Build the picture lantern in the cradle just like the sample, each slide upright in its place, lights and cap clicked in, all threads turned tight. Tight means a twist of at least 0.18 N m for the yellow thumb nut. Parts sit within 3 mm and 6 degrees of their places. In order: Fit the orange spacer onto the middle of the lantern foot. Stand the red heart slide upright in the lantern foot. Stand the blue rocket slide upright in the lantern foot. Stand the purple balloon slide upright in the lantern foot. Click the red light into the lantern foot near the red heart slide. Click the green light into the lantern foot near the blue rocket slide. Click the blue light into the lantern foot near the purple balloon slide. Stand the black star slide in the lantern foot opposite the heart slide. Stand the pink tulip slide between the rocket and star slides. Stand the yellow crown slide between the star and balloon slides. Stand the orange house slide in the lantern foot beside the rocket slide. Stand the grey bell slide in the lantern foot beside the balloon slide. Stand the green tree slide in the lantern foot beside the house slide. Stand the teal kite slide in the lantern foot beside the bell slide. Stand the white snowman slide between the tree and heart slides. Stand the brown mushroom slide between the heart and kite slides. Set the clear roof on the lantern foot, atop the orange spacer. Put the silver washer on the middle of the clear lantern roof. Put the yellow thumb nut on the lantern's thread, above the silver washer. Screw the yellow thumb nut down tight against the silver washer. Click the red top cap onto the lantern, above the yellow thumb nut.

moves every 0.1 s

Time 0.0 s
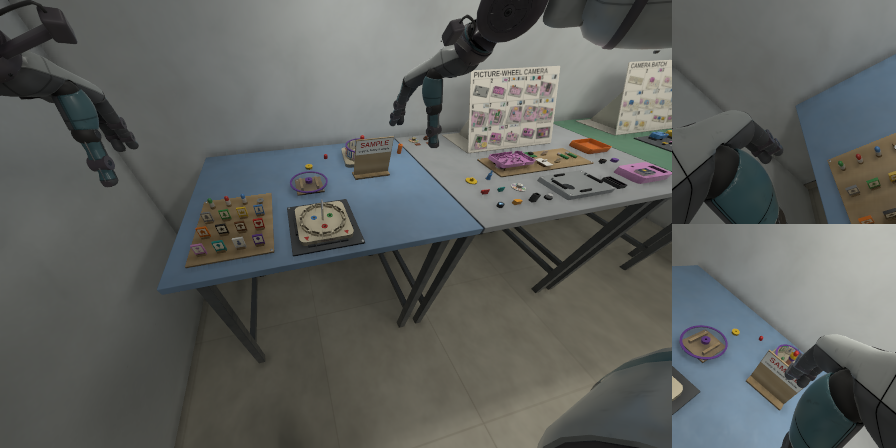C544 R548555384500600500460500592119t521486652i530630654m506630655e648487288 L400551345500600500540500408119t521513652i530370654m506370654e366578254

hold
B500499500
B500495500
B500489500
B499484500
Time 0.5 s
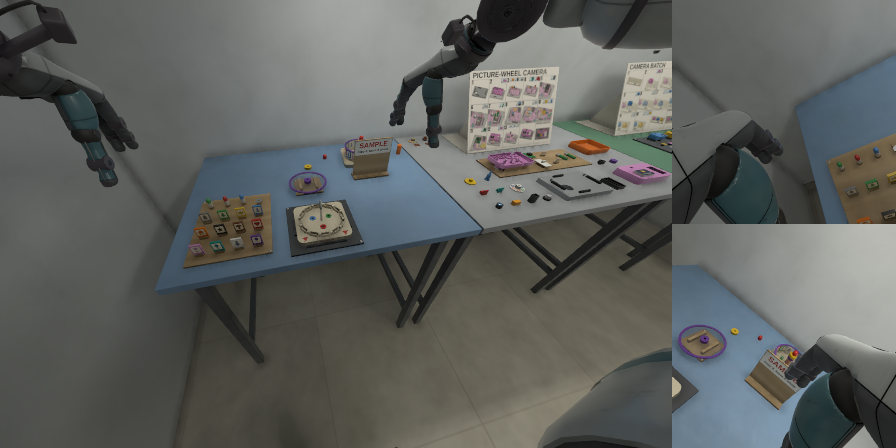C544 R548555384500600500460500592119t521486652i530630654m506630655e648487289 L400551345500600500540500408119t521513652i530370654m506370654e366578254

B499479500
B499475500
B499472500
B499469500
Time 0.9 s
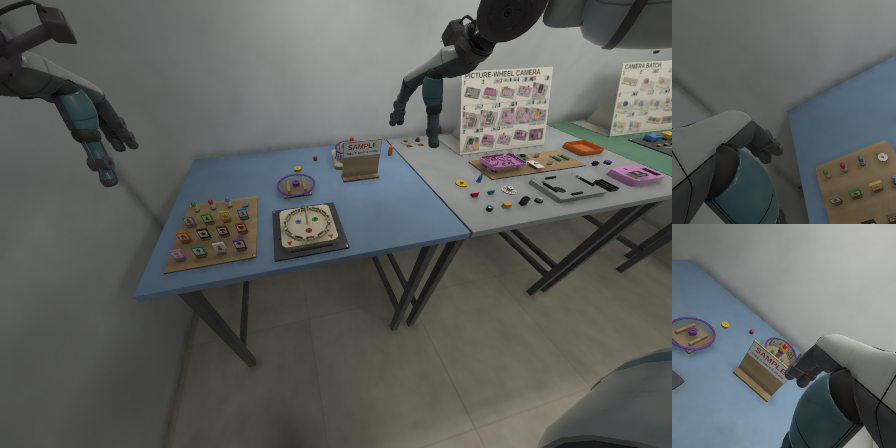C544 R548555384500600500460500592119t521486652i530630654m506630655e648487288 L400551345500600500540500408119t521513652i530370654m506370654e366578254

B499466500
B499465500
B499464499
B499464499
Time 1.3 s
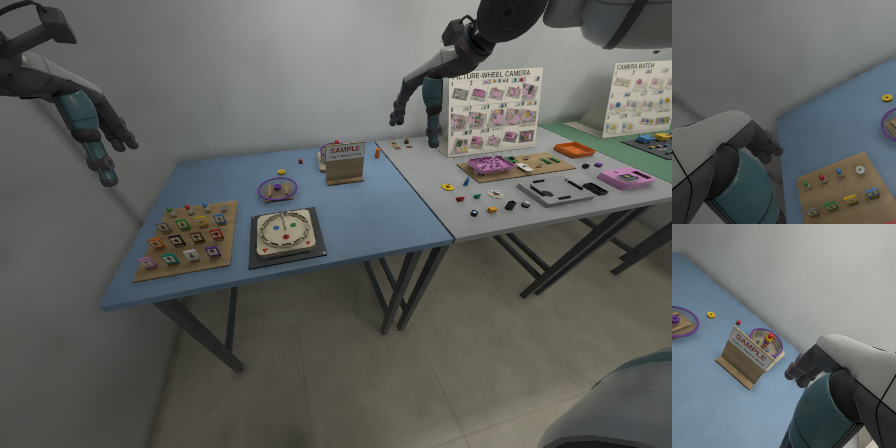C544 R548555384500600500460500592119t521486652i530630654m506630655e650487289 L400551345500600500540500408119t521513652i530370654m506370654e368578254

B499464500
B499466500
B499469500
B499472500
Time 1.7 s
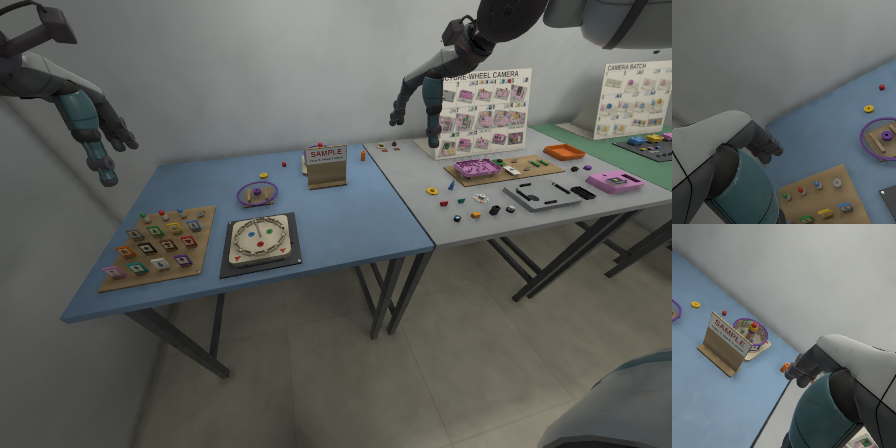C544 R548555384500600499460500592119t521486652i530630654m506630655e647487288 L400551345500600500540500408119t521513652i530370654m506370654e365578253

B499475500
B499479500
B499483500
B500488500
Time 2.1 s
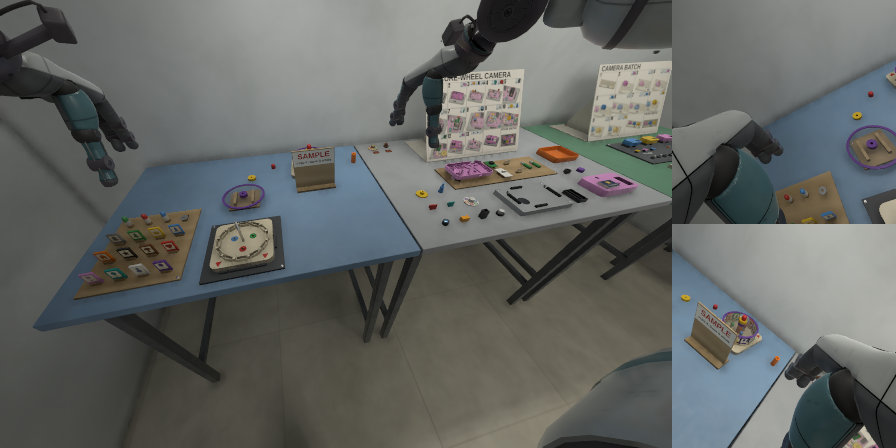C544 R548555384500600499460500592119t521486652i530630654m506630655e648487288 L400551345500600500540500408119t521513652i530370654m506370654e366578254

B500494500
B500498504
B500500518
B500501535
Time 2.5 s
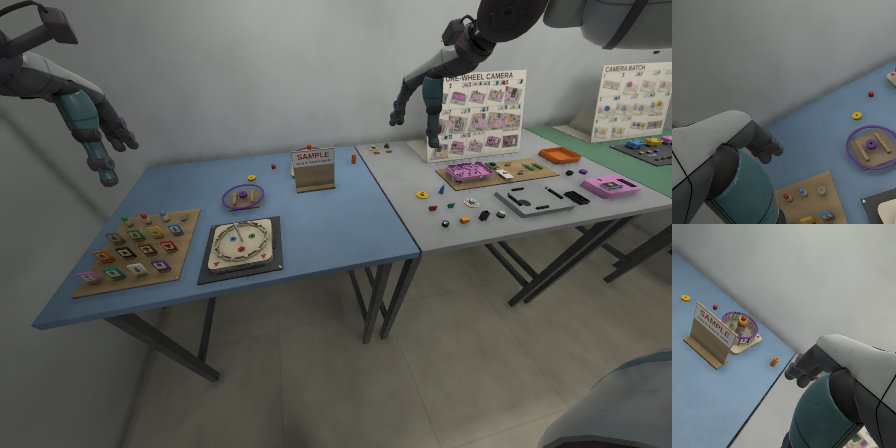C544 R548555384499600500460500592119t521486652i530630654m506630655e647487288 L400551345500600499540500408119t521513652i530370654m506370654e365578254

B500500547
B500500548
B500500537
B500500519
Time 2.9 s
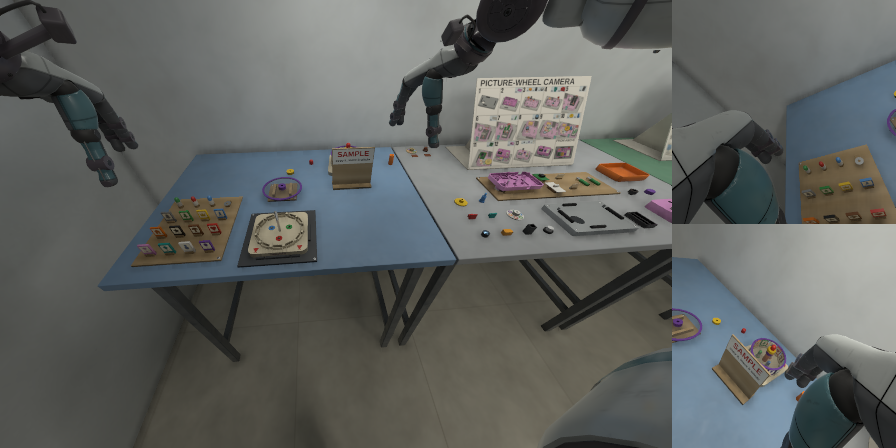C544 R548555384500600499460501592119t521486652i530630654m506630655e648487288 L400551345500600500540500408119t521513652i530370654m506370654e366578253

hold
hold
hold
hold
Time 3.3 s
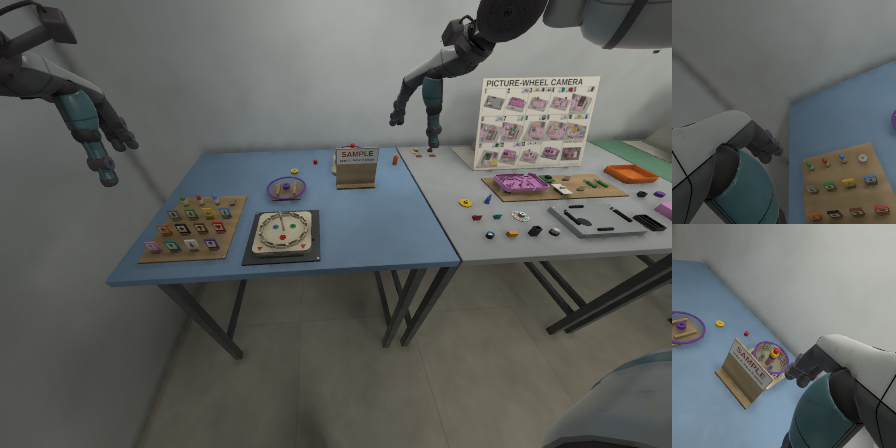C544 R548555384500600499460500592119t521486652i530630654m506630655e647487288 L400551345500600500540500408119t521513652i530370654m506370654e365578253

hold
hold
Ri498500500m500484500
Ri495500500m500452488
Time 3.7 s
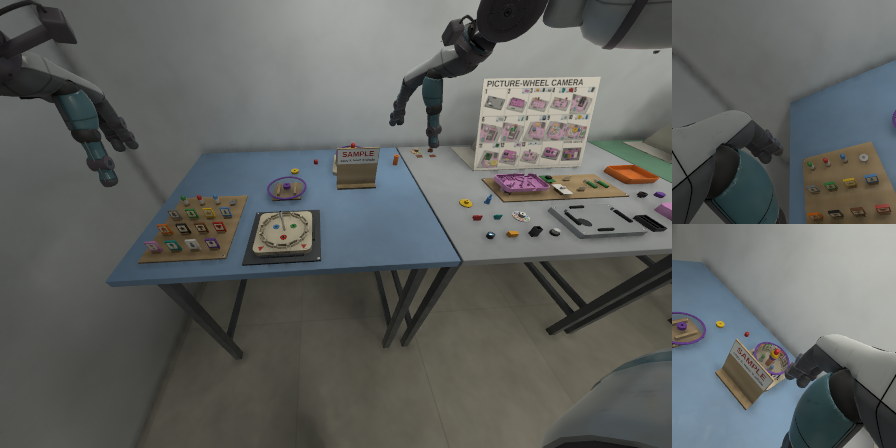C544 R548555384500600500460500592119t521486652i530630654m506627655e648487288 L400551345500600500540500408119t521513652i530370654m506370654e366578254

Ri493500499m502431459
Ri494500499m503444442
Rm503473453
hold
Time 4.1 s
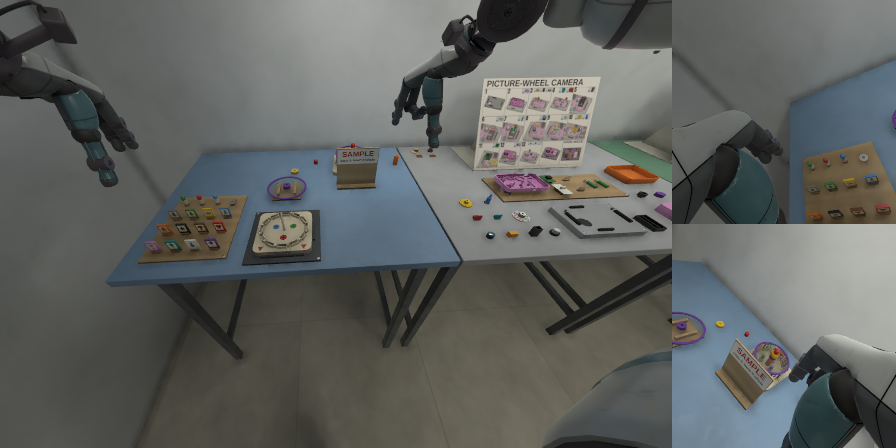C544 R548555384500600500460500592086t521486652i522629653m508555600e648487288 L400551345500600500540500408119t521513652i530370654m506370654e366578254

Rm500499493
hold
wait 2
Li499500500m500506500
Li496500500m500535495
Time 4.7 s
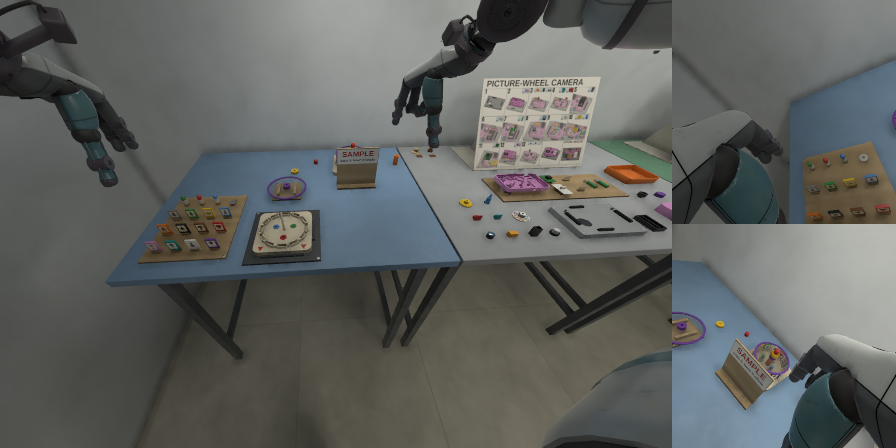C544 R548555384500600500460500592085t521486652i522629653m508554593e648487288 L400551345500600500540500408119t521514652i530370654m506371654e366578254

Li494500499m501565470
Li493500499m502563449
Lm503538447
hold
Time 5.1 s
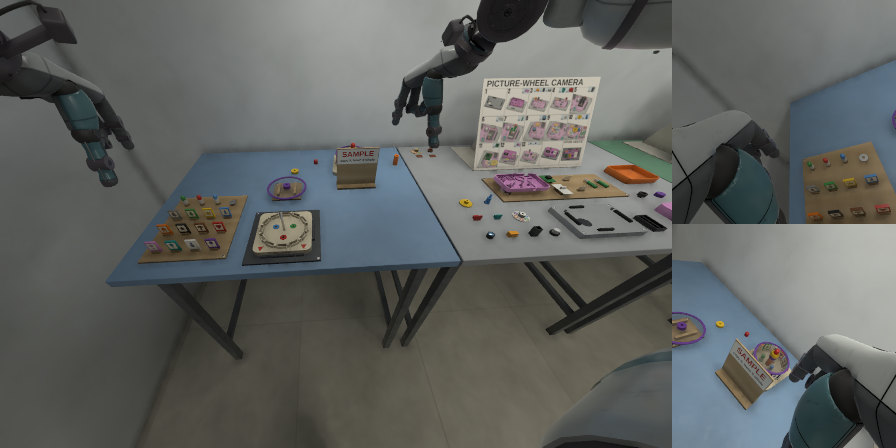C544 R548555384500600500460500592085t521486652i522629653m508554593e648487288 L400551345500600500540500408087t521514652i522371653m508443606e366578254

Lm501503487
Lm500501496
hold
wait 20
R501500500
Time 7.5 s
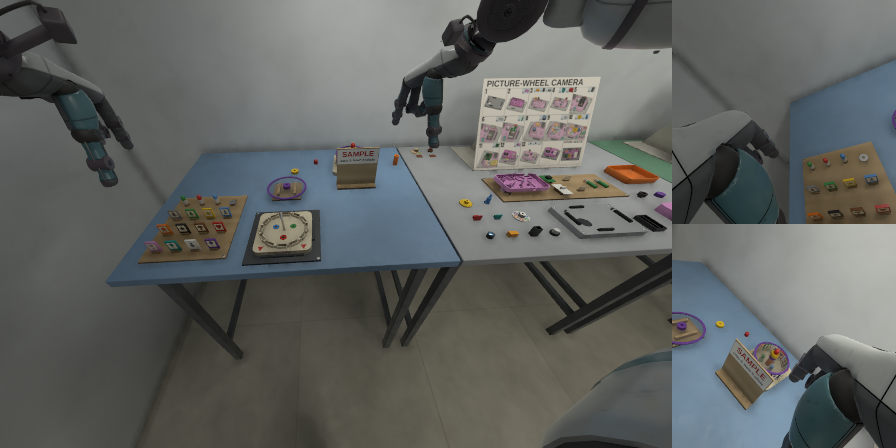C544 R548555384500600500460500592085t521486652i522629653m508554593e648487288 L400551345500600500540500408085t521514652i522370653m508446593e366578254

R503499501
R506498503
R509497504501501500500
R512497505
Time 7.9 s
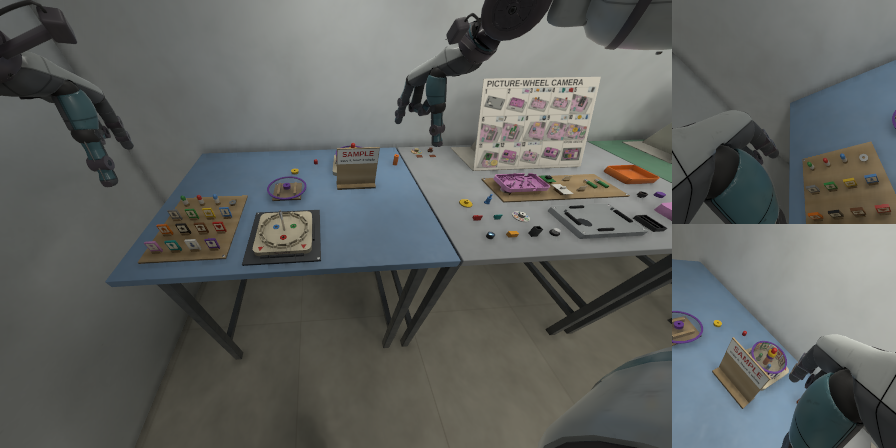C544 R550554385500600500461500592085t521486652i522629653m508554593e649489287 L400551345500600500540500408085t521514652i522370653m508446593e366578253

R515496506
R517496507501501500500
R520495507
R522495507
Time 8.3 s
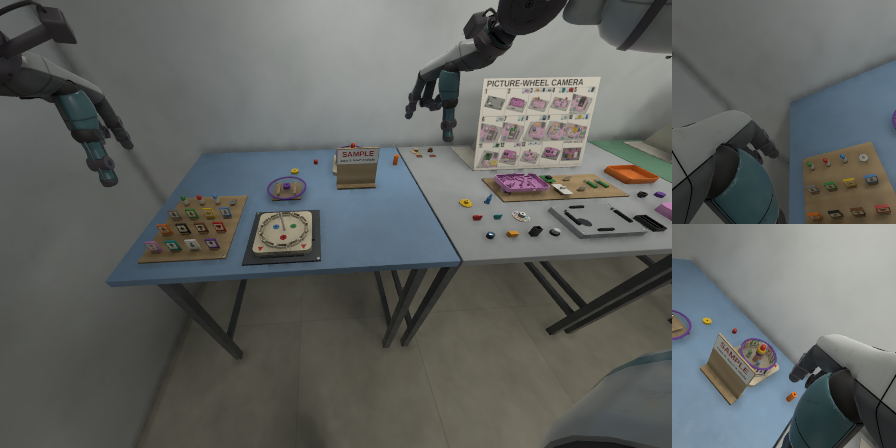C544 R556553388499600501462499592085t521486652i522629653m508554593e653494285 L400551345500600500540500408085t521514652i522370653m508446593e366578253

R524496508500501500500
R526497509
R526499509500501500500
R527499509
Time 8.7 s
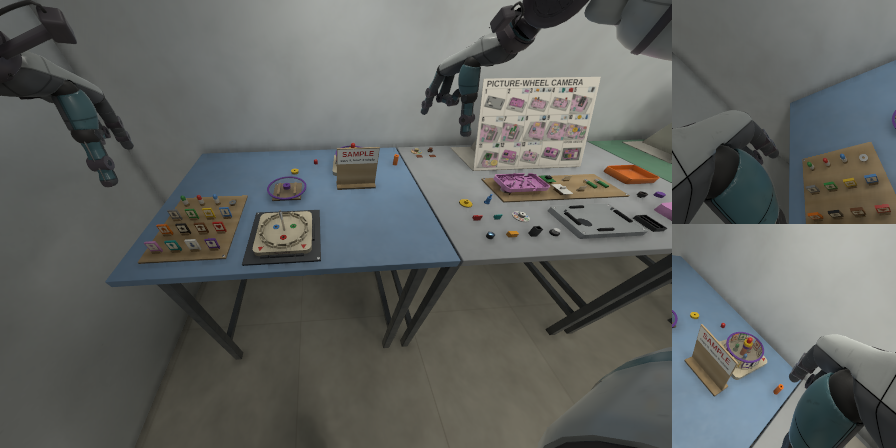C544 R568551392499600502463498593085t521486652i522629653m508554593e658502283 L400551345500600500540500408085t521514652i522370653m508446593e366578253

R527500508500500500500
R526502508500499500500
R524505508500498501500e508530499
R523506508499498501500e507534501
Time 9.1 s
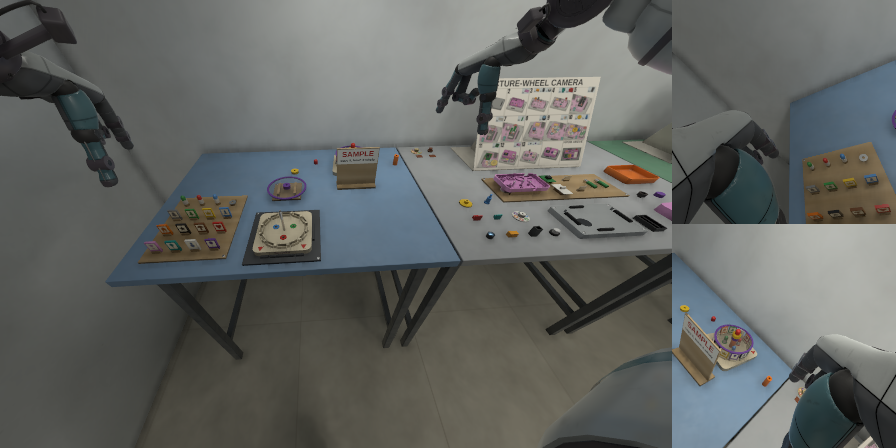C544 R580552395497600502461498592085t521486652i522629653m508554593e662515281 L400551345500600500540500408085t521514652i522370653m508446593e366578254

R521508508499497500500e503531505
R517509508498496500500e502530505
R514510508498496501500e500530507
R510511508498495501500e497531509
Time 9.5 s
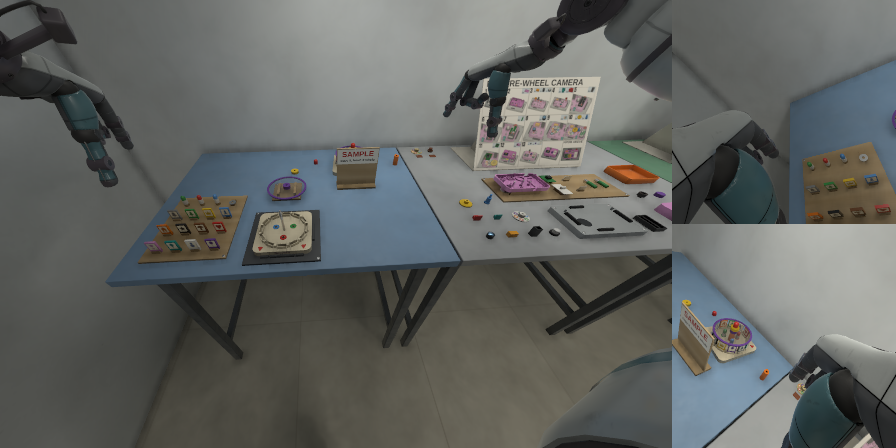C544 R587556399495600499456499590085t521486652i522629653m508554593e663529284 L400551345500600500540500408085t521514652i522370653m508446593e366578253

R506512508499493501500e496533512
R503514509499493501500e493532515
R499511510499492500500e490529517
R494510510499491500500e487530520
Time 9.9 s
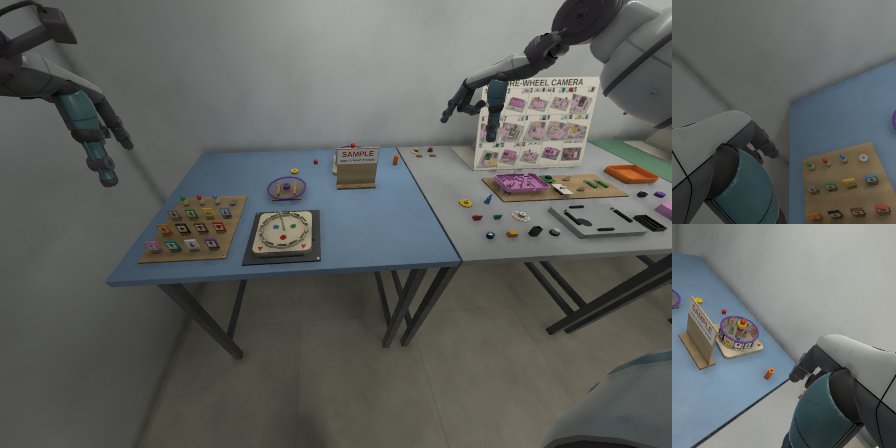C544 R588561402494600497447499585085t521486652i522629653m508554593e660542290 L400551345500600500540500408085t521514652i522370653m508446593e366578254

R489511510499490501500e484527523
R486509510499490501500e484524521
R483506510499489500500e481520524
R481505510500489500500e480518524
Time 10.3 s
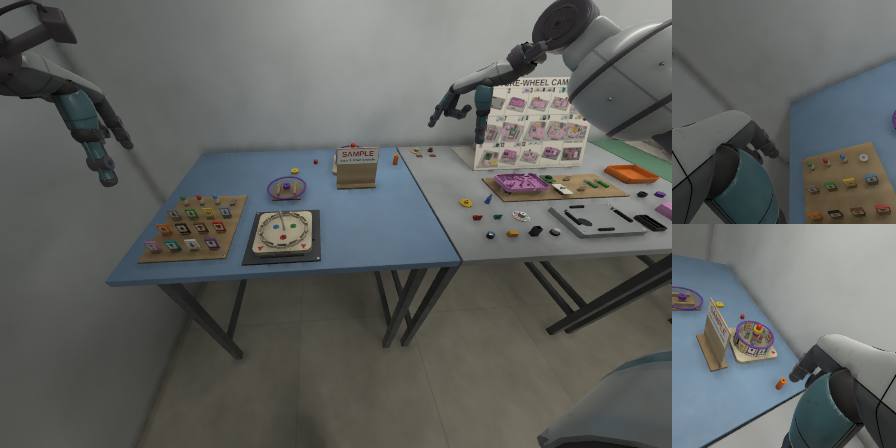C544 R582564407494600494434500575085t521486652i522629653m508554593e653553299 L400551345500600500540500408085t521514652i522370653m508446593e366578254

R479503510500489500500e479514524
R477502510501488500500e478512524
R475499509501488499500e478509523
R475498508501489499500e478507522
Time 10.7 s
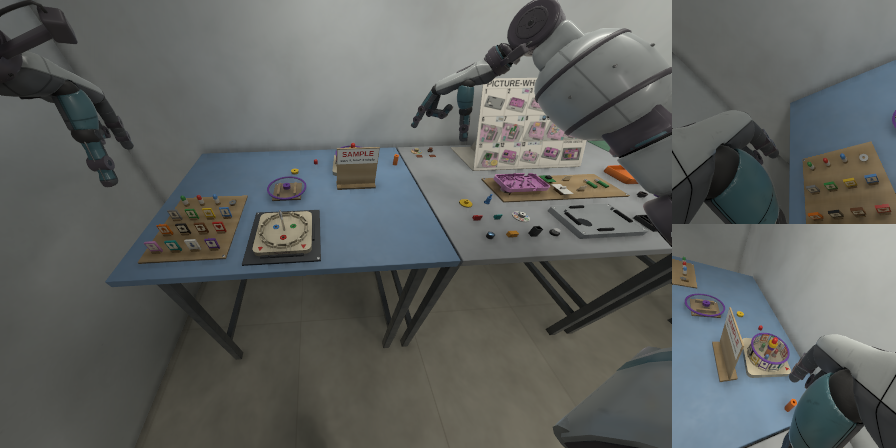C544 R573565411495600494421500562085t521486652i522629653m508554593e644558310 L400551345500600500540500408085t521514652i522370653m508446593e366578254

R475495508501489499500e478504521 L500500500
R476494507502489499500e479501520
R476493506502490499500e480501518
R477493505502491499500e480501517
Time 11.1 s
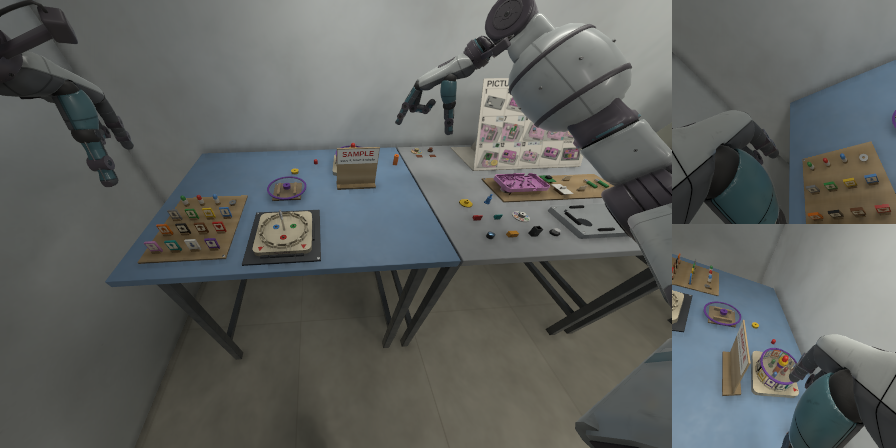C544 R562563414497600496412499548085t521486652i522629653m508554593e634559319 L400551345500600500540500408085t521514652i522370653m508446593e366578254

R478493504502491499500e481499516
R480493504501492499500e484496513
R483492503501493499500
R485493502502493499500
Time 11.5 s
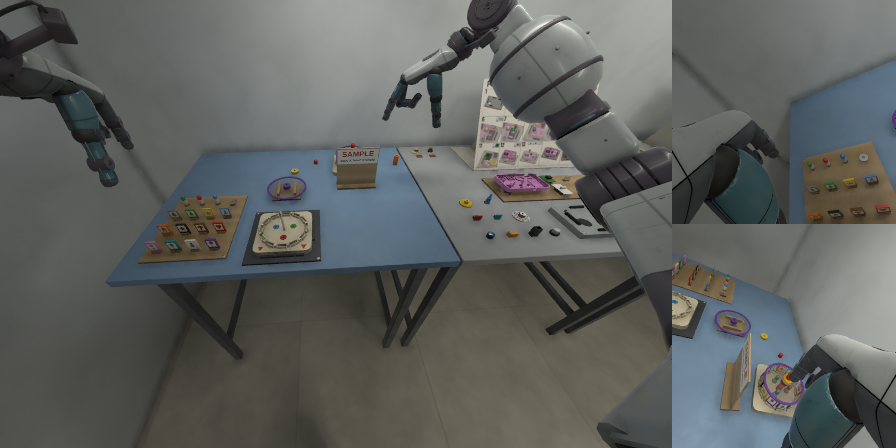C544 R553559416499600498407500537085t521486652i522629653m508554593e627558325 L400551345500600500540500408085t521514652i522370653m508446593e366578254

R487494502502494500500
R489495502501496500500
R492496501500497499500e494495505
R494497500500498499500
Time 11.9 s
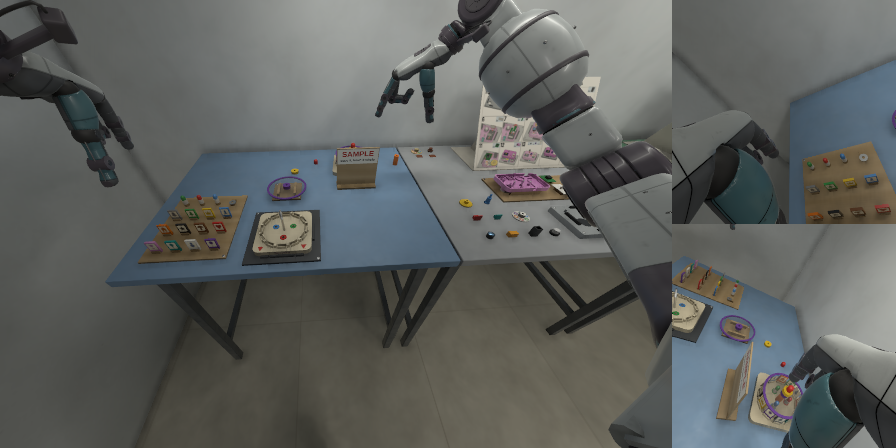C544 R548557417500600499405500530085t521486652i522629653m508554593e622557329 L400551345500600500540500408085t521514652i522370653m508446593e366578254

R497497500501499500500
hold
hold
hold
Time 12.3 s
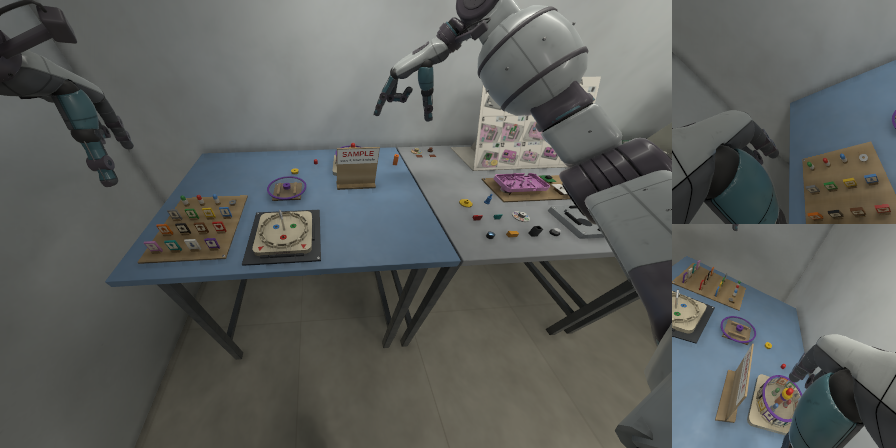C544 R547556417500600500404500529085t521486652i522629653m508554593e622557329 L400551345500600500540500408085t521514652i522370653m508446593e366578254

hold
hold
hold
R501500500
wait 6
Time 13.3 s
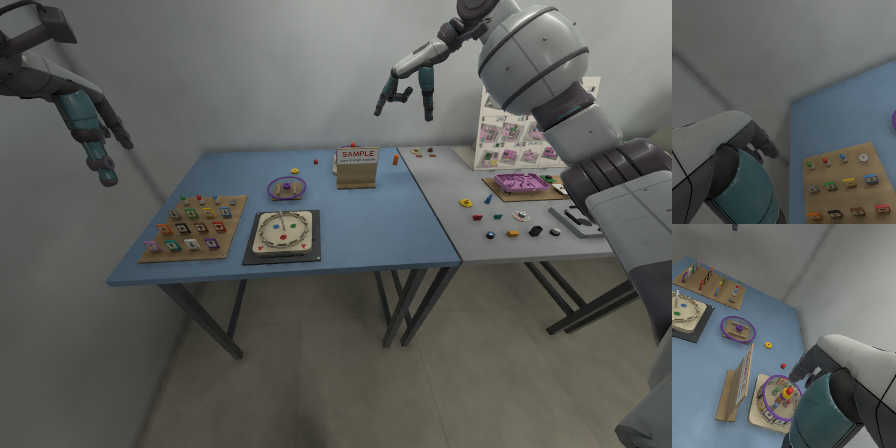C544 R548556417500600500404500529085t521486652i522629653m508554593e622557329 L400551345500600500540500408085t521514652i522370653m508446593e366578254

R504500509500499500500t500502500i500491502 L510500503500501500500t500498500i500509502e498493501
R507500519500498500500t500505501i500488502 L520500506500502500500t500495501i500512502e496486502
R509501523500497500500t500508501i500486501 L524500508500503500500t500492501i500514501e496483503
R509501523500497500500t500509501i500488500 L524500508500503500500t500491501i500511500e496483504
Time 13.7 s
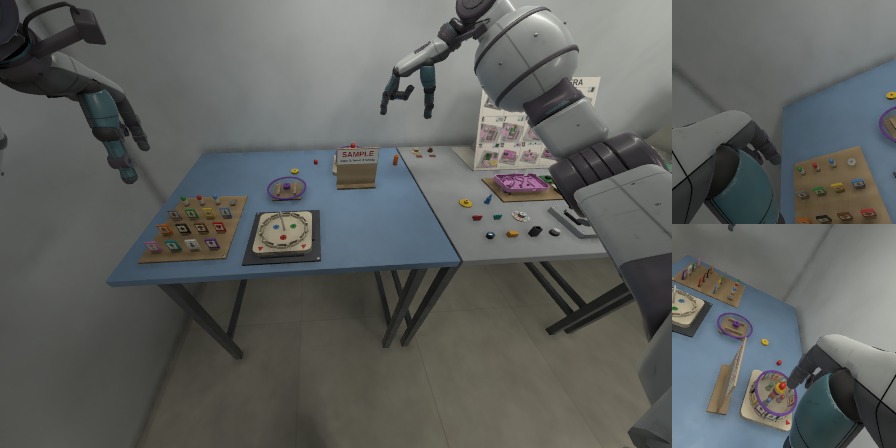C544 R551557425500600500403500526072t522493653i522615654m508554593e618555332 L408551347500600499537500407071t522507653i522385654m508446593e365573255

R509500522500498500500t500510500i500489500 L524500508500504499500t500490500i500511500e497483504
R508500522500497500500t500511500i500490500 L523500507500504499500t500489500i500510500e497483504
R508499522501497499500t500511500i500490500 L523499507501504499500t500489500i500511500e498482504
R508500523501497499500t500511500i500489500 L523501507501504499500t500489500i500511500e498483504
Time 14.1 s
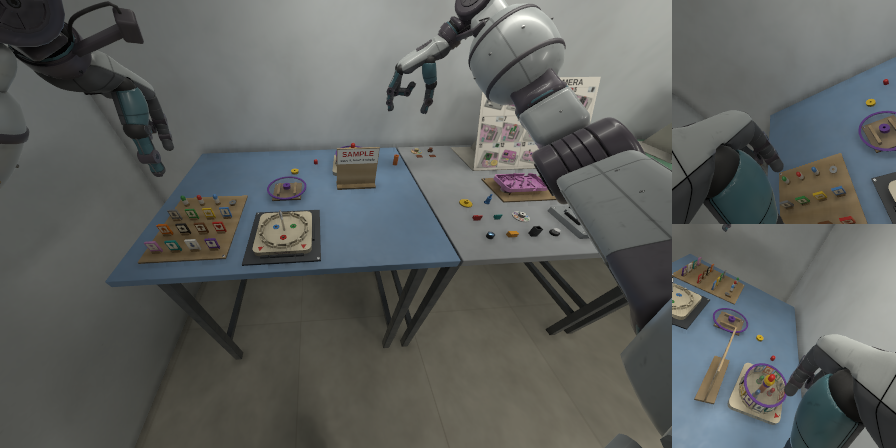C544 R555557435499600500402500521052t522506653i522602654m508554593e610551337 L418551351500600500532500405052t522494653i522398654m508446593e364565257

R509500523501497499500t500511500i500489500 L519504507500504499500t500489500i500511500e496485500
R508502521501497499500t500511500i500489500 L515509505500504499500t499489500i500511500e495488497
R506506516501497499500t500511500i501489500 L508515502501504499500t500489500i501511500e495499493
R504512510500497499500t500511500i501490500 L502522500501504499500t500490500i501511500e496511490
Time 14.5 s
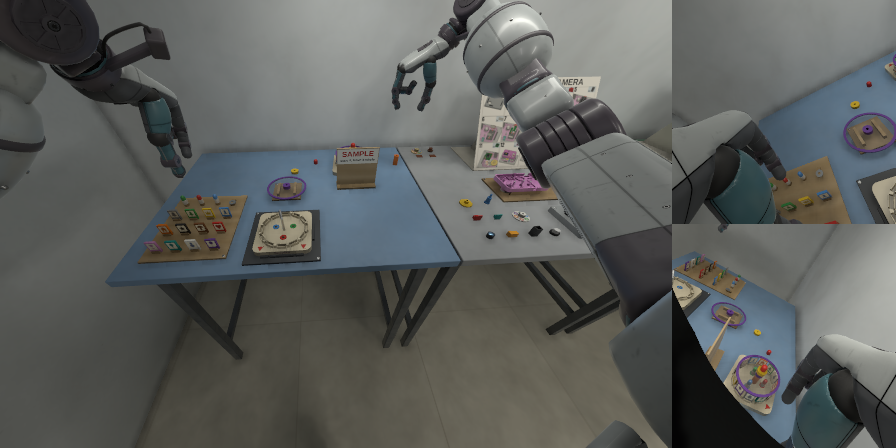C544 R558559443500600500401500516032t522519653i523588654m508554593e601545341 L424556352500600500526500403031t521481653i522412654m508446593e362560256

R501518505500497499500t500510500i500496500 L499525500500504499500t500490500i501511500
R500522502501497500500t500510500i500496500 L499525500500503500500t500490500i501511500
R501525500501498500500t500505500i500501500 L500525500500502500500t500490500i500504500
R501525500500498500500t500506499i501491499m500500499 L501524500t500490500i500504500
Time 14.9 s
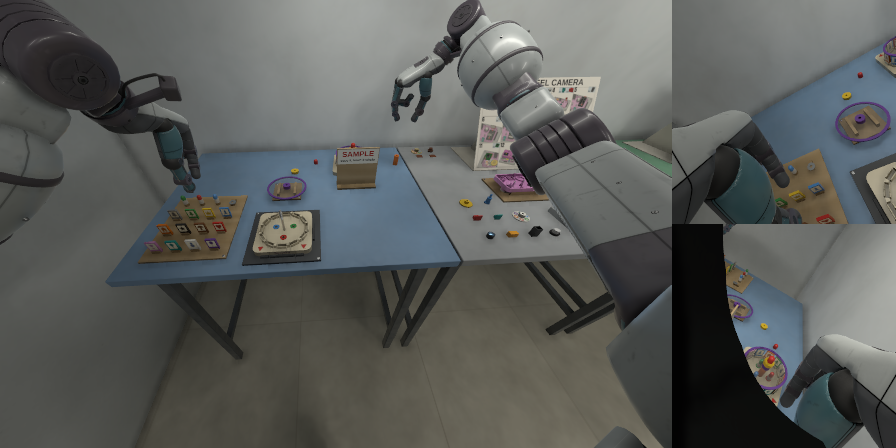C544 R558569443500600500401500513020t522529653i523585654m508554593e600549341 L423567352500600500522500402014t521469653i523422655m508446593e361567252

R500524500t500499500i500500501m500501500 L501525500t500489500i500502500
R499523500t500502500i500499500 L500525500t500494498i501509498m500500499
R500524500t500506499i500495499m500500499 L499525500t500501500i500501500m500499500
R500524500t502519496i503482495m500500496 L500524500t500500501e498510491
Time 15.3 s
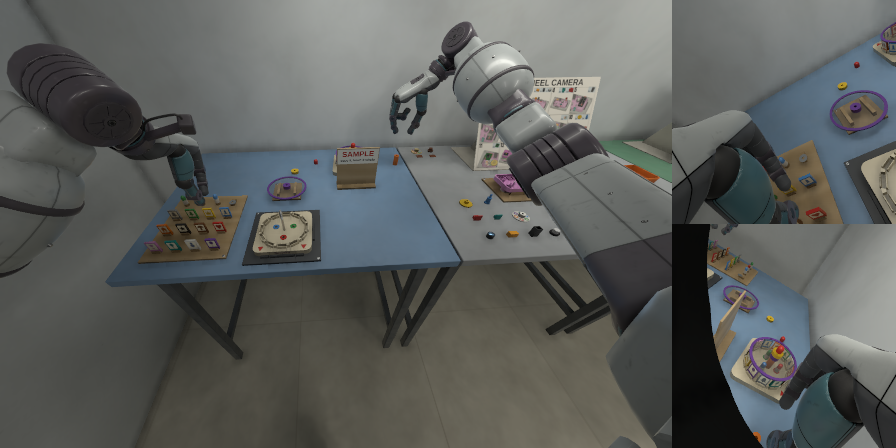C544 R558579443500600500401500512013t522534652i523579654m509555592e601555340 L423578352500600500522500402006t521463653i524427654m508445593e361573249

R500524500t500501500i500502500m500500501 L500524500t500497500i500502500
R500523500m500500502 L500524500t502482495i503516495m500500496
R500523500 L500524500t500498500i500499501m500501500
R500521500i499504501 L500521500i499493502
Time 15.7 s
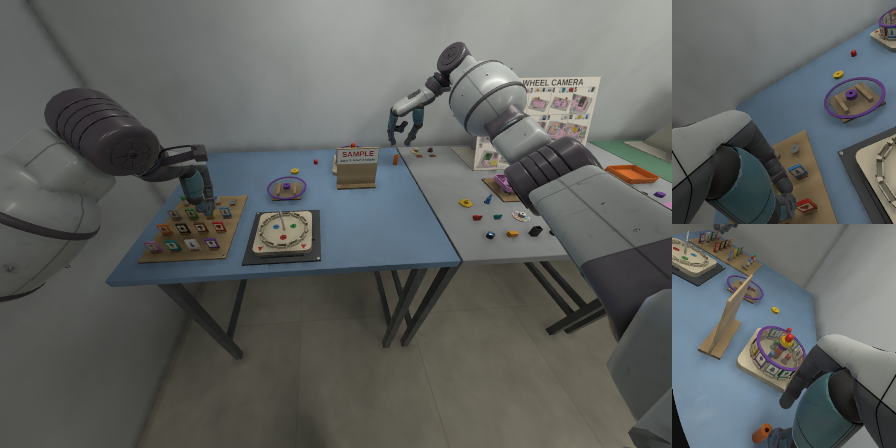C544 R558589443500600500401500512015t522533653i523583654m509555593e602560339 L423588353500600500522500402000t522455652i525431654m508446592e360578245

R500513500 L500513500m500500502
hold
hold
hold
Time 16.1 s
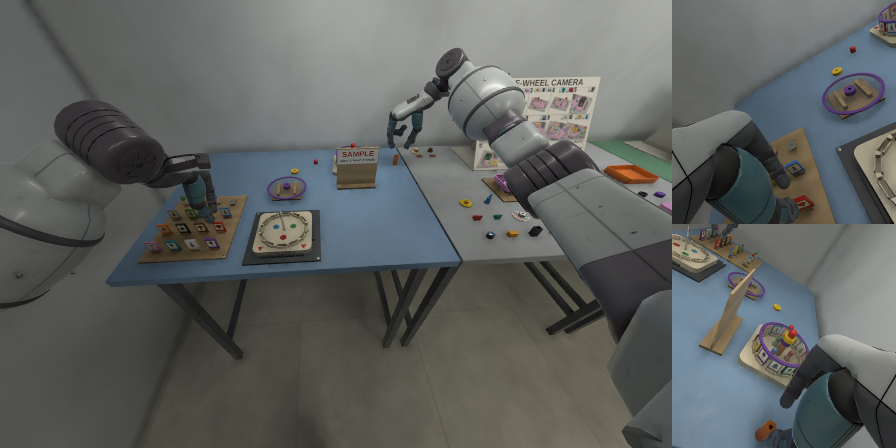C544 R558591443500600500401500512016t522533653i523583655m509555593e603561339 L423591353500600500522500402004t521460653i524424655m508445593e360579244

hold
hold
hold
L501500500
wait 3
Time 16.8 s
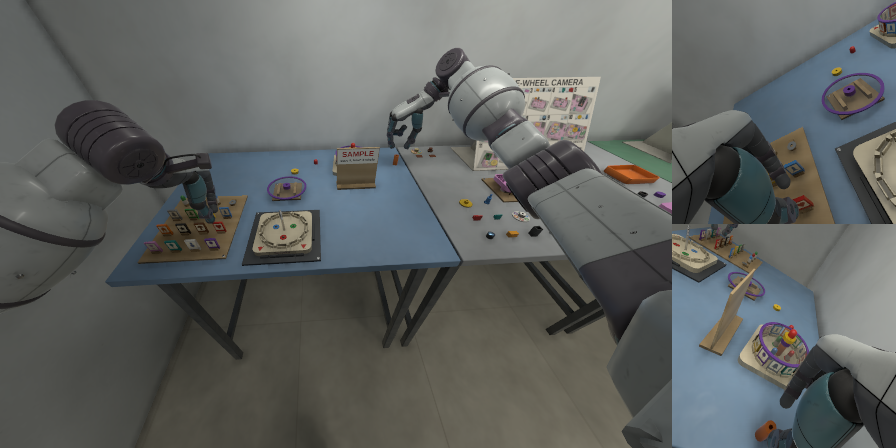C544 R558591443500600500401500512016t522533653i523583655m509555593e603561338 L424591353500600500522500402005t521460653i524424655m508445593e361579244

R499506502
R498512503
R498517502e501503499
R500517501e503504498
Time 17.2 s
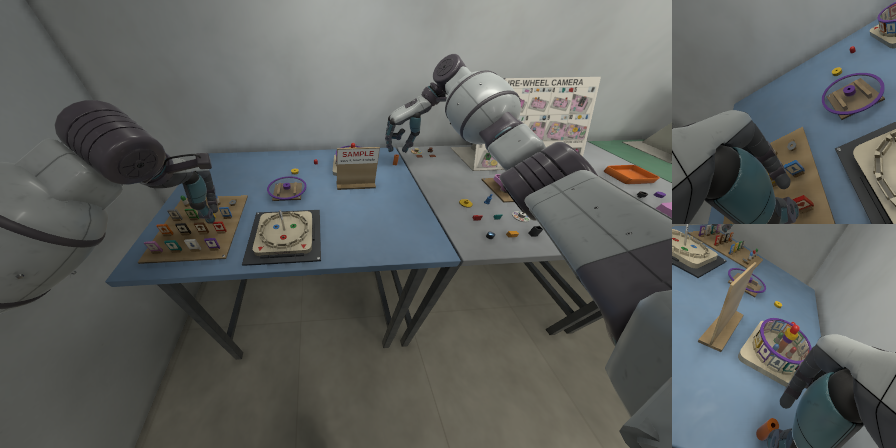C544 R557596444500600500401500512016t522533653i523583655m509555593e602562339 L424591352500600500522500402005t521460653i524424655m508445593e361579244

R501515500
R500512500
R499509500
R500506500
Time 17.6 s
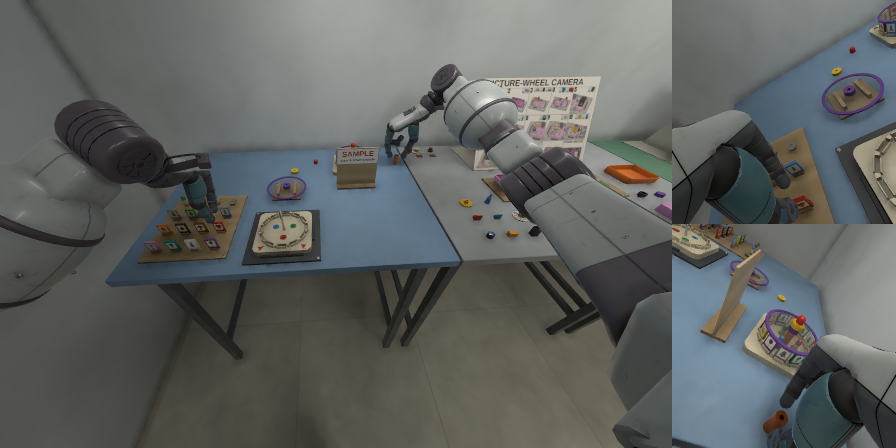C544 R558601444500600500401500512016t522533653i523583655m509555593e602565338 L424590352500600500522500402005t521460653i524424655m508445593e361579244

R500503500
hold
Rt500501500i500498500
Rt500504500i501495500
hold
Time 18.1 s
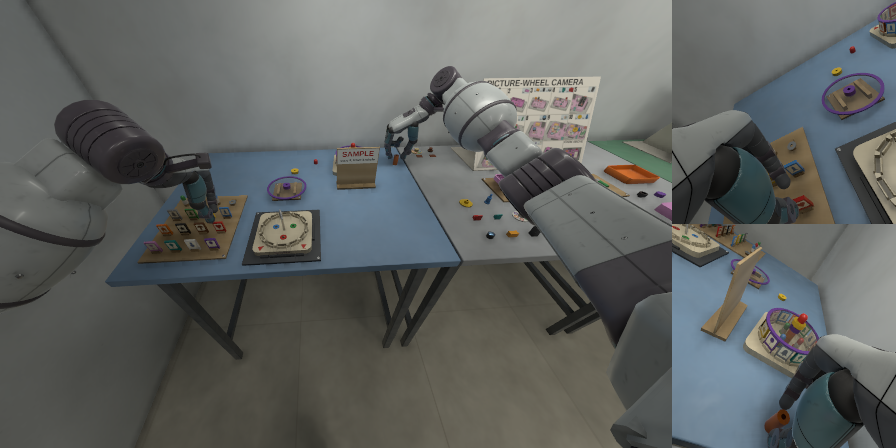C544 R558602444500600500401500512012t522535653i523580655m509555593e602565338 L424590352500600500522500402005t521460653i524424655m508445593e361579244

Rt500504500i501495500
Rt500503500i500495500
Rt500503500i500495500
Rt499503500i500495500
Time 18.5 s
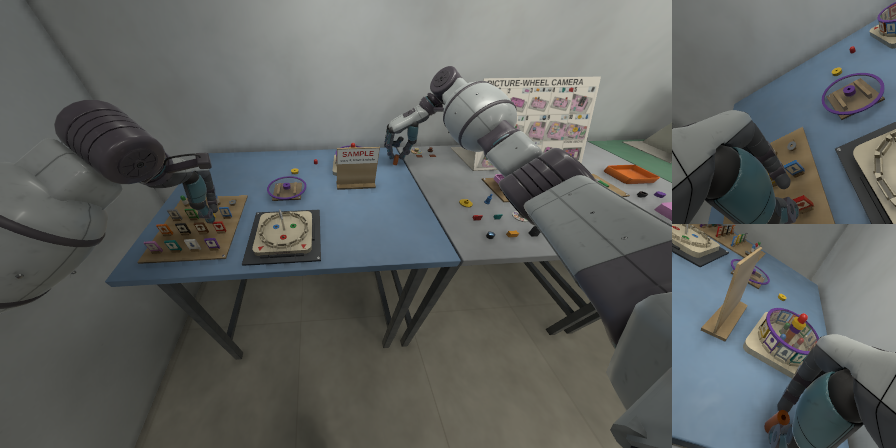C544 R558602444500600500401500512006t522539653i524575655m509555593e602565338 L424590352500600500522500402005t521460653i524424655m508445593e361579244

Rt500503500i501495500
Rt500501500i500498499
Rt501505499i501495498m500500498
Rt501509498i501491497m500499496
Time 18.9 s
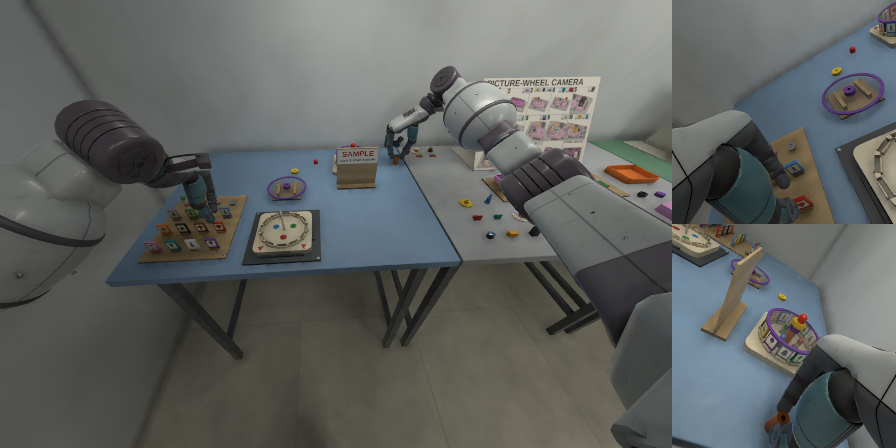C544 R558602444500600500401500512005t522539653i524573655m509555592e602565338 L424590352500600500522500402005t521460653i524424655m508445593e361579244

Rt501510497
Rt501510497i502490497m500500496
Ri502490497m500500496
Ri502489497m500500496
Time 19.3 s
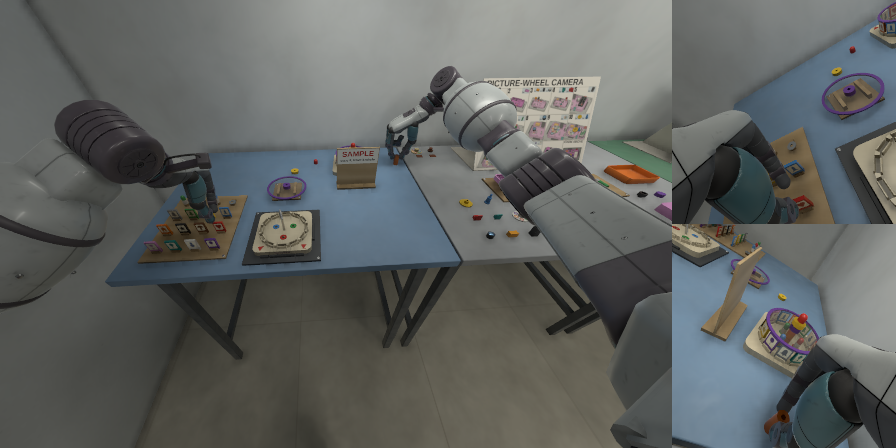C544 R558602444500600500401500512003t522541653i525573655m509554587e602565338 L424590352500600500522500402005t521460653i524424655m508445593e361579244

Rm500500496
hold
R500498500m500500496
R500487500
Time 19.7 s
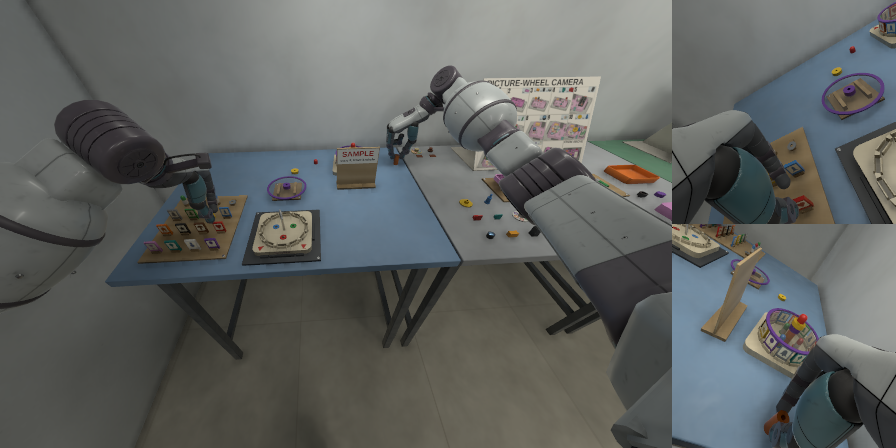C544 R558601444500600500401500512003t522540653i525572655m509554582e602565338 L424590352500600500522500402005t521460653i524424655m508445593e361579244

R500474500m500500496
R500462500
R500455499m500501498
R500453499
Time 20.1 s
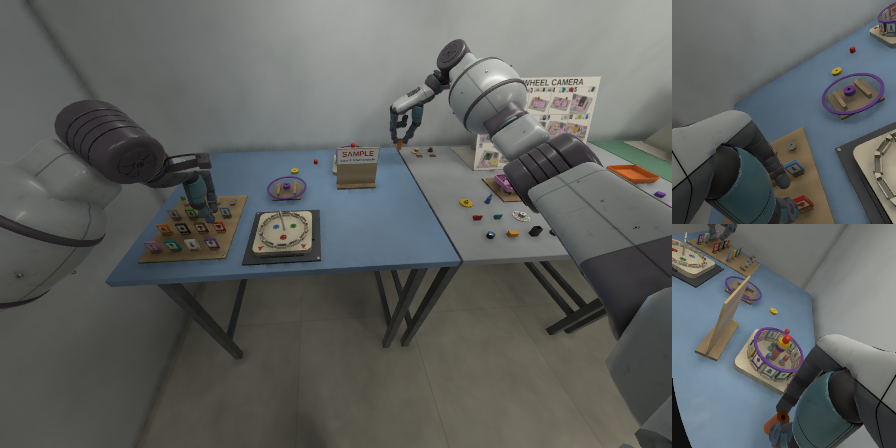C544 R558584444500600500401500512003t522540653i525572655m509555579e602559340 L424590353500600500522500402005t521460653i524424655m508445593e361579244

R499453499
R495455496e497478504
R490459490e502484501
R481472479e511500495
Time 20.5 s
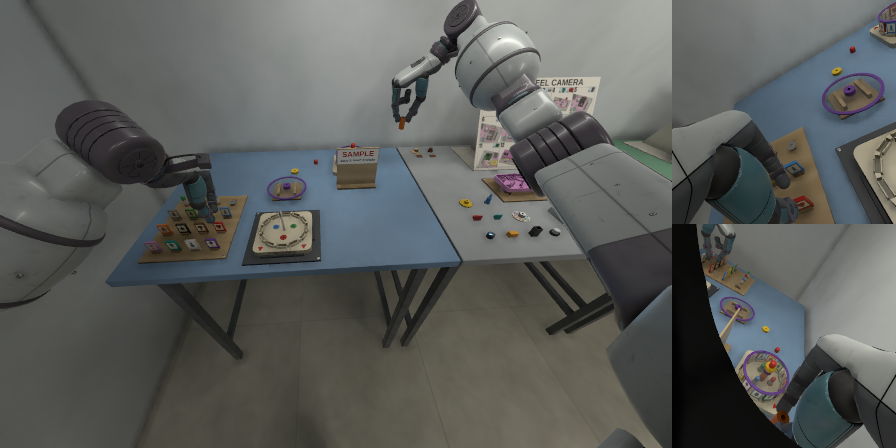C544 R554565441500600500401500512003t522540653i525572655m509555579e601550341 L424591353500600500522500402005t521460653i524424655m508445593e361579244

R472487471
R468497467
R467500466
R466501465
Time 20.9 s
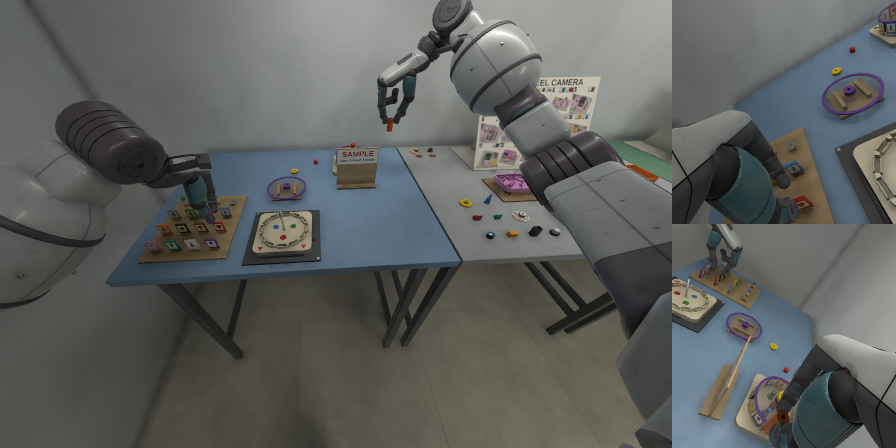C544 R540563426500600501401500512003t522540653i525572655m509555579e607557337 L424591353500600500522500402005t521460653i524424655m508445593e361579244

R466501465e510512493
R466500466e508509494
R466501466
R466501466
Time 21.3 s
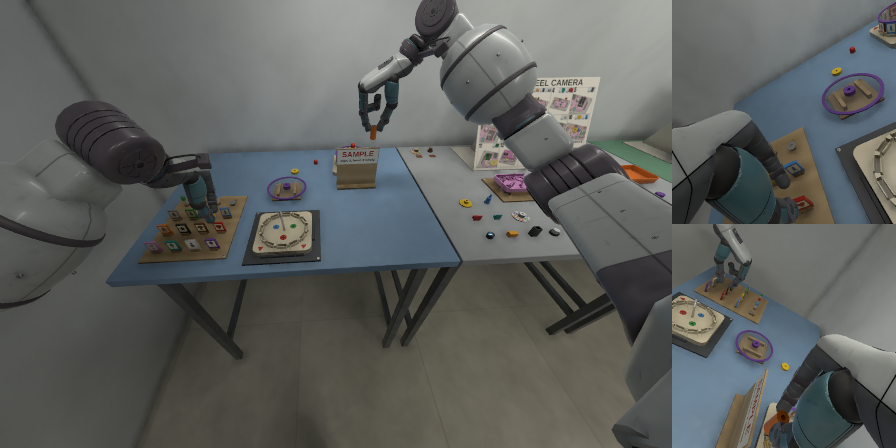C544 R525563411500600501401500512003t522540653i525572655m509555579e611561335 L424591353500600500522500402005t521460653i524424655m508445593e361579244

R467502466
R466501466
R466501465
R466501465e496504501
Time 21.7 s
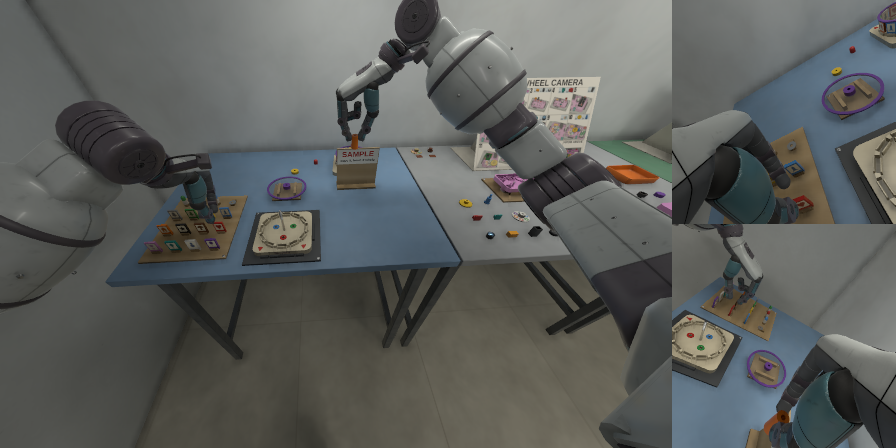C544 R511564396500600500401500512003t522540653i525572655m509555579e610565334 L424591353500600500522500402005t521460653i524424655m508445593e361579244

R466500466500500500500
R467500466
R467501466
R467500466
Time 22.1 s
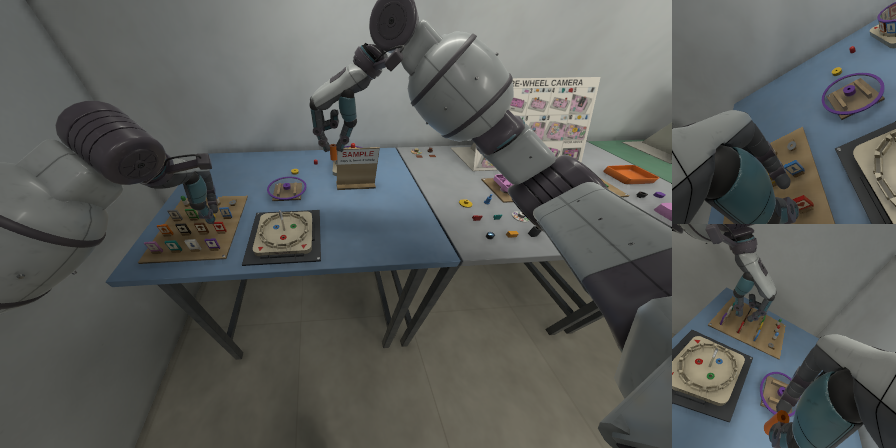C544 R496564381501600501401501512003t522540653i525572655m509555579e607567335 L424591353500600500522500402005t521460653i524424655m508445593e361579244

R466500466
R467500466
R467500466
R467500466e481501507
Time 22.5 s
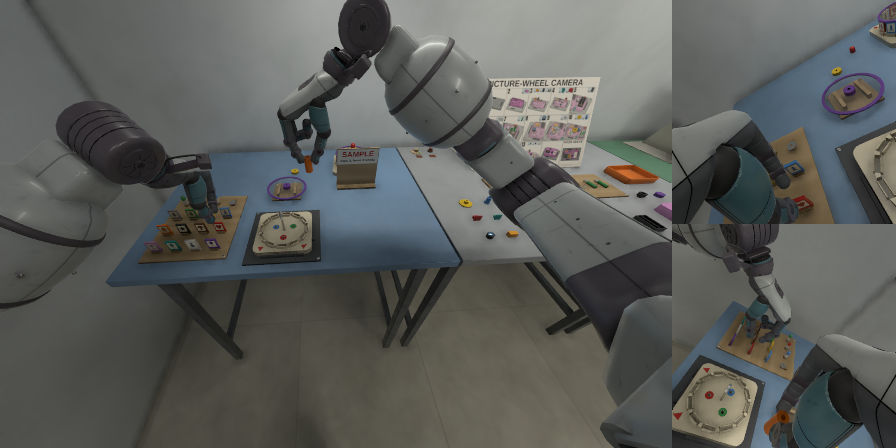C544 R481564366500600501401500512003t522540653i525572655m509555579e599569338 L424591353500600500522500402005t521460653i524424655m508445593e361579244

R466501466t502510498m500501500e481502507
R467505467
R470511469
R479520479
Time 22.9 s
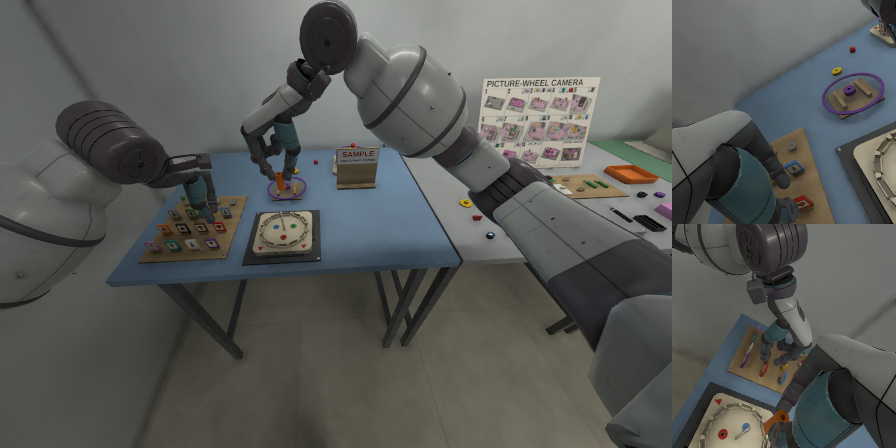C544 R468567353501600501401500512004t523540653i525572655m509556579e590571341 L424591353500600500522500402005t521460653i524424655m508445593e361579244

R490527489
R497525496
R500518499
R500510500
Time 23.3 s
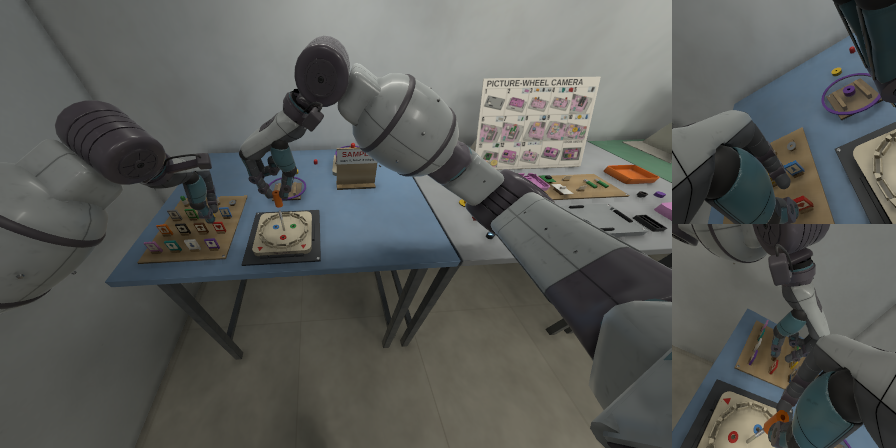C544 R466576351500600500401500512004t523540653i525572655m509556579e590576339 L424591353500600500522500402005t521460653i524424655m508445593e360579244

hold
hold
hold
R500502500500500501500
R500504500500500503500
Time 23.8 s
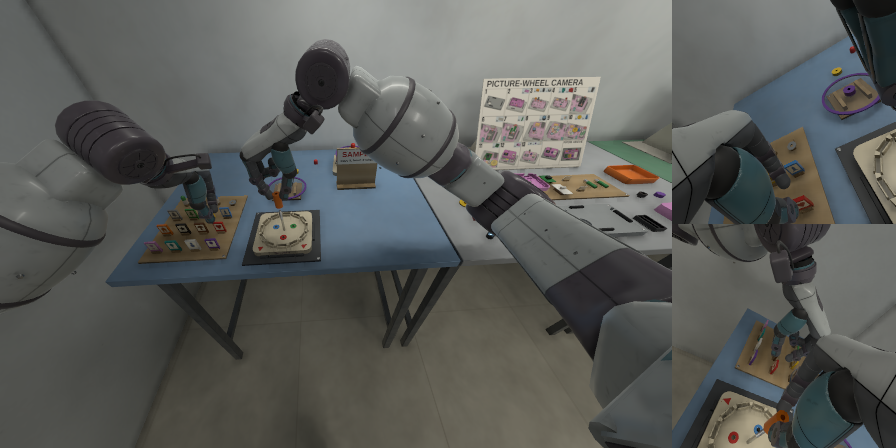C544 R466577351499600500401499512004t523540653i525572655m509556579e591577339 L424591353500600500522500402005t521460653i524424655m508445593e361579244

R501505500
R501505500
R500505500
R499504500
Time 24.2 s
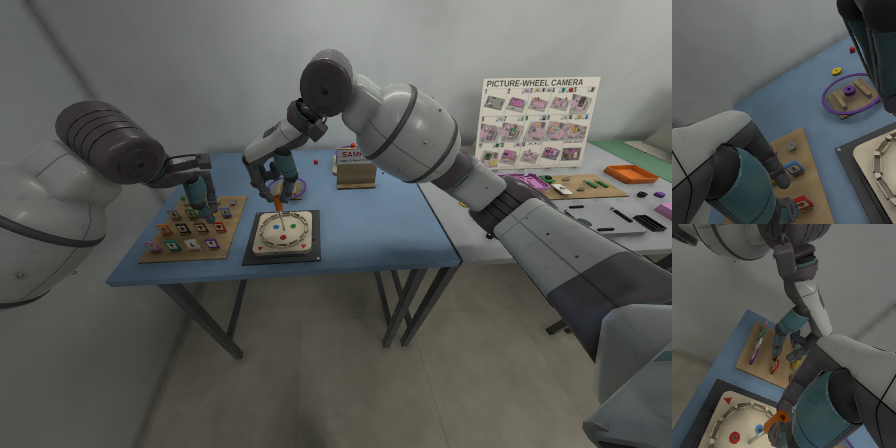C544 R466579351497600500401497512004t523540653i525572655m509556579e592579337 L424591353500600500522500402005t521460653i524424655m508445593e361579244

R500503500
R500503500
R500503500
R500503500
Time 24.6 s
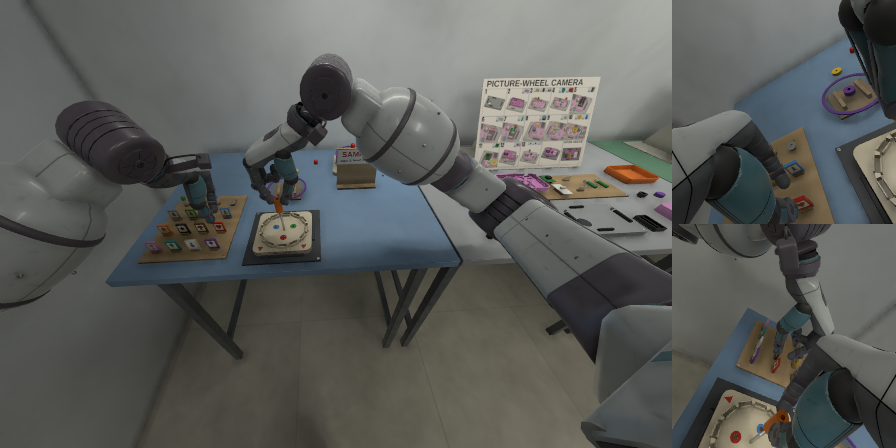C544 R466581351497600500401497512004t523540653i525572655m509556579e592580337 L424591353500600500522500402005t521460653i524424655m508445593e361579244

hold
hold
hold
R500504500
R500509500500500499500
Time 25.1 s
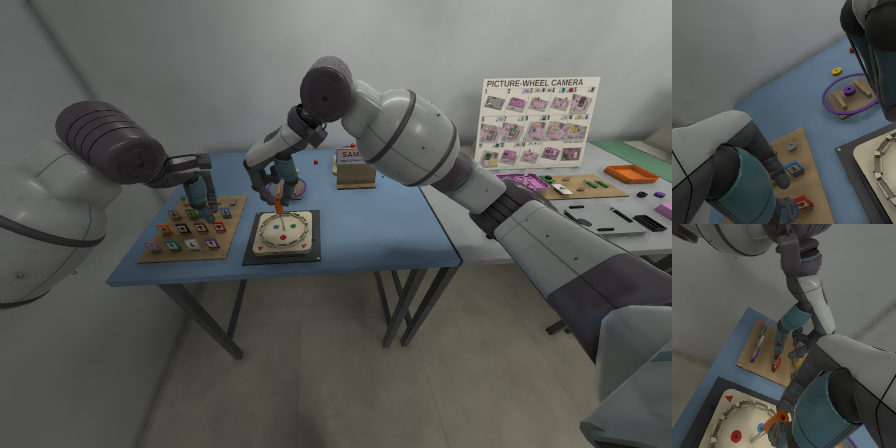C544 R466582351497600500401497512004t523540653i525572655m509556579e593580337 L424591353500600500522500402005t521460653i524424655m508445593e361579244

R500510500
R500508500
R500507500
R500505500
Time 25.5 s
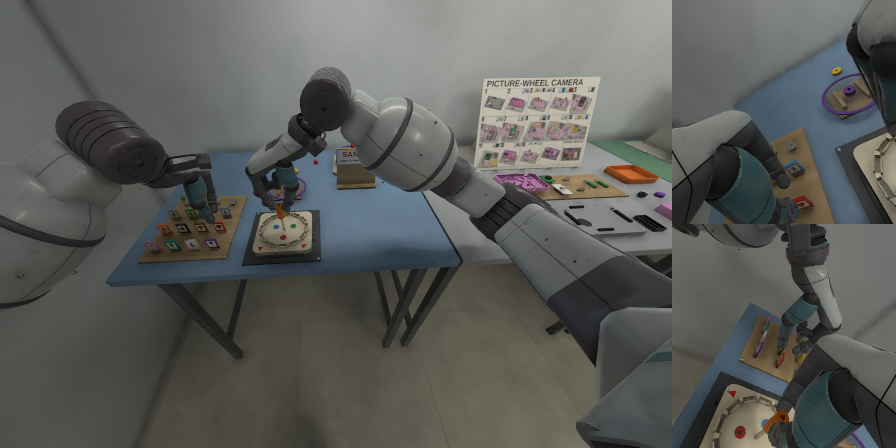C544 R466585351498600500401498512004t523540653i525572655m509556579e593582336 L424591353500600500522500402005t521460653i524424655m508445593e361579244

R500504500
R500503500
R500503500
R500504500
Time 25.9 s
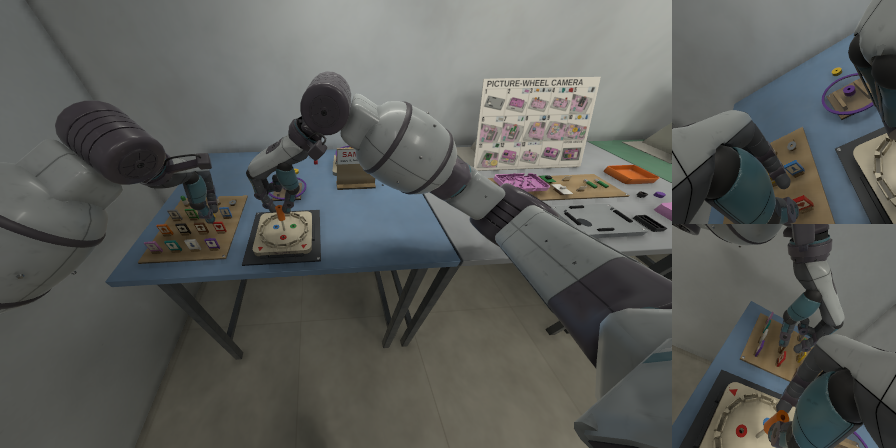C544 R466587351498600500401498512004t523540653i525572655m509556579e593583335 L424591353500600500522500402005t521460653i524424655m508445593e361579244

R500504500
R500504500
hold
hold
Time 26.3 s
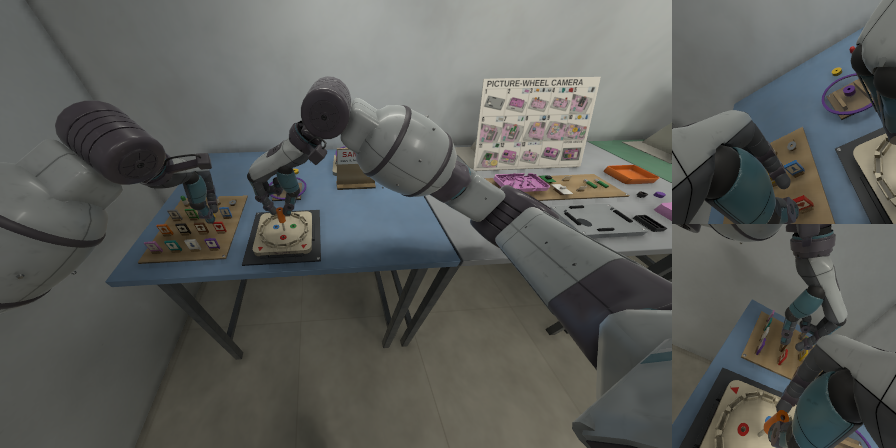C544 R466589351498600500401498512004t523540653i525572655m509556579e594583335 L424591353500600500522500402005t521460653i524424655m508445593e361579244

hold
R500505500
R500511500
R500514500
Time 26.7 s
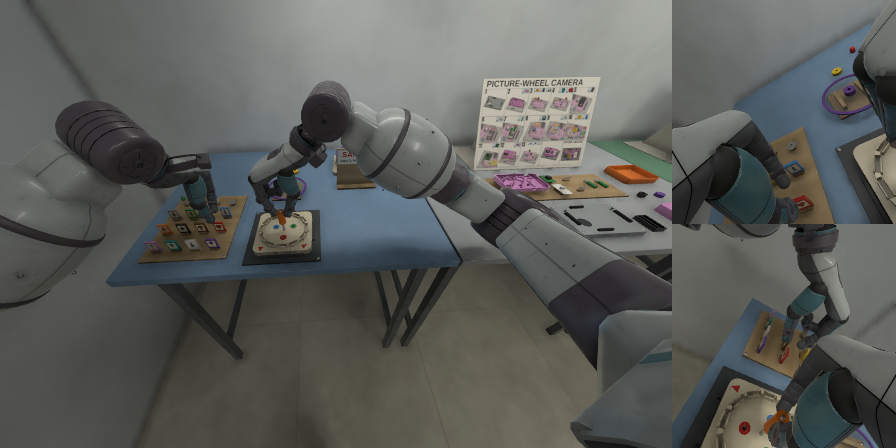C544 R466591351498600500401498512004t523540653i525572655m509556579e594584334 L424591353500600500522500402005t521460653i524424655m508445593e361579244

R500513500
R500511500
R500509500
R500506500
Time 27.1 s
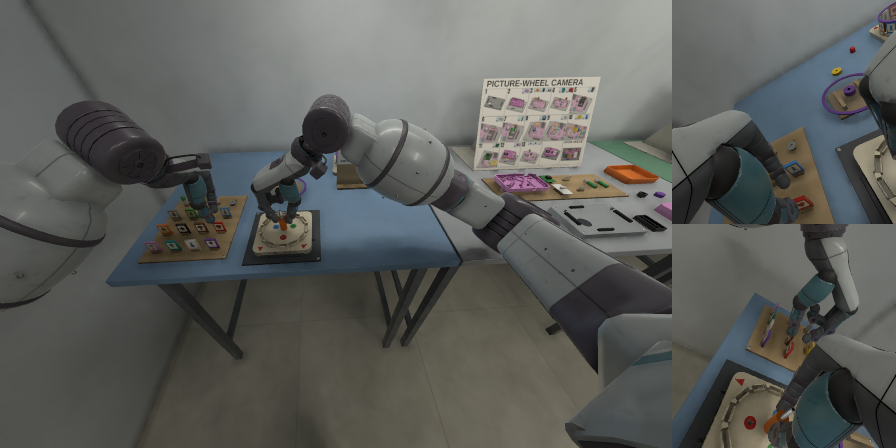C544 R466596351498600500401498512004t523540653i525572655m509556579e595587333 L424591353500600500522500402005t521460653i524424655m508445593e361579244

R500504500
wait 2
R500500500
hold
Rt500507498i501492498
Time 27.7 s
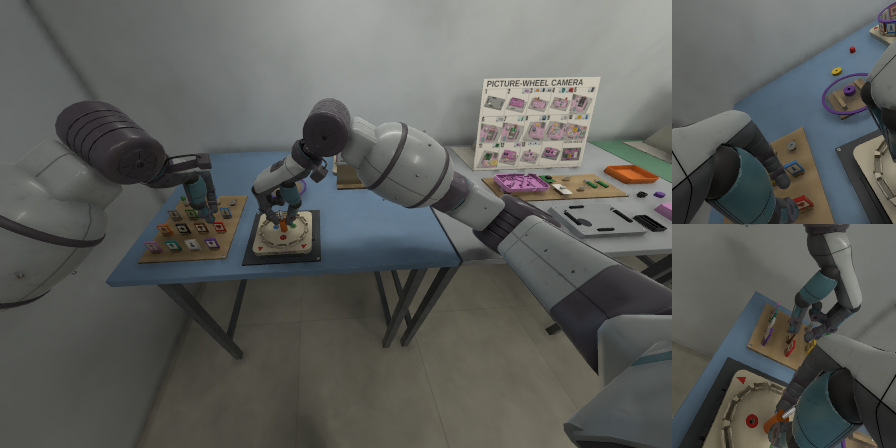C544 R466597351498600500401498512004t523540653i525572655m509556579e596587333 L424591353500600500522500402005t521460653i524424655m508445593e361579244

Rt500503499i500497499
Rt500499500i500501500
hold
Rt500499500i500501500
Rt500499500i500501500
Rt500497500i499503500
Rt500494500i499508499m500498503
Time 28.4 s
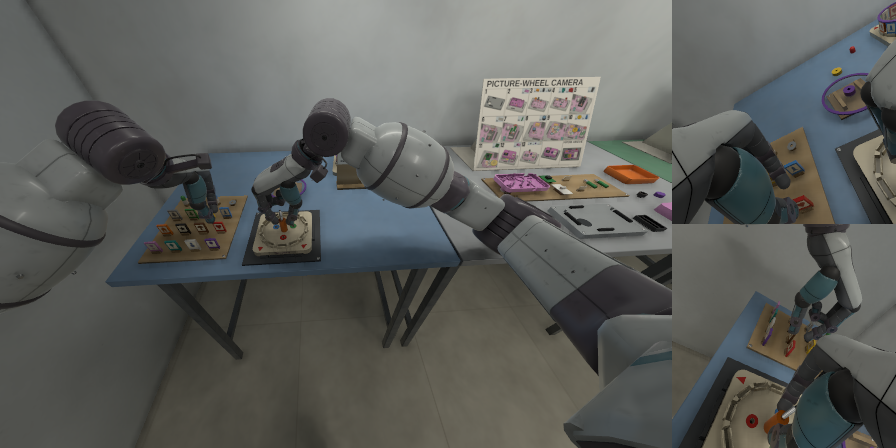C544 R466597351498600500401498512009t522537653i524576655m509556579e596587333 L424591353500600500522500402005t521460653i524424655m508445593e361579244

Rt499495500i499507500m500499504
Rt499498500i499504500m500499509
R500498500t499501500m500501506 L500501500
R500486500m500500504e499491505 L499507501
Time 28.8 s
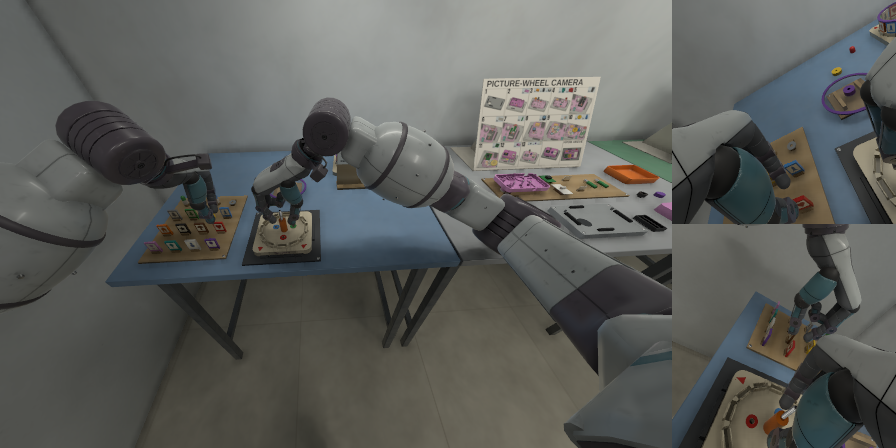C544 R466596351498600500401498512014t522534653i523582655m509555587e595587333 L424591353500600500522500402005t521460653i524424655m508445593e361579244

R500472500m500500503 L499512502
R501460500m500500503 L499510501
R505455501
R520463508m500500503
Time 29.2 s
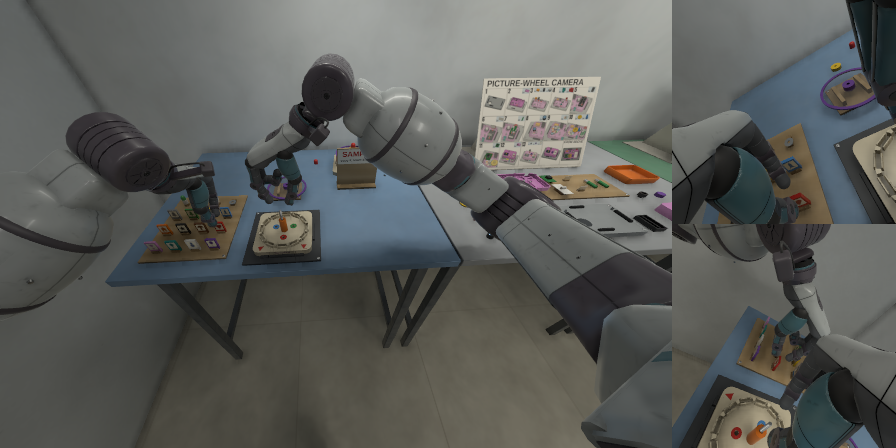C544 R468578351498600501401498512013t521535653i523581655m509555590e593579337 L423594353500600500522500402005t521460653i524424655m508445593e361581243

R535476515
R544489519m500500502
R546496520m500500502
R546500520e539490484
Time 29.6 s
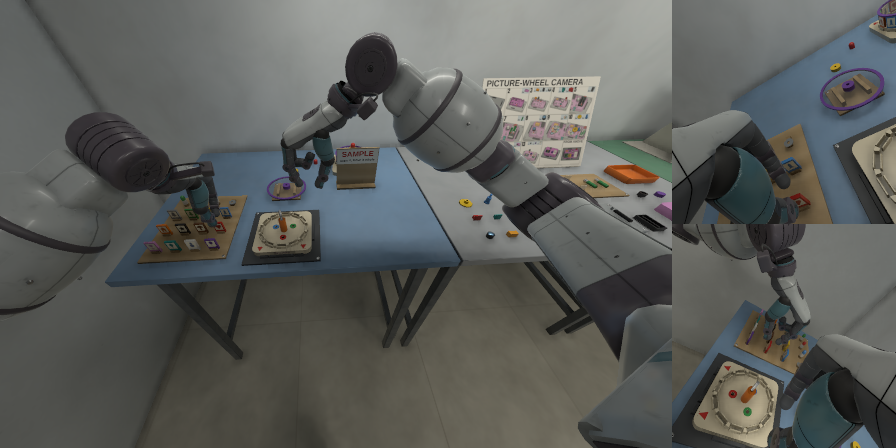C544 R487574359498600501401498512013t521535653i523581655m509554593e607575333 L423594353500600500522500402005t521460653i524424655m508445593e361581243

R546500520500500499500
R547500520
R547500520
R547500521499500499500
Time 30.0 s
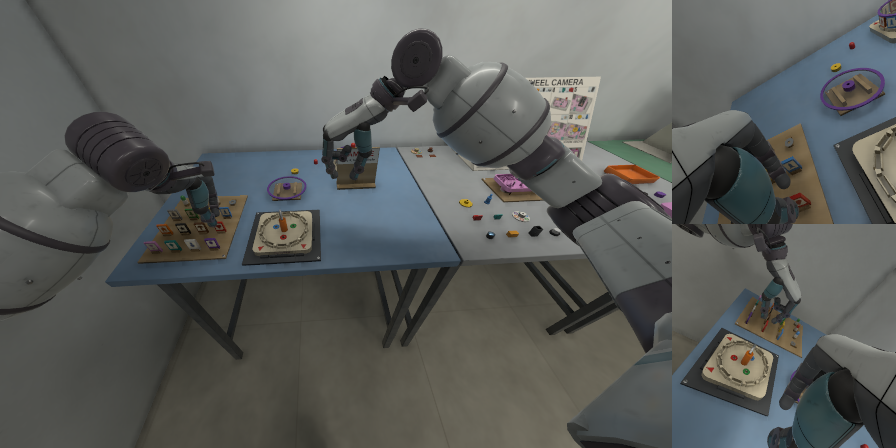C544 R507574368498600501401498512013t521535653i523581655m509554593e623571324 L423594353500600500522500402005t521460653i524424655m508445593e361581243

R547500520
R546501520500500498500
R544502519
R537510516e522490483
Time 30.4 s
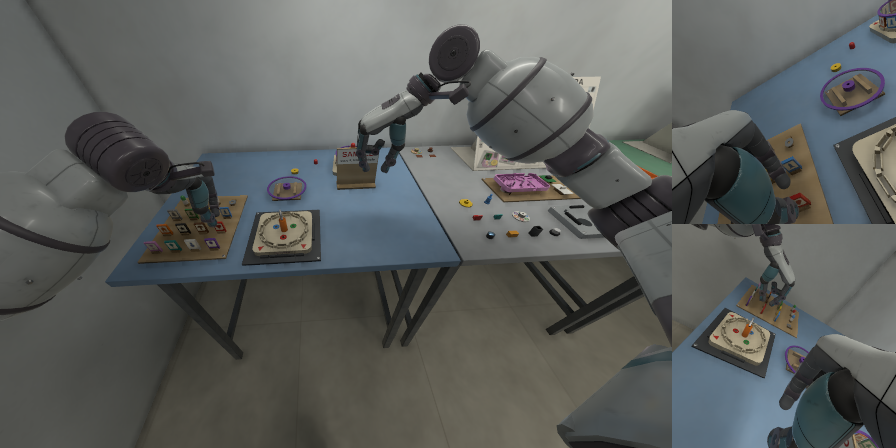C544 R527575377499600500401499512013t521535653i523581655m509554593e635566316 L423594353500600500522500402005t521460653i524424655m508445593e361581243

R528518512
R515522507
R504521502
R500513501
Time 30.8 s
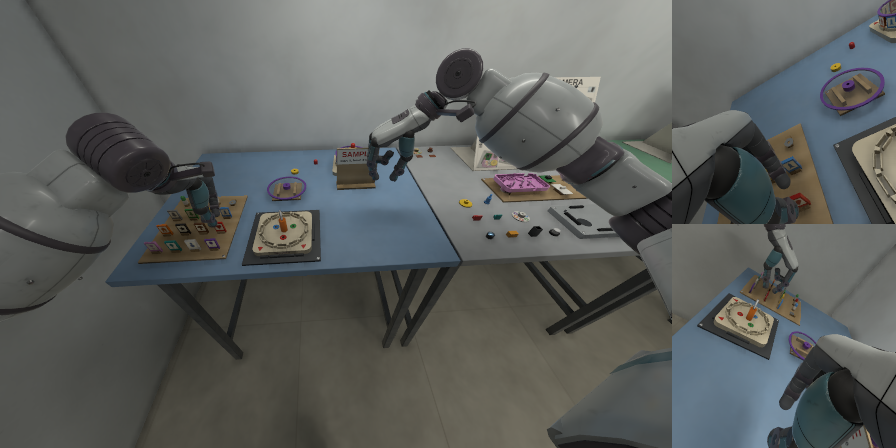C544 R533584379500600500401500512013t521535653i523581655m509554593e640566311 L423594353500600500522500402005t521460653i524424655m508445593e361581243

hold
hold
hold
hold
R499500500t500495501i500507501
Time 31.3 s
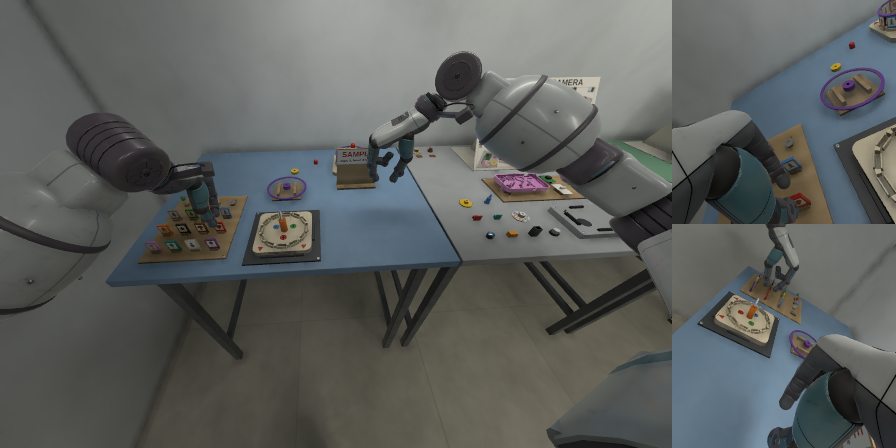C544 R533584379500600500401500512013t521534653i523581655m509554593e640566311 L423594353500600500522500402005t521460653i524424655m508445593e361581243

Rt499481503i498523502
Rt500467502i499534501
Rt501463499i499534498
Rt501469495i500526495
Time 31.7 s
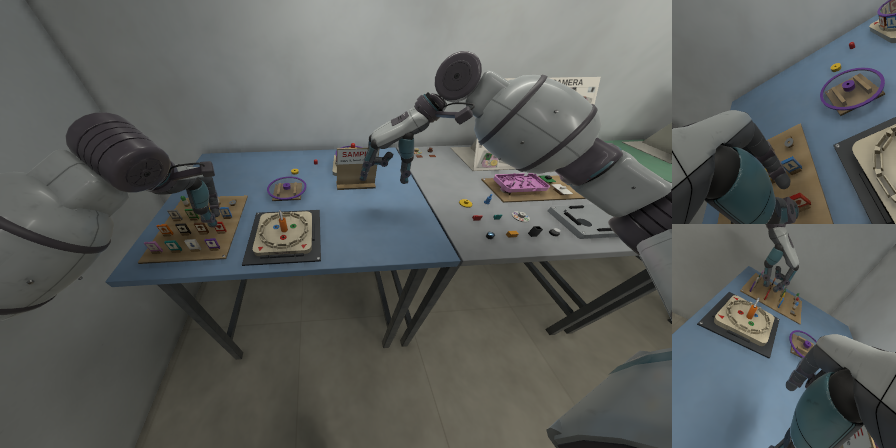C544 R533584379500600500401500512068t522499655i521619656m509555593e640566311 L423594353500600500522500402005t521460653i524424655m508445593e361581243

Rt500482496i500515496
hold
hold
hold
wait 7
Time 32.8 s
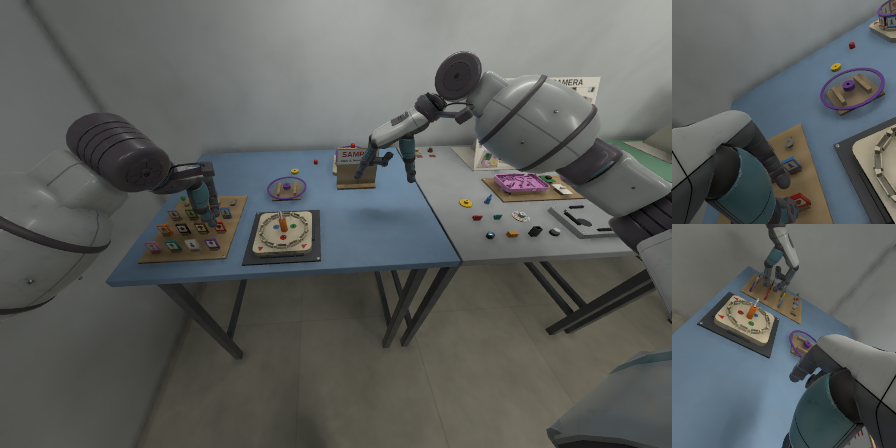C544 R533584379500600500401500512086t521486652i521630653m509555593e640566311 L423594353500600500522500402005t521460653i524424655m508445593e361581243

L500508500
L499515501t500497500i500503500
L499516501t500494500i501506500
L500512500t500494500i501506500
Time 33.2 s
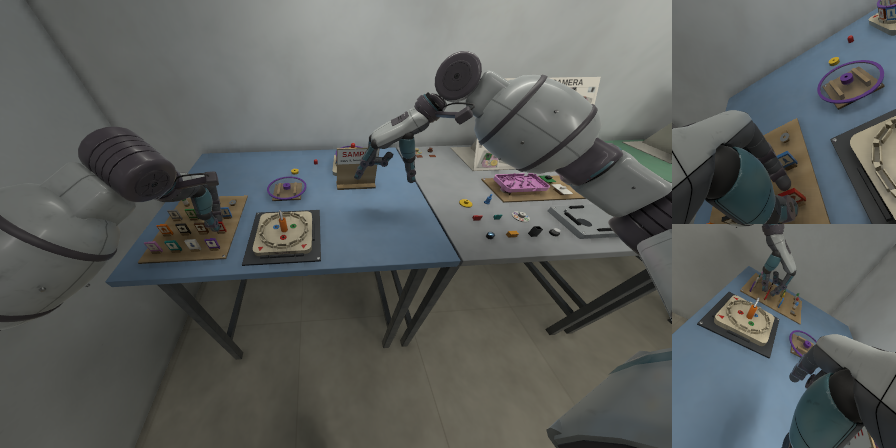C544 R533584379500600500401500512086t521486652i521630653m509555593e640566311 L423600353500600500522500402000t521456653i524428655m508445593e361584242

L500507500t500494500i501507500
Lt500495500i501506500
Lt500497500
Lt501495498i501506497m500500499
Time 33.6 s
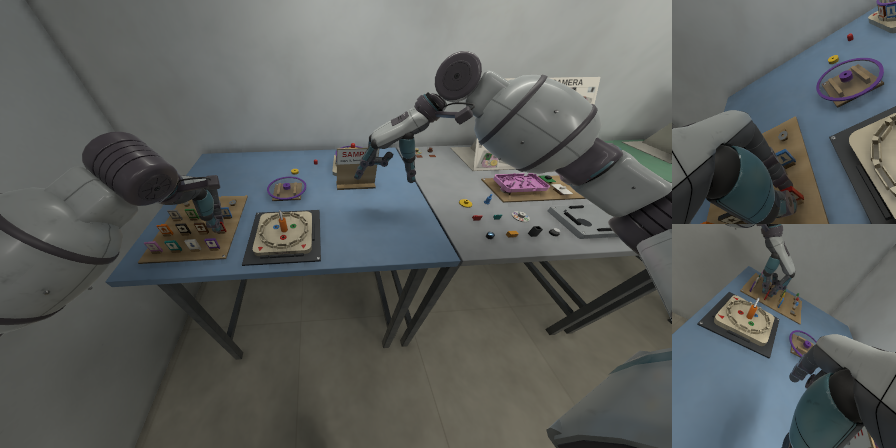C544 R533584379500600500401500512086t521486652i521630653m509555593e640566311 L423601353500600500522500402000t521453654i525431656m508445593e361584241

Lt501491496i501510495m500500496
Lt502486495i502513495
Li502513495m500500496
Lt501488496m500500496
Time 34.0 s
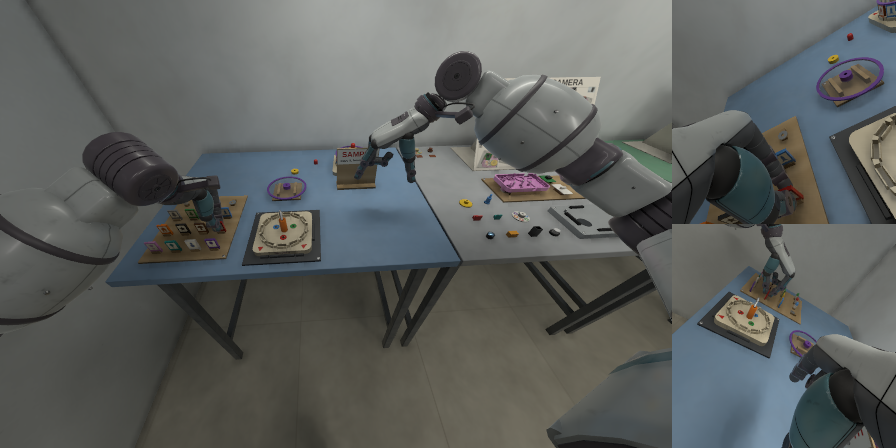C544 R533584379500600500401500512086t521486652i521630653m509555593e640566311 L423601353500600500522500402000t521452653i525432655m508445588e361584241

Lm500500496
Lm500500496
hold
Lm500500496
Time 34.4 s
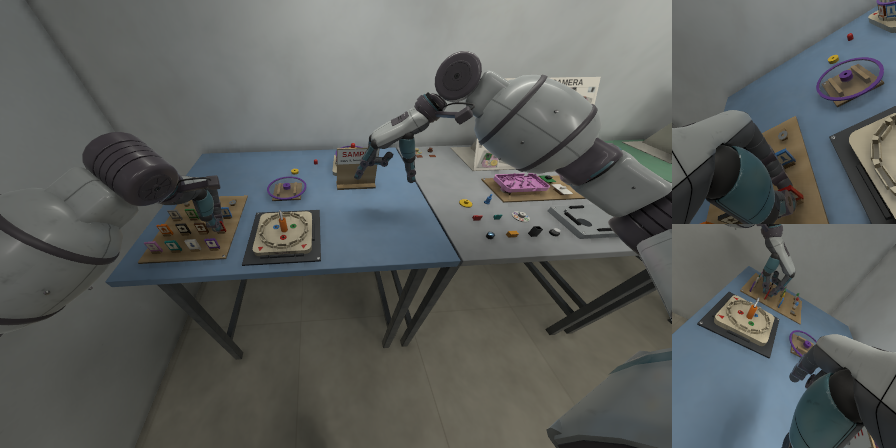C544 R533584379500600500401500512086t521486652i521630653m509555593e640566311 L423601353500600500522500402000t521452653i525432655m509445584e361584241

hold
Lm500500496
hold
Rt500501500i500492502 L500499500
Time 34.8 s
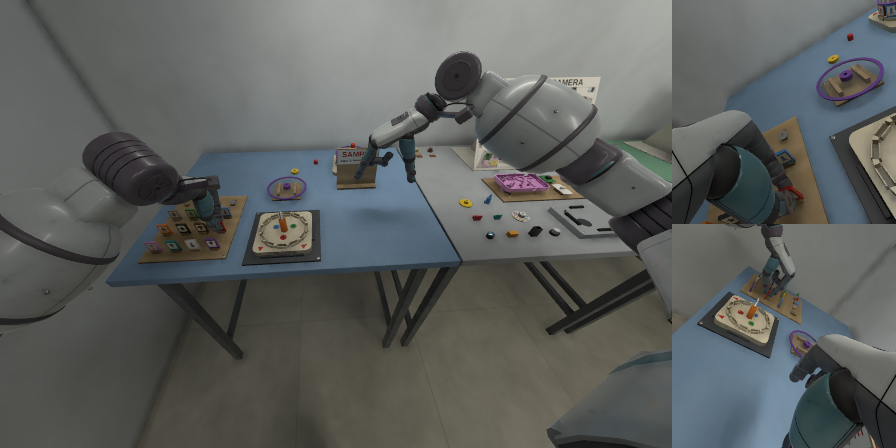C544 R533584379500600500401500512086t521486652i521630653m509555593e640566311 L423601353500600500522500402000t521452653i525432655m509445579e361584241

Rt500504501i500489502 L500489500e497492502
Rt500507501i500487501 L502476499
Rt500509501i500489500 L515473494501500500500
Rt500511501i500489500 L533478487
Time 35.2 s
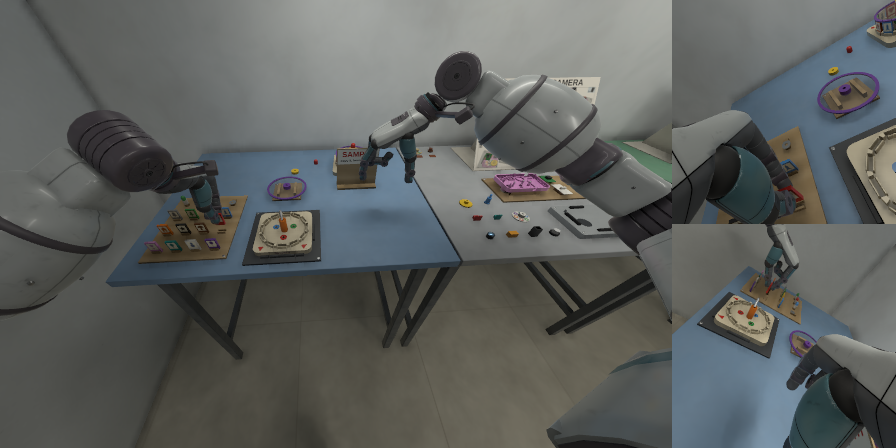C544 R533584379500600500401500512069t521495653i521613654m509555593e640566311 L428592351500600501522501402000t521452653i525432655m509445579e361581244

Rt500511500i500490500 L546487482502499500500
Rt500511500i500489495 L552496480502499500500
Rt500511500i501489489 L553500480502499500500e518506523
Rt500509498i502490485 L552500480502499501500
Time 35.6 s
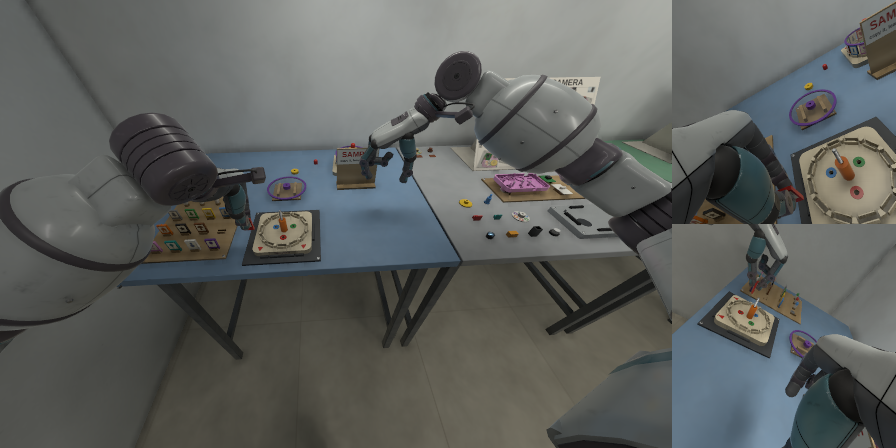C544 R533584379500600500401500512047t521509653i522598646m509555593e640566311 L450590343500600505524505403000t521452653i525432655m509445579e368583253

Rt501510492i503491486 L548500481502500501500
Rt502511485i502491491 L542501484501500500500
Rt502510482i501497496 L529505489
Rt501508487i500497499 L516510494500500500500
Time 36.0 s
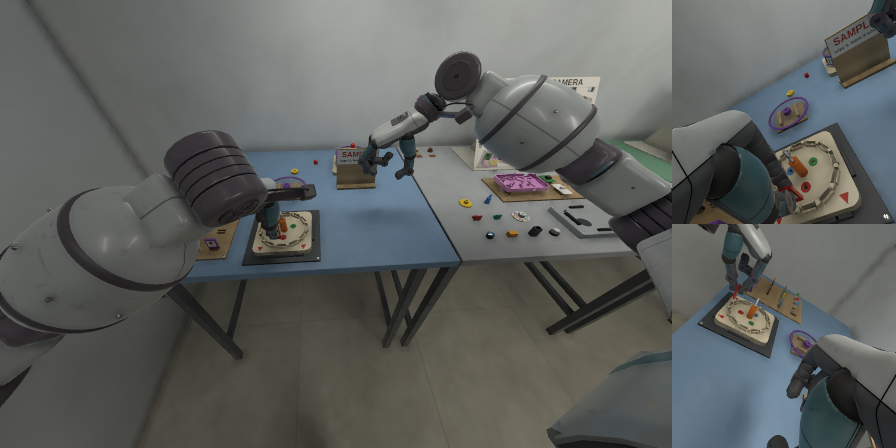C544 R533584379500600500401500512029t524523637i525589635m509555593e640566311 L465591337499600507524507403000t521452653i525432655m509445579e376586262

Rt500508494i500497500 L506509497
Rt500503498 L502504499
hold
Rt501500500
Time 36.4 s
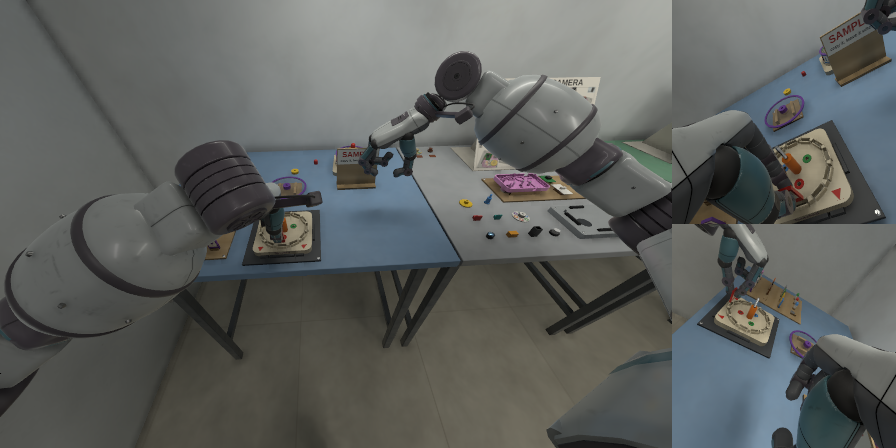C544 R533584379500600500401500512023t524527633i525586635m509555593e640566311 L467593336499600507524507403000t521452653i525432655m509445579e378588262

Rt500504500
Rt500501500i500498500m500500499 L500501501499499500500e498492503
Ri500499500 L501503503497499501500e498486507
Rt500499500 L501504503497499502500e498487507
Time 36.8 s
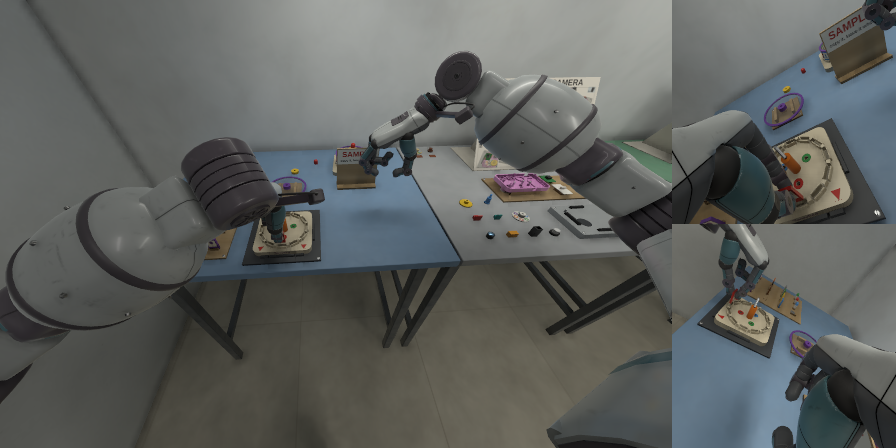C544 R533584379500600500401500512021t524529633i525585635m509555593e640566311 L467594337498600504525505403000t521452653i525432655m509445579e377585263

Rt500502500i500501500 L501504501e496490503
L500504500e496495499
Rm500500501 L499505500t503488496m500499499e497499497
L499506500
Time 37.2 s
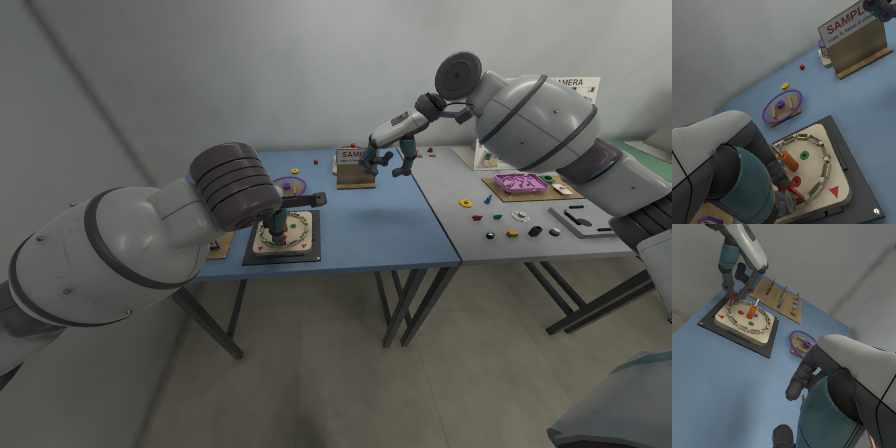C544 R533584379500600500401500512019t524530633i525585635m509554593e640566311 L467596337497600504525504403000t521452653i525432655m509445579e376582264

L500506500
L501505500
L500504500
hold
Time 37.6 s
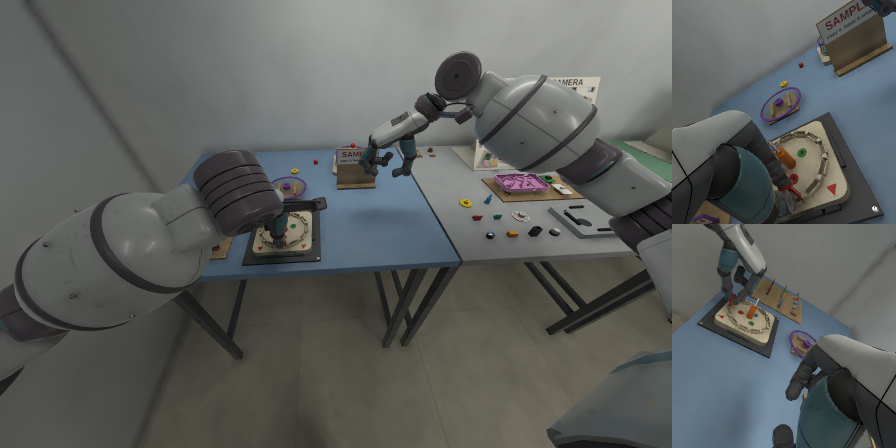C544 R533584379500600500401500512019t524531633i525586635m509555593e640566311 L467598337497600504525504403000t521452653i525432655m509444578e376583263

hold
hold
Lt501493498i501508498
Lt500499500i500501500
Lt500501500i500499500
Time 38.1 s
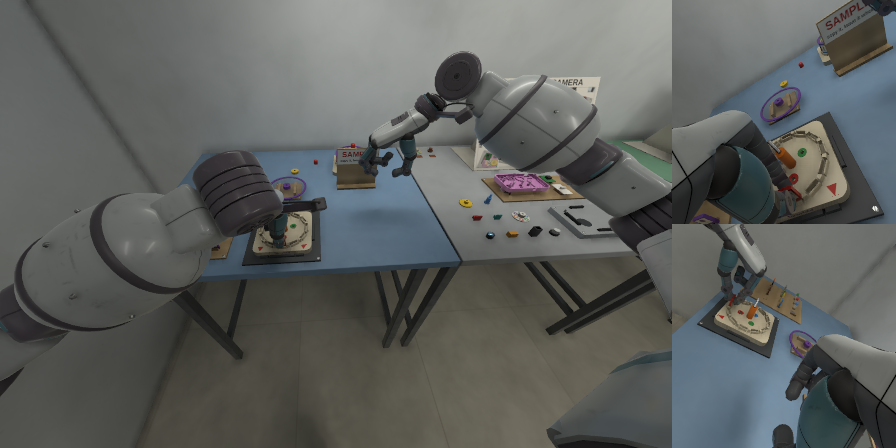C544 R533584379500600500401500512019t524531633i525586635m509555593e640566311 L467598337497600504525504403000t521452653i524431655m509444578e376584263

hold
Lt500501499
Li500499500
Lt501504500i500496499
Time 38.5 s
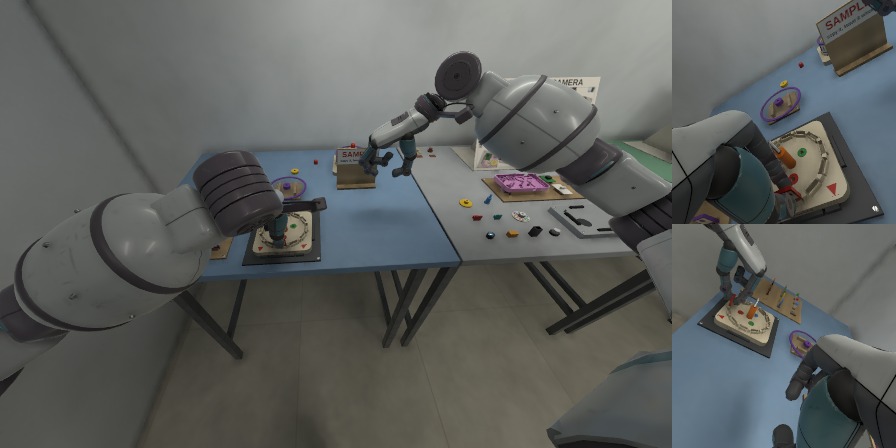C544 R533584379500600500401500512019t524531633i525586635m509555593e640566311 L467598337497600504525504403000t521454652i524430655m509444578e376584263

Lt501507500i499493499m500500502
Lt500506501i499494500m500501509
Lt500503501i499497501m500501506
L500495500m500501509
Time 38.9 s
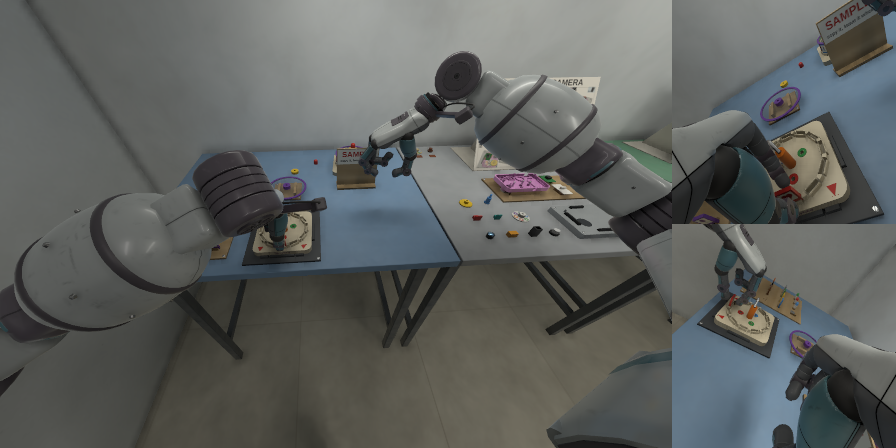C544 R533584379500600500401500512019t524531633i525586635m509555593e640566311 L467598337497600504525504403005t521460653i524423655m509445585e376584263

L499482500m500500506e499489506
L492475505m500500506e490470505
L477479516499501500500e480468495
L464488525499501499500m500500502e479479486
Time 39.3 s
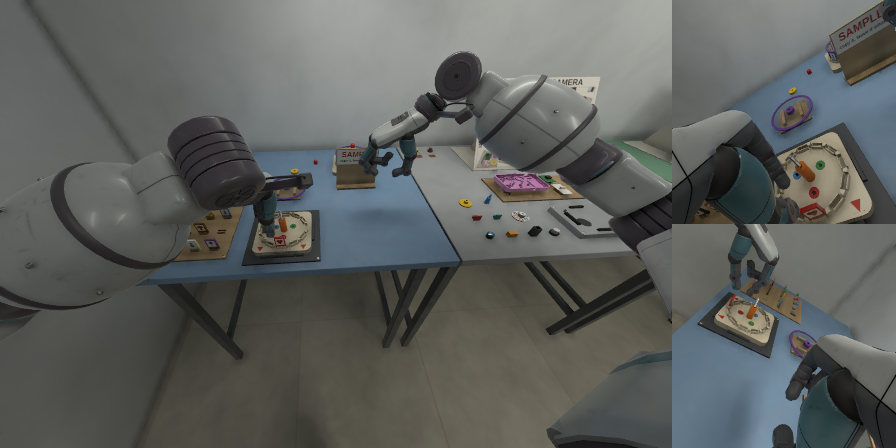C544 R533584379500600500401500512019t524531633i525586635m509555593e640566311 L460589342497600503524504403005t522460654i524424655m509446592e372574264

L457496529e482491482
L456499530499501499500m500500501e484495482
L457500530499501499500e487495484
L457500530499501499500e488495486
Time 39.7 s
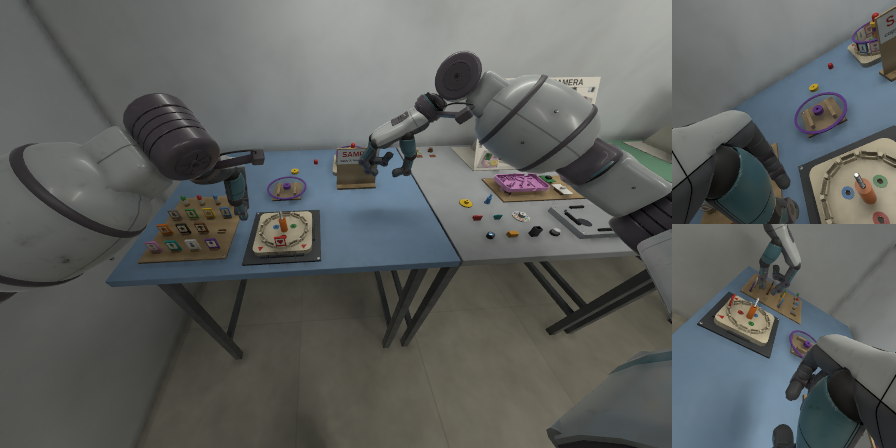C544 R533584379500600500401500512019t524531633i525586635m509555593e640566311 L442588355499600501523501403005t522460654i524424655m509446593e365570257

L457500530500501499500e493501489
L458502528e496506492
R500500500 L462506525500500500500
L471511520500500500500
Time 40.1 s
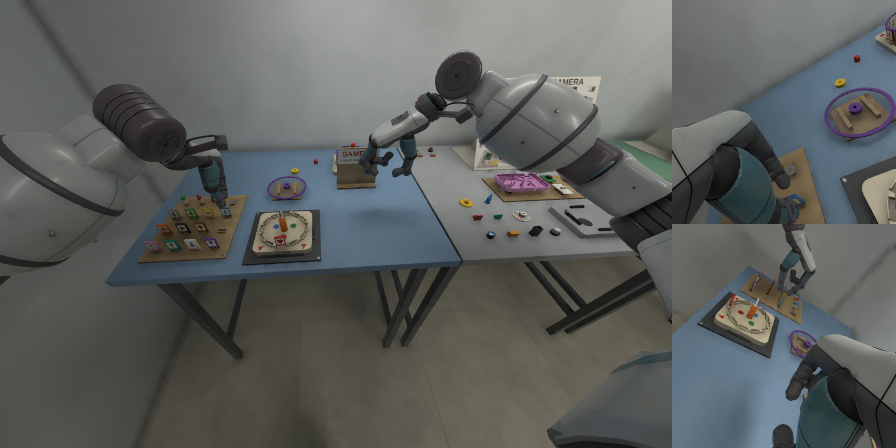C544 R533584379500600500401500512019t524531633i525586635m509555593e640566311 L426589365500600499523499403005t522460654i524424655m509446593e363571253

L485516511
L495518503
L499511500
hold
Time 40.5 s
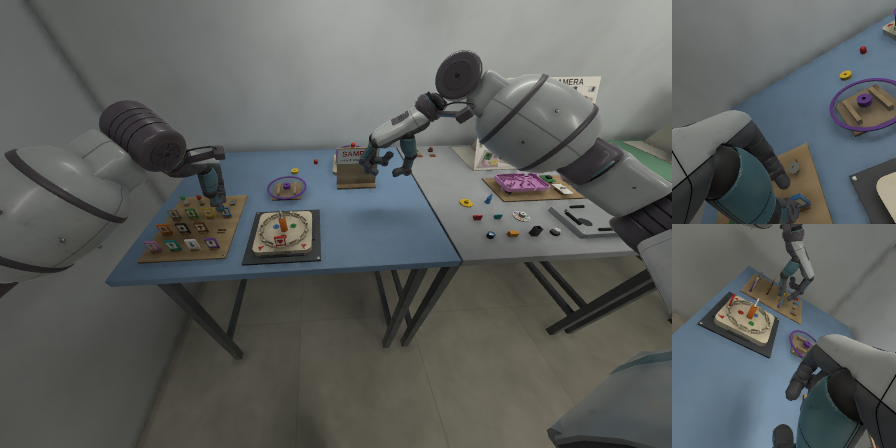C544 R533584379500600500401500512019t524531633i525586635m509555593e640566311 L422595368500600500522500403005t522460654i524424655m509446593e363573252

hold
L500507499
L500514499t500497500i501503500
L500514499t500494500i501507500
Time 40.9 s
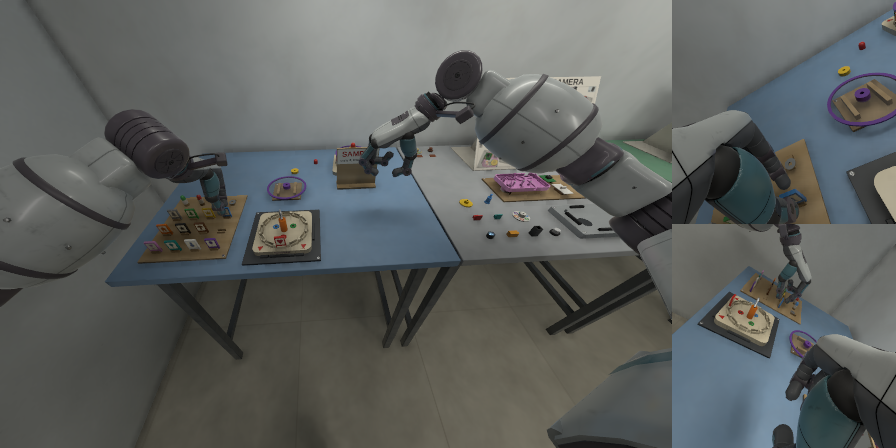C544 R533584379500600500401500512019t524531633i525586635m509555593e640566311 L422599367500600500522500403003t522459654i524425655m509446593e363575251

L500510500t500494500
L501505500500501500500t500494500i501507500
Lt500494500i501506500
L500500500t500498499i500503499
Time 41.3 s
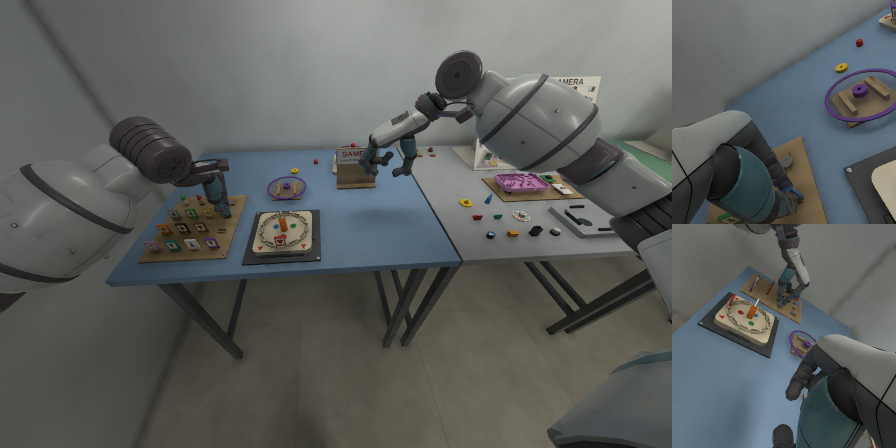C544 R533584379500600500401500512019t524531633i525586635m509555593e640566311 L422600368500600500522500402000t522453654i525431656m509446593e363576250

Lt500494498i501507497m500500499
Lt501489496i502511496m500501496
Lt502483494i502511495
L500498500i502510496m500500496
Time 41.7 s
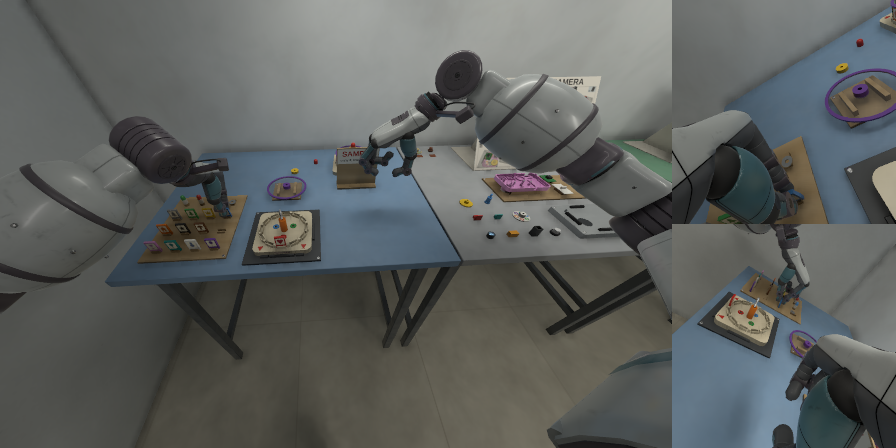C544 R533584379500600500401500512019t524531633i525586635m509555593e640566311 L422600368500600500522500402000t521455654i525435655m509446589e363576250

L500489499t501485495i501509496m500500496
L502478499i501509496m500500496e498487504
L511470498500505500500t502485495i501509496m500500496
L523469497501511500500
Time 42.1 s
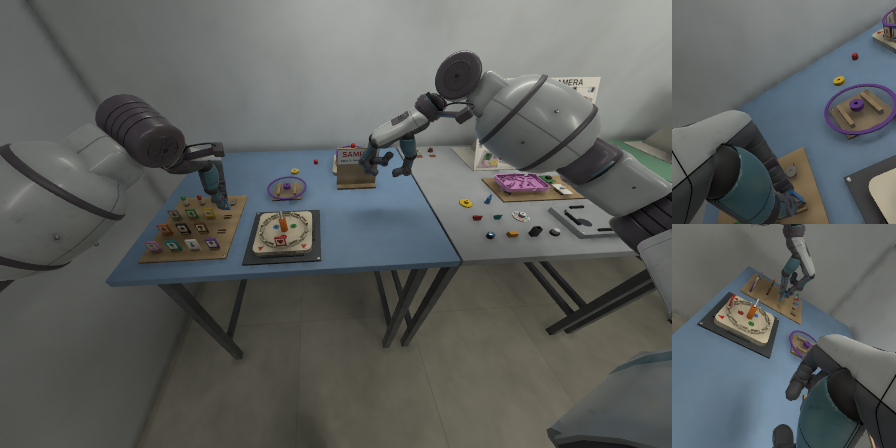C544 R533584379500600500401500512019t524531633i525586635m509555593e640566311 L424592367500600500519500402000t521455654i525436655m509446585e363572252

L537481495501517500500i502509496m500500496
L546493495501523499500
L549500494501527499500i502508496m500500497e507503509
L549500493502529499500i501508496m500499498e508503509
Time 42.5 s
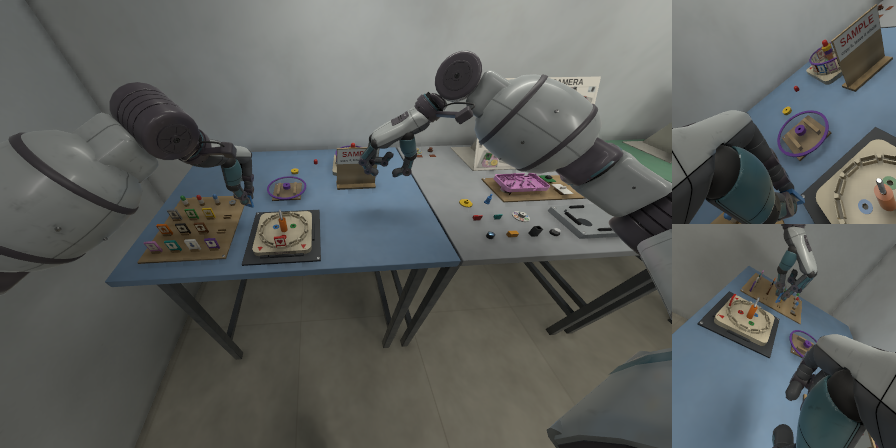C544 R533584379500600500401500512019t524531633i525586635m509555593e640566311 L445587364500600502481502402000t521453653i526434656m509446581e366571257

L550499493502530498500t503484495m500499498e510505511
L550500494501530497500t503487496i502512495m500498498e513506514
L548501494501527497500e516506517
L547502494501524498500e517507517
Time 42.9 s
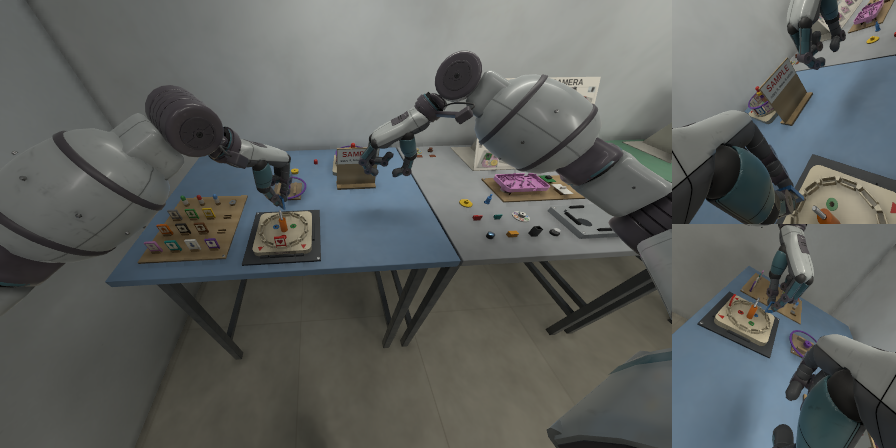C544 R533584379500600500401500512019t524531633i525586635m509555593e640566311 L467587361504600504442505419000t522451653i526432655m509444578e371573263

L540505495500520498500e517507516
L530509497500514498500e514508511
L517513498500507499500e508509504
L506515499500503499500e503509499
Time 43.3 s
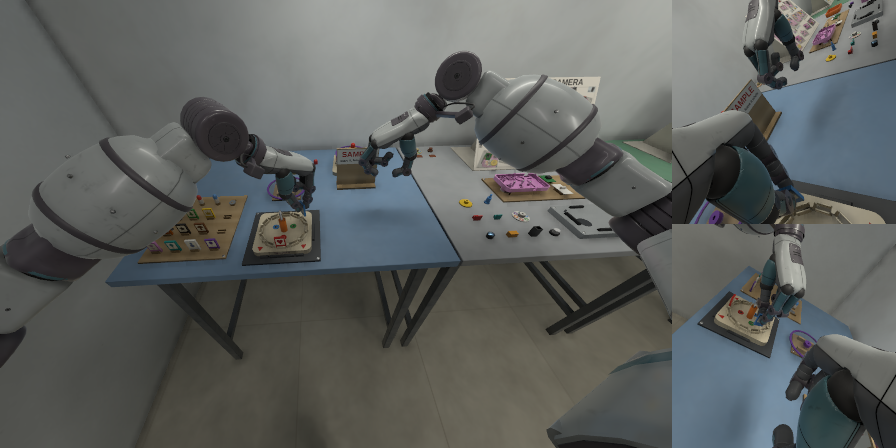C544 R533584379500600500401500512019t524531633i525586635m509555593e640566311 L478592360505600503429506430000t522451653i526432655m509444578e377576268

L500510500
hold
hold
hold
L500501499502496500500
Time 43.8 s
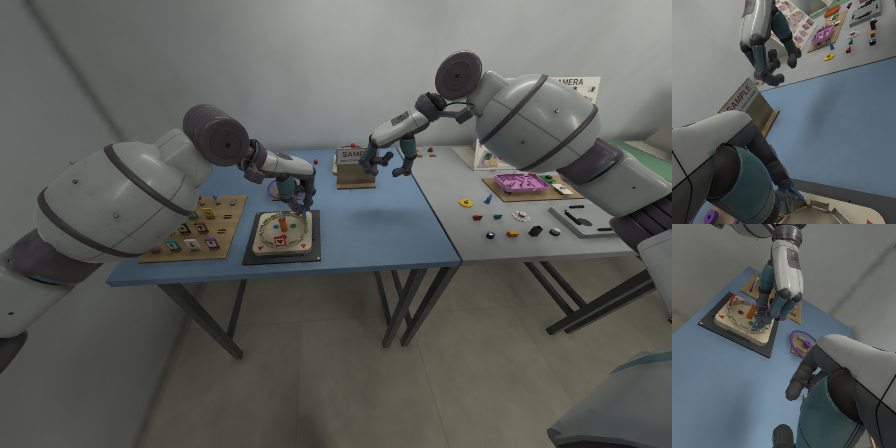C544 R533584379500600500401500512019t524531633i525586635m509555593e640566311 L478593360506600503428506431000t522451653i526432655m509444578e377578267

L499503498504494501500
L499505498504496501500
L500506500
L500507500
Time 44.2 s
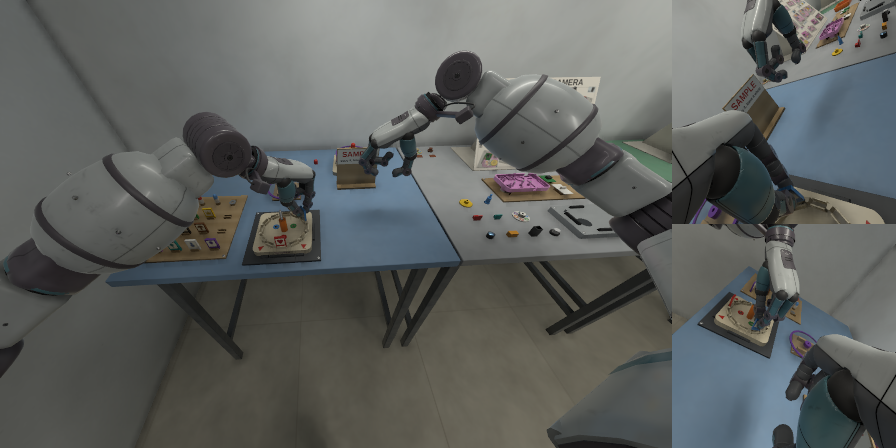C544 R533584379500600500401500512019t524531633i525586635m509555593e640566311 L478595360505600508433509427000t522451653i526432655m509444578e376580265

L500506500t504489497i501514495
L500505500
L500504500
hold
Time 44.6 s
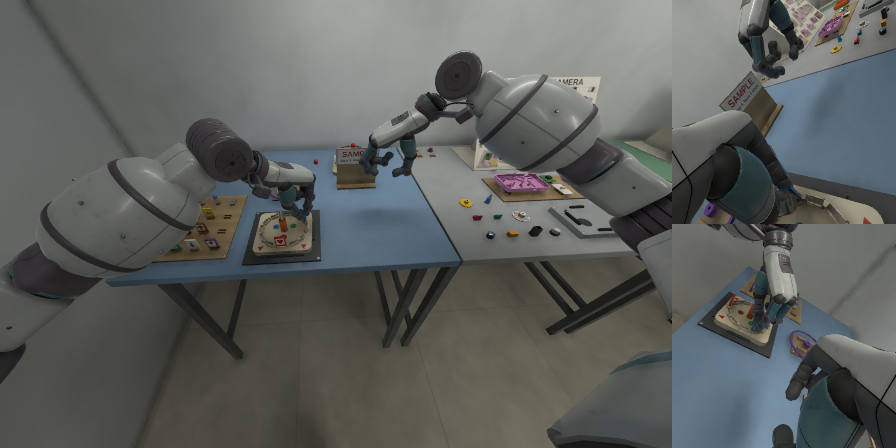C544 R533584379500600500401500512019t524531633i525586635m509555593e640566311 L478597360505600508432509427000t522452653i525432655m509444578e376581265

hold
hold
Lt502494498i501507498
Lt500499500i500499500
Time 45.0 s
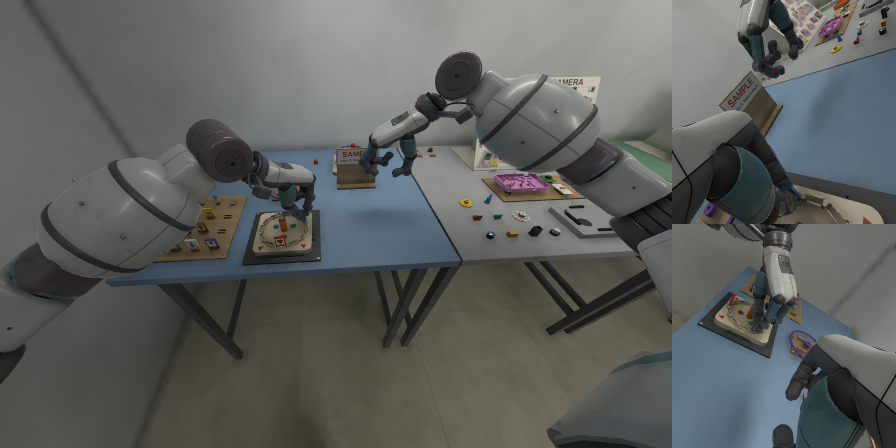C544 R533584379500600500401500512019t524531633i525586635m509555593e640566311 L478598360505600508432509427000t521452653i525431655m509444578e376581265

Lt500501500
hold
Lt501501500i500500499
Lt501501500i500499500
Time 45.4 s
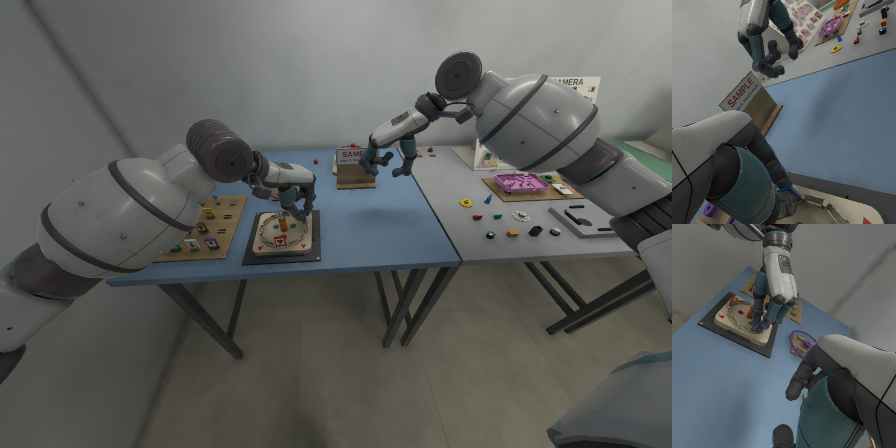C544 R533584379500600500401500512019t524531633i525586635m509555593e640566311 L478598360505600508432509427000t521454653i525430655m509444578e376581265

Lt500505500i499495500m500500501
Lt500508500i499492500m500500502
Lt500506500i499495500m500502508
Lt500502500m500502510
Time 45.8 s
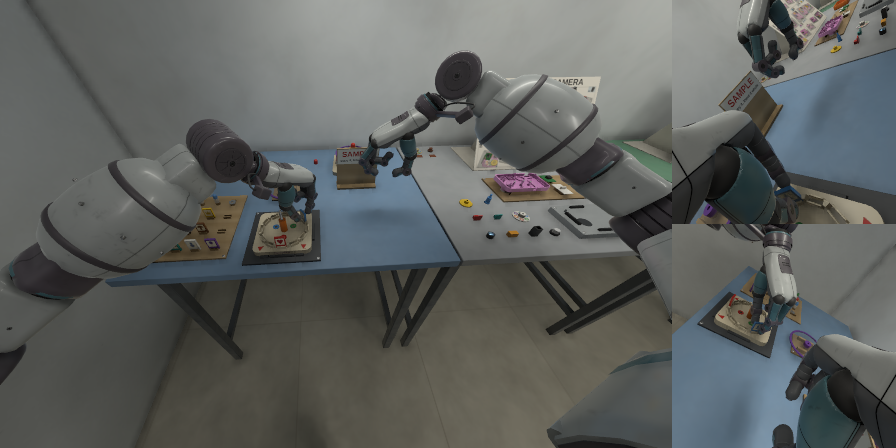C544 R533584379500600500401500512019t524531633i525586635m509555593e640566311 L478598360505600508432509427005t521460653i524423655m509445583e376581265

Lm500501506
Lm500500503
L500492500m500500503
L500477500
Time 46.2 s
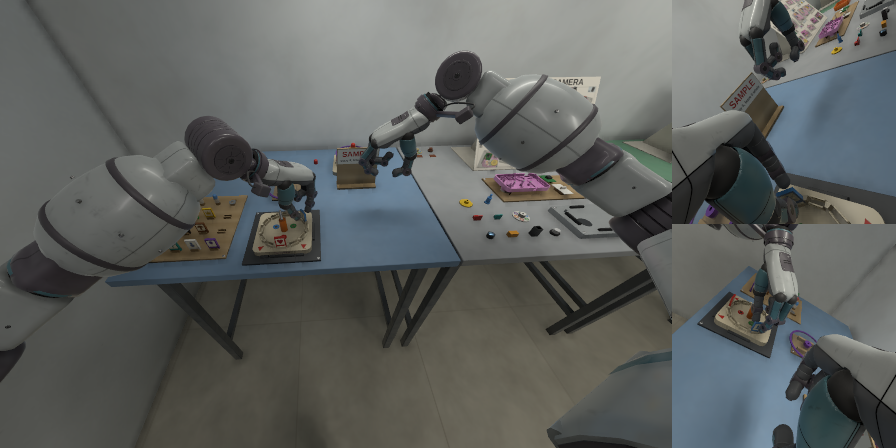C544 R533584379500600500401500512019t524531633i525586635m509555593e640566311 L478595360505600508432509427004t521460653i524423655m509446589e376580265

L495464498499497500500m500500503
L486458494499493500500m500500503
L472466489499487501500e482477490
L459482483498481501500
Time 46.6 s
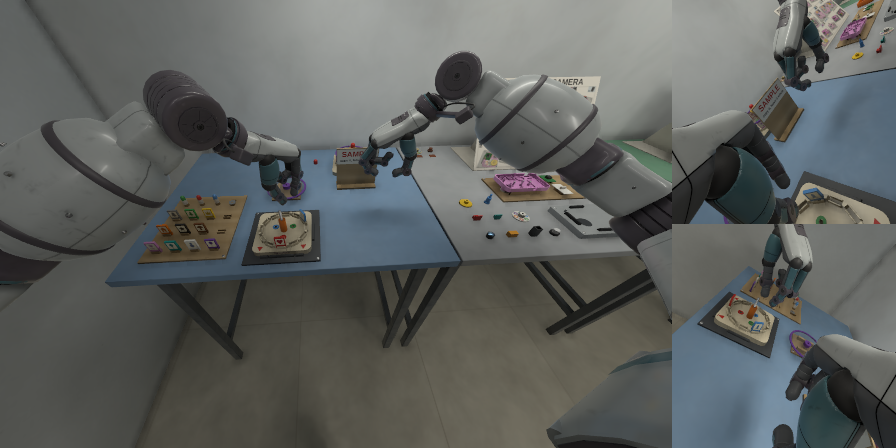C544 R533584379500600500401500512019t524531633i525586635m509555593e640566311 L469580356503600507444508417004t521459653i524424655m509446593e372572265

L451494481497476501500
L449499480497473501500
L449500480497471501500
L449501480497471501500e479493470
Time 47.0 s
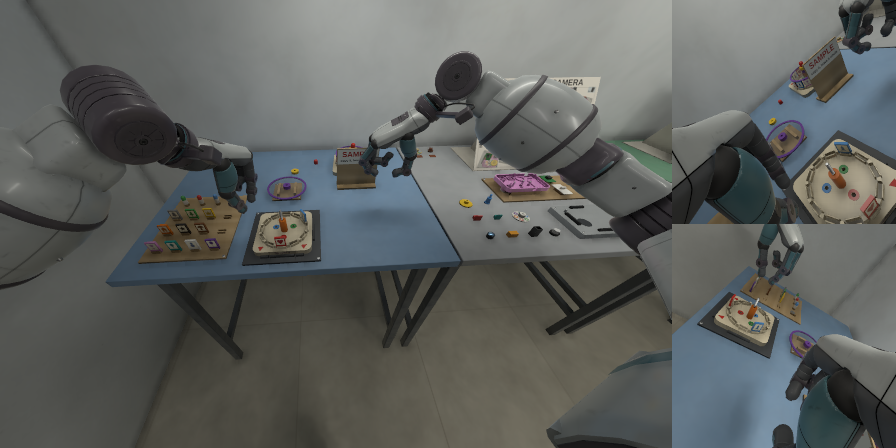C544 R533584379500600500401500512019t524531633i525586635m509555593e640566311 L446579347501600504482504402004t521459653i524424655m509446593e361570251

L449502480497472500500e481492471
L449505481497474500500e482495470
L458515484497479500500e487501473
L472528489498486501500
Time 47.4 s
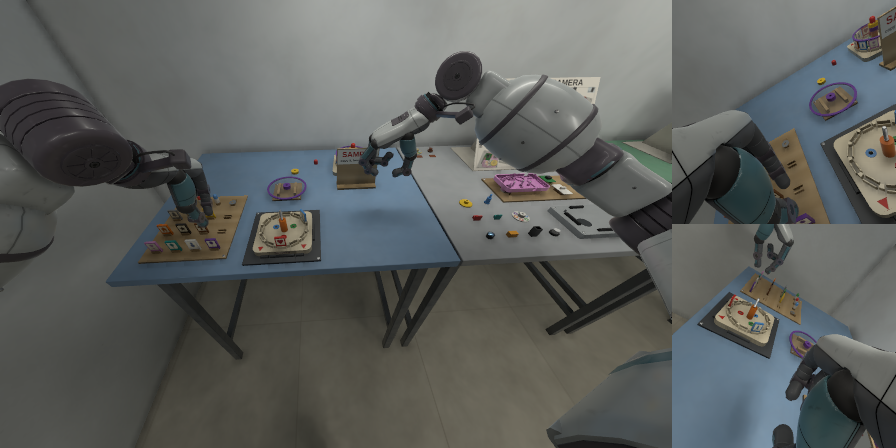C544 R533584379500600500401500512019t524531633i525586635m509555593e640566311 L427583340501600501517501401004t521459653i524424655m509446593e353568238

L486534494499492501500
L495532498
L499521500
L500509500
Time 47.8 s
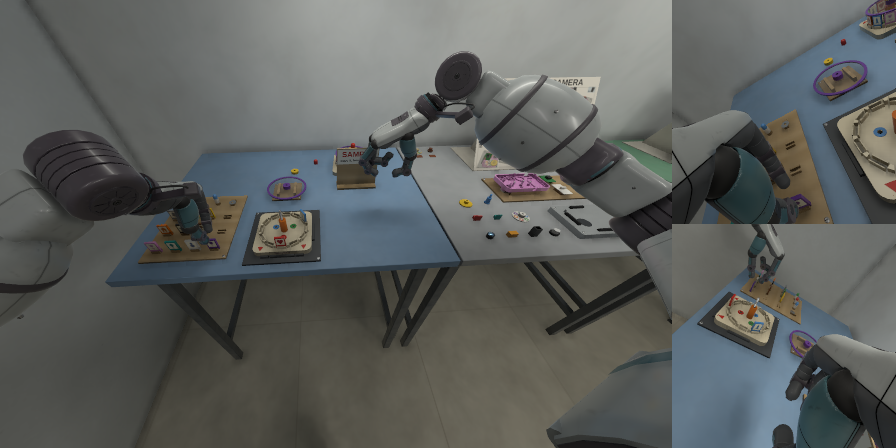C544 R533584379500600500401500512019t524531633i525586635m509555593e640566311 L424595339500600500522500402004t521459653i524424655m509446593e353574232

hold
hold
hold
L500508501
L500514501t500499500i500503500
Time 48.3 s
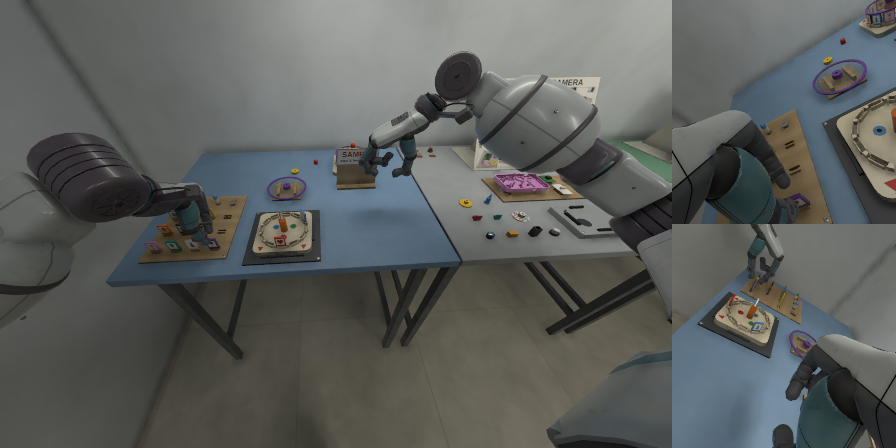C544 R533584379500600500401500512019t524531633i525586635m509555593e640566311 L424596339500600500522500402004t521459653i524424655m509446593e353575232

L500515500t500495500i501506500
L499510500i501507500
L500506499t500495500i501507500
Lt500496500i501507500
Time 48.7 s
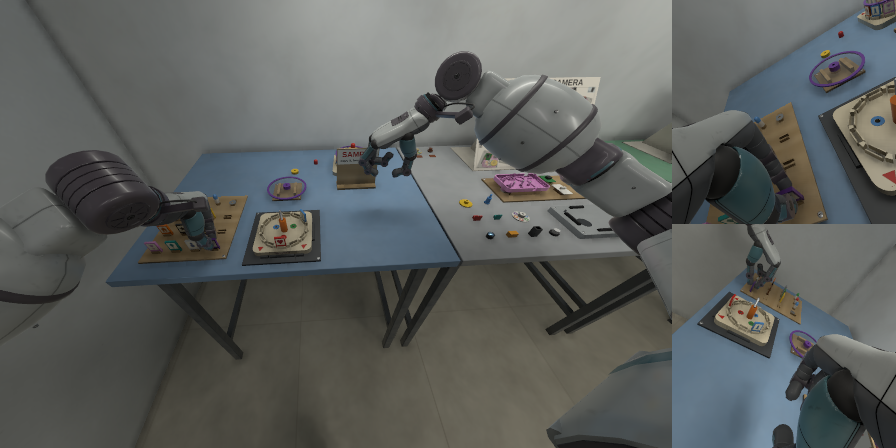C544 R533584379500600500401500512019t524531633i525586635m509555593e640566311 L424601339500600500522500402000t521455653i524430656m509446593e353577231

L500500500t500496500
Lt500498499i500505498
Lt501493497i501509496m500500497
Lt501488496i502513495m500501496
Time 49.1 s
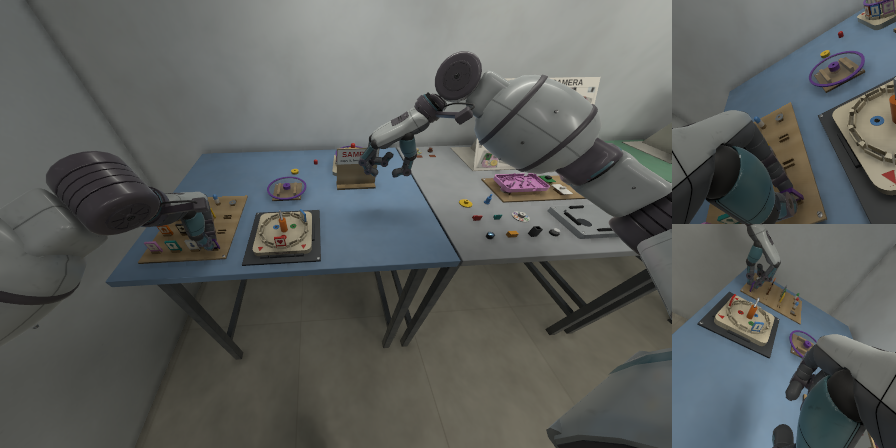C544 R533584379500600500401500512019t524531633i525586635m509555593e640566311 L424601339500600500522500402000t521454653i525433655m509446592e353577231

L500498500t501487496
L500488500m500500496e498491504
L501477501500502500500i502513495m500500496
L507476504500512500500t502489496m500500496
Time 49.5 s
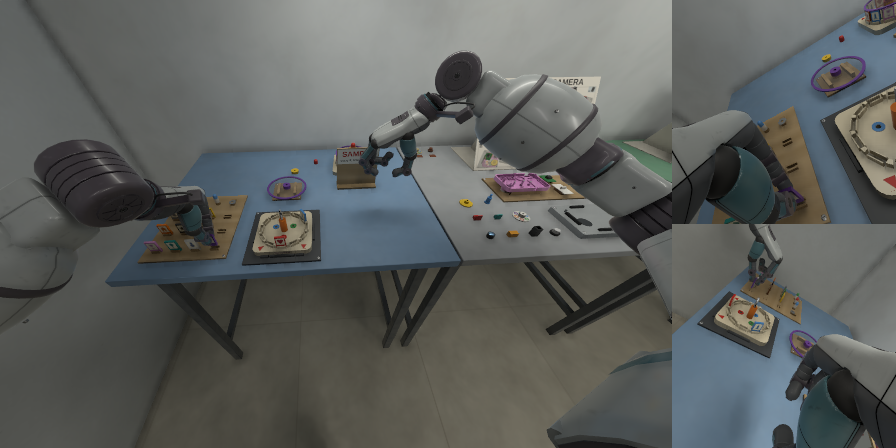C544 R533584379500600500401500512019t524531633i525586635m509555593e640566311 L424596339500600501520501402000t521453653i525433655m509446587e353574232

L513481509500523500500m500500496
L516489511501530500500
L517495512501533499500m500500496
L516499511501533498500e502499505
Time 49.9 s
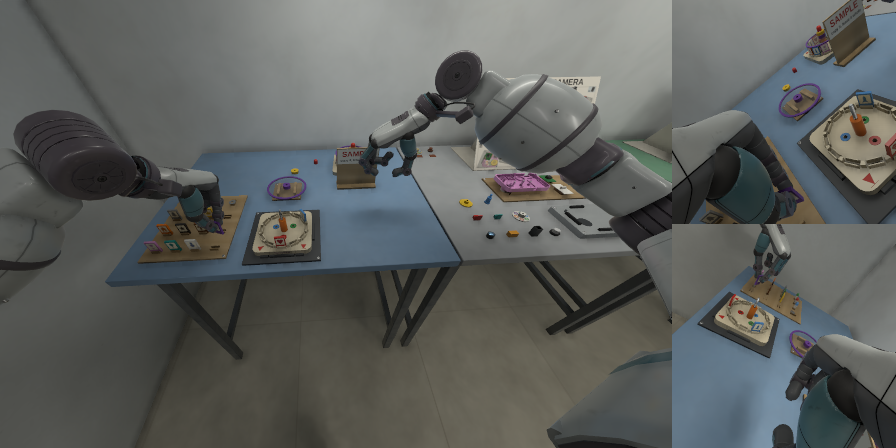C544 R533584379500600500401500512019t524531633i525586635m509555593e640566311 L431590343500600501479501402000t521453653i525433655m509446583e353571235

L515500510501533498500m500499497e504499508
L514500510501533498500e506502512
L514500510501533498500e509504517
L515501511501533498500i502512496m500499499e513504523
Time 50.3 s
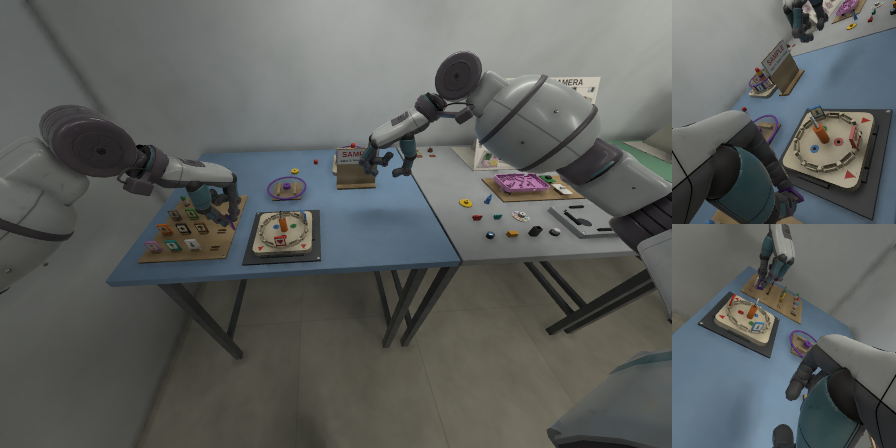C544 R533584379500600500401500512019t524531633i525586635m509555593e640566311 L437590348502600502435503424000t521453653i525433655m509445580e356572240

L514500511500533498500
L514500510500533498500
L514501510500533499500
L515501511499533499500
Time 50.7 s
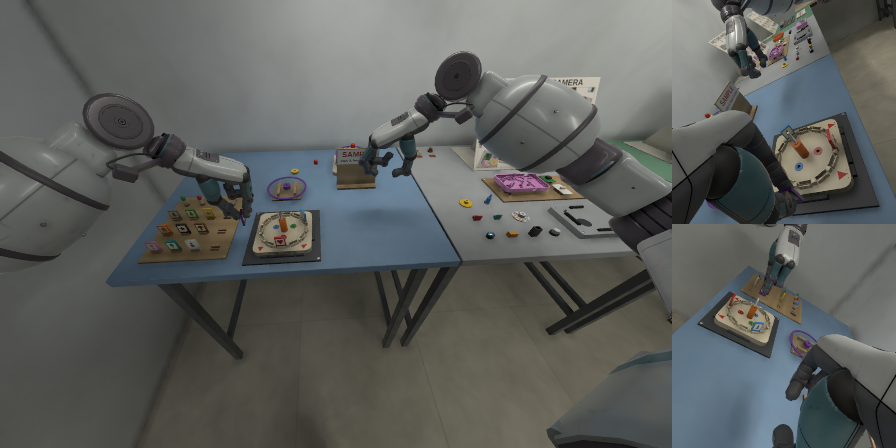C544 R533584379500600500401500512019t524531633i525586635m509555593e640566311 L444590352505600501407505465000t521453652i525433655m509445579e364573253

L516500512499533499500
L518501513499533499500
L518502513499531500500e533490541
L515506510499524500500
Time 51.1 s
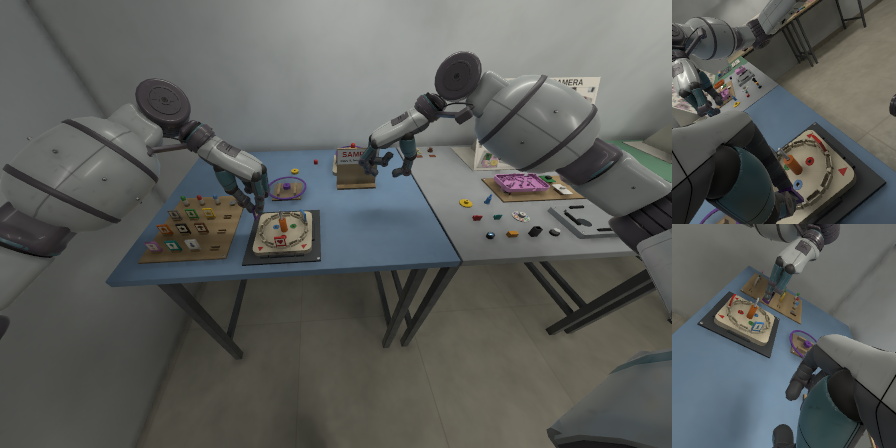C544 R533584379500600500401500512019t524531633i525586635m509555593e640566311 L451591357507600498401507513000t521453652i525433655m509445579e377572270

L510509506499515501500
L504508502500507501500
L501503501
hold
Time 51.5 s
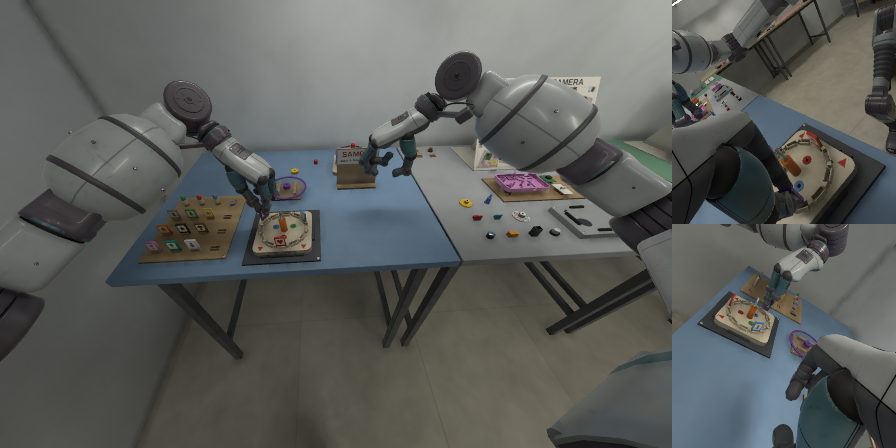C544 R533584379500600500401500512019t524531633i525586635m509555593e640566311 L454593359506600497404507527000t521453652i525433655m509445579e382571275

L500500500
hold
Le495489500
Le490478499
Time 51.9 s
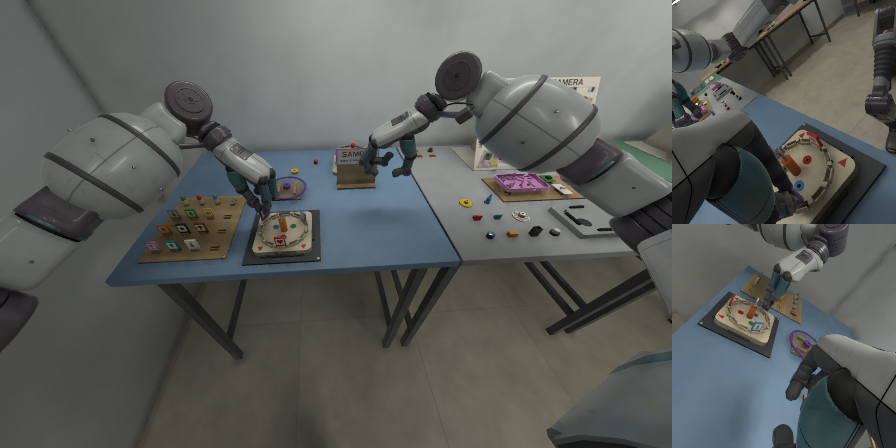C544 R533584379500600500401500512019t524531633i525586635m509555593e640566311 L454593359505600497404506527000t521453652i525433655m509445579e382570275

Le489474499
Le490475499
L500500500e492475500
Le495484499
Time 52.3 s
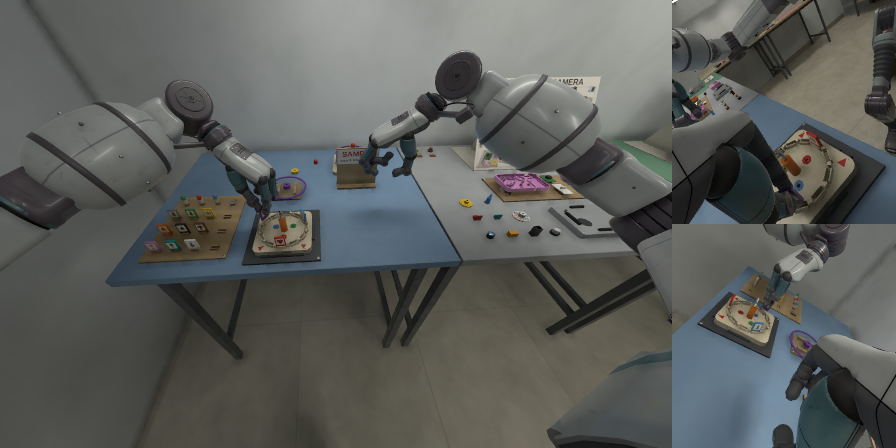C544 R533584379500600500401500512019t524531633i525586635m509555593e640566311 L454593359505600497404506527000t521453652i525433655m509445579e377558274

hold
hold
hold
L499502499500499499500
L499503499500498498500
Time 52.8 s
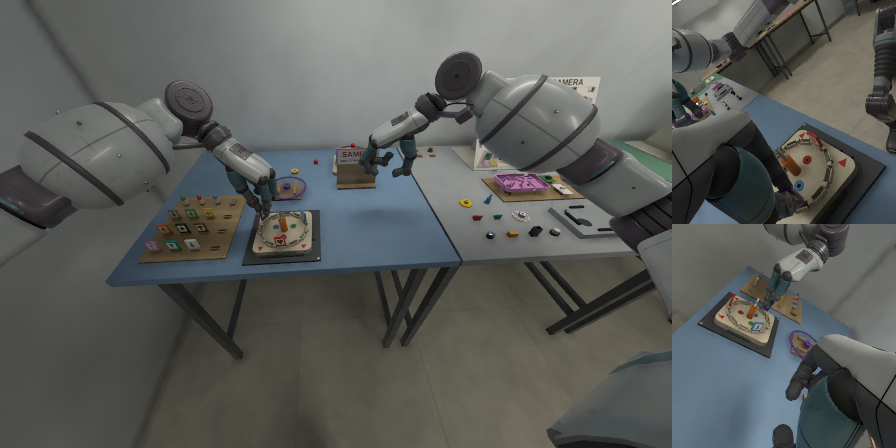C544 R533584379500600500401500512019t524531633i525586635m509555593e640566311 L454593358506600497404507526000t521453652i525433655m509445579e376557274

L499505499500499498500
L499507500
L500508500
L500506500
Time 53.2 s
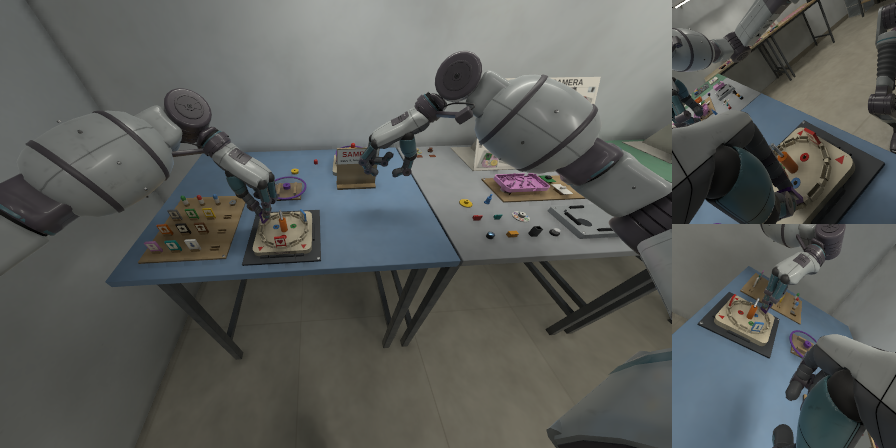C544 R533584379500600500401500512019t524531633i525586635m509555593e640566311 L453596358508600497404508525000t521453652i525433655m509445579e376560273

L500505500
L500504500
hold
hold
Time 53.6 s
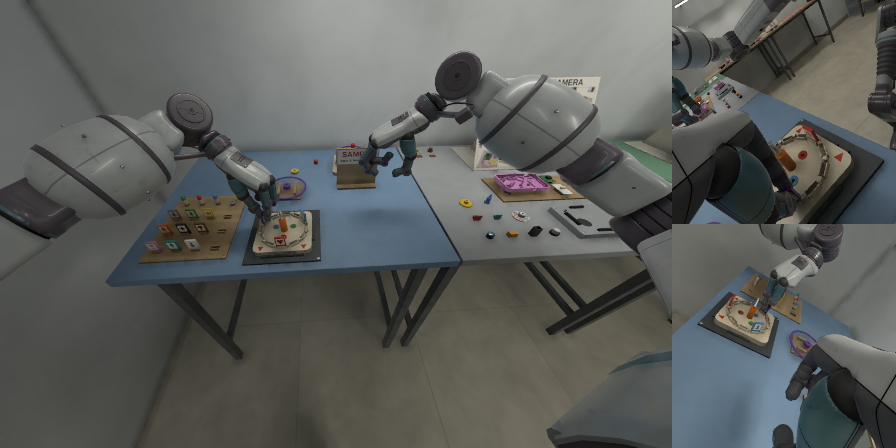C544 R533584379500600500401500512019t524531633i525586635m509555593e640566311 L453598358508600497404508525000t521453652i525433655m509445579e376561273

Lt502491498i501509497
Lt501497499i501503499
Lt500501500i500499500
hold
Lt500501500
Lt500501500i500499500
Lt500503500i499497500
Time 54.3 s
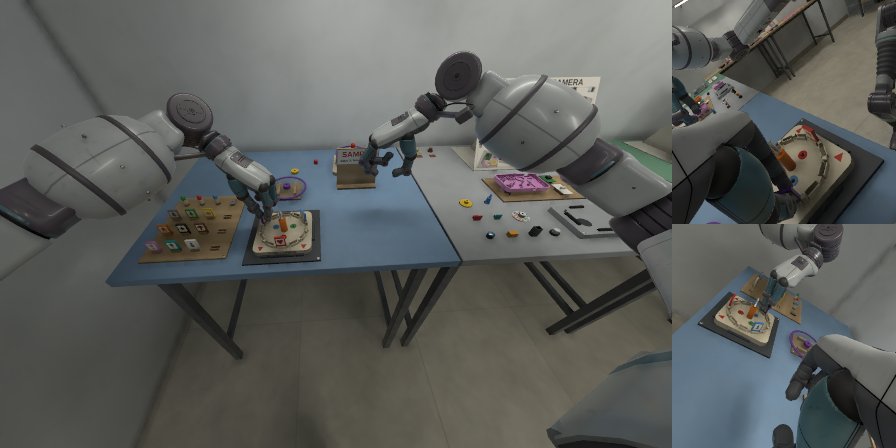C544 R533584379500600500401500512019t524531633i525586635m509555593e640566311 L453598358508600497404508525000t521455653i525431655m509445579e376561273

Lt501507500i499492499m500501504
Lm500500505
Lt500503500i499495500m500503507
L500497500t500501500i500497500m500500508
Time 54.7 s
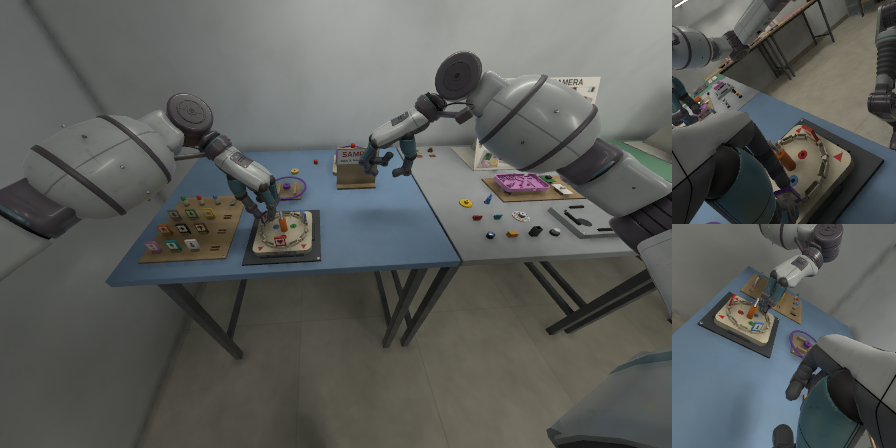C544 R533584379500600500401500512019t524531633i525586635m509555593e640566311 L453598358508600497404508525006t522461653i524424654m509446584e376561273

L499486500500499500500t500502500i500497500
L495475502500497500500m500498504e496485500
L481477508500487501500m500500503e487484490
L467486514500476501500m500500502e479489480
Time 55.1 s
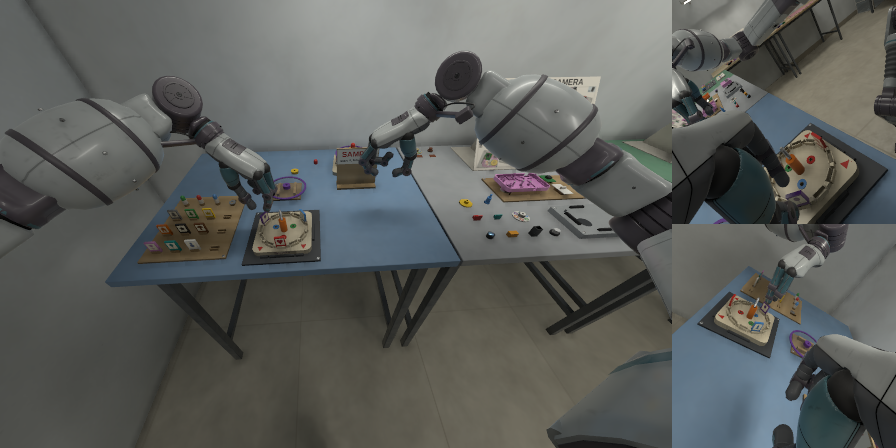C544 R533584379500600500401500512019t524531633i525586635m509555593e640566311 L450590360507600497402507517009t521463653i524421654m509445591e373556271

L461494516500470501500m500500502e476494474
L463499515501468501500e476495473
L466500514501468502500e478495473
L467500514500468502500e480493474
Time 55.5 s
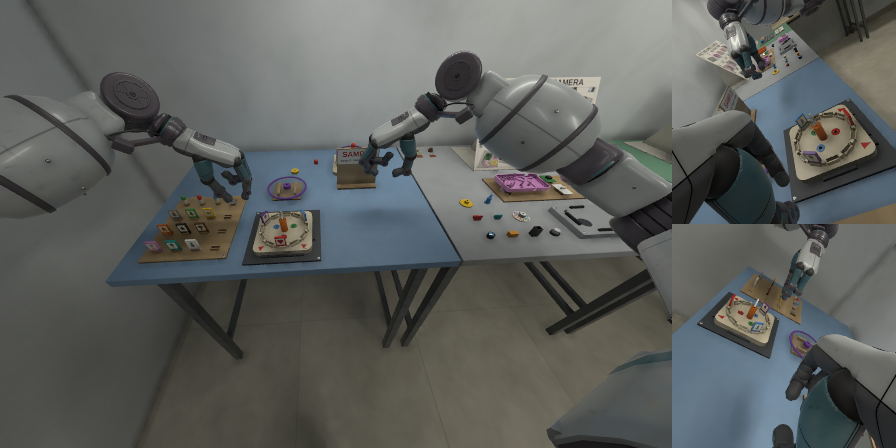C544 R533584379500600500401500512019t524531633i525586635m509555593e640566311 L434588367505600500405505471009t521463653i524421654m509445593e364553261

L469500514500468501500e483493477
L469501513501468501500e484491478
L468501513501468502500e486489480
L467501514500468502500e489488484
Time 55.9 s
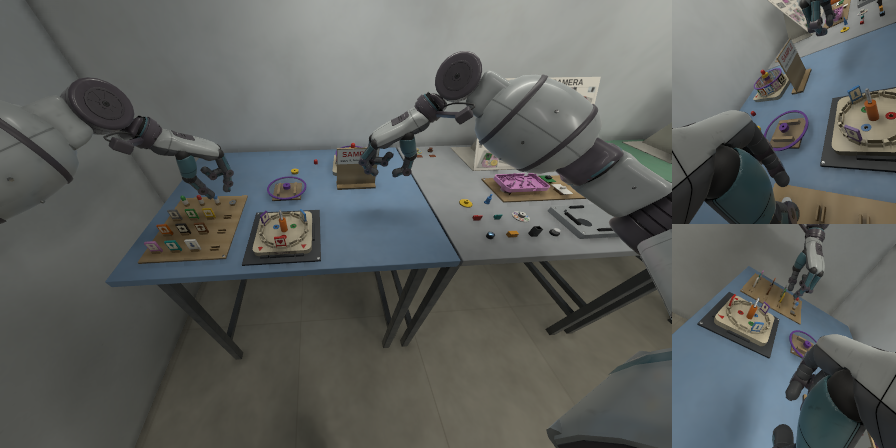C544 R533584379500600500401500512019t524531633i525586635m509555593e640566311 L419588373503600501429503429009t521463653i524421654m509445593e357548252

L466500516500469501500e492488488
L464502516500469501500
L464504516499471502500
L467509514499476502500
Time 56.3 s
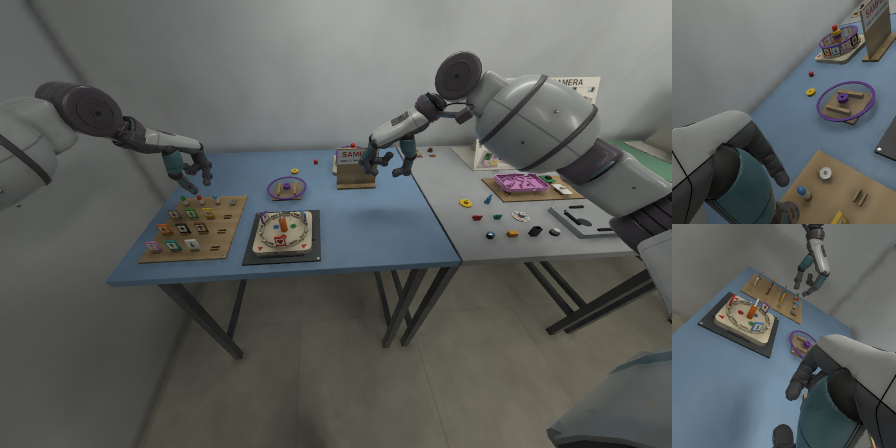C544 R533584379500600500401500512019t524531633i525586635m509555593e640566311 L404589380501600500468500405009t521463653i524421654m509445593e355544249

L479515509500485501500
L492519504501493501500
L498514501
hold
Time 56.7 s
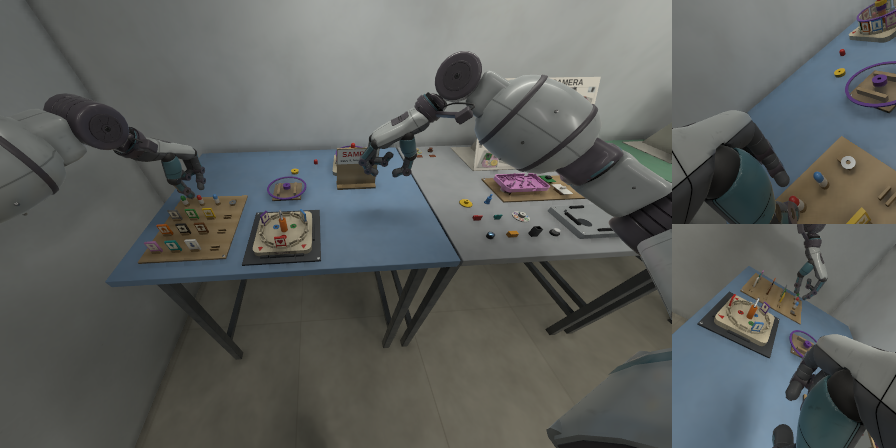C544 R533584379500600500401500512019t524531633i525586635m509555593e640566311 L399595382501600500482500402009t521463653i524421654m509445593e355546249

hold
hold
L499507500e500498501
L498513499e499502498
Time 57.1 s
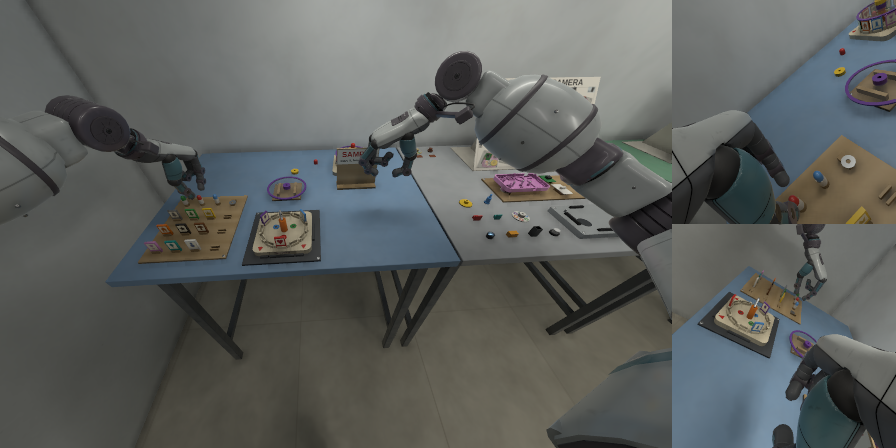C544 R533584379500600500401500512019t524531633i525586635m509555593e640566311 L398596383500600500481500402009t521463653i524421654m509445593e355546249

L499514499t500497501i500503501
L500511500
Lt500496500i500504500
L500502500t500495500i501506500
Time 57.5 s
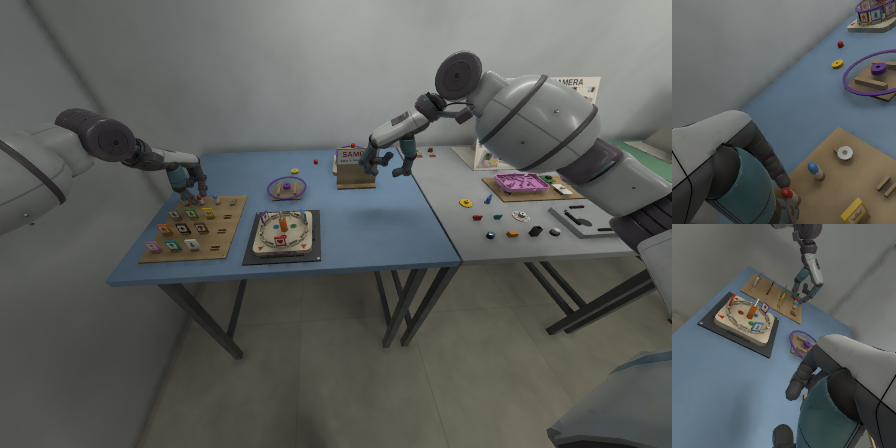C544 R533584379500600500401500512019t524531633i525586635m509555593e640566311 L398600382500600500481500402005t522460654i524424655m509445593e355548248

Lt500495500i501506500
Lt500495500i501506500
Lt500499499i500503499
Lt500494498i501507498m500500499
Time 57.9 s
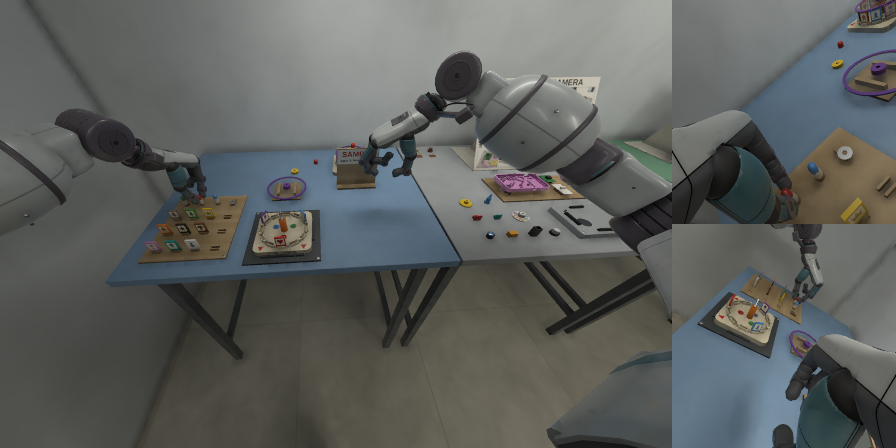C544 R533584379500600500401500512019t524531633i525586635m509555593e640566311 L398600382500600500481500402000t522457654i524428656m509445593e355548249

L500498500t501489496i502512495m500501496
L500488500t501485496i502514495
L500475500t502486496m500500496
L500461500m500500496e500482502
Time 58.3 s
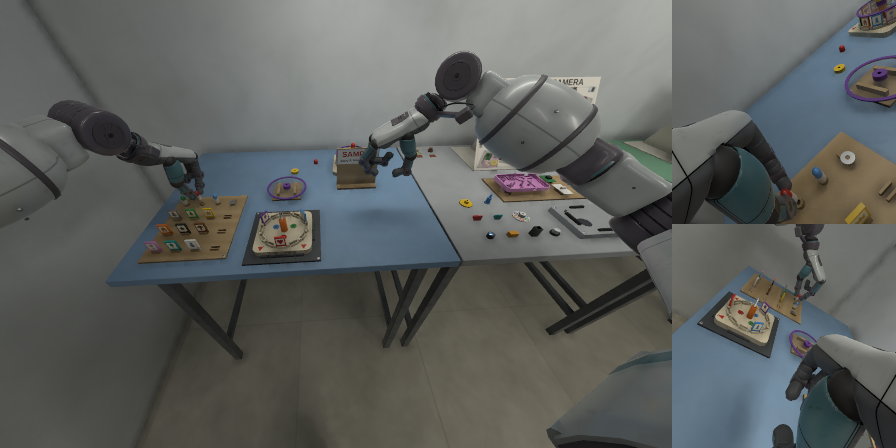C544 R533584379500600500401500512019t524531633i525586635m509555593e640566311 L398595382500600501481501402000t520456653i524429655m509446589e355546248

L502454498499499500500m500500496e500476502
L511455494499492500500i502514495m500500496e500476501
L522463489500484500500e500478500
L533477483500478500500m500500496e501481501
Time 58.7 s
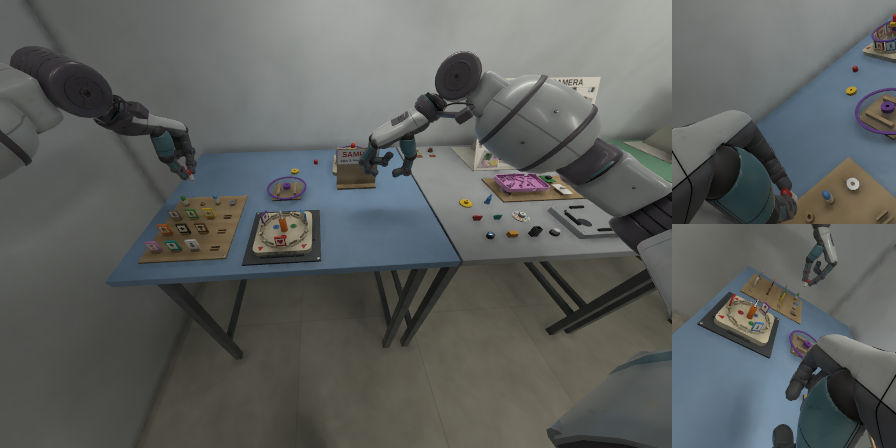C544 R533584379500600500401500512019t524531633i525586635m509555593e640566311 L401578381500600500490500401000t520456653i524429655m509446584e355536249

L541491477500474501500e504484506
L546499475499472501500t503486496m500500496
L546500476499470500500
L546501477499468500500m500499498
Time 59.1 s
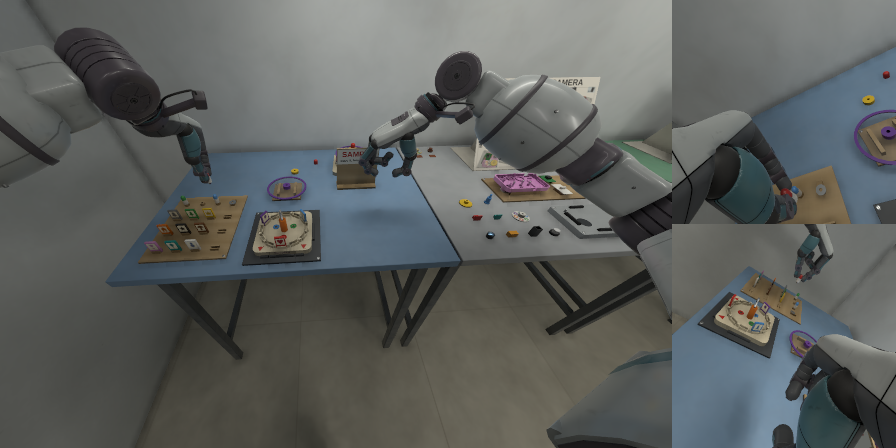C544 R533584379500600500401500512019t524531633i525586635m509555593e640566311 L421574369501600501535500406000t521456653i524429655m509446580e358531253

L545500477499468501500e525489535
L545500476499468501500e531487539
L545501476498468501500e535481540
L546501476498469501500e543466541
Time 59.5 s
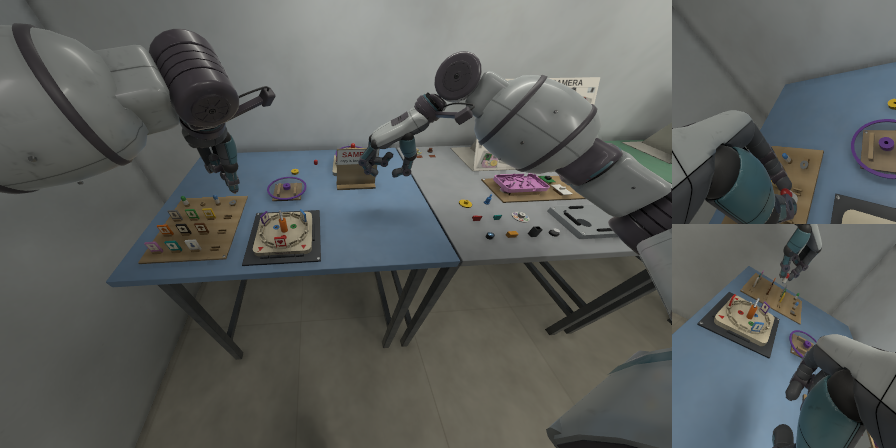C544 R533584379500600500401500512019t524531633i525586635m509555593e640566311 L441574359501600502575500434000t521456653i524429655m509445579e370526268

Re500502500 L547502476498469501500e547455538
L547502476498471501500e552451534
L545507476497473501500e552455529
L534520482498477501500e547464523
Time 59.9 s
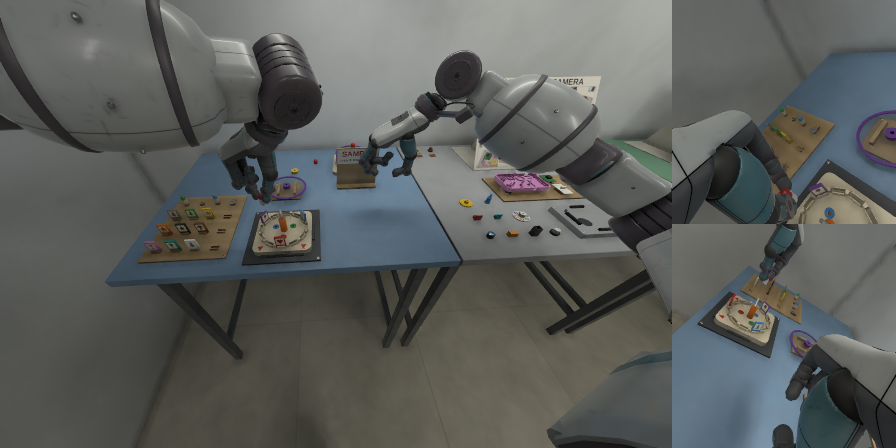C544 R533584379500600500401500512019t524531633i525586635m509555593e640566311 L460575348500600502596500472000t521456653i524429655m509445579e390506282

L522534489498483501500e541470517
L510539494498490500500e527483511
L503535498e513500508
L500527500
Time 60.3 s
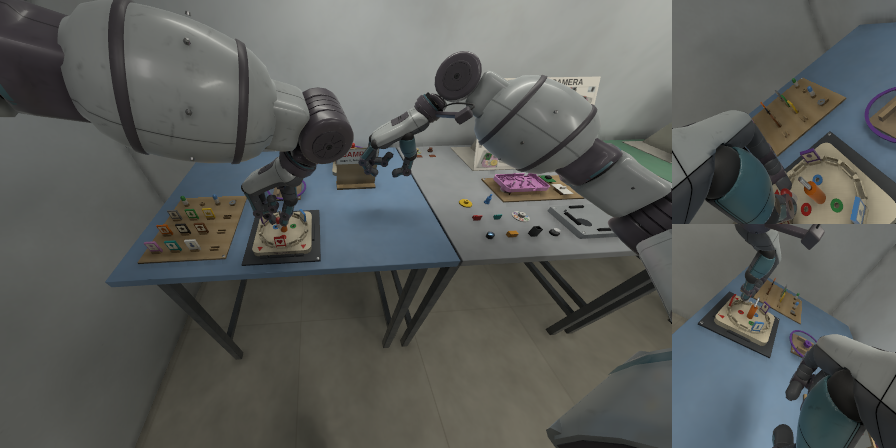C544 R533584379500600500401500512019t524531633i525586635m509555593e640566311 L466591345499600501599501489000t521456653i524429655m509445579e402500287

L500519500
L500509500t504486496m500499500
hold
L500500499
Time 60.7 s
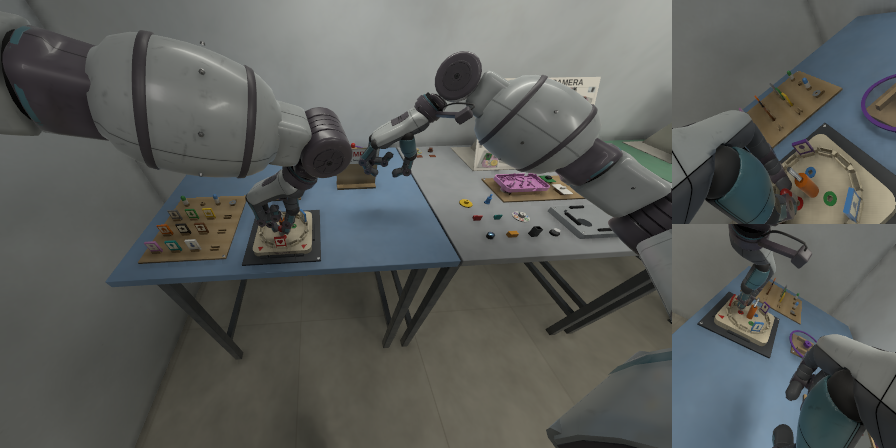C544 R533584379500600500401500512019t524531633i525586635m509555593e640566311 L466596345499600500599501489000t521456653i524429655m509444579e402503288

hold
hold
hold
L501501501
L502501501500500501500
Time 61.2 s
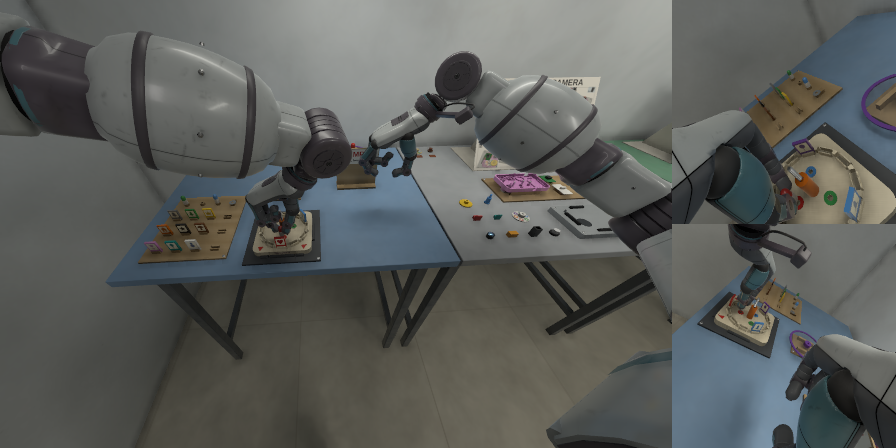C544 R533584379500600500401500512019t524531633i525586635m509555593e640566311 L466596345500600500599500489000t521456653i524429655m509444579e402503289

L501501501
L501502500
L500504500
L500505500
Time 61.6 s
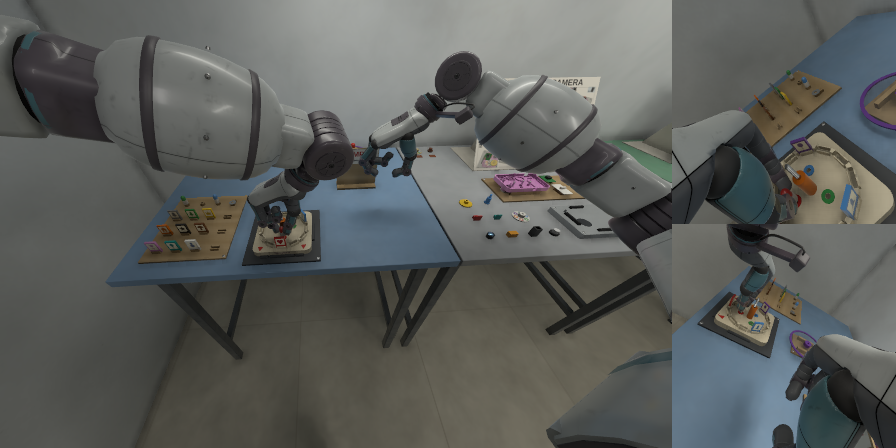C544 R533584379500600500401500512019t524531633i525586635m509555593e640566311 L467597345499600500599501489000t521456653i524429655m509444579e403503289

L500505500
L500506500
L500508500
L500509500
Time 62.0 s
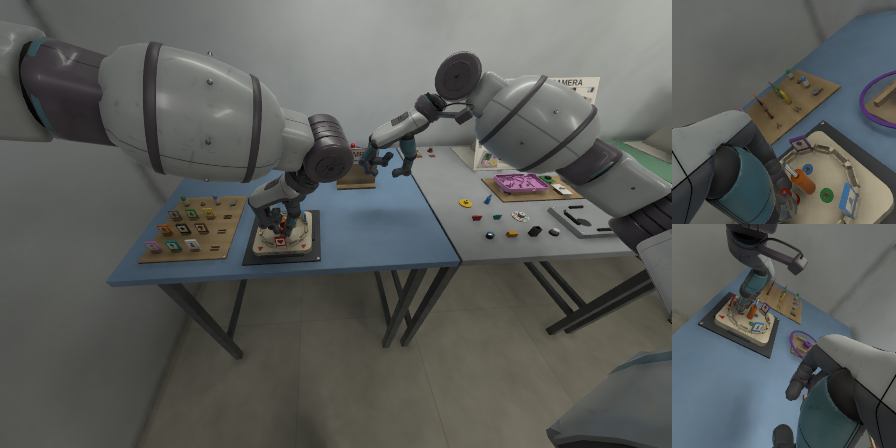C544 R533584379500600500401500512019t524531633i525586635m509555593e640566311 L467598345499600501599501489000t521456653i524429655m509444579e403504290

L500509500
L500508500
L500507500500500500500
hold
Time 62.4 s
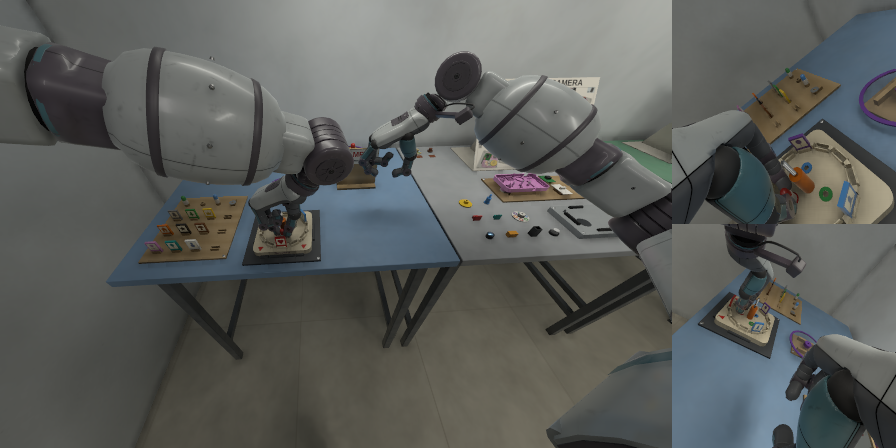C544 R533584379500600500401500512019t524531633i525586635m509555593e640566311 L467599345499600501599502489000t521455653i524430655m509444579e403505290

hold
hold
L500504500
L500502500t503490497i501510497
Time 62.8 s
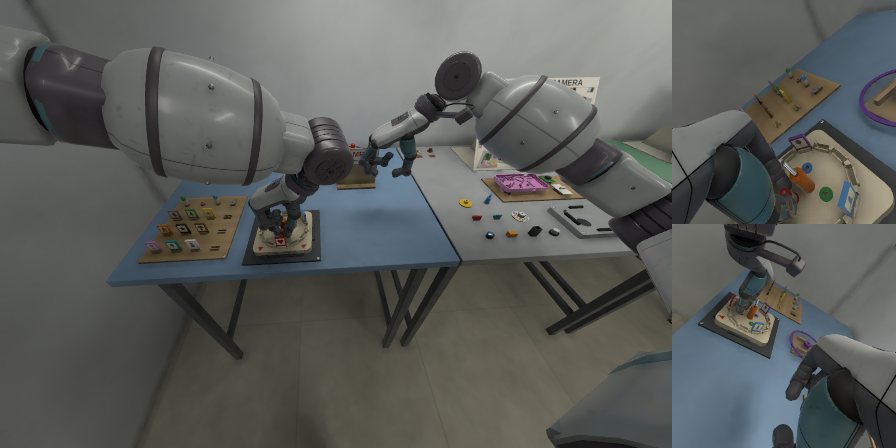C544 R533584379500600500401500512019t524531633i525586635m509555593e640566311 L467599345499600501599502489000t521456653i524429655m509444579e403505290

L500502501t501496499i500503499
Lt500501500i500499500
L500502500
Lt500501500
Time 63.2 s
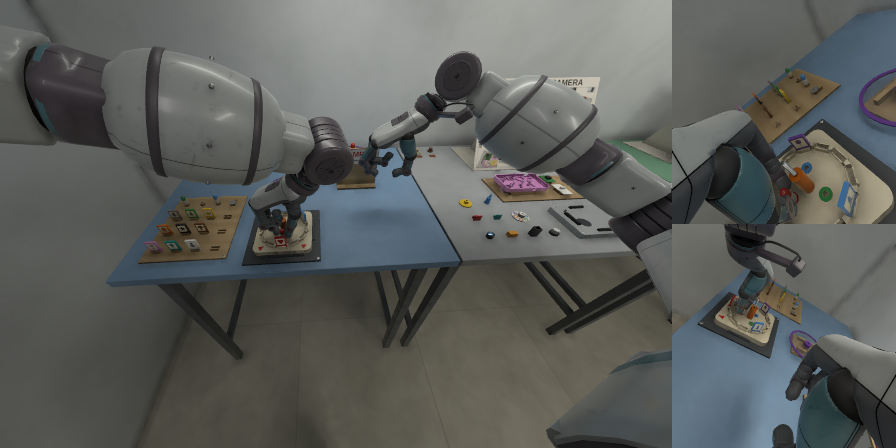C544 R533584379500600500401500512019t524531633i525586635m509555593e640566311 L467599345499600501599501489001t521457653i524428655m509444579e403505290

Lt500501500i500499500
Lt500503500i499497500
Lt501506500i499493500m500502503
Lm500501504
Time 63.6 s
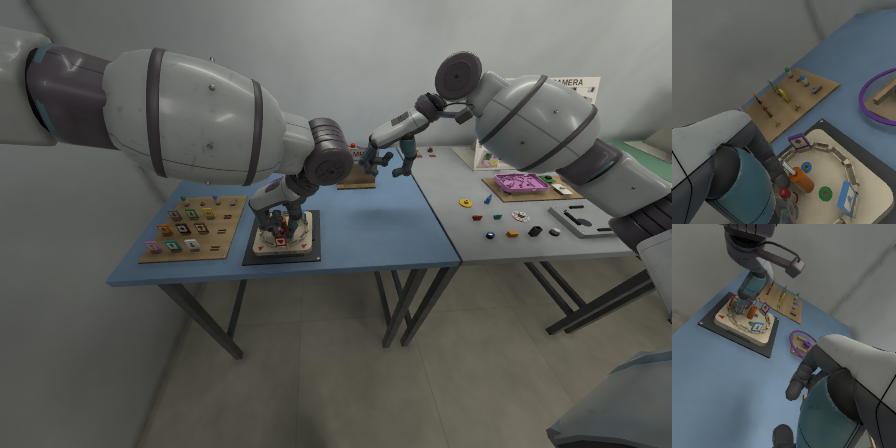C544 R533584379500600500401500512019t524531633i525586635m509555593e640566311 L467600345499600501599501489007t521461653i523423655m509445580e403505290

Lt501503500m500501509
Li500499500m500499506
Lm500500504
L500497500m500500503
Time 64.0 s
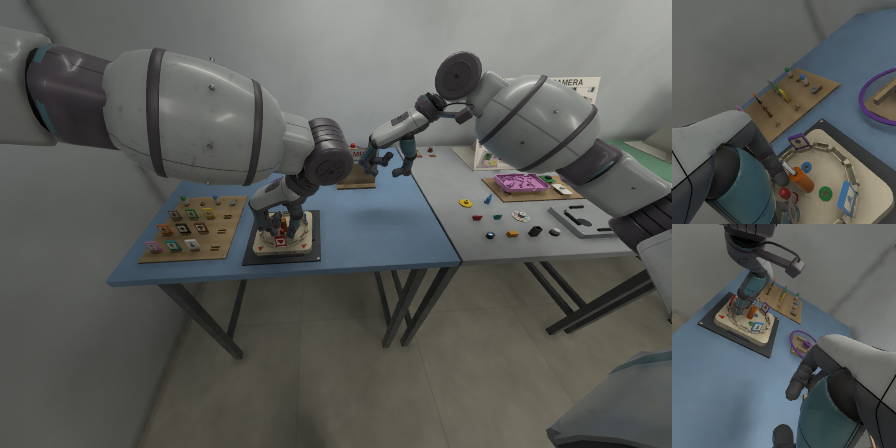C544 R533584379500600500401500512019t524531633i525586635m509555593e640566311 L467599345499600501599501489010t522463653i523421655m509445587e403505290

L500484500e501487496
L499468501500501500500m499500503
L494456503500505500500m499500503
L485455506500510500500
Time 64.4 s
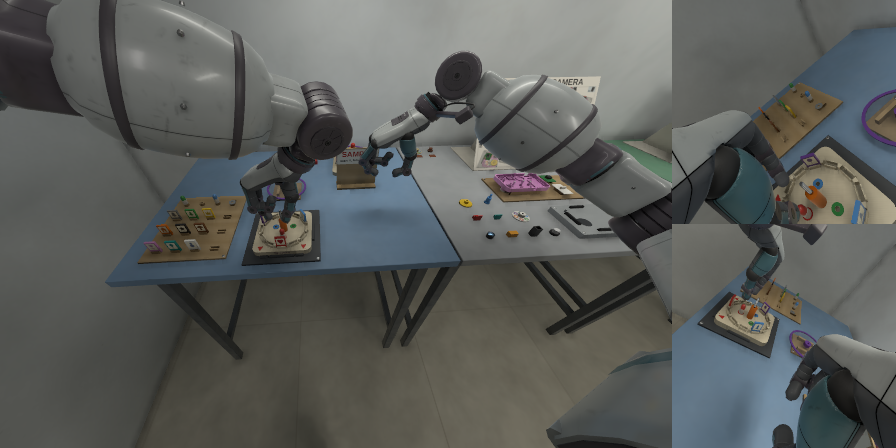C544 R533584379500600500401500512019t524531633i525586635m509555593e640566311 L465585346498600501599502483010t522463653i523421655m508446591e401498286

L469470513500518500500m500500502e472481473
L456487519500526500500e460492467
L450496522500531499500e452502462
L449500522500533499500e449508458
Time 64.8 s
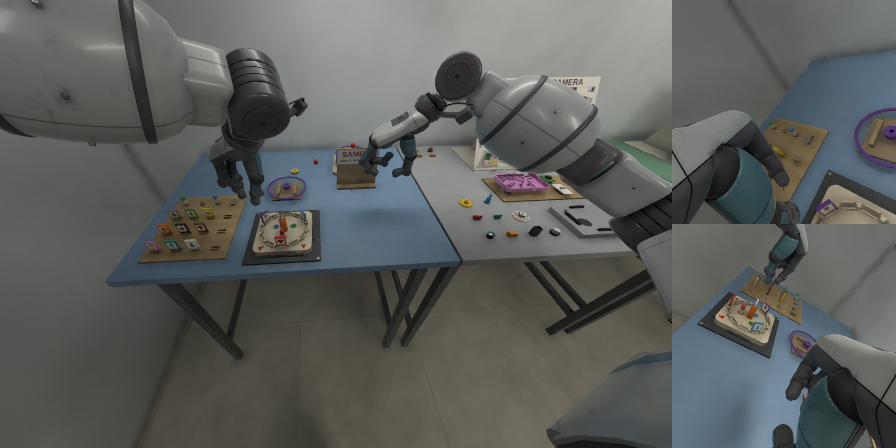C544 R533584379500600500401500512019t524531633i525586635m509555593e640566311 L446578355499600500584501446010t522463653i523421655m508446592e386493273

L451501521501534499500e452511457
L454501520501535499500e455516457
L455500520501535499500e458519457
L455501520501534498500e464521461
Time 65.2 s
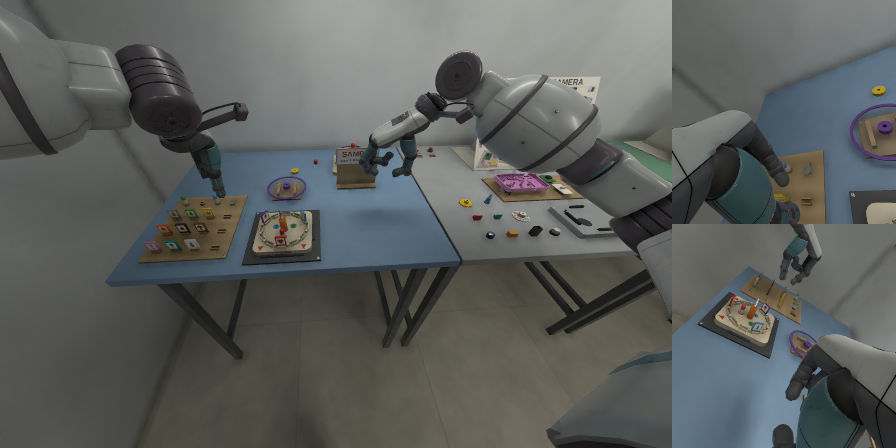C544 R533584379500600500401500512019t524531633i525586635m509555593e640566311 L426578364499600499546500411010t522463653i523421655m508446592e367499255

L456502519501532498500e470519465
L458502518501531498500e480514475
L461501518501529499500e485513481
L463501518501526499500e488516487
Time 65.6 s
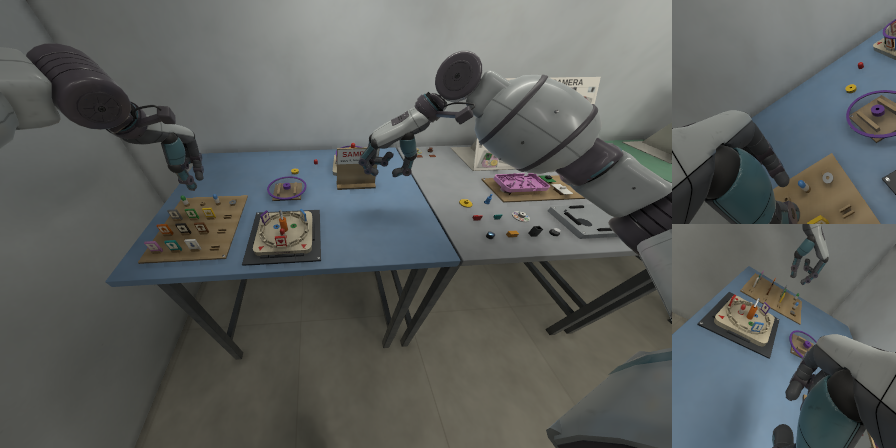C544 R533584379500600500401500512019t524531633i525586635m509555593e640566311 L409578372499600499502499400010t522463653i523421655m508446592e358505245

L464502517501524498500
L462502518501524498500
Re500500500 L459505519501523499500e493544506
L464514517501521500500e497548512
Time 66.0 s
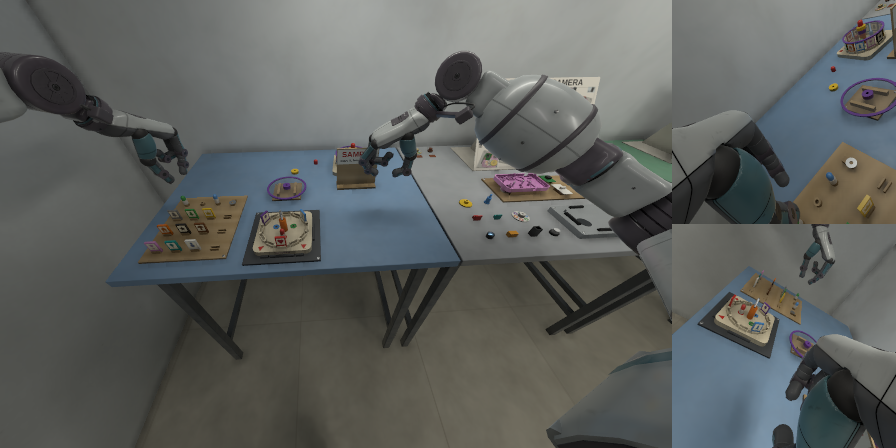C544 R533584379500600500401500512019t524531633i525586635m509555593e640566311 L392579379500600500467500405010t522463653i523421655m508446592e354518245

L474530511500516500500
L486535507500510500500
L495531503
L499522500
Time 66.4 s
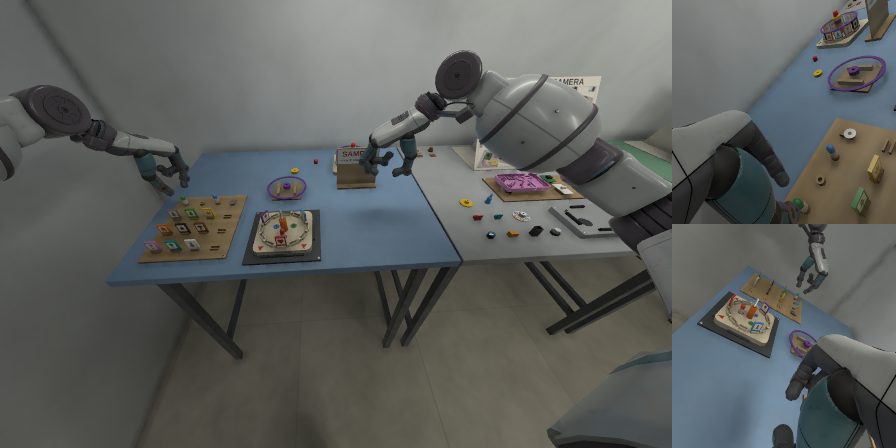C544 R533584379500600500401500512019t524531633i525586635m509555593e640566311 L387593382500600500455500411010t522463653i523421655m508446592e355531248

L500510499500500500500
hold
hold
L500507500
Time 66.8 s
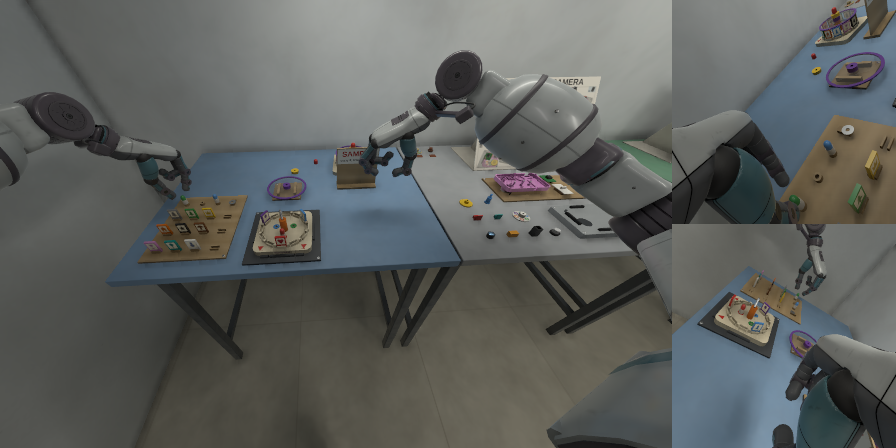C544 R533584379500600500401500512019t524531633i525586635m509555593e640566311 L387594382500600500455500411010t522463653i523421655m508446592e355533248

L499513500t500498500i500502500e500502499
L499514500t500495500i501505500
L500510500i501505500
L501507500t500495500i501506500
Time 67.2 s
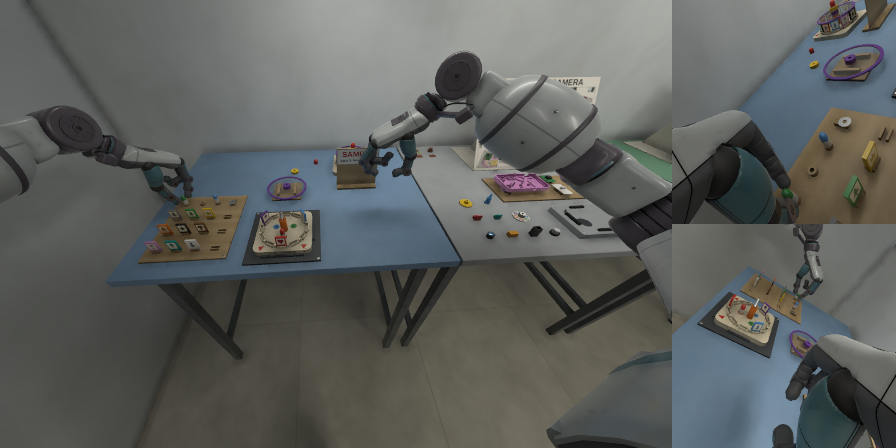C544 R533584379500600500401500512019t524531633i525586635m509555593e640566311 L387600382500600500455500411003t522459653i524425655m508446592e355535249

L500502500t499496500i500505500
Lt499496500i500505500
Lt500498499i500503499
Lt501493498i501508497m500500498
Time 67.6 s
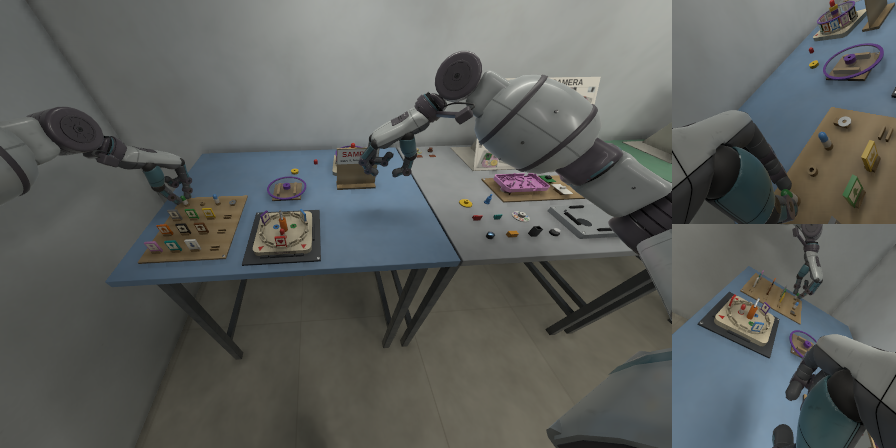C544 R533584379500600500401500512019t524531633i525586635m509555593e640566311 L386600382500600500455500411000t521457653i524428655m508446592e355535249

Lt502488496i502512495m500501496
L500498500t502486495i502513495
L500488500i502513496m500500496
L501475500t502487496m500500496
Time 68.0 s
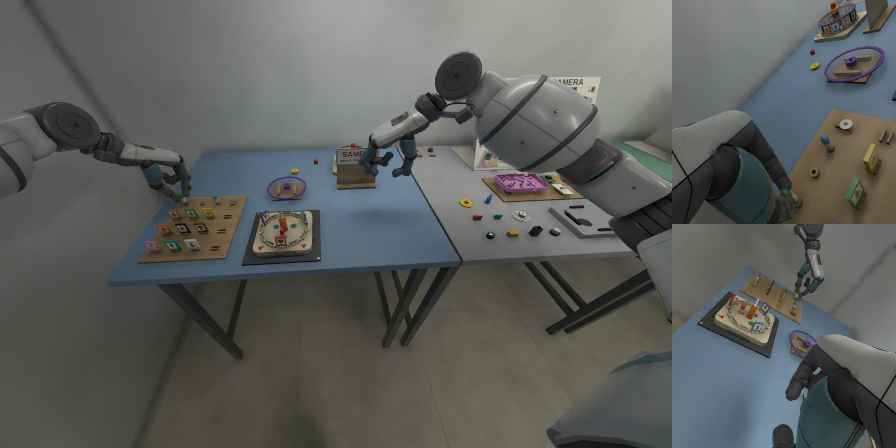C544 R533584379500600500401500512019t524531633i525586635m509555593e640566311 L387597382500600500455500411000t521455652i524429655m508446588e355534248

L504462498500503500500m500500496e500485498
L510457497500507500500m500500496e502481501
L526467493500515500500
L541482488500522500500m500500496
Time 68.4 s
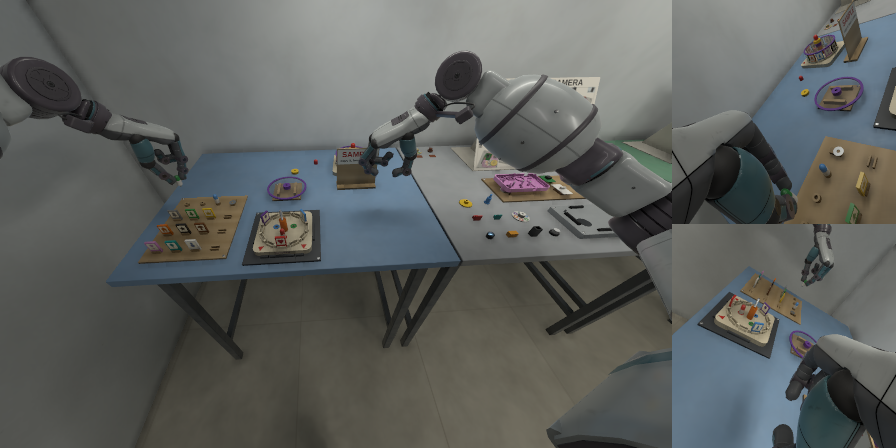C544 R533584379500600500401500512019t524531633i525586635m509555593e640566311 L395581379500600501441500419000t521456653i524429655m508446583e355528249

L548495485499527500500
L550499485499530500500i502514495m500499497e510508518
L549501486499532499500e513507521
L548501486499533499500e516508525
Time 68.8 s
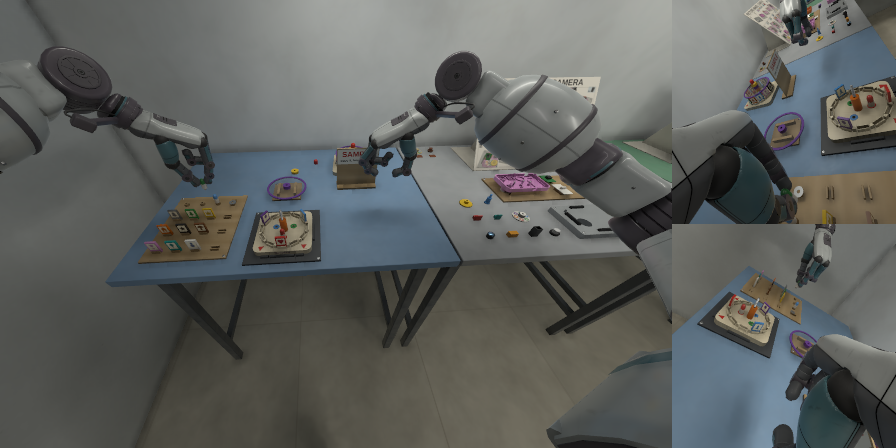C544 R533584379500600500401500512019t524531633i525586635m509555593e640566311 L416580373500600501412500453000t521456653i524429655m508445580e359531255

L547501487499533499500m500499499e519508528
L545501487499533500500e521507529
L545501487499532500500e523506529
L545501487499532500500e525505530
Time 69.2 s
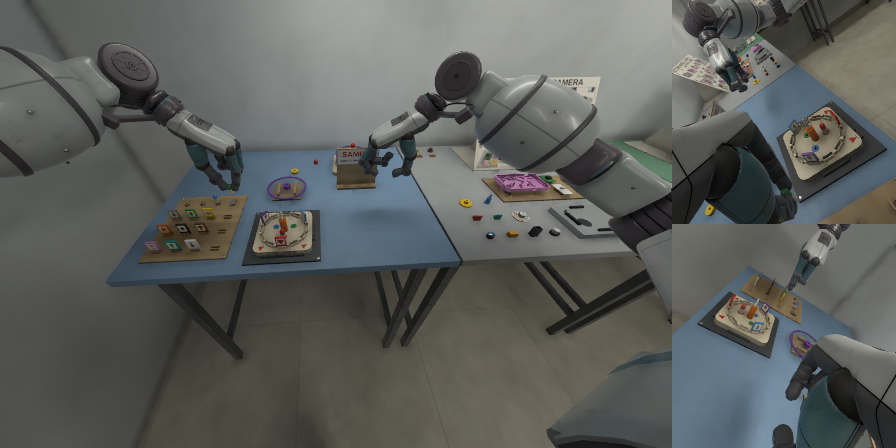C544 R533584379500600500401500512019t524531633i525586635m509555593e640566311 L435581367500600501400500500000t521456653i524429655m508444579e367534266

L546501487499533500500e529503532
L548502486498533500500e531502531
L550500486499532500500e533501531
L550502486499530500500e534502530
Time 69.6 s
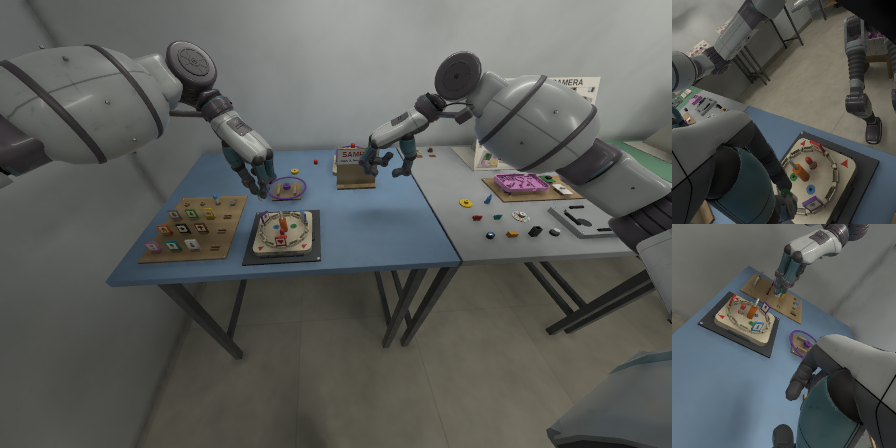C544 R533584379500600500401500512019t524531633i525586635m509555593e640566311 L456581360500600501412500547000t521456653i524429655m508444579e379535279

L549506486499528500500e534503528
L545514487499524501500e531506523
L530523491499516501500e522511516
L514529496499508500500e511515507
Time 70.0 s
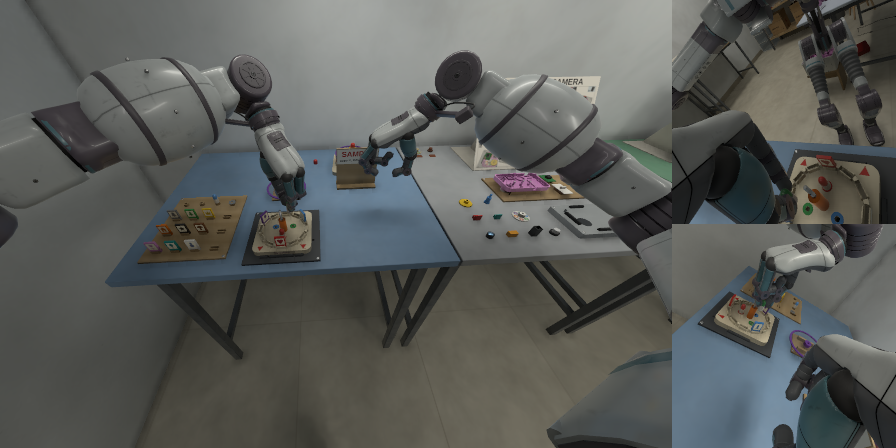C544 R533584379500600500401500512019t524531633i525586635m509555593e640566311 L472588356499600500430499571000t521456653i524429655m508444579e392537288

L503527498499503499500e504514503
L500519500
L500510500500500500500
hold
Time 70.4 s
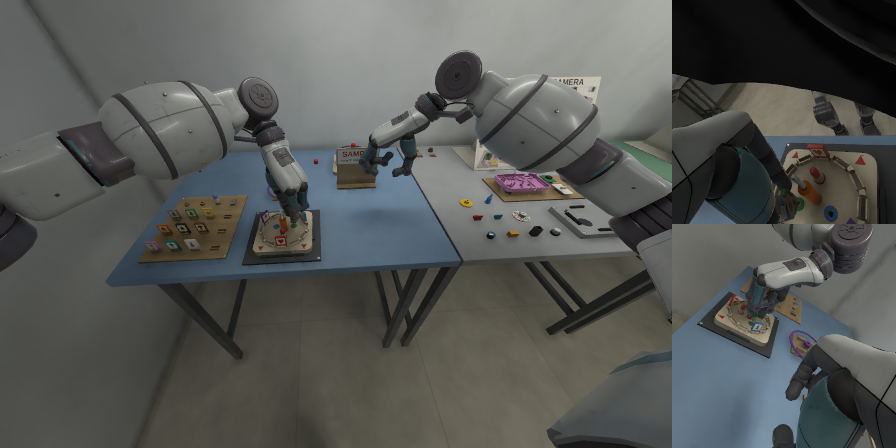C544 R533584379500600500401500512019t524531633i525586635m509555593e640566311 L472595355500600500431500573000t521456653i524429655m508444579e393542289

hold
L500500500
hold
L498503501498500498500
L497505501495500496500
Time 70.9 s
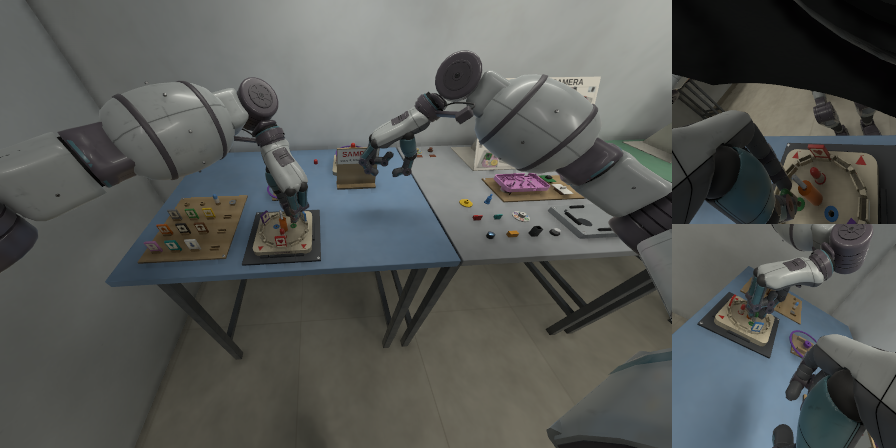C544 R533584379500600500401500512019t524531633i525586635m509555593e640566311 L472595355501600499431502573000t521456653i524429655m508444579e393543289

L498505501
L500503501
L500503500
L500504499
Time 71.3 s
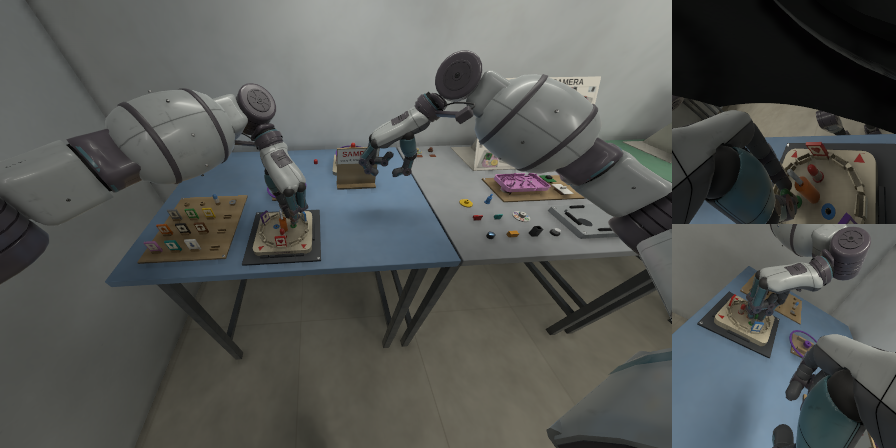C544 R533584379500600500401500512019t524531633i525586635m509555593e640566311 L472597356503600495431506572000t521456653i524429655m508444579e394545289

L500505500
L500507501
L500507500
L500508500
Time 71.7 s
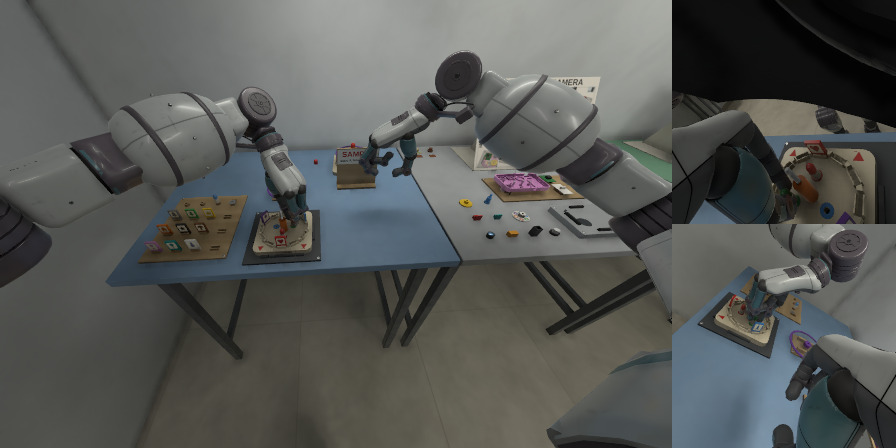C544 R533584379500600500401500512019t524531633i525586635m509555593e640566311 L472598356503600495431506572000t521456653i524430655m508444579e394546290

L500509500
L500509500
hold
hold
L499504500
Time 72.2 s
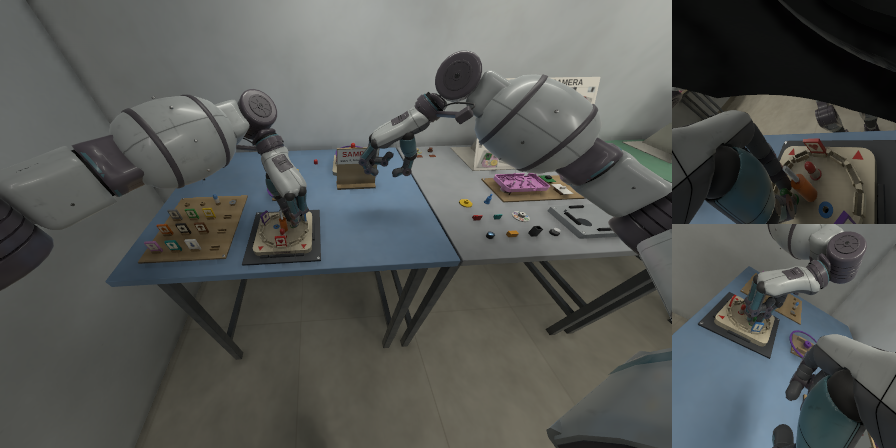C544 R533584379500600500401500512019t524531633i525586635m509555593e640566311 L472599356503600496431506572000t521456653i524430655m508444579e394547290

L499501501t502491498i501510497
Lt501497499i501503499
Lt500501500i500500499
Li500500499
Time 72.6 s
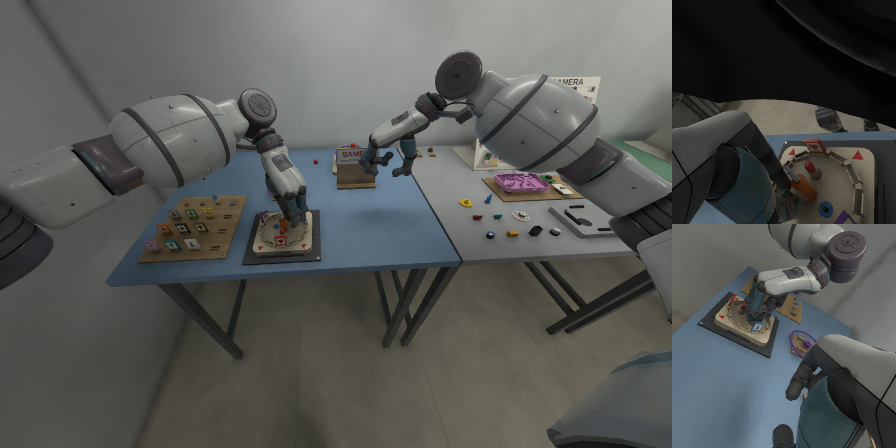C544 R533584379500600500401500512019t524531633i525586635m509555593e640566311 L472599356503600495431506572000t521457653i524428655m508444579e394547289

Lt500501500i500499500
L500501500t500501500
Lt500503500i499498500
Lt500506500i499494500m500501503
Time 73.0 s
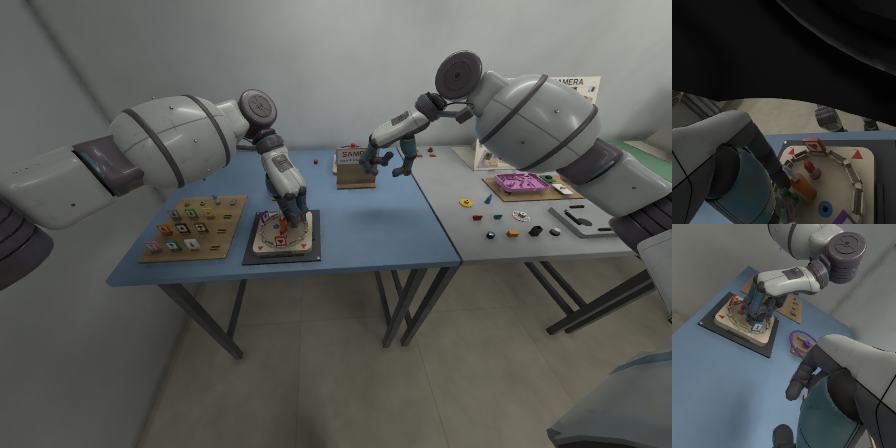C544 R533584379500600500401500512019t524531633i525586635m509555593e640566311 L472599356503600495431506572003t521459653i524426655m508444579e394547289

Li499493500m500501504
Lt500502500i499495500m500501509
L500497500i500499500m500500505e500495500
L500485500m500500503e500489501
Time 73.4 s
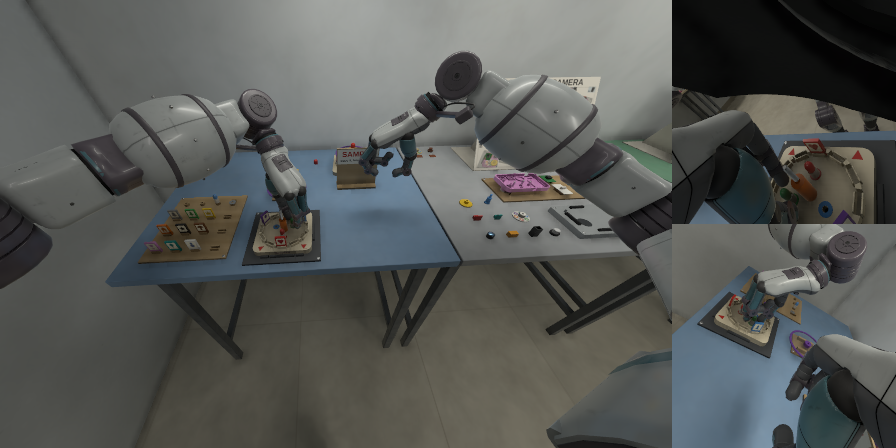C544 R533584379500600500401500512019t524531633i525586635m509555593e640566311 L472598356503600495431506572009t521463653i523421655m509445587e394546289

L499470500m500500503e498484499
L493459503500497500500e496480498
L483458507500493500500e491478494
L469471513500489500500m500500503e486484490
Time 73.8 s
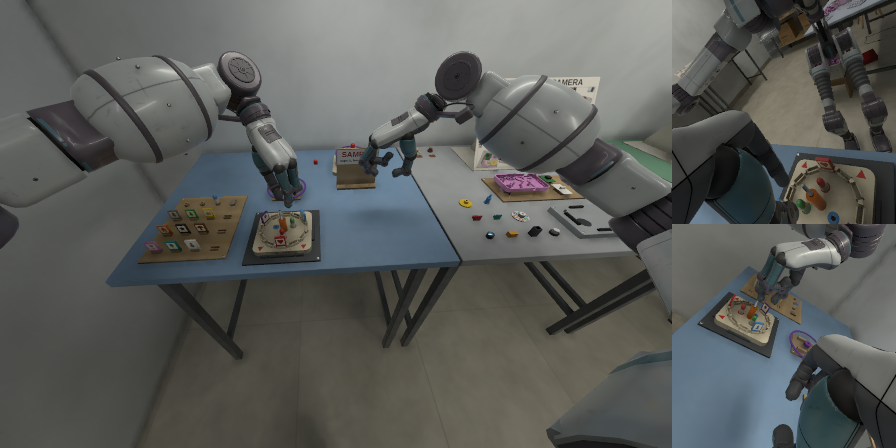C544 R533584379500600500401500512019t524531633i525586635m509555593e640566311 L467582358504600496426505567008t521462653i523421655m509445589e392538288

L457488519500485501500e483493487
L450497522500481501500e481497486
L450500522501479501500m500500502e480498485
L451500522502478501500e480498484
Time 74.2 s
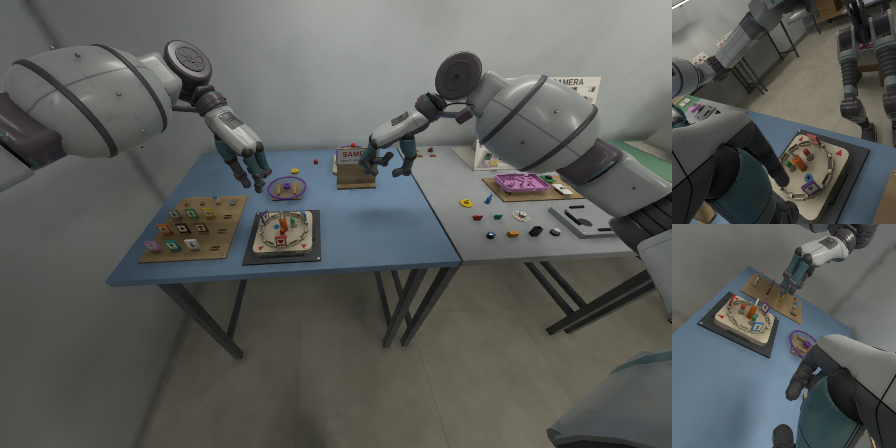C544 R533584379500600500401500512019t524531633i525586635m509555593e640566311 L446580367503600497410504543008t521462653i523421655m509446592e384535283

L451500521502478502500e482498485
L451500522501478502500e486497487
L451501522501479502500e489497490
L451502522501481502500e492498491
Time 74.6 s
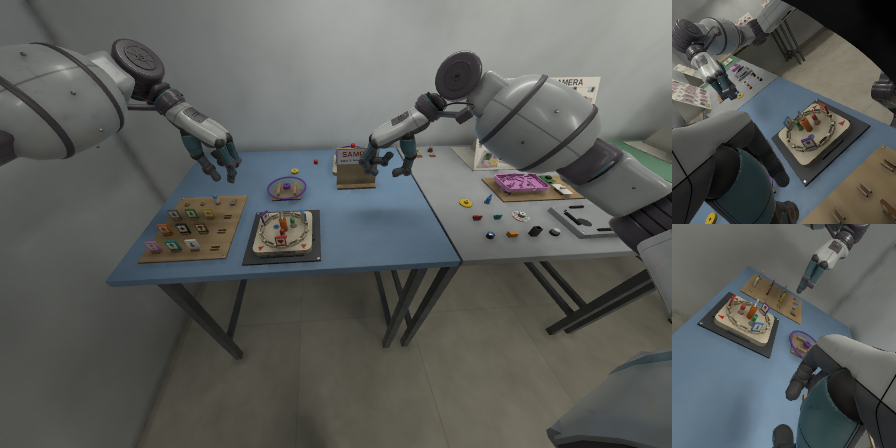C544 R533584379500600500401500512019t524531633i525586635m509555593e640566311 L424580377501600499401502512008t521462653i523421655m509446593e378534278

L453507521501483502500e495501494
L465518517501487501500e497506496
L479530510501491501500
L490532505
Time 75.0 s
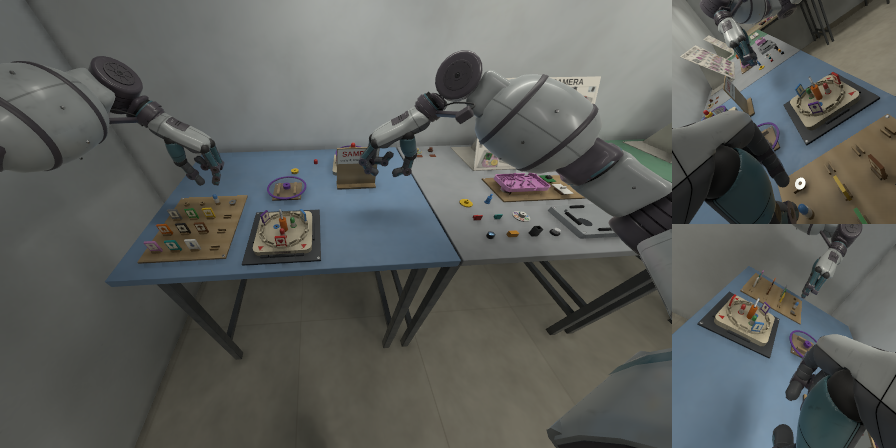C544 R533584379500600500401500512019t524531633i525586635m509555593e640566311 L411587383501600499400501495008t521462653i523421655m509446593e377537276

L498526502501499501500
L501514501
hold
hold
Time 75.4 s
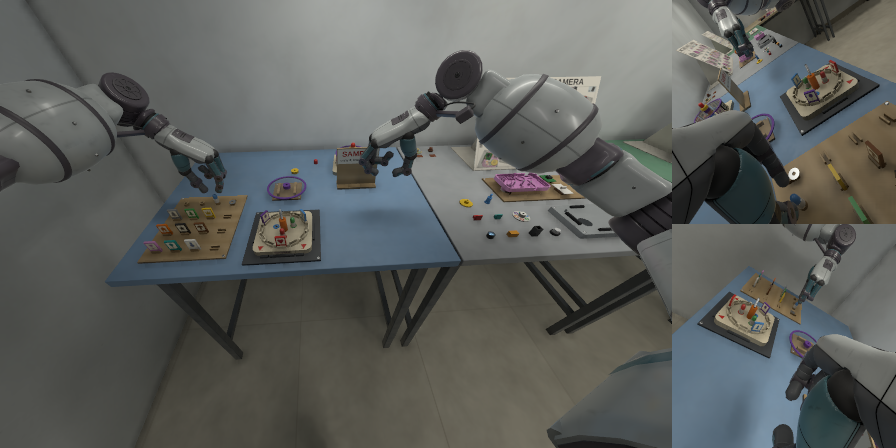C544 R533584379500600500401500512019t524531633i525586635m509555593e640566311 L410594383500600500400500494008t521462653i523421655m509446593e377541276

hold
hold
L501507499
L501513499i500501500
L501514499t500497500i500505500e499504498
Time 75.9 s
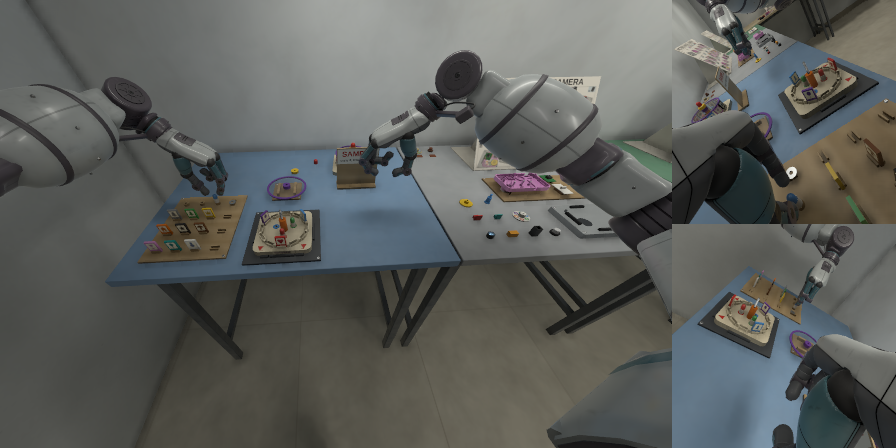C544 R533584379500600500401500512019t524531633i525586635m509555593e640566311 L410597383500600500400500494008t521462653i523421655m509446593e376543276

L500511500
L500506500t501497500i501505500
Lt501497500i501505500
Lt500497500i500505500
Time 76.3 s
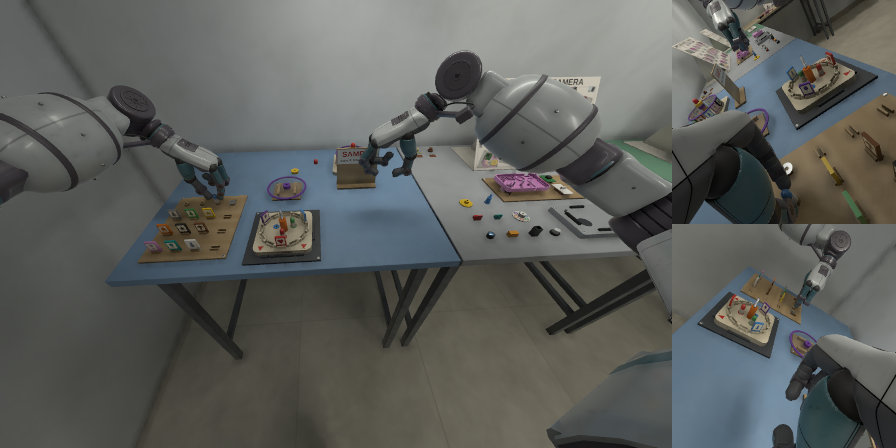C544 R533584379500600500401500512019t524531633i525586635m509555593e640566311 L410600383500600500400500494002t521459653i524427655m509446593e376543276

Li500505500
Lt500499500i500503499
Lt501494498i501507497m500500497
L500499500t501488496i502512495m500501496
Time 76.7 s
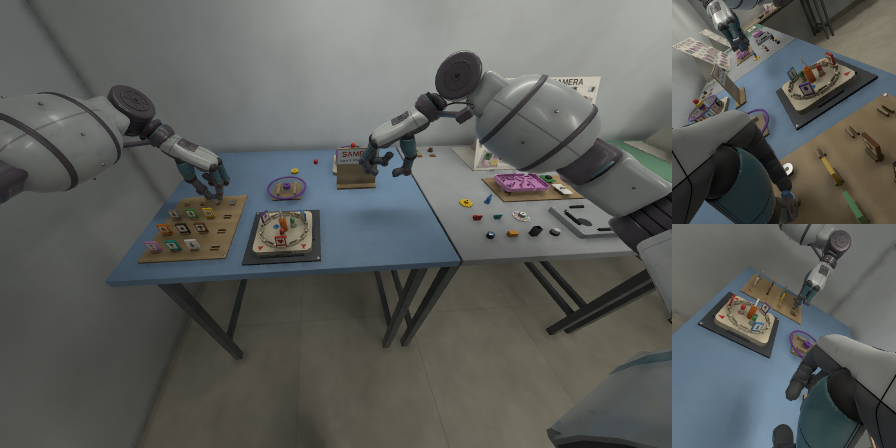C544 R533584379500600500401500512019t524531633i525586635m509555593e640566311 L410600383500600500400500494000t521458653i524430655m509446593e376543276

L500488500t501487496i502512496
L501475499500499500500t501487496i502513496m500500496
L509465494500496500500m500500496e491482491
L520464488500492500500m500500496e484480484
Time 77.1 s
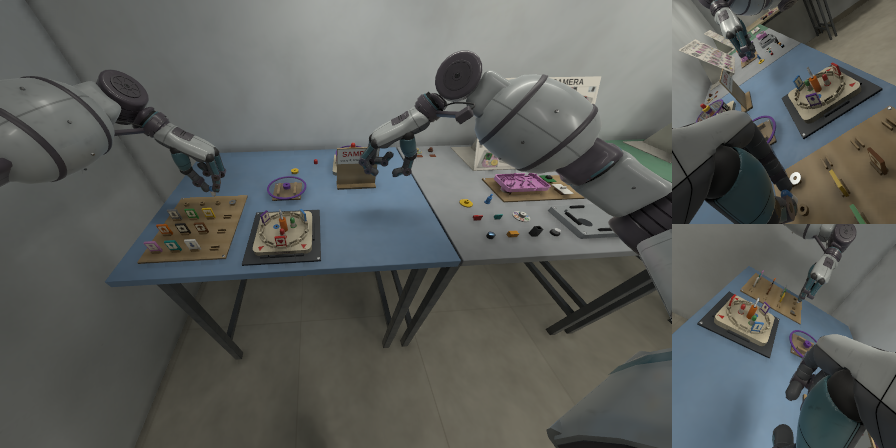C544 R533584379500600500401500512019t524531633i525586635m509555593e640566311 L412591382500600500400500491000t521457652i524430655m509446587e375539274

L533475481500485500500m500500496e476485474
L543490476500479500500e473490469
L547498473500476499500m500500496e475490469
L548500473500475499500e479486471
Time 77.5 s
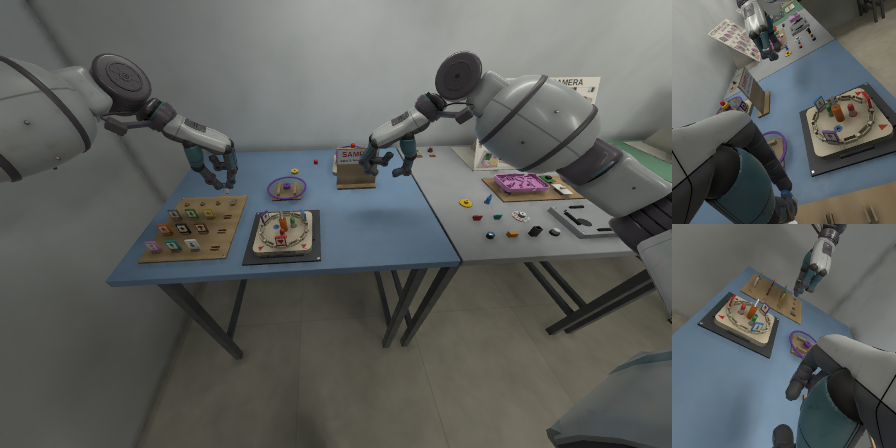C544 R533584379500600500401500512019t524531633i525586635m509555593e640566311 L426584374498600500405498468000t521457652i524430655m509446583e364533263

L548501473500474499500t502488496m500500497e485480477
L548500474501475498500e490476482
L547500474501477498500m500499498
L545504475500479499500
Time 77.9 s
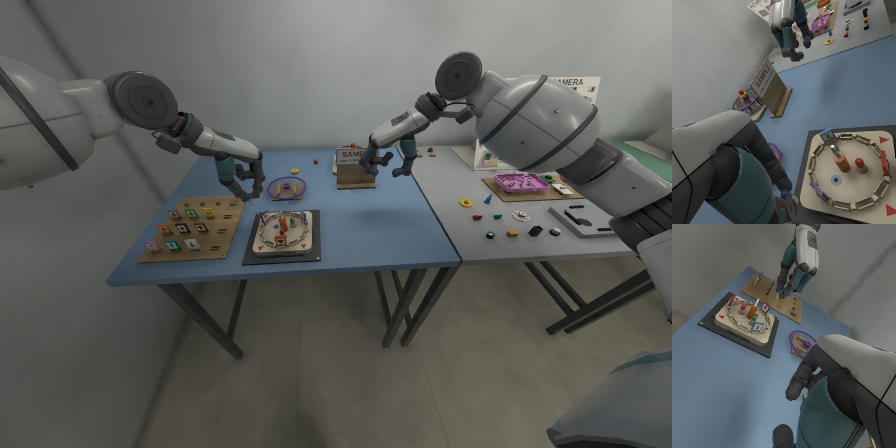C544 R533584379500600500401500512019t524531633i525586635m509555593e640566311 L449584362499600500427499432000t521457652i524430655m509446580e360522256

L536513481500484499500
L524523487500489499500e504495504
L511525493500494500500e503500504
L503521498e501505503
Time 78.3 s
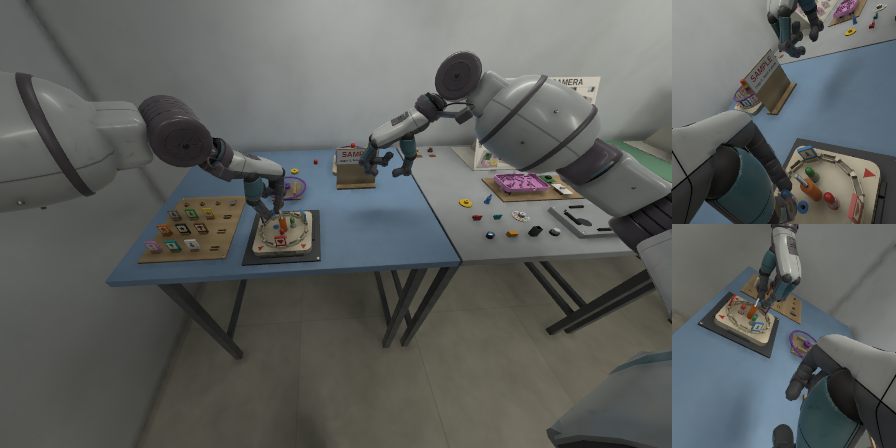C544 R533584379500600500401500512019t524531633i525586635m509555593e640566311 L460592355499600500441499420000t521457652i524430655m509445579e362518257

L501513500
hold
L500499500
hold
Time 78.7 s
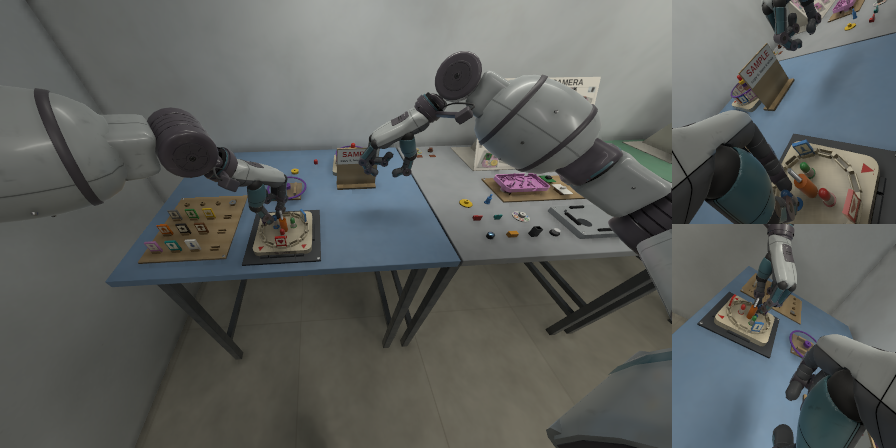C544 R533584379500600500401500512019t524531633i525586635m509555593e640566311 L460596355499600500441499420000t521457652i524430655m509445579e362520258

hold
hold
L499501500503500496500
L499502499506500493500
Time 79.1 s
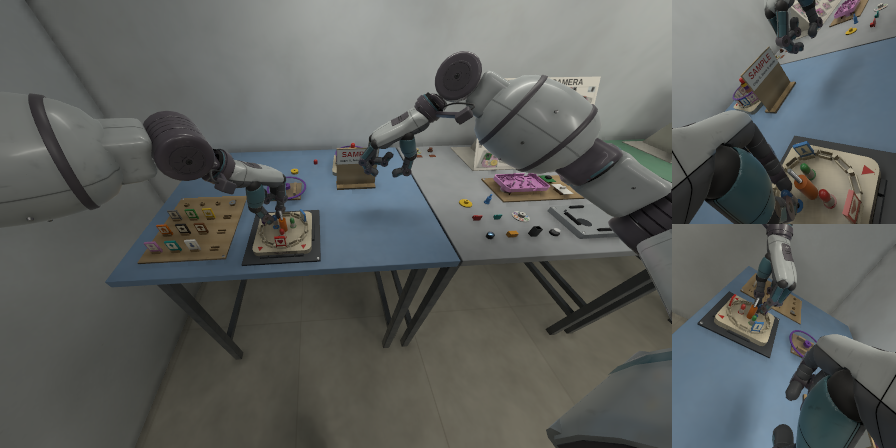C544 R533584379500600500401500512019t524531633i525586635m509555593e640566311 L460596355503600503441504420000t521457652i524430655m509445579e361521257

L498503498504500495500
L499502499
L500504501
L500505501
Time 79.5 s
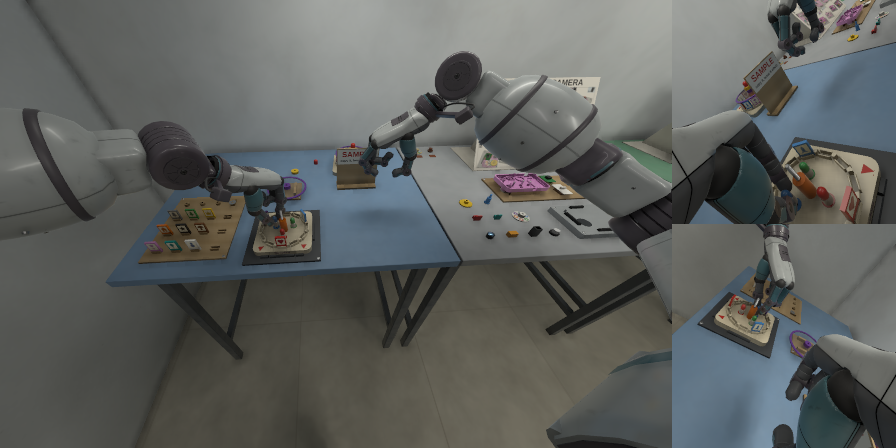C544 R533584379500600500401500512019t524531633i525586635m509555593e640566311 L460597355506600505441508420000t521457652i524430655m509445579e359524254

L500506500
L499506500t503488497m500499499
L499507500
L500508500500500500500
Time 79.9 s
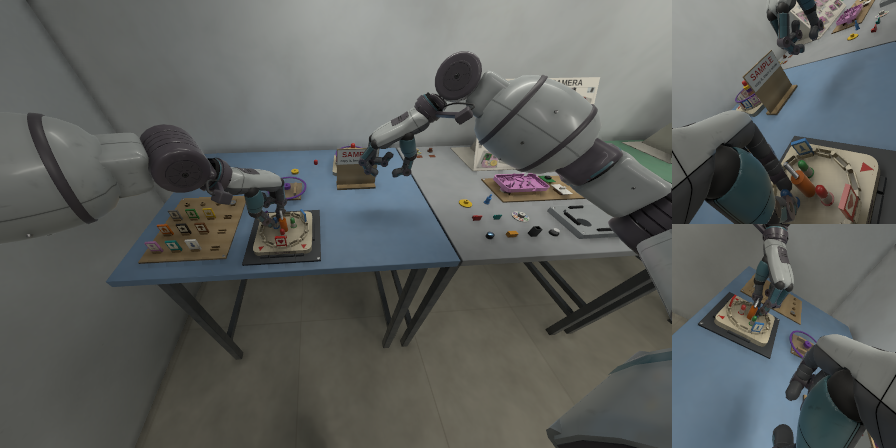C544 R533584379500600500401500512019t524531633i525586635m509555593e640566311 L460598356506600505441508420000t521457652i524430655m509444578e359525255

L500509500
L499509500
L499509501
hold
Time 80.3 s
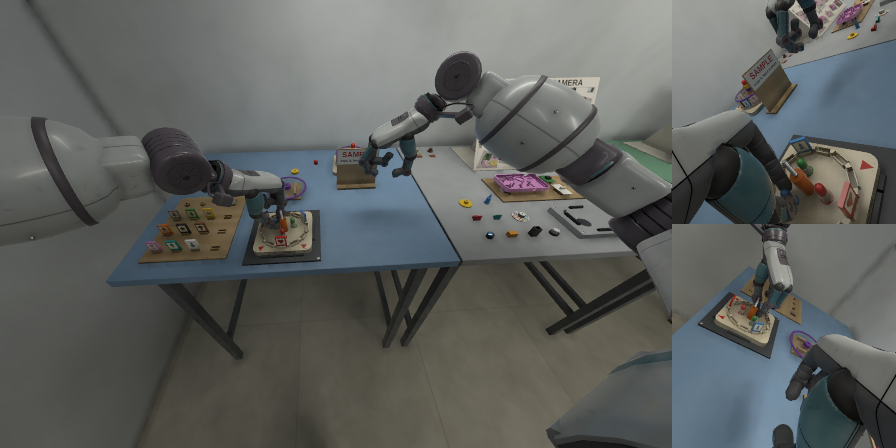C544 R533584379500600500401500512019t524531633i525586635m509555593e640566311 L460599356506600506441508420000t522457652i524430655m509444578e359526255

hold
L500504500
L500501500t502491498i502510497e501497501
Lt501497499i501503499e501497501
Lt500500499i500499500
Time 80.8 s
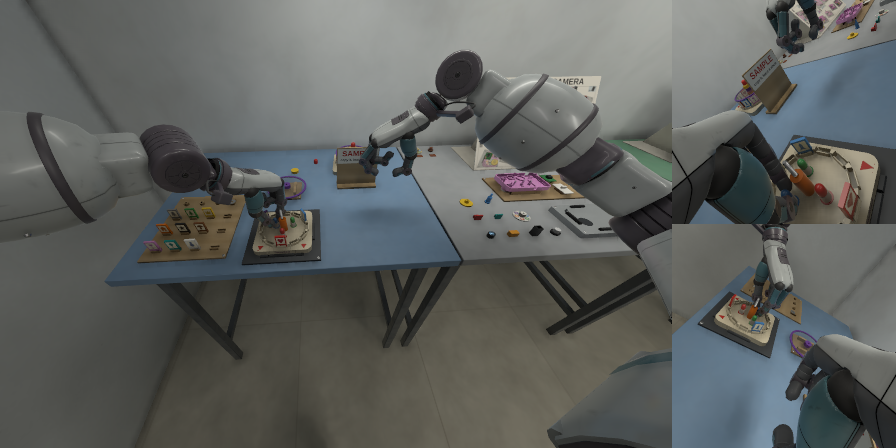C544 R533584379500600500401500512019t524531633i525586635m509555593e640566311 L460598355506600505441508420000t522457653i525430655m509444578e359524254

Lt500501500
hold
Lt500501500i500499500
Lt500503500i499497500
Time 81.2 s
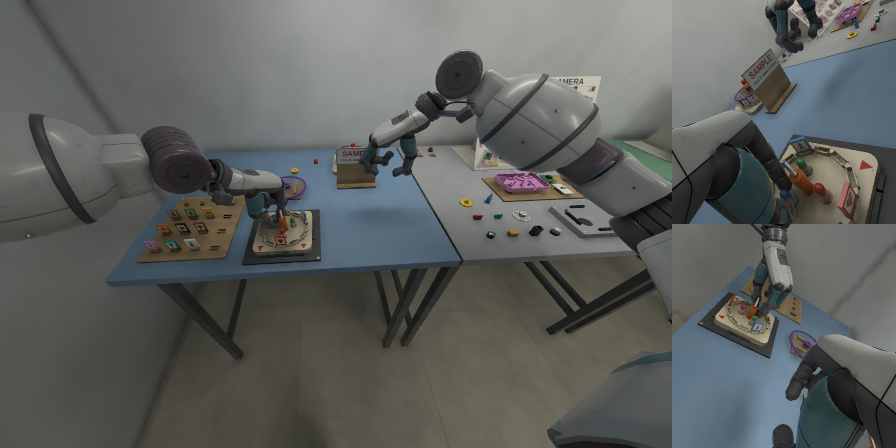C544 R533584379500600500401500512019t524531633i525586635m509555593e640566311 L460599355506600505441508420002t521459653i524429655m509444578e359524255

Lt500506500i499492499m500502503
Lt500506501i499493500m500501505
Lt500503501m500501510
L500497500t500498501i500501501m500500512
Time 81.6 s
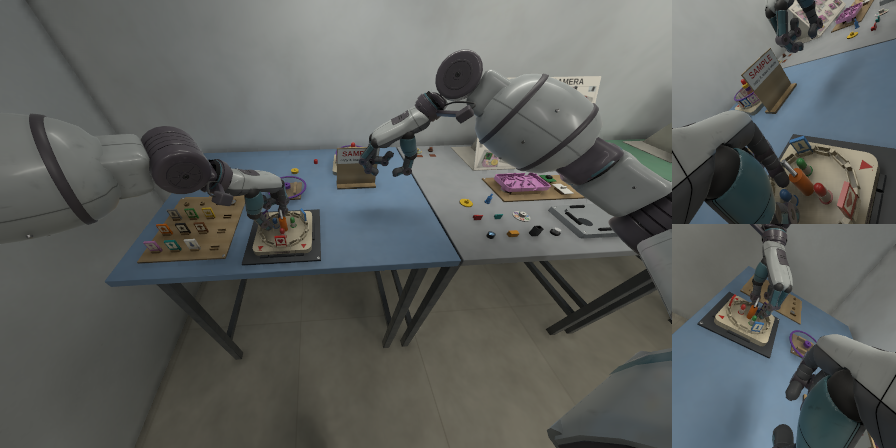C544 R533584379500600500401500512019t524531633i525586635m509555593e640566311 L460599355506600505441508420011t521465653i523421655m509446584e359524255

L500486500t500498500i500501500
L497474500500499500500t501493499i501506499m500500504
L484471499500494501500t500497500i500502500m500500501e495481487
L469474498499489501500
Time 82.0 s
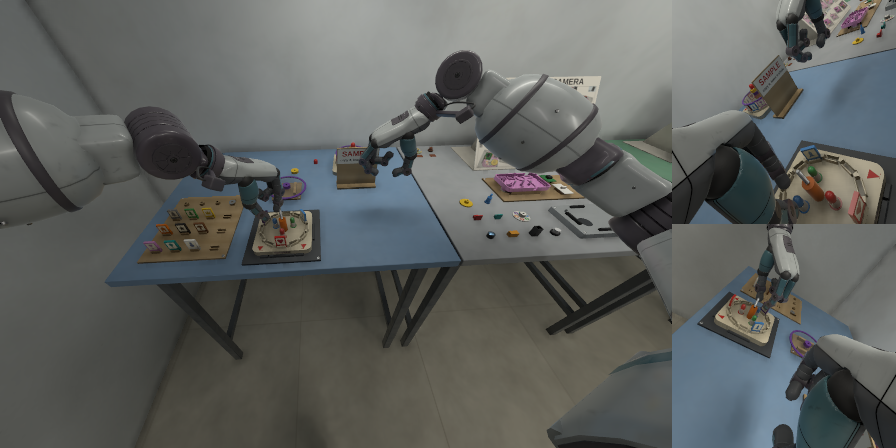C544 R533584379500600500401500512019t524531633i525586635m509555593e640566311 L457590355505600506444508418004t522460653i524425655m509446592e358520252

L458484497499485501500
L452497496498481501500e487496474
L450501497498478501500e489493475
L450501498498477502500
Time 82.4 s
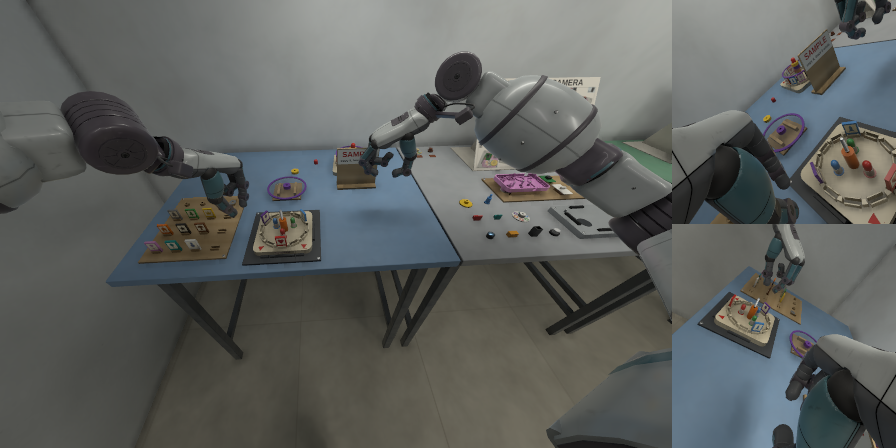C544 R533584379500600500401500512019t524531633i525586635m509555593e640566311 L437587354503600504469505405005t521460653i524424655m509446592e352517240

L451499498498476502500
L450500497498476502500e493497482
L449500497498478501500e494498483
L451501498498480501500e494500484
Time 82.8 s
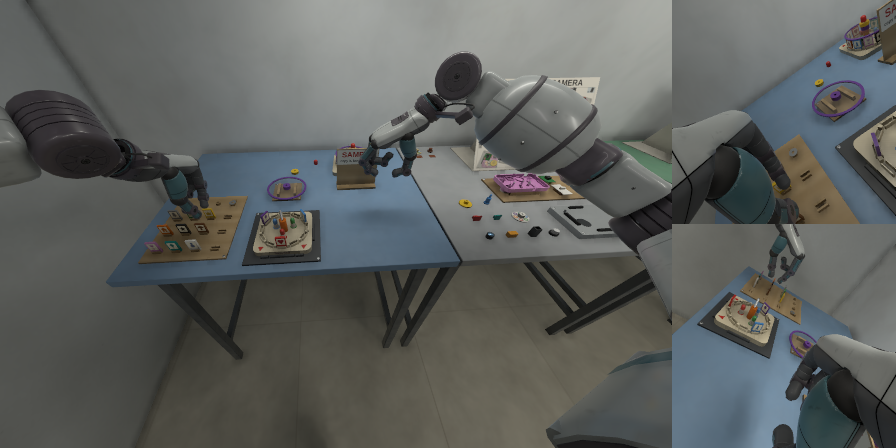C544 R533584379500600500401500512019t524531633i525586635m509555593e640566311 L415586353501600502503502400005t521460653i524424655m509446592e348517231

L457508498498483501500e496501489
L466514499498487501500e497505494
L481519499499493501500e498507498
L494520499
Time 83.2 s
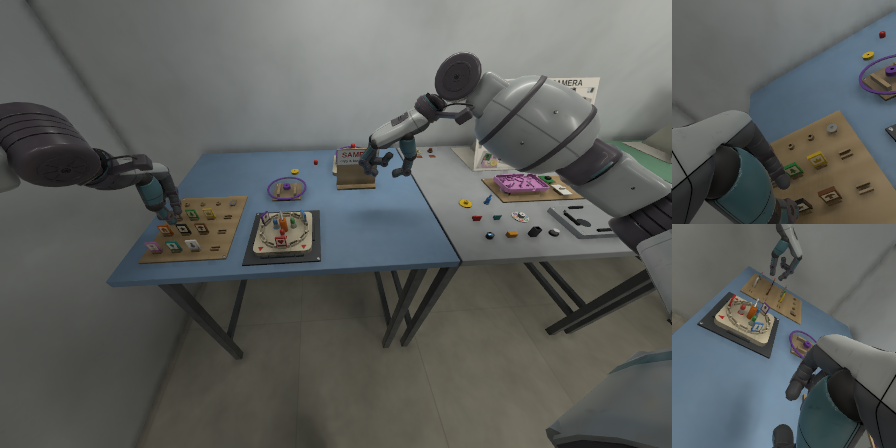C544 R533585379500600500401500512019t524531633i525586635m509555593e640566311 L400592352501600500522500403005t521460653i524424655m509446592e347519227

L500513500
hold
hold
hold
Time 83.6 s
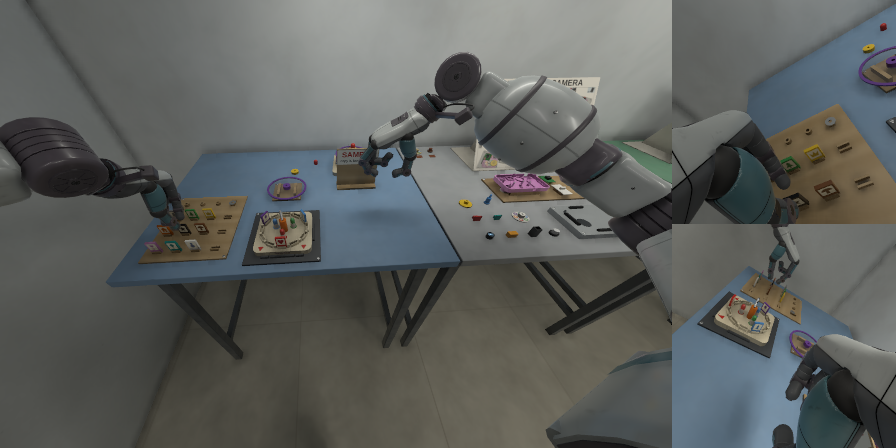C544 R533585379500600500401500512019t524531633i525586635m509555593e640566311 L400595352500600500522500403005t521460653i524424655m509446592e347520228

hold
L499507501
L499513501t500498500i500503500
L499514500t500495500i501507500
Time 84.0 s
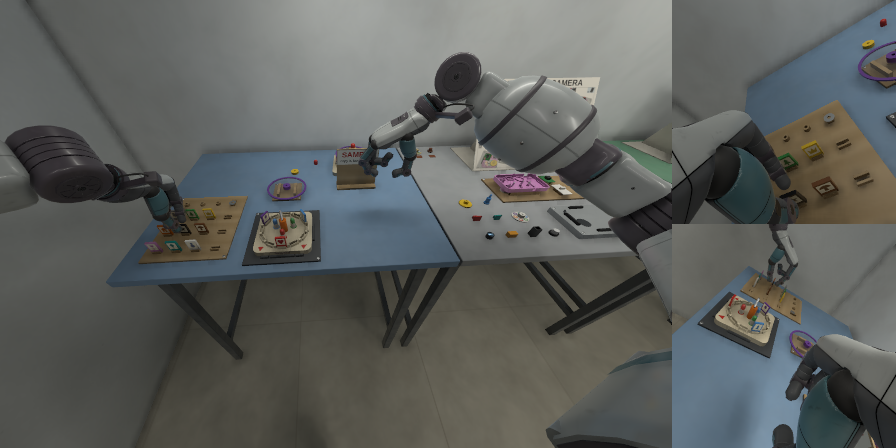C544 R533585379500600500401500512019t524531633i525586635m509555593e640566311 L400599352500600500522500403003t521459654i524426656m509446592e346522228

L500511500t500494500
L500506500t500494500i501507500
Lt500495500i501506500
Li500503499
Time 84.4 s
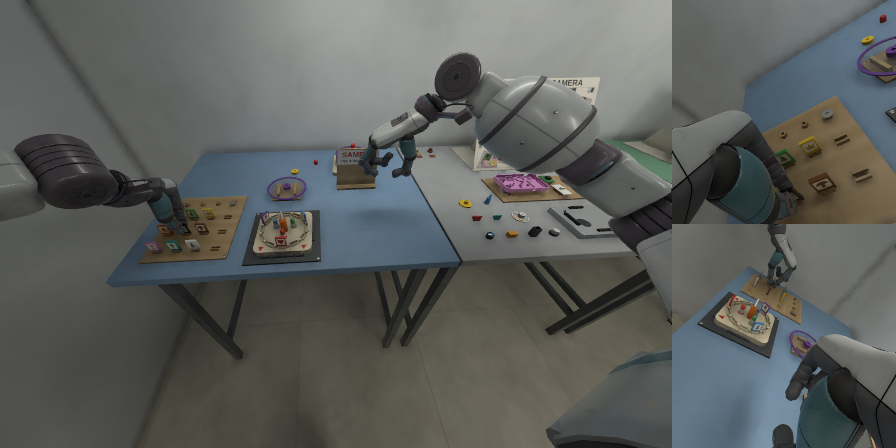C544 R533585379500600500401500512019t524531633i525586635m509555593e640566311 L400601352500600500522500403000t521454654i525432656m509446592e346523229

Lt500495498i501507498
Lt501490496i502511496m500500496
Lt502487495i503515495
L500498500m500500496
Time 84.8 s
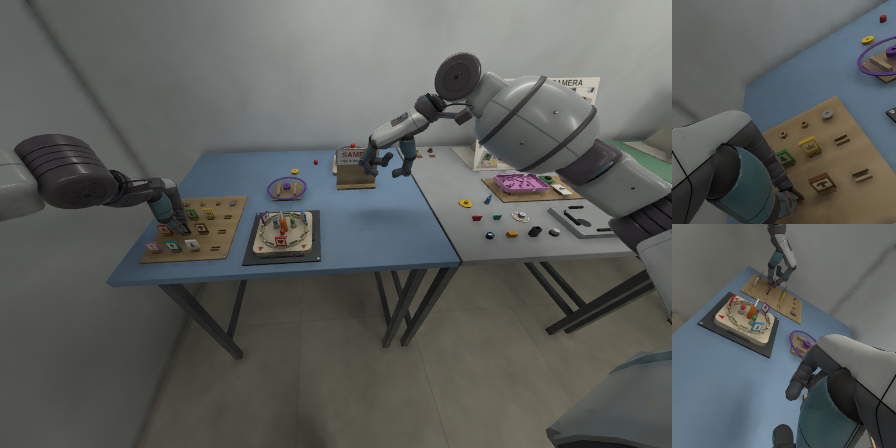C544 R533585379500600500401500512019t524531633i525586635m509555593e640566311 L400601352500600500522500403000t522453653i525433655m509446589e346523229

L500488500t501487496i502514495m500500496
L502477500m500500496e502488499
L510468502m500500496e504482503
L520467504t502487496m500500496e507484511
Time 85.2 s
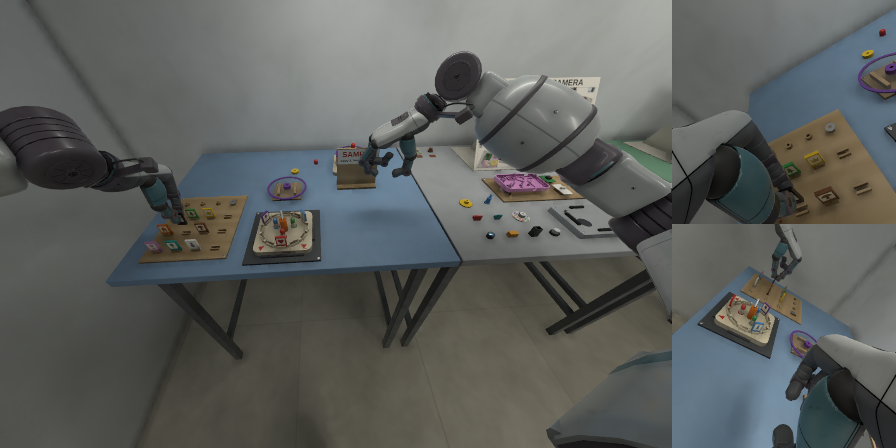C544 R533584379500600500401500512019t524531633i525586635m509555593e640566311 L403590353500600501522500403000t521453653i525433655m509446584e347519229

L534477508501500501500e510486520
L544492510m500500496e514491530
L550499512501500500500e517493535
L550500512501499500500e519493536
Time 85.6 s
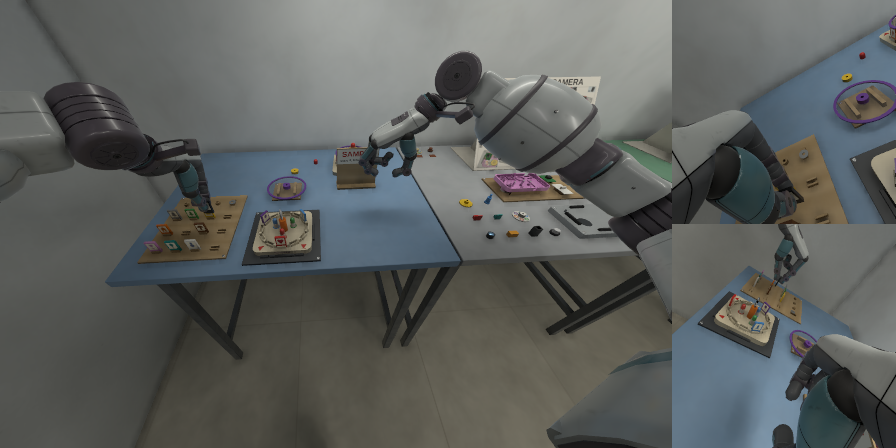C544 R533584379500600500401500512019t524531633i525586635m509555593e640566311 L422585357500600502523502403000t521453653i525433655m509446580e353514240

L549499511502499501500m500499498e520495536
L549500510e522498537
L550500511502500500500e524496536
L550502511502500500500e526497536
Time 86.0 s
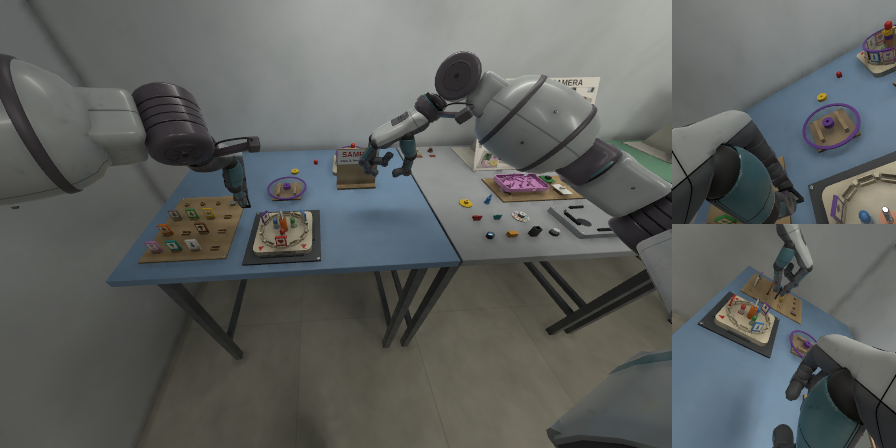C544 R533584379500600500401500512019t524531633i525586635m509555593e640566311 L444585362499600505524505403000t521453653i525433655m509445578e363512256

L548500511e529497536
L546500511502499500500e528497533
L538507508e523502527
L527514506e518506521
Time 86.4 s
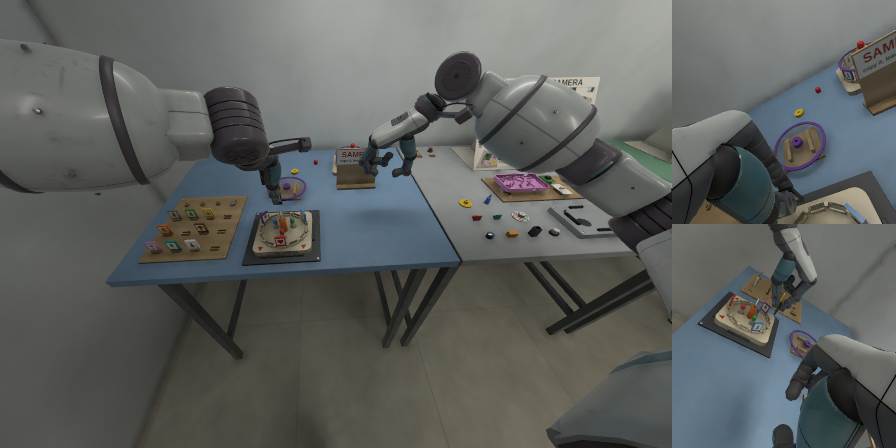C544 R533584379500600500401500512019t524531633i525586635m509555593e640566311 L462588366499600506525507403000t521453653i525433655m509445578e374511270

L514518503
L504516501
L499509500
hold
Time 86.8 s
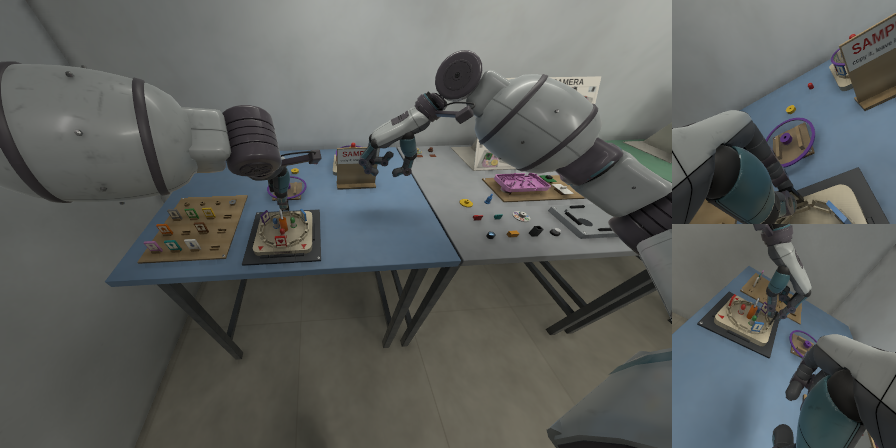C544 R533584379500600500401500512019t524531633i525586635m509555593e640566311 L464593367499600507524507403000t521453653i525433655m509445578e377514274

hold
hold
L501502499501499500500
L502504499501498500500
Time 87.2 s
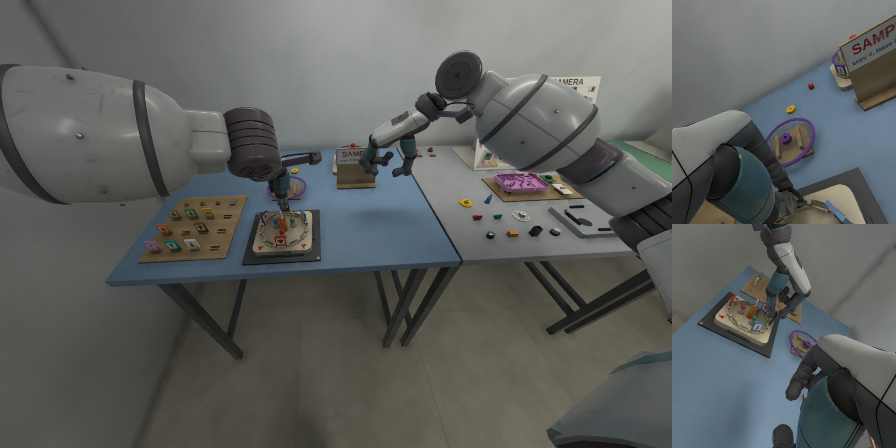C544 R533584379500600500401500512019t524531633i525586635m509555593e640566311 L465593366499600507525507404000t521453653i525433655m509445578e377515274

L501505499501498500500
L500505500
L500506500
L500506500
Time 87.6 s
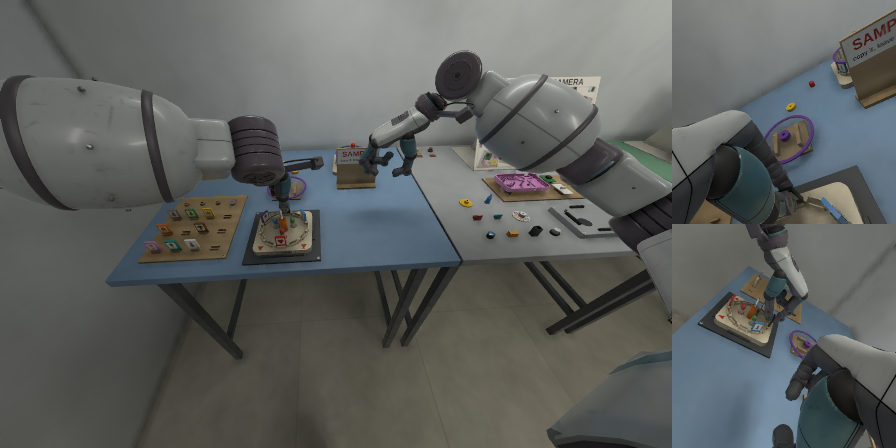C544 R533584379500600500401500512019t524531633i525586635m509555593e640566311 L465596366499600508527508404000t521453653i525433655m509445578e377516274

L500505500
L500504500
hold
hold
Lt503490497i502511496
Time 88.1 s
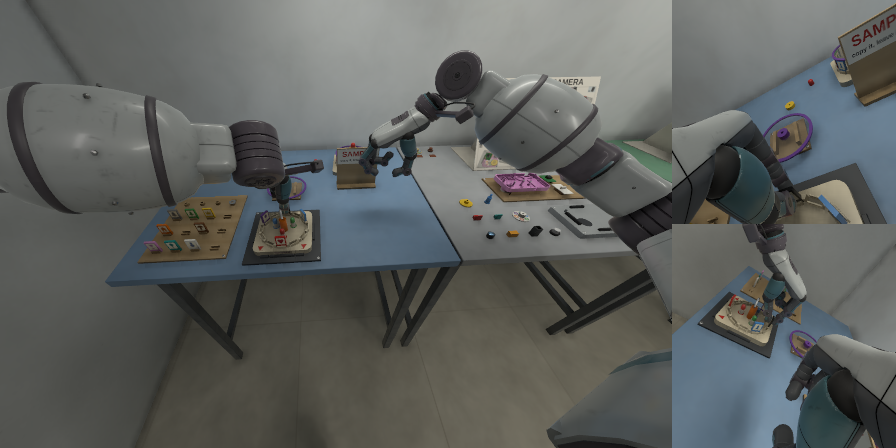C544 R533584379500600500401500512019t524531633i525586635m509555593e640566311 L465597366499600508527508404000t522453653i525433655m509445578e377518275

Lt501497499i501504499
Lt500501500i500499500
hold
Lt500501500i500499500
Lt500501500
Lt500503500i499497500
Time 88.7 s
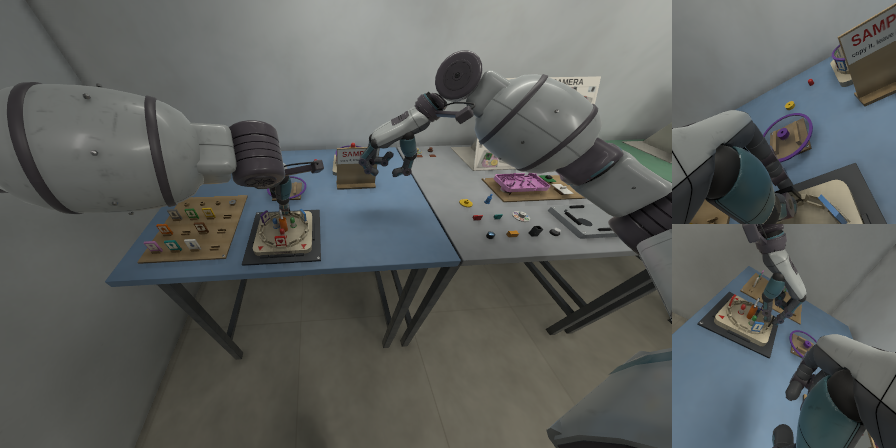C544 R533584379500600500401500512019t524531633i525586635m509555593e640566311 L465597366499600508527508404000t521455653i525431656m509445578e377518275

Lt500507500i498492499m500501504
Lm500501507
Lt500503500i499495500m500501506
Lm500500509
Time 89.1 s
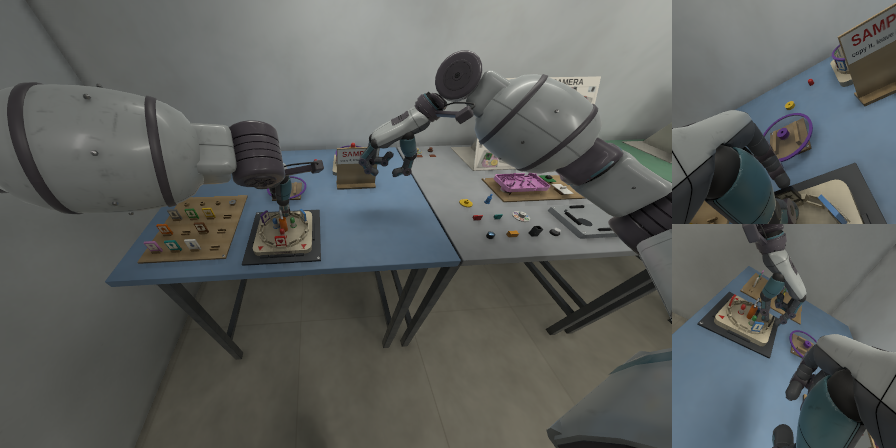C544 R533584379500600500401500512019t524531633i525586635m509555593e640566311 L465597366499600508527508404006t521461653i523423655m509446585e377518275

Lt500499500
L500498500m500500506
L498487499e498490496
Re500497500 L492476497m500500502e494483490
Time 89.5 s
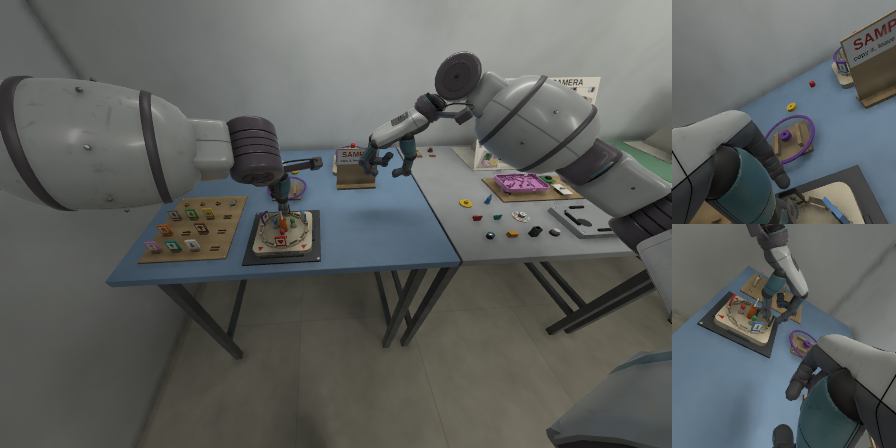C544 R533585379500600500401500512019t524531633i525586635m509555593e640566311 L464594366499600508527508404005t521460653i523424655m509446592e377517274

L476479490499501500500e481487477
L460491483e470496466
L451497482e466501460
L450499481498500499500e467503458
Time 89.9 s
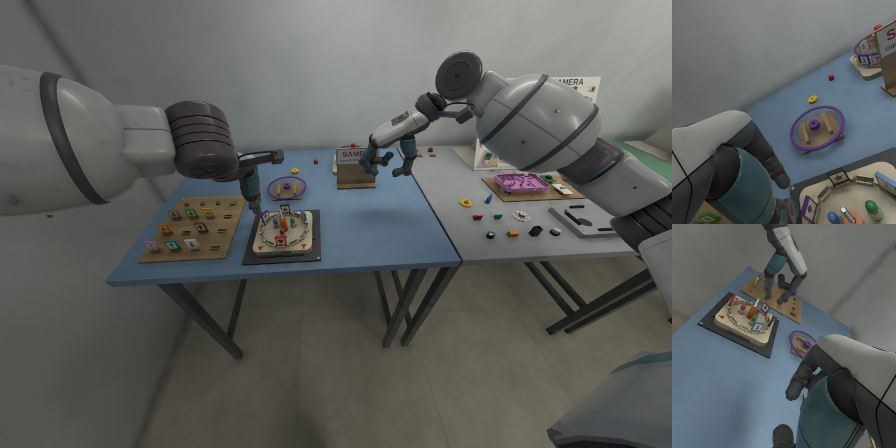C544 R533584379500600500401500512019t524531633i525586635m509555593e641566311 L447589359499600507526507404005t521460653i523424655m509446593e366513261

L451500480497501499500e469502456
L451500481498501500500e473502457
L452500481498501500500e476502457
L452500481498501500500e478504457
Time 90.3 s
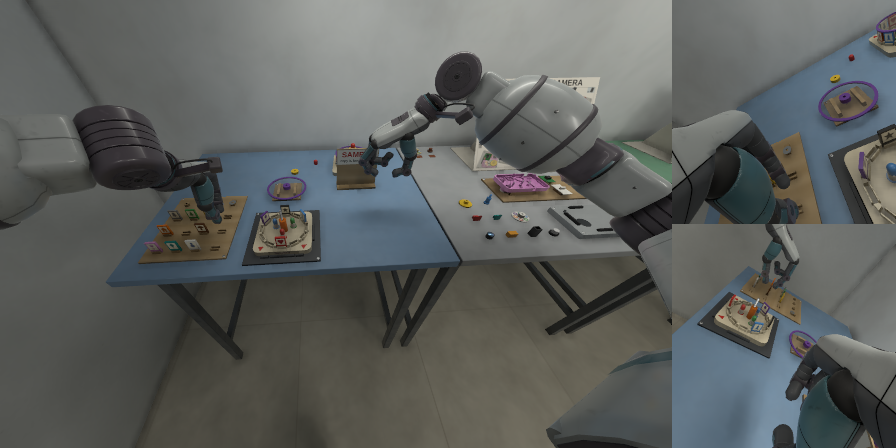C544 R533584379500600500401500512019t524531633i525586635m509555593e640565311 L425589351500600504524504403005t521460653i523424655m509446593e354514242

L451501481498501500500e480504456
L451499482498501500500e482504456
L451500481498501500500e484508457
L452500482498501500500e487506459
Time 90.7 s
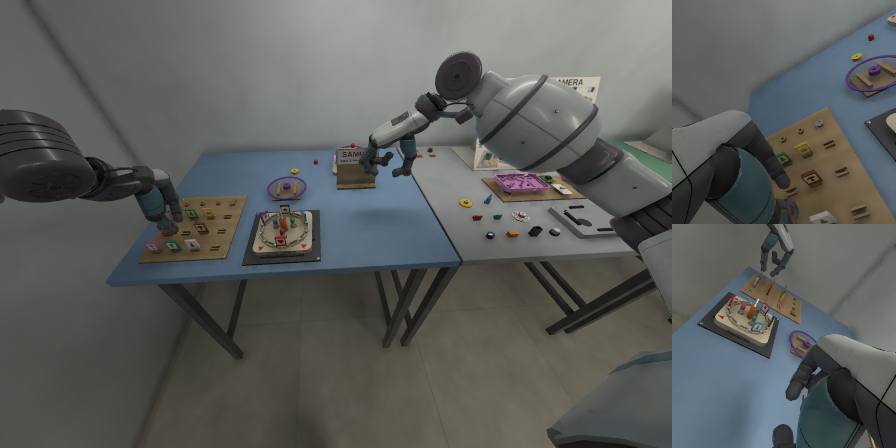C544 R533584379500600500401500512019t524531633i525586635m509555593e640566311 L403589342500600502522502403005t521460653i523424655m509446593e345517223

L456501483e490505463
L462503485499500500500e492506468
L476510491
L489517496499500500500
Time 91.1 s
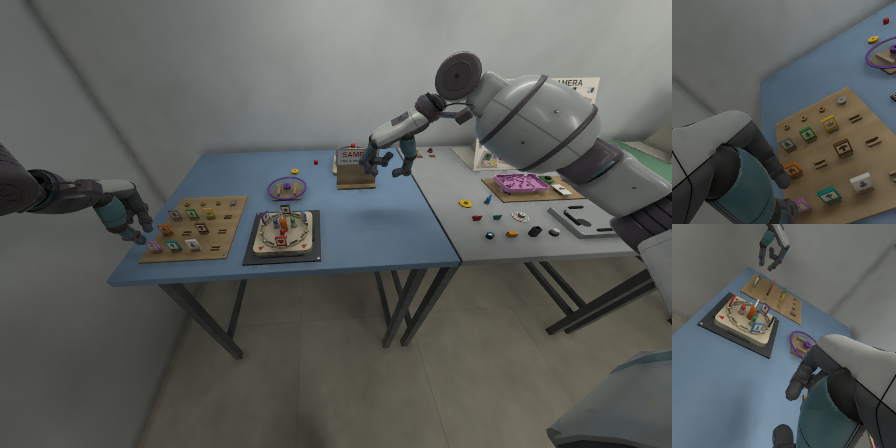C544 R533584379500600500401500512019t524531633i525586635m509555593e640566311 L390593337500600500522500402005t521460653i523424655m509446593e342520210

L497513499
hold
hold
hold
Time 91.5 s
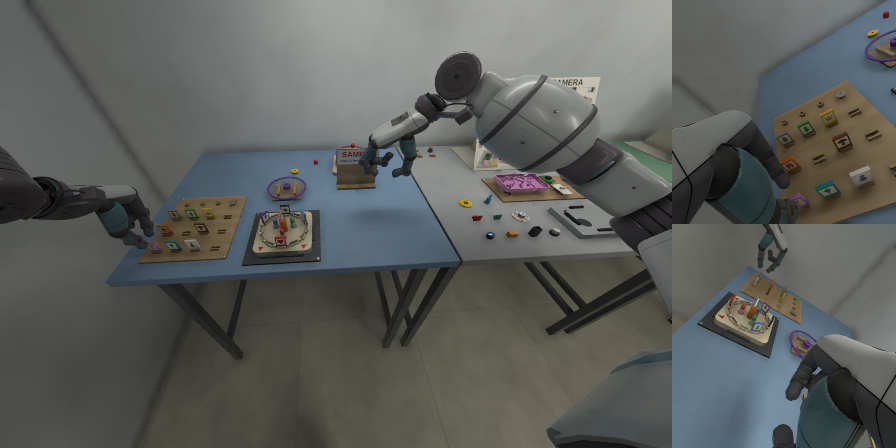C544 R533584379500600500401500512019t524531633i525586635m509555593e640566311 L389595337500600500522500402005t521460653i523424655m509446593e341522209

hold
L499507500
L499514500t500498500i500504500
L499515500t500495500i501507500
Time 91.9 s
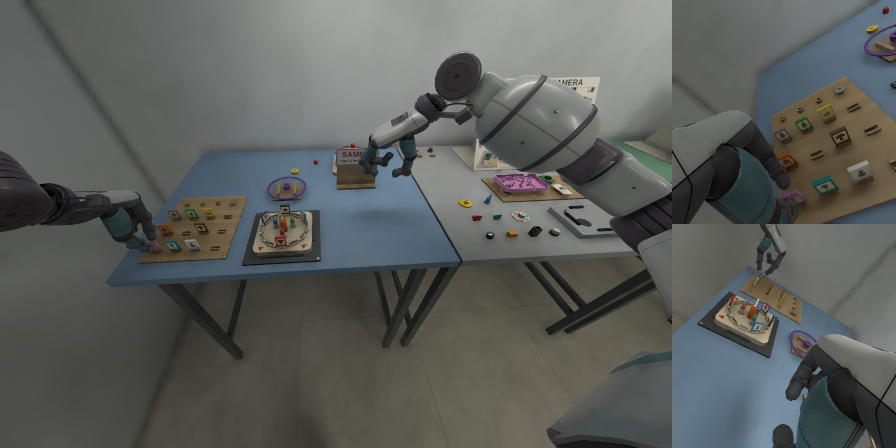C544 R533584379500600500401500512019t524531633i525586635m509555593e640566311 L389599337500600500522500402003t521459653i524425656m509446593e341523210

L500510500i501507500
L500506500t500495500i501507500
Lt500495500i501506499
hold
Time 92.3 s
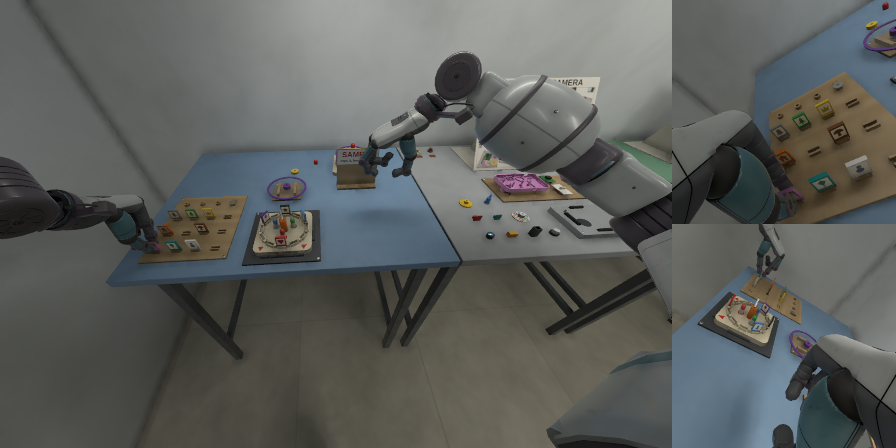C544 R533584379500600500401500512019t524531633i525586635m509555593e640566311 L389601337500600500522500402000t521454654i525432656m509446593e341524210

Lt501498499i501505498
Lt501493497i501510497m500500498
Lt501488496i502514496m500501496
L500497500t501487495i502514495
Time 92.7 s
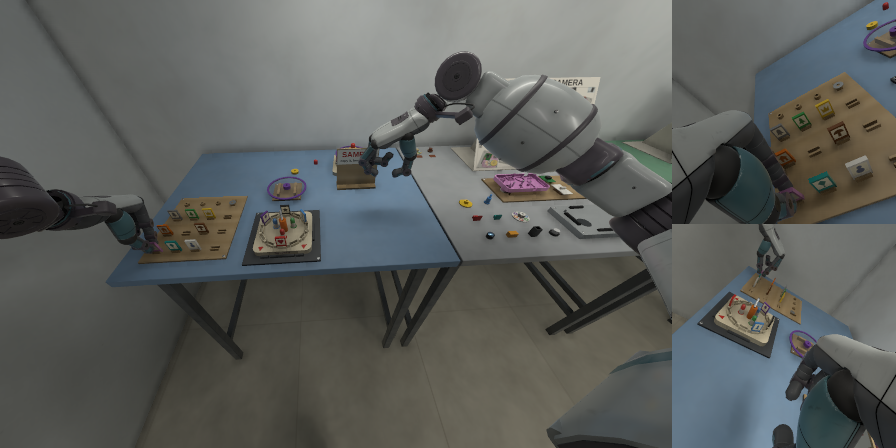C544 R533584379500600500401500512019t524531633i525586635m509555593e640566311 L389601337500600500522500402000t521454653i525434656m509446590e341524210

L500487500i502514495m500500496e501493499
L501474500m500500496e501488497
L505462501500501500500t502487496m500500496e502484498
L511457504500502500500m500500496e503482502
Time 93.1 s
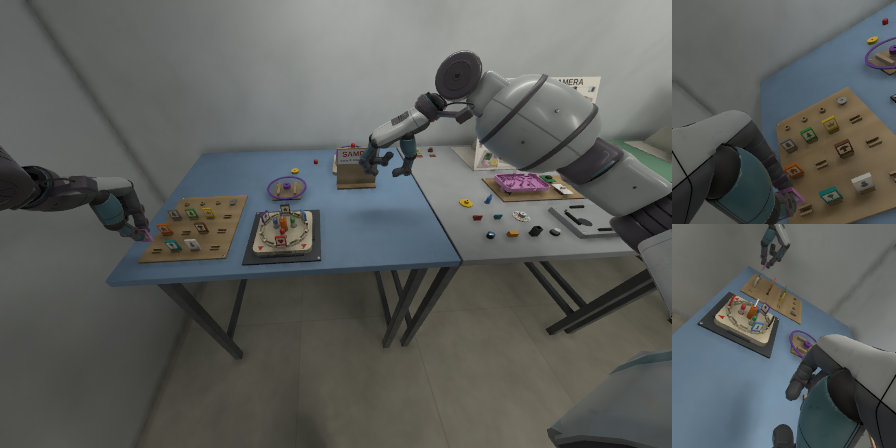C544 R533584379500600500401500512019t524531633i525586635m509555593e640566311 L390587337500600501521501402000t521454653i525434655m509446585e342519209

L527467510500504500500e506482516
L542482515500506500500m500500496e508486528
L549495517501508500500e510491534
L550499518501509500500e511494536
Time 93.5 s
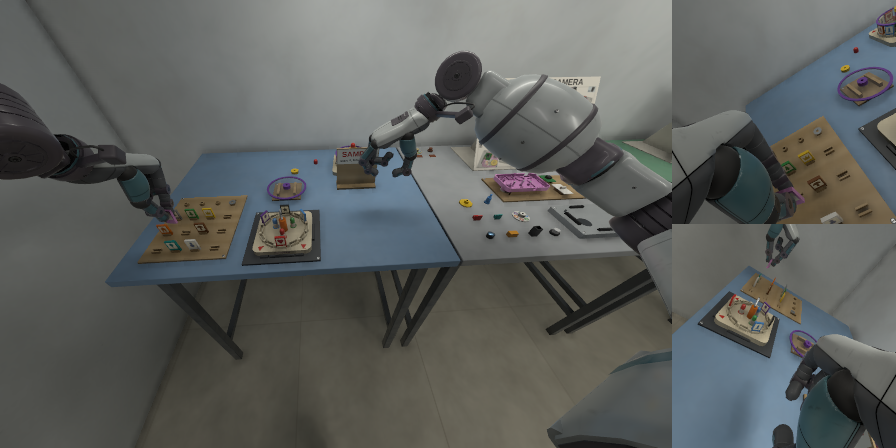C544 R533584379500600500401500512019t524531633i525586635m509555593e640566311 L408581343500600501511501401000t521454653i525434655m509446581e345513219

L551500517501509500500m500499498e513495538
L551500517502509499500e513495535
L551501517502510499500e515497536
L550500517501510499500m500499499e516495535
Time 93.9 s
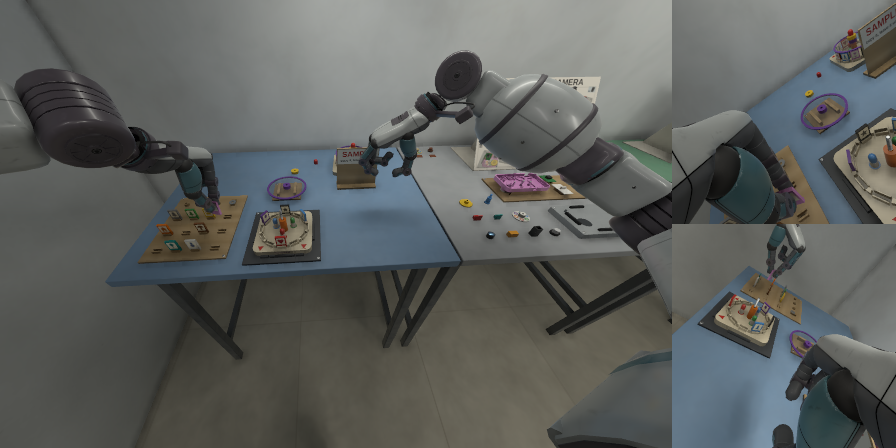C544 R533584379500600500401500512019t524531633i525586635m509555593e640566311 L431581351500600503497503400000t521454653i525434655m509445579e352511236

L550500517501510499500e518497536
L550500518502510499500e519498535
L550500518502510499500e522498536
L550500517502509499500e523501536
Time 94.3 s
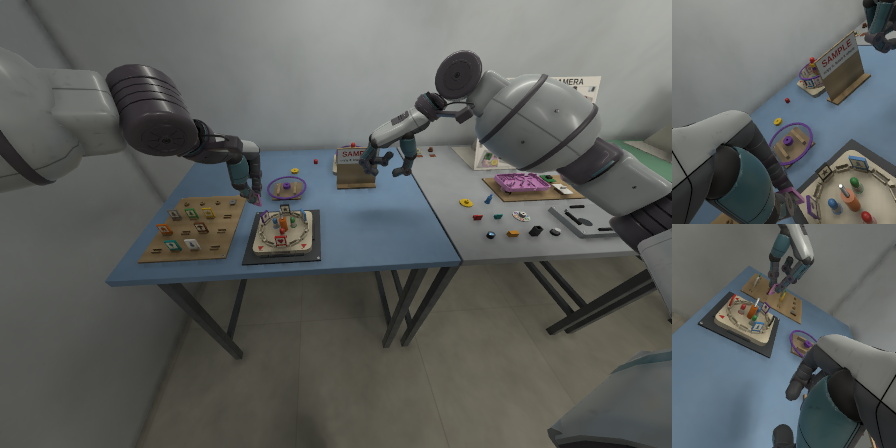C544 R533584379500600500401500512019t524531633i525586635m509555593e640566311 L453581359502600504482505402000t521454653i525434655m509445579e361509252

L550502517502508499500e525502536
L546506516501507499500e525504534
L533518511501505499500e518512526
L519525507501503499500e509516516
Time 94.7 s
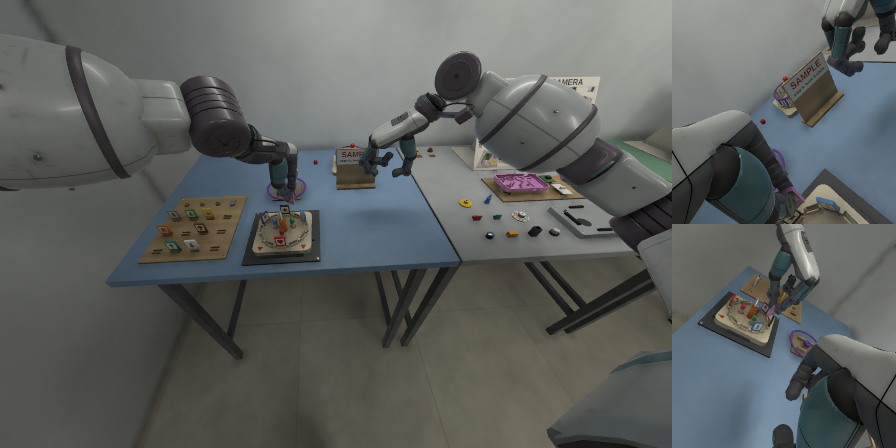C544 R533584379500600500401500512019t524531633i525586635m509555593e640566311 L471586365503600505473506404000t521454653i525434655m509445579e371512266

L507525502e504515509
L501519500e500512504
L500510500e499506501
hold
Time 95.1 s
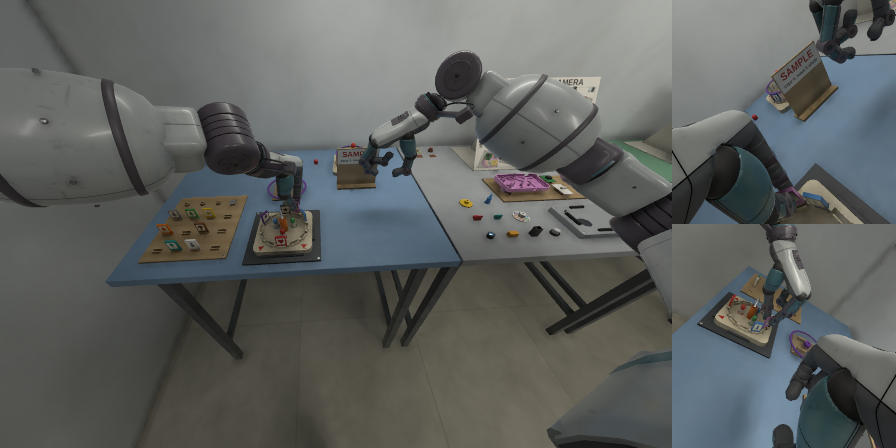C544 R533584379500600500401500512019t524531633i525586635m509555593e640566311 L472593365503600505473506404000t521454653i525434655m509445579e372516269

hold
hold
L499501500502498500500
L499503501503497500500
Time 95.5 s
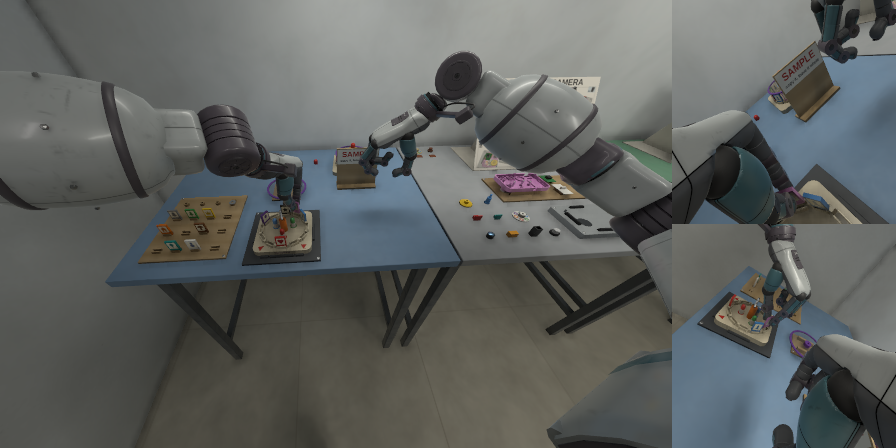C544 R533584379500600500401500512019t524531633i525586635m509555593e640566311 L472593365503600507474508404000t521454653i525434655m509445579e372517269

L500503501502498500500
L500503500
L500504500
L500505500
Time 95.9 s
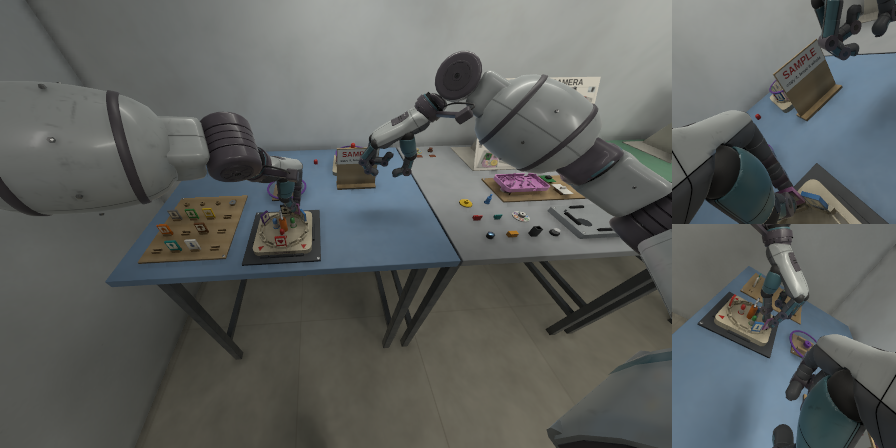C544 R533584379500600500401500512019t524531633i525586635m509555593e640566311 L472595366503600509475509403000t521454653i525434655m509445579e372518269

L500506500t503487496
L500506500
L500505500
L500504500
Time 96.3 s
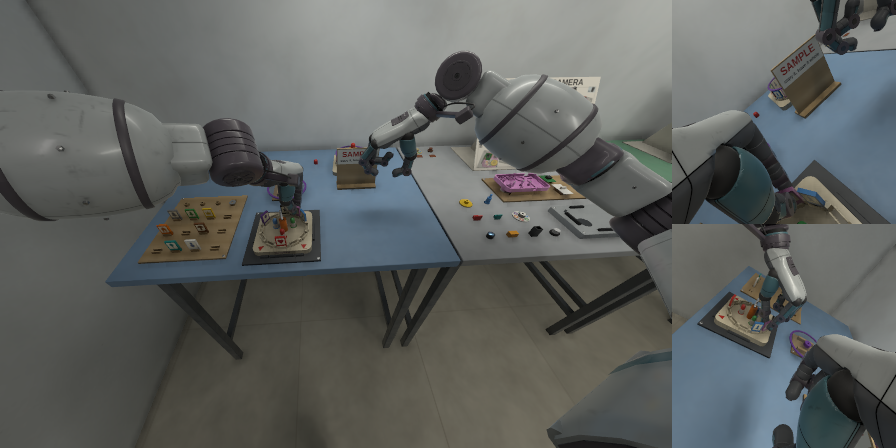C544 R533584379500600500401500512019t524531633i525586635m509555593e640566311 L472597365503600508476509403000t521454653i525434655m509445579e372520269

hold
hold
Lt503491498i502510497
Lt501497499i501503499
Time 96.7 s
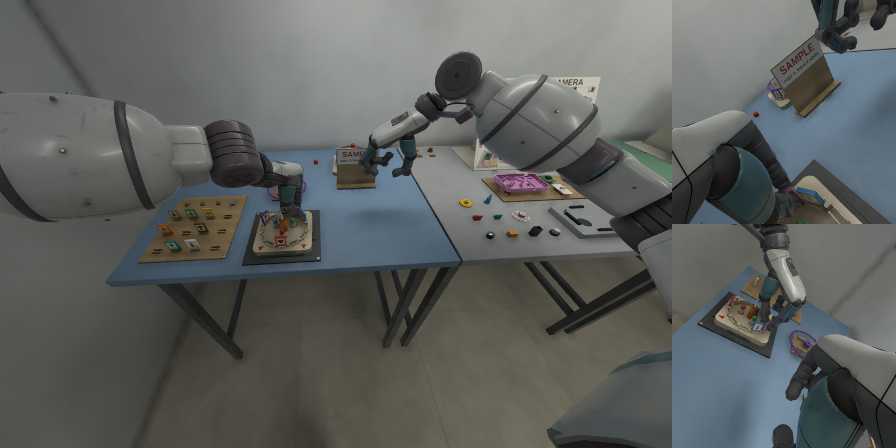C544 R533584379500600500401500512019t524531633i525586635m509555593e640566311 L472597365503600509475509403000t521454653i525434655m509445579e372520269

Lt500501500i500500499
Li500499500
Lt500501500
Lt500501500i500499500
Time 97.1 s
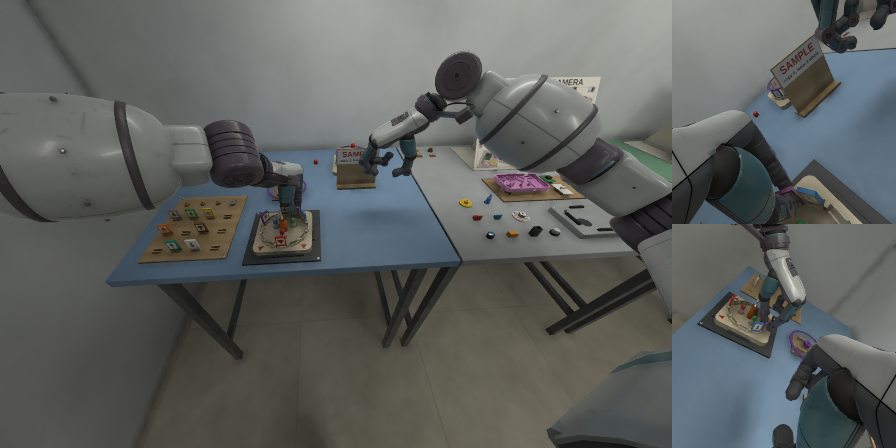C544 R533584379500600500401500512019t524531633i525586635m509555593e640566311 L472597365503600509475509403000t521456653i525432656m509445579e372520269

Lt500503500i499498500
Lt500507500i498492499m500501504
Li499492499m500502508
Lt500503500m500500507
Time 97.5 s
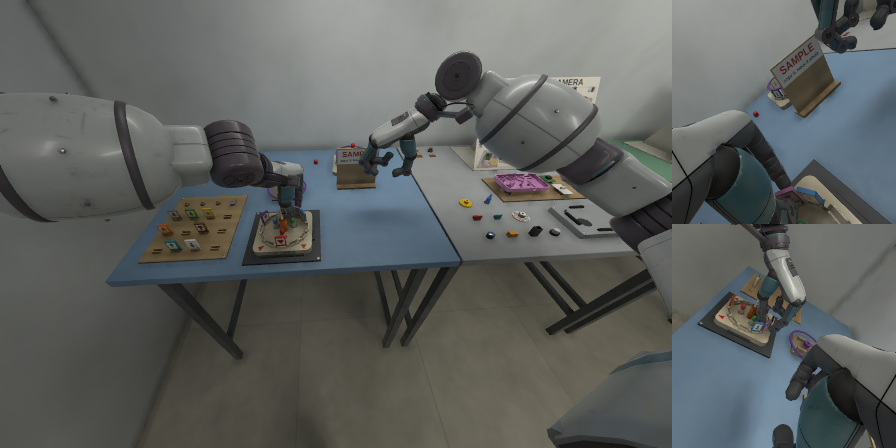C544 R533584379500600500401500512019t524531633i525586635m509555593e640566311 L472597365503600509475509403006t521462653i524425654m509446584e372520269

L500498500m500500503
L499486500t501498500m500500503
Re500500500 L496474500m500500503e499482494
L481473500500496501500e493481487
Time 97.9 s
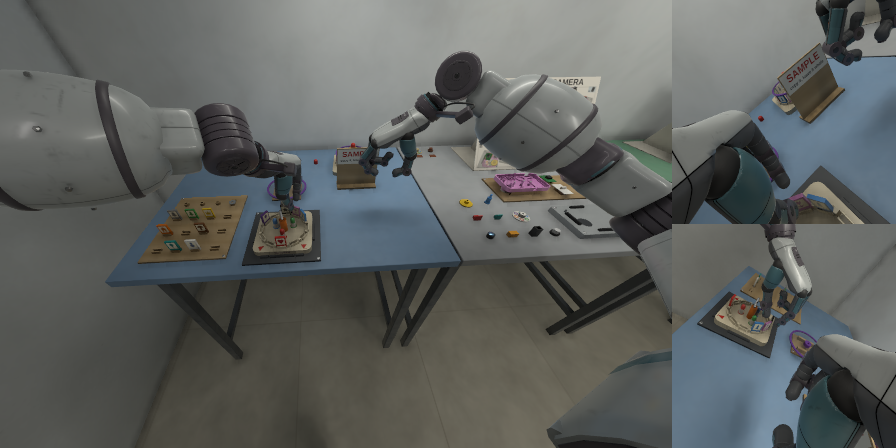C544 R533584379500600500401500512019t524531633i525586635m509555593e640566311 L470590366503600509476509403005t521460653i524424654m509446588e371517268

L465481501499493501500m500500503e486487480
L454491501498491500500e485494479
L449498502497489500500m500500503e484497478
L449500502497488500500m499500503e484499478
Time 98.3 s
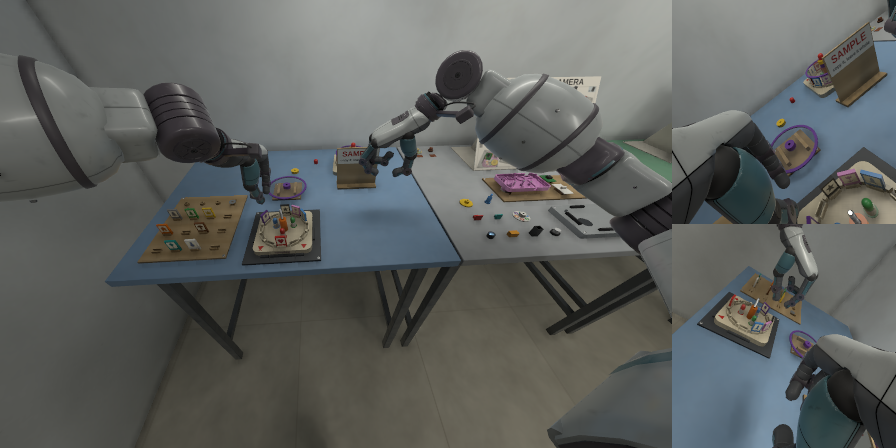C544 R533584379500600500401500512019t524531633i525586635m509555593e640566311 L450586366501600506491506401005t522460653i524424654m509446591e365512259

L450500502497488501500e487499481
L450499502498487501500m500500501e488500482
L450500502498487501500e490500484
L450500502497488501500e489499482
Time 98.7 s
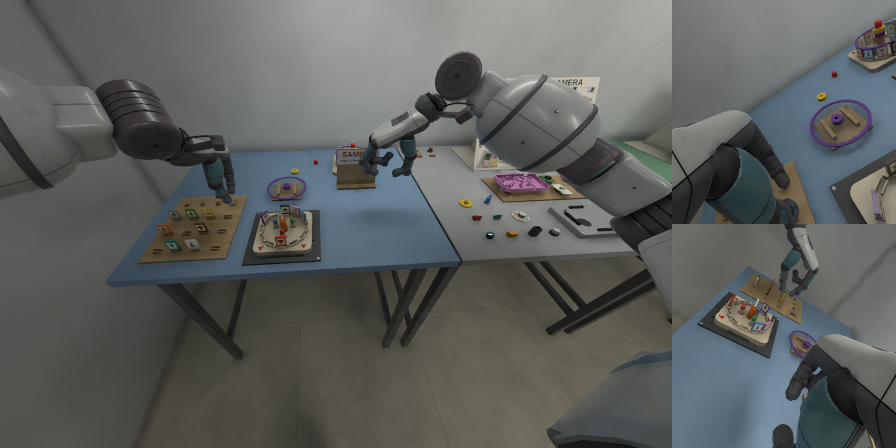C544 R533584379500600500401500512019t524531633i525586635m509555593e640566311 L428586367500600503510503401005t522460653i524424654m509446593e359513251

L451502501497490500500e490500483
L457507501498491500500
L466514501499493501500
L481520501
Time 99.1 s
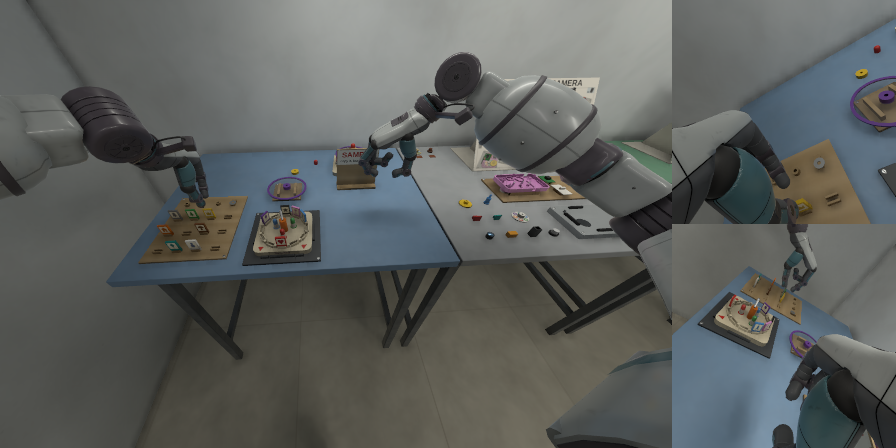C544 R533585379500600500401500512019t524531633i525586635m509555593e640566311 L410591367500600500522500402005t522460653i524424654m509446593e355516245

L494520501500499500500
L500513500
hold
hold
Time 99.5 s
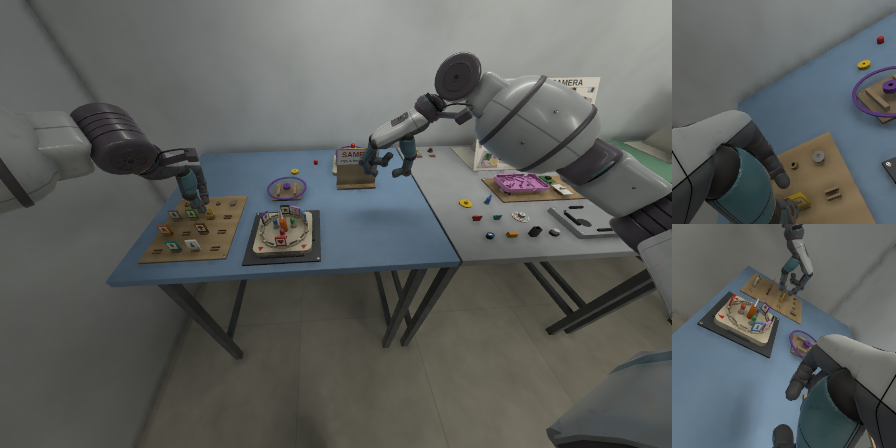C544 R533585379500600500401500512019t524531633i525586635m509555593e640566311 L410595367500600500522500402005t522460653i524424654m509446593e354519245

hold
hold
L501507500e501498501
L501513500t500499500e501502503
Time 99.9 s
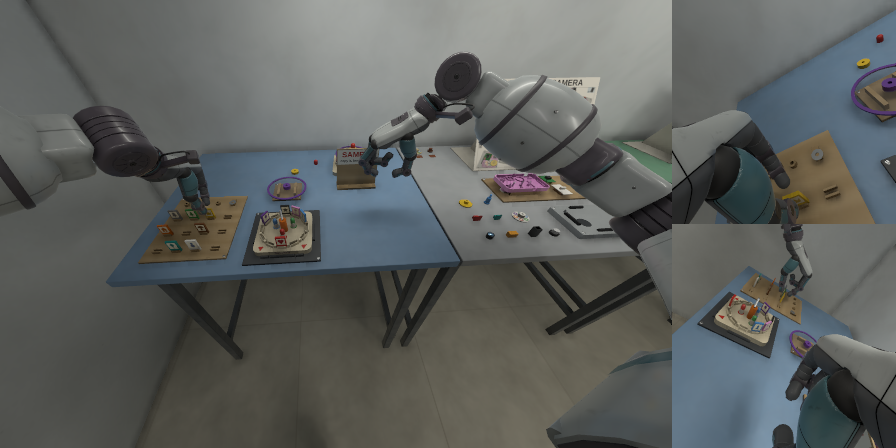C544 R533584379500600500401500512019t524531633i525586635m509555593e640566311 L410597367500600500522500402005t522460653i524424654m509446593e355518245

L501513501t500496500i500503500
L500510500
L500505500t500496500
Lt499497500i500503500
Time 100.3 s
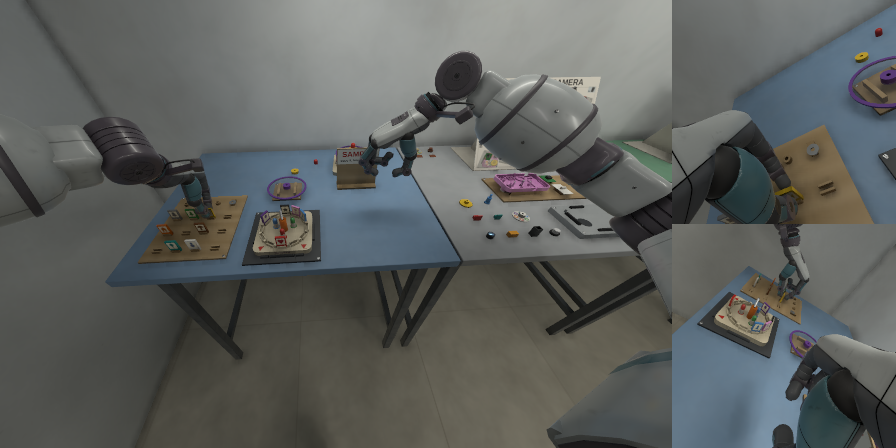C544 R533584379500600500401500512019t524531633i525586635m509555593e640566311 L410600367500600500522500402000t522456653i524426654m509446593e355520246

Lt499497500
Lt500497500i501503500
Lt500496500i500503500
Lt500496500i500503500
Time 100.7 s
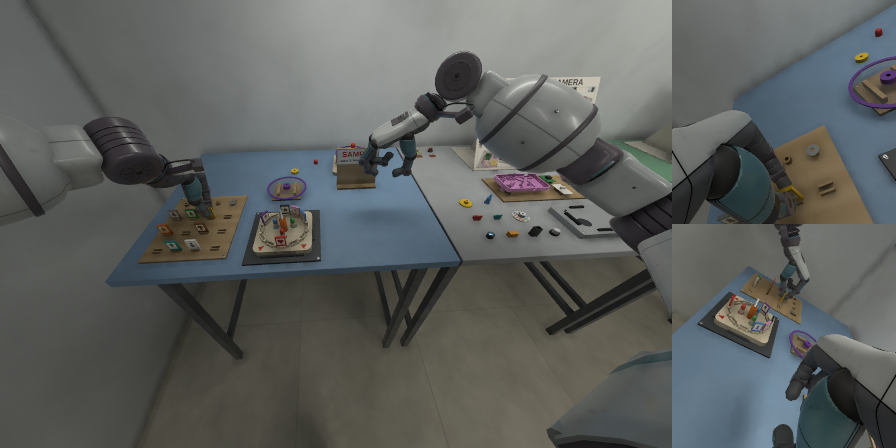C544 R533584379500600500401500512019t524531633i525586635m509555593e640566311 L410600367500600500522500402000t521453653i524429655m509446593e355520246

L500498500t500501500i500500501
L500489500t501497499i501504499m500500499
L500477500t501492497i501509497m500500496
L503464500500499501500t502488496i502512495e502482497
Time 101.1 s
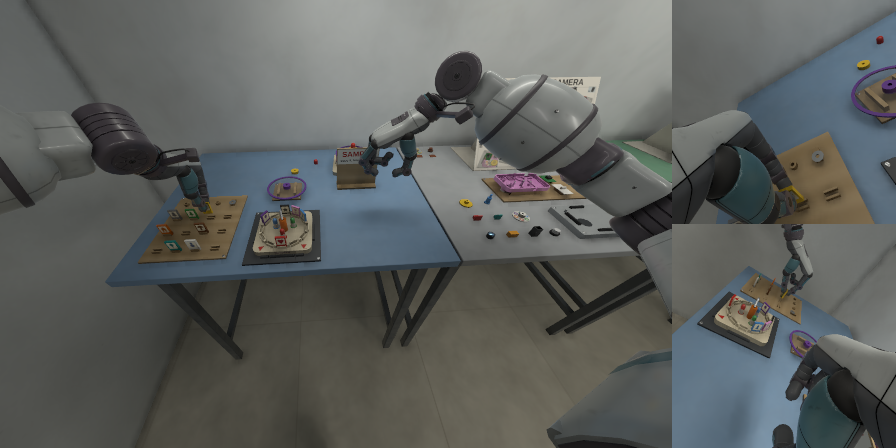C544 R533584379500600500401500512019t524531633i525586635m509555593e640566311 L410593367500600500522500403000t521452653i524431655m509446591e355518245

L509459499500497500500t501488496m500500496e505477500
L525467498501492500500t501488496i502511496m500500496e510478509
L540480497501488501500m500500496e518482523
L548493497501484501500m500500496e524485532
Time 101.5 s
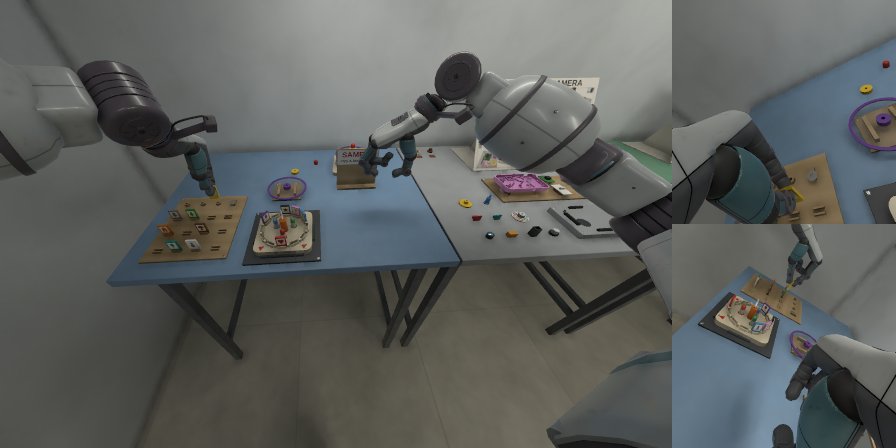C544 R533584379500600500401500512019t524531633i525586635m509555593e640566311 L423581366500600502536502407000t521451652i525431654m509446586e359510249

L551498498502482501500m500500496
L551501497502482502500
L551502496501482502500m500500496e537490542
L551504496501484502500e541491542
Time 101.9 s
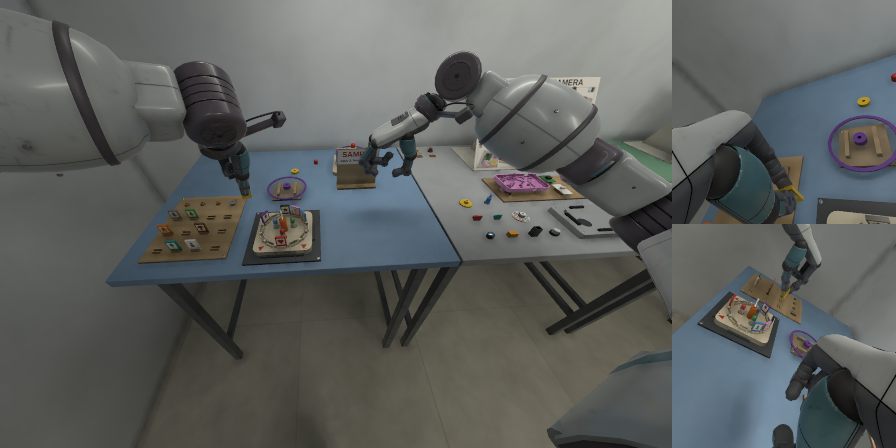C544 R533584379500600500401500512019t524531633i525586635m509555593e640566311 L445581365498600505559505420000t521451652i525431654m509446581e372505265

L548508497501486502500e540496539
L534518498500490501500m500499498e530504530
L518526499500494501500e518510520
L506526499e509513512
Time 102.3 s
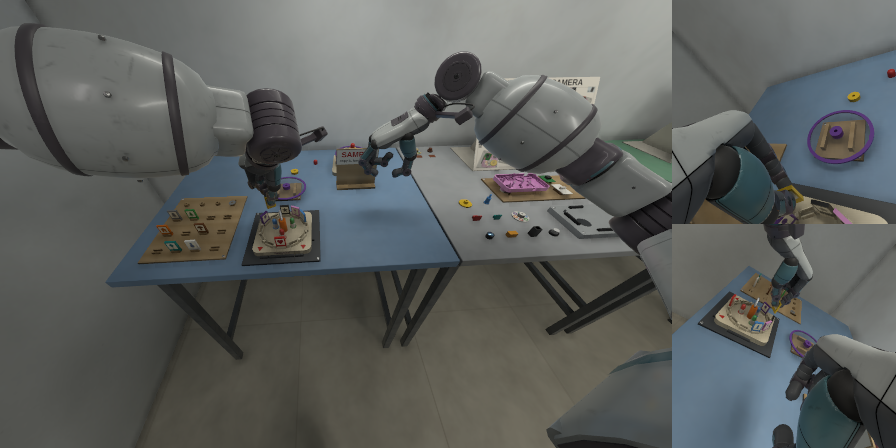C544 R533585379500600500401500512019t524531633i525586635m509555593e640566311 L457589364496600506569507428000t521451652i525431654m509445579e385506278

L501518500e502510505
L500510500e500506502
hold
hold
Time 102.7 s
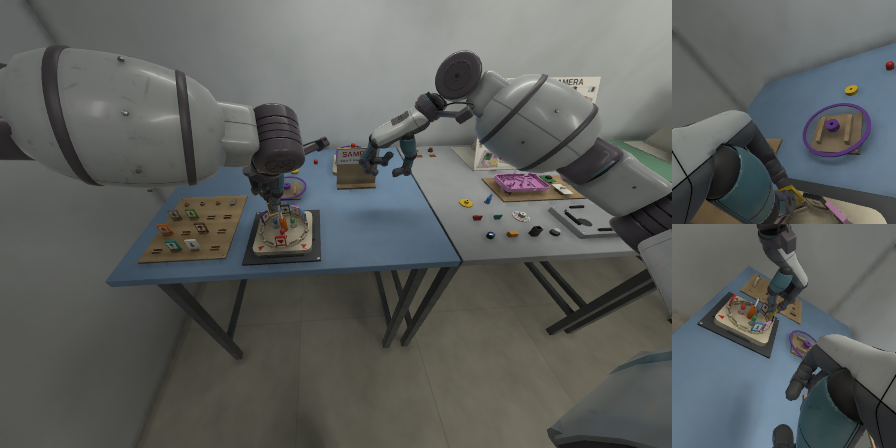C544 R533584379500600500401500512019t524531633i525586635m509555593e640566311 L458593364495600506569507428000t521451652i525431654m509445579e386509280

hold
L500501499501499500500
L501502498502499500500
L502502498
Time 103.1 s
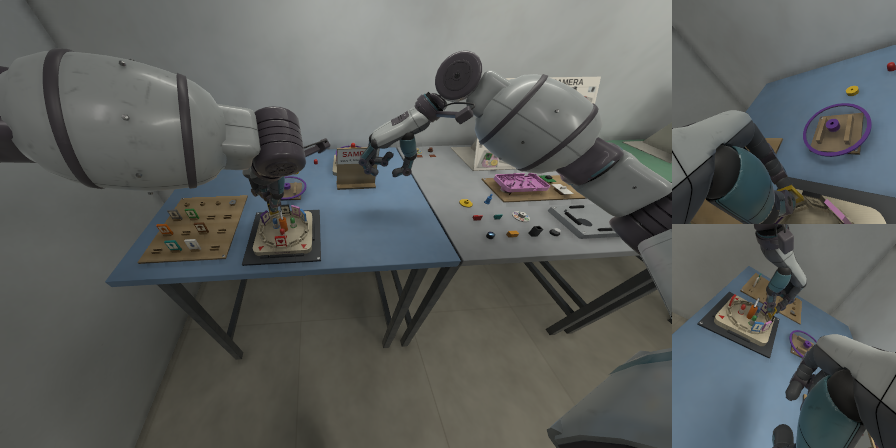C544 R533584379500600500401500512019t524531633i525586635m509555593e640566311 L458593363495600507570508429000t521451652i525431654m509445579e386509280

L501501499
L500503500
L500505500
L500506500
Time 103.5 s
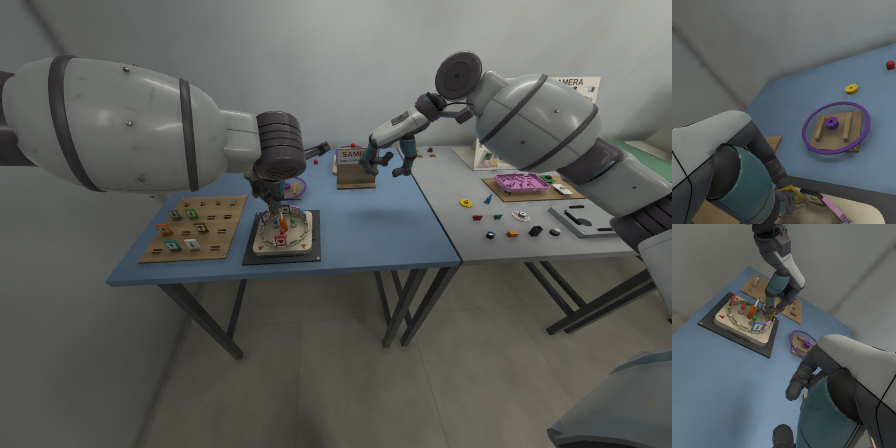C544 R533584379500600500401500512019t524531633i525586635m509555593e640566311 L458595363495600507570508429000t521451652i525431654m509445579e386510280

L500506500
L500505500
L500504500
hold
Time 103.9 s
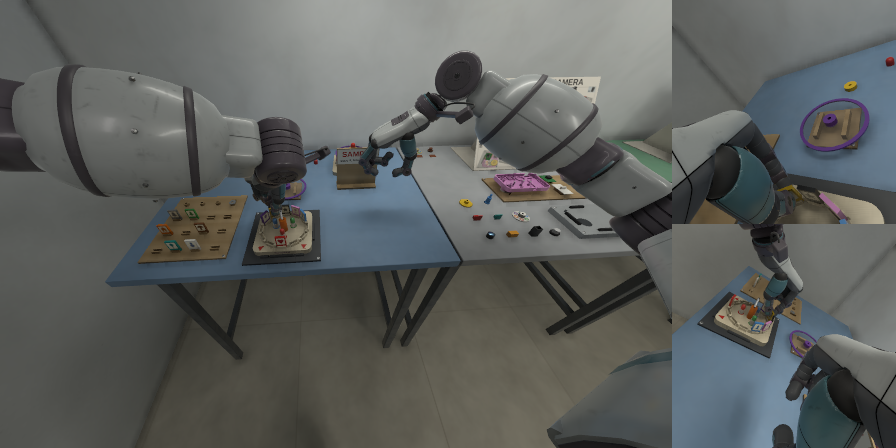C544 R533584379500600500401500512019t524531633i525586635m509555593e640566311 L458597363495600507570508429000t521451652i525431654m509445579e386512280

hold
hold
Lt501492497i501508497
Lt500497499i500503499
Lt500501500i500499500
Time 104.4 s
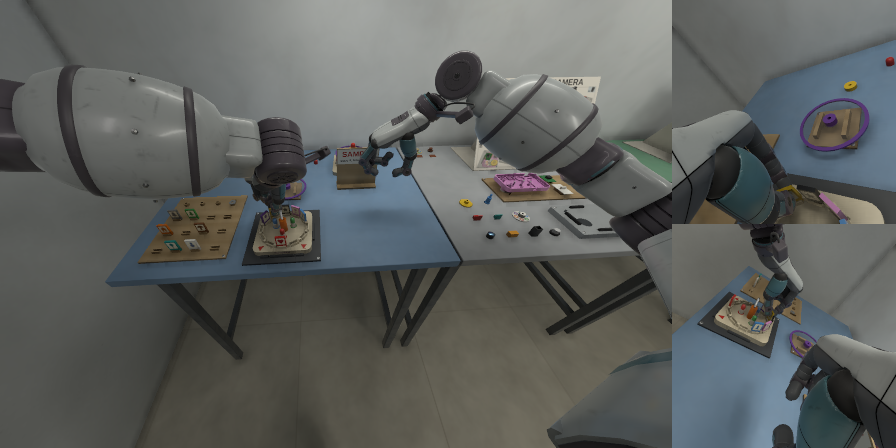C544 R533584379500600500401500512019t524531633i525586635m509555593e640566311 L458597363495600507570508429000t521452653i524430655m509445579e386512281

hold
Lt500501500i500499500
Lt500501500
Lt500503500i499497500
Lt500504500i499496500
Li500497500m500500501
Lt501504500i500498500m500500502
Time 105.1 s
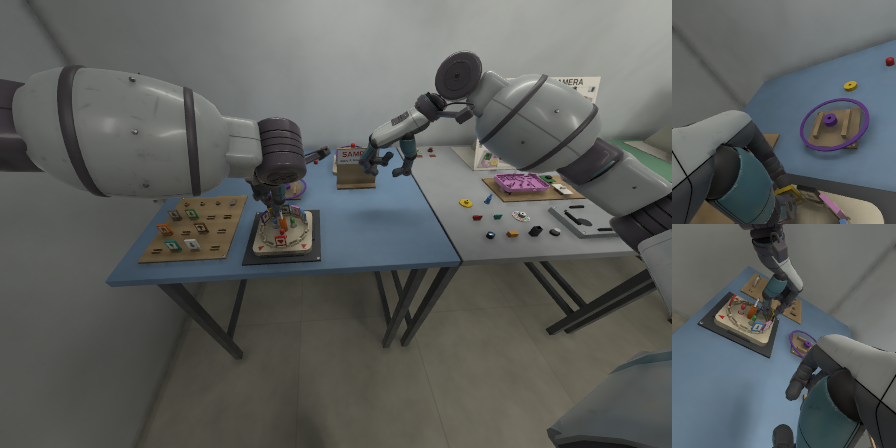C544 R533584379500600500401500512019t524531633i525586635m509555593e640566311 L458597363495600507570508429001t521456653i524426655m509445579e386512280

L500497500m500501509
L499484500i500499500m500501506e499489496
L495471499m500503506e494483490
L477473495500504499500m500502505e480485477
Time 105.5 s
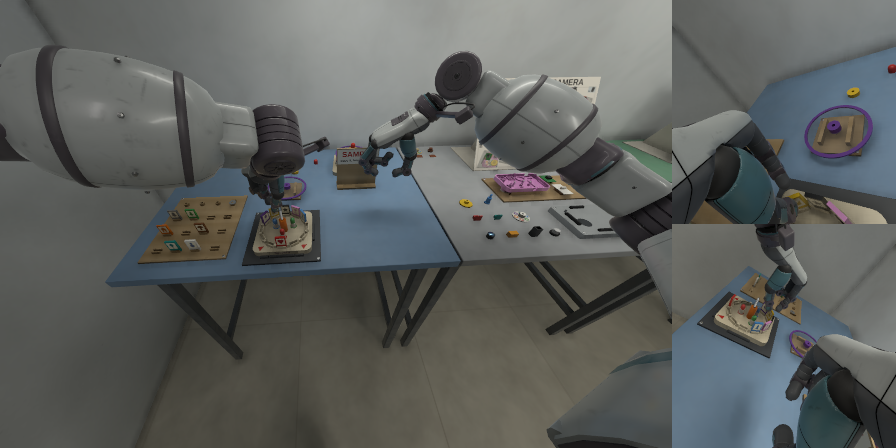C544 R533584379500600500401500512019t524531633i525586635m509555593e640566311 L457590363495600508570509429003t522459653i524425655m509446586e385508278

L458484492499508499500e463493463
L446493491498511499500t500501501e455500454
L444499490498513499500m500499502e456504451
L444500490498514499500e458507448
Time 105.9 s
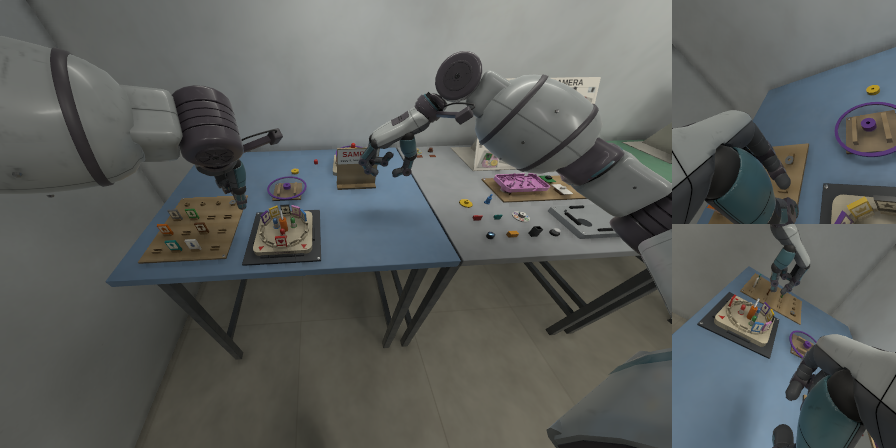C544 R533584379500600500401500512019t524531633i525586635m509555593e641566311 L436586360497600506558506419003t521460653i524425655m509448591e368507261

L445499490498514498500m500499502e463508448
L445500490498514498500m500499502e467509448
L445500491498514499500e472509451
L445500491498514499500e476510453
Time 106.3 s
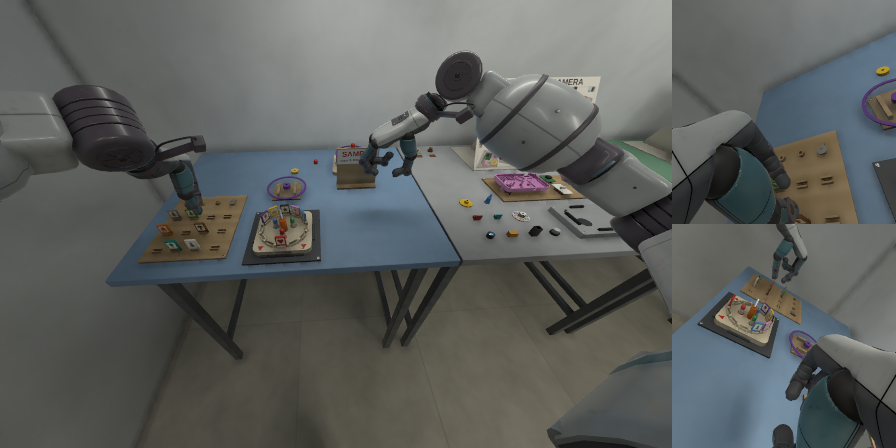C544 R533584379500600500401500512019t524531633i525586635m509555593e640566311 L412586355499600502539502408004t521460654i524425655m509446593e353510239

L445500491499513499500e480510456
L450506491499510500500e484511463
L459512493499508500500
L477519496
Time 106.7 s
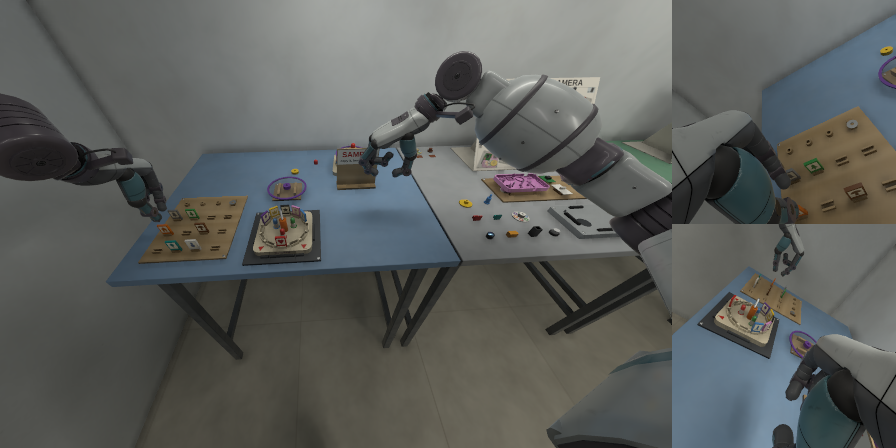C544 R533584379500600500401500512019t524531633i525586635m509555593e640566311 L392588352500600500525501403004t521460654i524425655m509446593e346515223

L492521500
L500515501500500500500
hold
L500500499
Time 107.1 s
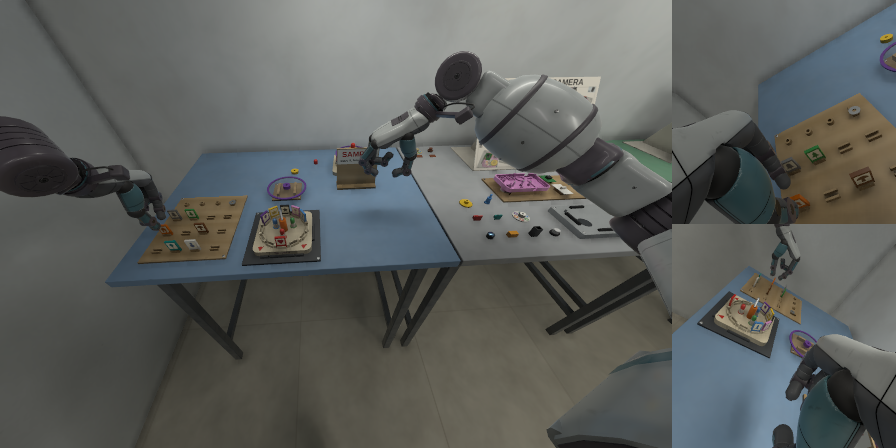C544 R533584379500600500401500512019t524531633i525586635m509555593e640566311 L388595351500600500522500402004t521460654i524425655m509446593e345518222

hold
hold
hold
L500507500
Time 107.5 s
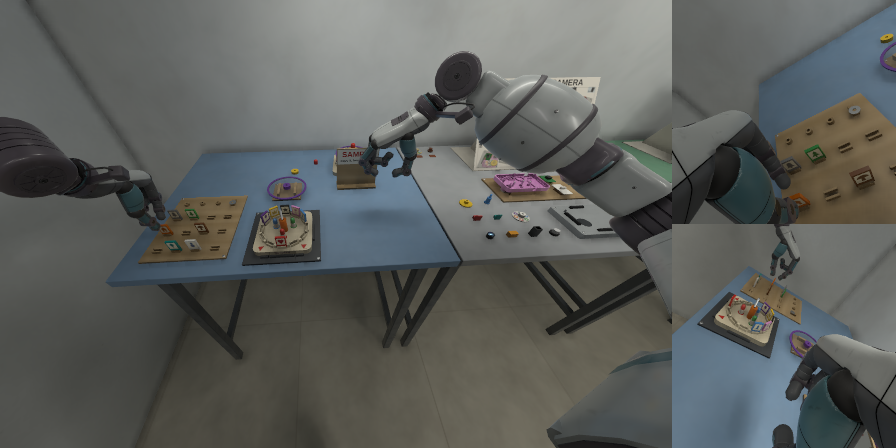C544 R533584379500600500401500512019t524531633i525586635m509555593e640566311 L388595351500600500522500403004t521460654i524425655m509446593e345518222

L500514500t500497500e500503502
L499515500t500494500i500503501
L499510501t500494500
L500505500t500494500i500505500
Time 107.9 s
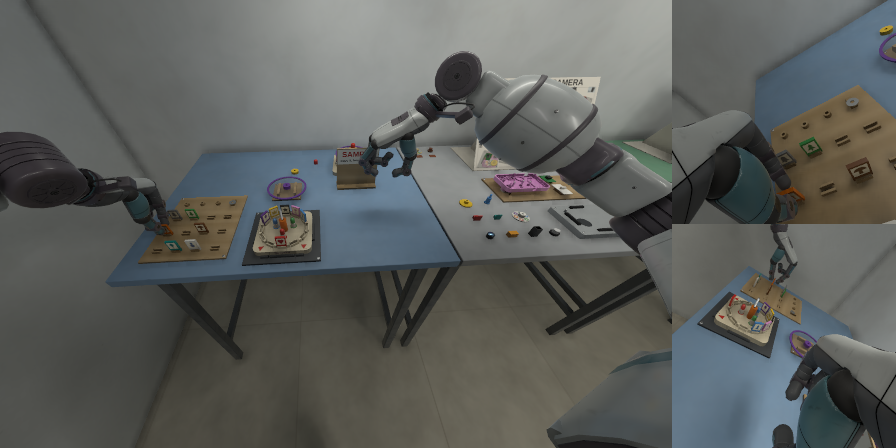C544 R533584379500600500401500512019t524531633i525586635m509555593e640566311 L388600351500600500522500403000t522455654i524426656m509446593e345520223

Lt500495500i501507500
L500500500t500495500i501507500
Lt500498499i501502499
Lt501494497i501506497m500499498
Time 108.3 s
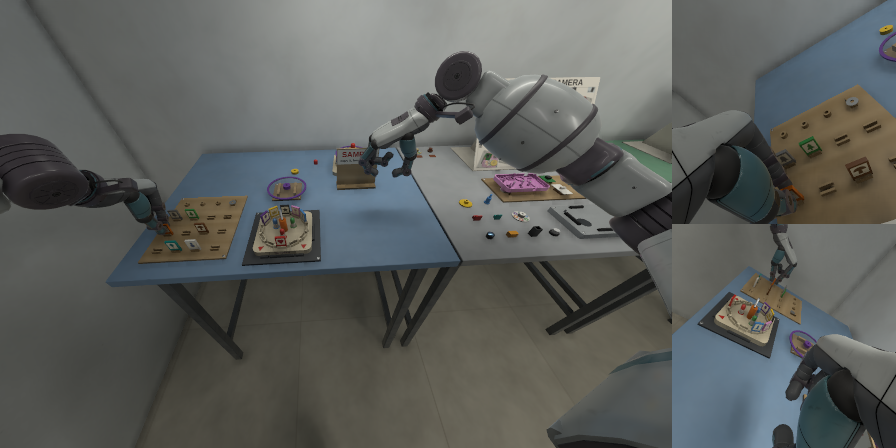C544 R533584379500600500401500512019t524531633i525586635m509555593e640566311 L388600351500600500522500403000t521452654i525431656m509446593e345520223

Lt501489495i501510495m500501496
L500498500t501486495i502513495m500501496
L500487500t501487496m500500496
L500474500m500500496
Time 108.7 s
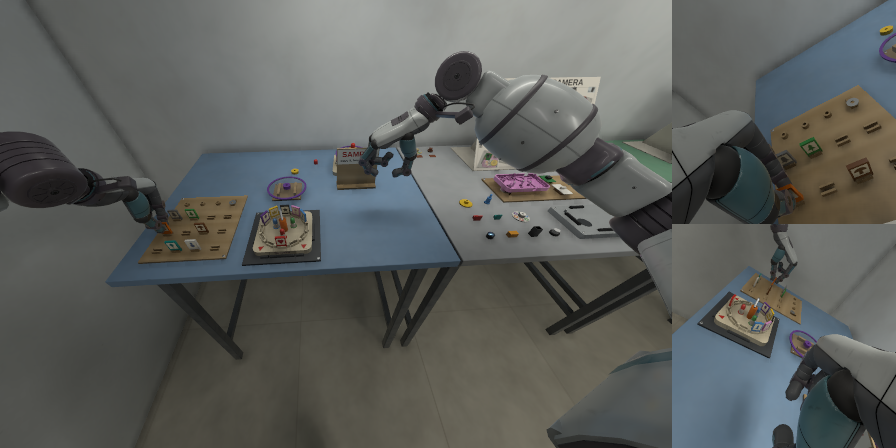C544 R533584379500600500401500512019t524531633i525586635m509555593e640566311 L388598351500600500522500403000t521450653i525431655m509447589e345520223

L501461500500501500500m500500496e502483496
L505454500500504500500m500500496e503478495
L521460501500510500500
L538474501500516500500t504488497m500500496
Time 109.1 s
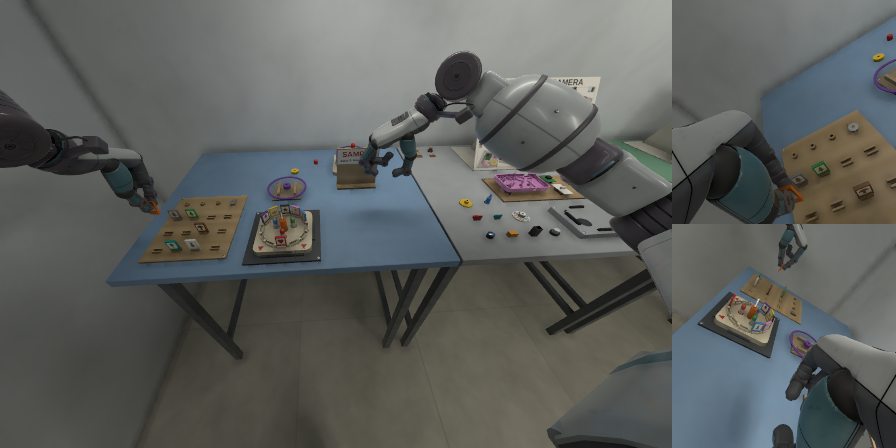C544 R533584379500600500401500512019t524531633i525586635m509555593e640566311 L392581352500600500515501401000t520450653i525431655m509446584e346512222

L548488501501520500500e505494512
L552497502501523499500t504488496m500499497e505498515
L553500501501525499500e506502519
L554501501501527499500e507504522
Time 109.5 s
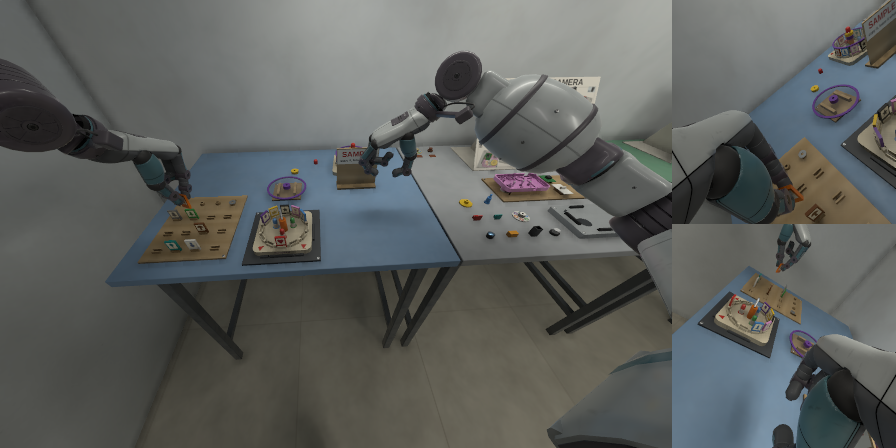C544 R533584379500600500401500512019t524531633i525586635m509555593e640566311 L414578352500600502482502402000t520450653i525431655m509445580e348511228

L553500501501528498500t504489496m500499498e507507523
L553501501501529498500e509509527
L553501502501529498500e510511529
L553501502500529498500e513515534
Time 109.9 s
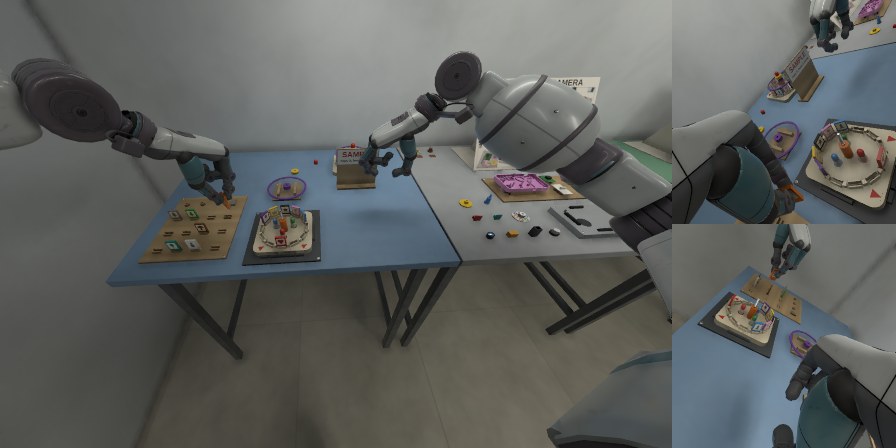C544 R533584379500600500401500512019t524531633i525586635m509555593e640566311 L438577352501600503442503419000t520450653i525431655m509444578e353514239

L553501502500528497500e515517536
L554501502500527497500e518518538
L553501502501526498500t505488496e521517539
L553503502500525498500e524518540
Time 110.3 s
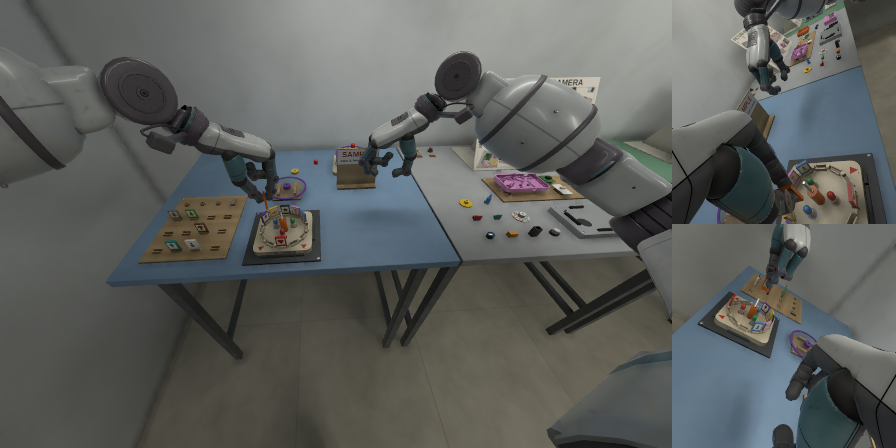C544 R533584379500600500401500512019t524531633i525586635m509555593e640566311 L461578353505600502414505449000t520450653i525431655m509444578e361521256

L551507502500522498500e526518539
L546515502500518499500e525520535
L529524502500512499500e517520523
L513530500500506499500e508519511
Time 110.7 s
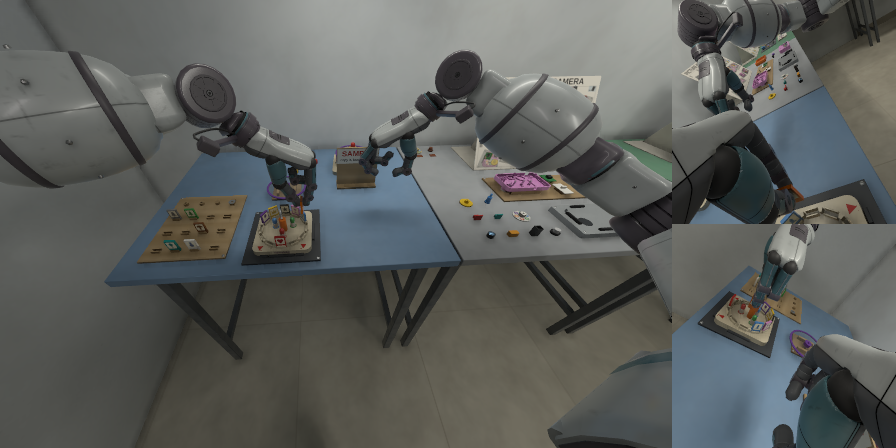C544 R533584379500600500401500512019t524531633i525586635m509555593e640566311 L480583353506600501404506474000t521450653i525431655m509444578e371528270

L503527499500502499500e502517504
L500520499e500512501
L500510500
L500502501
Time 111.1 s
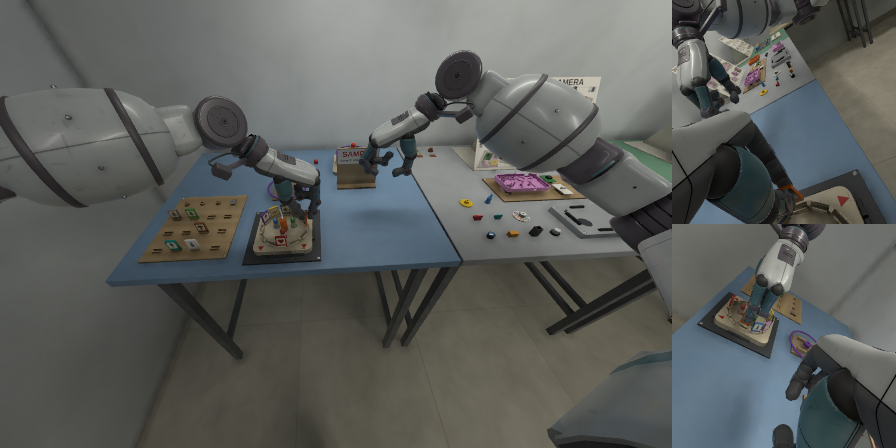C544 R533584379500600500401500512019t524531633i525586635m509555593e640566311 L481592353507600500403507476000t521450653i525431655m509444578e371533271

hold
Lt506488496
hold
hold
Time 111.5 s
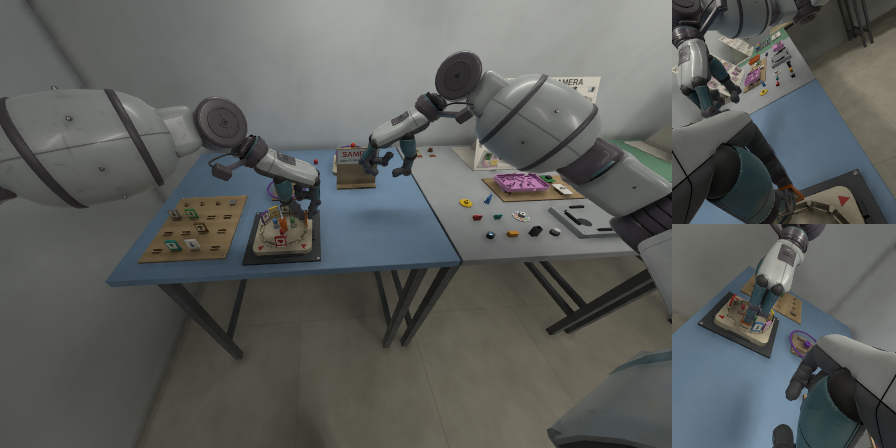C544 R533584379500600500401500512019t524531633i525586635m509555593e640566311 L481593353507600500403507476000t521451653i525431655m509444578e371533271

L498501500501498499500
L497502499502496498500
L497504499502497498500
L499505500
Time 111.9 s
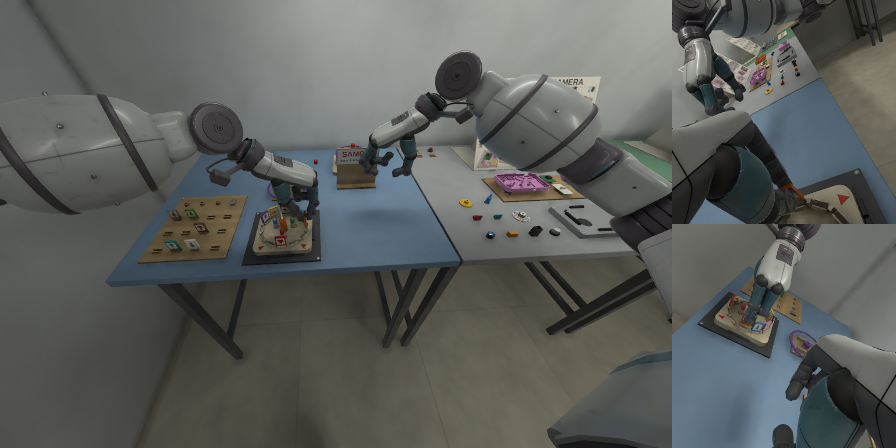C544 R533584379500600500401500512019t524531633i525586635m509555593e640566311 L480593353509600503404509472000t522451653i525431655m509444578e369534269

L501505500
L501505501
L500505500
L500506500
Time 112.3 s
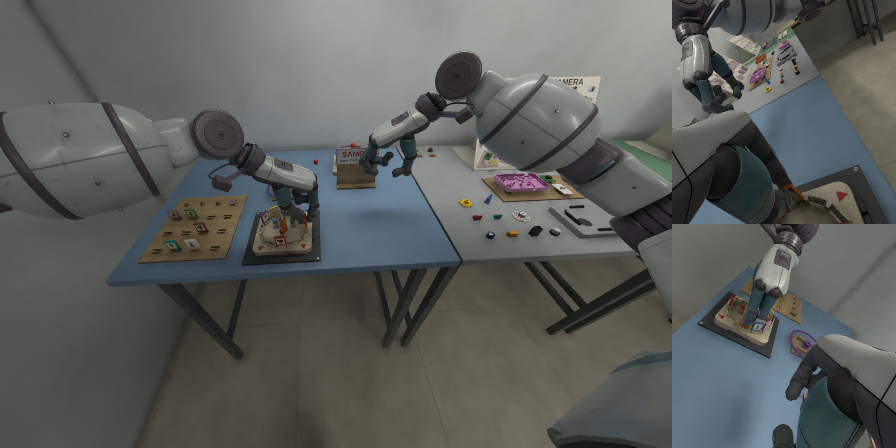C544 R533584379500600500401500512019t524531633i525586635m509555593e640566311 L480596353509600503404510472000t522451653i525431655m509444578e369536269

L500505500
L500504500
hold
hold
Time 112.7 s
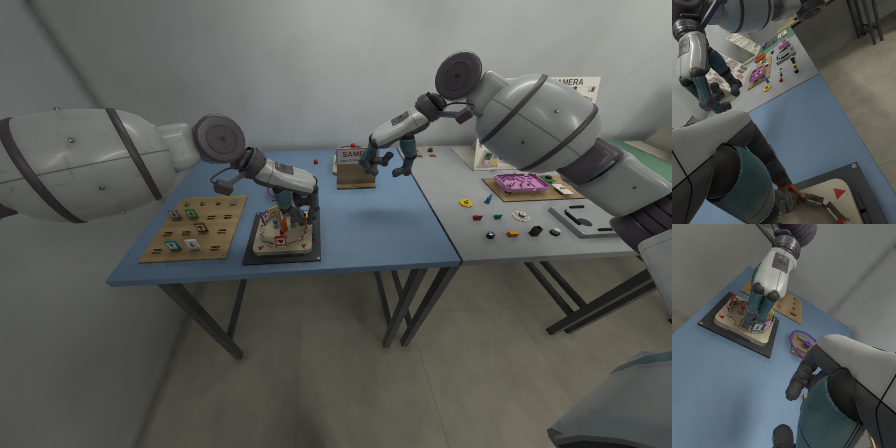C544 R533584379500600500401500512019t524531633i525586635m509555593e640566311 L480597353509600503404510472000t521451653i525431655m509444578e369537269

hold
Lt503494498i500506498
Lt500501500i500501500
Li500499500
hold
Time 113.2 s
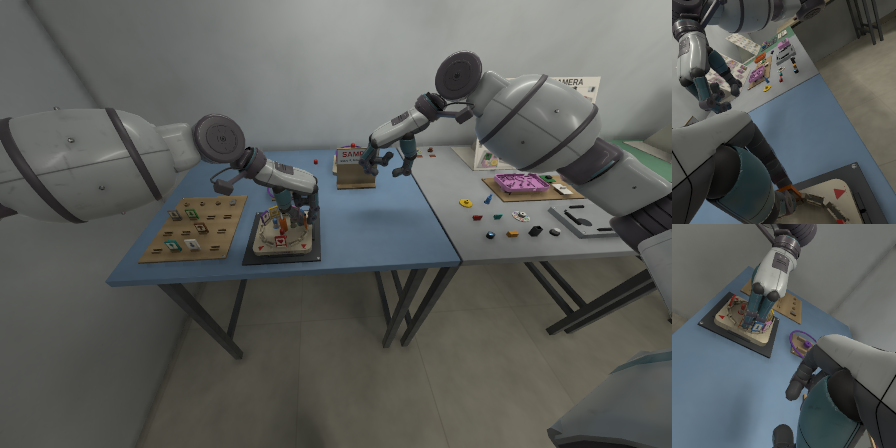C544 R533584379500600500401500512019t524531633i525586635m509555593e640566311 L480597353509600503404510472000t521452653i525430655m509444578e369537269

Lt501500500i500499500
Lt501501500i500499500
Lt501505500i500495500m500500501
Lt500508500i499493500m500501507
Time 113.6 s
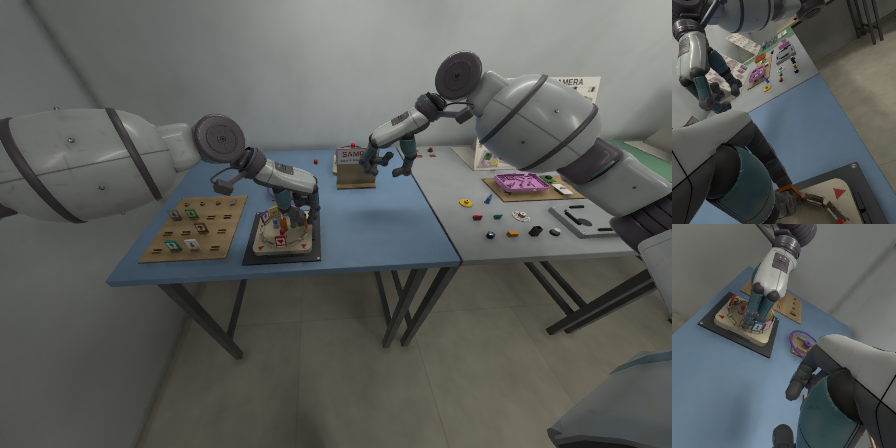C544 R533584379500600500401500512019t524531633i525586635m509555593e640566311 L480597353509600503404510472000t522454653i525428655m509444579e369537269

Lt500506500i499495500m500502509
Li499499500m500502509
L500492500m500502505e500493500
L500477500m500500503e500485499
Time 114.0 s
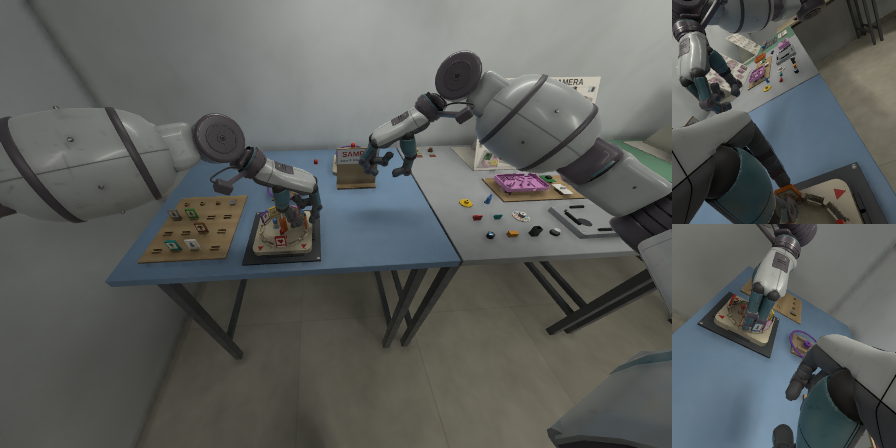C544 R533584379500600500401500512019t524531633i525586635m509555593e640566311 L480596353509600503404510472004t521459653i524424655m509447589e369536269

L494466501500497500500m500500503e496480494
L482462502500493500500e491476487
L467470503499488501500m500499502
L455484505499482501500m499499502
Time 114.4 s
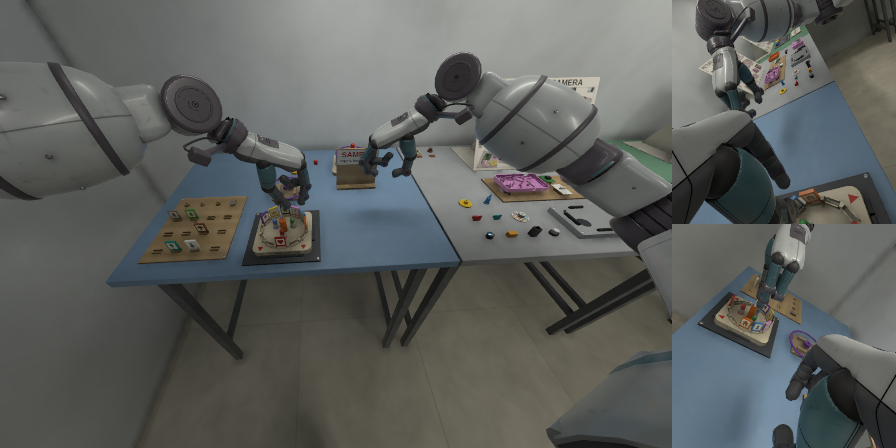C544 R533585379500600500401500512019t524531633i525586635m509555593e640566311 L472582354508600504408509462004t522460653i524424655m509447592e365527263

L449497506499478501500e478486467
L447500507499476501500e481483468
L447500507499475502500e484482470
L448500507499473502500e487482472
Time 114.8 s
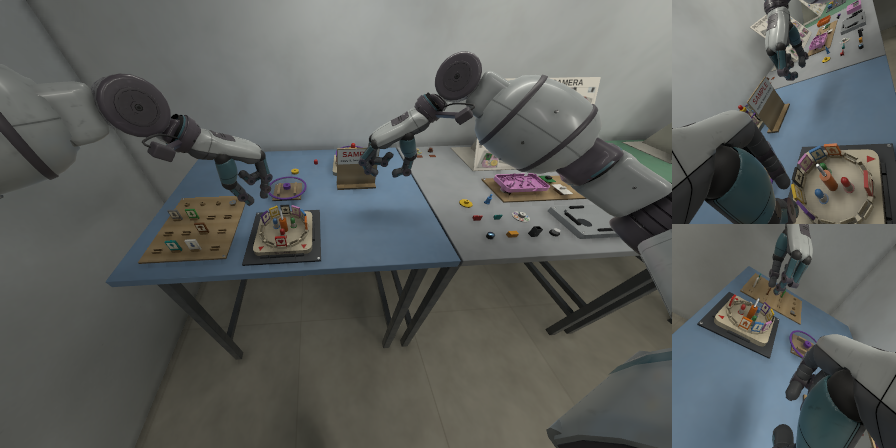C544 R533584379500600500401500512019t524531633i525586635m509555593e640566311 L449581357505600504427507432004t522460653i524424655m508446593e357520250

L448499507499472502500e489481473
L447500507499471502500e492482477
L447501507498471502500e493485479
L447500508498472502500e495487483
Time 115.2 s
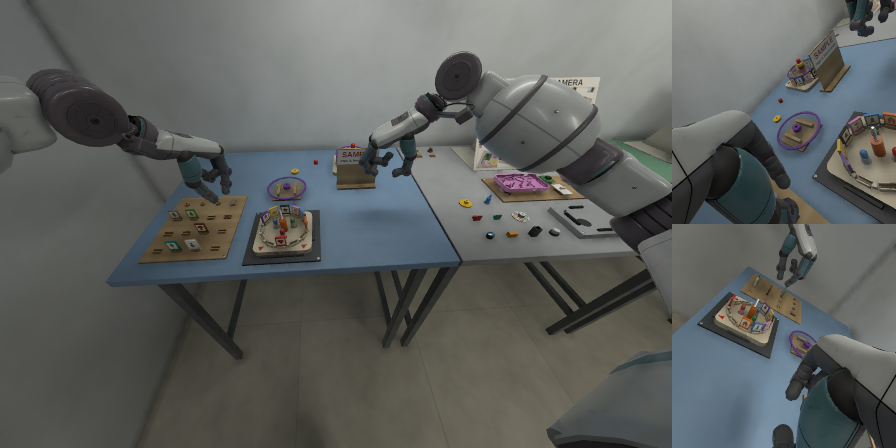C544 R533584379500600500401500512019t524531633i525586635m509555593e640566311 L426581361502600503462504408004t522460653i524424655m508446593e353513239

L447500508499473502500e497491488
L447499508499474501500e497493489
L447502507498475501500e498496493
L447504508498477502500e498498494
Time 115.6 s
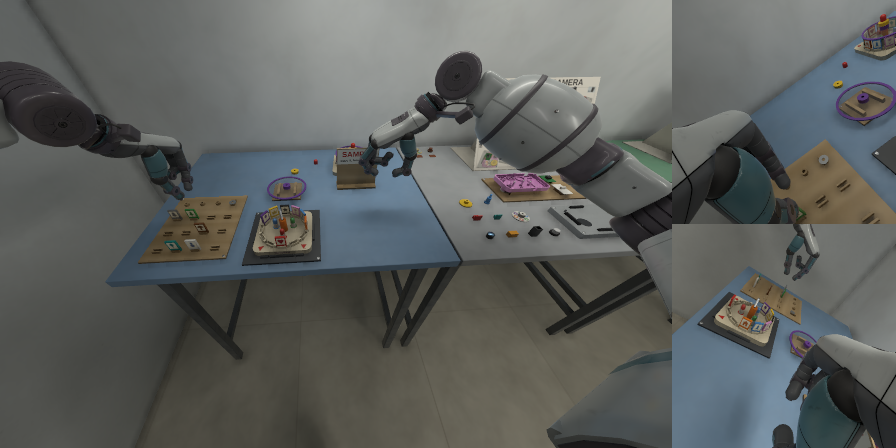C544 R533584379500600500401500512019t524531633i525586635m509555593e640566311 L402581364501600501501501400004t522460653i524424655m508446593e351510234

L455513507499482502500e498503497
L468525505499487501500e499509503
L482531503499492501500e499511504
L494529501e500511506
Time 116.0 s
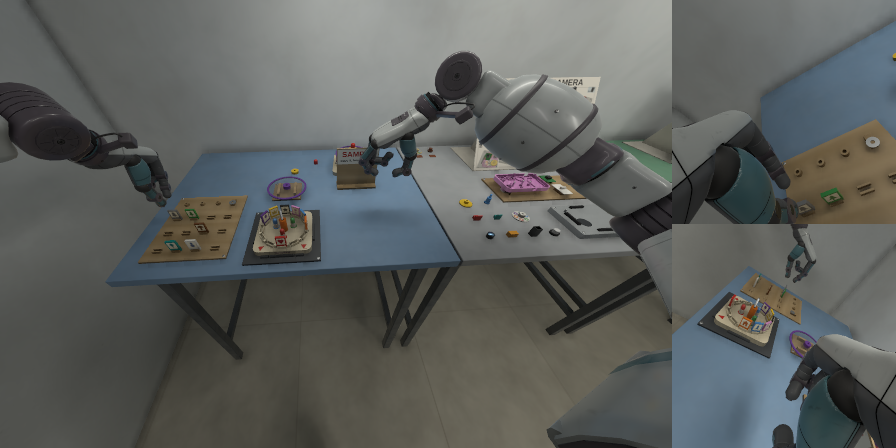C544 R533584379500600500401500512019t524531633i525586635m509555593e640566311 L387590366501600500522499402004t522460653i524424655m508446593e350513234

L500520500e500506503
Le500502501
hold
hold
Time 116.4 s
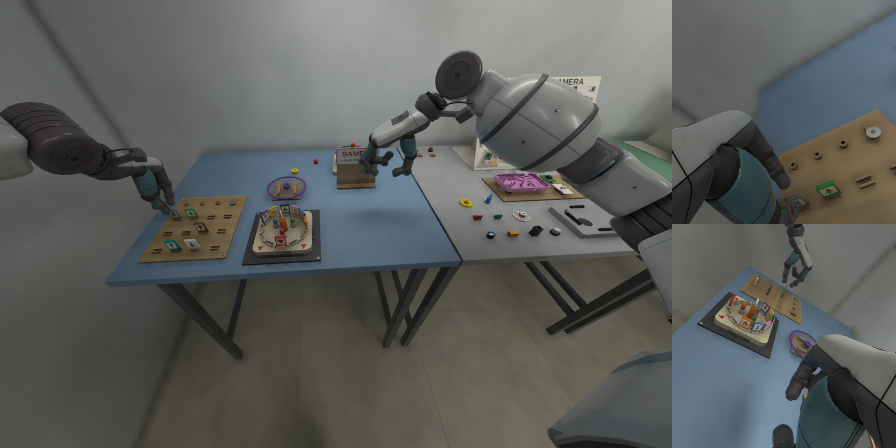C544 R533584379500600500401500512019t524531633i525586635m509555593e640566311 L387594366500600500522500402004t522460653i524424655m508446593e350515235

L500501500
hold
L500502500
L500507500
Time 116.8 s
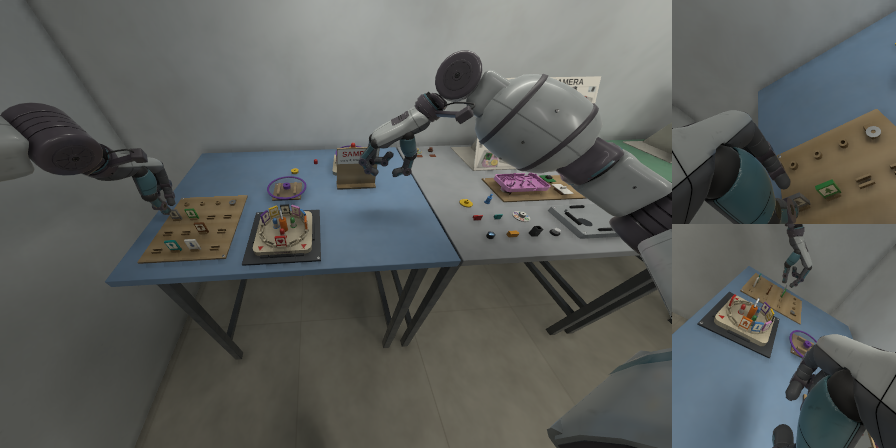C544 R533584379500600500401500512019t524531633i525586635m509555593e640566311 L387595366500600500522500402004t522460653i524424655m508446593e350515235

L500512500t500499500i500502500
L500513500t500496500i501505500
L500511500i501505500
Lt500496500i501506500
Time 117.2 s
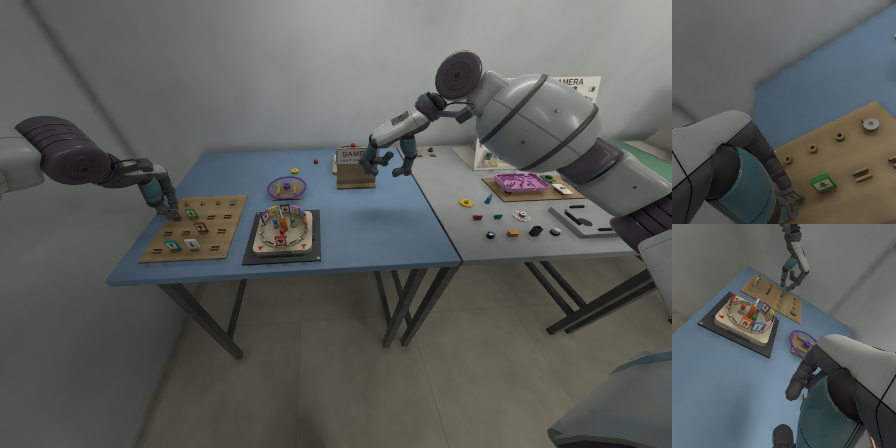C544 R533584379500600500401500512019t524531633i525586635m509555593e640566311 L387600366500600500522500402000t522457653i524428655m508446593e350517236

L500501500t500496500i500505500
Li500505500
Lt499496500
Lt500497499i501505498m500500499
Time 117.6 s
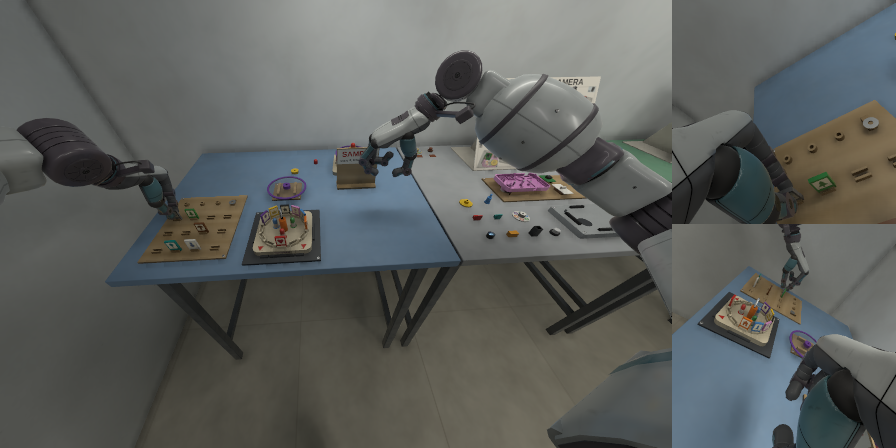C544 R533584379500600500401500512019t524531633i525586635m509555593e640566311 L387600366500600500522500402000t521454653i524432656m508446593e350518236

Lt501492497i502510496m501500496
L500498500t501488496i502513495
L500487500m500500496
L502476500500501500500t501488496i502513495m500500496e501489497
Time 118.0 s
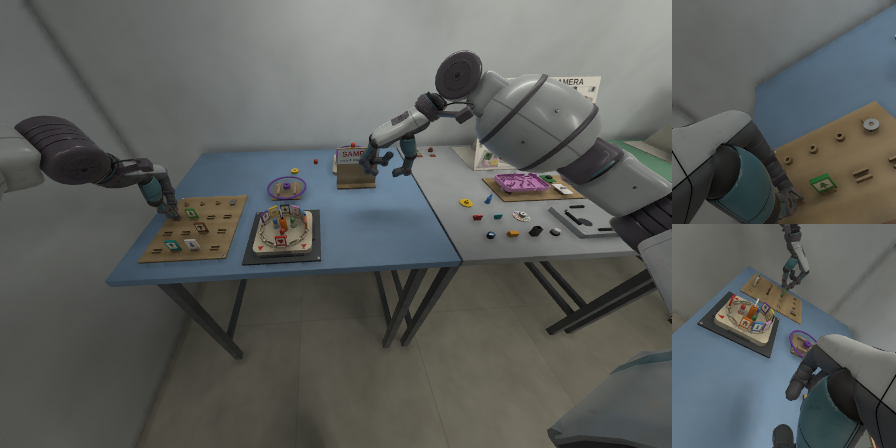C544 R533584379500600500401500512019t524531633i525586635m509555593e640566311 L387598366500600500522500402000t521453653i525433655m509446589e350517235

L514469497501508500500m500500496e500486493
L529471493501516500500m500500496e500487493
L540481491501524500500
L546494490501531499500m500500496
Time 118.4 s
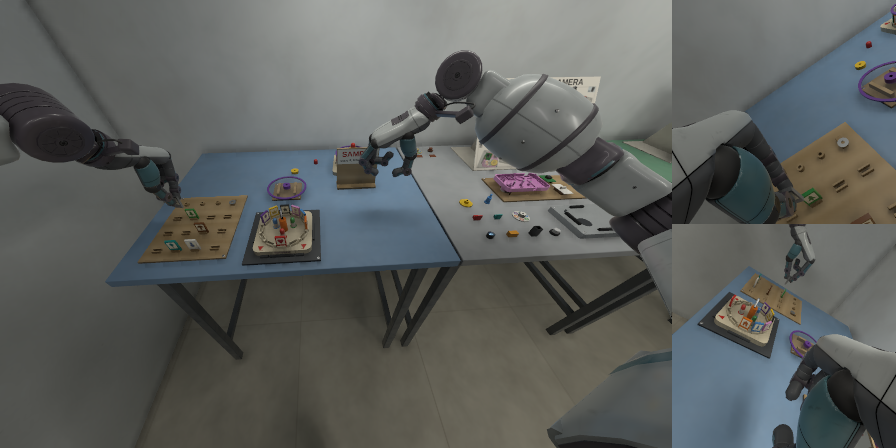C544 R533584379500600500401500512019t524531633i525586635m509555593e640566311 L398587363499600501500501400000t521453653i525433655m509446584e350512233

L546500491501533499500
L545501491501533498500m500500496e501511508
L544500491500534498500
L542500491500534498500m500499498
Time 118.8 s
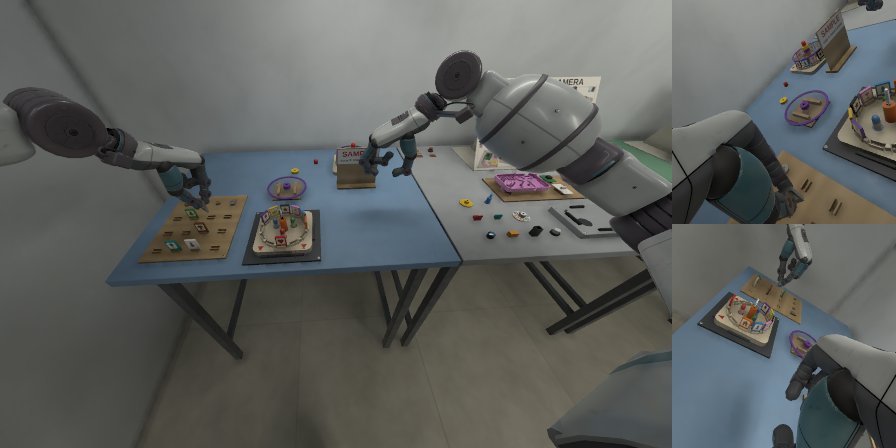C544 R533584379500600500401500512019t524531633i525586635m509555593e640566311 L416586360501600503458503409000t521453653i525433655m509446580e351517236

L542501491500534498500
L543501491500533497500e508520523
L546501491500533497500e512518528
L547501491500532498500e516519533
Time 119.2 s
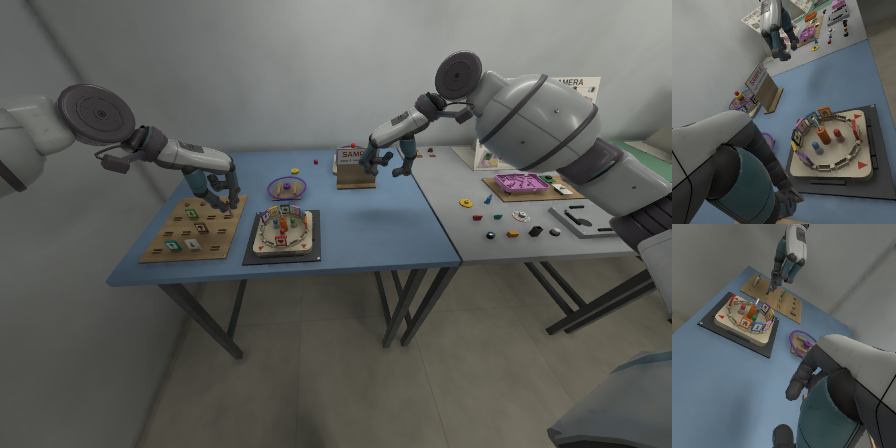C544 R533584379500600500401500512019t524531633i525586635m509555593e640566311 L437587355504600502416505447000t521453653i525433655m509445579e354525246

L543505492499527498500e515518529
L535509493499520498500e514515525
L521515496499512499500e510513517
L508515499e504510507
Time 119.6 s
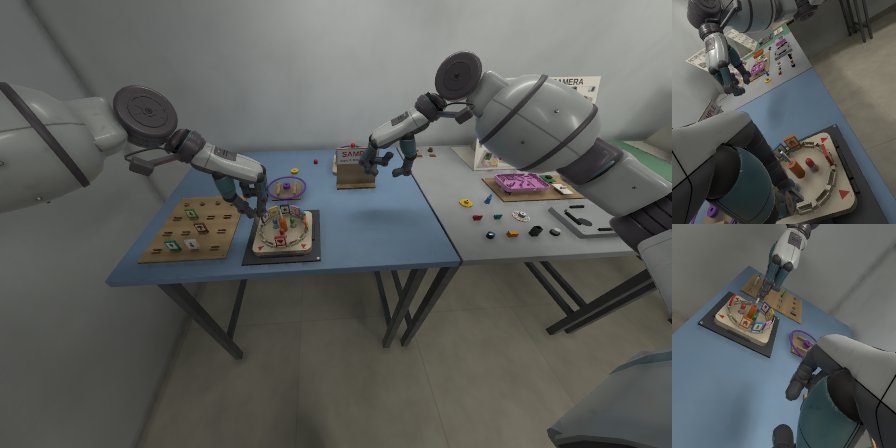C544 R533584379500600500401500512019t524531633i525586635m509555593e640566311 L452590352506600500403505475000t521453653i525433655m509445579e359532256

L501510499e501506502
hold
hold
hold
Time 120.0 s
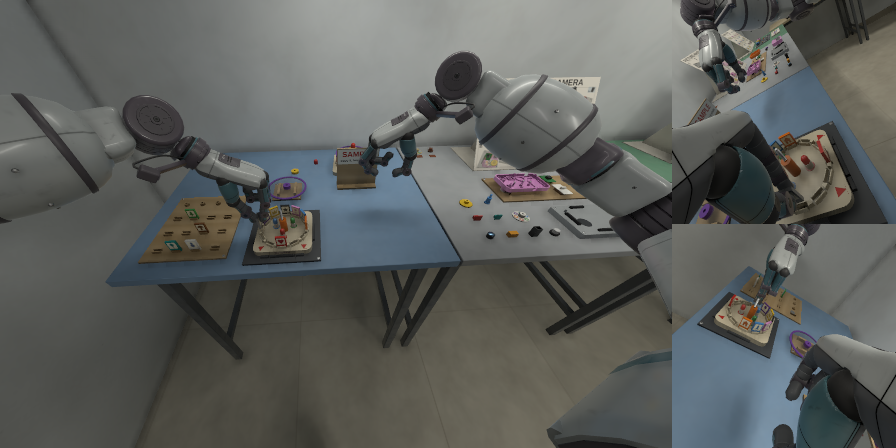C544 R533584379500600500401500512019t524531633i525586635m509555593e640566311 L452593352506600500403506475000t521453653i525433655m509445579e360533256

L500502500501500501500
L499504500502499502500
L499505500t503488496i502512496m500499499
L500507500
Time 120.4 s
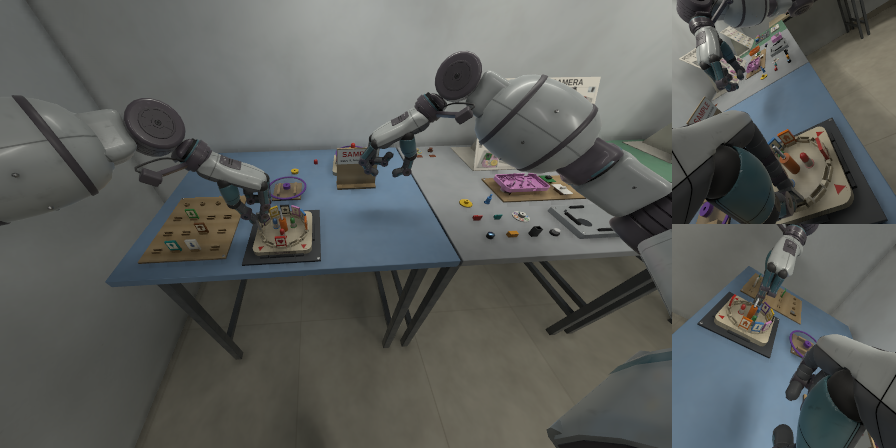C544 R533584379500600500401500512019t524531633i525586635m509555593e640566311 L452594352504600502403504475000t521453653i525433655m509445579e359533256

L500508500
L500507500
L500505500
L500504500
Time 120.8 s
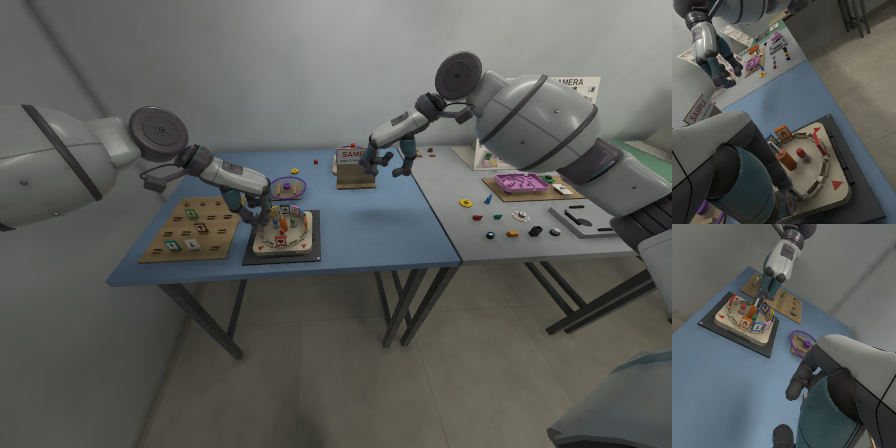C544 R533584379500600500401500512019t524531633i525586635m509555593e640566311 L452597352504600502403504475000t522453653i525433655m509444578e359535256

hold
hold
Lt502492498i502510497
Lt501497499i501503499
Lt500501500i500499500
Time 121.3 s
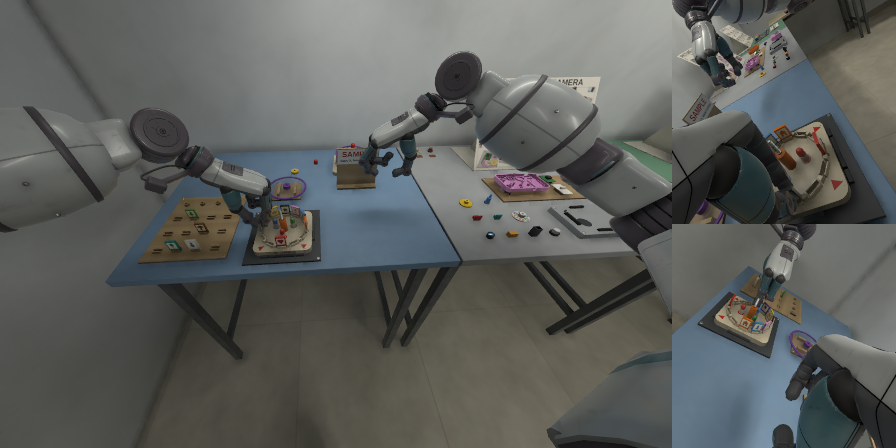C544 R533584379500600500401500512019t524531633i525586635m509555593e640566311 L452597352504600502403504475000t522453653i525433655m509444578e359535256

hold
Lt500501500i499499500
Lt500501500
Lt500503500i499497500
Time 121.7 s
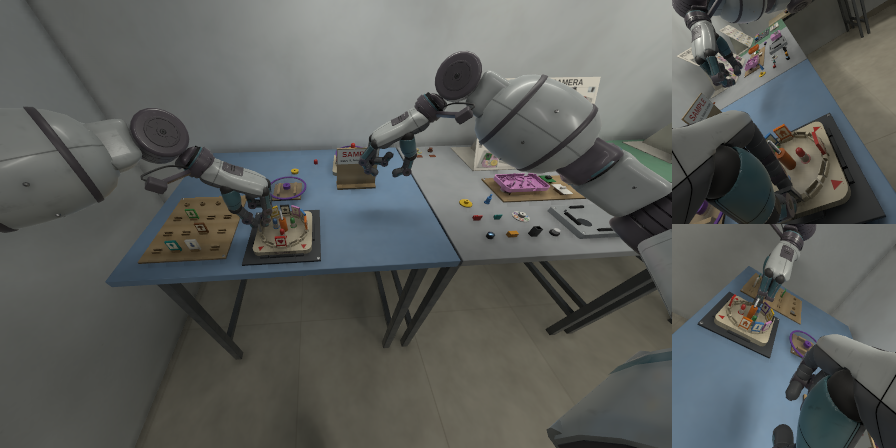C544 R533584379500600500401500512019t524531633i525586635m509555593e640566311 L452598352504600502403504475000t521455653i524431655m509444578e359535256

Lt500506500i499492499m500502503
Lt500506500i499493499m500501505
Lt500503500m500501510
L500497500
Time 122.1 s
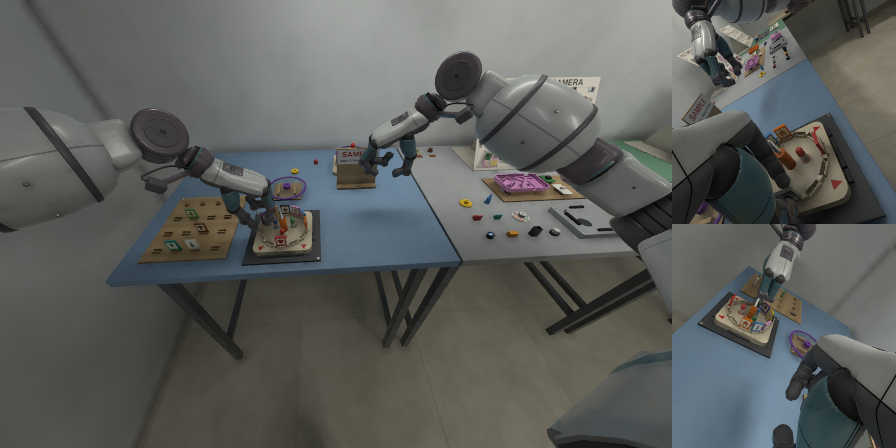C544 R533584379500600500401500512019t524531633i525586635m509555593e640566311 L452598352504600502403504475005t521460653i524424654m509446586e359535256

L499484500m500500504e499489498
L495472501500497500500m500500503e499482497
L479473506500485501500m500500503e492480485
L463483510499473501500e486479474
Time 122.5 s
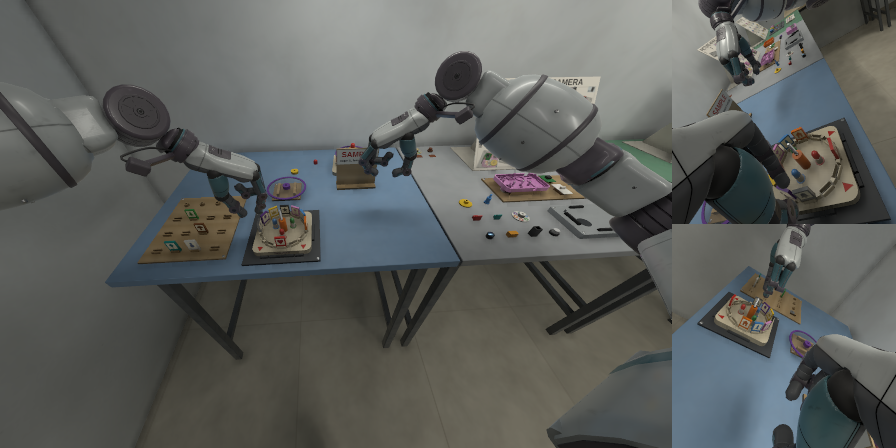C544 R533584379500600500401500512019t524531633i525586635m509555593e640566311 L445588354503600502408503460005t521460653i524423654m509446590e357529253

L457493510499468500500m500500503e485478470
L460498510500466501500
L463500511500465501500
L465500510500465501500
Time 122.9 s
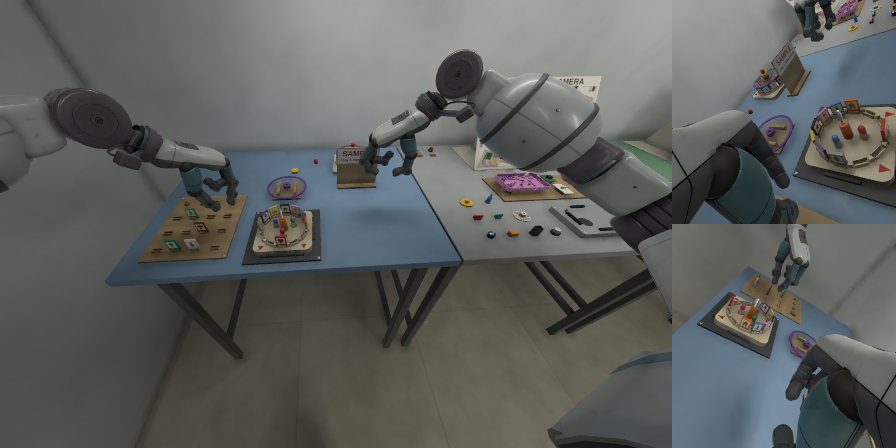C544 R533584379500600500401500512019t524531633i525586635m509555593e640566311 L428586358502600501440502420005t521460653i524423654m509446592e353519242

L464500510499466501500e499475487
L464500510499466501500e501476491
L462501511500465501500e502482495
L460502511500465502500e502489498
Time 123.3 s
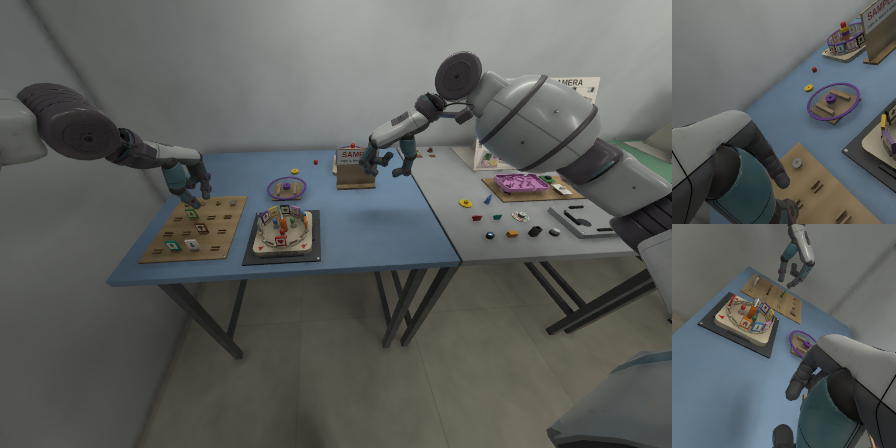C544 R533584379500600500401500512019t524531633i525586635m509555593e640566311 L412587363501600500488501401005t521460653i524423654m509446593e353511238

L460505511500468502500e502494501
L463510511500472501500e503497505
L476517507500482501500
L490523503
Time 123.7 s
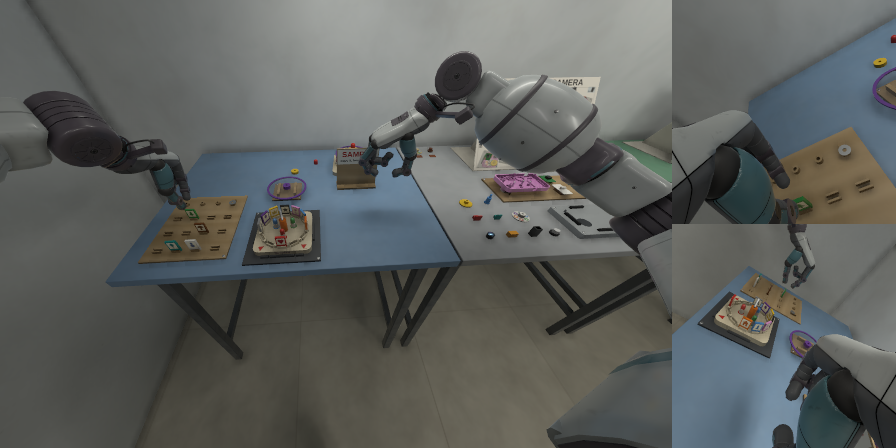C544 R533584379500600500401500512019t524531633i525586635m509555593e640566311 L399592366501600500522500402005t521460653i524423654m509446593e353510239

L498516501
L500505500500499501500
hold
hold
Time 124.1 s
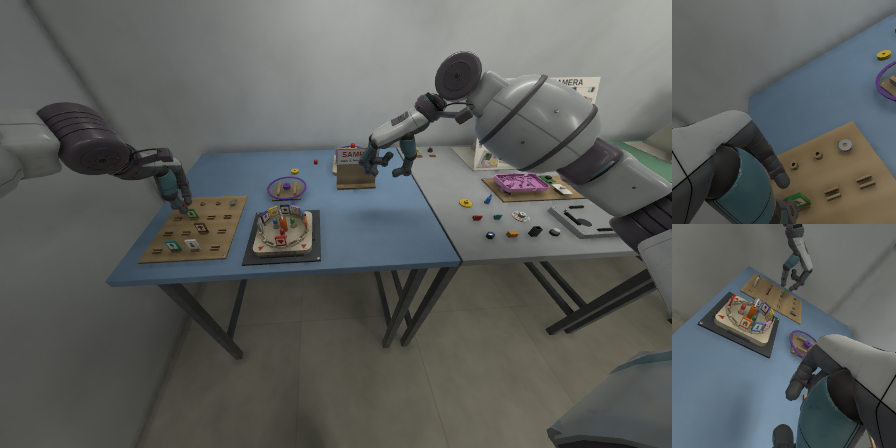C544 R533584379500600500401500512019t524531633i525586635m509555593e640566311 L399595366500600500523500403005t521460653i524423654m509446593e353512240

L501507500
L501514500
L501515500t500496500i500503500
L500510500e501500502
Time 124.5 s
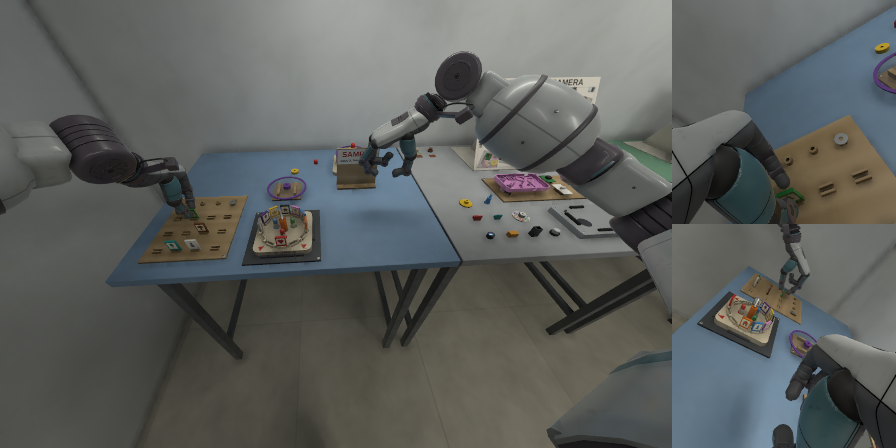C544 R533584379500600500401500512019t524531633i525586635m509555593e640566311 L399600366500600500522500403003t521459653i524425655m509446593e353514241

L500504500i500503500e501500502
Lt500497500i500503500
Lt500497500i500503500
Lt500497500i500504500
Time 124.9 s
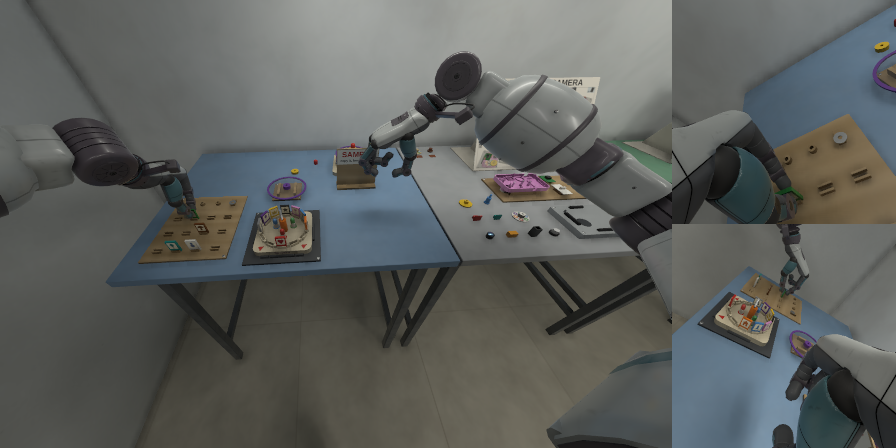C544 R533584379500600500401500512019t524531633i525586635m509555593e640566311 L399600367500600500522500403000t522455653i524428655m509446593e353514241

Lt500497500i501504500
Lt500497500i501504500
L500498500t500501500i500499500
L500487500t500496499i500504499m500500499
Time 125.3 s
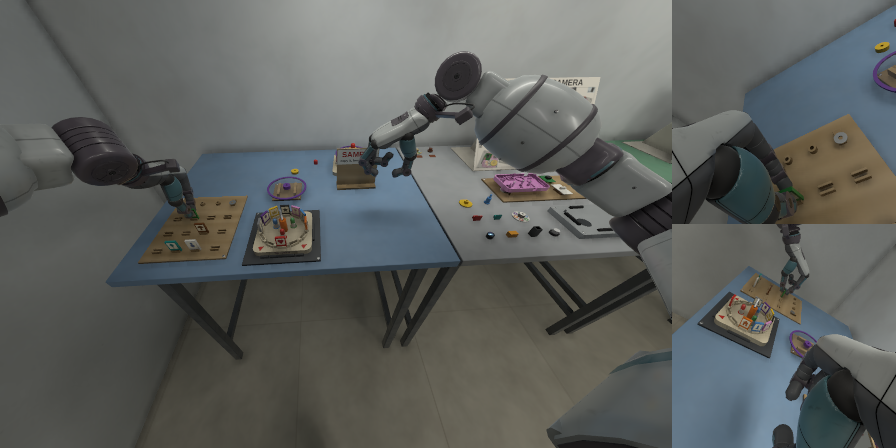C544 R533584379500600500401500512019t524531633i525586635m509555593e640566311 L399599366500600500523500403000t522454653i525430655m509446593e353514241

L500474500t501491497i501509497m500500496e501486495
L501459500500502500500t501488496i502512496e502480493
L506452499500506500500m500500496e501481491
L521460494500516500500t501489497i502512496m500500496e500486491
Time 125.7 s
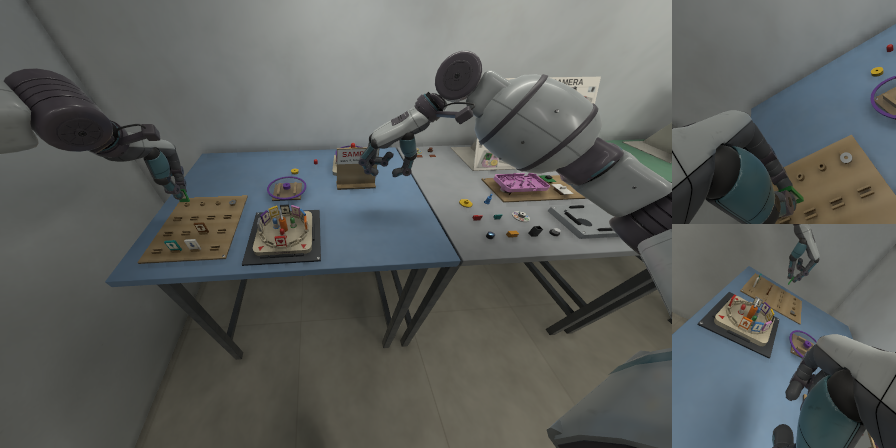C544 R533584379500600500401500512019t524531633i525586635m509555593e640566311 L401581366500600501515501401000t522452652i525432655m509446588e354507238

L538474490500525500500m500500496e500494496
L546489489501531500500m500500496e499502499
L548496489501533499500i502511496m500500496e499508503
L546500488500534498500e499514507
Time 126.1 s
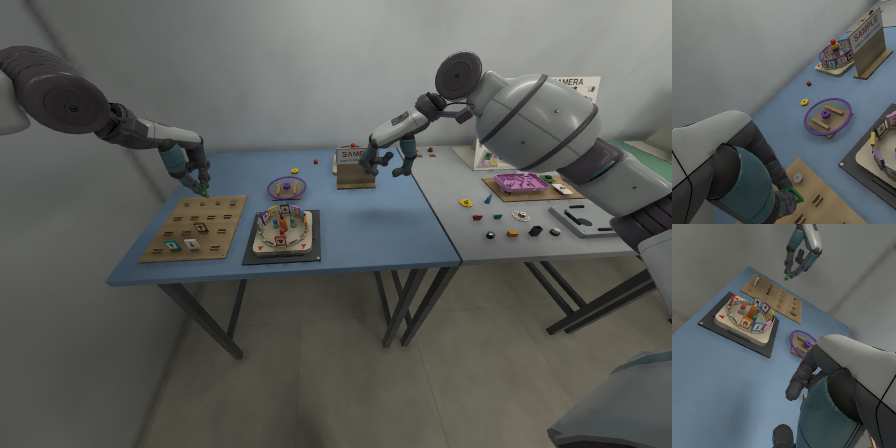C544 R533584379500600500401500512019t524531633i525586635m509555593e640566311 L421576361500600502470502405000t521452653i525432655m509446583e354506237

L544501488500534498500m500500496e500518511
L543501490501534498500e502522516
L542502490500535498500e504525520
L542501490500535497500t502489496m500499498e507526524
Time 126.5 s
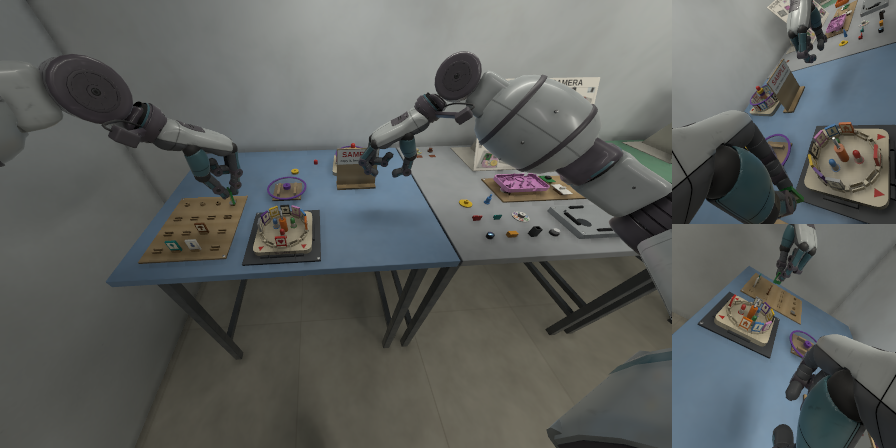C544 R533584379500600500401500512019t524531633i525586635m509555593e640566311 L439577356502600502426503432000t521452653i525432655m509446580e355515244

L542501491500534497500e511524528
L542501490499534498500e515523532
L543501490499534498500e520520536
L546502490499534498500
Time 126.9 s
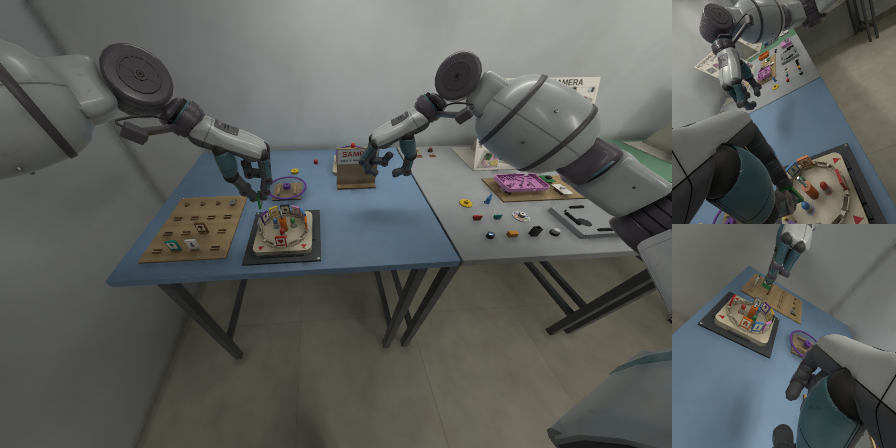C544 R533584379500600500401500512019t524531633i525586635m509555593e640566311 L458577351505600501403505477000t522452653i525432655m509445578e361523257

L549502489499534499500
L549510488499532499500e534516543
L545518490499529499500e533517538
L529528493499520499500e523519525
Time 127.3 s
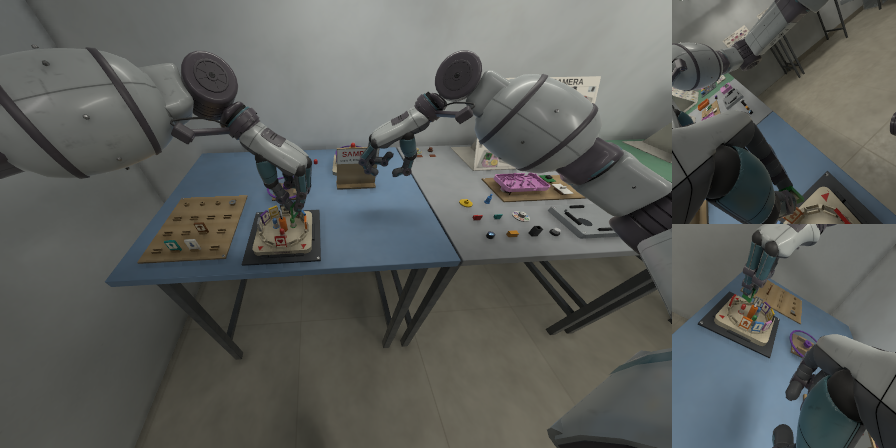C544 R533584379500600500401500512019t524531633i525586635m509555593e640566311 L478582347506600498403506522000t522452653i525432655m509445578e374530274

L512533497499509500500
L502529499499503500500
L500522499
L500511500
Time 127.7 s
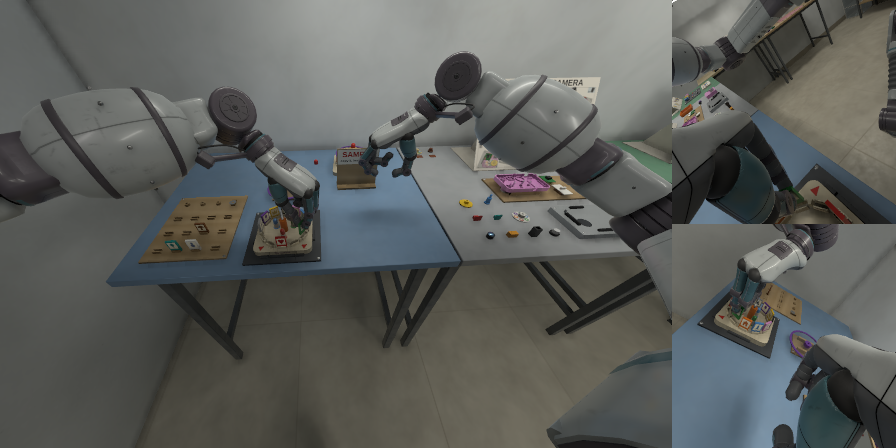C544 R533584379500600500401500512019t524531633i525586635m509555593e640566311 L479593346506600496404507527000t522452653i525432655m509445578e378538277

hold
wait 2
L500500500
hold
hold
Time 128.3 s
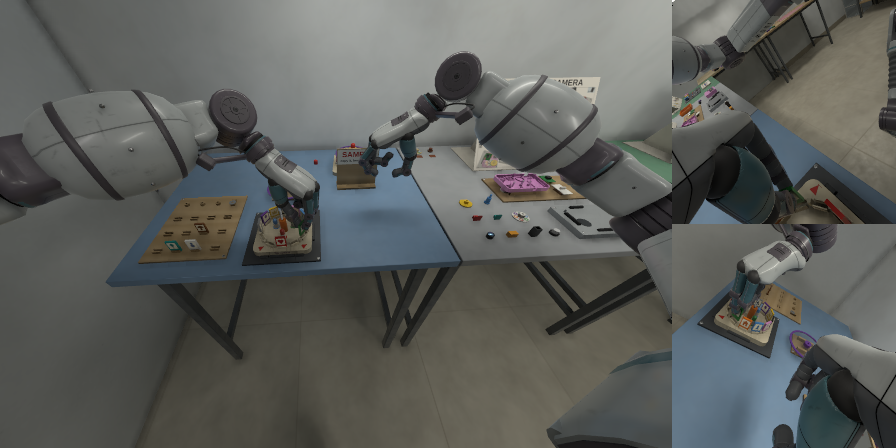C544 R533584379500600500401500512019t524531633i525586635m509555593e640566311 L479594346506600497404506527000t522452653i525432655m509445578e377539277

L500501500500500498500
L499503500
L499505500
L500506499e500500500
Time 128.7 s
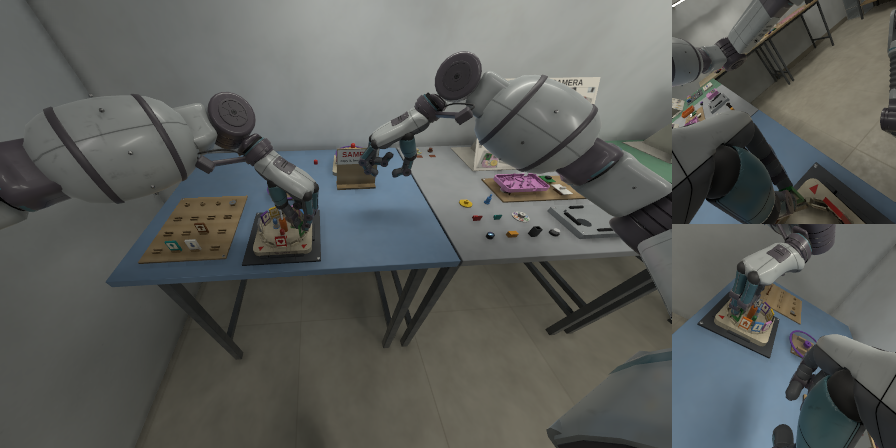C544 R533584379500600500401500512019t524531633i525586635m509555593e640566311 L479595346507600497404508527000t522452653i525432655m509445578e377540277

L500507499
L500506500
L500504500
L500502500
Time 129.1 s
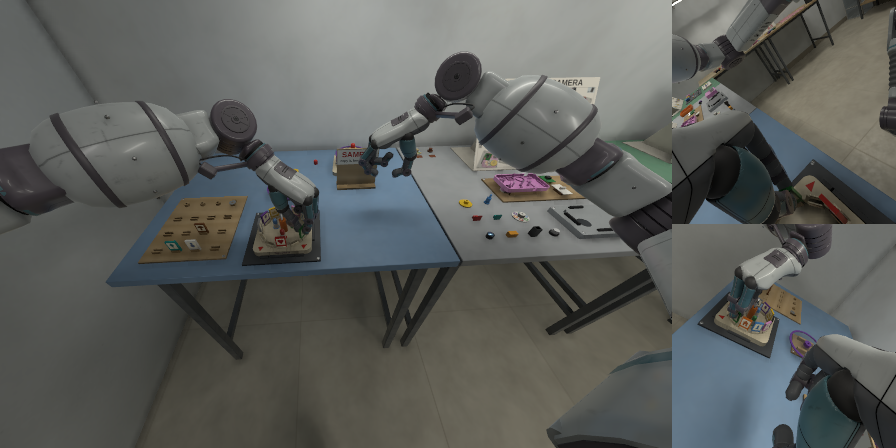C544 R533584379500600500401500512019t524531633i525586635m509555593e640566311 L479597346507600497404508527000t522452653i525432655m509445578e377541276

L500501500
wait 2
Lt501494498i501506498
Lt500499500i500501500
Lt500501500i500499500
hold
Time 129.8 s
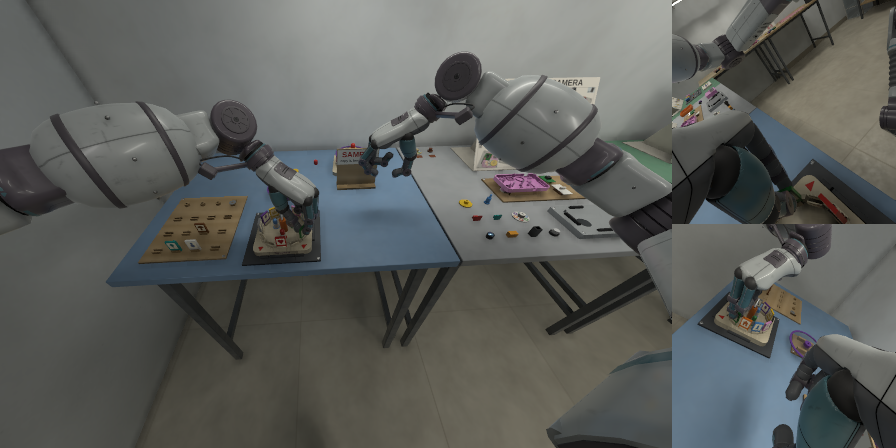C544 R533584379500600500401500512019t524531633i525586635m509555593e640566311 L479597346507600497404508527000t521453653i525431655m509445578e377541276

Lt500501500i500499500
Lt500501500i500499500
Lt500505500i499495500m500500501
Lt500506500i499494500m500500502
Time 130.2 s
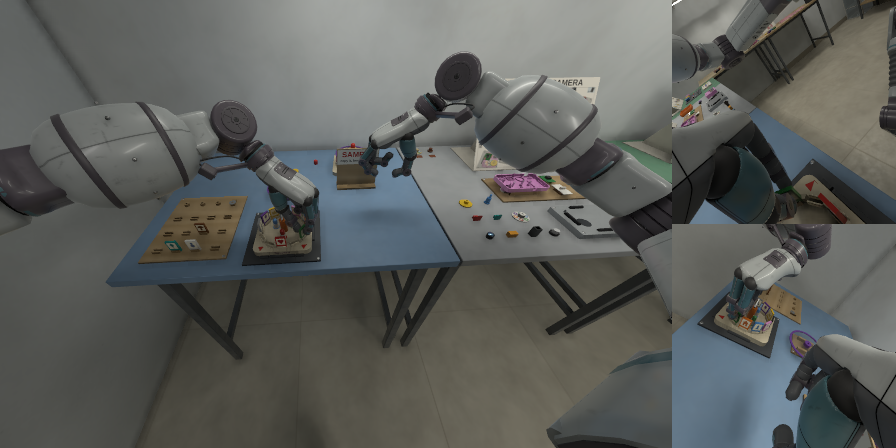C544 R533584379500600500401500512019t524531633i525586635m509555593e640566311 L479598346507600497404508527000t521456653i524428655m509445579e377541276

Li499495500m500501508
Lm500501506
L500492500m500501509
L500478500m500500506e501487502
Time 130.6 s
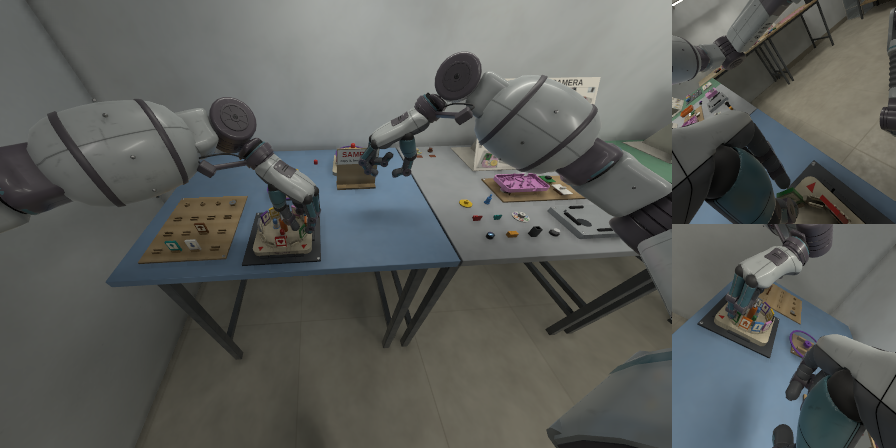C544 R533584379500600500401500512019t524531633i525586635m509555593e640566311 L479595346507600497404508527004t521460653i524424655m509446588e377541276

L491469499500495500500m500500506e492481493
L476469497500485501500e477480476
L462477495500476501500m500500503e466481462
L455489493500471500500e462484453
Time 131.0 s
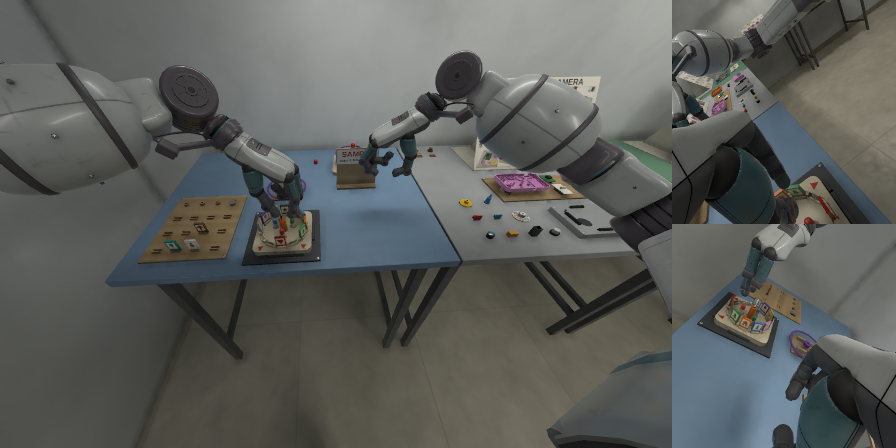C544 R533584379500600500401500512019t524531633i525586635m509555593e640566311 L467583345506600499400506501004t521460653i524424655m509446593e368531267

L455499494500468501500e464486450
L458500495500468501500e469484451
L461500495500468501500e474482453
L462500495500467501500e479481456
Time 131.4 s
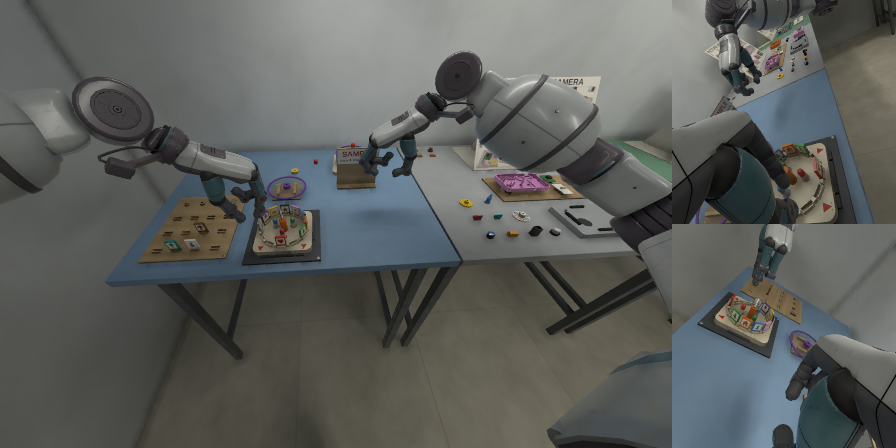C544 R533584379500600500401500512019t524531633i525586635m509555593e640566311 L449583343505600501412505453004t521460653i524424655m509446593e354525246

L463500495500467501500e483478458
L464501495500468502500
L464500495500468502500
L463501495499467501500
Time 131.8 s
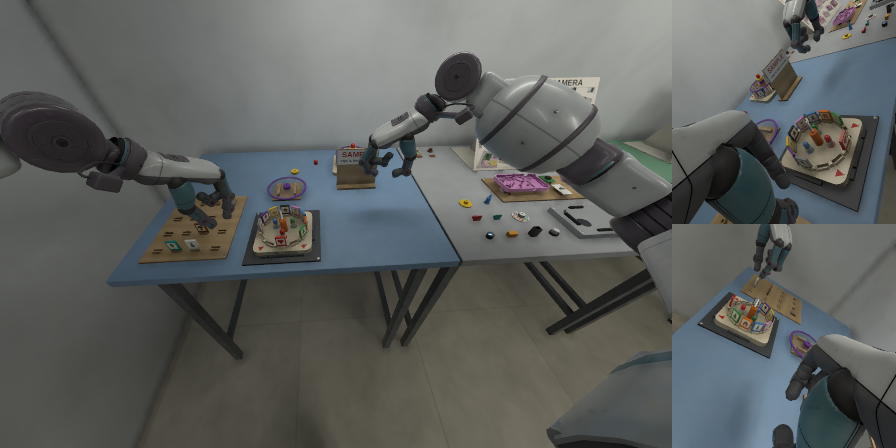C544 R533584379500600500401500512019t524531633i525586635m509555593e640566311 L432584341503600502445503417004t521460653i524424655m509446593e348516230

L462500496499467501500e495486475
L460500496499467502500e496488478
L458500496499467502500e496495481
L455501496499468502500e497496484
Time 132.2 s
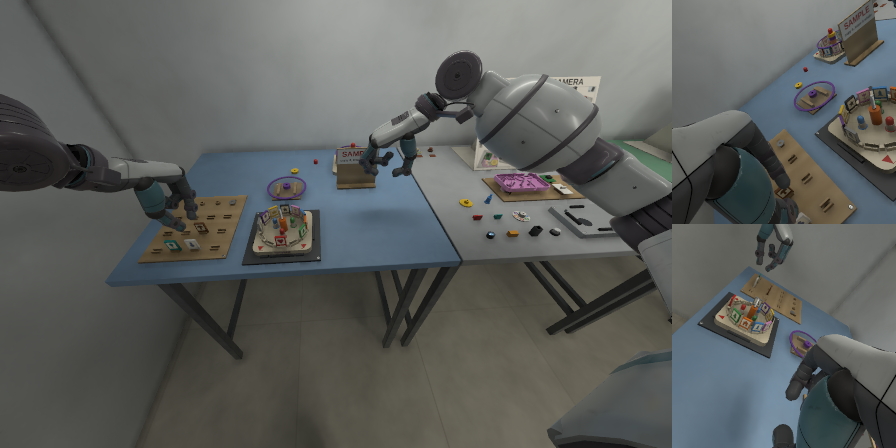C544 R533584379500600500401500512019t524531633i525586635m509555593e640566311 L414583339502600502491502400004t521460653i524424655m509446593e345512219

L456507496498471502500
L464517496498476502500
L476524498499484502500
L489526500499493502500
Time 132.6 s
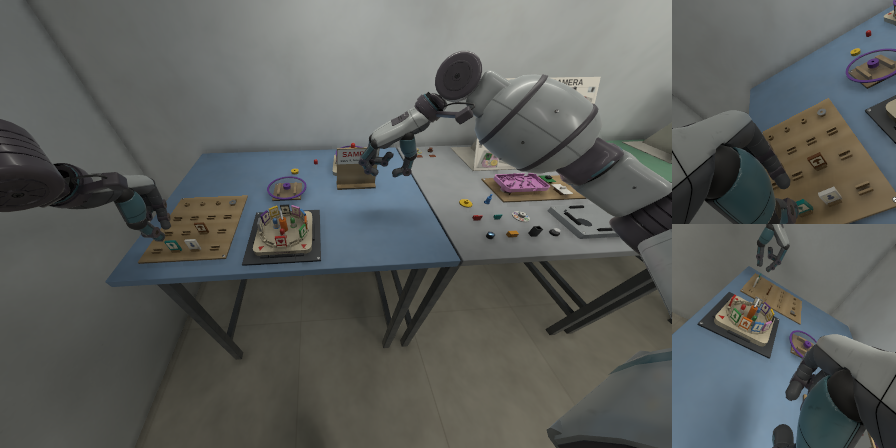C544 R533584379500600500401500512019t524531633i525586635m509555593e640566311 L401591338501600500522500402004t521460653i524424655m509446593e344515215

L497520500
L500509500500500501500
hold
hold
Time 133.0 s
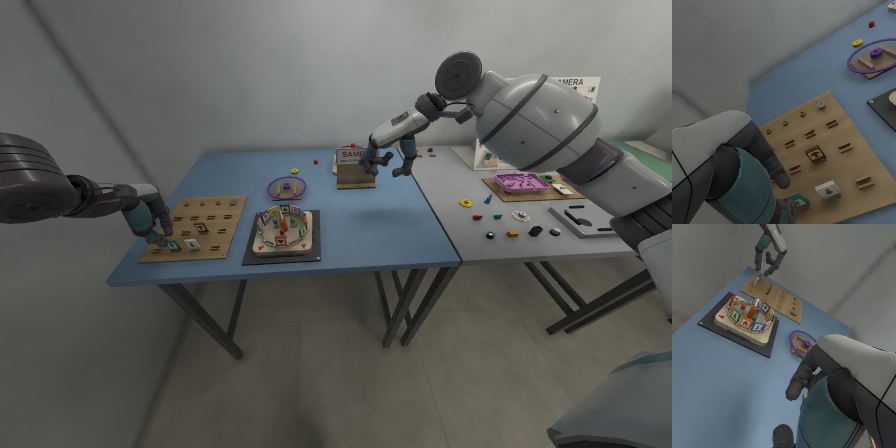C544 R533584379500600500401500512019t524531633i525586635m509555593e640566311 L401594338500600500522500402004t521460653i524424655m509446593e344517216

hold
L500508500e500500501
L500515499t500499500i500502500e500502502
L500515500t500496500i500505500
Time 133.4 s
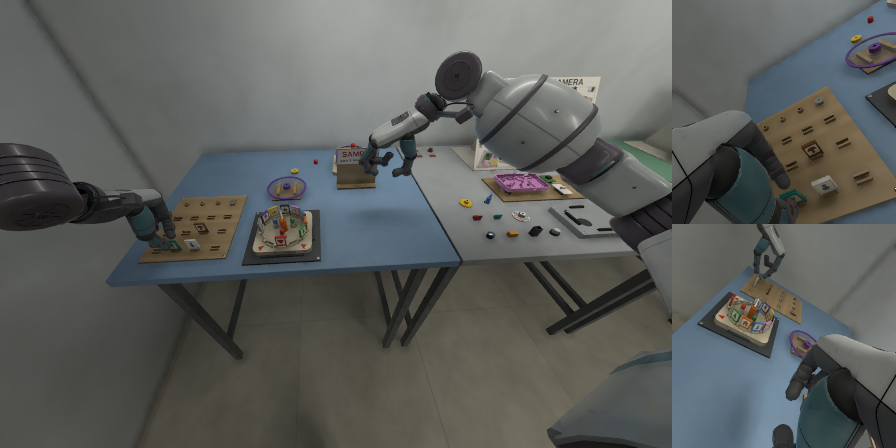C544 R533584379500600500401500512019t524531633i525586635m509555593e640566311 L401598337500600500522500402003t521459653i524425655m509446593e344517217

L500511500
L500506500t500496500i501505500
Lt500497500i501505500
Lt500497500i501505500
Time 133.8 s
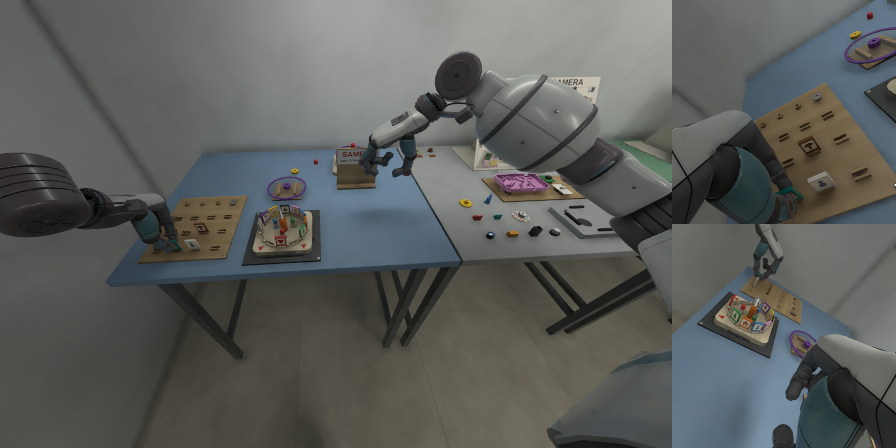C544 R533584379500600500401500512019t524531633i525586635m509555593e640566311 L401601338500600500522500402000t522455653i525431655m509446593e344519217

Lt500497500i501505500
Lt500499500i500503499
Lt501495498i501507497m500500498
L500499499t501490496i502511495m500501496
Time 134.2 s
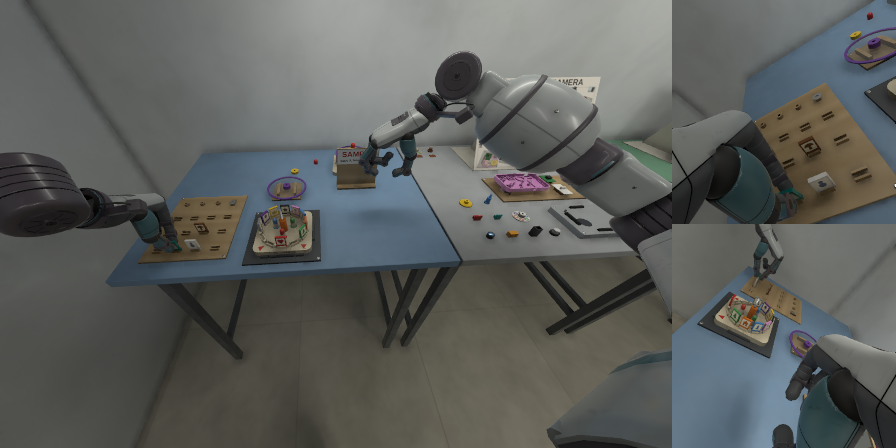C544 R533584379500600500401500512019t524531633i525586635m509555593e640566311 L401600337500600500522500402000t522454653i525433655m509446592e344519217

L500489500t501487495i502512495
L501476500m500500496
L508466501500504500500t501489497m500500496e502485497
L518463502500509500500i502512496m500500496e504482501
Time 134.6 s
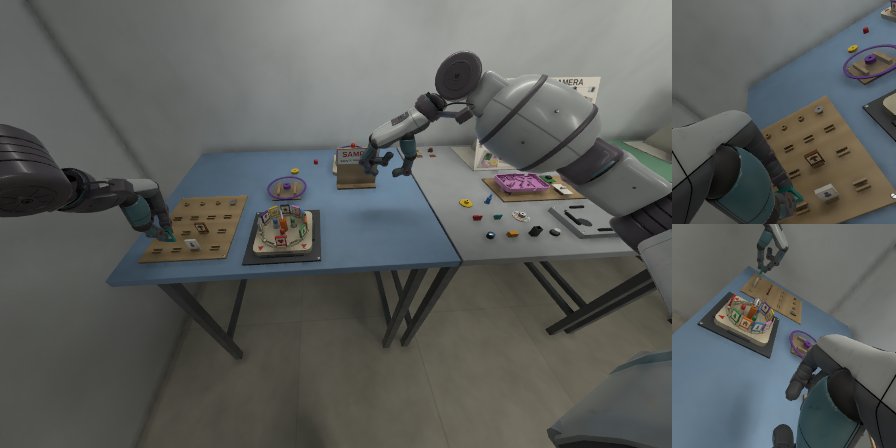C544 R533584379500600500401500512019t524531633i525586635m509555593e640566311 L403589338500600501518501402000t521453652i525433655m509446587e344515216

L532473505501516500500m500500496e505486508
L544488506501523500500e505493515
L550498507501528499500m500500496e507497522
L551500508502531499500e507498523
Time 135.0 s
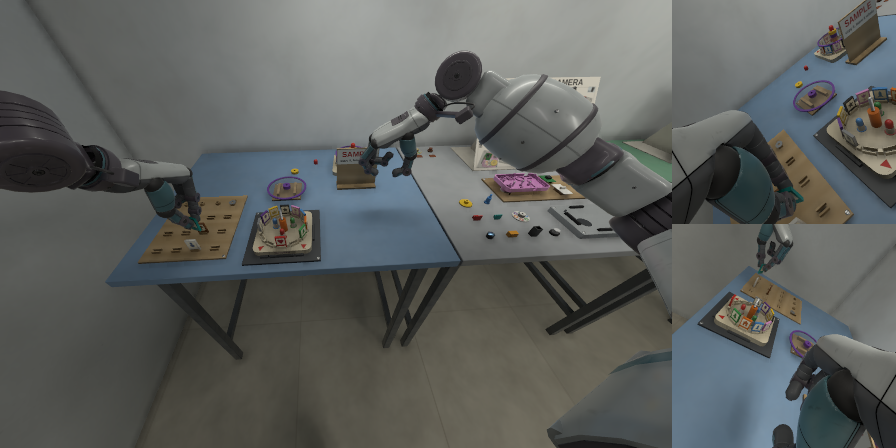C544 R533584379500600500401500512019t524531633i525586635m509555593e640566311 L422584340500600502482502402000t521453652i525433655m509446582e347511222

L551500507502531498500t502490497m500500497
L551501506502531498500m500499498
L550501507502529498500e511507532
L547503507501526498500m500498498e512508533
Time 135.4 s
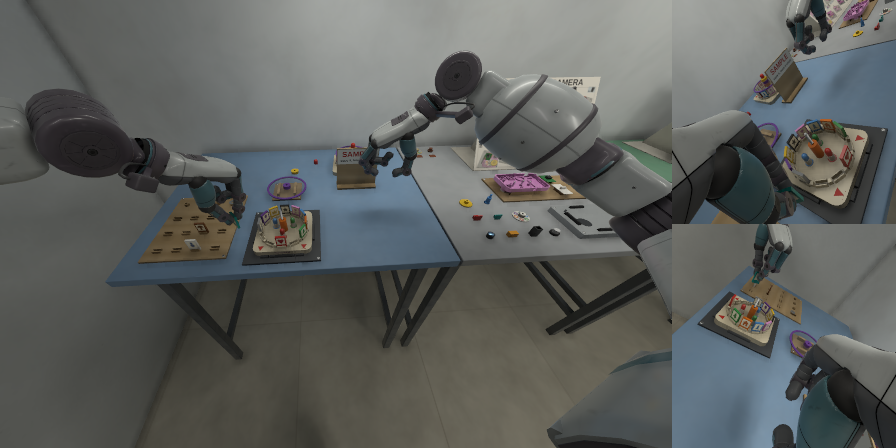C544 R533584379500600500401500512019t524531633i525586635m509555593e640566311 L445584343502600504441505419000t521453652i525433655m509445580e351512235

L538511506501520498500e510511528
L526519504500513498500
L513521502500506498500
L503518501
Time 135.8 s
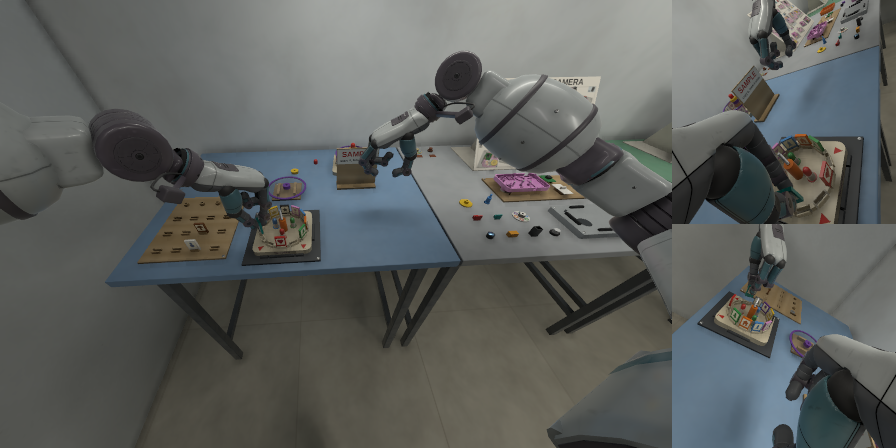C544 R533584379500600500401500512019t524531633i525586635m509555593e640566311 L454591345504600504429506430000t521453652i525433655m509444579e355517245

L500511499
hold
hold
hold
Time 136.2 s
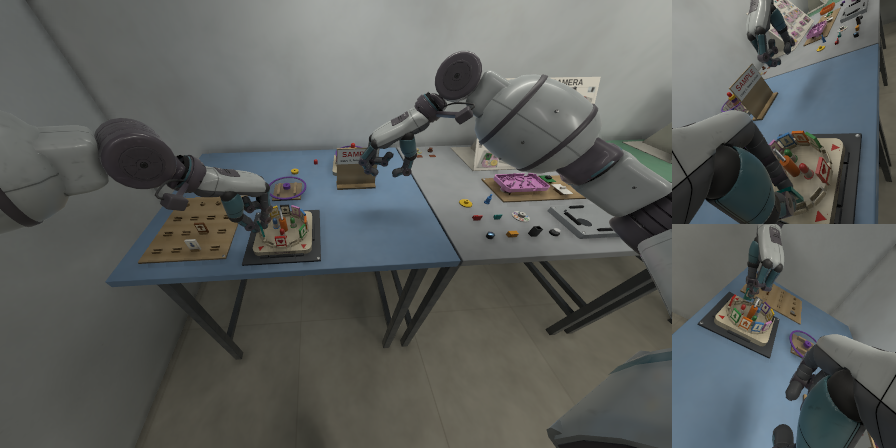C544 R533584379500600500401500512019t524531633i525586635m509555593e640566311 L454593344505600504429506430000t521453652i525433655m509444579e354519245

L499502500500499500500
L498503501500498501500
L498503501
L500502500
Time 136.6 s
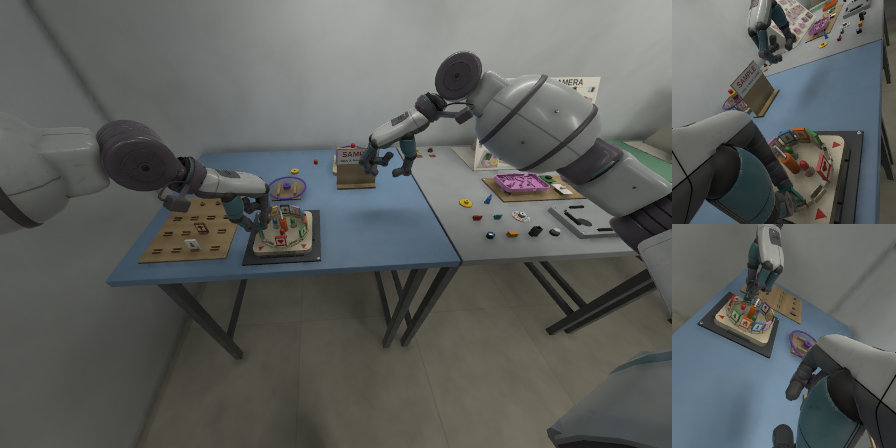C544 R533584379500600500401500512019t524531633i525586635m509555593e640566311 L454594345504600504430506429000t521453652i525433655m509444579e354518245

L500504500
L500505500
L500506500
L500506500
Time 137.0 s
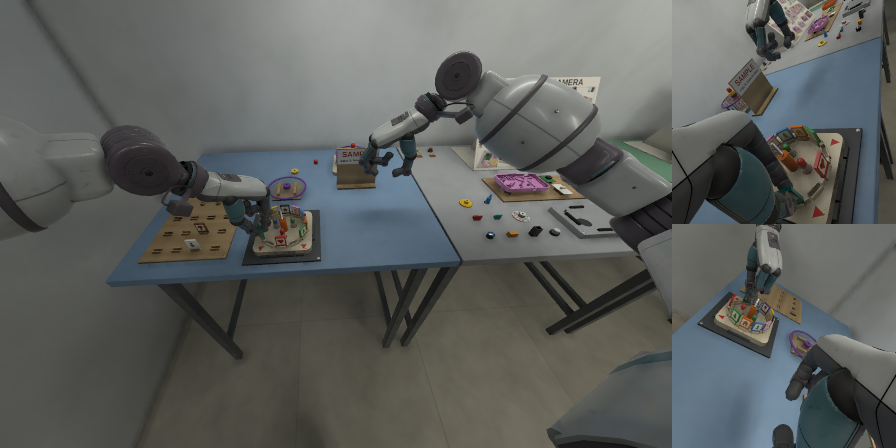C544 R533584379500600500401500512019t524531633i525586635m509555593e640566311 L454596345504600504430506429000t521453652i525433655m509444579e354519245

L500505500e501499502
L500504500
hold
hold
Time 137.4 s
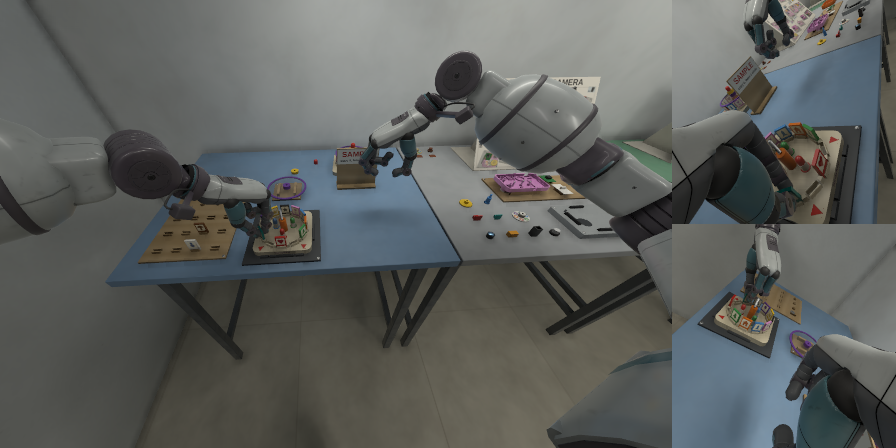C544 R533584379500600500401500512019t524531633i525586635m509555593e640566311 L454597345504600504430506429000t521453652i525433655m509444579e355519246

hold
Lt502492498i501509497
Lt501497499i501503499
Lt500501500i500499500
hold
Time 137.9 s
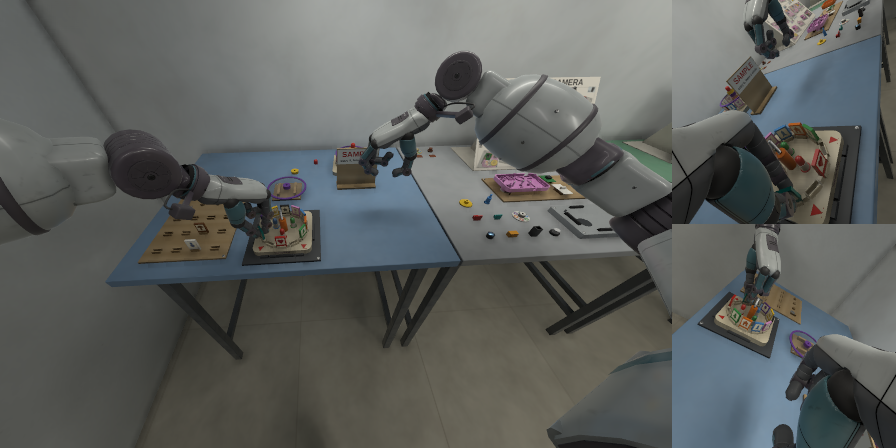C544 R533584379500600500401500512019t524531633i525586635m509555593e640566311 L454597345504600504430506429000t521454653i525432655m509444579e355519246

Lt500501500i500499500
Lt500501500
Lt500503500i499497500
Lt501506500i499493499m500501504
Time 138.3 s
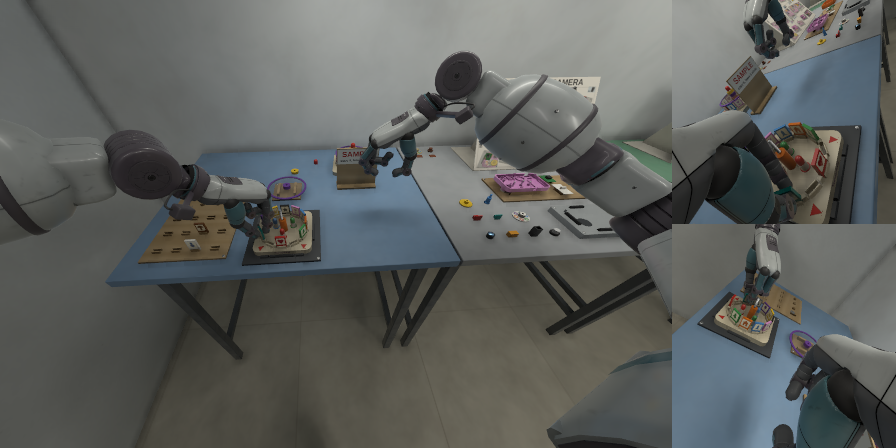C544 R533584379500600500401500512019t524531633i525586635m509555593e640566311 L454598345504600504430506429000t521456653i525430655m509444579e355519246

Lm500500507
Lt500503500i499495500m500501510
L500497500m500500506
L499484499
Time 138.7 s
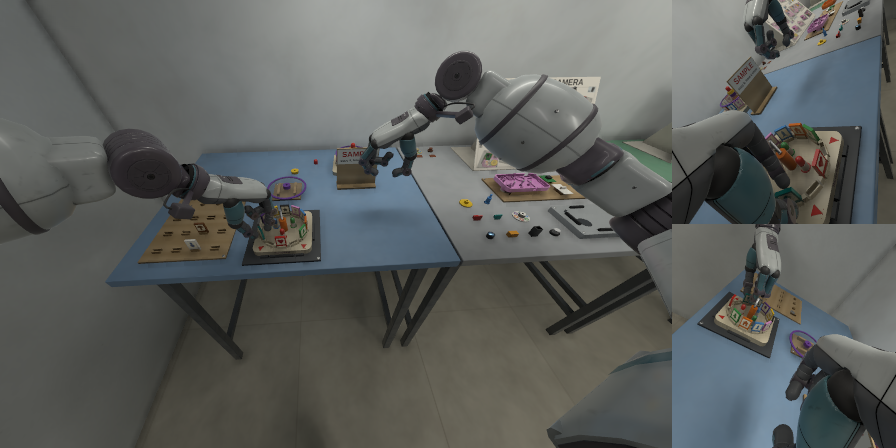C544 R533584379500600500401500512019t524531633i525586635m509555593e640566311 L454596344504600504430506429005t521460653i524423655m509445588e355519245

L494471499500497500500m500500503
L477473496499485501500e494479479
L460483493499474501500e491477469
L453493492499468501500m499500502
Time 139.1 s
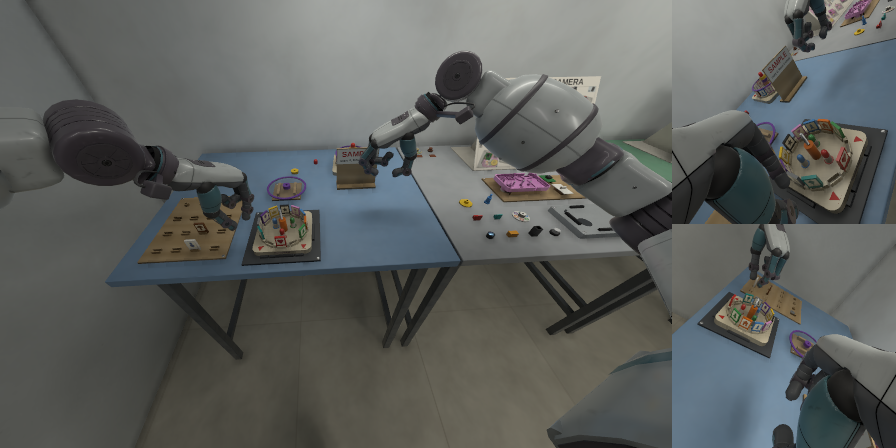C544 R533584379500600500401500512019t524531633i525586635m509555593e640566311 L441586343502600504452504413005t521460653i524424655m509445591e352512237

L453498493498465501500
L454500494498465501500m500500502
L455502494498466501500e495498483
L456506494498468501500e497498488
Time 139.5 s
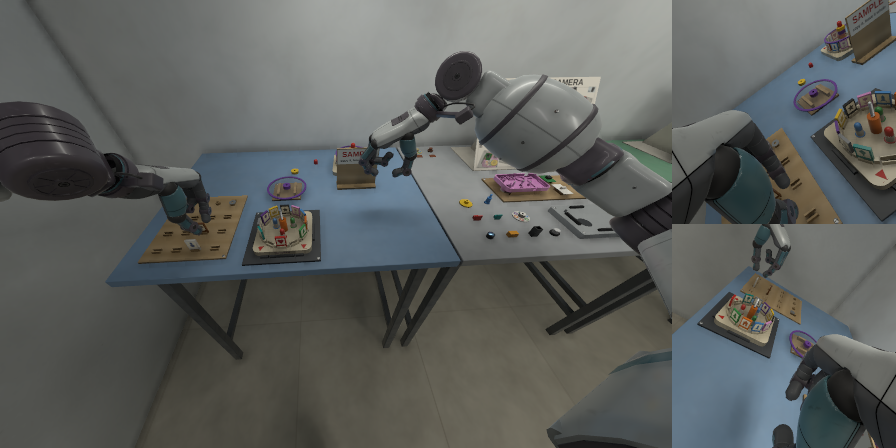C544 R533584379500600500401500512019t524531633i525586635m509555593e640566311 L421587340501600502501502400005t521460653i524424655m509445593e348511226

L460511494498473501500e497502491
L474519496498483501500
L489523498
L498516500
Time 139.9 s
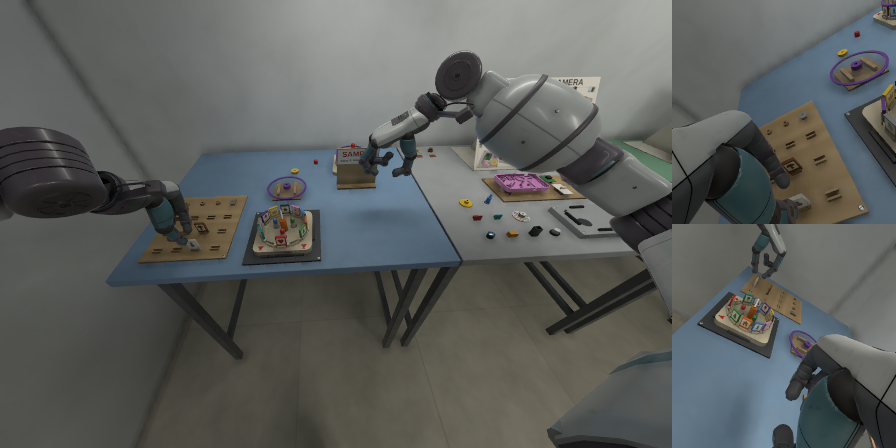C544 R533584379500600500401500512019t524531633i525586635m509555593e640566311 L412594338501600500522499402005t521460653i524424655m509445593e346514223

L501506500500500501500
L501500500
hold
hold
hold
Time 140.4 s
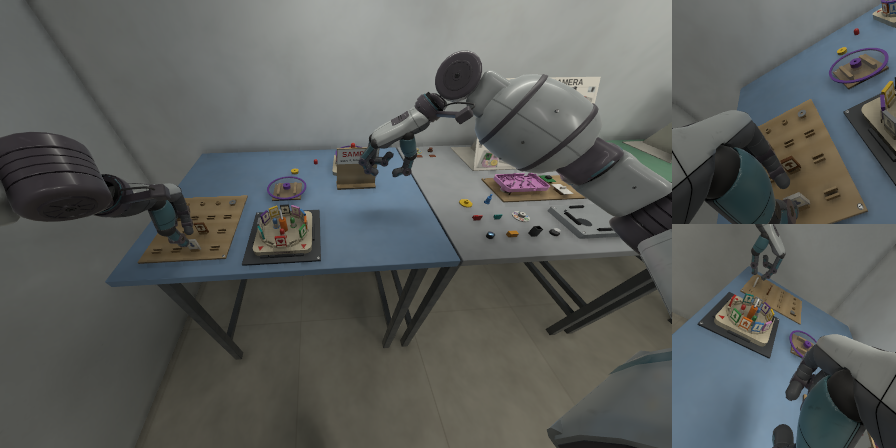C544 R533584379500600500401500512019t524531633i525586635m509555593e640566311 L412595338500600500522500402005t521460653i524424655m509445593e346514224

L500507500
L499513500i500501500
L499514500t500497500i500505500
L500511500e500502502
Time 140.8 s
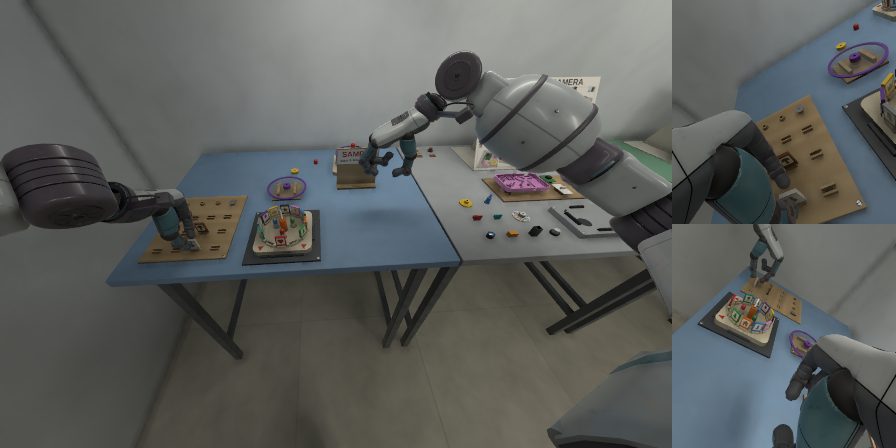C544 R533584379500600500401500512019t524531633i525586635m509555593e640566311 L412599338500600500522500402004t521460653i524425655m509445593e346517225

L500506500t500497501i500505500
Lt500497501i500505500
Lt500496500i500505500
Lt500494500i501506500
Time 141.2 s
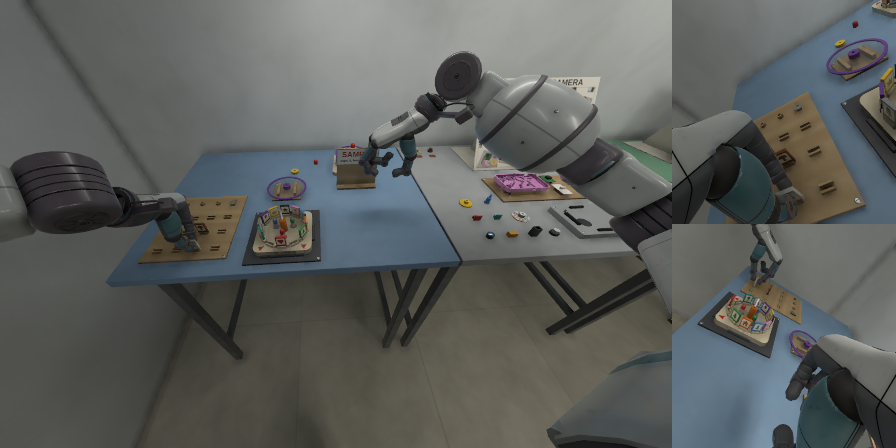C544 R533584379500600500401500512019t524531633i525586635m509555593e640566311 L412601338500600500522500402000t521456654i524431655m509445593e346517225

Lt500494500
Lt501498499i501504499
L500499500t501494497i501509496m500500497
L500489500t501489496i502513495m500501496
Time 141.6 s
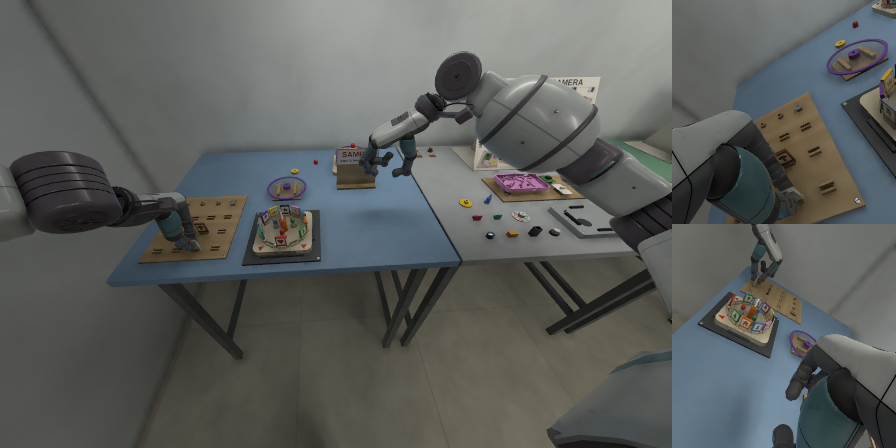C544 R533584379500600500401500512019t524531633i525586635m509555593e640566311 L412600338500600500522500402000t521455653i525433655m509445592e346517225

L501475500t501487496i502513495
L503461500500499500500t501487496m500500496e503482496
L508455500500497500500m500500496e506476500
L525465501501494501500t502488496m500500496e511476515
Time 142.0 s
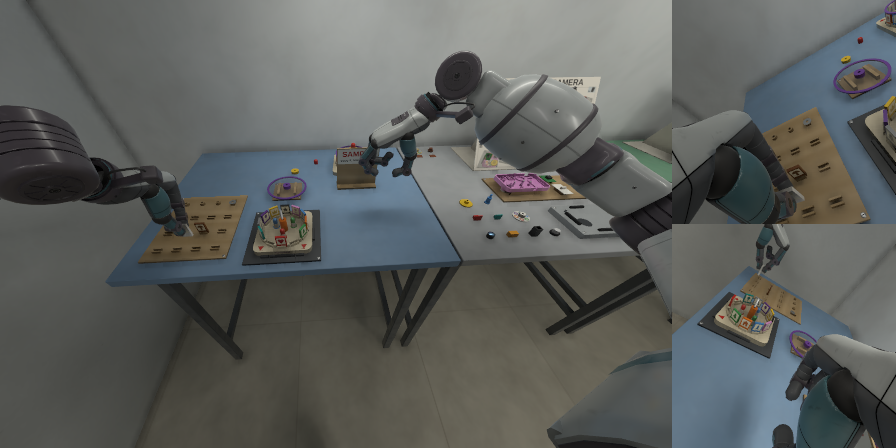C544 R533584379500600500401500512019t524531633i525586635m509555593e640566311 L414585338501600500524500403000t521453653i525434655m509446587e347510223

L542480501501490501500m500500496e517478532
L552492502501488501500e524481546
L554498503501486501500m500500496e529484553
L555501502501485501500e535485557
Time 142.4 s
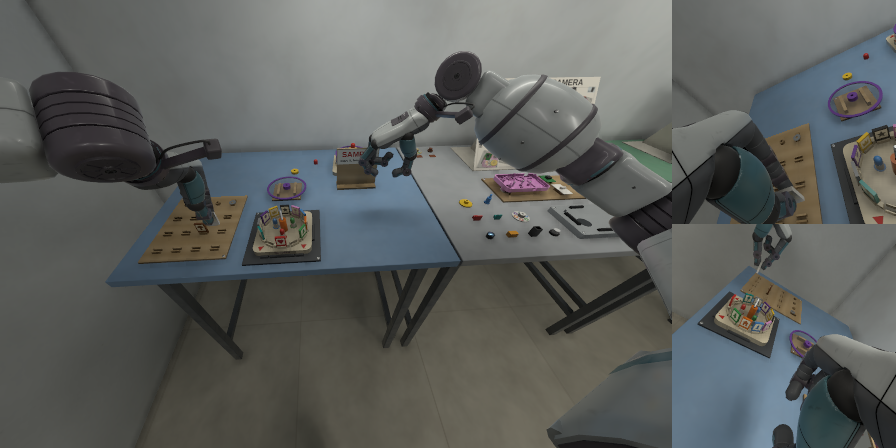C544 R533584379500600500401500512019t524531633i525586635m509555593e640566311 L431580339500600503538502408000t521453653i525433655m509446583e357501241

L554501501501485501500m500499497e541485557
L554501501501486502500e545486556
L554500502502486502500e549490555
L553504502501487501500e551492551
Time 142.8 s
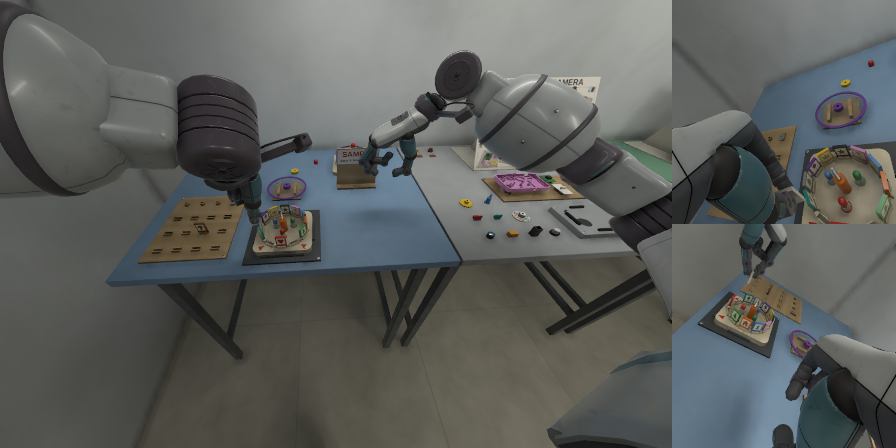C544 R533584379500600500401500512019t524531633i525586635m509555593e640566311 L458580340497600505560506420000t521453653i525433655m509445580e376496265

L548511502500489501500
L534520501500493501500
L518528500501496501500
L506527500e511514514
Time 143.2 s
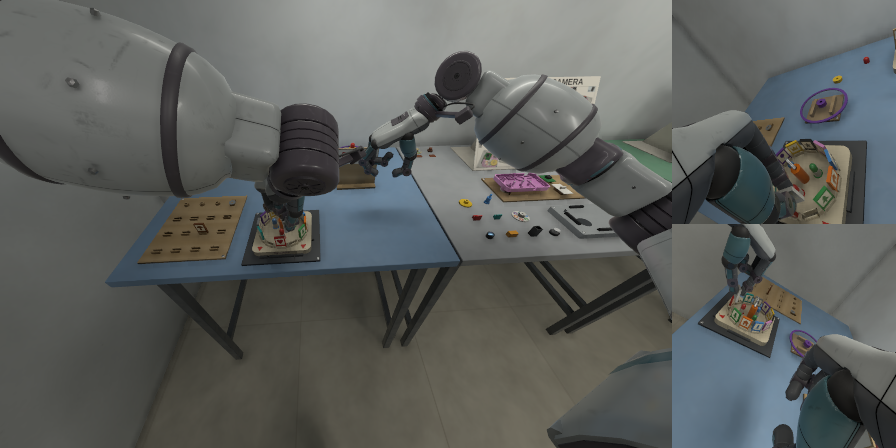C544 R533584379500600500401500512019t524531633i525586635m509555593e640566311 L472586340496600505569507428000t521453653i525433655m509445580e391499280

L501519500e506508507
L500510499
hold
hold
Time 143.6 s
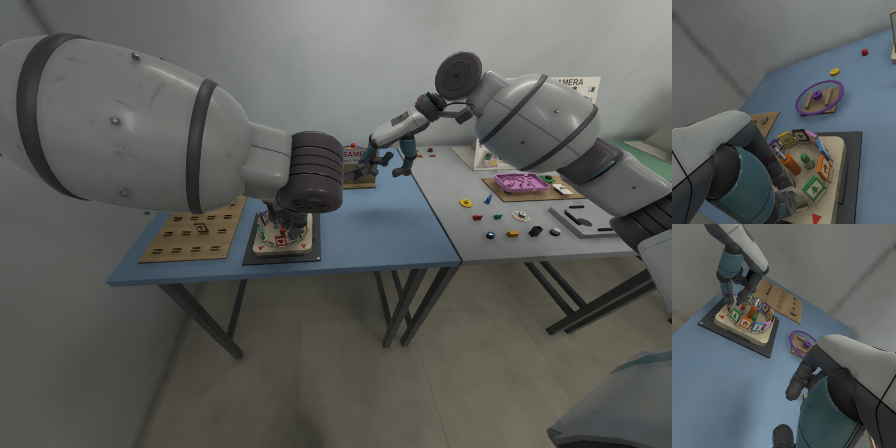C544 R533584379500600500401500512019t524531633i525586635m509555593e640566311 L474593340495600506569508428000t521453653i525433655m509445580e393501282

hold
L499501500498498499500
L500502500497497498500
L500504500
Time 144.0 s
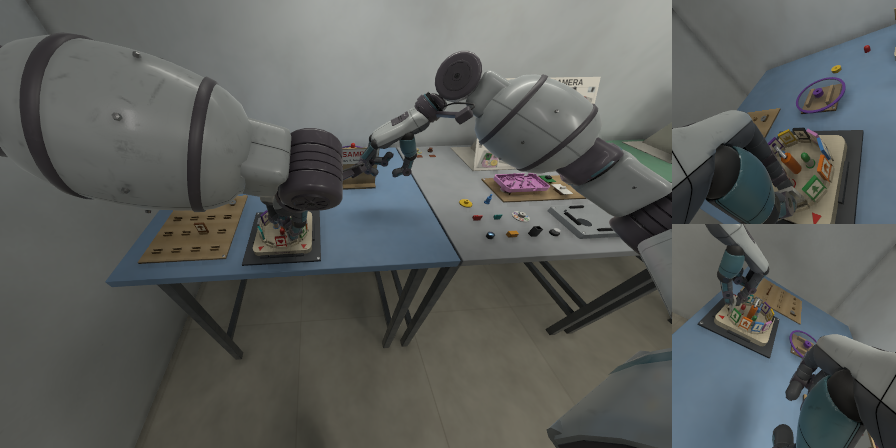C544 R533584379500600500401500512019t524531633i525586635m509555593e640566311 L474594340497600504571505430000t521453653i525433655m509445580e393502282

L500505500
L500506500
L500506500
L500505500
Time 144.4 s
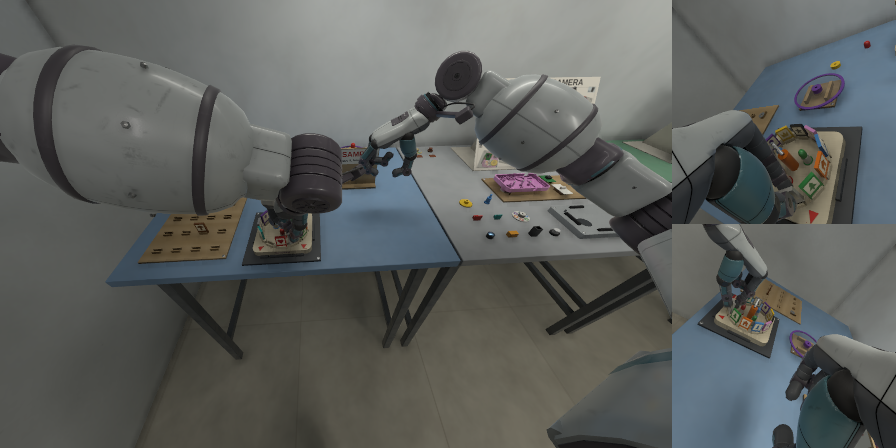C544 R533584379500600500401500512019t524531633i525586635m509555593e640566311 L474596340497600503571504430000t521453653i525433655m509445580e393504283

L500504500
hold
hold
hold
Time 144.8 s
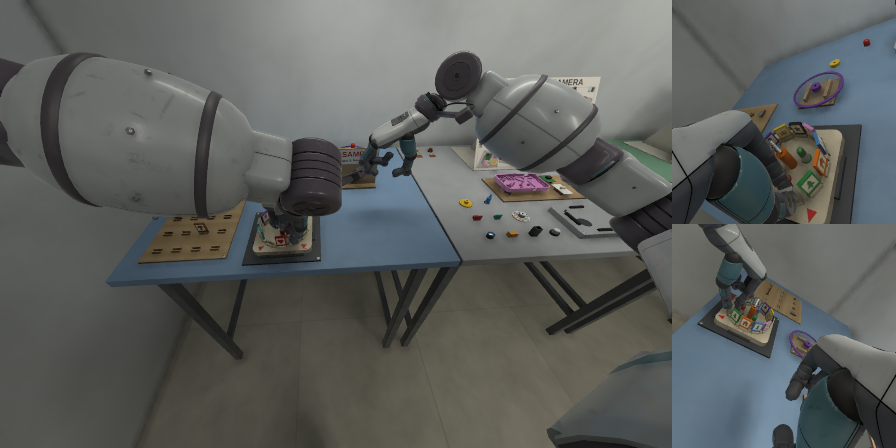C544 R533584379500600500401500512019t524531633i525586635m509555593e640566311 L474597340497600503571504430000t521453653i525433655m509445580e393505283

Lt501494498i501507498
Lt499500500i500501500
Lt500501500i500499500
hold
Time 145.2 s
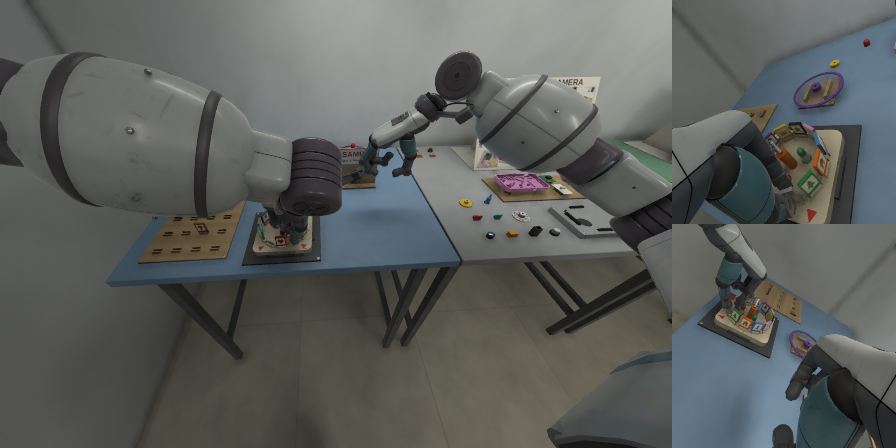C544 R533584379500600500401500512019t524531633i525586635m509555593e640566311 L474597340497600503571505430000t520454653i525432656m509445580e393504283

Lt501501500i500499500
hold
Lt500505500i499495499m500500501
Lt500506500i499492499m500501506
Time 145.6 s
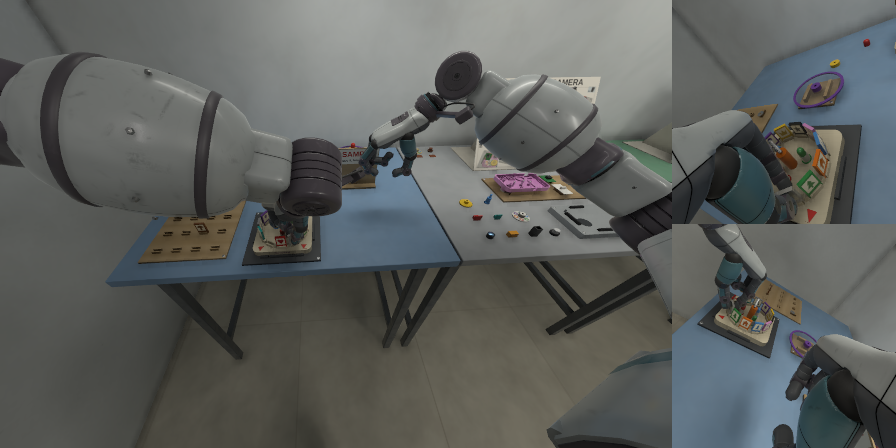C544 R533584379500600500401500512019t524531633i525586635m509555593e640566311 L474597340497600503571504430000t521457653i524430655m509445580e393504283

Li499493500m500499506
Lt500502500m500500505
L500493500t501499500m500500503
L500479500m500500503e499486494
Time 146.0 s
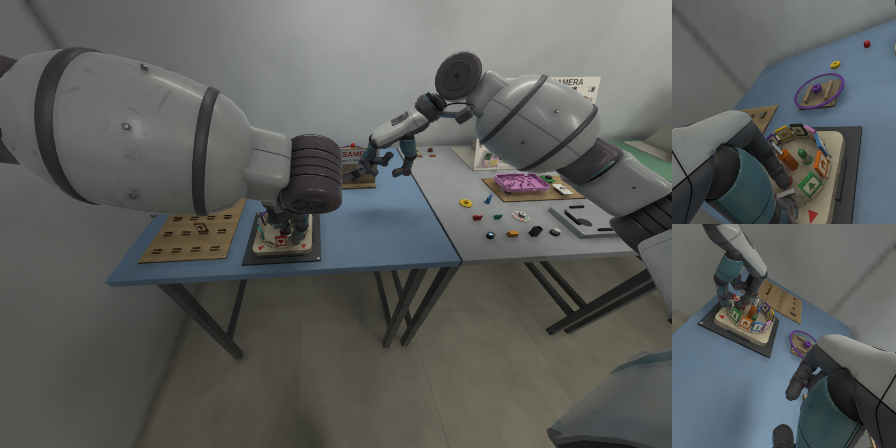C544 R533584379500600500401500512019t524531633i525586635m509555593e640566311 L474595340497600503571504430005t521460653i523424655m509445587e393504283

L489473502500502500500m500500503e489483485
L471477506500506500500m500500503e472488473
L457486508499510499500m500500503e459495463
L450494510499513499500e455504459
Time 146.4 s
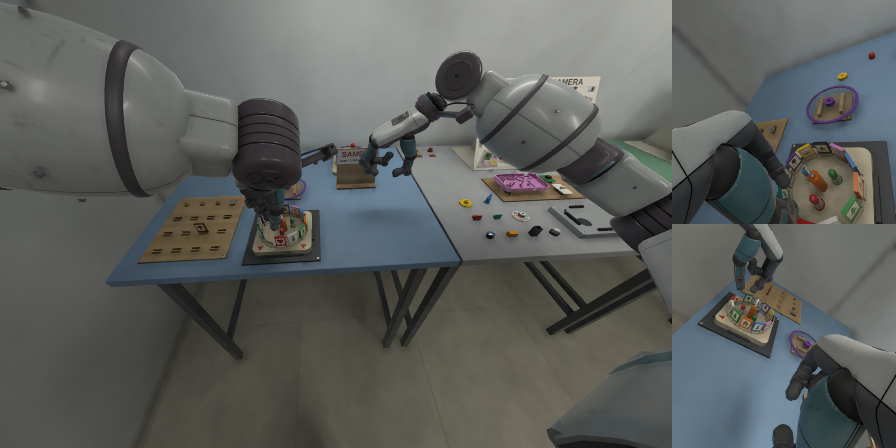C544 R533584379500600500401500512019t524531633i525586635m509555593e640566311 L460586343498600503563504423005t522460653i524424655m509445591e382499273

L448499511499514499500m500500502e456508457
L449501511499514499500m500500502e457510455
L449500510500515499500m500501502e463509455
L449500510500515499500
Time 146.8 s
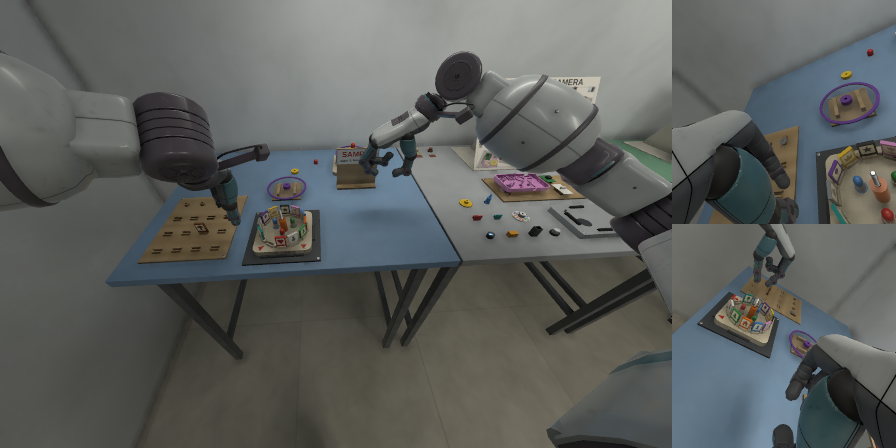C544 R533584379500600500401500512019t524531633i525586635m509555593e640566311 L438586347498600501544502410004t522460653i524424655m509446593e364502254

L449500511500515499500
L449501511499514498500e475512461
L453504510499512499500e481512469
L460510509500509499500e486514478
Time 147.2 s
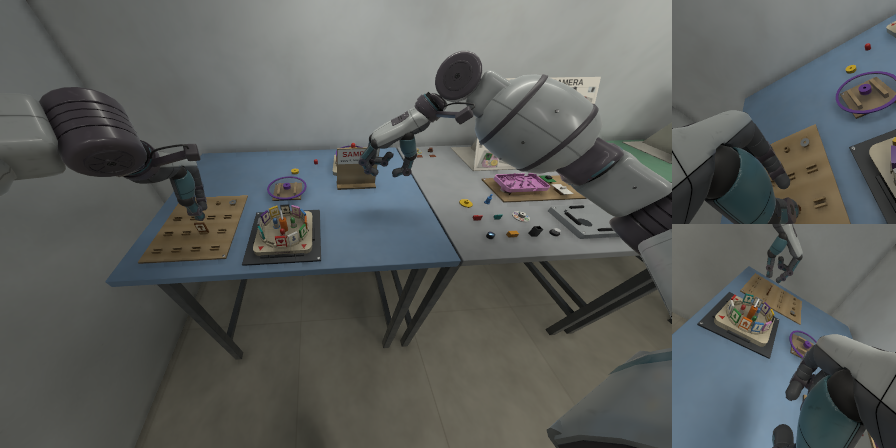C544 R533584379500600500401500512019t524531633i525586635m509555593e640566311 L417587352499600500526500403004t522460653i524424655m509446593e354507238

L472517506500506499500e491512487
L487521503
L498517501
L500509500
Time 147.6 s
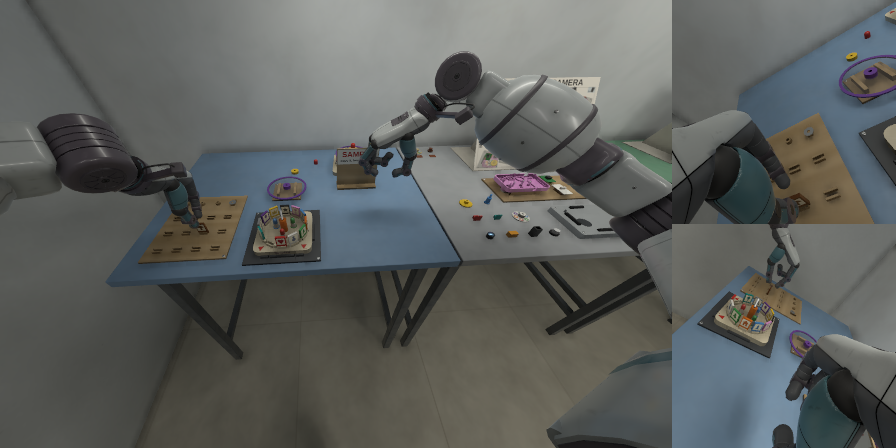C544 R533584379500600500401500512019t524531633i525586635m509555593e640566311 L411595353500600499522499403004t522460653i524424655m509446593e351512235

hold
hold
hold
L501507500
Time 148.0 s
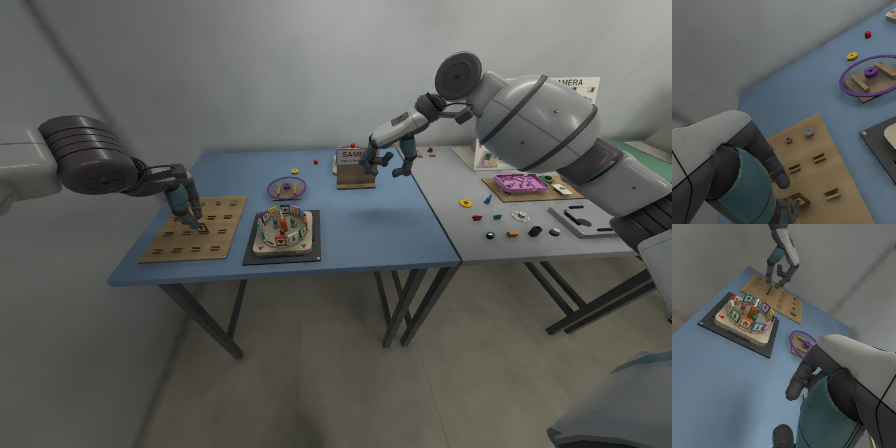C544 R533584379500600500401500512019t524531633i525586635m509555593e640566311 L411595353500600500522500403004t522460653i524424655m509446593e351513235

L501512499t500499500i501503500
L500513499t500496500i501506500
L499509500i501506500
L500505500t500496500i501506500
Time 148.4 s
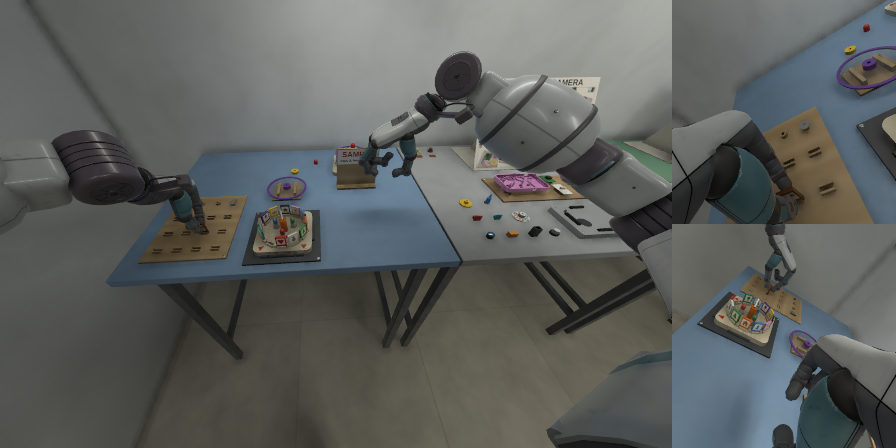C544 R533584379500600500401500512019t524531633i525586635m509555593e640566311 L411600353500600500522500403000t522456653i525429655m509446593e351516236

Lt500496500i501506500
Li500506500
Lt500501500i500503499
Lt500496498i501507497m500500499
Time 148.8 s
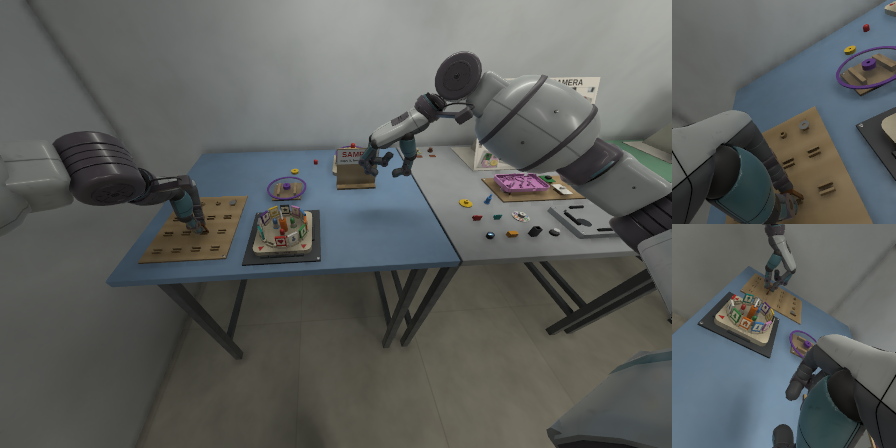C544 R533584379500600500401500512019t524531633i525586635m509555593e640566311 L411600353500600500522500403000t521457654i525434655m509446593e351516236

Lt501490496i502509496m500501496
L500498499t502483495i502510496
L500487499i501509496m500500496e502491499
L501474499t501484495i501508496m500500496e502484496
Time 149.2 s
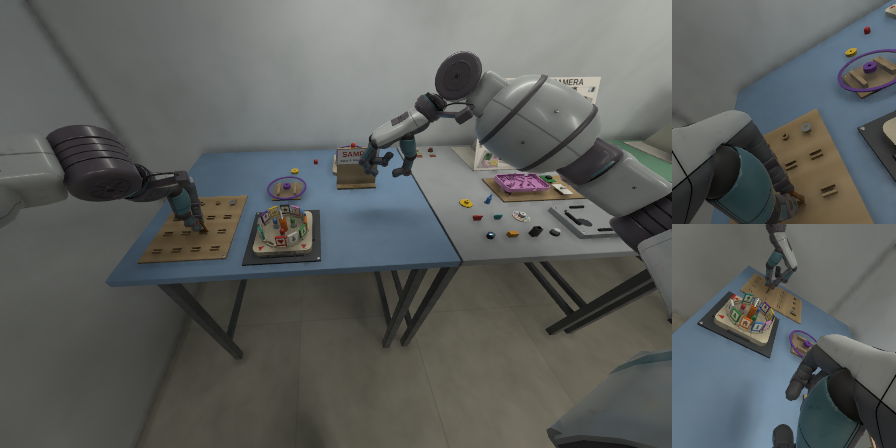C544 R533584379500600500401500512019t524531633i525586635m509555593e640566311 L411596353500600500523500403000t521456653i525437655m509446589e351514235

L503461499500502500500t501486496m500500496e501481492
L508456498500503500500t502486496m500500496e502481493
L524465493501507500500e504482497
L541480489501512500500m500500496
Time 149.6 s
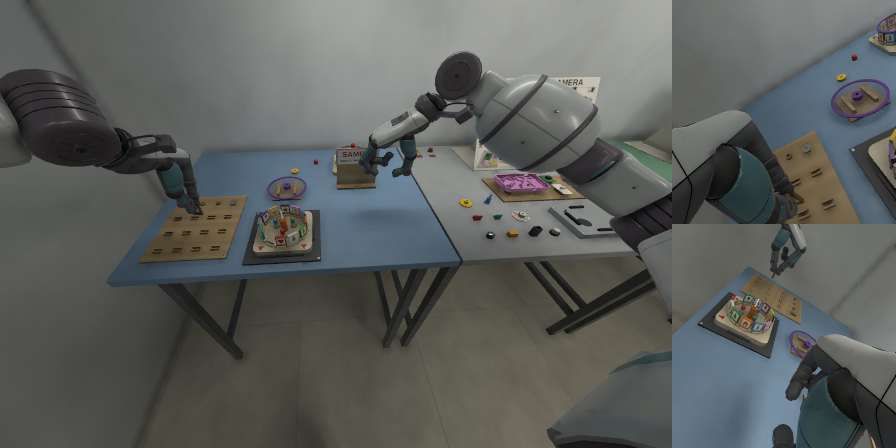C544 R533584379500600500401500512019t524531633i525586635m509555593e640566311 L419581350500600501514501401000t521456653i525437655m509446584e352506233

L549491487502514500500
L552498486502516500500m500500496e505497510
L552501485502517499500e506496511
L552501486502516499500t503486496m500499498
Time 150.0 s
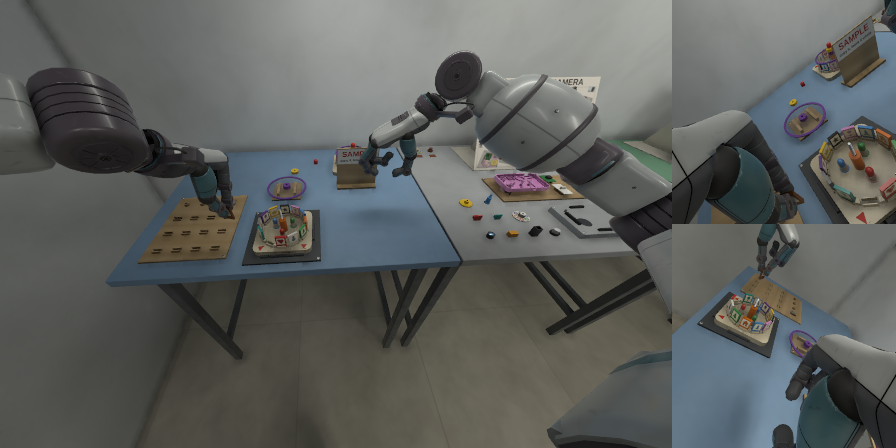C544 R533584379500600500401500512019t524531633i525586635m509555593e640566311 L441579344500600505491505401000t521456653i525437655m509446580e354504237

L551504486501515498500
L547509487501514498500m500498499
L532520491501509499500e505509516
L518529495501505499500e503513513
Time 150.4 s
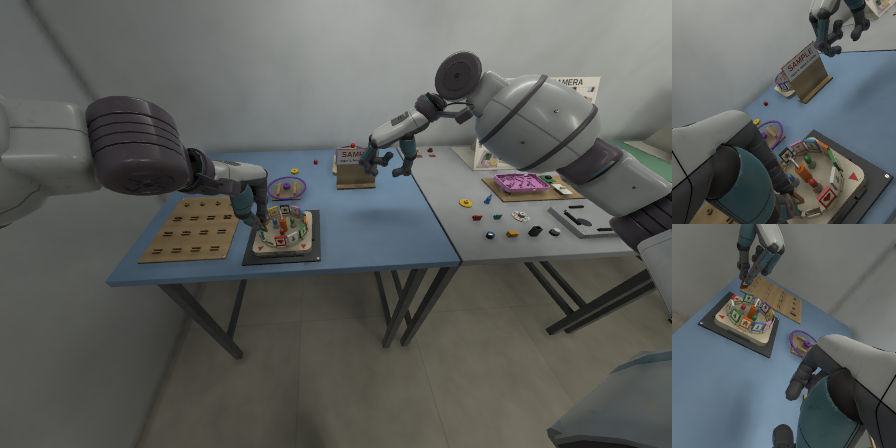C544 R533584379500600500401500512019t524531633i525586635m509555593e640566311 L459586340502600506474506404000t521456653i525437655m509444579e357506245

L507527498
L501521499
L499510500
hold
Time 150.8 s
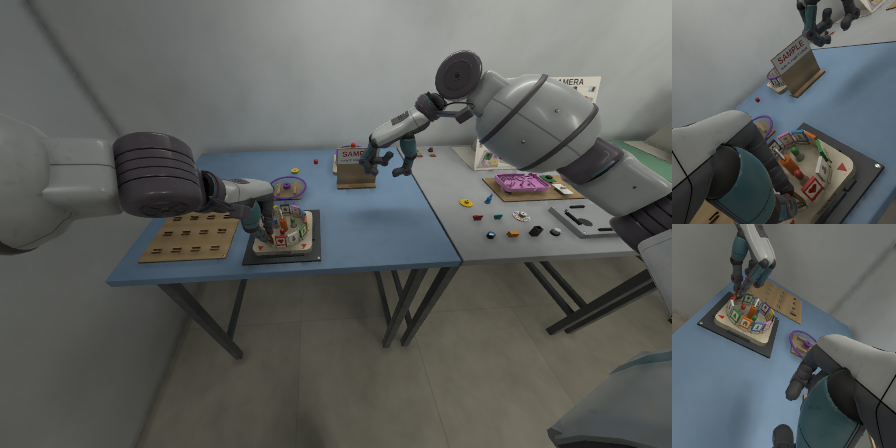C544 R533584379500600500401500512019t524531633i525586635m509555593e640566311 L460593339503600506473507404000t521456653i525437655m509444579e358511247

hold
hold
hold
L500501503495498501500
L500502506490497503500
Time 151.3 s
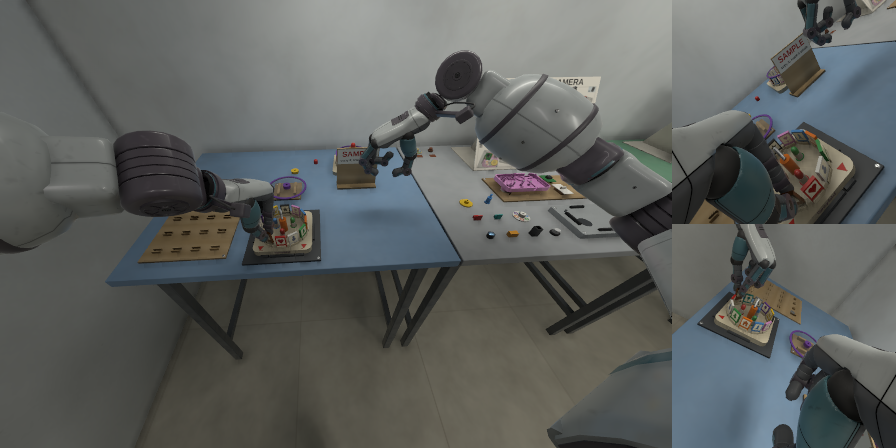C544 R533584379500600500401500512019t524531633i525586635m509555593e640566311 L460593340502600503474504403000t521456653i525437655m509444579e359511249

L501502505
L501502502497499501500
L499503499
L499504499
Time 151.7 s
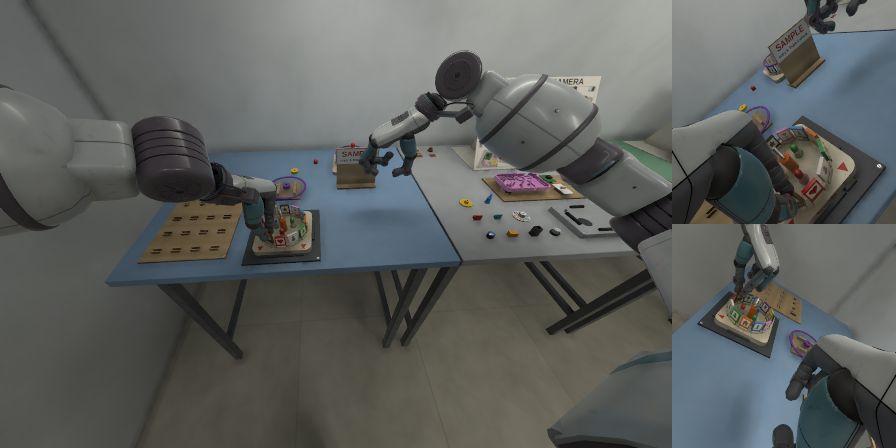C544 R533584379500600500401500512019t524531633i525586635m509555593e640566311 L459594340500600496476497403000t521456653i525437655m509444579e361508252

L500506500
L501506500e500500501
L501505500t503485495i501507497
L500503500
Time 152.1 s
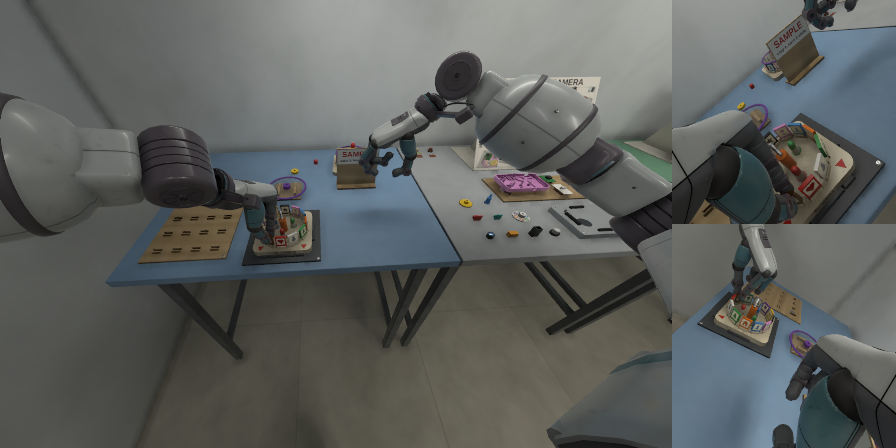C544 R533584379500600500401500512019t524531633i525586635m509555593e640566311 L460596340500600497476497403000t521456653i525437655m509444579e361509253

hold
L500501500
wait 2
Lt503489497i501505498
Lt501496499i500502500
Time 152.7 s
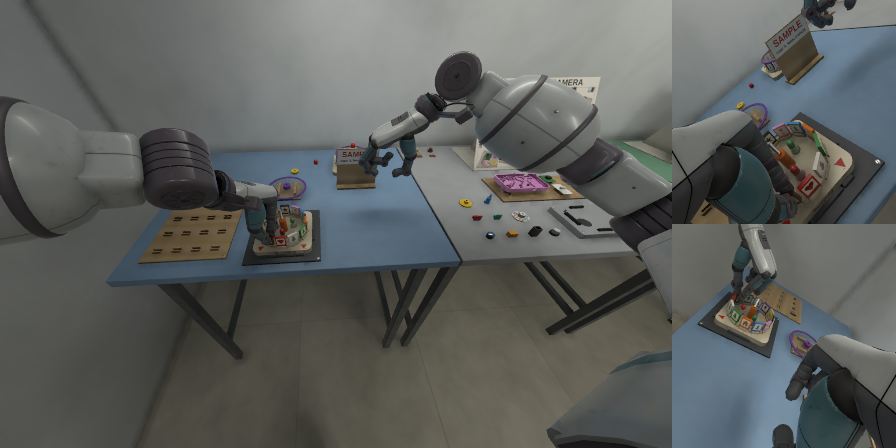C544 R533584379500600500401500512019t524531633i525586635m509555593e640566311 L460597340500600497476497403000t521456653i525436655m509444579e361510253

Lt500501500i500499500
hold
Li500499501
Lt500500499i499497501
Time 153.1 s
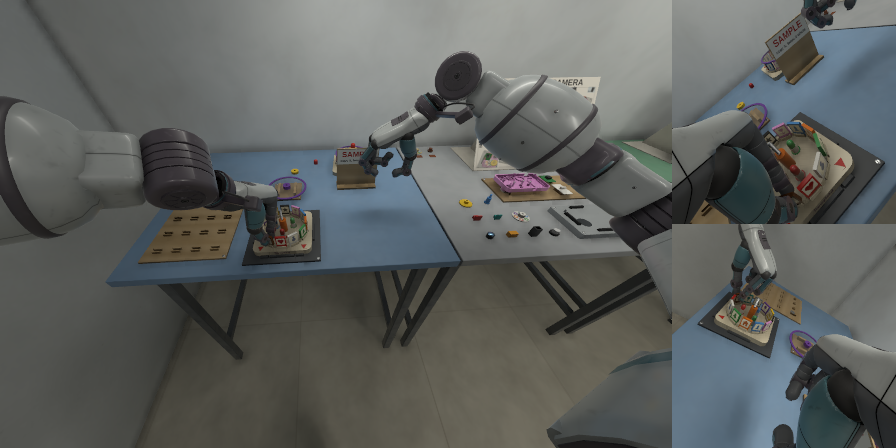C544 R533584379500600500401500512019t524531633i525586635m509555593e640566311 L460597340500600497476497403000t521459653i525437655m509444579e361510253

Lt500502499i499495501
Lt501506500i499491501m500501504
Lt501507500i499489500m500500507
Lt500504500m500500507
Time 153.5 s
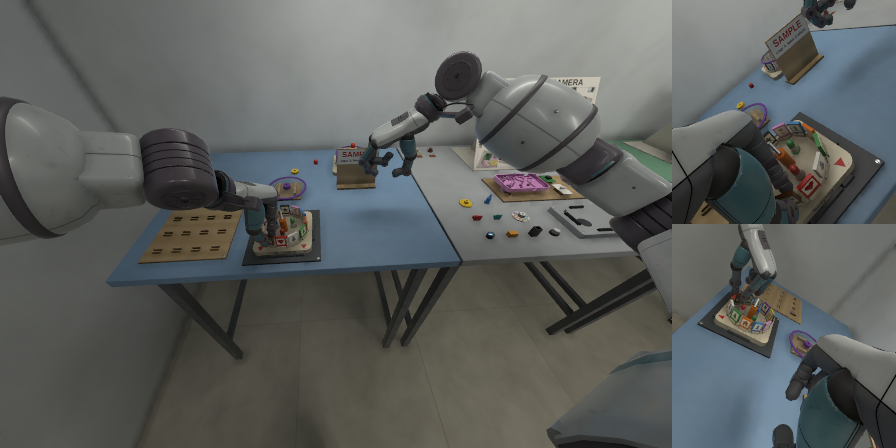C544 R533584379500600500401500512019t524531633i525586635m509555593e640566311 L460597340500600497476497403005t522463653i524430657m509445582e361510253

Lt500501500i499491499m500500508
Lt500498500i500498499m500501506
R498500501 L500497500t500497500m500501505
R486500504 L500486500t500497500
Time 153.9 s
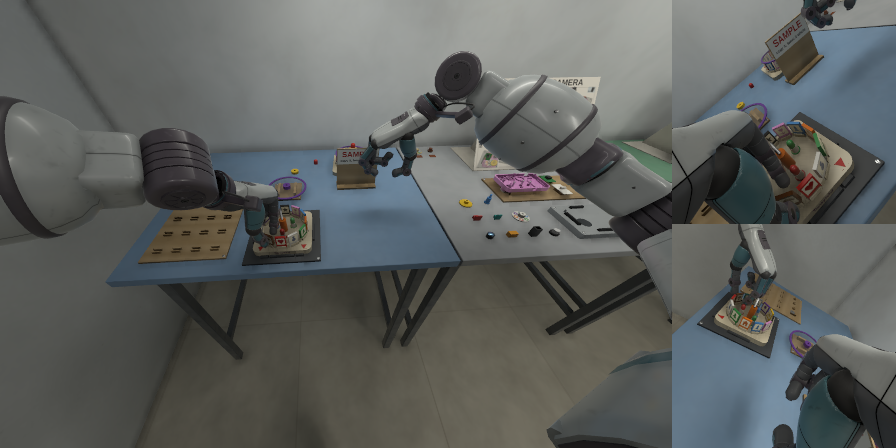C544 R533584379500600500401500512019t524531633i525586635m509555593e640566311 L460597340500600497476497403008t522463653i524423655m509446591e361510253

R471500508 L497473500500501500500t500497501m500500502
R459501511 L487468497500503500500e493483480
R452500514 L474469493501505500500t500498500e486484467
R449500514 L462480488501508500500
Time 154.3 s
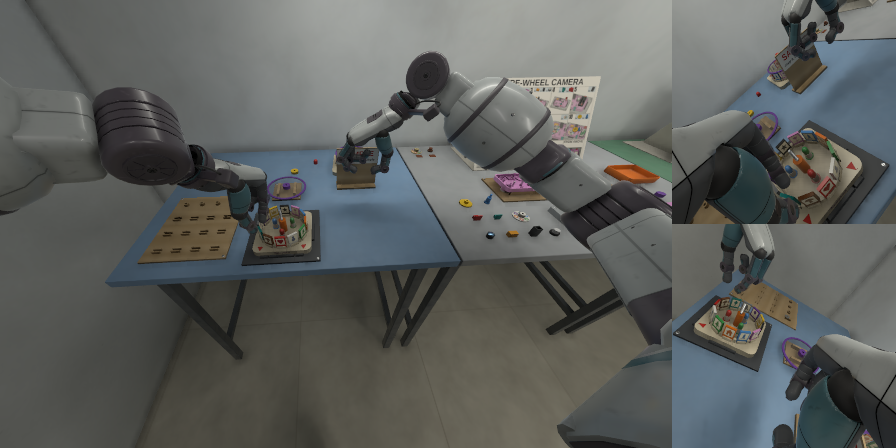C544 R516585384500600499401500512019t524531633i525586635m509555593e625572322 L454584339499600498472498404005t522460654i524423655m509446592e358503244

R448499514 L454492486500510499500
R448499514 L450499486500511499500e476515453
R449500515 L450500486501512499500e479516453
R449500515 L451500486501513500500e482518456
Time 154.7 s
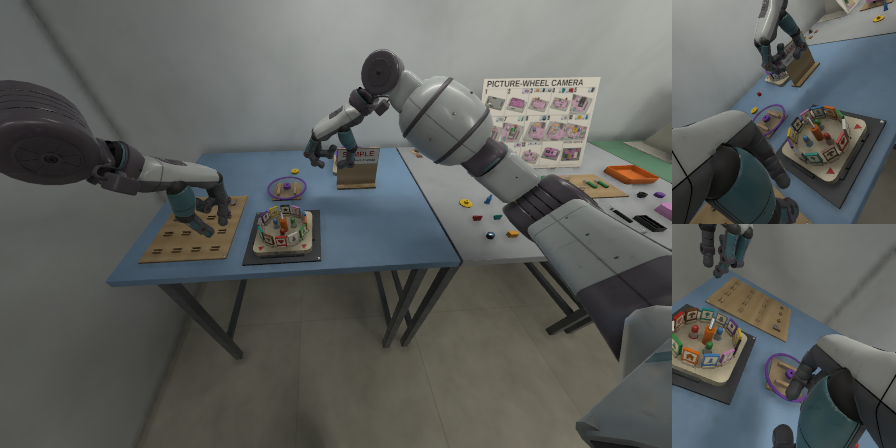C544 R494584390500600499401501511019t524531633i525586635m509555593e605576334 L433582333500600499456499410004t522459653i524423655m509446593e348509224

R449500514 L452500486500512500500e485519460
R449500514 L456500487500510499500e489517466
R450501515 L461502489500508500500e491516471
R454504514 L472505492500506500500e495512482
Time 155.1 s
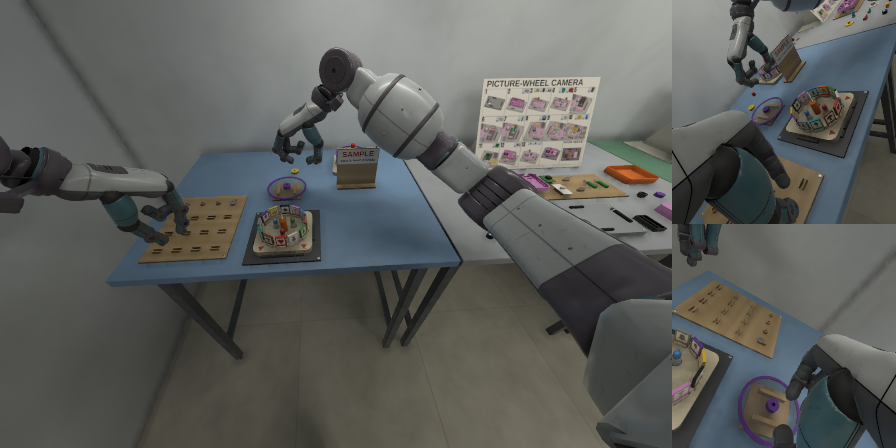C544 R472584397501600499401501511019t524531633i525586635m509555593e583575341 L414582327500600500443500418004t522459653i524423655m509446593e342517208

R461512512 L483508495e497508489
R478525508 L492507498
R494536503e501515494
R501535501e508515493
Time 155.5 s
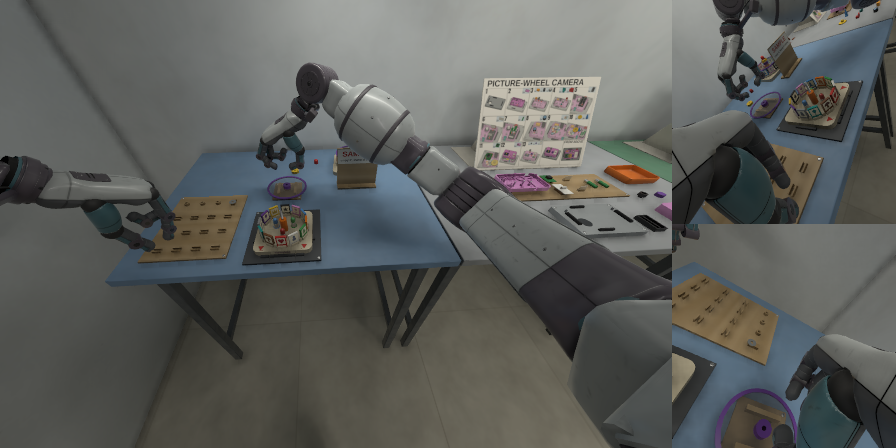C544 R461594400501600500401501511019t524531633i525586635m509555593e574578342 L409584326501600500441500419004t522459653i524423655m509446593e342519205

R502525500e506512494
R501514499500500501500e504508496
hold
R500501500
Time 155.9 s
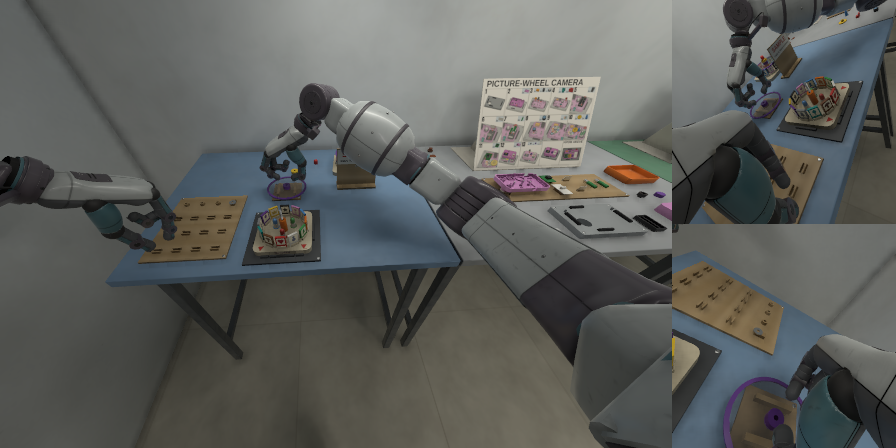C544 R461601400500600500401500512019t524531633i525586635m509555593e576581341 L409585326500600500441500419004t522459653i524423655m509446593e341519205

hold
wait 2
Lt499502501i499498501
Lt499513503i498485503
Lt499532503i497466502
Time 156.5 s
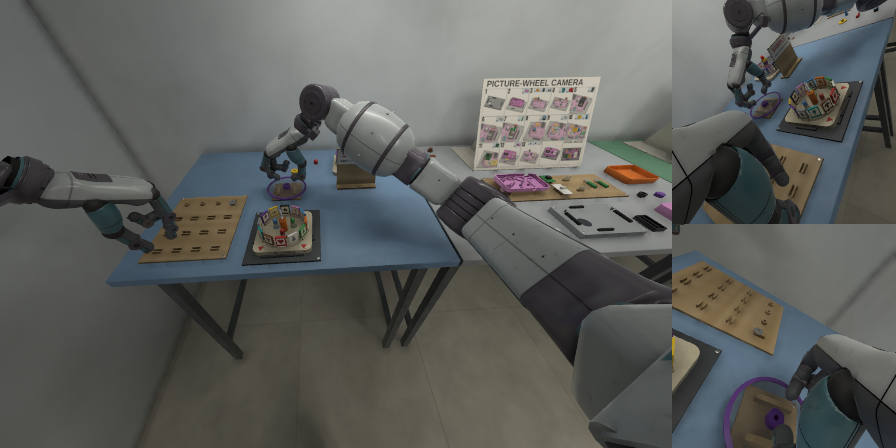C544 R461601400500600500401500512019t524531633i525586635m509555593e576581341 L409584326500600500441500419016t521467655i522414657m509446593e341519205

Lt500543500i498455498
Lt501540496i500463495
Lt501526495
hold
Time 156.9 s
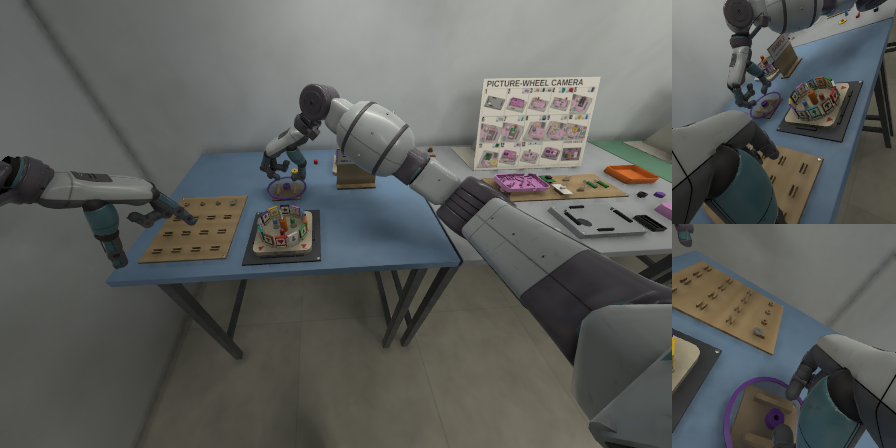C544 R461601400500600500401500512019t524531633i525586635m509555593e576581341 L409584326500600500441500419082t521511653i522372653m509446593e341519205

hold
hold
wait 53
R499506499
R498512498
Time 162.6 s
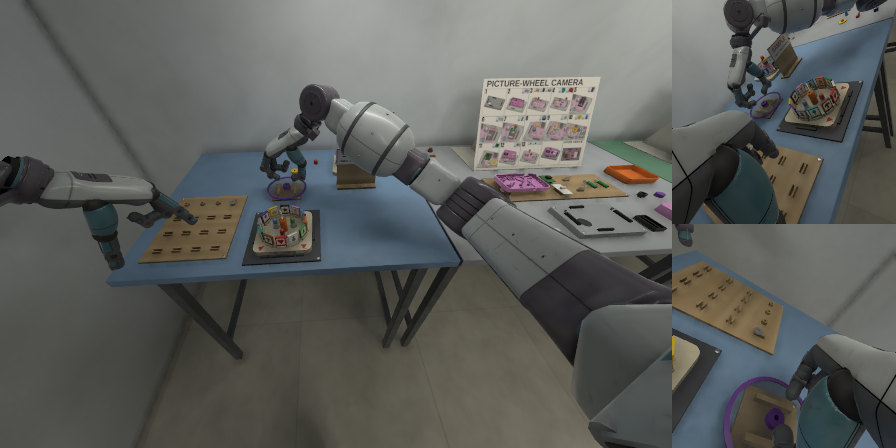C544 R461602400500600500401500512019t524531633i525586635m509555593e576582341 L409584326500600500441500419085t521514652i522371653m509446593e341519205

R498515498 L500500500500501500500
R499512500
R500509500
R500506500
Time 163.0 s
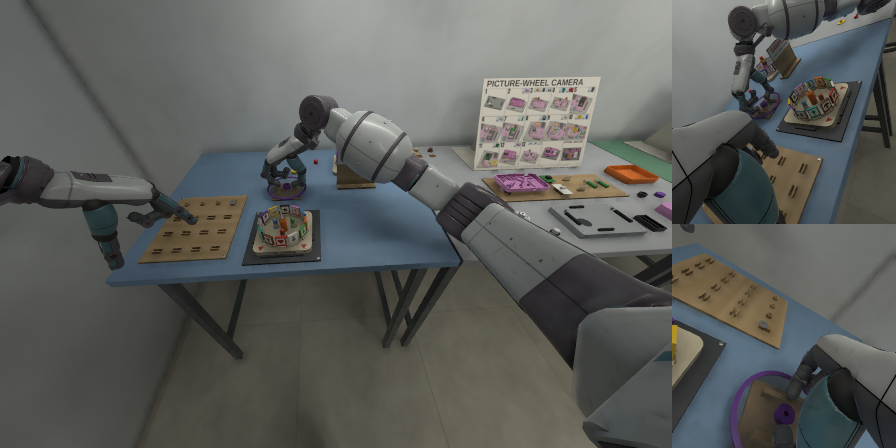C544 R460607399500600500401500512019t524531633i525585635m509555593e576584339 L409584326500600500440500420085t521514652i522371653m509446593e341519205

hold
hold
Rt500501500i500499501
Rt500505500i500496501
hold
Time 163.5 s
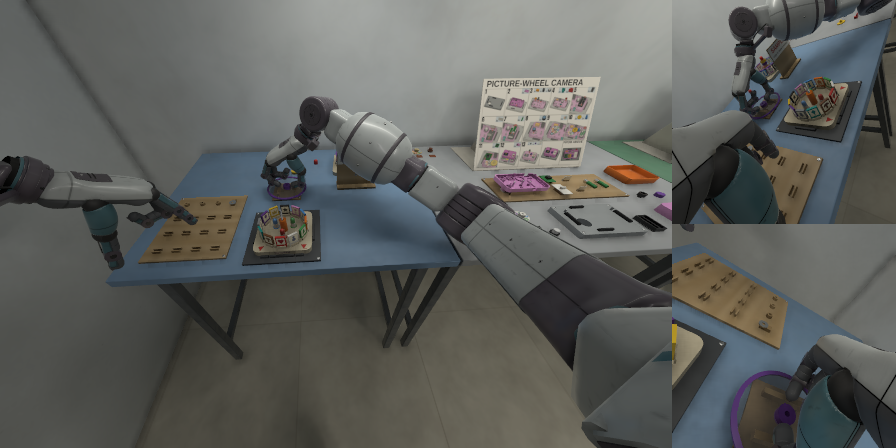C544 R460607400499600500401499512016t524533633i526583635m509555593e576585339 L409584326500600500440500420085t521514652i522371653m509446593e341519206

Ri501496501
Rt500502500i501496501
Rt500497500i501496501
Ri500496501
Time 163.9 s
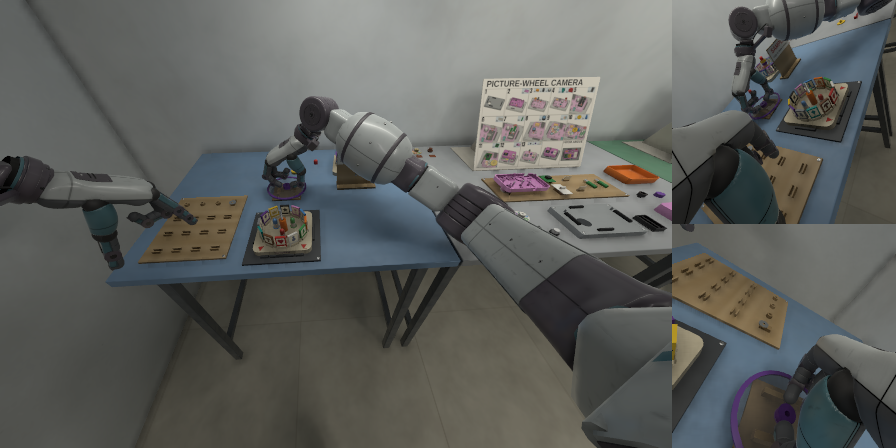C544 R460607400499600500401499512012t524534633i527578635m509555593e576585339 L409584326500600500440500420085t521514652i522371653m509446593e341519206

Ri500495500
Ri500496500
Ri500496501
Rt500501500i500500501m500500499
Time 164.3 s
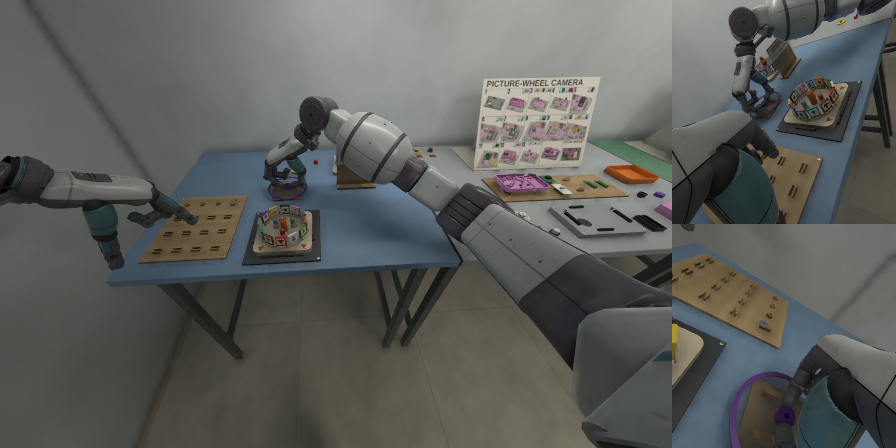C544 R460607400499600500401499512012t524532633i527574635m509555593e576585339 L409584326500600500440500420085t521514652i522371653m509446593e341519206

Rt500503499i500499499m500500497
Ri500500499m500499496
Rt500504499i500498499m500499496
R500502500t500502500i500498500m500500496
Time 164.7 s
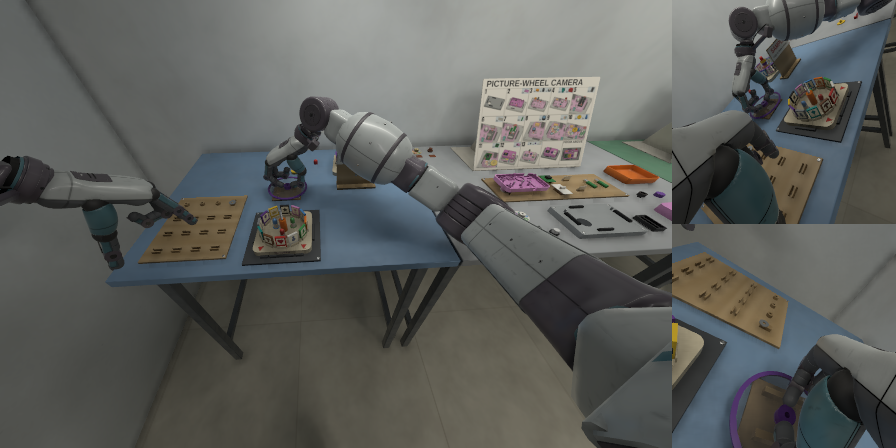C544 R460608400500600500401500512009t524535633i527574634m509554589e576585339 L409584326500600500440500420085t521514652i522371653m509446593e341519206

Rm500500496
Rm500500496
hold
Rm500501497 Lt500495502i500506502
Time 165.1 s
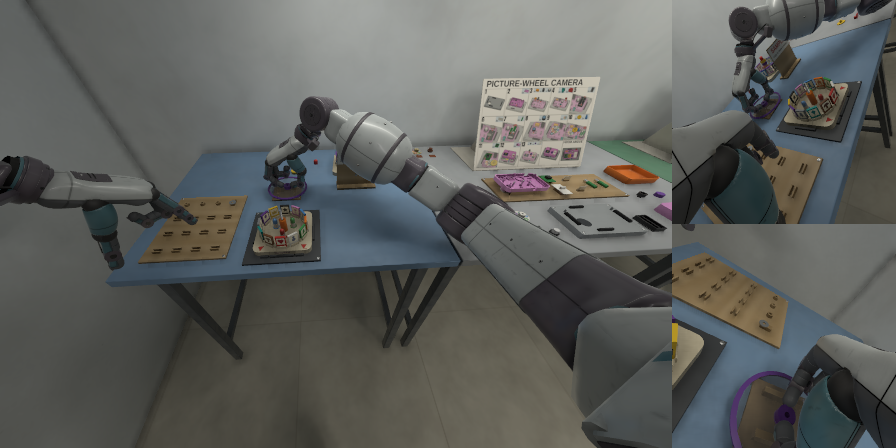C544 R460607400500600500401500512009t524535633i527574635m509554584e576585339 L409584326500600500440500420085t521514652i522371653m509446593e341519206

R500500500 Lt500491502i500510502
R500498500 Lt500488501i500513501
R500495500 Lt500489500i500512500
R500492500 Lt500491500i500510500
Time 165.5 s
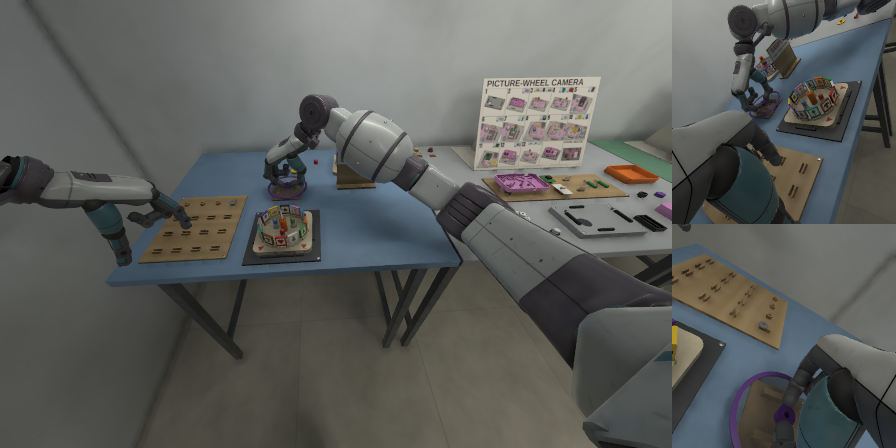C544 R460606399500600500401500512010t524535633i527574635m509555583e576584339 L409584326500600500440500420063t522500655i522387655m509446593e341519205

R500492500 Li500510500
R500494500 Lt500498498i500511495
R500496500 Lt500495499i501511489
Lt500492500i502510485
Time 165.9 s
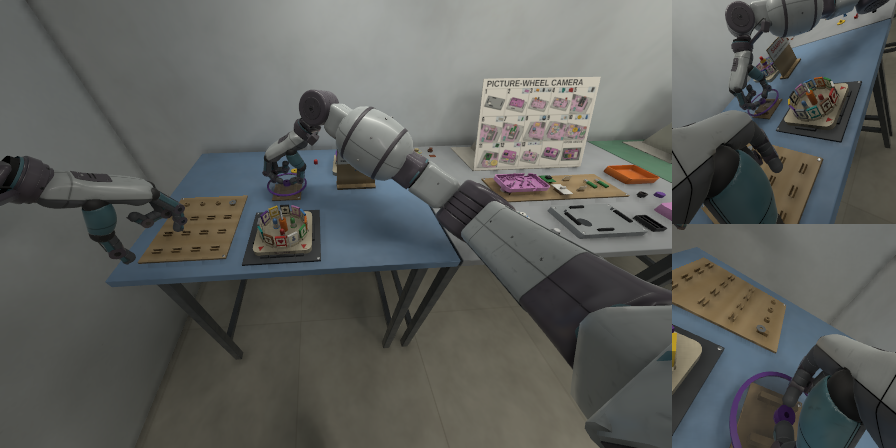C544 R460604399500600500401500512010t524535633i527574635m509555583e576583340 L409584326500600500440500420050t522494653i523402647m509446593e341519205

Lt500491498i502508485
Lt501490492i502509491
Lt502489484i502509496
Lt502489482i501506499
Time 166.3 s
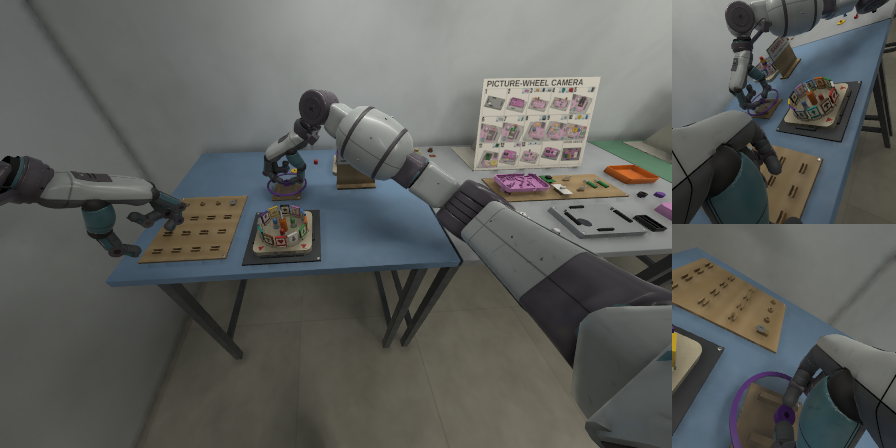C544 R460604399500600500401500512010t524535633i527574635m509555583e576583340 L409584326500600500440500420030t524480642i525413635m509446593e341519205

Lt501491488i501505500
Lt500491494
Lt500495500i499500500
Lt500501501i500502499m500500499
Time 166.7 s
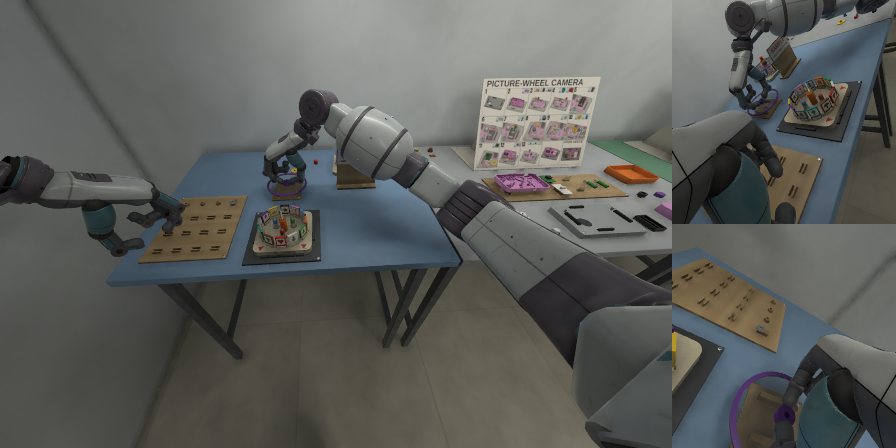C544 R460604399500600500401500512010t524535633i527574635m509555583e576583340 L409584326500600500440500420020t524471634i525416635m509446593e341519205

Lt500504500i500501500m499500500
Lt500500499i500501500
Lt500495499m500500501
hold
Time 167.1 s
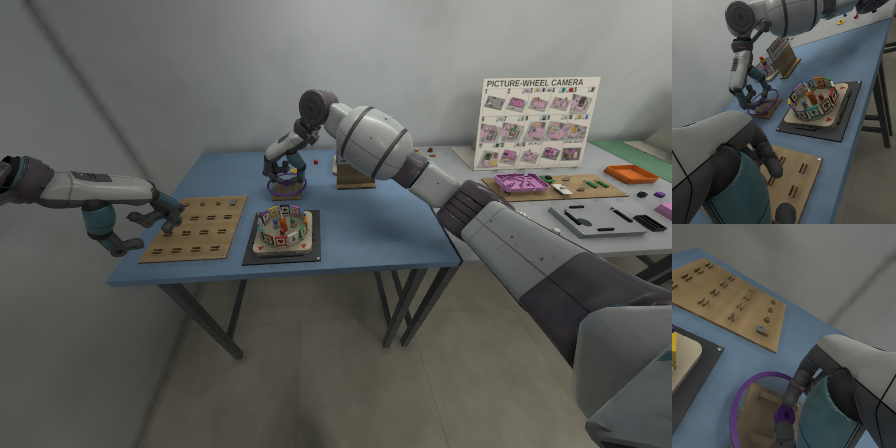C544 R460604399500600500401500512010t524535633i527574635m509555583e576583340 L409584326500600500440500420020t524472634i526417635m508446593e341519205

R500497500 Lt500495499
R500488500 Lt500498499i500502499m500500499
R500476500 Li500499500m499500500
R500467500 Li500501500m499500500
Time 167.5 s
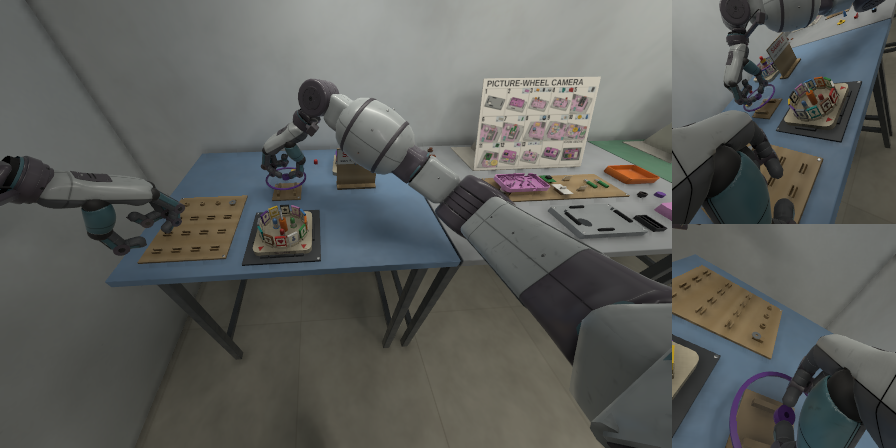C544 R460597400500600500401500512010t524535633i527574635m509555583e575581341 L409584326500600500440500420015t524467633i526418635m508446593e341519205

R500464497 Lt500499501i500499501m500500501
R501467488e503484505
R502474478
R504483470
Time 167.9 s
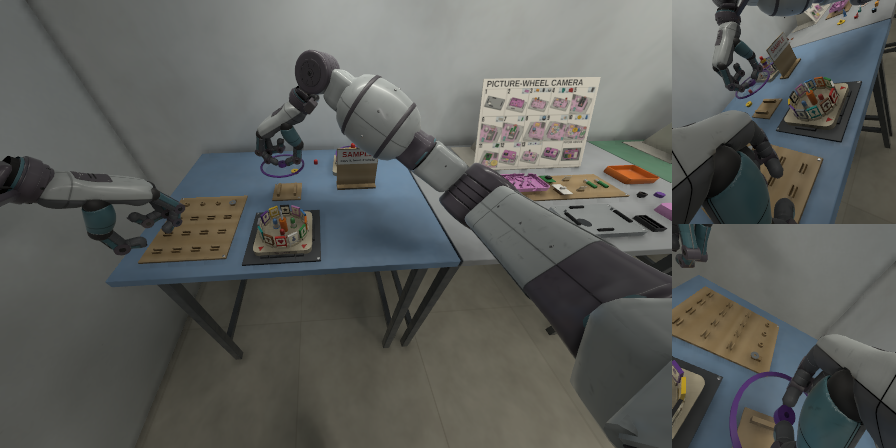C544 R461584393500600501401500512010t524535633i527574635m509555583e576575343 L409585326500600500440500420015t524467634i526417635m508446593e341519205

R505493464
R505499462
R504500461
R505500461
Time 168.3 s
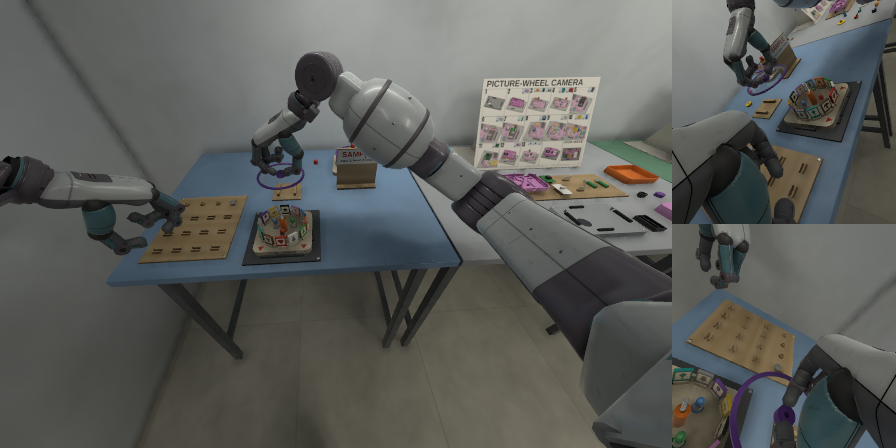C544 R463583376500600501401500512010t524535633i527574635m509555583e583578340 L409585326500600500440500420015t524467634i526417635m508446593e341519205

R505500461
R505500462
R504501462e514503495
R504501463
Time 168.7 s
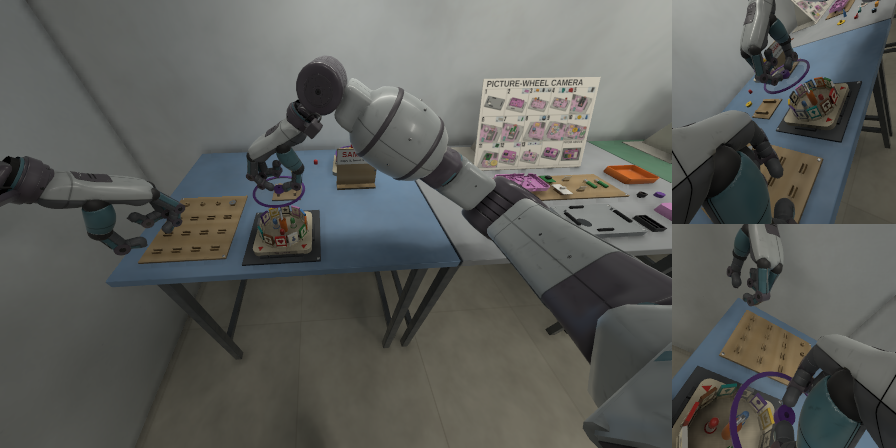C544 R465583359499600501401499512010t524535633i527574635m509555583e589580338 L409585326500600500440500420015t524467634i526417635m508446593e341519205

R504503468
R502509479
R501513491
R500509498499500501500
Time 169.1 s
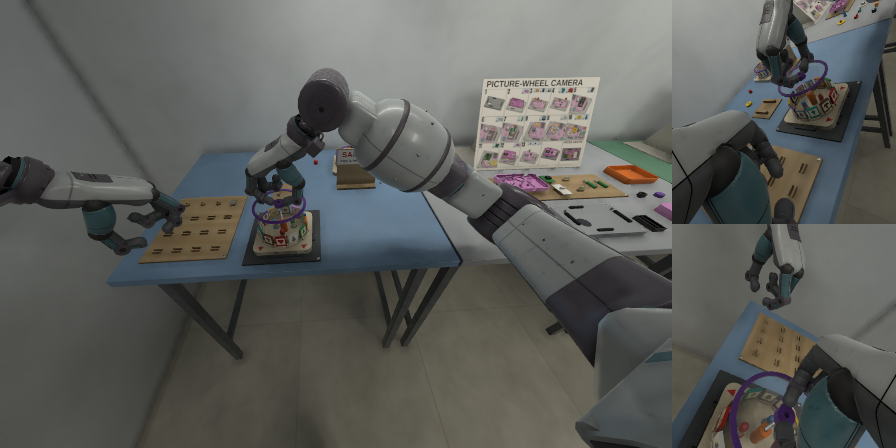C544 R466587351499600500401499512010t524535633i527574635m509555583e592582336 L409585326500600500440500420015t524467634i526417635m508446593e341519205

R500503500
hold
hold
R499502500501500499500
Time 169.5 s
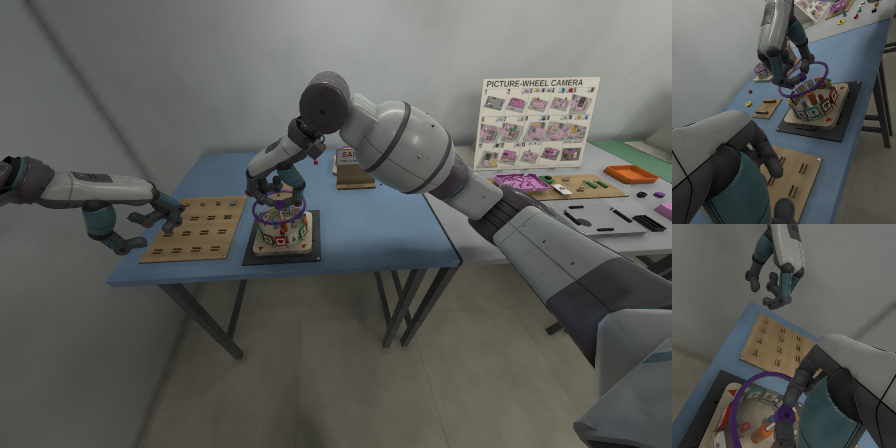C544 R465587351499600500401499512010t524535633i527574635m509555583e593583336 L409585326500600500440500420015t524467634i526417635m508446593e341519206

R499504500
R499505500
R500505500
R500504500
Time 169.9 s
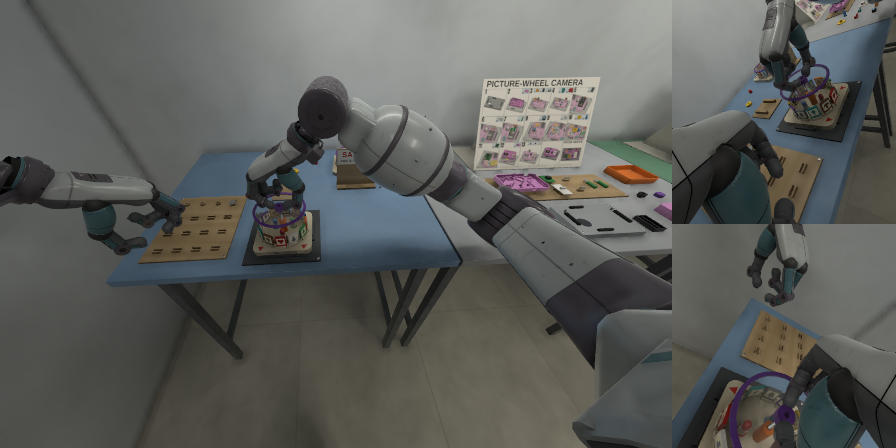C544 R465589351500600501401499512010t524535633i527574635m509555583e592584335 L409585326500600500440500420015t524467634i526417635m508446593e341519205

R500503500
R500504500
R500505500
R500504500
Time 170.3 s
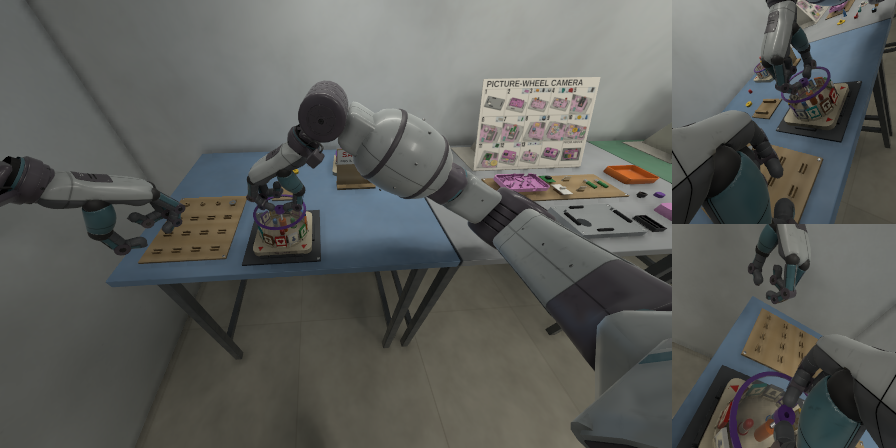C544 R465591351499600501401499512010t524535633i527574635m509555583e593584335 L409585326500600500440500420015t524467634i526417635m508446593e341519205

R500503500
R500502500
hold
hold
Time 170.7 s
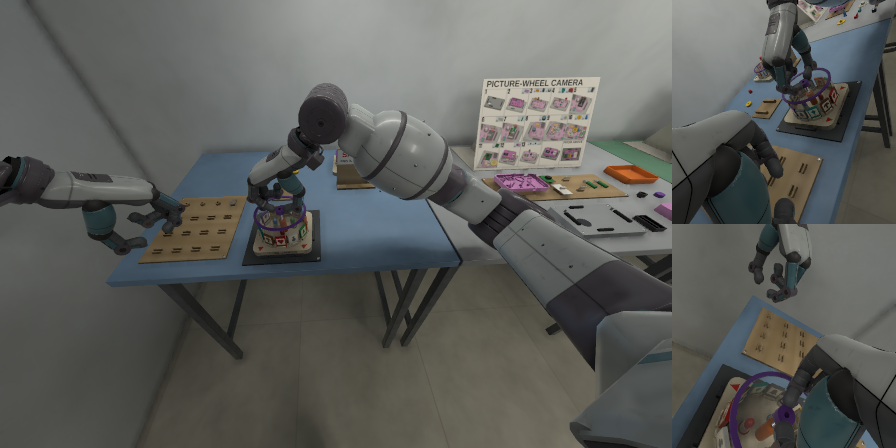C544 R465591351499600501401499512010t524535633i527574635m509555583e593585335 L409585326500600500440500420015t524467634i526417635m508446593e341519205

R501505499
R501510499
R501511500
R500508500501500501500t500502499i501496498
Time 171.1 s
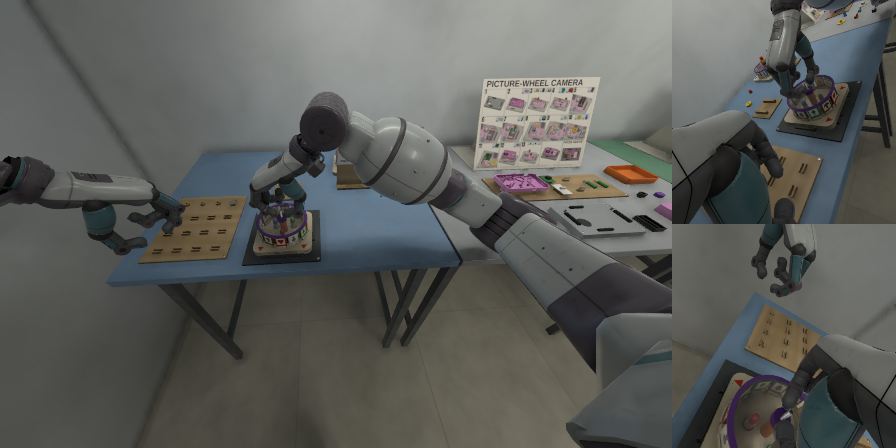C544 R465595351499600501401499512008t524535633i527572634m509555583e594586334 L409585326500600500440500420015t524467634i526417635m508446593e341519205

R500507500t500503499i500498499
R500506500
R500505500t500500501i500500503m500499510
R500505500i500498503
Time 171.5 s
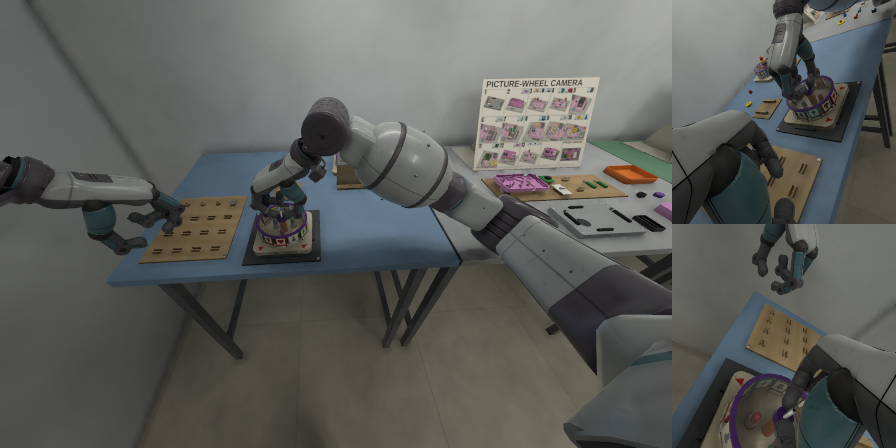C544 R465596351498600502401498512005t524536633i528570633m509554588e595587333 L409585326500600500440500420015t524467634i526417635m508446593e341519206

hold
Ri500498502
Ri500498502
Ri500498502
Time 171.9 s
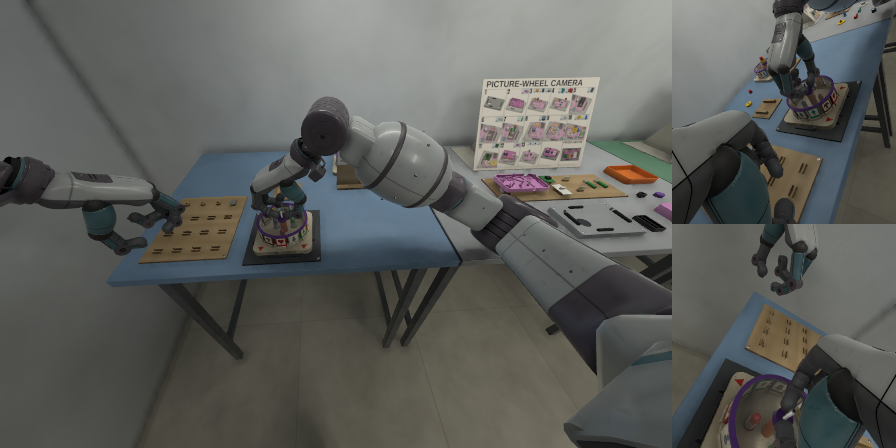C544 R465596351498600502401498512004t524536634i528566633m509554593e595587333 L409585326500600500440500420015t524467634i526417635m508446593e341519206

Rt500503499i499503502
Rt500504499i499503502
Rt500502499i499507502
Rt500497501i498512503
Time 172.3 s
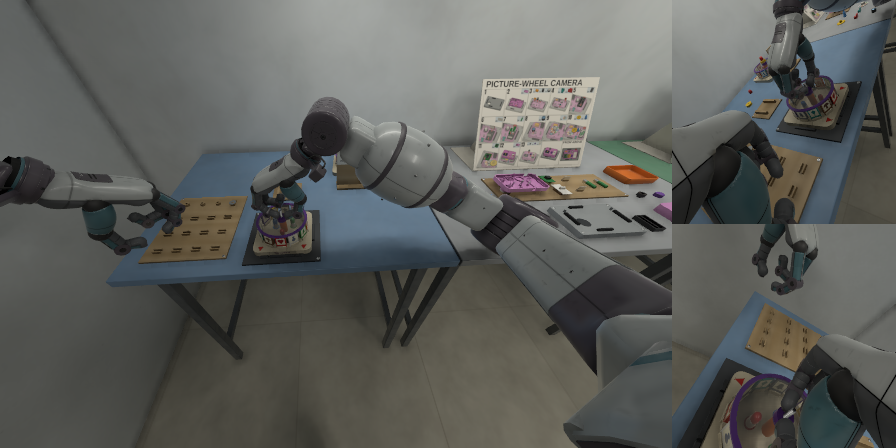C544 R465596351498600502401498512003t524538633i528568632m509554593e595587333 L409585326500600500440500420015t524467634i526417635m508446593e341519206

Rt500495500i498516503
Ri497517503
Ri497515503
Ri499506501
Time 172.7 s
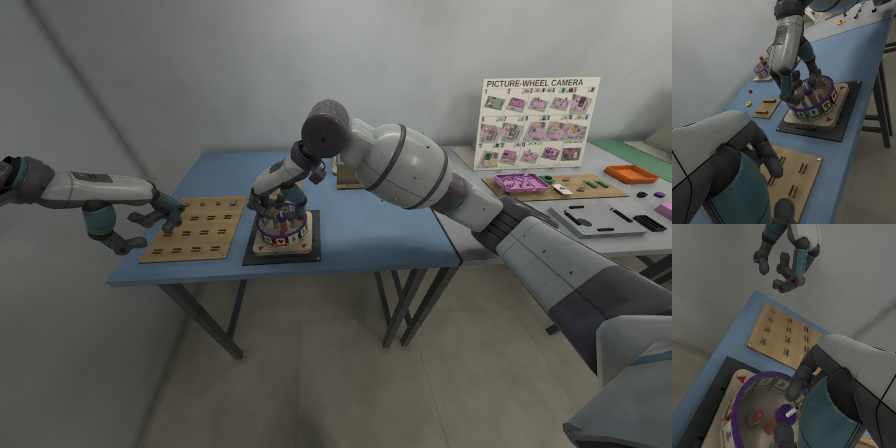C544 R465597351499600501401498512017t524533633i525586635m509554593e595588332 L409585326500600500440500420015t524467634i526417635m508446593e341519205

R500500500i500501501
R500498500t500497500i500502500 L500500502
R500485500t500496500i500503500 L503500514500503500500
R500472504i500502500 L506500528500508500500
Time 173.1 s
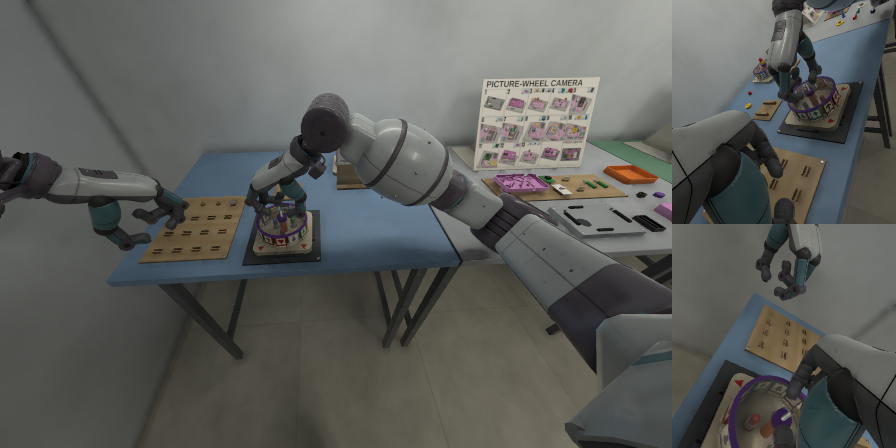C544 R465593351499600502401498512021t524530633i525588635m509554593e594587334 L410584330500600500437500422015t524467634i526417635m508446593e342519209

R499471520500499499500 L508501540500513500500
R498478538499498499500i500499500 L509502547500516500500e513504553
R498488549499497500500e487487510 L510501551500519500500e517506558
R498496553500497500500e487489508 L510500551500521500500e521511560
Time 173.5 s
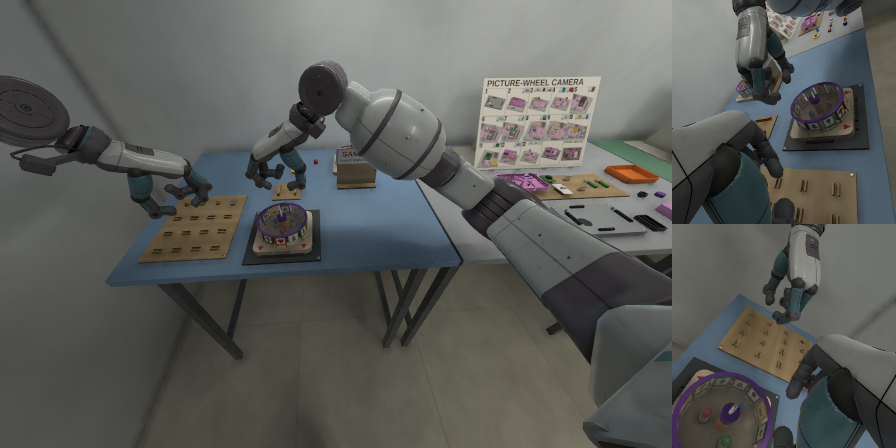C544 R465585368500600501400499508022t524529633i525588635m509554593e589580338 L414584350500600499419500441015t524467634i526417635m508446593e348521231

R499499555500497500500e484491507 L510500551501522500500e526513561
R498500554500497500500e481492508 L510501550501522500500e531513562
R497500554500497500500e478490509 L510500550501522500500e537512562
R498501555501496500500e476488509 L510501550500521501500e542511561
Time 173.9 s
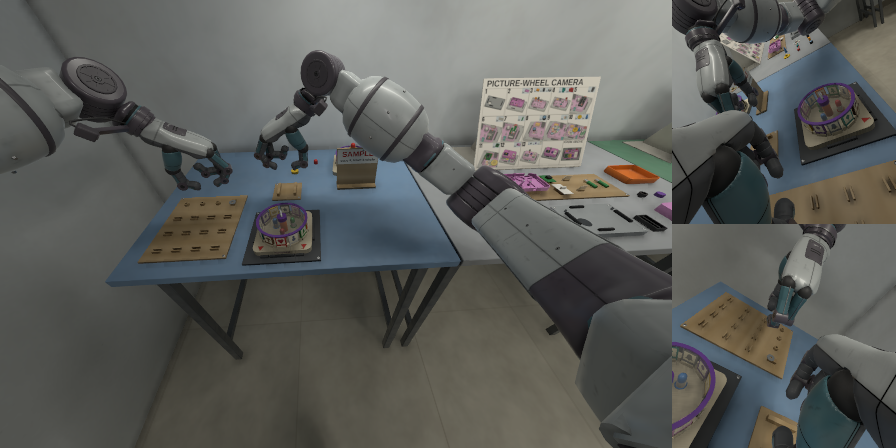C544 R464585392500600499400500503022t524529633i525588635m509554593e580576342 L419584372501600500404501472015t524467634i526417635m508446593e361526258

R498501555501496500500 L509506545500519501500e545512556
R498500554501497500500 L508514536501516501500e541513546
R497500554501497500500 L504526520501511501500e527515529
R497502553501497500500 L500534506500506501500e512517511
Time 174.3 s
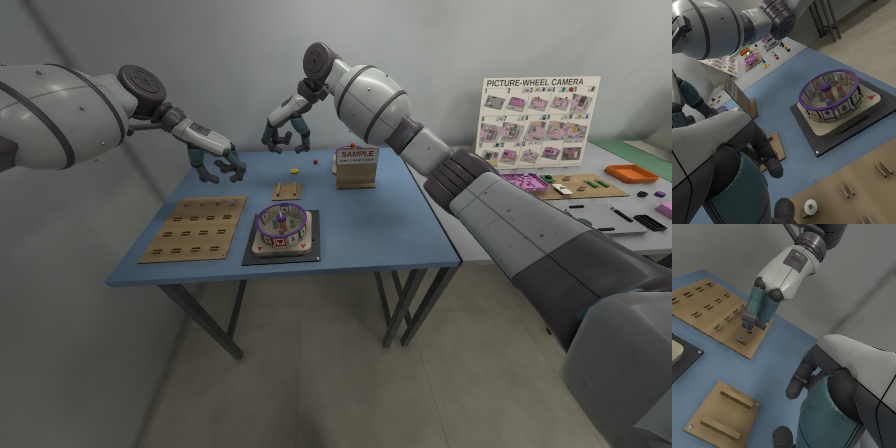C544 R463585416499600498400499497022t524529633i525588635m509554593e566568346 L422593385501600499400501493015t524467634i526417635m508446593e378533277

R497512548502498500500 L498533500e503515503
R497522541502498499500 L498525499
R499534525 L500513500
R500539509 L500504500
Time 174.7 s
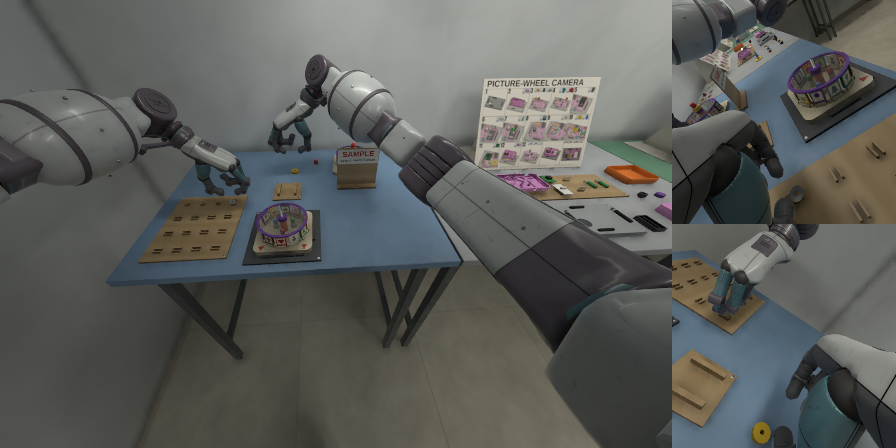C544 R463596430500600499400500494022t524529633i525588635m509554593e552563348 L422602385501600499400501493015t524467634i526417635m508446593e380538279

R501537502
R500527500
R500514499
R500505500
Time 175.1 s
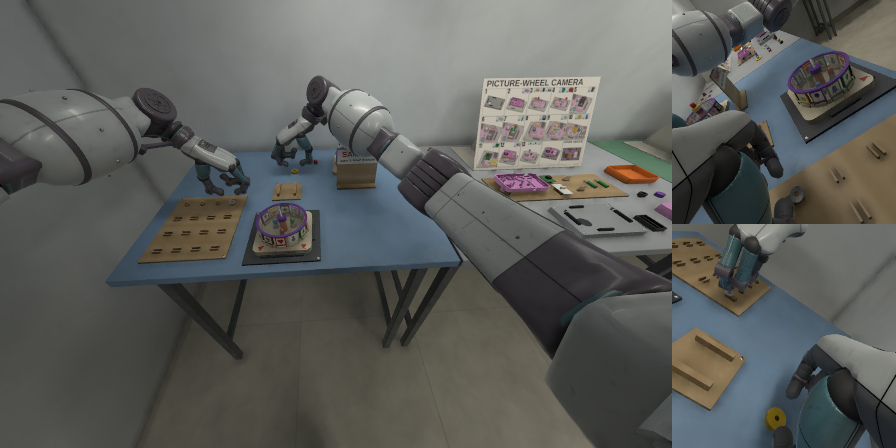C544 R463606430500600500400500495022t524529633i525588635m509554593e552569346 L421601385500600500400500493015t524467634i526417635m508446593e379538278

hold
hold
L502506497
L503512494
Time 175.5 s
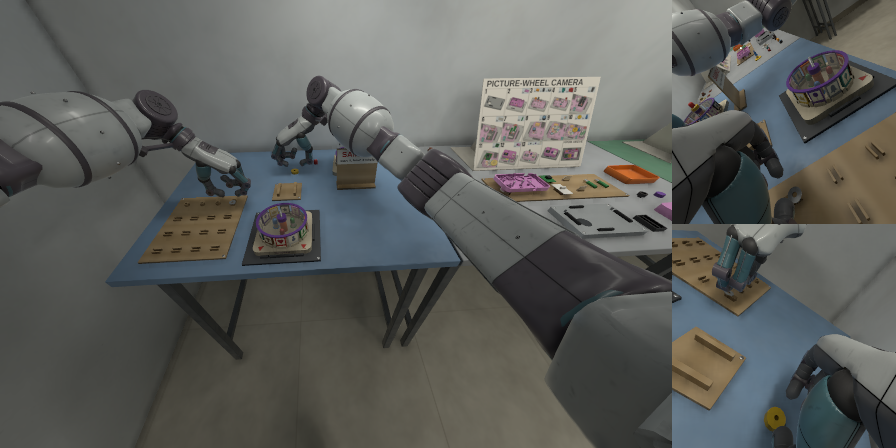C544 R463606430500600500400500495022t524529633i525588635m509554593e552569346 L422603384500600500400500493015t524467634i526417635m508446593e379539278

L502513495
L500511498
L501509500
L501507500
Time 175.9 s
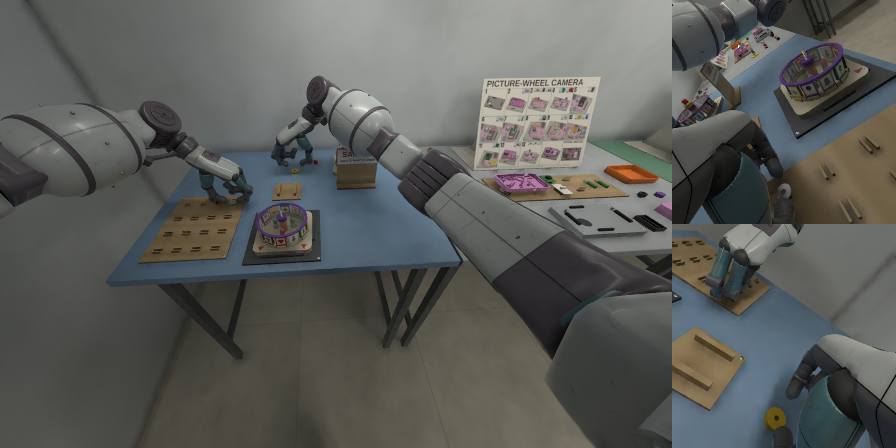C544 R463606430500600500400500495022t524529633i525588635m509554593e552569346 L422608383500600500400500493015t524467634i526417635m508446593e378542277

hold
hold
Lt500498500i500502500
Lt500495500i500505500
hold
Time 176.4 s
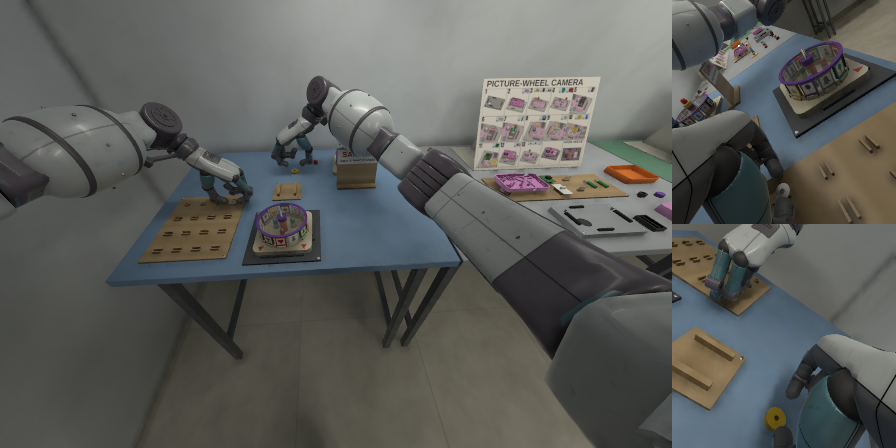C544 R463606430500600500400500495022t524529633i525588635m509554593e552569346 L422608383500600500400500493012t524465634i526419635m508446593e378542277

Li501505500
Li501505500
Lt500499500i501505500
Lt500498500i500505500
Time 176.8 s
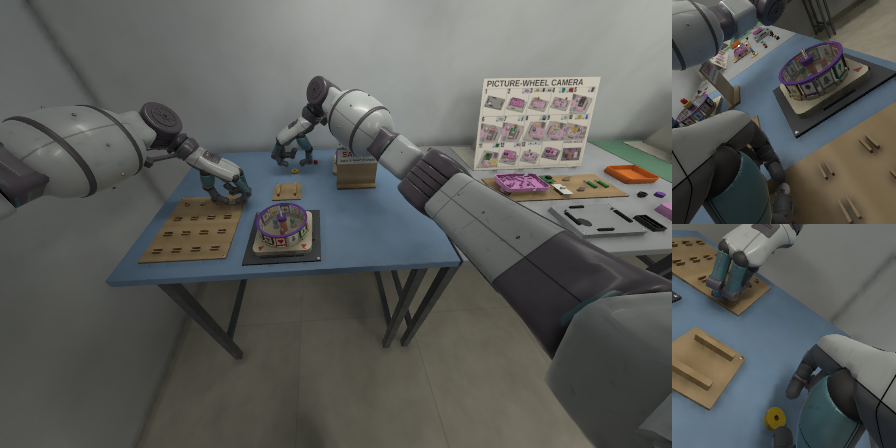C544 R463606430500600500400500495022t524529633i525588635m509554593e552569346 L422608383500600500400500493005t524461634i527425636m508446593e378542277

Lt500497500i500505500
Lt500496500i500505500
Lt500499499i500501499m500500499
Lt501497498i501503498m500500496
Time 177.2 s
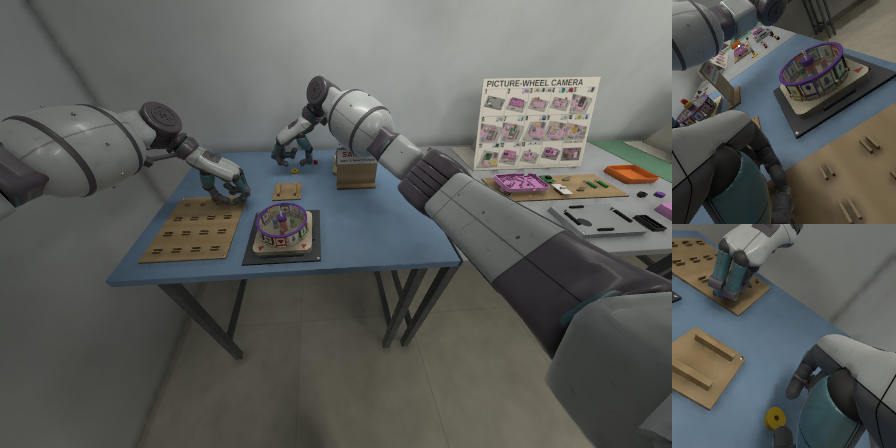C544 R463606430500600500400500495022t524529633i525588635m509554593e552569347 L422608383500600500400500493002t524460634i527428636m508446593e378542277

hold
Lt501496498i501504498m500500496
Lm500500496
hold
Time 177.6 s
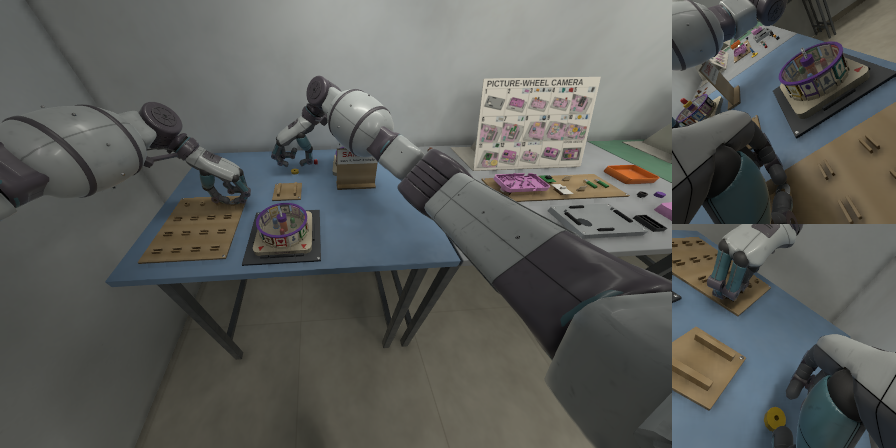C544 R463606430500600500400500495022t524529633i525588635m509554593e552569346 L422608383500600500400500493002t524460633i527428636m509446589e378542277

Lt500496499m500500496
hold
Lm500500496
L500497501
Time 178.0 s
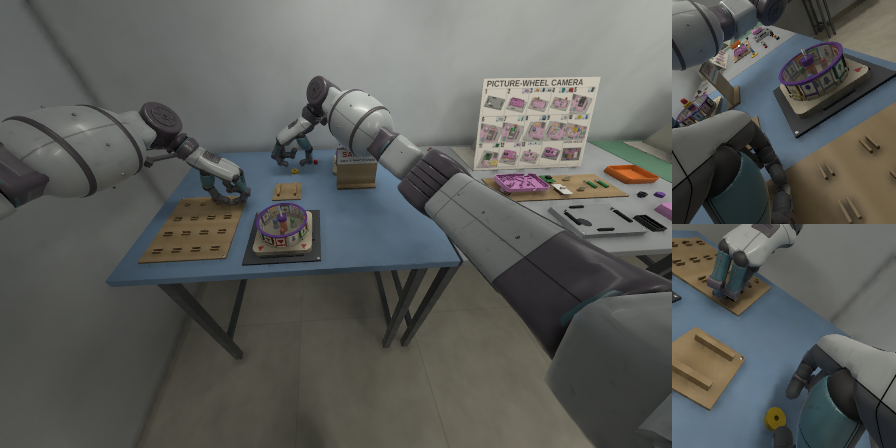C544 R463606430500600500400500495022t524529633i525588635m509554593e552569346 L422608383500600500400500493002t524460633i527428635m509445584e378542277

L500494501m500499497
L500491500e499492499
L500489499
L500481500
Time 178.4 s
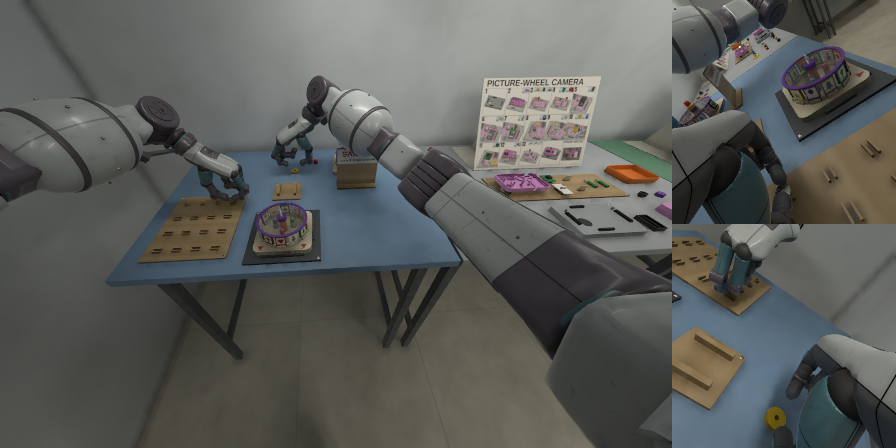C544 R463606430500600500400500495022t524529633i525588635m509554593e552569346 L422604383500600500400500493003t524460633i527428635m509444581e378539277

L500473500
L503465498e498481496
L508462494500499500500e496477496
L520469487500498500500e491481490
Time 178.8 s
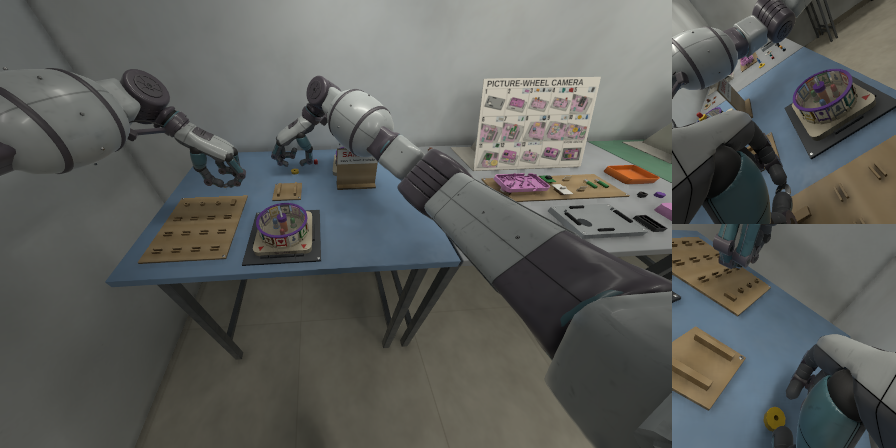C544 R463606430500600500400500495022t524529633i525588635m509554593e552569346 L424590382500600500400500493003t524460633i527428635m509444581e376532276

L531483478500497500500e486488485
L537493474500496500500e485492484
L538498473500495500500e487493486
L539500473500495499500e489493487
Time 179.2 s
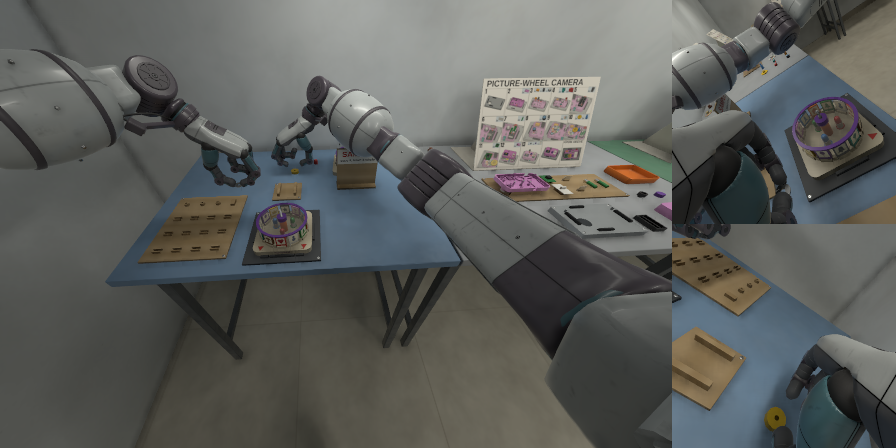C544 R463606430500600500400500495022t524529633i525588635m509554593e552569346 L439585372499600500401499487002t524459633i527428635m509444581e371527269

L539500473500495499500e492492490
L539500473500495499500e494492492
L538500474500496499500e496492494
R500500500 L535500476499497499500e498492496
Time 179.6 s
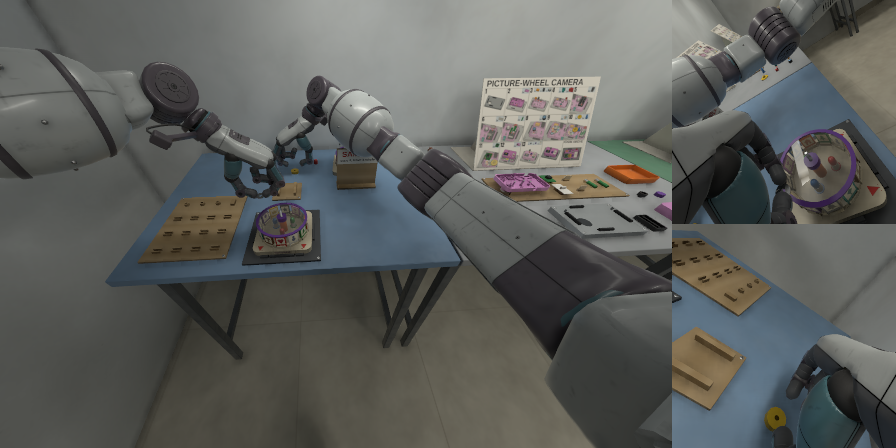C544 R463606430500600500400500495022t524529633i525588635m509554593e552569347 L456585360499600500402499480002t524460633i527429635m509444581e368523266

L530501480499497499500e500491498
L521506486500498499500
L511508492
L504507497
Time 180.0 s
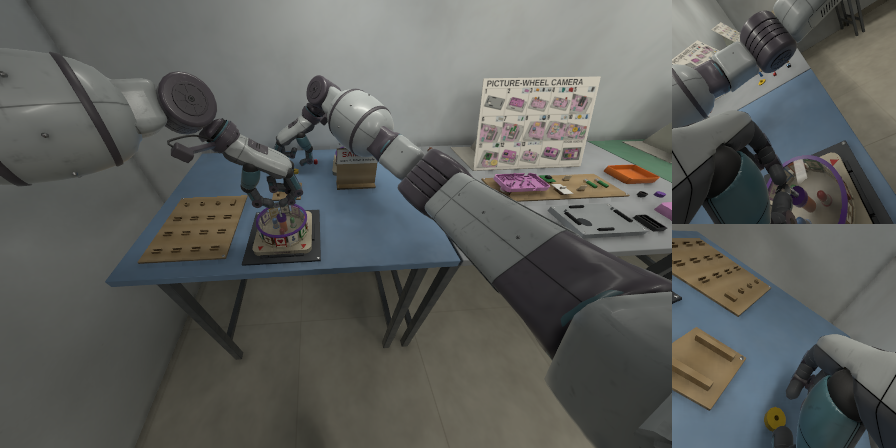C544 R463605430500600500400500495022t524529633i525588635m509554593e552569347 L465587354499600500403499477002t524459633i527429635m509444581e368521265

hold
hold
hold
L502500499497500499500
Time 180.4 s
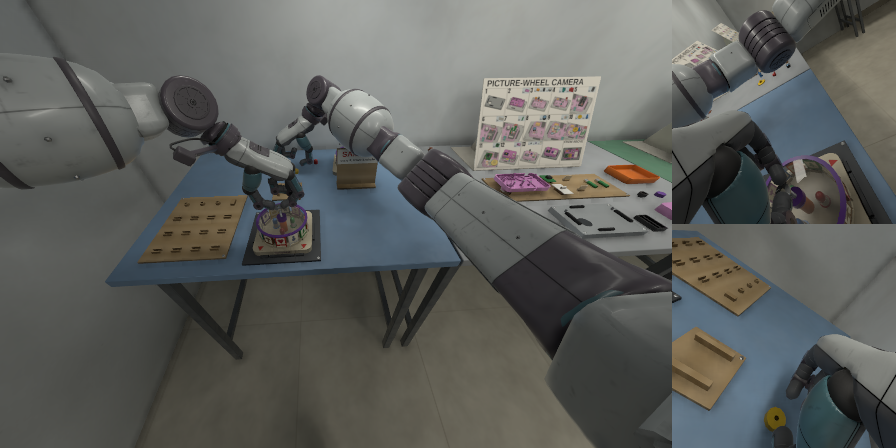C544 R463606430500600500400500495022t524529633i525588635m509554593e552569346 L466588353500600500403500477002t524459633i527429635m509444581e368521265

L503501498495500498500
L502502499496500498500
L500502500
hold
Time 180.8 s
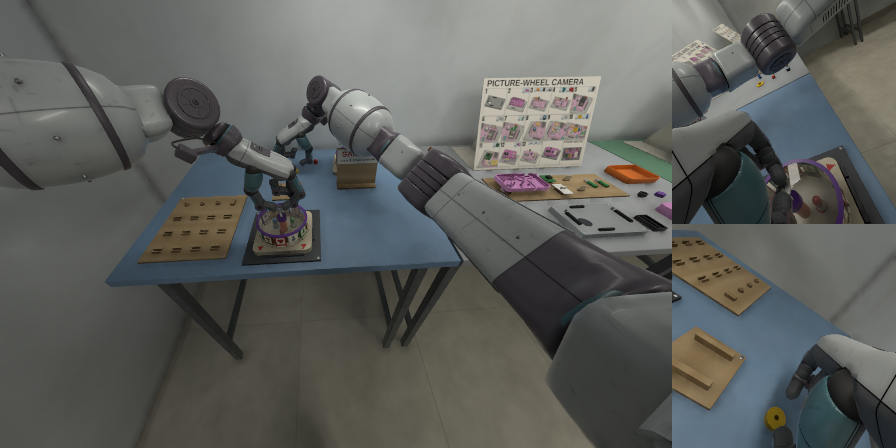C544 R463606430500600500400500495022t524529633i525588635m509554593e552569346 L467589353502600495403501477002t524459633i527429635m509444581e369523266

hold
hold
hold
L500500500500500502500
L501501500500500503500
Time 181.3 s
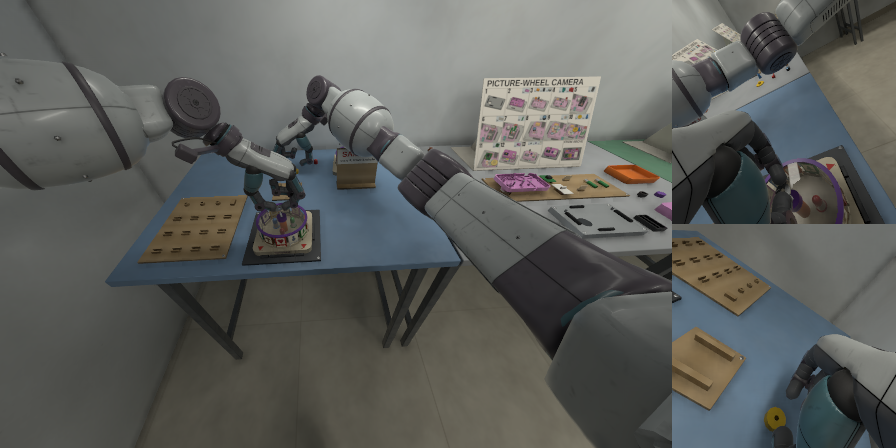C544 R463606430500600500400500495022t524529633i525588635m509554593e552569346 L467589353501600495403500477002t524459633i527429635m509444581e369522267

L501501500
L500503500
L500503500
L500503500
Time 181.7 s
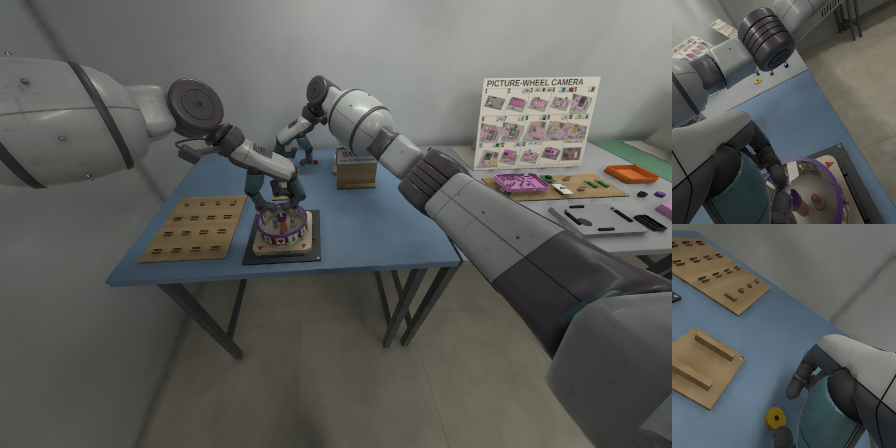C544 R463606430500600500400500495022t524529633i525588635m509554593e552569346 L467589353500600495403498477002t524459633i527429635m509444581e369522267

L500502500
L500502500
hold
hold
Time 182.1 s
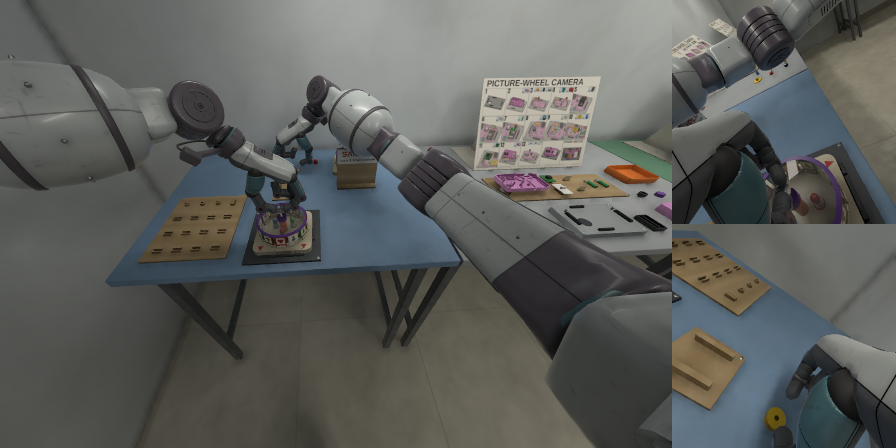C544 R463606430500600500400500495022t524529633i525588635m509554593e552569346 L467590353500600495403498477002t524459633i527429635m509444581e369523267

hold
L500504500t502496498
L500507500499500500500
L500508500e500501500
L500507500
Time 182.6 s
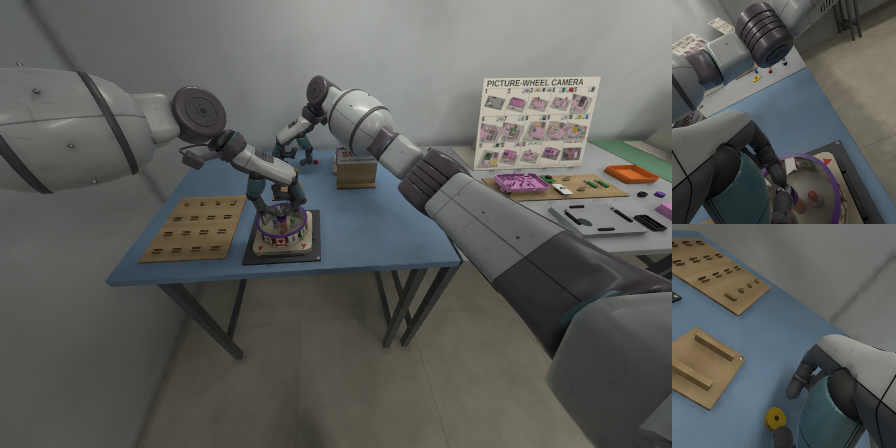C544 R463606430500600500400500495022t524529633i525588635m509554593e552569346 L467593353500600494403498477002t525460633i527429635m509444581e370524268

L500505500
L500504499
hold
hold
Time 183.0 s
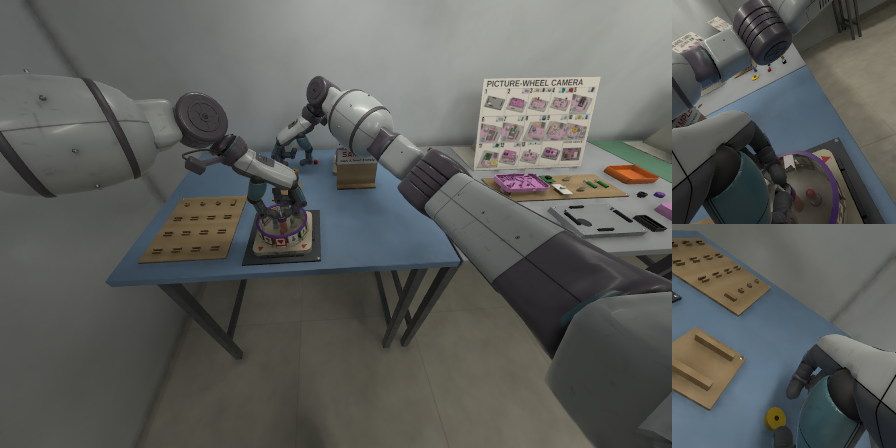C544 R463606430500600500400500495022t524529633i525588635m509554593e552569346 L467594353500600494403498477003t525460633i527429635m509444581e370524268

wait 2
Lt500497499i500503499
Lt500499500i500501500
Lt500501500i500499500
hold
Lt500502500i500498500
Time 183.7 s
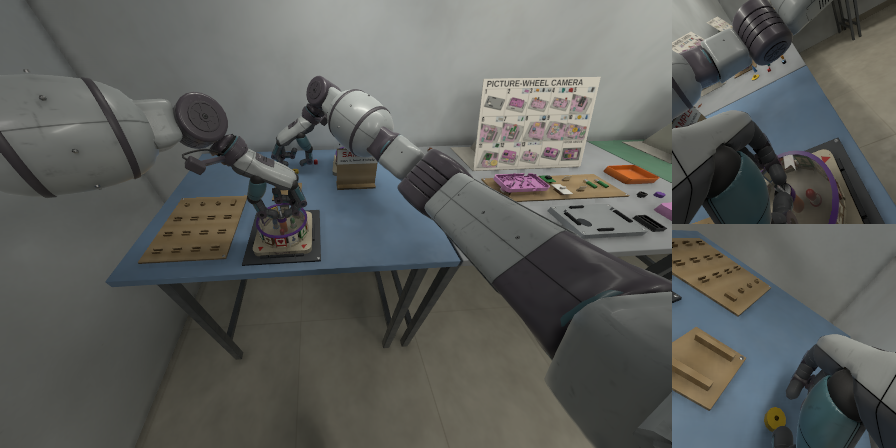C544 R463606430500600500400500495022t524529633i525588635m509554593e552569346 L467594353500600494403498477003t525460633i527428635m509444581e370524268

hold
Lt500504500i499496500
Lt500508502i499490500m500501504
Lt500509502i499490500m500501507
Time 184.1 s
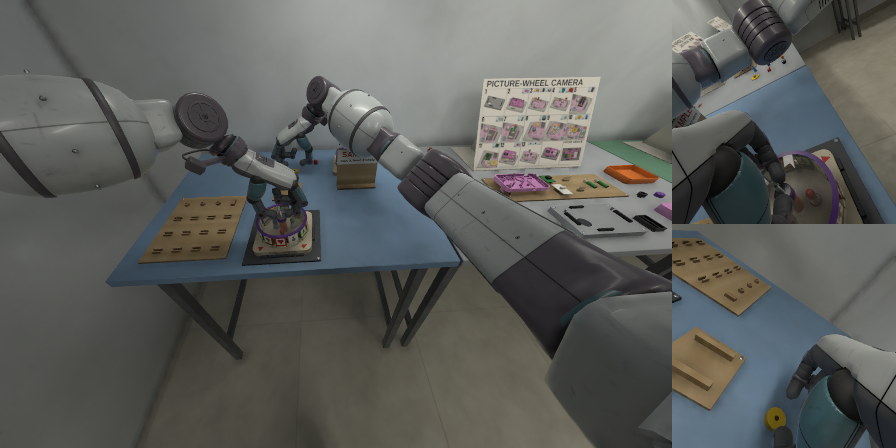C544 R463606430500600500400500495022t524529633i525588635m509554593e552569346 L467595353499600494403498477009t525464633i527423635m509445582e370524268

Lt500505500i499494500m500500507
L500497501t500499499i500499500m500500507
L500486500t500496499i500501500m500500505
L497474499500499500500e498486495
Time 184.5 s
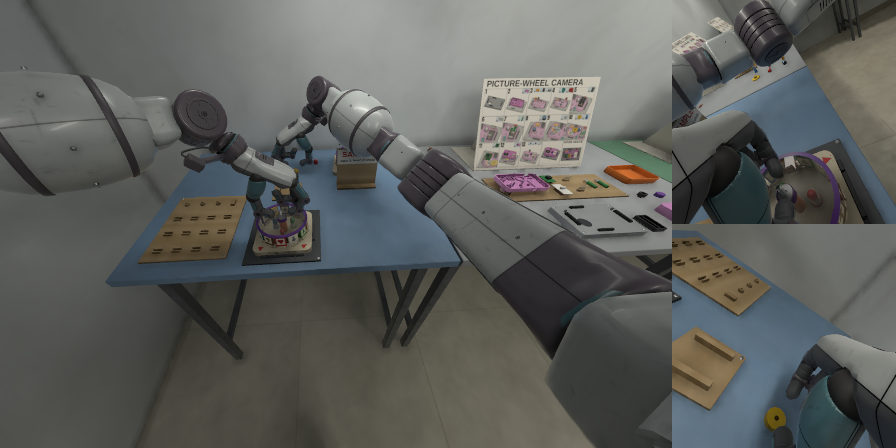C544 R463606430500600500400500495022t524529633i525588635m509554593e552569346 L467592353500600494403498477015t524467634i526418635m509446591e370524268

L486471494501496500500m500500502e490481484
L473475487501492500500e480483471
L461485481501488500500e473489460
L456495479501485500500e470493453
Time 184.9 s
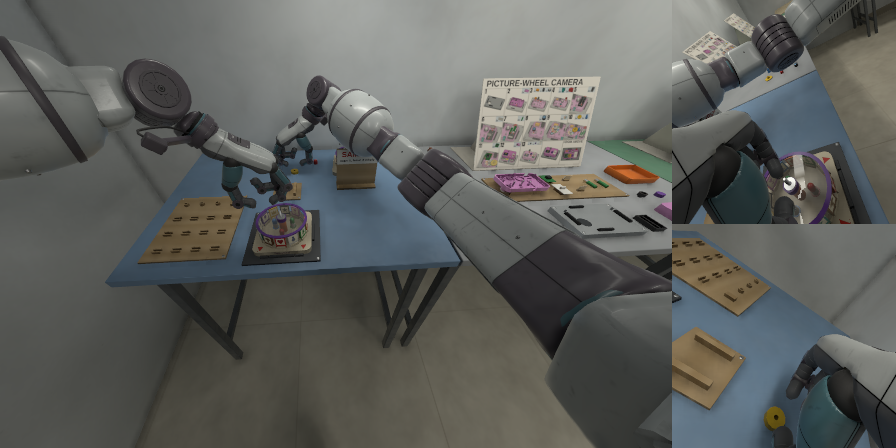C544 R463606430500600500400500495022t524529633i525588635m509554593e552569346 L458582349500600495405498468013t524465634i526418635m509446593e361516256

L455500478501484500500e472494451
L455500479501483500500e475493450
L455500478501482500500e477495448
L455500478501482501500e480495448
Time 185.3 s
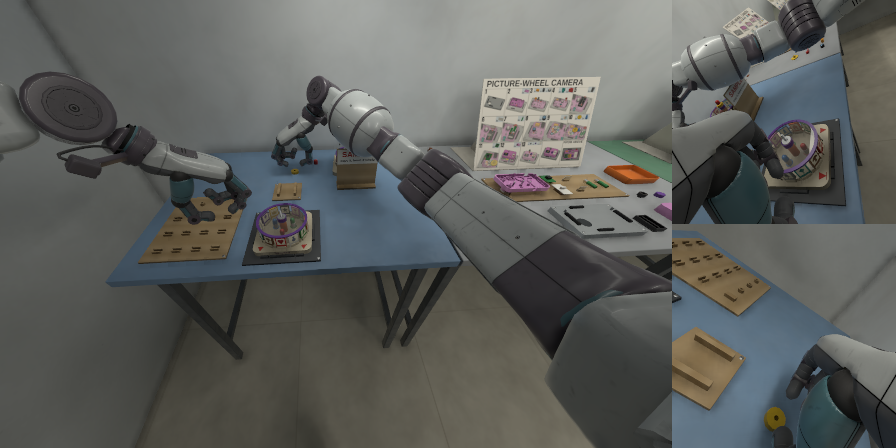C544 R463606430500600500400500495022t524529633i525588635m509554593e552569346 L436582339501600498418500442013t524465634i526418635m509446593e350514234

L455500478501483501500e484497451
L456500479501484501500
L460500481501486501500
L466502483500489501500
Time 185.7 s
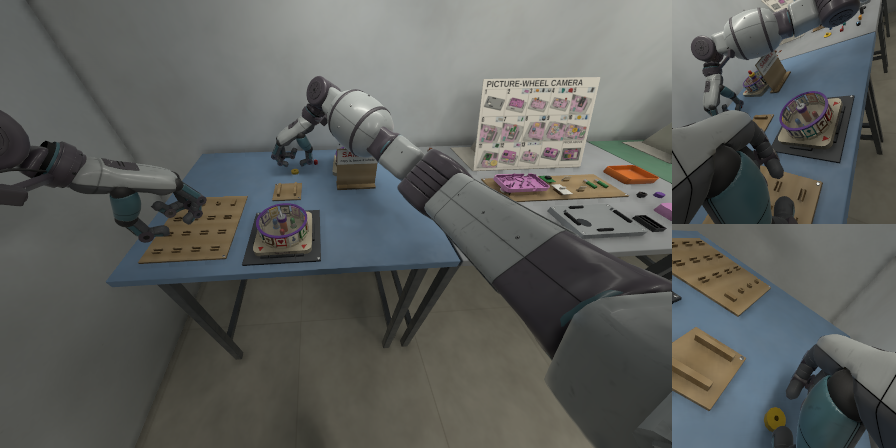C544 R463606430500600500400500495022t524529633i525588635m509554593e552569347 L419582331501600500433500426013t524465634i526418635m509446593e343515213

L475504489500493501500e495502475
L485508494500496500500
L493506497
L498503499
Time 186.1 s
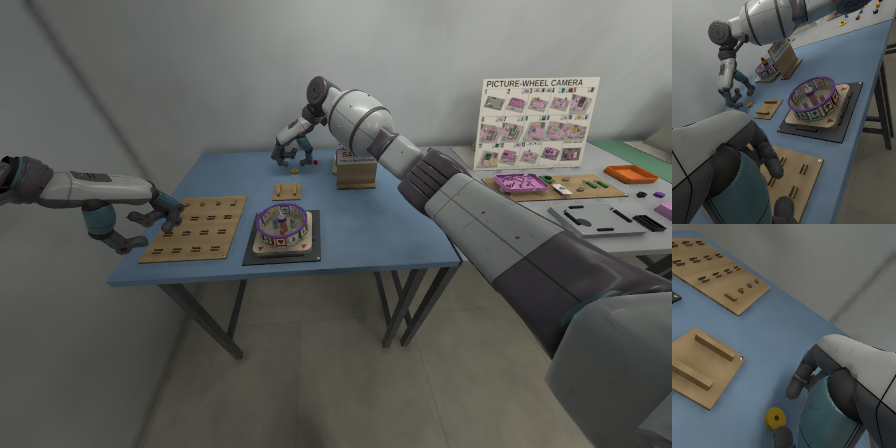C544 R463606430500600500400500495022t524529633i525588635m509554593e552569346 L409584326501600500441501420013t524465634i526418635m509446593e342517205

hold
hold
hold
Lt500504504i499495507m500500505
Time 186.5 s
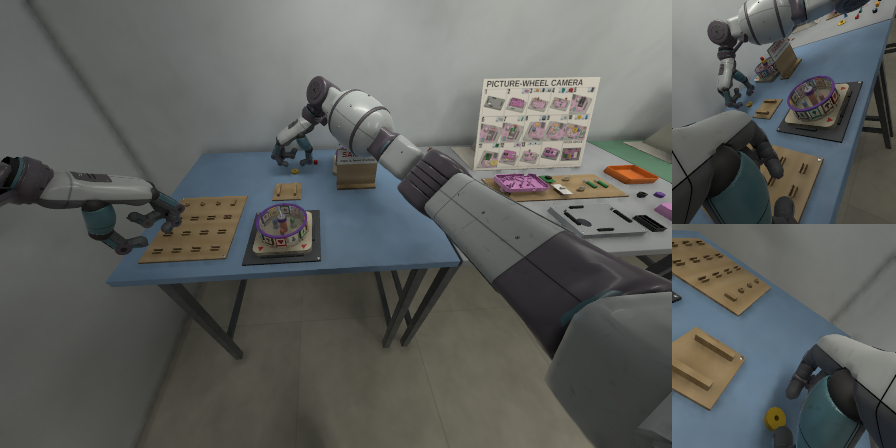C544 R463606430500600500400500495022t524529633i525588635m509554593e552569346 L409585326501600500440500420013t524465634i526418635m509446593e342517205

Lt500516515i500480517m499498525
Lt499533519i501463518m498472550
Lt499538514i504461510m500433554
Lt499530505i506478503m502436535
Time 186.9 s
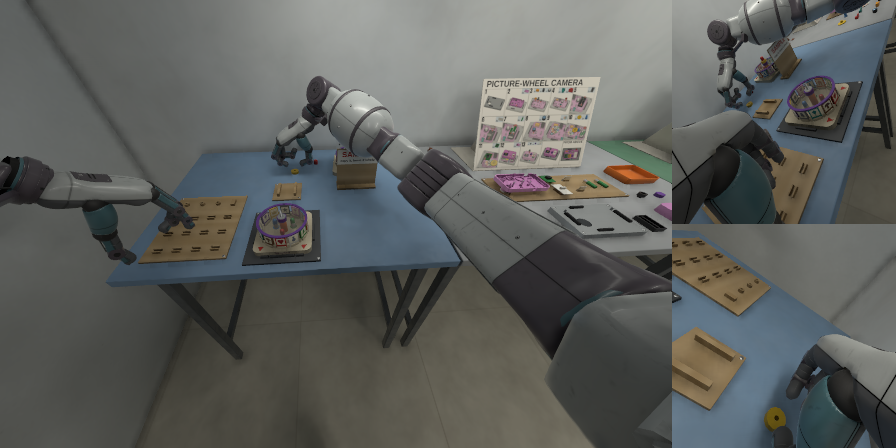C544 R463606430500600500400500495022t524529633i525588635m509554593e552569346 L409585326500600500440500420075t524496653i527381655m506420644e342517205

Lt498516499i507493499m503452510
Lt498508498i505496499m501479500
hold
Li501497499
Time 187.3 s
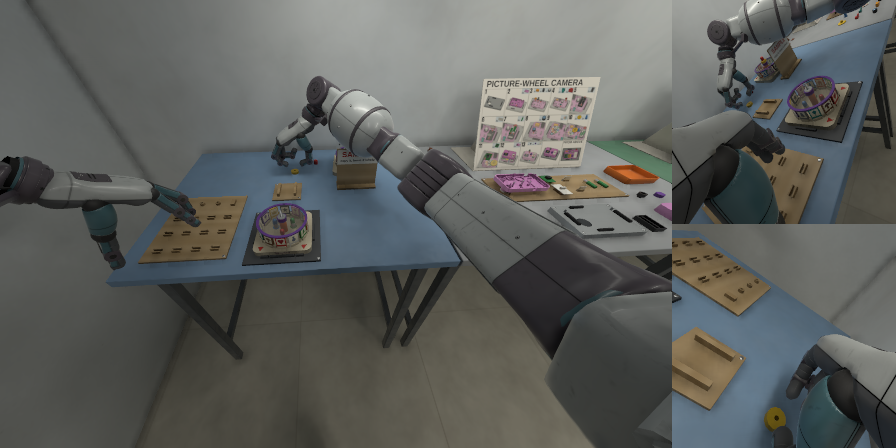C544 R463606430500600500400500495022t524529633i525588635m509554593e552569346 L409584326501600500440500420119t522513652i534370654m509370655e342517205

hold
hold
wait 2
R500501500500498500500
R498507499500488500500
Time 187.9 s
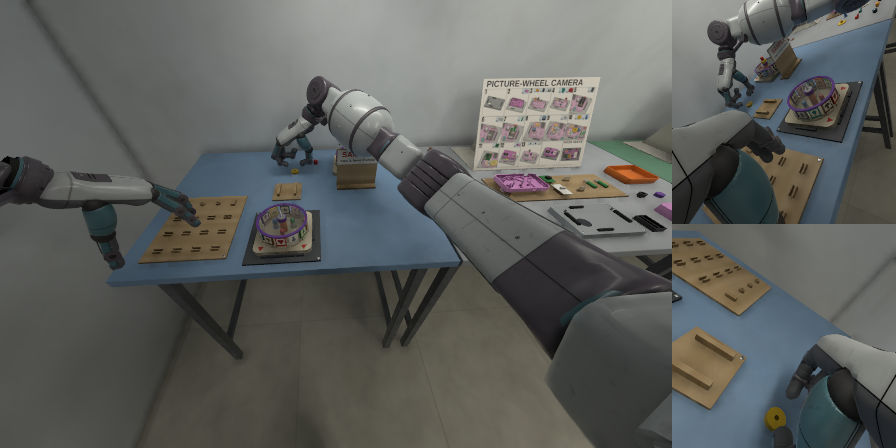C544 R463606430500600500400500493022t524529633i525588635m509554593e552569346 L409584326500600500440500420119t521513652i534370653m509370655e342517205

R496512498500479500500
R496514499500485500500
R498515500
R501515500499499499500
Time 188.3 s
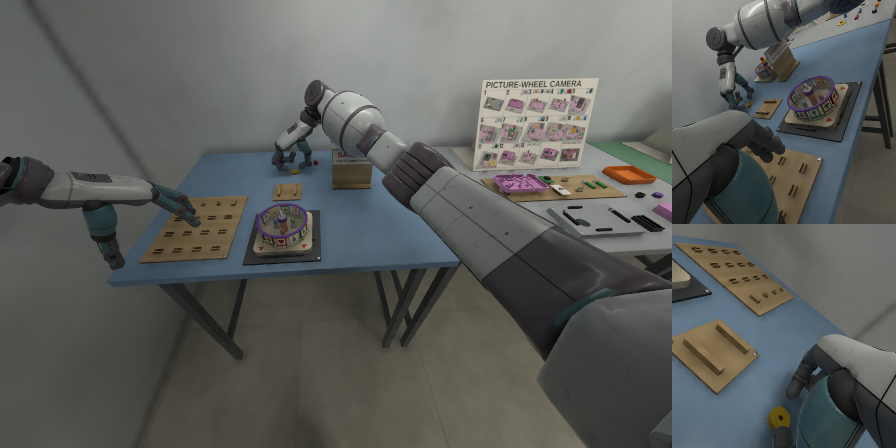C544 R462609431499600501403499474022t524529633i525588635m509554593e543566348 L409585326501600500440501420119t521513652i534370653m509370655e342517206

R501516500t500502500i500498500
R500516502t500505500i500495500
R500516502
Ri501495500
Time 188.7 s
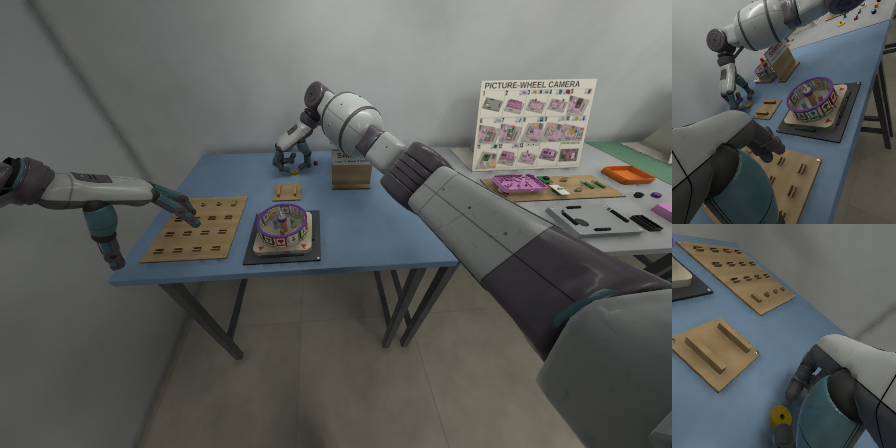C544 R462610431499600501404500474016t524532633i525584635m509554593e542566348 L409584326500600501440501420119t521513652i534370653m509370655e341517207

Rt500502500i501495500
Ri501495500 L499502505
Rt500502500i500495500
Rt500503500i500495500
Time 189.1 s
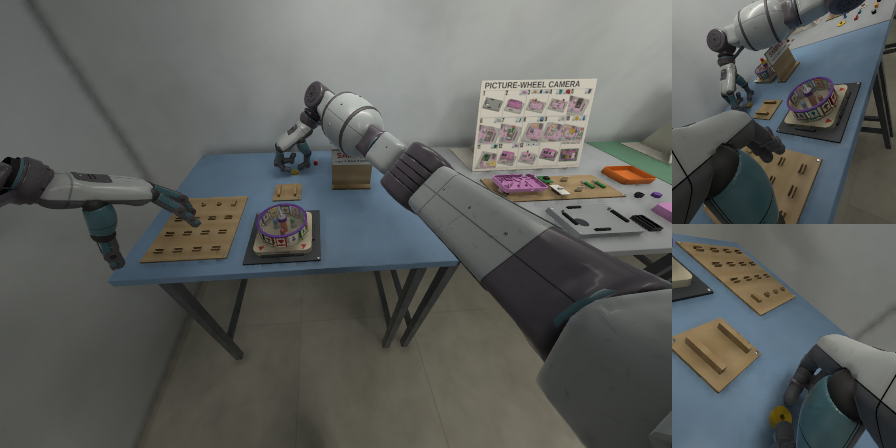C544 R462610431499600501404500474012t524535633i526578635m509554593e542566348 L409584327500600501440501420119t521513652i534370653m509370655e341517207

Rt500503500i500495500
Rt500504500i501495500
Ri501495500
Rt500504500i501495500
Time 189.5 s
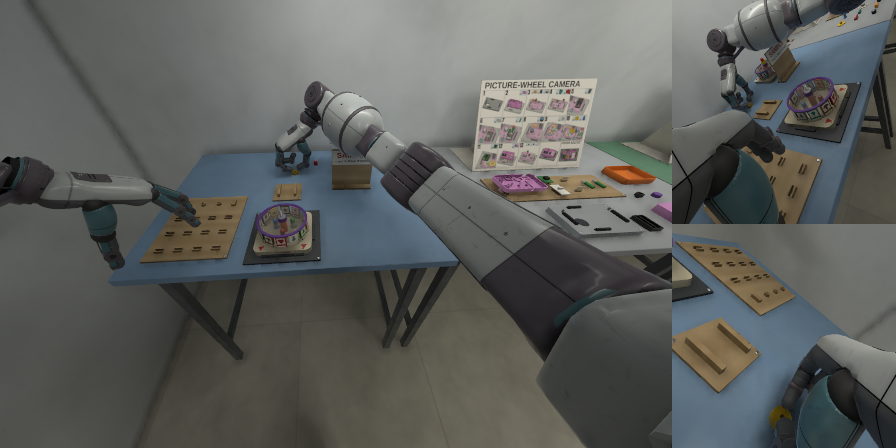C544 R462610431499600501404500474004t524539633i527572635m509554593e542566348 L409584327500600501440501420119t521513652i534370653m509370655e341517207

Rt500504500i500495500
Rt500505500i500495500
Rt500505500
Rt500505500
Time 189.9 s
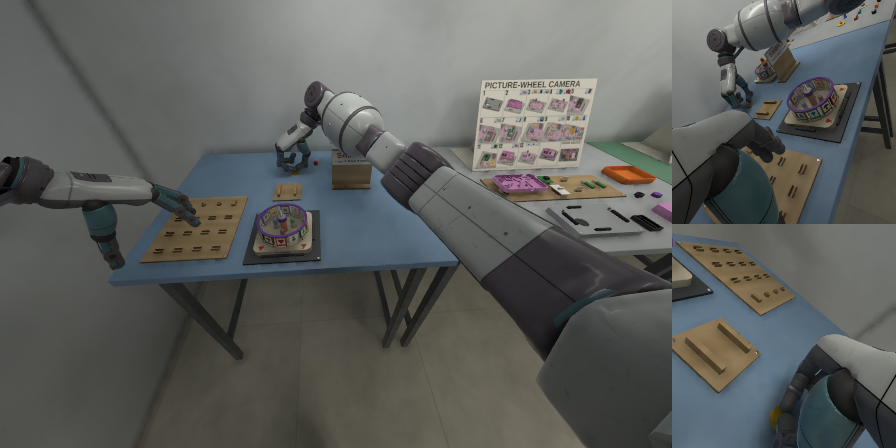C544 R462610431499600501404500474000t524544634i528566636m509554593e542566348 L409584327500600501440501420119t521513652i534370653m509370655e341517207

Rt500505500
Rt500505500
Rt500505500
Rt500501499i500498499m500500499
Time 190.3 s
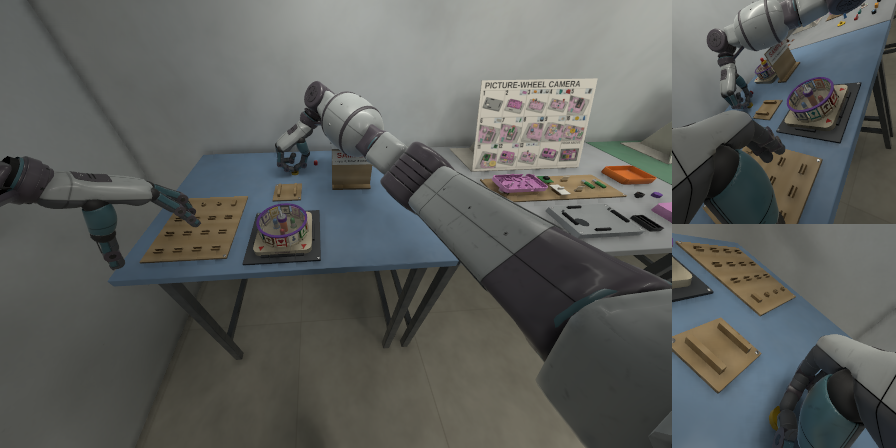C544 R462610431499600501404500474000t524549634i528566636m509554593e542566348 L409584327500600501440501420119t521513652i534370653m509370655e341517207

Rt500501498m500500497
Rt501501498i501497498m500500496
Rm500500496
Rm500500496
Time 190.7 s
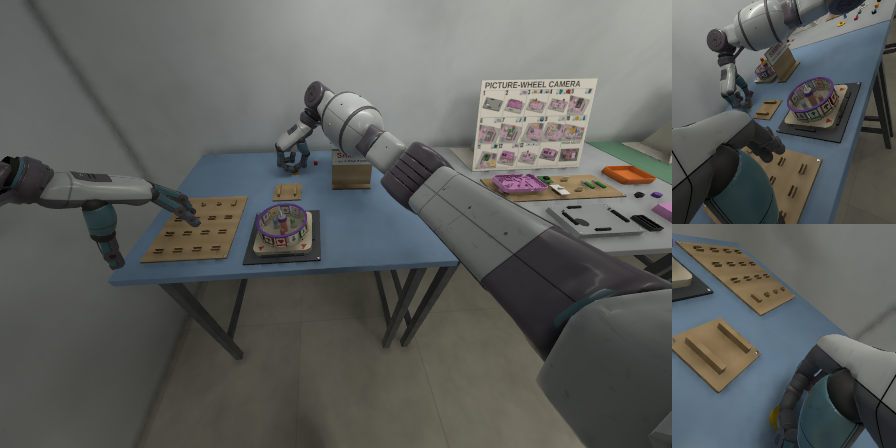C544 R462610431499600501404500474000t524548633i528565635m509554588e542566348 L409584327500600501440501420119t521513652i534370653m509370655e341517207

Rt500502499
hold
Rm500500499
hold
hold
hold
hold
hold
hold
Ri500499499
Rt500501499
hold
hold
Ri500499500
hold
hold
hold
hold
Ri500498499
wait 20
Rt500502499
hold
hold
hold
hold
hold
hold
hold
hold
hold
hold
hold
hold
hold
hold
hold
hold
hold
hold
hold
R499510501 Lt500491502i500507501m500503500
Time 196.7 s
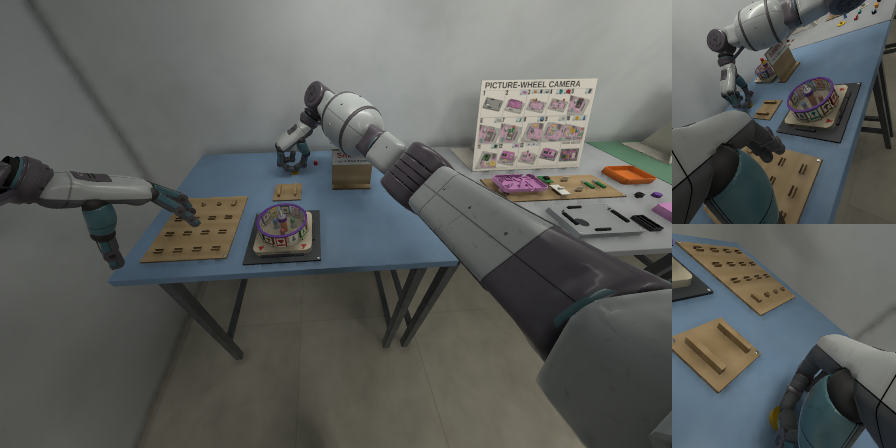C544 R462610431499600501404500474000t524548633i528565635m509554586e542566348 L409584326500600501440501420119t521513652i534371654m509370655e341517207

R499506501 Lt500488502i500511501m500507500
R499501501t500497500i499505500m500500501 Lt500486501i500512501m500510500
R499497500498500499500t500487502i498515501m500500503 Lt500488500i500511500m500511500
R499495501t500482501i497519500 Lt500490500i500510500m500511500
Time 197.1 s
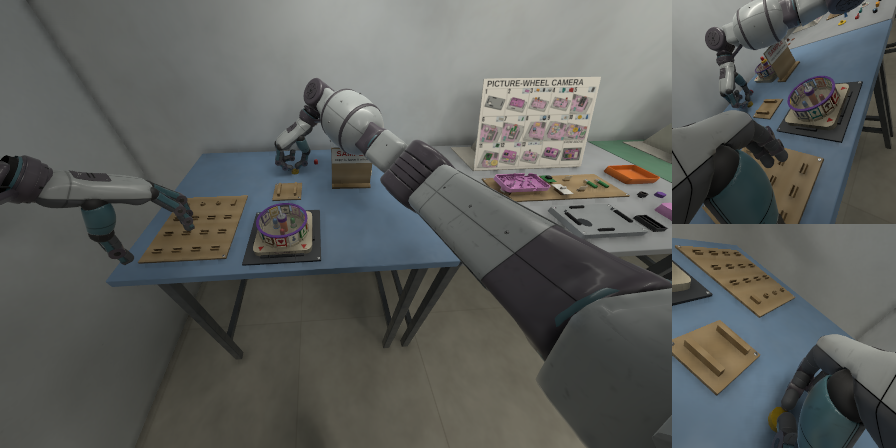C544 R462608430501600499404500474003t524541634i527574636m509554588e542564347 L409584326501600500440500420092t522497653i534386655m509382655e342517205

R499494500t500484501i498517500m500500503 Lt500490500i500511500m500511500
R500497499m499500505 Lt500490500i500511500m500511500
R501500500t500497499 Lt500489500i500511500m500511500
Lt500490500i500511500m500511500
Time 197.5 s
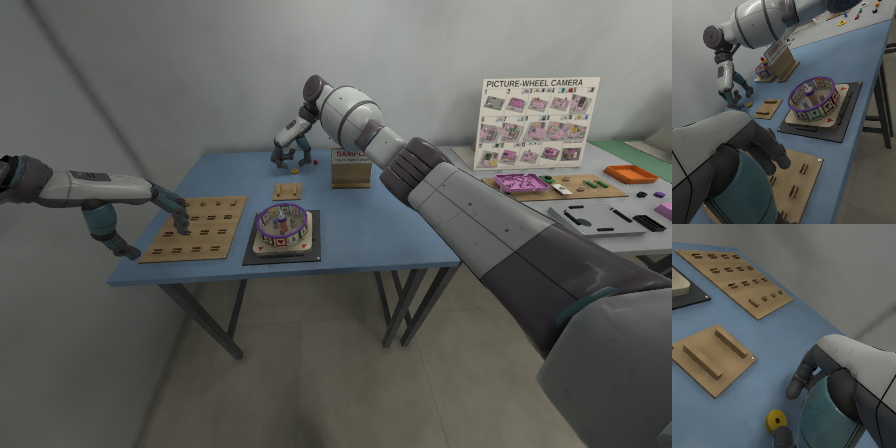C544 R462607430501600499404500474021t524529633i525587635m508554593e541563347 L409584326500600500440500420066t522484653i534400655m509395655e342517205

Lt500491500i500511500m500511500
Lt500492500i500511500m500511500
Lt500491500i500511500m500511500
Lt500491500i500505500m500511500
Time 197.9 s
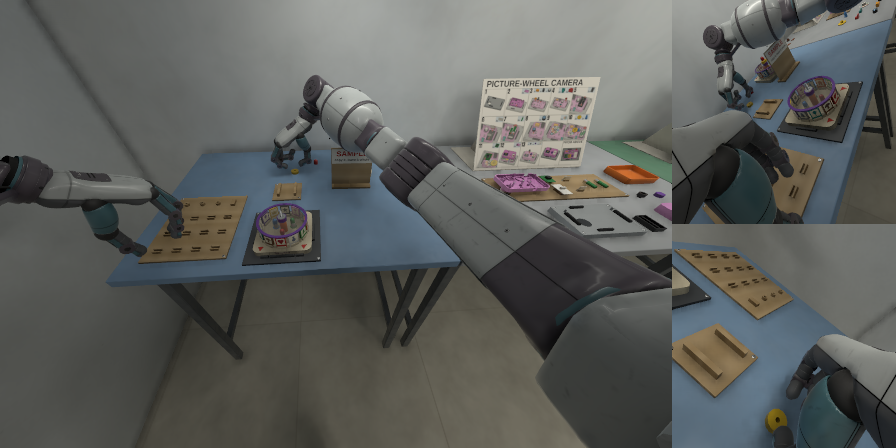C544 R462607430501600499404500474021t524529633i525587635m508554593e542563347 L409584326500600500440500420042t522474654i534414655m509409655e342517205

R500502500 Lt500497500i500504500m500505500
Lt500497500m500505500
Li500502500m500501500
Lt500495499i500503499m500503499
Lt500498500i500499500m500501500
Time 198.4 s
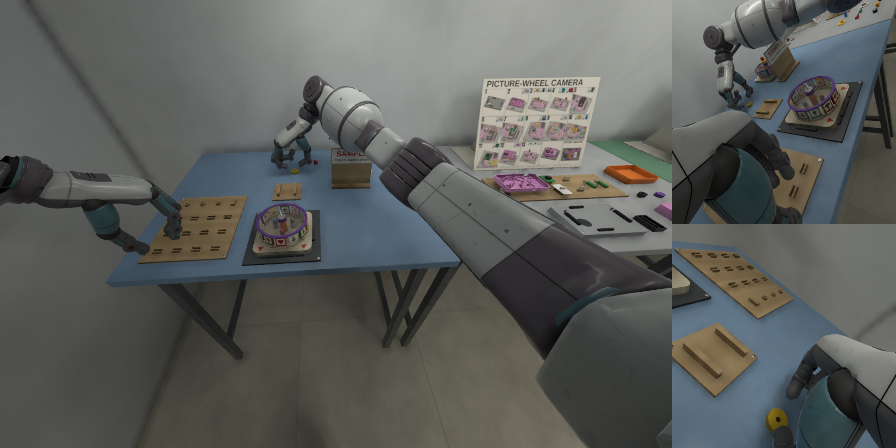C544 R462607430501600499404500474021t524529633i525587635m508554593e542563347 L409584326500600500440500420033t522469653i534417655m509415655e342517205

Re504496502 Li500499500
Re507490503
Re508488503
Re507487503
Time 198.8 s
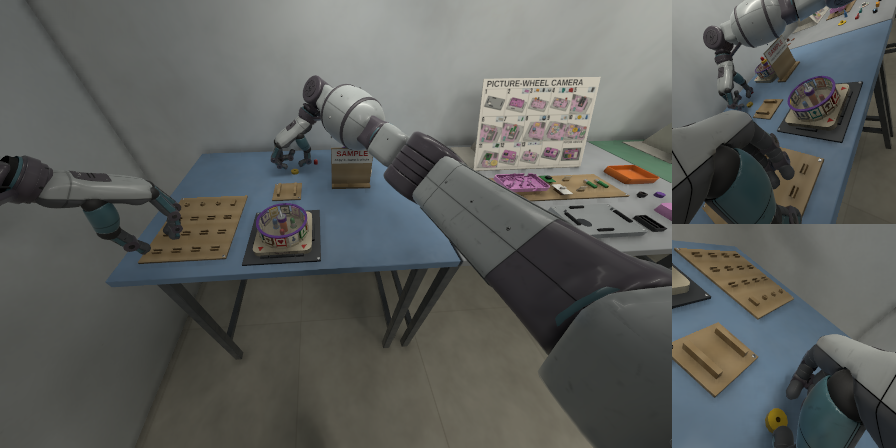C544 R462607430501600499404501474021t524529633i525587635m508554593e544560348 L409584326501600500440500420032t522468654i534416654m509416655e342517205

Re507488503
Re506486504
Re506486503
R500500500e505486502
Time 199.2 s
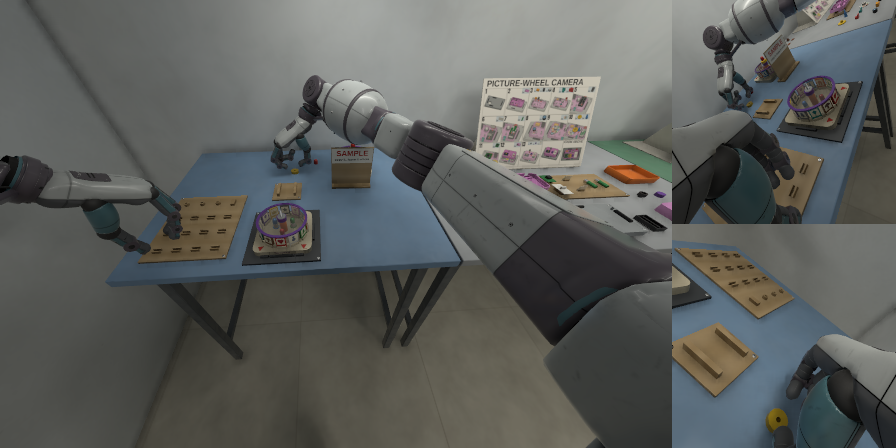C544 R462607430501600499404501474021t524529633i525587635m508554593e547554349 L409584326501600500440500420032t522468654i534416654m509416655e342517205

Re503486502
Re502486502
Re502486502
Re502486501
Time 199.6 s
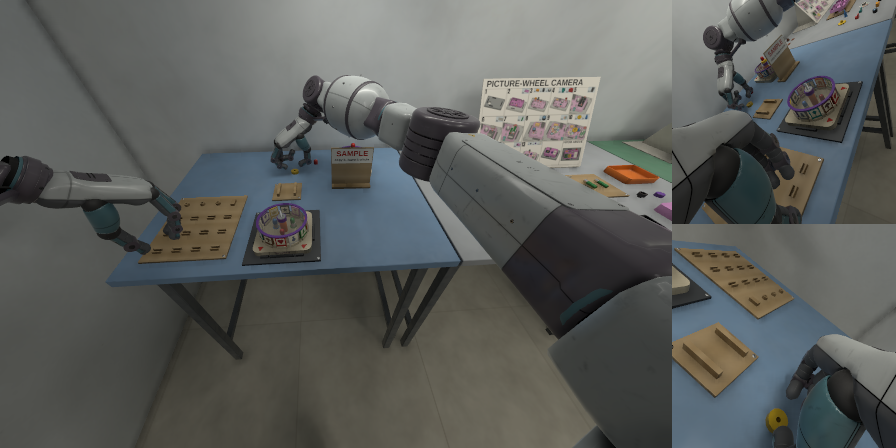C544 R462607430501600499404501474021t524529633i525587635m508554593e548547350 L409584326500600500440500420032t522468654i534416654m509416655e342517205

Re500486501
Re499486501
R500500499e500486501
Re499486501
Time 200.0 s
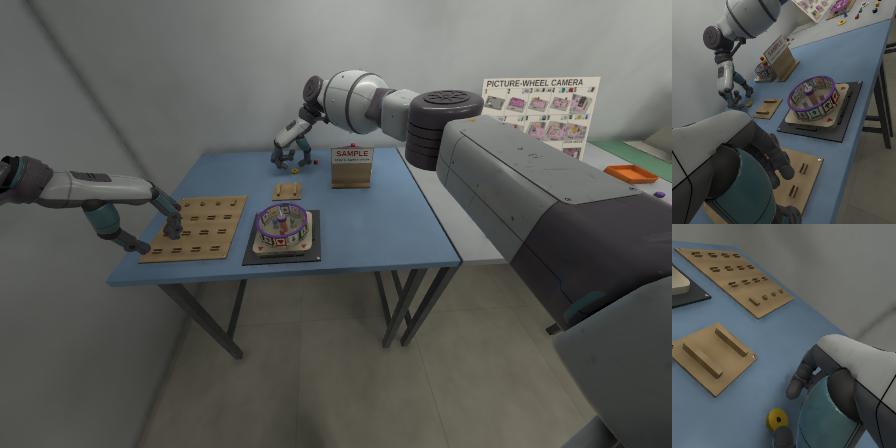C544 R462607430501600499404501474021t524529633i525587635m508554593e548541350 L409584326500600500440500420032t522468654i534416654m509416655e342517205

Re497486501
Re496487500
hold
hold
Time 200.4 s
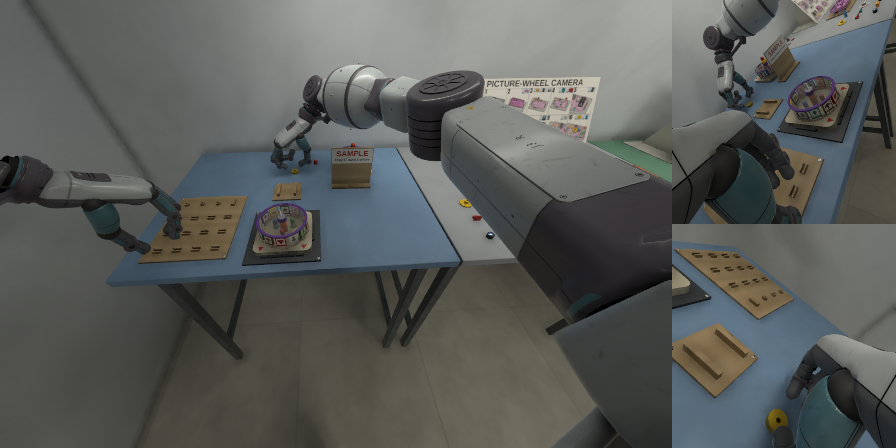C544 R462607430501600499404501474021t524529633i525587635m508554593e547536350 L409584326501600500440501420032t522468654i534416654m509416655e342517205

R500501500
hold
hold
R500505500500500501500
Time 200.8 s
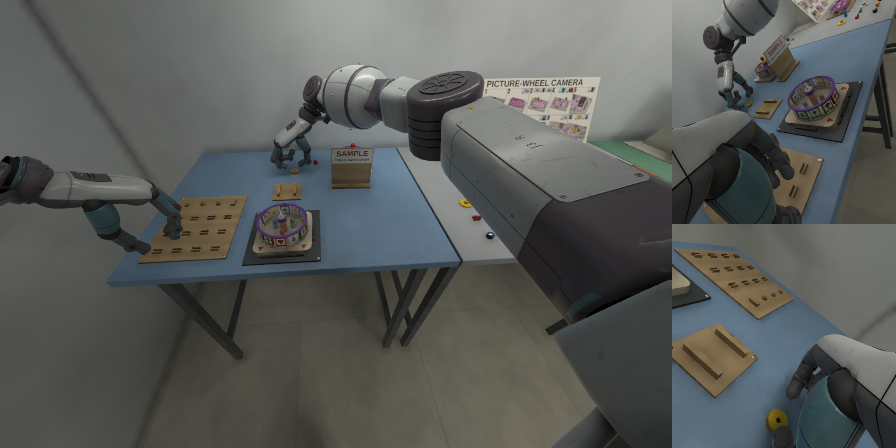C544 R462607430501600499404500474021t524529633i525587635m508554593e547536350 L409584326501600500440500420032t522468654i534416654m509416655e342517205

R500511500501500501500
R501513500
R500510500e502511500
R500507500
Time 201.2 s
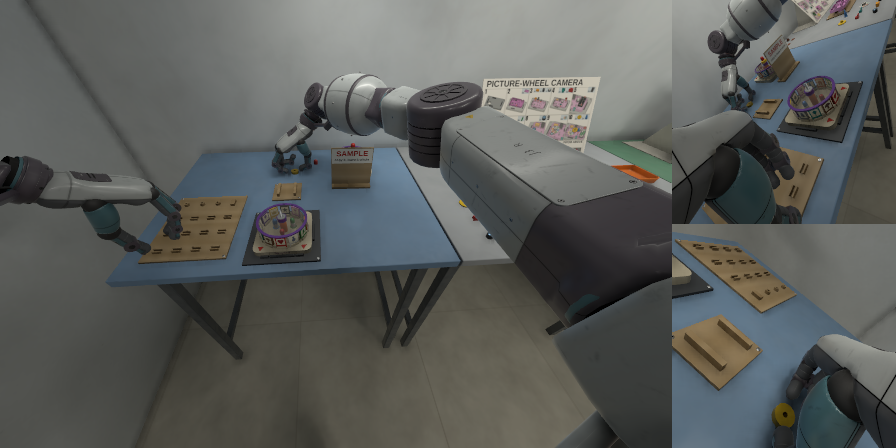C544 R462612430500600500404500474021t524529633i525587635m508554593e548540350 L409584326500600500440500420032t522468654i534416654m509416655e342517205

R500506500
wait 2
Rt500501501i500499501
Rt500505501i500496501
Rt500505500
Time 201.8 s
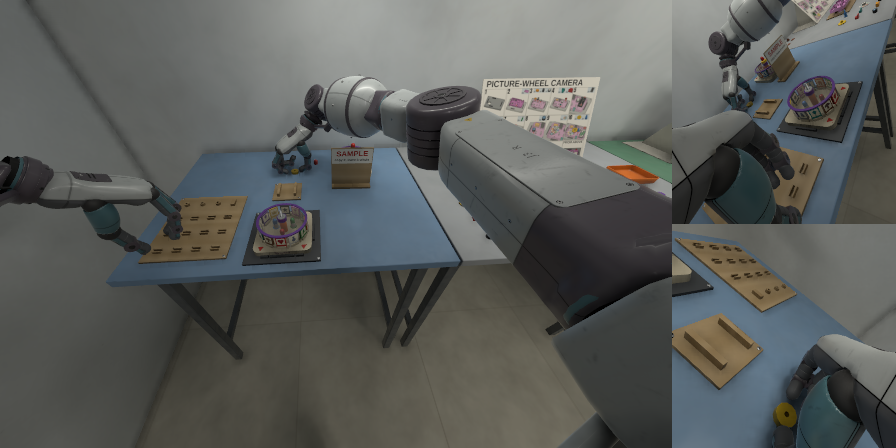C544 R462613430500600500404499474021t524529633i525587635m508554593e547541350 L409584326500600500440500420032t522468654i534416654m509416655e342517205

Ri500495501
Ri500495500
Rt500501500
Rt500502500i500495500
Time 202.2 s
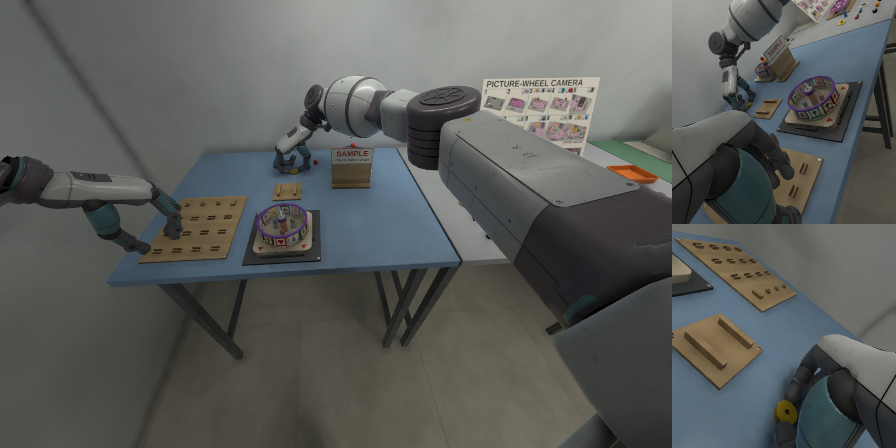C544 R462613430500600500404500474013t524534633i526580635m508554593e547541350 L409584326501600500440500420032t522468654i534416654m509416655e342517205

Rt500503500
Rt500499500i500501501
Rt500501499i500499500m500500499
Ri500498499m501499496
Rt501502499
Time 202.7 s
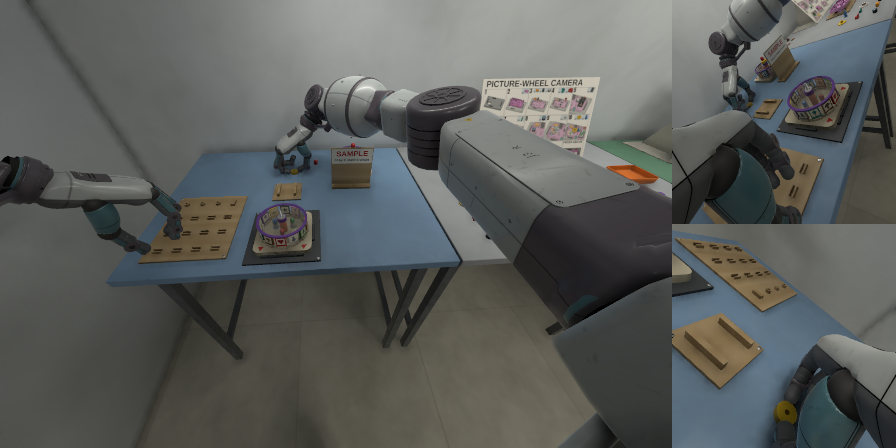C544 R462613430500600500404500474011t524535633i526579635m508554592e547541350 L409584326500600500440500420032t522468654i534416654m509416655e342517205

Rt501503499i501497499m500500496
Ri500497500m500500496
Rm500500496
Rm500500496
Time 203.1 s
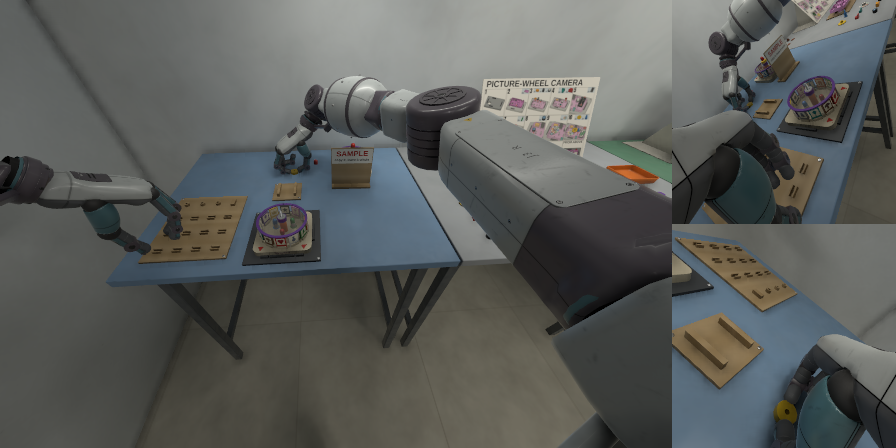C544 R462613430500600500404500474010t524536633i526578634m509554586e547541350 L409584326501600500440500420032t522468654i534416654m509416655e342517206

R501499500m500500496
R501495500
R500492500t500503499i501497499m500501498
R500488500
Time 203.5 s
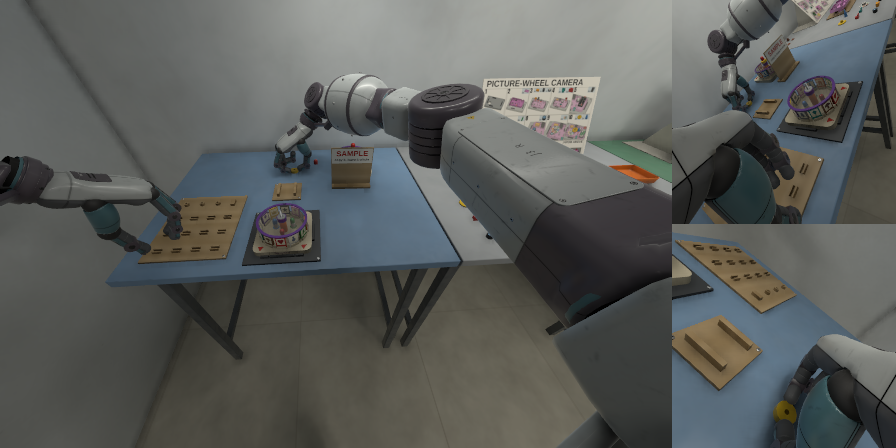C544 R462611430500600500404500474010t524536633i526578635m509554582e548540350 L409584326501600500440500420032t522468654i534416654m509416655e342517205

R500481500
R500473500
R500464500e502479500
R501458498i500496499m500501499e504475500
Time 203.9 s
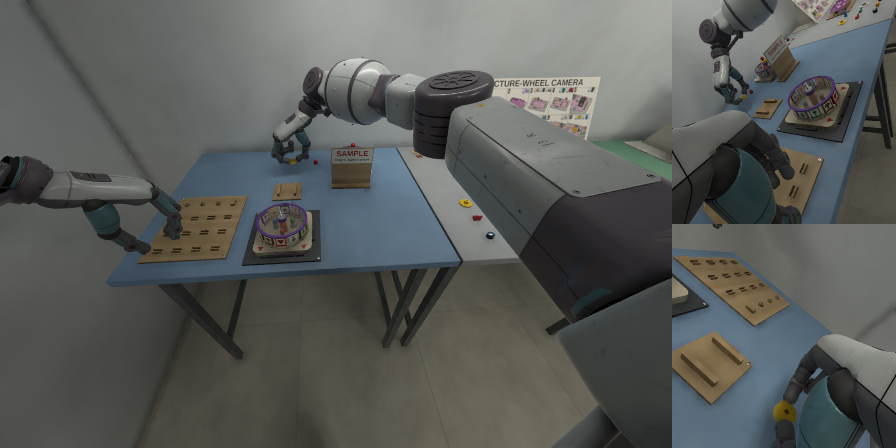C544 R462600430500600500403500474010t524536633i527578635m509555582e549534350 L409584326501600500440500420032t522468654i534416654m509416655e342517205

R501461486e521475499
R501470472e537476498
R503483461e545479497
R503493455e546484495
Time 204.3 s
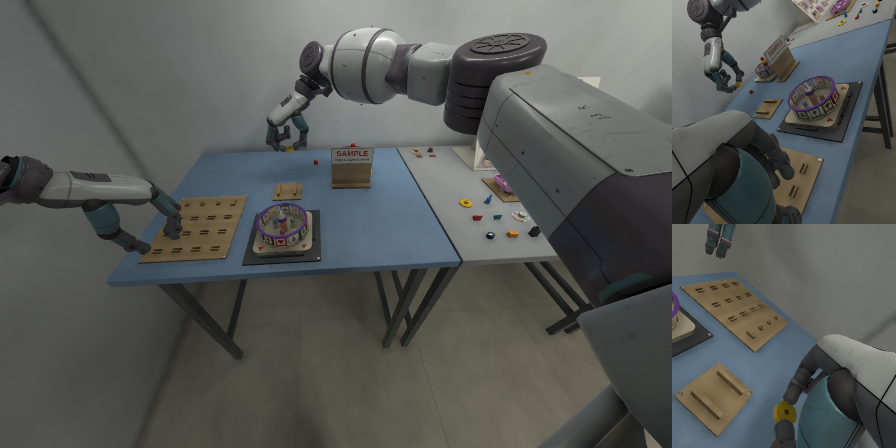C544 R462586420500600501403501474011t524536633i526578635m509556581e563523349 L409584326501600500440501420032t522468654i534416654m509416655e342517205

R502499453e541487494
R502500453e537488493
R502500452e533492493
R503501452e529493493
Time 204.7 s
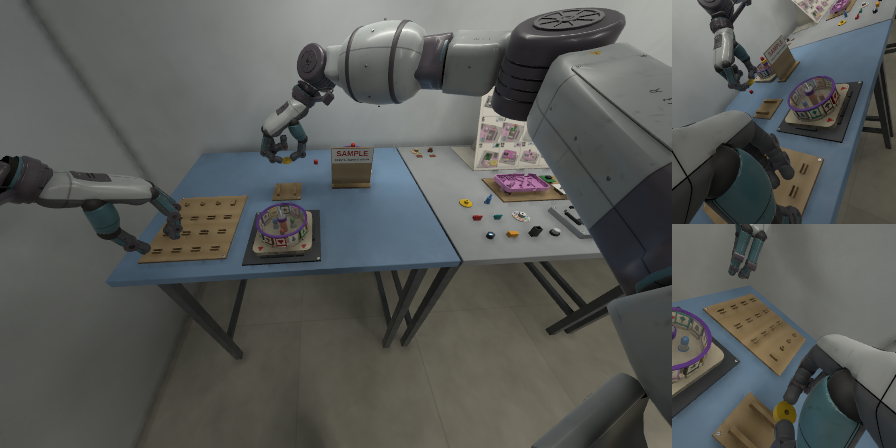C544 R463586399500600501403501474011t524536633i526578635m509556581e580517346 L409584326501600500440501420032t522468654i534416654m509416655e342517205

R503500452e525491493
R502500452e524491492
R502500453e521490492
R503501453e517491493
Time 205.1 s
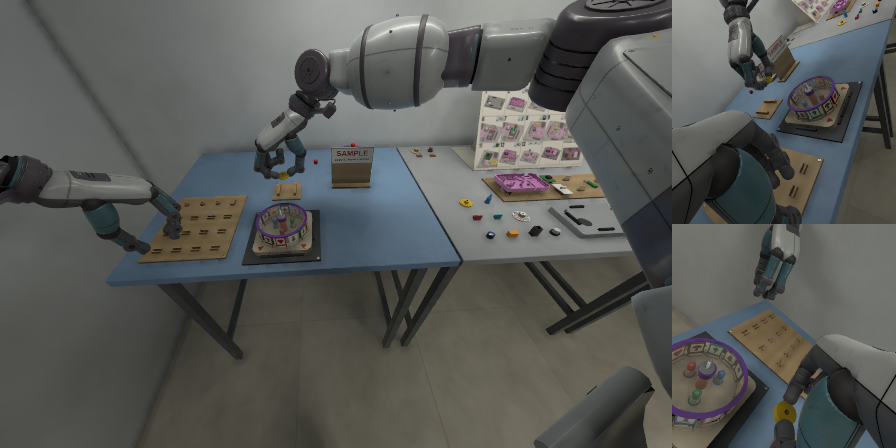C544 R464586378500600501403500474011t524536633i526578635m509556581e590513343 L409584326501600500440500420032t522468654i534416654m509416655e342517205

R502500453e516492493
R502501454e515492493
R502500458e512493494
R502500464e508493495
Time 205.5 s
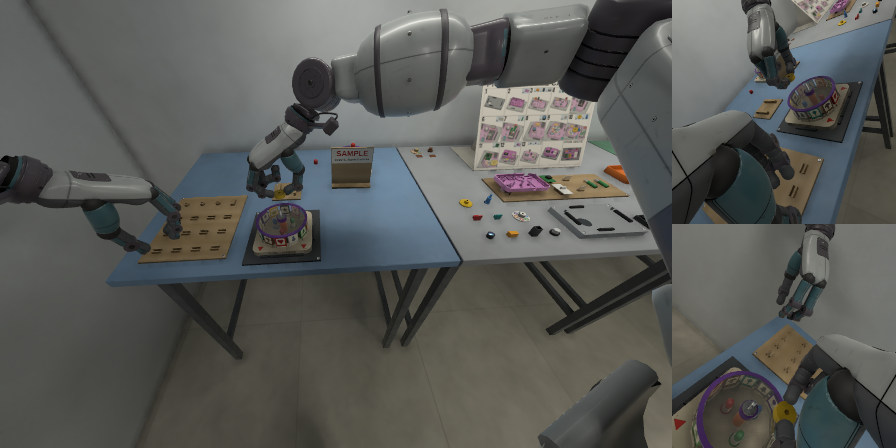C544 R465586358500600501403500474011t524536633i526578635m509556581e597508339 L409584326501600500440501420032t522468654i534416654m509416655e342517205

R502505476e505496497
R501509487
R500507495
hold
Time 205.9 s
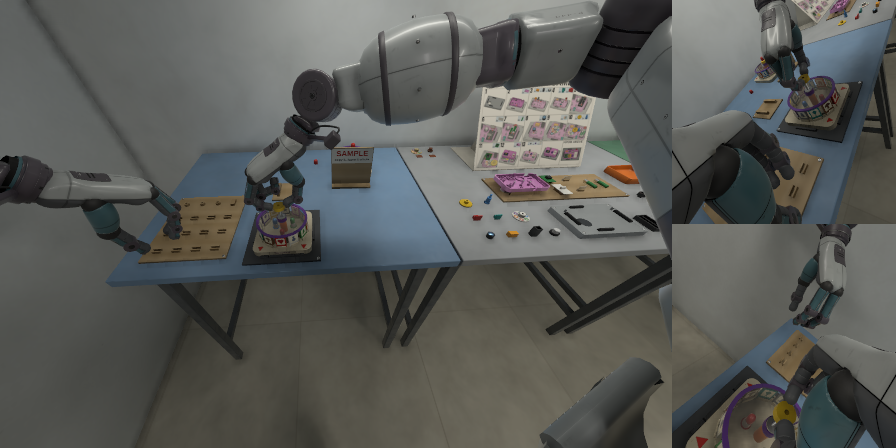C544 R466588351500600500403500474011t524536633i526578635m509556581e598508339 L409584326501600500440500420032t522468654i534416654m509416655e342517205

hold
hold
hold
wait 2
R499499501
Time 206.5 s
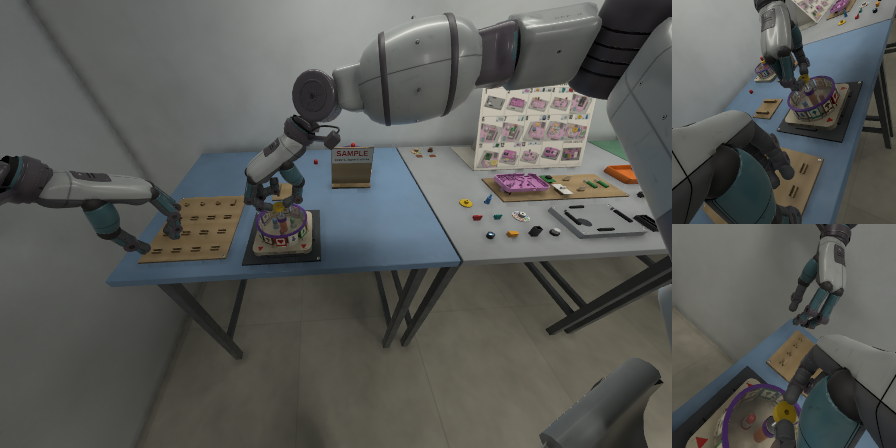C544 R466588351500600500403500474011t524536633i526578635m509556581e598508339 L409584326501600500440500420032t522468654i534416654m509416655e342517205

hold
hold
hold
R501502501501500503500
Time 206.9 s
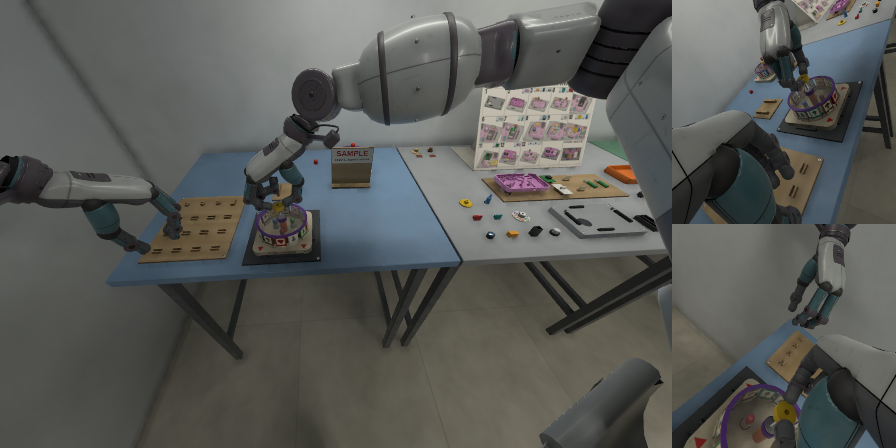C544 R465588351499600500404499474011t524536633i526578635m509556581e598508339 L409584326501600500440500420032t522468654i534416654m509416655e342517205

R502504501501500505500
R503504501
R501503500
R500503500
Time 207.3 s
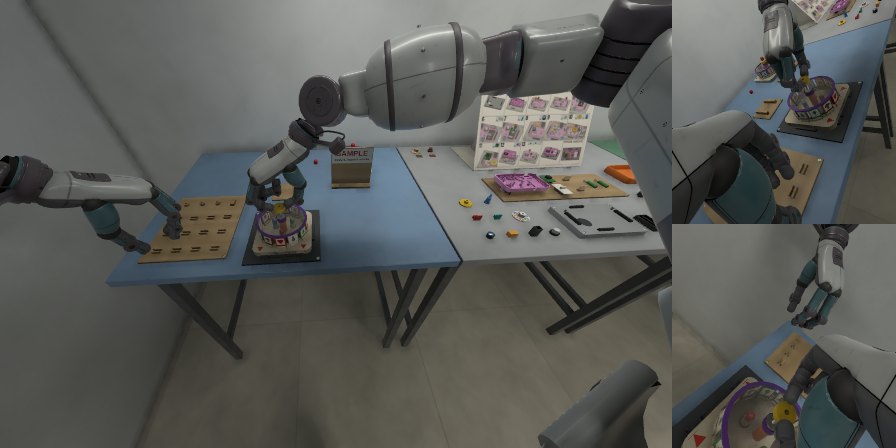C544 R466590351495600501404496474011t524536633i526578635m509556581e600510338 L409584326500600500440500420032t522468654i534416654m509416655e342517205

R500504500
R500503500
R500503500
R500503500
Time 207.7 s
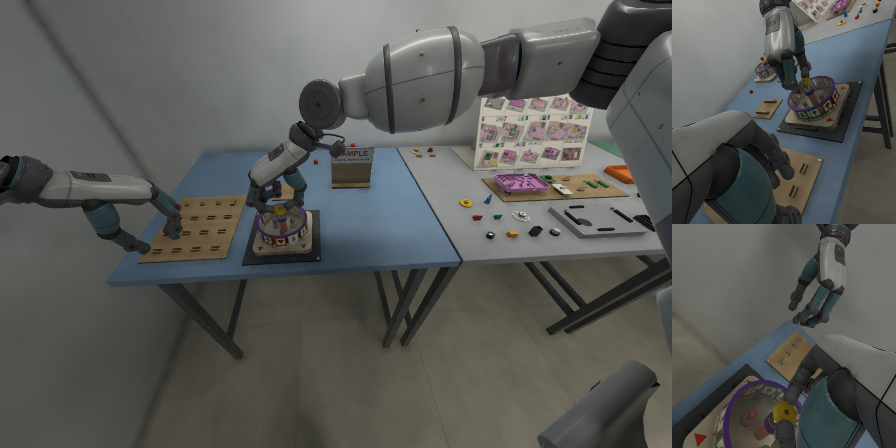C544 R466591351495600501404496474011t524536633i526578635m509556581e600511339 L409584326500600500440500420032t522468654i534416654m509416655e342517205

R500503500
hold
hold
hold
R500502500500500501500
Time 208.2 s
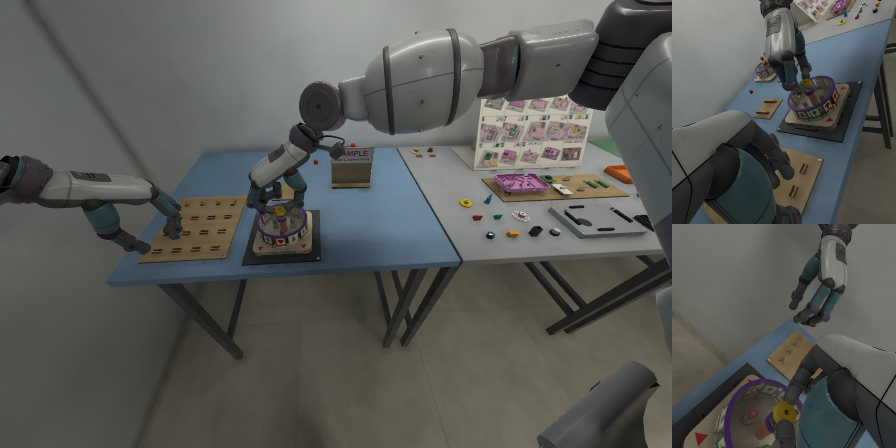C544 R466592351495600501404496474011t524536633i526578635m509556581e600512339 L409584326501600500440500420032t522468654i534416654m509416655e342517205

R500504500
R500505500
R500504500
R500503500
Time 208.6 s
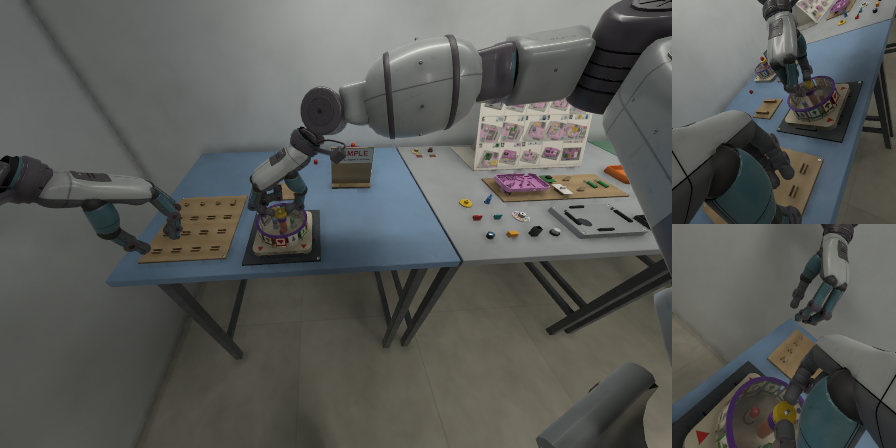C544 R466594351495600501404495474011t524536633i526578635m509556581e601513339 L409584326501600500440500420032t522468654i534416654m509416655e342517205

R500502500
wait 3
Rt500501500i501498499
Rt500501500i500499500
Rt500499500i500501500
hold
Rt500498500i500501500
Rt500498500i500501500
Rt500494501i499506499m500500501
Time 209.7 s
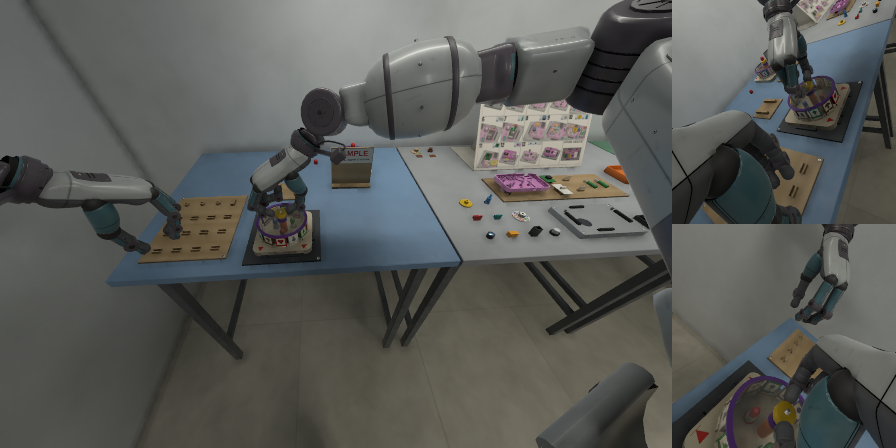C544 R466594351495600501404495474014t524534633i526579636m509556581e601513339 L409584326501600500440500420032t522468654i534416654m509416655e342517205

Rt500495500i499508499m500499506
Rt500497500i499506500m500499508
Rt500501500m500499508
R500496500t500498500i500503500m500500506
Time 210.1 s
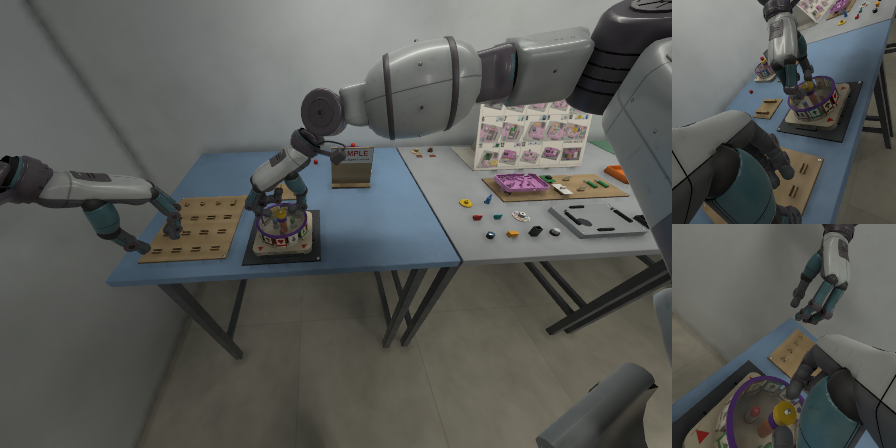C544 R466594351495600501404495474021t524529633i525587635m509554589e601513339 L409584326501600500440500420032t522468654i534416654m509416655e342517205

R500489500t500494500i499506500m500500504e500492498
R501484500498504500500t499491506i498509506
R504484501494511498500t497490511i497508510
R508487502490519498500t496490516i497510516e511492493
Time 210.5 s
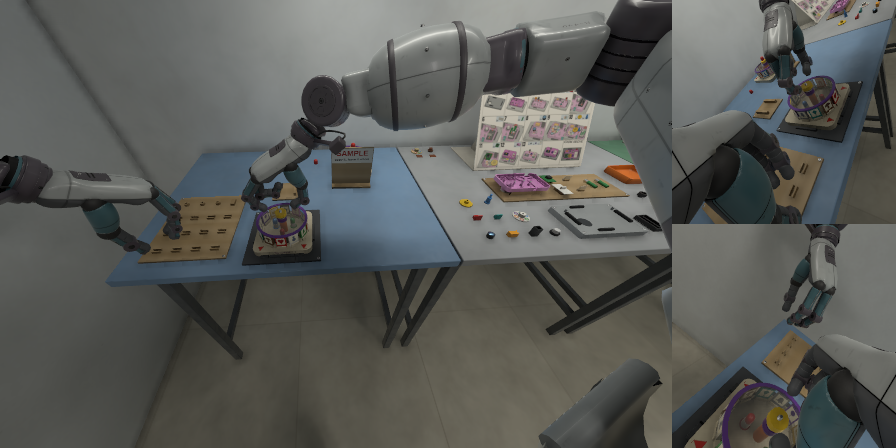C544 R467588351496600497402495482034t523521639i523596641m509554592e602509338 L409584326501600500440500420032t522468654i534416654m509416655e342517205

R510493503487526499500t498491513i498509513e518500492
R512497503485529500500t502489509i499511508e522509492 L506497502500497501500
R513499502485530501500t502490504i500510503e525509490 L515491507500492501500
R513500502486528503500t502490501i501510501e525510489 L524489511500487500500
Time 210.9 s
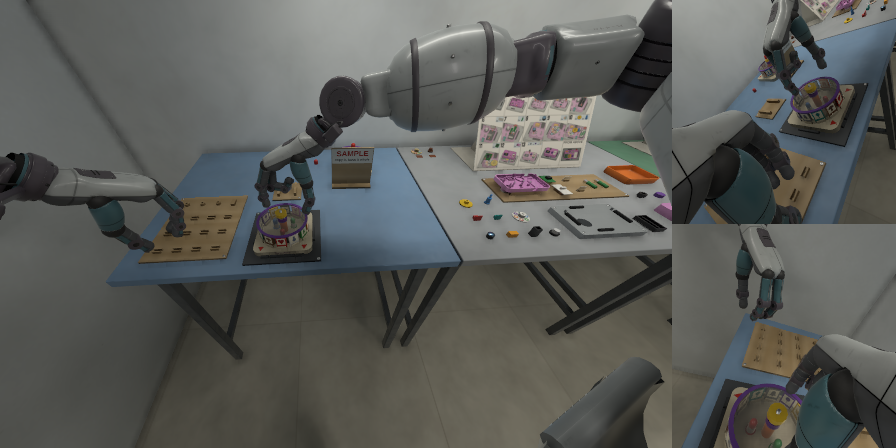C544 R471586352491597478403496525055t522507653i521610655m509554592e611511334 L412583327500600500445500416032t522468654i534416654m509416655e343514207

R511501502488525504500t500492500e524511490 L531494513499481500500e508487525
R509501502489523504500t499494500i500503500e522514490 L534499515500478501500e507495531
R509502501490523505500e523512489 L535501516500476501500e508504537
R510502500490524507500t499499500 L535501517500473501500e510513545
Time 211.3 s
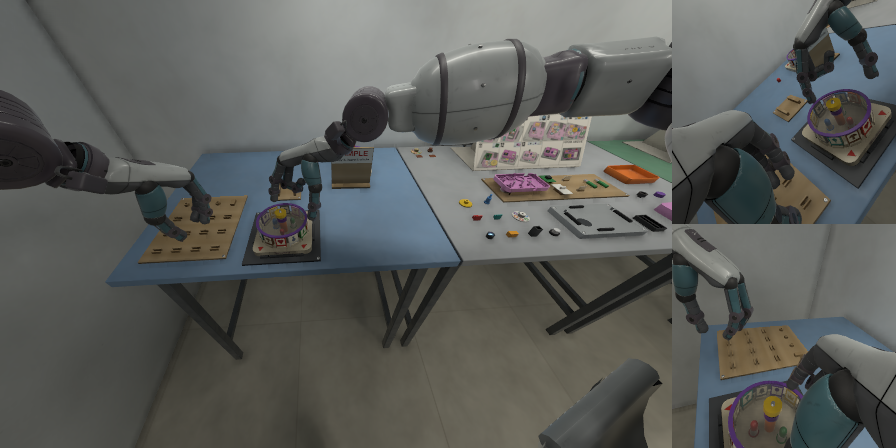C544 R475586352475591468419498558066t522499653i521616655m509554592e621516329 L426581333500600499474499403032t522468654i534416654m509416655e346512220

R511502500490525508500e526516485 L536500517501471501500e514512551
R512503500491525509500e528531485 L537500516502471501500e521501554
R513505500492526510500e528539484 L536500517501471501500e527490556
R512506499493526511500e525538484 L536501516500472501500e534488559
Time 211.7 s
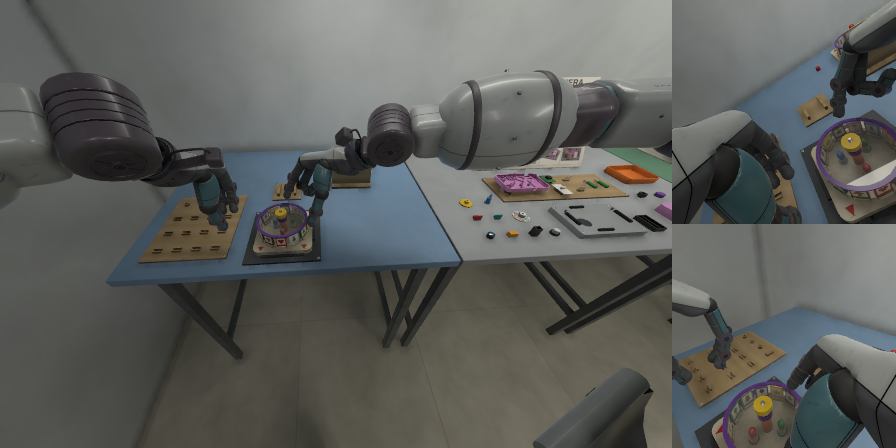C544 R479587352451582470447499585066t521499653i521616655m509554592e632528322 L441581341501600500518500402032t522468654i534416654m509416655e355513243

R510506499494524511500 L535501516500473501500e539487558
R509508498495524511500 L534501516500474501500e542487555
R508511497496525512500 L534500516500477502500
R507513497497524512500 L534501515499479502500
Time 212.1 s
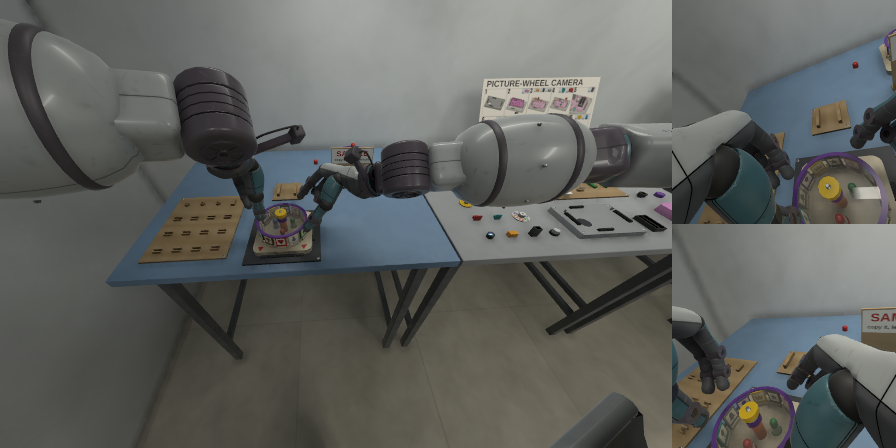C544 R482590352430570486481500598066t521499653i521616655m509554592e639539317 L457581348500600500554500416032t522468654i534416654m509416655e372508266

R504515498499515508500 L527506512499484501500
R501518499500506503500 L518510508500490501500
R499519499 L508507504500495501500
R499517500
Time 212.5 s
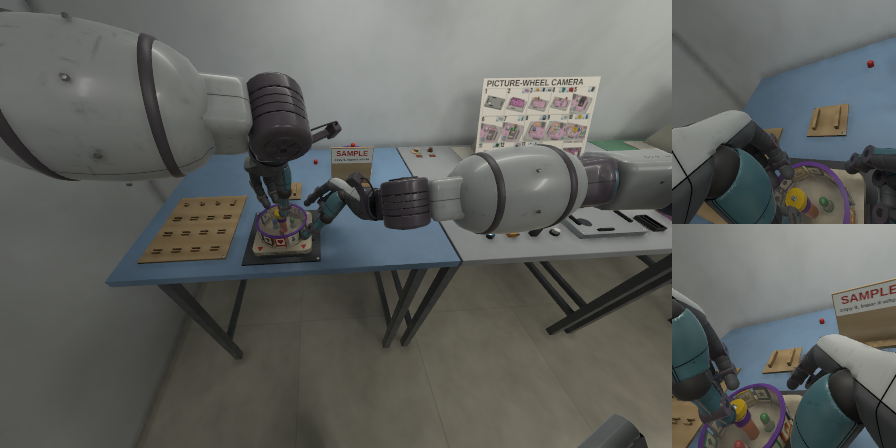C544 R483597351424564496495501600066t521499653i521616655m509554592e639546316 L465584351499600500567500426032t522468654i534416654m509416655e383509277

R499510500
hold
hold
R501505499 L502505500e503499502
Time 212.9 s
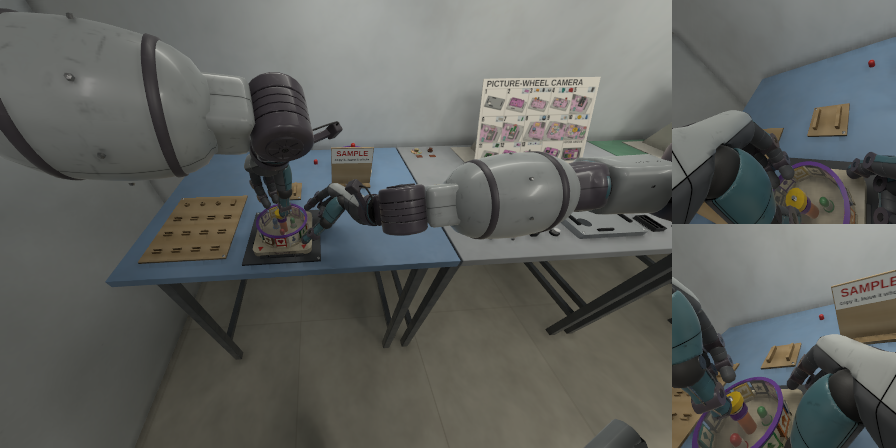C544 R483599351424564496495500600066t521499653i521616655m509554592e639547317 L465584351499600500567500426032t522468654i534416654m509416655e384509278

R501509499501499500500 L504509499
R501509499 L503510500
R501506500 L501509500
R500504500 L500507500
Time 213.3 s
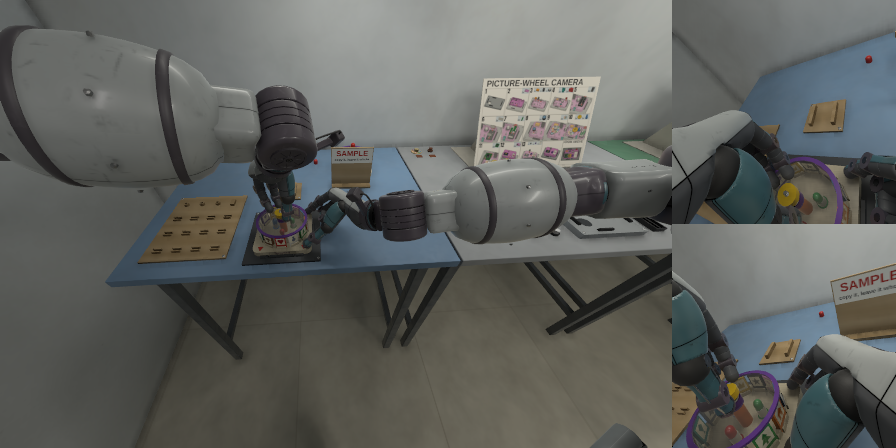C544 R483603351424564496494500600066t522499653i521616655m509554592e639548316 L466587351499600500567500426032t522468654i534416654m509416655e384511279

R499504500 L500505500t500497500i500501500m501502500
R498505500 Lt500494500i500505500m501505500
R498506500t497501500 Lm500505500
Lt500495500i500505500m500506500
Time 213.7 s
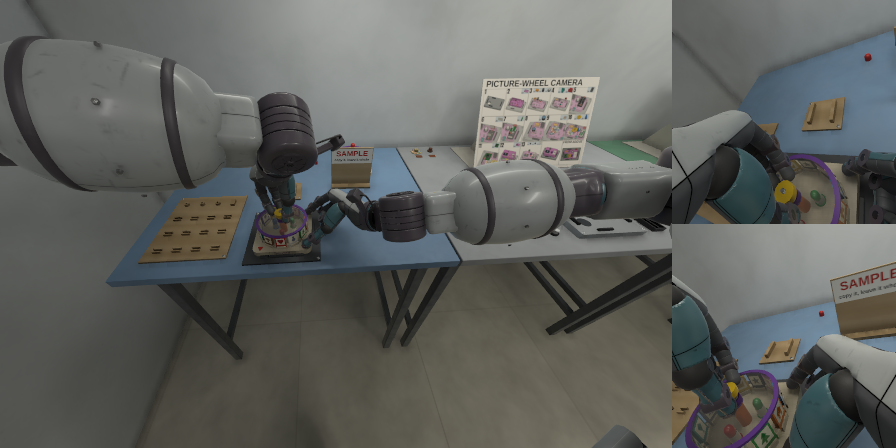C544 R483603351423564496494500600067t524499653i522617655m509554592e639549316 L466589351499600500567501426024t522464654i534420655m509420655e384512280

Rt495501500 Lt500495500i500505500m500506500
Lt500499500i500501500m500501500
Rt494501500 Lt500496498i500501499m500502498
Rt494502500 L500501500500502500500t500492498i499503499m499503498
Rt493502499 L499502500500513499500t501490497i499504499m499505498
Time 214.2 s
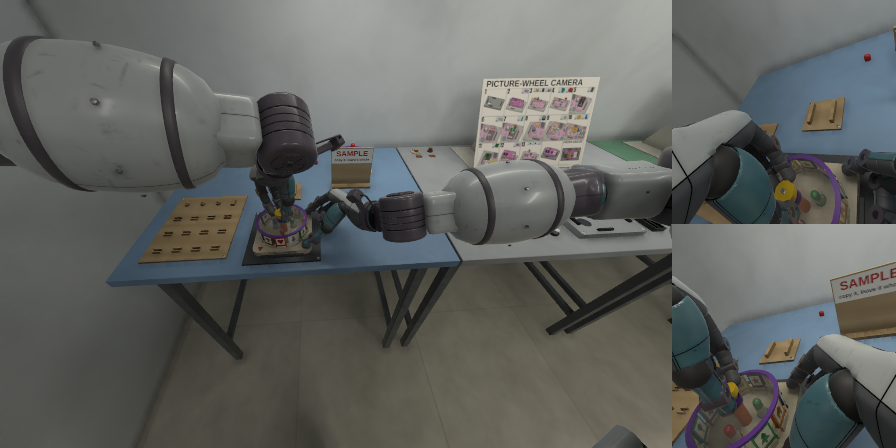C544 R483603351423564496494500600067t524499654i522617655m509554592e639549316 L466589351499600500566501425020t522462653i534421655m509422655e384512279

Ri498500499 L499501500500525499500e479499481
Rt492502499 L499501500500536499500i499506499
Rt492502500 L500502501500543499500t499492498e467508469
Rt492502500i499499500 L499502500500545499500
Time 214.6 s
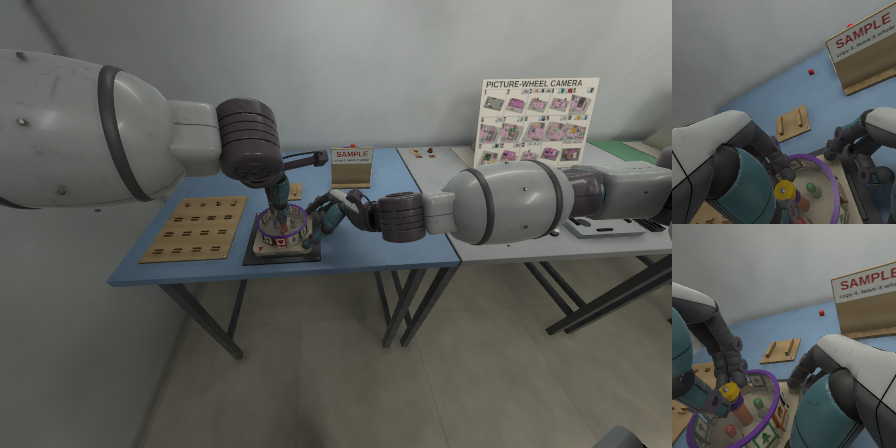C544 R483604351423564495494500600067t523499653i521618654m509554592e639549317 L466590352499600500523500403019t522461653i533421655m508423654e373513270

R499506501500500500500 L499501500500544499500e473510471
Rt491503500i499498501 L500501501500540498500
L500502501499537498500e486507483
R499506500 L500502501499534498500
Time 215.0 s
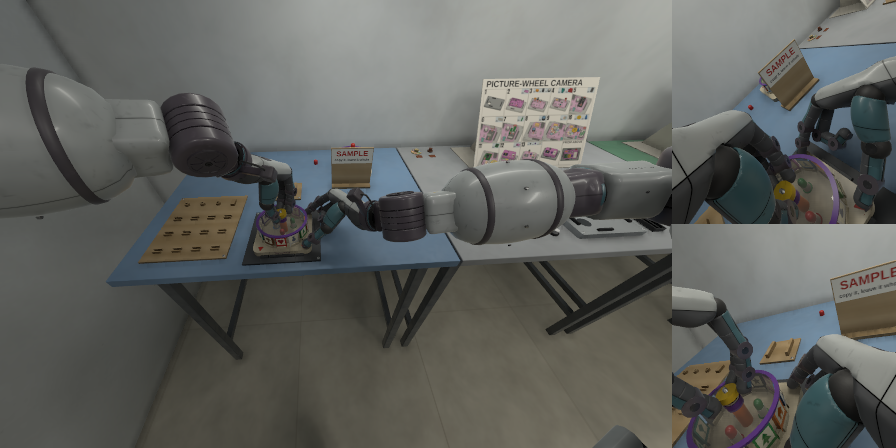C544 R483603351423564495494500600067t523499653i521617655m509554592e639549316 L466589352498600500462499407019t521461653i533421655m508423654e365516260

Rt491503500 L500501501500531498500
L500501501500530498500
Ri499498500 L500501501499530499500
Rt497503500i500497500 L500501501499530499500e502520507
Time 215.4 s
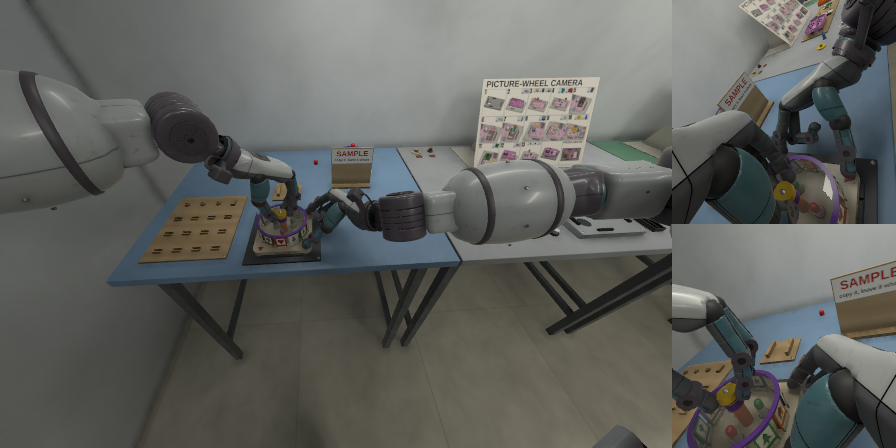C544 R483603351423564495494500600067t522499654i521617655m509554592e639549316 L466589352499600500425499434019t521461653i533422655m508423654e363522259

Rt498506500i500494501m500500498 L501501501499531499500
Rt499510501i500490502m500499496 L501501501499535500500
Ri500491501 L500501501499538500500
Rt498506500i500494500m500500496 L500501502499543500500e522522528
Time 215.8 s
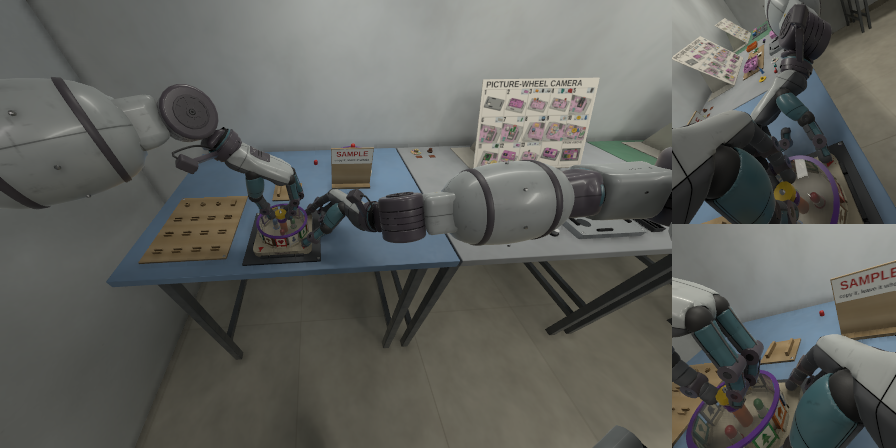C544 R483604351423564496494500600060t525503654i523613656m509554589e639549316 L466590352499600500402499480019t521462653i533422655m508423654e366534266

Ri499496500m500500496e497498503 L501501502499547500500
Rt496501500i498499500m500500496 L501501501499548500500
Rt496500500i498500500m500500496 L501501501499547501500e538505536
Rt496499500i498501500m500501498 L501501501499541502500
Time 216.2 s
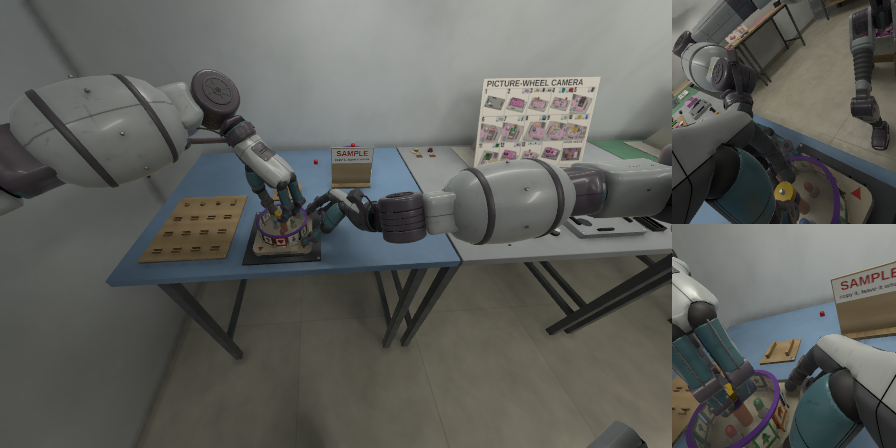C544 R483603351423564496494499600058t525504654i523612656m509554584e639548317 L466589352501600501413501549019t521462653i533422655m508424654e380539279

Rt496498500i498502500m500501500 L501501501499532502500t500493498i500503498m500501499
Rt496497499m500500502 L500501501499518502500t500497500i500501500m500501500e517497513
Ri499503499m500500504 Lt499500500i500499500m500499500
Rm500500504 L500500500t499501500
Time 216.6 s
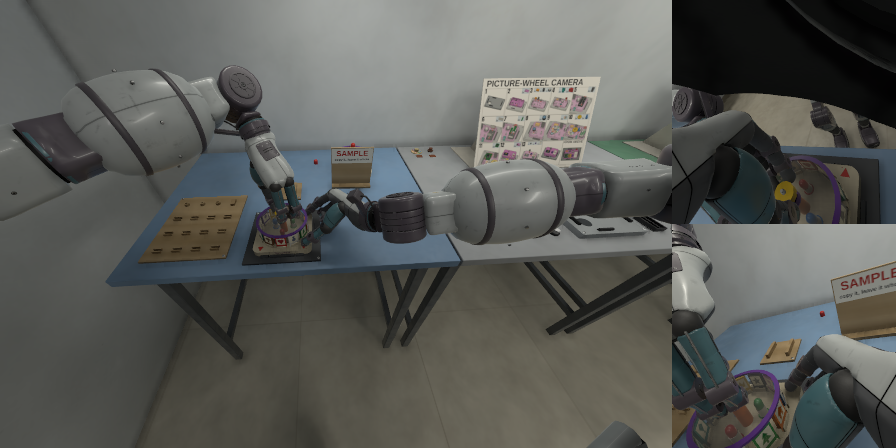C544 R483603351423564496494499600059t525504654i523612656m509554585e639548317 L466589352501600500431500573020t522463654i534421655m508424654e387539285

Rt496497500m500500503 Li500499500m500498500
Rm500500502 Lt500501499i500499500m500498500
Rt496497500m500500502 Lt500502499i500497500m500496500
Ri498503499 Lt500505500i500495500m500494500
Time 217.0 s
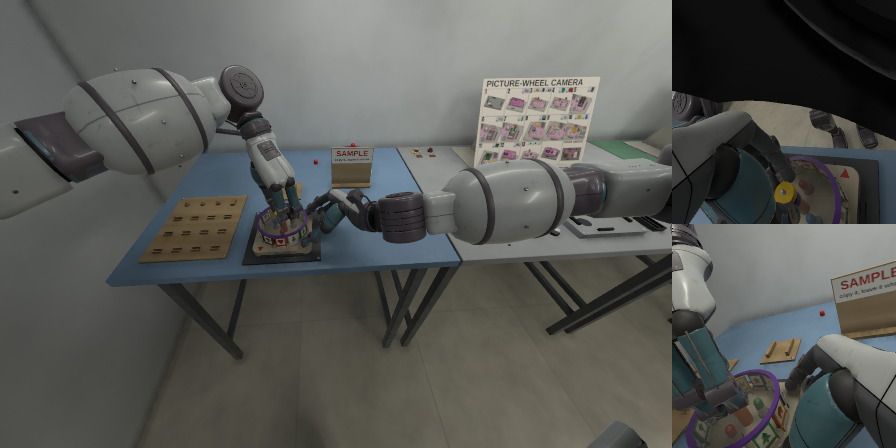C544 R483603351423564496494499600060t526503654i523613655m509554589e639548317 L466589352500600500431500573024t521465653i534420655m508421654e388539286

Rm500500502
Lt500502500
Ri498502500 L500501501500498500500m501499500
L500500501500489500500
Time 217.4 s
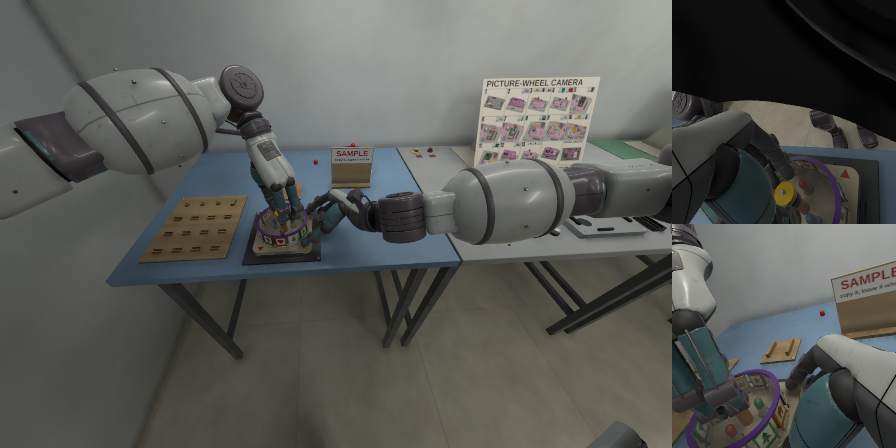C544 R483603351423564495494500600061t526503654i523614655m509554591e639548317 L466589352499600500431500572032t521469653i534416655m508416654e387539285

L499499500500477500500e481499485
L498500500500467500500
L499500500500460500500e467497470
L499501500501456499500
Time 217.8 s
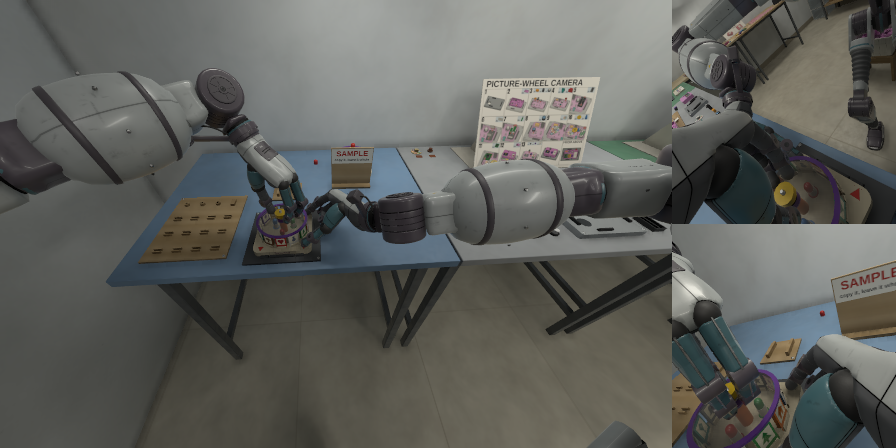C544 R483603351423564496494499600061t526503654i523614655m509554591e639548317 L466590352498600499406498534032t521468653i534416655m509416654e377538277

L500500500501455499500e467487466
L500501499501457499500
L500500499501460499500e477479471
L500500499501464498500
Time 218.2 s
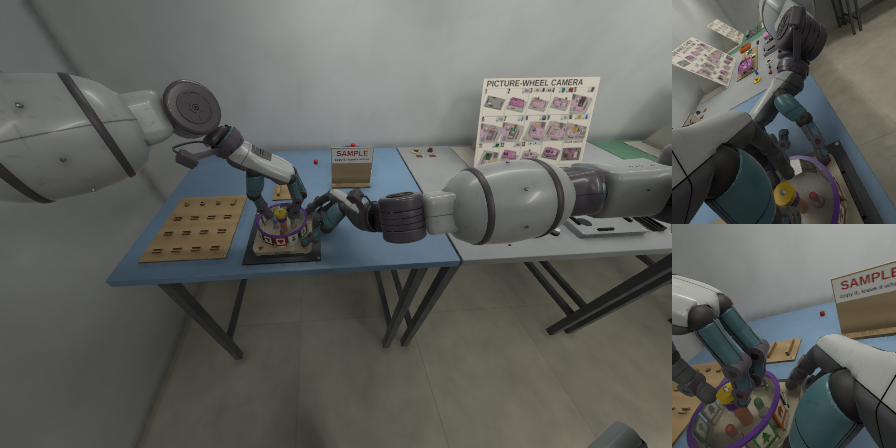C544 R483603351423564496494499600062t526503654i523614655m509554591e639548317 L466589352498600499405498470032t521468653i534416655m509416654e366530265

L500500500502467499500e489475482
L500501500501470499500
L501500500501473499500e498474491
L500500500501474500500
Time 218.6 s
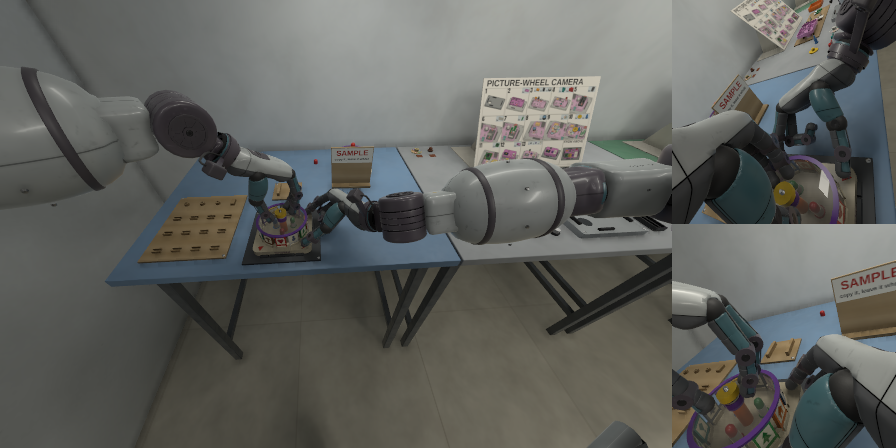C544 R483603351423564496494499600062t526502654i523614655m509554591e639548317 L466589352500600499428499431032t521468653i534416655m509416654e363519259

L500500500501474500500
L500501500501473500500
L500501500500472501500e506486504
L501501500500470501500
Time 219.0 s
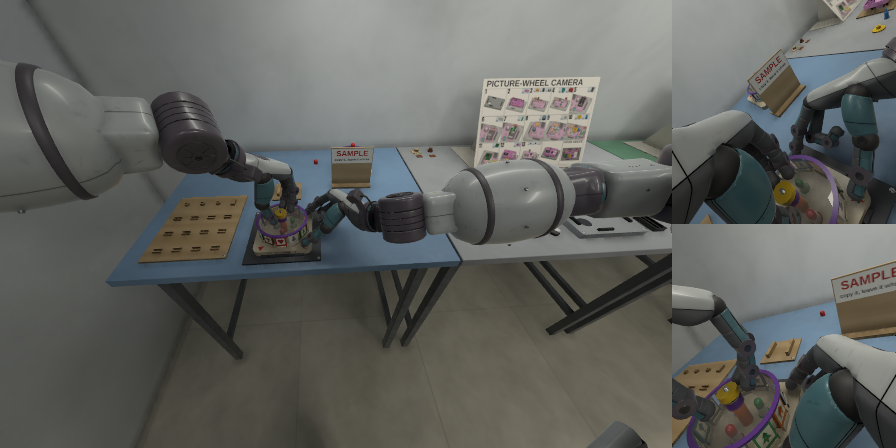C544 R483603351423564496494499600062t526502654i523614655m509554591e639548317 L466589351500600499462499408032t521468653i534416655m509416654e365512259

L501501501501467501500
L501501501501463501500e519490520
L500500501500460502500
L501500501500459502500e531489530
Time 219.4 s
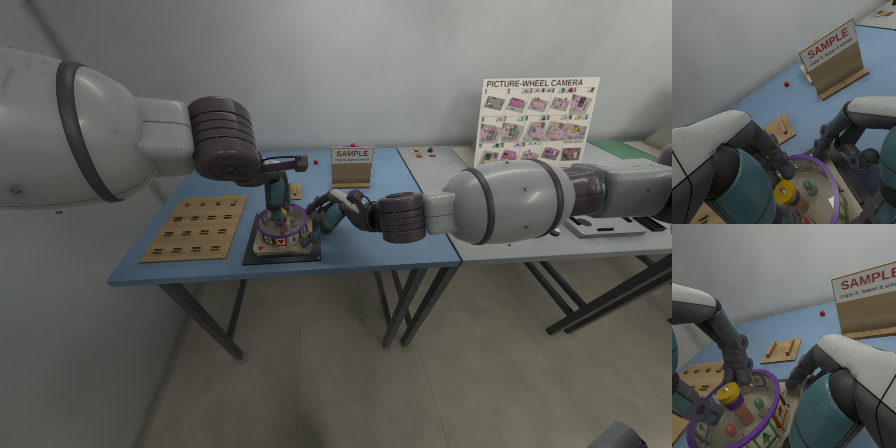C544 R483603351423564496494499600062t526502654i523615655m509554591e639548317 L466589351501600500516500401032t521468653i534416655m509416654e372509267

L501501501500459502500t500499500i500503499m500501500
L501500501500464502500t500496500i500506499m500504500e532493528
L501501501499472502500i500505500
L500501500499484502500t500496500i500504500m500504500
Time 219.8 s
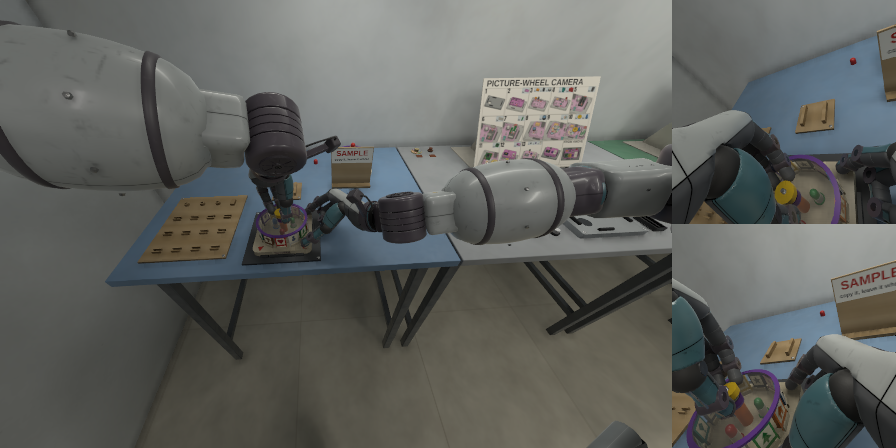C544 R483603351423564496494499600062t526502654i523615655m509554591e639548317 L466589351501600500563500423025t522465653i534420654m509419654e384507277

Lt500497500i500498500m500504500
L500501500500499501500t500497500m500504500
Lt500497500m500505500
Lt500496500m499500500
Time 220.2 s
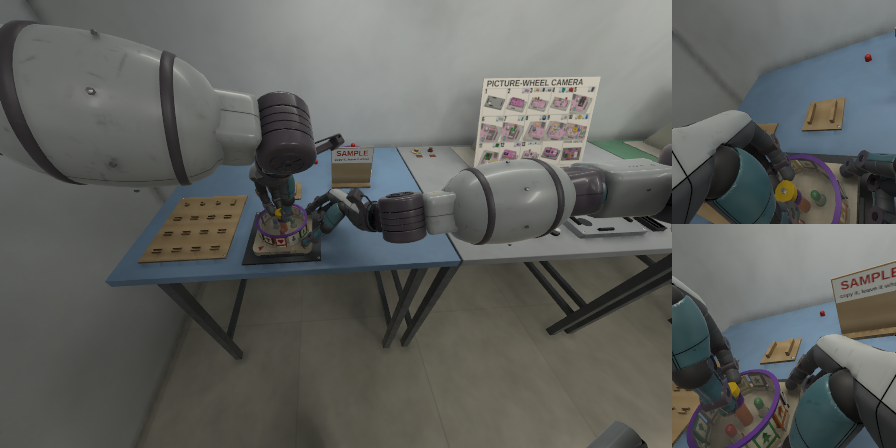C544 R483603351423564496494499600062t526502654i523614655m509554591e639548317 L467589351500600500567500426021t522462653i534418654m509423655e386507279

Lt500499500m500501500
Lt500496499i500502500m500502499
Lt500495498i500503499m500504498
Li500503499m500505498
Lt500496499i500502500m500504499
L500501501
Lt500495499
hold
L500502501500507500500
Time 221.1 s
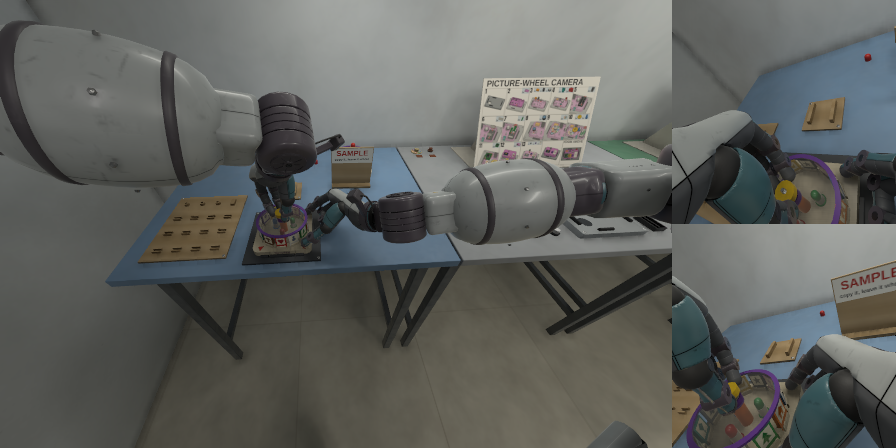C544 R483603351423564496494499600062t526502654i523614655m509554591e639548317 L467589351499600500566501425019t521461653i534420654m509423655e386507279

L500502501499519500500e485498487
L499502500499531499500t501494499m499504499
L499502500500540499500i499503499e468506471
L499502500500544499500
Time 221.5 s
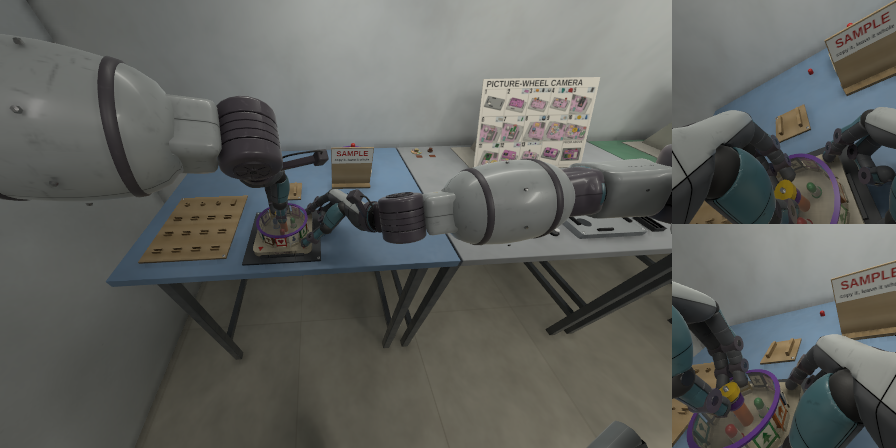C544 R483603351423564496494499600062t526502654i523615655m509554591e639548317 L466589351498600499522500403018t523460653i534420654m508424654e376508271

L500502501500544498500e468511469
L500502501500542498500t499493498m500504498
L500502500500539498500e483508481
L500502501500535498500
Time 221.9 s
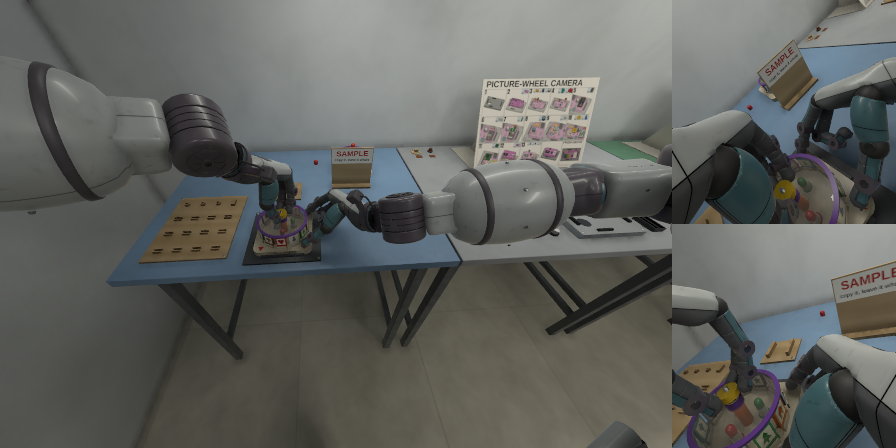C544 R483603351423564496494499600062t526502654i523615655m509554591e639548317 L466589352498600500462499408018t522460653i533420654m508424654e366511261

L501502501500531498500
L501502501499530498500
L501502501499529498500
L501502501499529499500
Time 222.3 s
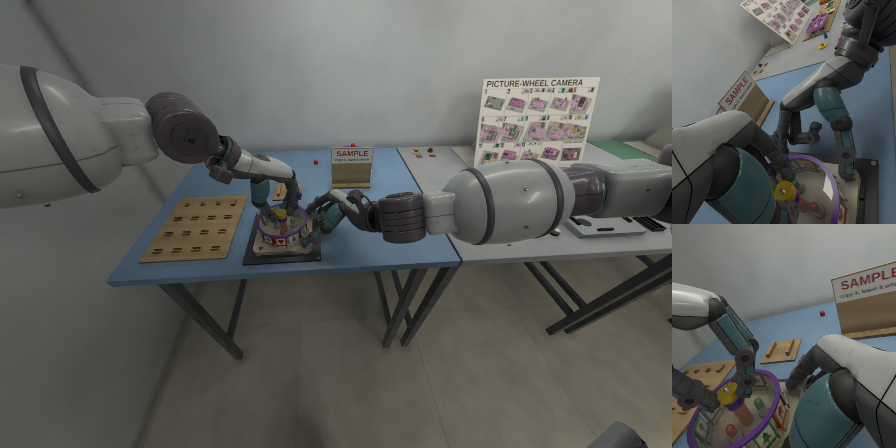C544 R483603351423564496494499600062t526502654i523615655m509554591e639548317 L466590352499600501425500433018t521461653i533421654m508424654e363517259

L501502501499530499500e502525509
L501502501499532499500
L501502501499535499500
L501502501499540500500e518528526
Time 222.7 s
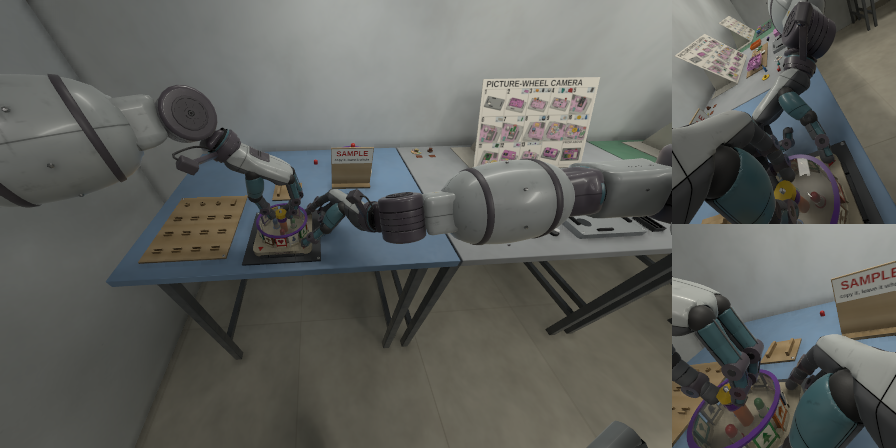C544 R483603351423564496494499600062t526502654i523615655m509554591e639548317 L466590352499600501402500478018t522461653i533421654m508424654e365529264

L501502501499545500500
L502501501498548500500e532517535
L502501501498549501500
L502501501498545501500e538504535
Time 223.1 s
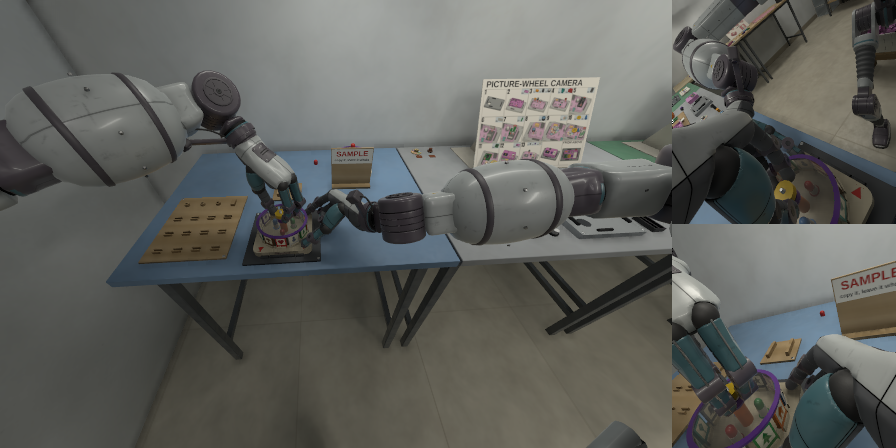C544 R483604351423564496494499600063t526502654i523615655m509554591e639548317 L466590352500600501412500547018t522461653i533421654m508425654e377537277

L501501500498537501500
L501501500499525501500t499496499i500501500m500502500
L501501500499511502500t500499500i500499500m500499500
L501501500499503502500t500501500
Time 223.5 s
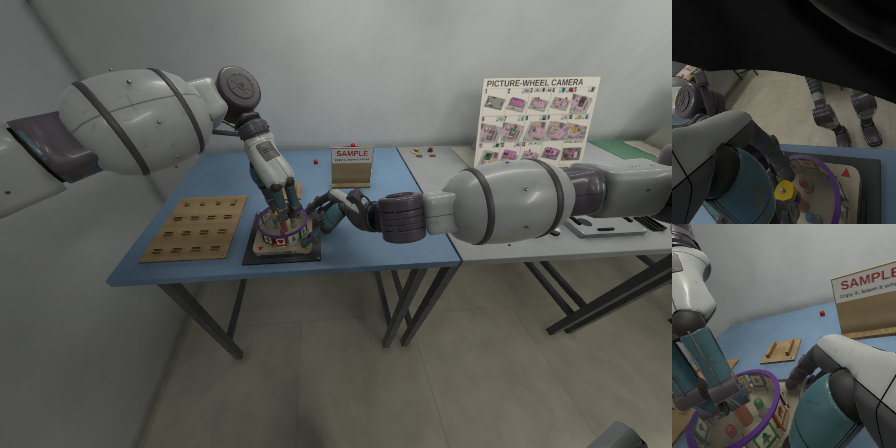C544 R483603351423564496494499600062t526502654i523615655m509554591e639548317 L466590352500600501430500571019t523462653i533420654m508424654e386538285

L500501500i500499500m500499500
Lt500501500i500499500m500498500
Li500498500
Lt500504500i500496500m500495500
Li500498500
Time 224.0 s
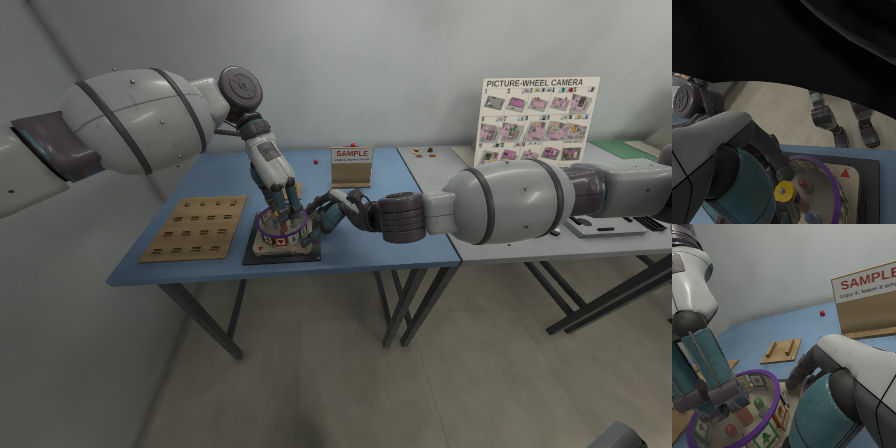C544 R483603351423564496494499600062t526502654i523615655m509554591e639548317 L466590352500600500430500571023t522463653i533418654m508422654e387538285

hold
Lt499502500m500497500
L500500500500494500500m501498500e495496496
L500499500500483500500
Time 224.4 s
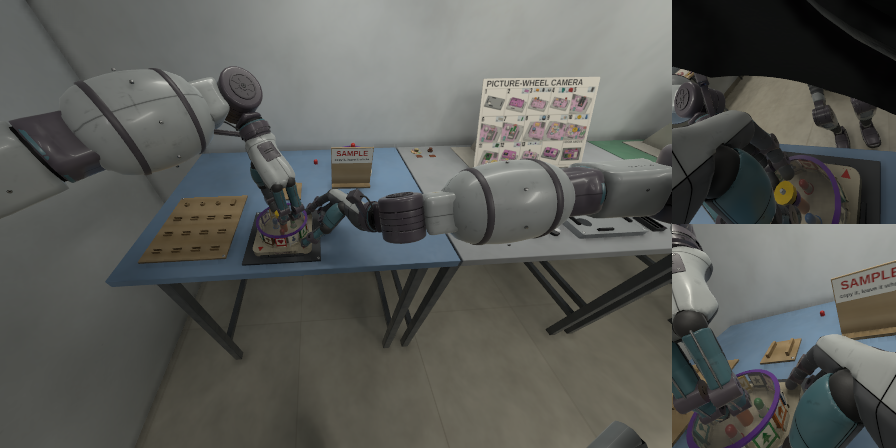C544 R483603351423564496494499600062t526502654i523615655m509554591e639548317 L466590352499600500429500571030t522467653i533417654m508417654e386537285

L499499500500472500500i500499500e477498481
L499501500500463500500t500501500m500499500
L499500500500457499500e465494467
L499500499501454499500
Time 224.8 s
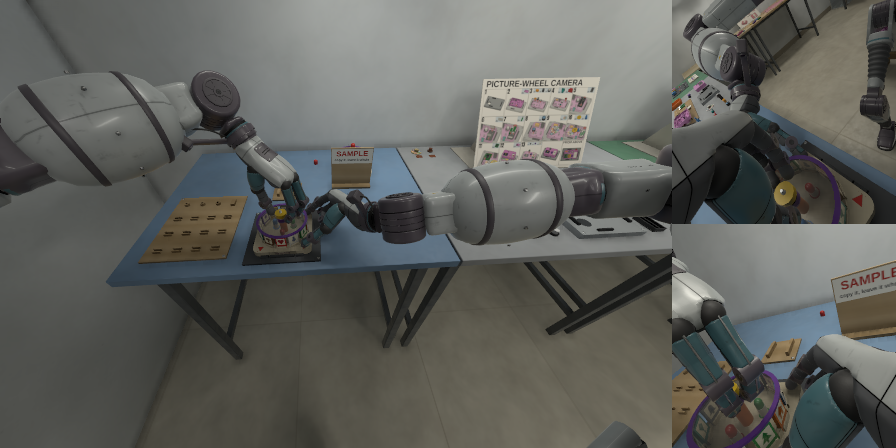C544 R483603351423564496494499600063t526502654i523615655m509554591e639548317 L466590352498600499403498523032t522468653i533416654m509416654e375535275

L499500499501456499500e469483465
L501500499501459499500
L501500500501463499500e483475476
L501500499501467499500
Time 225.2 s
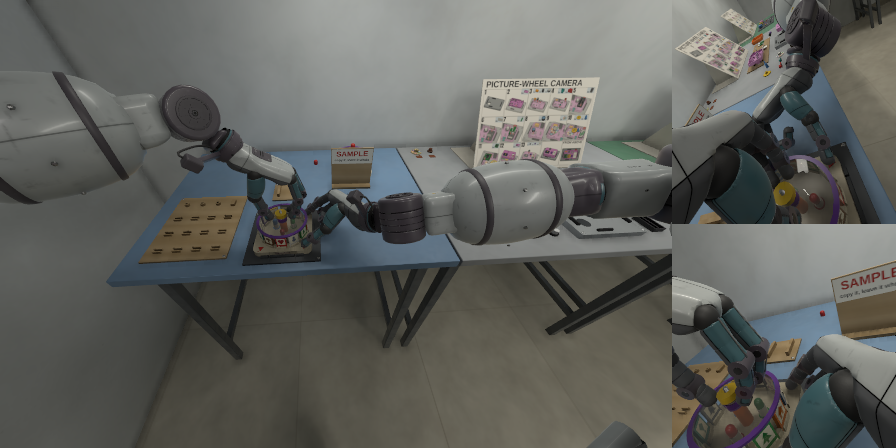C544 R483604351423564496494499600062t526502654i523615655m509554591e639548317 L466590352498600499408498462032t522468653i533416654m509416654e365526264

L500500499501470499500
L500500500501472499500e498470489
L500500500501473500500
L500500500501474500500
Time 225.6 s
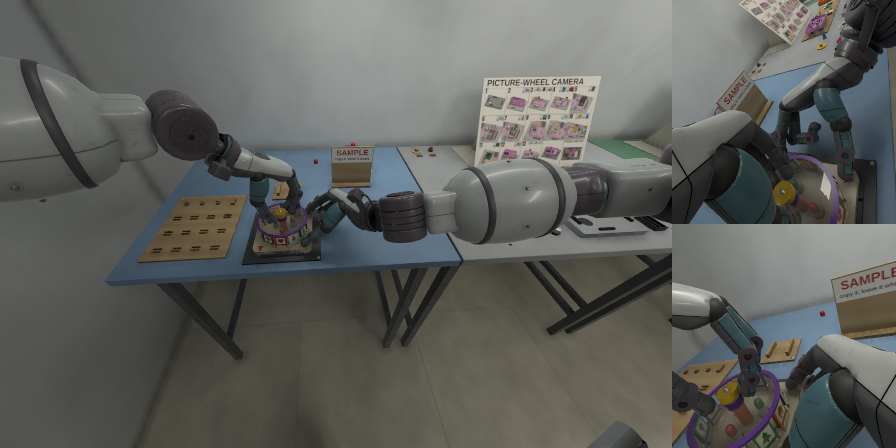C544 R483602351423564496494499600062t526502654i523615655m509554591e639548317 L466589351499600499432499426032t522468653i533416654m509416654e365513259

L500500500501475500500
L500501500500474501500
L500501500501471501500
L501500501501469501500e511491511
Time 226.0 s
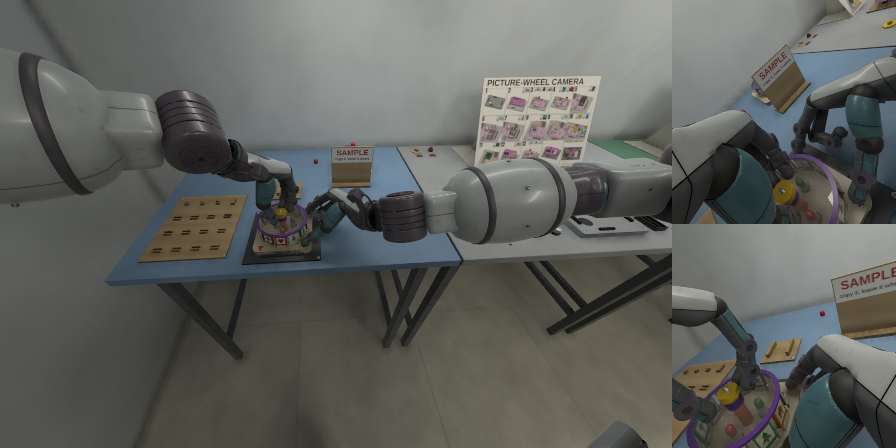C544 R483603351423564496494499600062t526502654i523615655m509554591e639548317 L466589351500600499467499406032t522468653i533416654m509416654e367507260

L501500501500466501500
L501500501500462501500e522490522
L501502500500459502500
L501500501500458502500e533489530
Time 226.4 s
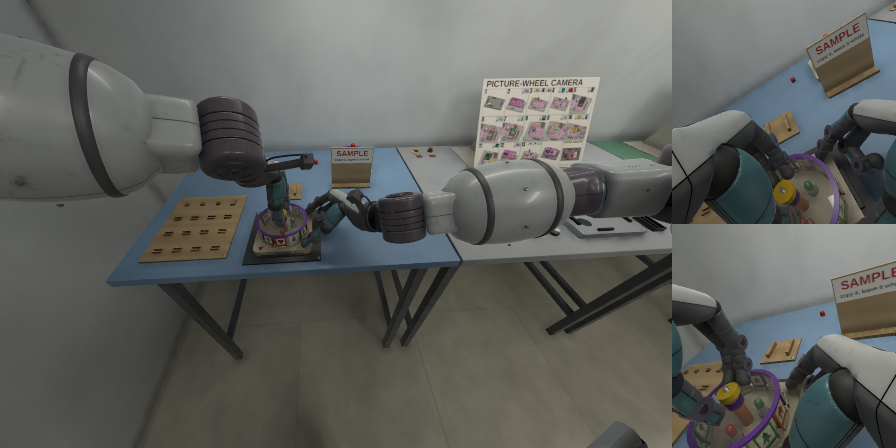C544 R483603351423564496494499600062t526502654i523615655m509554591e639548317 L466589351501600499523499403032t522468653i533416654m509416654e375504268

L501500501500461502500t500497500i500502500m500502500
L500500501500467502500t500495500i500503500m500504500e531493525
L500501500500477502500i500503500
Lt500496500i500504500m500504500
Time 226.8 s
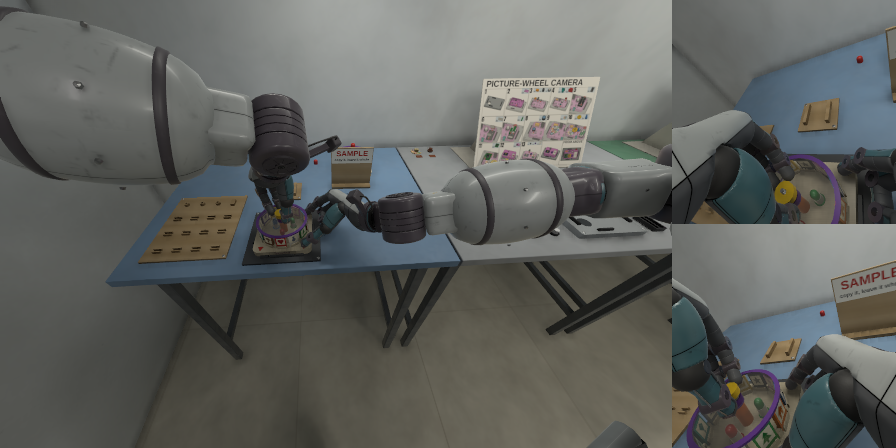C544 R483603351423564496494499600063t526502654i523615655m509554591e638548317 L466589351501600501566500425025t522464653i533418654m509419654e386502278

L500501500499498502500t500497500m500504500
Lt500497500i500504500m500504500
Lt500501500i500499500m500504500
L500501501500506500500m500504500
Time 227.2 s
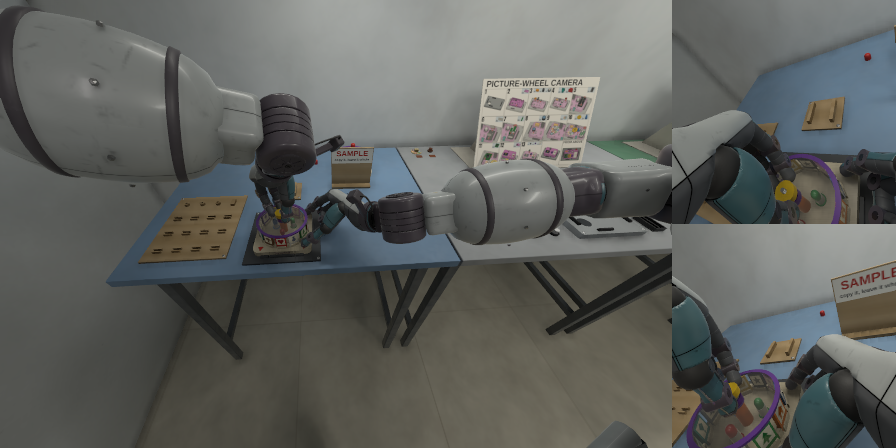C544 R483603351423564496494499600063t526502654i523615655m509554591e639548317 L466589351499600500567500426020t522462653i534420655m509423654e388502279

L500502500500517500500t500497500i500501500m500500499
L500502500500528499500t500493499i500504500m500501499e477504481
L500502500500536499500t500495499i500503500
L500501501500540499500e467508471
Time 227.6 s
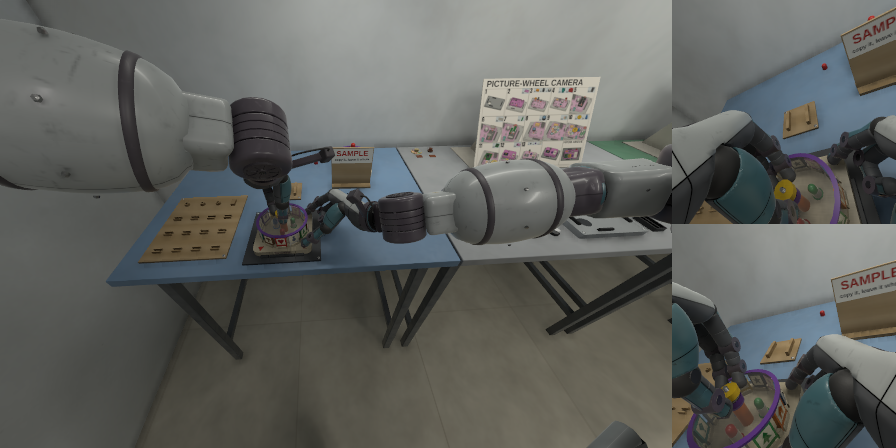C544 R483603351423564496494499600063t526502654i523615655m509554591e639548317 L466590351498600500534500406019t522461653i534421655m509423654e379503272

L500501501500541498500t500496499i499502499m500502500
L500501501500540498500t501495499i499503499e475510475
L500501501500537498500t501493498m500503499
L501501501500533498500i500504499e486506485
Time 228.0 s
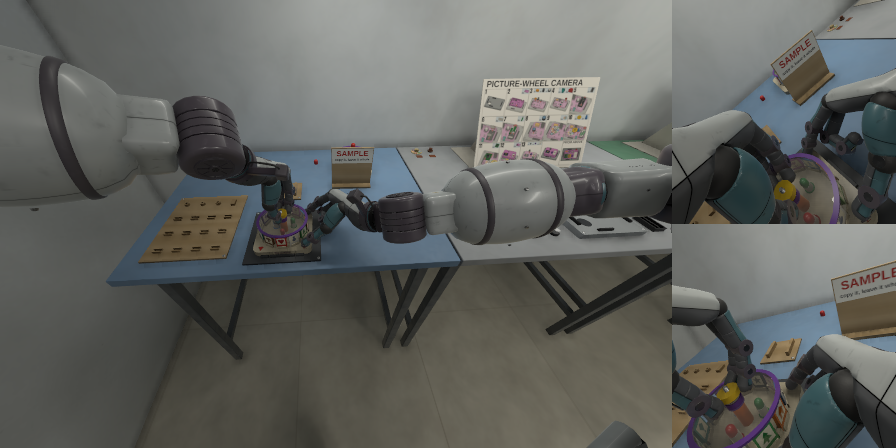C544 R483603351423564496494499600063t526502654i523615655m509554591e639548317 L466590352498600500475500403018t521461653i533421654m509423654e368506261

L501501500499530498500t501492498m500504499
L501501500499528499500t502492498m500503499
L501501501500526499500i499503499
L501501500500525499500
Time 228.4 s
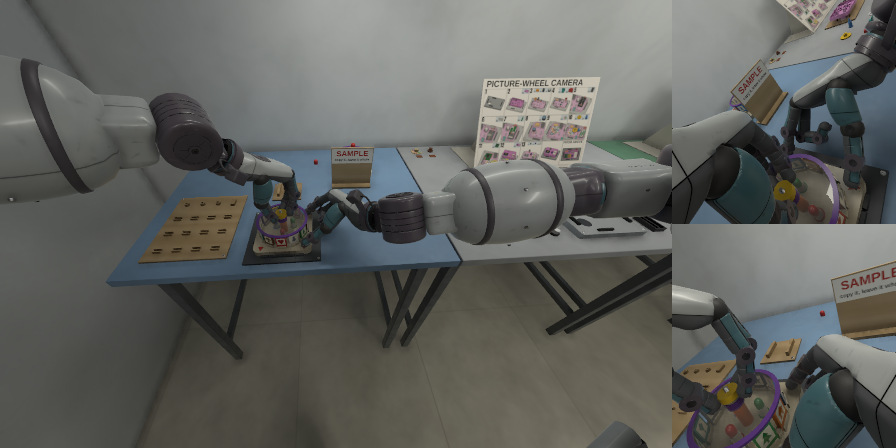C544 R483603351423564496494499600063t526502654i523615655m509554591e639548317 L466590352499600501437500422018t521461653i534422654m508424654e365510259

L501501500499525499500e497523504
L501501501499526499500
L501501500499528500500
L500501500499531500500e506528514
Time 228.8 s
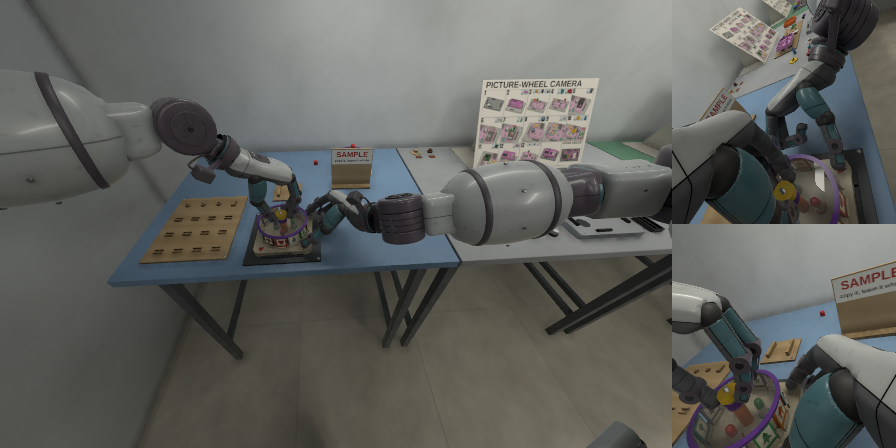C544 R483604351423564496494499600063t526502654i523615655m509554591e639548317 L466591352499600501412500453018t521461653i533422654m508424654e364523261

L501501501499535500500
L501501500498539500500
L501501500498542500500e525521531
L501501500499544501500
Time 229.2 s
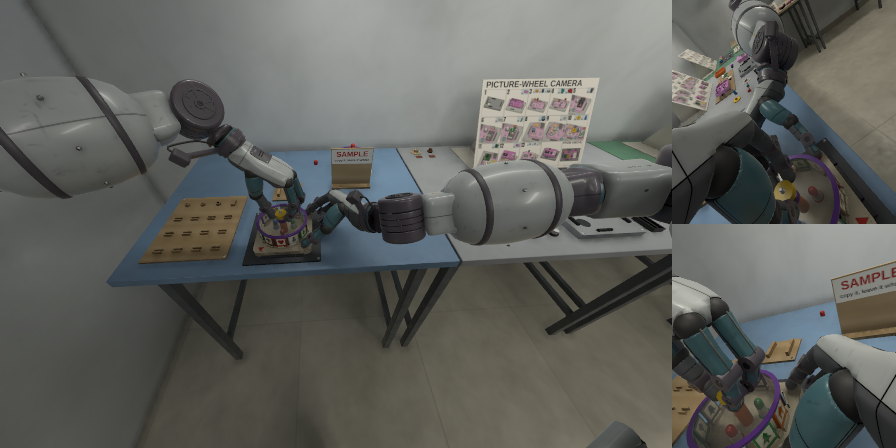C544 R483604351423564496494499600063t526502654i523615655m509554591e639548317 L466590352500600501400500508018t522461653i533422654m508424654e371533270

L501500500499544501500e533508533
L501500500498540501500
L501500500498534502500
L501500500499523502500t500496499i500501500m500501500e521498517
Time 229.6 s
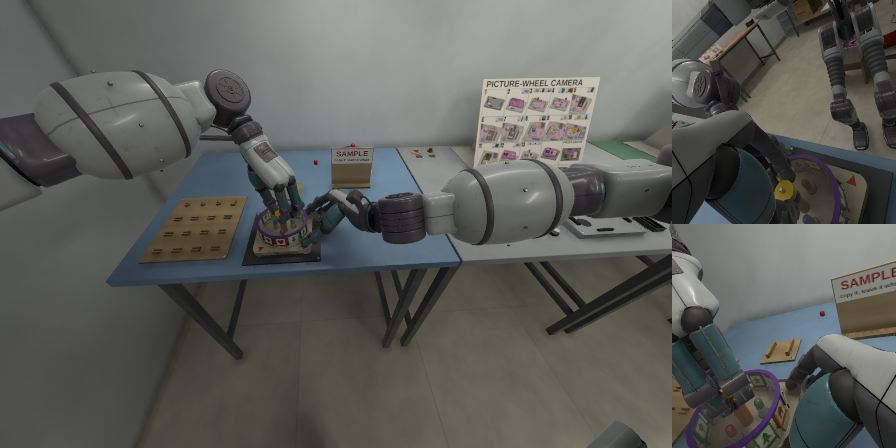C544 R483604351423564496494499600063t526502654i523615655m509554591e639548317 L466590352501600501422501562018t522461653i533422654m508424654e383537282

L501500500499511502500t499500500i500501500m500499500
L500500499t499500500i500499500
Lt499501500
Li500498500m500498500
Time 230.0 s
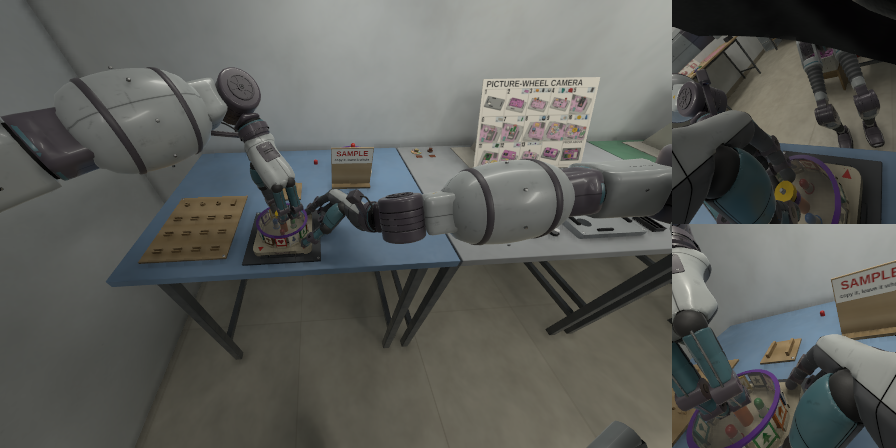C544 R483603351423564496494499600063t526502654i523615655m509554591e639548317 L466590352500600500428500569021t522463653i534421654m508423654e386536285

Lt500501500
Lt500504500i500496500m500495500
Lt500504499i500497500
Li500498500
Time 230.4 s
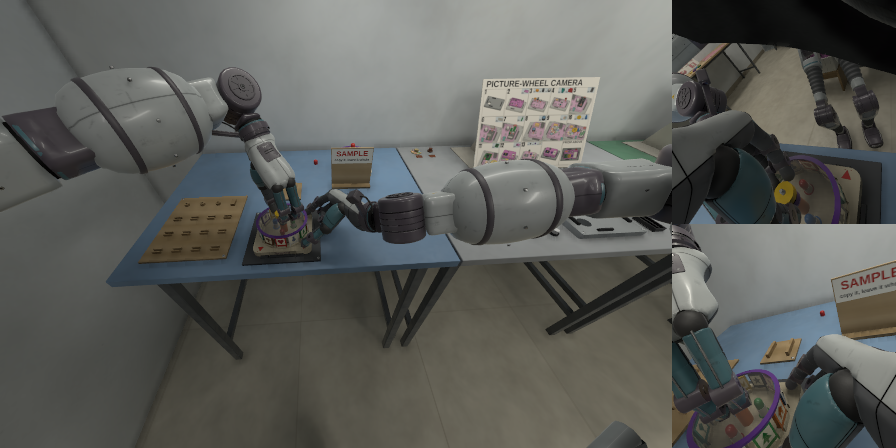C544 R483603351423564496494499600063t526502654i523615655m509554591e639548317 L466590352500600500428500569028t522467653i534417654m508419654e386536285

Lt500502500i500499500m500498501
L500500501500493500500m500498500
L500500501500482500500i500499500m500498500
L499500500500472500500e477497481
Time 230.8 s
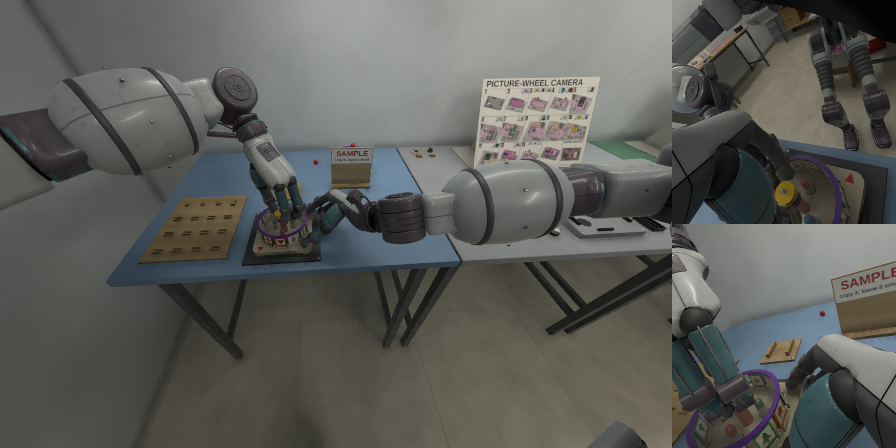C544 R483603351423563496494499600063t526502654i523615655m509554591e638548317 L466590352499600500420499560032t522469653i534416654m508417654e384536283

L498500499500463500500m501499501
L499500499500457500500t499500500e466490467
L499500500501455499500
L499500500501456499500e471480466
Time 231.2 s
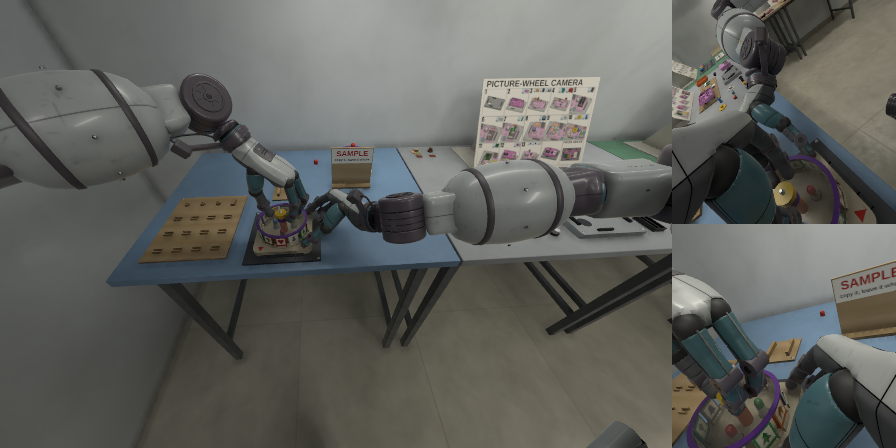C544 R483603351423564496494499600063t526502654i523615655m509554591e639548317 L466590352498600499400498503033t521469653i534416654m509415655e371531271

L500500499501459499500
L500499499501463499500
L500500499501467499500e491470482
L500500500502471499500
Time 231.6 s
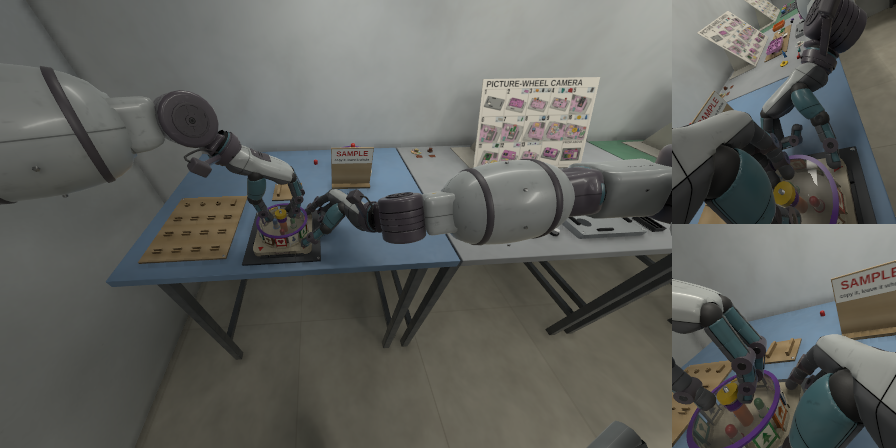C544 R483603351423564496494499600063t526502654i523615655m509554591e639548317 L466590352499600498414498449033t521469653i534416654m509416655e365519261

L501500500502473499500
L500501500501475500500e504469494
L500500500500476500500
L500500500500475500500
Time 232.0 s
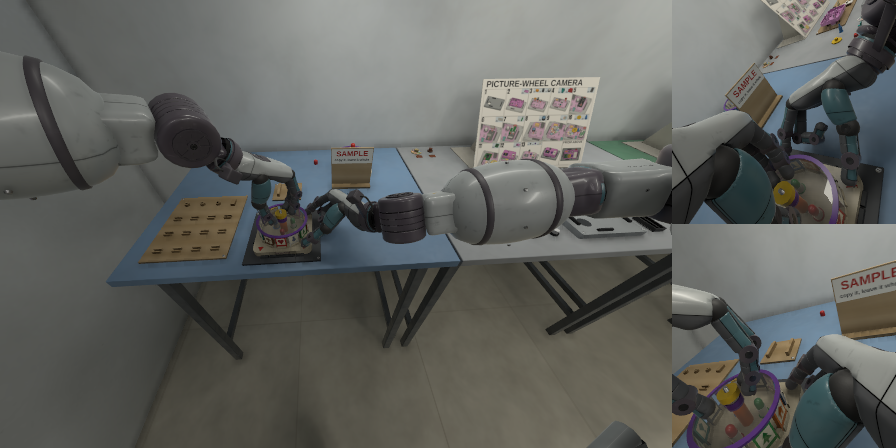C544 R483603351423564496494499600063t526502654i523615655m509554591e639548317 L466590352500600499440499420033t521469653i534416654m509416655e366507259

L500501500501474501500
L500501500501473501500
L500500501500470501500e512489510
L500500501500466501500
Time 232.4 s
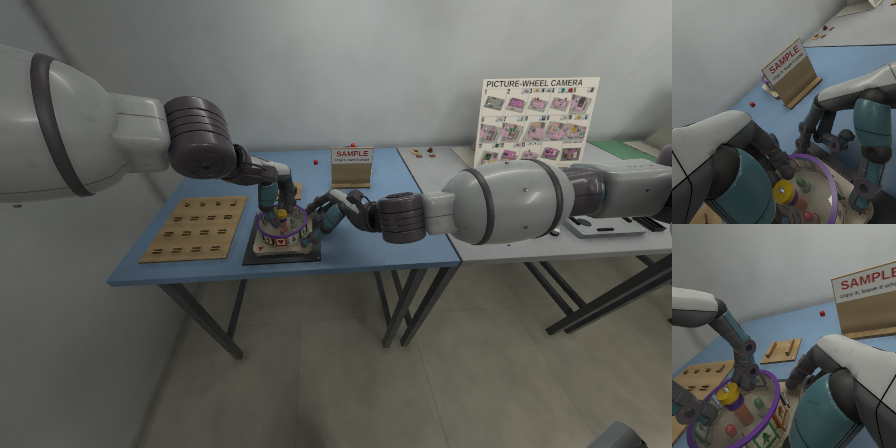C544 R483603351423564496494499600063t526502654i523615655m509554591e639548317 L466590351500600499478499402033t521469653i534416654m509416655e370502261

L501500501501462501500e521490520
L501501500500459502500
L500500501500457502500e535489530
L501500501500466502500
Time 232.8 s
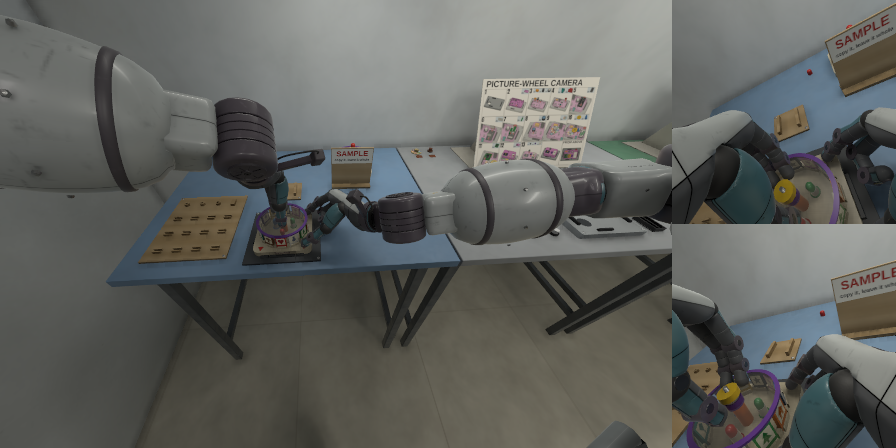C544 R483603351423564496494499600063t526502654i523615655m509554591e639548317 L466589351501600500538499407033t521469653i534416654m509416655e380498271

L501500501500484502500
hold
hold
hold
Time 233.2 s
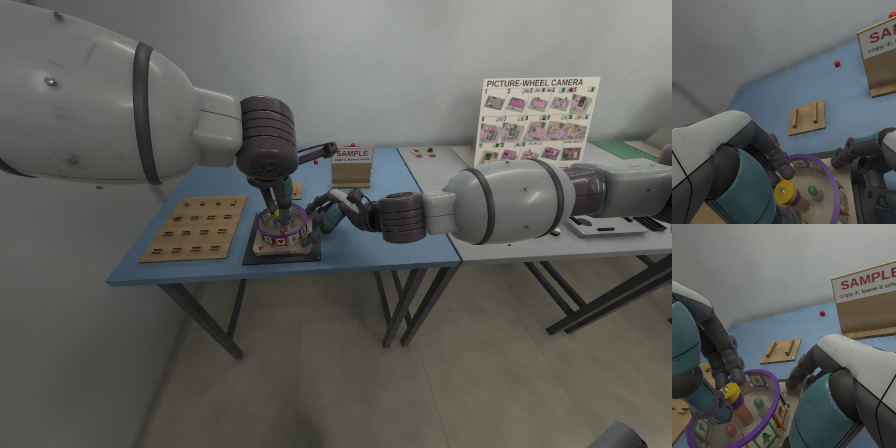C544 R483603351423564496494499600063t526502654i523615655m509554591e639548317 L467589351500600500551500414033t521469653i534416654m509416655e385497274

L500501501500488501500t500496500i500503500m500504500
L500501501500479501500t500495500i500504500m500506500e519497515
L501501501499485501500t500495500i500504500
Lt500496500i500504500m500506500
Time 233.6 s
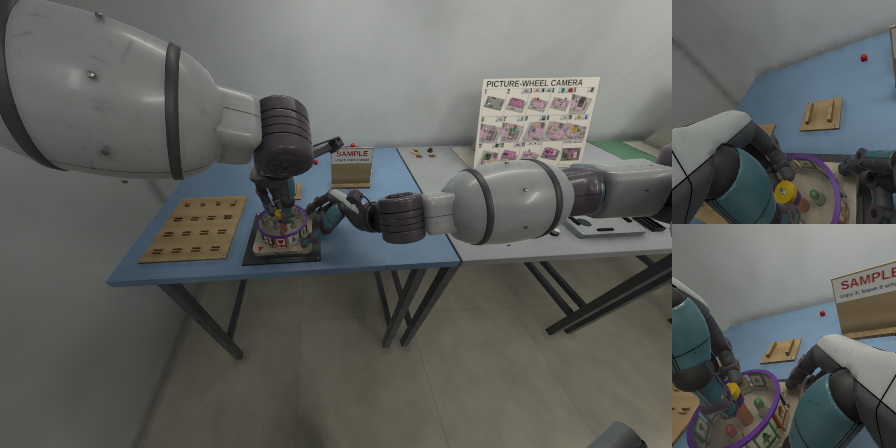C544 R482604351423563496494499600063t526501654i523615655m509554591e638548317 L466590351499600500566500425024t521465653i534420654m509420655e389497278

L499501500500499500500t500496500i500504500m500501499
Lt500496500i500505500
Lt500498500i500501500m499503499
L500501501500502500500t500495498i499502499m499505499
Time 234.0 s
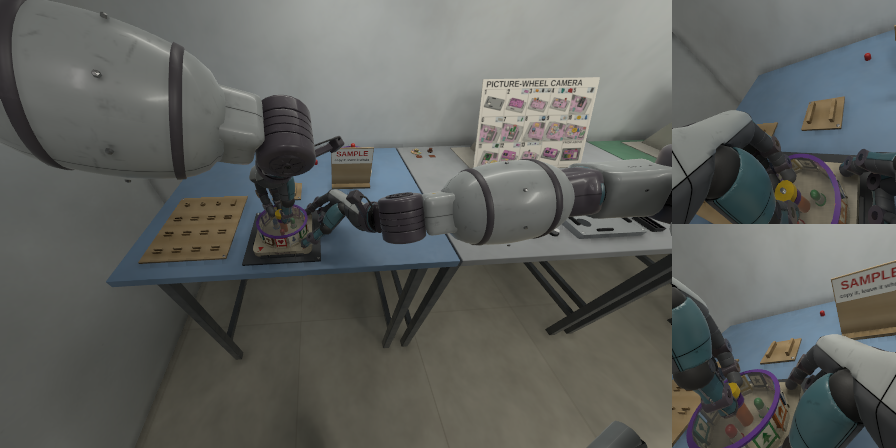C544 R483604351423564496494499600063t526502654i523615655m509554591e639548317 L466590351500600500567500426021t521463654i534422655m509421654e390497278

L500501500500511500500
L500502500500523500500t500494498e482501485
L500502500499533499500
L500501500499540499500i500503499e467509473
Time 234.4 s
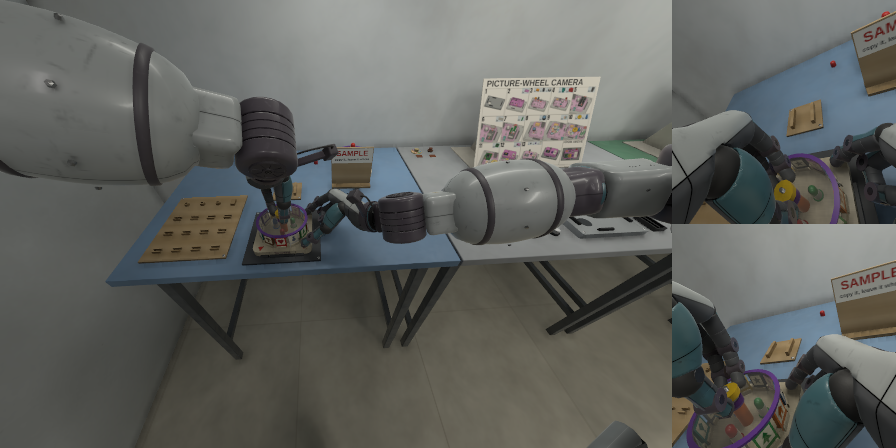C544 R483603351423564496494499600063t526502654i523615655m509554591e639548317 L466589351499600499541500409020t522462653i533421654m509423655e383498273

L499502500500542499500t500493499i500504499m500504499e467509471
L500502500500541498500t500492498
L500501500500539498500e477510478
L500502500500535498500m500505498
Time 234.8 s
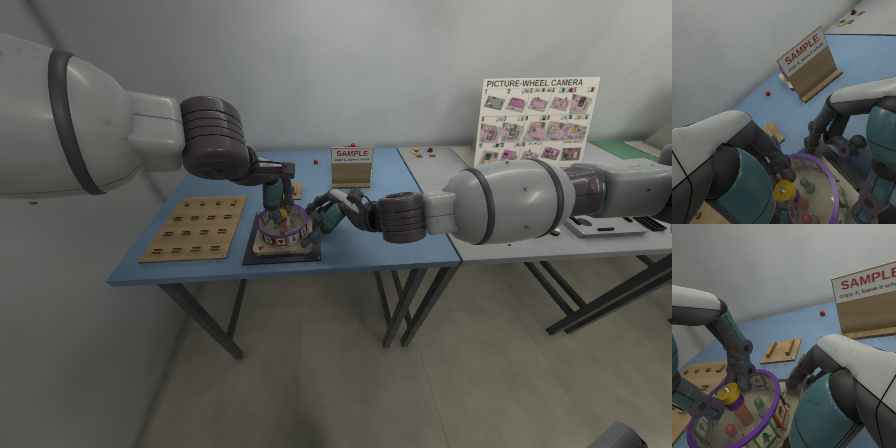C544 R483603351423564496494499600063t526502654i523615655m509554591e639548317 L466590352498600500481499402019t521461653i534422654m509422655e371501262

L501502500500531498500
L501502501499529498500e491509493
L501501501499527498500
L501501501500525498500
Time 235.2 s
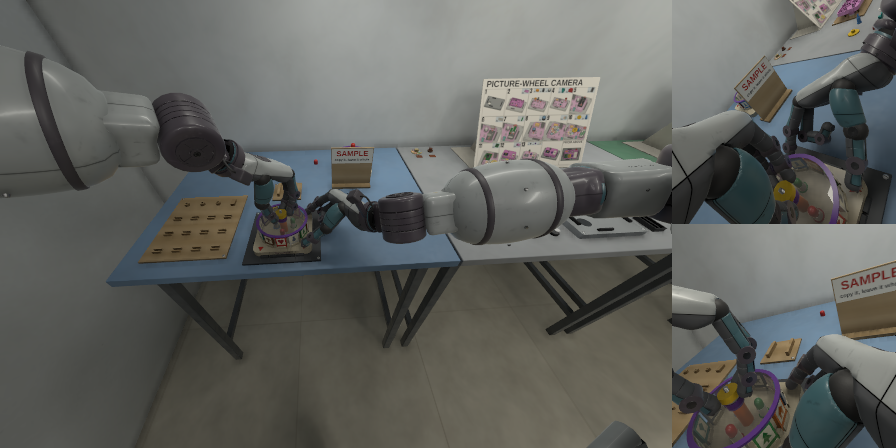C544 R483603351423564496494499600063t526502654i523615655m509554591e639548317 L466590352499600500441499419019t521462653i534422654m508423654e367505259

L500501500500524499500
L500501500499525499500e496527505
L501501501499527499500
L501501501499529500500
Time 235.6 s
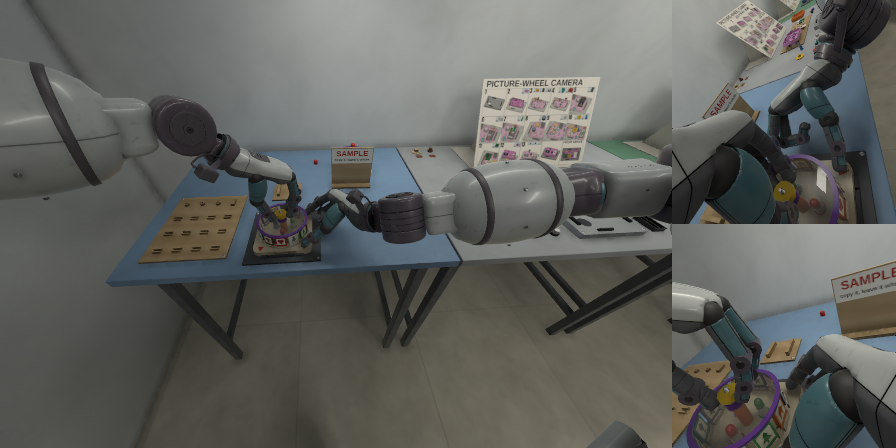C544 R483603351423564496494499600063t526502654i523615655m509554591e639548317 L466590352499600501415500447019t521462653i534423654m508423654e365517260

L501501501499532500500e507532517
L501501501499536500500
L501501501499541500500e520525527
L501501501499544500500
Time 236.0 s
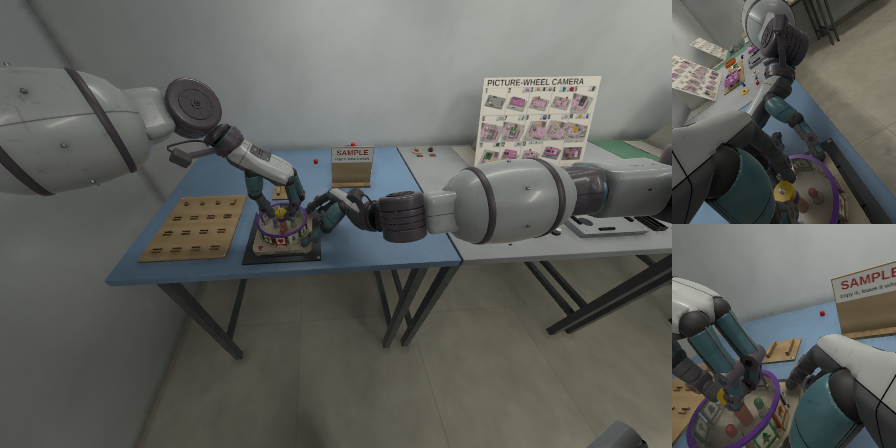C544 R483603351423564496494499600063t526502654i523615655m509554591e639548317 L466590352500600501400500499019t521462653i534423654m509423654e370529269

L501501501499545500500e533513535
L501501501499543501500
L501500501499537501500e532502529
L501500501499529502500t500494498i499502499m500502499
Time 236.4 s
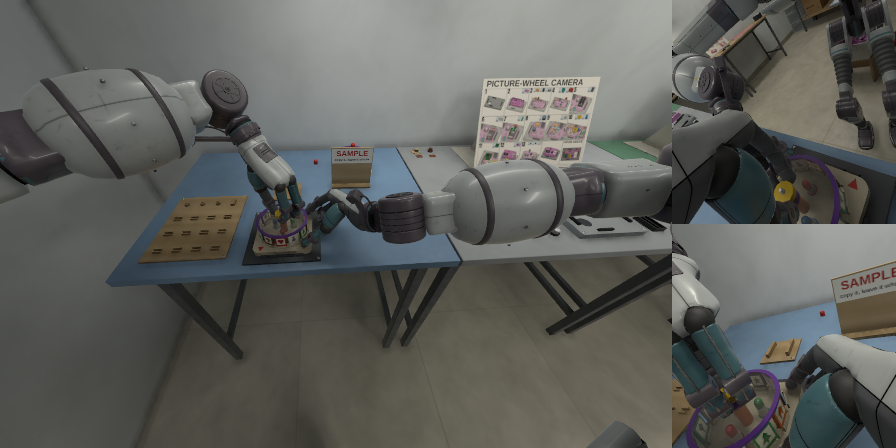C544 R483603351423564496494499600063t526501654i523615655m509554591e639548317 L466590352501600501419501558019t521463653i534423654m509423654e382534281

L501500501499516502500t500498500i500501500m500501500
Lt499500500i500499500m500499500
L500500500499501501500t499500500
Lt499500500i500499500m500498500
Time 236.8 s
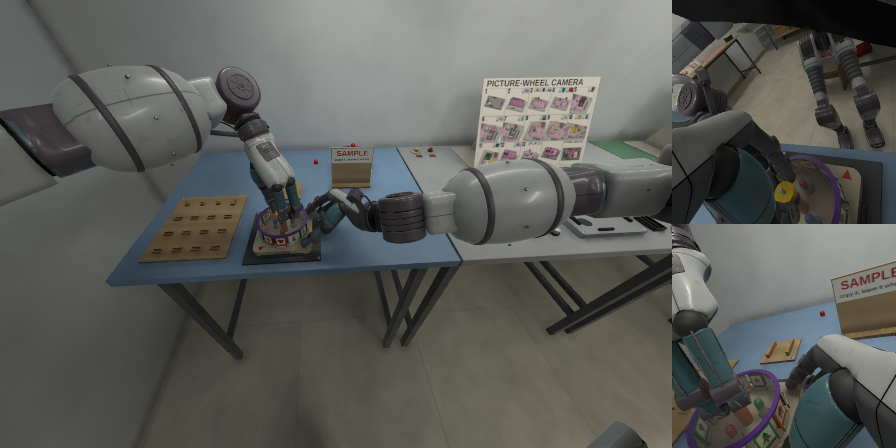C544 R483603351423564496494499600063t526501654i523615655m509554591e639548317 L466590352501600500428500569022t521464653i534422654m509422654e386534285

L500501501500500501500t500501500i500499500
Lt500502500i500497500m500497500
Lt500504499i500496500m500496500
hold
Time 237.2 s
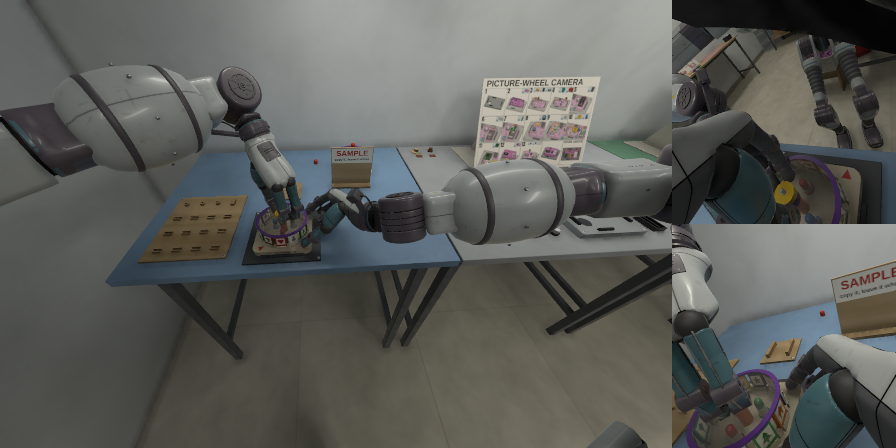C544 R483603351423564496494499600063t526502654i523615655m509554591e639548317 L466590352500600500428500569027t521466653i534419654m509419654e386534285

Lt500502500i500497500m500497500
L499501500500498500500m500498500
L499500500500488500500
L500500500500477500500e481496484
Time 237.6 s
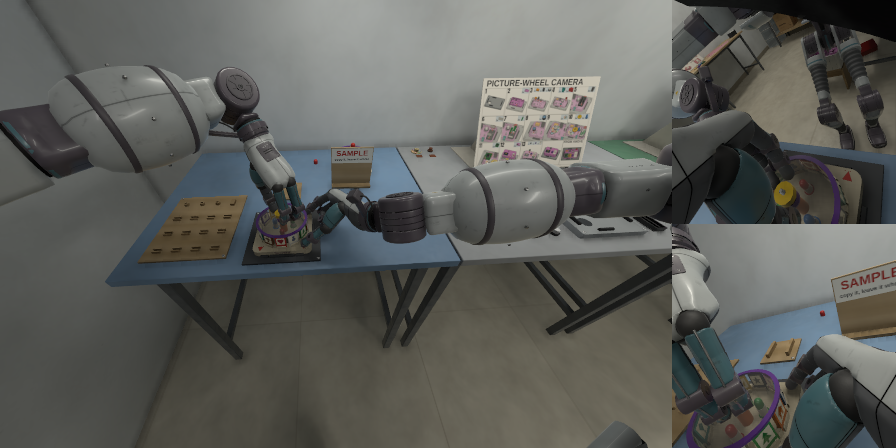C544 R483603351423563496494499600063t526501654i523615655m509554591e639548317 L466590352499600500423500564032t521469653i534416654m509416654e384534283

L499500500500466500500
L499500500500459500500e468492470
L499500500500455499500
L500499500501454499500e469481465
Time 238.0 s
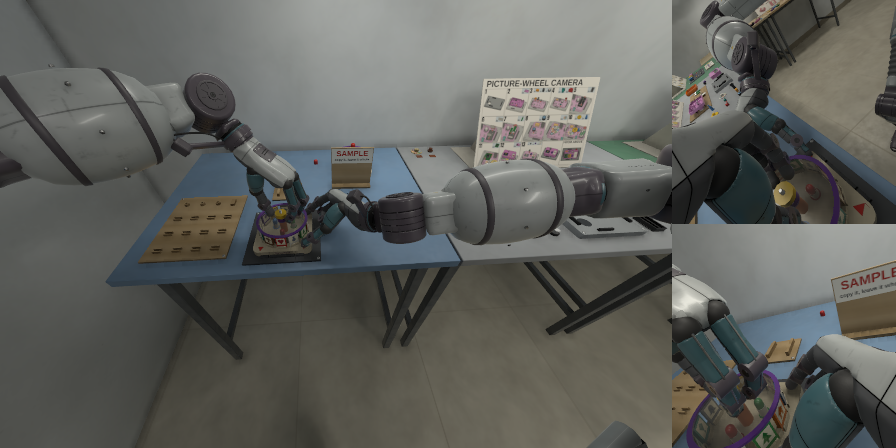C544 R483603351423564496494499600063t526501654i523615655m509554591e639548317 L466590352498600499401498511032t521469653i534416654m509416654e373530272

L500500499501457499500
L500499499501461499500e483470474
L500500500501465499500
L500500500502469499500
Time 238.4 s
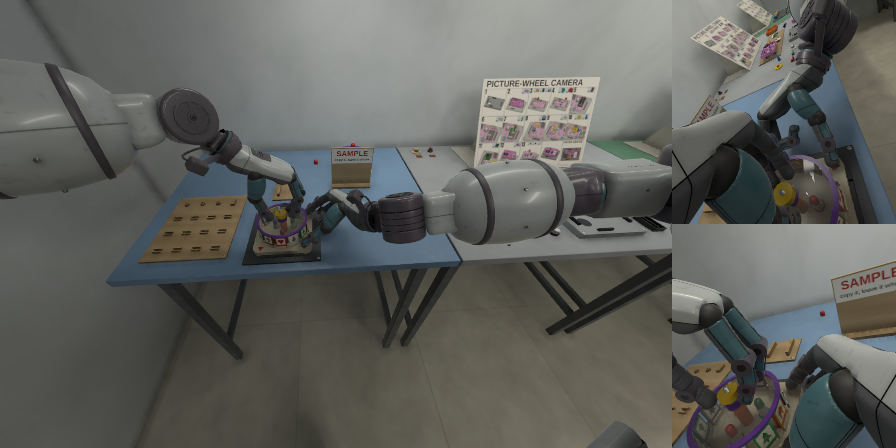C544 R483603351423564496494499600063t526502654i523615655m509554591e639548317 L466590352499600499412498453032t521468653i534416654m509416654e366518262

L500501499501472499500e501465489
L500500500501475500500
L500500500501476500500
L500500500501476500500
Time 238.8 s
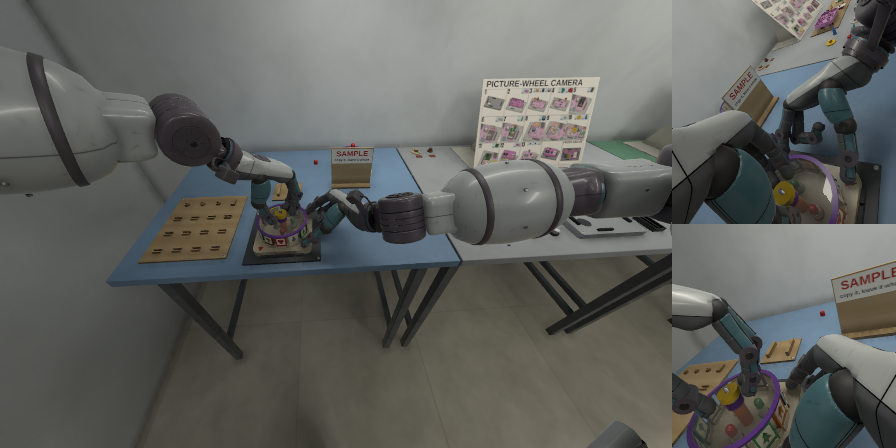C544 R483603351423564496494499600063t526502654i523615655m509554591e639548317 L466590352499600499434499425032t521468653i534416654m509416654e367504259

L500500500500476501500
L500500500500475501500e510484504
L500501501501472501500
L500500501501469501500e514490511
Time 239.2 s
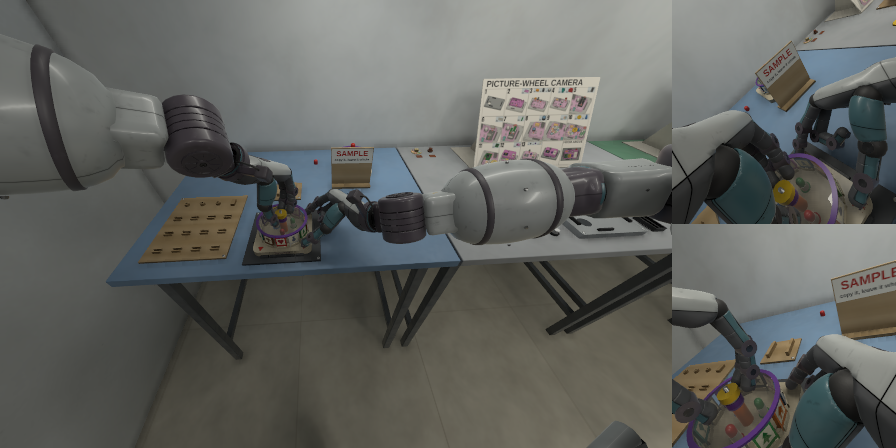C544 R483603351423564496494499600063t526502654i523615655m509554591e639548317 L466590351500600499472499404032t521468653i534416654m509416654e371497260

L501500501500464501500
L501500500500460501500e526490523
L501500501500457502500
L500500501500459502500e536488528
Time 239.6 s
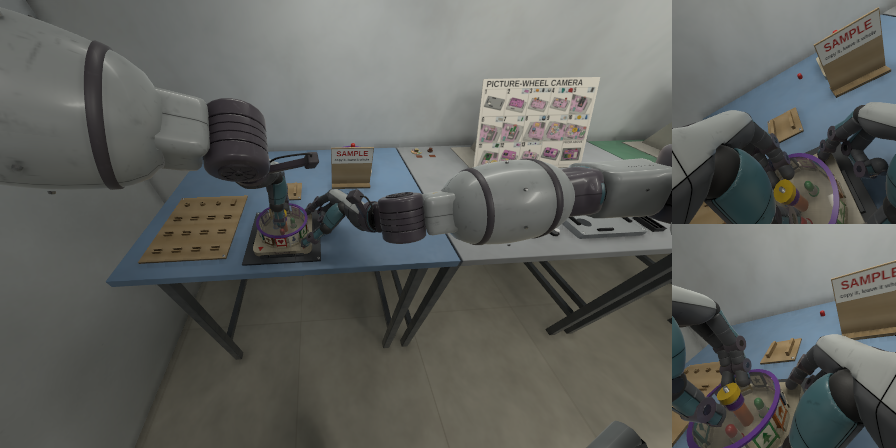C544 R483603351423564496494499600063t526502654i523615655m509554591e639548317 L466590351501600500530499404032t521468653i534416654m509416654e381494269

L501501501500475502500
L500500501500491502500
hold
hold
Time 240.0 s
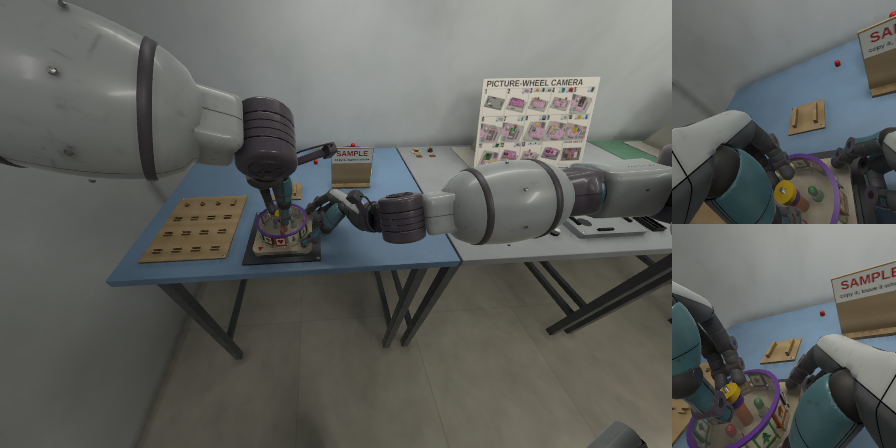C544 R483603351423564496494499600063t526502654i523615655m509554591e639548317 L466589351500600500551500414032t521468653i534416654m509416654e387492273

L501501501500489501500t500498500m500502500
L501501501500479501500t500495500i500504500m500505500
L501501501499484501500t500495500
Lt500496500i500504500m500505500
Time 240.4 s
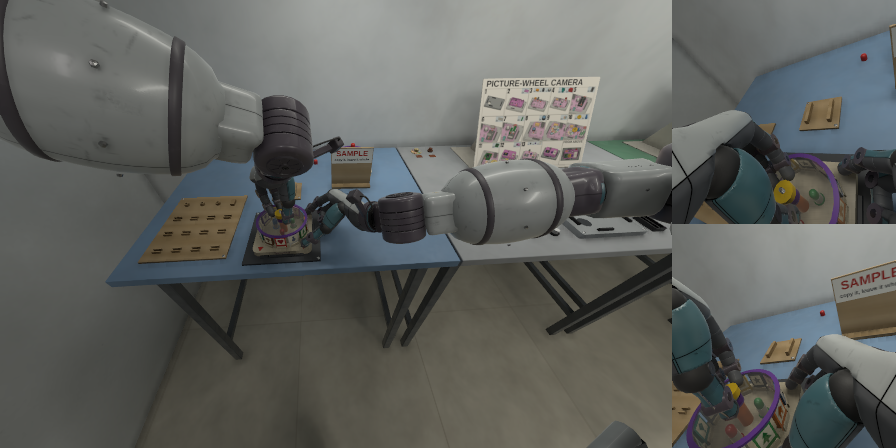C544 R483603351423563496494499600063t526501654i523615655m509554591e638548317 L466590351500600500567500426025t521465653i534419654m509420655e392492277

L499500500500499500500t500496500i500504500m500505500
Lt500496500i500504500m500502500
Lt500499500i500499500
L500501501500502500500t500496499i499501500m500502499
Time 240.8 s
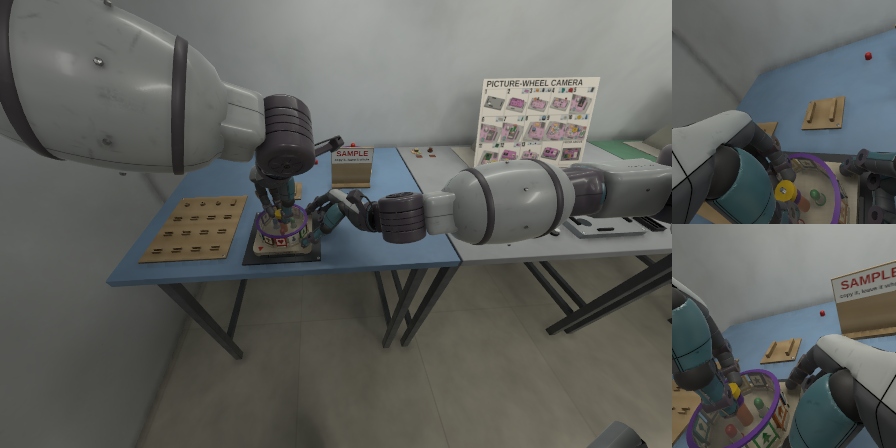C544 R483603351423564496494499600063t526501654i523615655m509554591e639548317 L466590351500600500567500426021t522463654i534421655m509422655e392492278

L500501500500512500500t501493498i499503499m500504498e493498493
L500502500500523500500t501492498i499504499
L500502500500533499500t500491497i500506498m500506498e471505478
L499501501500540499500t500492498
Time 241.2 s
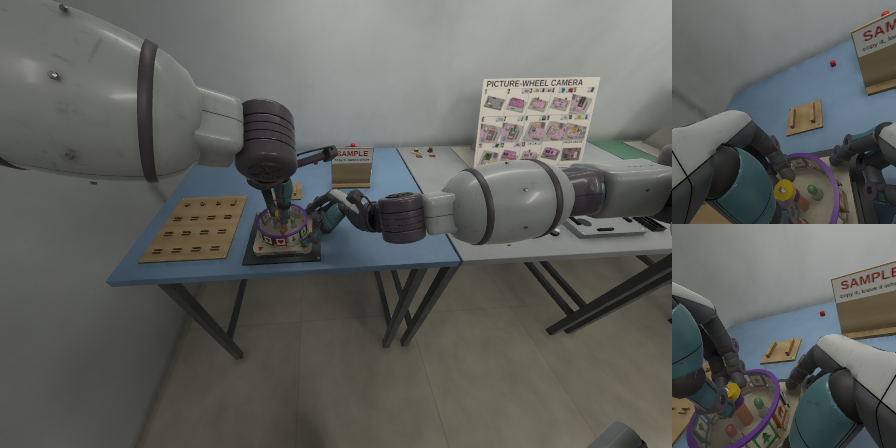C544 R483603351423564496494499600063t526501654i523615655m509554591e639548317 L466590351499600500541500409019t522461653i533421654m509423654e385492272

L500501500500542499500e467511473
L500501500500541498500i499505499
L500501500500538498500e477510479
L500501500499535498500
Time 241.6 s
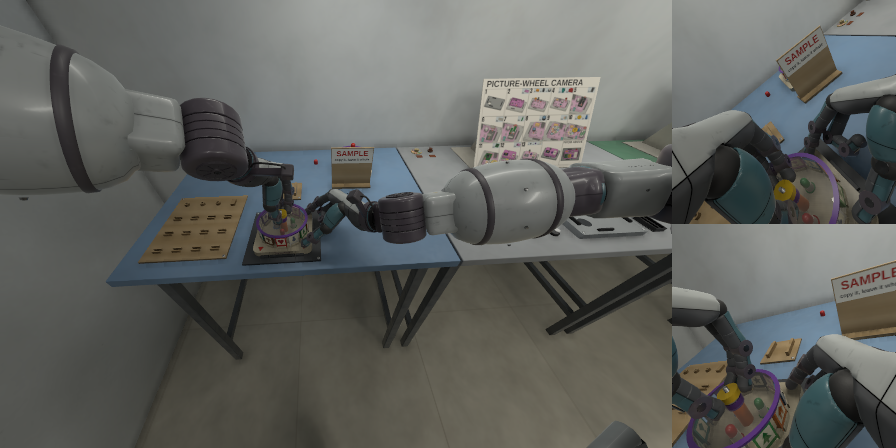C544 R483603351423564496494499600063t526501654i523615655m509554591e639548317 L466590352498600500481500402019t522462653i534421654m509423654e373496262

L501501500499531498500e489504489
L501502500500527498500
L501501500500525498500
L501501500499524499500
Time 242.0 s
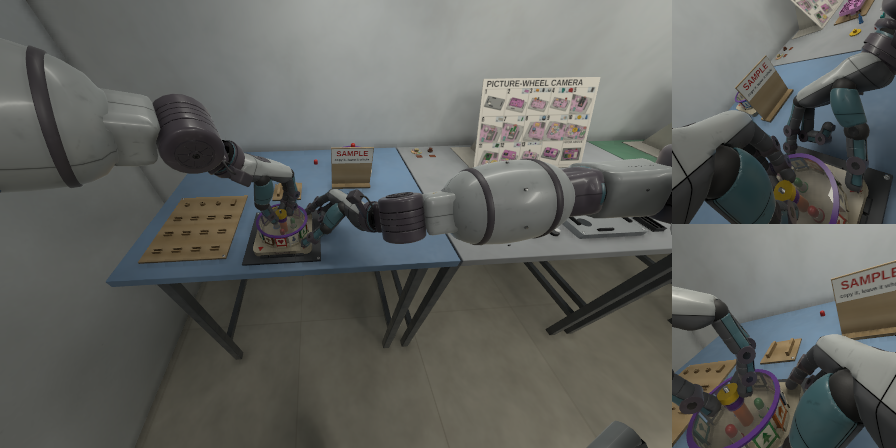C544 R483603351423564496494499600063t526501654i523615655m509554591e639548317 L466590352499600501442500419019t521462653i534422654m509423655e369500259

L501501500499523499500
L501501500499524499500
L501501500499526499500e495534507
L501501500499528499500
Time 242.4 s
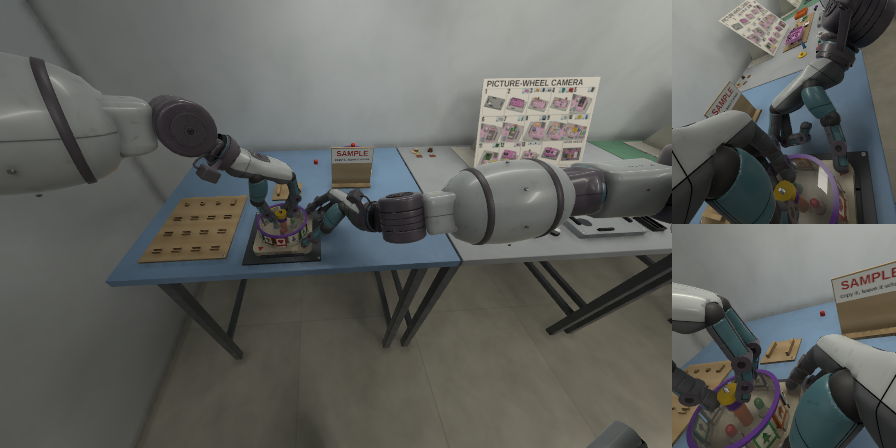C544 R483603351423564496494499600063t526501654i523615655m509554591e639548317 L466590352499600501416500446019t521462653i533422654m509424654e366512260

L501501500499532500500
L501501501499536500500e509533519
L501501501499540500500
L501501501498544500500e526523532
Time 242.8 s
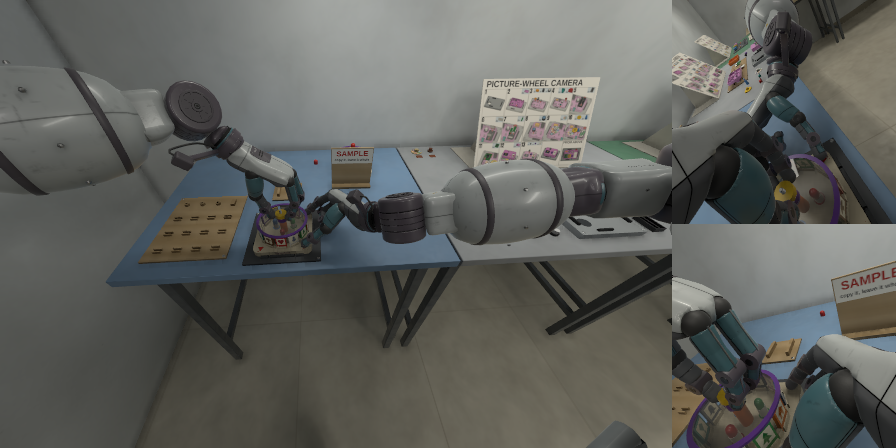C544 R483603351423564496494499600063t526501654i523615655m509554591e639548317 L466590352499600501401500488019t522462653i534422654m509424654e369527268

L501501501498545500500
L501500501499543501500e534509534
L501500500499537501500m500503499
L501500500499529501500t500493498i500503499m500502499e526500522
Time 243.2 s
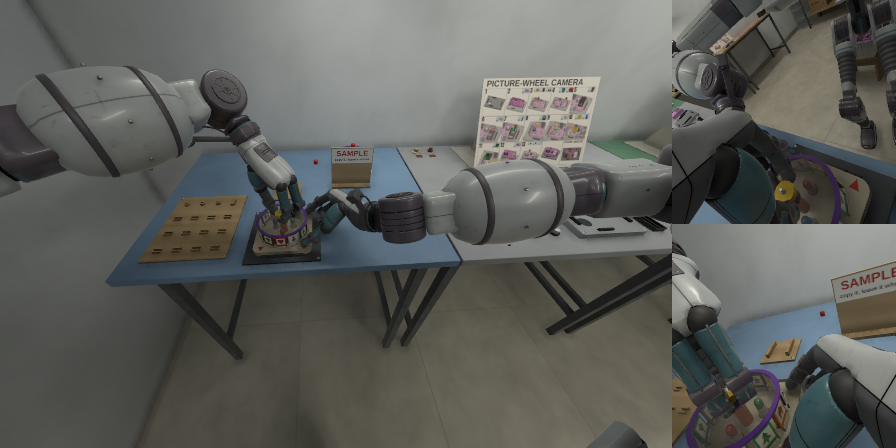C544 R483603351423564496494499600063t526501654i523615655m509554591e639548317 L466590352501600501417500556019t522463653i534422654m509425654e382533281

L500500500499517501500t500497500i500501500m500501500
Lt500501500i500499500m500499500
hold
Li500499500m500499500
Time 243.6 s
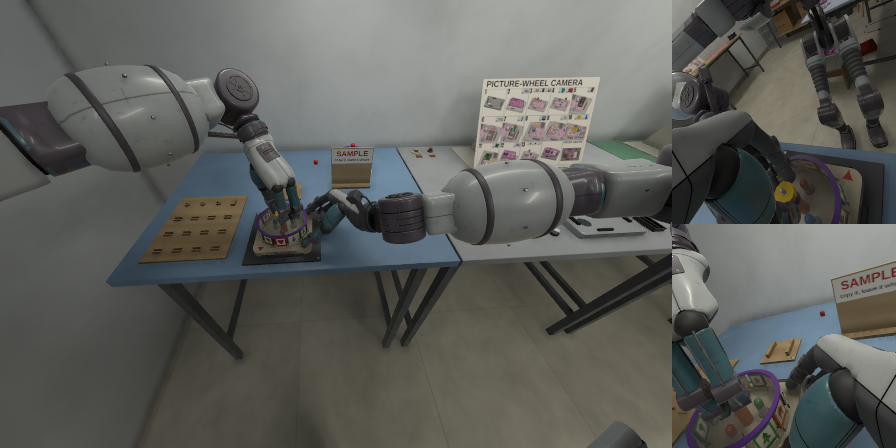C544 R483603351423564496494499600063t526501654i523615655m509554591e639548317 L466590352501600500426500567021t522464654i534421655m509424655e386533284

Lt500500499i500498500m500499500
Lt500502500i500496500m500496500
Lt500505500i500495500m500493500
hold
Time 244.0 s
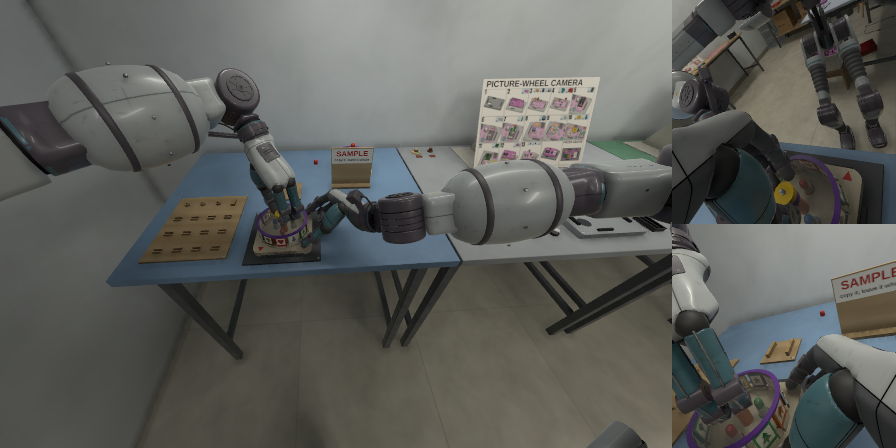C544 R483603351423564496494499600063t526501654i523615655m509554591e639548317 L466590352500600500426500567030t522468653i534417655m509418655e386533284

Lt500502500
L500501501500498501500
L500500501500488501500
L499499500500476500500e481499485
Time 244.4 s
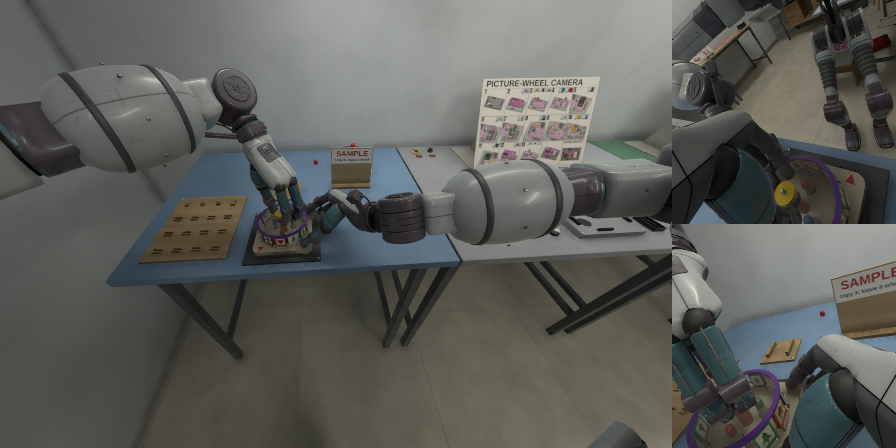C544 R483603351423563496494499600063t526501654i523615655m509554591e638548317 L466590352499600500418499557032t522469653i534416655m509416655e384532283

L498500500500466500500e472494475
L499500500500459499500
L499500500501455499500e467485465
L499501499501454499500
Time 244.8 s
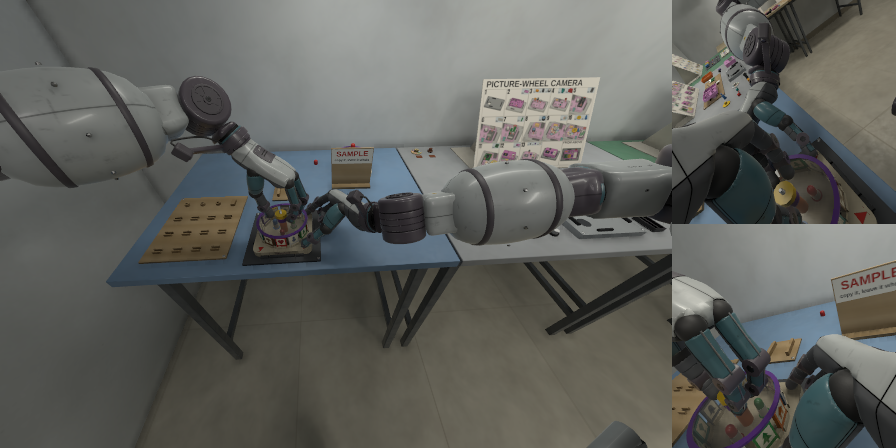C544 R483604351423564496494499600063t526501654i523615655m509554591e639548317 L466591352498600499400498499032t522469653i534416655m509416655e372528272

L500499499501457499500e478472470
L500500499501462499500
L500500500501466499500e493464481
L500501500501469499500
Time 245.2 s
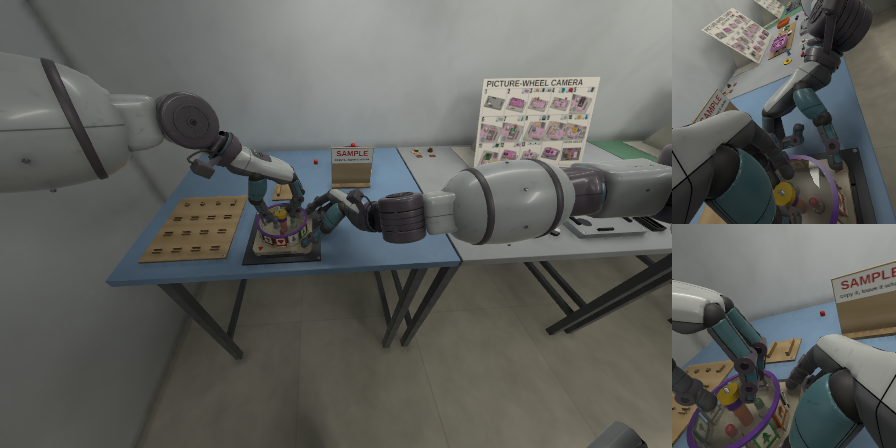C544 R483603351423564496494499600063t526501654i523615655m509554591e639547317 L466590352499600499416498446032t522469653i534416655m509416655e367513262

L500500500501473499500
L500499500501475499500
L499501499501477500500
L500500500501478501500e505485499
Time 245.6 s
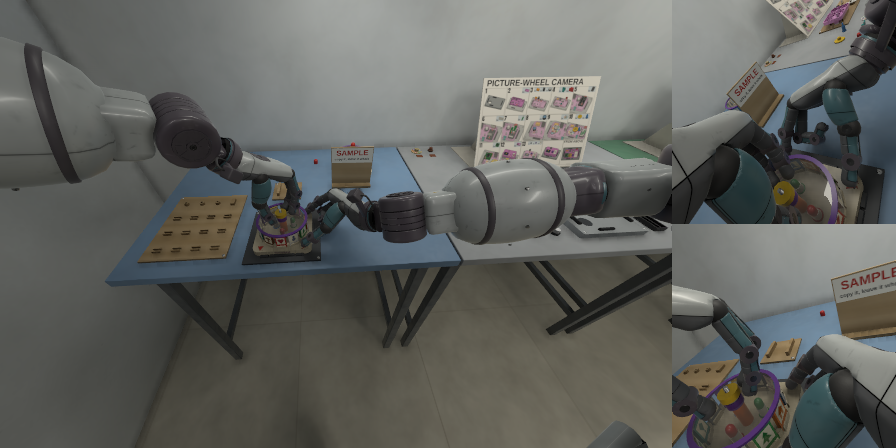C544 R483603351423564496494499600063t526501654i523615655m509554591e639548317 L466589351500600500441499419032t522469653i534416655m509416655e369499259

L500500500500477501500
L499502501500475500500
L500501501501473501500
L500500501501470501500
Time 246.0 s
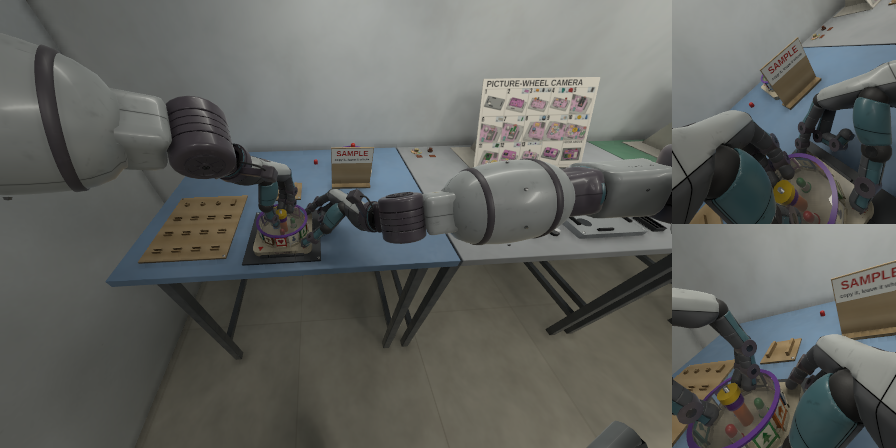C544 R483603351423564496494499600063t526501654i523615655m509554591e639548317 L466590351500600499477499403032t522469653i534416655m509416655e371497260

L501500500500464501500e518492517
L501501500500459501500
L501500501500457502500e533489528
L500501501500459502500e536488528
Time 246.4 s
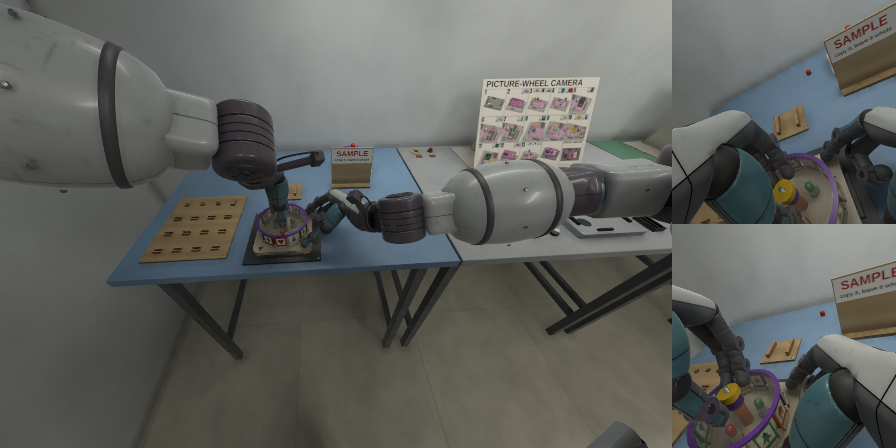C544 R483603351423564496494499600063t526501654i523615655m509554591e639548317 L466590351501600500537499407032t522469653i534416655m509416655e381494269

L500500501500474502500
hold
hold
hold
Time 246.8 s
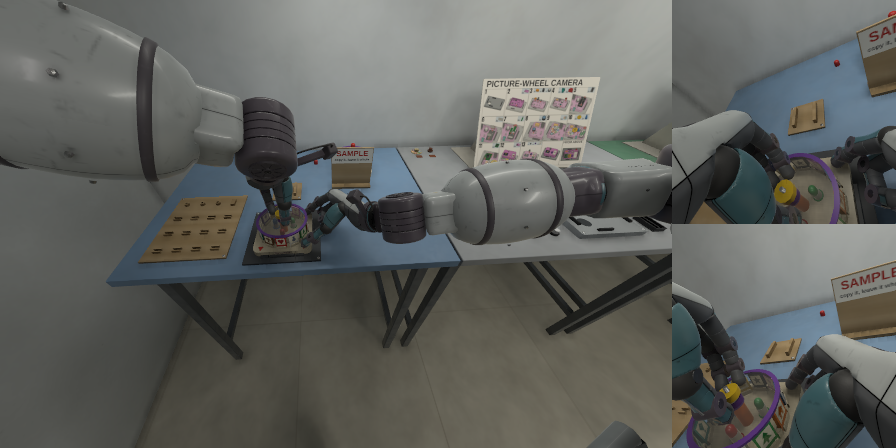C544 R483603351423564496494499600063t526501654i523615655m509554591e639548317 L466590351500600500550500414032t522469653i534416655m509416655e387492274

L500501501500488501500t500497500i500502500m500502500
L500501501500478501500t500494500i500505500m500505500e520497515
L501501501500484501500
L501500501t499495500i500505500m500505500
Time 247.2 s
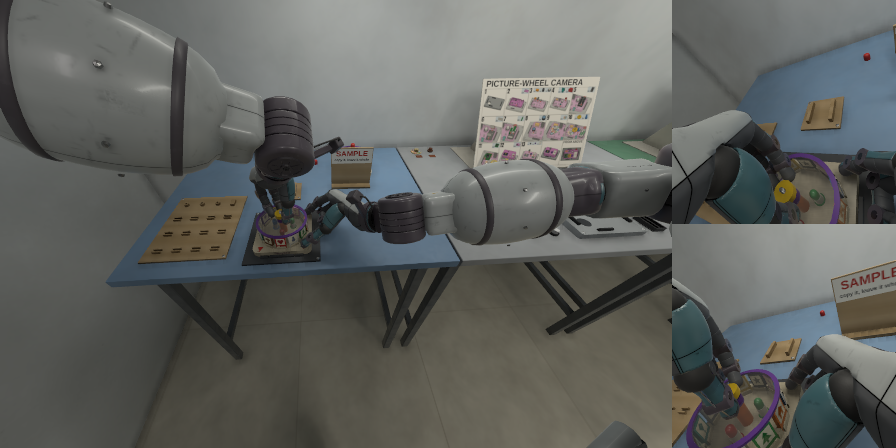C544 R482604351423563496494499600063t526501654i523615655m509554591e638548317 L466590351499600500567501426023t522463653i534420655m509421655e392492277

Lt499496500i500502500m500505500
Lt500496500i499500500m500505500
L500501501499502500500t500499500i500502500m500501500
L500501501499511500500t500496499i499504499m500501499
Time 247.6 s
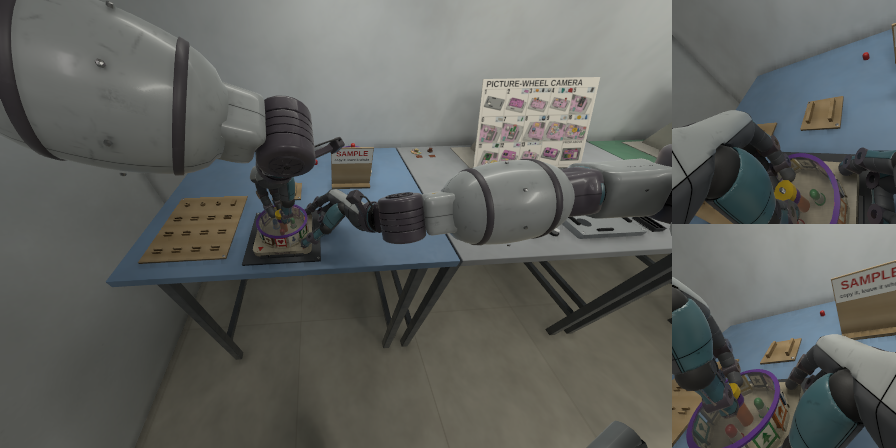C544 R483604351423564496494499600063t526501654i523615655m509554591e638548317 L466590352499600500565500424020t521462654i534420655m509423655e392492278

L500502500500523499500t500494498i500506499m500503498e480503485
L499502500500533499500i499505499
L499501500500539499500t500494498e466508473
L500502500500542499500t500493498
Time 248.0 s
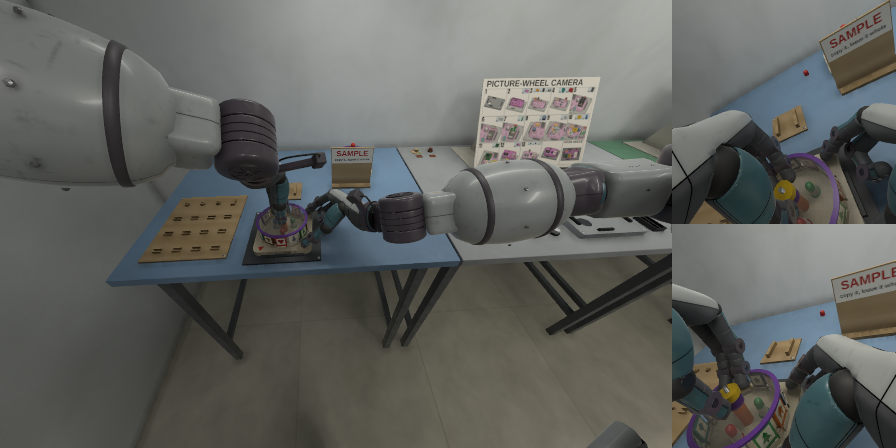C544 R483603351423564496494499600063t526501654i523615655m509554591e639548317 L466590352498600500519500402018t521461653i534421655m509423654e382493269

L500501500500542498500t501492498m500503499e470511474
L500501500500538498500i500505498m500504498
L500501500500534498500e483505483
L500501500499530498500
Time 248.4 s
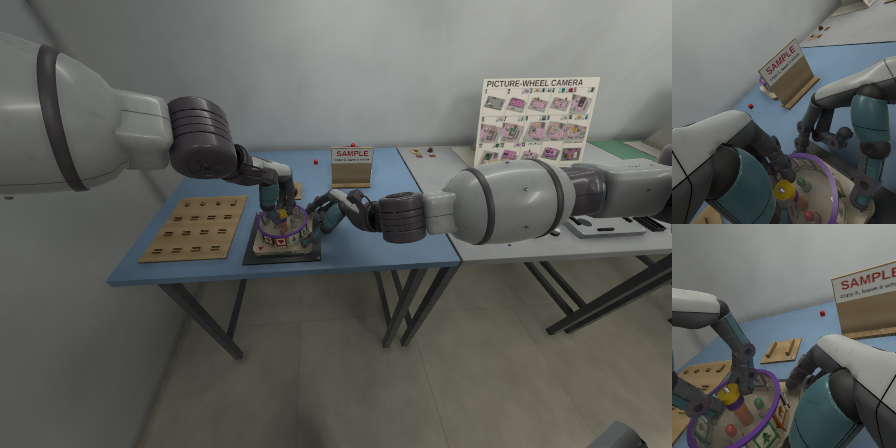C544 R483603351423564496494499600063t526501654i523615655m509554591e639548317 L466590351498600500464500407017t522461653i534422654m509423654e372496261

L501501501499527498500m500504499
L501501501500525499500
L501501501500524499500
L501501501499523499500
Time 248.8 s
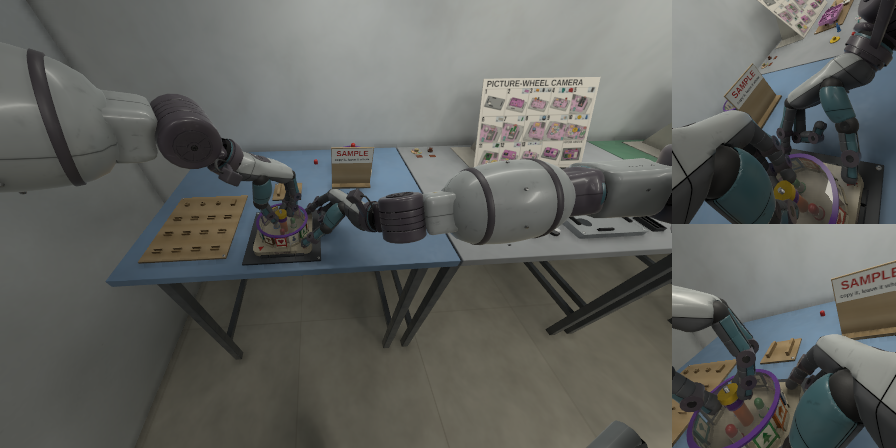C544 R483603351423564496494499600063t526501654i523615655m509554591e639548317 L466590352499600500432499427017t522461653i534423654m508424654e368502259

L501501500499524499500e492528503
L501501500499526499500
L501501501499527499500
L501501501499531499500
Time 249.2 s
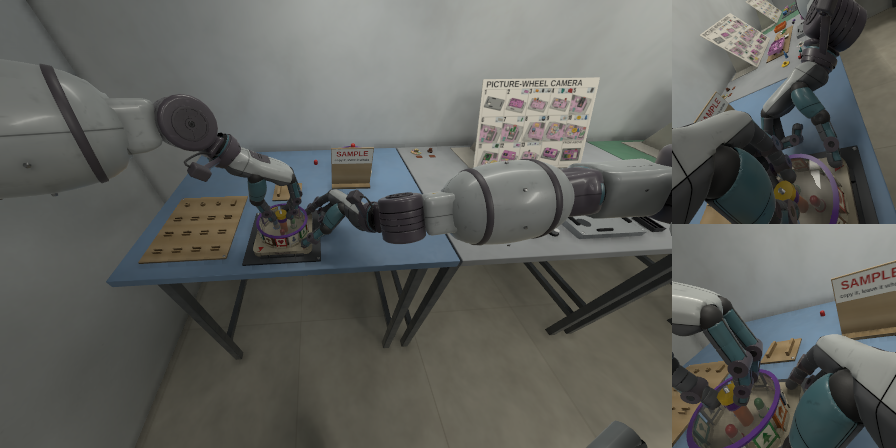C544 R483604351423564496494499600063t526501654i523615655m509554591e639548317 L466591352499600501412500453017t522461653i534423654m508424654e366516261

L501501501499535500500e508533518
L501501501499539500500
L501500501499543500500t499491497m500502499e524524531
L501500501498544500500
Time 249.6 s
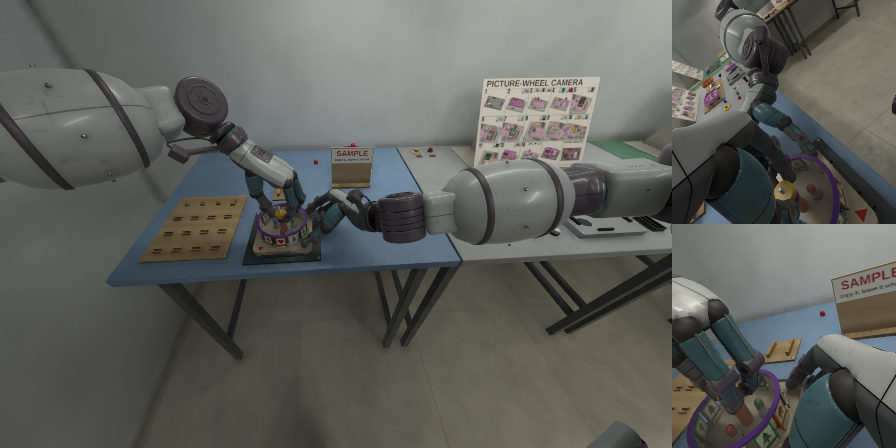C544 R483603351423564496494499600063t526501654i523615655m509554591e639548317 L466590352500600501402500518017t522461653i534423654m508424654e372529271

L501500501498543501500e533510533
L501500501499537501500
L502500500499529501500t499494499i499503500e525501521
L501500500499516502500t500498500i500501500m500501500
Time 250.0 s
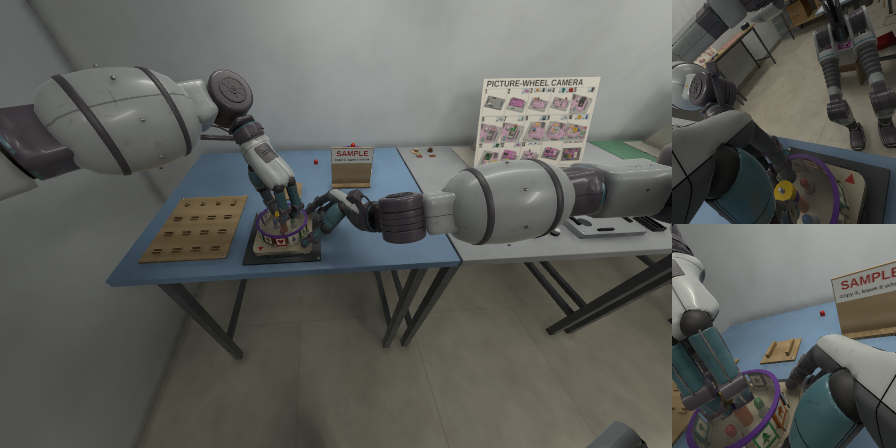C544 R483603351423564496494499600063t526501654i523615655m509554591e639548317 L466591352501600501422500562018t522462653i534423654m508425654e383533282

L501500500499506502500t500501500i500499500m500499500
hold
Li500499500m500498500
Lt499500500i500498500m500498500
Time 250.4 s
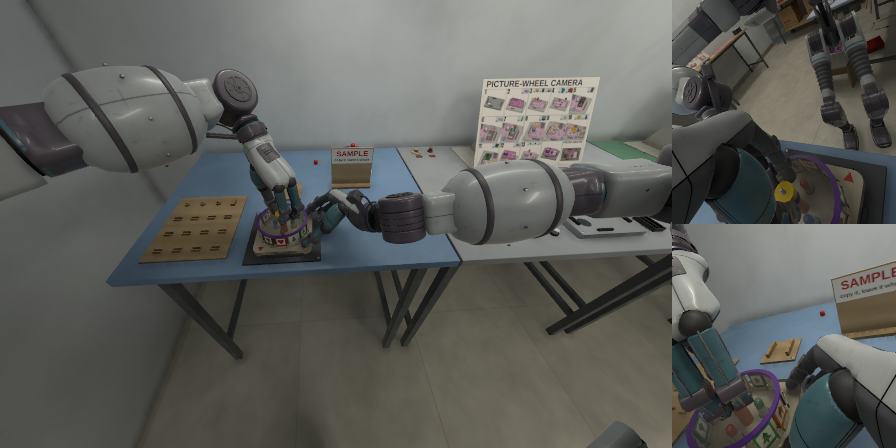C544 R483603351423564496494499600063t526501654i523615655m509554591e639548317 L466591352500600500423500564021t523464653i534421654m508423654e385533283

Lt499502500i500497500m500497500
Lt499504500i500496500m500496500
Lt500504499
Lt500502500m500496500
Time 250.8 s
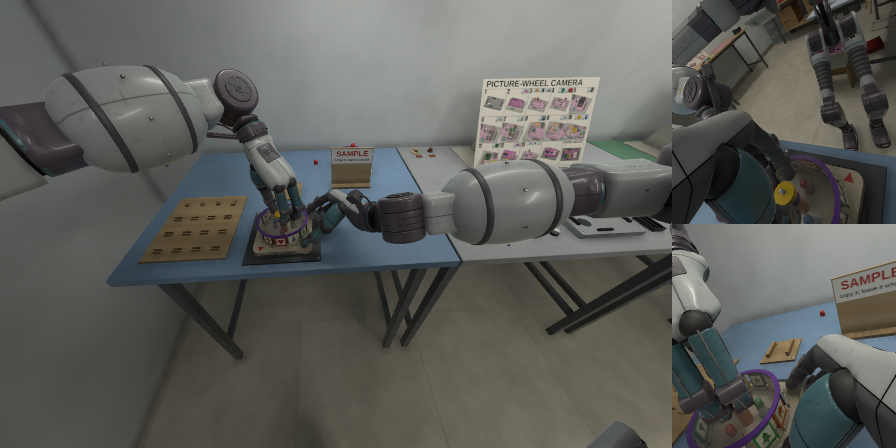C544 R483603351423564496494499600063t526501654i523615655m509554591e639548317 L466590352500600500423500564028t522467653i534418654m508419654e385533283

Lt500501500i500499500
Li499499500
L500500501500498500500t499500500m501499500
L500500501500488500500
L499500500500477500500e481497484
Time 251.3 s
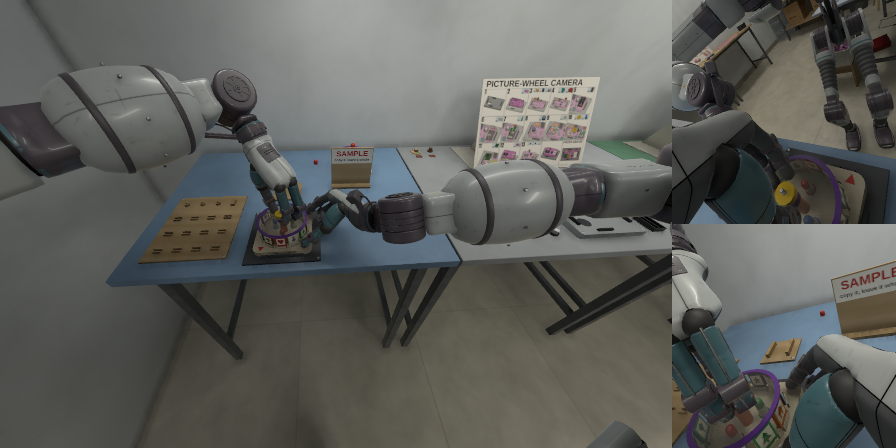C544 R483603351423563496494499600063t526501654i523615655m509554591e638548317 L467590352499600500419499558031t521468653i533416654m509416654e383533282

L498500500500466500500
L499499500500459500500e469490470
L499500499500456499500e470483468
L500500499501455499500
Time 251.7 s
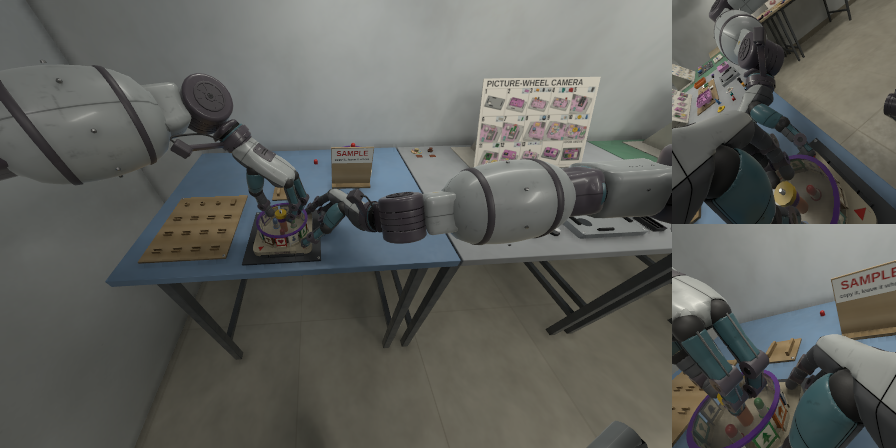C544 R483603351423564496494499600063t526501654i523615655m509554591e639548317 L466590352498600499400498505031t521468653i533416654m509416654e372527271

L500500499501458499500e479474471
L500500499501462499500
L500500500502467499500e495464483
L501500500502470499500
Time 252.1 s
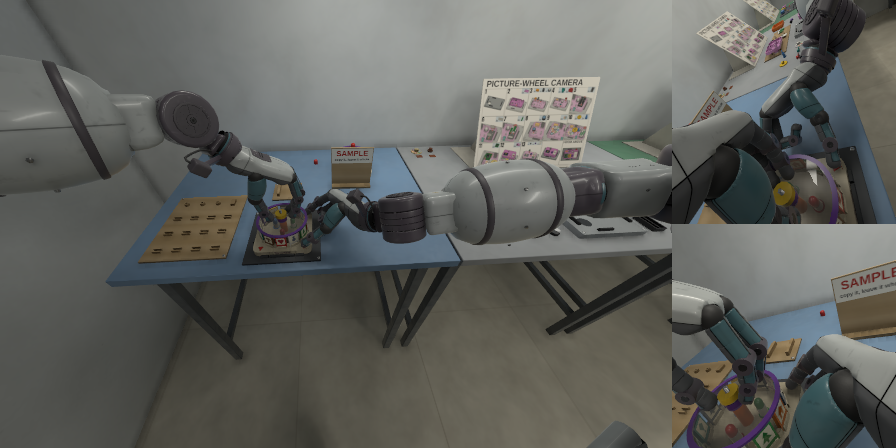C544 R483603351423564496494499600063t526501654i523615655m509554591e639548317 L466590352499600499414498449031t521468653i533416654m509416654e366514262

L500500500501473499500
L500501500500476500500e510462495
L500501500500478500500e510469497
L500500500501478500500e503490498
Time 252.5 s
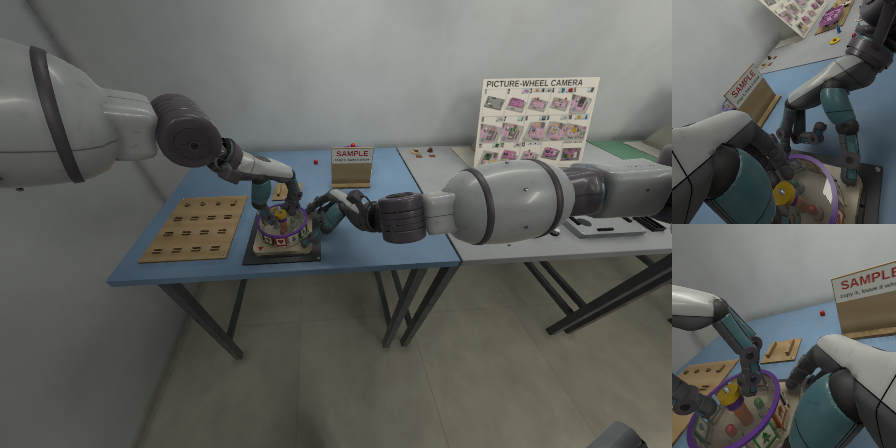C544 R483603351423563496494499600063t526501654i523615655m509554591e639548317 L466590352500600499439499421031t521468653i533416654m509416654e369499259

L500500500501477501500
L499501500501476501500
L501500501500474501500
L501501501500470501500
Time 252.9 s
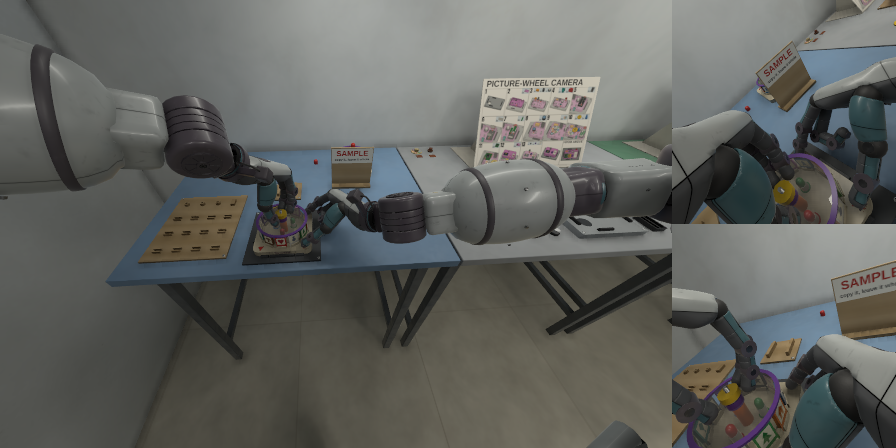C544 R483603351423564496494499600063t526501654i523615655m509554591e639548317 L466590351500600499472499404031t521468653i533416654m509416654e372497260

L500501501500464501500e517494517
L500501500500460501500
L501500501500457502500e533488528
L501501501500459502500
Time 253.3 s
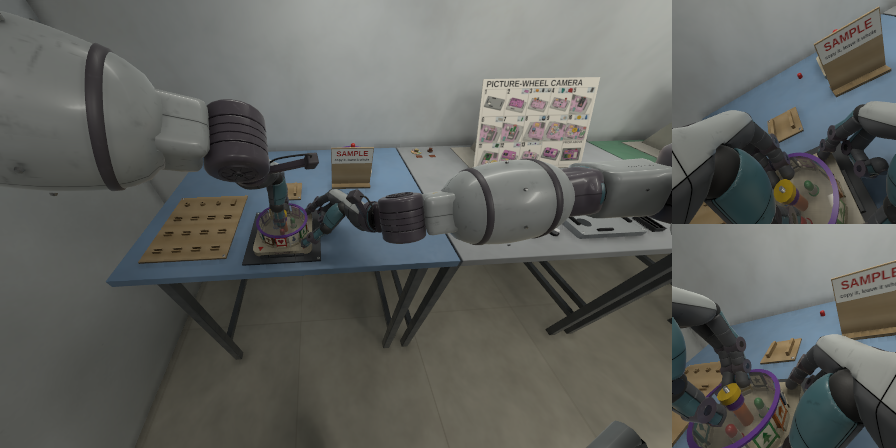C544 R483603351423564496494499600063t526501654i523615655m509554591e639548317 L466590351501600500530499405031t521468653i533416654m509416654e381494269

L501500501500475502500
L500501500500491502500
hold
hold
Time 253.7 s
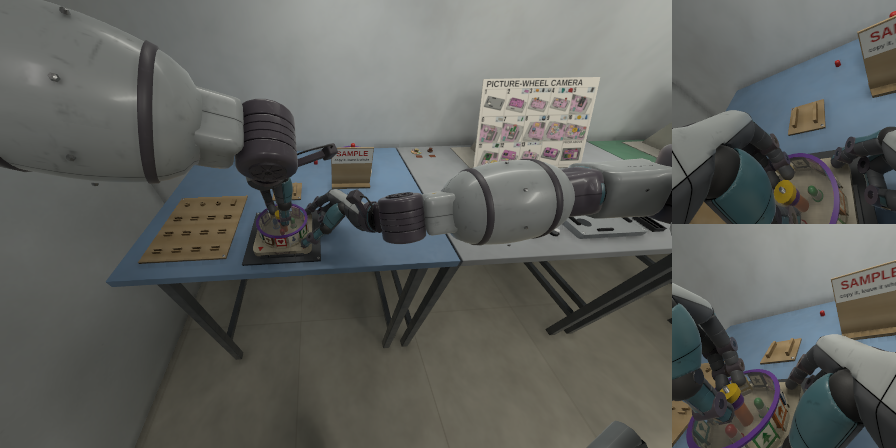C544 R483603351423564496494499600063t526501654i523615655m509554591e639548317 L466590351500600500551500414031t521468653i533416654m509416654e387493274

L501500501499489501500t500499500i500501500m500501500e513495508
L500500501499479501500t500496500i500504500m500504500
L501500501500484501500
L500501501t500496500i500504500m500504500
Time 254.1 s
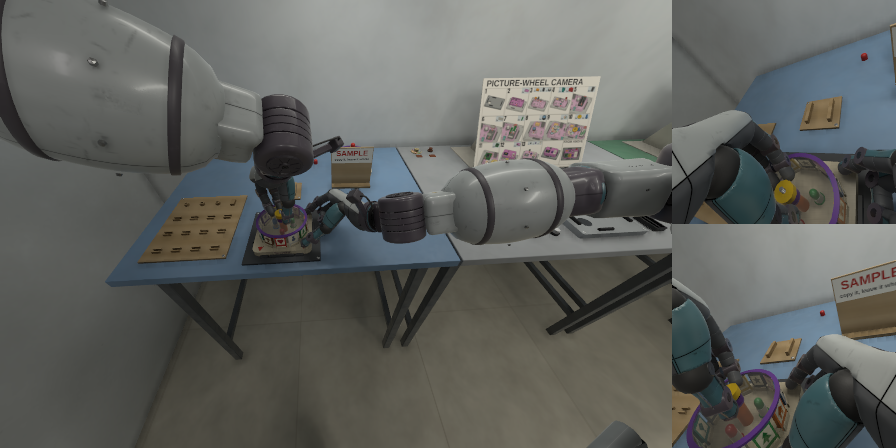C544 R482603351423563496494499600063t526501654i523615655m509554591e638548317 L466589351500600500567500426025t521465653i533419654m509419654e392492277

Lt500497500i500504500m500504500
Lt500497500i500505500m500499500
L500501501499502500500t500497500i500499500
L500502501499512500500t500499500i500501500m500501500e491499493
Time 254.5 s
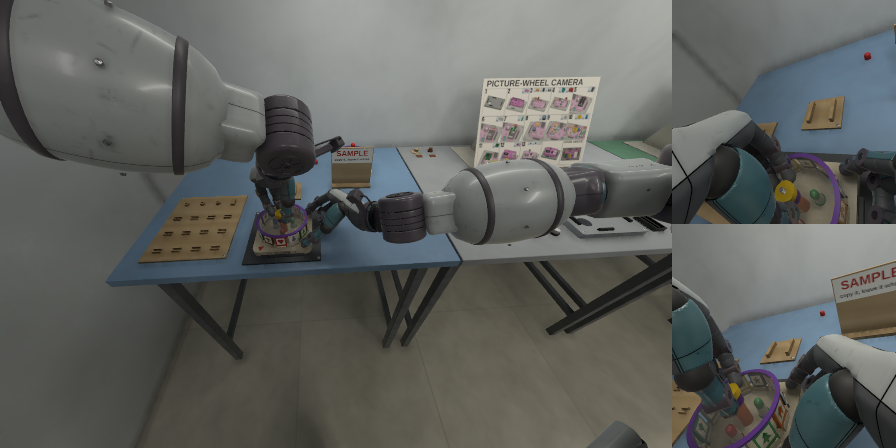C544 R483603351423564496494499600063t526501654i523615655m509554591e639548317 L466589351499600500567500425021t521463653i534421655m509420654e392492277

L500502500500524500500t500496499i499503499m499504499
L499501500500536499500t501493498i499505499m499506499e469505476
L499501500500543498500t500492498
L499501500500545498500t500492498i500505499m500505499e464512470
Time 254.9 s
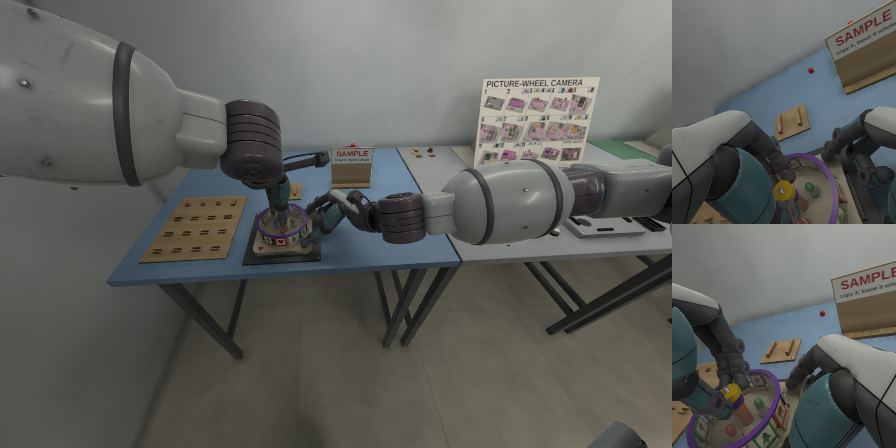C544 R483604351423564496494499600063t526501654i523615655m509554591e639548317 L466590352499600499523500403019t522461653i533422655m509422654e381494269

L499501500500543498500
L500501500500539498500e478508479
L500501500500535498500
L500501500500531498500
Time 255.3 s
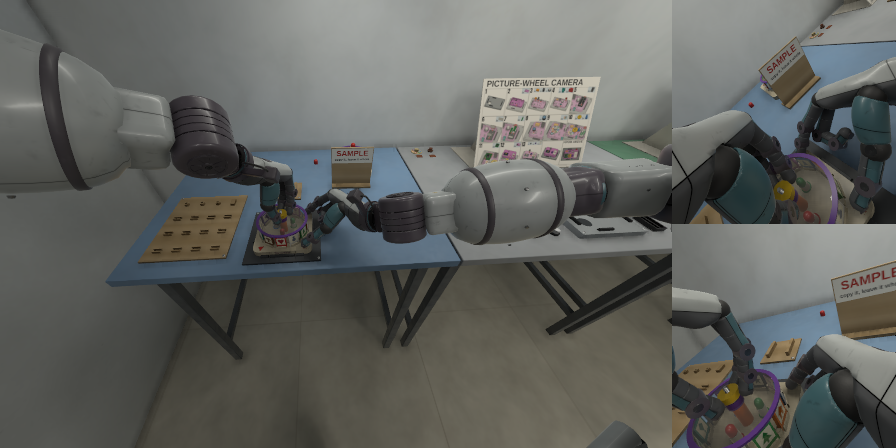C544 R483603351423564496494499600063t526501654i523615655m509554591e639548317 L466590352498600500465499406019t522461653i534423655m509422655e372497260

L500501501500528498500e491509494
L500501501500526498500
L500501501499525499500
L500501501499525499500
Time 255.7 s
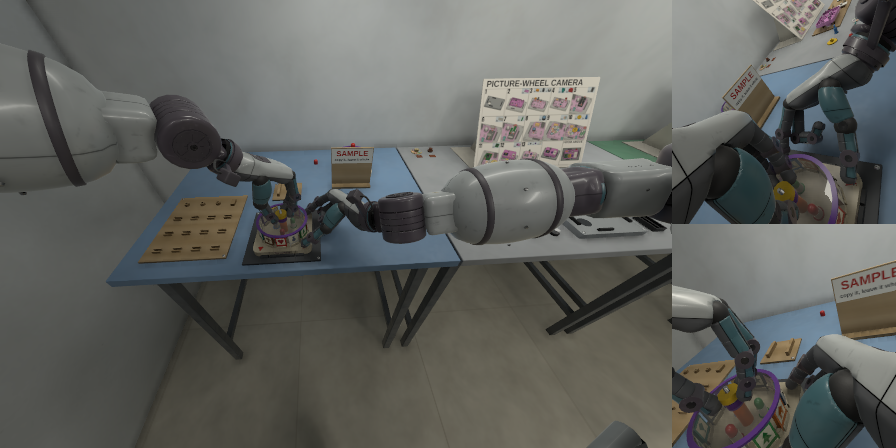C544 R483603351423564496494499600063t526501654i523615655m509554591e639548317 L466590352499600500431499428018t521462653i534424655m509422655e368504259

L500501501500527499500
L500501501500529500500e497538510
L500501501499532500500e503534514
L500501502499537500500
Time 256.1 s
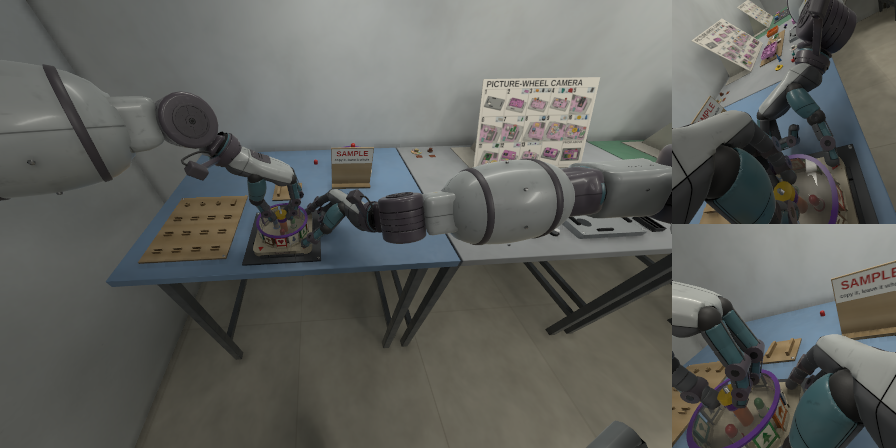C544 R483604351423564496494499600063t526501654i523615655m509554591e639548317 L466591352499600500407499464019t522462653i534424655m509422654e366520263

L500501502499542500500e516532525
L501501502499544500500
L501500502499544500500e531516535
L501500502499539501500
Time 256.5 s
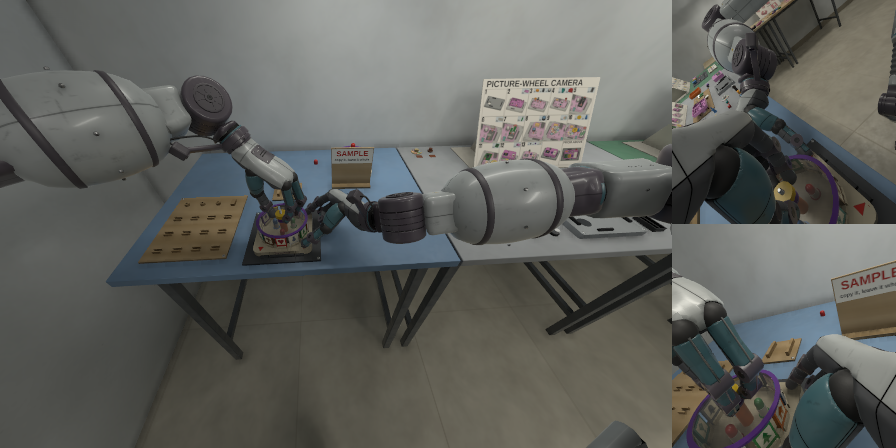C544 R483603351423564496494499600064t526501654i523615655m509554591e639548317 L466590352501600501404501528019t522462653i534424655m509423654e375531275

L501500501499531501500t499494498i499502499m500503499
L501500501499518501500t499498500i500501500m500501500e518500516
Lt499500500i500499500m500499500
L500500501500501502500
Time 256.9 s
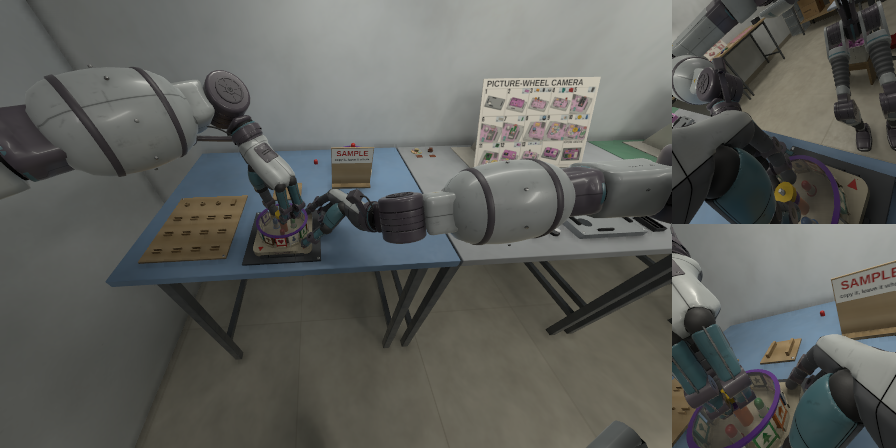C544 R483603351423564496494499600064t526501654i523615655m509554591e639548317 L466590352501600500416501555021t523464654i534424655m509423655e382533281

Lt500500499i500499500m500498500
Li500498500m500498500
Lt500502500i500497500m500496500
Lt499505500i500493500m500495500
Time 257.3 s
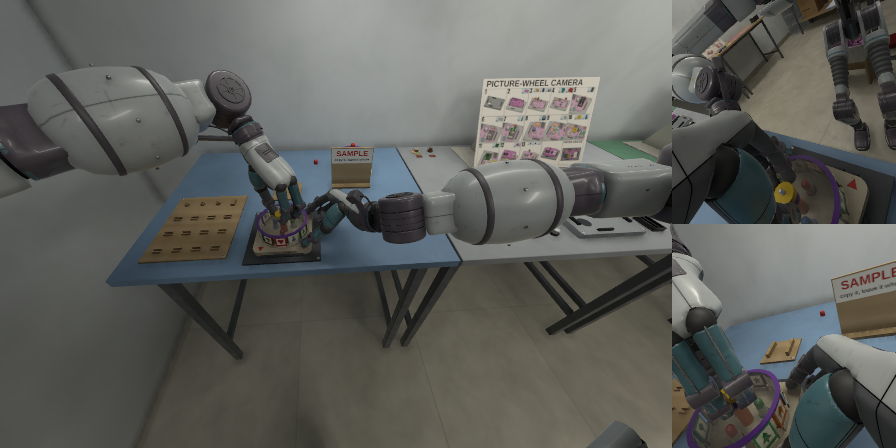C544 R483603351423564496494499600064t526501654i523615655m509554591e639548317 L466590352500600500416500555024t523465653i534421655m509420655e382532281

Lt499506500
Lt499503500
L500501501500498500500t499499500
L500500501500487500500
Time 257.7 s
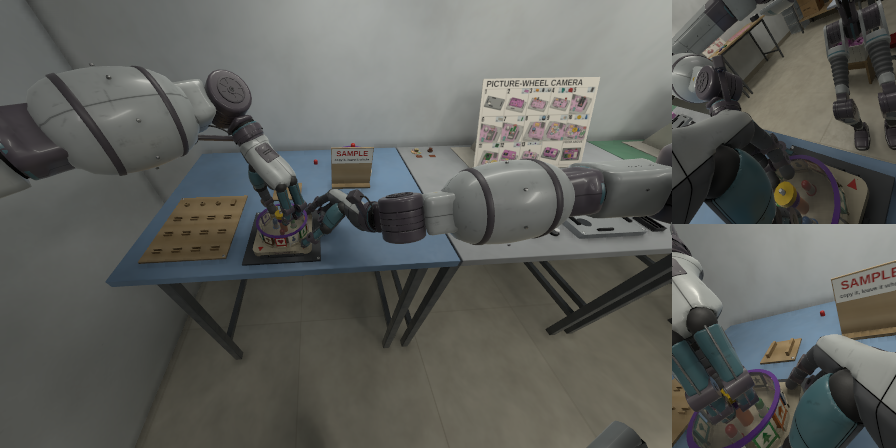C544 R483603351423564496494499600063t526501654i523615655m509554591e639548317 L466590352500600500416500554033t522470653i534416655m509416655e382532281

L499500500500475500500e481495483
L498500499500464500500
L499500499500456500500e470484468
L500500499501455500500
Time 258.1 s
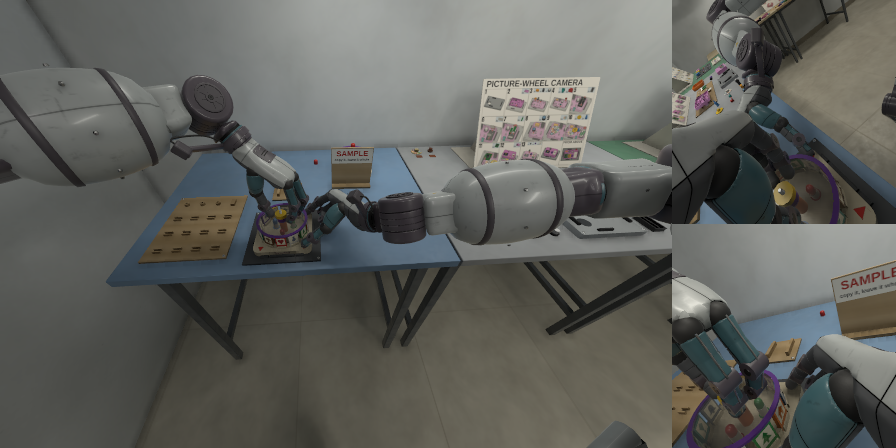C544 R483603351423564496494499600064t526501654i523615655m509554591e639548317 L466591352498600499400498506032t521468653i534415655m509416655e372528271

L500499500501456499500e479472471
L500500500501460499500
L500500499501465499500e494461481
L501500499501469499500
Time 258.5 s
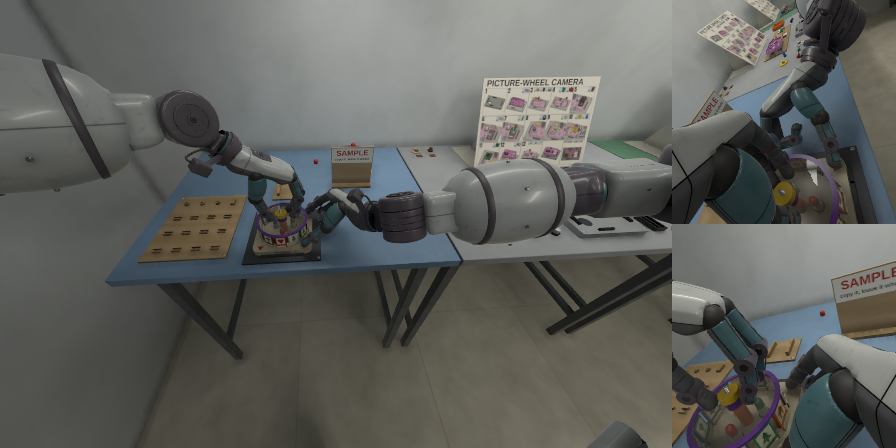C544 R483603351423564496494499600063t526501654i523615655m509554591e639548317 L466590352499600499414498448032t521468653i534415655m509416655e367513262

L500500499501472499500
L500501500501475500500e510460494
L500500500501476500500e509472497
L500500500501476500500e503492499
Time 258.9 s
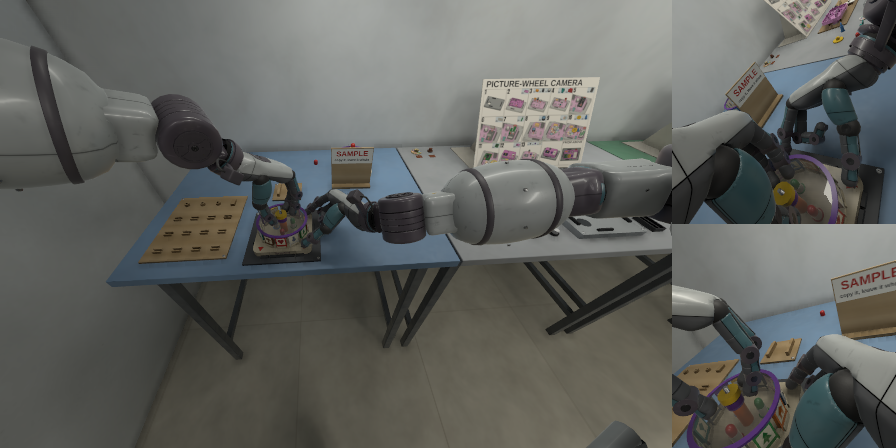C544 R483604351423563496494499600063t526501654i523616655m509554591e638548317 L466590352500600499441499419032t521468653i534415655m509416655e369499259

L499501500500475501500
L500501501500473501500
L501500501501469501500
L501501500501464501500e509510516
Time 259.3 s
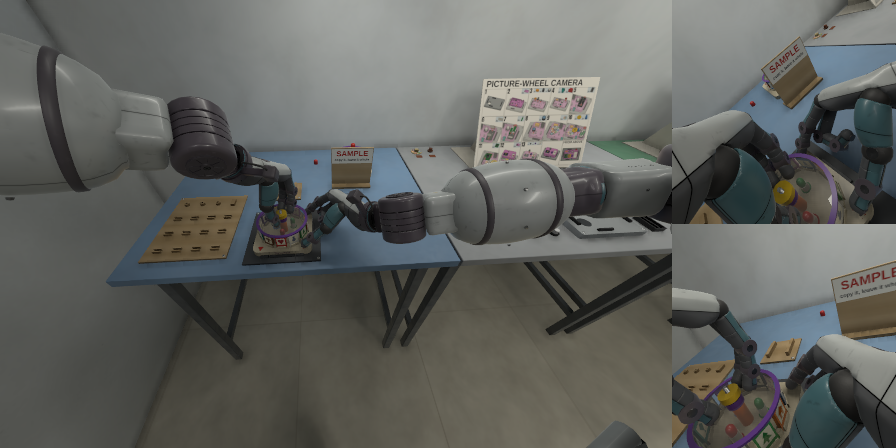C544 R483603351423564496494499600064t526501654i523615655m509554591e639548317 L466590351500600499479499402032t521468653i534415655m509416655e372497261

L500500501500459501500
L500501501500455502500
L501500501500455502500t500498500i500502500m500502500e537490532
L502501501500460502500t500495500i500505500m500505500
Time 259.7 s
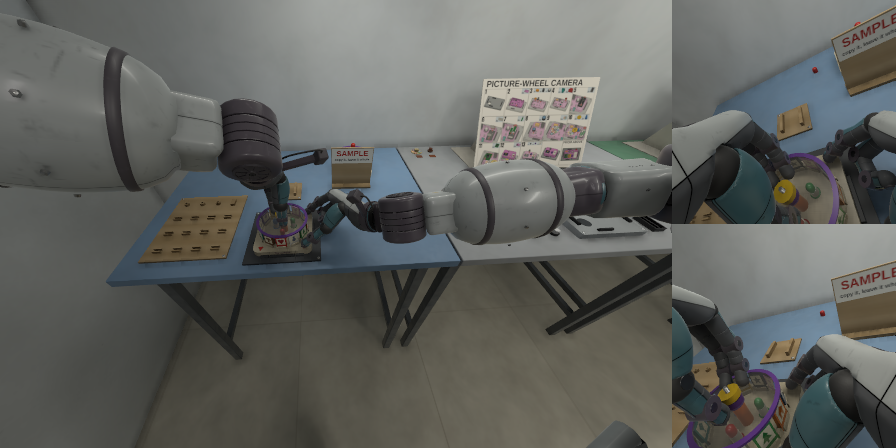C544 R483603351423564496494499600064t526501654i523615655m509554591e639548317 L466590351501600500542499409031t521468653i534416655m509416655e382498272

L501501501500468502500i500505500m500505500
L500502500499482502500t500496500i500505500m500505500
Lt500496500i500506500m500505500
L500500500i500501500m500506500
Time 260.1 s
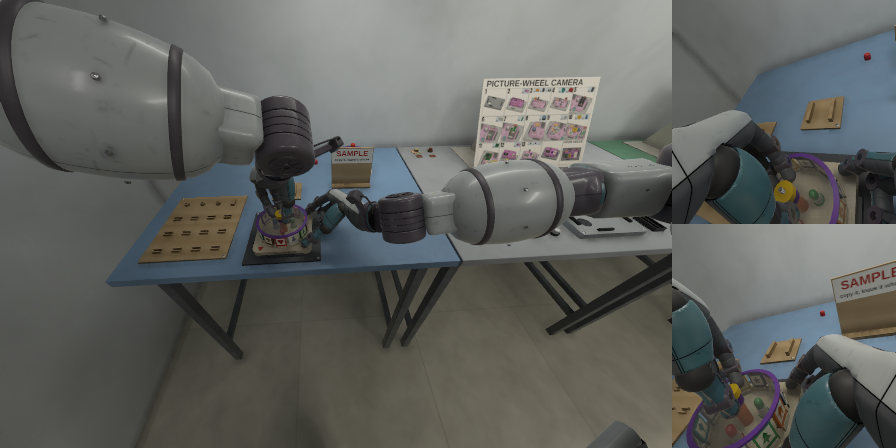C544 R483603351423564496494499600064t526501654i523615655m509554591e639548317 L467590351500600500567500426021t521463653i534421655m509422655e389498278

Lt500499499i499502499m500501499
L500501500500502501500t500496499i499503499m500502498
L500502500500512500500t501493498i499505499m500504498e493498493
L500502500499523500500t501492498i499506498m500505498
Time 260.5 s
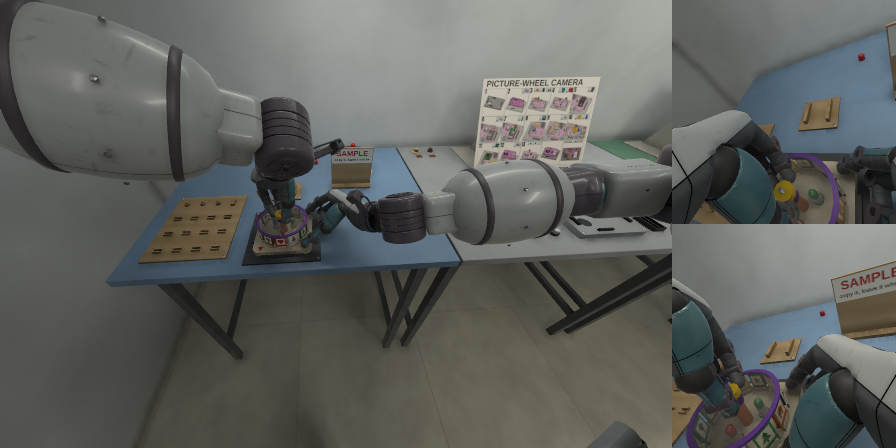C544 R483603351423563496494499600064t526501654i523615655m509554591e638548317 L466590352499600500561501421019t522462653i534422655m509423654e388497277

L499501500499533499500t500495499i499504499m500503499e473505478
L499502500500540499500
L500501500500543498500t500494499i499504499e466509470
L500501500500543498500t500493498i499505498m500503498
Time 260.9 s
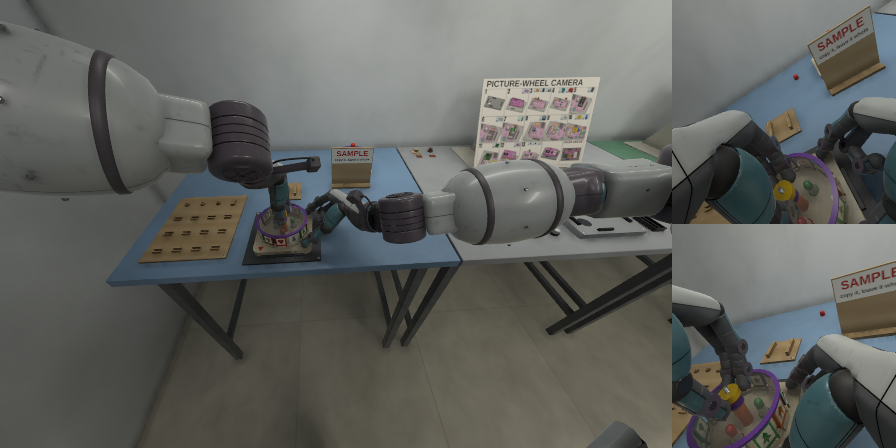C544 R483603351423564496494499600064t526501654i523615655m509554591e639548317 L466590352498600499510500400019t522462653i534422655m509423654e376499267

L500501500500539498500e477510478
L500501500500535498500
L500501500500532498500m500504499e489507489
L500501501500528498500
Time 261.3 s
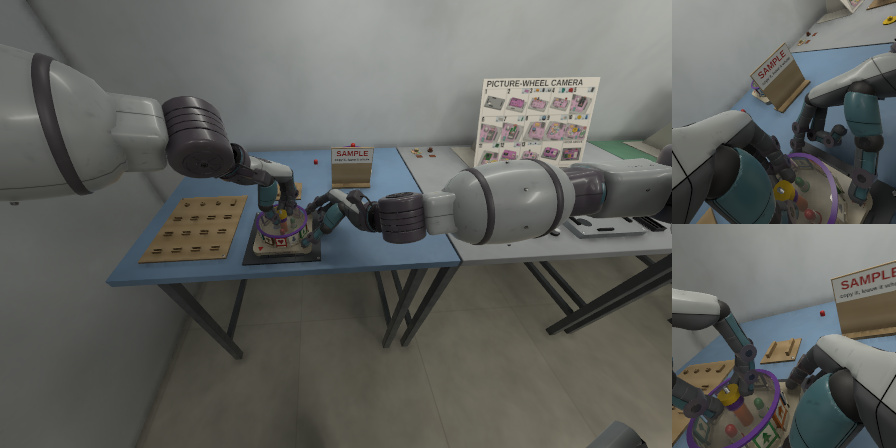C544 R483603351423564496494499600064t526501654i523615655m509554591e639548317 L466590352498600500456499410018t521461653i533422654m509423654e369502260

L501501501500526499500
L500501501499525499500
L500501501499525499500
L500501501500526499500e495528504
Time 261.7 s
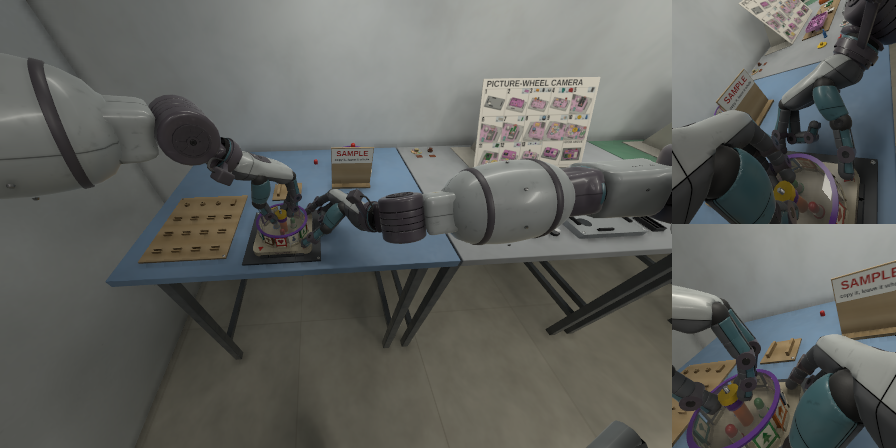C544 R483603351423564496494499600064t526501654i523615655m509554591e639548317 L466590352499600500426499433018t521462653i533422654m509424654e366511259

L500500501500528499500
L501500501499531500500
L501501501499535500500e509534519
L500501501499538500500
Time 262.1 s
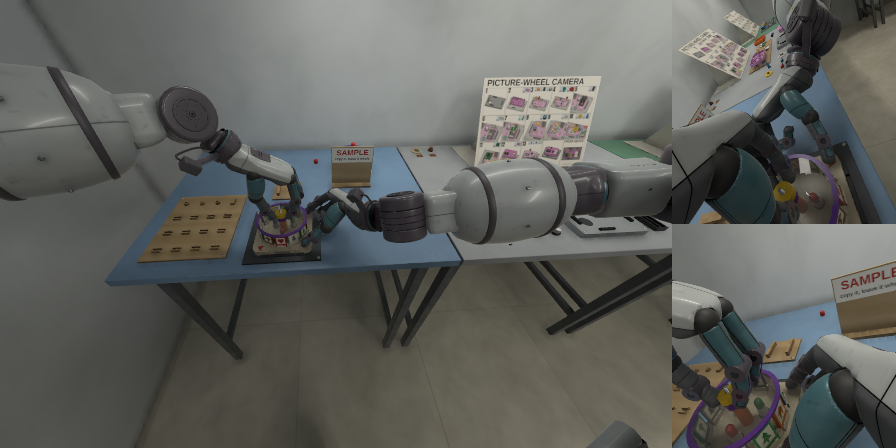C544 R483603351423564496494499600064t526501654i523615655m509554591e639548317 L466590352499600500403499474018t522462653i533423654m509424654e367524264

L500500501499540500500e521523527
L501501501499541500500
L501501502499537500500e527508528
L501500501499530501500t499494499i500503500m500501500
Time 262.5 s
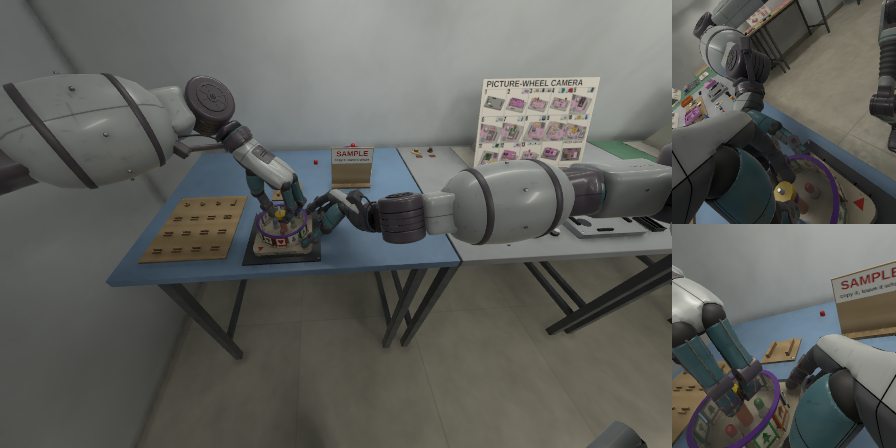C544 R483603351423564496494499600064t526501654i523615655m509554591e639548317 L466591352501600500405501532018t522462653i533423654m509425654e376533275

L501500501499517502500t499498500i500501500
Lt499500500i500499500m500499500
Lt500500499
L500501501500500501500i500499500m500498500
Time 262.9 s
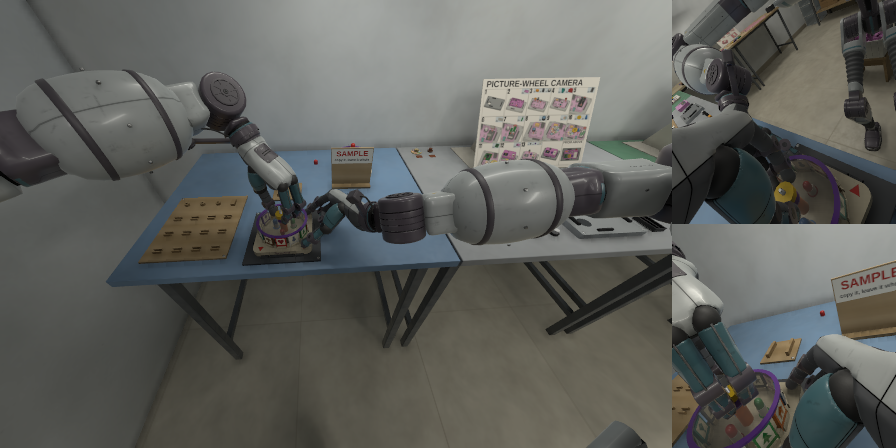C544 R483604351423564496494499600064t526501654i523615655m509554591e639548317 L466591352500600500411500546021t522464653i534422654m509424654e380534279

Lt500501500i500499500m500498500
Lt500503500i500496500m500496500
Lt499504500i500496500m500496500
Lt500503500
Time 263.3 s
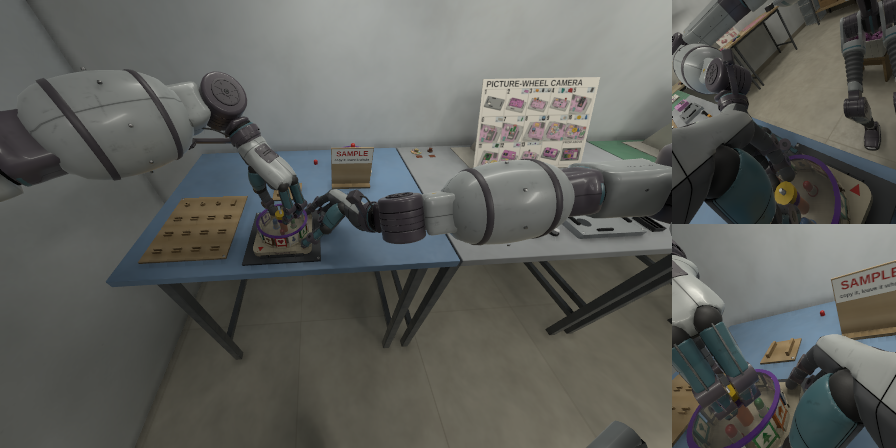C544 R483604351423564496494499600064t526501654i523615655m509554591e639548317 L466591352500600500411500546027t522467653i534418654m509420654e380534279

Lt500501500m500496500
L499500500500498500500i500499500
L499500500500488500500
L499500500500476500500i500499500e482494483
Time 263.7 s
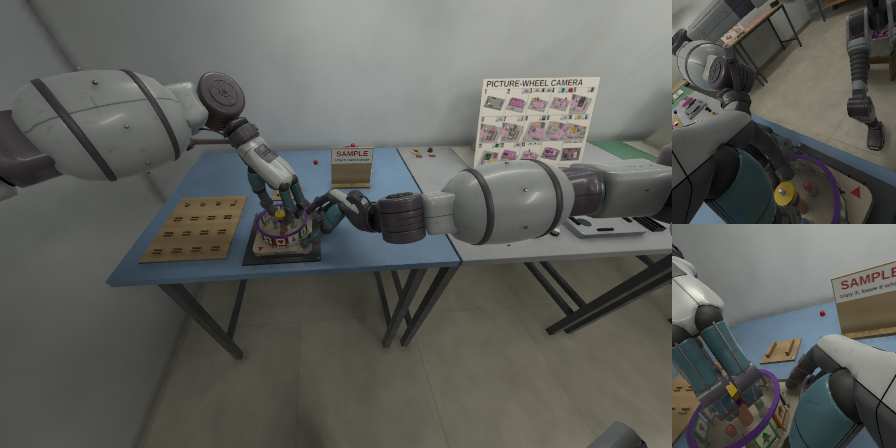C544 R483604351423563496494499600064t526501654i523615655m509554591e638548317 L466591352499600500408500539031t522468653i534417654m509416654e378534278

L499500500500466500500
L500499500501459500500e472484469
L500500500501458500500
L500500499501460499500e481472473
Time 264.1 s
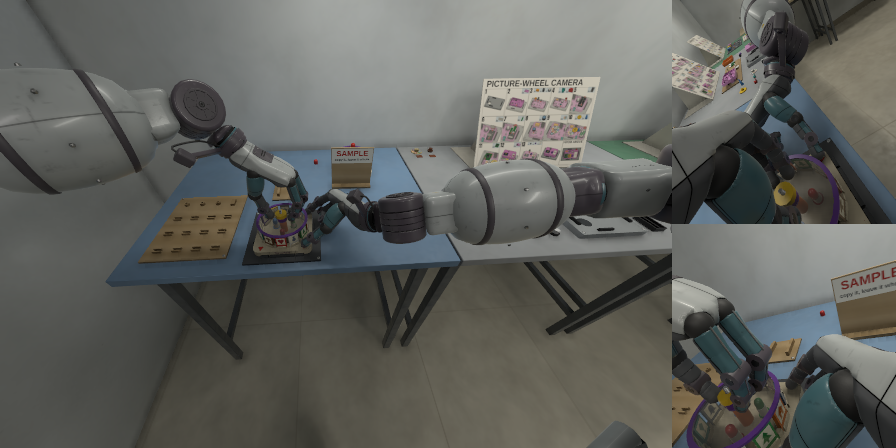C544 R483603351423564496494499600064t526501654i523616655m509554591e639548317 L466590352498600499401498483031t522468653i534416654m509416654e368526267

L500500499501463499500
L500499500501467499500e495462483
L500500500501471499500
L500500500501473500500
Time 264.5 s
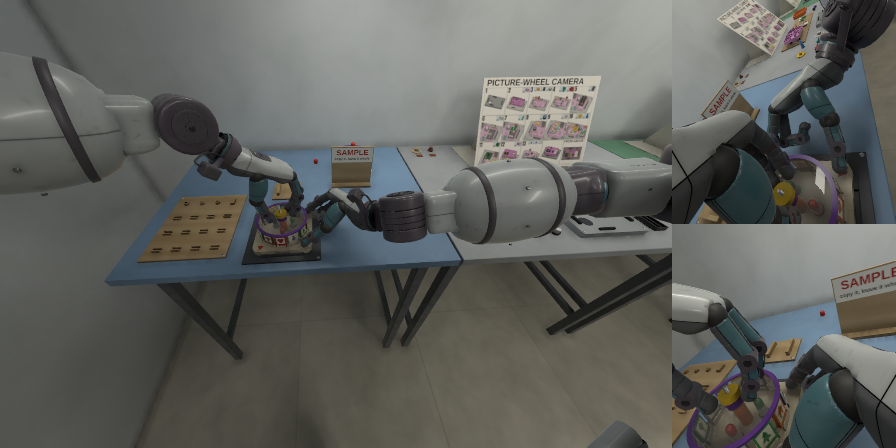C544 R483602351423564496494499600063t526501654i523616655m509554591e639547317 L466589351499600499422499438031t522468653i534416654m509416654e366510260

L499499500501475500500
L500500500501476500500
L500501500500475500500
L500501500500475501500
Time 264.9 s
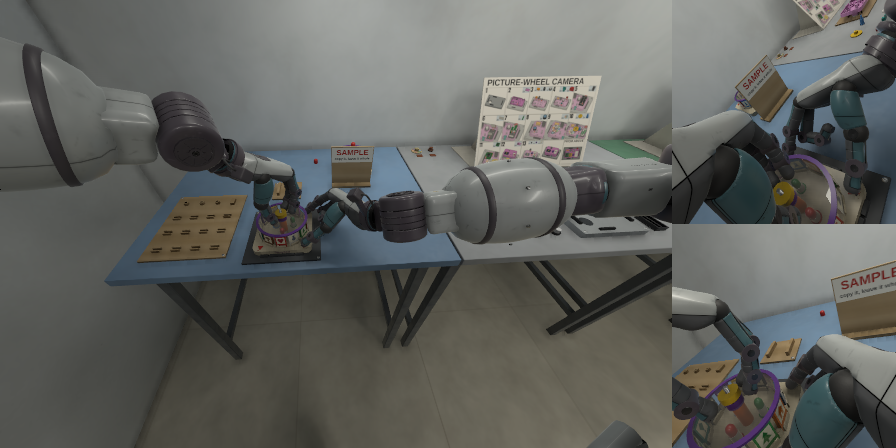C544 R483602351423564496494499600064t526501654i523616655m509554591e639548317 L466589351500600499451499413031t522468653i534416654m509416654e369499259

L500501501501472501500e511486507
L500500501501468501500
L500499501500464501500
L501501501500460501500e525491523
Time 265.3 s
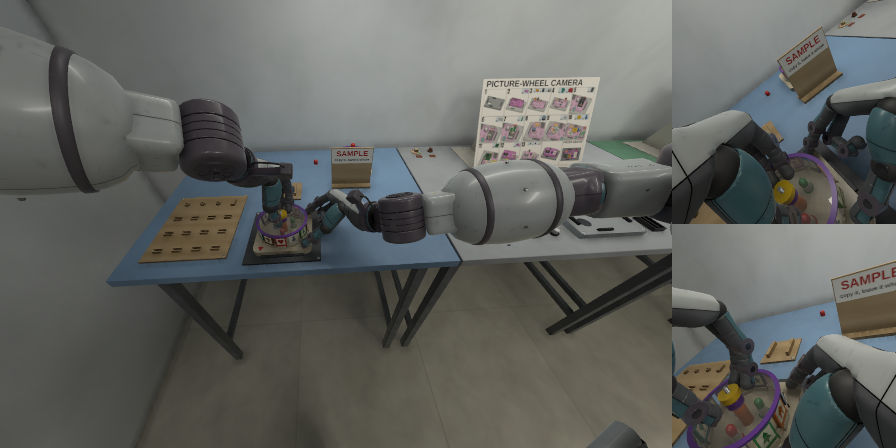C544 R483603351423564496494499600064t526501654i523616655m509554591e639548317 L466590351501600499496499400031t522468653i534416654m509416654e375496264

L501501501500457502500
L501500501500456502500i500501500m500501500e538489530
L500501501500461502500t500496500i500504500m500504500
L500500501500470503500
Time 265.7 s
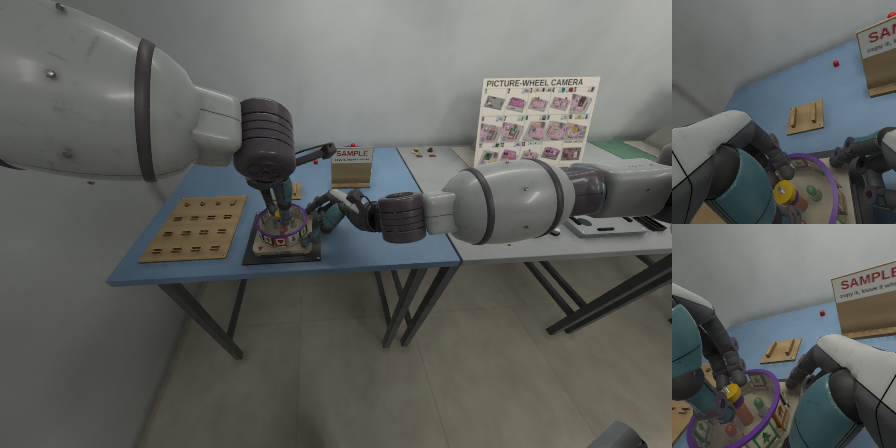C544 R483603351423564496494499600064t526501654i523616655m509554591e638548317 L466590351501600500556500417029t522467653i534417654m509417654e388492274

L500500501499483502500i500504500m500504500e519495513
Lt499497500i500504500m500504500
Li500504500m500504500
L500501500t500497500i500501500m501500500
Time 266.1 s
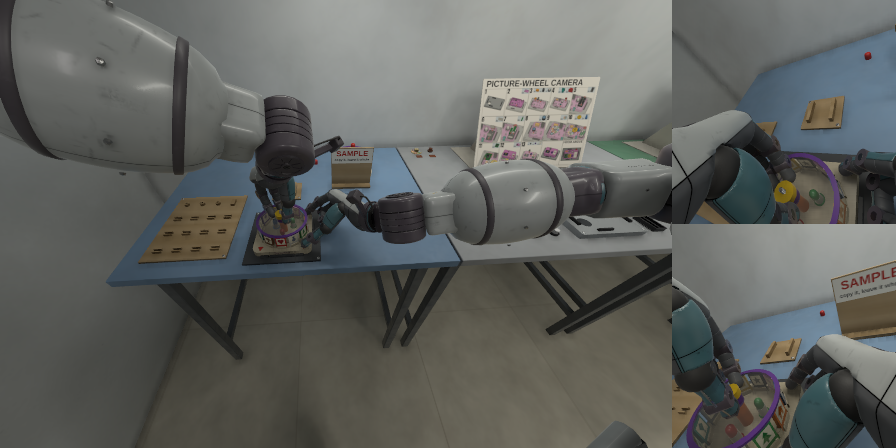C544 R483603351423564496494499600064t526501654i523616655m509554591e639548317 L466590352500600500567500426021t522463653i534422655m509421655e393491278

L500501500500502501500t500499500m500501500
L500502500500511500500t500496499i499502499m500502499
L500503500500521500500t500493498i499504499m499505498
L499502500500527499500i499505499e478504483
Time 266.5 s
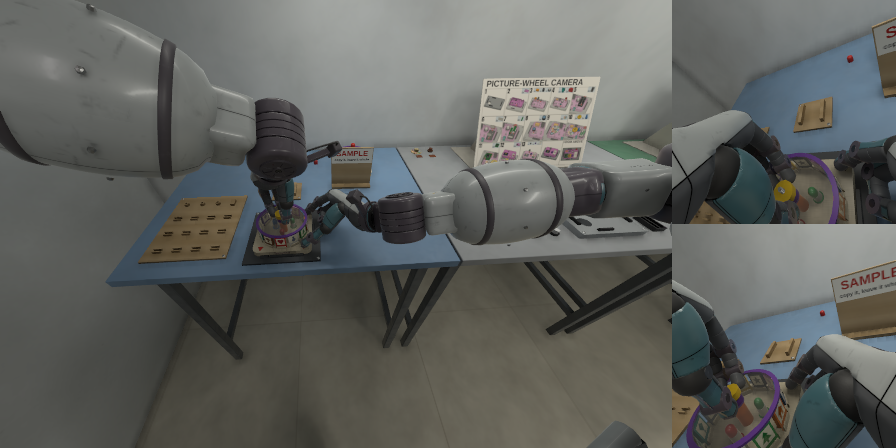C544 R483603351423564496494499600064t526501654i523615655m509554591e639548317 L466590352499600500555501416020t522462653i533422654m509422654e389492275

L499502500500528499500
L500502500500527499500t500493499
L500502500500526499500m500504499e480506483
L500502500500525499500
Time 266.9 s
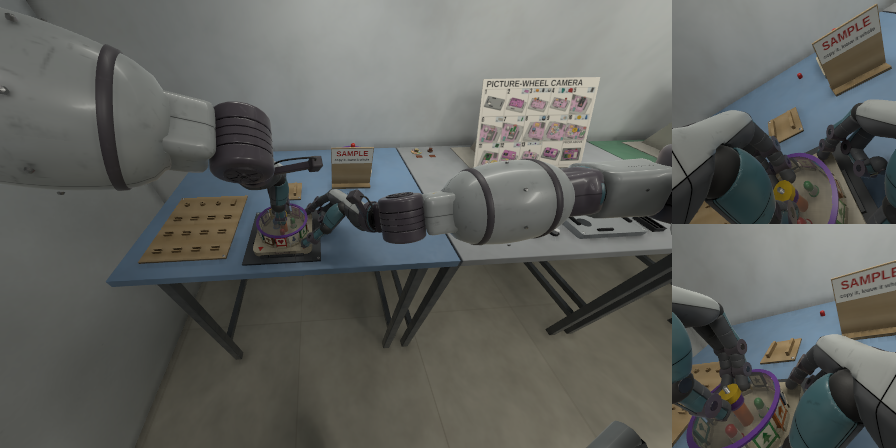C544 R483603351423564496494499600064t526501654i523615655m509554591e639548317 L466590352499600500517500401019t522462653i533422655m508422654e380494268

L500502500500525499500
L500502501499525499500e482507485
L500502501499525498500
L500502500499525498500e489504489
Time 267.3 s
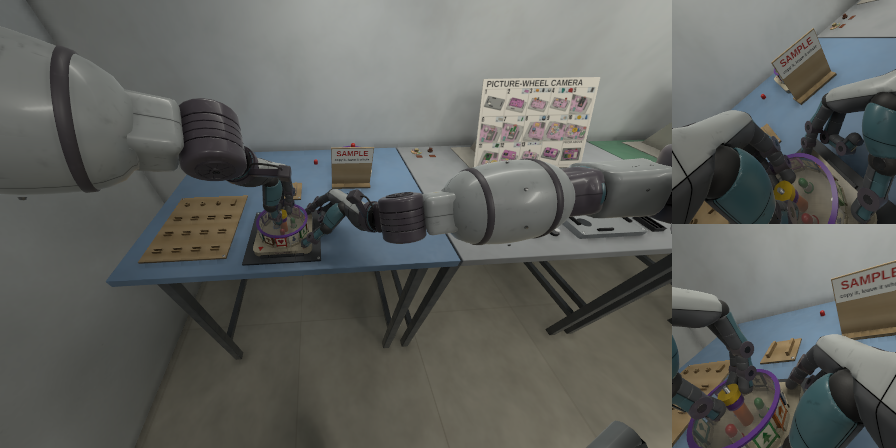C544 R483603351423564496494499600064t526501654i523616655m509554591e639548317 L466590352499600500479500402019t521462653i533423654m508422654e373496262

L500502500500525499500
L500502500500524499500
L500502500500522499500e494509497
L500502501500514499500
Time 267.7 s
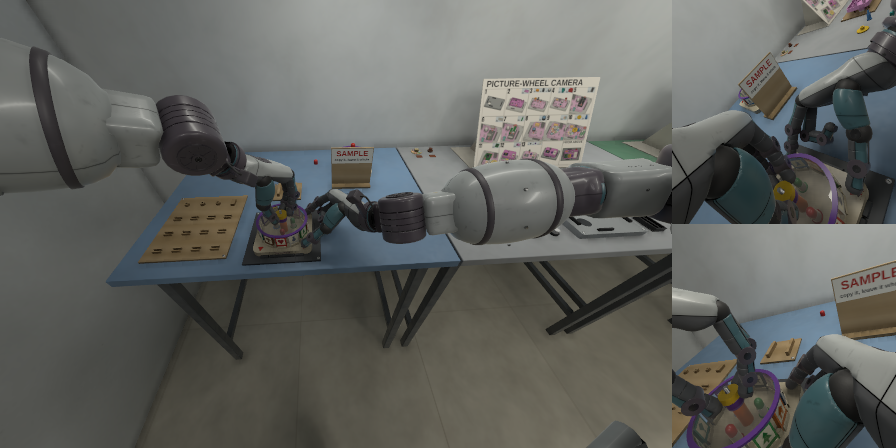C544 R483603351423564496494499600064t526501654i523616655m509554591e639548317 L466590352499600501446500416019t521462653i533423655m508422654e370498259

hold
hold
hold
L501502500499509499500
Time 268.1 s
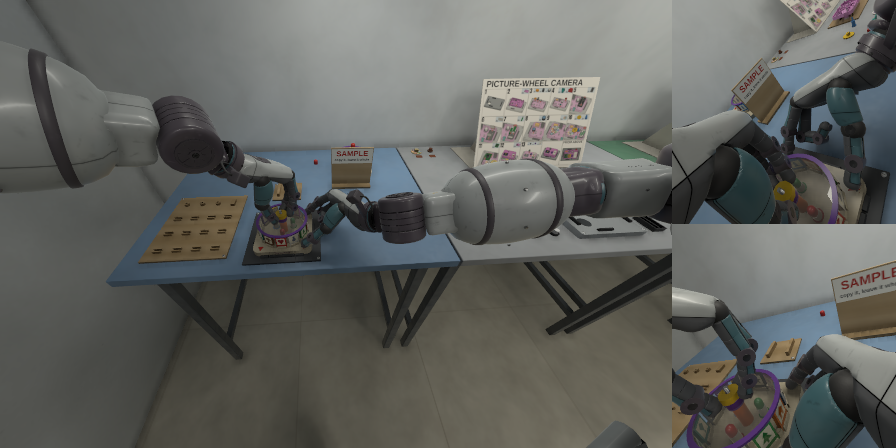C544 R483603351423564496494499600064t526501654i523616655m509554591e639548317 L466590352499600501442500418019t521462653i533423655m508422654e369499259

L501502500499518499500
L500502501499521500500
L500502501499520500500e494526504
L501502500499513499500
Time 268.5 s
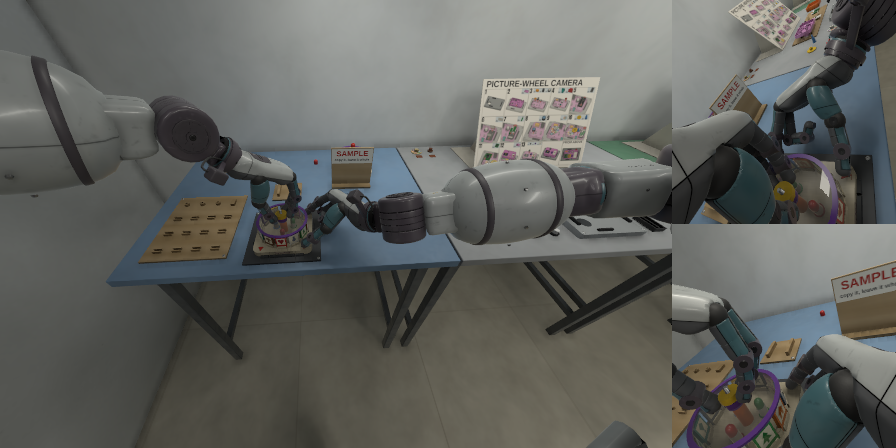C544 R483603351423564496494499600064t526501654i523616655m509554591e639548317 L466591352499600500422499438019t521462653i533423654m508423654e366509260

hold
hold
L501502500500500500500
hold
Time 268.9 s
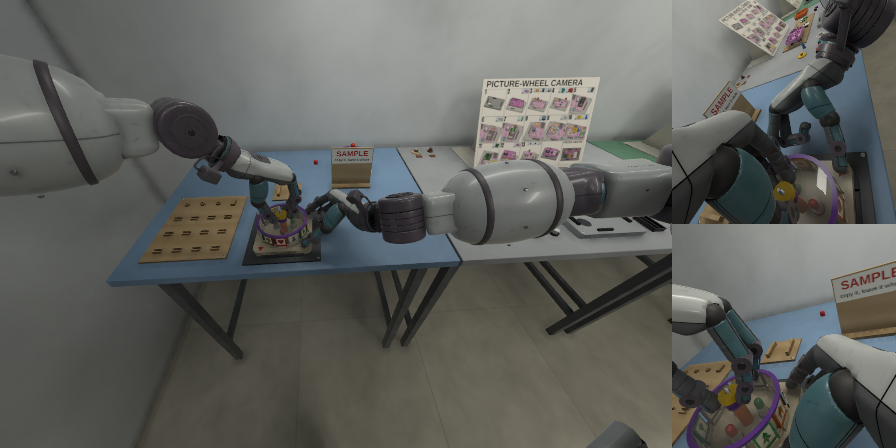C544 R483603351423564496494499600064t526501654i523615655m509554591e639548317 L466591352500600500419500441019t521462653i533423654m508423654e366511260

hold
L501502501499509500500
L501502501499518500500e499524507
L500502501499522499500
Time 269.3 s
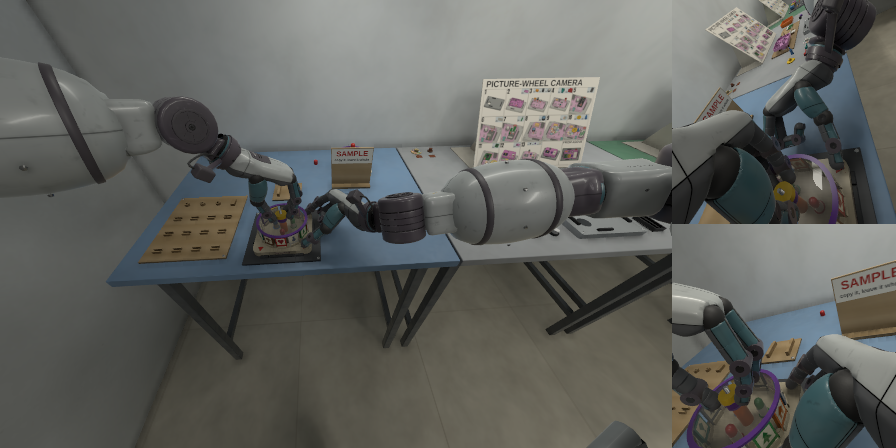C544 R483603351423564496494499600064t526501654i523616655m509554591e639548317 L466591352499600500412499452019t521463653i533423654m508423654e366516261

L500502501499521499500e503523510
L501502501500513500500
hold
L501501500
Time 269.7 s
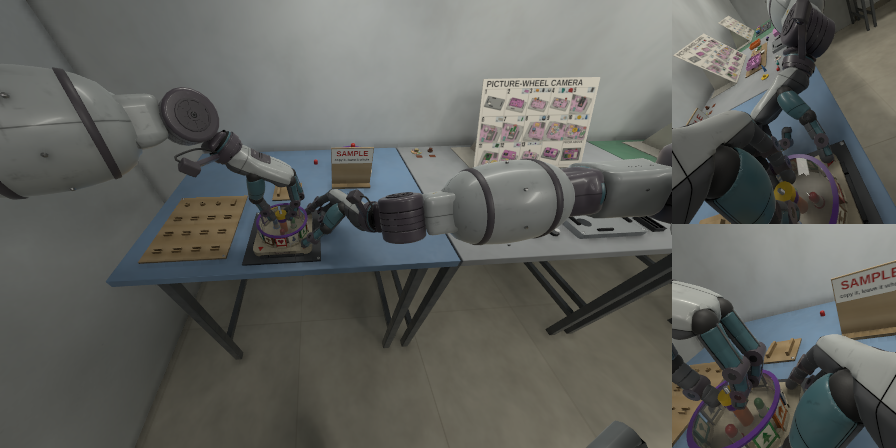C544 R483603351423564496494499600064t526501654i523616655m509554591e639548317 L466591352499600501404500471019t522463653i533423654m508423654e366521264

hold
L500502500499501500500t500491497i500503499m500502499
L500502501499509500500
L501501501499518500500
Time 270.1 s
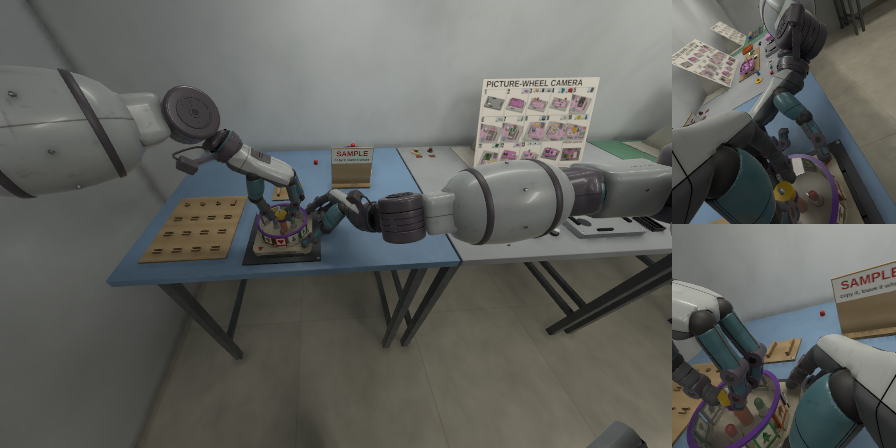C544 R483603351423564496494499600064t526501654i523616655m509554591e639548317 L466591352499600500402499480019t522462653i534423654m508423654e367523265

L501501501499521500500e510513514
L501501501500520500500
L501501501500513500500
hold
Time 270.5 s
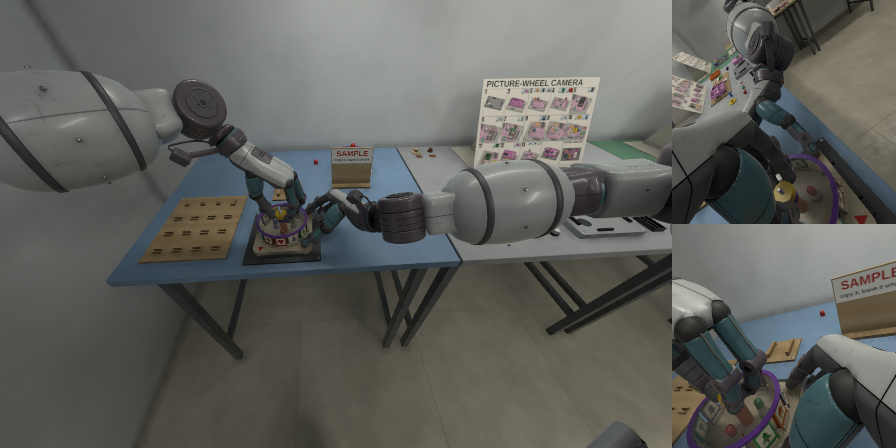C544 R483603351423564496494499600064t526501654i523615655m509554591e639548317 L466591352500600501400500503019t522463653i534423654m508423654e370528270

hold
L501501501499509500500
L500501501499519500500e512506513
L501501501499522500500
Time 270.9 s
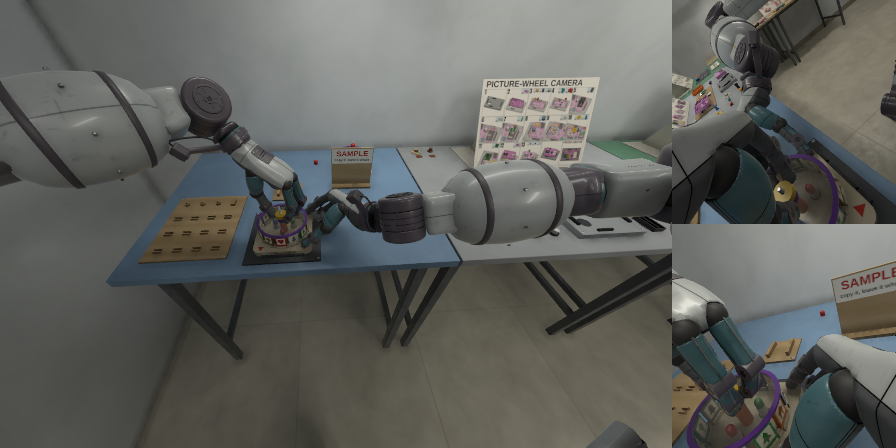C544 R483603351423564496494499600064t526501654i523616655m509554591e639548317 L466591352500600500401500517019t522463653i534423654m508423654e373530273

L501501501500520501500
L501501501500513501500t498492498
hold
hold
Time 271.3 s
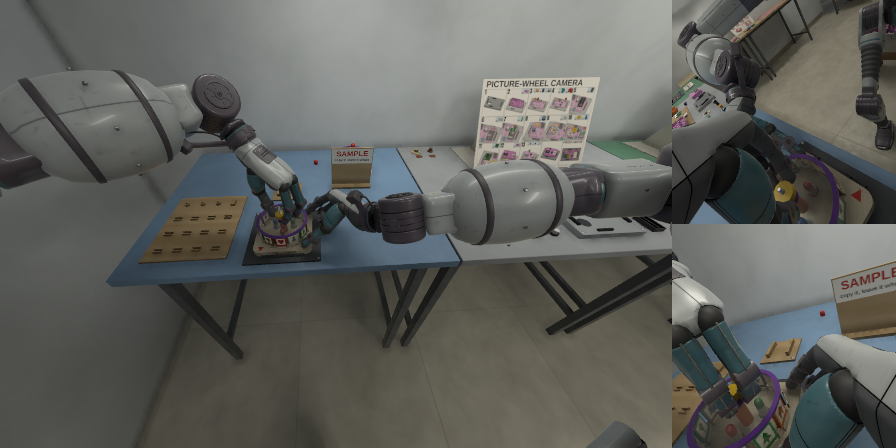C544 R483604351423564496494499600064t526501654i523616655m509554591e639548317 L466591352500600500407500536019t522463653i534423654m508423654e377532277

L500501501499509501500e508498507
L501501501499518500500
L501501501499522500500
L501501501500520501500e517500514
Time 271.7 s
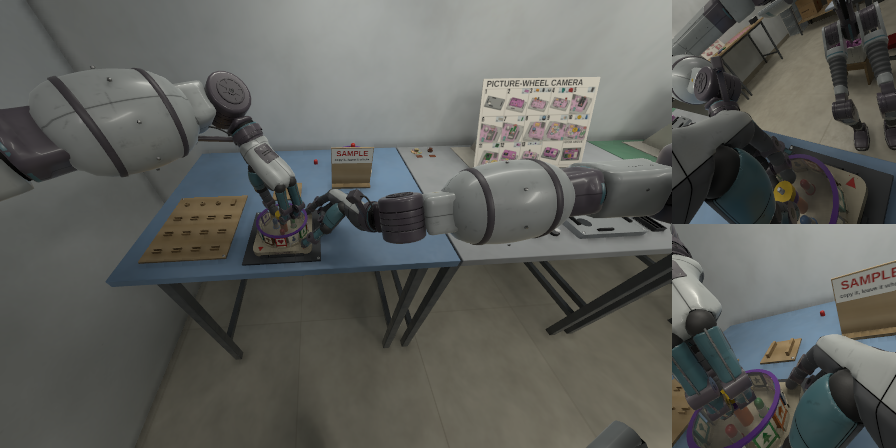C544 R483603351423564496494499600064t526501654i523615655m509554591e639548317 L466591352500600500419500559019t522463653i534423654m508423654e382533281

L501501501500512501500
hold
hold
Lt498494498i500503499m500501500
Lt499498500i500501500
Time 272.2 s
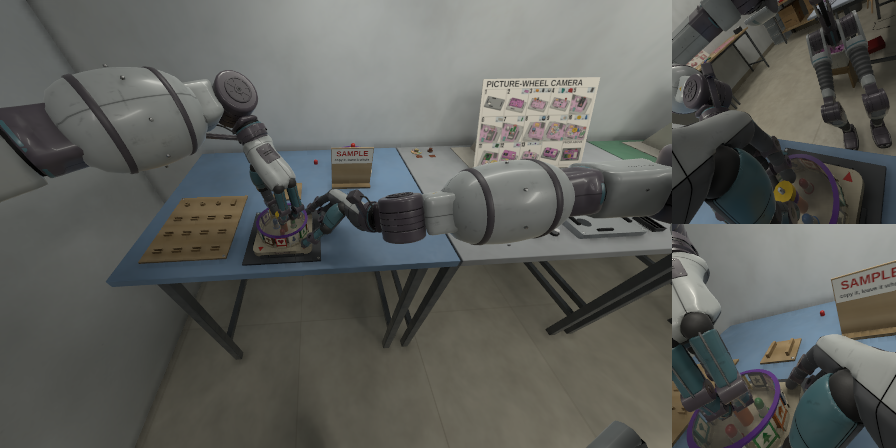C544 R483603351423564496494499600064t526501654i523616655m509554591e639548317 L466591352500600500423500564020t522463653i534423654m508423654e385533283

Lt500501500i500499500m500499500
L500501500500501500500
Lt500501500i500499500m500498500
Li500499500
L500500501t500503500i500497500m500497500
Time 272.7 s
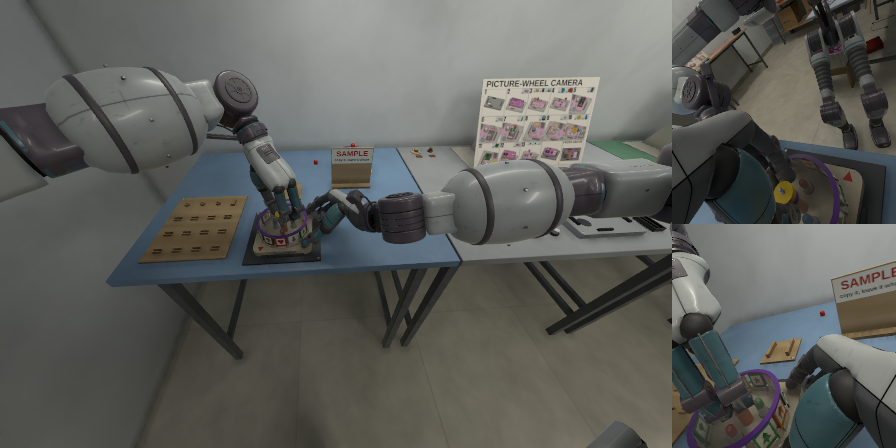C544 R483603351423564496494499600064t526501654i523616655m509554591e639548317 L466591352500600500424500565023t522465653i534421654m508421654e385533283

Lt500503500i500496500m500497500
Li500497500
Li500497500m500497500
L500501501500498500500m500497500
L500500501500489500500
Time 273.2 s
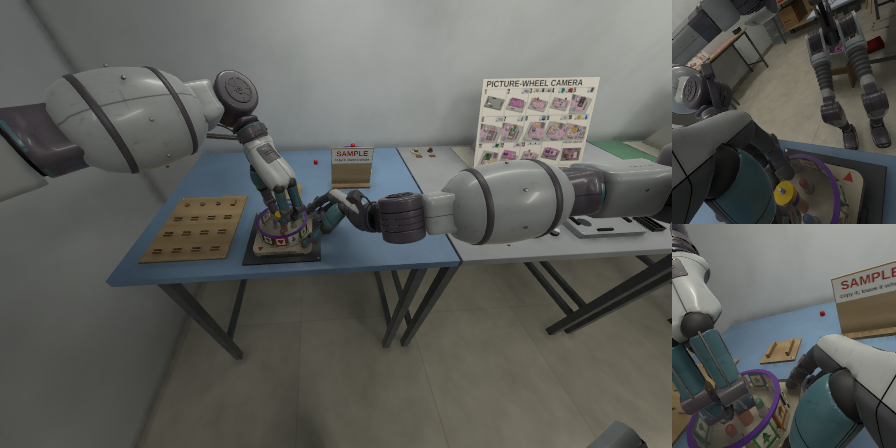C544 R483603351423564496494499600064t526501654i523616655m509554591e639548317 L466591352500600500423500564030t522468653i534416654m508417654e385533283

L499499500500479500500e483496486
L498499500500469500500t499500500
L499500500500461500500e470490471
L499500499500457500500
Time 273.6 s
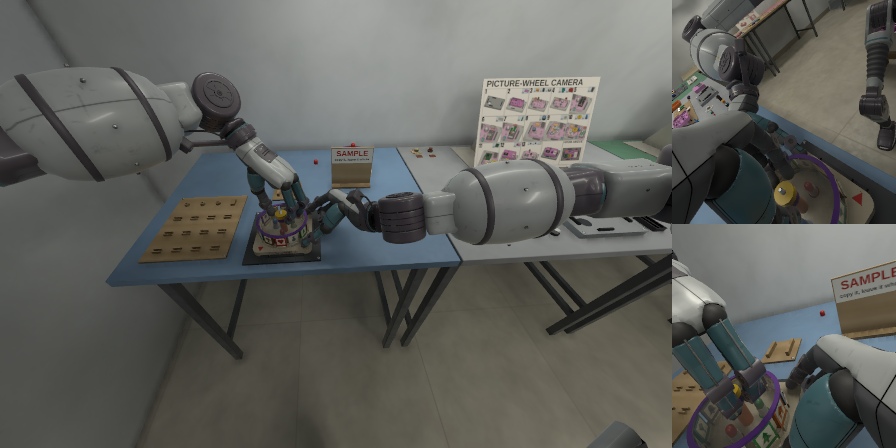C544 R483603351423564496494499600064t526501654i523615655m509554591e639548317 L466591352498600499403499525031t521468653i534416654m508416654e376530275

L500500499501457499500e472479467
L500500500501459499500
L500500500501463499500
L500500500501467499500e491467480
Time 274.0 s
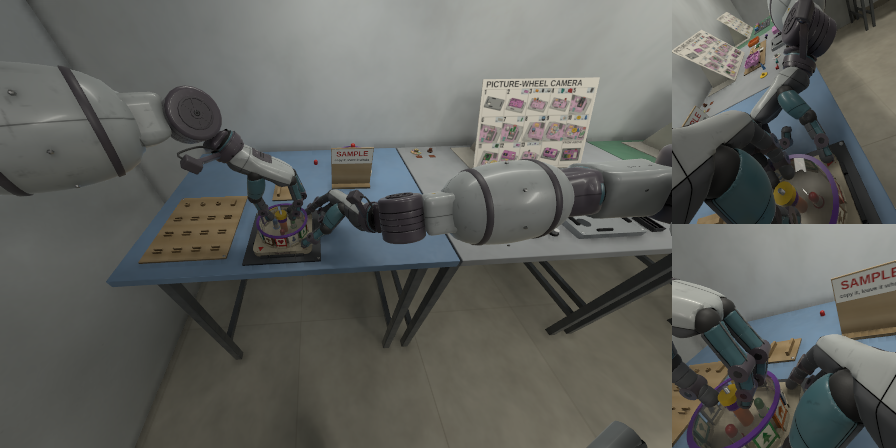C544 R483604351423564496494499600064t526501654i523616655m509554591e639548317 L466591352498600499407498465031t521468653i534416654m508416654e367520264

L500500500501470499500
L500500500501473499500
L500500499501478500500t500499500i500501500m501501500e506466493
L500500500501487500500t500496500i500505500m501504500
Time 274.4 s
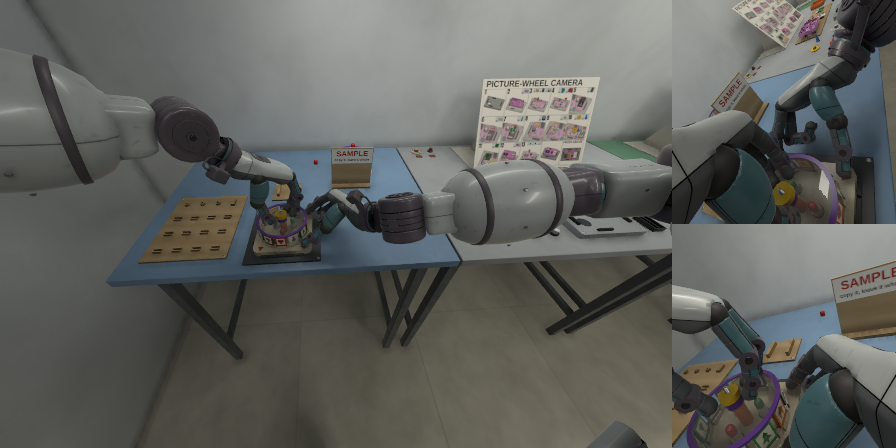C544 R483603351423564496494499600064t526501654i523616655m509554591e639548317 L466591352500600499428499431031t521468653i534416654m509416654e368504260

hold
Lt500496500i500505500m500504500
Rm500500499 Lt500497500i500505500m500504500
Lt500501500i500505500m500504500
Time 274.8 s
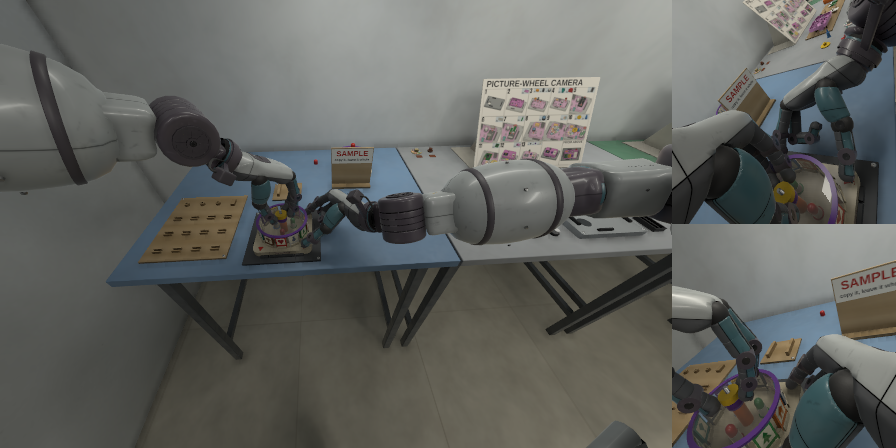C544 R483603351423564496494499600064t526501654i523616655m509554591e639548317 L466590352500600500431500428022t521464653i534422655m509421654e368502259

Li500502500m500501500
Lt500497499
Lt501493499i499502499m499502499
Lt501490498i499504498m499503498
L500501500500501500500
L500501501500508500500i499505499m500504499
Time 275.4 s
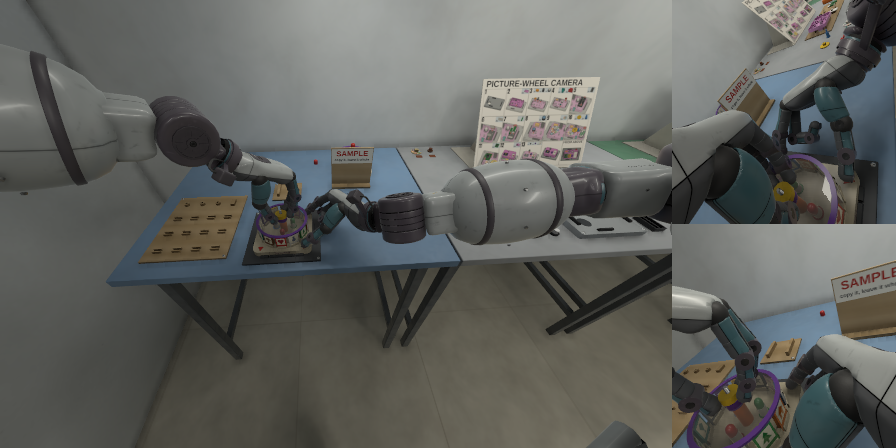C544 R483603351423564496494499600064t526501654i523616655m509554590e639548317 L466591352500600500430500428019t521463653i534424654m509422654e368503259

L500502501500516500500
L499502502500519500500e495527505
L499502501500520500500t499492498
L500502501499520500500
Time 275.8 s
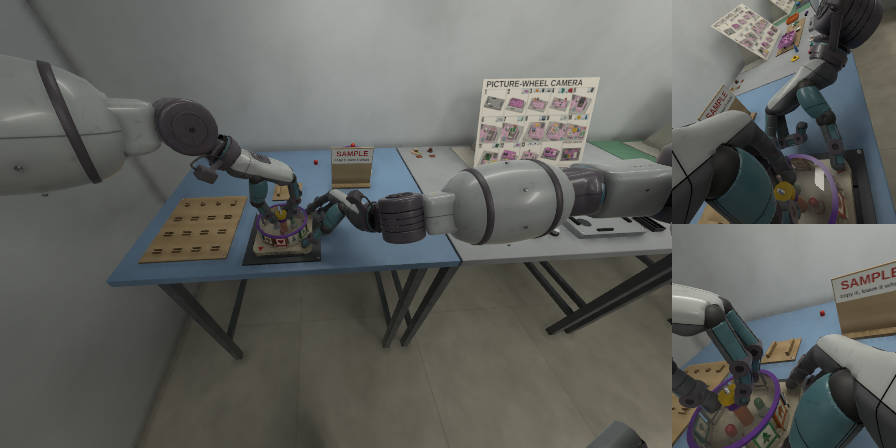C544 R483604351423564496494499600064t526501654i523616655m509554590e639548317 L466591352499600501414500449018t524462653i534424655m509423654e366513261

L500501501499519499500e502521509
L500501501499512499500
L500501501500504500500
Lt496493498
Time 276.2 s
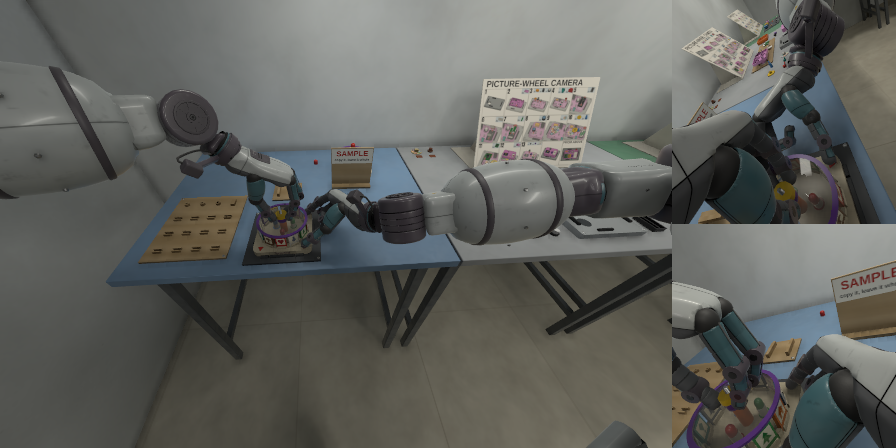C544 R483603351423564496494499600064t526501654i523616655m509554590e639548317 L466591352500600500406500465017t524462653i534424655m509424654e366519263

hold
L500501501499502500500
L500501501500509500500
L500501501500517500500
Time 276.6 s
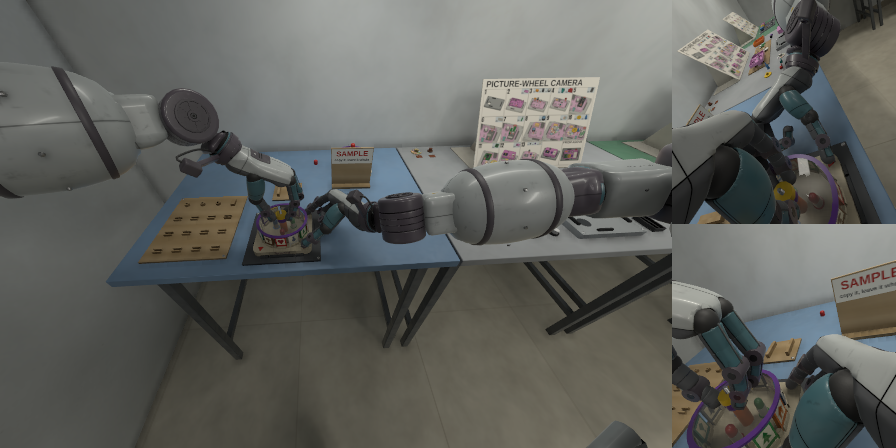C544 R483604351423564496494499600064t526501654i523616655m509554590e639548317 L466591352500600500404500471017t523462653i534424655m509424654e367521264

L500501501500522500500
Ri499499500 L501502501499521500500e510513514
L501501501499513500500
hold
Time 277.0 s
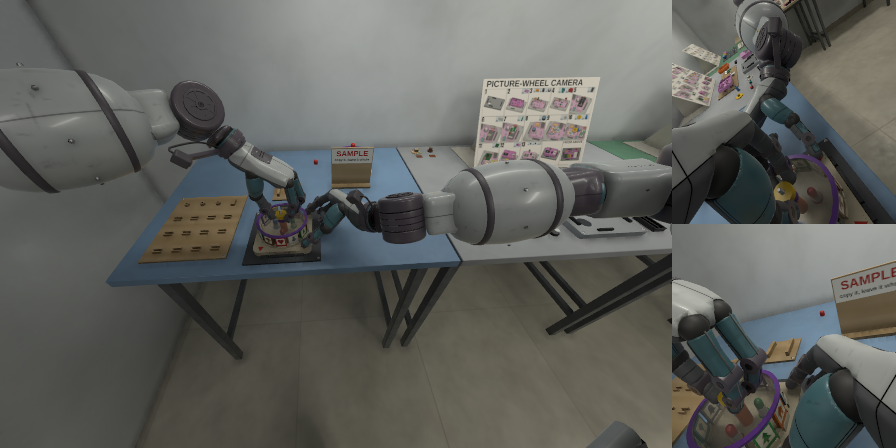C544 R483603351423564496494499600064t526501654i523615655m509554590e639548317 L466591352500600500400500497017t523462653i534424655m509424654e370527269

L500501501t496493498m500501499
Ri498500500
L500501501500502500500
Rm500500501 L500501501500509500500
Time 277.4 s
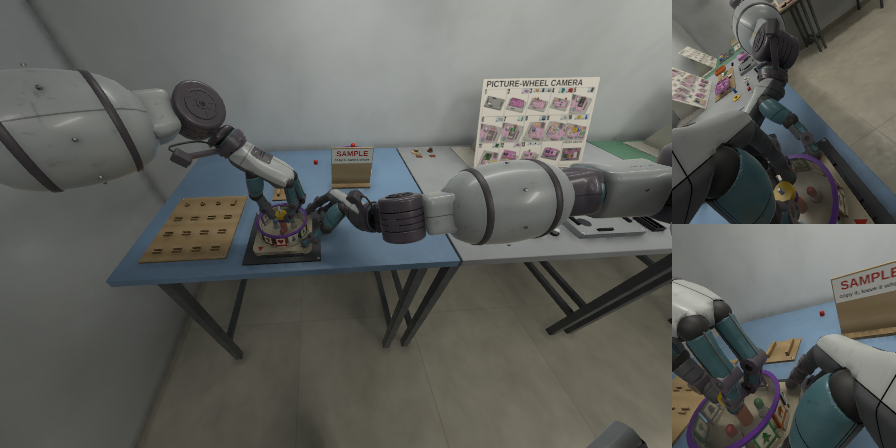C544 R483603351423564496494499600064t526501654i523615655m509554590e639548317 L466591352500600500400500500017t522462653i534424655m508424653e370527269

Rt496501500i499498500m500501500 L500501501500517500500
Rt496503500i499497500m500500498 L500501501500522500500e515508517
Ri499496500m500500496 L501501501500521500500
Rm500500496 L501501501499513501500
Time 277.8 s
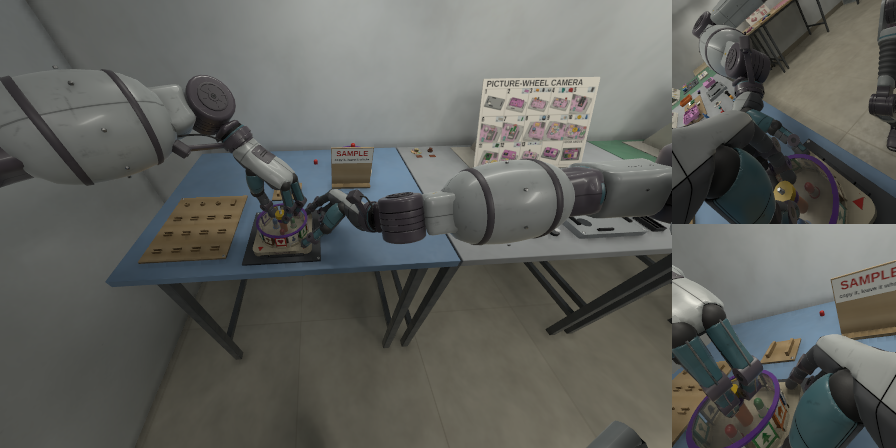C544 R483603351423564496494499600064t526501654i523615655m509554587e639548317 L466591352500600500404500528018t522462653i534424655m508424653e375530274

Rt495502500i498498500m500500497 L500501501499505501500
Rm500500499
Rt495501500i498499500m500500501
Rt495500500i498500500m500500502 L500501500500502500500
Rt496500500m500500503 L500501501500510500500
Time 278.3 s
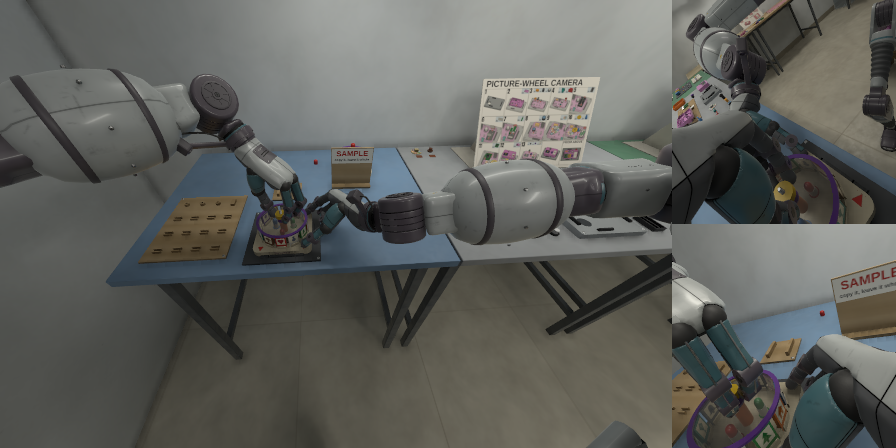C544 R483603351423564496494499600064t526501654i523615655m509555587e639548317 L466591352500600500405500531018t522462653i534424655m508424653e376531276

L500501501500518500500t495493498m501500500e514502513
Rm500500502 L501501501500521500500
Rt496501500i499498500 L500501501500521500500
Rt496502500m500500499 L500501501499514501500
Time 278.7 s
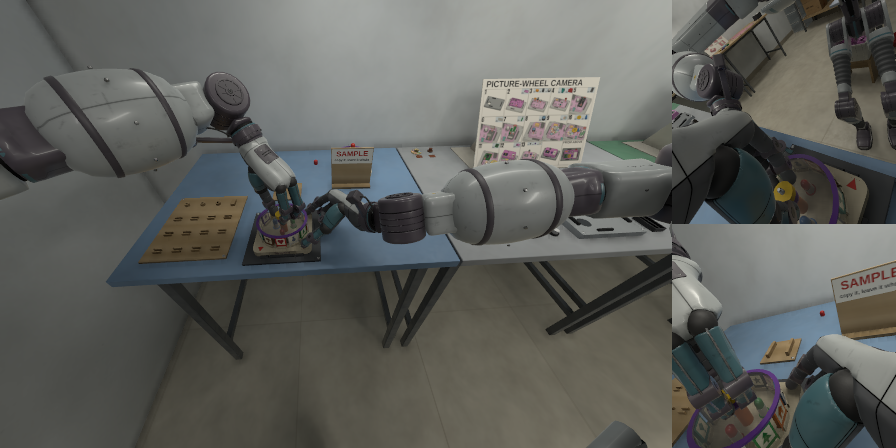C544 R483604351423564496494499600064t526501654i523615655m509554589e639548317 L466591352500600500417500556019t522462653i533424655m509422654e382533281

Ri499497500m500500497
hold
Ri498498500 L501501501500500500500
Rt495500500i498499500 Lt496495499i500504499m500502500
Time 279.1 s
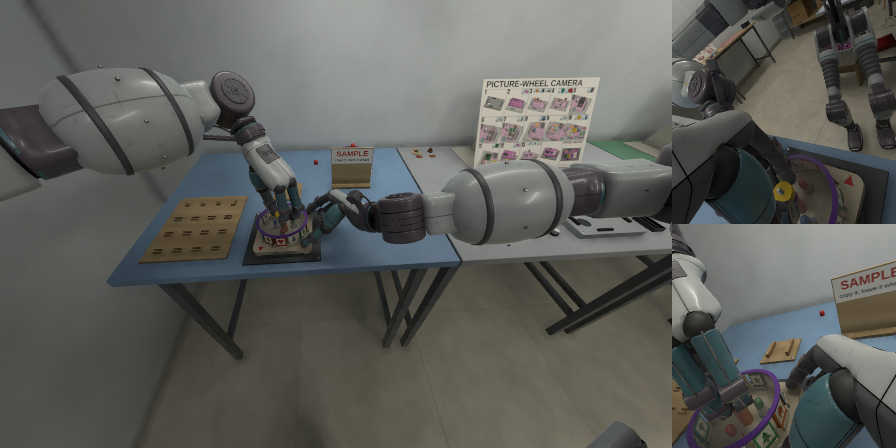C544 R483604351423564496494499600064t526501654i523615655m509554586e639548317 L466591352500600500420500560019t522462653i533424655m509422654e384533282

Rm500500501 Lt499498500i500501500m500501500
Ri499500500m500500502 Lt500501500i500499500m500499500
Ri499499500
Rt496502499i499498500 Li500499500m500498500
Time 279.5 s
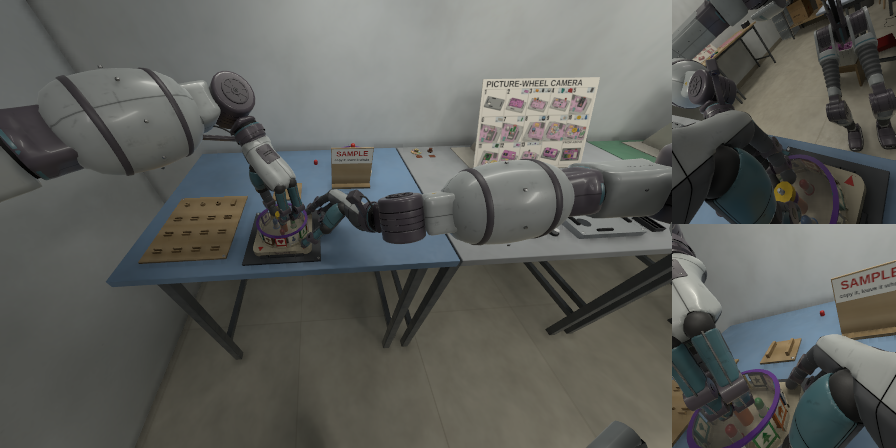C544 R483604351423564496494499600064t526501654i523615655m509554588e639548317 L466591352500600500420500560022t523464653i534423655m509422654e384533282

Ri499497500m500500499 Lt499500500i500499500m500498500
Rt496503500m500500497 Lt499502500i500496500m500497500
Rt495502500i498498500 L500500501t499504500i500495500m500497500
Rt495501500m500500499 Lt499504499i500496500
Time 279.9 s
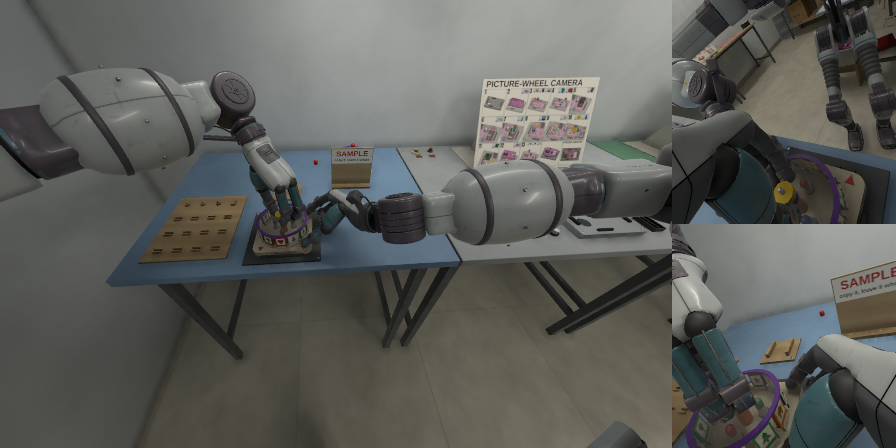C544 R483604351423564496494499600064t526501654i523615655m509554586e639548317 L466591352500600500420500560027t522466653i534419655m509419654e384533283

Ri498499500m500500501 Lt499502500i500497500m500498500
Rt495500500m500500502 Li500498500
Rt496500500m500500503
Ri499500500 L500501501500498500500m500499500e499496499
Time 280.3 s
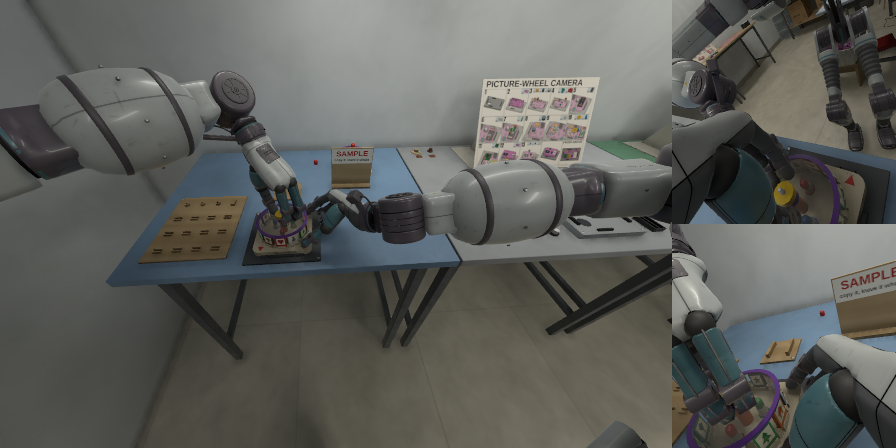C544 R483604351423564496494499600064t526501654i523615655m509554588e639548317 L466591352500600500420500559032t522469653i534416655m509417654e384533283

Rt496499500m500500502 L500500501500490500500e492495493
Ri498500500 L499499500500480500500
Rm500500501 L499499499500470500500e476494478
Rm500500501 L499500500501463500500
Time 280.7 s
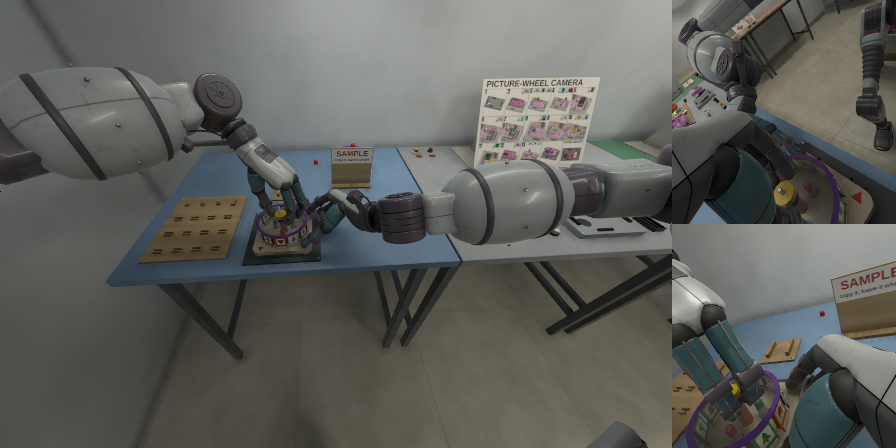C544 R483604351423564496494499600063t526501654i523615655m509554590e639548317 L466591352498600499404499528032t522469653i534416655m509416654e378530277

L499500500501459500500e472485470
Rm500500501 L499501499501459499500
L500499499501461499500e480476473
L500500499501464499500e487468477
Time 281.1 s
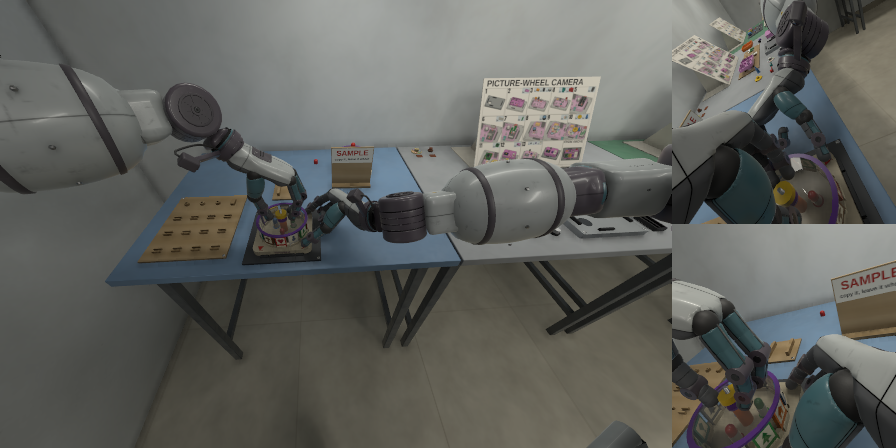C544 R483603351423564496494499600063t526501654i523615655m509554591e639547317 L466590352498600499405498469032t522469653i534416655m509416654e368521266

L500500500501468499500
L501499500501472499500e500462487
L500501499501475499500
Rt496500500 L500500500501478500500t500498500i500503500m500501501
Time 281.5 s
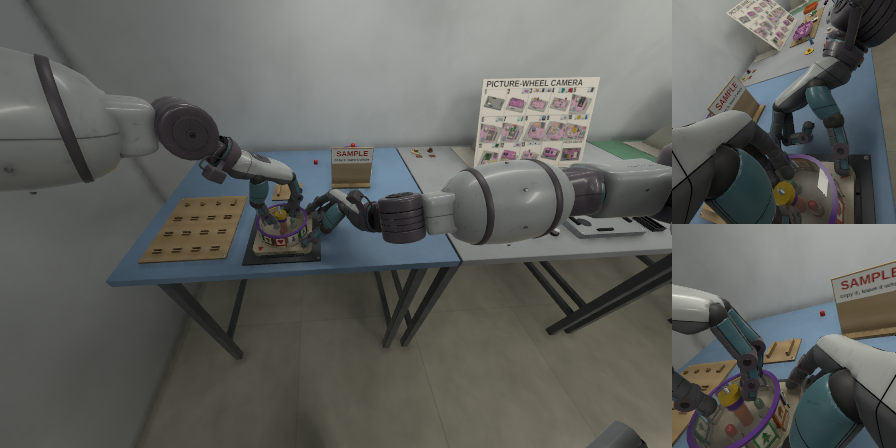C544 R483603351423563496494499600063t526501654i523615655m509554591e639548317 L466591352500600499425499433032t522468653i534416655m509416654e367506260

Rm500500499 L500500500501487500500t500495500i500506500m500504501
Lt500495500i500506500
Rt496501500i499498500 Lt500495500i500507500m500506500
Rt496502500i499497500m500500498 L500501501500500500500t500496500i500507500m500506500
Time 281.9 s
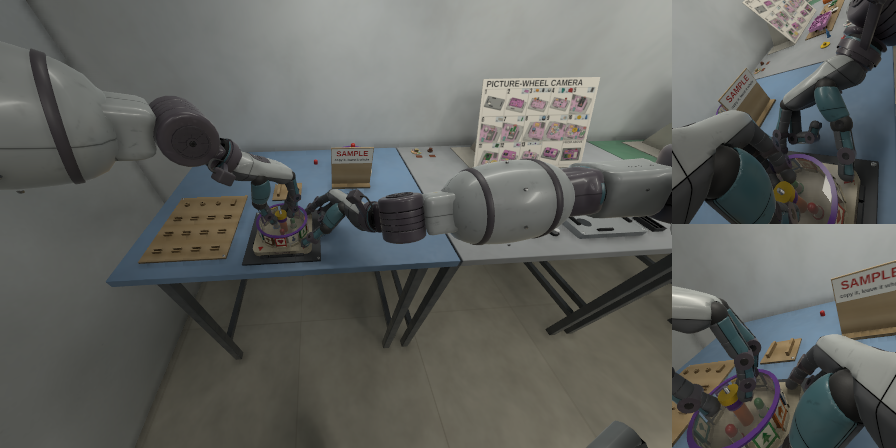C544 R483603351423564496494499600063t526501654i523615655m509554590e639548317 L466590352500600500431500428021t522464653i534422655m509421655e369501259

Rm500500497 Lt500501500i500501500m500506500
Rm500500496 Lt500498499i499503499m500501499
Rt495501499i498498500m500500498 Lt500493498i499504498m500502498
Ri498499500 Lt501489497i499506498m499503497
Rt495500500m500500501 Lt500493499i499504499m500503499
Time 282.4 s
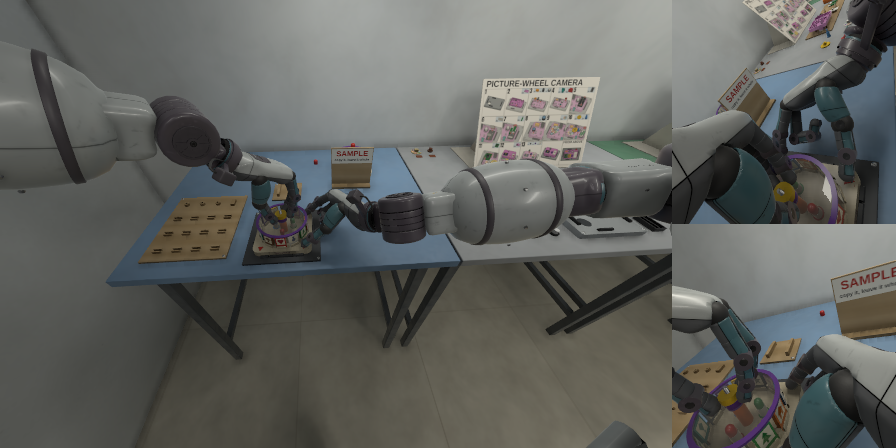C544 R483603351423564496494499600064t526501653i523615655m509554586e639548317 L466590352500600500431500428019t522463653i534424655m509422654e369501259

Rt496500500m500500502 L500501501500501500500
Ri499500500m500500503 L500501501500508500500m500503499
L499502501500516500500t501493498
Ri498500500m500500502 L499502501500519500500e494529505
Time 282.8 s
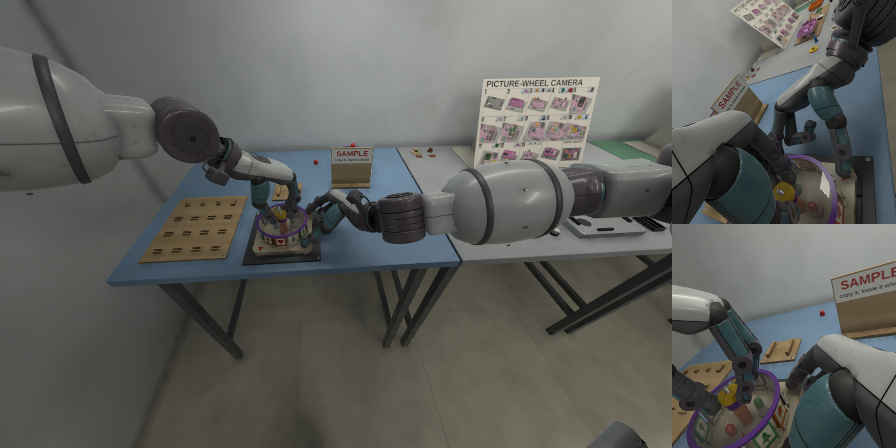C544 R483603351423564496494499600063t526501654i523616655m509554589e639548317 L466591352499600500422500437019t522463653i533424655m509423654e367507260

Rt495499500 L499502501499520500500t500493498
Rm500500501 L500502501499520500500t498493498i500505498e499527508
Rt496499500m500500501 L500501501500519499500t497492498i499506498m500503499
L500501501500512499500
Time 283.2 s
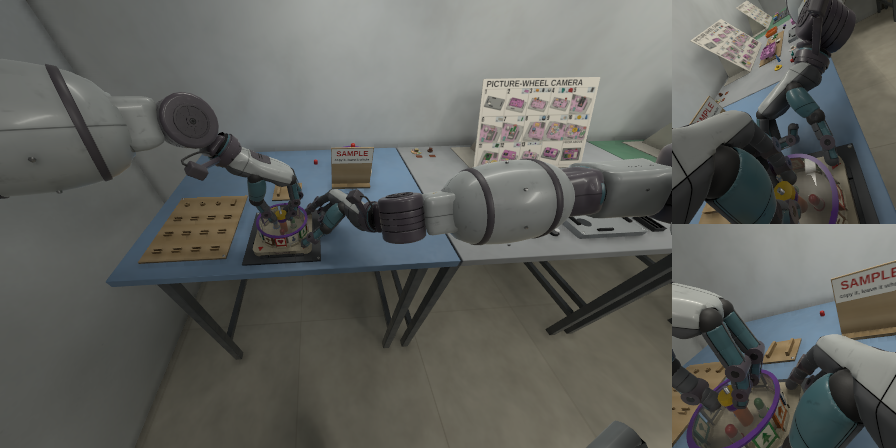C544 R483603351423564496494499600063t526501654i523615655m509554590e639548317 L466591352500600500408500462017t524462653i534424655m509424654e366518263

Rt496501500i499499500
Rt496502500i499498500m500500498 Lt496492498m500501500
Rt496503500i499497500m500500496
L500501500499502500500
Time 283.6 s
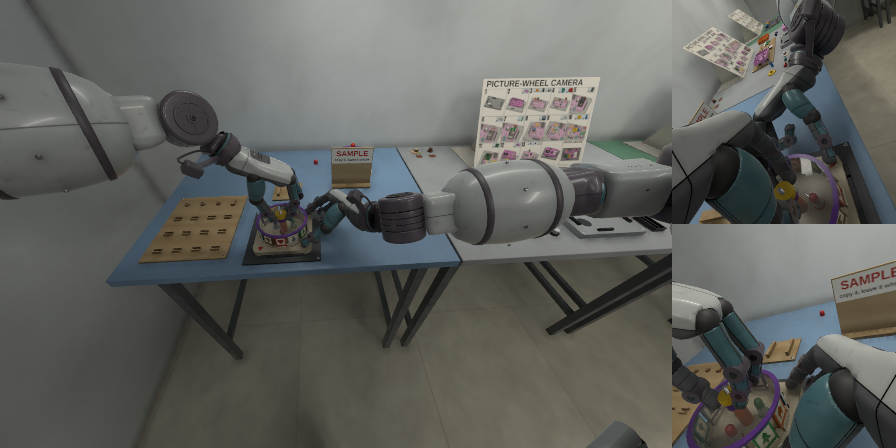C544 R483603351423564496494499600063t526501654i523615655m509554589e639548317 L466591352500600500406500465017t524462653i533424655m508425654e366519263

Rt496502500m500500497 L500501500500510500500e504504506
Rt496501500i499498500 L500501501500518500500
Ri498499500 L500501501500522500500t494493498
Rt495500500m500500501 L501501500499521500500
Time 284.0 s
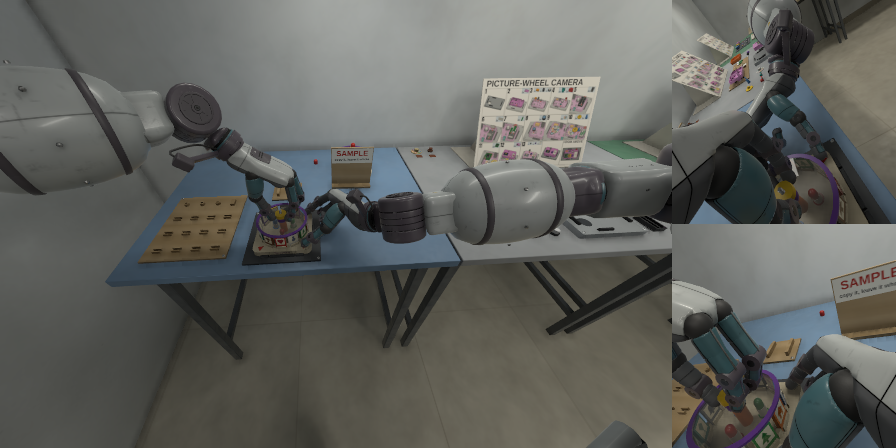C544 R483603351423564496494499600063t526501654i523615655m509554586e639548317 L466591352500600500400500490017t525462653i533424655m508425654e368524266

Ri498500500m500500502 L500501500499513500500
Rm500500503 L500501501
L500501502500501501500
Rt496502500i499497500m500500501
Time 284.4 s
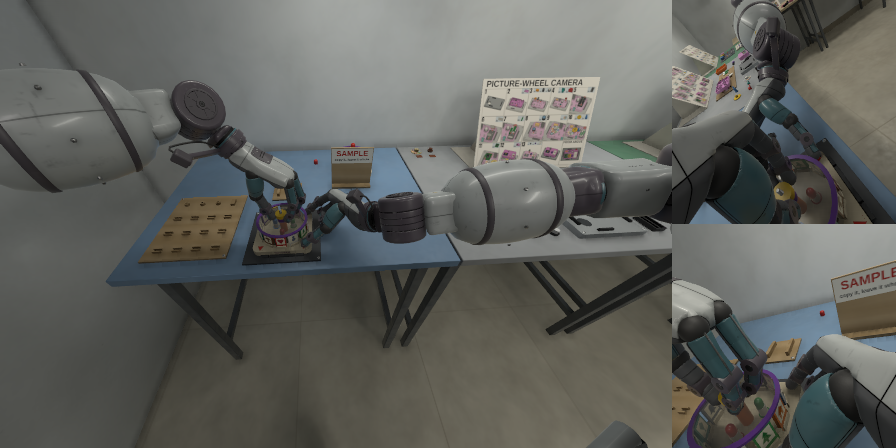C544 R483603351423564496494499600063t526502654i523616655m509554589e639548317 L466591352500600500400500498018t524462653i533425655m508423654e370527269

Rt496503500i499495501m500500498 L500501502500502500500
Rm500500496 L500501502500509500500e506502507
Ri499496500 L500501502500517500500
Rt496504500i499495500m500500497 L500501503500522500500
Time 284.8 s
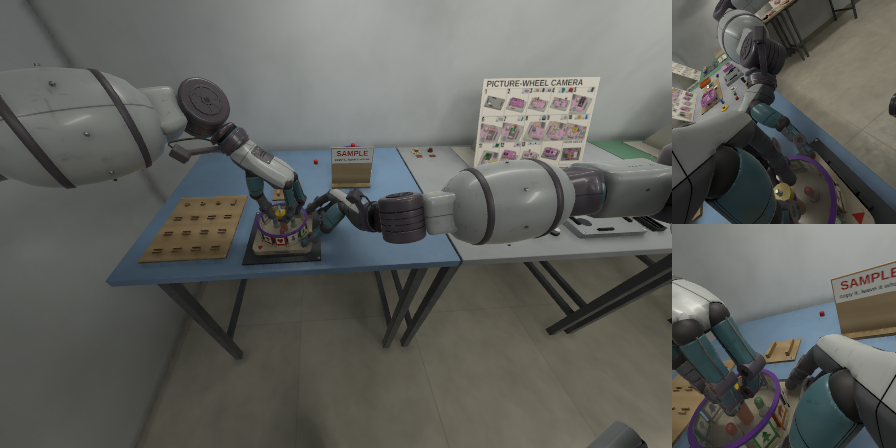C544 R483603351423564496494499600061t526503654i523614655m509554585e639548317 L466591352500600500401500515017t524462653i533426654m508423654e372528272

Rt496506500i499493500m500500497 L500501503500521500500t494492498i500503499m501503499e516506517
Rt496503500i499495500m500500496 L500501502499513500500
Rt495501500i498498500m500501497 L501501502
Rt495499500i498500500m500501500 L501501502500501501500
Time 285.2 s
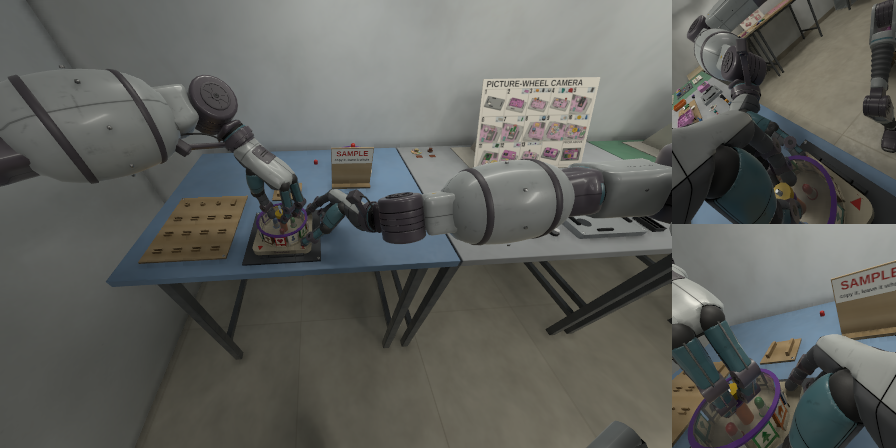C544 R483603351423564496494499600059t526505654i523613655m509555581e639548317 L466591352500600500405500530017t525462653i534426654m509423655e376530276

Rt495498500i498501500m500500503
Rm500499504
Rt495496499i498502500m500499504 Lt494494498i500501500m500502499
Rm500500504 Lt498498500m500501500
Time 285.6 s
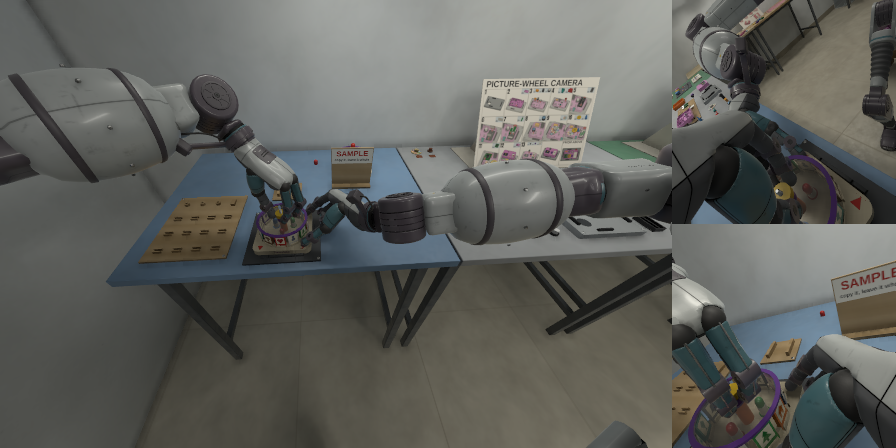C544 R483603351423564496494499600060t526504654i523613656m509554586e639548317 L466591352499600500405499530017t526462653i534426654m509423654e376530276

Rm500500504 Lt500501500i500499500m500499500
Rm500500503
Ri499503499m500500502 Lt499501500i500499500m500499500
Rm500500502 Li500498500m500498500
Lt498503500i500496500m500496500
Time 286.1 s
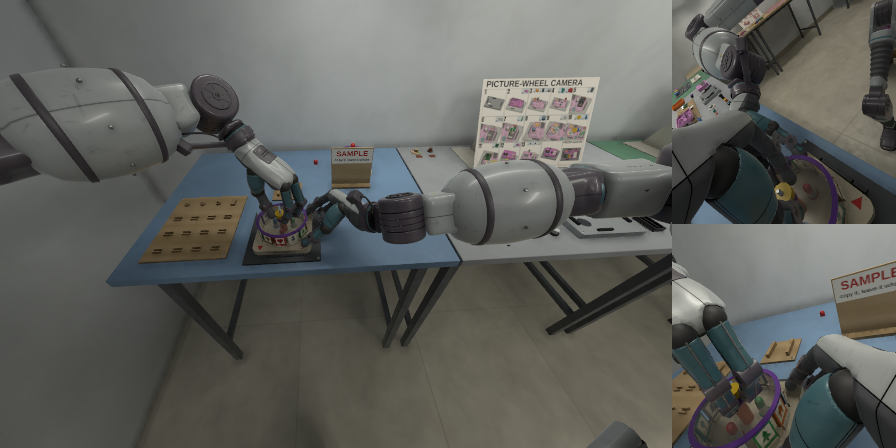C544 R483603351423564496494499600061t526503654i523613655m509554590e639548317 L466591352499600500405499531021t527464654i534425654m509422655e376530276

Lt497506500i500491500m500494500
Lt495506499
Rt496498500 Lt497503499
Lt498499500
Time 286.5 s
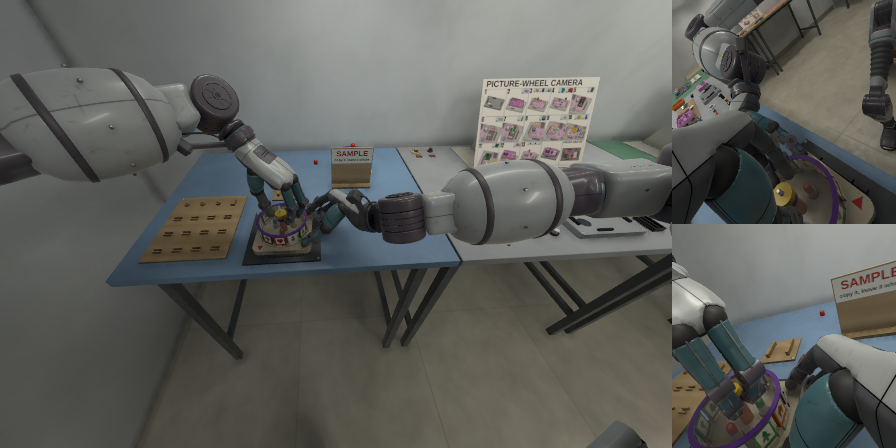C544 R483603351423564496494499600061t526502654i523614655m509554590e639548317 L466591352499600500405499531034t522470653i534416654m509416655e376530276

Rm500500501
L500500500500498500500
L500499500500490500500
L499499500500481500500
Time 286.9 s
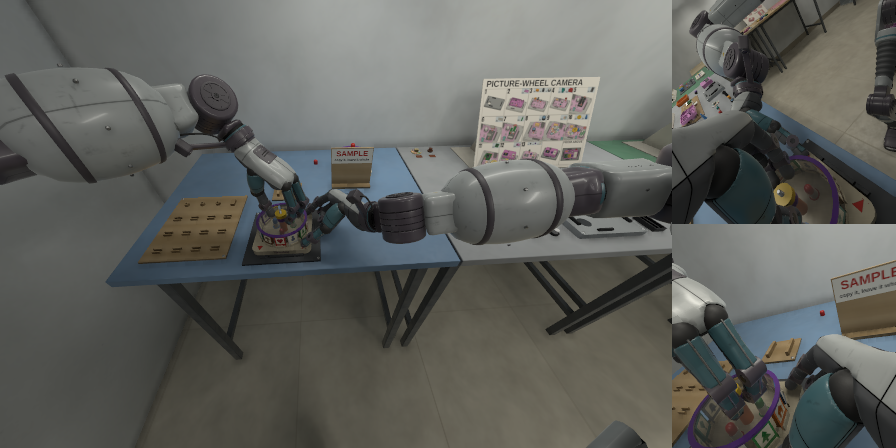C544 R483603351423563496494499600062t526502654i524614655m509554591e639548317 L466591352499600500403499524032t522468654i534416654m509416655e375529274

L499500500500472500500e483487481
L500500500500466500500
L500500500501465500500e483476476
L500500500501466499500
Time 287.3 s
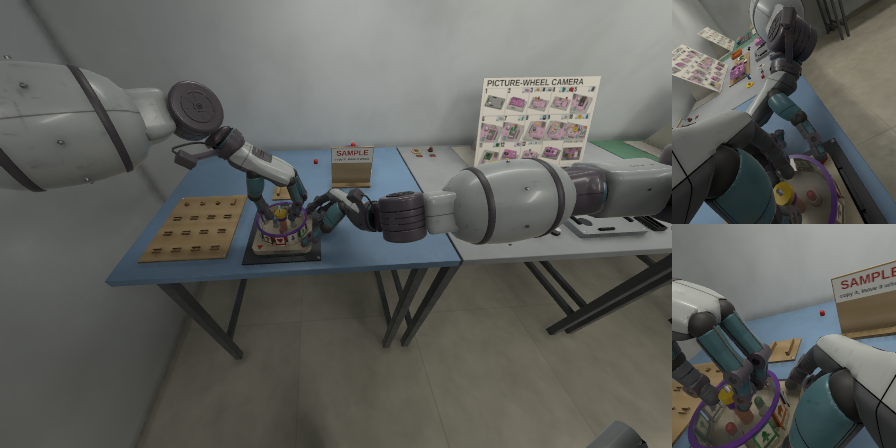C544 R483603351423564495494500600062t526502654i524614655m509554591e639548317 L466590352498600499403498478032t522468654i534416654m509416655e368521266

L500499499501469499500e494467483
L500500499501472499500
L500500500501475500500e504461490
L500501500501479500500t499497500i500501500m500502500
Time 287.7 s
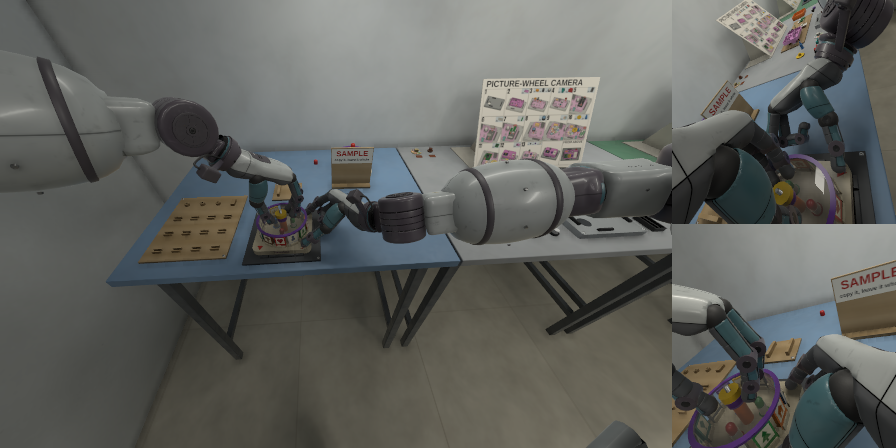C544 R483603351423564496494500600062t526502654i523614655m509554591e639548317 L466591352499600499421499439032t522468654i534416654m509416655e367507260

L500500500501487500500t499494500i500505500m500505500
L500500500m500505500
Lt500495500i500505500m500506500
Lt500495500i500505500m500500499
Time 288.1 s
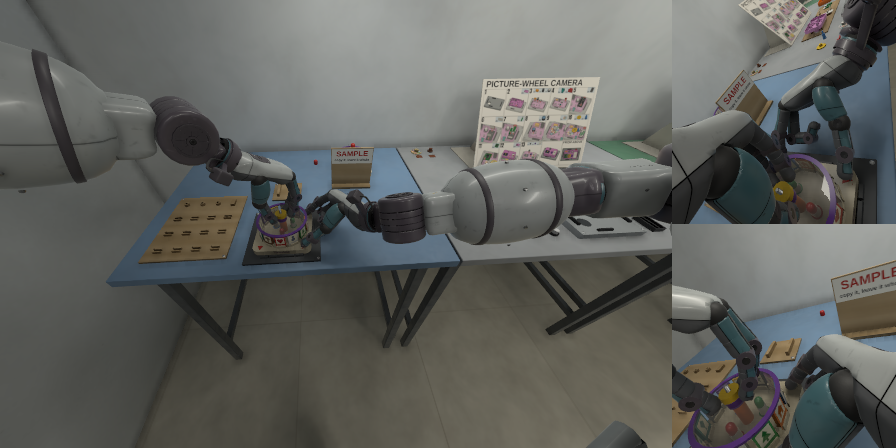C544 R483604351423564495494500600062t526502654i524614655m509554591e639548317 L466591352499600500429500430022t521463654i534421654m509420655e369501259

Lt500500499i500505500
Lt500500499i500505500
Lt500494498i499502499m500504499
Lt501485496i499505498m500508498
Lt501484496
Lt501484496i499506498m500507498
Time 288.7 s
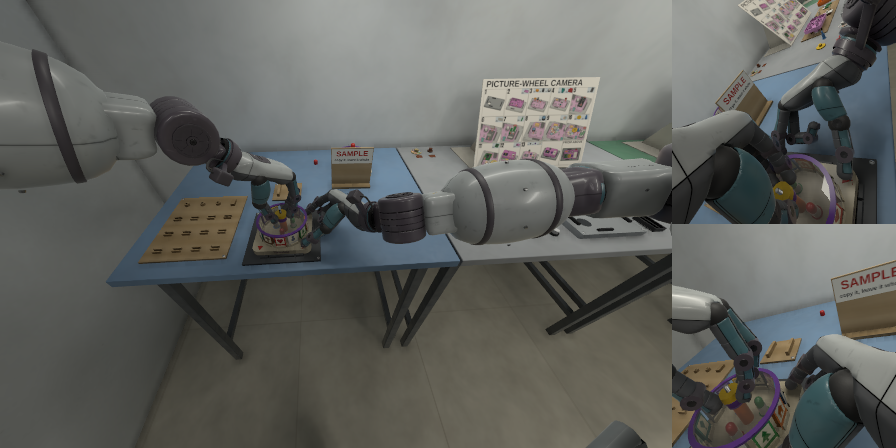C544 R483604351423564495494500600062t526502654i523614655m509554591e639548317 L466591352499600500428500430017t522460653i534424654m509420654e369501259

Lt501483496i499507498m499508498
L500501501m499508497
L500502501
L500503501500501500500t501483495m500509497
L500503501500507500500t502480493i498508497m500510496
L500503501499513500500t502478493i498509497m500511496
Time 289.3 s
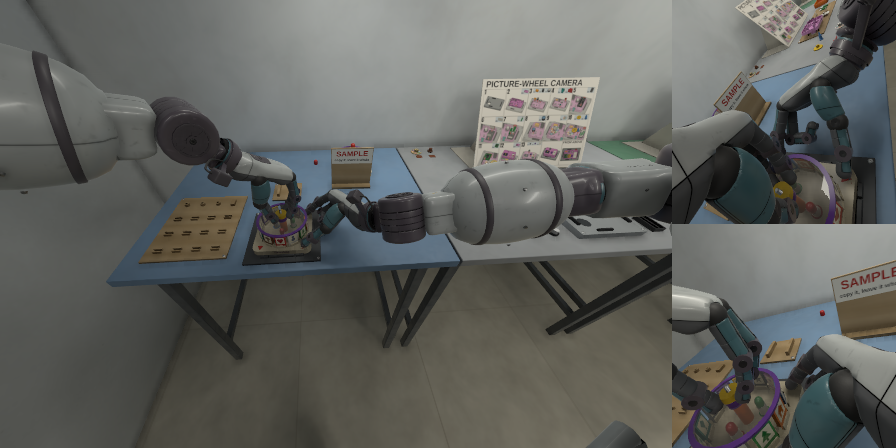C544 R483604351423564496494500600062t526502654i523615655m509554591e638548317 L466591352499600501425500433016t522460653i534425654m509421654e368503260

L500503502499515499500t502477492e495523504
L500503502500516499500t500477492
L500502501500516500500
L501502501499516500500
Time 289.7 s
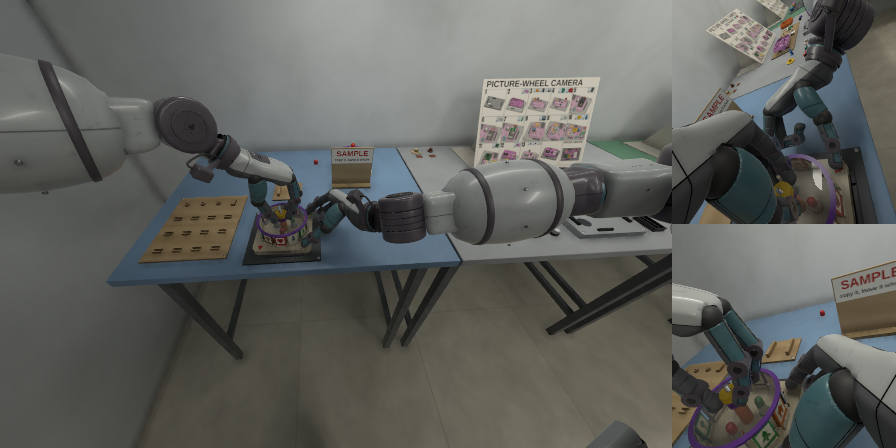C544 R483603351423564496494500600062t526502654i523615655m509554591e639548317 L466591352499600500412500452015t526459653i534425654m509422654e366513261

L501502501499516500500t496478492
L501502501500516500500e503518509
L502502501500517499500t493478492
L502502500499516499500e505513509
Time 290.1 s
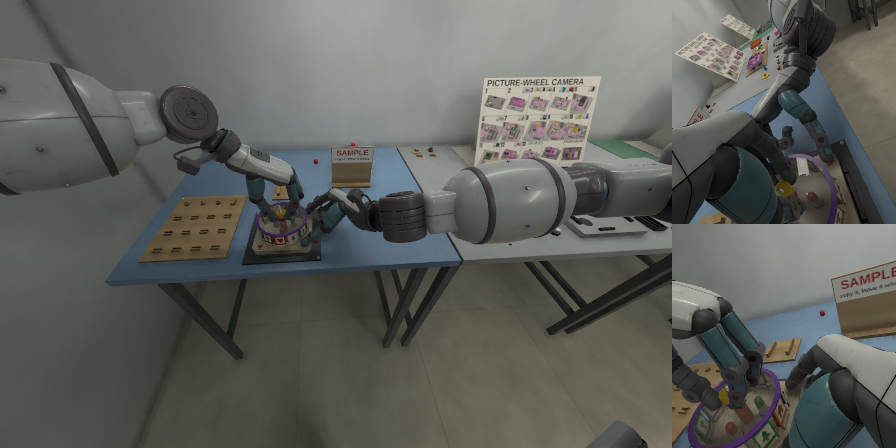C544 R483603351423564495494500600062t526502654i524615655m509554591e639548317 L466590352500600501404500473015t528459653i534425654m508423654e367520264

L502502500499510500500
L502502500t491478492
hold
hold
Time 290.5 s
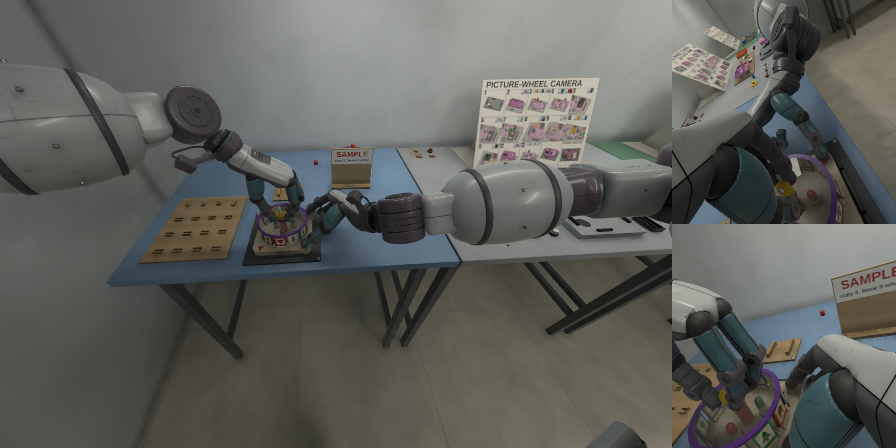C544 R483604351423564495494500600063t526502654i523615655m509554591e639548317 L466591352499600500402499481015t527459653i534425654m508423654e368522266

Ri498500500m500500499 L502502500500508500500t490478492
L502502500500515500500
L502502500500517500500t489478492
Rt496501500i498498500m500500499 L502502500499516500500
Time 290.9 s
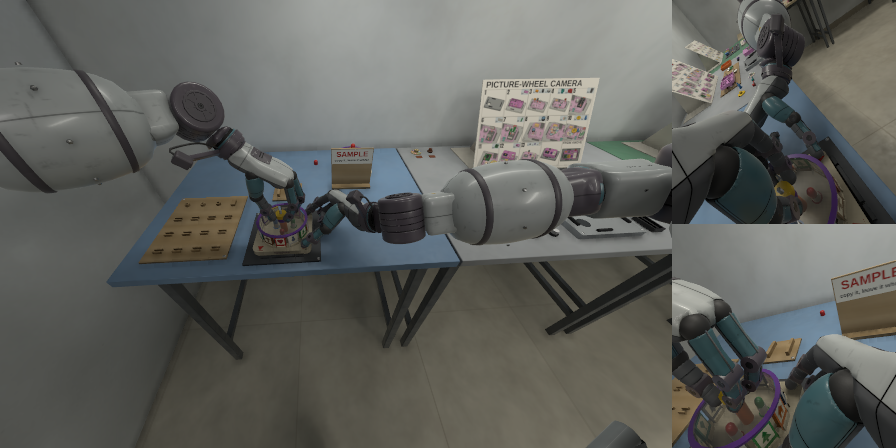C544 R483604351423564495494500600063t526501654i523615655m509554590e639548317 L466591352499600501400499497015t525460653i534424654m508424653e370526269

Rt496503500i498497500m500500497 L502502500499511500500
Ri498496500m500500496
Rm500500496 L502501499500502500500
Ri499497500m500500496
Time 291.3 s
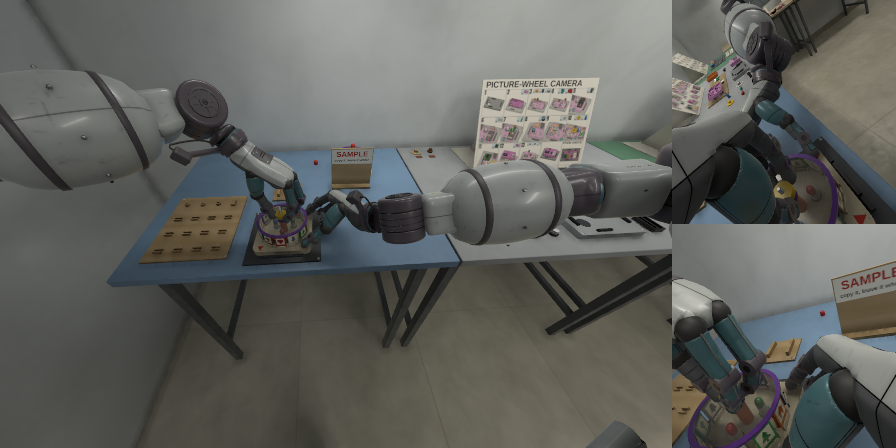C544 R483604351423564496494499600063t526501654i523614655m509554587e639548317 L466591352500600500400500505015t523460653i534424654m508424653e371528271

Rt495501500i498499500 L502502499500503500500t492477492m500506497
Rm500500499 L502502499499508500500e506502507
Ri498500500m500500502 L502501500499514500500
Rt496500500m500500503 L502501500500517500500
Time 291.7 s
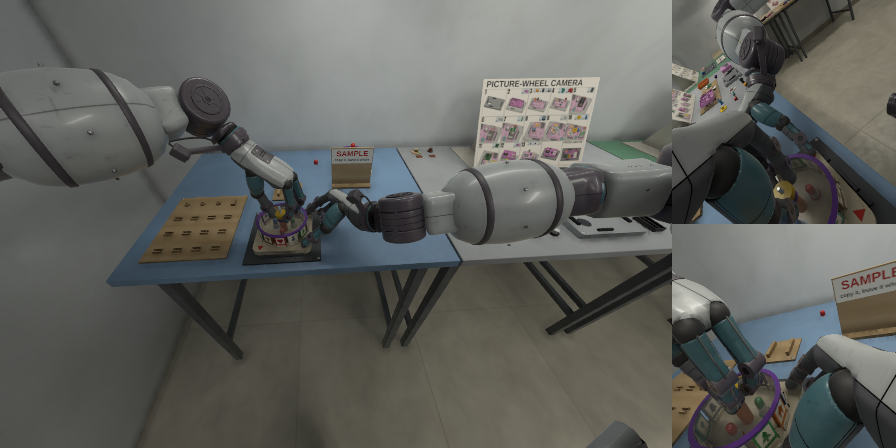C544 R483603351423564495494499600063t526501654i523615655m509554585e639548317 L466591352500600500401500515016t521460653i534424654m508425653e373528273

Rm500500503 L502501500500516500500e511503511
Rt496502500i499499500 L502501499500511500500
Rt496503500i499497500m500500499
Rt496505500i499496500m500500497
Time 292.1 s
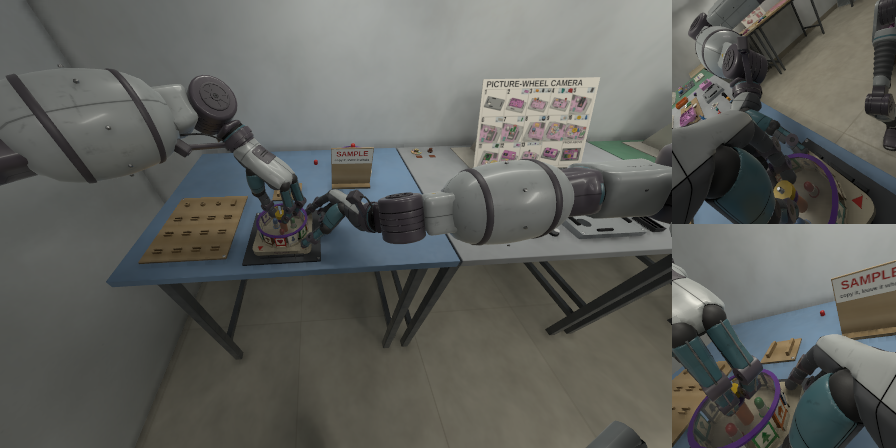C544 R483604351423564496494499600063t526501654i523614655m509554587e639548317 L466591352500600500404500529016t521460653i534424654m508425653e376530275

Rm500500496
Rt496503500i498498500 L502501499499503500500
Rt495501500i498499500 L502501499500508500500
Rt495500500i498500500m500500501 L502501499500513500500
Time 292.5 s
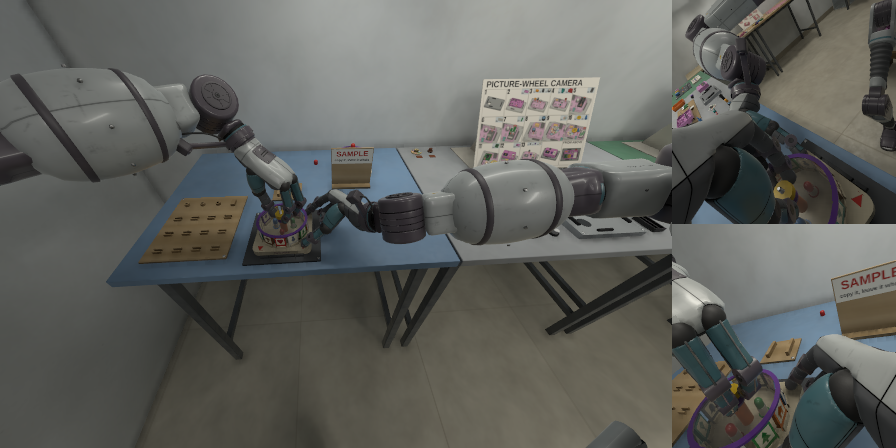C544 R483604351423564496494499600062t526502654i523614655m509554583e639548317 L466591352500600500405500533016t521460653i534424654m508425653e377530276

Rt495499500m500500503 L502501499500516500500
Ri498501500m500500504 L502501500500516500500e513501512
Rm500500504 L502501500499510500500
L502501499
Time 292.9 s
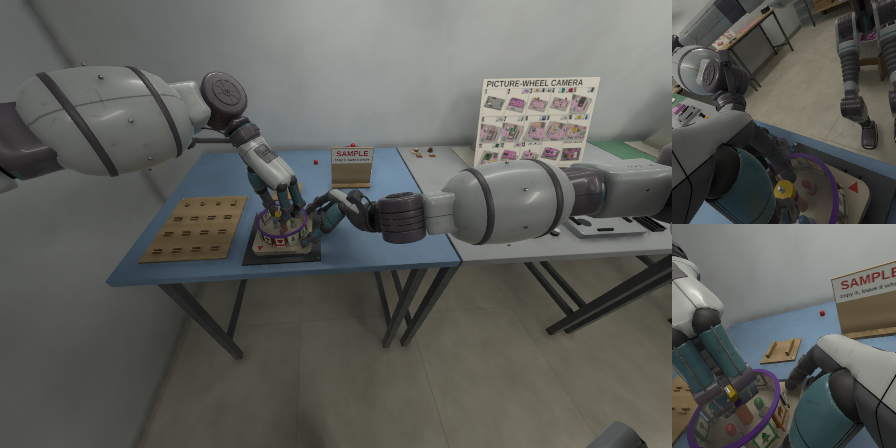C544 R483603351423564496494499600061t526502654i523614655m509554587e639548317 L466591353500600500413500549016t522460654i534423654m508425653e381531280

Rt495502500i498498500m500500501 Lt491477491m501504498
Rt496505500i499495500m500500497
Rt496507500i499493500m500500496
Rm500500496 L502501499500500500500
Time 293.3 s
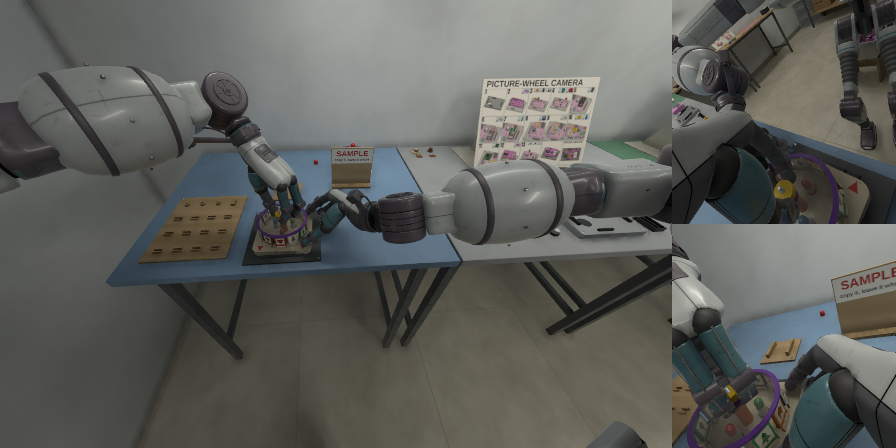C544 R483603351423564496494499600058t526504654i523612655m509554585e639548317 L466591352500600500412500548016t522460653i534423654m508425653e381531280

Rt495503500i498497500m500500496 L502500499500497500500t494483494i499508497m501503499
Rt495500500i498499500m500500496 Lt498494498i500503499m500501499
Rt495498499i498501500m500501498 Lt500501500i500499500m499500500
Ri498502500m500500501 L501500499m500499500
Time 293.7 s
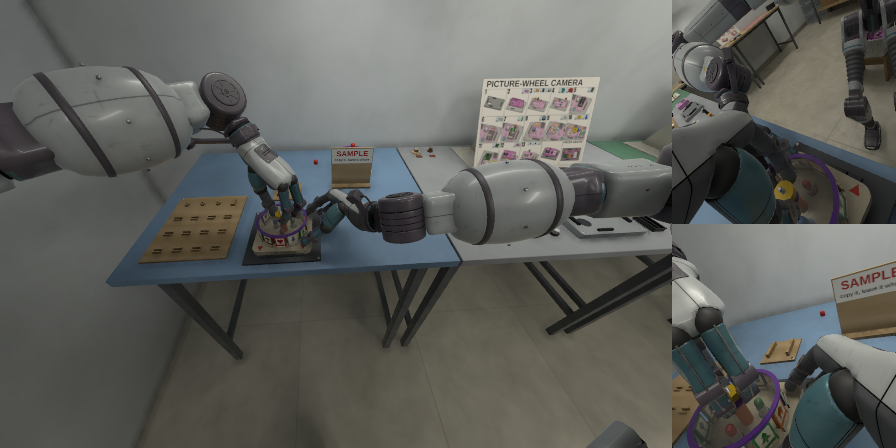C544 R483603351423564496494499600058t526505654i523612656m509555581e639548317 L466591352500600500411500545019t523463654i534423654m507425653e380531279

Rt495497499m500500504 L501500499t499500500i500499500m500498500
Rt495496499i498503499m500500505 Lt499500500i500498500
Rm500500504 Lt499501499i500496500m500497500
Ri498503499m500500503 Lt499506499i500493500m501492500
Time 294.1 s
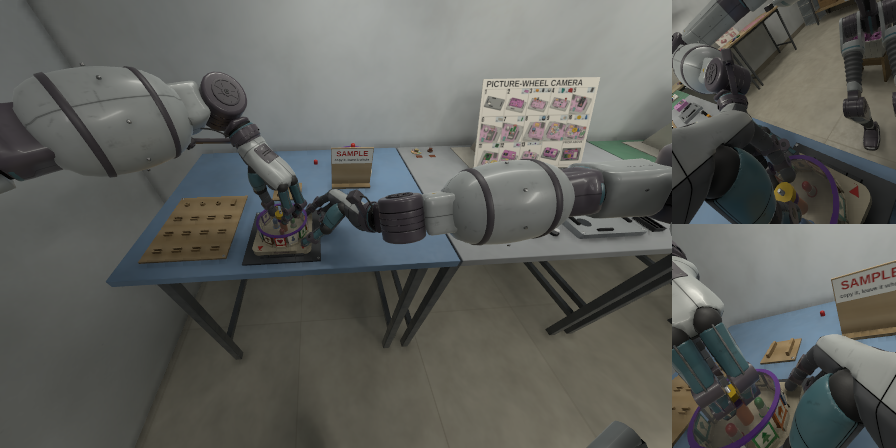C544 R483603351423564496494499600060t526504654i523612655m509554587e639548317 L466591352500600500411500546024t523465654i534420654m508422653e380531279

Rt496497500m500500503 Lt498507499m501490501
Lm501494501
Rt496497500i498503500m500500502 L500499501t499502500
R502502501501500499500t496496500i498504500m500500502 L500491501t500503500i500496500m501497501
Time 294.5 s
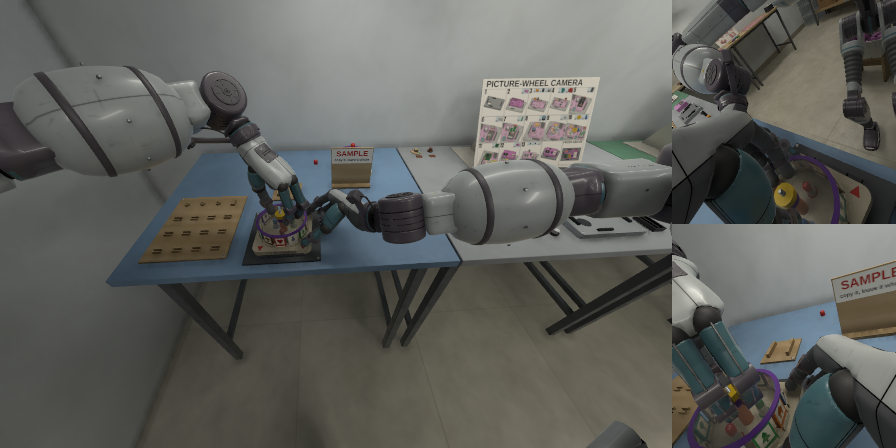C544 R483603351423564496494499600061t526503654i523614655m509554590e639548317 L466590352500600500411500546036t521471653i534415654m509414654e380531279

R504498501502500499500t496495499i498505499m500500503 L498482500500499500500t500506500i500493500m500493500
R508492501t496495499i499504499m500500503 L494480497500496500500t500509500i500490500m500490500e492487491
R511484501t497500500i500500499 L488484494500493500500t500510500i500489500m500489500e488487488
R508474500t499505500i500496500 L483490492500491500500t500511500i500489500m500489500
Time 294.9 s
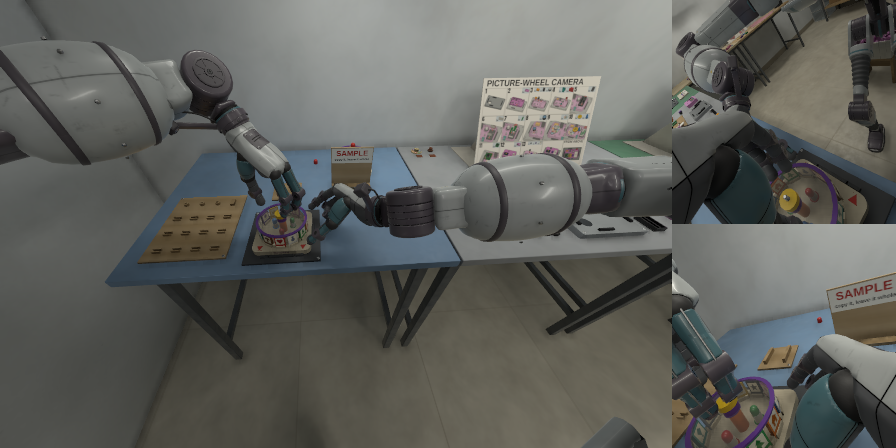C544 R486598351423564497494498600067t522499653i522617654m509554593e642546314 L463582350499600500408500540057t521481653i534403654m509402654e377525276

R502466500t499509500i500492500 L479497490500489500500t500511500i500489500m500489500
R499460505500499498500t500511500i500490501 L478499491500487500500t500512500i500489500m500489500
R498459513500499497500t500510499i500489498e498481502 L478500490500486500500t500512500i499489500m500489500e477496473
R498470527500500494500t500510493i500489492e492481509 L479500490500485500500t500512500i499489500m500489500e478495472
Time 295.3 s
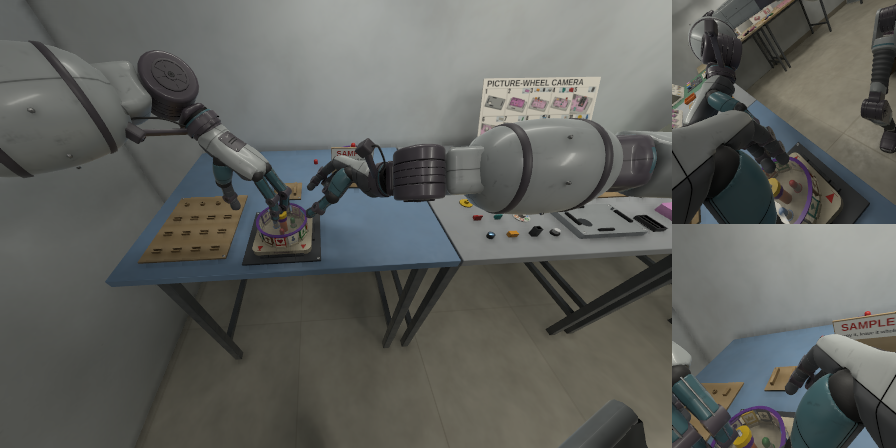C544 R486582356425567496493498600048t522511653i522604654m509554593e643540313 L453582346499600500402499520086t521495653i534389654m509389654e368525266

R498483541500500491500t501511486i501490486e485484515 L479500490500484500500t500511500i500489500m500489500e478496470
R496493548500500489500t502510483i503491483e480487519 L478502490500484500500t500511500i500489500m500489500e478497469
R495497549501500488500i503491488e477487521 L478500491500484499500t501511499i500491500m500489500e481495470
R496498549501501488500t501506493i502491495e475487521 L478500490500483499500t501510498i500491499m500490500
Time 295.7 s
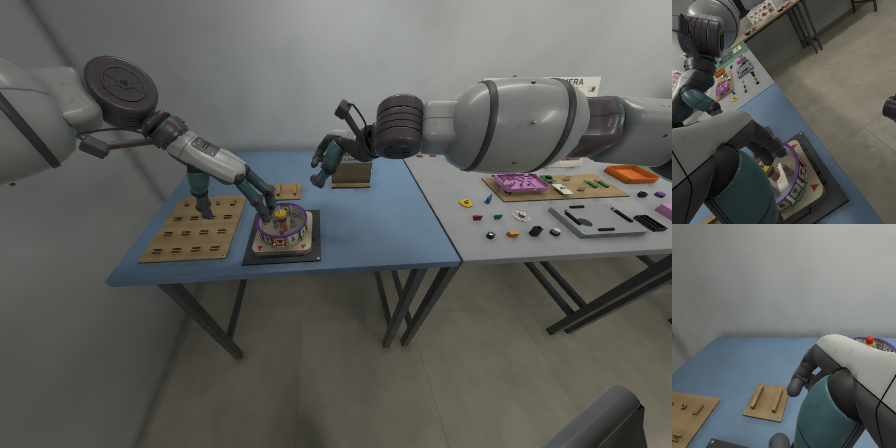C544 R485579376438578496492499600029t524523636i525591635m509554593e635533320 L444582342500600500400500495114t521509653i534375654m509374654e359523253

R496497549501501487500t500507497i501490499e471484522 L479500490500483500500t500506499
R496499548501501486500t500510498i501495500e469485522 L479500490500483500500e492497484
R495499549502501485500i501496500e467486522 L479499490500482500500t500501500i500499500e484496469
R495500549502501485500t500505500i500498500e464486522 L478501489501482500500e485496466
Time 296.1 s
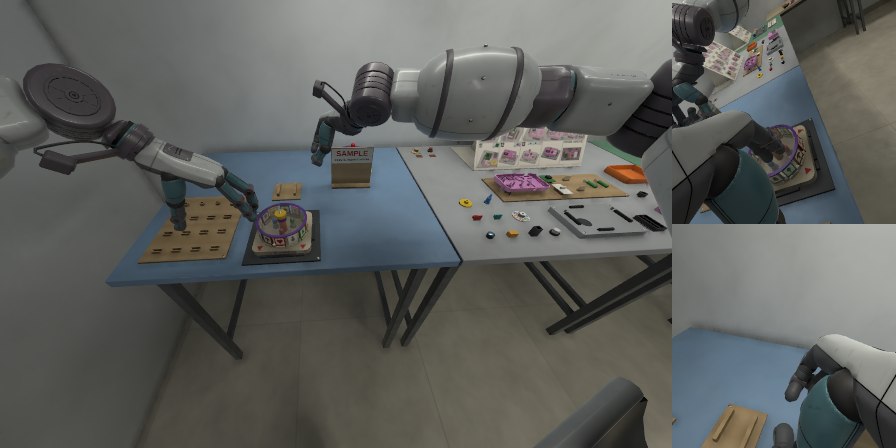C544 R484579398455589497493499600016t524533633i526583635m509554593e622527330 L434582337499600499405499468119t521514652i534370654m509370654e351520240

R495498548501501485500t500495499i500496499m500500499e462485520 L478499490501483500500e487495467
R495498548501501486500t500496500i500499500m500500501e460485519 L479499490500483500500e489496470
R495499549502501486500t500501500m500500501e458487518 L480500490500483500500e490495470
R496500550502501486500t500503500m500500501e457489517 L479501490501484500500e491494469
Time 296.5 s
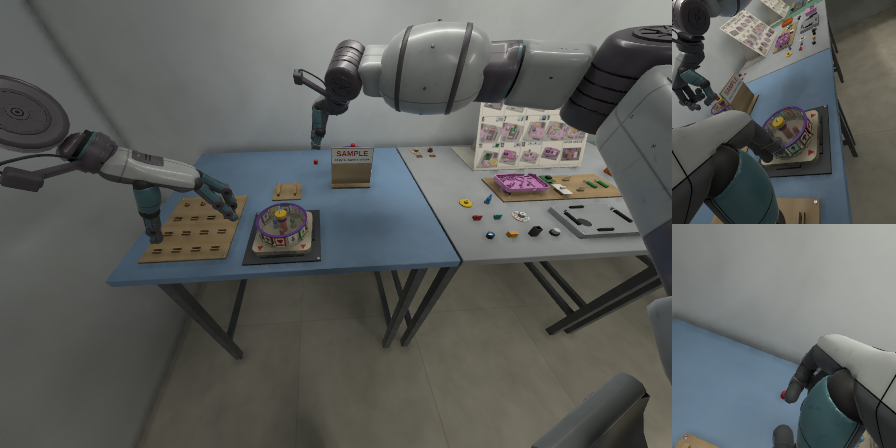C544 R483579419475597498493500600016t524532633i526581635m509554593e605521339 L425582333499600499416499445119t521514652i534370654m509370654e346518226

R496501550502501486500t500504500e455492516 L479500490501485500500
R495502549502501487500t500501499i500498499m500500499e454493514 L479499490500486500500
R495505547502501488500t500502500i500501500 L479500491500486500500
R496517540502501489500t500501500i500501500 L478500491500487500500
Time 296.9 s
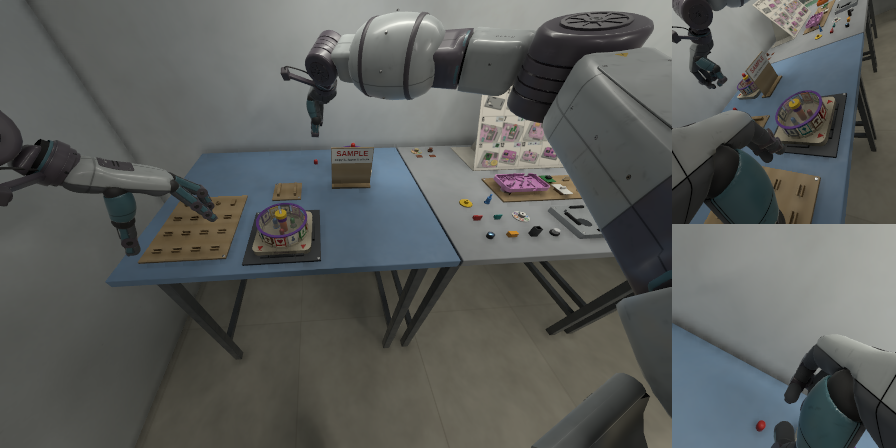C544 R483580440493600498494501600013t524534633i526581635m509554593e585518345 L416582329500600500431500428119t521514652i534370654m509370654e343517214

R497532529502500491500 L479501490500489500500
R499541516502500495500e481515506 L483504492500491500500
R500542506502501498500e492514503 L488508494500493501500
R501536500 L495506497
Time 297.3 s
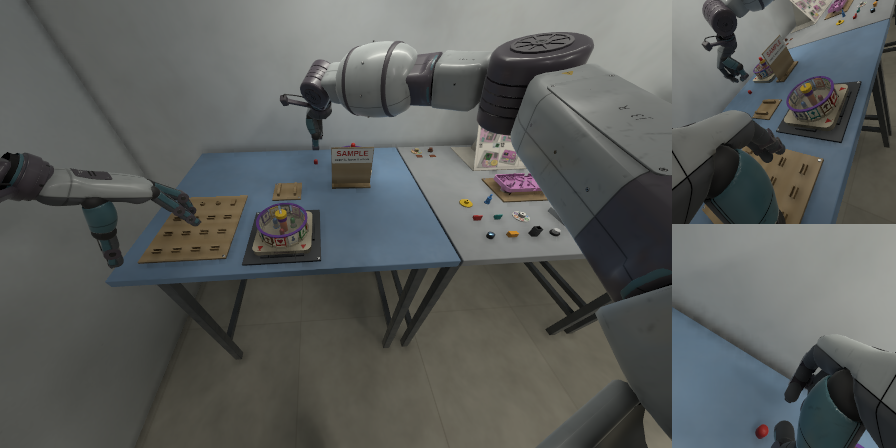C544 R482597446500600499494501600013t524535633i526582635m509554592e575524348 L409584326500600500440500420119t521514652i534370654m509370654e342518206

R501527499501500500500 L499502499
R501515500 L500501500500500500500
R500505500
hold
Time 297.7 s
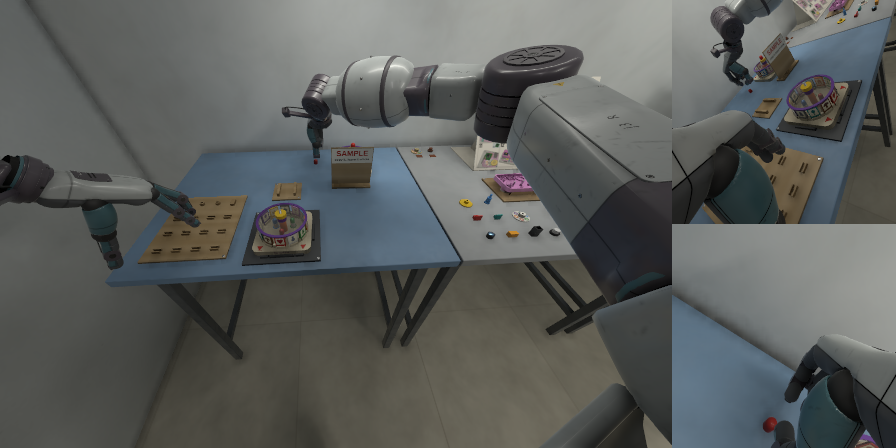C544 R482602446500600500494500600013t524535633i526582635m509554592e575528349 L409584326500600500440500420119t521514652i534370654m509370654e341518205

hold
R500501500
hold
R500501500
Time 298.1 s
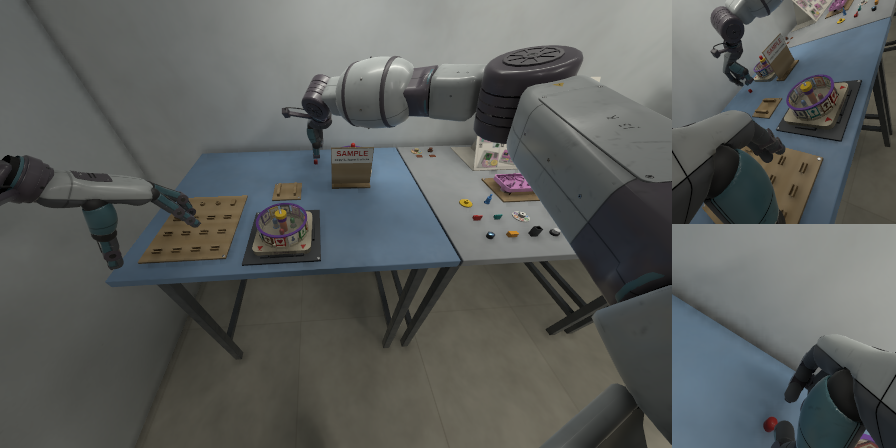C544 R482602446500600500494500600013t524535633i526582635m509554592e575528349 L409584326500600500440500420119t521514652i534370654m509370654e341518206

R500501500 L500499500
hold
hold
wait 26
R500506500
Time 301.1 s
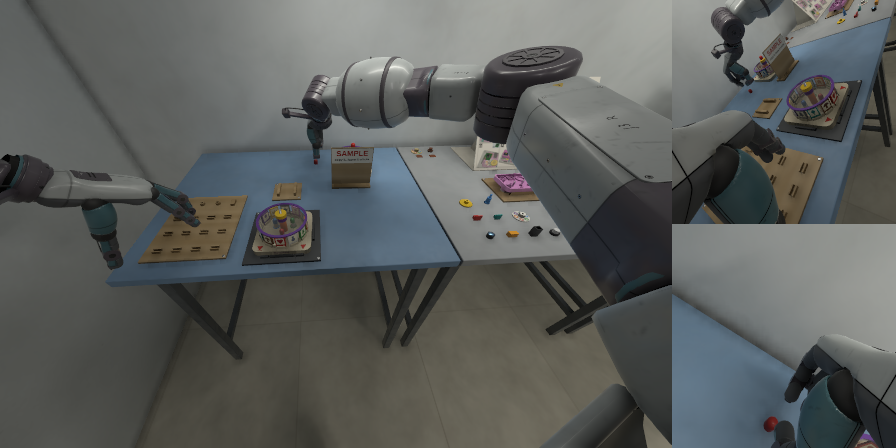C544 R482603446500600500494500600013t524535633i526582635m509554592e575528349 L409584326500600500440500420119t521514652i534370654m509370654e341518206

R501512500
R501516500
R500516500
R499515500e496503501
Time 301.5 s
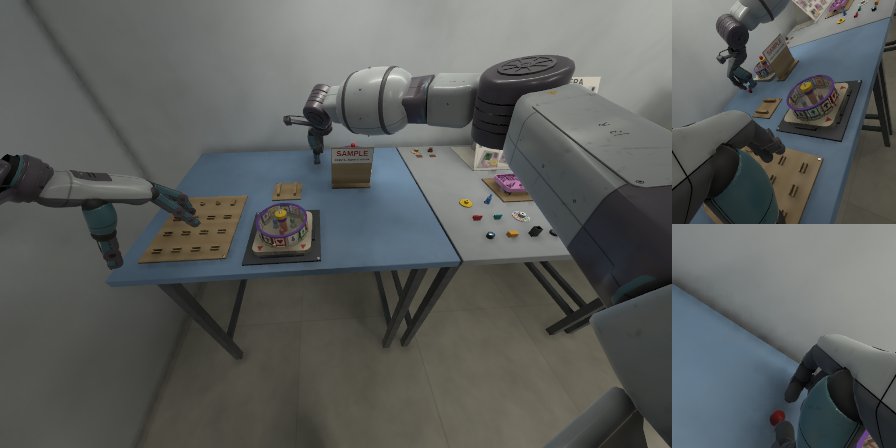C544 R483609446500600500494500600013t524535633i526582635m509554592e575531349 L409584326500600500440500420119t521514652i534370654m509370654e341518206

R500513500e497503501
R500509500
R500507500
Ri500500501
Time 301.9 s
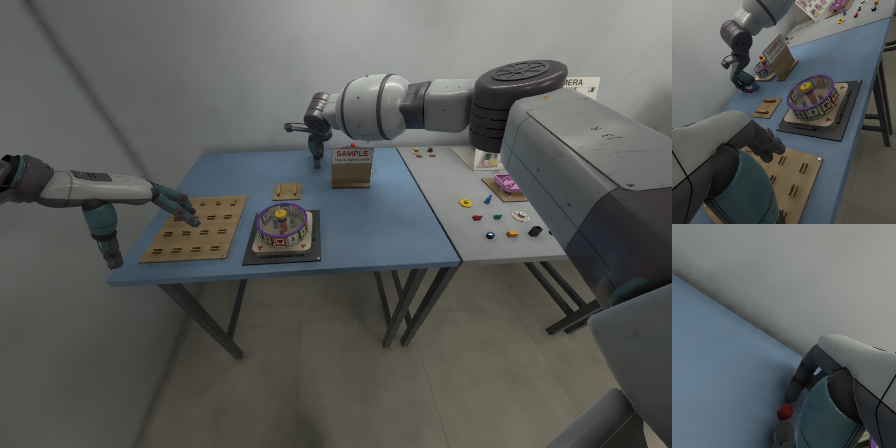C544 R482613446500600500494500600013t524535633i526582634m509554592e574532349 L409584326500600500440500420119t521514652i534370654m509370654e341518206

R500503500
Rt500501500i500499501
Rt500504500i500496501
hold
Rt500504500i500496501
Ri500496501
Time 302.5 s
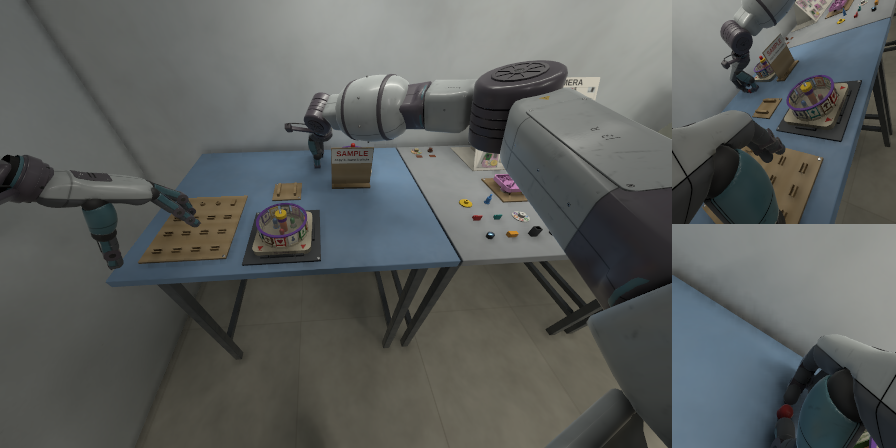C544 R482613446499600500494500600007t524538633i526577635m509554592e574532349 L409584326500600500440500420119t521514652i534370654m509370654e341518206

Ri500496501
Rt500502500i500496501
Rt500503500i500496501
Rt500500499i500500501
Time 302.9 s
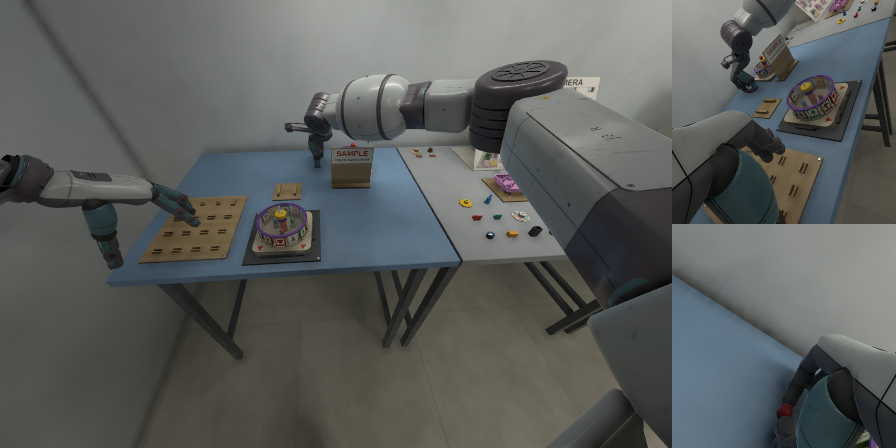C544 R482613446499600500494500600004t524540633i527573635m509554592e574532349 L409584326500600500440500420119t521514652i534370654m509370654e341518206

Rt500502498i500499499m500500498
Rt501504498i501497498m500499496
hold
Rt501505499i501496499m500500496
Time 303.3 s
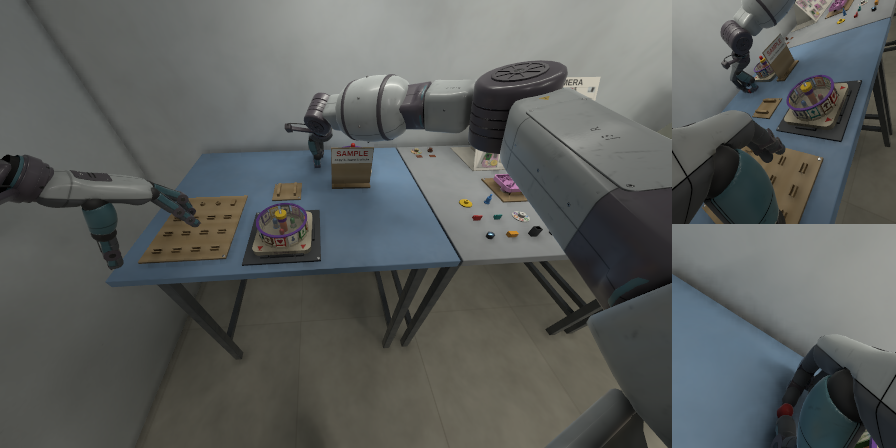C544 R483613446499600500494500600002t524541632i527573634m509554589e574532349 L409584326500600500440500420119t521514652i534370654m509370654e341518206

Rm500500496
Rm500500496
Ri500495499m500500496
Rm500500496
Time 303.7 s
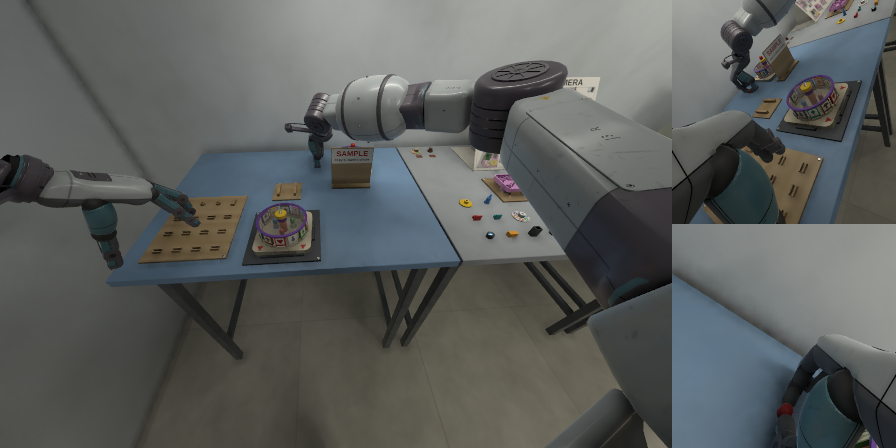C544 R483613446499600500494500600002t524541633i527573634m509554584e574532349 L409584326500600500440500420119t521514652i534370654m509370654e341518206

hold
Rm500500497
hold
Rm500501498
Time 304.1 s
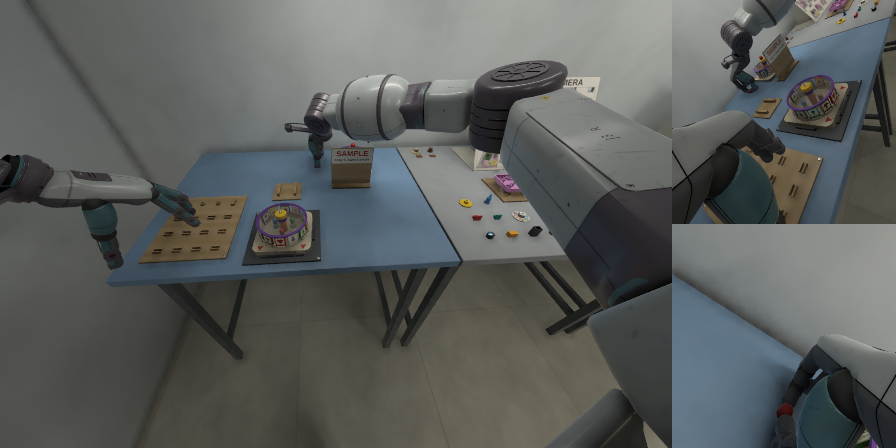C544 R482613446499600500494500600002t524541633i527572634m509554580e574532349 L409584326500600500440500420119t521514652i534370654m509370654e341518206

R500500500
R500496500
R500492500m500501499
R500488500
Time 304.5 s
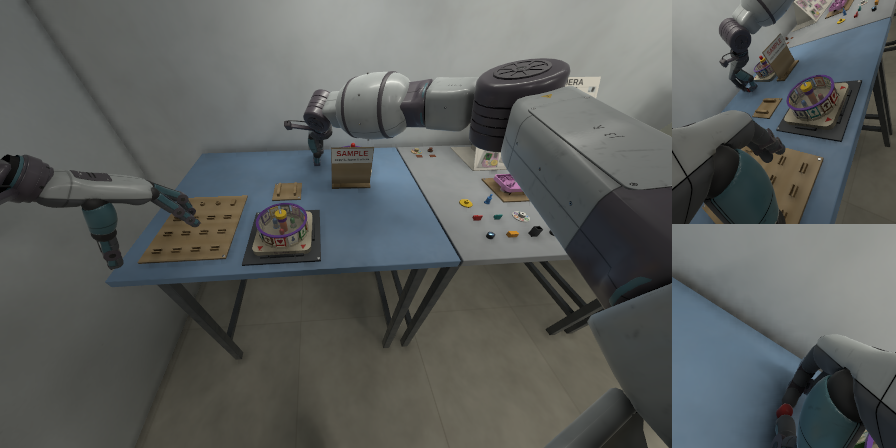C544 R482610446500600500494500600003t524541633i527572635m509555579e574532349 L409584326500600500440500420119t521514652i534370654m509370654e341518205

R500481499
R500473499e502486499
R500463499e501481499
R500455497500499500500e505479497
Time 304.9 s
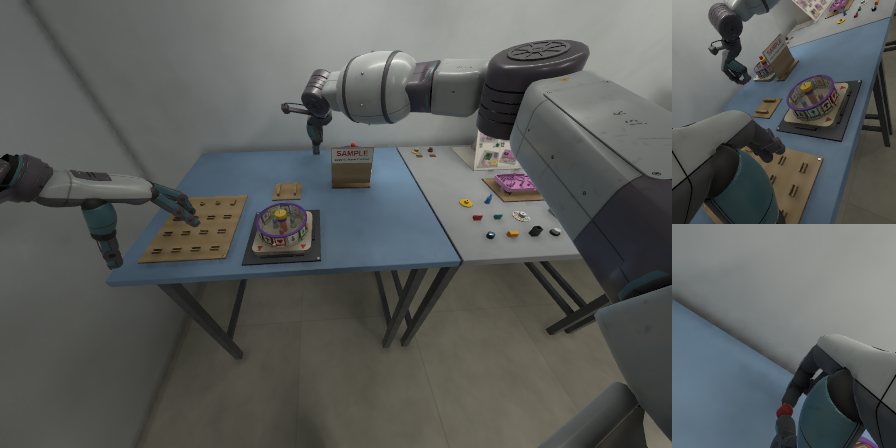C544 R482597446500600500494500600003t524541633i527572635m509556579e575526348 L409584326500600500440500420119t521514652i534370654m509370654e341518205

R498460484500495500500e513482496
R495472468499491500500e521484494
R493486458499489500500 L500500500
R493494454500487500500
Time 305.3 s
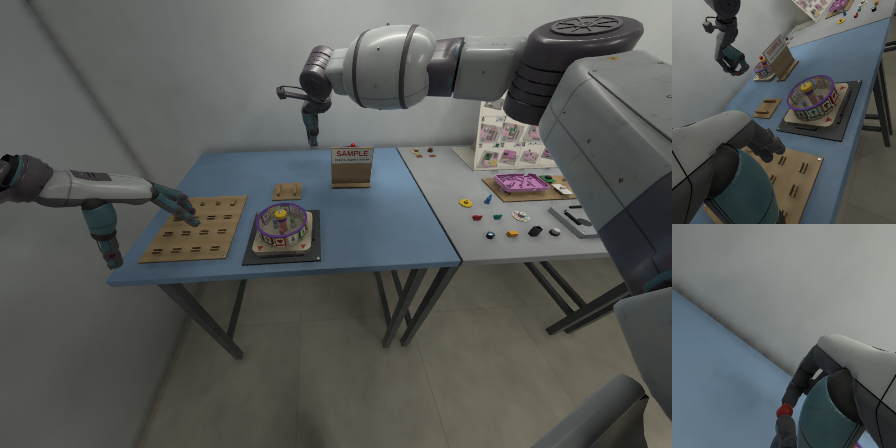C544 R480586432500600501481499598003t524541633i527572635m509556579e584519346 L409584326500600500440500420119t521514652i534370654m509370654e341518206

R493500451499486500500e524496493
R492501450499485500500
R492501450499484500500
R492501451499484500500
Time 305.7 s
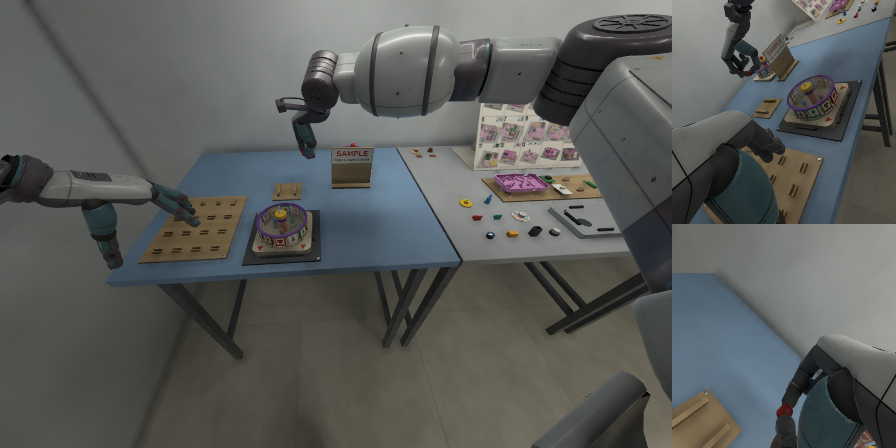C544 R477586410500600501459499591003t524541633i527572635m509556579e595519343 L409584326500600500440500420119t521514652i534370654m509370654e341518206

R492501451499484500500e516499494
R492501451499483500500e514497494
R492501451499483500500e515499494
R492502450498483500500e513501495
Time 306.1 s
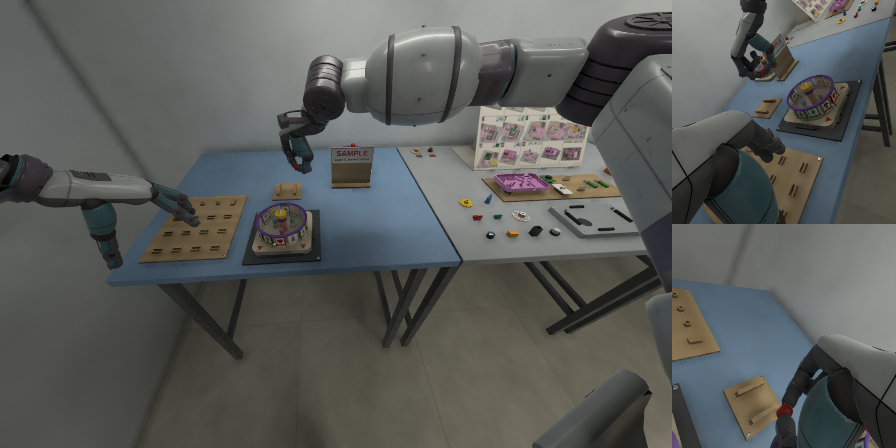C544 R473586389500600501438499578003t524541633i527572635m509556579e602518340 L409584326500600500440500420119t521514652i534370654m509370654e341519206

R492500451498484500500e510501496
R492501451499485500500e507501497
R492501450499486500500e507499497
R492500451499487500500
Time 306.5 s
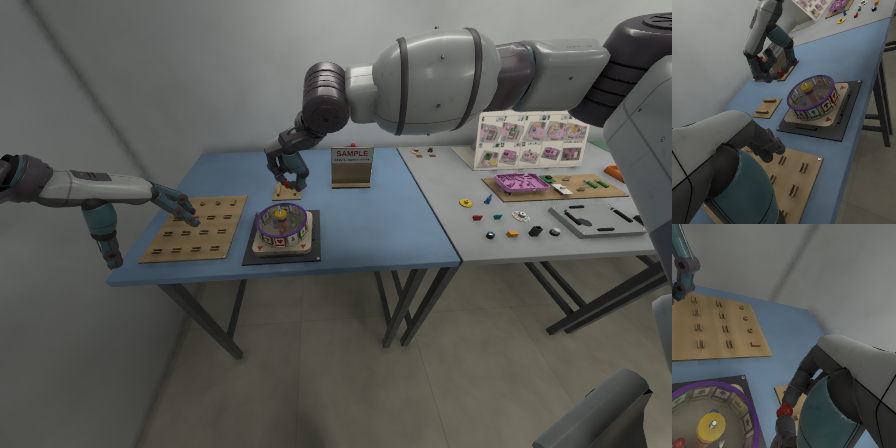C544 R470586367500600501422499563003t524541633i527572635m509556579e605518338 L409584326500600500440500420119t521514652i534370654m509370654e341518206

R493501455499489500500
R493501461499491500500
R495505472499493500500
R497509484e498501501
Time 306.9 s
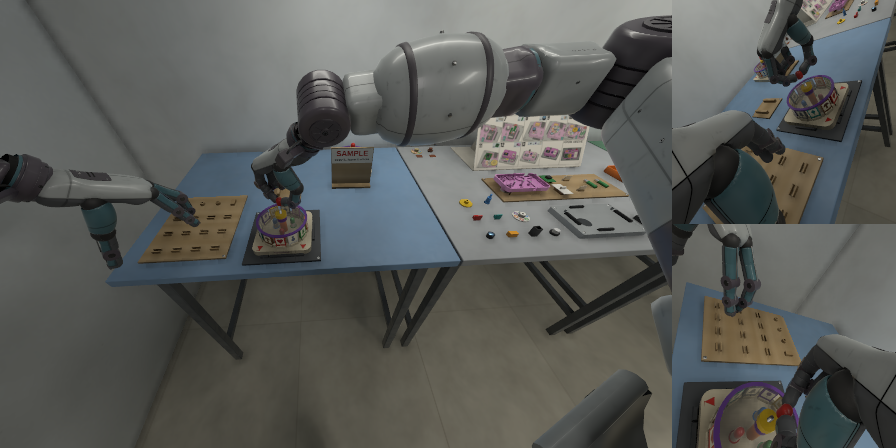C544 R467587353500600501415499553003t524541633i527572635m509556579e605519338 L409584326500600500440500420119t521514652i534370654m509370654e341518206

R499508493
R500503498498499500500
R500500500
hold
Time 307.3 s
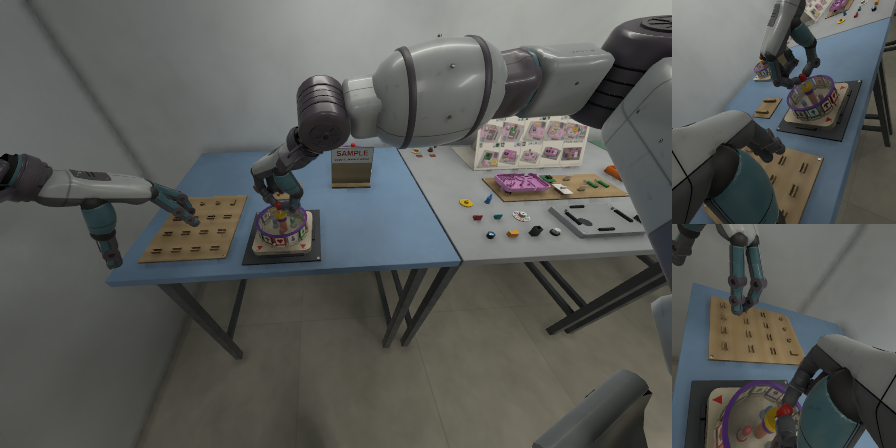C544 R467588351500600499415500552003t524541633i527572635m509556579e605519338 L409584326500600500440500420119t521514652i534370654m509370654e341518205

hold
hold
hold
hold
R500499500
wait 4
R500500500501500500500
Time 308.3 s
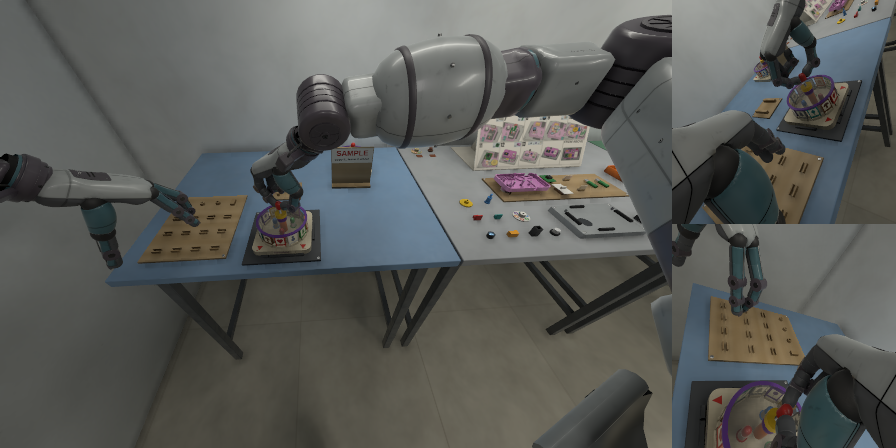C544 R467588351500600499415500552003t524541633i527572635m509556579e605519338 L409584326500600500440500420119t521514652i534370654m509370654e341518205

hold
hold
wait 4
Ri501495497
hold
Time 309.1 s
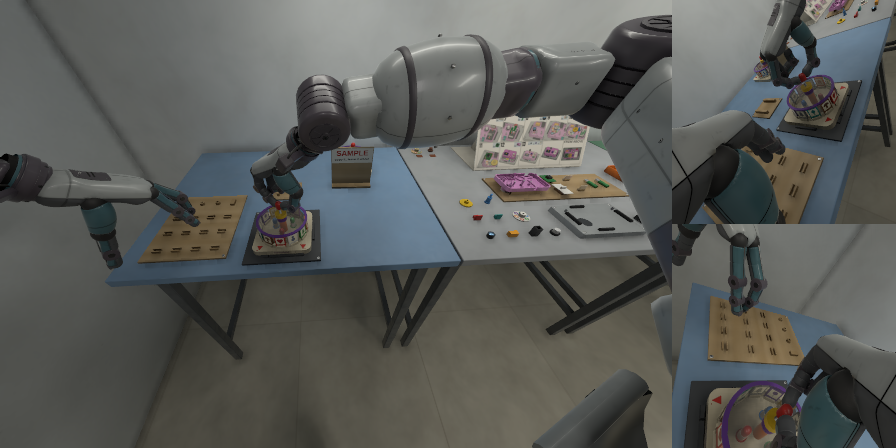C544 R467588351500600500415500552003t524541633i527572635m509556579e605519338 L409584326500600500440500420119t521514652i534370654m509370654e341518205

hold
hold
hold
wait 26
R499502501501500502500
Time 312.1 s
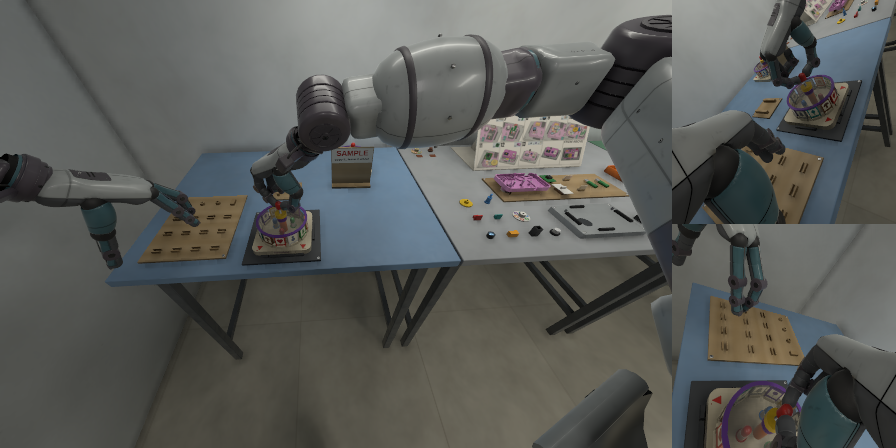C544 R467588351500600500415500552003t524541633i527572634m509556579e605519338 L409584326500600500440500420119t521514652i534370654m509370654e341518205

R499504502503500504500
R500504501
R500503500
R500503500
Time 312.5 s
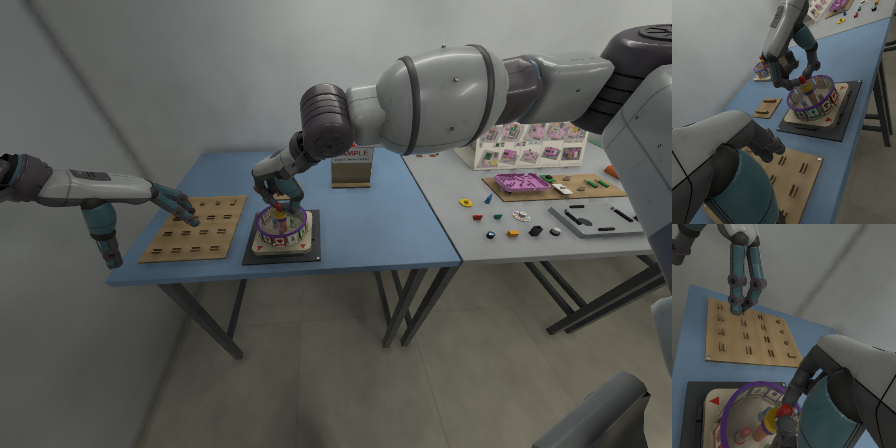C544 R467590352496600503415495552003t524541633i527572634m509556579e606521338 L409584326500600500440500420119t521514652i534370654m509370654e341518205

R500503500
R500503500
R500503500
hold
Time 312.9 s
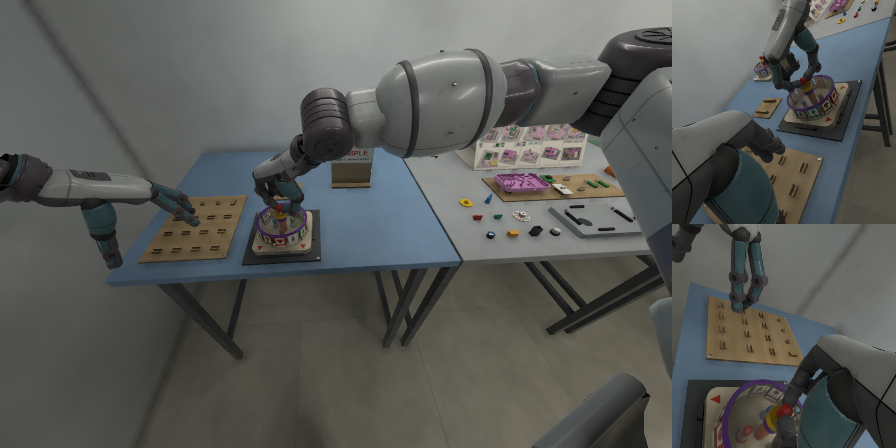C544 R467591352496600503415496552003t524541633i527572634m509556579e606521338 L409584326500600500440500420119t521514652i534370654m509370654e341518205

R500501500
R500501500
hold
hold
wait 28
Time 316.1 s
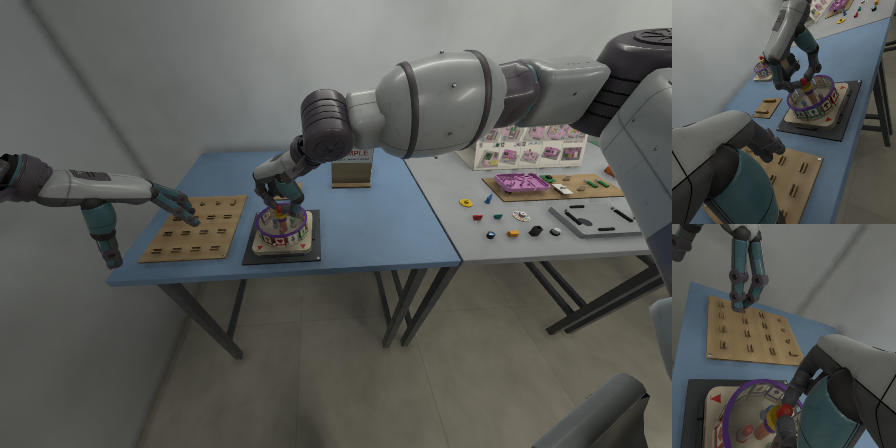C544 R467591352496600503415496552003t524541633i527572634m509556579e606522338 L409584326500600500440500420119t521514652i534370654m509370654e341518205

R500501500499500500500t500505498i501494497
R500502500t501509497i502491495
R500503500499500499500
R500503500t501510497i502490496
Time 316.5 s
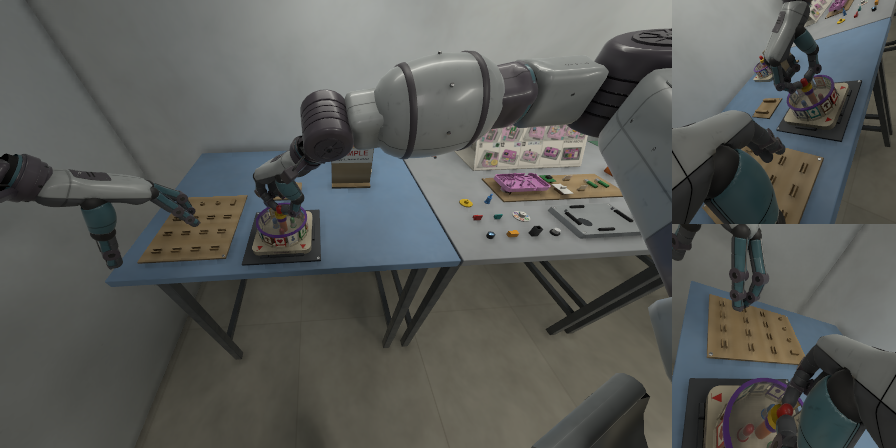C544 R467592352497600501415497552002t524541633i528572634m509556579e606522338 L409584326500600500440500420119t521514652i534370654m509370654e341518205

R500504500
R500505500
R500506500
R500507500
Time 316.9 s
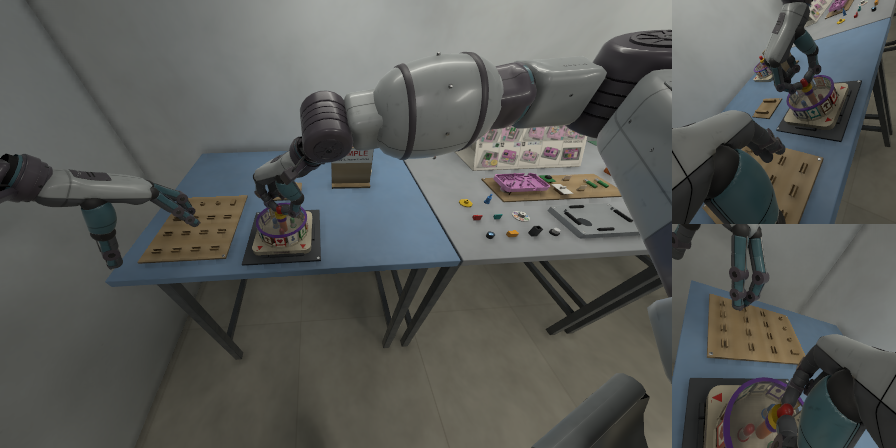C544 R467592352497600501415497552002t524542633i528571634m509556579e606522339 L409584326499600500440500420119t521514652i534370654m509370654e341518206

hold
hold
hold
hold
hold
hold
hold
hold
hold
hold
hold
hold
hold
Rt503509497
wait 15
R500503500
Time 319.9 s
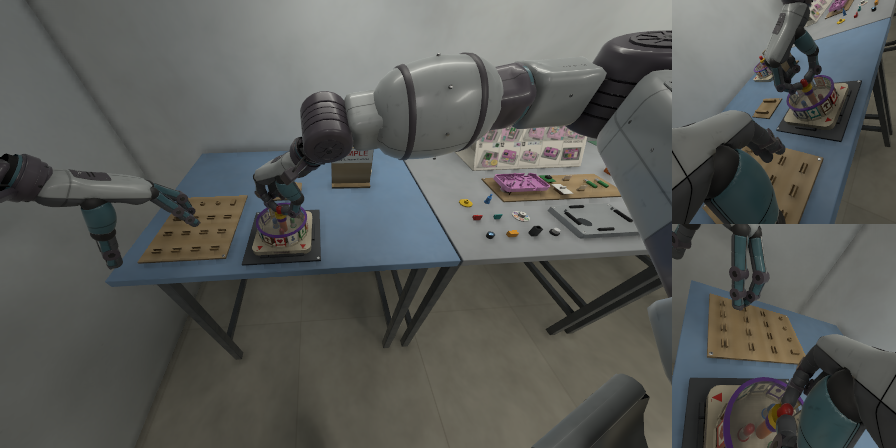C544 R467592352497600501415497552002t524541632i528571634m509556579e606522339 L409584326499600500440500420119t521514652i534370654m509370654e341518206

R500501500t502507498i501493497
Rt500502499i500497499e499498500
Rt500500499i500500499
Rt500499500i500501500
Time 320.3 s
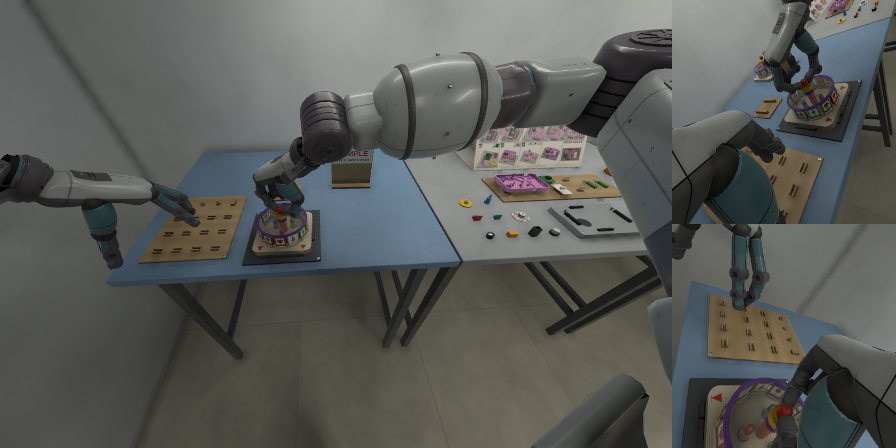C544 R467593352497600501415497552004t524540632i527572634m509556579e606522339 L409584326500600500440500420119t521514652i534370654m509370654e341518206

hold
Rt500499500i500501500
Rt501497500i500503500
Rt500495501i499507500m500499504
Rt500495501i498507501m500500507
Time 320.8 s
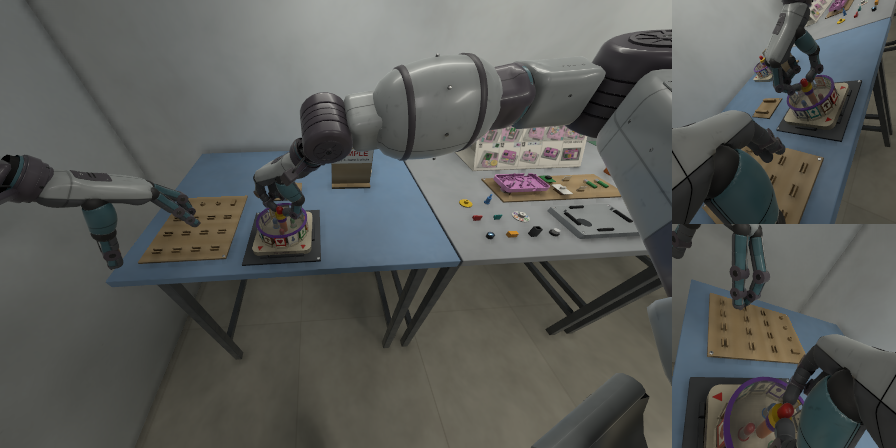C544 R467593352497600501415497552010t524536633i527578634m509555581e606522338 L409584326500600500440500420119t521514652i534370654m509370654e341518206

Ri499504501m500500507
R500497500m500500508
R501485500t500501500m500500507
R505473502500499500500t500499500i499503500m500499506e507488495
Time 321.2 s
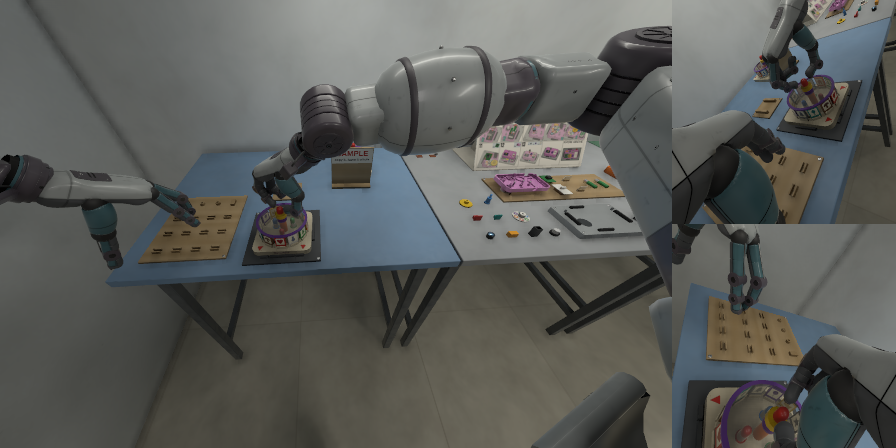C544 R467589352497600501415497552013t524534633i526580635m509555591e606521338 L409585326500600500440499420119t521514652i534370654m509370654e341519205

R521475509500496500500t500496500i499506500e523490487
R538484516500493500500t500492500i499509500e537500480
R549495520499490499500t500489502i499510501e544508476
R551497522499488499500t498489507i498511507e542511475
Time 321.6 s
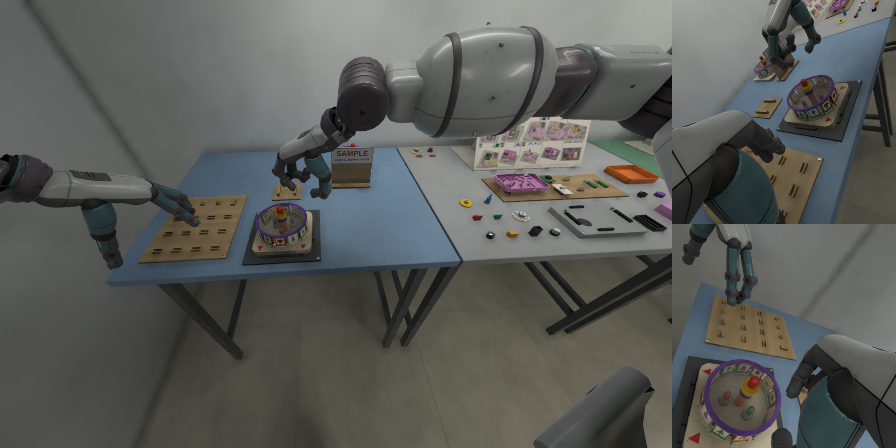C544 R484582359498600501409497541027t524525635i525591636m509554593e620520330 L409584326500600500440500420119t521514652i534370654m509370654e341518205

R551500522499488499500t497489512i497511512e539512475
R550501521499488499500t497490515i497511516e535514476
R550501521499487499500t499492512i498508512e528511478
R550502521499487499500t502490507i499509506
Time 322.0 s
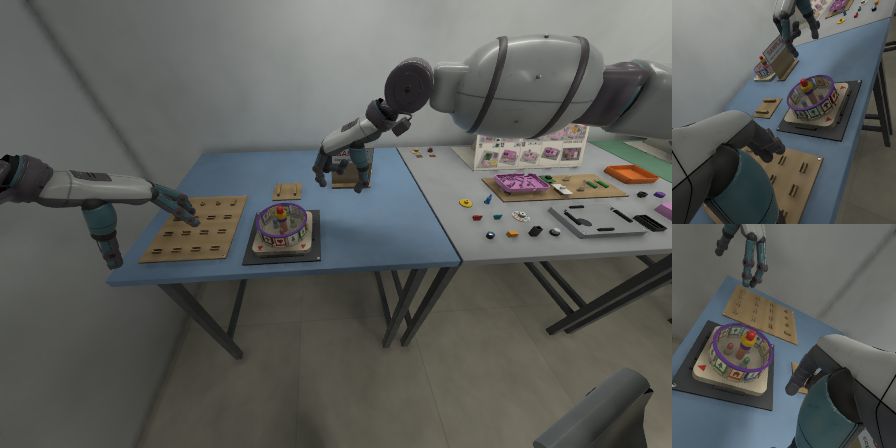C544 R506582368498600500403498523047t521512651i521605654m509554593e635525320 L409584326500600500440500420119t521514652i534370654m509370654e341518206

R546500520500490499500t502490503i500509502
R542501518500492498500t501489501i500511500
R532503513499494498500t500488500i500511500
R521505509499496499500t499487500i500511500
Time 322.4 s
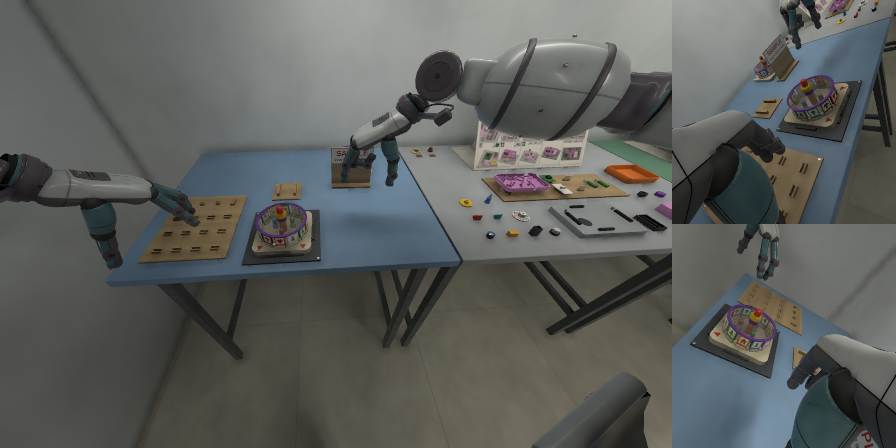C544 R522583374499600500401499512068t523498653i521619655m509554593e643530313 L409584326500600500440500420119t521514652i534370654m509370654e341518205

R510505505t499488499i501510499
Rt499490498i501508498
Rt500495499
R500500500
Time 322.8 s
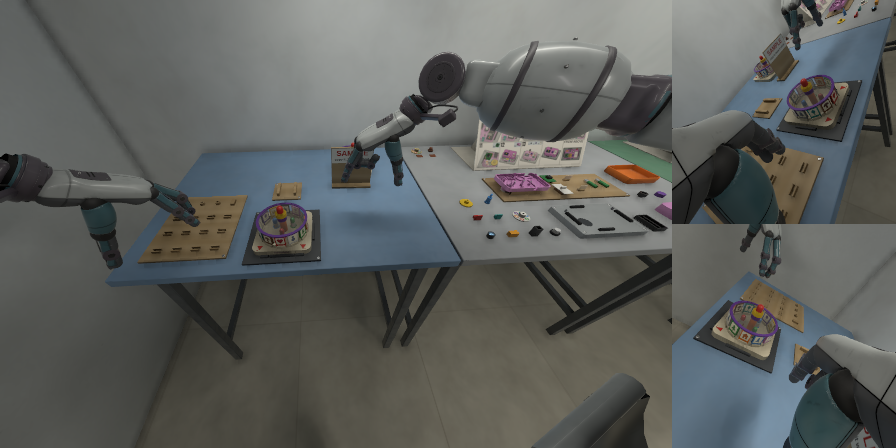C544 R524584375500600500401500511085t522486652i522629653m509554593e643530312 L409584326500600500440500420119t521514652i534370654m509370654e341518205

Rt500499500
hold
hold
hold
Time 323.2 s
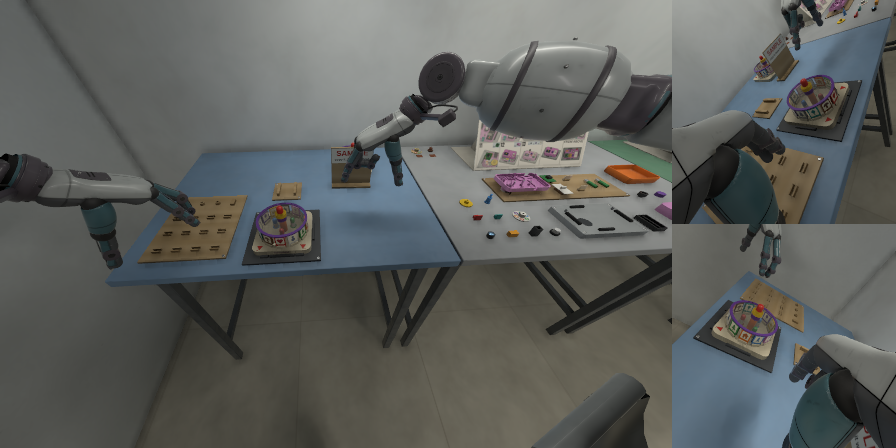C544 R524584375500600500401500511085t522486652i522629653m509554593e643530312 L409584326500600500440500420119t521514652i534370654m509370654e341518205

hold
hold
hold
hold
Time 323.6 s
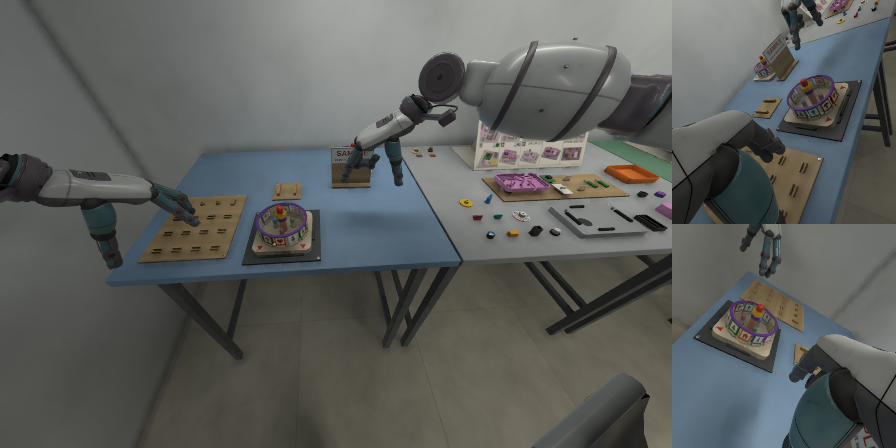C544 R524584375500600500401500511085t522486652i522629653m509554593e643530312 L409584326500600500440500420119t521514652i534370654m509370654e341518205

done
